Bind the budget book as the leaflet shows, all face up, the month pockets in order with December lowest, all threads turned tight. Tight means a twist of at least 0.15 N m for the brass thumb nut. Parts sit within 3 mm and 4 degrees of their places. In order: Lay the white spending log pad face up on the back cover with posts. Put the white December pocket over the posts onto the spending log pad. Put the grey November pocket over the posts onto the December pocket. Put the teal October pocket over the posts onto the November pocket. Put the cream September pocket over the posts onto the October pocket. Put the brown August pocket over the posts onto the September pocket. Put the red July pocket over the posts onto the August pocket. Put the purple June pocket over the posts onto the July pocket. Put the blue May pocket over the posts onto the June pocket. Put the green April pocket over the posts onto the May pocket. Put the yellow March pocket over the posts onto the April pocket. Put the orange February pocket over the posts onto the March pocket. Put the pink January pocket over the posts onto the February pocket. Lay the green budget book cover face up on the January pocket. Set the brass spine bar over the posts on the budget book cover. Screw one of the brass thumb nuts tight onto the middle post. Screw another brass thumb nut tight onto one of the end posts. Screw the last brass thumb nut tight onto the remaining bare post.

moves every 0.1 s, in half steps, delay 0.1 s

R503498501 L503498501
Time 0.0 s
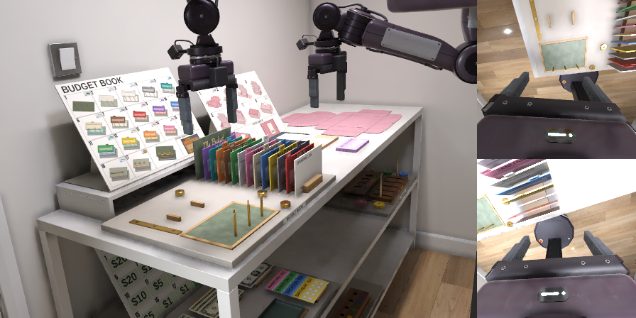C517 R556552531500600500572500570110e638528505 L482548466500600500572500569110e488451398

B499503498
B497511491
R502500496 B495521483
B493532475
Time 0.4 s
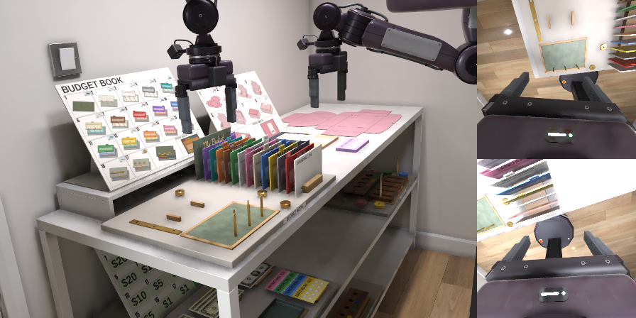C517 R557552530500600500573500568110e637528504 L481548466500600500573500568110e486451398

R498498492 B491541469
B489547463
B488551460
B488552458
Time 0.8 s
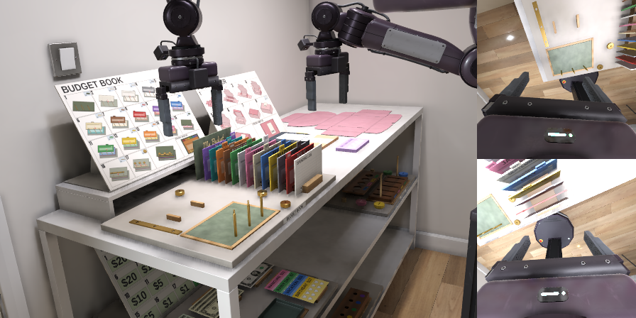C517 R554552518500600500580500561110e632528486 L472548463500600500580500561110e472451395

B489551459
B490549461
L505498501 B491544465
B492537471
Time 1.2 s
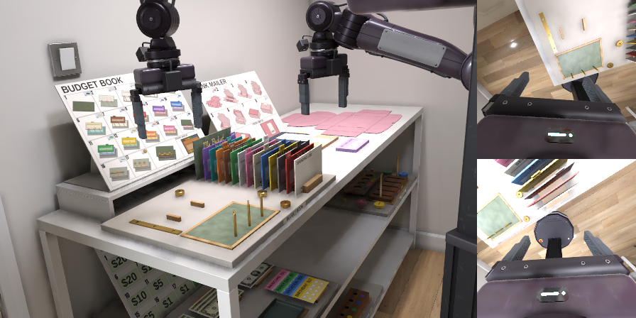C517 R549551507500600500586500551110e623528464 L462548461500600500586500551110e452451394

B493528478
B495518485
hold
hold
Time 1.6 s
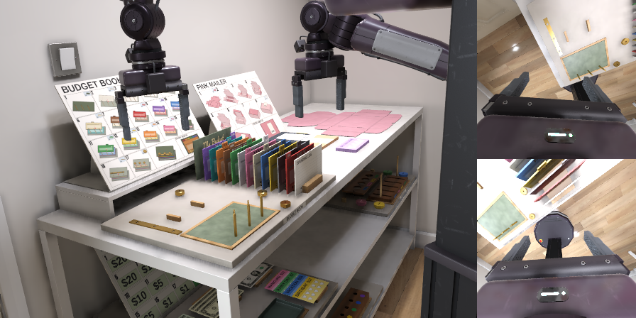C517 R545551500500600500589500545110e616528452 L455549460500600500589500545110e441451395

hold
hold
hold
hold
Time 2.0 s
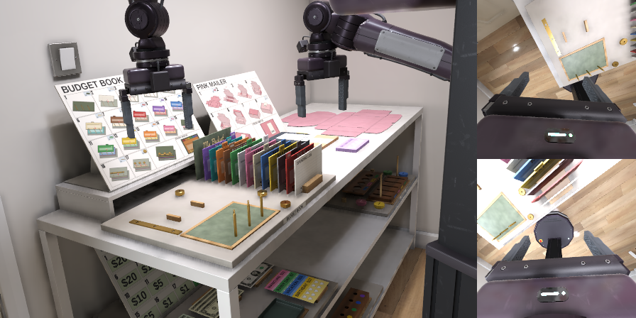C517 R547552501500600500589500545110e616528452 L457548461500600500589500545110e441451395

hold
hold
hold
hold
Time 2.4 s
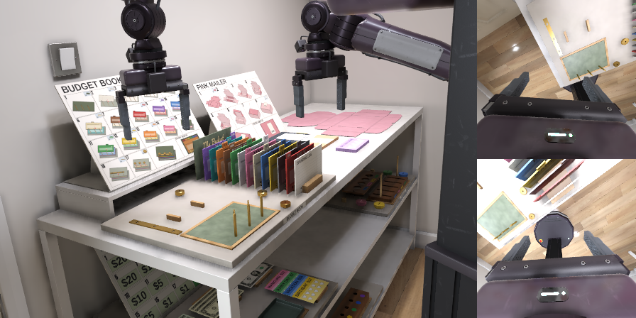C517 R546552500500600500589500545110e616528452 L456548460500600500589500545110e441451394

Re491500496
Re484500488 L501498497
Re482500485
R512498497500504500500
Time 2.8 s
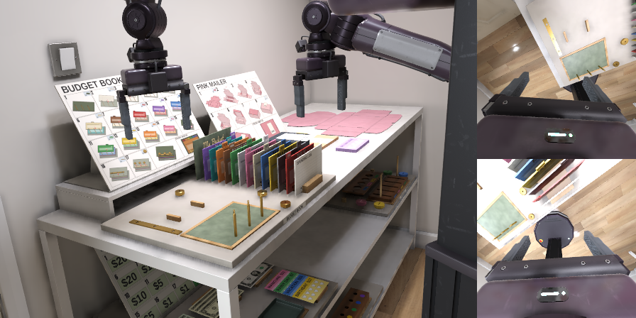C517 R546552501500600500589500545110e615528450 L456548461500600500589500545110e441451394

R530498499500508500500
R554500501500514500500
R575500503500522500500e536496466
R591500501500528500500
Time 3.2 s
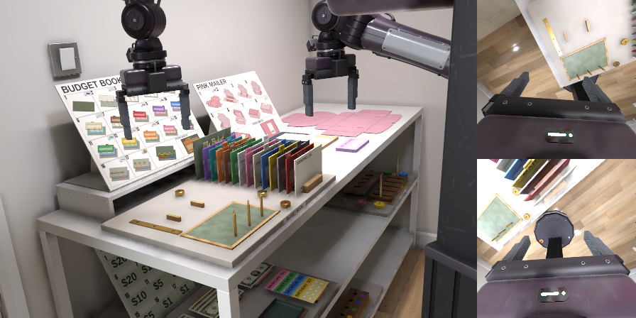C517 R552551501500600500592500539110e618528447 L455548461500600500589500545110e441451394

R599500500500530500500
R604500500500530500500
R605498502502532499500
R600498502502532499500
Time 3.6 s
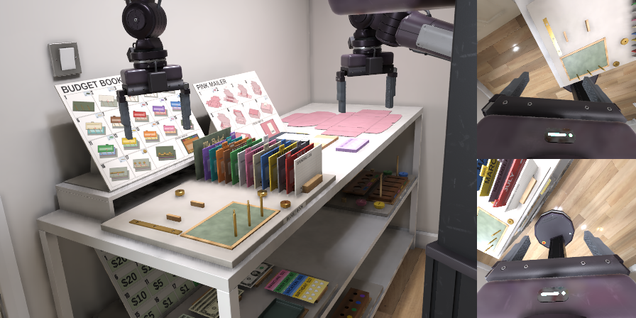C517 R573552501500600500598500518110e628525435 L456548460500600500589500545110e441451394

R596500502499528498500
R584500502500524500500e490486455
R553500500500516500500e485490470
R521500497e492496491
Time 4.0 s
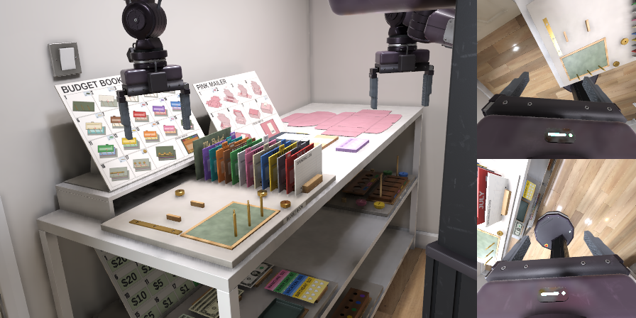C517 R593551502500600500600500496110e630521423 L456548460500600500589500545110e441451394

R504500500e499500503
Re500502504
hold
hold
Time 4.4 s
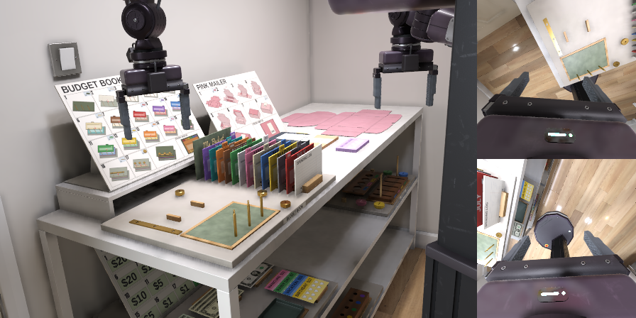C517 R596551502500600500600500493110e629520422 L456548461500600500589500545110e441451395

L503498498
R503500498
R505500497
hold
hold
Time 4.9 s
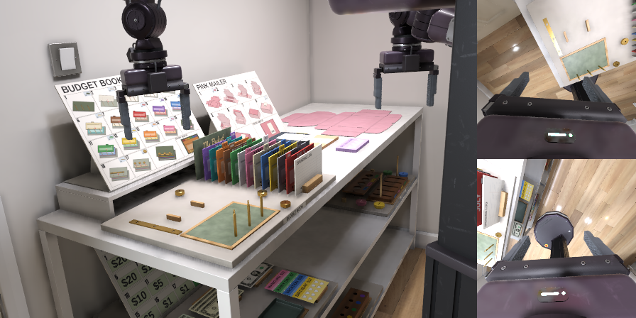C517 R596551502500600500600500494110e629520421 L456548460500600500589500545110e441451394

hold
L506496506503502501500
L520490530507510500500
L543480570519524501500
L572466609531538501500e500482553
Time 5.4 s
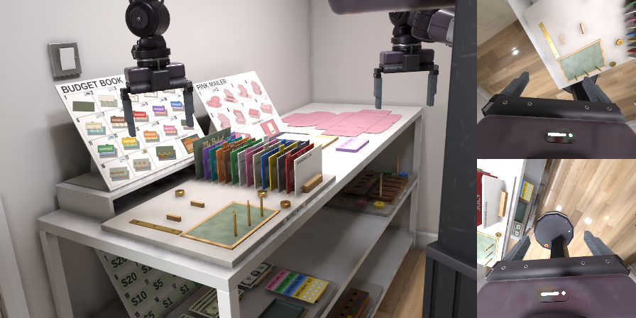C517 R596551502500600500600500494110e629520421 L458547465500600504592498540110e441451396

L606448635539550500500e503470570
L640430643546558499500e509466580
R503500498500500500500 L668420632547564498500e515462582
L683414605546566496500e521462580
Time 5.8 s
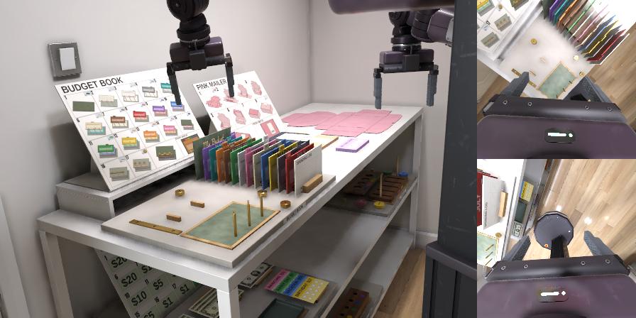C517 R596552502500600500600500493110e629520421 L483535495507594533600492499110e441445410

L502498496500500500500e500498500
Le490518467
hold
hold
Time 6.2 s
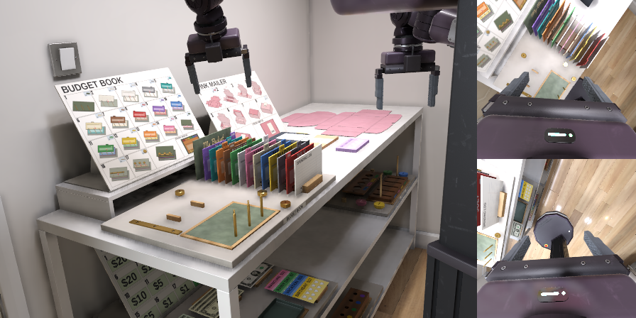C517 R596552502500600500600500494110e630520421 L488533498510593536599493492110e443443415

hold
hold
L505498501
hold
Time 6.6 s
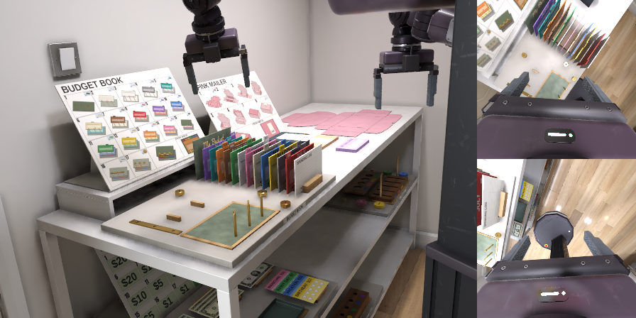C517 R596552502500600500600500494110e629520421 L488533498510593536599492493110e442443415

hold
hold
hold
hold
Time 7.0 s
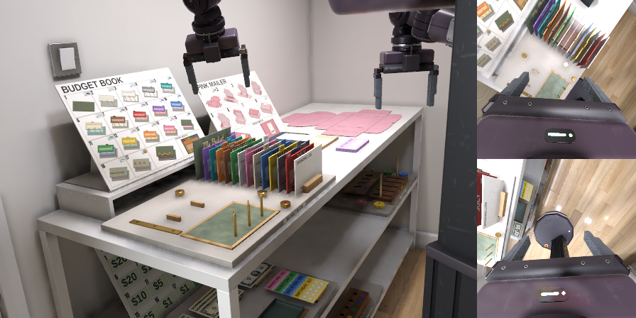C517 R596552502500600500600500493110e629520421 L488533498510593536599492493110e442443415

R502502499
R495518499
R485534497
R476548495
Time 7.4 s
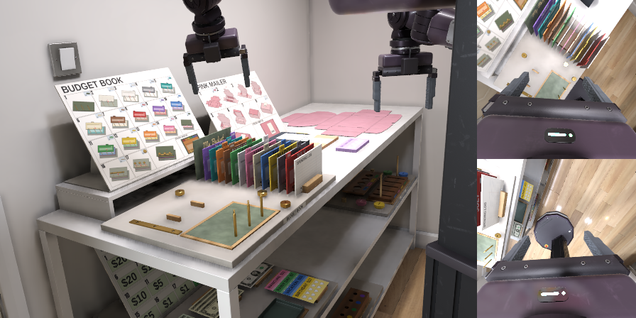C517 R595554502500600500600500494110e630520421 L488533498510593536599492493110e442443415

R474554494
R476548495
R484536496
R492518498
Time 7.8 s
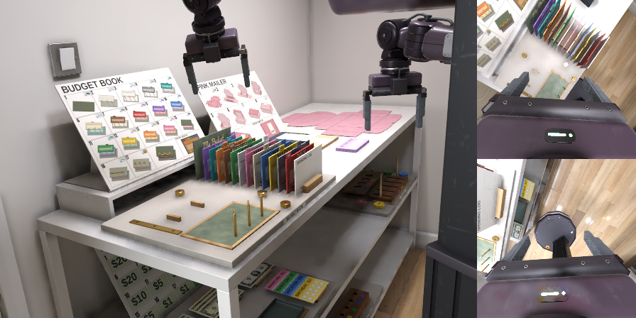C517 R589565501501600500600499493110e633520423 L488533498510593536599492493110e442443415

R498504497
R501500497
hold
L504498500
L522490510504506500500
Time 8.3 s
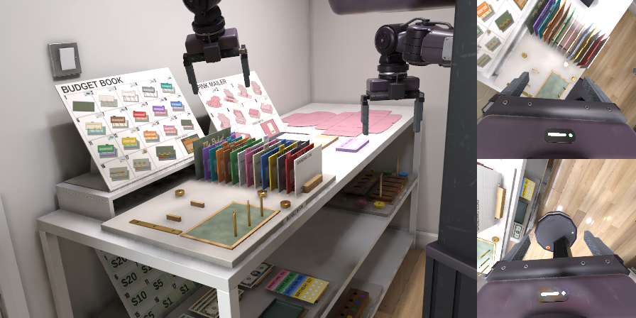C517 R588567501500600500600500494110e633520423 L488533498510593536599492493110e442443415

L565470532516522500500e510484529
L617448550529540497500e515474547
L657430552535552496500e523466560
L666428536535554496500e528464560
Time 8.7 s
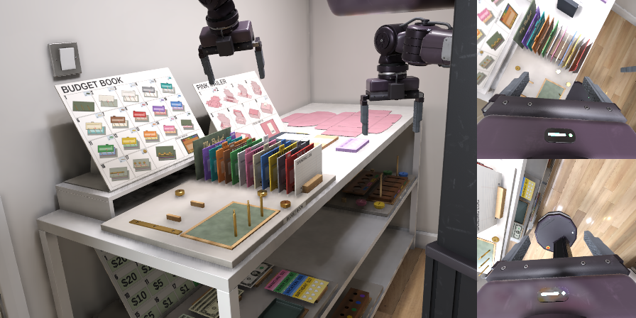C517 R588567501500600500600500493110e633520423 L501527505517588545597493476110e444440421

L641442516530546496500e528470549
L586464501519528496500e519482528
L532484495
L503494498
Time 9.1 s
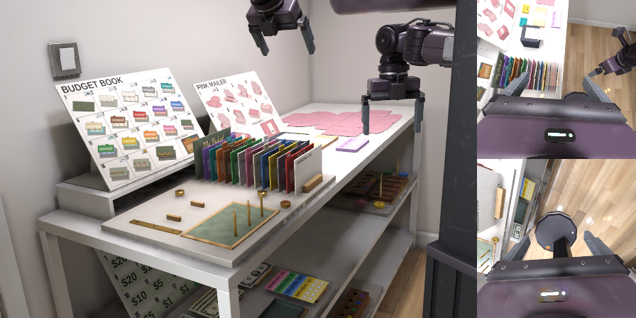C517 R589567501500600500600500494110e633520423 L530515511535577553584500445110e450433432

hold
hold
hold
hold
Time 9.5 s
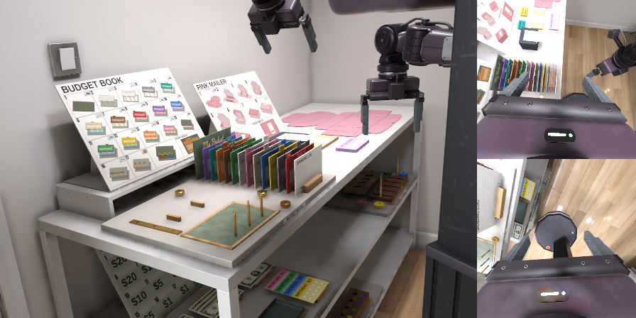C517 R588567501500600500600500494110e633520423 L530514511536577553583500445110e450433432

L504498495
hold
hold
hold
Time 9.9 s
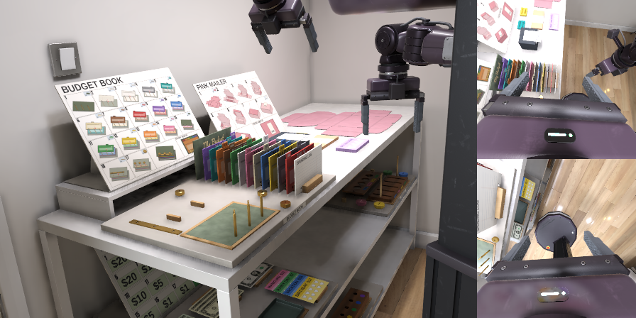C517 R588567501500600500600500494110e633520423 L531514510536577553583500445110e450433432

R502502499 L502502499
R502510499e497514502 L503510498e501512502
R502522499e497526502 L502522496e500524500
R501532497e499536503 L501532497e500536500
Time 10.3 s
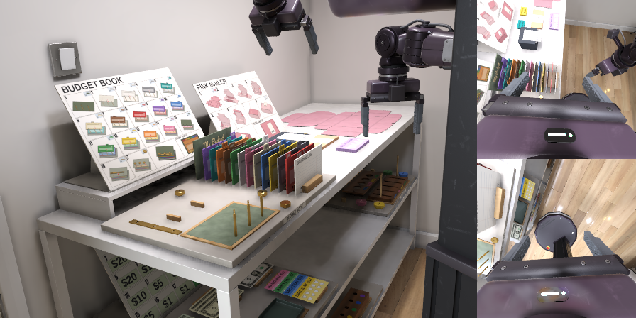C517 R588569501500600500600500494110e633521423 L531516510536577553583500445110e450434432

R501540497e499540503 L500540500e500542500
R502550499e499542503 L502548499e499548503
R502548499e499542503 L501548497e499546503
R502540499e499542503 L501542497e500542500
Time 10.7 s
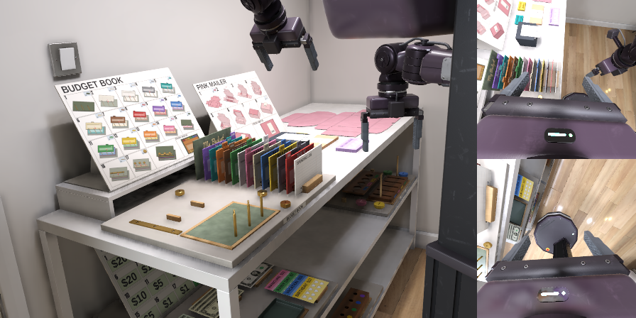C517 R588579501500600500600500493110e633529423 L531526510536577553583500445110e450443432

R501538497e498542501 L502538499e500540500
R501540497e497542502 L503536498e500540500
R502540499e498542504 L501540497e500542500
R502538499e498542504 L501538497e500540500
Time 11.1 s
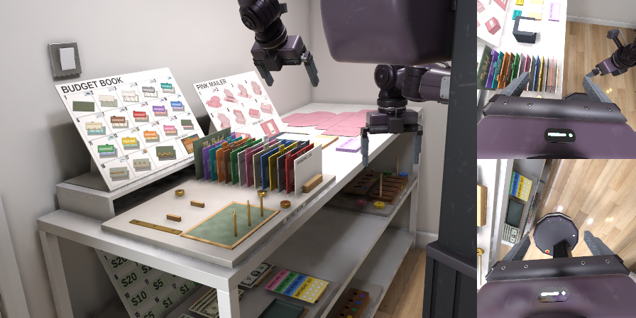C517 R588588501500600500600500494110e633538423 L531535510536577553583500445110e450452432

R500538500e499542503 L502538499e500540500
R499540498e499542503 L502538499e501542502
R501540497e499542503 L502540499e500542500
R502538499e499542503 L501540497e500542500
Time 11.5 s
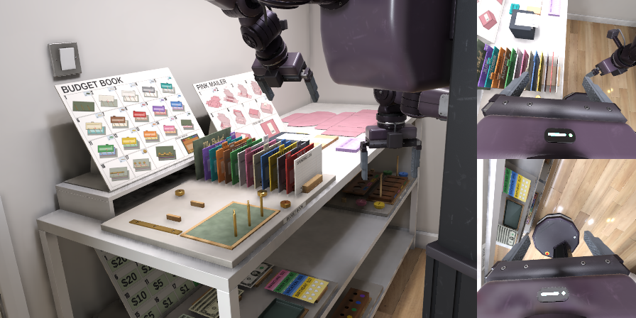C517 R588597501500600500600500494110e633547423 L531544511536577553583500445110e450461432

R502538499e498542504 L501538497e500540500
R502538499e497542502 L501538497e500540500
R501538497e498542501 L502538499e501540502
R501538497e499542503 L502538499e501540502
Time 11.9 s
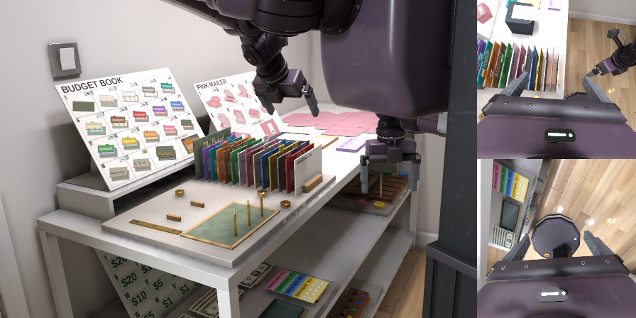C517 R588605501500600500600500494110e633556423 L531553510536577553583500445110e450470432

R502540499e499542503 L502538499e500540500
R502534499e498542504 L501534497e500538500
R500526500e498542504 L501524497e501532497
R499514498e498528504 L501514497e501520497
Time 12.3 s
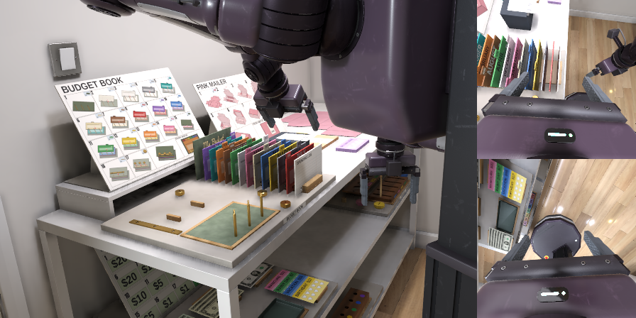C517 R588614501500600500600500494110e633565423 L531561510536577553583500445110e450479432

R501504497
hold
L502500499
hold
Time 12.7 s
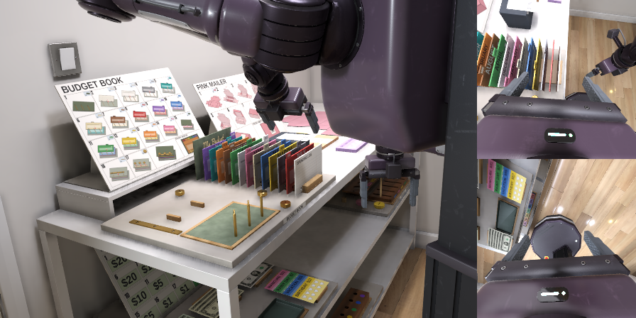C517 R588615501500600500600500494110e633568423 L531562510536577553583500445110e450481432

hold
L504514495500500500460
L509530492501500502460
L516538500501500502460
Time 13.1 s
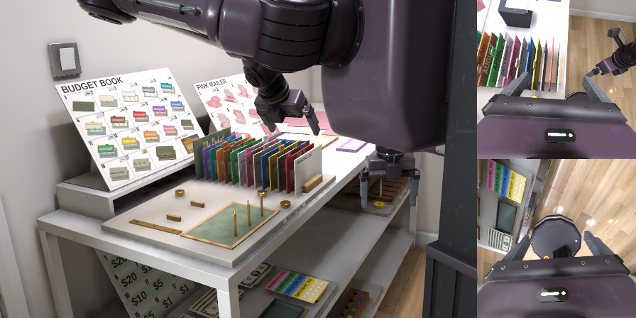C517 R588615501500600500600500494110e633568423 L531565510536577553583500445110e450482432

L522542510
L524538521500500500460
L524526525500500500460
L516516521500500500460
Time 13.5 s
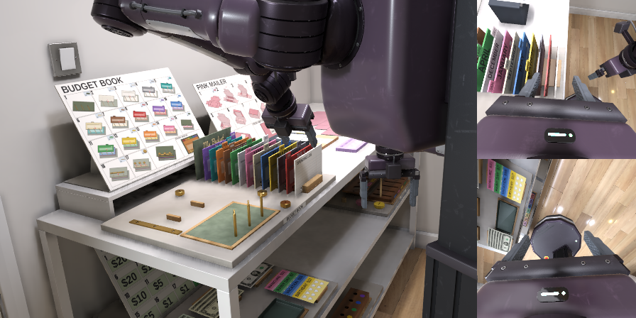C517 R588615501500600500600500493110e633568423 L536573513535577553583500445059e452487439

L511510512502500499460e514502520
L506504506502500499474e509498511
Le502502503
hold
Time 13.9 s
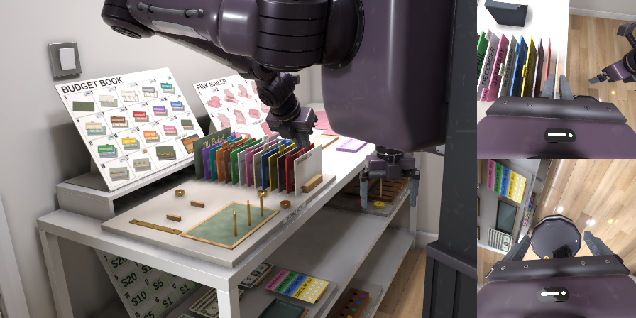C517 R588615501500600500600500494110e633568423 L538575516536576554583500445011e455488444

hold
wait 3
L498500497
hold
hold
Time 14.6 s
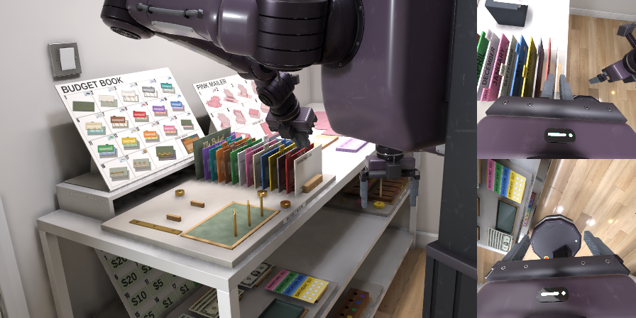C517 R588615501500600500600500494110e633568423 L537575516536576554583500445011e455488444

L502498499
hold
L505504504
L511516512498502501500
L518530520
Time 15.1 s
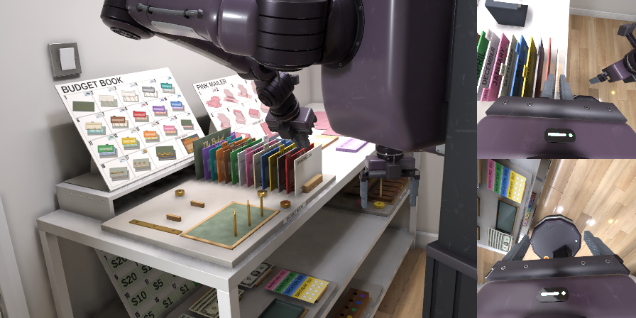C517 R588615501500600500600500494110e633568423 L538576517536576554583500445011e455489444

L521538525
L520536523
L514524517
L507514508
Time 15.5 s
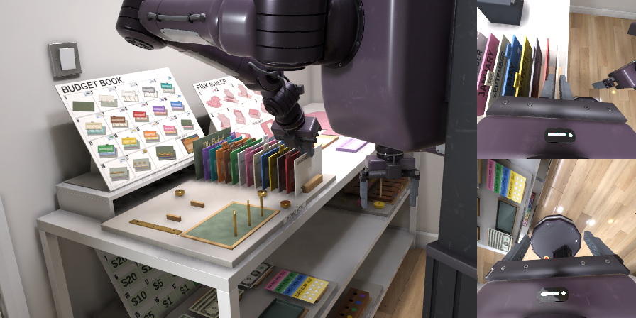C517 R588615501500600500600500494110e633568423 L542583522536577553583500444011e459494451

L503504501
hold
L502498499502500499489
hold
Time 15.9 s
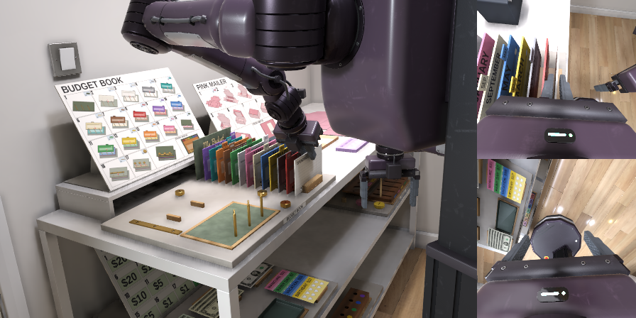C517 R588615501500600500600500494110e633568423 L542585523536577553583500444011e461495452

hold
hold
hold
hold
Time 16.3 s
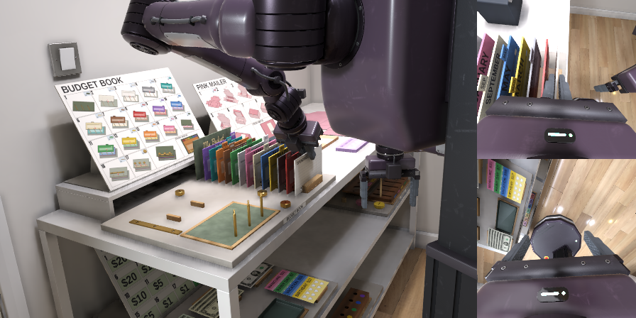C517 R588615501500600500600500494110e633568423 L543585524536577553583500444003e460496452

hold
hold
L499482498e503484501
L499464498
L501448497
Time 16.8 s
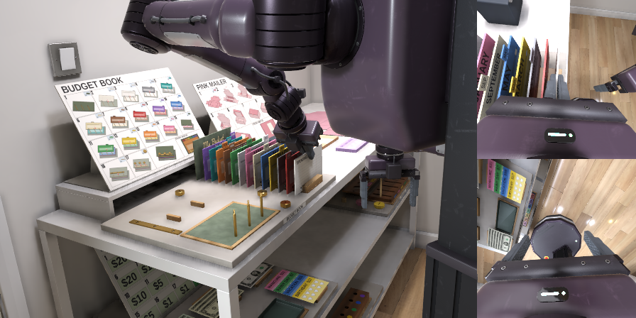C517 R588615501500600500600500494110e633568423 L542584523536577553583500444003e460494452

L500438496
L495422491e492454479
L487410482499500498500e487446466
L476410466496500498500
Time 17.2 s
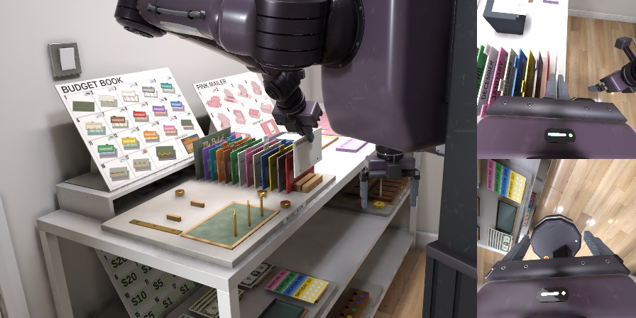C517 R588615501500600500600500494110e633568423 L542570523536577553583500444003e459486448

L464422449495500496500
L448444442489500485500
L435468438482500473500
L427496441475500461500e448540387
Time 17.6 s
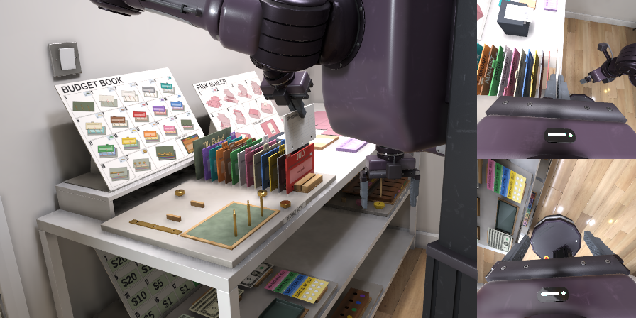C517 R588615501500600500600500493110e633568423 L534554513540577550583493444003e451479432

L424516444470500455500
L423522447469502453500
L423522447469502453500
L423522447469500453500
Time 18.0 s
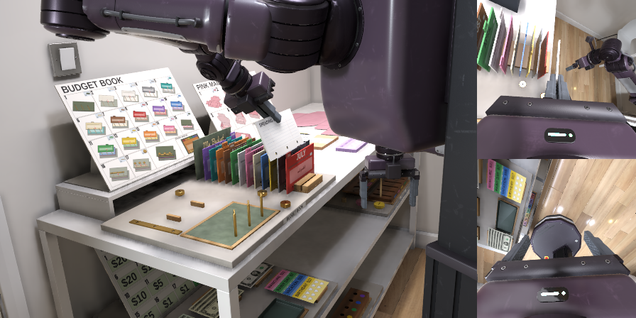C517 R588615501500600500600500494110e633568423 L518555501564569534574456450003e442489409

L425526446467500454500
L432536447468500456500e497522483
L439548450471500457500e498524501
L447556452472500459500e500528516
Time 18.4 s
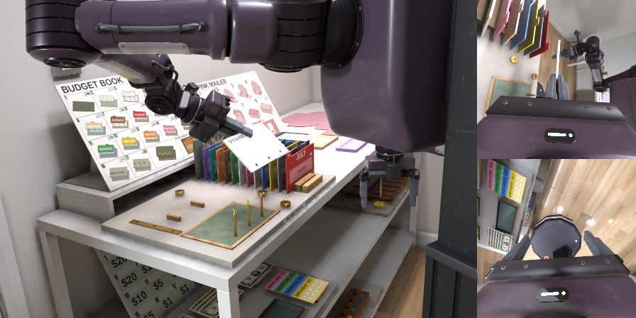C517 R588615501500600500600500493110e633568423 L503560490583552522556426462003e441497400

L451560452474502462500
L457554458477502467500
L466548464479500471500
L479544475484500477500
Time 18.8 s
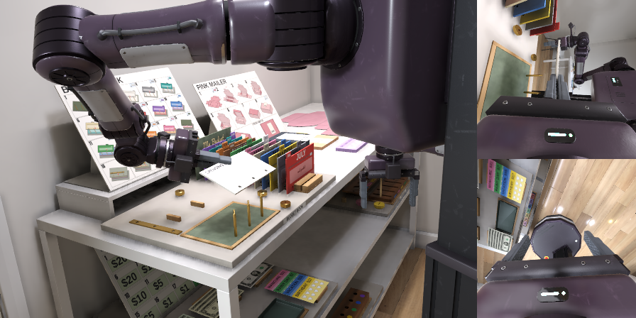C517 R588615501500600500600500494110e633568423 L489574479596525513527406481003e441503404

L490542487491500484500
L499532494493500492500
L502520499495500496500
L503508501
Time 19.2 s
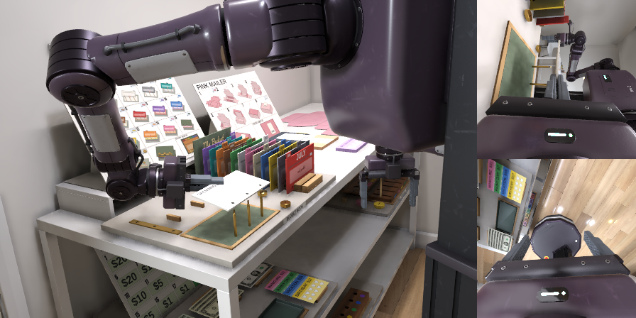C517 R588615501500600500600500494110e633568423 L486583475599513511514401490003e442511409

hold
hold
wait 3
L504498500
hold
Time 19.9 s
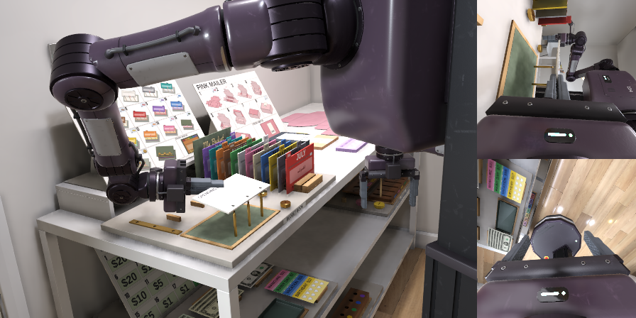C517 R588615501500600500600500494110e633568423 L486585476599512511513401491003e442512410

hold
hold
L503504501
L503510501500498500500
L503514501
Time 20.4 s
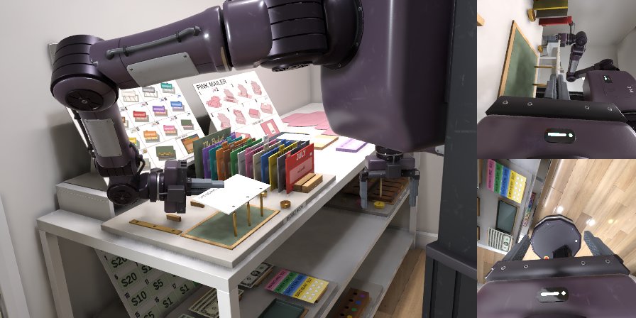C517 R588615501500600500600500494110e633568423 L486585476599512511513401491003e442512410

L502514499
L502514499
L502512499
L503510498503500505500
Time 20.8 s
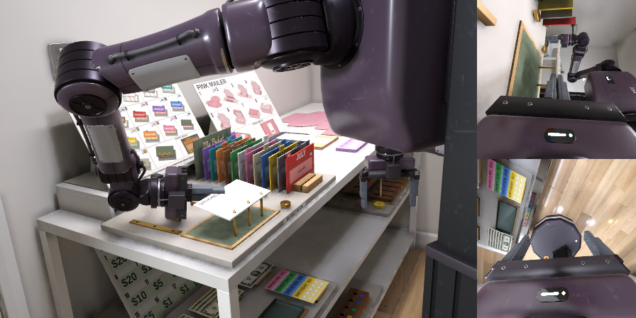C517 R588615501500600500600500494110e633568423 L486589476599512512513401491003e443515411

L503506498505500509500
L503502498504500507500
hold
hold
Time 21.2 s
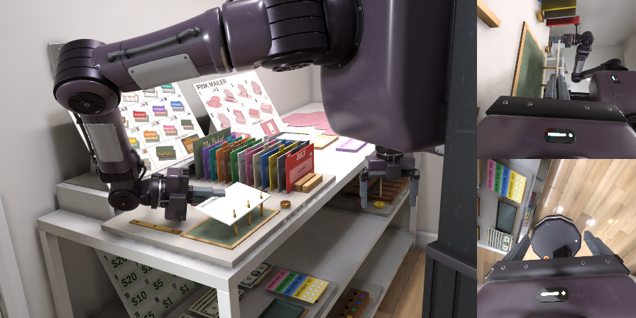C517 R588615501500600500600500494110e633568423 L486590476598516512517402488003e442514411

hold
L502498499500500500540
L502498499500500500540
L502498499500500500540
L502498499500500500540
L504498500500500500540
L504498500500500500540
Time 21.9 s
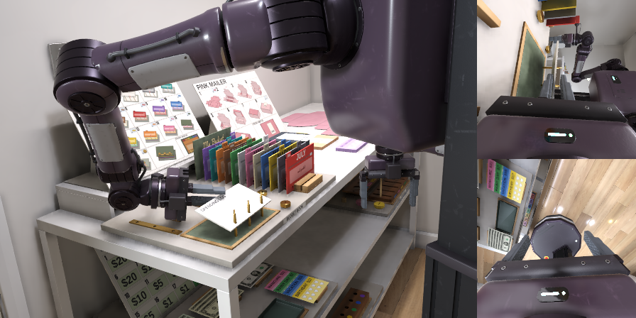C517 R588615501500600500600500494110e633568423 L486590476598516512517402488022e442514411

L502498499500500500539
hold
hold
hold
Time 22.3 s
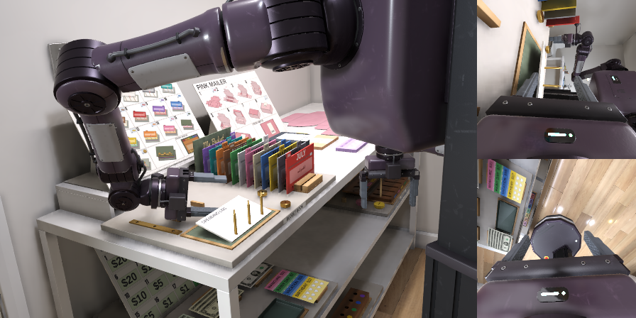C517 R588615501500600500600500494110e633568423 L486590476598516512517402488076e442514411

hold
hold
L487496505
L468496512
L455496514
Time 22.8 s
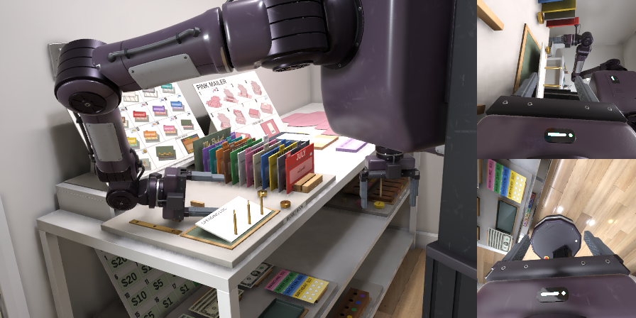C517 R588615501500600500600500494110e633568423 L483590477598516512517402488076e442514412

L453492515501500502460
L466476517508500514460
L485458518518500527460
L501438522526500538500
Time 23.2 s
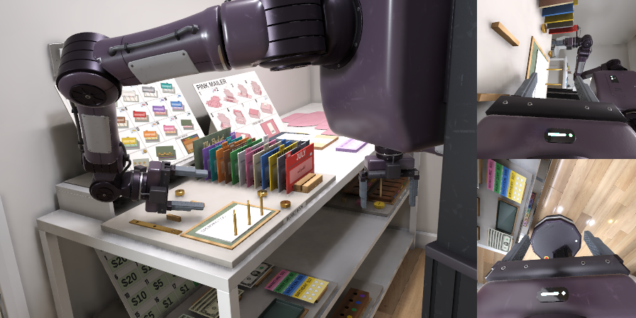C517 R588615501500600500600500494110e633568423 L474587481597522513524404484076e443512416

L515432530530500545500
L528446553531500547460e498456469
L538466573530500545460e499486491
L545480587530502545472e502492515
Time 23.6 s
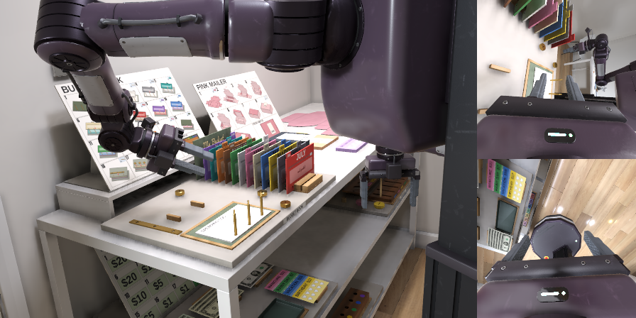C517 R588615501500600500600500494110e633568423 L477575488587546520550420467039e441498407

L548486595529500543500e506486534
L550488598528500541500
L550488598528500541500
L549488594528498541500
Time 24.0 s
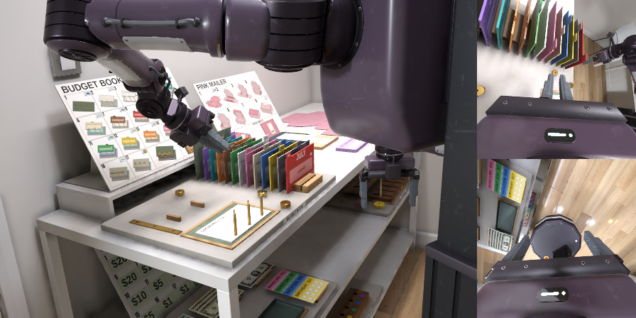C517 R588615501500600500600500494110e633568423 L488572511566568533573454450011e442495413

L547488590529498539500
L542492582524500534500
L538500570519500528500e525488564
L530512556515498522500e526492557
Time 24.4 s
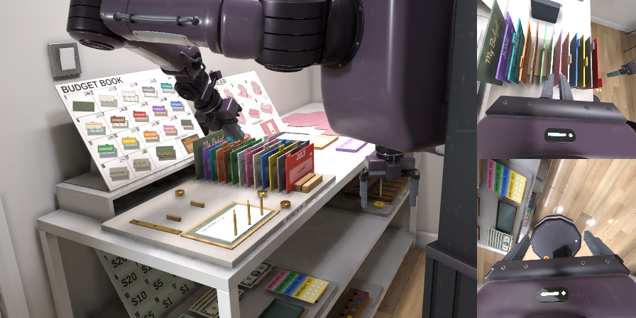C517 R588615501500600500600500494110e633568423 L497570530545576547582486444011e446492427

L525520543513498515500
L520520530508500509500
L513512518506500506500
L507506508
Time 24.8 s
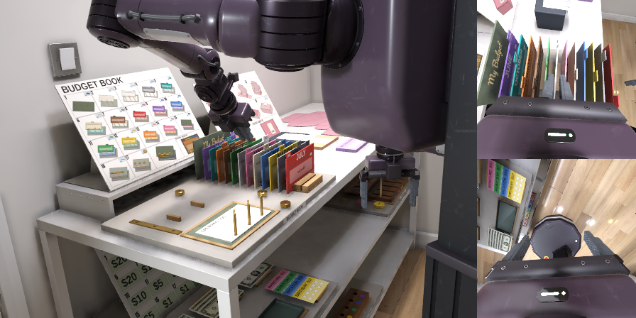C517 R588615501500600500600500494110e633568423 L502574540537577553583498444011e450491437

hold
hold
hold
hold
L507512508498500501500
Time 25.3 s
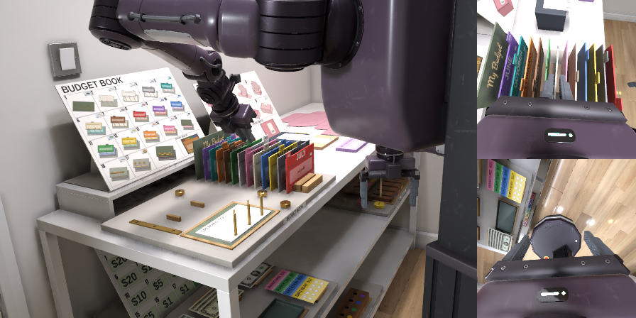C517 R588615501500600500600500494110e633568423 L503575540536576554583500444011e451492438

L514528517499500503500
L520536523
L519538526
L515530519
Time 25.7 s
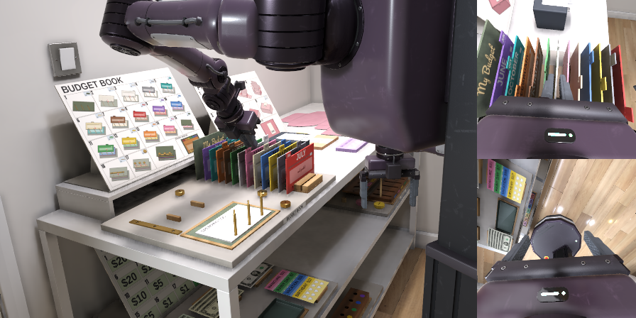C517 R588615501500600500600500493110e633568423 L505581545536577553583500444011e453495443

L511520512
hold
hold
L501498497500500500489
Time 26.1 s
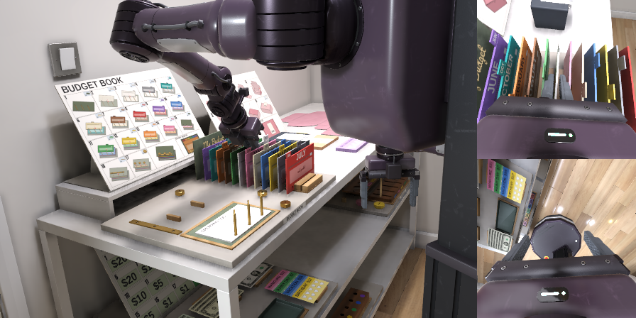C517 R588615501500600500600500494110e633568423 L507585547535577553583500444011e456498447

hold
hold
hold
hold
hold
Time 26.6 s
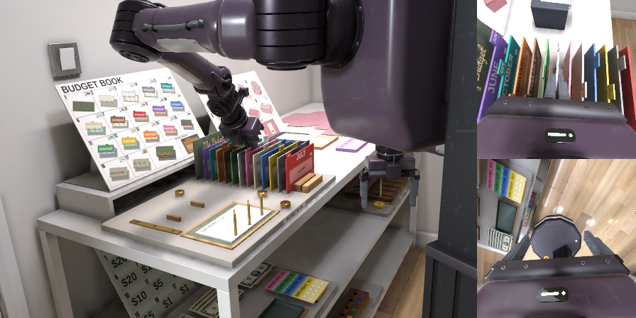C517 R588615501500600500600500494110e633568423 L507585547535577553583500444003e456498447

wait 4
L501500497
hold
hold
L501484497e499486498
L499464498e497478495
L500446500e495472491
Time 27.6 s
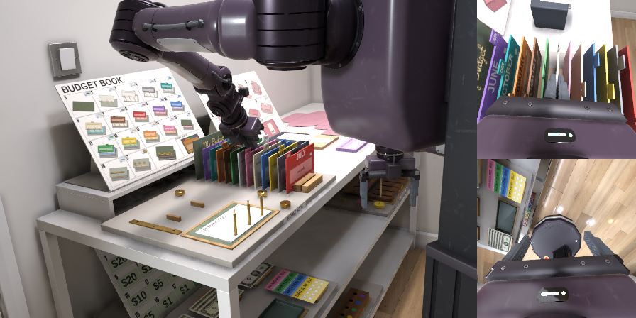C517 R588615501500600500600500494110e633568423 L507584547535577553583500444003e456497447

L500436496e497468490
L496422489e493458481
L489412481499500498500
L477410467498500497500
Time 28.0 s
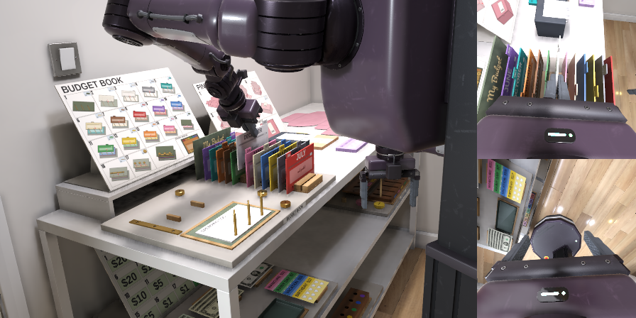C517 R588615501500600500600500494110e633568423 L507571546535577553583500444003e454490444

L467420450496500493500
L463442431488500484500
L466468418482500473500e468500428
L471496410475502464500e471516434
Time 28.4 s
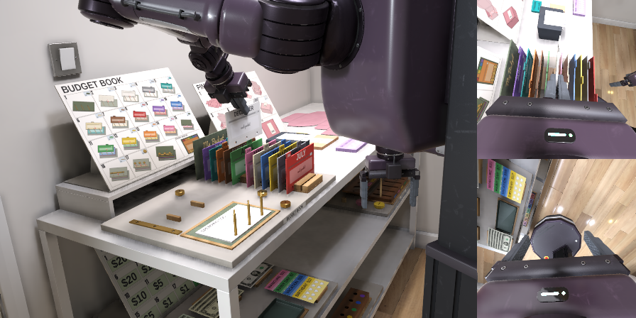C517 R588615501500600500600500494110e633568423 L500554536540577550583492445003e448484430

L477516407470502455500e475530441
L481524407466500453500
L481522407467500454500
L481524407469500453500
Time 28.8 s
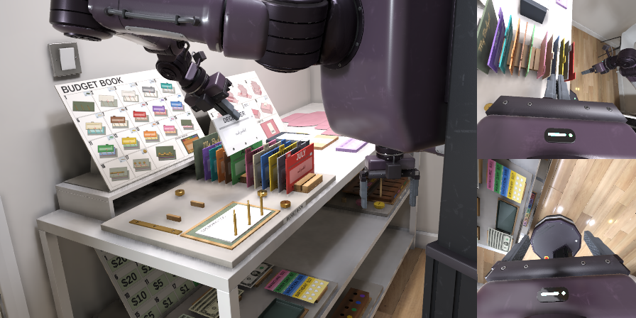C517 R588615501500600500600500494110e633568423 L495555516563569535575456450003e443489416

L480526410469500453500
L482536413469502453500
L484548417470502455500
L485558421472500459500
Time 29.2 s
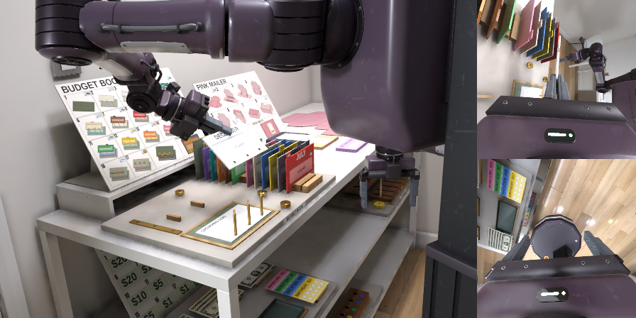C517 R588615501500600500600500493110e633568423 L490561496585549521553423464003e441497406

L486560427474500462500
L489554437476500466500
L492548449479500471500
L496546465485502478500
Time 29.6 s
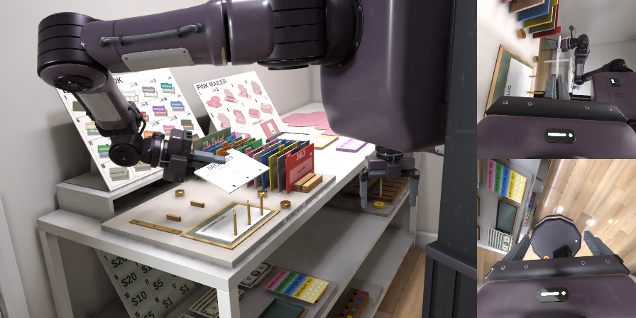C517 R588615501500600500600500494110e633568423 L487573482595527514530407480003e441505405

L500542479489502485500
L500532493493500492500
L501522497497500495500
L503510498499500498500
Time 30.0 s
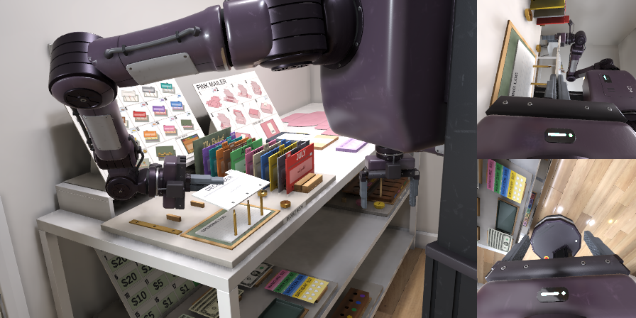C517 R588615501500600500600500494110e633568423 L486583475599513511514402490003e442512410

hold
hold
hold
hold
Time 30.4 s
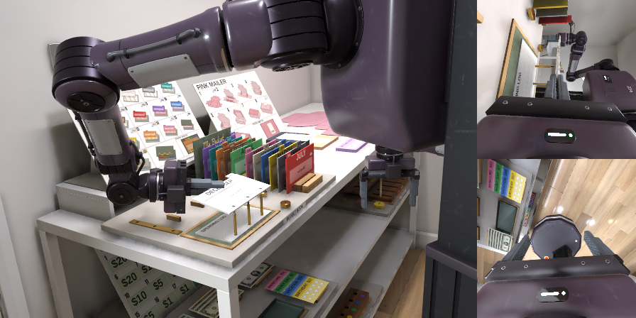C517 R588615501500600500600500494110e633568423 L486585475599512511513401491003e442513411

hold
L503498501
hold
L503498501
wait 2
L503506501
L501514502
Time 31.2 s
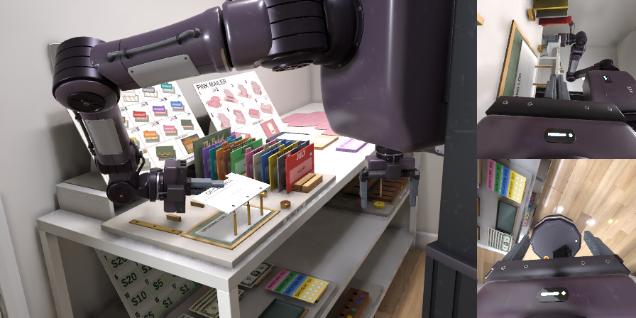C517 R588615501500600500600500494110e633568423 L486585476599512511513401491003e442513411

L503518501
L503518501
L503514498503498505500
L503510498505498509500
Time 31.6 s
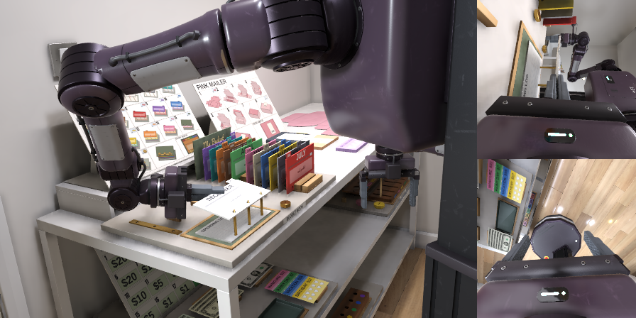C517 R588615501500600500600500494110e633568423 L486589476599512511513401491003e443515413

L502504499504500507500
hold
hold
hold
L502498499500500500540
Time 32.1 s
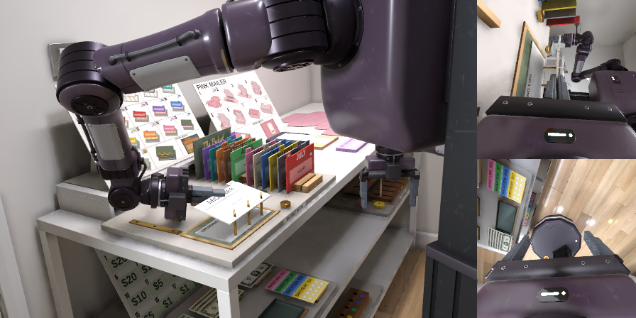C517 R588615501500600500600500494110e633568423 L486590476598516512517402489003e443515412

L502498499500500500540
L502498499500500500540
L502498499501500502540
L502500499501500502540
L502498499500500500540
L503498498500500500540
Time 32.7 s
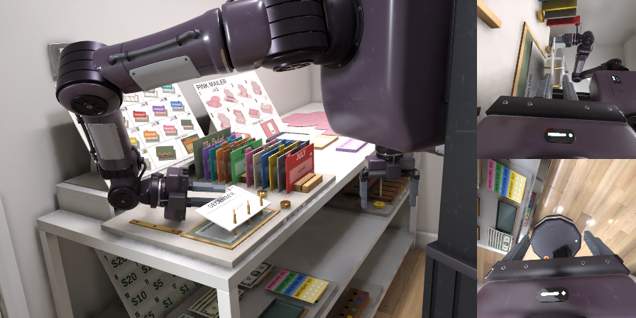C517 R588615501500600500600500494110e633568423 L486590476598517512518402489024e443515412

L503498498500500500538
hold
hold
hold
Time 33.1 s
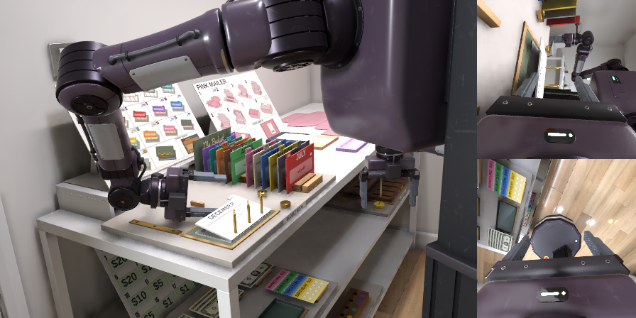C517 R588615501500600500600500494110e633568423 L486590476598516512518402489076e443515412

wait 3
L487498505
L469496511
L458496515
L456492516501500502460
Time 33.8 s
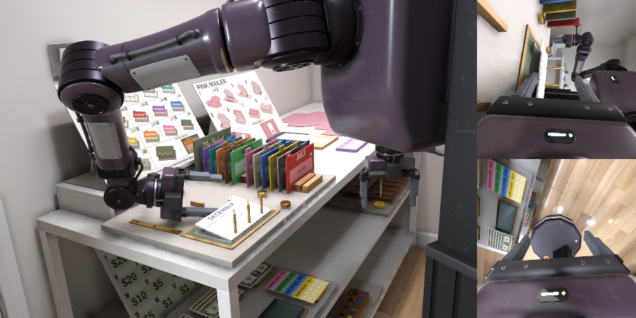C517 R588615501500600500600500494110e633568423 L482590477598516512517402489076e443515414

L465480516508500509460
L479464516515500522460
L497446518523500533500
L514434524528500541500
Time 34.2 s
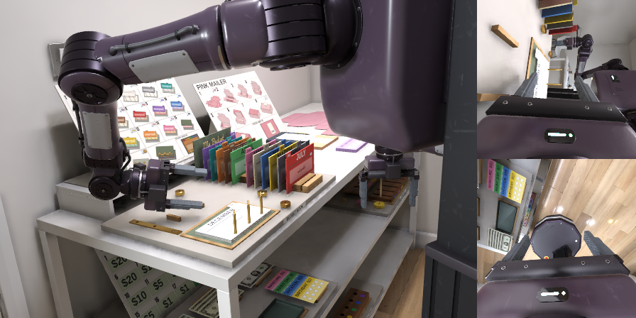C517 R588615501500600500600500494110e633568423 L474586481596523513525405484076e442510416

L537442532530500545500
L558458540529500543500
L574476548527500540500
L583486552526500538460
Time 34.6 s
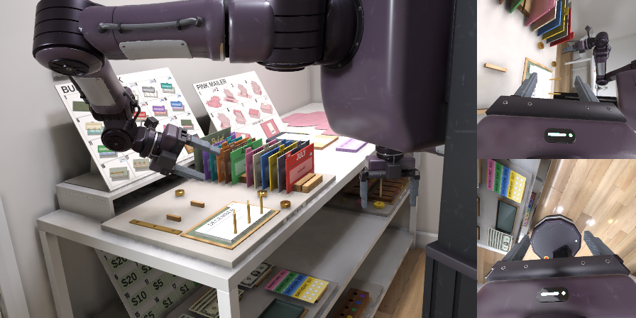C517 R588615501500600500600500493110e633568423 L481574488585549521553423464071e441498404

L586490552525500536460
L586490552524500534469
L586490552524498534500
L586490552525498536500
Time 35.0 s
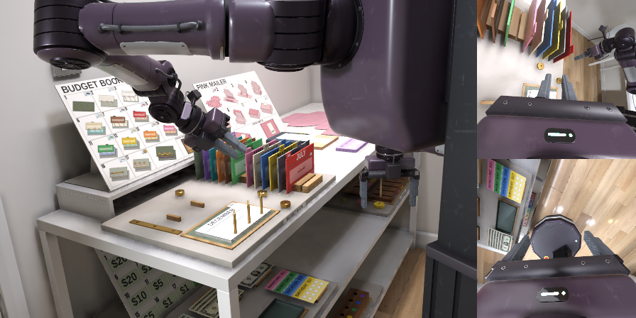C517 R588615501500600500600500493110e633568423 L499572500568566531571449452014e441497406

L585490551524500534500e513480571
L579490549523500533500
L568496546520498530500
L556504541517498525500
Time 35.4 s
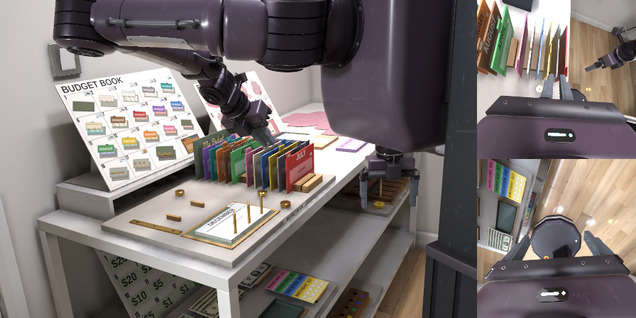C517 R588615501500600500600500494110e633568423 L517570511550575544581479445011e444493421

L541512539513500518500
L527520535510500513500e528498556
L518518527508500509500e520502539
L510512517506500506500e515506526
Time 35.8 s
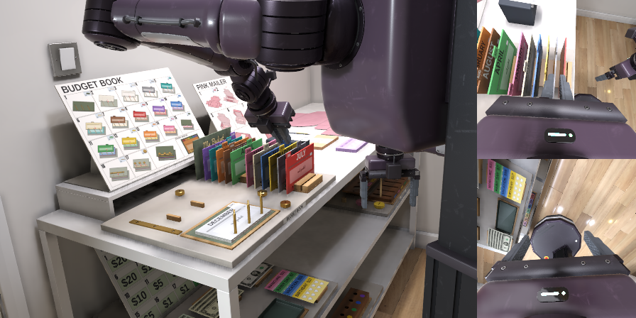C517 R588615501500600500600500494110e633568423 L526572520539577551583495444011e449492436

L506504506
hold
hold
hold
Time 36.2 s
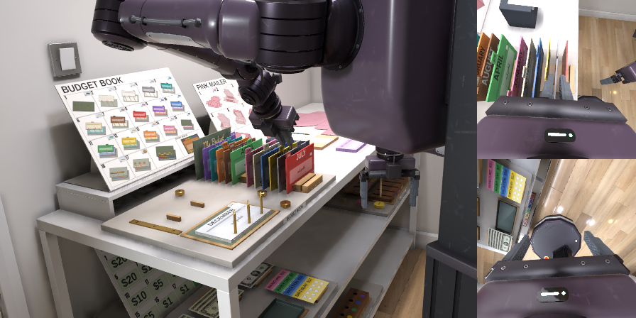C517 R588615501500600500600500494110e633569423 L528575523536576554583500444011e451493439

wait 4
L501500497
hold
hold
hold
L507514508
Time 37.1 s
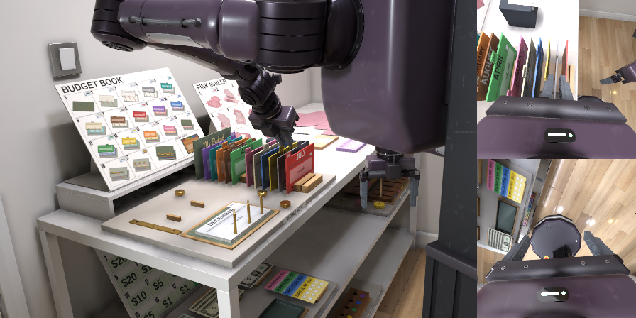C517 R588615501500600500600500494110e633569423 L528575523536576554583500444011e451493439

L513528518
L518538524
L519538526
L516530521
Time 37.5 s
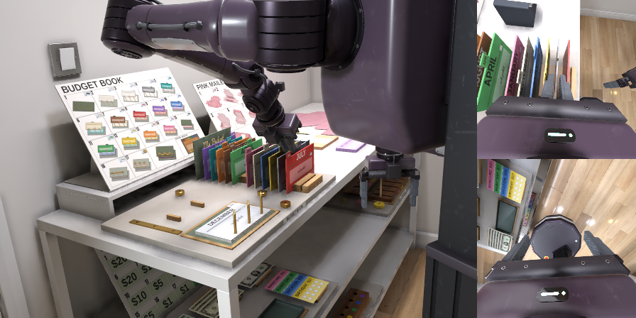C517 R588615501500600500600500494110e633569423 L530580527536576553583500444011e453496443

L510520513
L505510504
L502502499
hold
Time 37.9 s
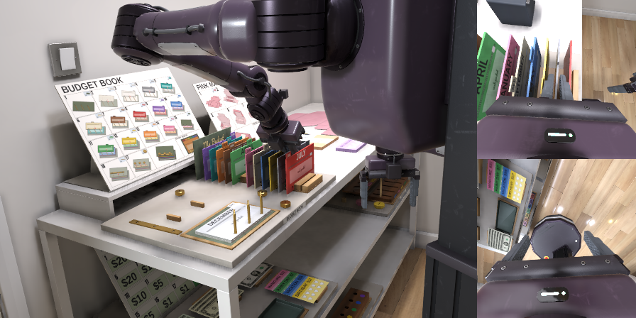C517 R588615501500600500600500494110e633569423 L532586530536576553583500444011e456500447

L502498499498498501489
hold
hold
hold
hold
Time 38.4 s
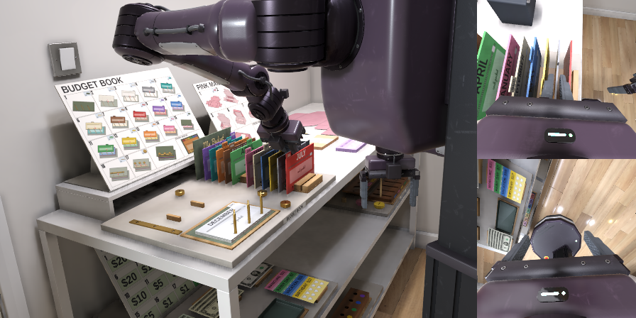C517 R588615501500600500600500494110e633569423 L532586530535577553583500445011e457500448

hold
hold
hold
L499482498
L499464498e498478497
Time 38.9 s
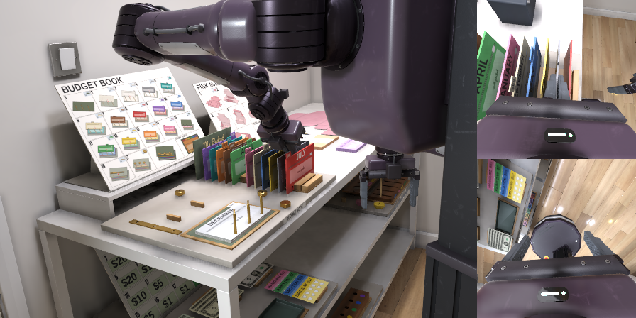C517 R588615501500600500600500494110e633569423 L532585530535577553583500445003e457500448

L501448497e496470493
L501438497e498462492
L495424491
L489412481
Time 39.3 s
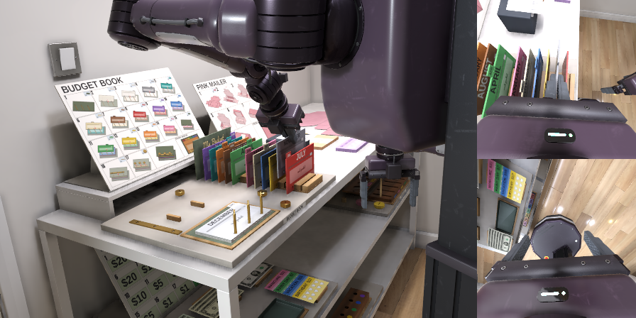C517 R588615501500600500600500493110e633568423 L532573530535577553583500445003e456493446

L476410466499502498500
L465422451496502493500e464468430
L453442439490500483500e460486415
L443466433482500473500e458510404
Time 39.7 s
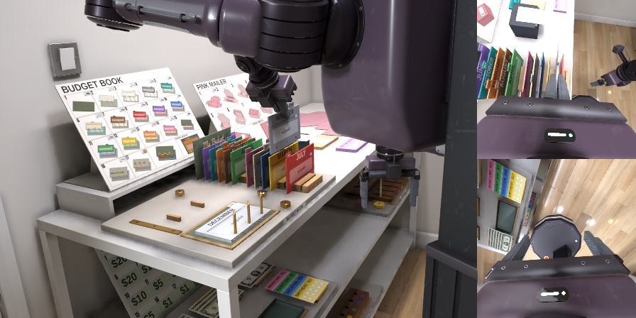C517 R588615501500600500600500494110e633568423 L526555522539577552583495444003e450485435

L439494434475500464500e461532405
L439516434471500457500e471542413
L440524435469500453500e483538427
L440524435467502454500
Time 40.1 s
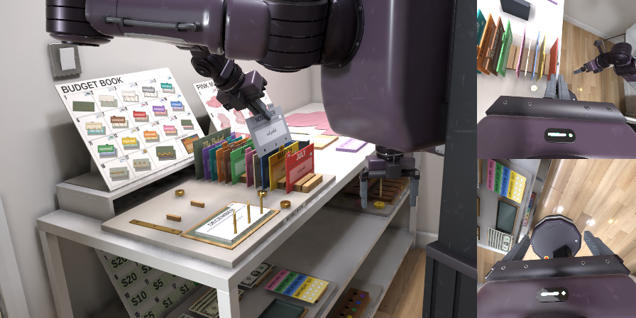C517 R588615501500600500600500494110e633568423 L513555507560571537577462449003e442490414

L441522437467502454500
L443524438469500453500
L446534439470500455500
L451546438470500455500
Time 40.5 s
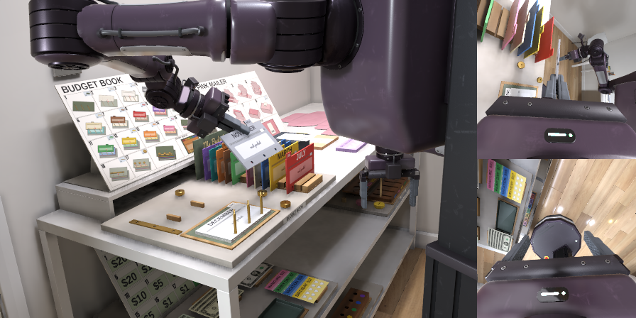C517 R588615501500600500600500493110e633568423 L501559495580555524560430460003e441497402

L457556442472500459500
L461560444474502462500
L468556452476502466500
L473550460479500471500
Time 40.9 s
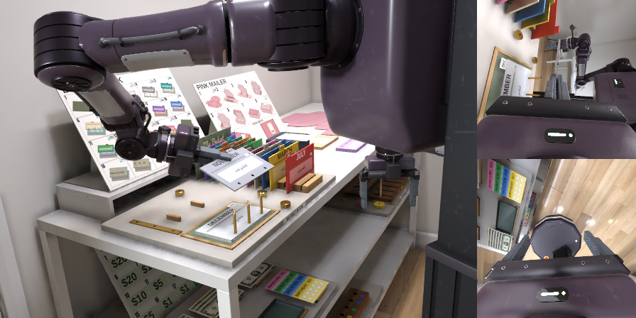C517 R588615501500600500600500494110e633568423 L489573481595528513530407480003e441504402

L482544473485500478500
L491540484489500485500
L500532493492500491500
L503520498497500495500
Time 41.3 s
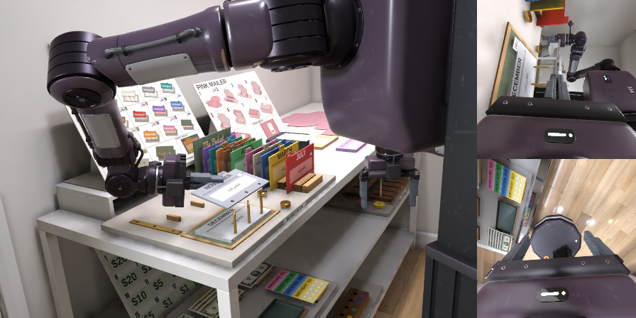C517 R588615501500600500600500494110e633568423 L485583476598514511515402490003e442511409

L502510499499500498500
L502502499
hold
hold
hold
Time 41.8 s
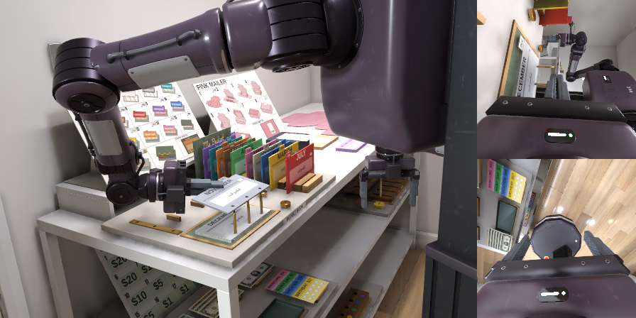C517 R588615501500600500600500493110e633568423 L485585476599512511513401491003e442514411

hold
L503496501
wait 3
L504506500
L504514500500498500500
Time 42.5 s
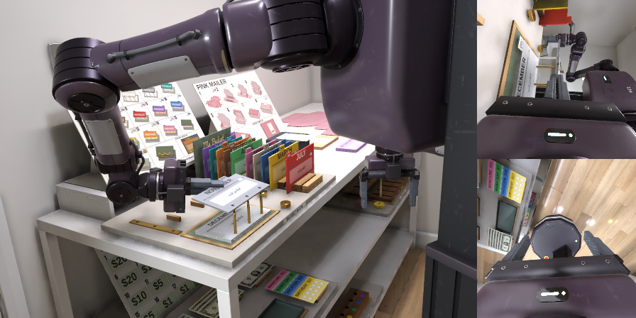C517 R588615501500600500600500494110e633568423 L485585476599512511513401491003e442513411

L504518500
L504518500
L503514498503500505500
L502510499505500509500
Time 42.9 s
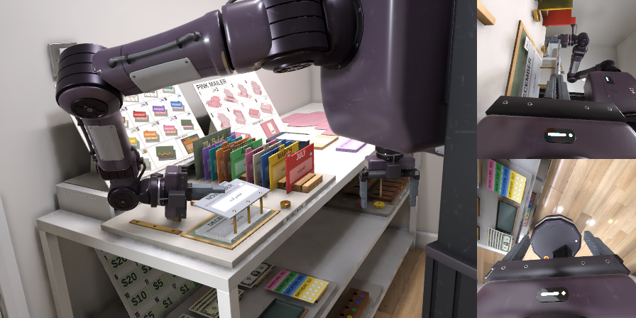C517 R588615501500600500600500494110e633568423 L486589476599512512513401491003e443516412

L502506499505500509500
hold
hold
L502498499500500500540
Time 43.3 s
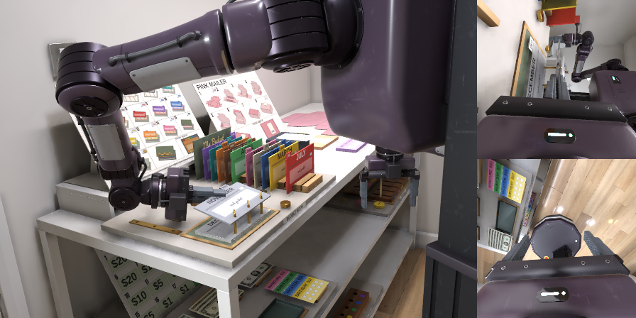C517 R588615501500600500600500493110e633568423 L486590476598516512518402489003e443515412

L503498501500500500540
L503498501500500500540
L502498499500500500540
L502498499500500500540
L502498499500500500540
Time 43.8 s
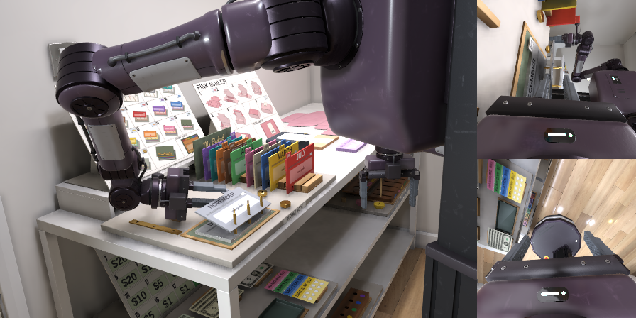C517 R588615501500600500600500494110e633568423 L486590476598516512517402489034e443515412

hold
hold
hold
hold
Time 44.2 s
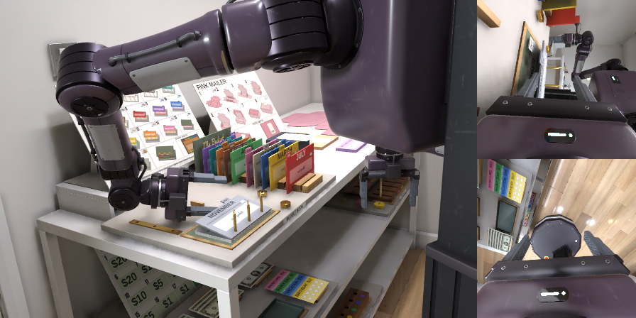C517 R588615501500600500600500494110e633568423 L486590476598516512517402489074e443515412

hold
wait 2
L487496505
L469496511
L457496513
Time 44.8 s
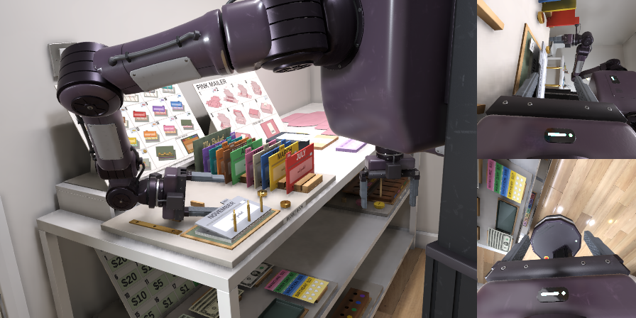C517 R588615501500600500600500494110e633568423 L483590477598516512517402489074e443515413

L456492516501500502460
L466480517509500511460
L480464518515500522460
L497446518522498534500
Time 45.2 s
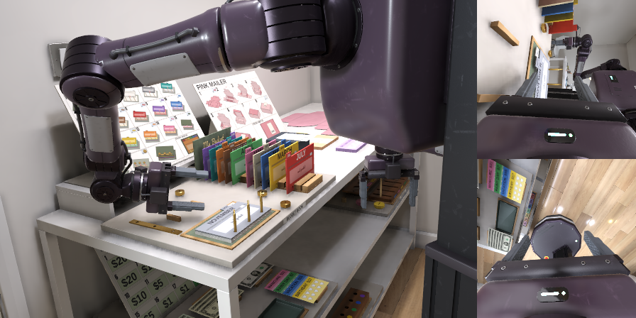C517 R588615501500600500600500494110e633568423 L475587480597521513523404485073e443513417

L508434526528500541460
L512442549530500545460
L512460574529500543500
L510476593527500540500
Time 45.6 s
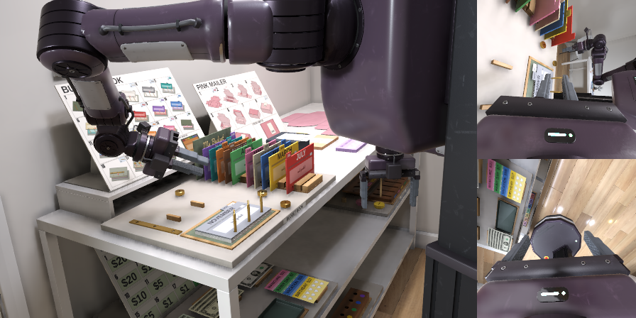C517 R588615501500600500600500494110e633568423 L475575489586547520551421467016e441500408

L509486603525500536500e509476548
L508490606525500536500e511480556
L507490604525500536500e515486558
L509490603524500534500e521486564
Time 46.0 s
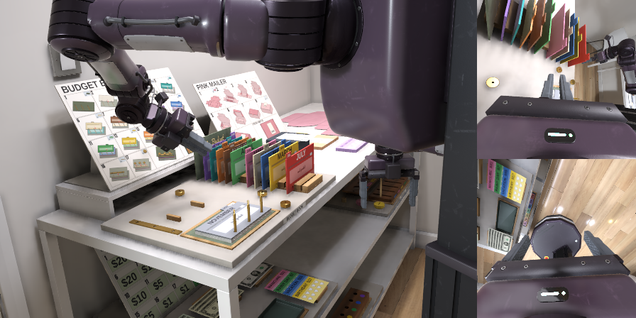C517 R588615501500600500600500493110e633568423 L477572512570564530570446453012e442495416

L508488606524500534500
L507490604523498535500
L507490600524498534500
L511496586521500529500
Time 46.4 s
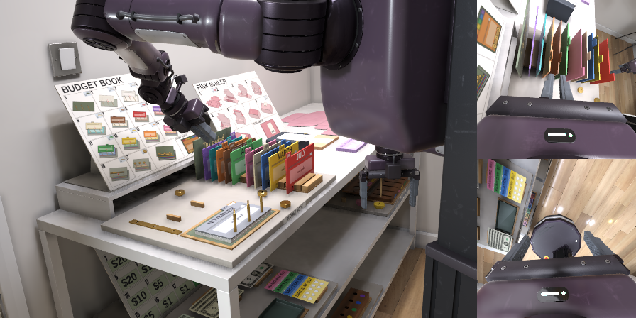C517 R588615501500600500600500494110e633568423 L477570535552574543580475446012e447492430

L513504571516500523500
L518514555513498518500
L521520541511498515500
L518518527508500509500
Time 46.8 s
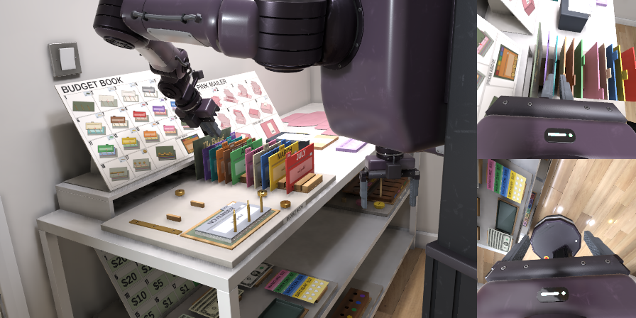C517 R588615501500600500600500494110e633568423 L480572550539576551583495444012e452492440

L512510516506500506500
L506506506
hold
hold
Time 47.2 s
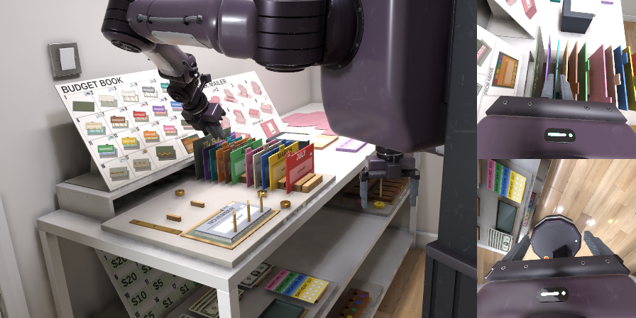C517 R588615501500600500600500494110e633568423 L482575554536576554583500444012e454494444

hold
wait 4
L508514507e513504518
L516528516498500501500
L521536525
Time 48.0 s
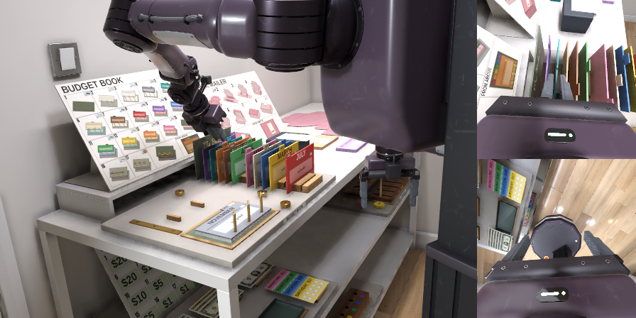C517 R588615501500600500600500494110e633568423 L482576554536576554583500444012e455494445

L521538525
L518530520
L511520512
L506508503
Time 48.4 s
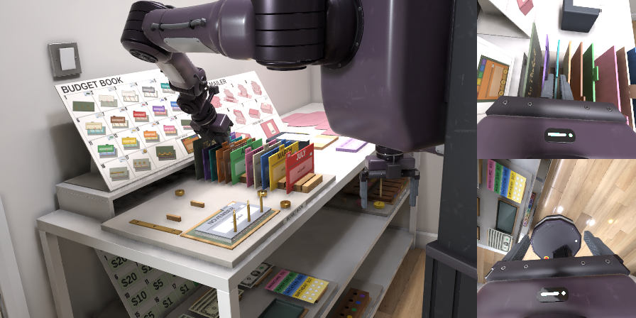C517 R588615501500600500600500494110e633568423 L487584560536577553583499444012e460499452

L502502499
hold
L502498499500500500488
hold
L501498497
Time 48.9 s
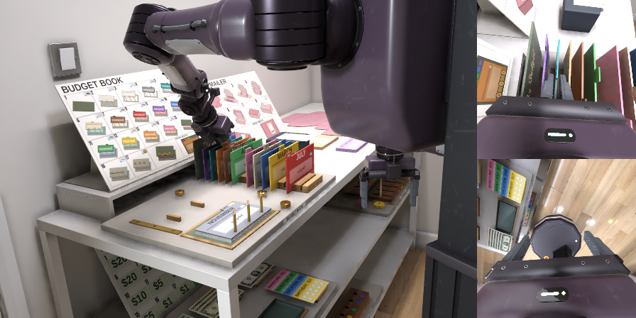C517 R588615501500600500600500494110e633568423 L487585561536577553583500444012e461500453

hold
hold
hold
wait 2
L501480497
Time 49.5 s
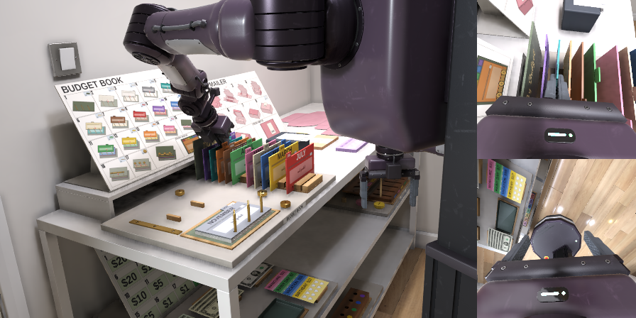C517 R588615501500600500600500494110e633568423 L487585561536577553583500444003e461500453

L501462497
L502444499
L501432497
L494416490e494450485
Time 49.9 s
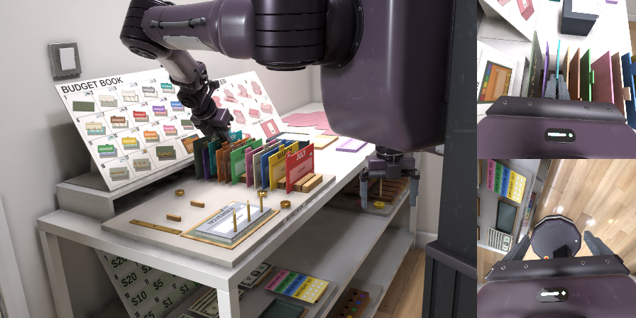C517 R588615501500600500600500494110e633568423 L487579561536577553583500444003e460496451

L486408476
L473408458498500497500
L466420441493500492500
L473448421486502480500
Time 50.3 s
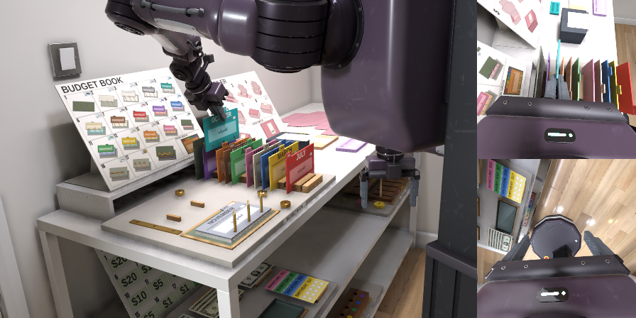C517 R588615501500600500600500494110e633568423 L485562557536577553583499445003e456485444

L488480403479502468500
L500504392474500462500
L509516388469500458500e470522444
L514522388467502454500e475524449
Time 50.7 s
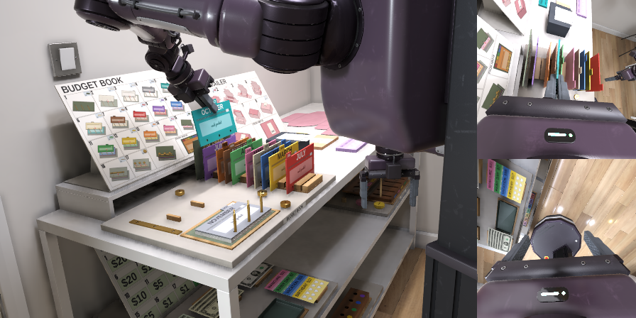C517 R588615501500600500600500494110e633568423 L480553536552574543581474447003e448485429

L516524387469502453500
L514524388469500453500
L512524389469500453500
L511534395470502455500
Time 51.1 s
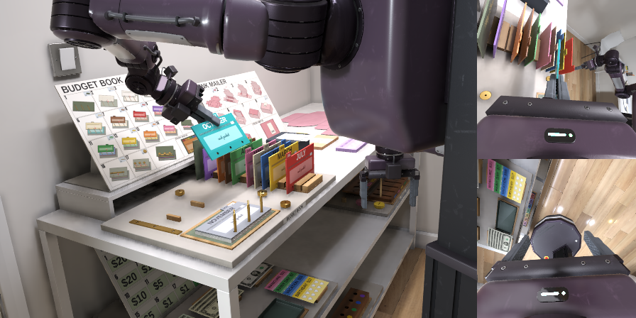C517 R588615501500600500600500493110e633568423 L483558512575560527565437457003e443492416

L510548402471502457500
L508556410473502460500
L507560415474500462500
L505556425476500466500
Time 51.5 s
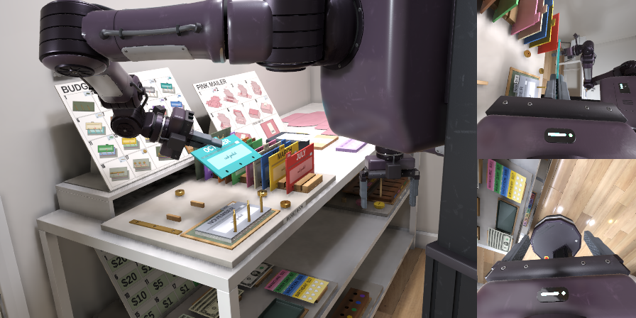C517 R588615501500600500600500493110e633568423 L485566493590540517543415471003e441501408

L504548435479500471500
L505544456485500478500
L504544475489500485500
L503534489492500491500
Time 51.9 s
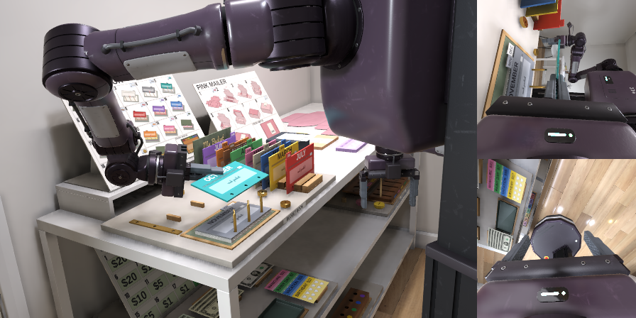C517 R588615501500600500600500494110e633568423 L486579477598517512518403487003e441509407

L502522496494500494500
L502512499
hold
hold
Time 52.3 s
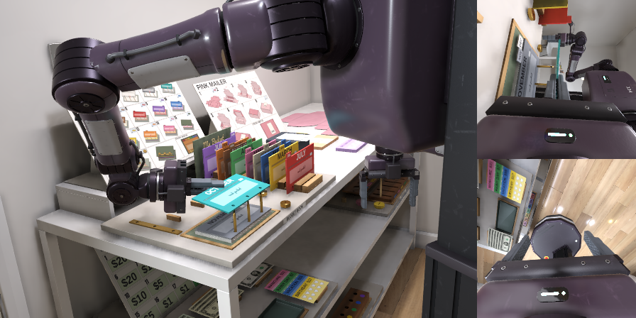C517 R588615501500600500600500493110e633568423 L486585475599512511513401492003e442514410

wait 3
L503498501
hold
L503498501
hold
hold
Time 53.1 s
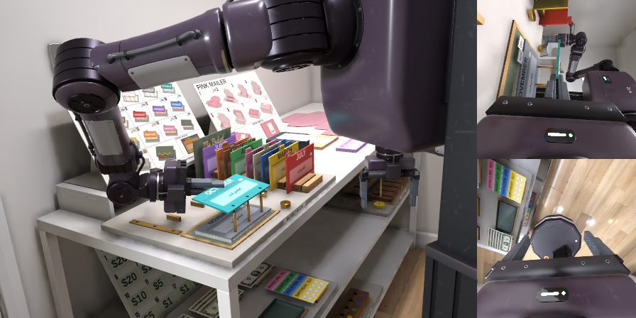C517 R588615501500600500600500494110e633568423 L486585476599512511513401492003e442514411

L504506500
L504514500
L502518499
L502518499
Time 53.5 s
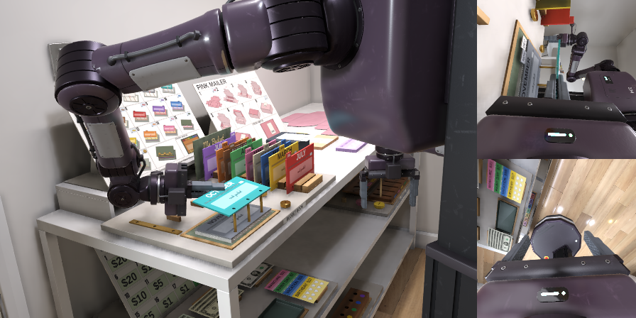C517 R588615501500600500600500494110e633568423 L486587476599512511513401492003e442515411

L503514498505500504500
L503510498508500509500
L502504499
hold
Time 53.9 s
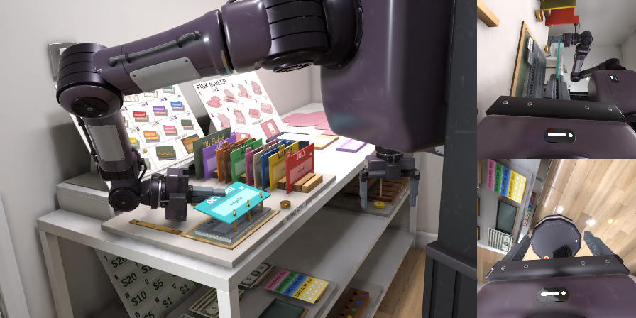C517 R588615501500600500600500494110e633568423 L486590476598515512516402489003e443515412

hold
L503500501500500500540
L503498501500500500540
L502498499500500500540
L502498499501500502540
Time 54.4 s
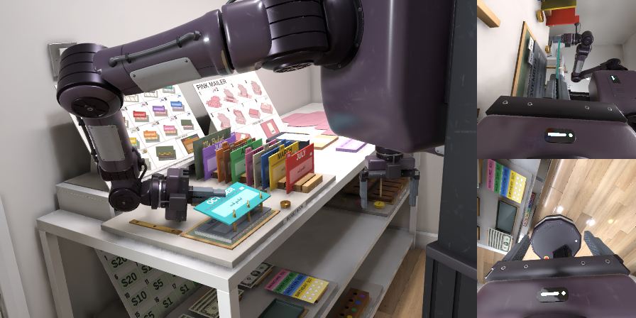C517 R588615501500600500600500494110e633568423 L486590476598515512517402488003e443516412

L502498499501500502540
L503498498500500500540
L503498498500500500530
L502498499
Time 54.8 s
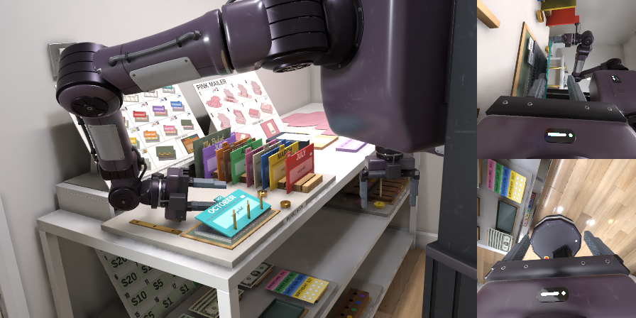C517 R588615501500600500600500494110e633568423 L486590476598516512517402488051e443515412

hold
hold
hold
hold
L486498504
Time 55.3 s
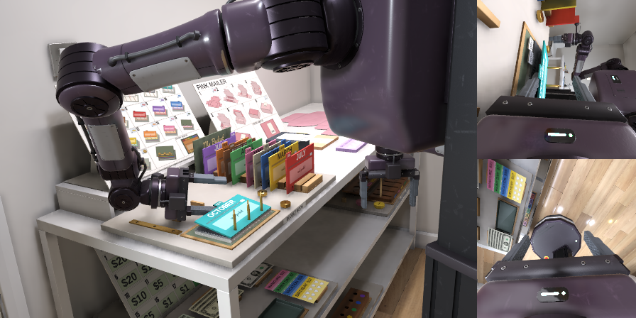C517 R588615501500600500600500494110e633568423 L486590476598516512517402488067e443515412

L467496510
L456496516
L454492517501500502460
L466476517508500514460
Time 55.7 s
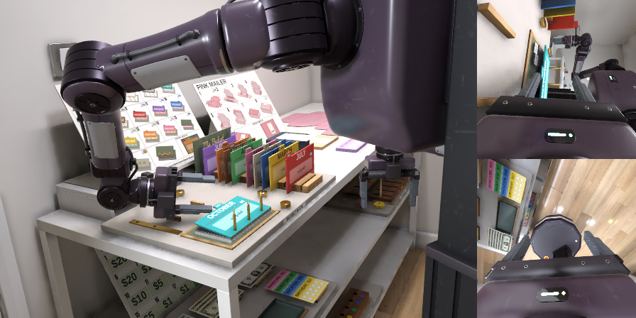C517 R588615501500600500600500494110e633568423 L479590478598516512517402488067e443515416

L486456520518500527460
L503438521526500538500e485424453
L516432528532500544460e489428444
L536446546531500547468e495454459
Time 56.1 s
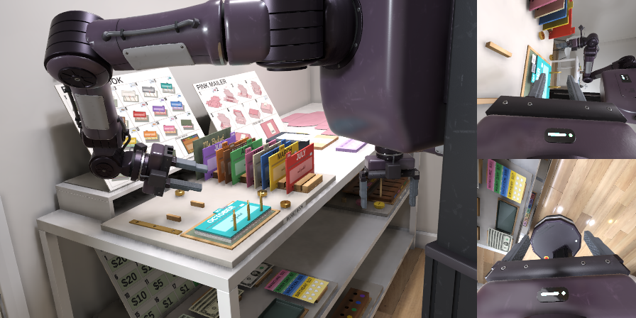C517 R588615501500600500600500494110e633568423 L475580483592535516538412474036e441504412

L553466564531500547500
L563480577529500543500
L569486583528500541500
L570488582528500541500
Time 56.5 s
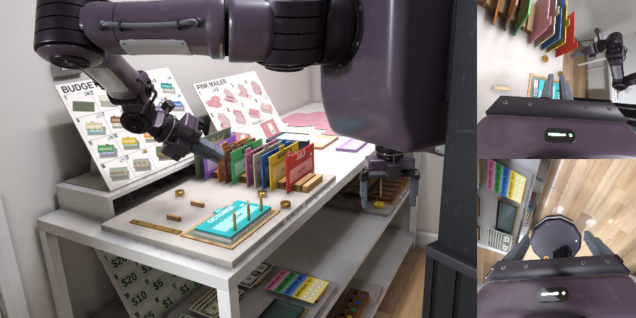C517 R588615501500600500600500493110e633568423 L486573498576560526565437456011e441497406

L569488583529500543500e510480554
L568488581528498541500e513474562
L566488578527498540500e520476571
L559492570524500534500e522484570
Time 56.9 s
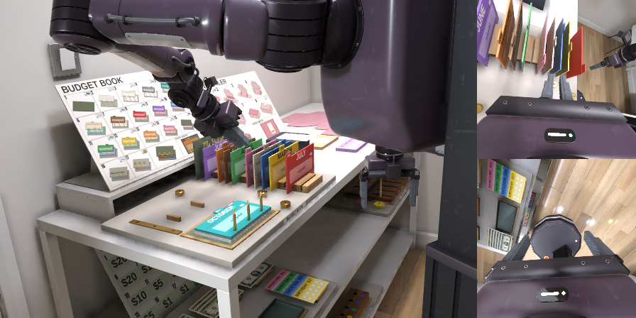C517 R588615501500600500600500494110e633568423 L501571516554573541579471446011e443493417

L549500562520500527500e526490568
L537512552515498522500e527494563
L528522541511498515500
L521520529508500509500
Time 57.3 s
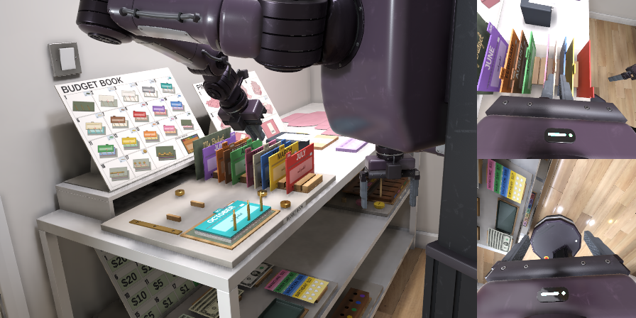C517 R588615501500600500600500494110e633568423 L510572530539577551583495444011e448490432

L513512518506500506500
L506504506
L502500499501500502500
hold
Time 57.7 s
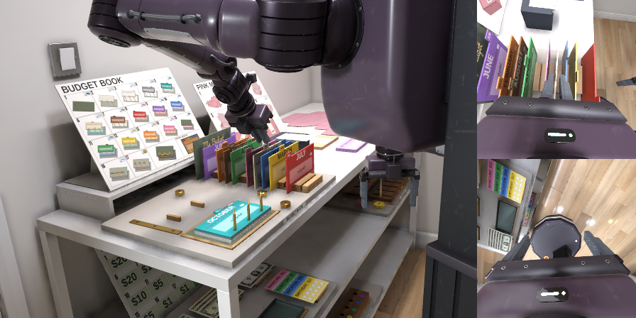C517 R588615501500600500600500494110e633568423 L513575533536576553583500444011e451491438

hold
hold
hold
L499500498
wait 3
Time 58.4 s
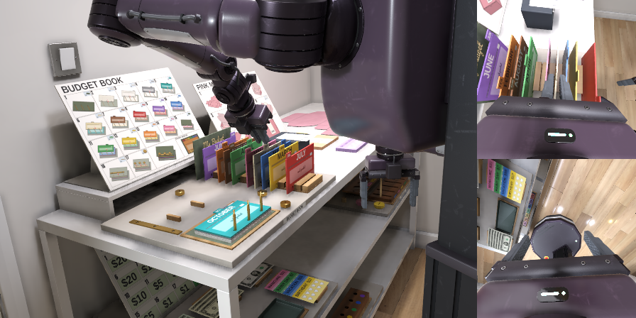C517 R588615501500600500600500494110e633568423 L512575533536577553583500444011e451491438

L508514507
L513530515
L518538524
L520538527
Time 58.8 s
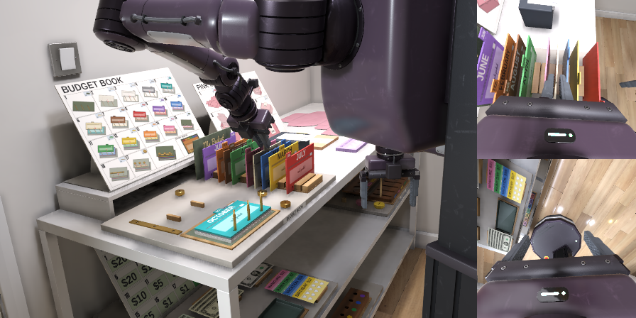C517 R588615501500600500600500493110e633568423 L514579536536577553583500444011e452493440

L516530521
L511518512
L507508505
hold
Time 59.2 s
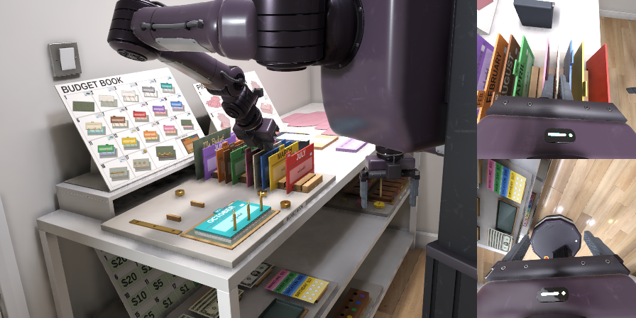C517 R588615501500600500600500494110e633568423 L517585540536577553583500444011e455498446

L499498498
L499498498500500500489
hold
hold
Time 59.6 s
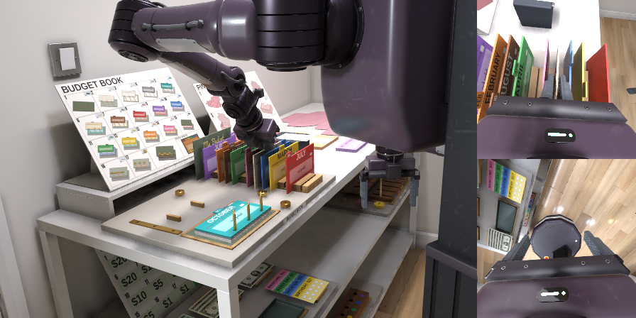C517 R588615501500600500600500494110e633568423 L517585540536577553583500444011e456498447

hold
hold
hold
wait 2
L501480497e504484502
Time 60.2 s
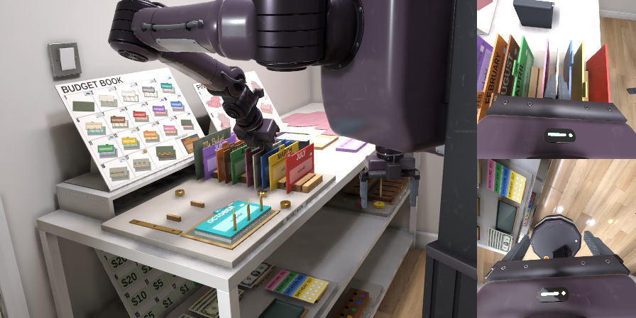C517 R588615501500600500600500494110e633568423 L517585540536577553583500444003e456498447

Re499500503 L501460497
L501442497
L498430497
L492416486
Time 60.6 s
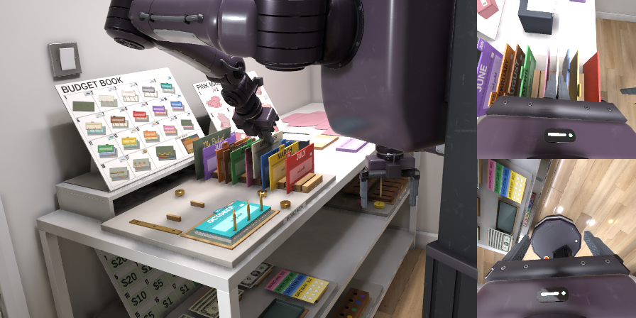C517 R588615501500600500600500493110e633568423 L517576540536577553583500444003e455493445

L482404473499500498500
L469408453497500495500
L460422438492500491500e469470426
L456456424482500476500e468490421
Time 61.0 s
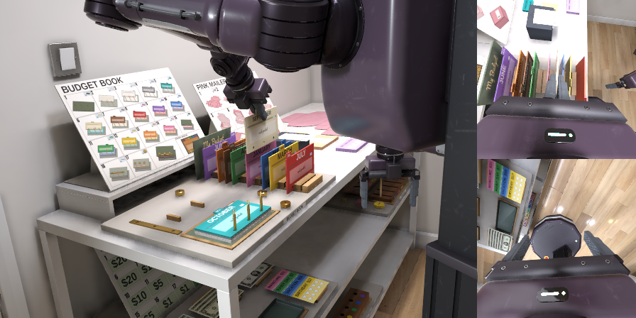C517 R588615501500600500600500494110e633568423 L512557533538576552583497444003e450485435

L456490415473500460500
L458514411469500453500
L460522410467502450500
L461524412464502449500
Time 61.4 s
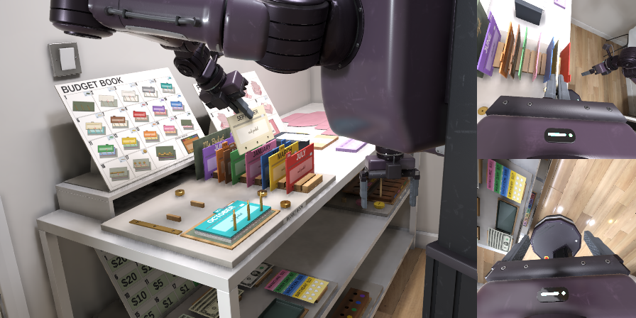C517 R588615501500600500600500494110e633568423 L503555514559571538577463449003e443487417

L461526412464500449500
L462532414465500451500
L464542414467500450500
L468554421468500452500e498532492
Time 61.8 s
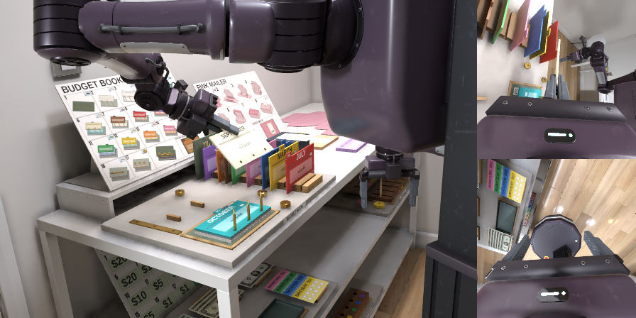C517 R588615501500600500600500493110e633568423 L494561495583551522555425463003e441496405

L471564426470502455500
L476564435473502460500
L481558444476500466500
L488550459481500474500
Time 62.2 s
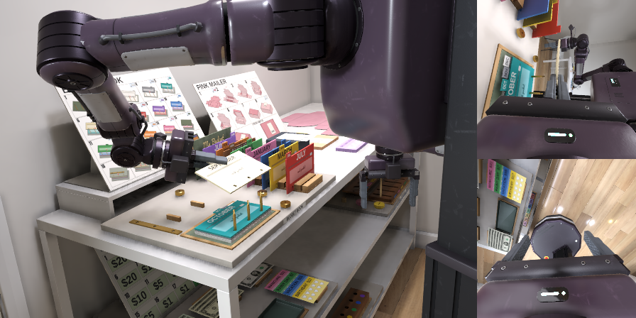C517 R588615501500600500600500494110e633568423 L487575480596524513526405482003e441504405

L492546474487500482500
L498536489494500490500
L503524498497500495500
L503512501
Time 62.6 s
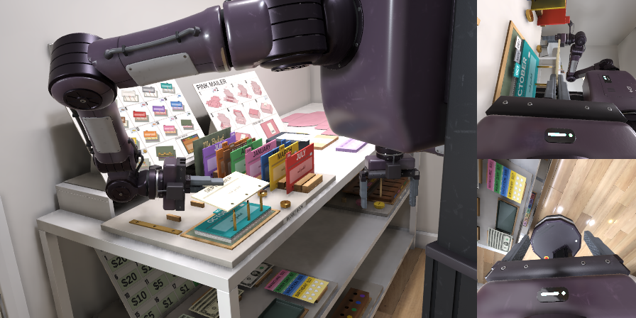C517 R588615501500600500600500494110e633568423 L485584475599512511514401490003e442512409

L503502498
hold
hold
hold
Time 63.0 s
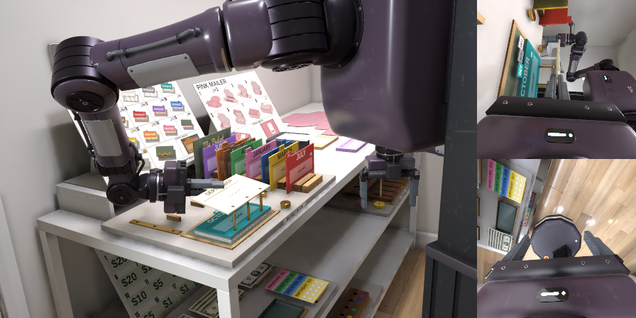C517 R588615501500600500600500493110e633568423 L486585475599512511513401491003e442513410

hold
L503498501
L504496502499500498500
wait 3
L502508499499498503500
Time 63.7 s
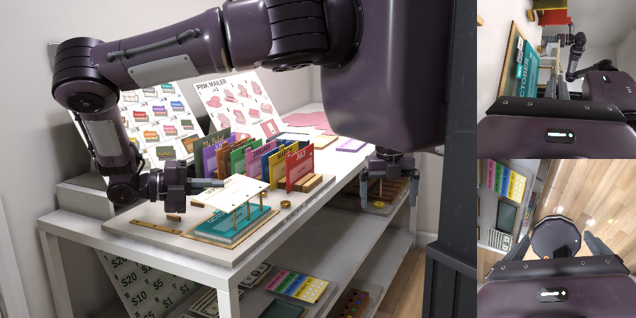C517 R588615501500600500600500494110e633568423 L486585476599511511512401491003e442513410

L503516498
L503518498
L503518498
L503514498503500505500
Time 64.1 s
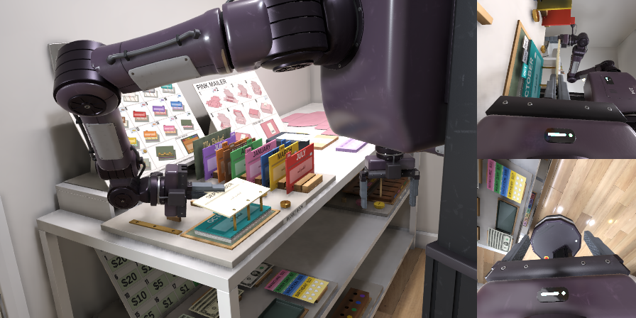C517 R588615501500600500600500494110e633568423 L486588476598512512513401492003e442515411

L503510498506500510500
L502504499
hold
hold
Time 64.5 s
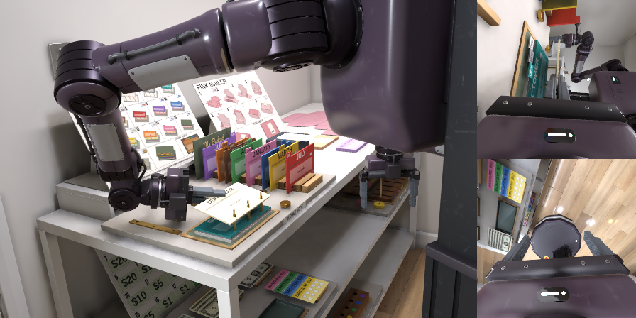C517 R588615501500600500600500494110e633568423 L486590476598516512518402489003e442515411

hold
L502498499503500501540
L502498499503500501540
L502498499500500500540
L502498499498498501540
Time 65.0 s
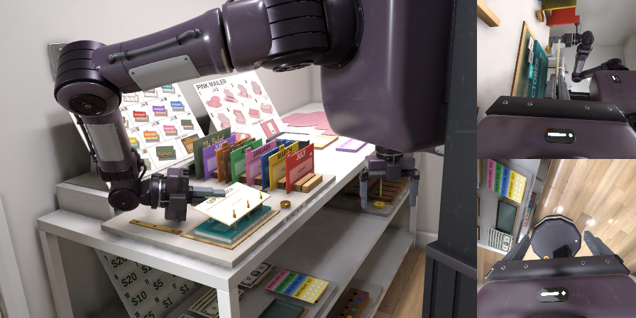C517 R588615501500600500600500494110e633568423 L486590476598516512518402488003e442515411

L503498501500498500540
L503498498500500500527
hold
hold
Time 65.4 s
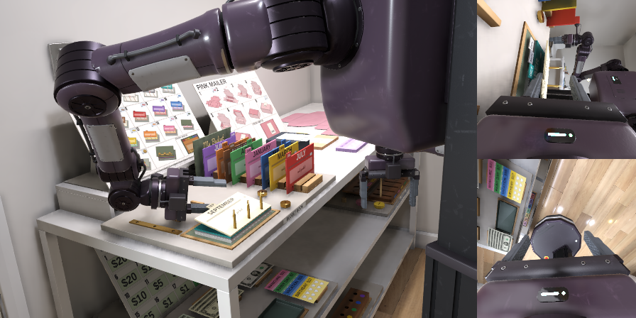C517 R588615501500600500600500494110e633568423 L486590476598516513518402489059e442515411

hold
hold
L485498506
L466496513
L453496515
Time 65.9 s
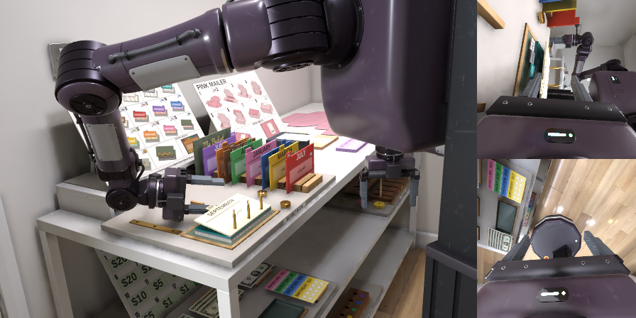C517 R588615501500600500600500494110e633568423 L483590477598516512518402489059e443515412

L453492515502500503460
L469474518511500515460
L486454520518500527460
L502438524526500538500
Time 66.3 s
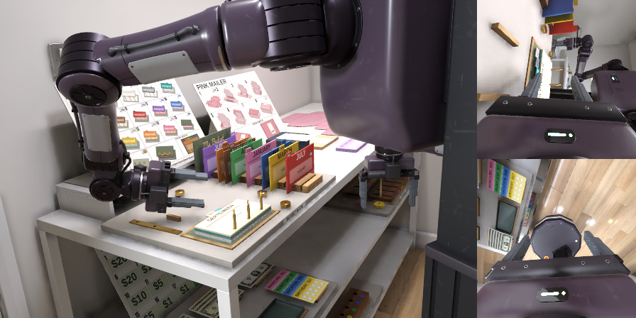C517 R588615501500600500600500494110e633568423 L475587481596523514525405484058e443512416

L512432532531500547460
L520446558532500548500e495456471
L526468584530502545500e501480509
L528482601529502543500
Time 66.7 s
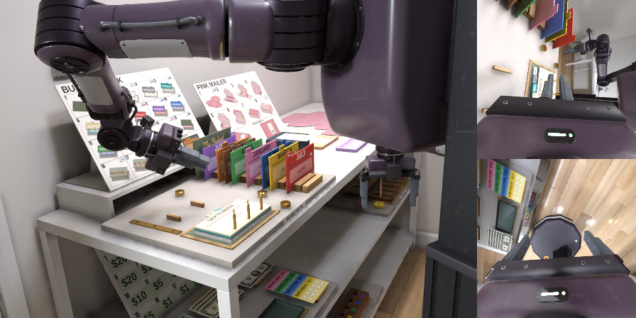C517 R588615501500600500600500493110e633568423 L477574491584550522555424464011e441498407

L528488609528500541500
L530488608527498540500
L529488606527498540500
L529486606528500541500e520478567
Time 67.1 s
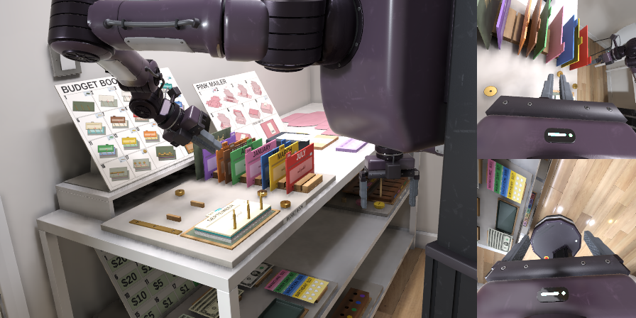C517 R588615501500600500600500494110e633568423 L482572515565568534574454451011e442495416

L528488604527500540500e524480569
L526492593524498534500e525488564
L524500578520498527500e527492558
L524512562515500522500
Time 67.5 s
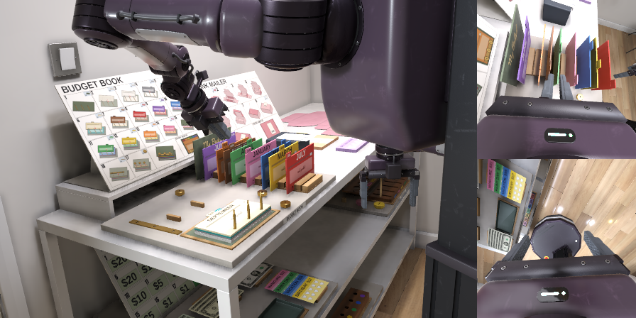C517 R588615501500600500600500494110e633568423 L488570536545576547582486445011e447491430

L524522546512500516500
L520520530509498511500
L513514518504498507500
L507504508502500503500
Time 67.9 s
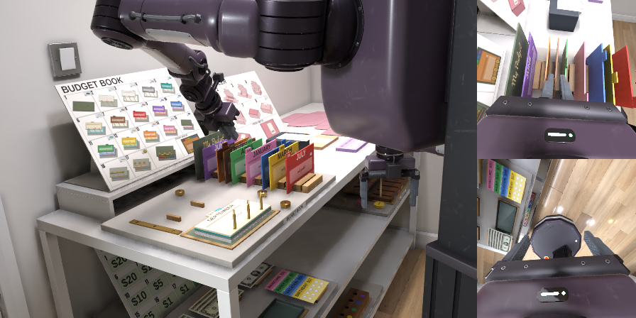C517 R588615501500600500600500494110e633568423 L492574546536577553583499445011e451492439

L503500501
hold
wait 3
L500500496
hold
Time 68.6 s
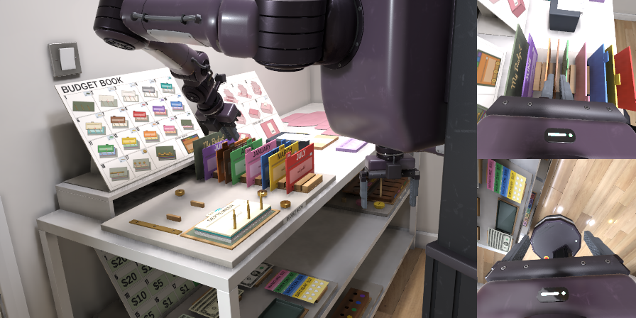C517 R588615501500600500600500494110e633568423 L492575547536577554583500445011e452492440

hold
hold
L509512508
L515528519
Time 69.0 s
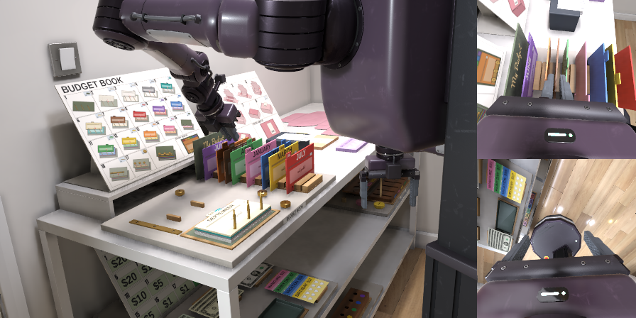C517 R588615501500600500600500494110e633568423 L492575546536577554583500445011e452492440

L521538525
L519538526
L516530521
L511520512
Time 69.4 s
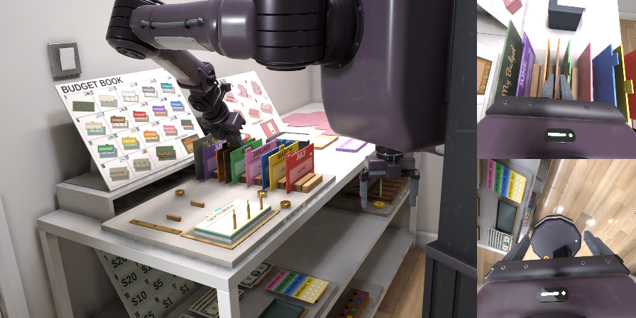C517 R588615501500600500600500493110e633568423 L496583552536577553583500444011e456498447

L506508503
hold
hold
L502498499500500500489
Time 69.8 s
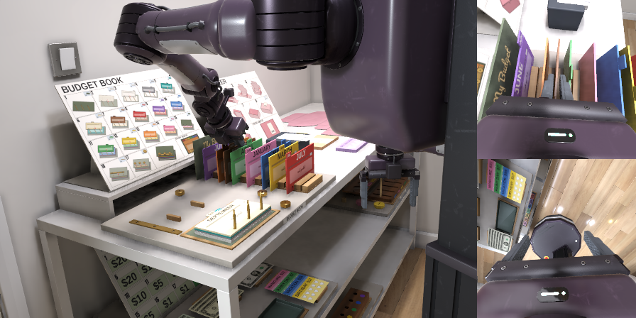C517 R588615501500600500600500494110e633568423 L497586554536577553583500445011e457500449

hold
hold
hold
hold
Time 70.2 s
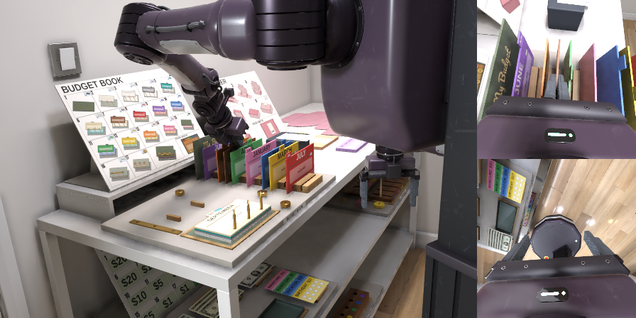C517 R588615501500600500600500494110e633568423 L497586554536577553583500445003e457500449

hold
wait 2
L499482498
L499464498e498476497
L501446497
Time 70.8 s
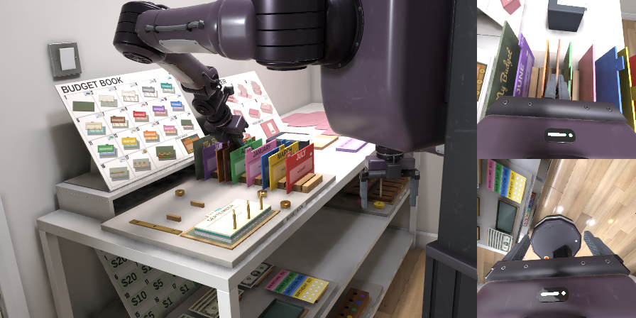C517 R588615501500600500600500494110e633568423 L497583554536577553583500445003e457499449

L501436497
L495420491
L489410481499502498500
L476412463498502497500e479452456
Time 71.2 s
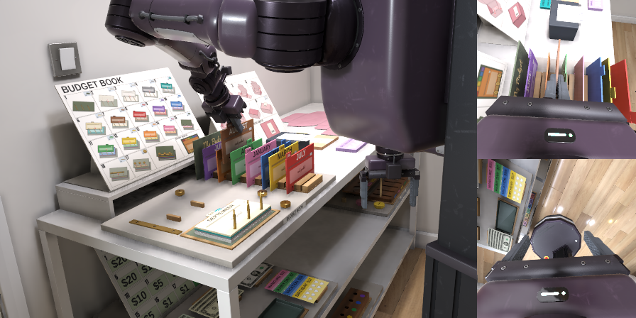C517 R588615501500600500600500494110e633568423 L496568553536577554583500445003e456491445

L466422446496500493500
L467444427488500484500
L477470412481500472500
L487498401474500462500
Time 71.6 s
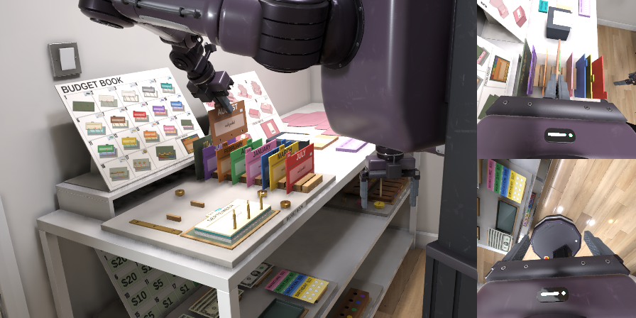C517 R588615501500600500600500494110e633568423 L490553539543576549583489445003e450484433

L494516397470502455500
L497522395468502452500
L497522395466500453500e483530450
L497524395466500453500e484528452
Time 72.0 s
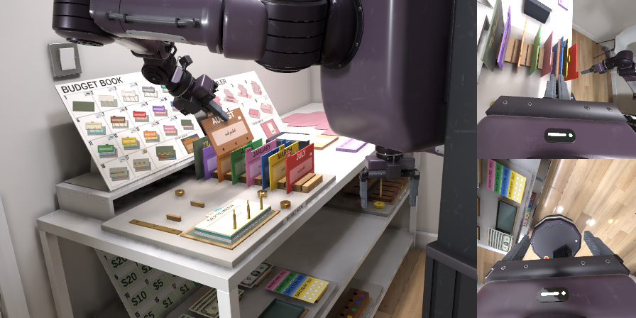C517 R588615501500600500600500493110e633568423 L488556517567566533572451452003e443490418

L497528395469502453500
L496538401470502455500
L496548410471500457500
L497556419472500459500
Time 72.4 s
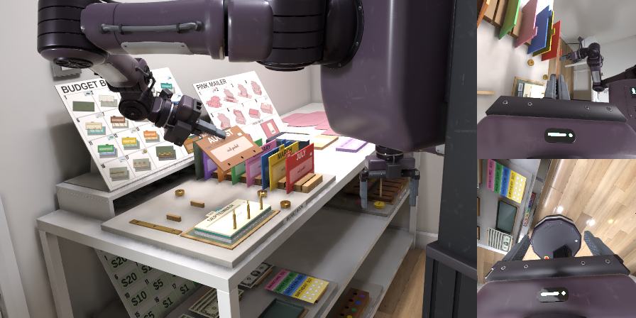C517 R588615501500600500600500494110e633568423 L487562498585548521553423464003e441497408

L497560423474500462500
L498556432477502467500
L498548441480502473500
L500544461485500478500
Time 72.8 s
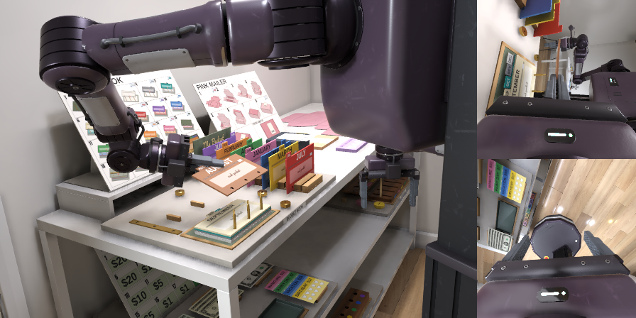C517 R588615501500600500600500494110e633568423 L486576480597522513524404483003e441506406

L501542478488500484500
L502532492492500491500
L502522499495500496500
L502510499
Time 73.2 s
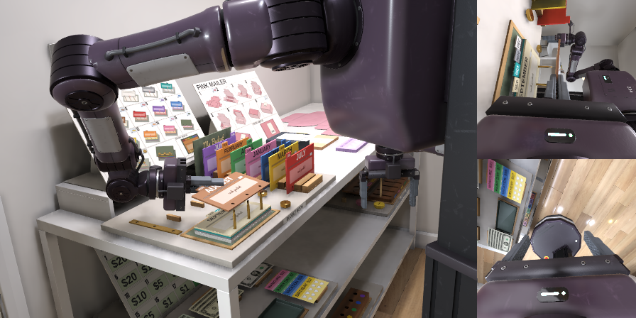C517 R588615501500600500600500494110e633568423 L486584475599512512514401491003e442512410

hold
hold
hold
L503498501
hold
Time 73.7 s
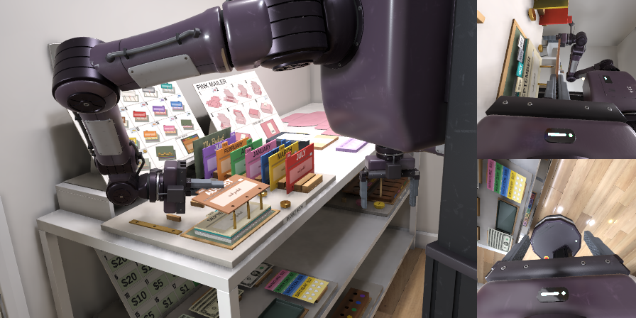C517 R588615501500600500600500494110e633568423 L486585475599512511513401491003e442513410

L503498501
hold
hold
L504506500502498499500
L504514500
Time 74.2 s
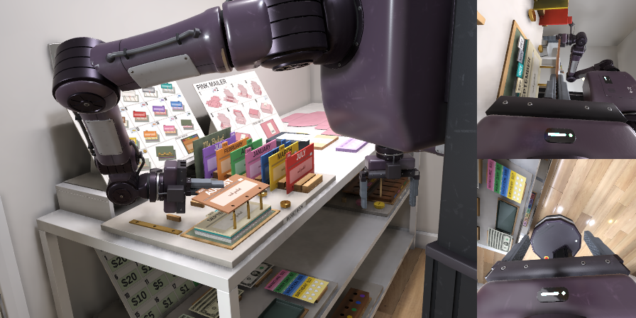C517 R588615501500600500600500494110e633568423 L486585476599512512513401491003e442513411

L503518498
L503518498
L504516500502500503500
L504510500505500509500
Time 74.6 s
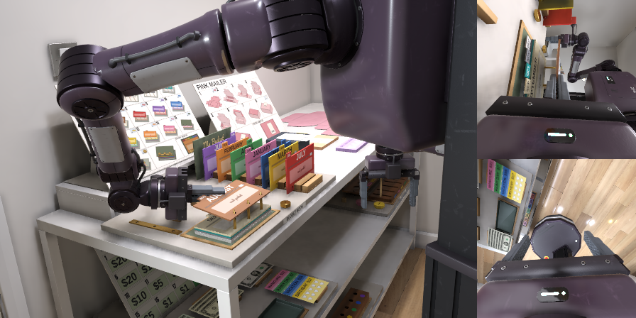C517 R588615501500600500600500494110e633568423 L486589476599512512513401491003e443516412

hold
L502500499502498503500
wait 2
L502498499500500500540
L502498499500500500540
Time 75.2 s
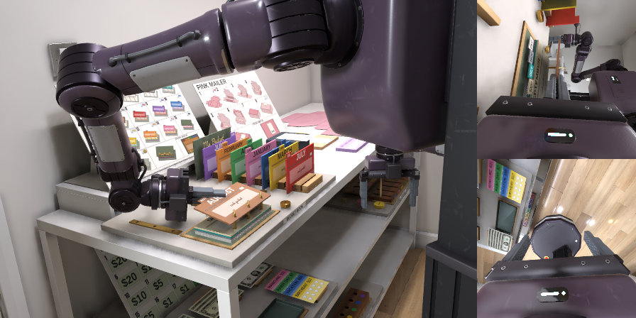C517 R588615501500600500600500493110e633568423 L486590476598515513517402489003e443516412

L503498501501500502540
L503498501501500502540
L502498499500500500533
hold
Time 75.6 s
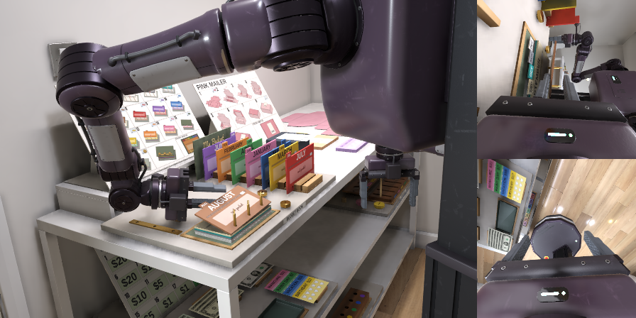C517 R588615501500600500600500494110e633568423 L486590476598516512517402488034e443515412

hold
hold
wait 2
L487498505
L469496511
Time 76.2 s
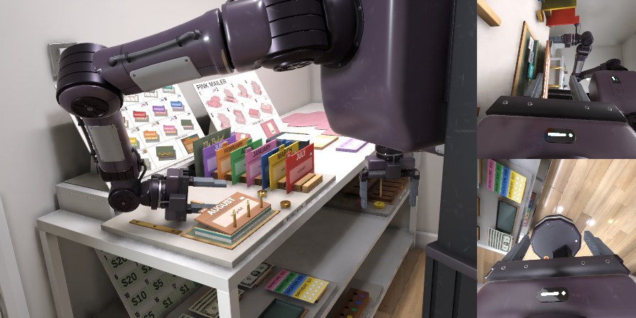C517 R588615501500600500600500494110e633568423 L486591476598515512517402489052e443515412

L457496513
L455492514501500502460
L466478517509500511460
L483462519516500523460
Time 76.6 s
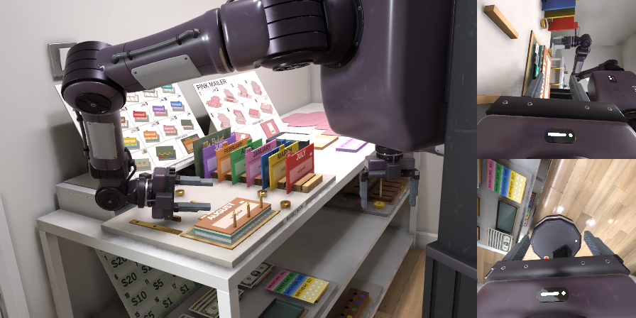C517 R588615501500600500600500494110e633568423 L478590478598515512517402489052e443515417

L499444519523500535500
L515434522529500543500
L540444530530500545468
L566460538529500543500
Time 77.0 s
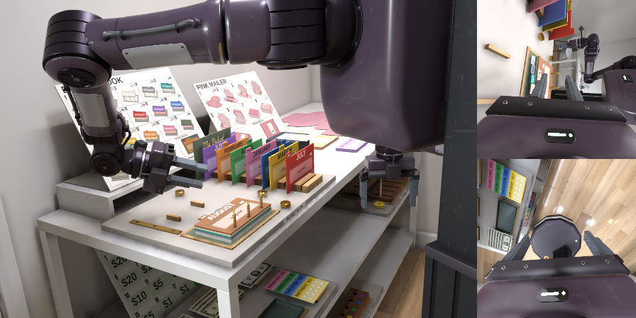C517 R588615501500600500600500494110e633568423 L476579483591537517540413473029e441502408

L583476544527500540500
L589488546525500536500e498488497
L591492547524500534500e501484518
L593490546523500535500
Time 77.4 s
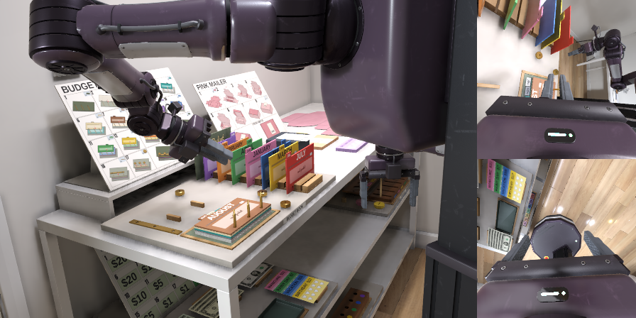C517 R588615501500600500600500493110e633568423 L492573493577558527564436457011e441498402

L593488546524500534500
L590490545524498534500
L588490544524498534500
L585490543523500533500e523478588
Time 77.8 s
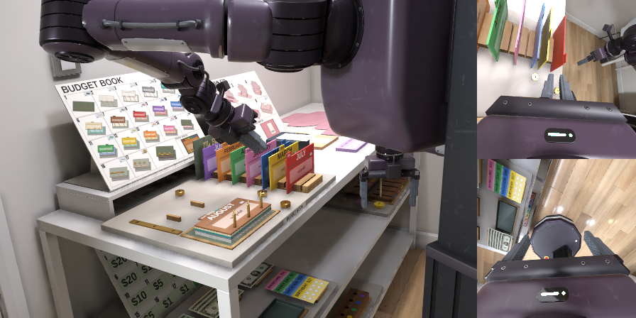C517 R588615501500600500600500494110e633568423 L512571503559571538577464448011e442495412

L574496540519500528500e529478590
L561502538516500523500e532488583
L545512539513500518500e532496572
L530520536511498515500
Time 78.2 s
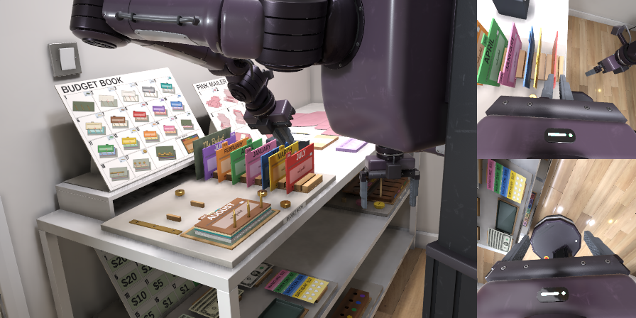C517 R588615501500600500600500494110e633568423 L528571513543576549582489444011e447491430

L518518527508498509500
L513512518506500506500
hold
L500500500
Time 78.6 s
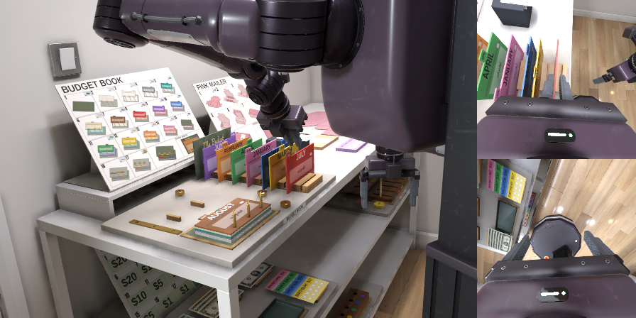C517 R588615501500600500600500494110e633568423 L533575520537576553583499444011e452492440

hold
hold
hold
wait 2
L499500498
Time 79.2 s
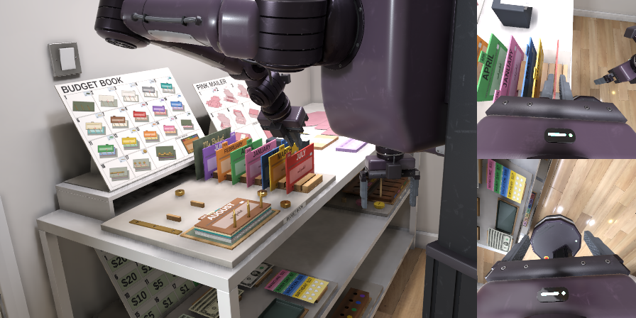C517 R588615501500600500600500494110e633568423 L533575520536576554583500444011e452492441

hold
L501500497
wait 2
L507512508498500501500
L513528515
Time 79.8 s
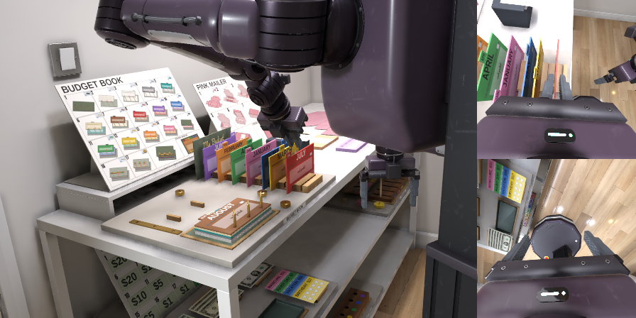C517 R588615501500600500600500494110e633568423 L533575520536576554583500444011e452492441

L517538522
L519538526
L516530521e523516533
L511520512
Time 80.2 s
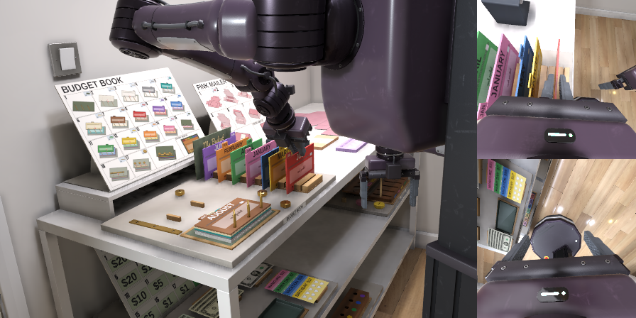C517 R588615501500600500600500494110e633568423 L536582525536577553583500444011e456497447

L506508506
hold
L501498497
L501498497500500500489
hold
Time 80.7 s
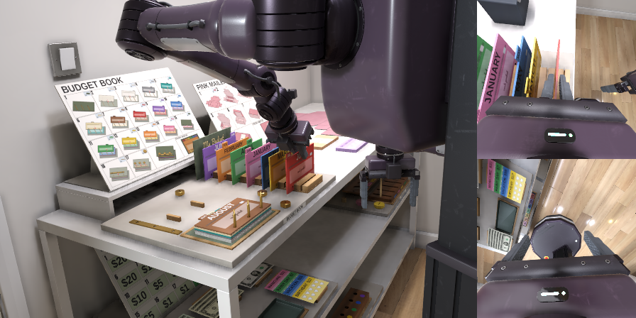C517 R588615501500600500600500494110e633568423 L537585527536577553583500444011e458498450

hold
hold
hold
hold
L501482497
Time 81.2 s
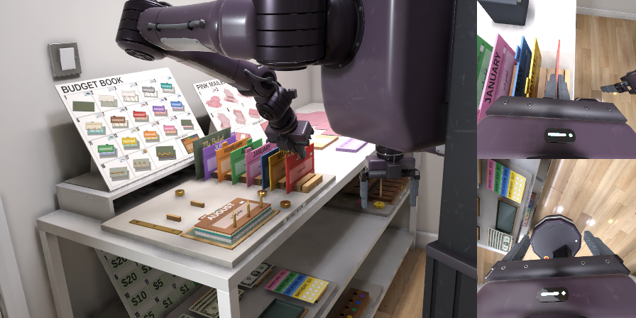C517 R588615501500600500600500494110e633568423 L537585527536577553583500444003e458498450

L501464497
L501448497
L501438497
L495422491e495454484
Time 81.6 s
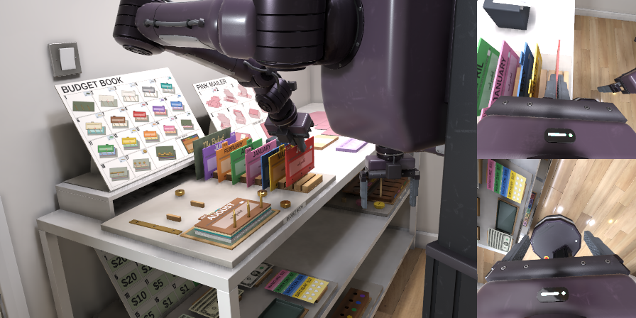C517 R588615501500600500600500494110e633568423 L537579527536577553583500444003e457495448

L487412482e487448470
L476410466499500498500e475456449
L464422449494500494500e464468430
L450444441488500484500e456488412
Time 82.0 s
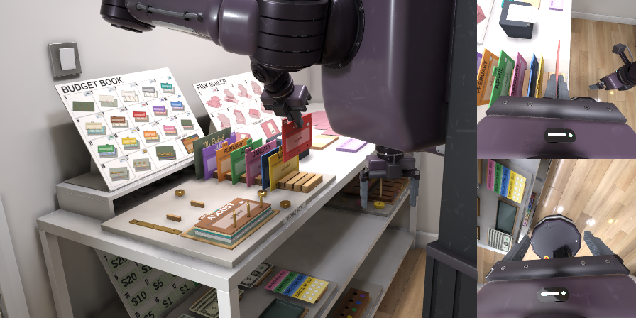C517 R588615501500600500600500493110e633568423 L535561523536577553583499444003e454485441

L441468437482500473500
L434494437475500464500
L430514439471500457500
L429522441469500453500
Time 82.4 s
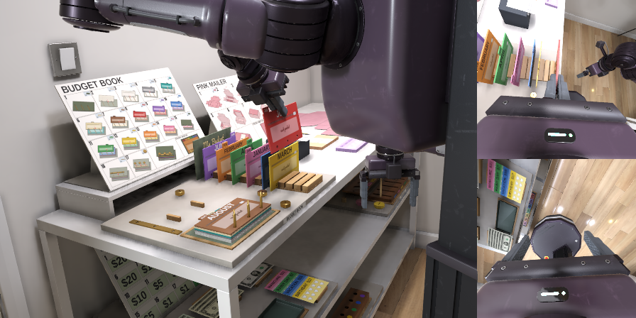C517 R588615501500600500600500494110e633568423 L522553509550575543581477446003e444486419

L432524442469500453500
L435524443469502453500
L435526443469502453500e497522467
L438534444468500456500
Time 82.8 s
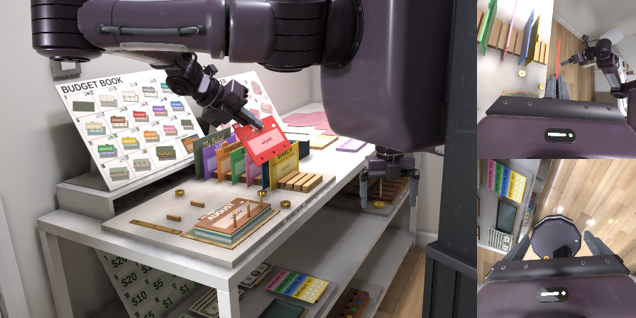C517 R588615501500600500600500493110e633568423 L507558496575560527565438456003e441496403

L444546442469500458500
L452556445472500459500
L457560449473500460500
L462556455476500466500
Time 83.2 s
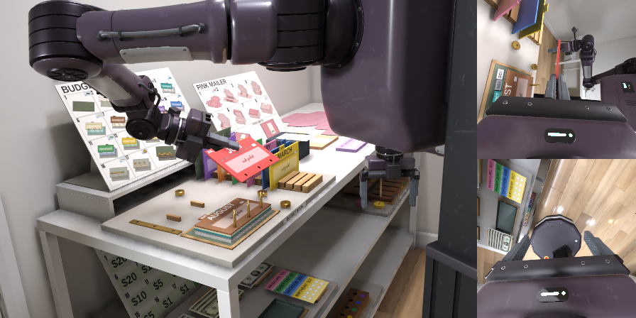C517 R588615501500600500600500494110e633568423 L494568484592537516540412474003e441501401

L469548462480500470500
L481544474485500478500
L492540486489500485500
L499532494492500491500
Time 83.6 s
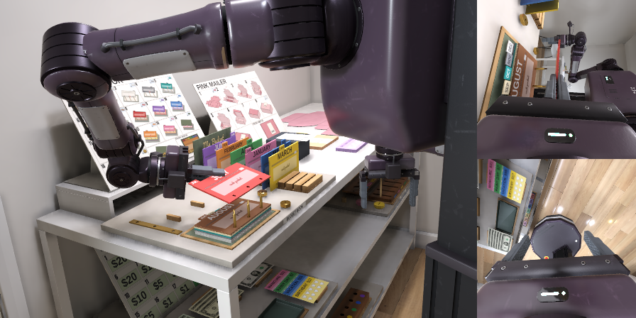C517 R588615501500600500600500494110e633568423 L486580476598517512518402488003e441509406

L502522499497500495500
hold
hold
L502498499
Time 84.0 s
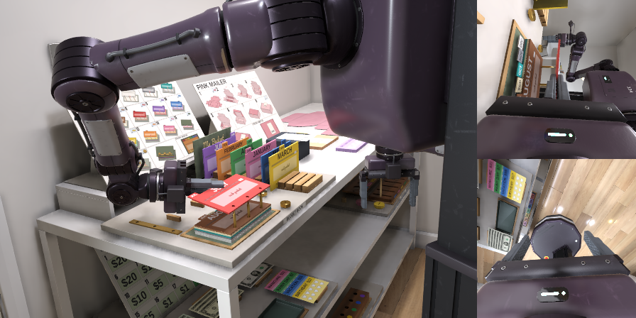C517 R588615501500600500600500493110e633568423 L486585476599512511513401491003e442513410

hold
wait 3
L504498500
hold
hold
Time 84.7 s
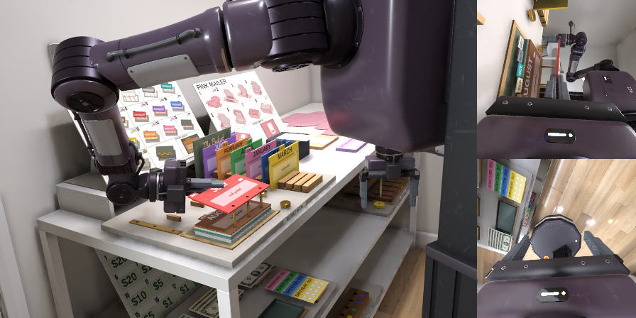C517 R588615501500600500600500494110e633568423 L486585476599512512513401491003e442513410

hold
L503506501499500498500
L503514501
L504518500
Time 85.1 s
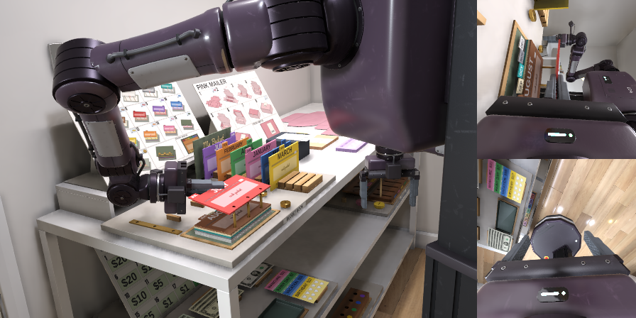C517 R588615501500600500600500494110e633568423 L486586476599511511512401491003e442514411

L504518500
L504516500503500505500
L503510498505500509500
L502506499505498509500
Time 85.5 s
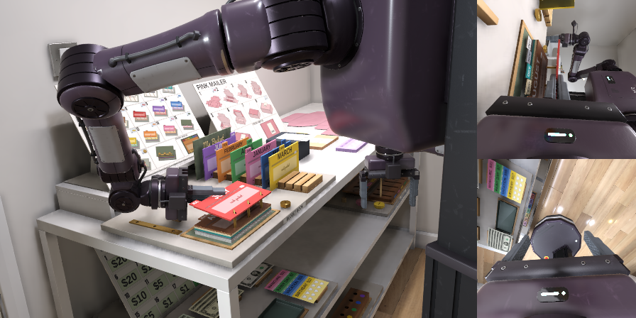C517 R588615501500600500600500494110e633568423 L486589476599512511513401490003e443516412

hold
hold
hold
L504500500500500500540
L504500500500500500540
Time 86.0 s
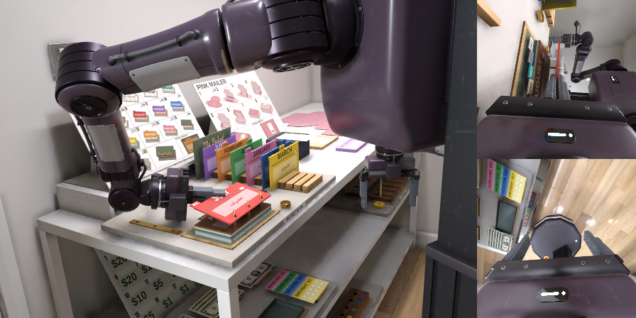C517 R588615501500600500600500494110e633568423 L486590476598515512517402489003e443515412

L503498501500500500540
L502498499500500500539
hold
hold
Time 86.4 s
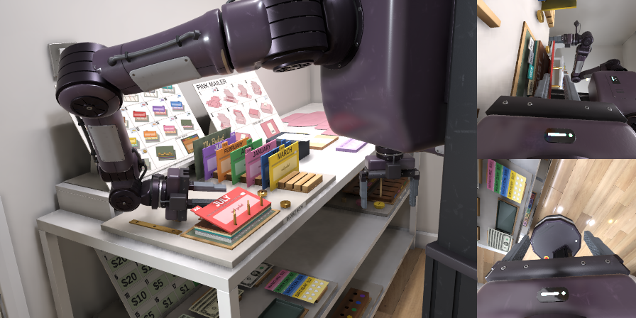C517 R588615501500600500600500493110e633568423 L486590476598515512517402489035e443515412

hold
hold
hold
hold
L487496505
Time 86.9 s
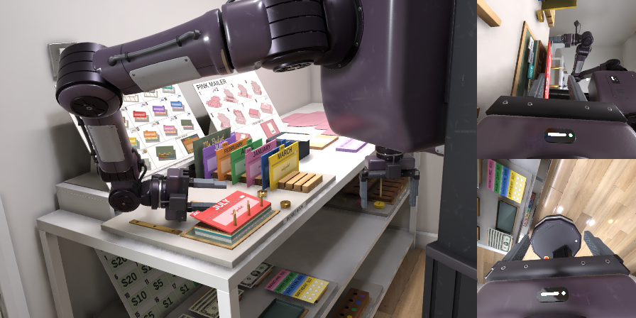C517 R588615501500600500600500494110e633568423 L486590476598515512516402489045e443515412

L469496511
L458496515
L454492517502500503466
L466478517507500512500
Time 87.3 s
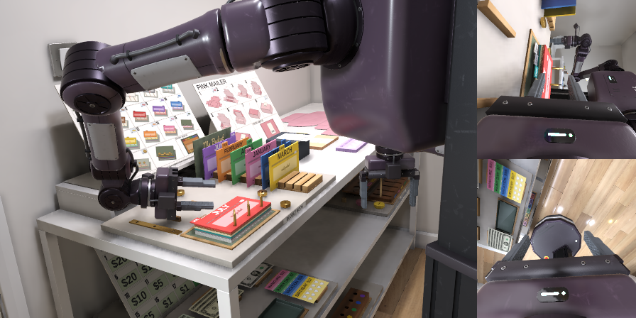C517 R588615501500600500600500494110e633568423 L478590478598515512517402489045e443515415

L482460517516500523500
L498442520524500534500
L507434528529500543500
L509444552530500545500
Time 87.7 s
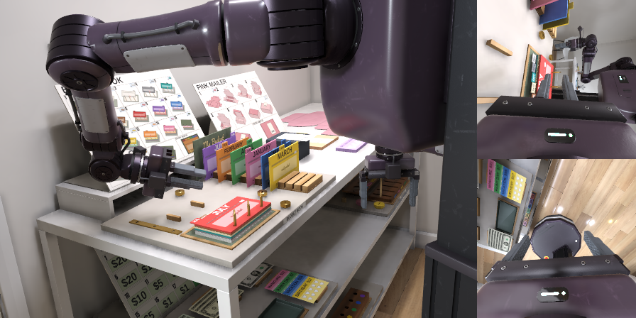C517 R588615501500600500600500494110e633568423 L475580483593533516536410476016e441505412

L505462580529500543500
L502478600526500541500
L500488608524500537500
L500492608524500534500
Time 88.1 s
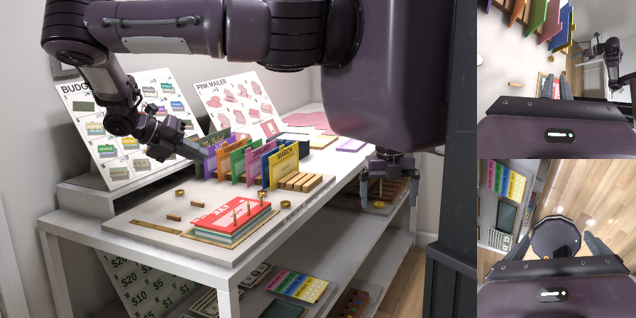C517 R588615501500600500600500493110e633568423 L475573501578557525562433459011e441496412

L499490607524500534500e518480563
L499488607524500534500
L499488607524500534500
L499490607523498533500
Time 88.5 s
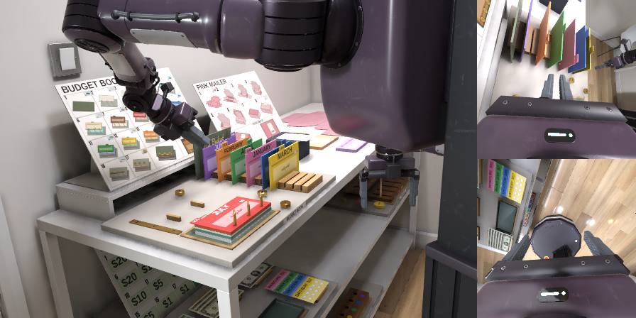C517 R588615501500600500600500494110e633568423 L474571525562570536576460449011e445492425

L498490605522498534500
L502496591520500530500
L508502574518500524500
L514514557513498518500e527506542
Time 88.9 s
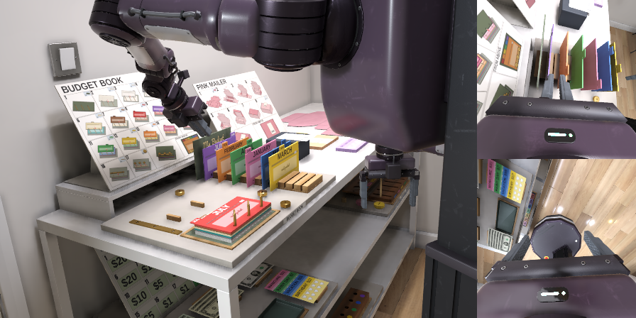C517 R588615501500600500600500494110e633568423 L473570547544576547582487445011e451491439

L520522542511498515500e527506540
L517518529508500509500e518512527
L513512518504500507500e514510520
L507506508
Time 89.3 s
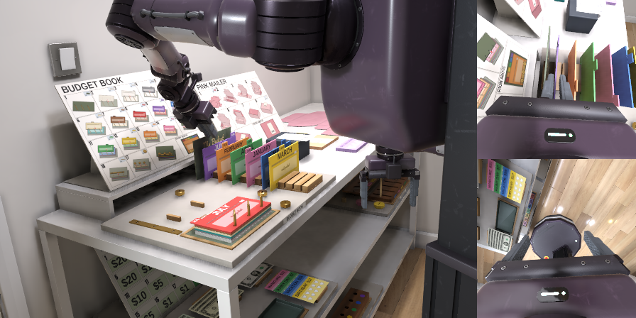C517 R588615501500600500600500494110e633568423 L477574556537577553583498444011e456492446

hold
hold
hold
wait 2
L500500496
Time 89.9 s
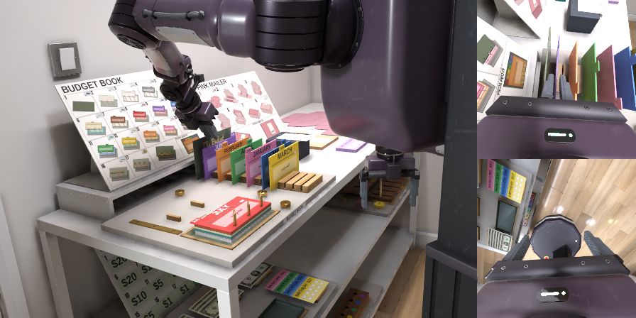C517 R588615501500600500600500494110e633568423 L477575557536577553583499445011e457492447

hold
hold
hold
L509512508
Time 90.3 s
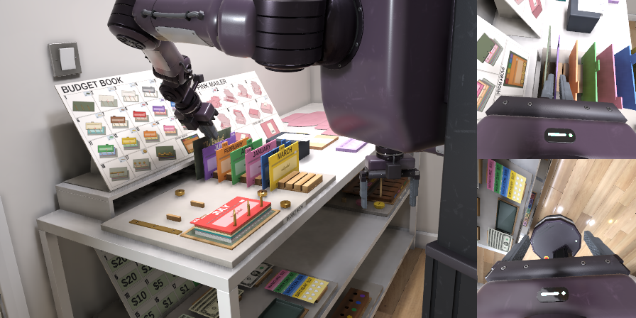C517 R588615501500600500600500494110e633568423 L477575557536577553583499445011e457492447

L517528518
L521538525502500499500
L522538526
L518530520
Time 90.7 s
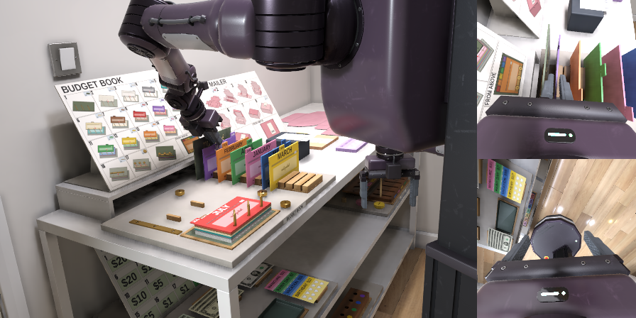C517 R588615501500600500600500494110e633568423 L480582561536577553583499445011e460497451

L511518512
L505508504
hold
hold
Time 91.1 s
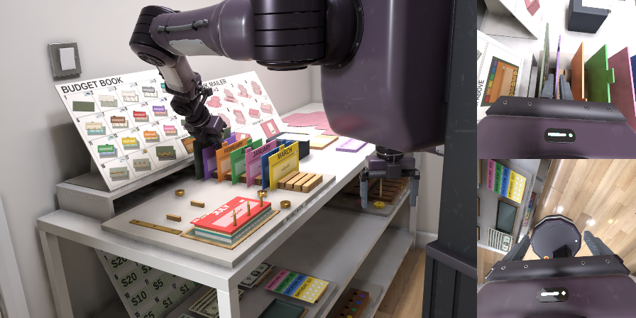C517 R588615501500600500600500494110e633568423 L482586564536576553583499445011e463501455

L501498497500500500489
hold
hold
hold
hold
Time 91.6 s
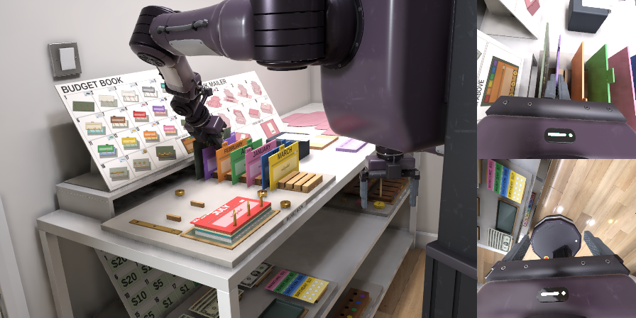C517 R588615501500600500600500494110e633568423 L482586564536576553583499445003e463501455

hold
L502480499
L502460499
L501442497
L500430496
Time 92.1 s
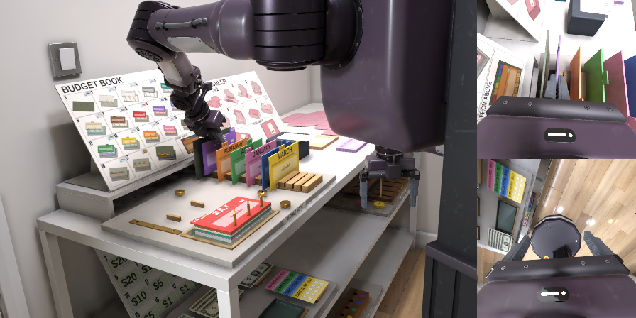C517 R588615501500600500600500494110e633568423 L482580564536576553583499445003e462499454

L494414485e490448483
L484406472
L472408456498500497500
L467420438495500491500
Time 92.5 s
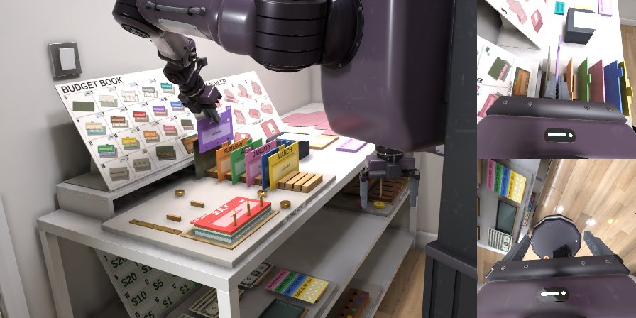C517 R588615501500600500600500494110e633568423 L479562560536576553583499445003e459488449

L479450415486502480500
L497482398477502467500
L510508390473500460500e467512443
L517518386471500457500
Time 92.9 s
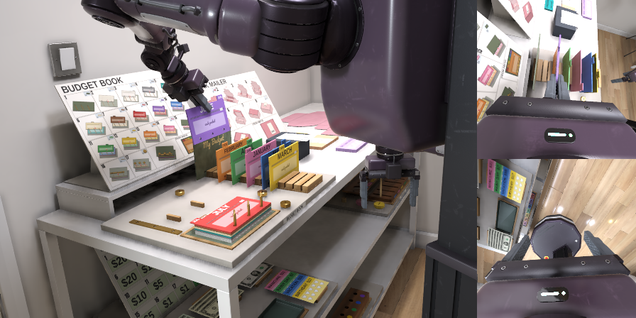C517 R588615501500600500600500494110e633568423 L476553541550574545581478446003e451483435

L521520384470502455500
L522520386470502455500
L522522386468502456500
L521524389468500456500
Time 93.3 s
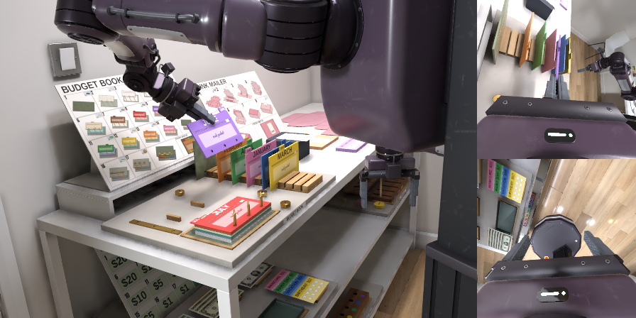C517 R588615501500600500600500493110e633568423 L480557516573562529568442455003e444489421

L517534393471500457500
L515546399472500459500
L515554406473502460500e494538478
L512558412474502462500e497538488
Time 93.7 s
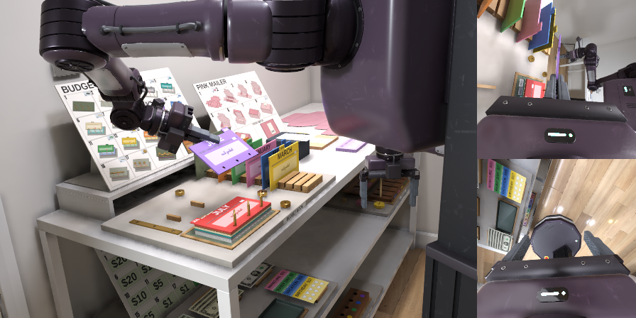C517 R588615501500600500600500493110e633568423 L484566494590541518544415471003e441498409

L511556422476500466500e499540491
L509552432479500468500
L506546450483500475500
L505544472488500484500
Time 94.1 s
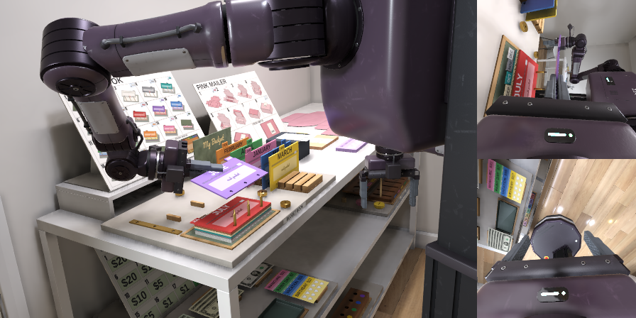C517 R588615501500600500600500494110e633568423 L486578478597518513520403486003e441506406

L505534488492500491500
L504524495495500496500
L502512499499500498500
hold
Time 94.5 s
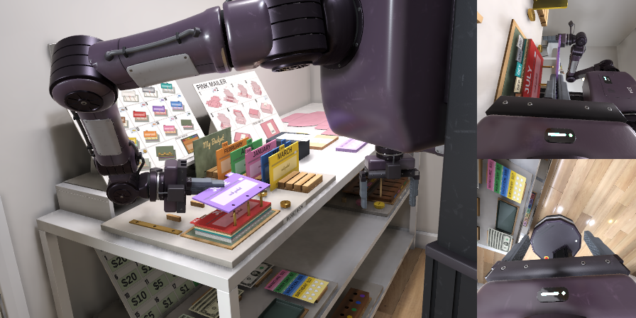C517 R588615501500600500600500494110e633568423 L486585475599512512513401492003e442513409

hold
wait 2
L503496501
L504496502
hold
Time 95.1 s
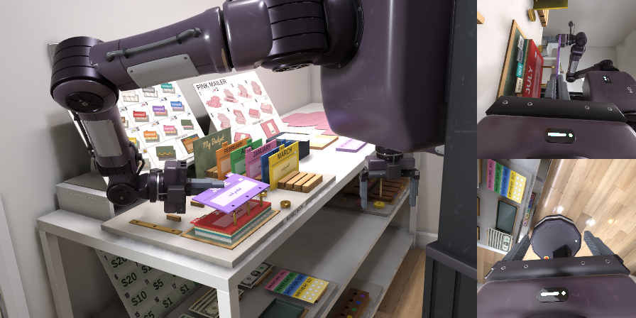C517 R588615501500600500600500494110e633568423 L486585476599512512513401491003e442513410

hold
hold
L503506498
L503516498500498500500
L503520498
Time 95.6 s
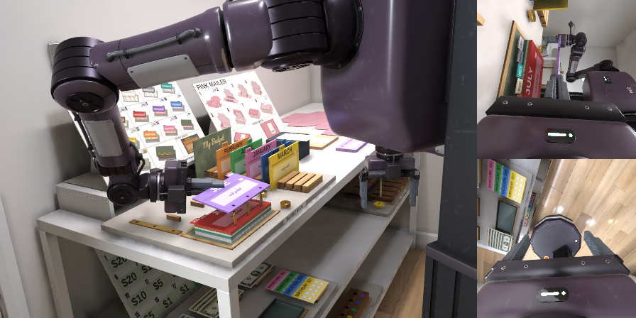C517 R588615501500600500600500494110e633568423 L486585476599512512513401491003e442513410

L501518497
L502514499503500505500
L503512498505500509500
L502506499504500507500
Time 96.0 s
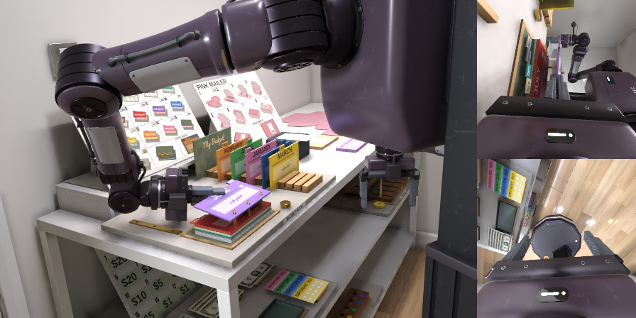C517 R588615501500600500600500494110e633568423 L486590476598513513514401490003e443516411

L502500499
hold
hold
L502498499500500500535
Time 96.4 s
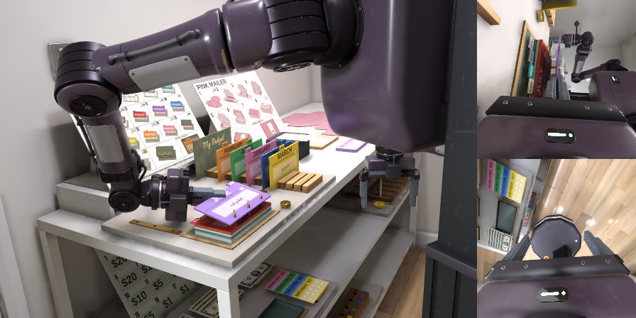C517 R588615501500600500600500494110e633568423 L486591475598516513517402489003e442515411

hold
hold
hold
hold
hold
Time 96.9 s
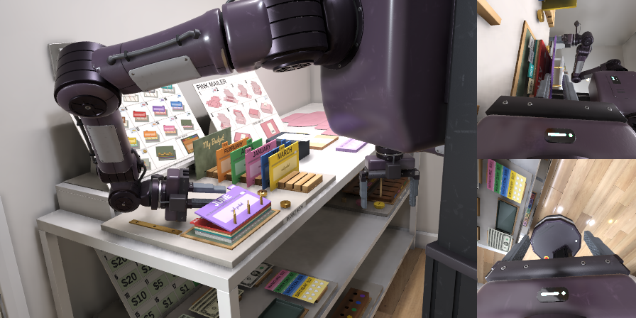C517 R588615501500600500600500494110e633568423 L486591475598516513517402489031e442515411

hold
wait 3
L485498506
L468496512
L455496514
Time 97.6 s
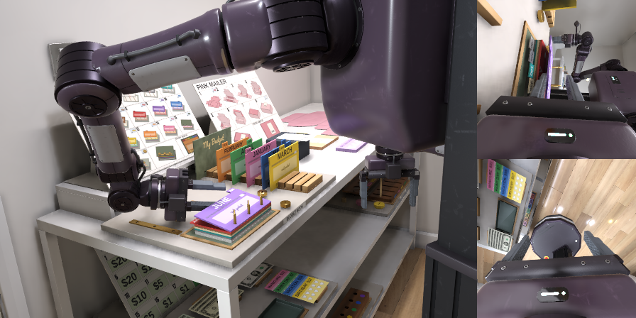C517 R588615501500600500600500494110e633568423 L485590476598515513517402489038e443515412

L452492516502500503473
L467474519511500515500
L486454520518500527500
L503438521525500539500
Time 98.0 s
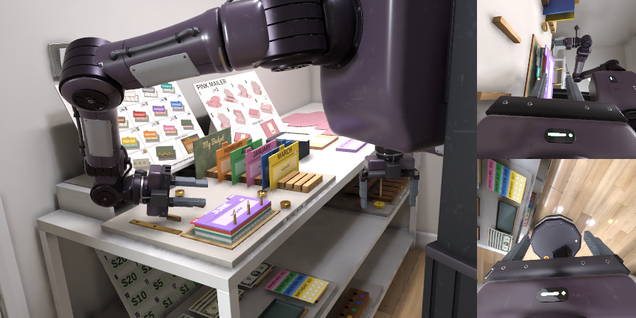C517 R588615501500600500600500493110e633568423 L475589479598518513519403487038e443512415

L519434528531500547500
L542448545532500548500e497458455
L562466559530500545500e499486475
L572480569529500543500e499492498
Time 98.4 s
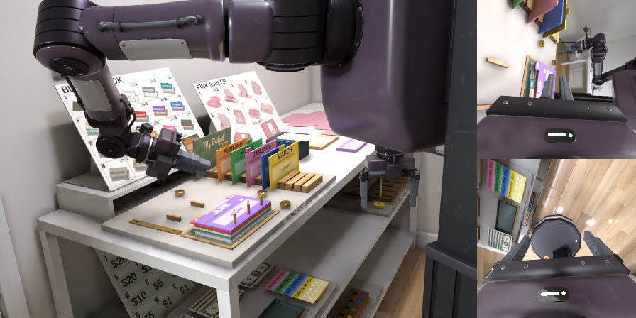C517 R588615501500600500600500494110e633568423 L479576487586546521551421467011e441499405

L575486574528500541500e500488521
L578488575528500541500e504484539
L578490575528500541500e509484555
L575488574527500540500e514482568
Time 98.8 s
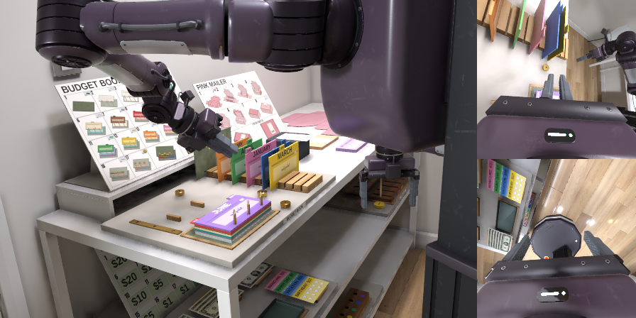C517 R588615501500600500600500493110e633568423 L492573501570564531570445454011e441496408

L573488571526498538500e521480576
L565492564524498534500
L555500556521500529500
L542512549515500522500
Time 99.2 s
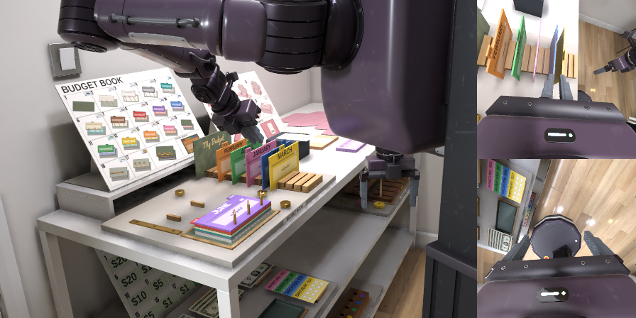C517 R588615501500600500600500494110e633569423 L510570519547575546582482445011e445492424

L531520542511498515500
L520518530508500509500
L513514518504500507500
L507506508
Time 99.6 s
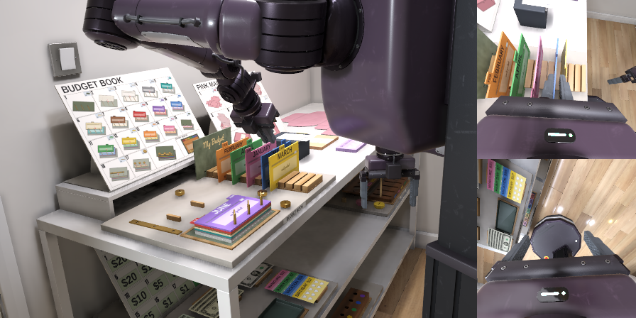C517 R588615501500600500600500494110e633569423 L517574529538576553583498444011e449492436

L503500501501500502500
hold
hold
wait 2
L498500497
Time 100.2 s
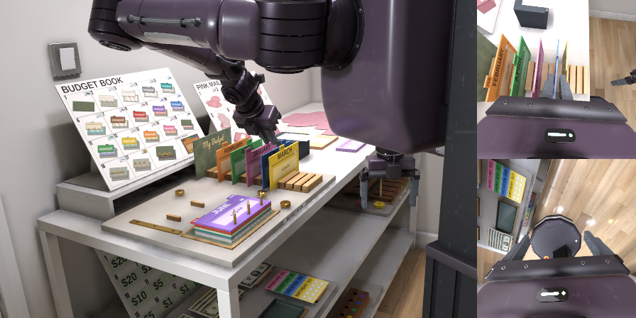C517 R588615501500600500600500494110e633569423 L518575530536577553583500444011e450493437

hold
hold
hold
L508514507
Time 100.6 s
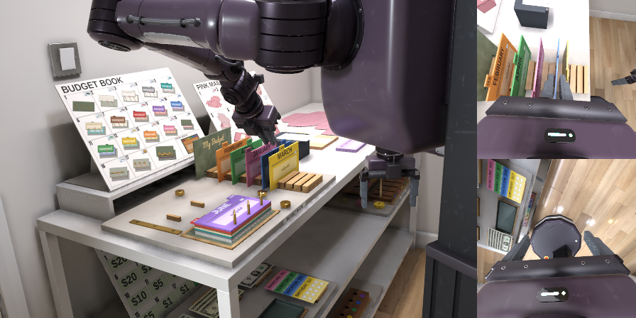C517 R588615501500600500600500494110e633569423 L517575530536577553583500444011e450493437

L514528517501500502500
L518538524e522516538
L519538526
L518530520
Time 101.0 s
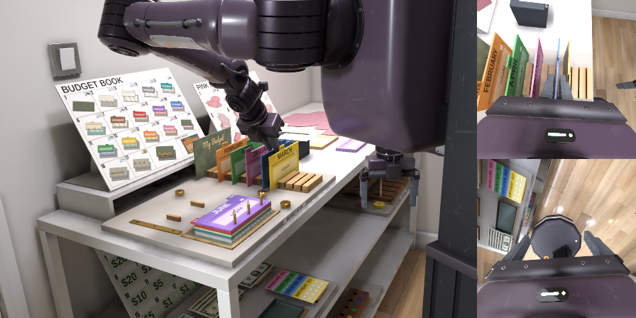C517 R588615501500600500600500493110e633568423 L520582534536577553583500444011e453495442

L511520512
L506508506
hold
hold
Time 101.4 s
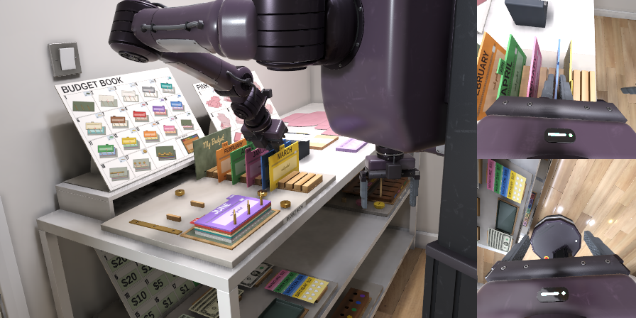C517 R588615501500600500600500494110e633568423 L522586537535577553583500444011e456498447

L501498497500500500489
hold
hold
hold
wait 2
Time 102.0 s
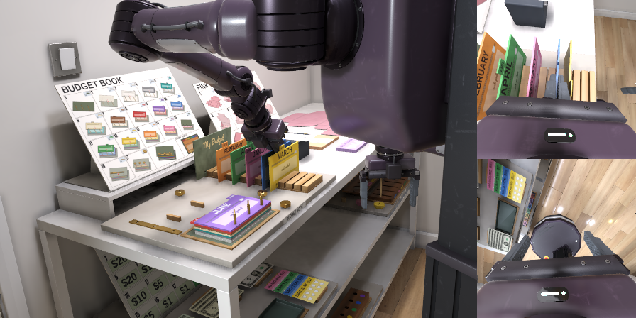C517 R588615501500600500600500494110e633568423 L522586537536577553583500444003e456498447

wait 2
L499480498
L499460498
L501442497
L501430497e496462489
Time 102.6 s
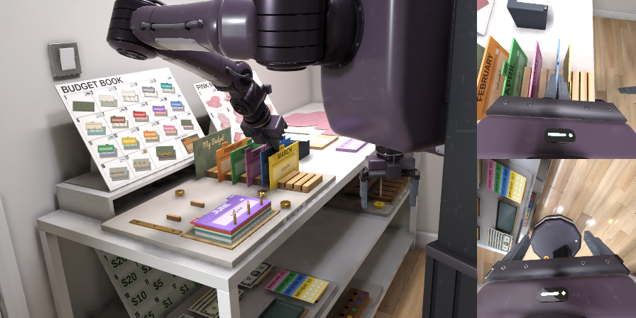C517 R588615501500600500600500494110e633568423 L522583537536577553583500444003e455497445

L492416486e491452477
L481404472499500498500e479454456
L469408453497500495500e470462436
L458422439493500488500e467474422
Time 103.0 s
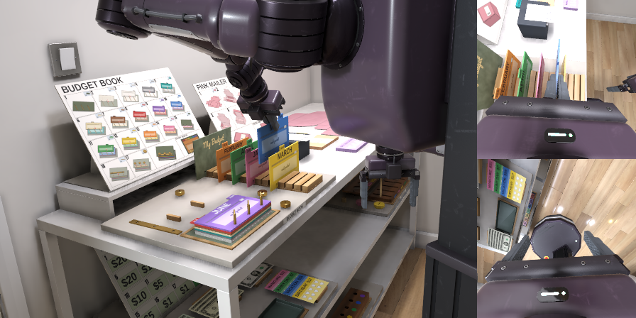C517 R588615501500600500600500494110e633568423 L520564534536577553583500445003e452487439

L451456427483500475500
L449490419474500462500
L450512418467500454500
L450522418465502451500
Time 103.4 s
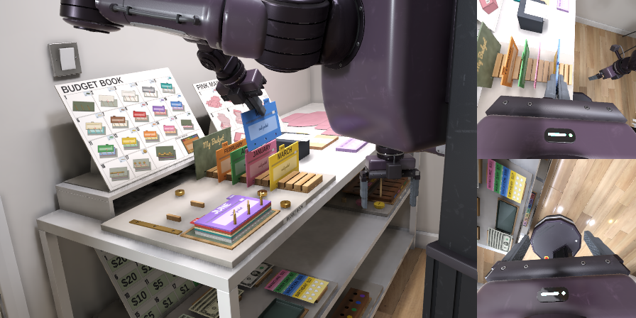C517 R588615501500600500600500493110e633568423 L510553519549575545582479446003e444487420

L451524420466502448500
L453526419466500448500
L455532418465500451500e498528464
L457542421465500451500e495524480
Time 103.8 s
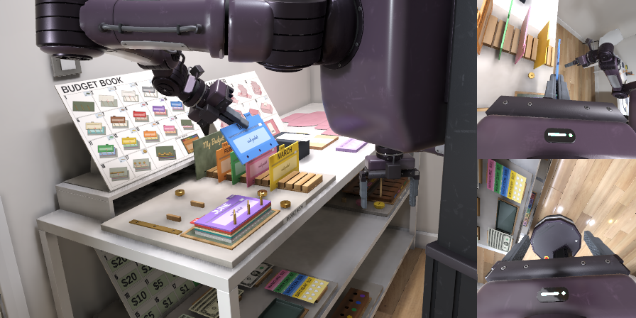C517 R588615501500600500600500493110e633568423 L499558501576560527565437457003e441495406

L460554426468500452500
L466564429470500455500
L471564438473500460500
L476556447477502467500
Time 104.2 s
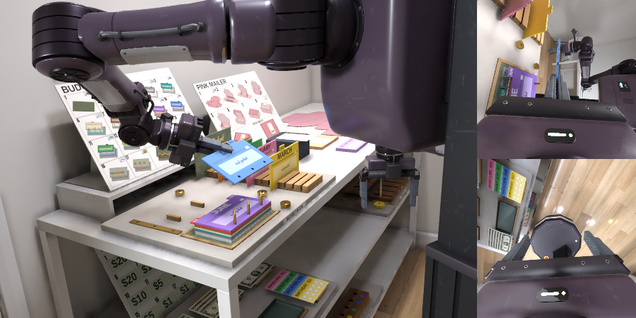C517 R588615501500600500600500494110e633568423 L490570484593533516536410476003e441502403

L484550461482502473500
L491544477487500482500
L498536489491500489500
L503524498496500493500
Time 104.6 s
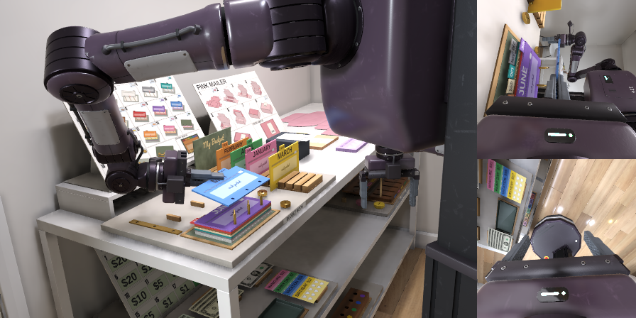C517 R588615501500600500600500494110e633568423 L486582476598515512516402489003e441510408

L503512501
hold
hold
hold
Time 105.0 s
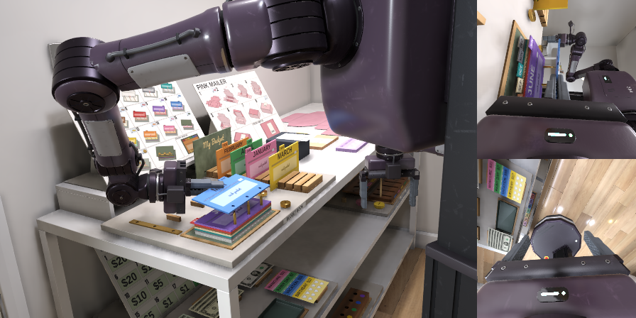C517 R588615501500600500600500494110e633568423 L485585476599512512513401491003e442513410

hold
hold
L503498501
hold
hold
L503498498
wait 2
L503506498
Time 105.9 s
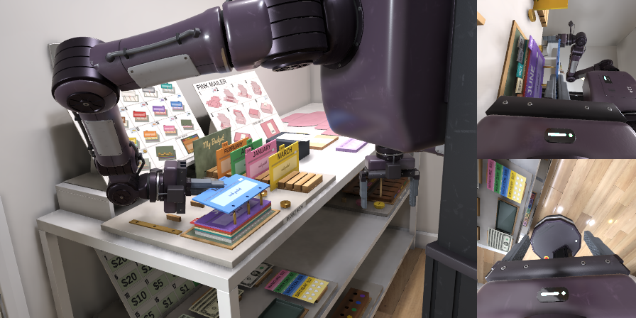C517 R588615501500600500600500494110e633568423 L486585476599512512513401491003e442513410

L503514498498498501500
L504518500
L504516500
L503512498505500504500
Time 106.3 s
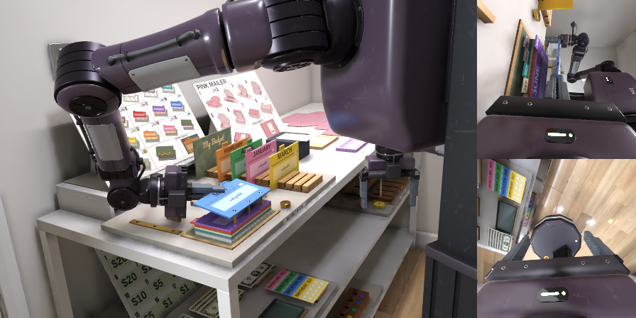C517 R588615501500600500600500494110e633568423 L486588476598512512513401492003e442515411

L502510499507500508500
L502504499504500507500
hold
L502500499
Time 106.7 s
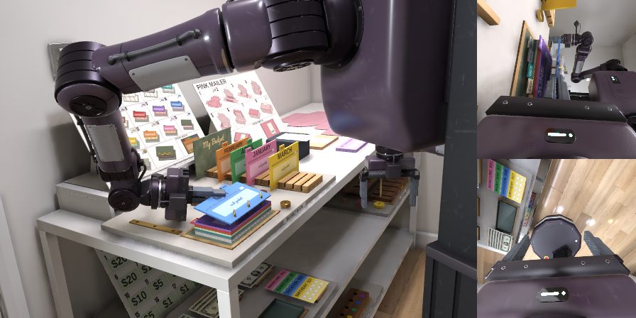C517 R588615501500600500600500494110e633568423 L486590475598516513517402489003e443515411

hold
hold
hold
L502498499500500500528
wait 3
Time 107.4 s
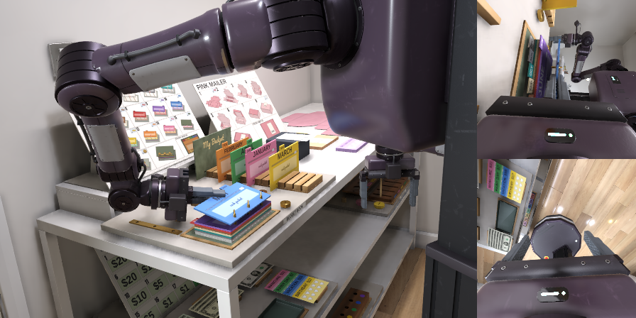C517 R588615501500600500600500494110e633568423 L486590475598516512517402489003e443515411

hold
hold
hold
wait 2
L487496505
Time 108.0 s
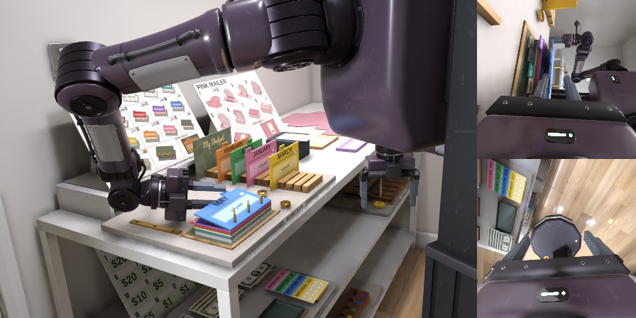C517 R588615501500600500600500494110e633568423 L486590475598516512517402489031e443515411

L468496512
L455496514501500502500
L452492516502500503480
L467474519510500513500
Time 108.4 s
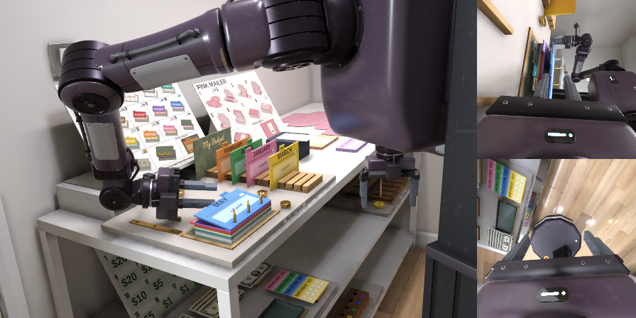C517 R588615501500600500600500494110e633568423 L481590477598516513517402489031e443514415

L486456520518500527500
L503440521525500539500
L514432531530500545500
L525446555532500548500
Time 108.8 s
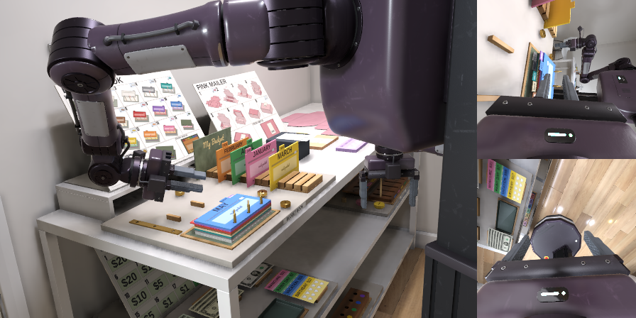C517 R588615501500600500600500494110e633568423 L475582482593532516535409478017e441504411

L532466579531500547500
L536480595529500543500
L537488601528500541500
L538488603528500541500
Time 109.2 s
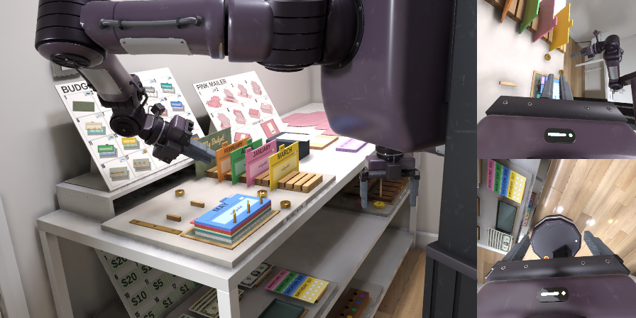C517 R588615501500600500600500493110e633568423 L480573498577558526563434459011e441496408

L540486602528500541500
L540486602528500541500e517476566
L536488599527500540500e526474573
L535494588524498534500
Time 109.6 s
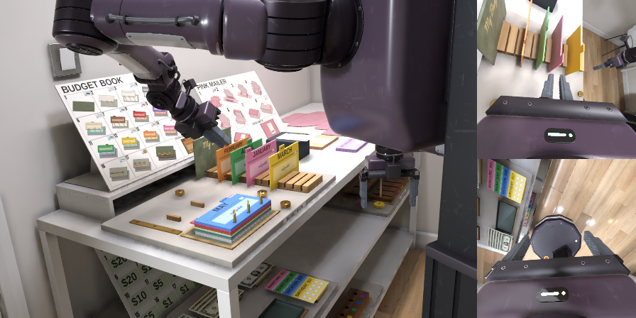C517 R588615501500600500600500494110e633568423 L488571521557572539578467448011e444492421

L530502573519498528500
L527510558515500522500
L526520545512500516500
L520520530509500511500
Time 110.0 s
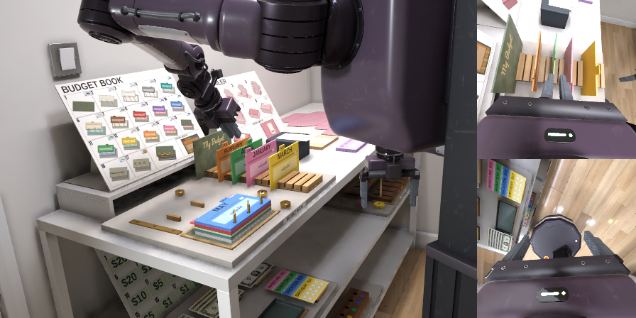C517 R588615501500600500600500494110e633568423 L494571538540577550583493445011e449490434

L513514518506500506500
L507506508
hold
L501498497
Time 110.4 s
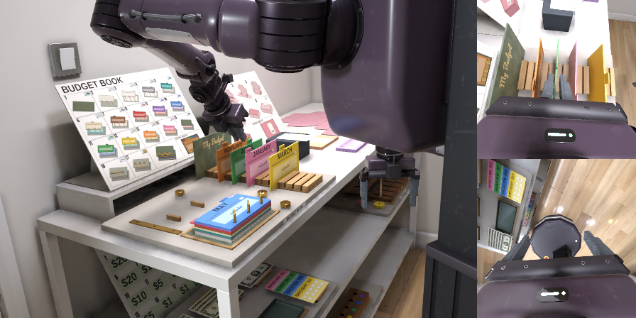C517 R588615501500600500600500494110e633568423 L497575543536576554583500444011e451491439

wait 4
L501500497
hold
hold
hold
L507512508
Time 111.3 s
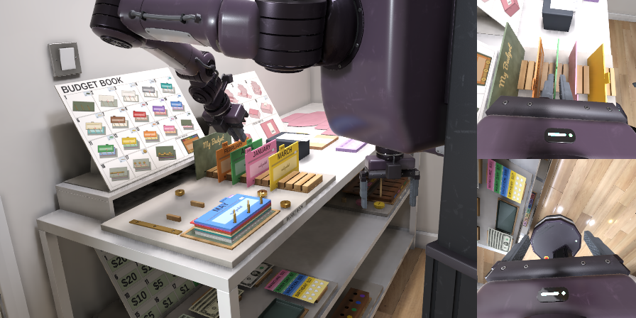C517 R588615501500600500600500494110e633568423 L497575543536576554583500444011e451491439

L514528517
L521538525
L520538527e524522537
L516530521e523512533
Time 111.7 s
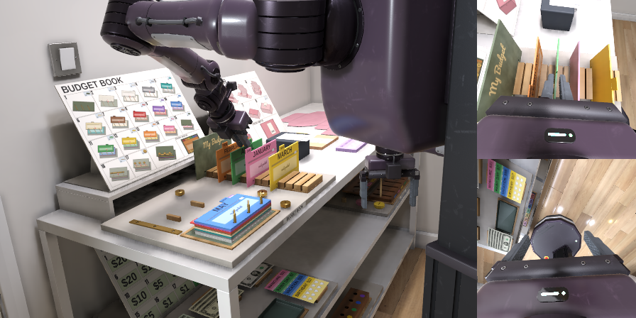C517 R588615501500600500600500493110e633568423 L500580547536576553583499444011e454495444

L511520512501498502500e518514524
L505508504
L502500499500500500500
hold
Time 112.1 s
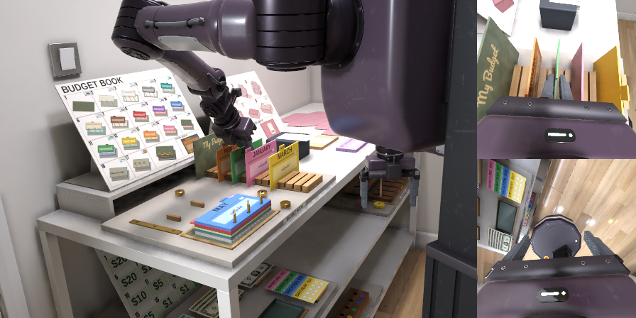C517 R588615501500600500600500494110e633568423 L502585550535577554583500445011e457497448

L502498499500500500489
hold
hold
hold
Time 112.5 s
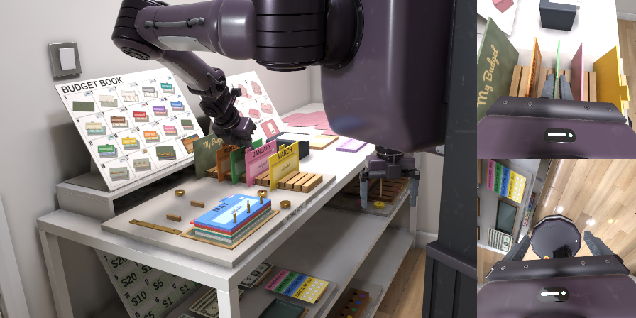C517 R588615501500600500600500494110e633568423 L502585550536577554583500445011e457497448

hold
hold
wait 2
L499482498
L499464498
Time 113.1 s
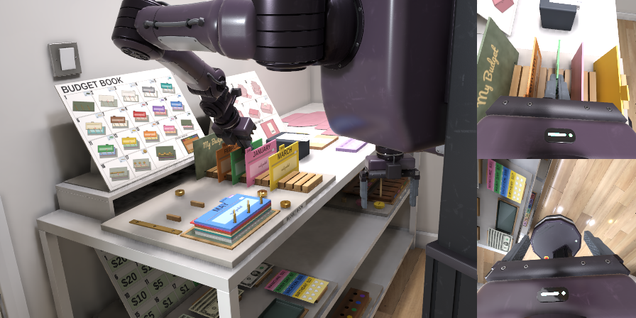C517 R588615501500600500600500494110e633568423 L502585550536577554583500445003e457497448

L501448497
L501438497
L495422491e495456484
L489410481
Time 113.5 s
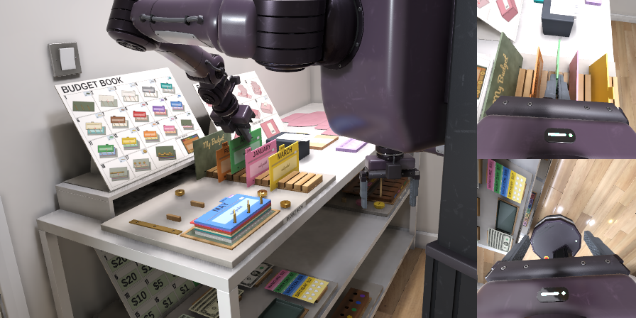C517 R588615501500600500600500494110e633568423 L502575550535577554583500445003e456493446

L477410465496500498500
L467420447494500494500
L466444429488502484500
L471470413481502472500
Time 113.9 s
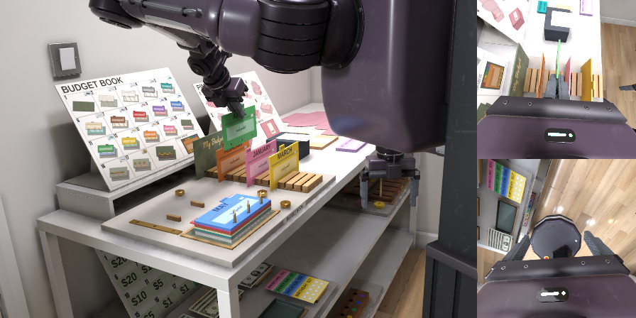C517 R588615501500600500600500494110e633568423 L497556543537577552584497445003e451483436

L478496406475500461500e469516435
L485514402470500455500
L490522402467502454500
L491524401467502454500
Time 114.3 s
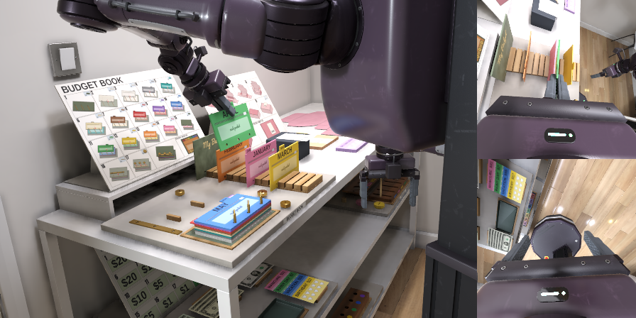C517 R588615501500600500600500494110e633568423 L492554523557572539579466448003e444486420

L489524400468500452500
L489528400468500452500
L490538407469500453500
L489548414471502457500
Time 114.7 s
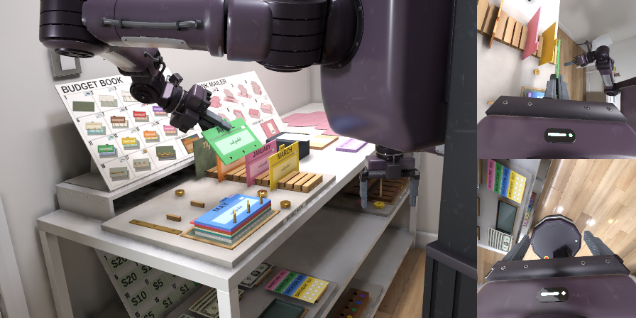C517 R588615501500600500600500494110e633568423 L489559502580555524560430461003e441494409

L491556420472502459500
L492560426474500462500
L493556435477500467500
L495548443480500473500
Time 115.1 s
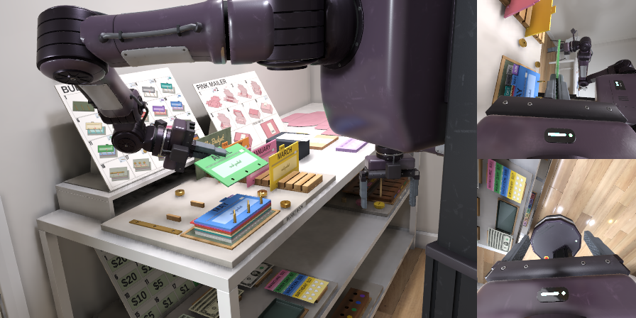C517 R588615501500600500600500494110e633568423 L487571484594530514533408478003e441503405

L499544462485500478500
L501542481488500484500
L500532493492500491500
L502522499497500495500
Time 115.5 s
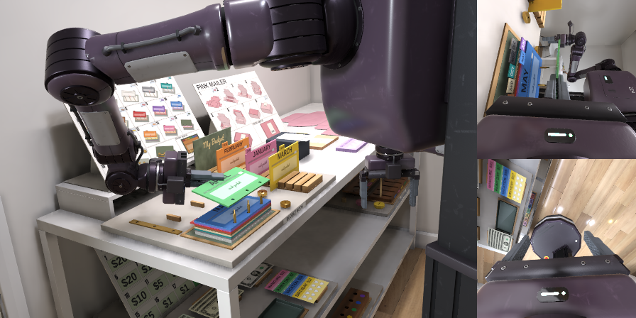C517 R588615501500600500600500494110e633568423 L486582476598514512516402490003e442511408

hold
L503502498
hold
hold
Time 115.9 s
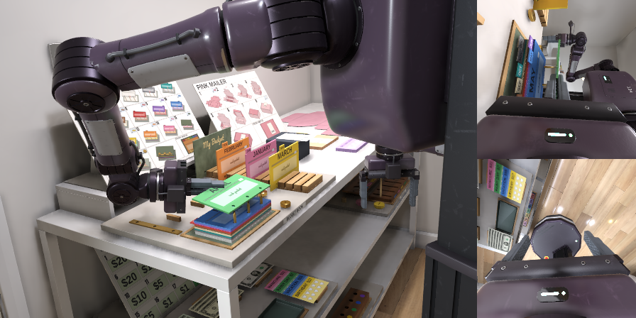C517 R588615501500600500600500493110e633568423 L486585476599512511513401491003e442513410

L503506501498500501500
L503514501
L503516501
L503516501
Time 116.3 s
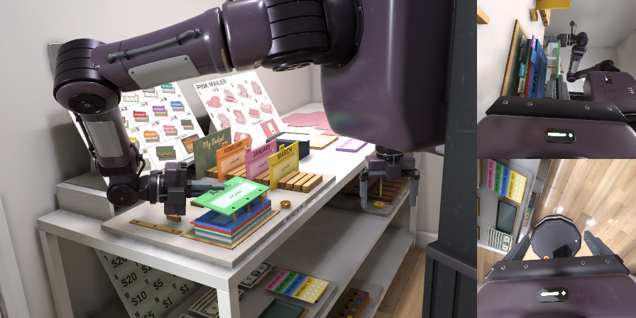C517 R588615501500600500600500494110e633568423 L486587476599513511513401492003e442514411

L503514501503500505500
L503510498507500508500
L502504499507500508500
L502502499
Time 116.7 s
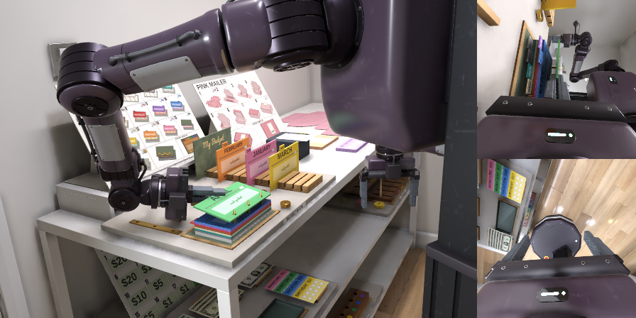C517 R588615501500600500600500494110e633568423 L486590476598515512516402490003e443515412

hold
L502498499
L502498499500500500521
hold
hold
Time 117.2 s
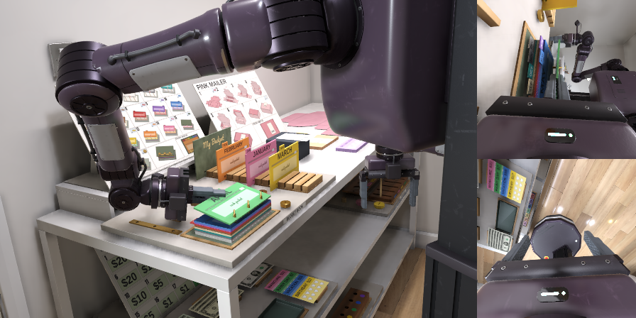C517 R588615501500600500600500494110e633568423 L486590476598516512518402489003e443515412

hold
hold
hold
hold
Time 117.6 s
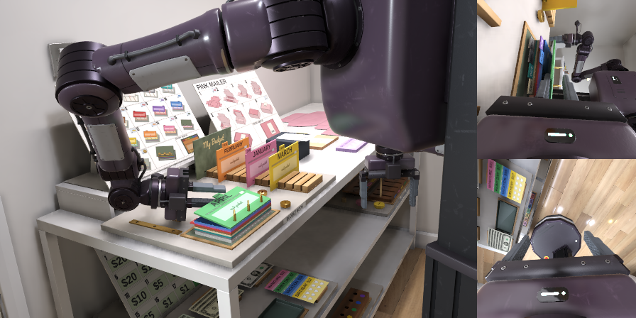C517 R588615501500600500600500494110e633568423 L486590476598516512517402489024e443515412

hold
hold
hold
L504498500
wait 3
L486496504
L469496511
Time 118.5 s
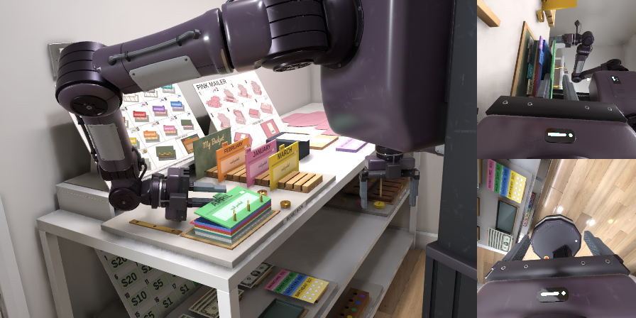C517 R588615501500600500600500494110e633568423 L486590476598516512517402489024e443515412

L458496515
L456492516501500502487
L465480516506500510500
L479466516514500520500
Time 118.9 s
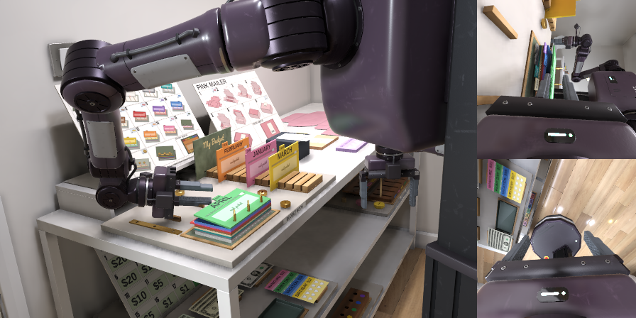C517 R588615501500600500600500494110e633568423 L477590479598516512518402489024e443514417

L497448518522500531500
L511436524527500540500
L532442532530500545500
L549456541530500545500
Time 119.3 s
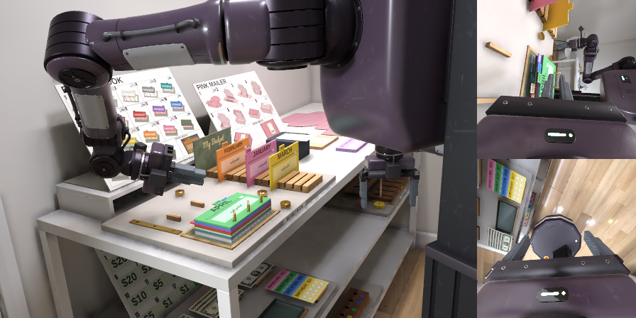C517 R588615501500600500600500494110e633568423 L475581483593532515535409477011e441502410

L564472551528500541500
L575486558525500539500
L579490561524500537500
L579490561525500536500
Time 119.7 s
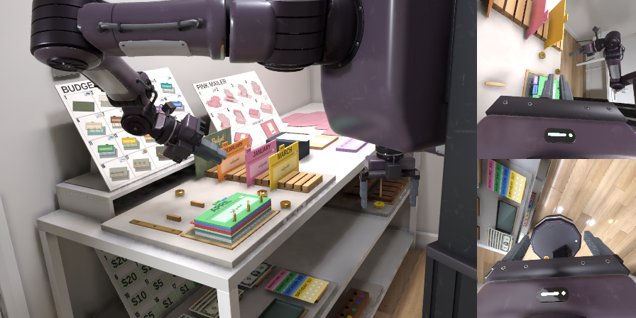C517 R588615501500600500600500493110e633568423 L488573494577559526564435458011e441497404

L579490561525500536500
L580488558525500536500e512482560
L577488557525498536500e517478569
L571490556524498534500e519480572
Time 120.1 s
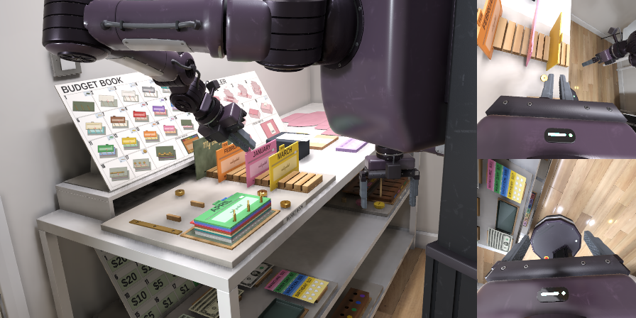C517 R588615501500600500600500494110e633568423 L505571508559572538578464448011e442494414

L559496551520500527500e524486574
L549504545516500523500
L537514541513498518500
L527518535510500513500
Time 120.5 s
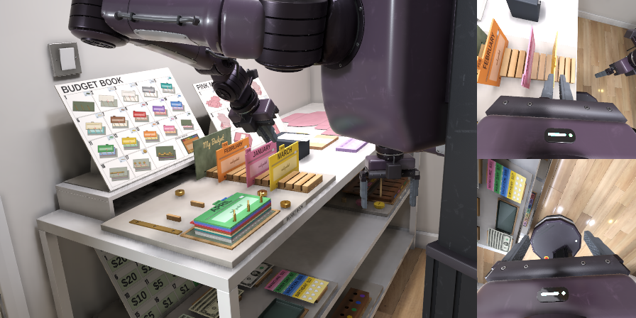C517 R588615501500600500600500494110e633568423 L517570519543576548583488445011e447491429

L517518525507500508500
L512512516506500506500
L504506507
hold
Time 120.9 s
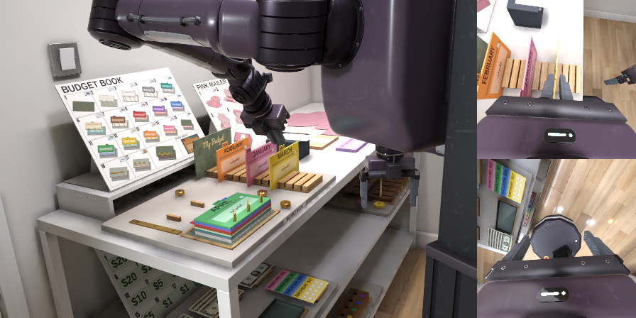C517 R588615501500600500600500494110e633568423 L523574526536577554583500445011e451492438

hold
L501498497
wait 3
L499498498
hold
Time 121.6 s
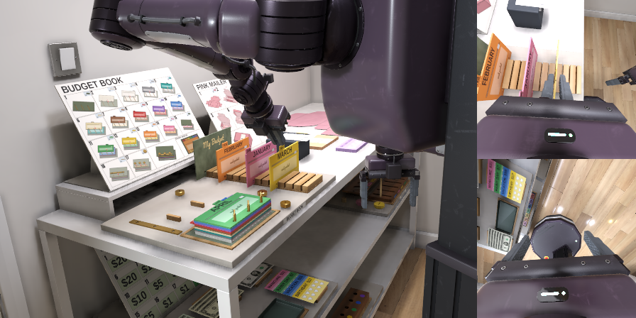C517 R588615501500600500600500494110e633568423 L523575527536576554583500445011e451492438

hold
hold
L507514508
L512530516498500501500
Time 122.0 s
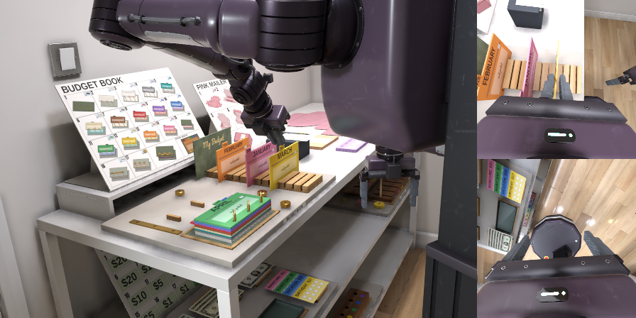C517 R588615501500600500600500494110e633568423 L523575527536576554583500445011e451492438

L517540522
L519538526e523518535
L516530521e521516532
Re498500501 L512520514e514512520
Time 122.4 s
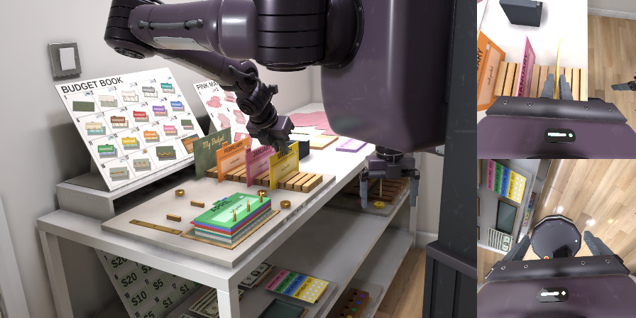C517 R588615501500600500600500493110e633568423 L526583532535577553583500445011e454496445

hold
L502502499
hold
L501500497500500500489
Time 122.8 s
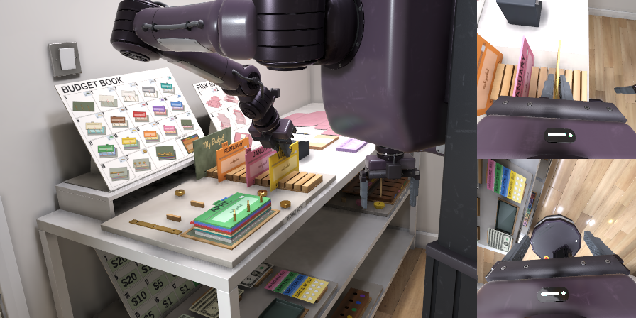C517 R588615501500600500600500494110e633568423 L527585534535577553583500445011e456498447

hold
hold
hold
hold
hold
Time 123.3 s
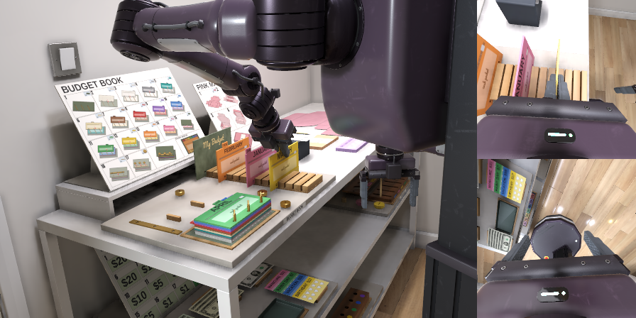C517 R588615501500600500600500494110e633568423 L527585534535577553583500445003e456498447

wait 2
L499480498
L499460498
L502440499
L500428496e495462487
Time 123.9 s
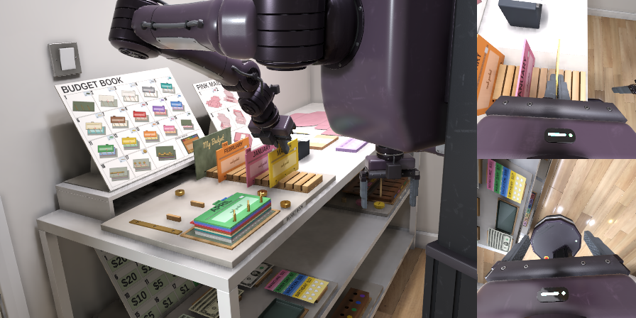C517 R588615501500600500600500494110e633568423 L527581534536577553583500444003e456496446

L492414486e487456473
L482406473499500498500e479452456
L468408456497500495500e470458436
L456422440494500490500e466474421
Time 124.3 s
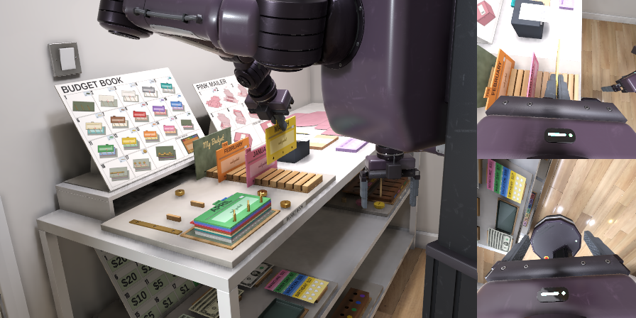C517 R588615501500600500600500494110e633568423 L525563531536577553583499445003e453487440

L449456428483500475500e458502407
L443490422473502460500
L440512424469502453500
L441522426465500451500
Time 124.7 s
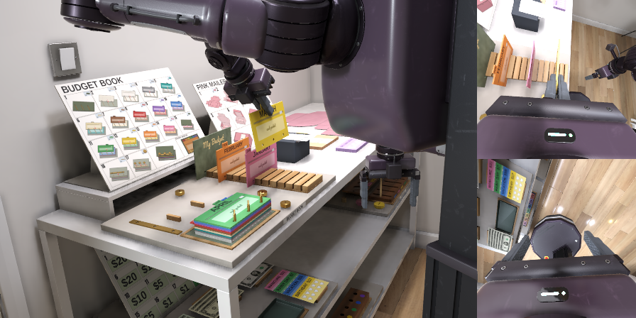C517 R588615501500600500600500493110e633568423 L514553516549575544581478446003e444486420

L444524424464500449500
L445524425467500450500
L445532425467500450500
L448542426465502451500e495528484
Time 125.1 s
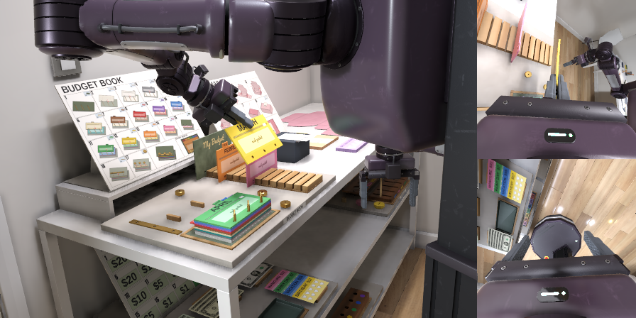C517 R588615501500600500600500493110e633568423 L502558499575560527565437457003e441495405

L455556429466502453500e501528502
L460564435471500457500e502532511
L467562443473500460500e503536521
L473556449476500466500
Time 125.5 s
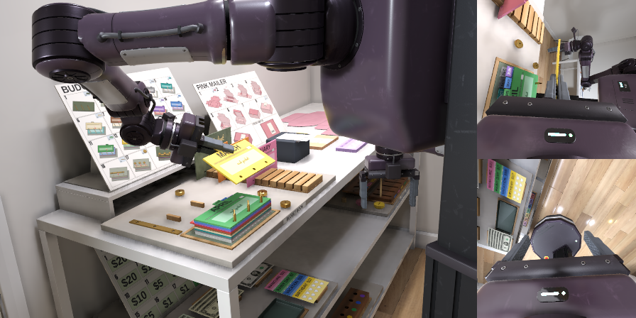C517 R588615501500600500600500494110e633568423 L491570484593534515537410476003e441502403

L481552463482500473500
L490546478487500482500
L498536492491500489500
L502524499496500493500
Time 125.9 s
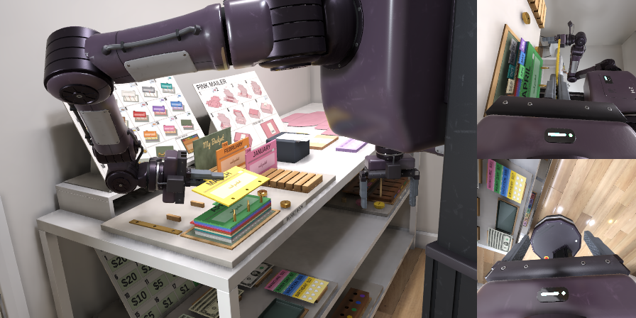C517 R588615501500600500600500494110e633568423 L486582476598515512516402490003e441510408

hold
L503502498
hold
hold
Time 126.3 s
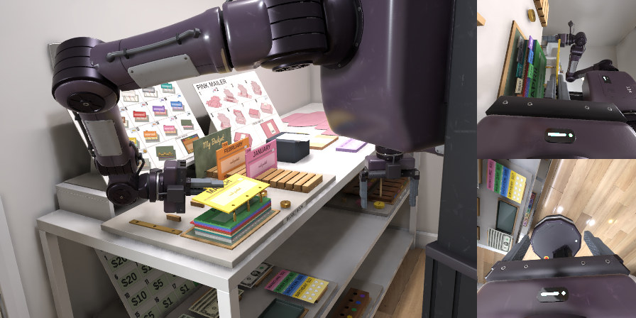C517 R588615501500600500600500493110e633568423 L486585476599512511513401491003e442513410

L503506501
L503514501499500503500
L503518501
L503516498501500502500
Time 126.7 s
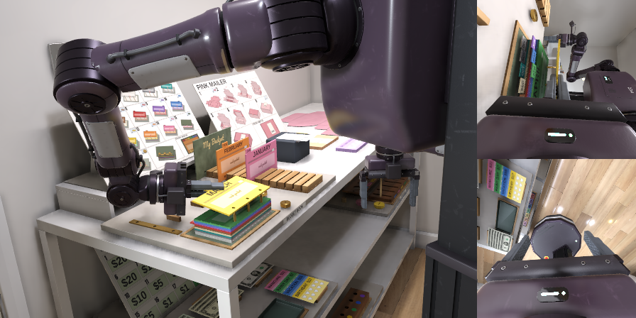C517 R588615501500600500600500494110e633568423 L486586476599512511513401491003e442514411

L503514498505500504500
L502510499506498510500
L502504499
L500500500502500503500
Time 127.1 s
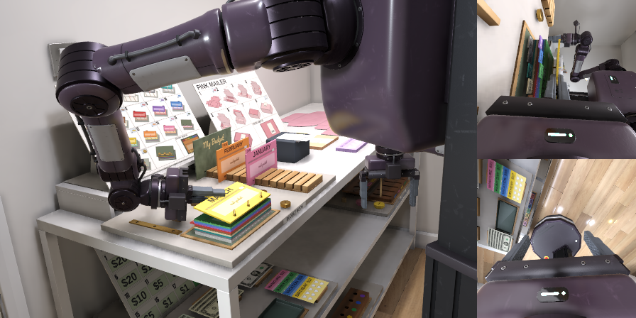C517 R588615501500600500600500494110e633568423 L486590476598516512517402489003e443515412

hold
hold
L503498501500498500514
hold
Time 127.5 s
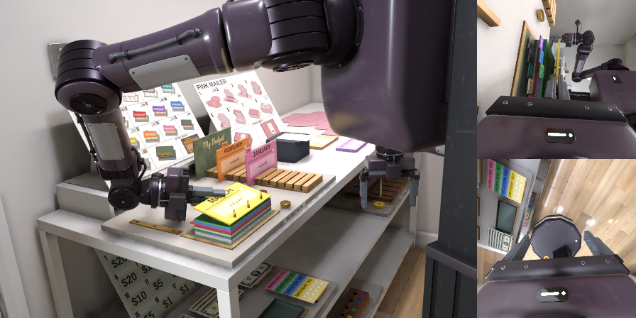C517 R588615501500600500600500494110e633568423 L486590476598517512518402489003e443514412

hold
L500498500
hold
hold
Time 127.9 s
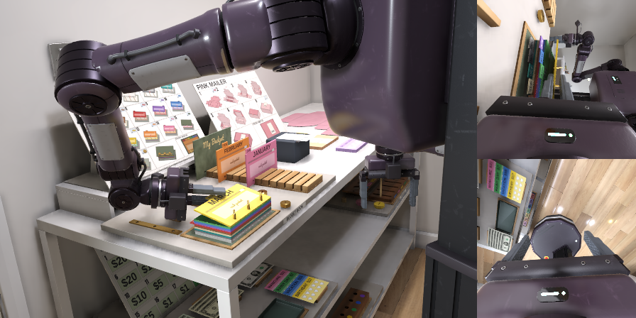C517 R588615501500600500600500494110e633568423 L486590476598517512518402489017e442515412

hold
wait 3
L504498500
hold
hold
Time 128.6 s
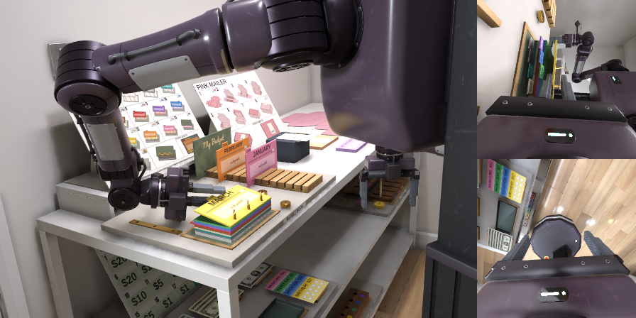C517 R588615501500600500600500494110e633568423 L486590476598517512518402489017e442515411

hold
L489498504
L471496510
L458496515
L455494514501502502494
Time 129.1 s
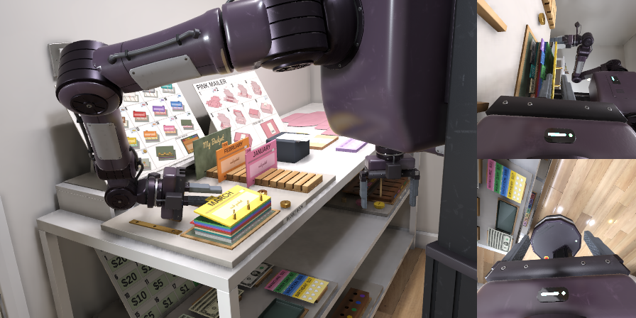C517 R588615501500600500600500494110e633568423 L483590477598517512518402489017e443514413

L465480516508502509500
L478464517514500520500
L495448519521498532500
L510436525528500541500
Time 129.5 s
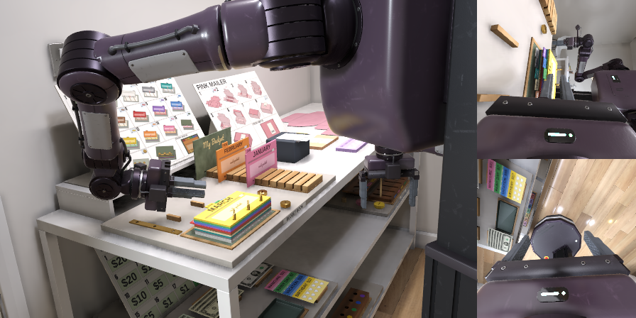C517 R588615501500600500600500494110e633568423 L474586481596523513525405484011e442510416

L515442542530500545500
L516456564529500543500
L516474588527500540500
L516486599525500539500
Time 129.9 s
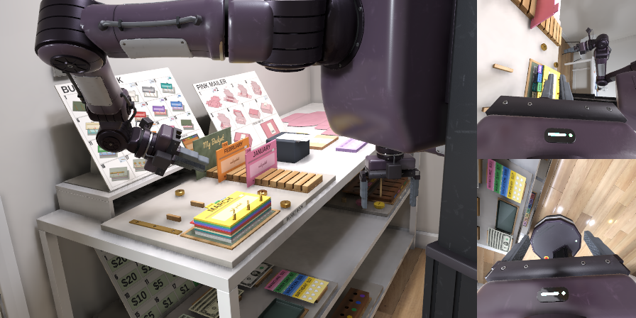C517 R588615501500600500600500494110e633568423 L476575490584549521554423465011e441497407

L518490603524500537500
L520490602525500536500
L517490601525500536500
L517488601525500536500e520480562
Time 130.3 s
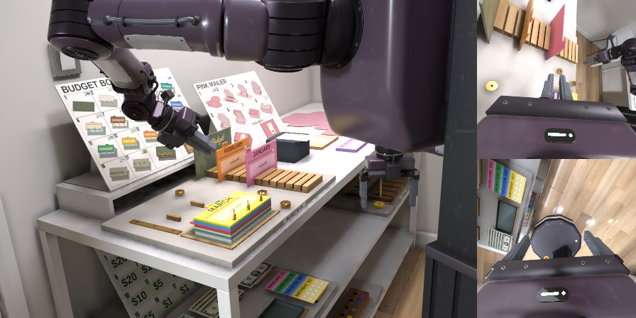C517 R588615501500600500600500493110e633568423 L479573510570565530570446454011e443494417

L516488599525498536500e524480562
L516490595524498534500e525486559
L516496581520500527500e525494555
L517504566516500523500e525500551
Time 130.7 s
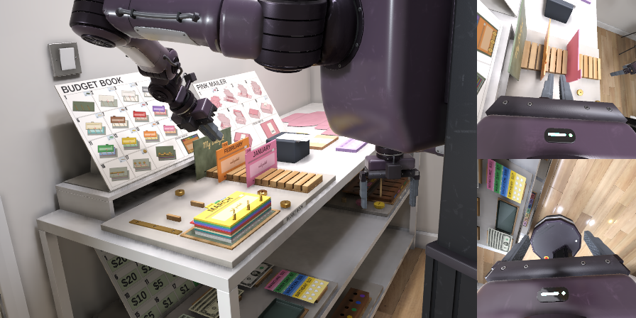C517 R588615501500600500600500494110e633568423 L482570535548575545582480446011e447490431

L520516551513498518500e523508544
L520520539510498513500e522508538
L518518527506500510500
L512512516504500507500
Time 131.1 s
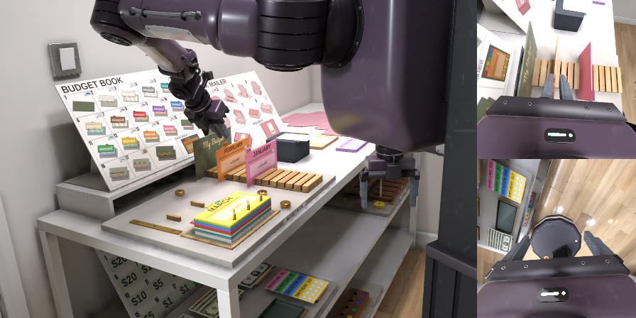C517 R588615501500600500600500494110e633568423 L485572547538577552583496445011e452491440

L506504506
L502500499
hold
hold
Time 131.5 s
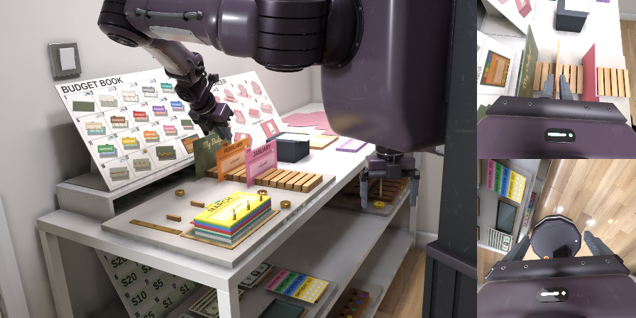C517 R588615501500600500600500494110e633568423 L487575550535577554583500445011e454491443

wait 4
L499498498
hold
hold
hold
L508512507
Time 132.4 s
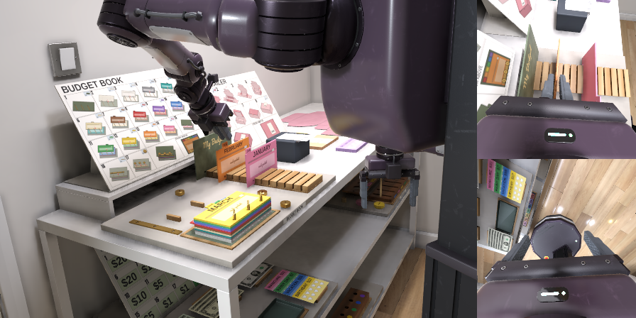C517 R588615501500600500600500494110e633568423 L487575550535577554584500445011e453491442

L517528518
L521538525
L519538526
L516530521502502499500
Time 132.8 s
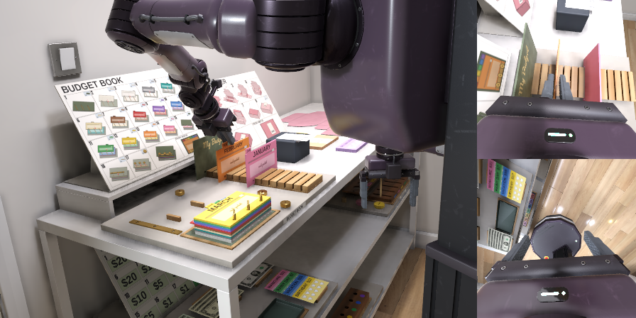C517 R588615501500600500600500494110e633568423 L490580554535577553583500445011e456495447

L511520512
L506510503
hold
hold
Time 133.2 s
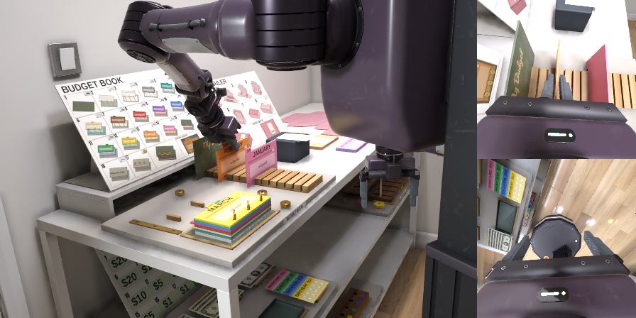C517 R588615501500600500600500494110e633568423 L492586557536576553583500444011e459499451

L501498497500500500489
hold
hold
hold
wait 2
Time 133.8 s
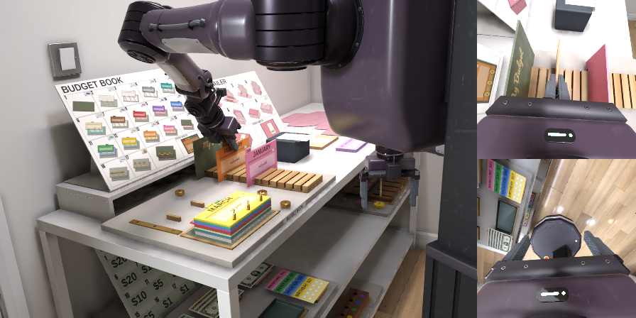C517 R588615501500600500600500494110e633568423 L492585557536576553583500444003e459499451

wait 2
L502480499
L502462499
L499446498
L500434496e498460492
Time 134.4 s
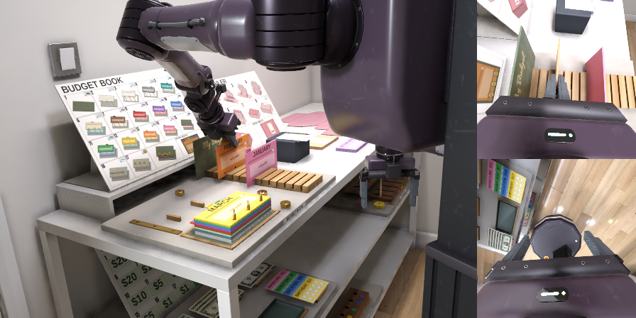C517 R588615501500600500600500494110e633568423 L492582557536576554583500444003e458497450

L496420489
L488410479
L474410462496500498500
L466420446493500492500
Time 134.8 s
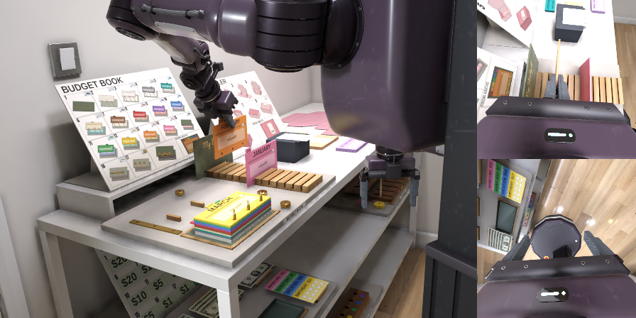C517 R588615501500600500600500494110e633568423 L491568556536576554583500444003e456487445

L470446425487500482500
L483474406481500472500e467496436
L493498396474500462500
L503514392470500455500
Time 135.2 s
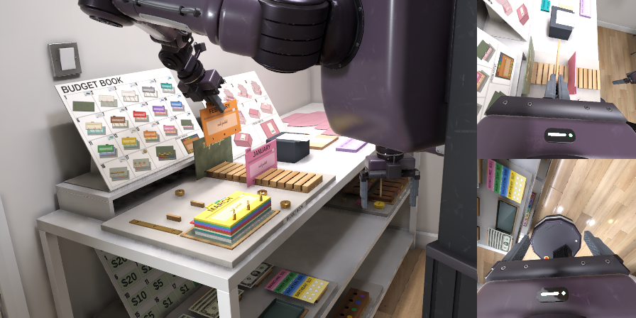C517 R588615501500600500600500494110e633568423 L485553540545576547582485445003e449483431

L506524390468502452500
L506524390468502452500
L506524390467502454500e485532453
L505526393467500454500e487532454
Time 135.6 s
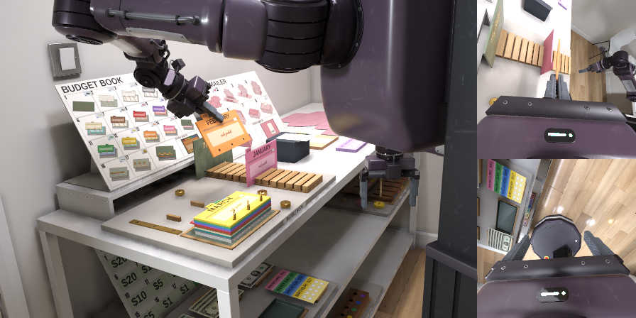C517 R588615501500600500600500493110e633568423 L485557516570564531570446453003e443490417

L506536398470500455500e490538459
L503548406471500457500e493540472
L501556414472502459500
L502560420474502462500
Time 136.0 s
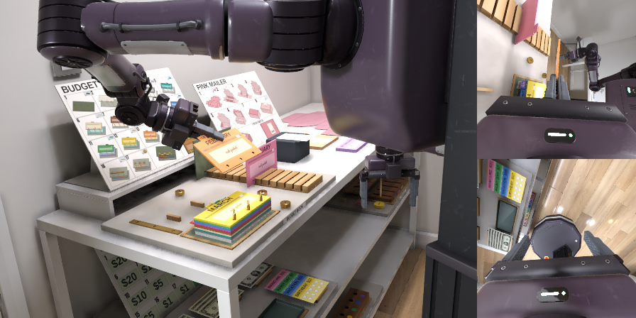C517 R588615501500600500600500494110e633568423 L486564494588543519547417469003e441498407

L503556429477500467500
L502548439481500472500
L501544458484500477500
L503542477488500484500
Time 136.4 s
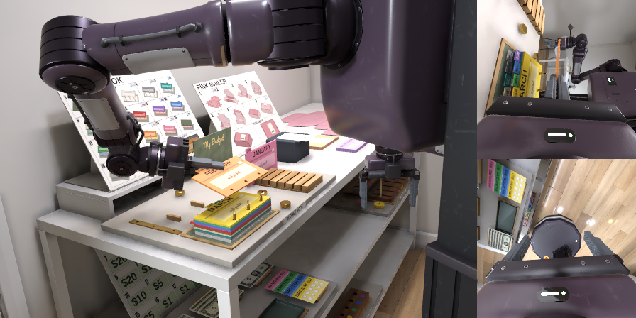C517 R588615501500600500600500494110e633568423 L486576480597523513525405483003e441507406

L502534492492500491500
L503522498495500496500
L502510499
hold
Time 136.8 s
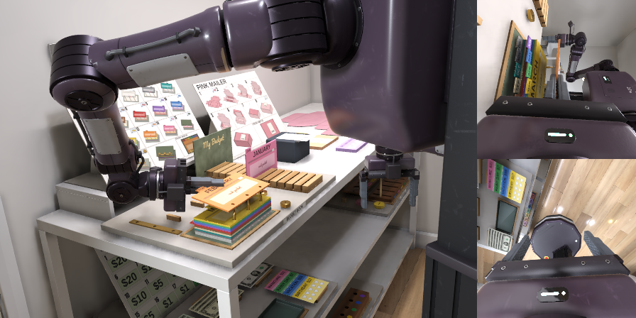C517 R588615501500600500600500494110e633568423 L486585476599512512513401491003e442513410

hold
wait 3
L503496501
hold
L503498501
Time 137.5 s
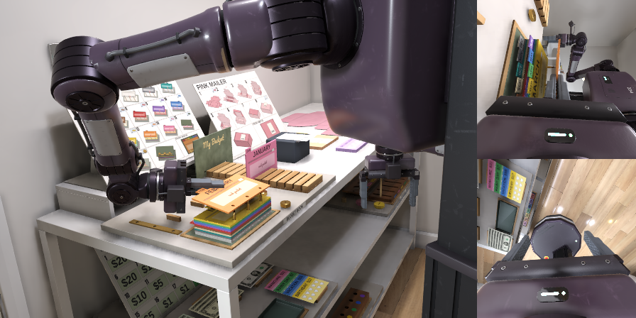C517 R588615501500600500600500494110e633568423 L486585476599512512513401491003e442513410

hold
hold
L503504498
L502510496502498499500
L502514496
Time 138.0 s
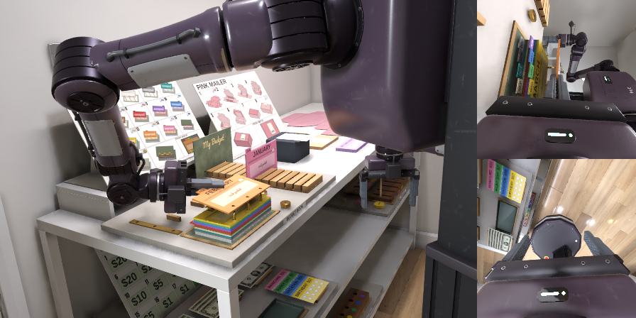C517 R588615501500600500600500494110e633568423 L486586476599512512513401491003e442513410

L502516496
L504514500
L503514501502500503500
L502508499505500509500
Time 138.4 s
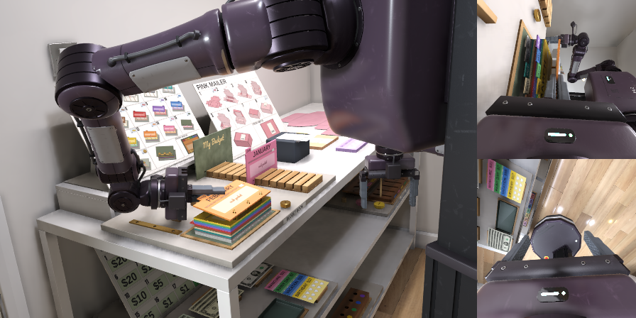C517 R588615501500600500600500494110e633568423 L486589476599512512513401491003e443516411

L503502498506500510500
L503500498504500507500
hold
hold
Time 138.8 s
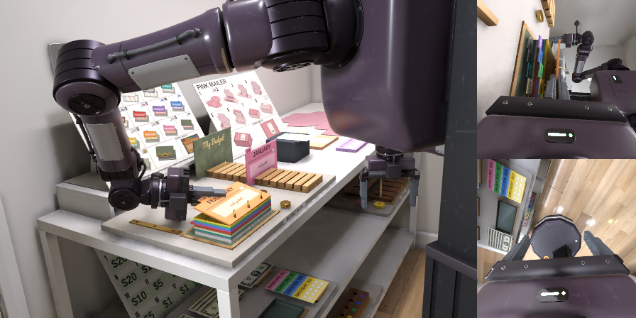C517 R588615501500600500600500494110e633568423 L486590475598517513518402487003e442514411

L502498499501500502510
L502498499501500502508
hold
hold
hold
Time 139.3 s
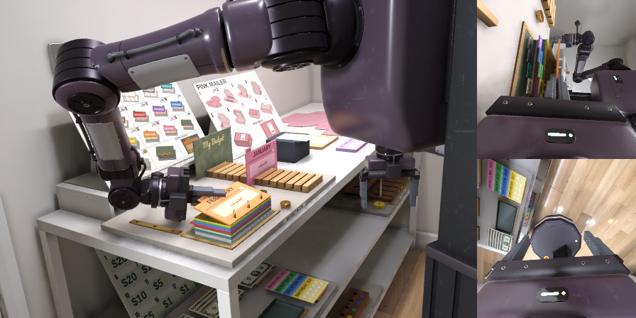C517 R588615501500600500600500494110e633568423 L486590475598517513519403487003e442514410

hold
hold
hold
L487498505
L468496512
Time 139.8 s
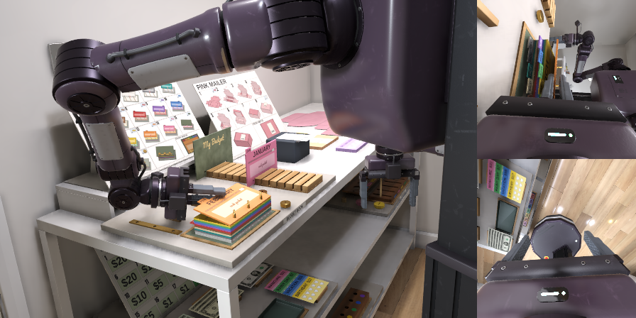C517 R588615501500600500600500494110e633568423 L486590476598517513519403487011e442514410

L455494514
L453492515501500502500
L466476517507500512500
L486456520517500525500
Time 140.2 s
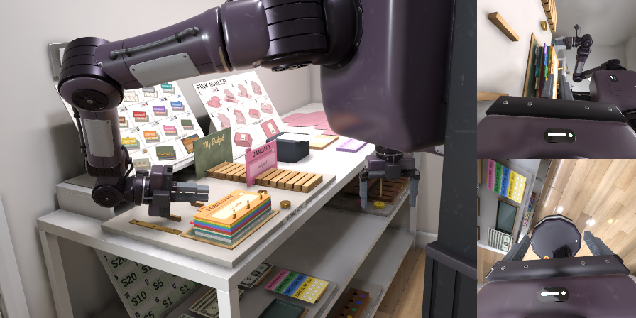C517 R588615501500600500600500494110e633568423 L476589479597519513520403486011e443513415

L501440522526500538500
L514434529530500545500
L532444548531500547500e495460459
L547464570530500545500
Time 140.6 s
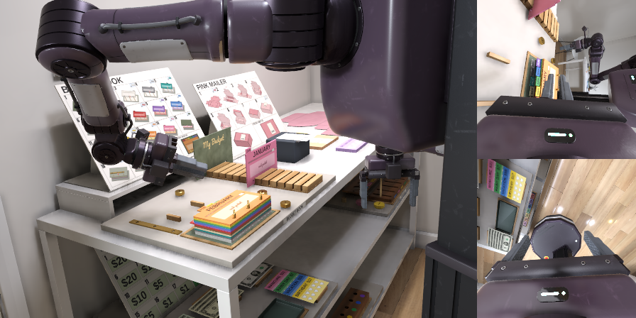C517 R588615501500600500600500494110e633568423 L476576485588543520547418468011e441500407

L554482582529500543500
L558488589529500543500
L559488591528500541500
L559488591528500541500
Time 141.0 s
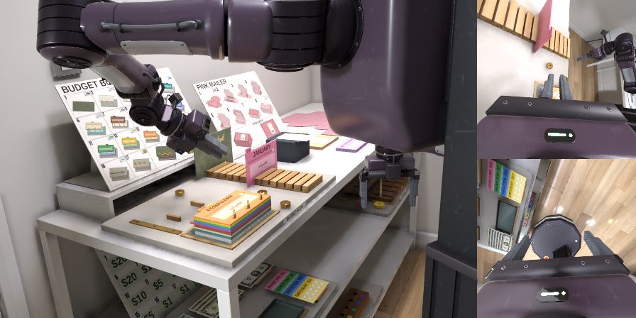C517 R588615501500600500600500493110e633568423 L488572504570564531570446453011e441497408

L558488589528500541500e516478567
L556488585526498538500e521476573
L551494577523498533500
L544502565519500528500
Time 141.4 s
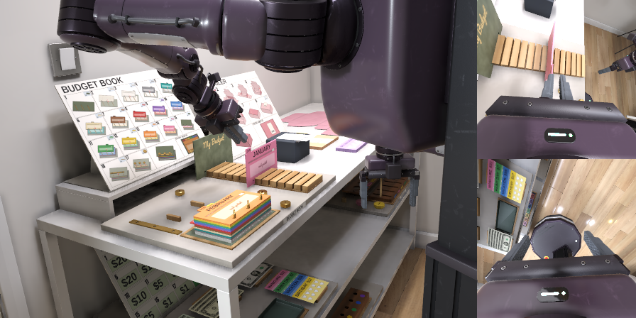C517 R588615501500600500600500494110e633568423 L500570523549575545581479445011e444492421

L534512552515500522500
L528520544512500516500
L520520530508500509500
L513512518506498506500
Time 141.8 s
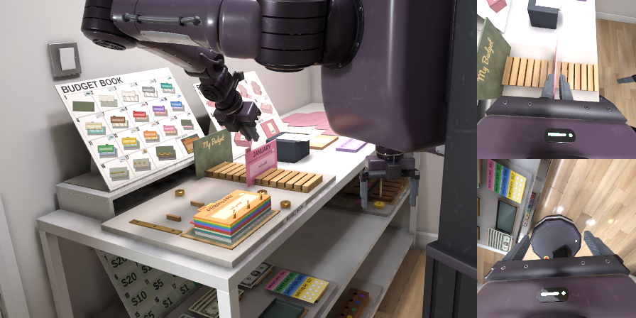C517 R588615501500600500600500494110e633568423 L506574535538577552583498444011e449492434

L507504508
hold
hold
hold
hold
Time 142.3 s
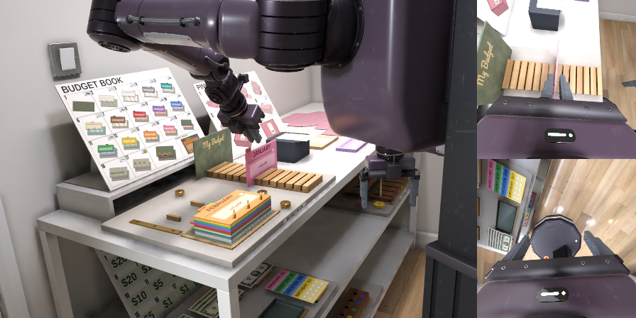C517 R588615501500600500600500494110e633568423 L508575537536576554583500445011e450493437

L499500498
hold
L501500497
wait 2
L501498497
L504506502
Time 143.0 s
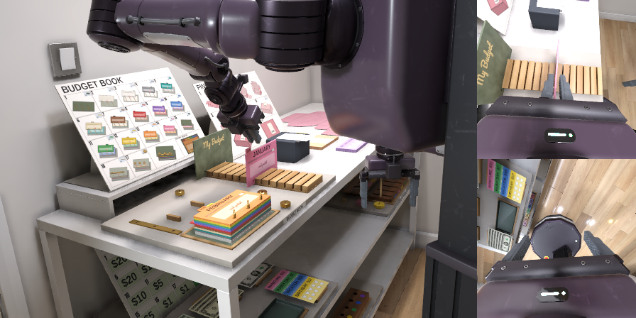C517 R588615501500600500600500494110e633568423 L507575536536576554583500445011e450493437

L511520512
L517532522498502501500e521510536
L520538527
L520534523
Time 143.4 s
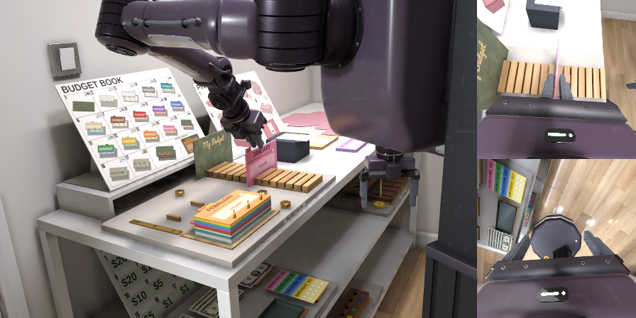C517 R588615501500600500600500494110e633568423 L509579539536577553583500444011e452495441

L513526515
L508514509
hold
hold
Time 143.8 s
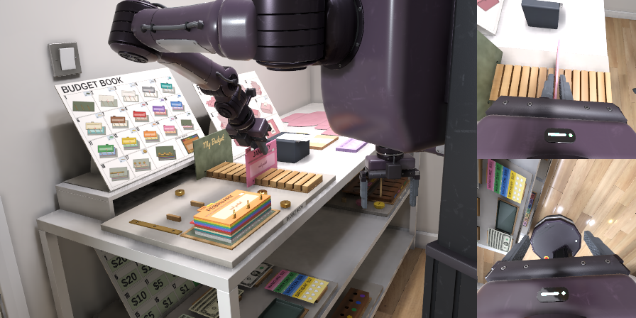C517 R588615501500600500600500494110e633568423 L512585544536577553583500444011e456498446

L501498497500500500489
hold
hold
hold
hold
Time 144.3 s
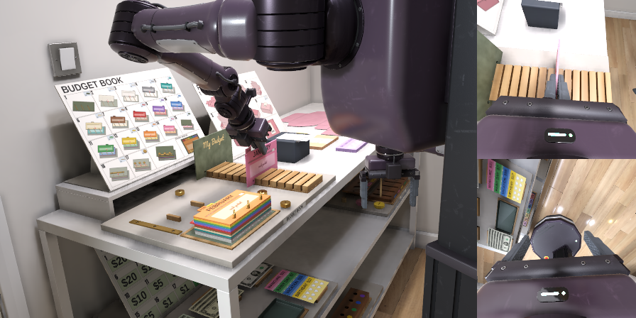C517 R588615501500600500600500494110e633568423 L512585544536577553583500444003e456499447

hold
L501482497
L501464497
L501448497
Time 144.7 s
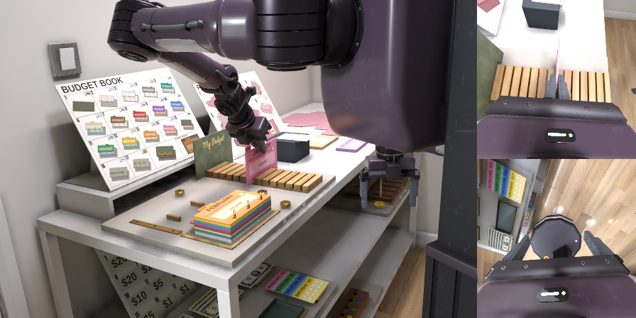C517 R588615501500600500600500494110e633568423 L512584544536577553583500444003e455498446

L501436497e498466492
L495422491e496454486
L487412482499500498500
L476412466498500497500
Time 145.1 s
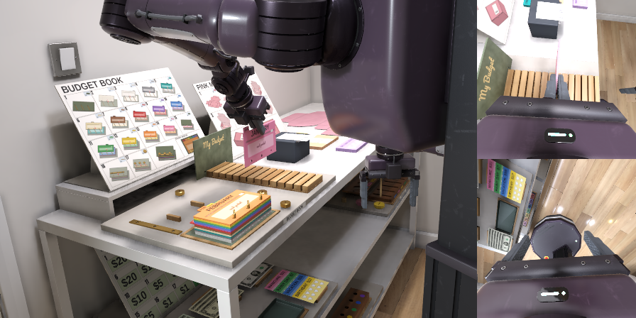C517 R588615501500600500600500494110e633568423 L511568542536577553583500444003e454490443

L467420450495500496500
L461444432489500485500
L463468420481500472500
L466496413474500462500e471518429
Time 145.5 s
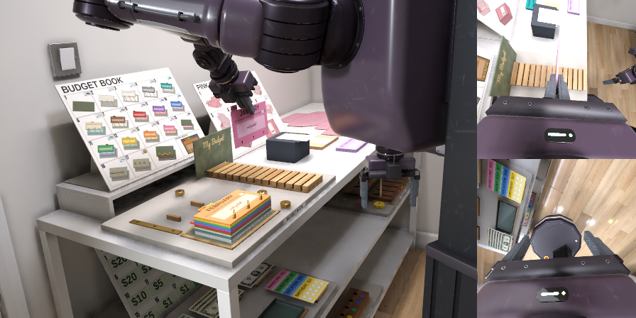C517 R588615501500600500600500494110e633568423 L504553530542576549583489445003e448485429

L471514413470502455500
L473522414469502453500
L472524415467500454500
L472524415467500454500
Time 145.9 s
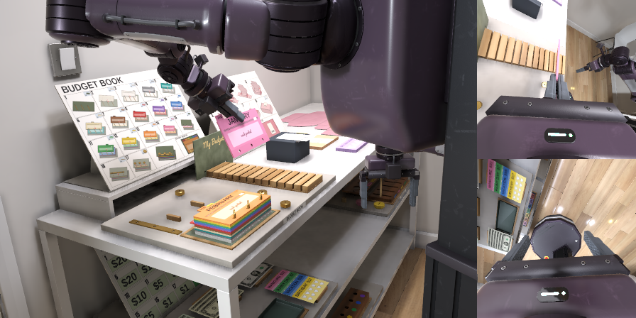C517 R588615501500600500600500494110e633568423 L497556512567567533573452451003e442490414

L473526414469502453500
L475536417469502453500
L477546421470500455500
L480556426472500459500
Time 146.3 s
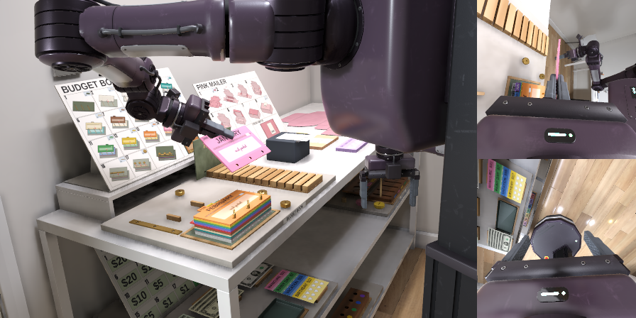C517 R588615501500600500600500494110e633568423 L491563493587545519549420466003e441498405

L482560432474500462500
L484556440477500467500
L487548450479500471500
L492544466485502478500
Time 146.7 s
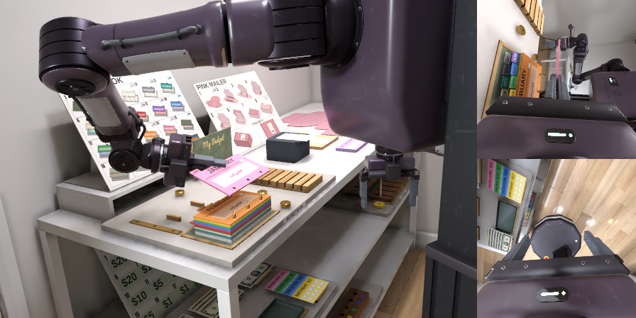C517 R588615501500600500600500494110e633568423 L487574480596524513527405482003e441506405

L499542482489502485500
L500532493492500491500
L502522496497498495500
L503510498
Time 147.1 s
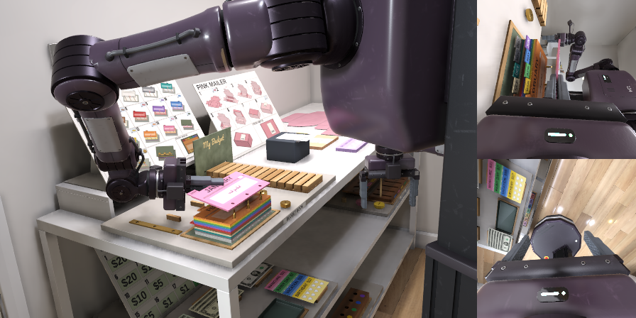C517 R588615501500600500600500494110e633568423 L486583476599512511513401491003e442512410

hold
hold
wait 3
L503496501
hold
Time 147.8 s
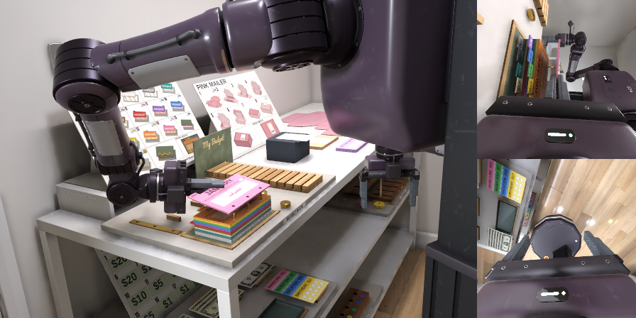C517 R588615501500600500600500494110e633568423 L486585475599512511513401491003e442514411

hold
hold
L503506501498500501500
L503512501
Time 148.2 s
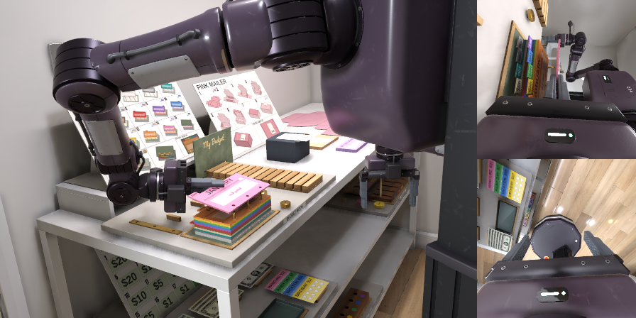C517 R588615501500600500600500494110e633568423 L486585476599512511513401491003e442514411

L504516500
L504514500
L503512498501500502500
L503510498503500505500
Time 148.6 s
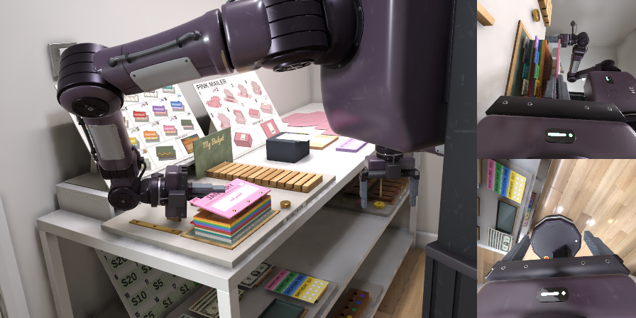C517 R588615501500600500600500494110e633568423 L486588476599512511513401491003e443515412

L503506498506500510500
L503498498507500512500
L502496499505498509500
hold
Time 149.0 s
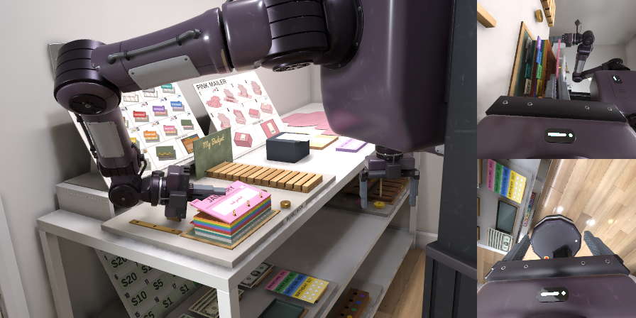C517 R588615501500600500600500494110e633568423 L486589476598518512519403488003e442514411

L503500501500500500500
hold
hold
L502498499501500502510
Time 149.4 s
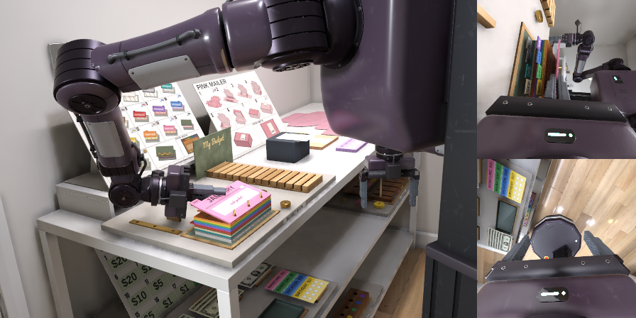C517 R588615501500600500600500494110e633568423 L486589476598518512519403487003e442514411

L502498499501500502508
hold
hold
hold
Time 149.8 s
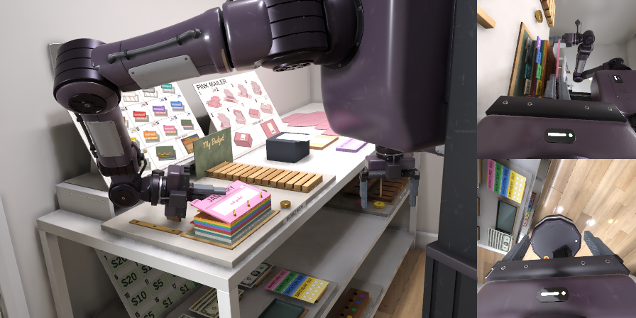C517 R588615501500600500600500493110e633568423 L486589476598518512520403487003e442514411

hold
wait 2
L487498505
L468496512
L455496514
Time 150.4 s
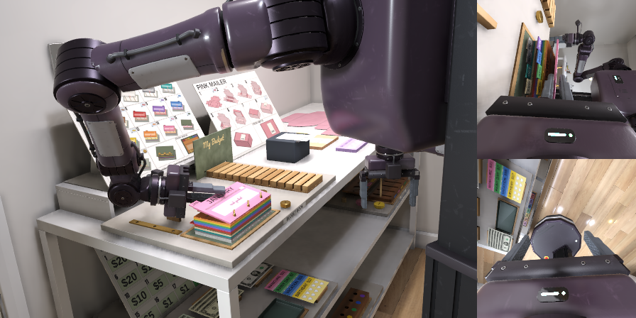C517 R588615501500600500600500494110e633568423 L486589476598518512520403487011e442514412

L453492518502500503500
L467474519510500513500
L486456520517500525500
L500438523524500537500
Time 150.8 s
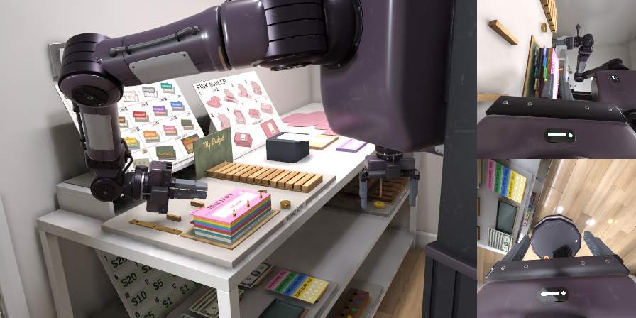C517 R588615501500600500600500494110e633568423 L475587480597522513524404484011e443511416

L507430533530500545500
L504442560530500545500
L498462589527500540500
L494476605524500534500e509472548
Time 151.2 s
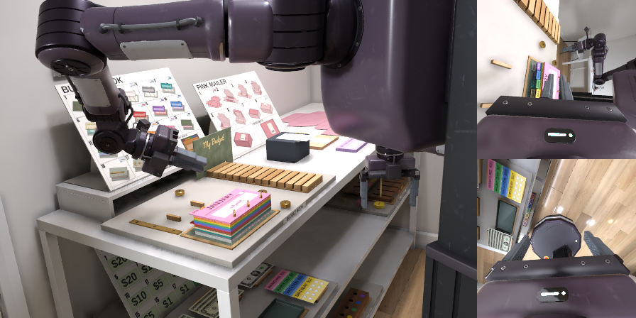C517 R588615501500600500600500494110e633568423 L475574489586548520552421466011e441498407

L492482611522500534500e512474560
L492480611522500534500
L491480609523500533500
L490480607523500533500
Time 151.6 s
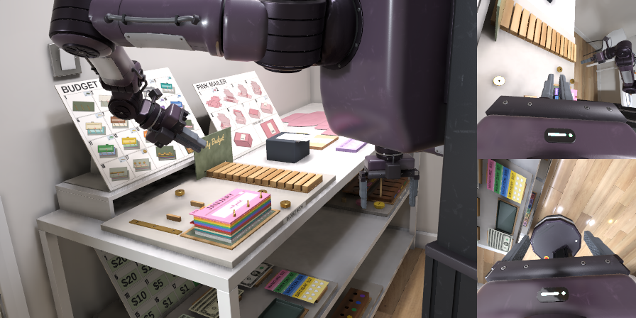C517 R588615501500600500600500493110e633568423 L472570513571564529569444454011e443493419

L490484607523498533500
L491482609522498531500
L492484606521500532500e536486570
L497488594519500528500e537492564
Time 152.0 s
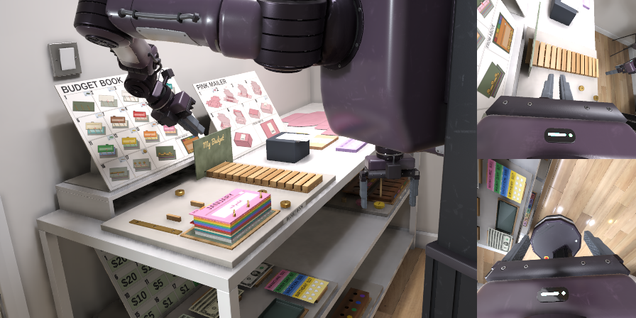C517 R588615501500600500600500494110e633568423 L469566537554573541580471447011e448490433

L502496580516500523500e533500553
L512512560513498518500e530508545
L519520545511498515500
L517520529509500511500
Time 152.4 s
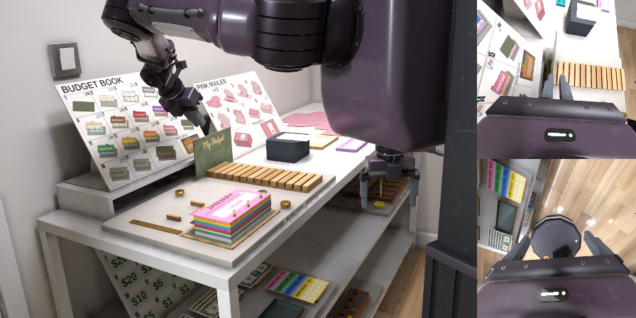C517 R588615501500600500600500494110e633568423 L469564554541577549583491445011e456489445

L513512518506500506500
L507508508
L504502500
hold
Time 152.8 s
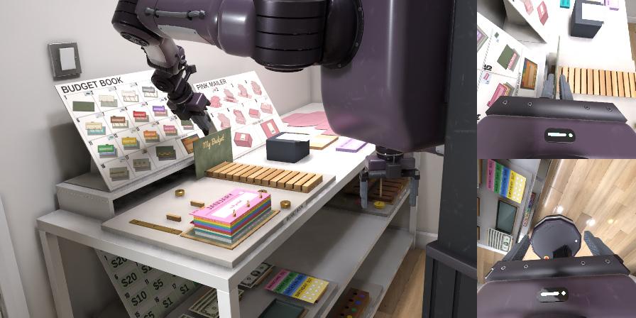C517 R588615501500600500600500494110e633568423 L472569561536577553583499445011e458491449

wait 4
L501498497
hold
hold
L502498496501500502500
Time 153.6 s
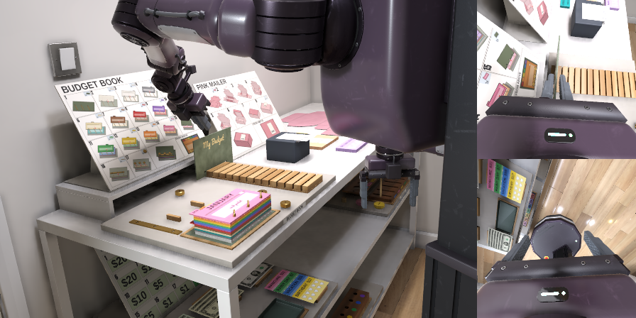C517 R588615501500600500600500494110e633568423 L472569560536577553583499445011e458491449

hold
L505506501
L511520512
L518532520
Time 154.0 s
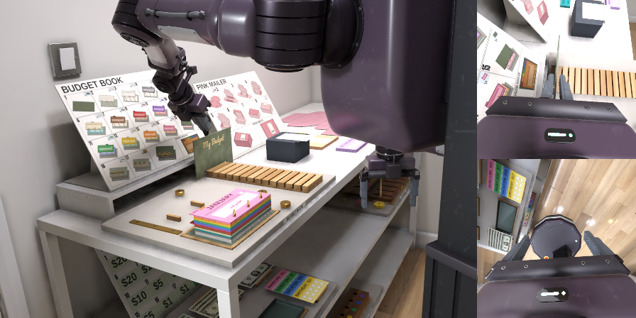C517 R588615501500600500600500494110e633568423 L472570561535577554583500445011e458492449

L521538525501500502500
L521534525
L516526516
L509514508
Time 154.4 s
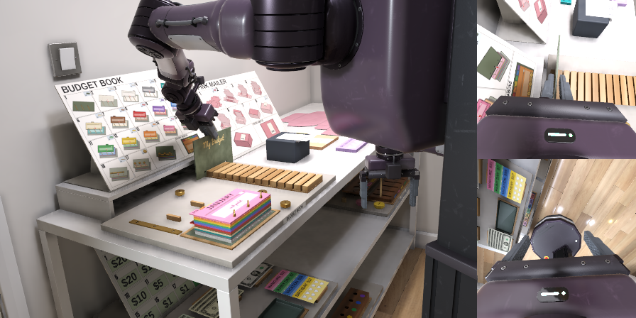C517 R588615501500600500600500494110e633568423 L476578566535577554583501445011e463497455

hold
hold
L501498497500500500489
hold
hold
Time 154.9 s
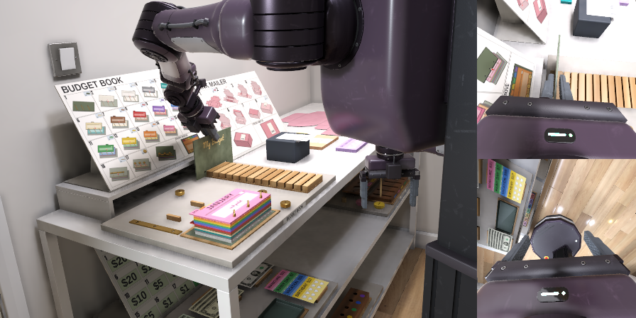C517 R588615501500600500600500494110e633568423 L477579567535577554583501445011e464499456

hold
hold
hold
L501480497
L501460497
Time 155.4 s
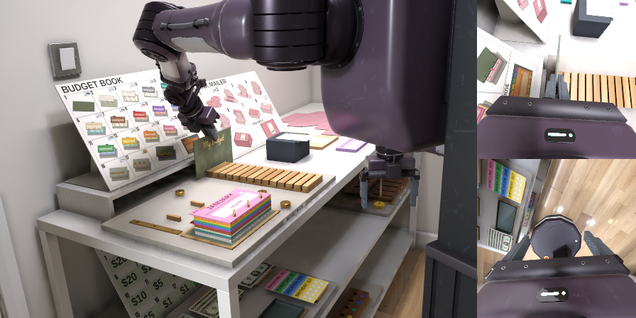C517 R588615501500600500600500494110e633568423 L477579567535577554583500445003e464499456

L501440497
L500428496
L490414483499500498500
L479406468498500497500e483446471
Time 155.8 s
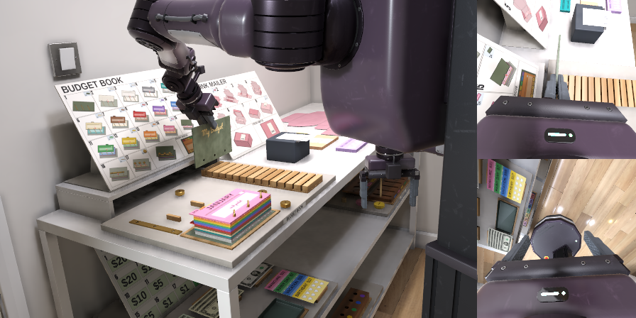C517 R588615501500600500600500494110e633568423 L477568567535577554583501445003e463493454

L468410449497502495500e475446457
L465426432492502491500e470458448
L483460411484500477500e463484443
L504494394476500466500e460506442
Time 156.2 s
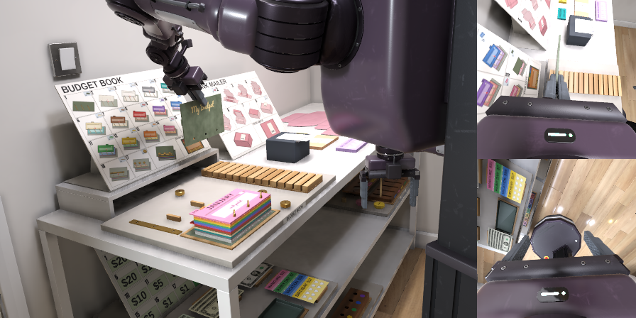C517 R588615501500600500600500494110e633568423 L471549557539577551583495445003e457481444

L516516387472500459500e464520445
L520524387470502455500e464528445
L522526386470502455500e471532450
L522524386471502457500
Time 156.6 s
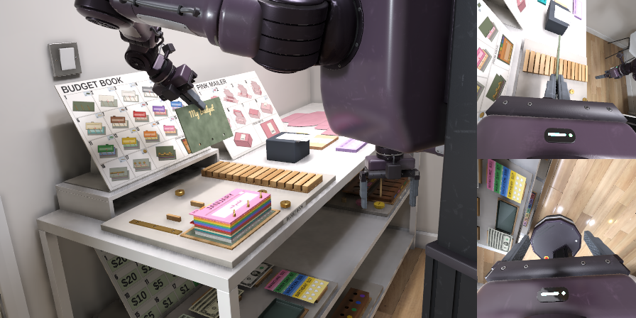C517 R588615501500600500600500494110e633568423 L473551533560571537577461449003e448484430

L522526386470500455500
L521528389470500455500
L518542395472502459500
L517552405473502460500
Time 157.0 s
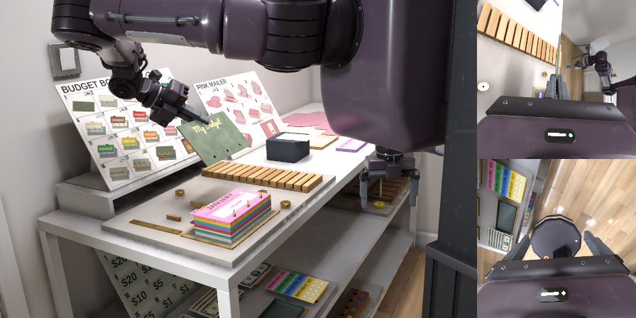C517 R588615501500600500600500494110e633568423 L477556509581553523558428462003e443492417

L517562409473500460500
L514564416475500464500
L511560422477500467500
L510552434480500473500
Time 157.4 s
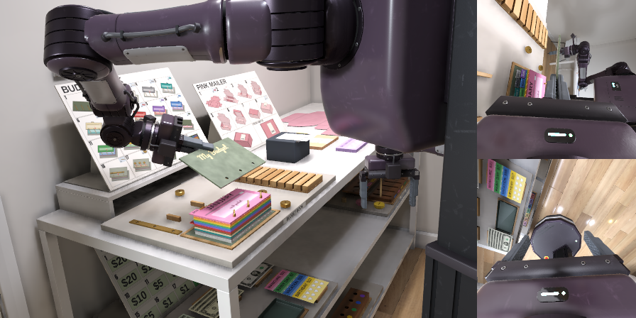C517 R588615501500600500600500494110e633568423 L480569489594531515533408478003e441503411

L508548454485500478500
L506546474488500484500
L505538488491502489500
L503524498
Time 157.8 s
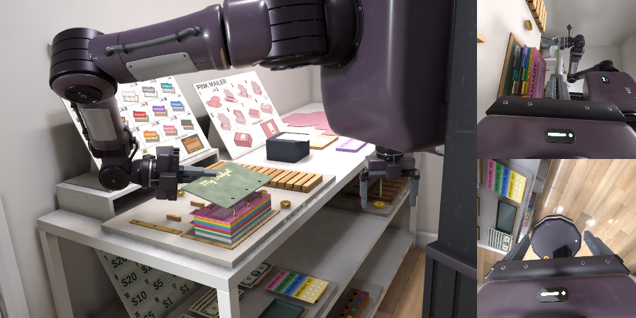C517 R588615501500600500600500494110e633568423 L482580479598515512516402489003e442511412

L503512501499500498500
L503502498
hold
hold
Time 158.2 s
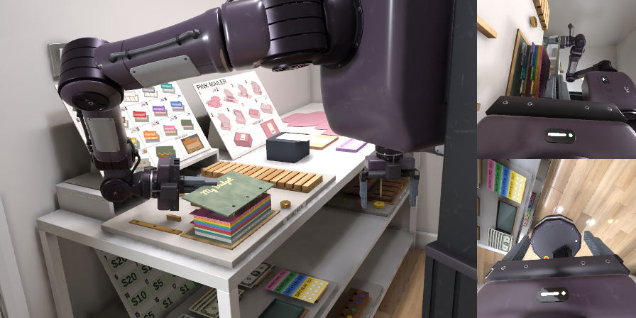C517 R588615501500600500600500493110e633568423 L482584478599512511513401491003e443513414

hold
hold
L503498501
hold
L503496501
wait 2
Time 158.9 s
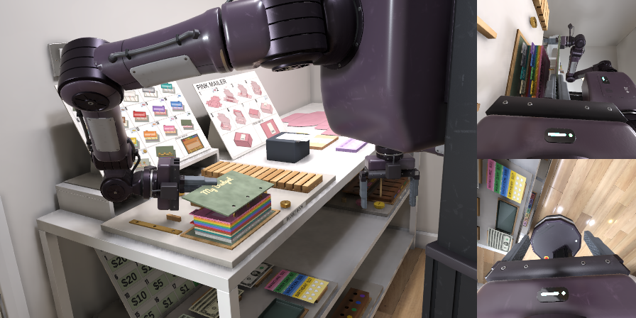C517 R588615501500600500600500494110e633568423 L482584479599512511513401491003e443513415

hold
L502506499
L502512499
L503514501499498498500
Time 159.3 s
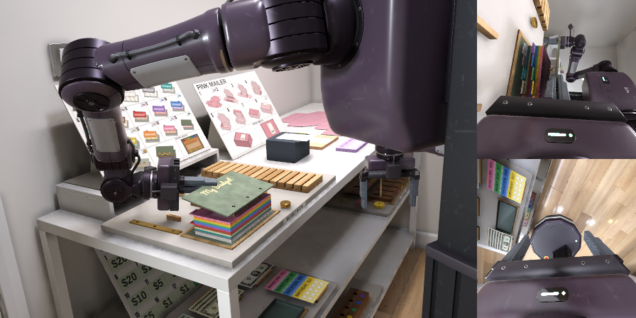C517 R588615501500600500600500494110e633568423 L482585479599512511513401491003e443514415

L503514501
L503512498501500502500
L503508498503500505500
L503502498505500509500
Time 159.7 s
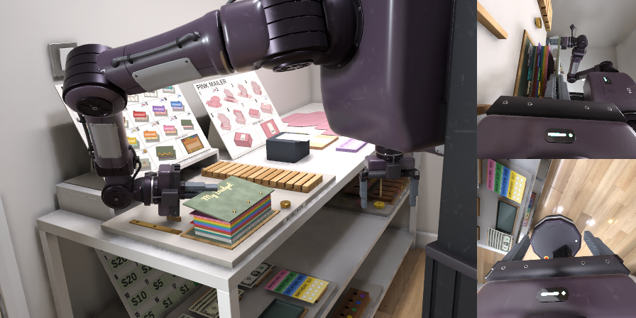C517 R588615501500600500600500494110e633568423 L482588479599512512513401491003e444516416

L504498500506500510500
L504496500504500507500
hold
L502500499
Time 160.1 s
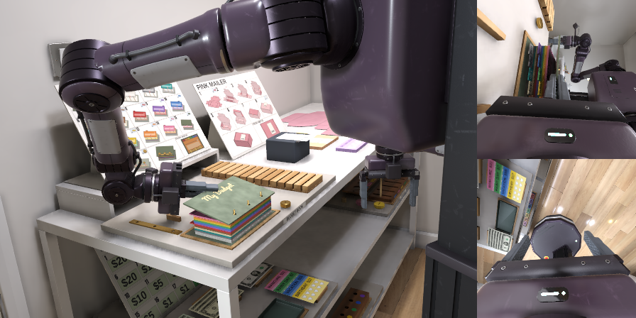C517 R588615501500600500600500494110e633568423 L482588479598516512518402488003e443514415

hold
L502500499501498502510
hold
hold
hold
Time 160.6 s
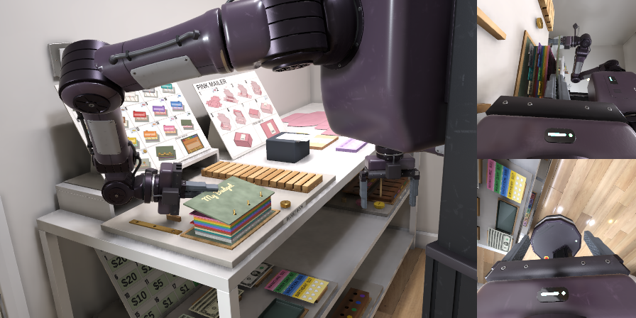C517 R588615501500600500600500493110e633568423 L482588478598516512518402488003e443514414

hold
hold
hold
hold
L485496506
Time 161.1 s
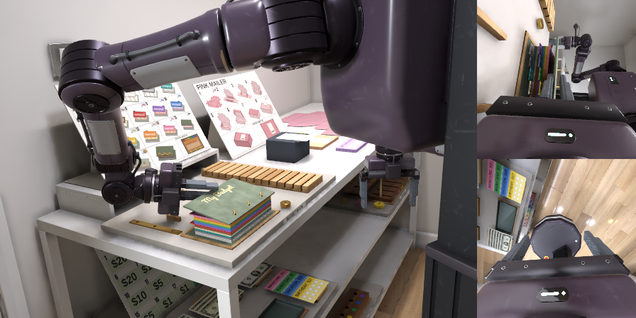C517 R588615501500600500600500493110e633568423 L482588479598517512518402488013e443514414

L468496512
L455496514
L453492515502502503519e506492531
L467480515509512511500e505472532
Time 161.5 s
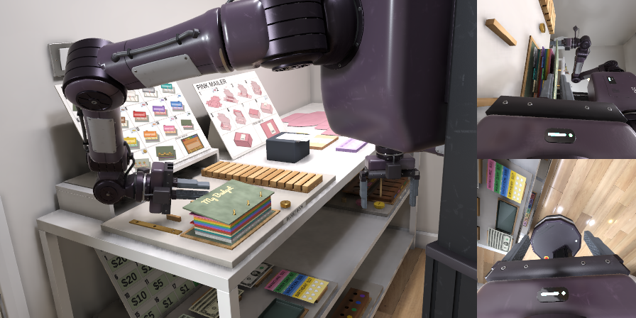C517 R588615501500600500600500494110e633568423 L475588481598517513519402488013e444514419

L484464512516524521500
L501454509524532530500
L507452508526534533500
L504460502522532531500e522424545
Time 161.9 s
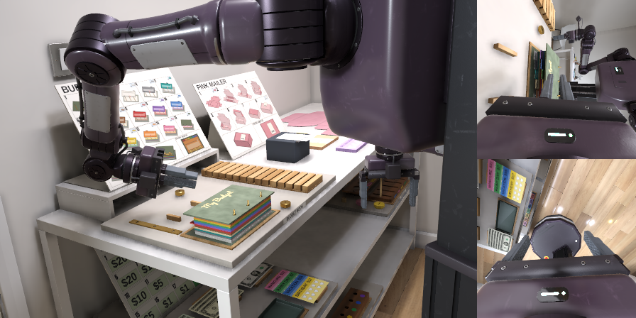C517 R588615501500600500600500494110e633568423 L470581484595530500529408473013e445502426

L499470498520528527500e528450553
L494480497519528526500e529468555
L483490491523532528500e529476546
L473502481526536533500e519474521
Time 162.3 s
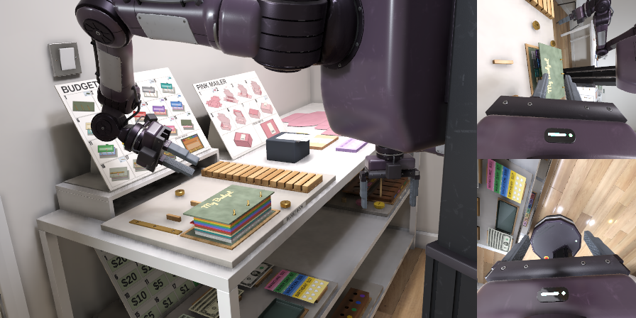C517 R588615501500600500600500494110e633568423 L469575484584552487540422451032e449489435

L464512474527538535500e505472497
L459518473527538535500e496478481
L457520474527538535500e486492469
L456520477527538535500e481494455
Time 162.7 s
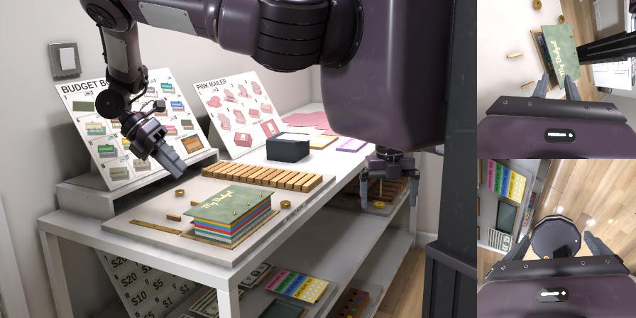C517 R588615501500600500600500494110e633568423 L461577479563575479540446426032e450483434

L455518478527538535500e479498447
L457516478527538535500e479504443
L461516481527540531500e482504445
L469516486525544527500e486508452
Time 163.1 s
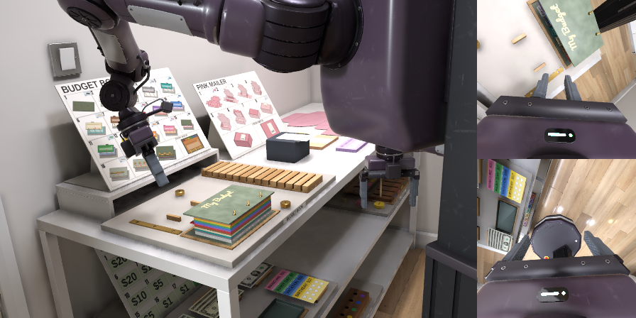C517 R588615501500600500600500494110e633568423 L451581474534592482526472408032e445483421

L477518492522548522500e489516465
L487518498519550517500e490520471
L495518499517552513500e492522479
L498518501514554513500e493520481
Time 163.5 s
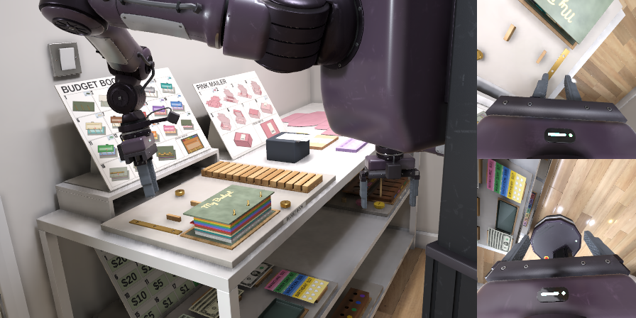C517 R588615501500600500600500494110e633568423 L446586472513599490494491401032e443486412

L498518501513554511500e494518482
L499514503512548509500e495516484
L501510502510536506500e496516486
L502506499507524505500
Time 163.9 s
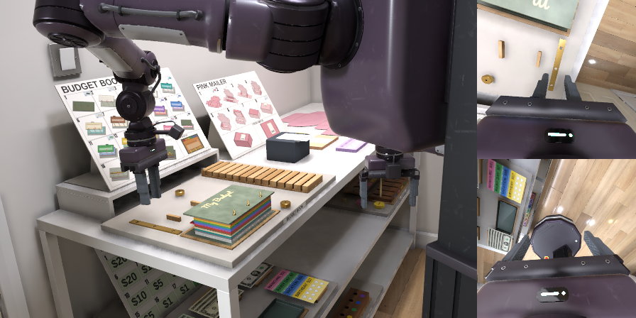C517 R588615501500600500600500493110e633568423 L445590473502600497456498410032e442490407

L502502499
hold
L503498501500500500500
hold
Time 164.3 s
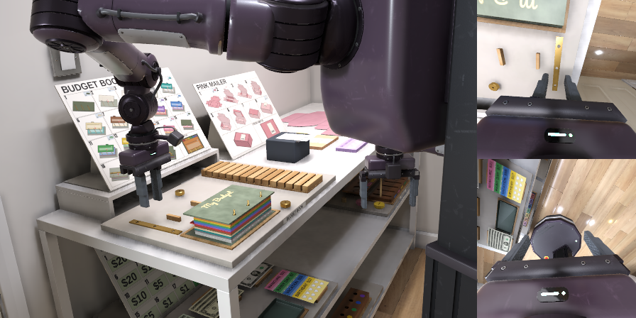C517 R588615501500600500600500494110e633568423 L445591473500600500447500415032e441491406

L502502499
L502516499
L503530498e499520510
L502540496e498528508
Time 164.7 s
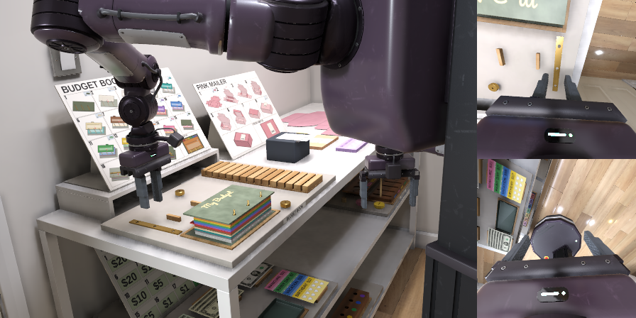C517 R588615501500600500600500494110e633568423 L444591473500600500447500415032e441492406

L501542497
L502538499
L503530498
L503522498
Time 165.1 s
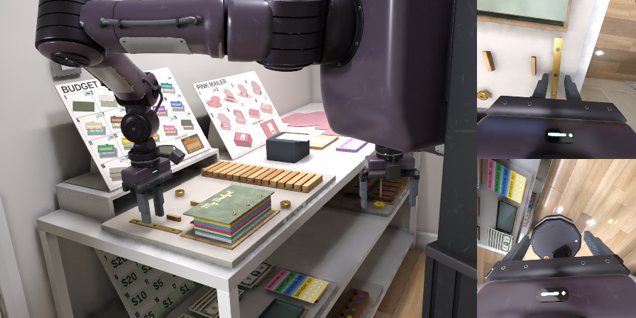C517 R588615501500600500600500494110e633568423 L444602473500600500447500415032e441496408

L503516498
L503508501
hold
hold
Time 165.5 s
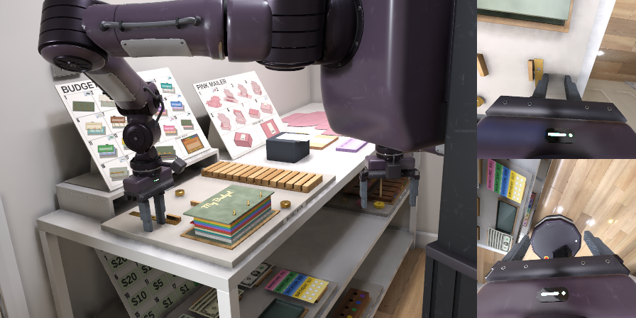C517 R588615501500600500600500494110e633568423 L445606473500600500447500415032e441498409

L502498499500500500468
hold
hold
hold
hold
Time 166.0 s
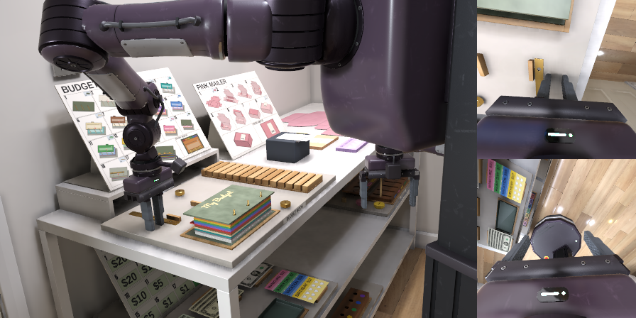C517 R588615501500600500600500494110e633568423 L445606473500600500447500415022e441498409

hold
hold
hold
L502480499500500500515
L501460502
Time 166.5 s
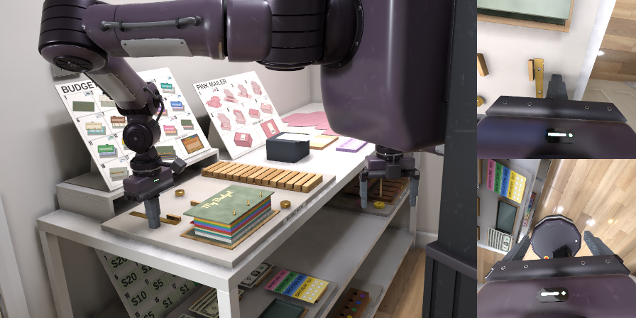C517 R588615501500600500600500494110e633568423 L445606473500600500447500415000e441498409

L499448514
L497448527498502501528
L493456543
L491468549500500500500
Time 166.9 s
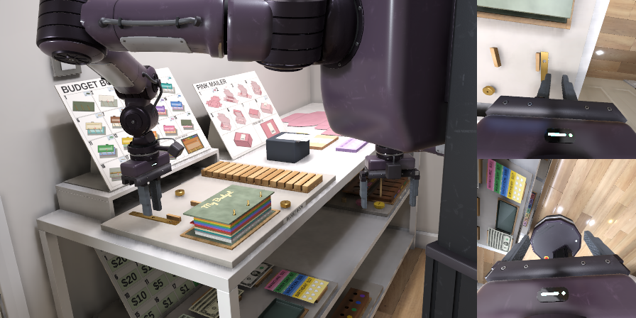C517 R588615501500600500600500494110e633568423 L444596476500600500446500416029e441495410

L493478541
L496486525
L500492512
hold
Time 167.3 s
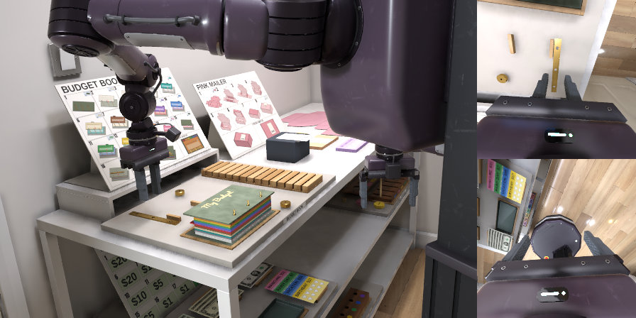C517 R588615501500600500600500493110e633568423 L442591485500600500446500416032e442493417

hold
hold
L502514499
L502530499e503506512
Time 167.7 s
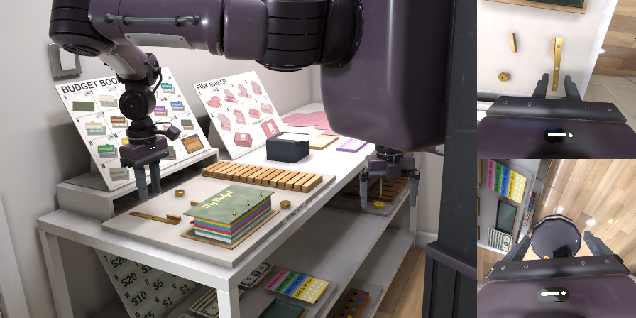C517 R588615501500600500600500494110e633568423 L442591485500600500446500416032e443493417

L502540499
L502542499501500502500
L503540498
L503530498
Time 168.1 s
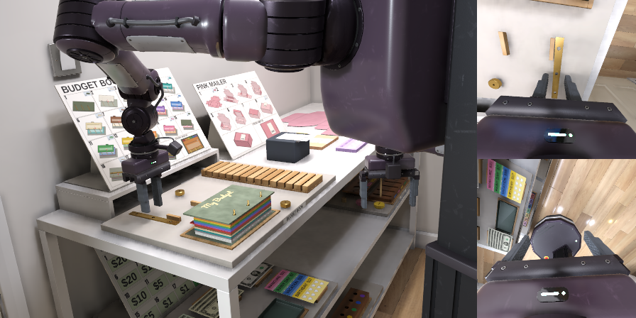C517 R588615501500600500600500494110e633568423 L442600485500600500446500416032e443496419

L502522499
L502518499
hold
hold
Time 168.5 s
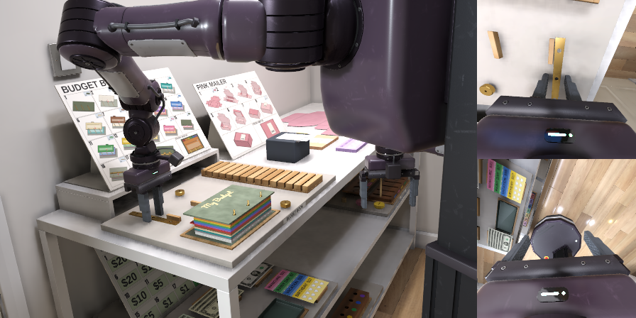C517 R588615501500600500600500494110e633568423 L442606485500600500446500416032e443498421

L502498499500500500468
hold
hold
hold
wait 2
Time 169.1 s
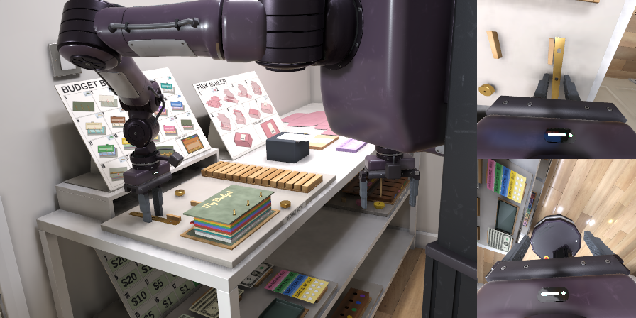C517 R588615501500600500600500494110e633568423 L442606485500600500446500416029e443498421

hold
hold
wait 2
L503480498
L503458498
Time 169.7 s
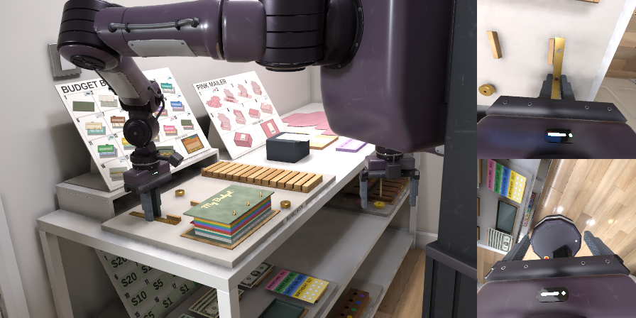C517 R588615501500600500600500494110e633568423 L442605485500600500446500416016e443498421

L503438501
L506428499500496500500
L518432494500482500500
L532444488500468500500e499482487
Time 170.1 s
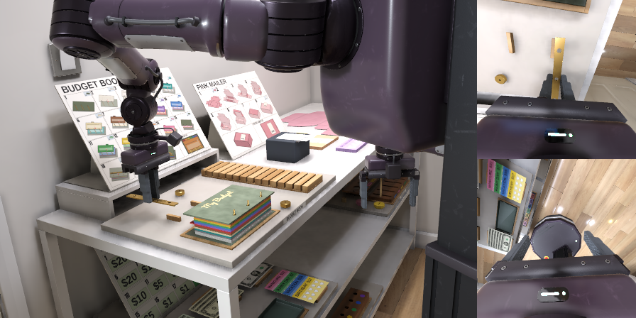C517 R588615501500600500600500494110e633568423 L442592485500600501449500414016e443494417

L544462484498454501500e498484485
L554474481500446500500
L560482477500444500500
L566486474499442498500
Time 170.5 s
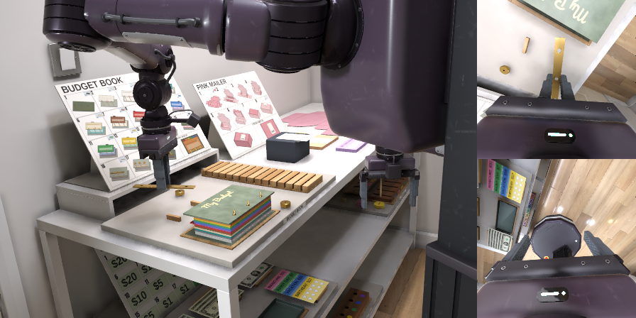C517 R588615501500600500600500494110e633568423 L452584481499600501482500402016e442491413

L572490472499442498500e501492497
L581492472500442500500e503484505
L587494471500442500500e504490511
L588496468499440498500
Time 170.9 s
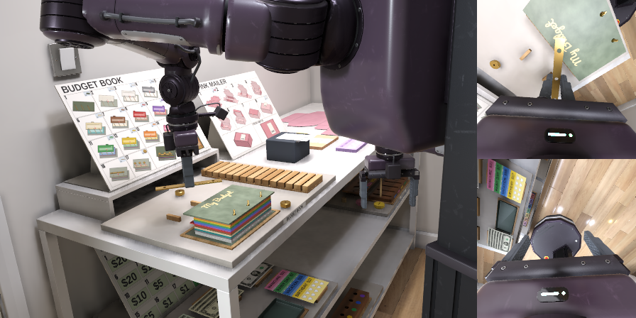C517 R588615501500600500600500494110e633568423 L469583476499600500526501403016e442490411

L587496466499440498500e506492522
L585496467499442498500e508484530
L583498468500444500500e510490538
L578500471500448500500
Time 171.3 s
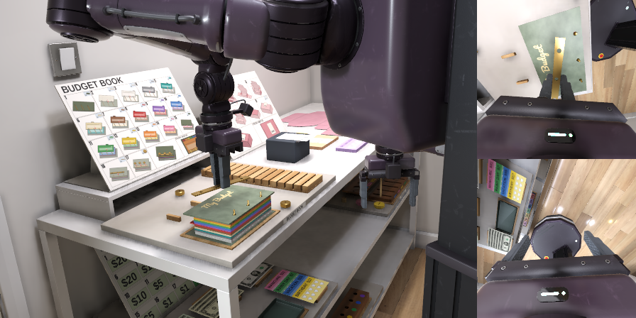C517 R588615501500600500600500494110e633568423 L487582469500600500565500424016e443488416

L561508478499460498500
L540518486499472498500
L521522492
L507522496500496500500
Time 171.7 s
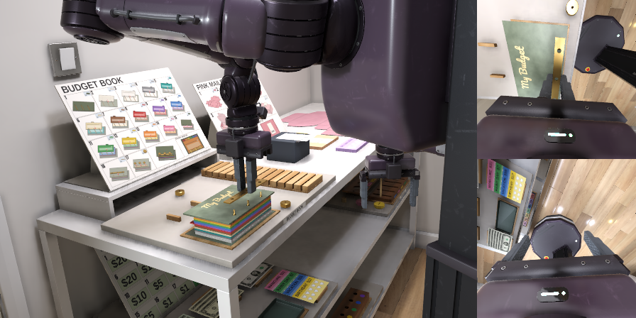C517 R588615501500600500600500494110e633568423 L499585465500600500583500444016e445489423

L501512497
hold
hold
hold
L500506500
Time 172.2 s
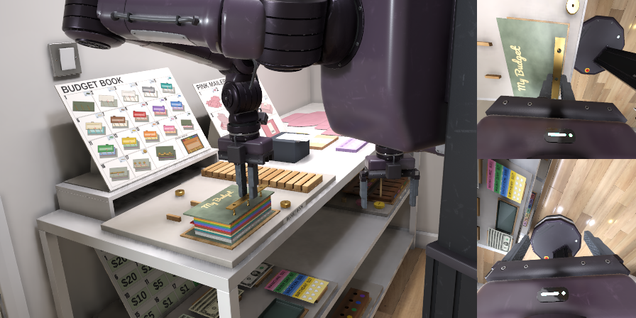C517 R588615501500600500600500494110e633568423 L499587465500600500583500444016e445491424

L500512500
L502514499
L502514499
L501514497
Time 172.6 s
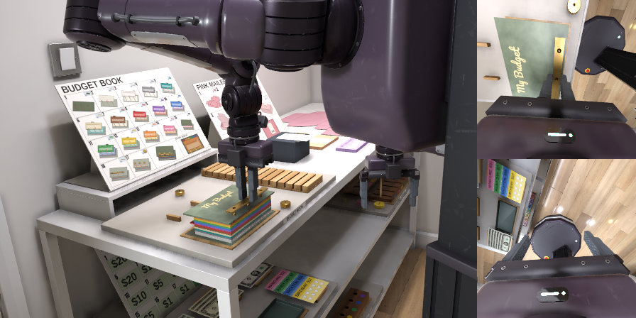C517 R588615501500600500600500494110e633568423 L499590465500600500583500444016e445492425

L501512497
L502506499
hold
hold
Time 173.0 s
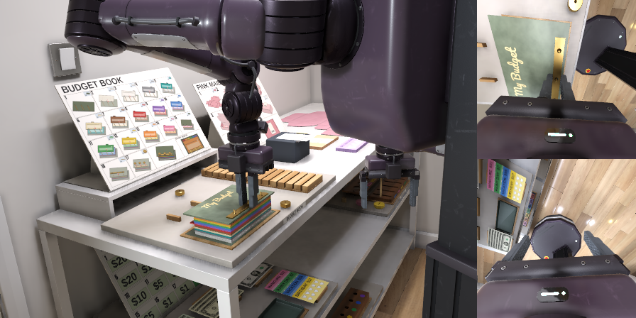C517 R588615501500600500600500494110e633568423 L499592465500600500583500444016e445494426

L502500499500500500518
hold
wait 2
L500500500
hold
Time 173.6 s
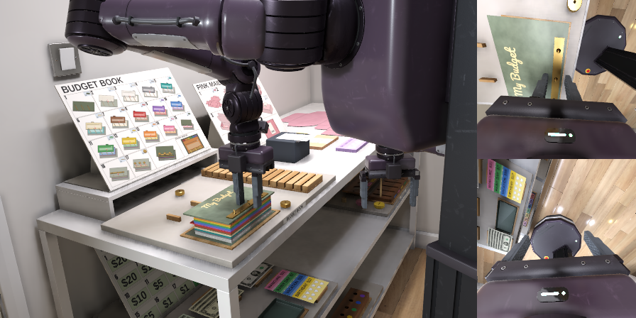C517 R588615501500600500600500494110e633568423 L499592465500600500583500444033e445494426

hold
hold
L500482500
L504466502501496502506
L523464519500488500500e512476525
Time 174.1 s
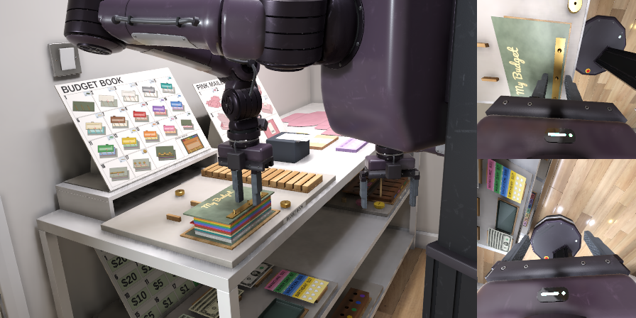C517 R588615501500600500600500494110e633568423 L499590465500600500583500445034e445493425

L545472539500482500500e527478558
L561478557500476500500e542484582
L568486567500472500500e556474590
L564496563500472500500e559482582
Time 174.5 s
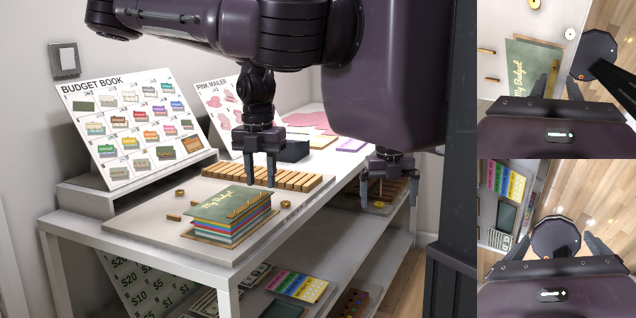C517 R588615501500600500600500494110e633568423 L507585473500600500590500456039e450489436

L553506552500476500500e551500565
L544518540500482500500
L534526531502488499500
L524524521502494499500
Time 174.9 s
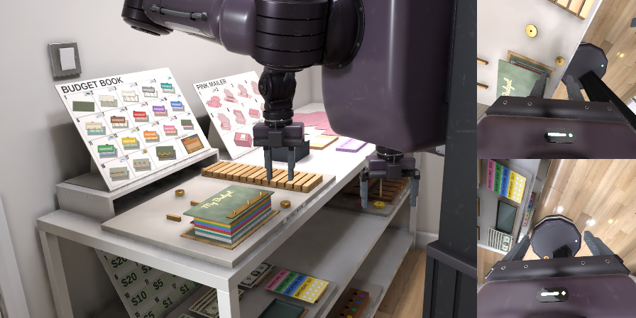C517 R588615501500600500600500494110e633568423 L519587487499600499596500474039e461487452

L512516514502496499500
L505506504
L502500499
hold
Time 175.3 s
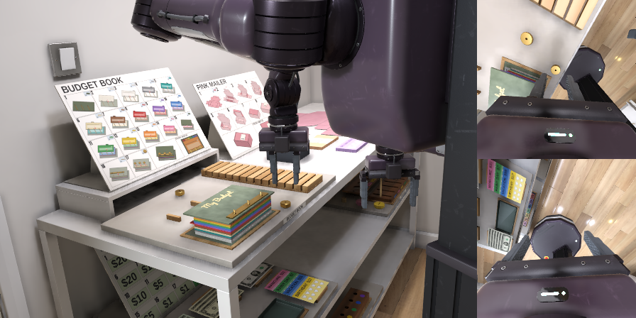C517 R588615501500600500600500494110e633568423 L522590489500600500597500476039e464491455

hold
hold
hold
L498500497
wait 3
L501514497
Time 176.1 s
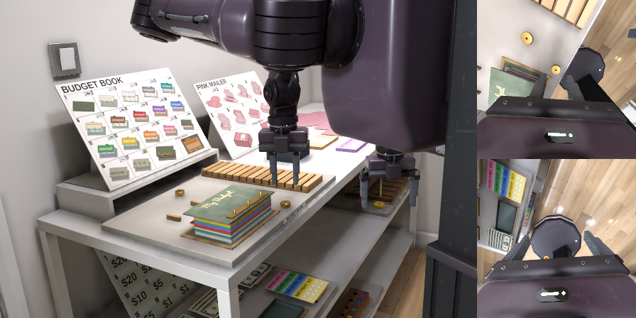C517 R588615501500600500600500494110e633568423 L522590489500600500597500476039e464491455

L499530498
L499542498498500501500
L500544500
L502538499
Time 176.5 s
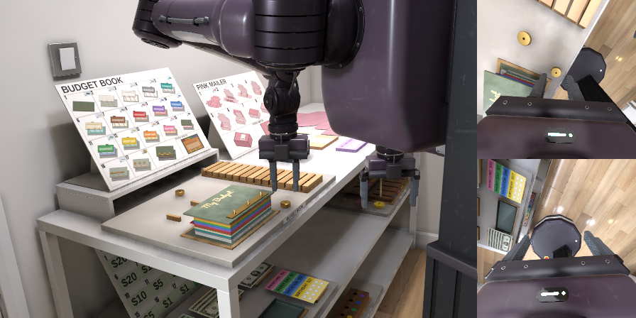C517 R588615501500600500600500494110e633568423 L521596489500600499597500476039e465494456

L501532497e506516506
L499526498e502510503
L499518498e505508504
hold
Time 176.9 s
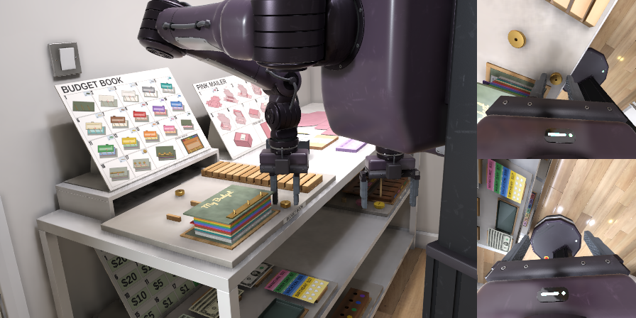C517 R588615501500600500600500494110e633568423 L522603489499600499597500476039e466498458

L501502497
L502498499502500499461
hold
L499498498500500500500
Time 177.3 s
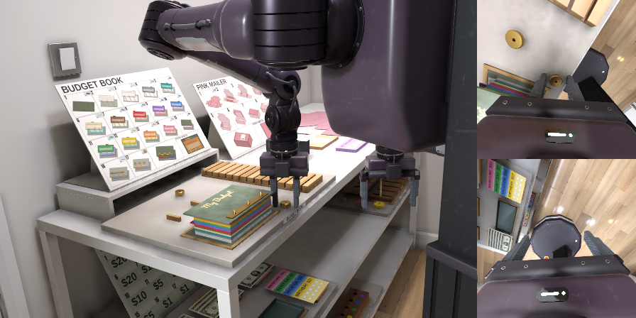C517 R588615501500600500600500494110e633568423 L522605489500600500597500476039e466499458

hold
hold
hold
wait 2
L501482497
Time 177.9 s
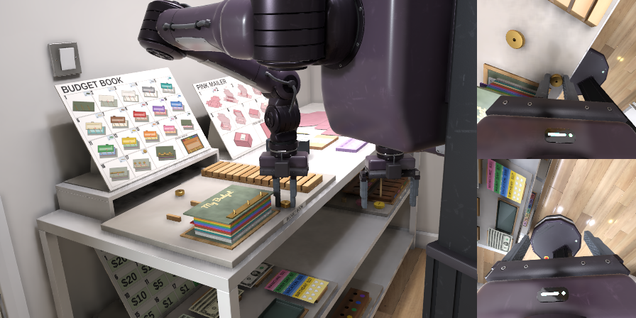C517 R588615501500600500600500494110e633568423 L521605489500600499597500476025e466499458

L501460497
L501440497
L498428497500498500500
L485430481500488500500
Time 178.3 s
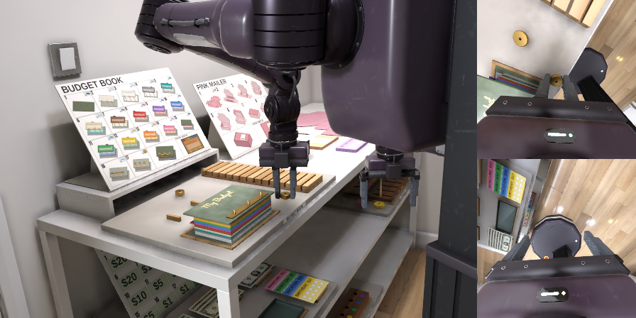C517 R588615501500600500600500494110e633568423 L522597489500600500597500476025e465495457

L466440462500478500500e465464455
L446462443500476500500
L432480431498478501500
L429492425498480501500
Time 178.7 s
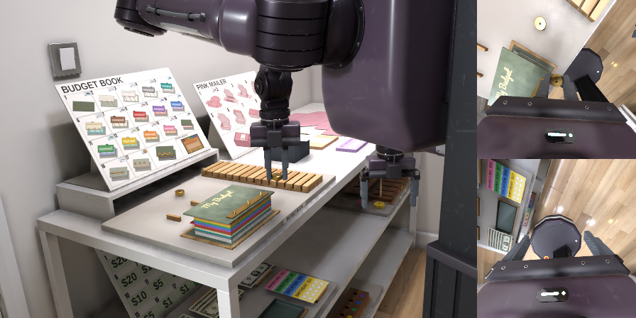C517 R588615501500600500600500493110e633568423 L515585482500600500599500489025e457488446

L437496430500482500500
L449504444500486500500
L465512460498490501500e478506450
L483518478498494501500e489506476
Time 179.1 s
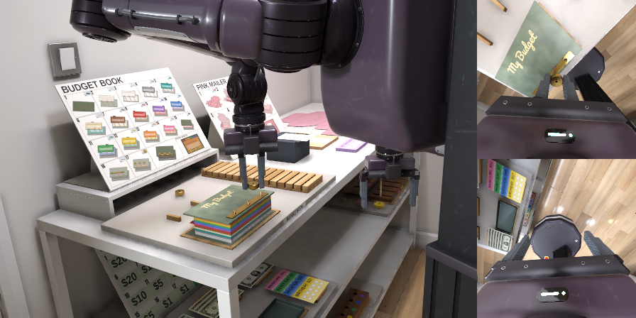C517 R588615501500600500600500494110e633568423 L501584467500600500600500503025e446489427

L494520494e499508498
L502512499
L503502501
hold
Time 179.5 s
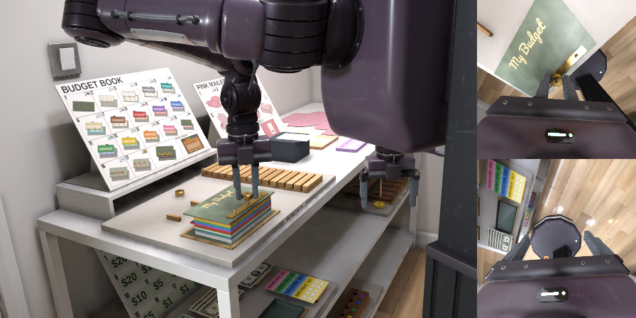C517 R588615501500600500600500493110e633568423 L498588465500600499600500506025e445490424

hold
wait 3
L503498501
hold
hold
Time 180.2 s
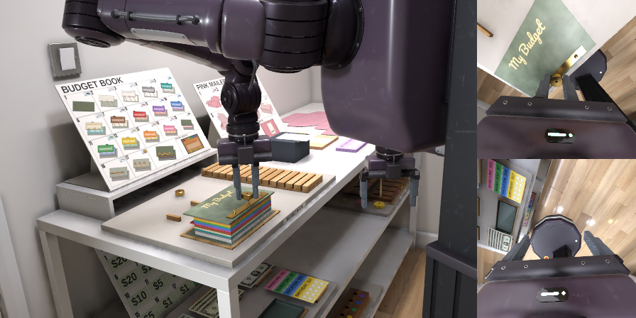C517 R588615501500600500600500494110e633568423 L498588465500600499600500506025e445490425

hold
L502500499502498499500
L503500501
L503504501
L503508501
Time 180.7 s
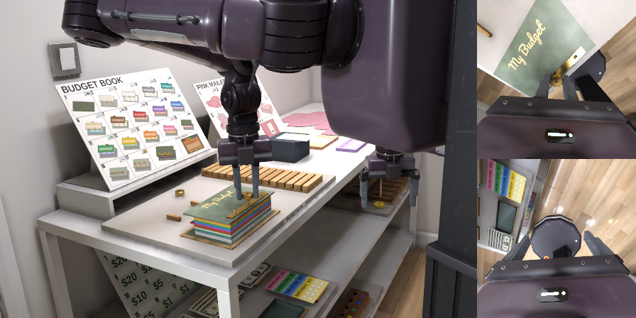C517 R588615501500600500600500494110e633568423 L499588465500600500600500506025e445491424

L502508499
L503508498
hold
hold
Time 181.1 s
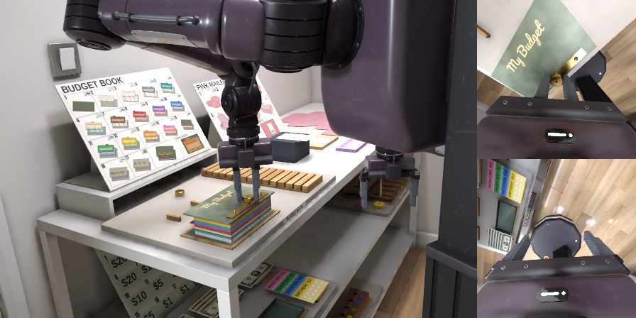C517 R588615501500600500600500494110e633568423 L499590465500600500600500506025e445492425

hold
L502500499500546500500
L502500499500592500500
L502500499501606502500e504486507
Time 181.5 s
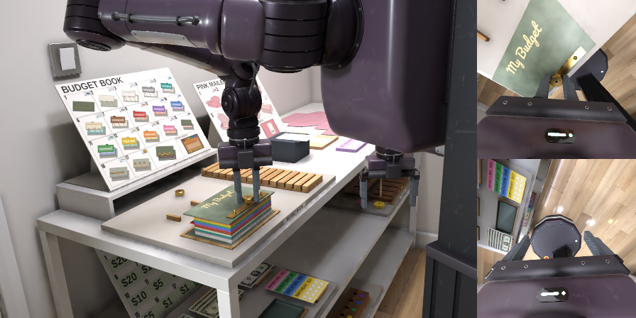C517 R588615501500600500600500494110e633568423 L499590465500600500600500492025e445492425

L502500499503608501500
L502500499500608500500
L500498500500606500500e503488505
L500498500500608500500
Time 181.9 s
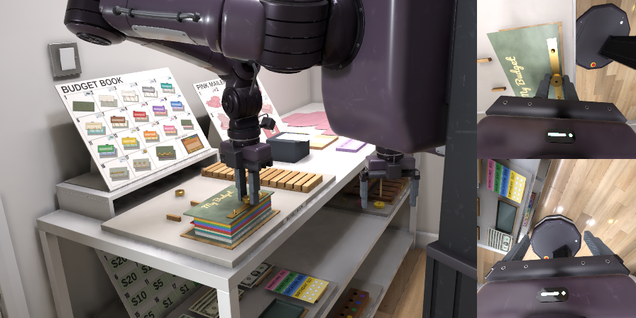C517 R588615501500600500600500494110e633569423 L499590465500600500563500422025e446489426

L500498500503608501500e504484502
L500498500503608501500
L500498500500608500500e500502500
L499498503500608500500
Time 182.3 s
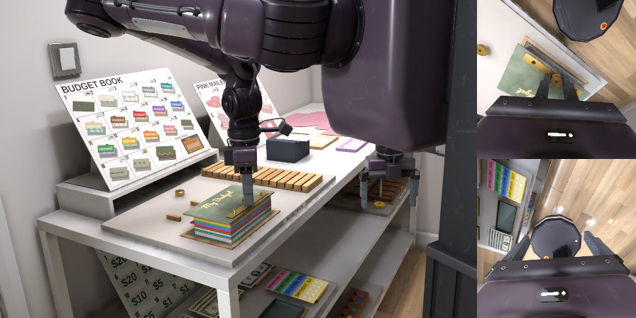C517 R588615501500600500600500494110e633568423 L499590465500600500486500401025e446486427

L499498503503608501500
L499498503503608501500
L500498504503608501500e501502502
L502498503502608499500
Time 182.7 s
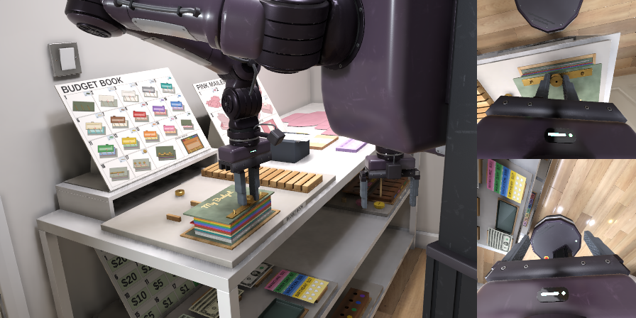C517 R588615501500600500600500494110e633568423 L499590465500600499418500443025e447486427

L502498503502608499500
L502498503502608499500
L502498503502608499500
L503498505502608499500e495512496
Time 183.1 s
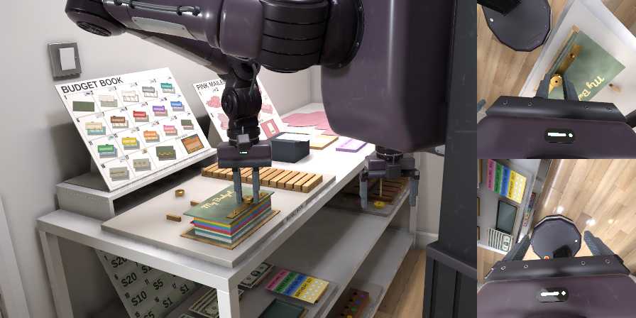C517 R588615501500600500600500494110e633568423 L498590465500600499402500521025e447486427

L505498504502608499500
L504498502502608499500
L504498502502608499500
L504498502502608499500e499504498
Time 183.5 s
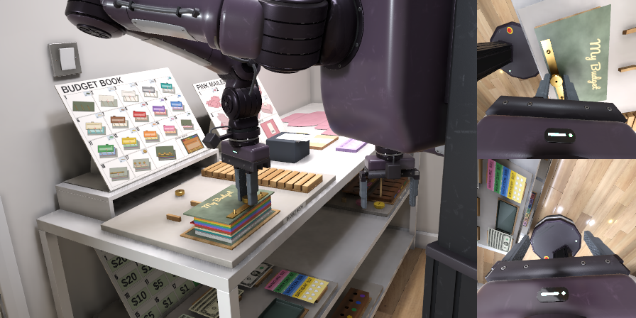C517 R588615501500600500600500494110e633568423 L498590465500600499449500586025e447487427

L504498502502608499500
L505498501501608497500
L505498501502600499500
L504498500502562499500
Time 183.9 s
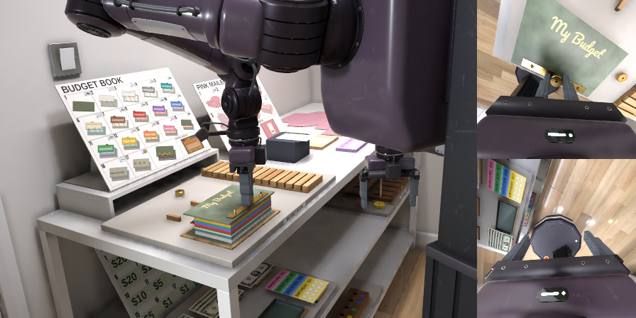C517 R588615501500600500600500494110e633568423 L498590465500600500518500598025e447486427

L504498500500522500500
hold
hold
L504498500500500500510
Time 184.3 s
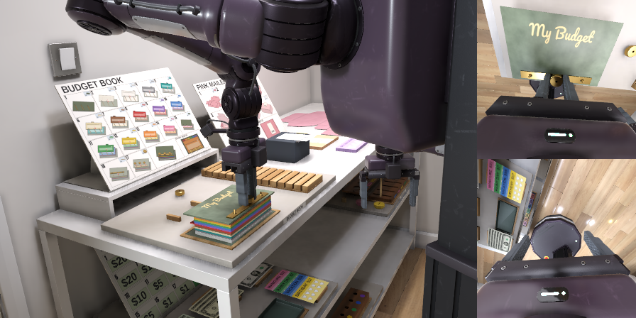C517 R588615501500600500600500493110e633568423 L498590465500600500553501585025e447486427

L504498500500500500508
hold
hold
L502498499500492500500
L501500497500454500500
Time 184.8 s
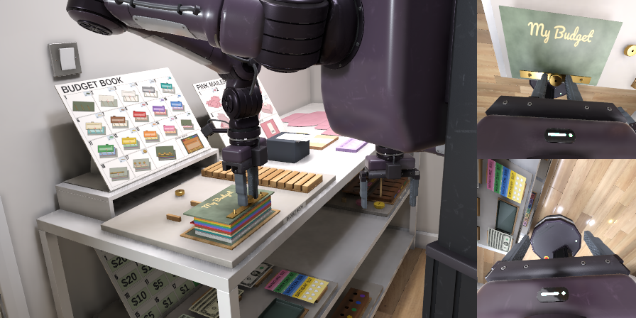C517 R588615501500600500600500493110e633568423 L499590465500600500554500584035e447486428

L501500497500414500500
L502498499500398500500
L502498499500396500500e499510498
L502500499500394500500
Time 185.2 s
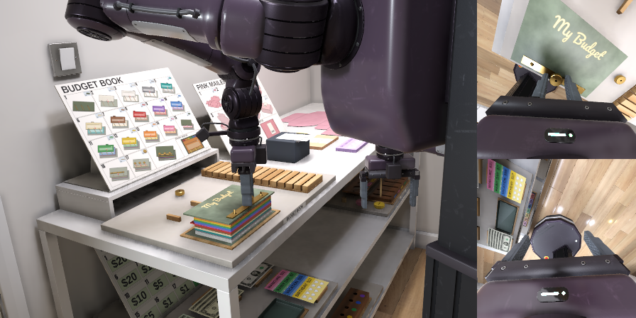C517 R588615501500600500600500494110e633568423 L499590465500600500503500600033e446488427

L502498499500394500500
L501498497500396500500
L501500497500396500500e499508498
L502500499500394500500
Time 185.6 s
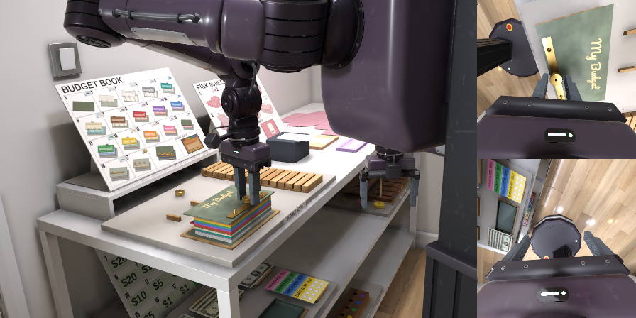C517 R588615501500600500600500494110e633568423 L499590465501600500430501572033e445491425

L502498499500394500500
L502498499498396501500
L502498499498396501500e498504501
L502500499500394500500
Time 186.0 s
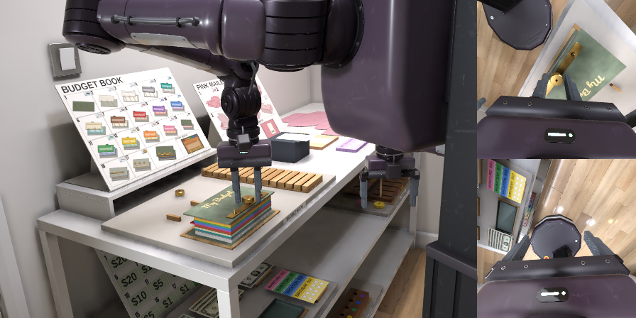C517 R588615501500600500600500494110e633568423 L499590465501600500400501500033e445493424

L500500500501394502500
L502500499498396501500
L502498499500396500500e499504498
L502498499500394500500
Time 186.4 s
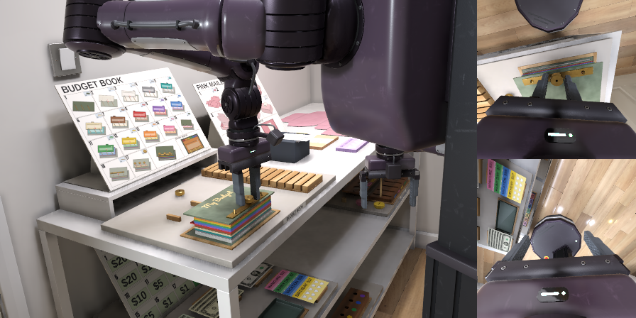C517 R588615501500600500600500494110e633568423 L499590465500600500430500428033e444496424

L502498499500394500500
L501498497498394501500e503498505
L502500499498396501500e502486508
L503498501500396500500
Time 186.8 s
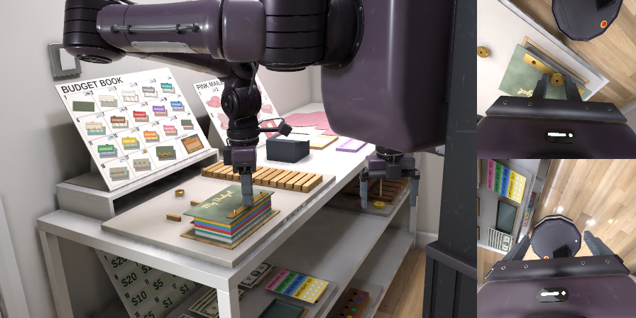C517 R588615501500600500600500494110e633568423 L499590465500600500503500400033e444496424

L502498499500394500500e499502498
L501500497500394500500
L501500497500396500500
L502498499500396500500e503492505
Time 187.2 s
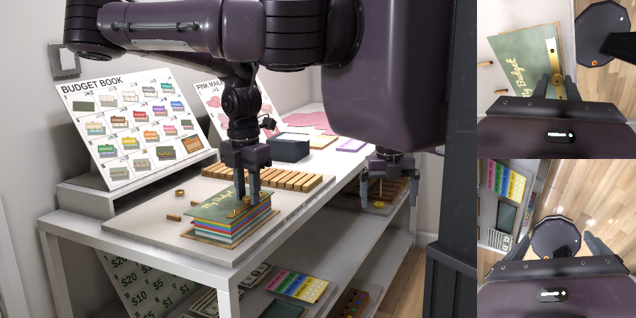C517 R588615501500600500600500494110e633568423 L499590465500600500567500426033e444496424

L502498499500402500500
L502498499500438500500e502492503
hold
hold
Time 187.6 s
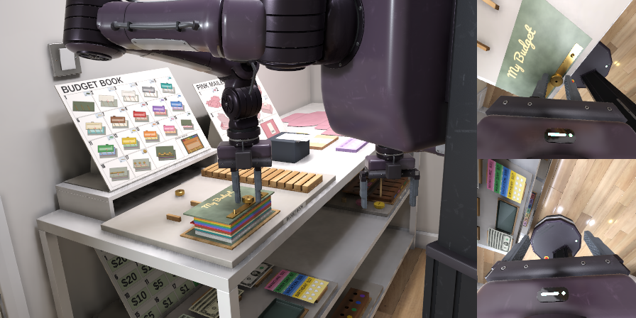C517 R588615501500600500600500494110e633568423 L499590465500600500600500492033e444495424

L502500499500500500467
hold
hold
hold
hold
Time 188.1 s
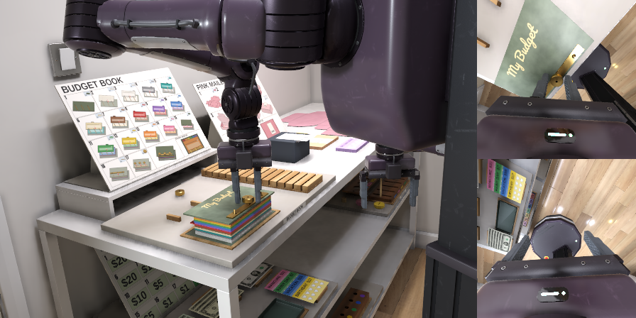C517 R588615501500600500600500494110e633568423 L499590465500600500600500493027e444495424

L502498499
L502498499500508500500
L502498499500544500500
L502498499500584500500
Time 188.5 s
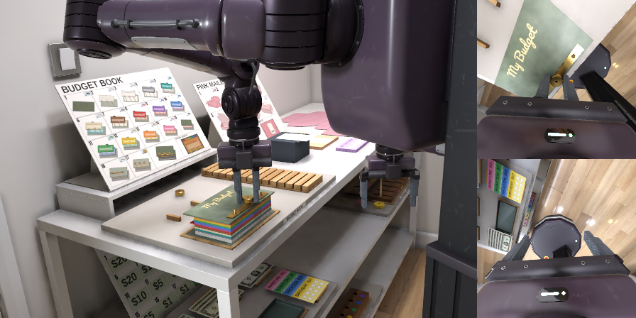C517 R588615501500600500600500494110e633568423 L499590465500600500600500491025e444495424

L502498499500602500500
L502498499501606502500e504486507
L502498499501606502500
L500498500500606500500
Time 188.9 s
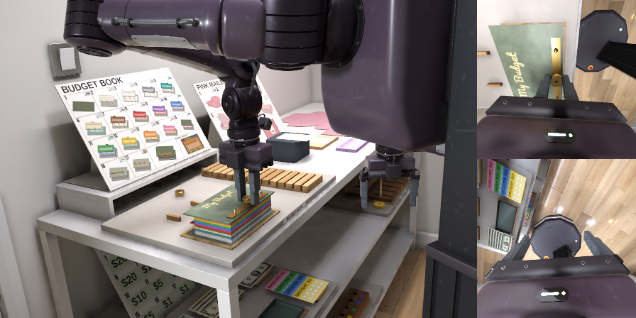C517 R588615501500600500600500494110e633568423 L499590465500600500570500428025e445493425

L500498500500606500500e501486502
L500498500502604499500
L500498500502604499500
L501498502503606501500e502486503
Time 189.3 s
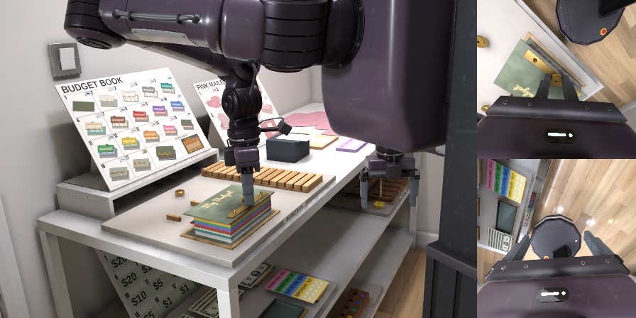C517 R588615501500600500600500494110e633568423 L499590465501600500497500400025e445491425

L501498502503606501500
L501498502503606501500
L501498502503606501500e504486502
L501498502502606499500
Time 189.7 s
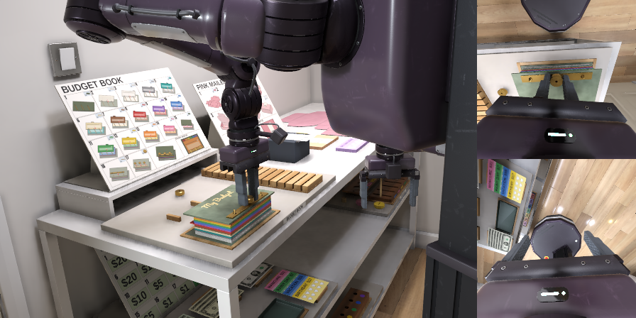C517 R588615501500600500600500494110e633568423 L499591465500600500426500433025e446489426

L501498502500606500500
L502498503503606501500e501502502
L503498501502606499500
L503498501502606499500
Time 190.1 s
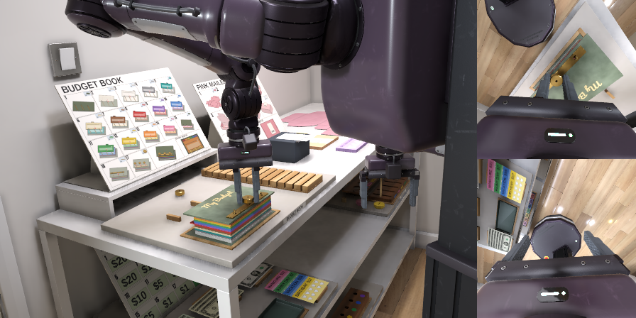C517 R588615501500600500600500494110e633568423 L499591465500600499400500497025e446487427

L503498501502606499500
L503498501502606499500
L503498501502606499500e499508498
L503496501500604500500
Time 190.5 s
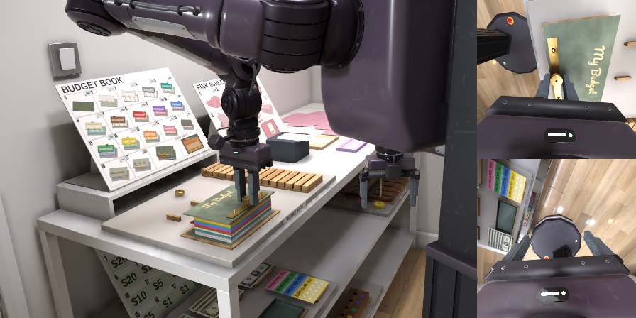C517 R588615501500600500600500494110e633568423 L499591465500600500436500577024e447486427

L503496501500606500500
L503498501502606499500
L503498501502606499500
L503496501500598500500
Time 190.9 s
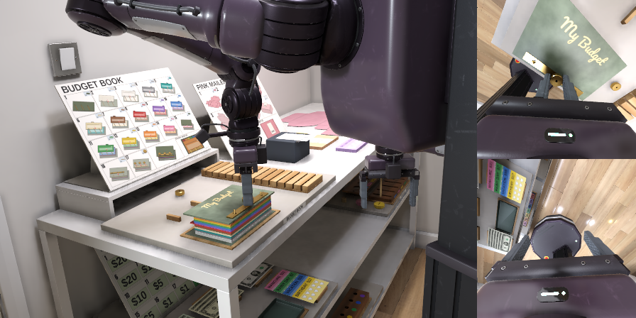C517 R588615501500600500600500494110e633568423 L499591465500600500510500599024e447486427

L503496501500560500500
hold
L503496501502504499500
hold
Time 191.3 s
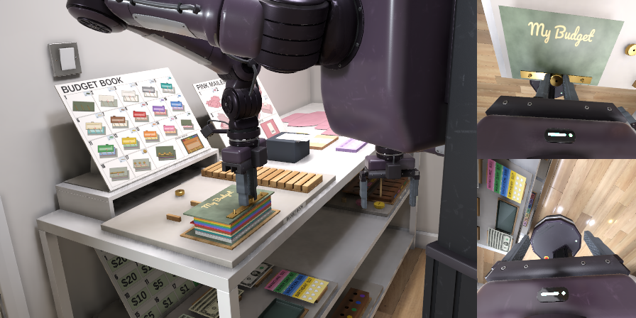C517 R588615501500600500600500494110e633568423 L499591465500600499554501584024e447485428

hold
L503496501500498500510
L503496501500498500509
hold
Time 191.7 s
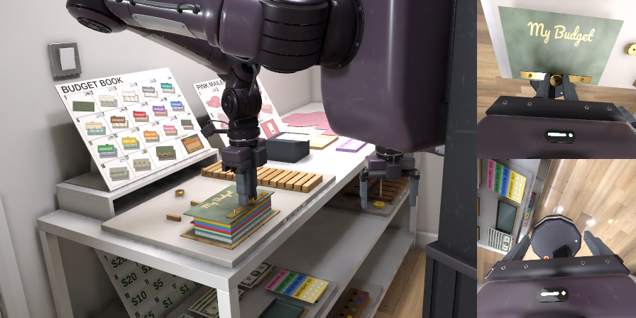C517 R588615501500600500600500494110e633568423 L499591465500600499555501584024e447485428

hold
hold
hold
L501500497500492500500
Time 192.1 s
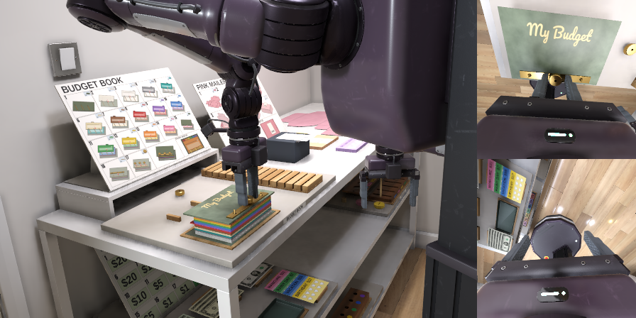C517 R588615501500600500600500493110e633568423 L499590465500600500555500584033e447485428

L501500497500456500500e500502500
L501500497500416500500
L502498499500398500500
L502498499500396500500
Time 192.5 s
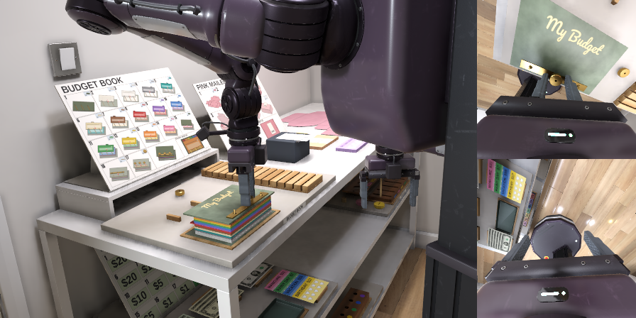C517 R588615501500600500600500494110e633568423 L499590465500600500515500599033e447485427

L502500499500396500500e501510502
L501500497498394501500
L502498499500394500500
L502498499500394500500
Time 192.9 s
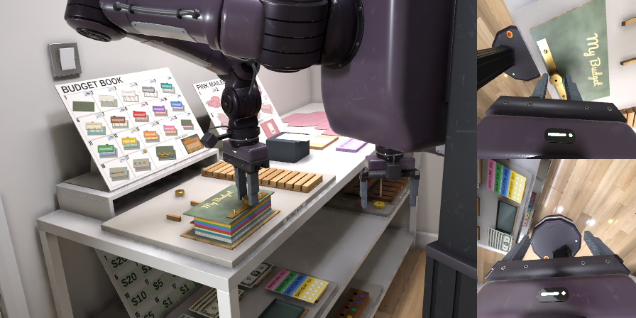C517 R588615501500600500600500494110e633568423 L499590465500600500439501579033e446488426

L501498497500396500500e499508498
L502500499500396500500
L502500499500394500500
L502500499498394501500
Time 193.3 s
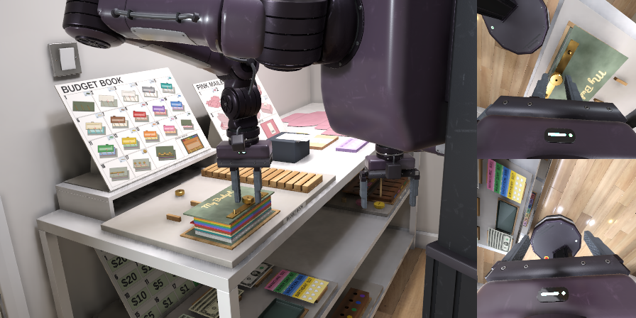C517 R588615501500600500600500494110e633568423 L499590465501600500401501512033e445491425

L502498499498394501500e502510503
L502498499500396500500
L501498497500396500500
L501498497500394500500e500506500
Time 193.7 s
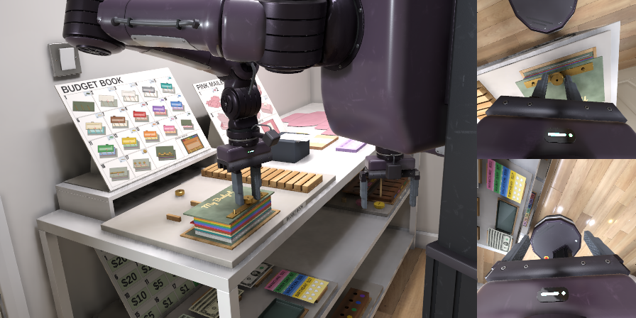C517 R588615501500600500600500494110e633569423 L499590465501600500422501437033e445494424

L502500499500394500500
L503500498498394501500
L502500499498394501500
L502498499500396500500e504504502
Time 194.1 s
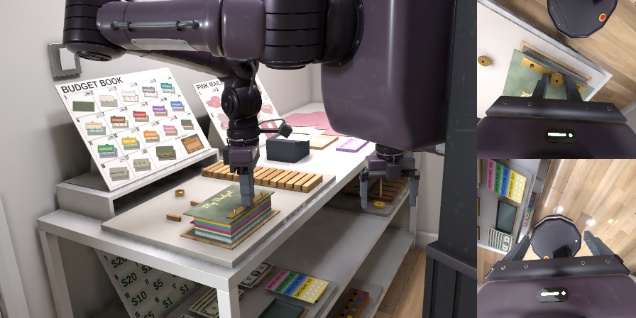C517 R588615501500600500600500494110e633568423 L499590465500600500491500400033e444496424

L502498499500396500500
L502498499500394500500e502488503
L502498499500394500500
L502498499498396501500
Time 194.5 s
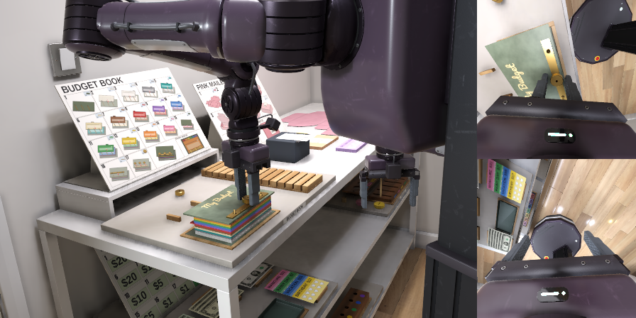C517 R588615501500600500600500494110e633569423 L499590465500600500566500425033e444496424

L502500499498396501500e499508503
L502500499500402500500
L502498499500438500500
hold
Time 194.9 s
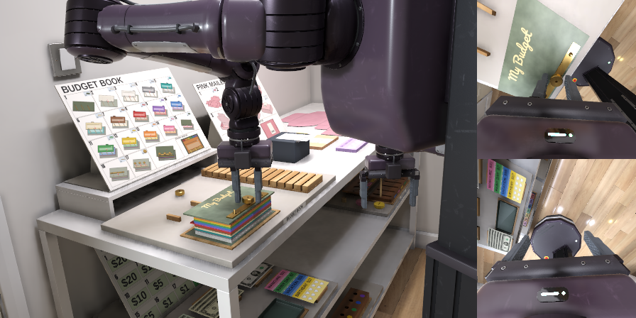C517 R588615501500600500600500494110e633568423 L499590465500600500599500488033e444497424

hold
L502500499500500500467
hold
hold
hold
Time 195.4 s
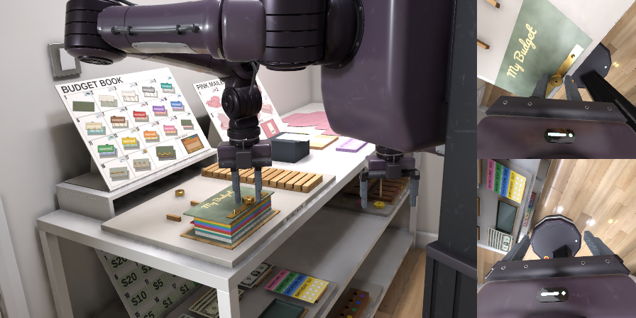C517 R588615501500600500600500494110e633568423 L499590465500600500600500492030e444497424

hold
hold
L501498497500508500500
L501498497500544500500e501490502
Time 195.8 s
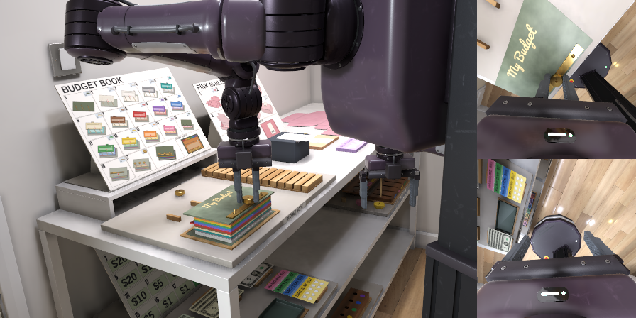C517 R588615501500600500600500494110e633568423 L499590465500600500600500491024e444497424

L501498497500584500500
L501498497500602500500
L502498499502606499500e501488502
L502498499502606499500
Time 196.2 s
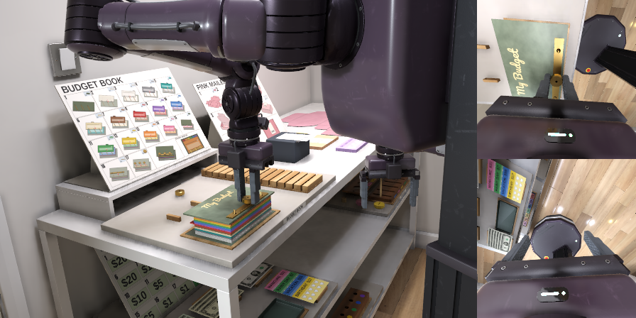C517 R588615501500600500600500493110e633568423 L499590465500600500576500435024e444496424

L500498500501606502500
L500498500501606502500
L500498500502606499500e503486501
L500498500502606499500
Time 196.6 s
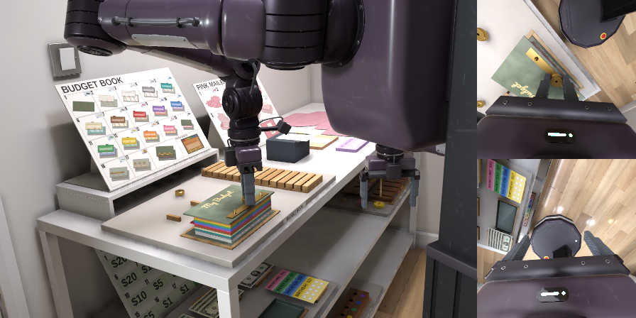C517 R588615501500600500600500494110e633568423 L499590465500600500505500400024e445494425

L498498501503606501500
L499498503503606501500
L499498503503606501500e506486506
L499498503503606501500
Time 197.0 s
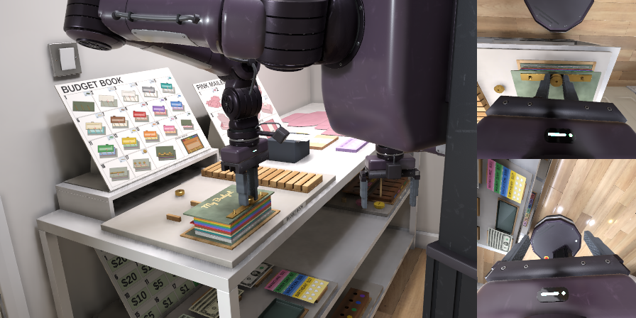C517 R588615501500600500600500494110e633568423 L499590465500600499432500427024e445492425

L500498504502606499500
L502498503502606499500e506486506
L502498503502604499500
L502498503503604498500
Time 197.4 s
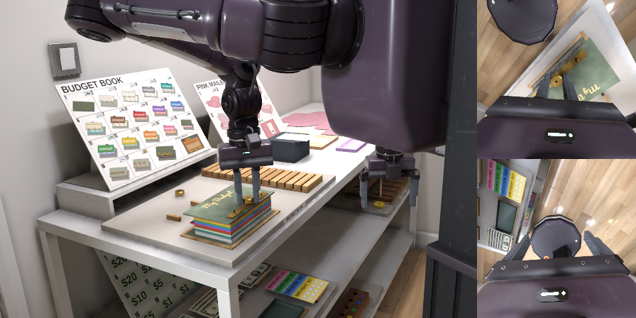C517 R588615501500600500600500494110e633568423 L499590465500600499400500499024e446488427

L503498505503606498500e503486501
L505498504502606499500e498496501
L505498504502606499500
L504498502502606499500
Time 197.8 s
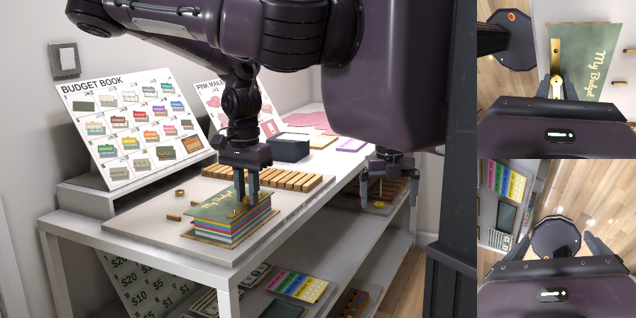C517 R588615501500600500600500494110e633568423 L498590465500600499429500571024e447486427

L504498502502606499500
L505498501502606499500
L505498501502606499500e494512494
L505498501501606497500
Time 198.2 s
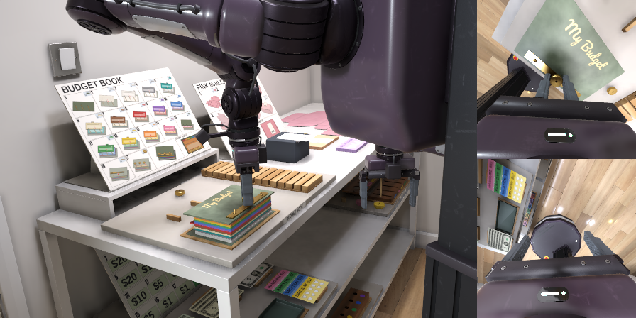C517 R588615501500600500600500493110e633568423 L498591465499600500492500600024e447485428

L505498501501598497500
L504498500500562500500
hold
hold
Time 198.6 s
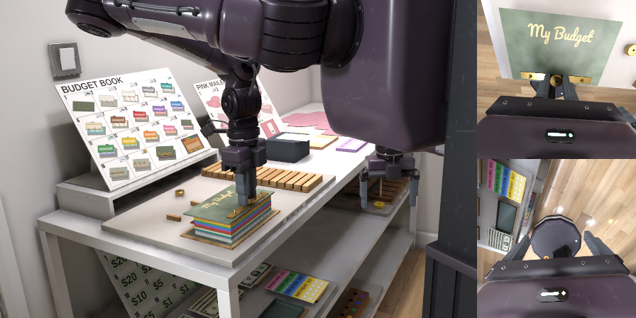C517 R588615501500600500600500493110e633568423 L498591465500600500556501583024e447486427

hold
L504498500502500499510
L504498500502500499509
hold
hold
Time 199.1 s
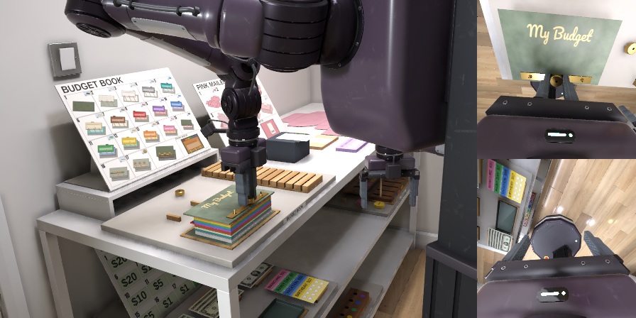C517 R588615501500600500600500494110e633568423 L498591465500600500556500583028e446486427

L502498499500476500500
L501498497500434500500
L501498497500404500500
L502500499500394500500e496510498
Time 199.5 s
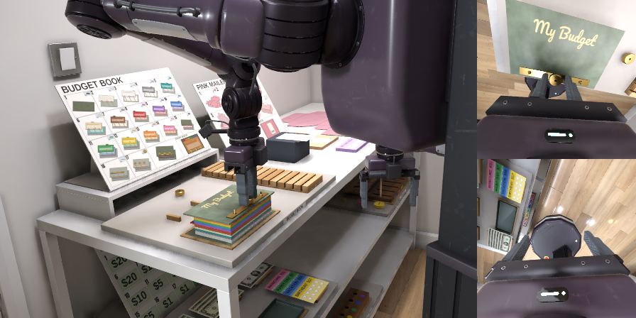C517 R588615501500600500600500494110e633568423 L499590465500600500536500593033e446487427

L502500499500394500500
L502498499498396501500
L502498499500396500500
L502500499500394500500e499508498
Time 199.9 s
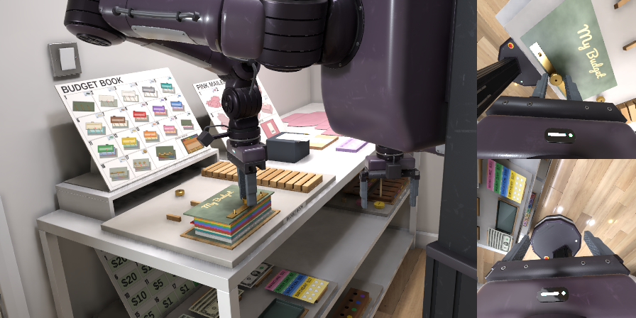C517 R588615501500600500600500494110e633568423 L499590465500600500458500591033e445490426

L501500497500394500500
L502498499500396500500
L503498498500396500500
L502498499500394500500e499506498
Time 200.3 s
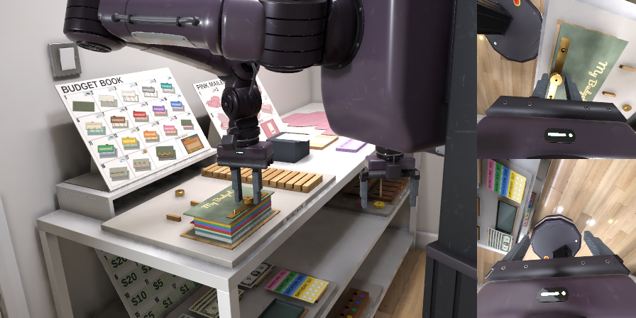C517 R588615501500600500600500494110e633568423 L499590465500600500406500533033e445493425

L502500499500394500500
L502498499500394500500
L502498499500394500500
L501500497498396501500e502508503
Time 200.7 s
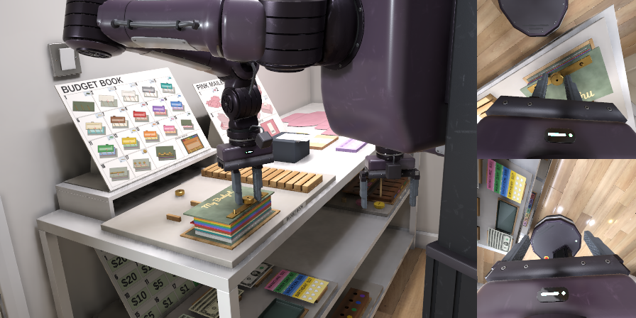C517 R588615501500600500600500494110e633568423 L499590465501600500411501455033e444495424

L501500497498396501500
L502498499500394500500
L502498499500394500500e502492503
L501500497500396500500e504482507
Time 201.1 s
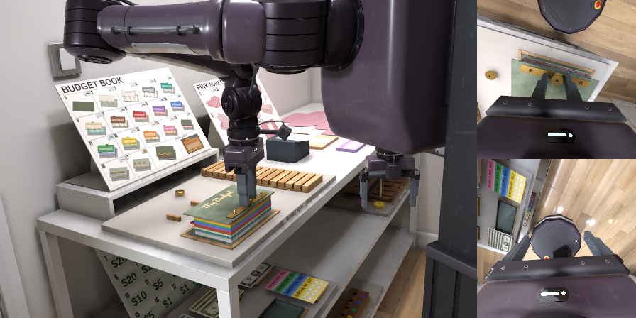C517 R588615501500600500600500494110e633569423 L499590465500600500470500405033e444497423

L502498499500396500500
L502498499500394500500
L502498499500394500500e500508500
L502500499498394501500e501496506
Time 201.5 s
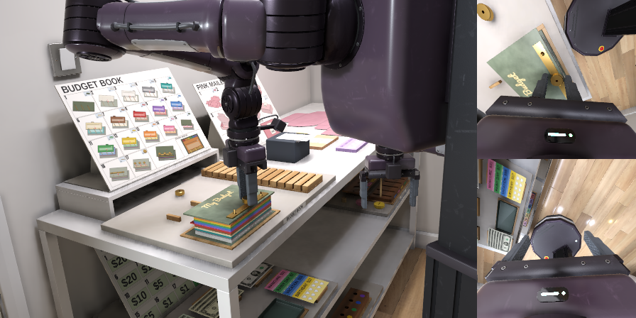C517 R588615501500600500600500494110e633568423 L499590465500600500547500412033e444496423

L502500499500396500500e504486507
L502498499500396500500
L502498499500418500500
L502500499500460500500
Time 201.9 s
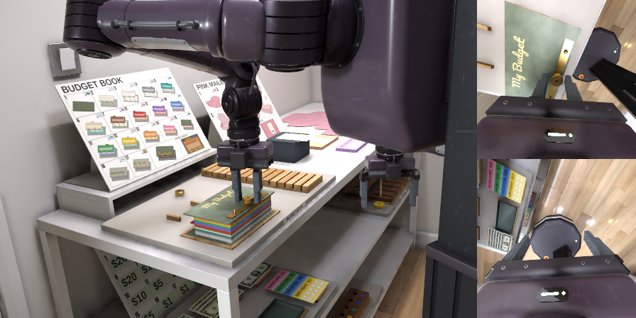C517 R588615501500600500600500494110e633568423 L499590465500600500593500463033e444495424

hold
hold
L502498499500502500467
hold
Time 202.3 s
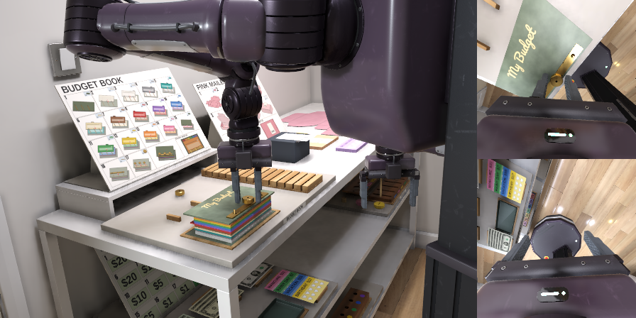C517 R588615501500600500600500494110e633568423 L499590465500600500600500490033e444496424

L501498497500500500500
hold
hold
L502500499
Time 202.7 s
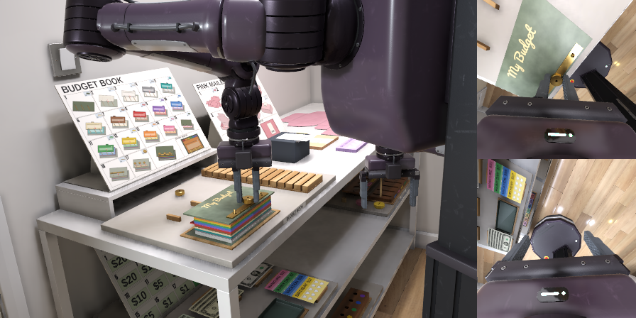C517 R588615501500600500600500494110e633568423 L499590465500600500599500490025e444496424

L502500499500524500500
L502500499500566500500e503490505
L502500499500596500500
L502500499500604500500
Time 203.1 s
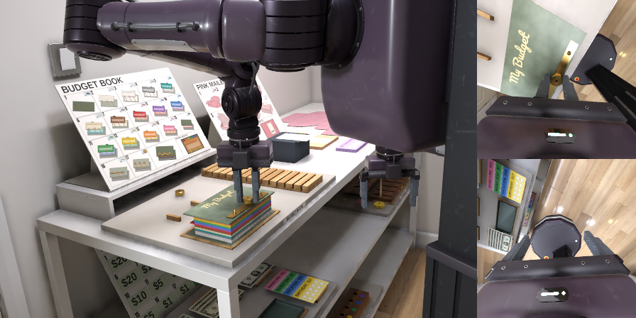C517 R588615501500600500600500494110e633568423 L499590465500600500594500467024e444495424

L502500499500606500500e504490507
L500500500500606500500
L500500500500606500500
L500500500502606499500e504486502
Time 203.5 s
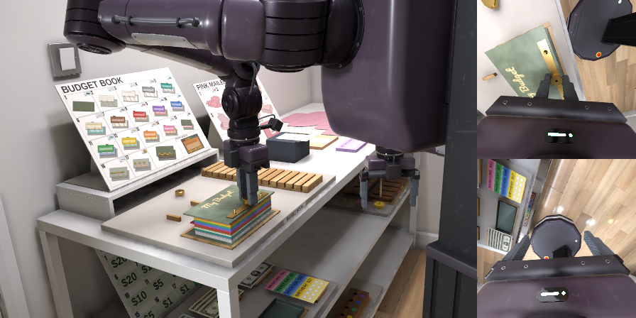C517 R588615501500600500600500494110e633568423 L499590465500600500542500409024e445493425

L500500500502606499500
L500498500503604501500
L501498502503604501500
L501498502500606500500e504486507
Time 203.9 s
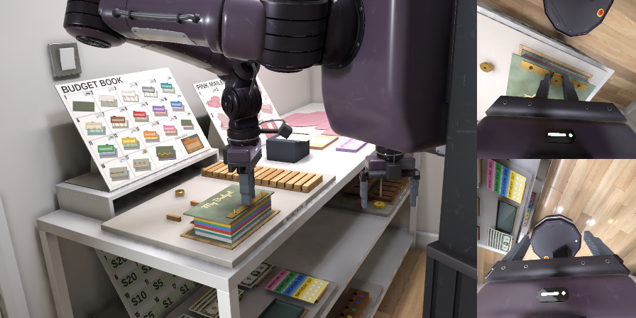C517 R588615501500600500600500494110e633568423 L499590465500600500464500407024e445490425

L501498502502606499500
L501498502503606501500
L501498502503606501500e506484506
L501498502502606499500
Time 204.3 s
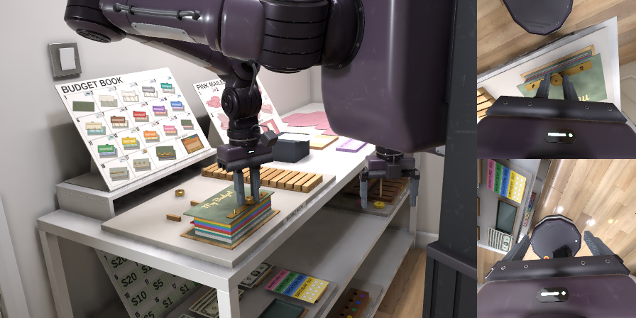C517 R588615501500600500600500494110e633568423 L499590465500600499408500461024e446488426

L502498503502604499500
L502498503502604499500e495508496
L504498502502606499500
L504498502502606499500
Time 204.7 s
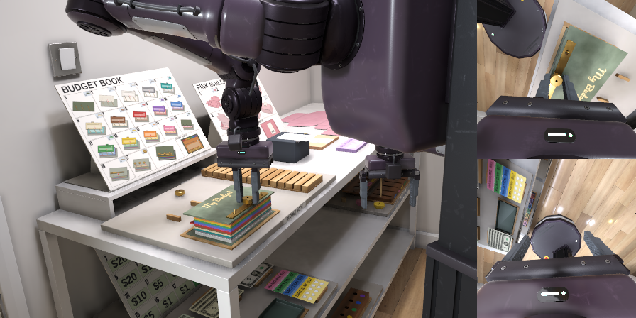C517 R588615501500600500600500494110e633568423 L499590465500600499408500539024e446487427

L504498502502606499500
L504498502502606499500e498506497
L504498502502606499500
L504498502501606497500
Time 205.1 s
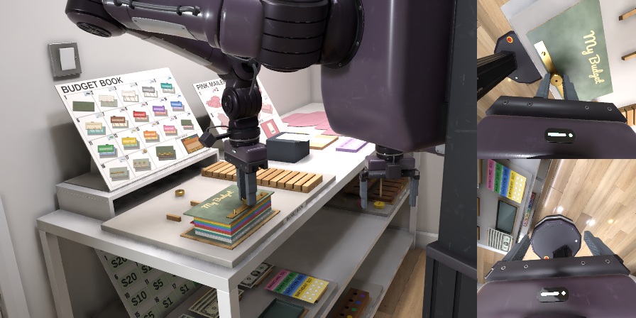C517 R588615501500600500600500494110e633568423 L498590465499600500464500593024e446487427

L503498501500606500500
L504498500500606500500
L504498500500582500500
L504498500502538499500
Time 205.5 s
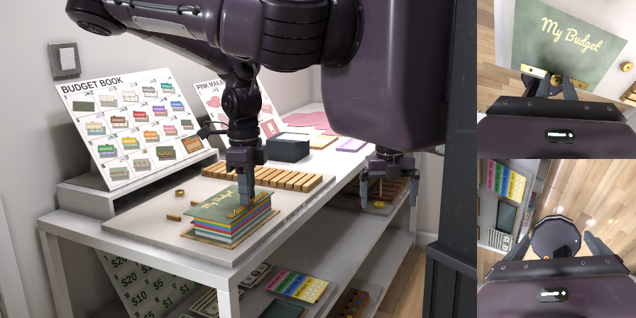C517 R588615501500600500600500493110e633568423 L498590465500600500543501590024e447486427

hold
L504498500500500500500
hold
hold
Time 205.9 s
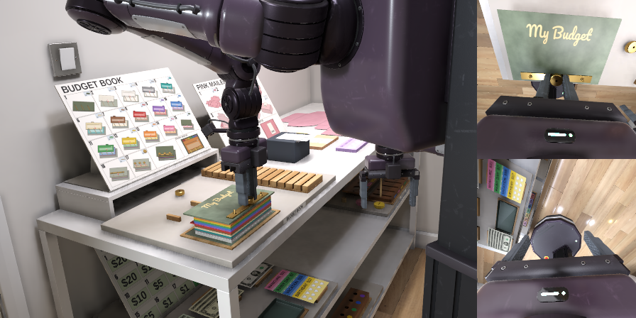C517 R588615501500600500600500494110e633568423 L498590465500600500558501582024e447485428

L504498500500500500510
L504498500500500500509
hold
hold
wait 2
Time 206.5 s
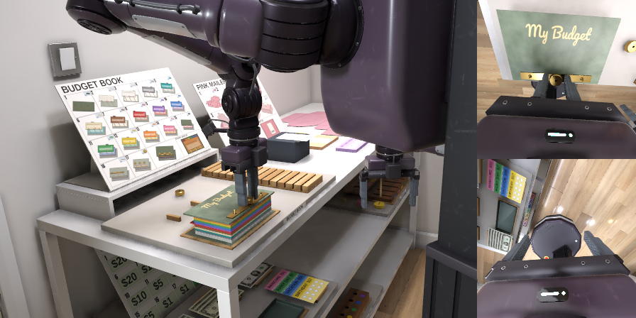C517 R588615501500600500600500494110e633568423 L499590465500600500558500582034e447485428

L501500497500474500500
L499500498500430500500e498504497
L499498498500402500500
L502498499500394500500
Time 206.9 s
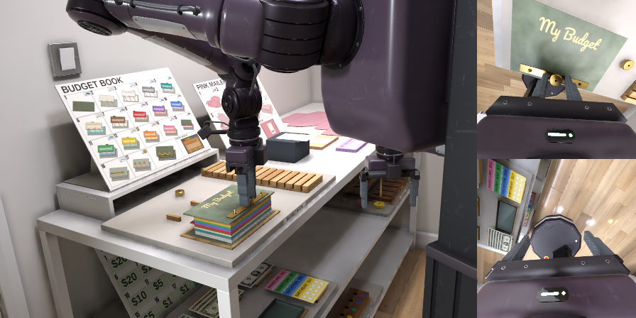C517 R588615501500600500600500494110e633568423 L499590465500600500527500596033e447486427

L503498498500392500500
L502500499500390500500e495510496
L502500499500390500500
L502498499500392500500
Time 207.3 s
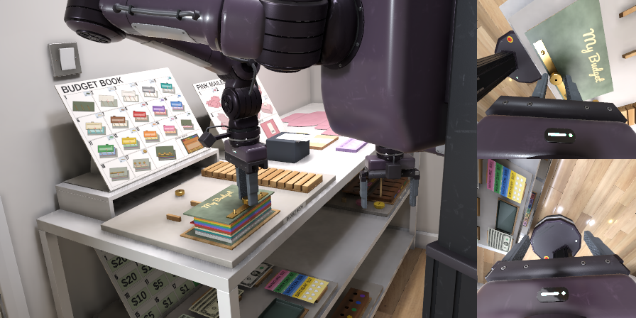C517 R588615501500600500600500494110e633568423 L499590465500600500447500585033e446489426

L502498499500392500500
L501500497500392500500e499508498
L501500497498390501500
L502498499498390501500
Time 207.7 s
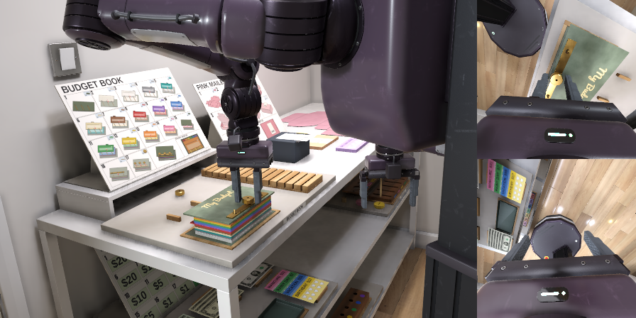C517 R588615501500600500600500494110e633568423 L499590465501600500402501519033e445491425

L502498499500392500500
L502498499501392502500e500510500
L502500499501390502500
L502500499500392500500e499506498
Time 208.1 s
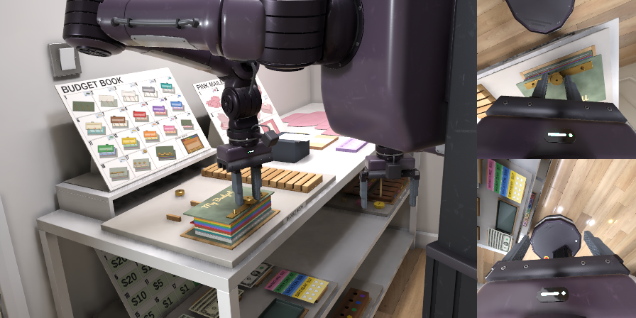C517 R588615501500600500600500494110e633568423 L499590465500600500414500449033e444494424

L502498499499392498500
L502498499500392500500
L502500499498390501500
L502500499498390501500e499504503
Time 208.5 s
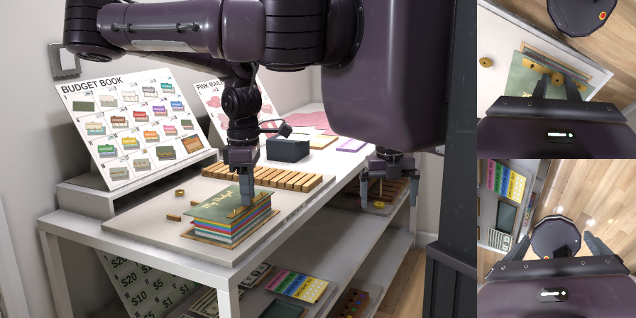C517 R588615501500600500600500494110e633568423 L499590465500600500489500401033e444496424

L502498499500392500500e502486503
L501498497500392500500e501484502
L502498499500392500500
L502500499500392500500
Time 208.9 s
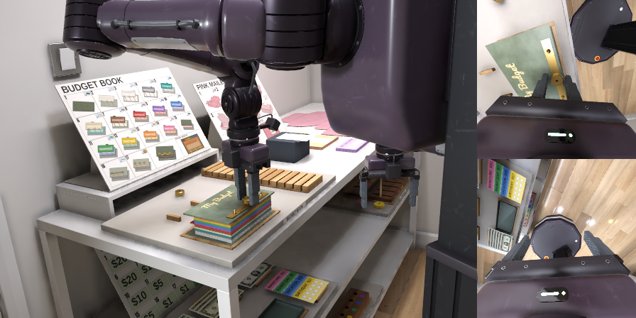C517 R588615501500600500600500494110e633568423 L499590465500600500566500425033e444495424

L502500499500390500500
L502498499500390500500e499504498
L501498497498416501500
L502498499500460500500
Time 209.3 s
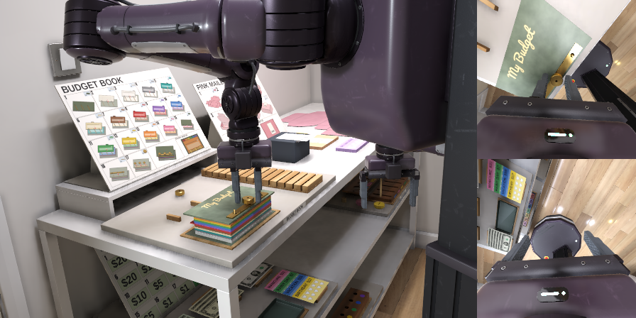C517 R588615501500600500600500494110e633568423 L499590465500600500599500488033e444497424

hold
L502500499500500500500
L502498499500502500467
hold
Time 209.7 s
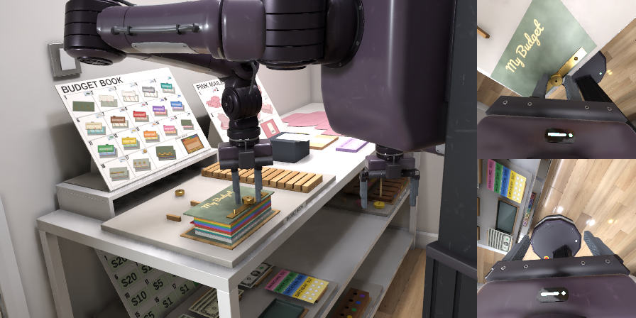C517 R588615501500600500600500494110e633568423 L499590465500600500600500506033e444497424

hold
hold
hold
hold
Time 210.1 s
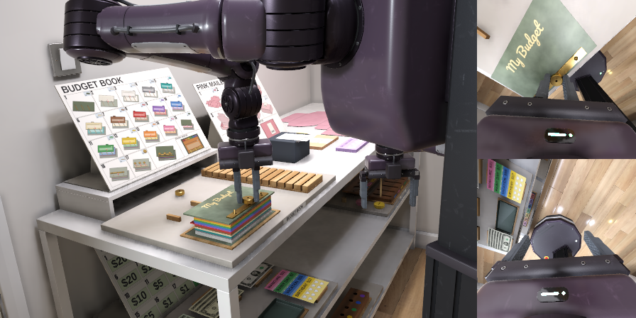C517 R588615501500600500600500494110e633568423 L499590465500600500600500505025e444497423

L502500499500524500500e504482507
L502500499500566500500e506472510
L502500499501594502500
L502500499501604502500
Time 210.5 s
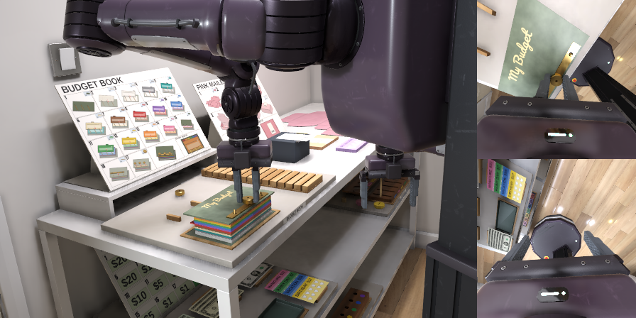C517 R588615501500600500600500494110e633568423 L499590465500600500596500473025e444494424

L502500499500606500500e503488505
L500500500500606500500
L500500500501604502500
L500500500501604502500
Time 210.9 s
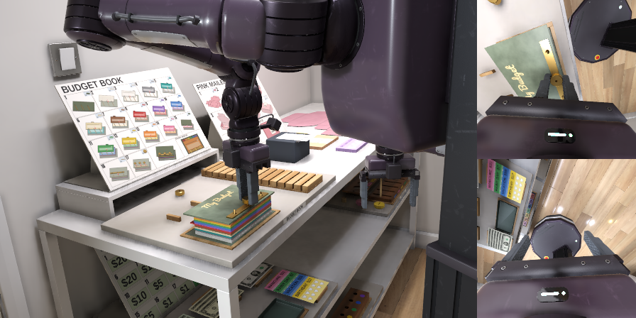C517 R588615501500600500600500494110e633568423 L499590465500600500547500412025e445492425

L500500500502606499500
L500498500502606499500
L498498501503606501500
L499498503501606502500e504488507
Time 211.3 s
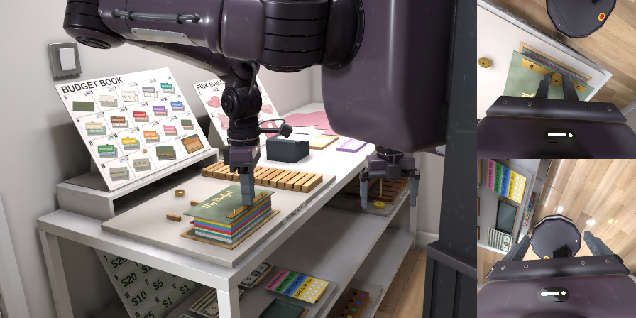C517 R588615501500600500600500494110e633568423 L499590465501600500480500402025e445491425

L501498502501604502500
L501498502503604501500e506486506
L501498502502606499500
L501498502502606499500
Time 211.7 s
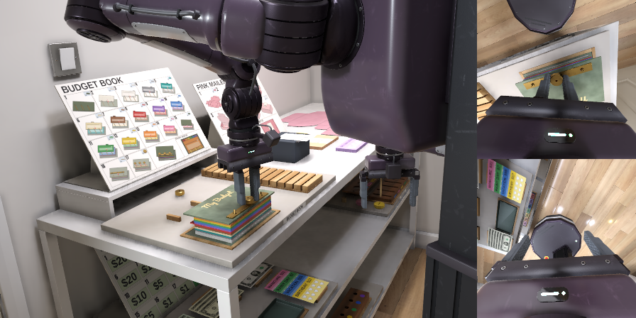C517 R588615501500600500600500494110e633568423 L499590465500600499411500455024e446488426

L501498502502606499500e504486502
L501498502502604499500
L502498503502604499500
L504498502502606499500e496508498
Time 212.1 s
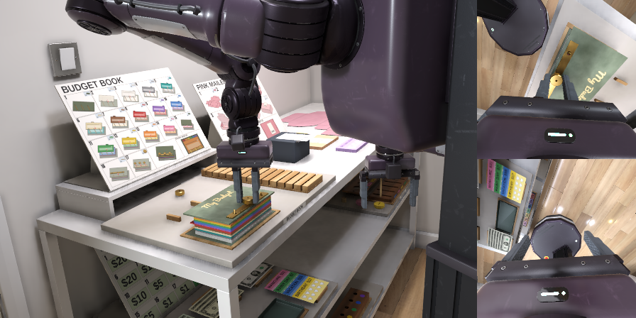C517 R588615501500600500600500494110e633568423 L499590465500600499406500533024e447486427

L504498502502606499500e495518496
L504498502502606499500
L503498501502606499500
L503498501502606499500
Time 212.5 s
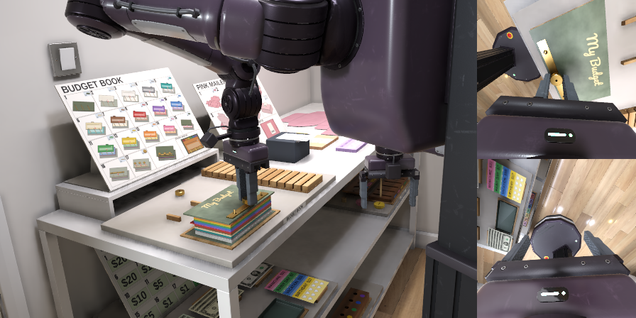C517 R588615501500600500600500494110e633568423 L499590465500600499458500591025e446487427

L502498499500598500500
L500498500500582500500e497508499
L501498502500560500500
L501498502502542499500
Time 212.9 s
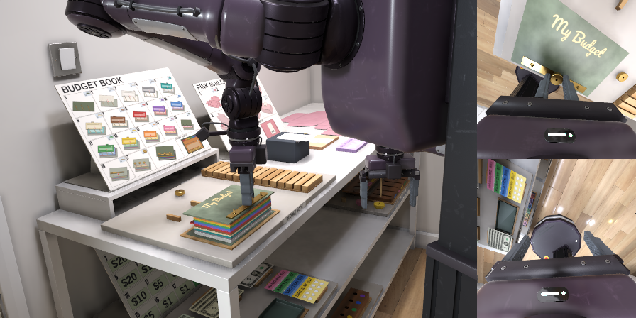C517 R588615501500600500600500494110e633568423 L499590465500600499523501597025e446487427

L503498501503528501500
L503498501501518502500
L503498501500512500500
L503498501500508500500
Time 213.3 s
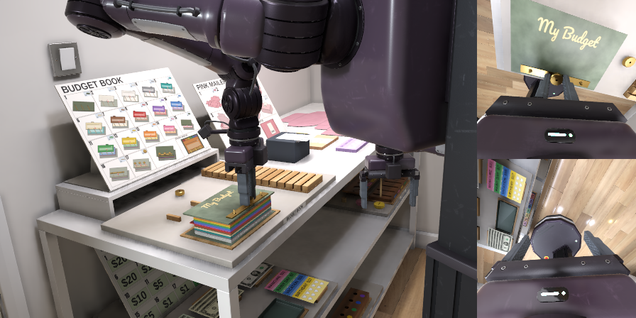C517 R588615501500600500600500494110e633568423 L499590465500600500541501591025e446487427

hold
L501498502500502500500
L501498502502502499500
hold
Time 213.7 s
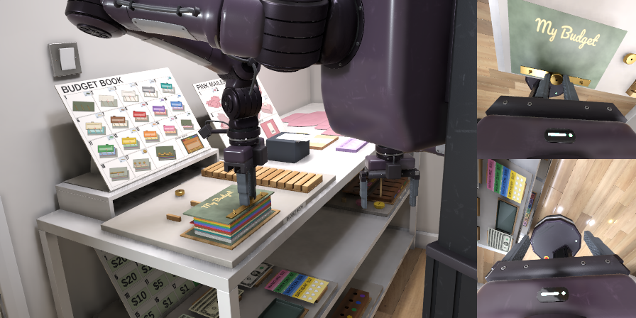C517 R588615501500600500600500494110e633568423 L499590465500600499544501590025e446487427

hold
L503498501501500502510
L503498501501500502509
hold
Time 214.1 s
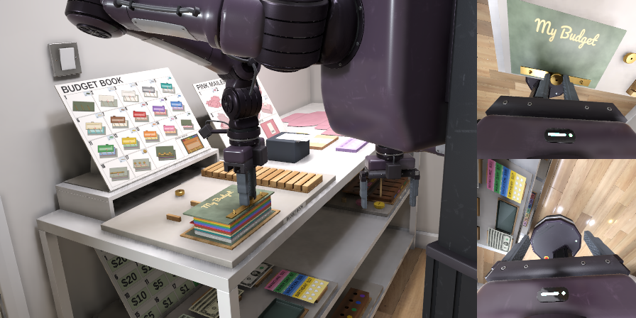C517 R588615501500600500600500494110e633568423 L499590465500600500545501589025e446487427

hold
L502500499
hold
hold
hold
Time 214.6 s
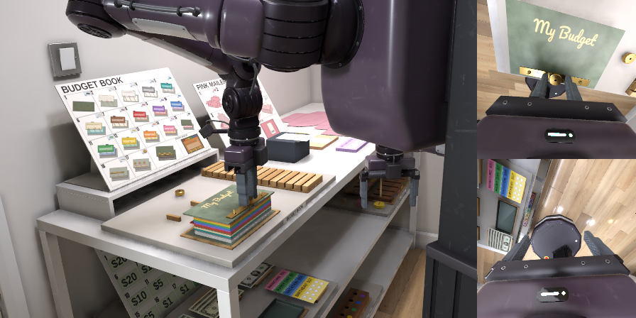C517 R588615501500600500600500493110e633568423 L499590465500600500545500590034e446487427

hold
L502498499500456500500
L502498499500412500500
L502500499500396500500
L501500497500396500500e498508497
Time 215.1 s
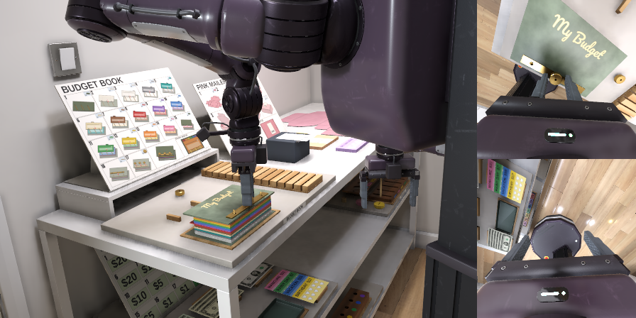C517 R588615501500600500600500494110e633568423 L499590465500600500504500600034e446488427

L502498499500396500500
L502498499500396500500
L502498499500396500500
L502498499500396500500e499508498
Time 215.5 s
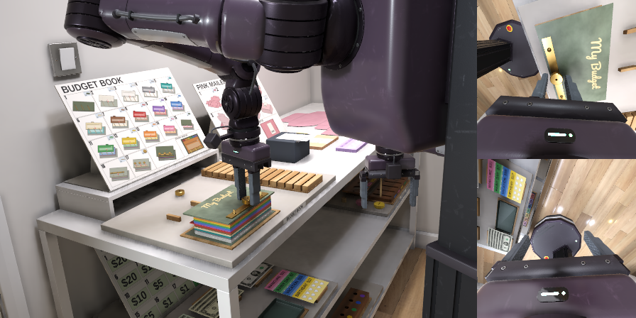C517 R588615501500600500600500494110e633568423 L499590465500600500431500573034e445491426

L502500499500396500500
L502500499500402500500
L502498499500440500500
L501498497500480500500
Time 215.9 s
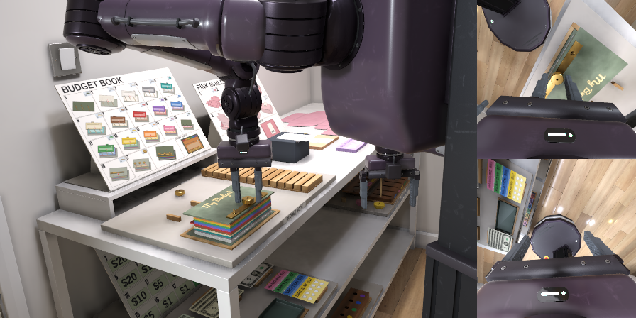C517 R588615501500600500600500494110e633569423 L499590465501600500401501514034e445493425

hold
L502500499501500502466
hold
hold
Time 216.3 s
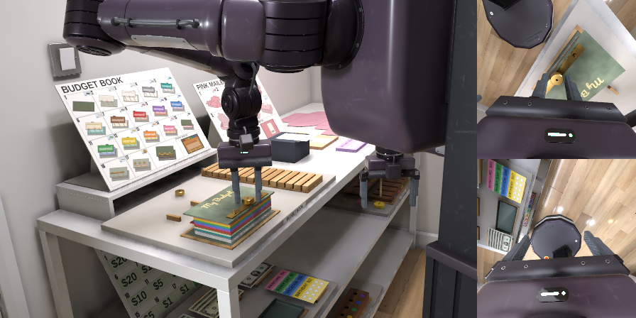C517 R588615501500600500600500494110e633569423 L499590465500600500400500504034e445494424

hold
hold
hold
L502498499500508500500
L502498499500544500500
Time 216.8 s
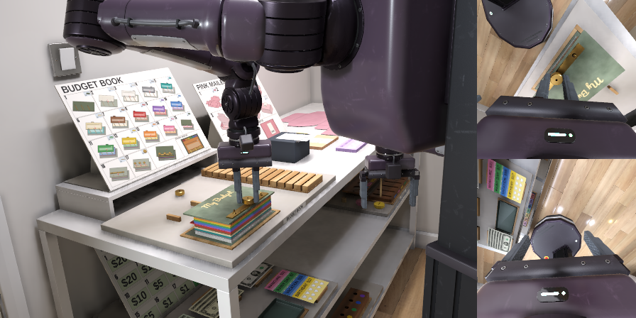C517 R588615501500600500600500494110e633569423 L499590465500600500400500505025e445494425

L502498499500582500500e503486505
L502498499500602500500
L502498499500606500500
L502498499500604500500
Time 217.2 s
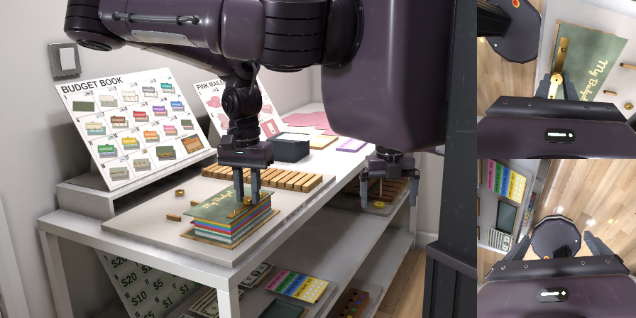C517 R588615501500600500600500494110e633568423 L499590465500600500416500554026e445492426

L501498497500604500500e501486502
L499500498500606500500
L500500500500602500500
L503498501500588500500e502488503
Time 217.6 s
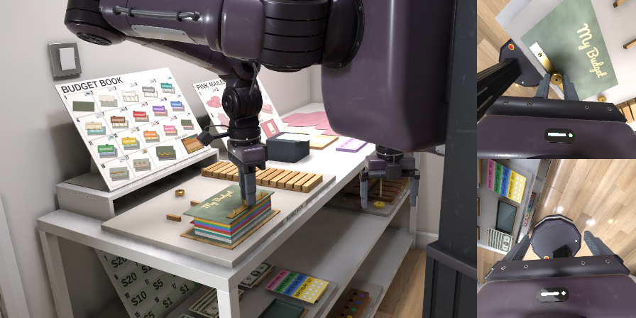C517 R588615501500600500600500494110e633568423 L499590465500600500479500598026e446489426

L501498502500572500500
L501498502500550500500
L503498501502534499500
L503498501502522499500
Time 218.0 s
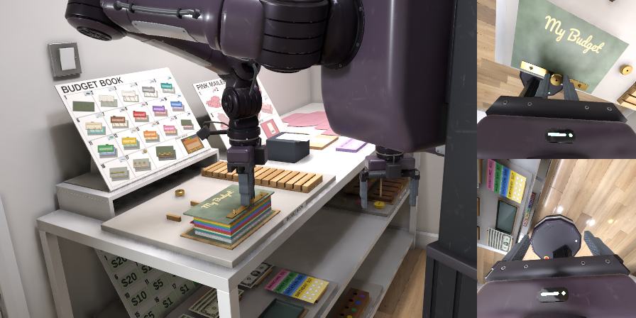C517 R588615501500600500600500494110e633568423 L499590465500600499532501595025e446488427

L503498501500514500500
L503498501500510500500
hold
L503498501502504499500
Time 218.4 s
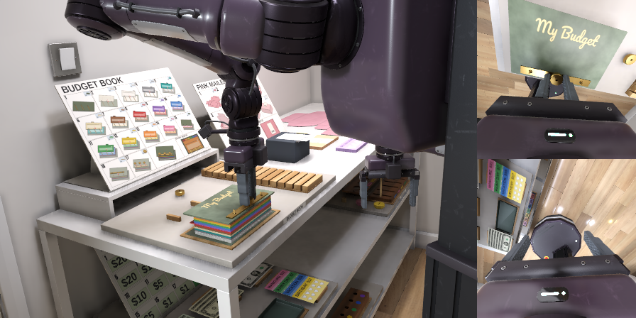C517 R588615501500600500600500494110e633568423 L499590465500600499543501590025e446487427

hold
L501498502501502502500
hold
hold
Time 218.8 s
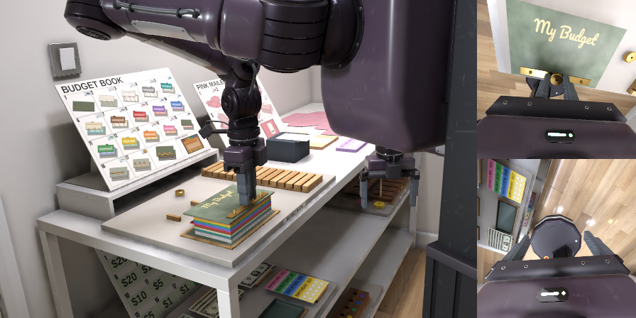C517 R588615501500600500600500494110e633568423 L499590465500600500546500589025e446487427

L501498502500500500510
L501498502500500500509
hold
hold
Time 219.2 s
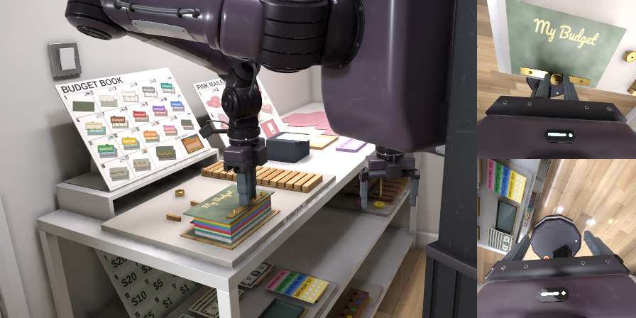C517 R588615501500600500600500494110e633568423 L499590465500600499546501589025e446487427

L502500499
hold
hold
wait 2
L502498499500456500500e500500500
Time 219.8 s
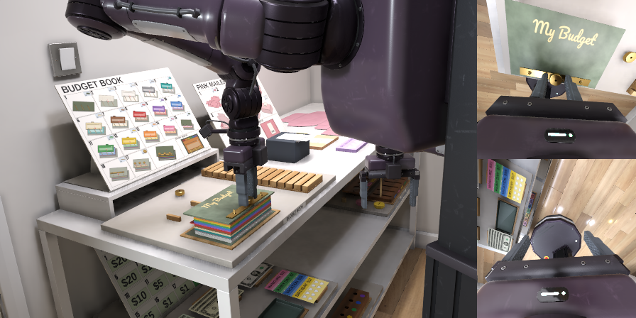C517 R588615501500600500600500493110e633568423 L499590465500600500546501589034e446487427

L502498499500414500500
L502498499500400500500
L501500497500398500500
L501500497500398500500e498508497
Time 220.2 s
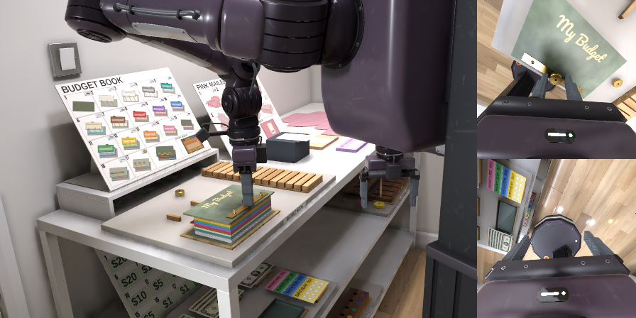C517 R588615501500600500600500494110e633568423 L499590465500600499497501600034e446489426

L502500499500398500500
L502498499500398500500
L502498499500398500500
L502498499498398501500e497508499
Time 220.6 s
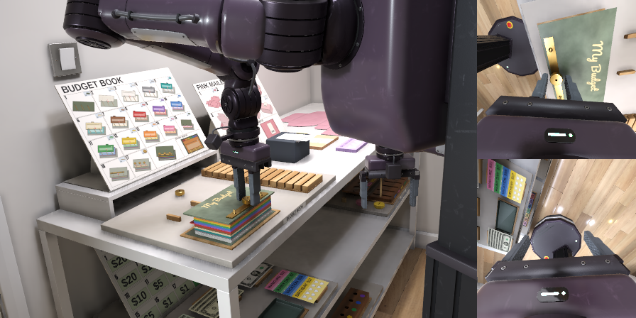C517 R588615501500600500600500494110e633568423 L499590465501600500427501569034e445491425

L502498499498398501500
L502500499501398502500
L502500499501398502500e500506500
L502498499500398500500
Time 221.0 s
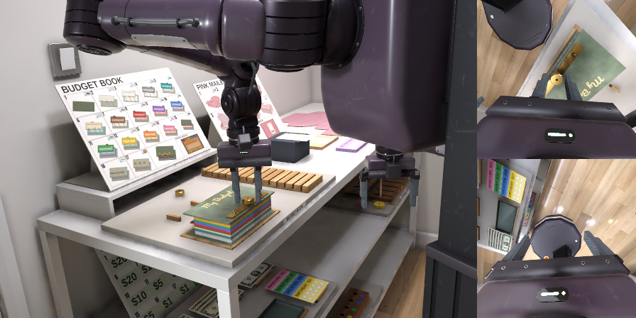C517 R588615501500600500600500494110e633568423 L499590465500600500400500498034e444494424

L502498499500398500500
L502498499500398500500
L501500497500398500500e500506500
L501500497500398500500
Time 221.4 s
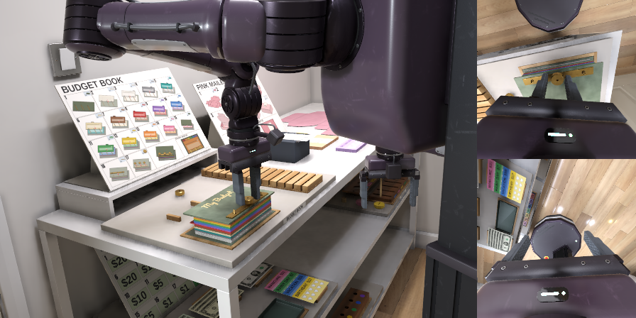C517 R588615501500600500600500494110e633569423 L499590465500600500430500429034e444496424

L502500499500398500500e502500503
L502498499498398501500e501490506
L502498499500406500500
L502500499500442500500
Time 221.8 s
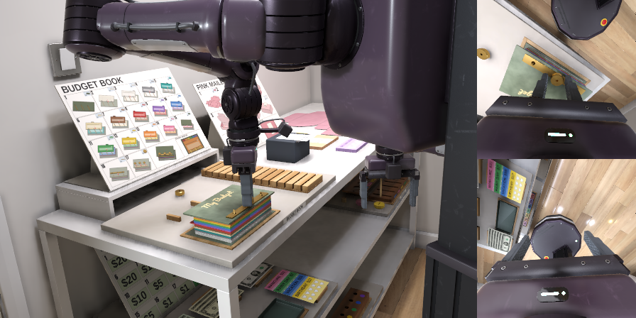C517 R588615501500600500600500494110e633568423 L499590465500600500500500400034e444495424

L502500499500480500500
L502498499
L502498499500500500466
hold
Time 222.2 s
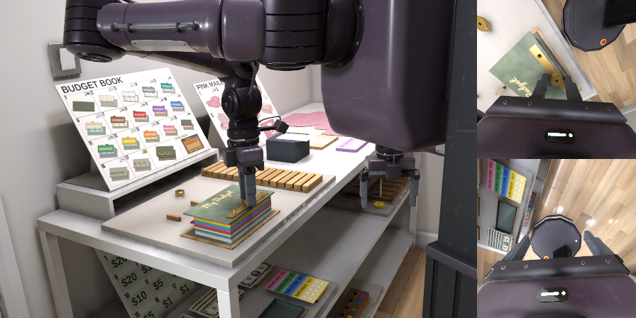C517 R588615501500600500600500494110e633568423 L499590465500600500526500403034e444496424

L502498499
hold
hold
hold
L502498499500508500500e501492502
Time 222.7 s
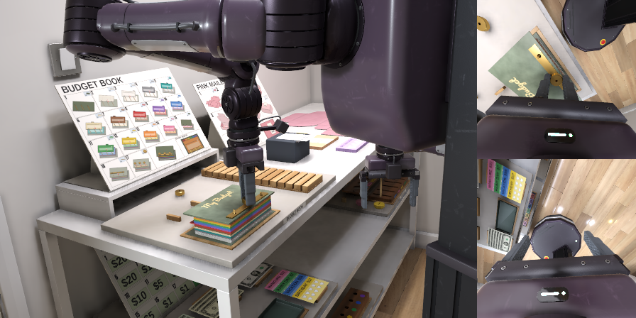C517 R588615501500600500600500494110e633568423 L499590465500600500526500403025e444496424

L502498499500544500500e502488503
L500498500501582502500
L503498501501600502500
L503498501502602499500e501486502
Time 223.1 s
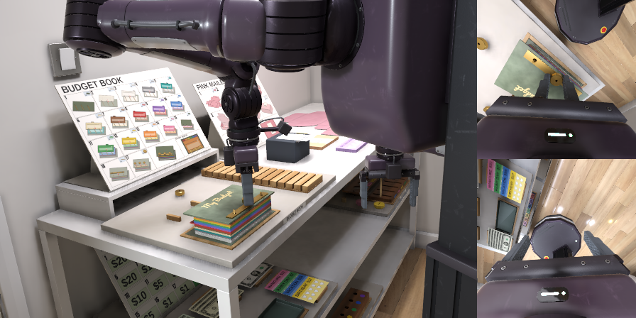C517 R588615501500600500600500494110e633568423 L499590465500600500495500400026e444494424

L503498501502602499500
L501498502500602500500
L503500501500602500500
L503500501502604499500
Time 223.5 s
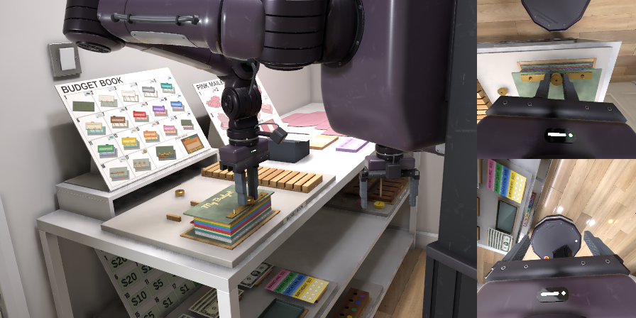C517 R588615501500600500600500494110e633568423 L499590465500600499427500432026e445492425

L504498500502604499500e505486504
L503498498502602499500
L503498498500602500500
L503498498500602500500
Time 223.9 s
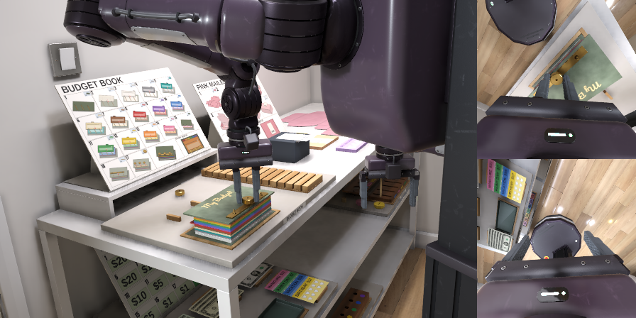C517 R588615501500600500600500493110e633568423 L499590465500600500400500503026e445490426

L502498499500602500500e502486503
L501498497500604500500
L501498497500602500500
L502500499500602500500e502484503
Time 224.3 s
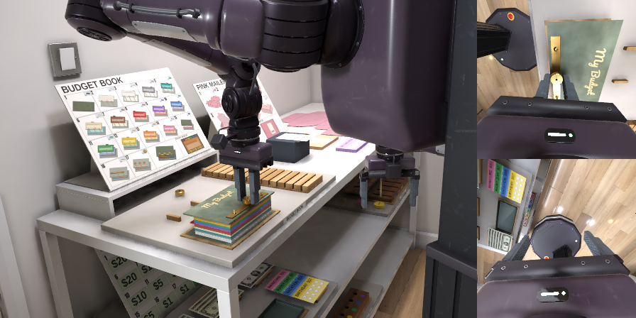C517 R588615501500600500600500493110e633568423 L499590465500600500424500565025e446488427

L502500499500604500500e501496502
L500498500500600500500
L500498500500588500500
L500500500500572500500
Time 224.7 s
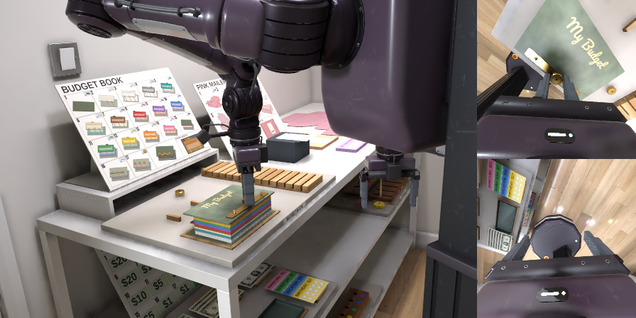C517 R588615501500600500600500494110e633568423 L499590465500600500499500600026e447487427

L503500501500550500500
L503498501500534500500
L503498501502522499500
L501498502502514499500
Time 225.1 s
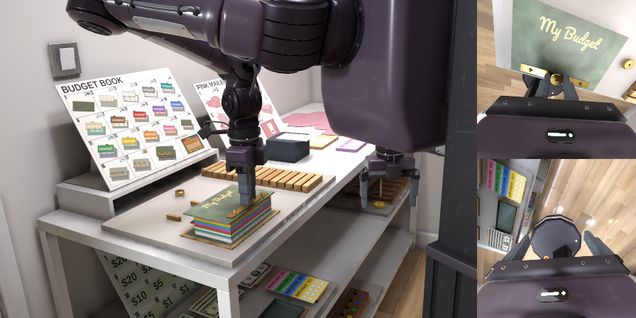C517 R588615501500600500600500494110e633568423 L499590465500600499539501592025e447486427

L501498502501508502500
L503498501501506502500
hold
L503498501502502499500
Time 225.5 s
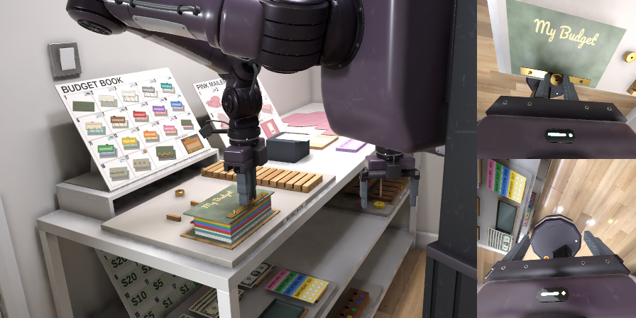C517 R588615501500600500600500494110e633568423 L499590465500600500547501589025e447485428

hold
L503498501500500500500
hold
hold
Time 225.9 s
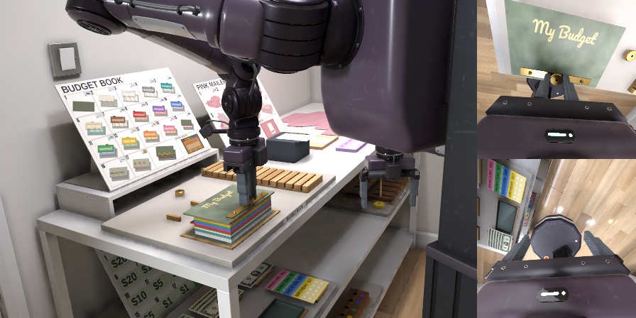C517 R588615501500600500600500494110e633568423 L499590465500600500547500588025e447485428

L503498501500500500510
L501498502500500500509
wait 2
L502500499
hold
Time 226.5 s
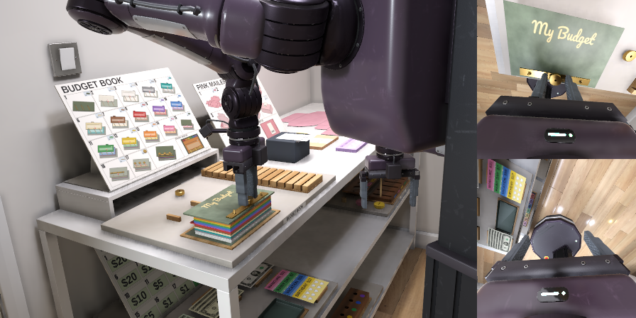C517 R588615501500600500600500493110e633568423 L499590466500600500548500588034e447485428

hold
hold
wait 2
L502498499500476500500
L502498499500454500466
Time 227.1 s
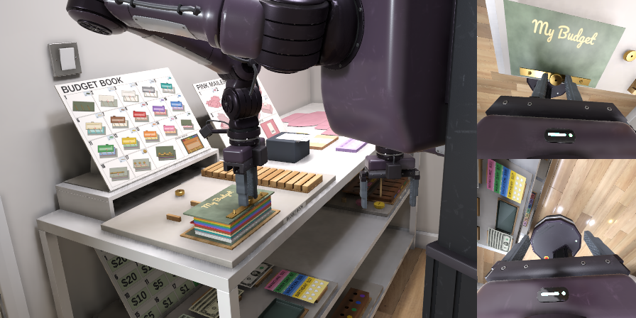C517 R588615501500600500600500494110e633568423 L499590465500600499548501588034e447485428

L502498499500466500500
hold
L501500497
hold
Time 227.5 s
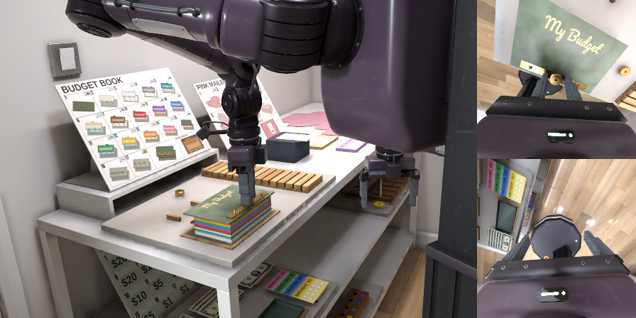C517 R588615501500600500600500494110e633568423 L499590465500600499527500596034e447487427

hold
hold
L503498501503506501500
L503498501503512501500
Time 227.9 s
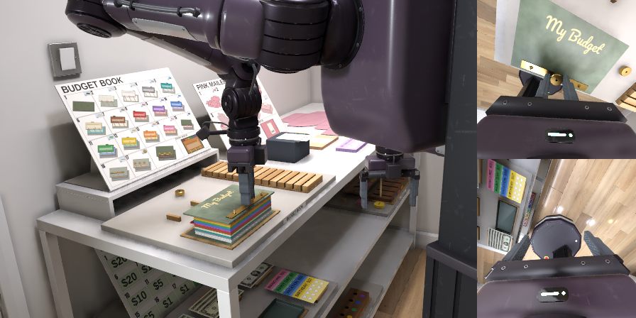C517 R588615501500600500600500494110e633568423 L499590465500600499527501596025e447487427

L503498501500514500500
L502498499500512500500
L500498500500510500500
L501500502500508500500
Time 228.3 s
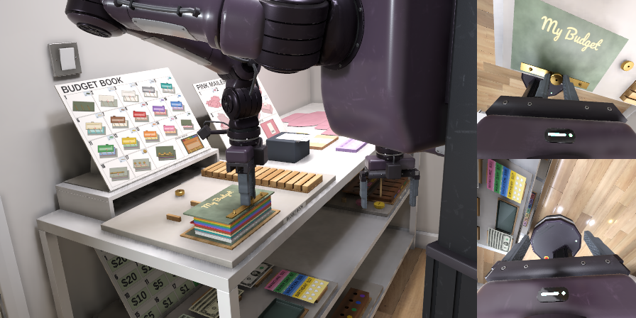C517 R588615501500600500600500494110e633568423 L499590465500600500535500594025e447486427

hold
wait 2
L503500501500502500510
L503500501500502500509
hold
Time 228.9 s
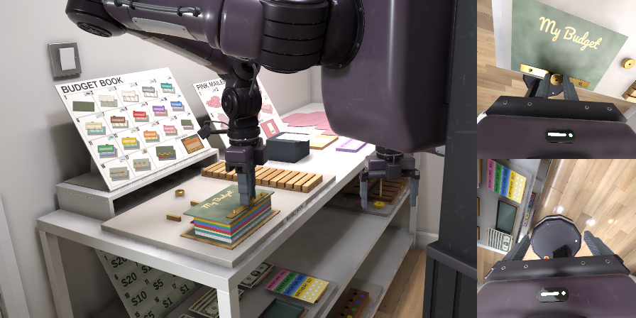C517 R588615501500600500600500494110e633568423 L499590465500600499538501593025e447486427

hold
L501498497
hold
hold
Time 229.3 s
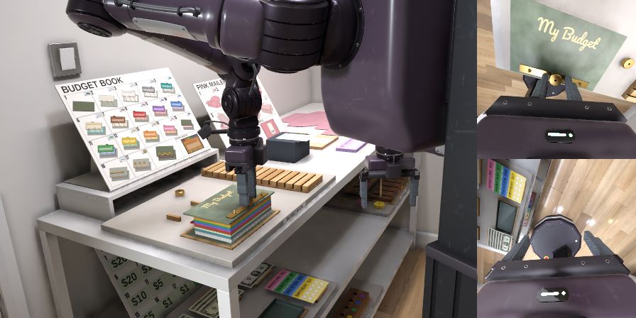C517 R588615501500600500600500493110e633568423 L499590465500600499538501592034e447486427

hold
hold
L502500499501460502500
L502500499501420502500
L502498499500406500500
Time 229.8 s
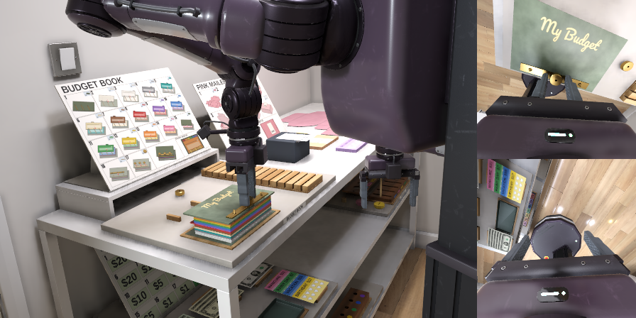C517 R588615501500600500600500494110e633568423 L499590465500600500527501596034e447487427

L502496499500410500500e494506494
L501488497500430500500
L503476501500452500500
L504468507500454500500
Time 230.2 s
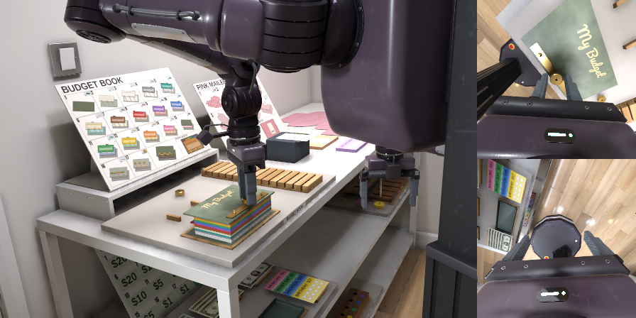C517 R588615501500600500600500494110e633568423 L499589465500600499464501593034e446489426

L506470515500446500505
L508482530500442500500
L509494539500440500500e514494531
L511498542500440500500
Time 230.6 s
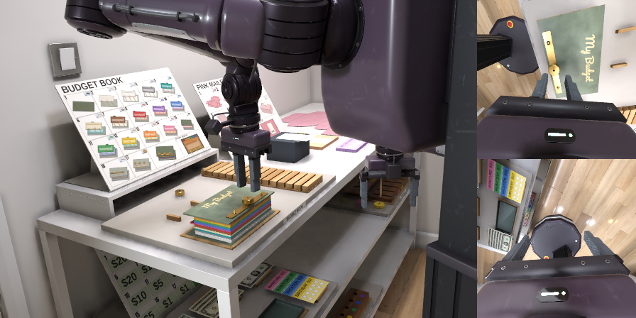C517 R588615501500600500600500494110e633568423 L499584468500600500435500576034e446487427

L512498544501440502500
L512498544500440500500
L511498542500440500500
L512498541500442500500e524494537
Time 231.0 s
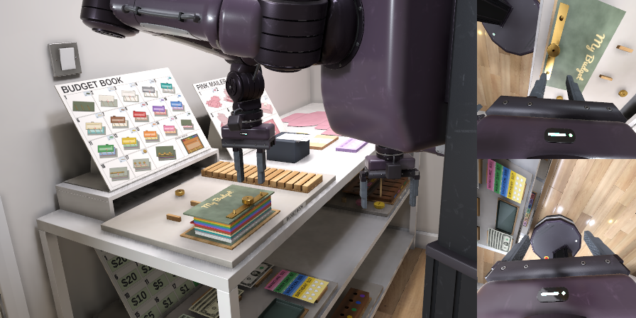C517 R588615501500600500600500494110e633568423 L501584478500600500408500539039e450488435

L512496544500442500500e525482536
L510496545501440502500e524492534
L511498542501440502500e521508532
L511500542500440500500e520512530
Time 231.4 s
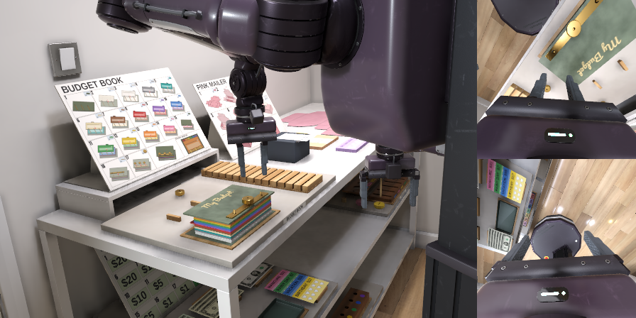C517 R588615501500600500600500494110e633568423 L503583489500600500401500489039e454486442

L509504543500440500500e522506531
L513512546502440499500e529500534
L513520546500442500500e530506536
L511522542500448500500e525516532
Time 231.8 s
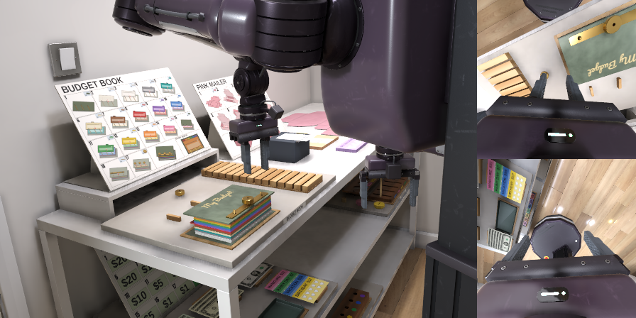C517 R588615501500600500600500494110e633568423 L505584498500600500413500451039e459487449

L509522536501454502500
L506516527501466502500
L504510514500480500500
L501504506502492499500
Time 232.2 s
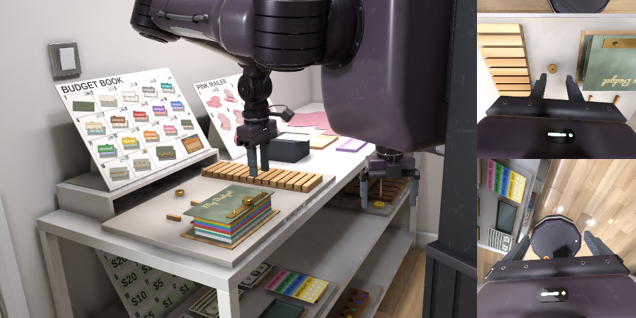C517 R588615501500600500600500494110e633568423 L507589508500600499439499421039e464491456

hold
hold
L501498497500500500500
hold
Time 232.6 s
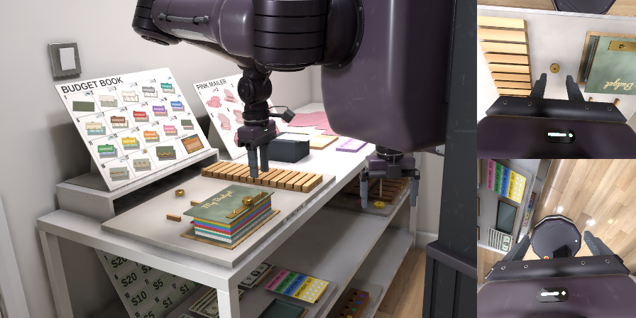C517 R588615501500600500600500494110e633568423 L508590509500600500442500418039e465492456

L502506499
L503522501
L503534501
L504542500501500502500
L504542500
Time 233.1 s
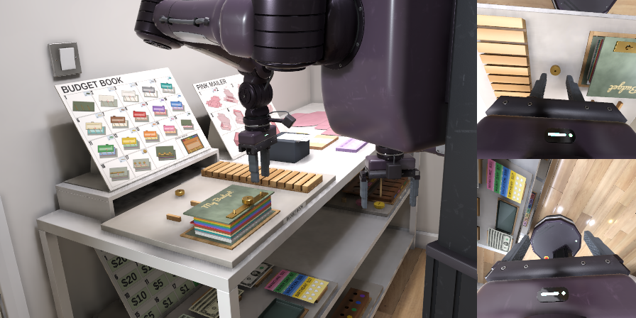C517 R588615501500600500600500494110e633568423 L508593509500600500442500418039e466494457

L504536500
L502528499
L499522498
L499514498
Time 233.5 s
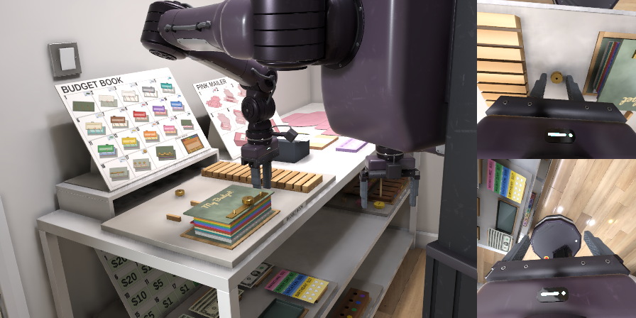C517 R588615501500600500600500494110e633568423 L509603509500600500442500418039e467499459

hold
hold
L501498497500500500461
hold
hold
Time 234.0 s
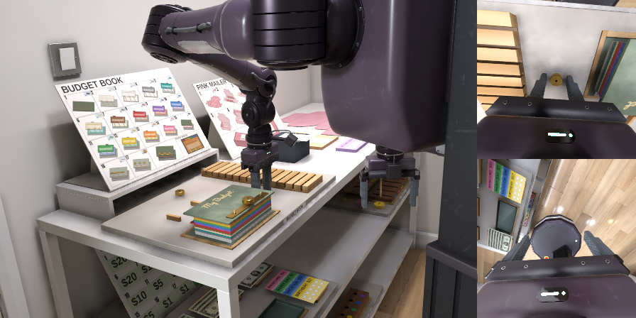C517 R588615501500600500600500494110e633568423 L508605509500600500442500418039e467500459

hold
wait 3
L502498499
hold
hold
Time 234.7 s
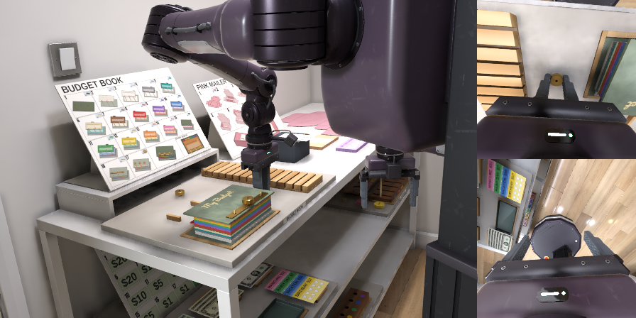C517 R588615501500600500600500494110e633568423 L509605509500600500442500418024e467500459

hold
hold
hold
L498498497
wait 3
L501482497500492500500
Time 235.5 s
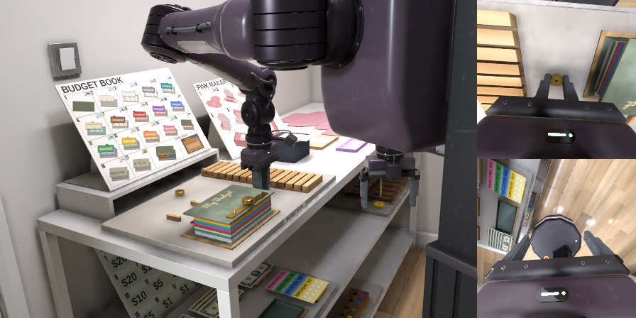C517 R588615501500600500600500494110e633568423 L508605509500600500442500418024e467500459

L501466497500482500500
L500458493500468500500
L499454487500454500500
L497456483500448500500e485480486
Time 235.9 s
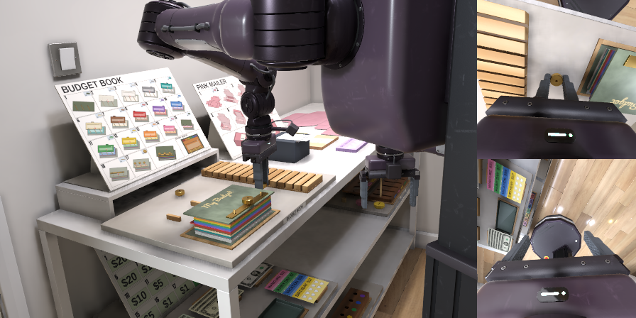C517 R588615501500600500600500494110e633568423 L508598508500600500458500409024e466499458

L499460482500444500500e491466489
L501462481500444500500e495470491
L500464479498444501500e494468490
L499468478500444500500e493474488
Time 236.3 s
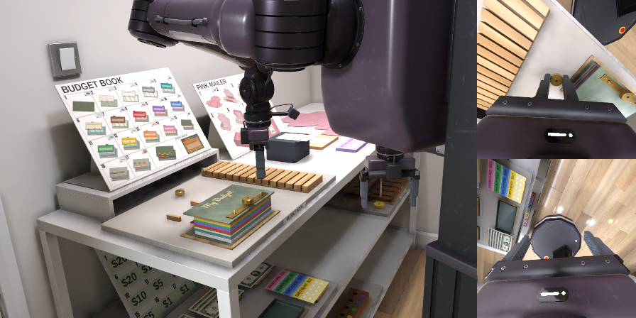C517 R588615501500600500600500494110e633568423 L508589505500600500499500400024e463493454

L498474473500442500500e492476486
L498482469499442498500e491478484
L497490463499444498500
L497494458500444500500
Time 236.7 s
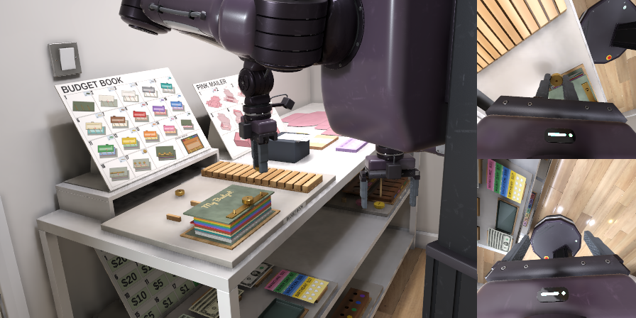C517 R588615501500600500600500494110e633568423 L508585500500600500537500407024e461487451

L498496457500444500500e484498479
L498498457498444501500e487486482
L498496457498442501500e486492480
L498496457500442500500e482504476
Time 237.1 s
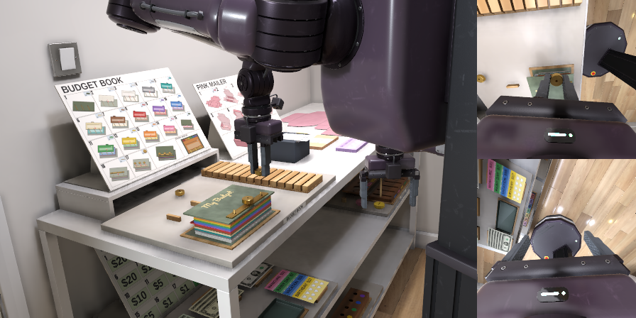C517 R588615501500600500600500494110e633568423 L507584490500600500576500435024e457486446

L498498457500444500500e478508474
L497498455499444498500e484510477
L497498458500444500500
L499506466500450500500
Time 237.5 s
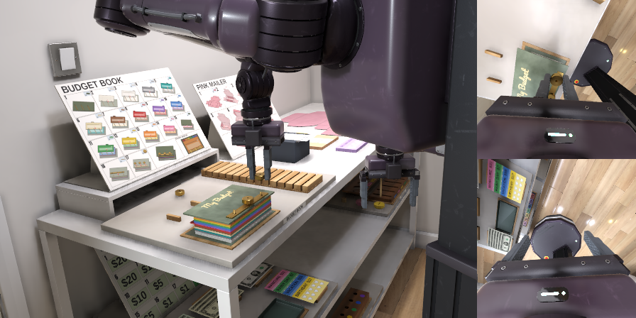C517 R588615501500600500600500494110e633568423 L506583480500600500596500473024e453487440

L501514474500460500500
L500518484498474501500
L499518494500486500500
L502512499500494500500
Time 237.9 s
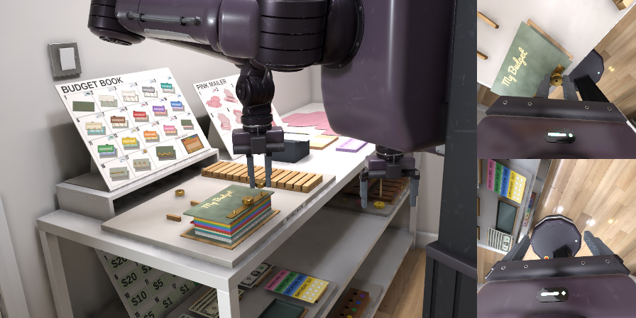C517 R588615501500600500600500494110e633568423 L506587476500600499600500499024e450491437

hold
L502498499
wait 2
L503500501
L502502503
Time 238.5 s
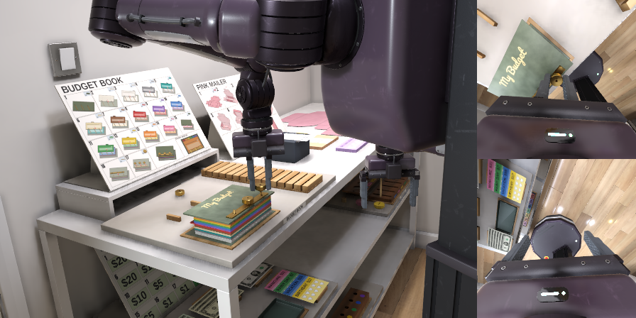C517 R588615501500600500600500494110e633568423 L506588476500600499600500501024e450492438

L501504502502500499500
L502508499
L501508497
L502508499
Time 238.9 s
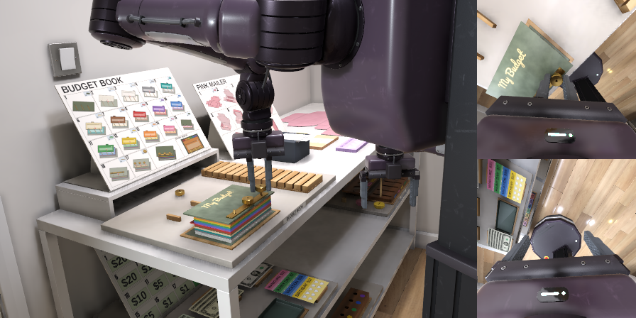C517 R588615501500600500600500494110e633568423 L506589477500600500600500501024e450492438

hold
hold
L502500499
hold
L502500499500508500500
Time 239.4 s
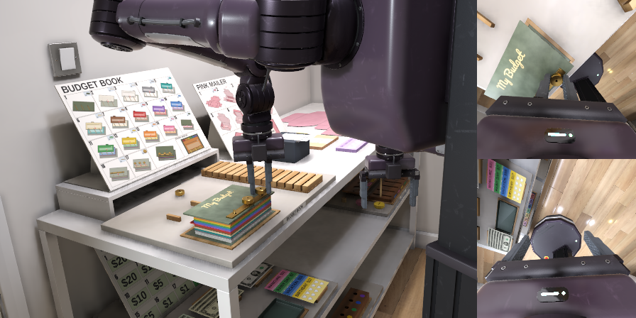C517 R588615501500600500600500494110e633568423 L506590476500600500600500501024e451493438

L502500499500544500500e506488506
L502500499500582500500
L502500499500600500500
L502500499502602499500e506484503
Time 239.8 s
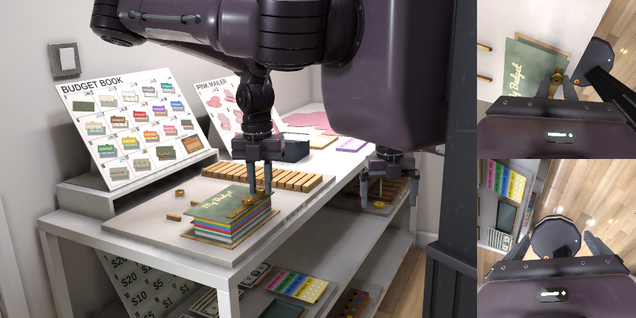C517 R588615501500600500600500494110e633568423 L506590476500600500592500460024e451491439

L502500499502602499500
L502500499500604500500
L502500499500604500500
L502500499502604499500e507482505
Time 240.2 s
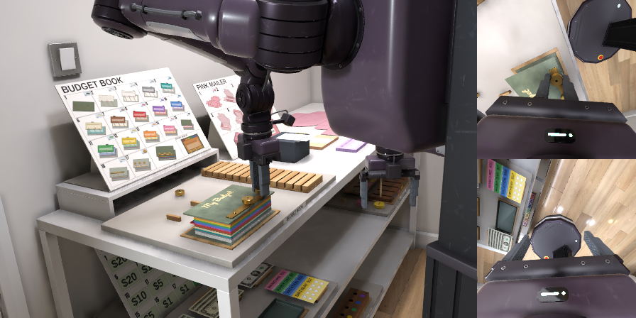C517 R588615501500600500600500494110e633568423 L506590476500600499536499407024e452488439

L502500499502604499500
L502500499502604499500
L502500499503604501500e511480507
L502498499503604501500
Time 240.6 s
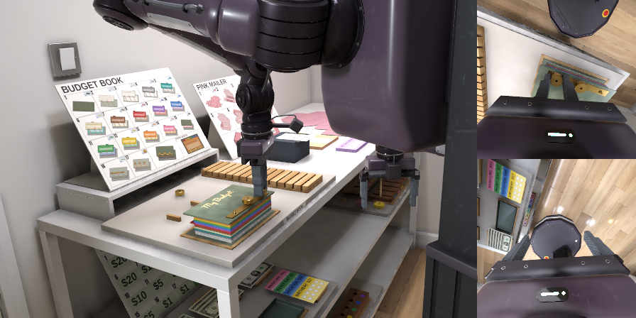C517 R588615501500600500600500494110e633568423 L506590476500600500459500409024e454484440

L502498499500602500500
L502498499500602500500e510482506
L502498499502604499500
L502498499502604499500
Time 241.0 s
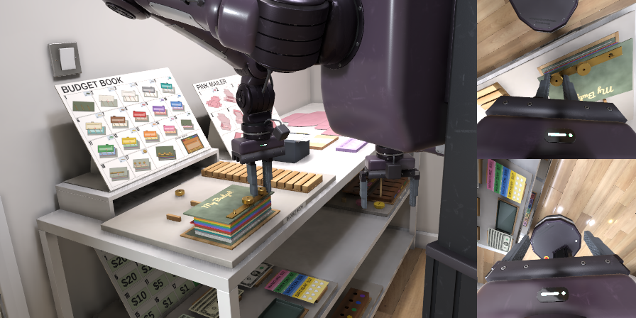C517 R588615501500600500600500494110e633568423 L506590476500600500407500464024e456480442

L502498499502604499500e503500501
L502498499502604499500
L502498499502602499500
L502498499500602500500e498504501
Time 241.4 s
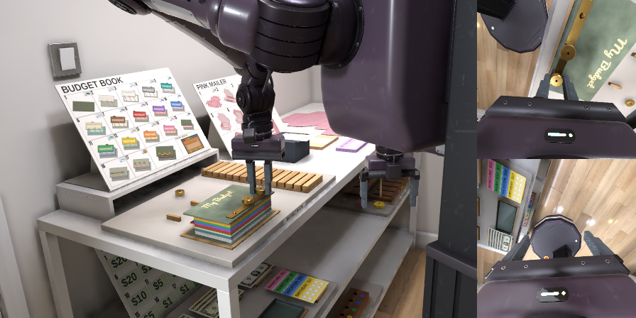C517 R588615501500600500600500494110e633568423 L506590476500600500409500541024e457478442

L502498499500604500500
L502498499502604499500
L502498499502604499500e499504498
L502498499500604500500
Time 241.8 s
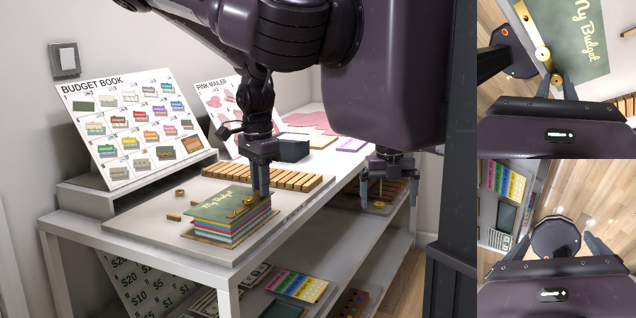C517 R588615501500600500600500494110e633568423 L506590476500600500455500589024e457477442

L502498499500604500500e497506499
L502498499500604500500e497508499
L502498499502602499500
L502498499502596499500
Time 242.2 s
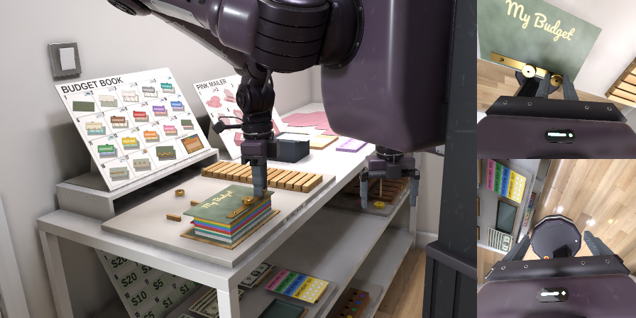C517 R588615501500600500600500494110e633568423 L506590476500600500541500591024e457478442

L502498499500560500500
hold
hold
hold
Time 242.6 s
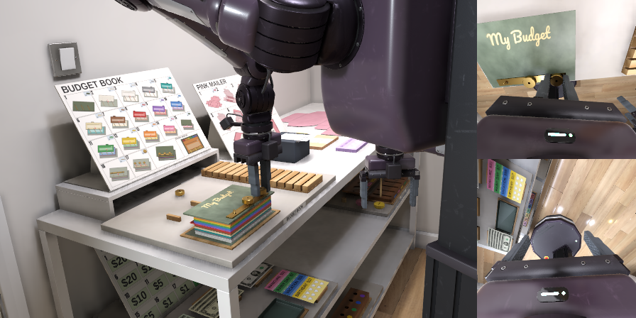C517 R588615501500600500600500494110e633568423 L506590476500600500571500571024e458476442

hold
L502498499501502502510
L502498499500502500509
L502498499500500500500
hold
L501500497500492500500
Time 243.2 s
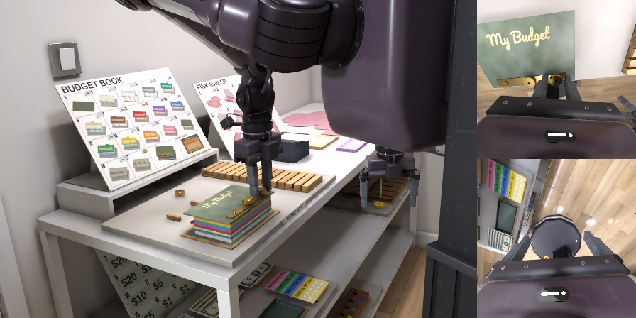C517 R588615501500600500600500494110e633568423 L506590477500600500571500570032e458476443

L501500497500454500500
L501498497500414500500
L501498497500396500500
L502500499500392500500e492518498
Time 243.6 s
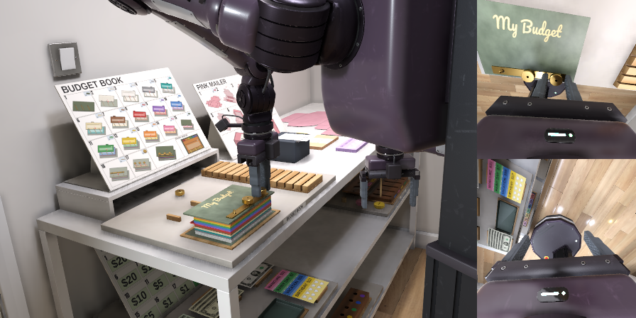C517 R588615501500600500600500494110e633568423 L506590477500600500552500585033e456479442

L502500499500392500500
L502498499500392500500
L501500497498392501500
L501500497498392501500e495516499
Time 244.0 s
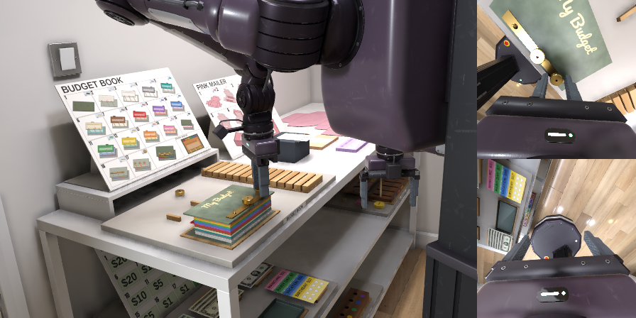C517 R588615501500600500600500494110e633568423 L507590477500600500464500593033e454483441

L500498500500392500500
L501498497500392500500
L501500497501394502500
L502500499501394502500e495514499
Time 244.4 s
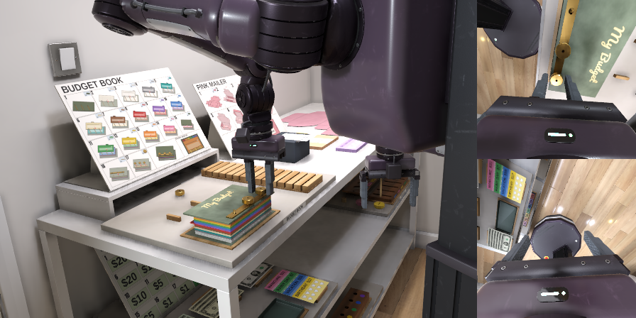C517 R588615501500600500600500494110e633568423 L506590477500600500407501537033e452487440

L502498499500392500500
L502498499500392500500
L502500499500392500500e496516498
L501500497500392500500
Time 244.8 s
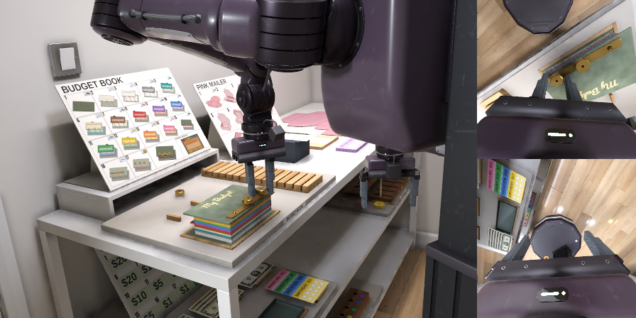C517 R588615501500600500600500494110e633568423 L506590477500600500409500458033e451491439

L501498497500392500500
L502498499500392500500e496514498
L502500499498392501500e499502503
L502500499498392501500e504490507
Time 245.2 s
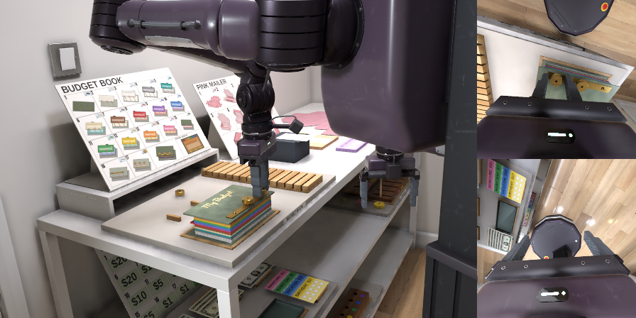C517 R588615501500600500600500494110e633568423 L506590476500600500469500405033e450494438

L502498499500392500500
L502498499500392500500e499510498
L501500497500392500500e499506498
L499500498500394500500e504490502
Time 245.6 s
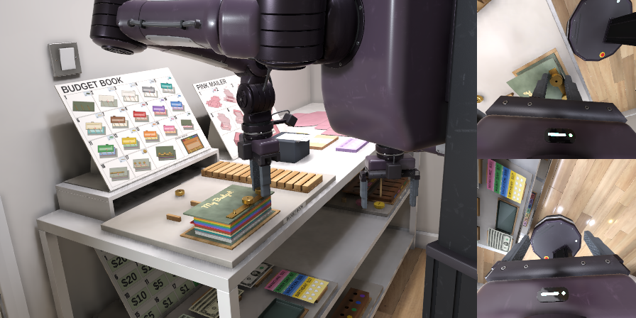C517 R588615501500600500600500494110e633568423 L507590477500600500540500408033e450495438

L500498500500392500500
L502498499500400500500e500508500
L501500497500438500500
L501498497500478500500
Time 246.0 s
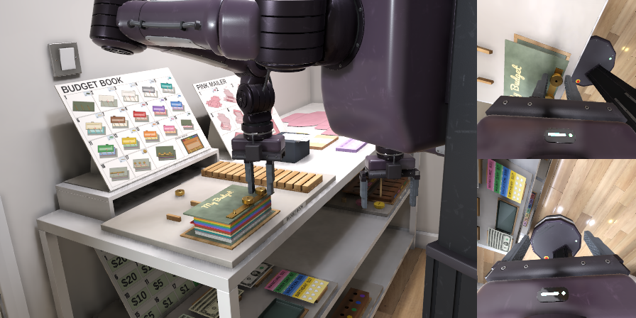C517 R588615501500600500600500494110e633568423 L506590477500600500597500474033e450495438

L502498499
L502498499500500500467
hold
hold
hold
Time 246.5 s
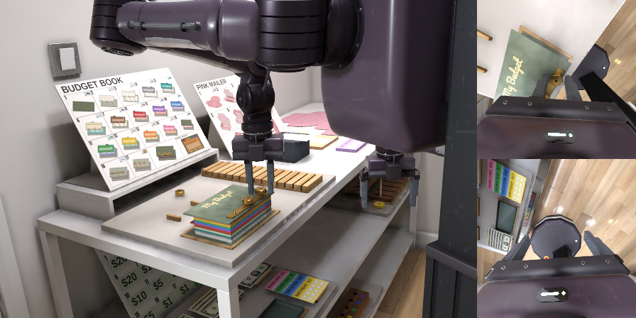C517 R588615501500600500600500494110e633568423 L506590477500600500599500484033e450495438

hold
hold
L502500499500508500500
L502500499500544500500
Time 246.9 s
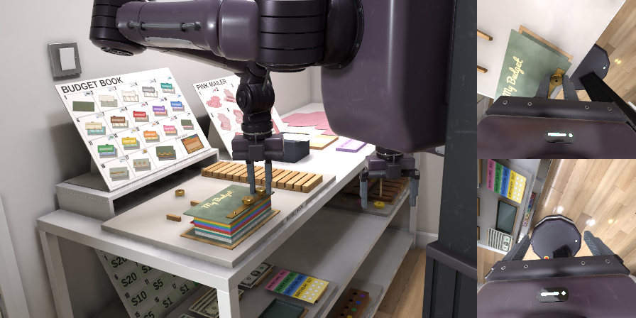C517 R588615501500600500600500494110e633568423 L506590477500600500599500484025e450495438

L502500499500584500500e502486503
L502500499500602500500
L502500499500604500500
L502500499500604500500e506484506
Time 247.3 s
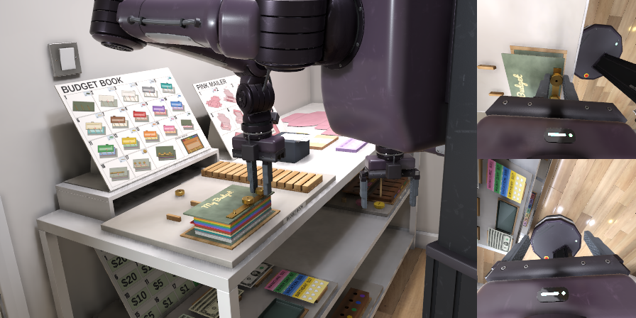C517 R588615501500600500600500494110e633568423 L506590477500600500577500436025e451493438

L502500499502604499500
L502500499502604499500
L502500499500606500500e506482506
L502500499501606502500
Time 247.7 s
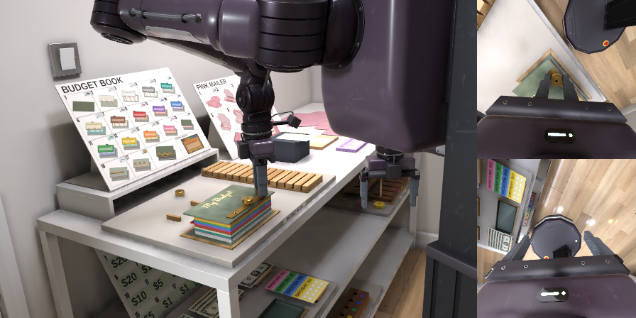C517 R588615501500600500600500494110e633568423 L506590476500600500508500400025e452490439

L502500499503604501500e507480505
L502500499502604499500
L502498499500604500500
L502498499500604500500e508482507
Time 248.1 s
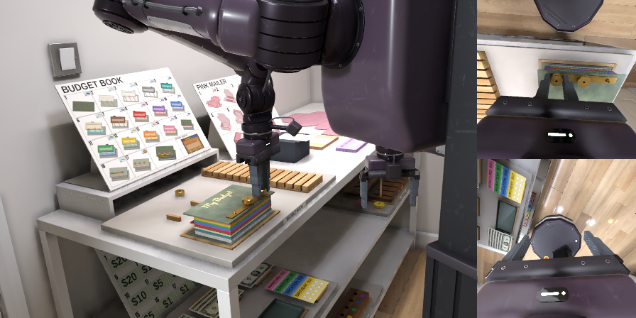C517 R588615501500600500600500494110e633568423 L506590476500600500434500425025e453485440

L502498499502606499500
L502498499502606499500
L502498499500604500500e513478506
L502498499500604500500
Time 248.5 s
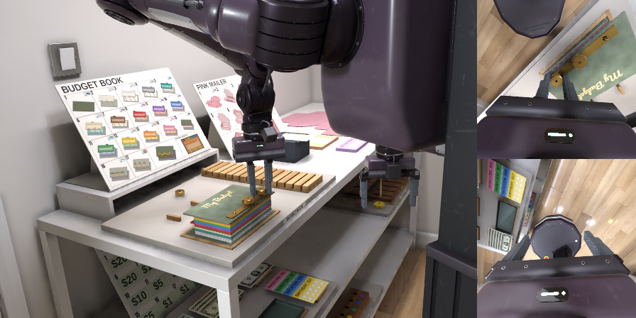C517 R588615501500600500600500494110e633568423 L506590476500600500400500494025e455482441

L503498501500604500500
L503498501500606500500e505492504
L503498501502606499500e499500498
L503498501502604499500
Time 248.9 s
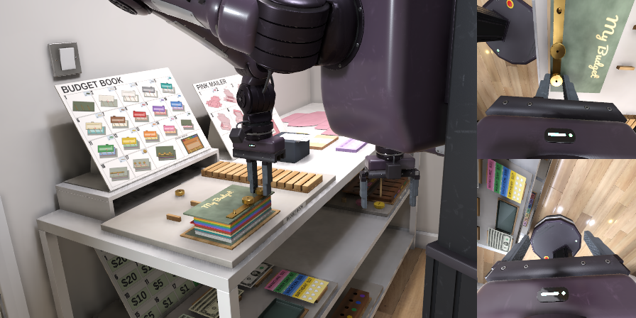C517 R588615501500600500600500494110e633568423 L506590476499600500426500567024e457478443

L504498500500604500500e498502501
L503498498500604500500
L503498498499604498500
L503498498499606498500
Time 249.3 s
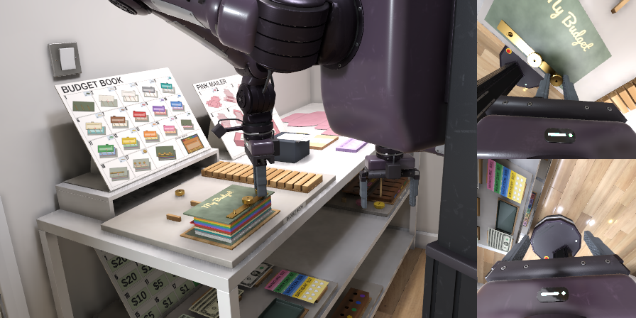C517 R588615501500600500600500494110e633568423 L506590476499600500496500600024e457477443

L503498498500598500500
L503498498500560500500
L503498498500522500500
hold
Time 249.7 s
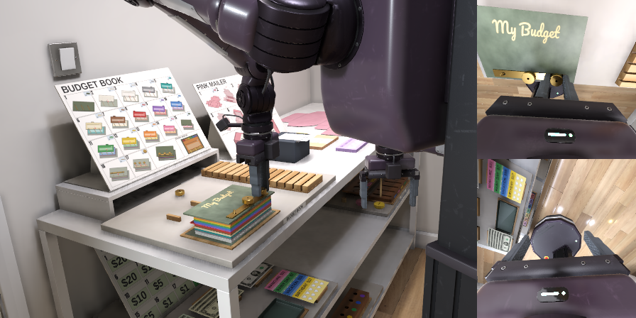C517 R588615501500600500600500493110e633568423 L506590477500600500558500581024e459474443

hold
L503498498500498500510
L503498498500498500508
hold
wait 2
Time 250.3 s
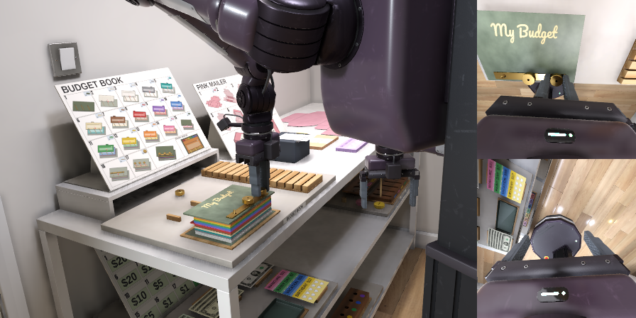C517 R588615501500600500600500494110e633568423 L506590477499600500560500580024e459474443

hold
L499500498500492500500
L499500498500456500500
L500500500500416500500
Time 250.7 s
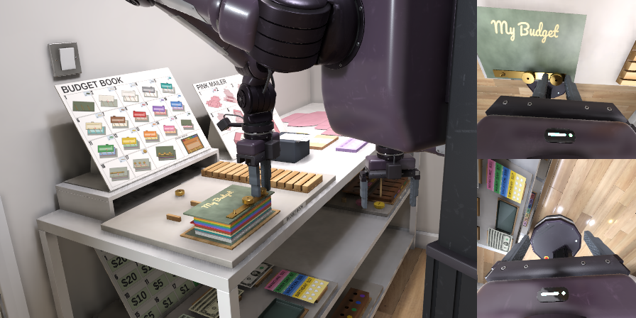C517 R588615501500600500600500494110e633568423 L506590476500600500554500584032e459475443

L500498500500398500500
L502498499500396500500
L501498497500396500500e490518494
L501500497500396500500
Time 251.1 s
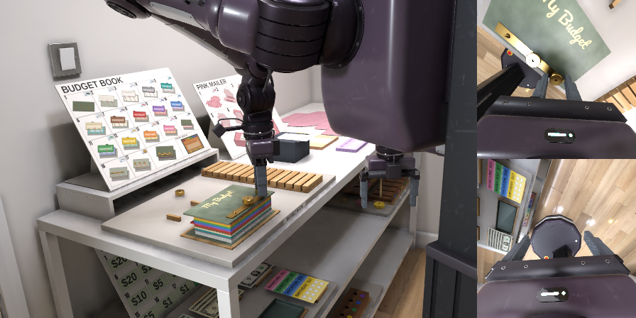C517 R588615501500600500600500494110e633568423 L506590477500600500481500598032e456479442

L502500499500396500500
L501500497500396500500e494516497
L501498497500396500500
L501498497500396500500
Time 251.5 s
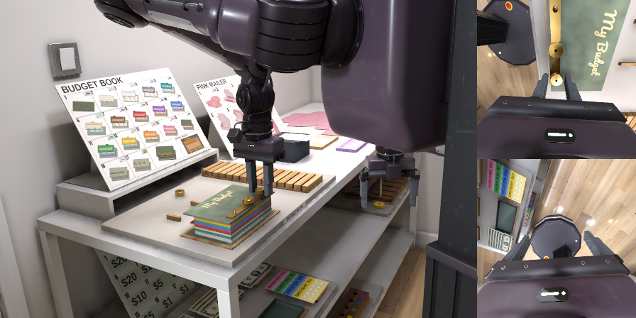C517 R588615501500600500600500494110e633568423 L506590477500600500417500556032e454483441

L502498499500396500500
L502500499498396501500
L502500499498396501500e495514499
L502500499501394502500
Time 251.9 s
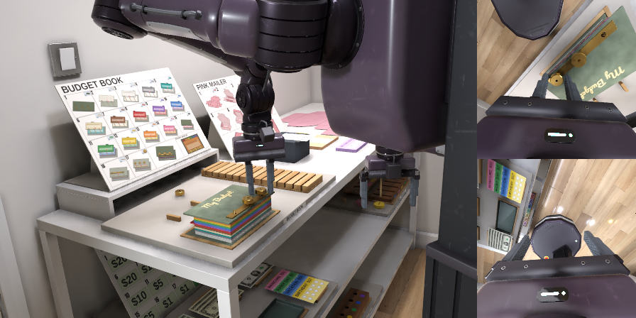C517 R588615501500600500600500494110e633568423 L506590476500600499401500490032e452488440

L502498499501396502500
L501498497500396500500e495514496
L499498498500396500500
L501500497500396500500
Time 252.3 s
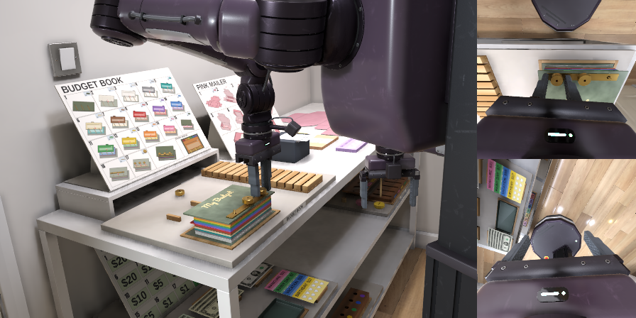C517 R588615501500600500600500494110e633568423 L506590477500600500446500416032e451491439

L502500499500396500500e496514498
L502500499500394500500
L502498499500394500500e500506500
L502498499500396500500e501490502
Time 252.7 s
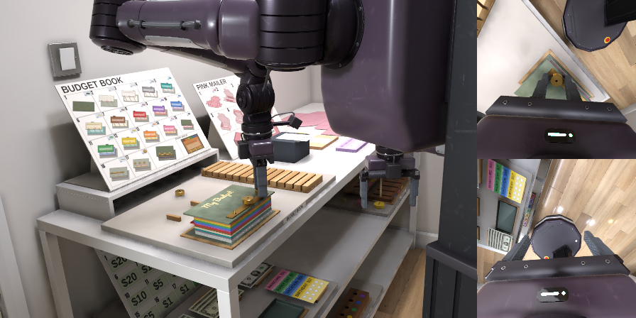C517 R588615501500600500600500494110e633568423 L506590477500600500522500403032e450494438

L502498499500396500500
L502498499500396500500e501504502
L501500497499396498500
L501500497499404498500e504492502
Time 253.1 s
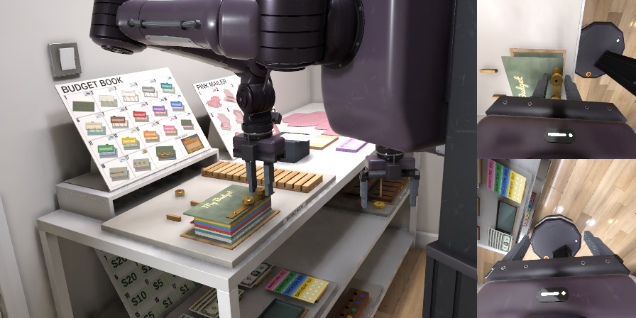C517 R588615501500600500600500494110e633568423 L506590477500600501585500447032e450494438

L501500497498440501500
L502498499500478500500
L502498499500496500500
L500498500500502500467
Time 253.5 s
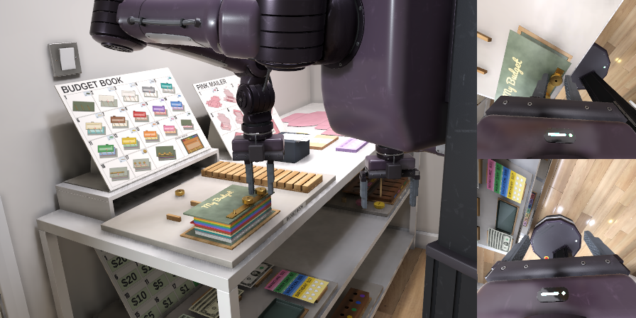C517 R588615501500600500600500494110e633568423 L506590476500600500598500482032e451493438

hold
L501500497500500500500
hold
hold
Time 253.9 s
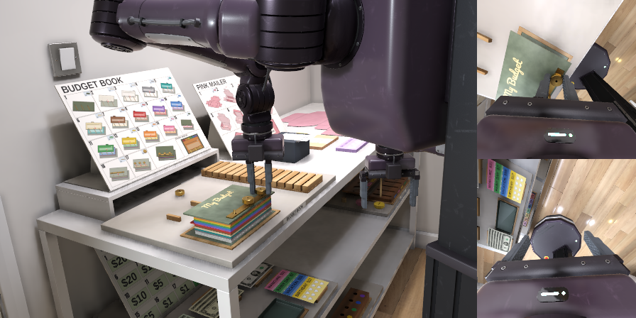C517 R588615501500600500600500494110e633568423 L506590477500600500598500482025e451493438

hold
L501498497500508500500
L501498497500544500500
L501498497500584500500e505482504
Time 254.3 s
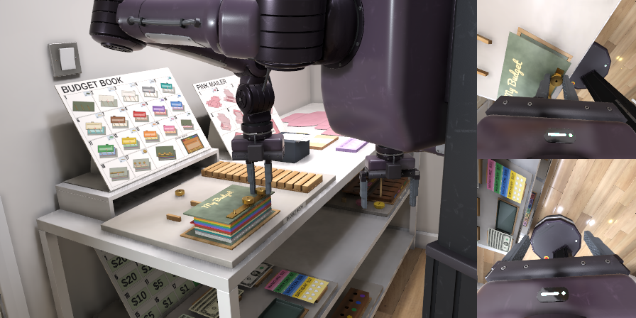C517 R588615501500600500600500494110e633568423 L506590477500600500597500475024e450493438

L501498497501602502500
L501498497501604502500
L501498497500604500500e505484504
L501498497500604500500
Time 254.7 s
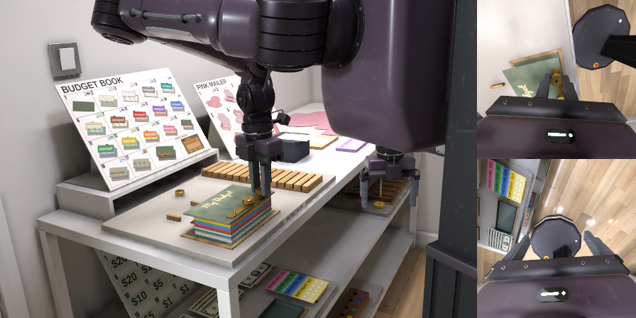C517 R588615501500600500600500493110e633568423 L506590477500600500553500415024e451490439

L502498499500604500500e506480506
L502498499502604499500
L502498499502606499500
L500498500500606500500e507480505
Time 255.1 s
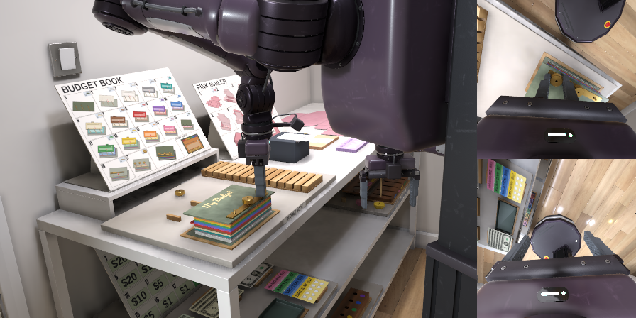C517 R588615501500600500600500494110e633568423 L506590476500600500477500403024e453486440

L500498500502604499500
L500498500502604499500e509478504
L502498499502604499500
L502498499502606499500
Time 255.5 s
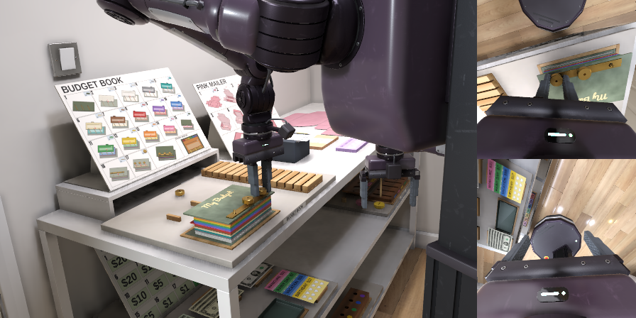C517 R588615501500600500600500494110e633568423 L506590476500600499414500449024e455482441

L502498499502606499500
L502498499502604499500e511478503
L503498501502604499500e505492501
L503498501500606500500
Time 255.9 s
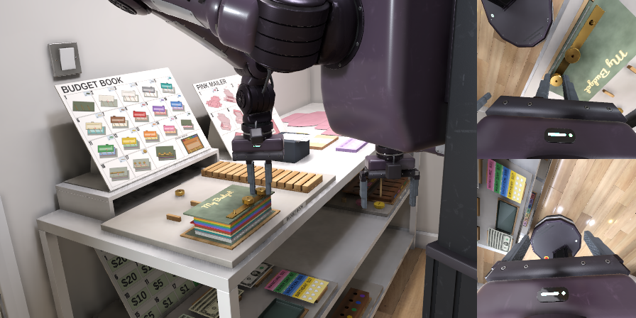C517 R588615501500600500600500494110e633568423 L506590476500600500403500525024e457478442

L503498501502606499500
L503498501502604499500e494508497
L503498501500604500500
L503498501500604500500
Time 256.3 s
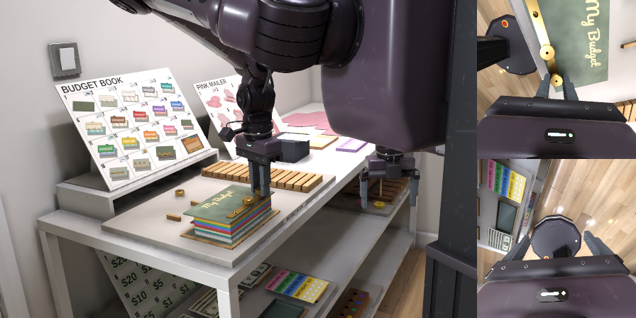C517 R588615501500600500600500494110e633568423 L506590476499600500443500582024e457478442

L504498500502604499500e499504498
L503498498500604500500
L503498498500606500500
L503498498500598500500
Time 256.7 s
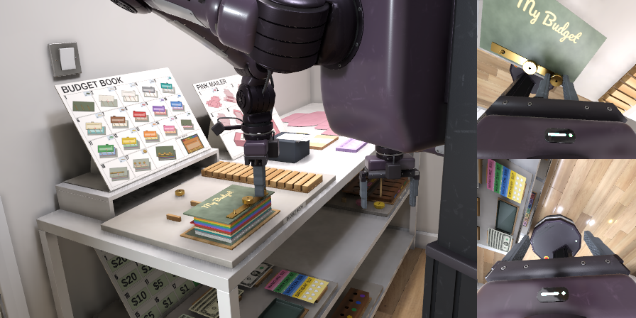C517 R588615501500600500600500494110e633568423 L506590476499600500518500598024e457477443

L503498498500560500500
L503498498499522498500
hold
hold
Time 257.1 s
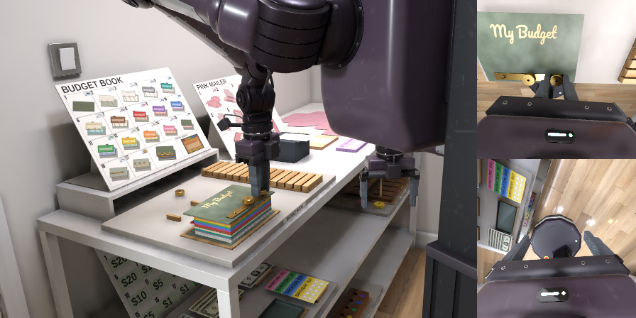C517 R588615501500600500600500494110e633568423 L506590477500600500561500579024e459475443

L503498498500498500510
L503498498500498500509
hold
hold
L499498498500492500500
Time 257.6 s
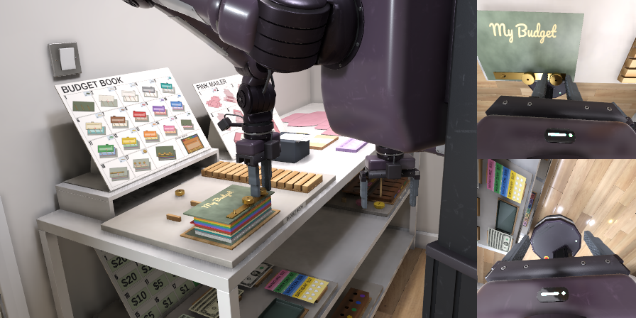C517 R588615501500600500600500494110e633568423 L507590477500600500561500579034e459475443

L499500498500456500500
L499500498500416500500
L502498499500400500500
L502498499500396500500
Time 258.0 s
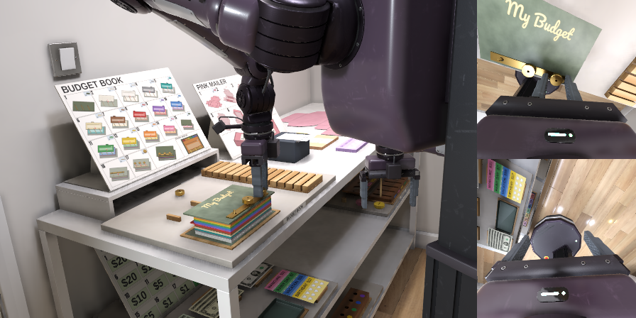C517 R588615501500600500600500494110e633568423 L506590477500600500523500597033e457477442

L502500499500396500500
L501500497500396500500e494514497
L501498497500396500500
L502498499501396502500
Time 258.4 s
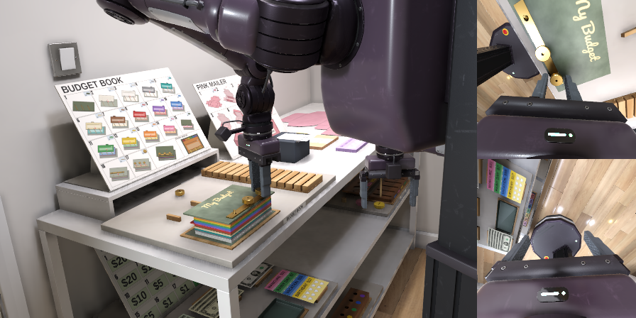C517 R588615501500600500600500494110e633568423 L506590476500600500446500584033e455482441

L502500499498396501500
L502500499500396500500
L501498497500394500500e492516493
L501498497500396500500
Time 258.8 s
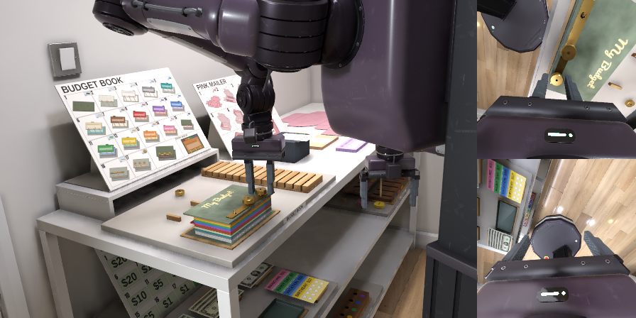C517 R588615501500600500600500494110e633568423 L506590477500600500405500531033e453486440

L501498497500396500500
L502500499500396500500
L502500499498396501500e499514503
L502500499498396501500
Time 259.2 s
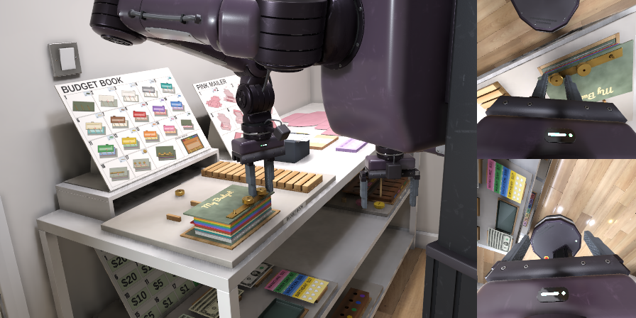C517 R588615501500600500600500494110e633568423 L506590476500600500417500445033e451490439

L502498499500396500500
L499498498500396500500e498512497
L501500497500396500500
L502500499500396500500
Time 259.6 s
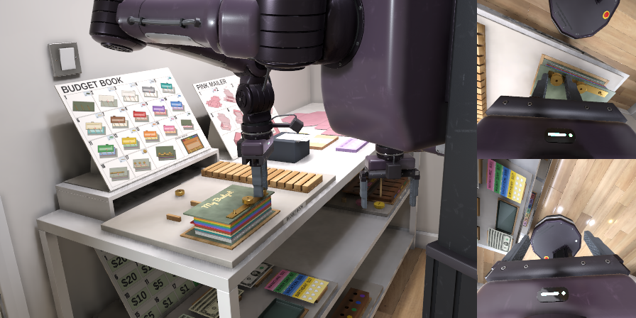C517 R588615501500600500600500494110e633568423 L506590476501600500481500402033e450493438

L502498499500396500500e505494504
L500498500498396501500
L502498499498396501500e502502503
L501500497500394500500
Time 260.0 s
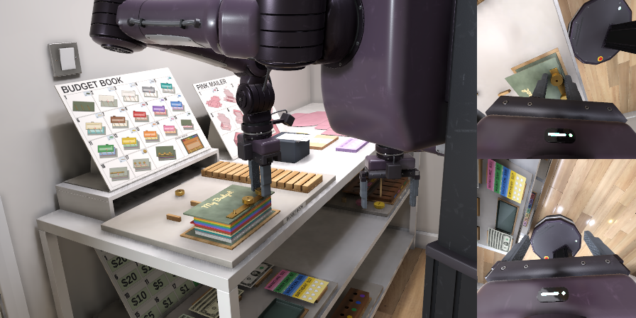C517 R588615501500600500600500494110e633568423 L506590477500600500556500417033e450494438

L501500497500396500500e504494502
L501498497500404500500
L502496499500440500500e500494500
L502498499500478500500
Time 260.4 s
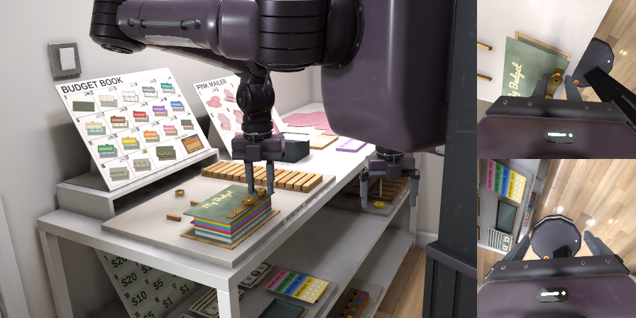C517 R588615501500600500600500494110e633568423 L506590476500600500597500476033e450494438

hold
L501500497500500500467
hold
hold
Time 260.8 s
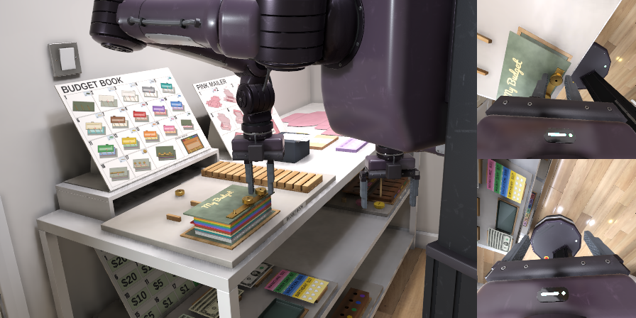C517 R588615501500600500600500494110e633568423 L506590476500600500598500480033e450493438

hold
hold
hold
L502500499500508500500
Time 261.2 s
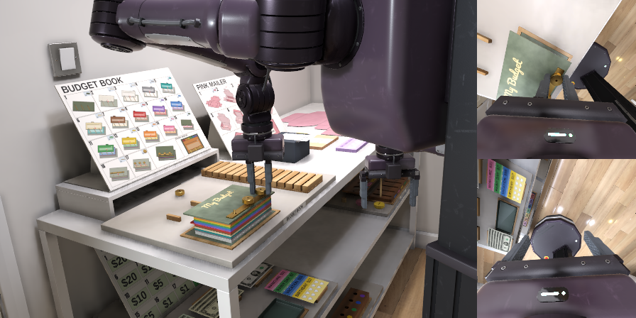C517 R588615501500600500600500494110e633568423 L506590476500600500598500480025e450493438

L502500499500544500500
L502498499500584500500
L502498499500602500500e506484506
L502498499500604500500
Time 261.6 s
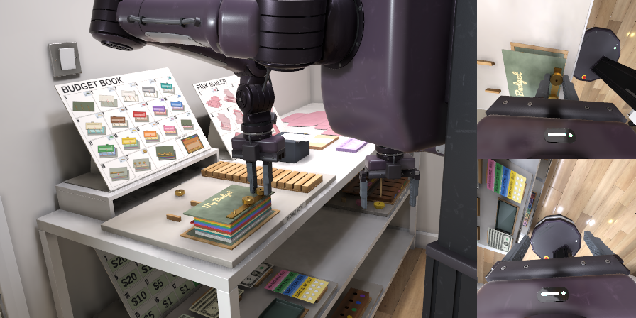C517 R588615501500600500600500494110e633568423 L506590476500600500586500449025e451493438

L502498499502604499500
L502498499502604499500e506480503
L502498499501606502500
L502498499501606502500
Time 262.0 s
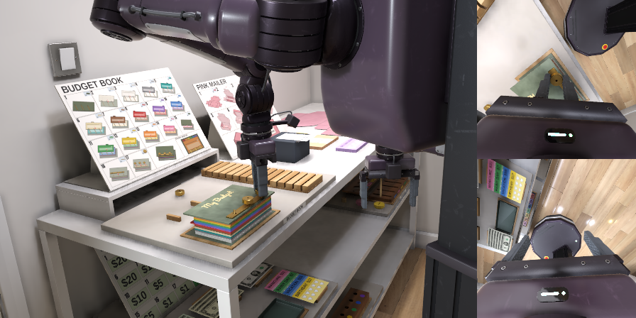C517 R588615501500600500600500494110e633568423 L506590476501600500515500401025e452489439

L502498499500604500500e508482507
L502498499502604499500
L502498499502606499500
L502498499500606500500e511478507
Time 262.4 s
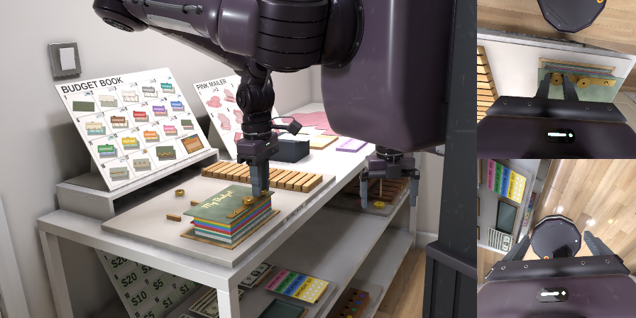C517 R588615501500600500600500494110e633568423 L506590476500600500439500421025e453485440

L502498499500604500500
L502498499500604500500
L502498499502604499500
L502498499502604499500e512478505
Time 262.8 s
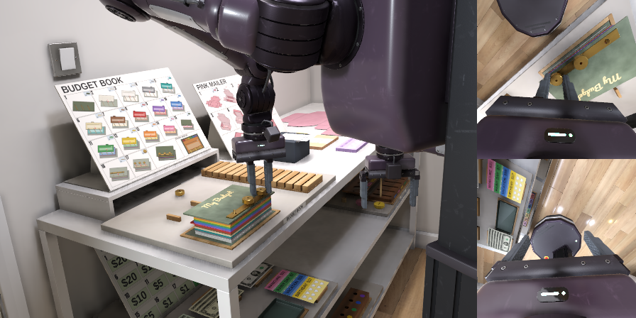C517 R588615501500600500600500494110e633568423 L506590476500600499401500488025e456481442

L502498499500606500500
L502498499500606500500e500502500
L502498499500604500500
L502498499502604499500
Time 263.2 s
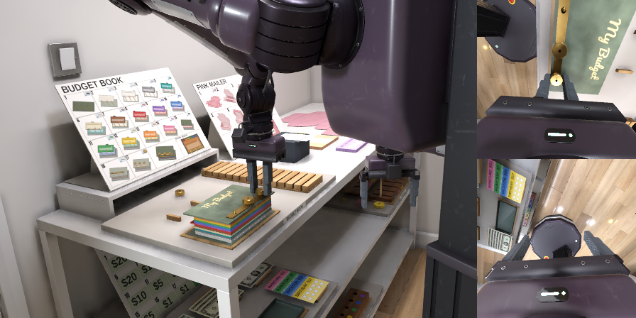C517 R588615501500600500600500494110e633568423 L506590476500600500422500563025e457478442

L502498499502604499500e496504498
L502498499500604500500
L502498499500604500500
L502498499500606500500e497504499
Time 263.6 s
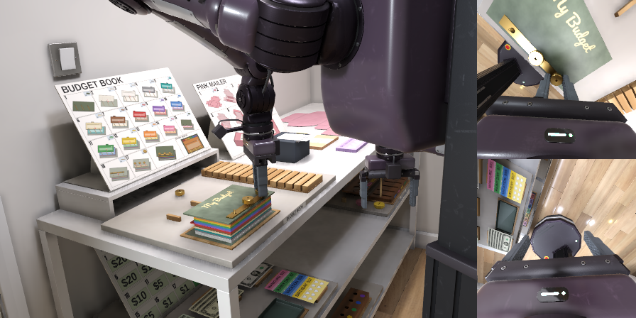C517 R588615501500600500600500494110e633568423 L506590476500600500490500599025e457478442

L502498499500606500500
L502498499502596499500
L502498499500560500500
L502498499500522500500
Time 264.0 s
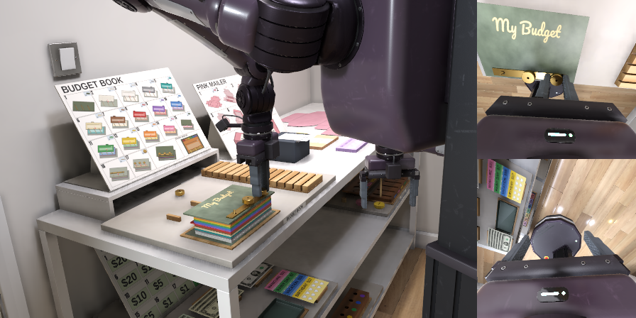C517 R588615501500600500600500494110e633568423 L506590476500600500555500584025e458477443

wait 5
L503498501
hold
hold
L503498501500500500510
L503498501500500500508
hold
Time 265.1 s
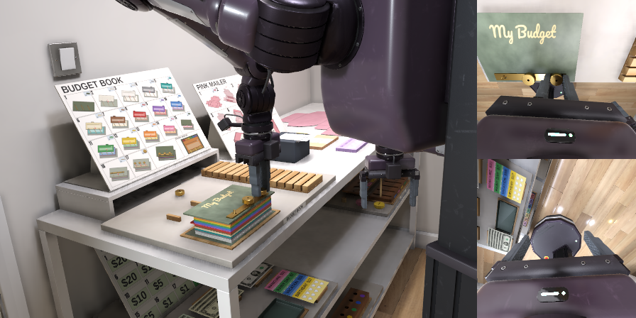C517 R588615501500600500600500494110e633568423 L506590476500600499562500578025e458476443

hold
hold
hold
L501498497500476500500
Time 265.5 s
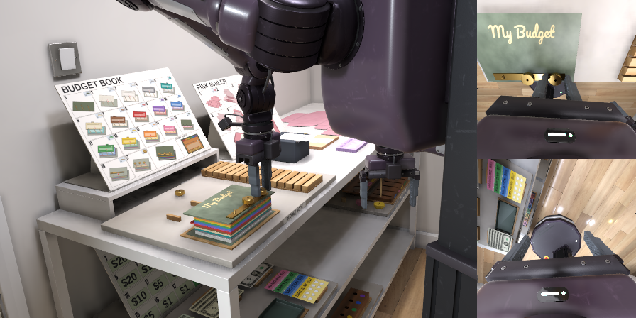C517 R588615501500600500600500493110e633568423 L507590477500600500562500578033e458476443

L501498497500434500500
L501500497500406500500
L501500497501396502500
L501500497501394502500e492516498
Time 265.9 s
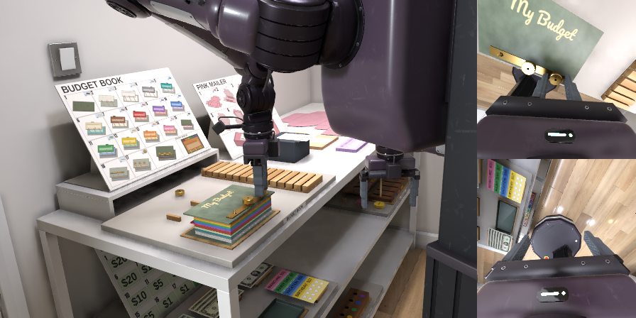C517 R588615501500600500600500494110e633568423 L507590477500600500515500599033e456479442

L501498497500396500500
L501498497500396500500
L502500499500396500500
L502500499500396500500e494516497
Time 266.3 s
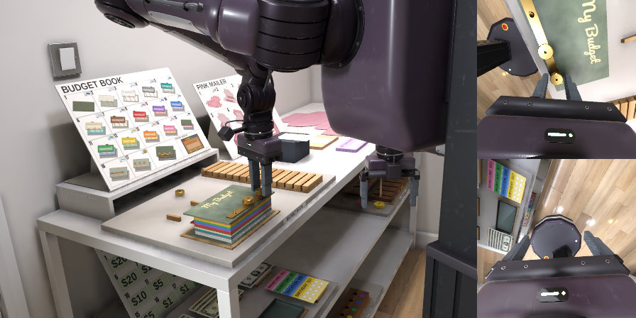C517 R588615501500600500600500494110e633568423 L507590476500600500440500580033e454483441

L499498498500396500500
L502498499500396500500
L502500499500396500500
L501500497500396500500e496514498
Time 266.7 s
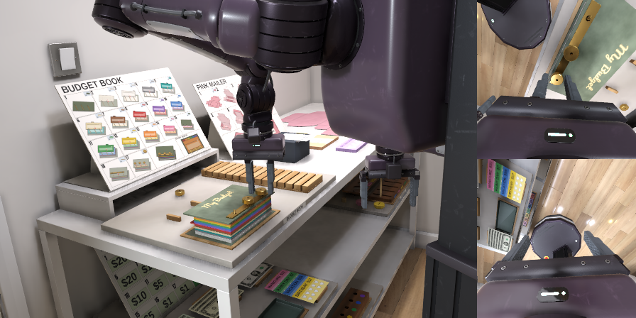C517 R588615501500600500600500494110e633568423 L507590477500600500401500513033e453487440

L501498497500396500500
L502498499500396500500
L502500499498396501500
L502500499498396501500e499510503
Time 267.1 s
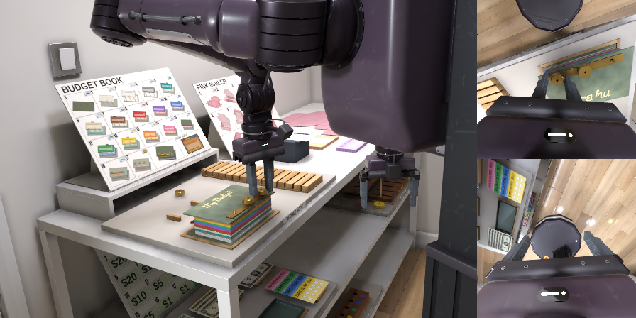C517 R588615501500600500600500494110e633568423 L507590477500600500421500439033e451491439

L502498499500394500500
L501498497500394500500
L501500497500396500500e499510498
L502500499500396500500e505492504
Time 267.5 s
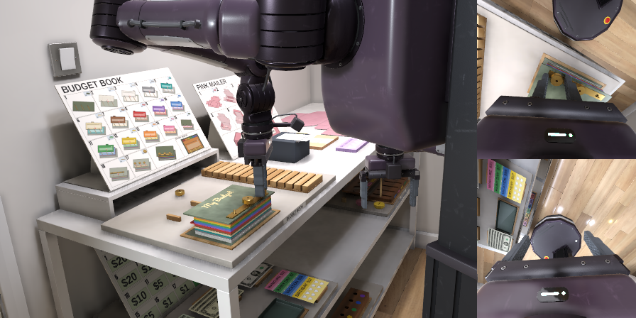C517 R588615501500600500600500494110e633568423 L507590477501600500489500401033e450494438

L502498499500396500500
L502498499500396500500e500506500
L499498498498396501500
L500500500498396501500e503492505
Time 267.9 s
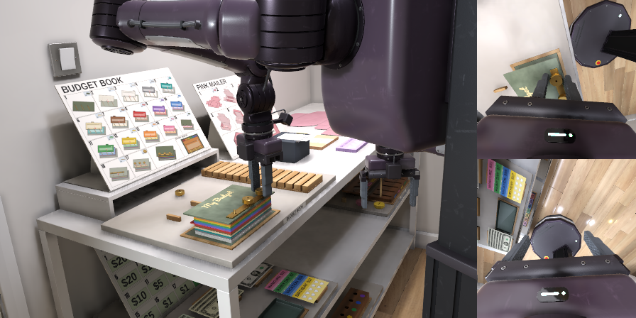C517 R588615501500600500600500494110e633568423 L507590477500600500563500422033e450494438

L502500499500396500500
L502498499500420500500e500500500
L501498497500460500500
hold
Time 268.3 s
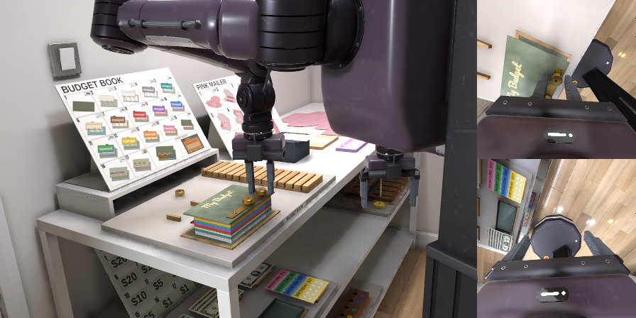C517 R588615501500600500600500494110e633568423 L506590477500600500597500477033e450494438

hold
L502498499500502500467
hold
hold
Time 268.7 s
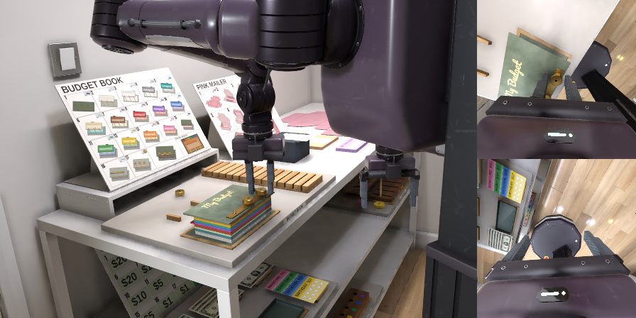C517 R588615501500600500600500494110e633568423 L507590477500600500598500478033e451494438

hold
hold
hold
L503500498500524500500
L503500498500566500500
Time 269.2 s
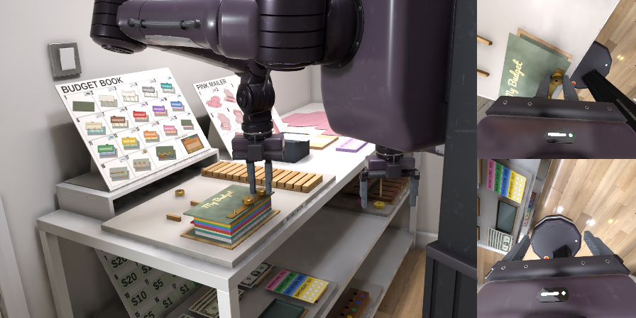C517 R588615501500600500600500494110e633568423 L506590477500600500598500478025e451494438

L503500498500594500500e502486503
L502500499502602499500
L502500499500604500500e505482504
L502500499500604500500
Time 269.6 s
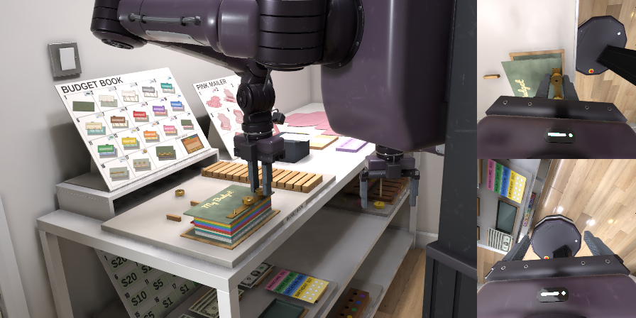C517 R588615501500600500600500494110e633568423 L506590477500600500573500432025e451492439

L502500499500604500500
L502500499502604499500e507482505
L502500499502604499500
L502500499500604500500
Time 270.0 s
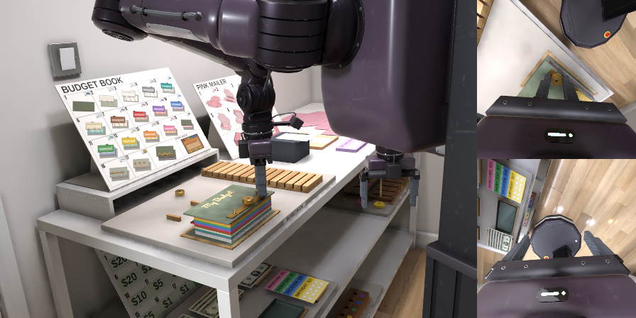C517 R588615501500600500600500494110e633568423 L507590476500600500493500400025e452488440

L500500500500604500500
L501500502502604499500e506480503
L501500502502606499500
L501498502502604499500
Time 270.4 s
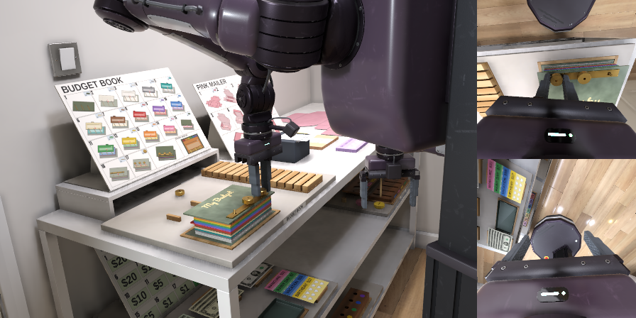C517 R588615501500600500600500494110e633568423 L506590476500600499424500435025e454484441

L503498501502604499500e510480506
L503498501502604499500
L503498501502604499500
L504498502502604499500e512478505
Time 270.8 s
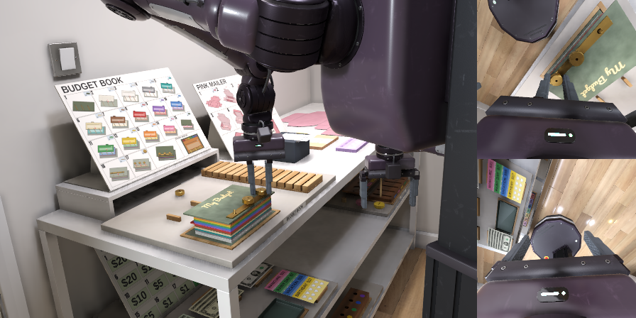C517 R588615501500600500600500494110e633568423 L506590476500600499400500498025e456480442

L504498502502604499500e503494501
L504498502502606499500
L505498501501606497500
L505498501502604499500e497504499
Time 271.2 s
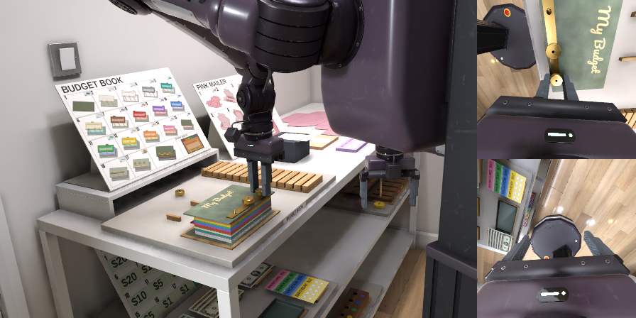C517 R588615501500600500600500494110e633568423 L506590476499600499436500577025e457477443

L502498499500604500500
L499498498500604500500
L498498501500596500500
L500500500500582500500
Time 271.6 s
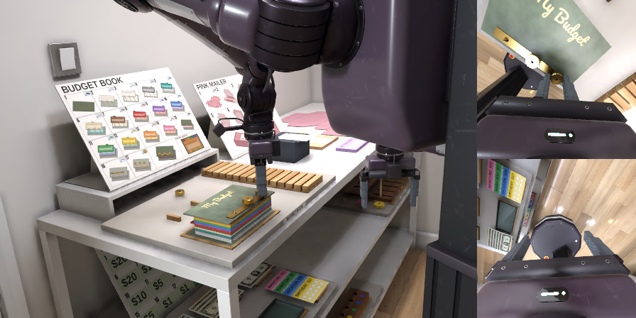C517 R588615501500600500600500493110e633568423 L507590476500600500509500600026e458476443

L501500502502562499500
L501498502502542499500
L503498501500528500500
L503498501501518502500
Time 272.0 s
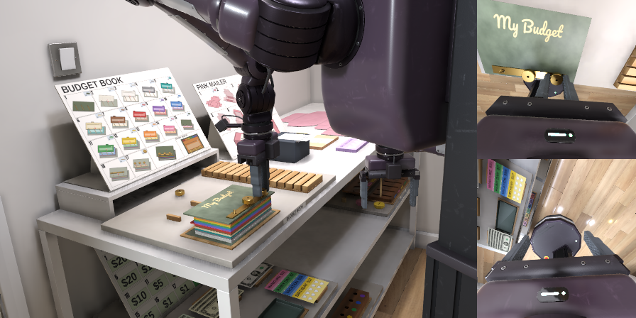C517 R588615501500600500600500494110e633568423 L506590476500600500554500584025e459474443

L503498501503512501500
L503498501502508499500
hold
L501498502500504500500
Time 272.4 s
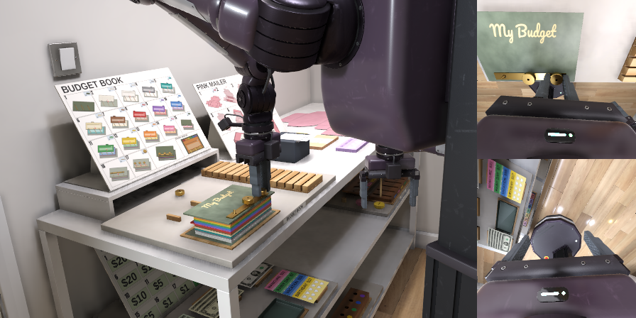C517 R588615501500600500600500494110e633568423 L507590476500600500562500578025e460474444

hold
hold
L501498502503500501510
L501498502503500501509
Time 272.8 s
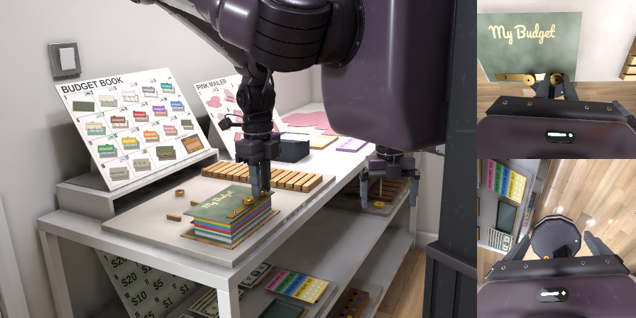C517 R588615501500600500600500494110e633568423 L506590476500600500564500577025e460474444

hold
L501498502500500500500
hold
hold
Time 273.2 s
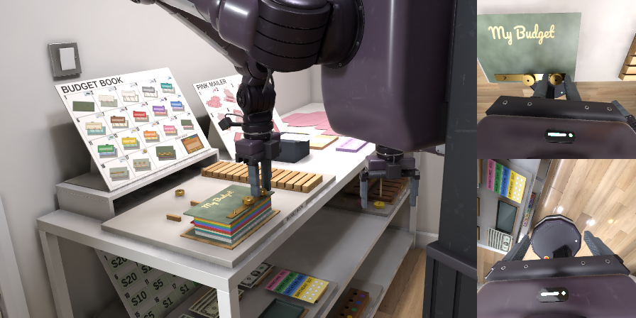C517 R588615501500600500600500493110e633568423 L506590477500600500564500577034e460473444

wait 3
L501500497
hold
L501500497
hold
hold
L501500497500474500500
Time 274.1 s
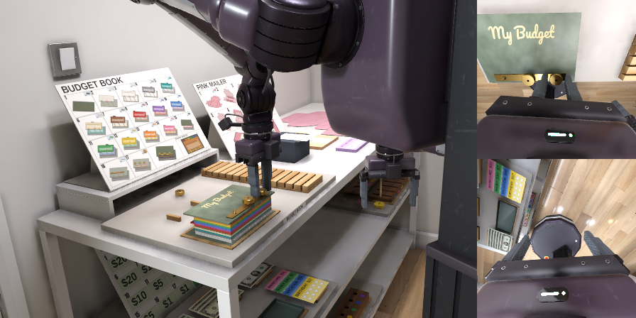C517 R588615501500600500600500494110e633568423 L506590477500600500564500577034e460474444

L501498497500454500466
L500498500500468500500
hold
L501500497500498500500
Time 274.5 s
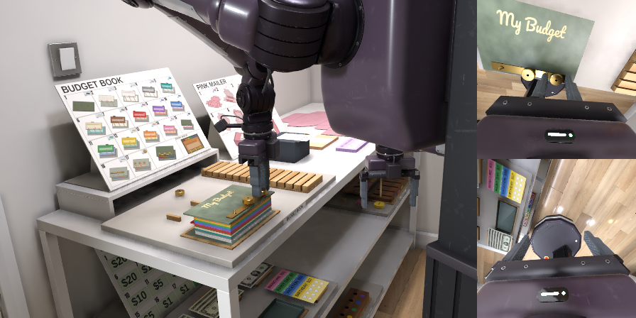C517 R588615501500600500600500494110e633568423 L506590477500600500546500589034e459475443

hold
hold
L502498499
L502498499500506500500
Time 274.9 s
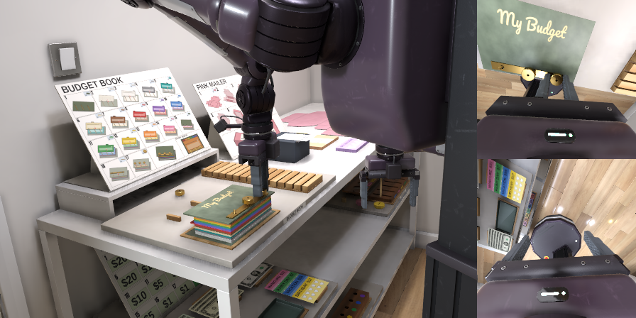C517 R588615501500600500600500494110e633568423 L506590476500600500545500589025e458475443

L502498499500512500500
L502498499500512500500
L502498499500512500500
L502498499501510502500
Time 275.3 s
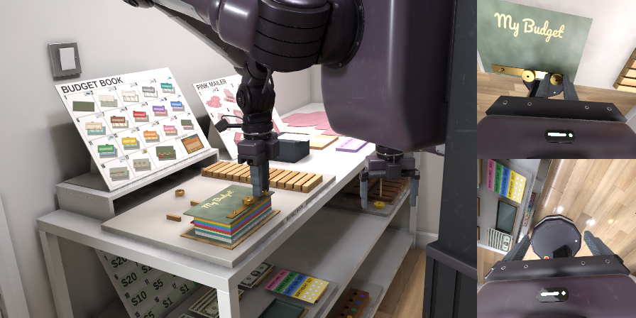C517 R588615501500600500600500494110e633568423 L506590476500600500551500586025e459475443

L502498499503508501500
L502498499502506499500
L502498499500504500500
L502498499500504500500
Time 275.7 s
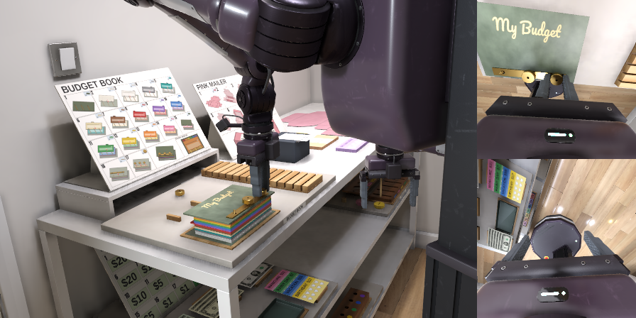C517 R588615501500600500600500494110e633568423 L506590476500600500554500584025e459475443

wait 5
L503498501
hold
hold
L503498501500502500510
hold
hold
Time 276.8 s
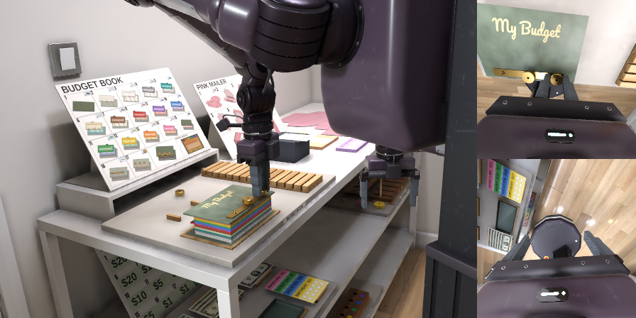C517 R588615501500600500600500494110e633568423 L506590476500600500555500583025e459475443

hold
L501498497500500500500
hold
L499500498
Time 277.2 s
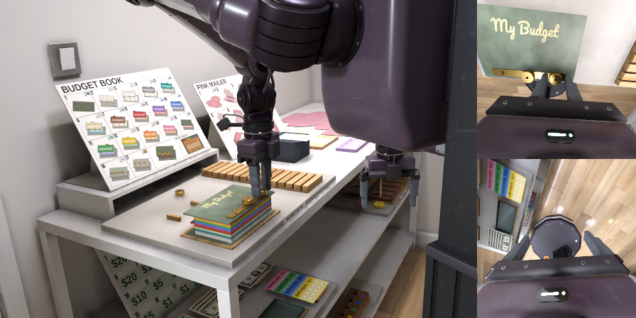C517 R588615501500600500600500493110e633568423 L507590477500600500556500583035e459474443

hold
hold
hold
L501498497500468500500
L501498497500436500500
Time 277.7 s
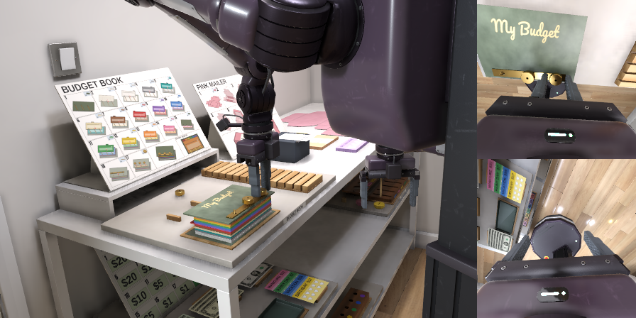C517 R588615501500600500600500494110e633568423 L506590477500600500556500583035e459475443

L501500497500426500500
L502500499500426500500e495512499
L502498499500424500500
L502496499500428500500
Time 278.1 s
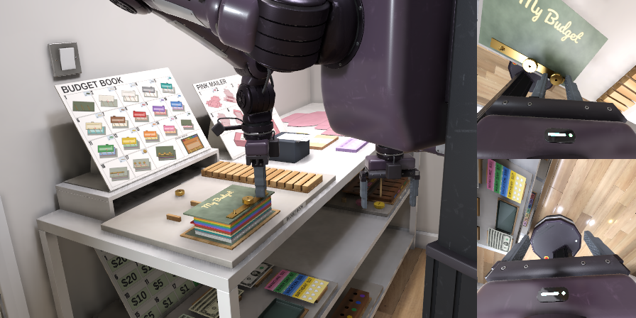C517 R588615501500600500600500494110e633568423 L507590477500600500514500599035e457478442

L501486497500446500500
L497474499500462500504
L486468512500462500500
L470472524498454501500
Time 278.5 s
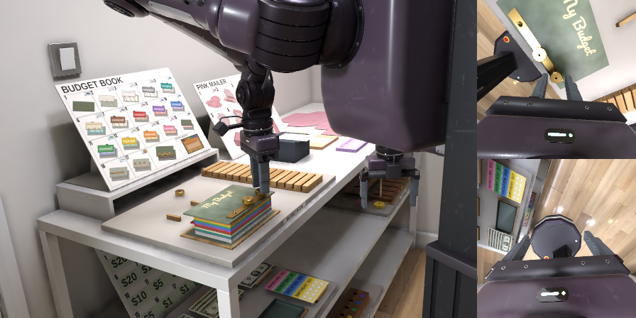C517 R588615501500600500600500494110e633568423 L506587477500600500464500593035e455479440

L451482542500448500500
L436492553501444502500e494502490
L430498559500444500500e500504500
L431498561500444500500
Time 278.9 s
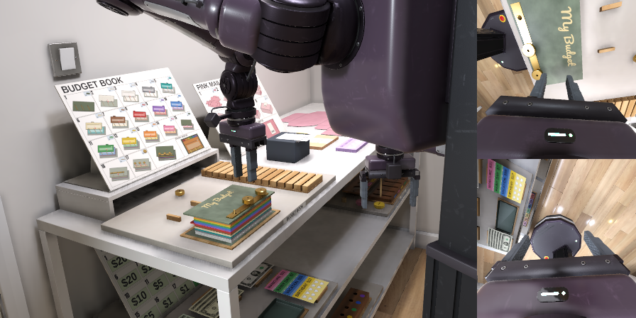C517 R588615501500600500600500494110e633568423 L496583485500600500431500573039e453478437

L430498559500444500500
L430496559501444502500
L430496559501444502500
L432498558501446502500
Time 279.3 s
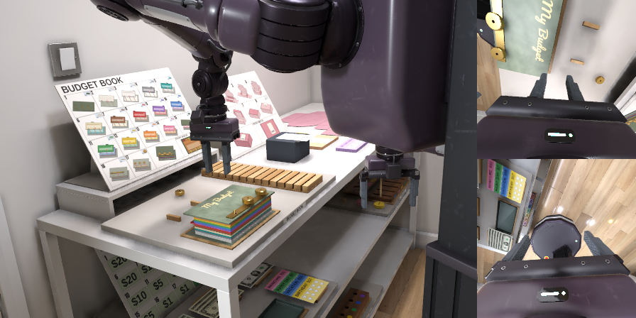C517 R588615501500600500600500493110e633568423 L480583499500600500407500537039e453481438

L438504552501452502500
L444508546500456500500
L451514542500462500500
L454520540501466502500
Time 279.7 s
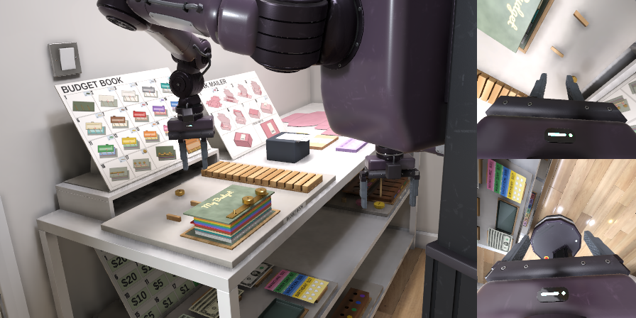C517 R588615501500600500600500494110e633568423 L465584511501600499400501499039e455485443

L458520536501470502500
L464518530501474502500
L475512521501482502500
L485508513501488502500
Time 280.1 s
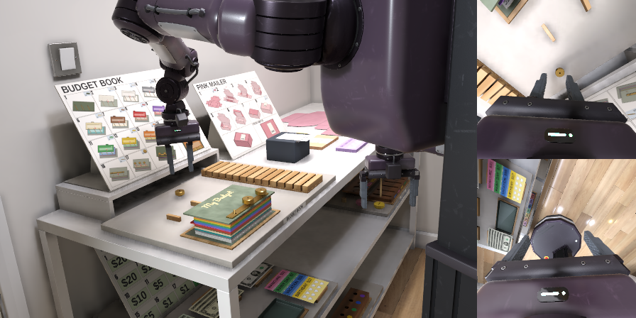C517 R588615501500600500600500494110e633568423 L457588518500600499402500478039e459491450

hold
L499500498
hold
hold
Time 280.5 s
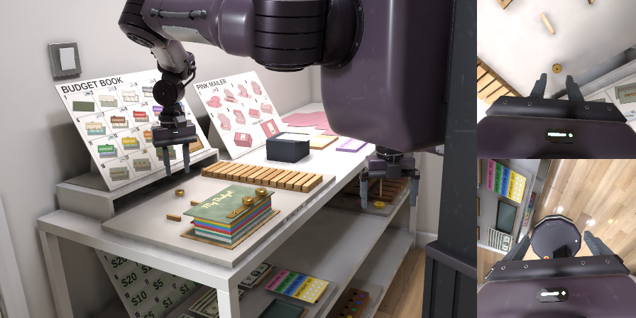C517 R588615501500600500600500494110e633568423 L454590521500600500404500471039e460492452

L501514497
L501530497
L501540495
L501542495502500499500
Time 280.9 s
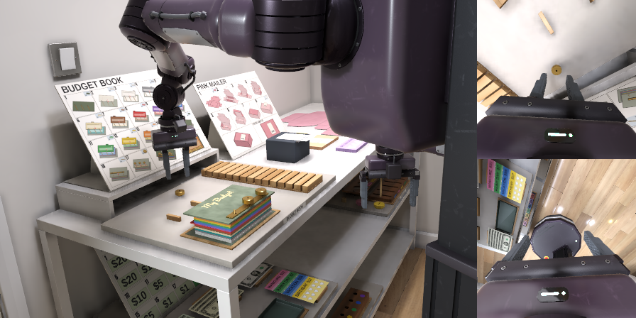C517 R588615501500600500600500494110e633568423 L453593521500600500404500471039e460494452

L501540497
L501532497
L503524498500500500500
L503518498
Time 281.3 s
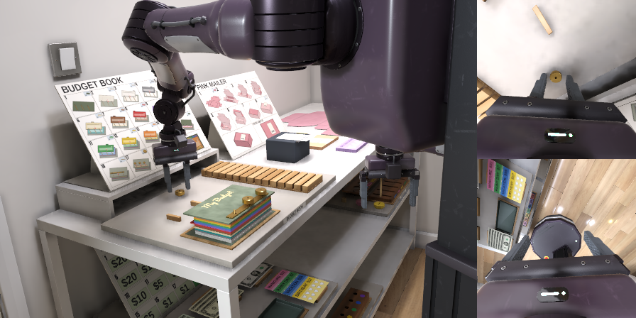C517 R588615501500600500600500494110e633568423 L453602520500600500404500471039e461499453

L502508499
hold
hold
L501498497500500500461
hold
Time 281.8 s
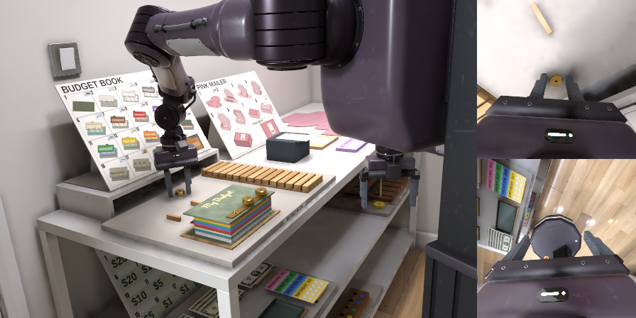C517 R588615501500600500600500494110e633568423 L453605520500600500404500471039e461501453

hold
hold
hold
hold
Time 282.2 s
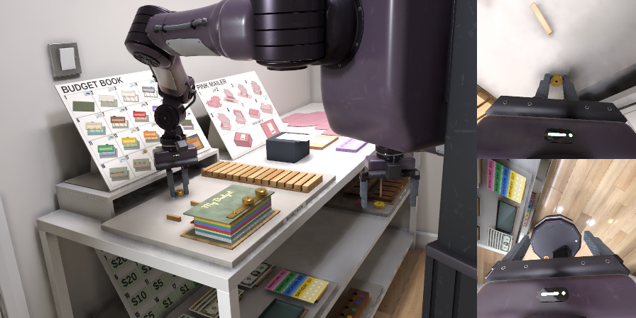C517 R588615501500600500600500494110e633568423 L453605520500600500404500471025e461501453

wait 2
L502482499500490500500
L502466496500476500500
L507458489500462500500e486478487
L511456480500450500500
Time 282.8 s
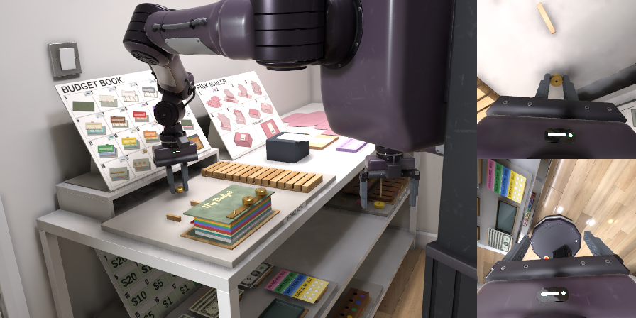C517 R588615501500600500600500494110e633568423 L453602520500600500407500462025e460500452

L515460473500442500500
L516466472500440500500
L517468469500440500500
L517468469500440500500
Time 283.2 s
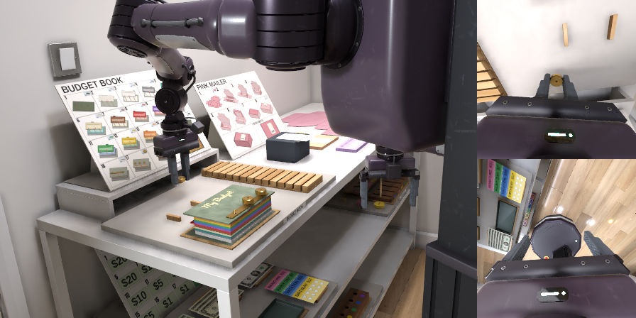C517 R588615501500600500600500494110e633568423 L456593515500600501431501428025e455496446

L517468469499440498500e486488476
Re498502504 L519470468497440499500e491478480
L522474462498440501500e489480476
L529480453500440500500e485482470
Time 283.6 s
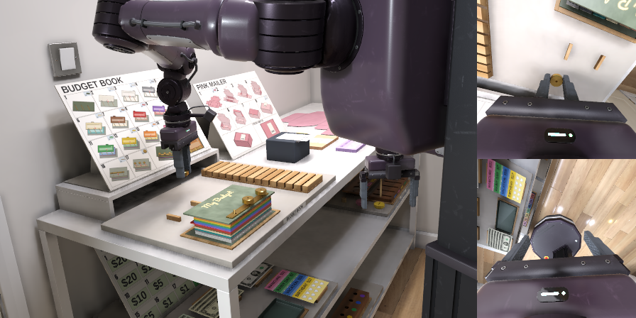C517 R588615501500600500600500494110e633569423 L460587508500600500470500405025e451493439

L532490440500440500500e481488460
L537494432500440500500e479498456
L540498429499440498500e482496457
L541496430499440498500e486492460
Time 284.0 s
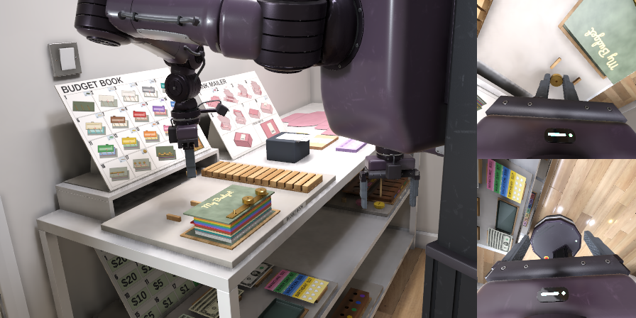C517 R588615501500600500600500494110e633568423 L467584497499600501515501401025e447491429

L541498430499440498500e485504458
L541498430500440500500e486512460
L540498429498440501500e488508463
L540496429499440498500e493494465
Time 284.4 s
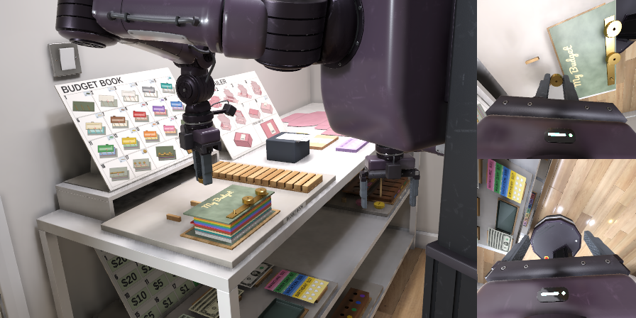C517 R588615501500600500600500494110e633568423 L475584481500600501557501418025e443491419

L540496429499440498500e497490467
L541496430500440500500
L541498430498440501500
L538498434499442498500
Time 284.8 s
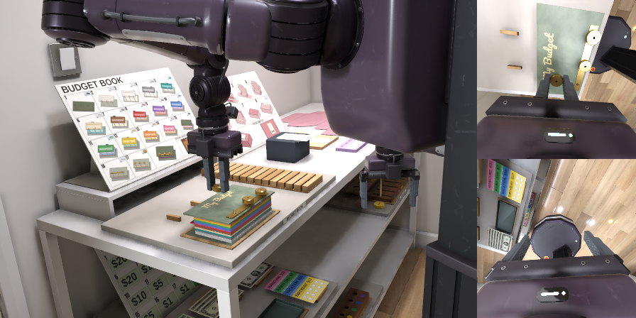C517 R588615501500600500600500493110e633568423 L484584466500600501587501451025e442490411

L531506445499448498500
L523514459500458500500
L513518479498472501500
L506518494498484501500
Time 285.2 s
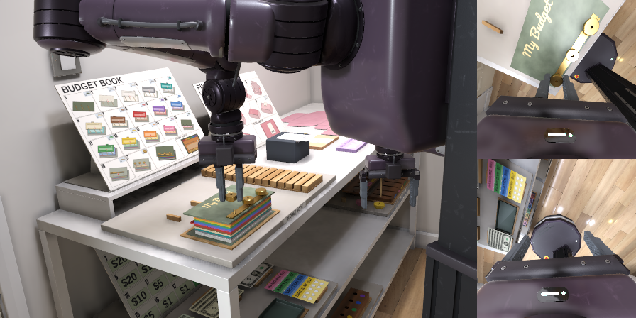C517 R588615501500600500600500494110e633568423 L490585454500600501599500488025e441493406

L503512501
L502504499502498499500
hold
L501498497500500500500
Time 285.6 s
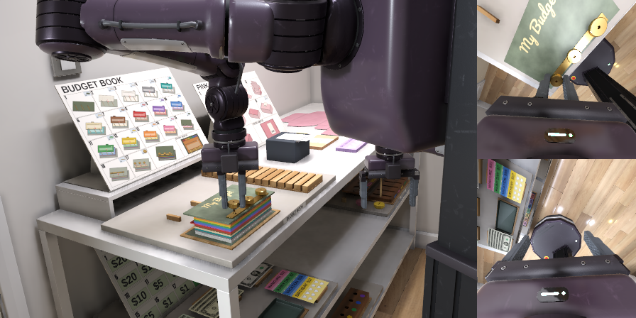C517 R588615501500600500600500494110e633568423 L491588454500600500600500496025e441495407

hold
L501498502
L502500503
L503504501
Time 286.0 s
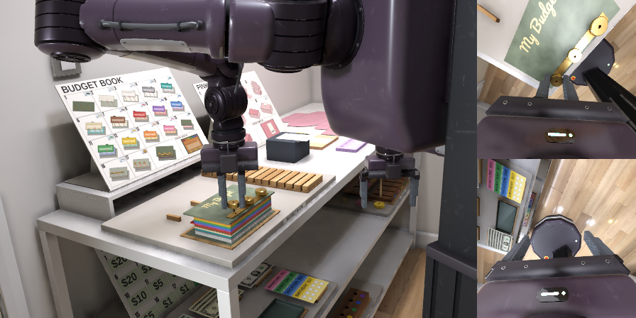C517 R588615501500600500600500494110e633568423 L491588454500600500600500496025e441495406

L502506499e501496506
L502508499
L502508499
hold
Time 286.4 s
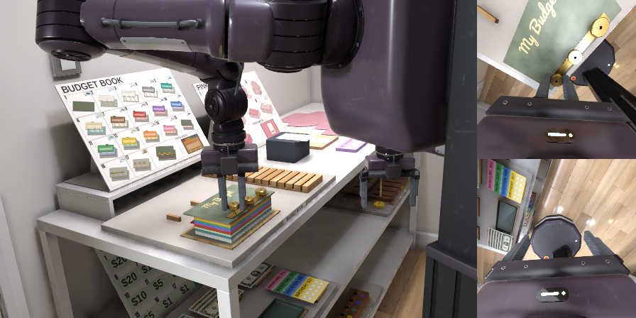C517 R588615501500600500600500494110e633568423 L491589454500600500600500496025e441494408

L502500499
hold
hold
L502498499500544500500
L502498499500588500500
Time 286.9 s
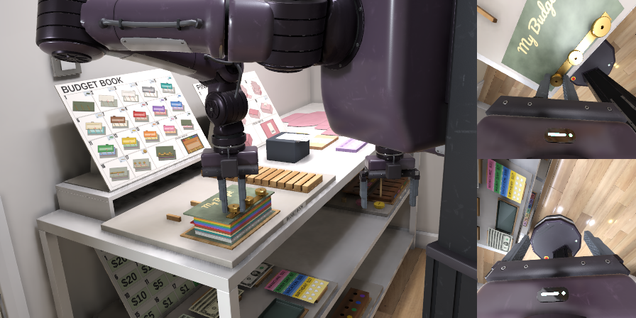C517 R588615501500600500600500494110e633568423 L491590454500600500600500496025e441495408

L502498499500604500500e502490503
L502498499500606500500
L502498499500604500500
L500498500500604500500
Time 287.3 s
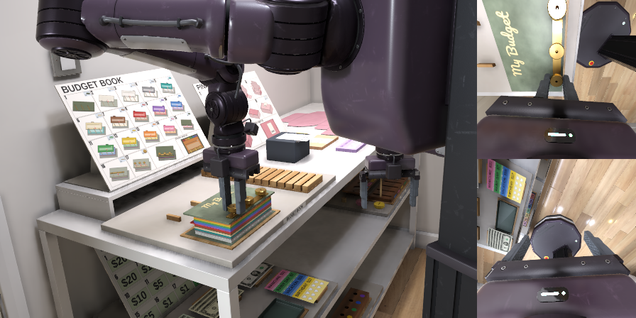C517 R588615501500600500600500494110e633569423 L491590454500600500578500438025e441494408

L500498500500604500500e500488504
L500498500500604500500
L501498502501604502500
L501498502503604501500
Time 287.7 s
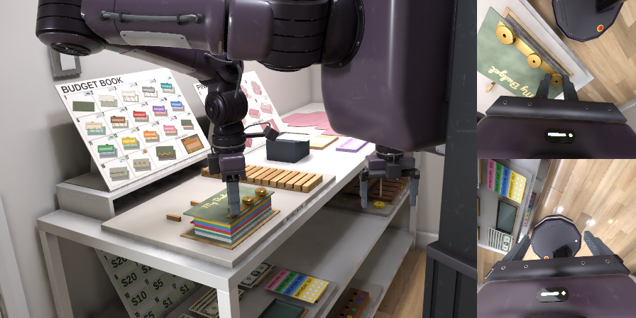C517 R588615501500600500600500494110e633568423 L491590454500600500501500400025e441492409

L501498502502604499500e503494501
L501498502502604499500
L501498502503606501500
L501498502503604501500e502490503
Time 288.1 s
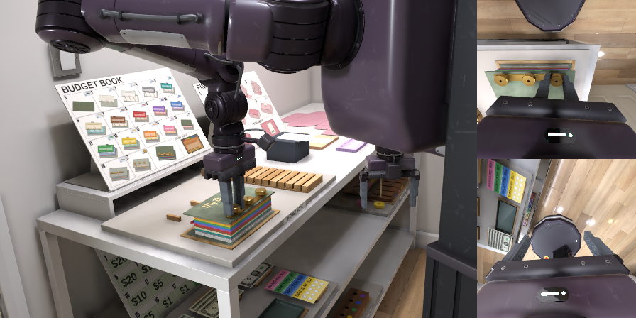C517 R588615501500600500600500494110e633569423 L491590453500600500429500429025e442492409

L501498502502604499500
L502498503502604499500
L502498503502604499500e498508497
L502498503502604499500
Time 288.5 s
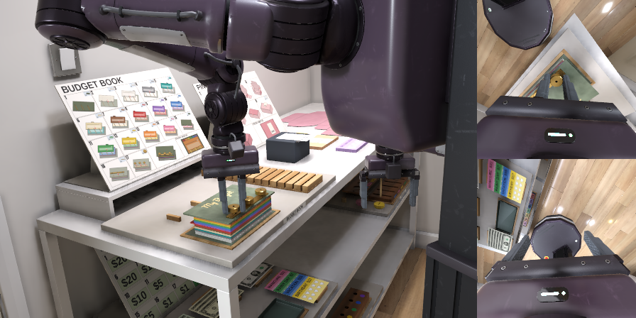C517 R588615501500600500600500494110e633568423 L491590453500600500400500501025e442490409

L504498502502604499500
L504496502502604499500
L504496502502606499500
L504498502502606499500e502490503
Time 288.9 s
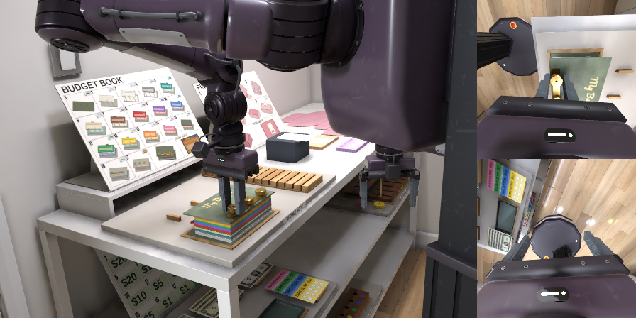C517 R588615501500600500600500494110e633568423 L491590453500600499430501572025e442491409

L504496502502604499500
L504496502502604499500e501512497
L503496501502604499500
L503496501503598501500
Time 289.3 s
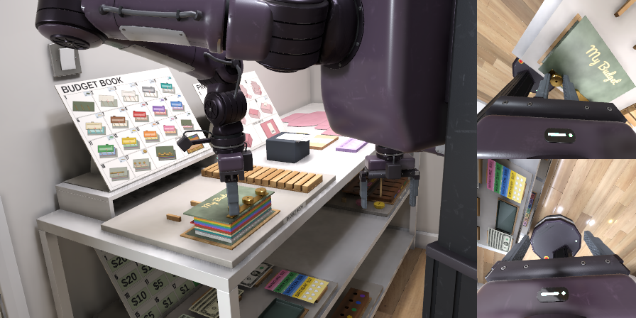C517 R588615501500600500600500494110e633568423 L491590454500600499503501600025e442491409

L503496501501562502500
hold
hold
hold
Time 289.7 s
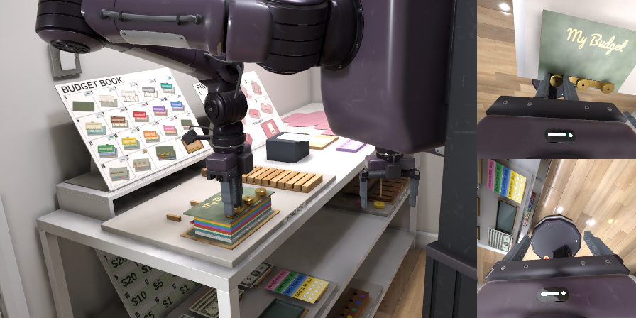C517 R588615501500600500600500493110e633569423 L491590454500600500548500588025e442491409

L504498500500500500510
L504498500500500500508
hold
hold
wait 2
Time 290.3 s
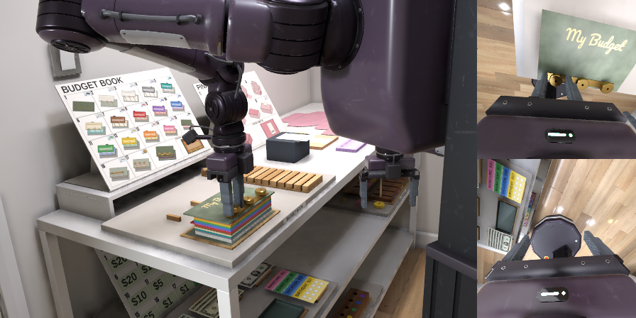C517 R588615501500600500600500494110e633569423 L491590454500600500548500588033e442491409

L501498497500476500500
L501498497500436500500e498498497
L502500499500408500500
L503500501500400500500
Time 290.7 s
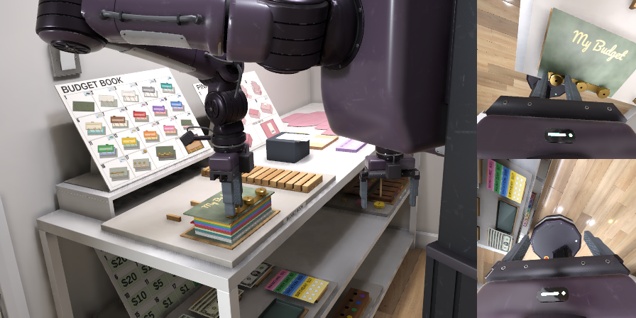C517 R588615501500600500600500494110e633568423 L491590454500600500527500596033e442491409

L502498499500400500500
L502498499500400500500
L502498499500398500500e500500500
L501500497500398500500
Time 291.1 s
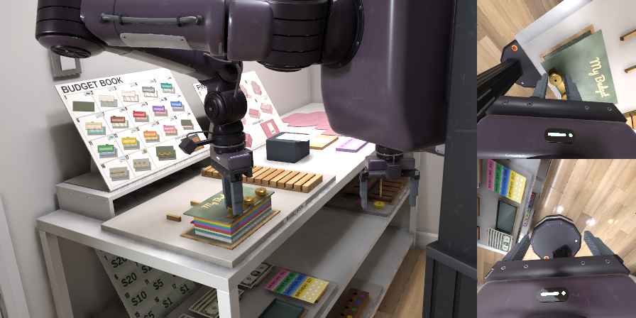C517 R588615501500600500600500494110e633568423 L491590454501600500453500588033e441494408

L502498499500398500500
L503498498498398501500
L502498499498400501500e501500506
L502500499500400500500
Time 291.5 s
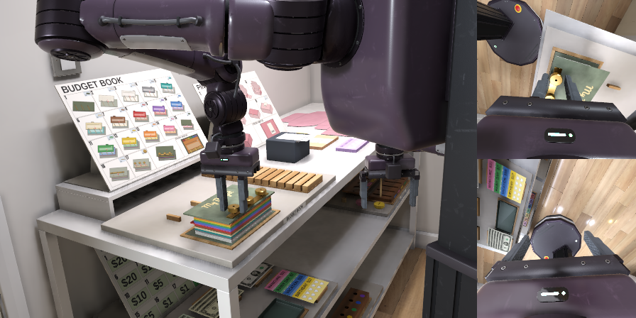C517 R588615501500600500600500494110e633568423 L491590454501600500404501530033e441494407

L502498499501398502500
L503498498500398500500
L502498499500400500500e501502502
L502500499498400501500
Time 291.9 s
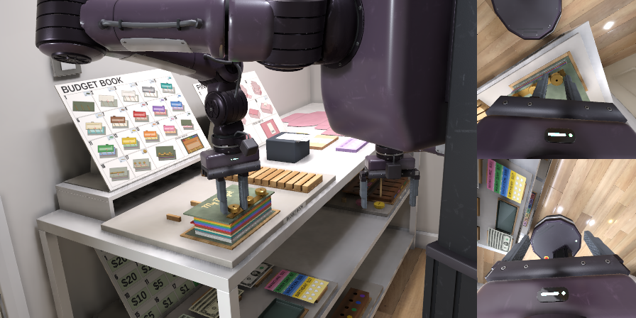C517 R588615501500600500600500494110e633568423 L491590454500600500407500463033e441496407

L502500499500400500500
L502500499500398500500
L502498499500398500500e502502503
L502498499498400501500
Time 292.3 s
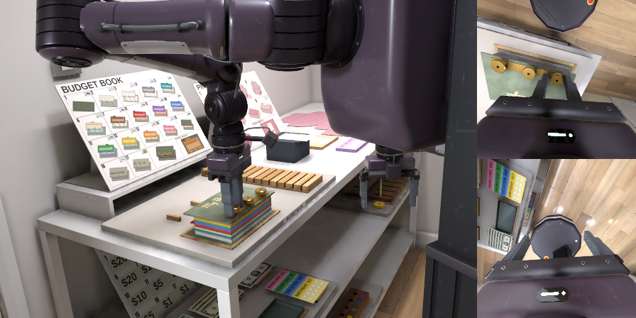C517 R588615501500600500600500494110e633568423 L491590454500600500468500405033e441497407

L502498499498398501500
L502498499500398500500
L502500499500398500500e500500500
L502500499500400500500
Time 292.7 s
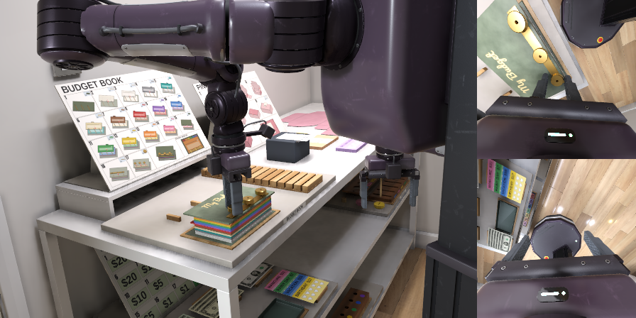C517 R588615501500600500600500494110e633569423 L491590454500600500543500410033e441498407

L502498499500400500500
L503498498498398501500
L503498498498398501500e501502506
L502500499500400500500
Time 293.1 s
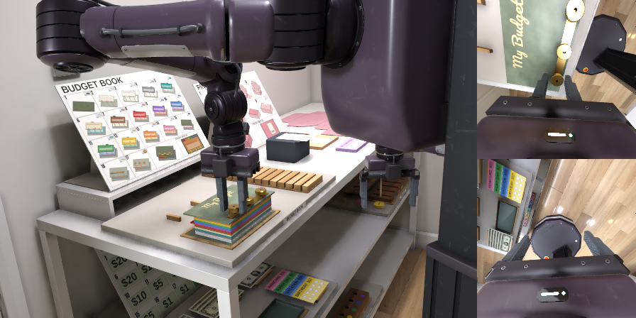C517 R588615501500600500600500494110e633568423 L491590454500600500594500465033e441499407

L502498499500422500500
L502498499500462500500
hold
hold
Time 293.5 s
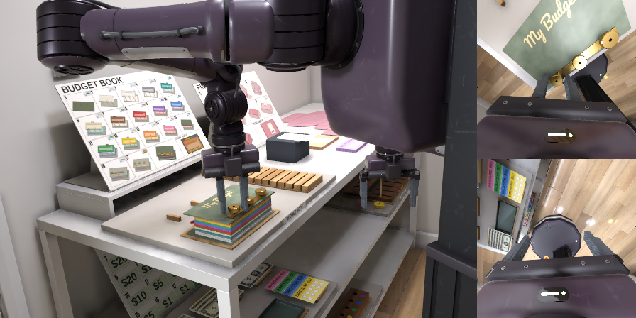C517 R588615501500600500600500494110e633568423 L491590454500600500598500519033e441499406

L502498499500500500467
hold
hold
hold
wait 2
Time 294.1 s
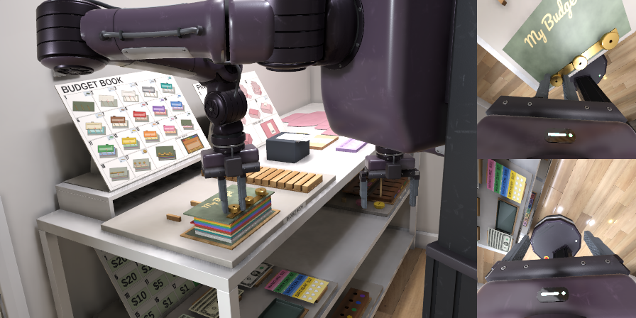C517 R588615501500600500600500494110e633568423 L491590454500600500598500519025e441499406

L502500499501526502500
L502500499501568502500e499494503
L502500499500596500500
L502500499500604500500
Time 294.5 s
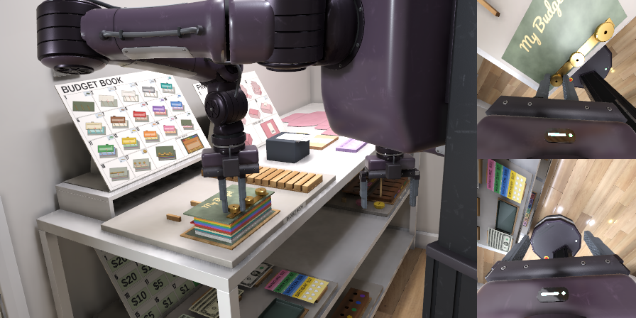C517 R588615501500600500600500494110e633568423 L491590454500600500600500495024e441499406

L502500499500606500500e499494503
L502500499500606500500
L500500500501606502500
L500500500502606499500e501490502
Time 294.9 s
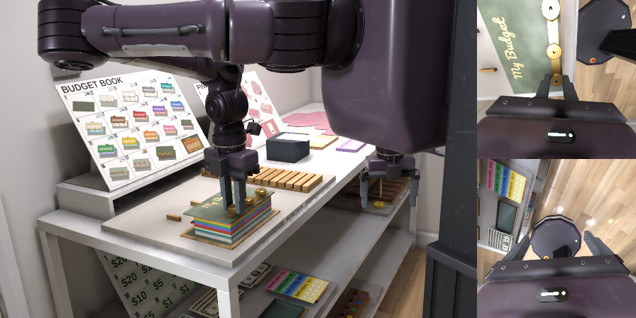C517 R588615501500600500600500494110e633569423 L491590454500600499566500425024e441498407

L500500500502606499500
L500500500501606502500
L500498500501606502500
L498498501502606499500
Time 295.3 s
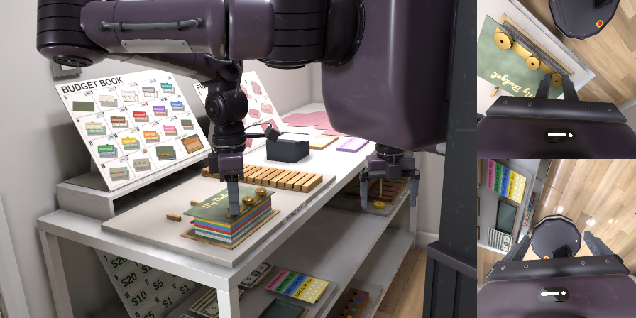C517 R588615501500600500600500494110e633567423 L491590454500600500492500400024e441496408

L499498503502606499500e502494499
L499498503503606501500
L499498503503606501500
L502498503503606501500e501488506
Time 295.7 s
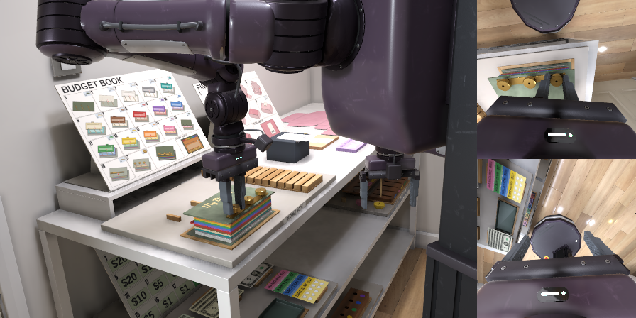C517 R588615501500600500600500494110e633569423 L491590453500600499422500437024e441496407

L502498503503606501500
L502498503502606499500
L502498503502606499500
L502498503502606499500
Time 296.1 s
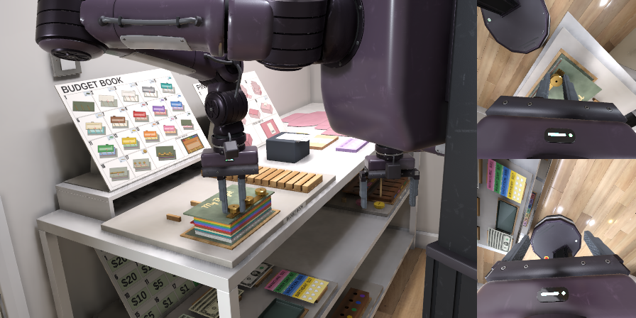C517 R588615501500600500600500494110e633568423 L491590453500600499401500512024e441494408

L504498502502604499500e501492502
L504498502502606499500
L504498502502606499500
L504498502502606499500e501490502
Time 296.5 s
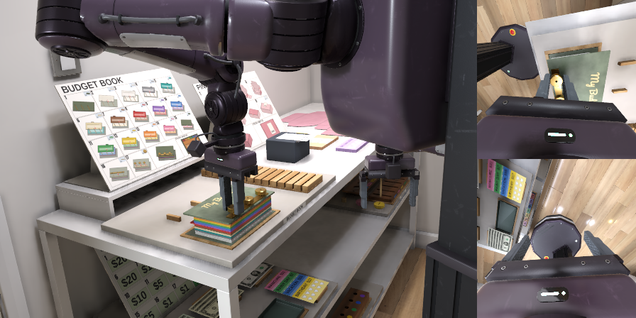C517 R588615501500600500600500494110e633568423 L491590453500600499440500580024e441493408

L505498501501606497500
L505498501500606500500
L505498501500582500500
L504498500499540498500
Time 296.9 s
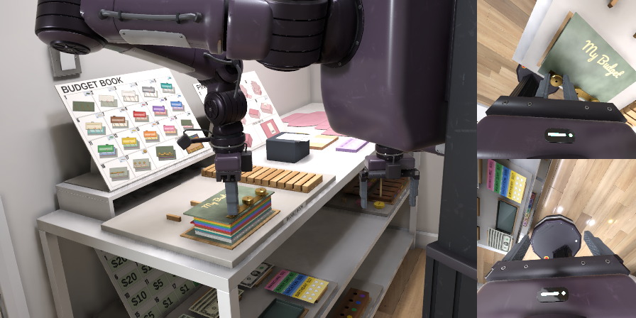C517 R588615501500600500600500494110e633568423 L491590454500600500516500599024e441492409

hold
L504498500
hold
L504498500502500499510
L504498500502500499509
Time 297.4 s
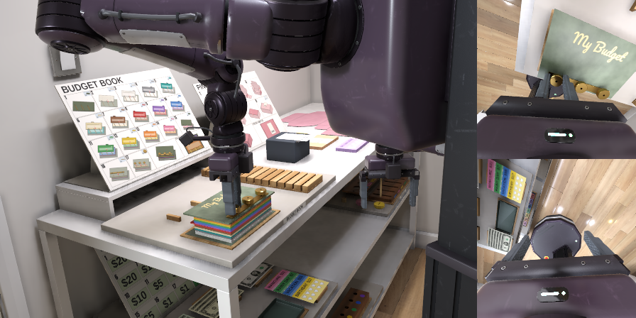C517 R588615501500600500600500494110e633568423 L491590454500600499534501594024e441492409

L504498500500498500500
hold
hold
hold
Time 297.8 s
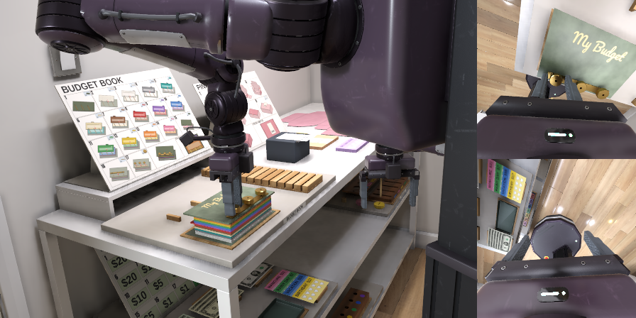C517 R588615501500600500600500493110e633568423 L491590454500600500533500594033e441492409

L502500499500476500500
L502500499500434500500e500500500
L502498499500404500500
L502498499500396500500
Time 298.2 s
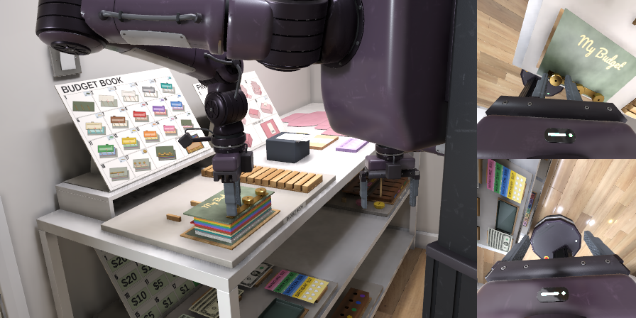C517 R588615501500600500600500494110e633568423 L491590454500600500510500599033e441492409

L502498499500394500500
L502498499500394500500e500500500
L501500497500394500500
L502500499500396500500
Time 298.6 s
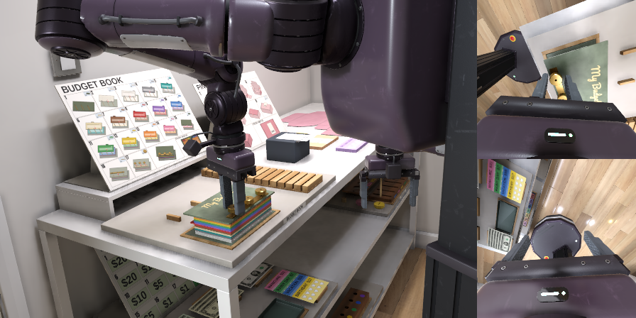C517 R588615501500600500600500494110e633568423 L491590454501600500444500583033e441493408

L502498499498396501500
L502498499498394501500
L503500498500394500500e501500502
L502498499501394502500
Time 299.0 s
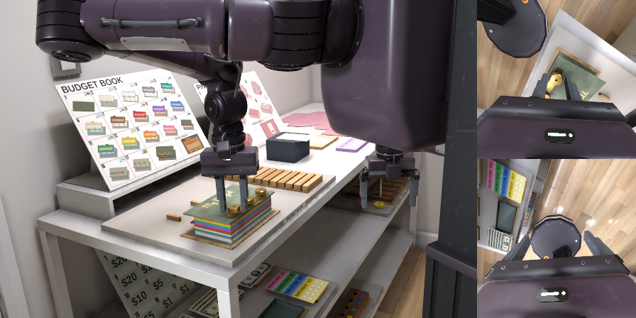C517 R588615501500600500600500494110e633568423 L491590454500600500400500507033e441495407

L502498499501394502500
L502498499500394500500
L502498499500394500500e500504500
L502500499500396500500
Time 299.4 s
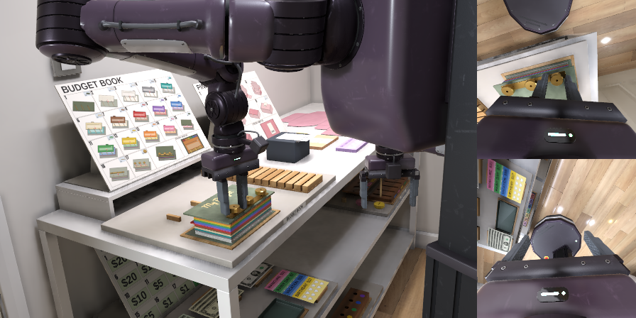C517 R588615501500600500600500494110e633568423 L491590454500600500426500433033e441496407

L503498501500396500500
L502498499500394500500e501502502
L501500497500394500500
L502498499500394500500
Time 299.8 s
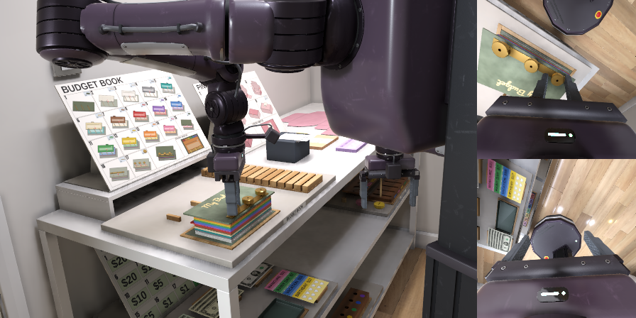C517 R588615501500600500600500494110e633569423 L491590454500600500496500400033e441497407

L502498499500394500500e501500506
L502500499498394501500
L503500498499394498500
L503500498500396500500
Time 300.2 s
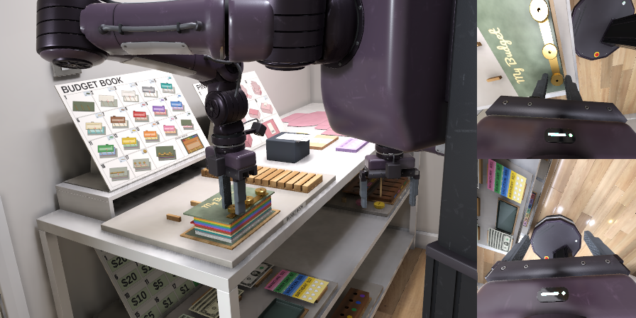C517 R588615501500600500600500494110e633568423 L491590454499600500570500428033e441497407

L502498499500396500500e501500502
L502498499500394500500
L502498499500418500500
L502498499500460500500
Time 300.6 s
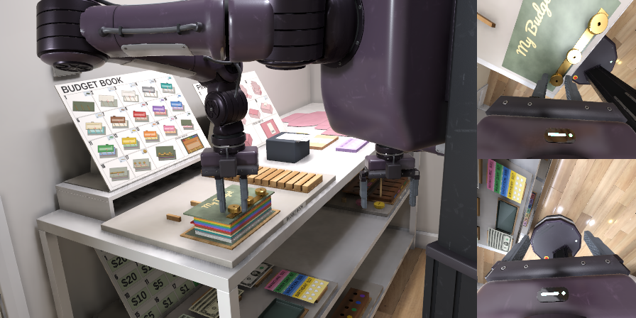C517 R588615501500600500600500494110e633568423 L491590454500600500600500500033e441498407

hold
hold
L503500498500502500467
hold
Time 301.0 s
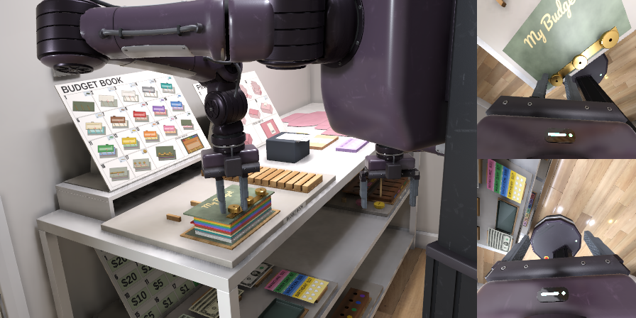C517 R588615501500600500600500494110e633568423 L491590454500600500598500517033e441499406

L502498499500500500500
hold
hold
hold
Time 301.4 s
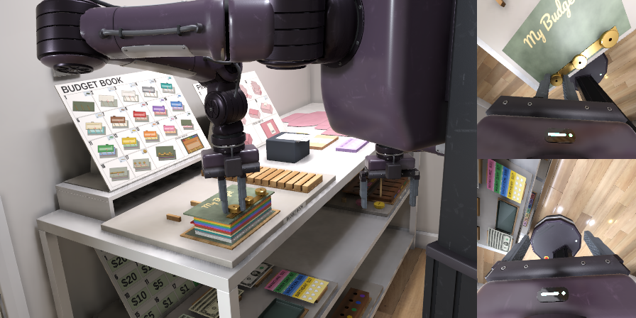C517 R588615501500600500600500494110e633568423 L491590454500600500599500517025e441499406

hold
hold
L502500499500524500500
L502500499500566500500
L502500499500596500500e501494506
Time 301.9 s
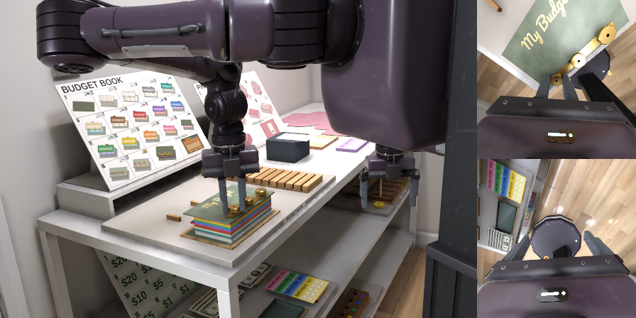C517 R588615501500600500600500494110e633568423 L491590454500600500600500503024e441499406

L502500499500606500500
L502500499501606502500
L502500499501606502500
L500498500500606500500e501494502
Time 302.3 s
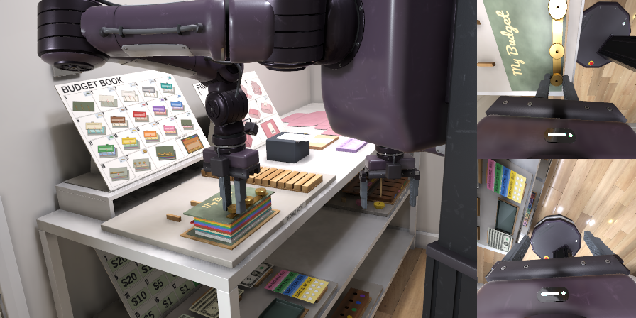C517 R588615501500600500600500494110e633568423 L491590454500600500572500431024e441498407

Re499502503 L500498500500606500500
L500498500502606499500
L500500500502606499500
L500498500503606501500
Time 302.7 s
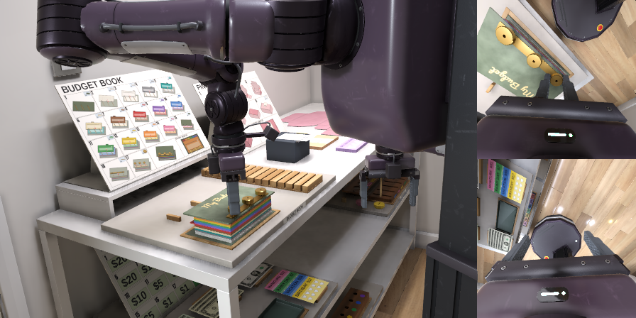C517 R588615501500600500600500494110e633568423 L491590454500600500500500400024e441496407

L501498502501606502500
L501498502501606502500e500492504
Re498500501 L501498502503606501500
L501498502502606499500
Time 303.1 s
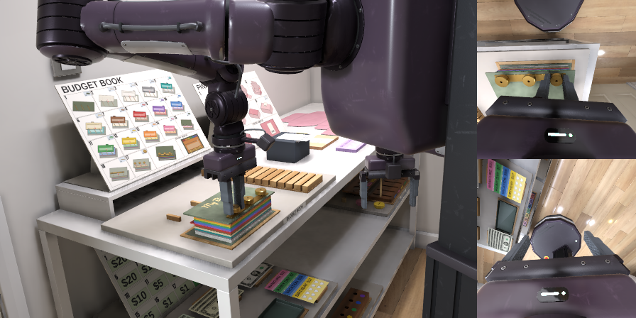C517 R588615501500600500600500494110e633569423 L491590453500600500428500431024e441496407

L501498502502606499500
L501498502502606499500
L501498502502606499500
L502498503502606499500e501492502
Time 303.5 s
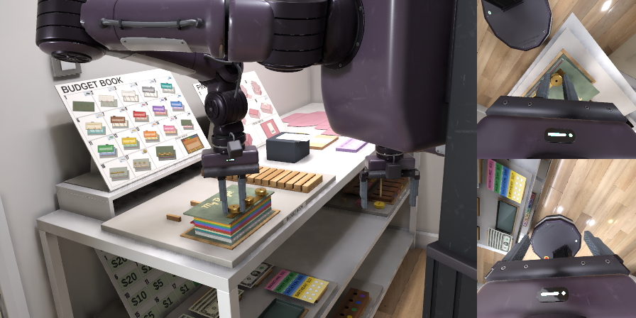C517 R588615501500600500600500494110e633568423 L491590453500600499400500504024e441495408

L504498502502606499500
L504498502502606499500
L504498502502606499500e501492502
L504498502502606499500
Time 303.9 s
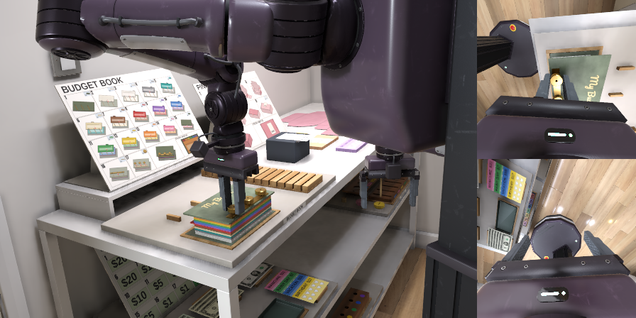C517 R588615501500600500600500494110e633568423 L491590453500600499434500575024e441494408

L504498502502606499500
L503498501502606499500e503494501
L503498501502606499500
L503498501500582500500
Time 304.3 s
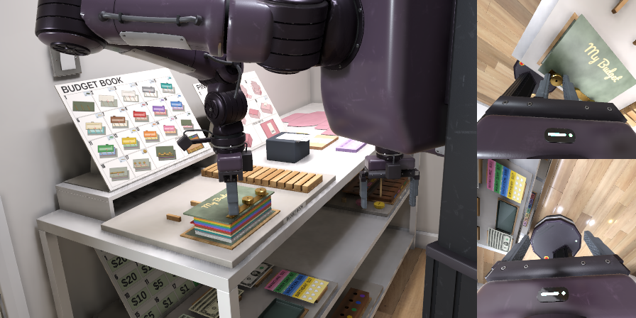C517 R588615501500600500600500494110e633569423 L491590454500600500508500600024e441492409

L504498500500538500500
L504498500502510499500
hold
L504498500500500500500
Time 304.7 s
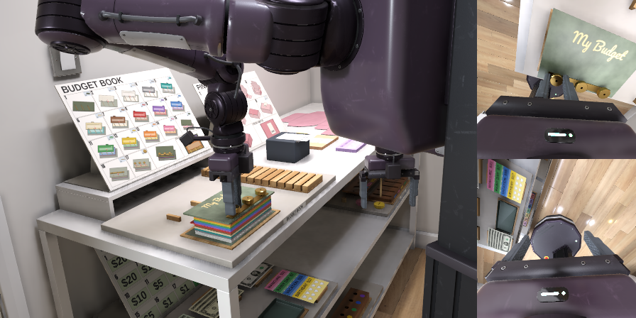C517 R588615501500600500600500494110e633569423 L491590454500600500535500594024e442492409

hold
hold
L503498501500500500510
L503498501500500500509
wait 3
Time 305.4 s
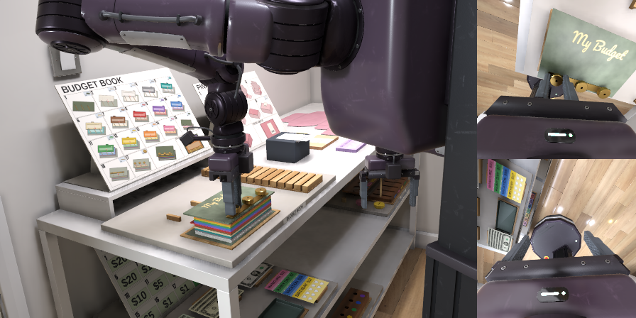C517 R588615501500600500600500494110e633569423 L491590454500600500536500593024e442492409

hold
L503498498500474500500
L503498498500432500500e497498499
L501500497500404500500
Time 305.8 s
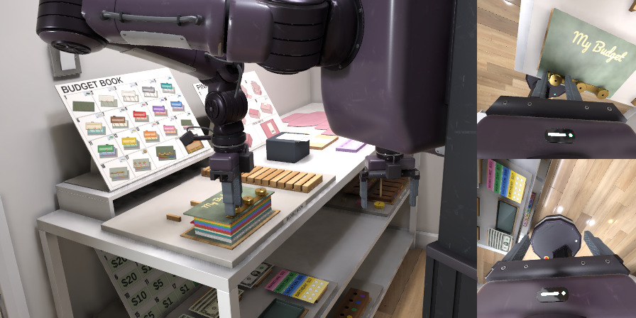C517 R588615501500600500600500493110e633569423 L491590454500600500528500596033e442492409

L501500497500396500500
L502500499500394500500
L502498499500396500500e501502497
L502498499500396500500
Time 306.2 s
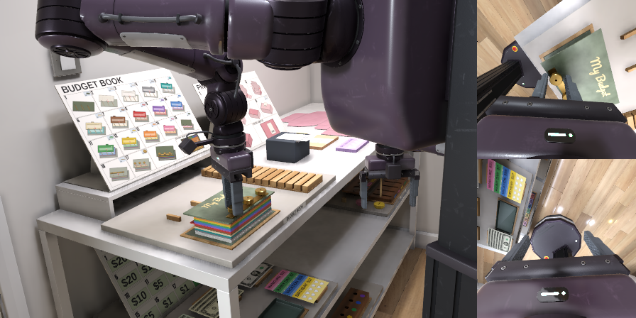C517 R588615501500600500600500494110e633567423 L491590454500600500463500593033e441493408

L503498498500394500500
L502498499500394500500
L502500499500394500500e501500506
L502500499498394501500
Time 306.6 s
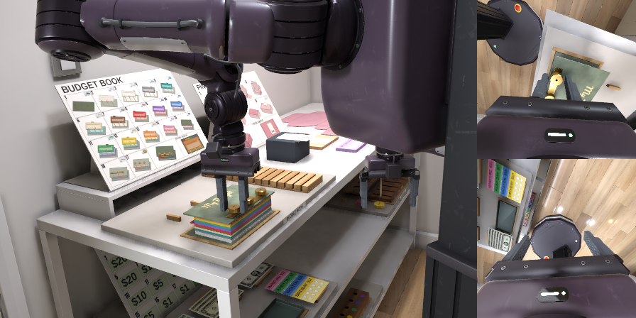C517 R588615501500600500600500494110e633569423 L491590454501600500404500529033e441495407

L502500499500396500500
L502498499500396500500
L503498498500394500500
L502498499500394500500e502502503
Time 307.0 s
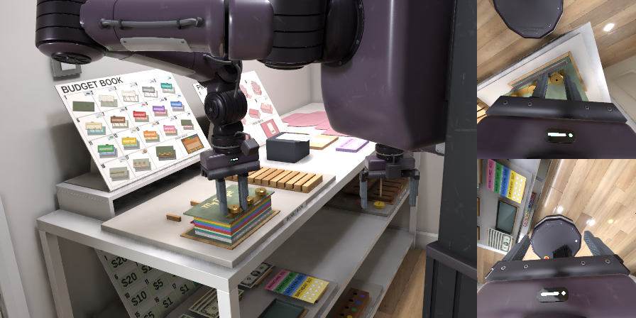C517 R588615501500600500600500494110e633567423 L491590454500600500413500451033e441496407

L502498499500394500500
L502498499498394501500
L502498499498394501500
L502500499500396500500e500500500
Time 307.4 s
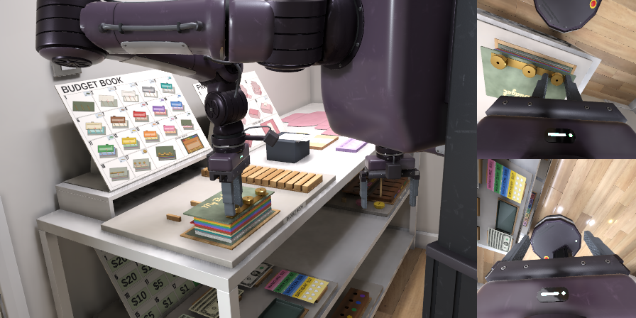C517 R588615501500600500600500494110e633568423 L491590454500600500475500403033e441497407

L502500499500396500500
L502498499500394500500
L502498499500394500500
L503500498500394500500e500498504
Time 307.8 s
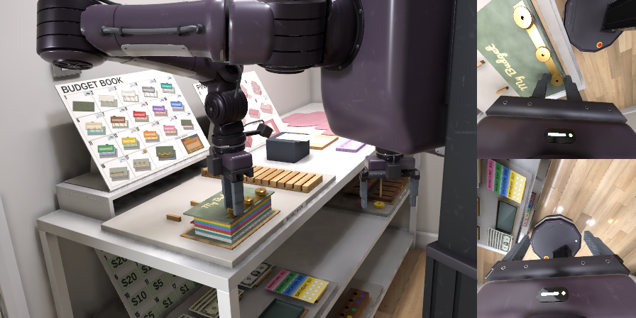C517 R588615501500600500600500494110e633569423 L491590454500600500552500415033e441498407

Re499496503 L502498499500394500500
L502498499500396500500
L503500498498394501500
L503498498500418500500e501500506
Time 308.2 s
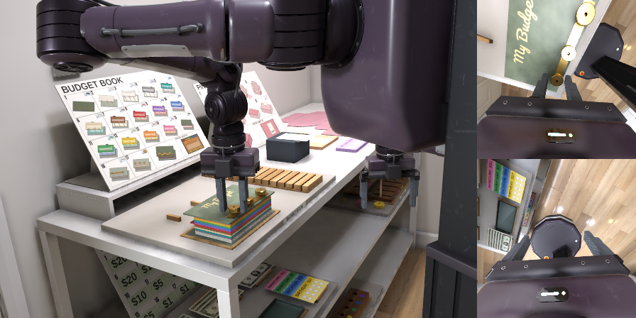C517 R588615501500600500600500493110e633568423 L491590454500600500595500469033e441499406

L502498499500462500500
hold
hold
L502500499500500500467
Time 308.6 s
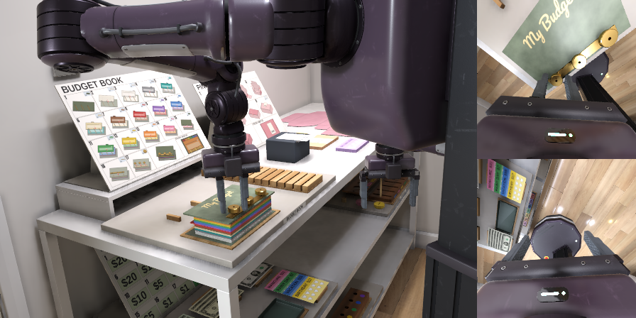C517 R588615501500600500600500494110e633567423 L491590454500600500599500515033e441498407

hold
hold
hold
hold
hold
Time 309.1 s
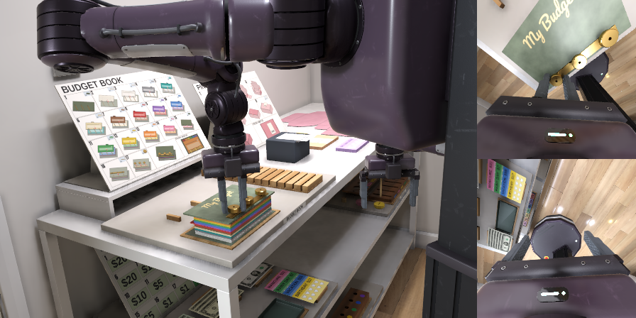C517 R588615501500600500600500494110e633568423 L491590454500600500599500515025e441499407

hold
hold
L502498499500524500500
L502498499500566500500
L502498499500596500500
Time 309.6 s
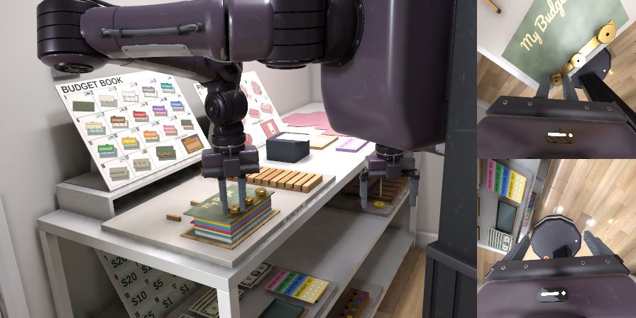C517 R588615501500600500600500494110e633568423 L491590454500600500600500501024e441499407

L502498499500604500500e500492504
Re499506503 L502498499500606500500
L502498499500606500500
L502498499502606499500e502494499
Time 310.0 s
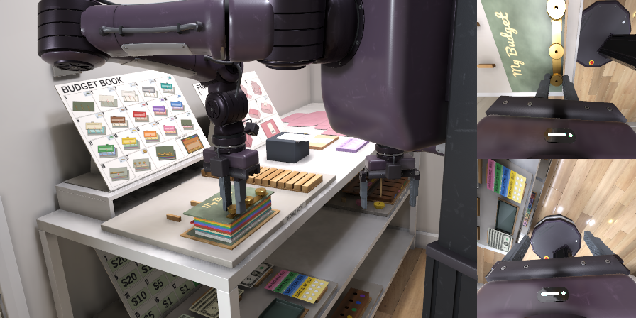C517 R588615501500600500600500493110e633568423 L491590454500600500571500429024e441498407

L500498500502606499500
L500498500500606500500
L500498500501606502500
L500498500503606501500e502490503
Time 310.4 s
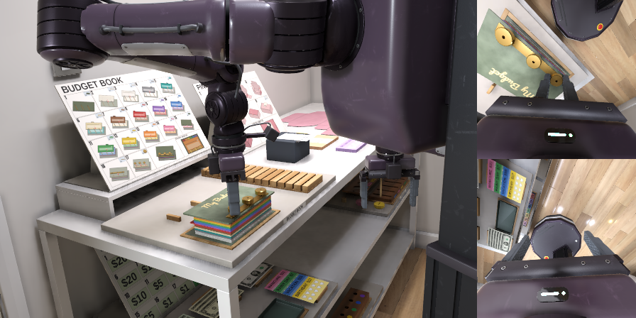C517 R588615501500600500600500494110e633569423 L491590454500600500498500400024e441497407

L501498502500606500500
L501498502501606502500
L501498502503606501500
L501498502502606499500
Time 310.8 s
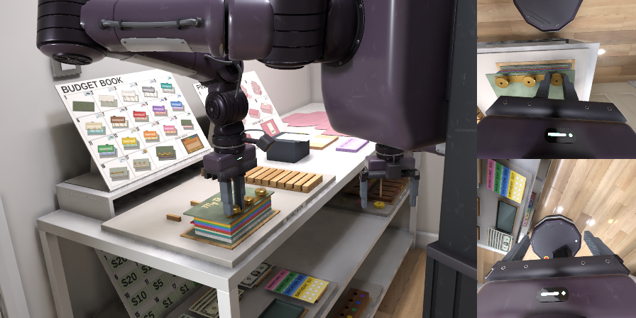C517 R588615501500600500600500494110e633567423 L491590453500600500426500432024e441496408

L501498502502606499500e501494497
L501498502502606499500
L502498503502606499500
L502498503502606499500e501492502
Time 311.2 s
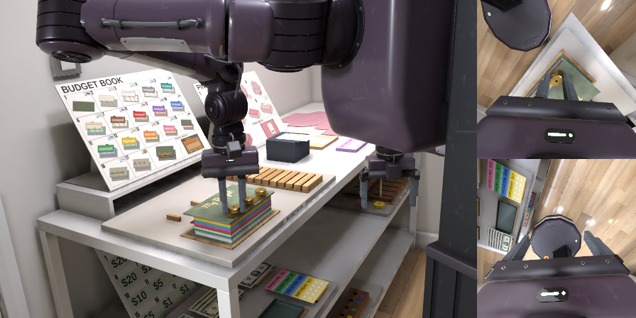C517 R588615501500600500600500494110e633568423 L491590453500600499400500506024e441495408

L504498502502606499500
L504496502502606499500
L504496502502606499500e500490500
L504496502502606499500
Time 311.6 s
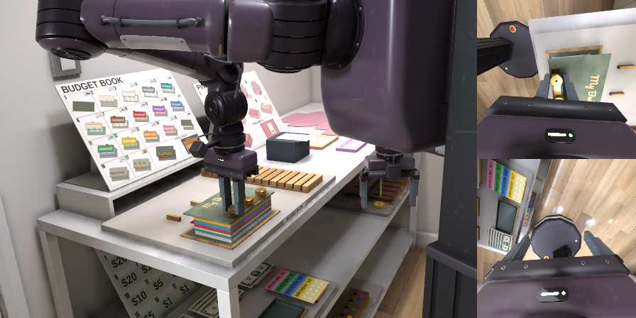C517 R588615501500600500600500494110e633568423 L491590453500600500435500576024e441494408

L504496502502606499500
L504496502502606499500
L504496500502606499500e504492502
L504496500500582500500
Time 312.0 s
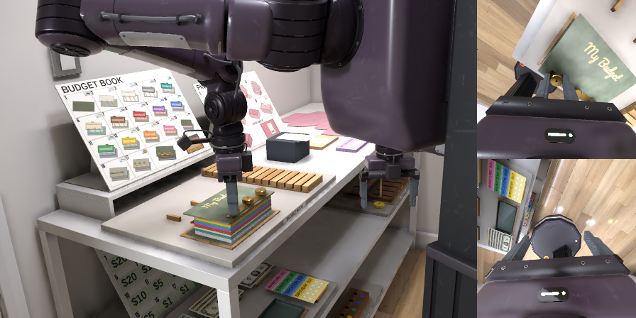C517 R588615501500600500600500494110e633568423 L491591454500600500510500599024e441493408

L504496500500540500500
hold
hold
L504498500500500500510
L504496500500500500509
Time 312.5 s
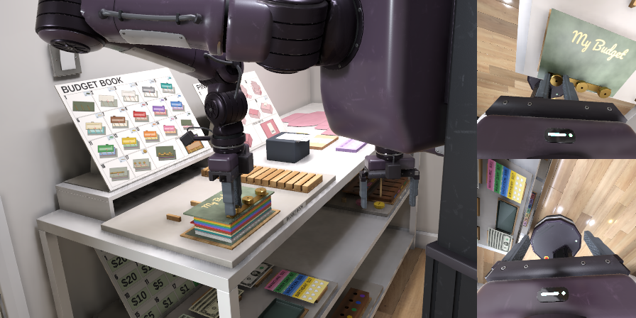C517 R588615501500600500600500493110e633568423 L491590454500600500537500593024e442491409

hold
hold
hold
L502498499
L502500499500492500500
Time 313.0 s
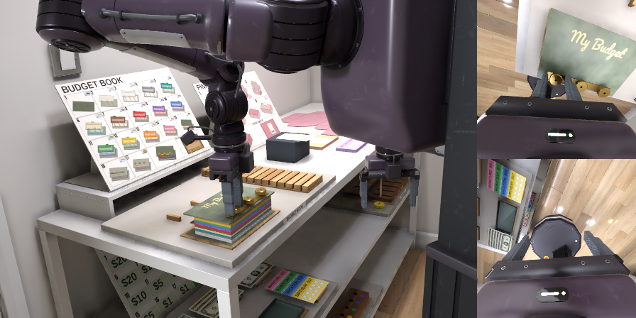C517 R588615501500600500600500493110e633568423 L491590454500600500537500593033e442491409

L502500499500454500500
L502500499500416500500
L502498499500398500500e498502497
L501498497500394500500
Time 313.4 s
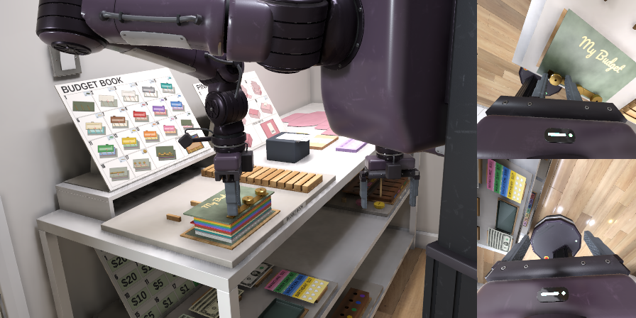C517 R588615501500600500600500493110e633568423 L491590454500600500505500600033e441492409

L502498499500394500500
L502500499500394500500
L502500499500394500500e501502502
L502498499500396500500
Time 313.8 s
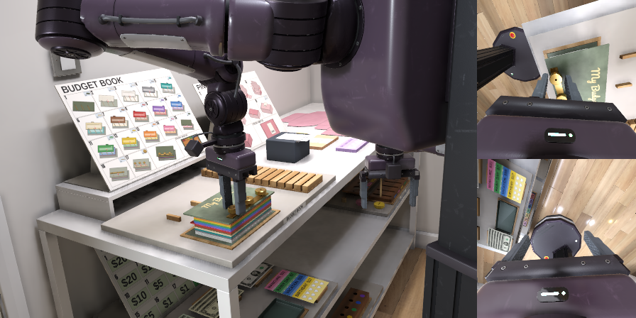C517 R588615501500600500600500494110e633568423 L491590454501600500431500572033e441494408

L502498499500396500500
L502498499500394500500
L502498499498394501500
L502498499498394501500e499502503
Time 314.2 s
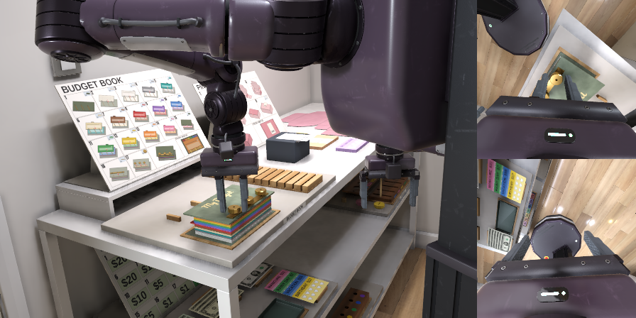C517 R588615501500600500600500494110e633568423 L491590454501600500400501501033e441495407

L502500499500394500500
L502500499501394502500
L502498496498394501500e500500504
L503498498500396500500
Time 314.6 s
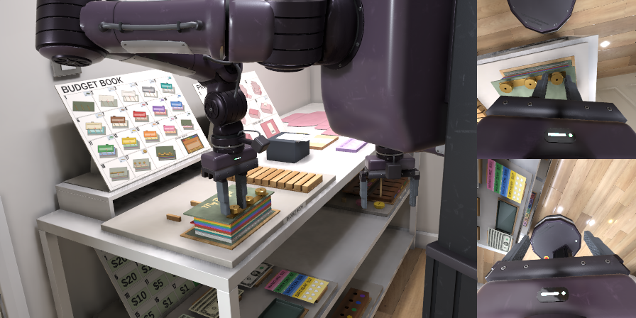C517 R588615501500600500600500494110e633568423 L491590454500600500430500428033e441496407

L503498501500394500500
L502500499500394500500e501504502
L502500499500394500500
L502498499500396500500
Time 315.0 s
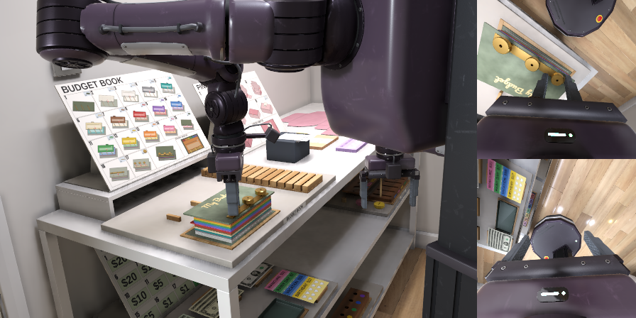C517 R588615501500600500600500494110e633569423 L491590454500600500503500400033e441497407

L502498499498396501500e498500504
Re498494501 L502498499498394501500
L502500499500394500500e501500502
L502500496500394500500
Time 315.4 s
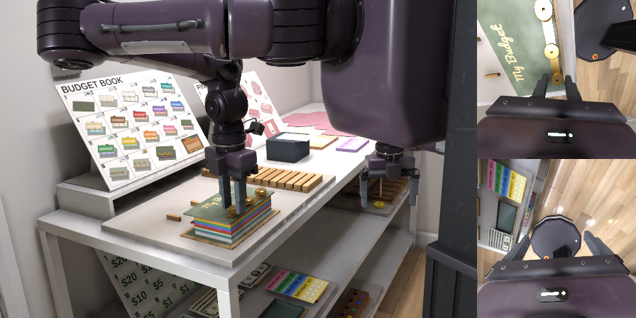C517 R588614501500600500600500494110e633567423 L491590454500600500566500425033e441498407

L502496499500394500500
L503500498500402500500
L502500499500438500500
hold
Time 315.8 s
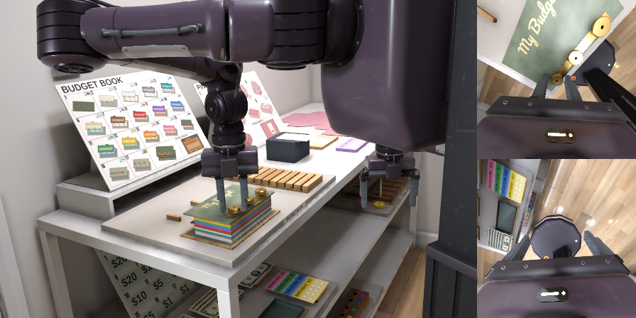C517 R588615501500600500600500494110e633568423 L491590454500600500600500504033e441499406

L502498499
L502498499500500500467
hold
hold
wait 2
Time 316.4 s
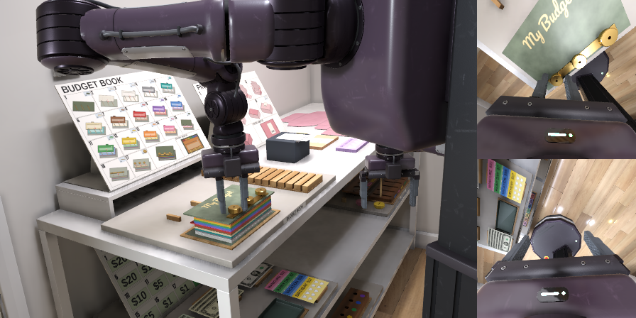C517 R588615501500600500600500494110e633568423 L491590454500600500599500514033e441499406

hold
L502498499500508500500
L502498499500546500500e501490506
L502498499500584500500
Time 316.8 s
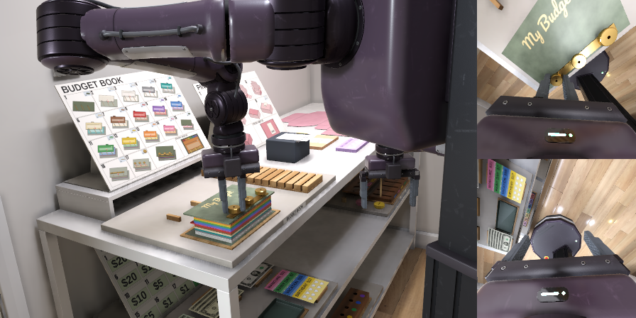C517 R588615501500600500600500494110e633568423 L491590454500600500599500511024e441499406

L502498499500602500500
L502498499501606502500
L502498499501606502500
L500498500500604500500e500494500
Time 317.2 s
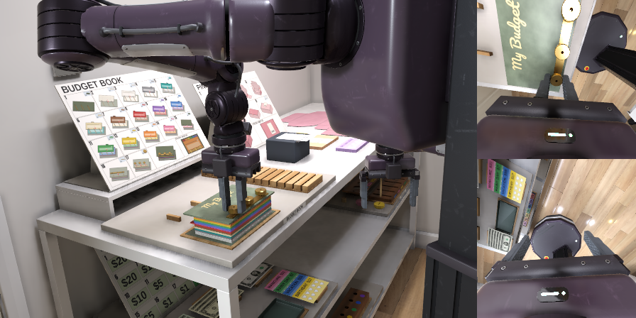C517 R588615501500600500600500494110e633568423 L491590454500600500588500452024e441498407

Re498504501 L500498500500606500500
L500498500503606501500
L500498500502606499500
L500498500500604500500
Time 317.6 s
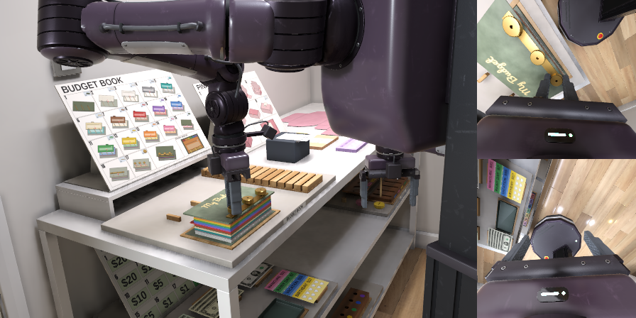C517 R588615501500600500600500494110e633568423 L491590454500600500517500401024e441496407

L501498502501604502500
L501498502503606501500e501492502
L501498502503606501500
L501498502503606501500
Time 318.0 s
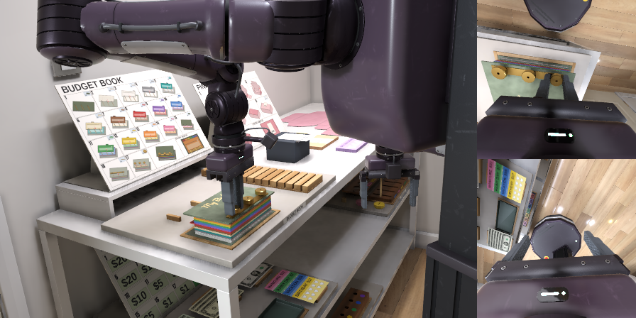C517 R588615501500600500600500494110e633568423 L491590453500600500441500419024e441496407

L501498502502606499500
L502498503502606499500e502490503
L502498503502606499500
L502498503502606499500
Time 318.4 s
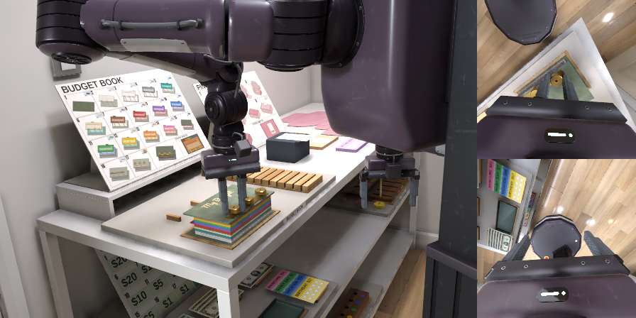C517 R588615501500600500600500494110e633568423 L491590453500600499401500487024e441495408

L502498503502606499500
L504498502502604499500e501492502
L504498502502604499500
L504498502502606499500
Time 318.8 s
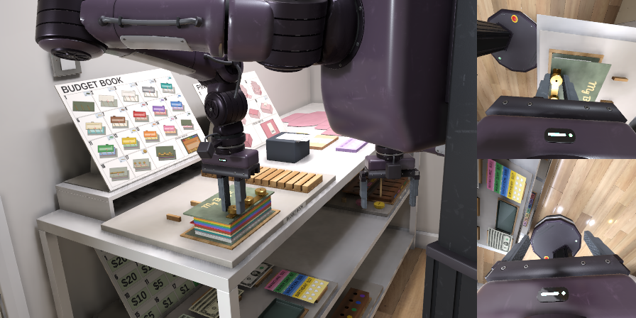C517 R588615501500600500600500494110e633568423 L491590453500600500421500562024e441494408

L504498502502608499500
L502498499500606500500e502492503
L500498500500590500500
L501498502500572500500
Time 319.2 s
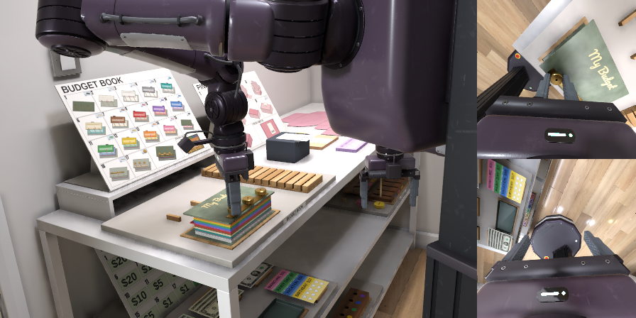C517 R588615501500600500600500493110e633569423 L491590454500600500489500599025e441493408

L501498502500550500500
L503498501503534501500
L503498501503522501500
L503498501500512500500
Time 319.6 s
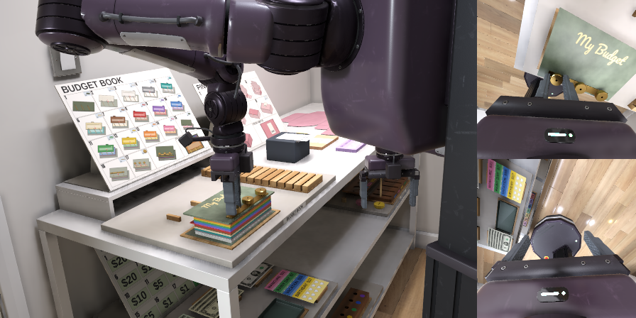C517 R588615501500600500600500494110e633569423 L491590454500600500530500595025e441492408

L503498501500508500500e501492506
L503498501500508500500
hold
L503498501500504500500
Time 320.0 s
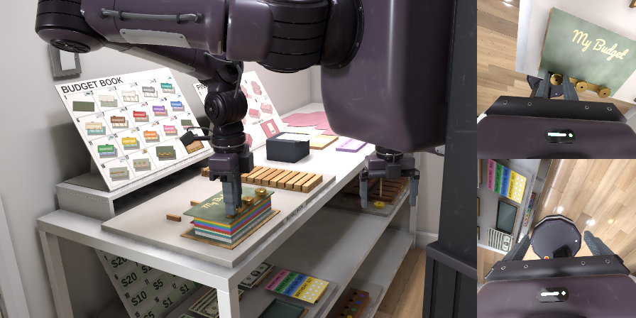C517 R588615501500600500600500494110e633568423 L491590454500600499537500593025e442491409

hold
hold
L501498502501502502510
hold
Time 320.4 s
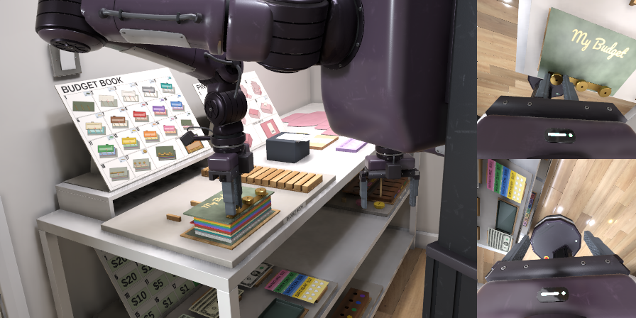C517 R588615501500600500600500494110e633568423 L491590454500600499538501593024e442491409

hold
hold
hold
L503500498500500500500
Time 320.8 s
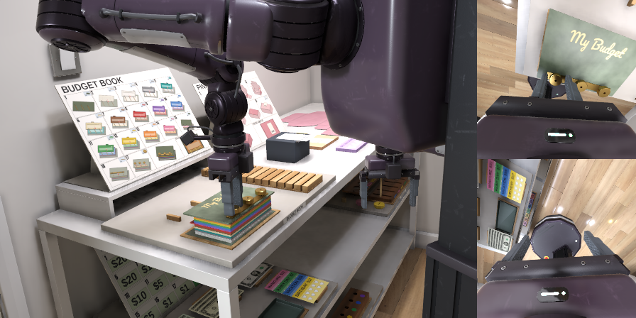C517 R588615501500600500600500493110e633568423 L491590454500600500538500592034e442491409

hold
L502498496
hold
hold
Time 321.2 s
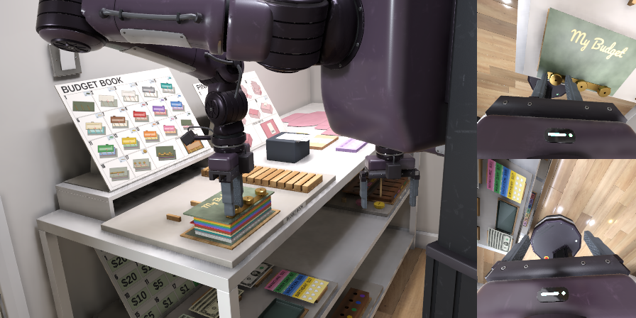C517 R588615501500600500600500493110e633568423 L491590454500600500538500592034e442491409

hold
L502500499500476500500
L502500499500456500465
L502498499500468500500
L502498499500488500500
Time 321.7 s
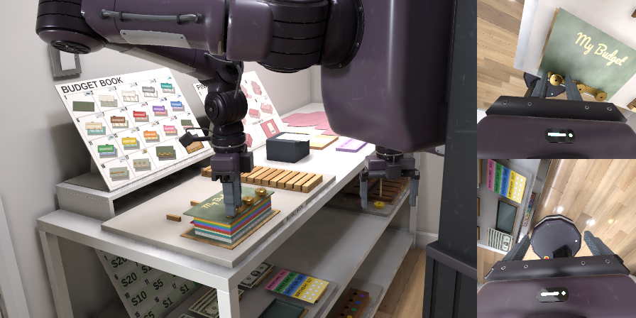C517 R588615501500600500600500494110e633568423 L491590454500600500522500597035e441492409

hold
hold
hold
hold
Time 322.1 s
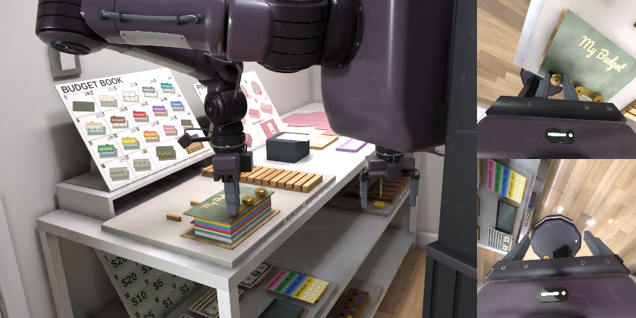C517 R588615501500600500600500494110e633568423 L491590454500600499517501599025e441492409

L503498501500506500500
L503498501502510499500
L503498501503512501500
L503498501501512502500
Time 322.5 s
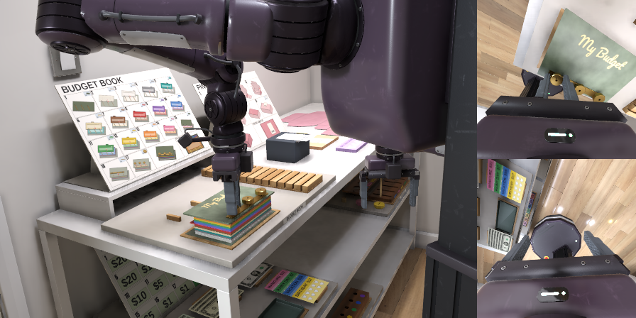C517 R588615501500600500600500494110e633568423 L491590454501600499521500598025e441492408

L503498501500510500500
L503498501500506500500
hold
L501498502500502500500
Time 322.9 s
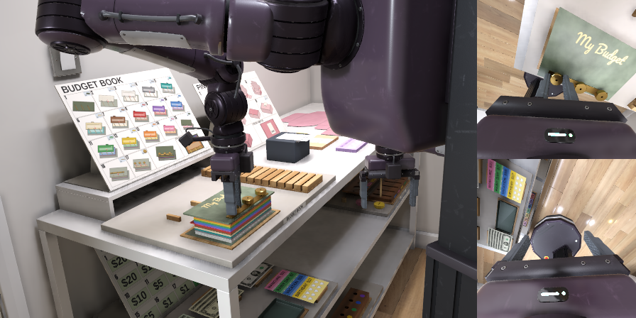C517 R588615501500600500600500494110e633568423 L491590454500600500527500596025e441492409

hold
hold
L503498501501502502510
hold
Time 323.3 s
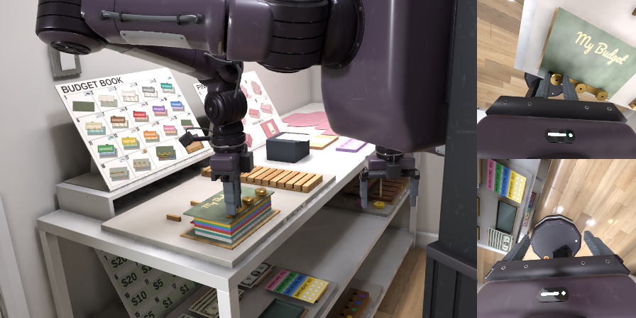C517 R588615501500600500600500494110e633568423 L491590454501600499528501596024e441492409

hold
hold
hold
hold
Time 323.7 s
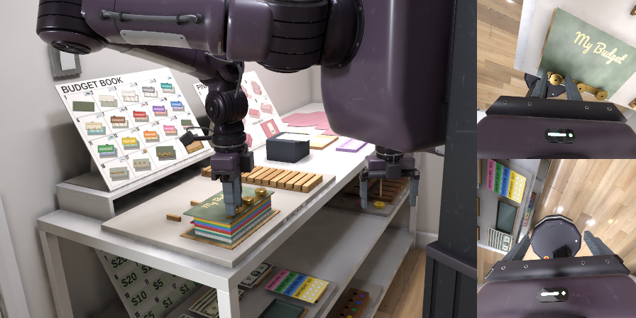C517 R588615501500600500600500493110e633568423 L491590454500600500529500596034e442492409

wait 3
L502500499500498500465
hold
hold
L502498499
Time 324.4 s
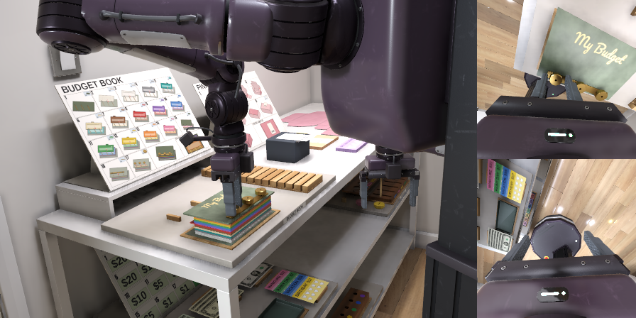C517 R588615501500600500600500494110e633568423 L491590454500600500529500596035e441492409

hold
hold
L503498501502502499500
L503498501502510499500
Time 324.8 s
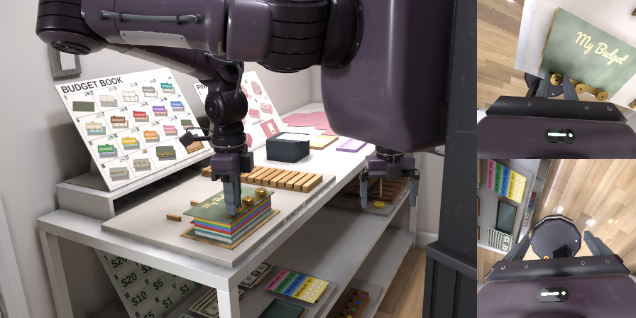C517 R588615501500600500600500494110e633568423 L491590454500600499529501596025e441492409

L503498501500518500500
L501498502500520500500
L501498502500518500500
L503498501501514502500
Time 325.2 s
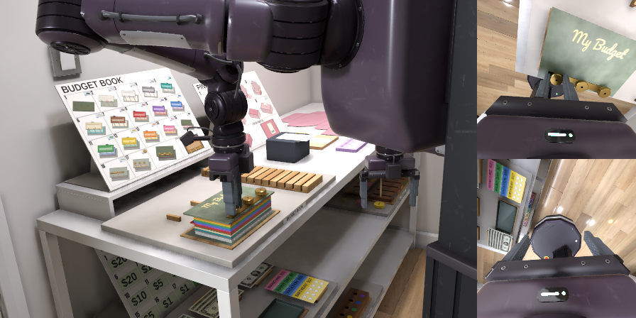C517 R588615501500600500600500494110e633568423 L491590454501600499538501593025e441492409

L503498501503510501500
L503498501502508499500
L503498501500506500500
L503498501500506500500
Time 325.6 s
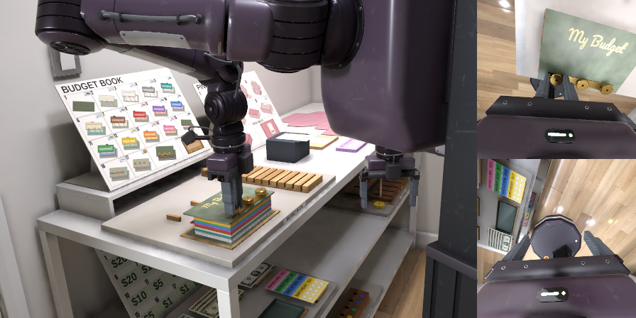C517 R588615501500600500600500494110e633568423 L491590454500600500545500589025e441492408

hold
hold
L503498501501502502510
L503498501501502502509
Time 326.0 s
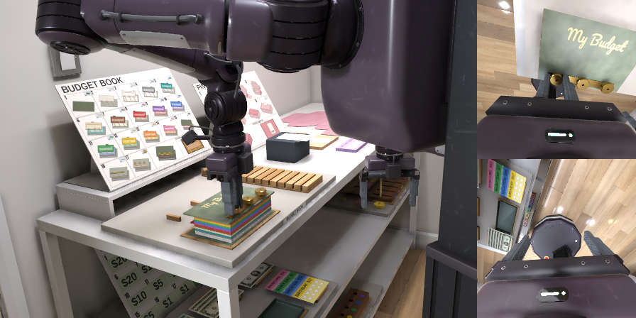C517 R588615501500600500600500494110e633568423 L491590454501600499546500589025e441492409

hold
hold
hold
hold
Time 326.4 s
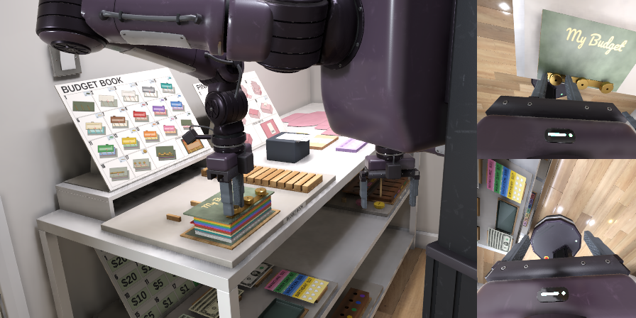C517 R588615501500600500600500493110e633568423 L491590454500600500547500588035e442492409

hold
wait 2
L502486499500494500500
L500468500500486500500e501484490
L498452508500478500500e501476490
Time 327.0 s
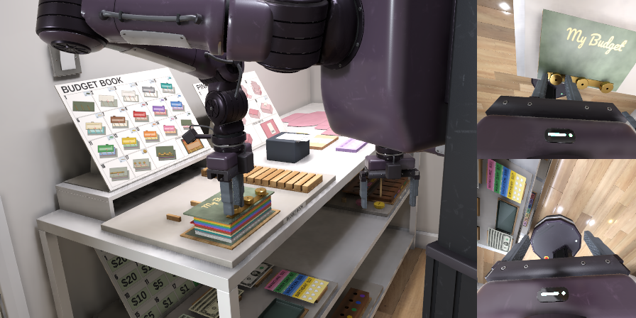C517 R588615501500600500600500494110e633568423 L491589454500600500546500589034e441492409

L497444518500472500516e505472497
L493436536500470500500
L488432551500468500500e509462516
L487434554500468500500e515450522
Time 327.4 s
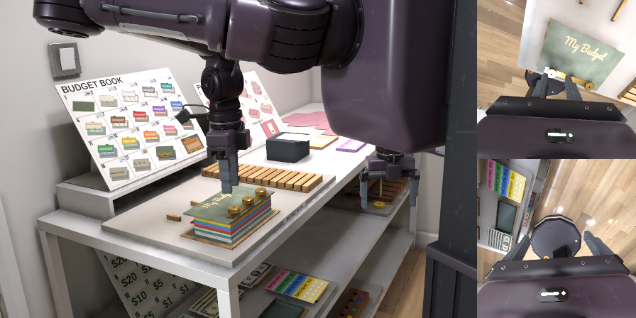C517 R588615501500600500600500494110e633569423 L490577458500600500527500596034e442486407

L489440548500472500500e519448521
L492450539500478500500e519454517
L494460529500482500500
L496472521500488500500
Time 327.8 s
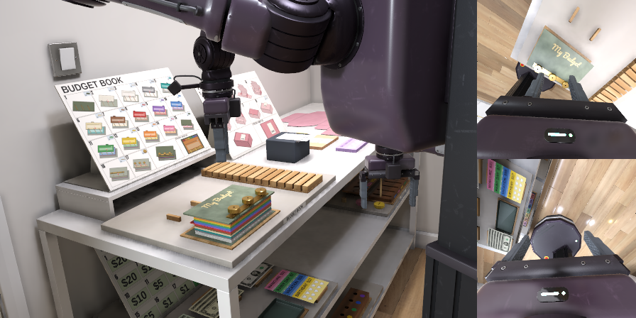C517 R588615501500600500600500494110e633568423 L487564469500600500506500600050e446475411

L496484514500492500500
L499492505
hold
hold
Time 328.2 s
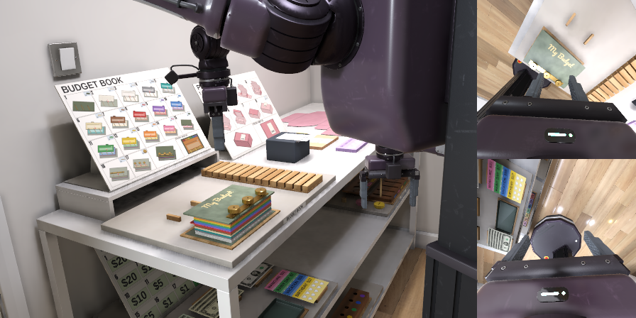C517 R588615501500600500600500494110e633568423 L485560473501600500499500600050e447473413

hold
hold
hold
hold
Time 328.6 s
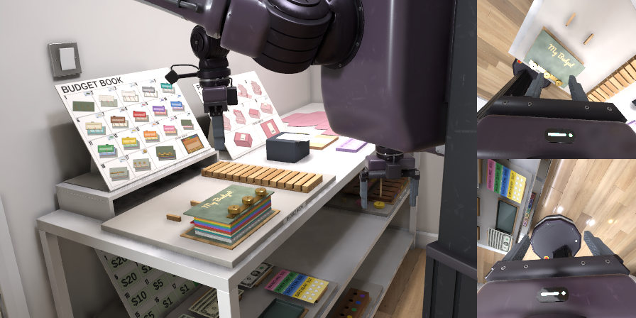C517 R588615501500600500600500494110e633568423 L485560473501600500499500600050e447473413

hold
hold
hold
hold
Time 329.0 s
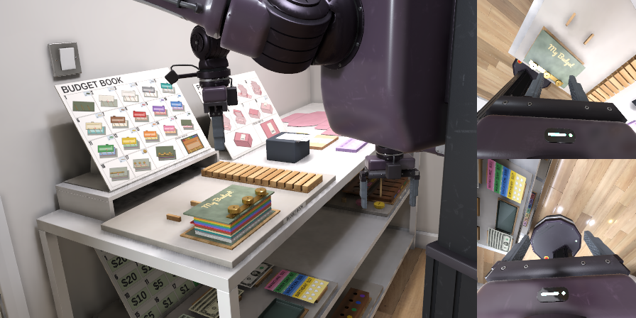C517 R588615501500600500600500494110e633568423 L485560473501600500499500600050e447473413

done
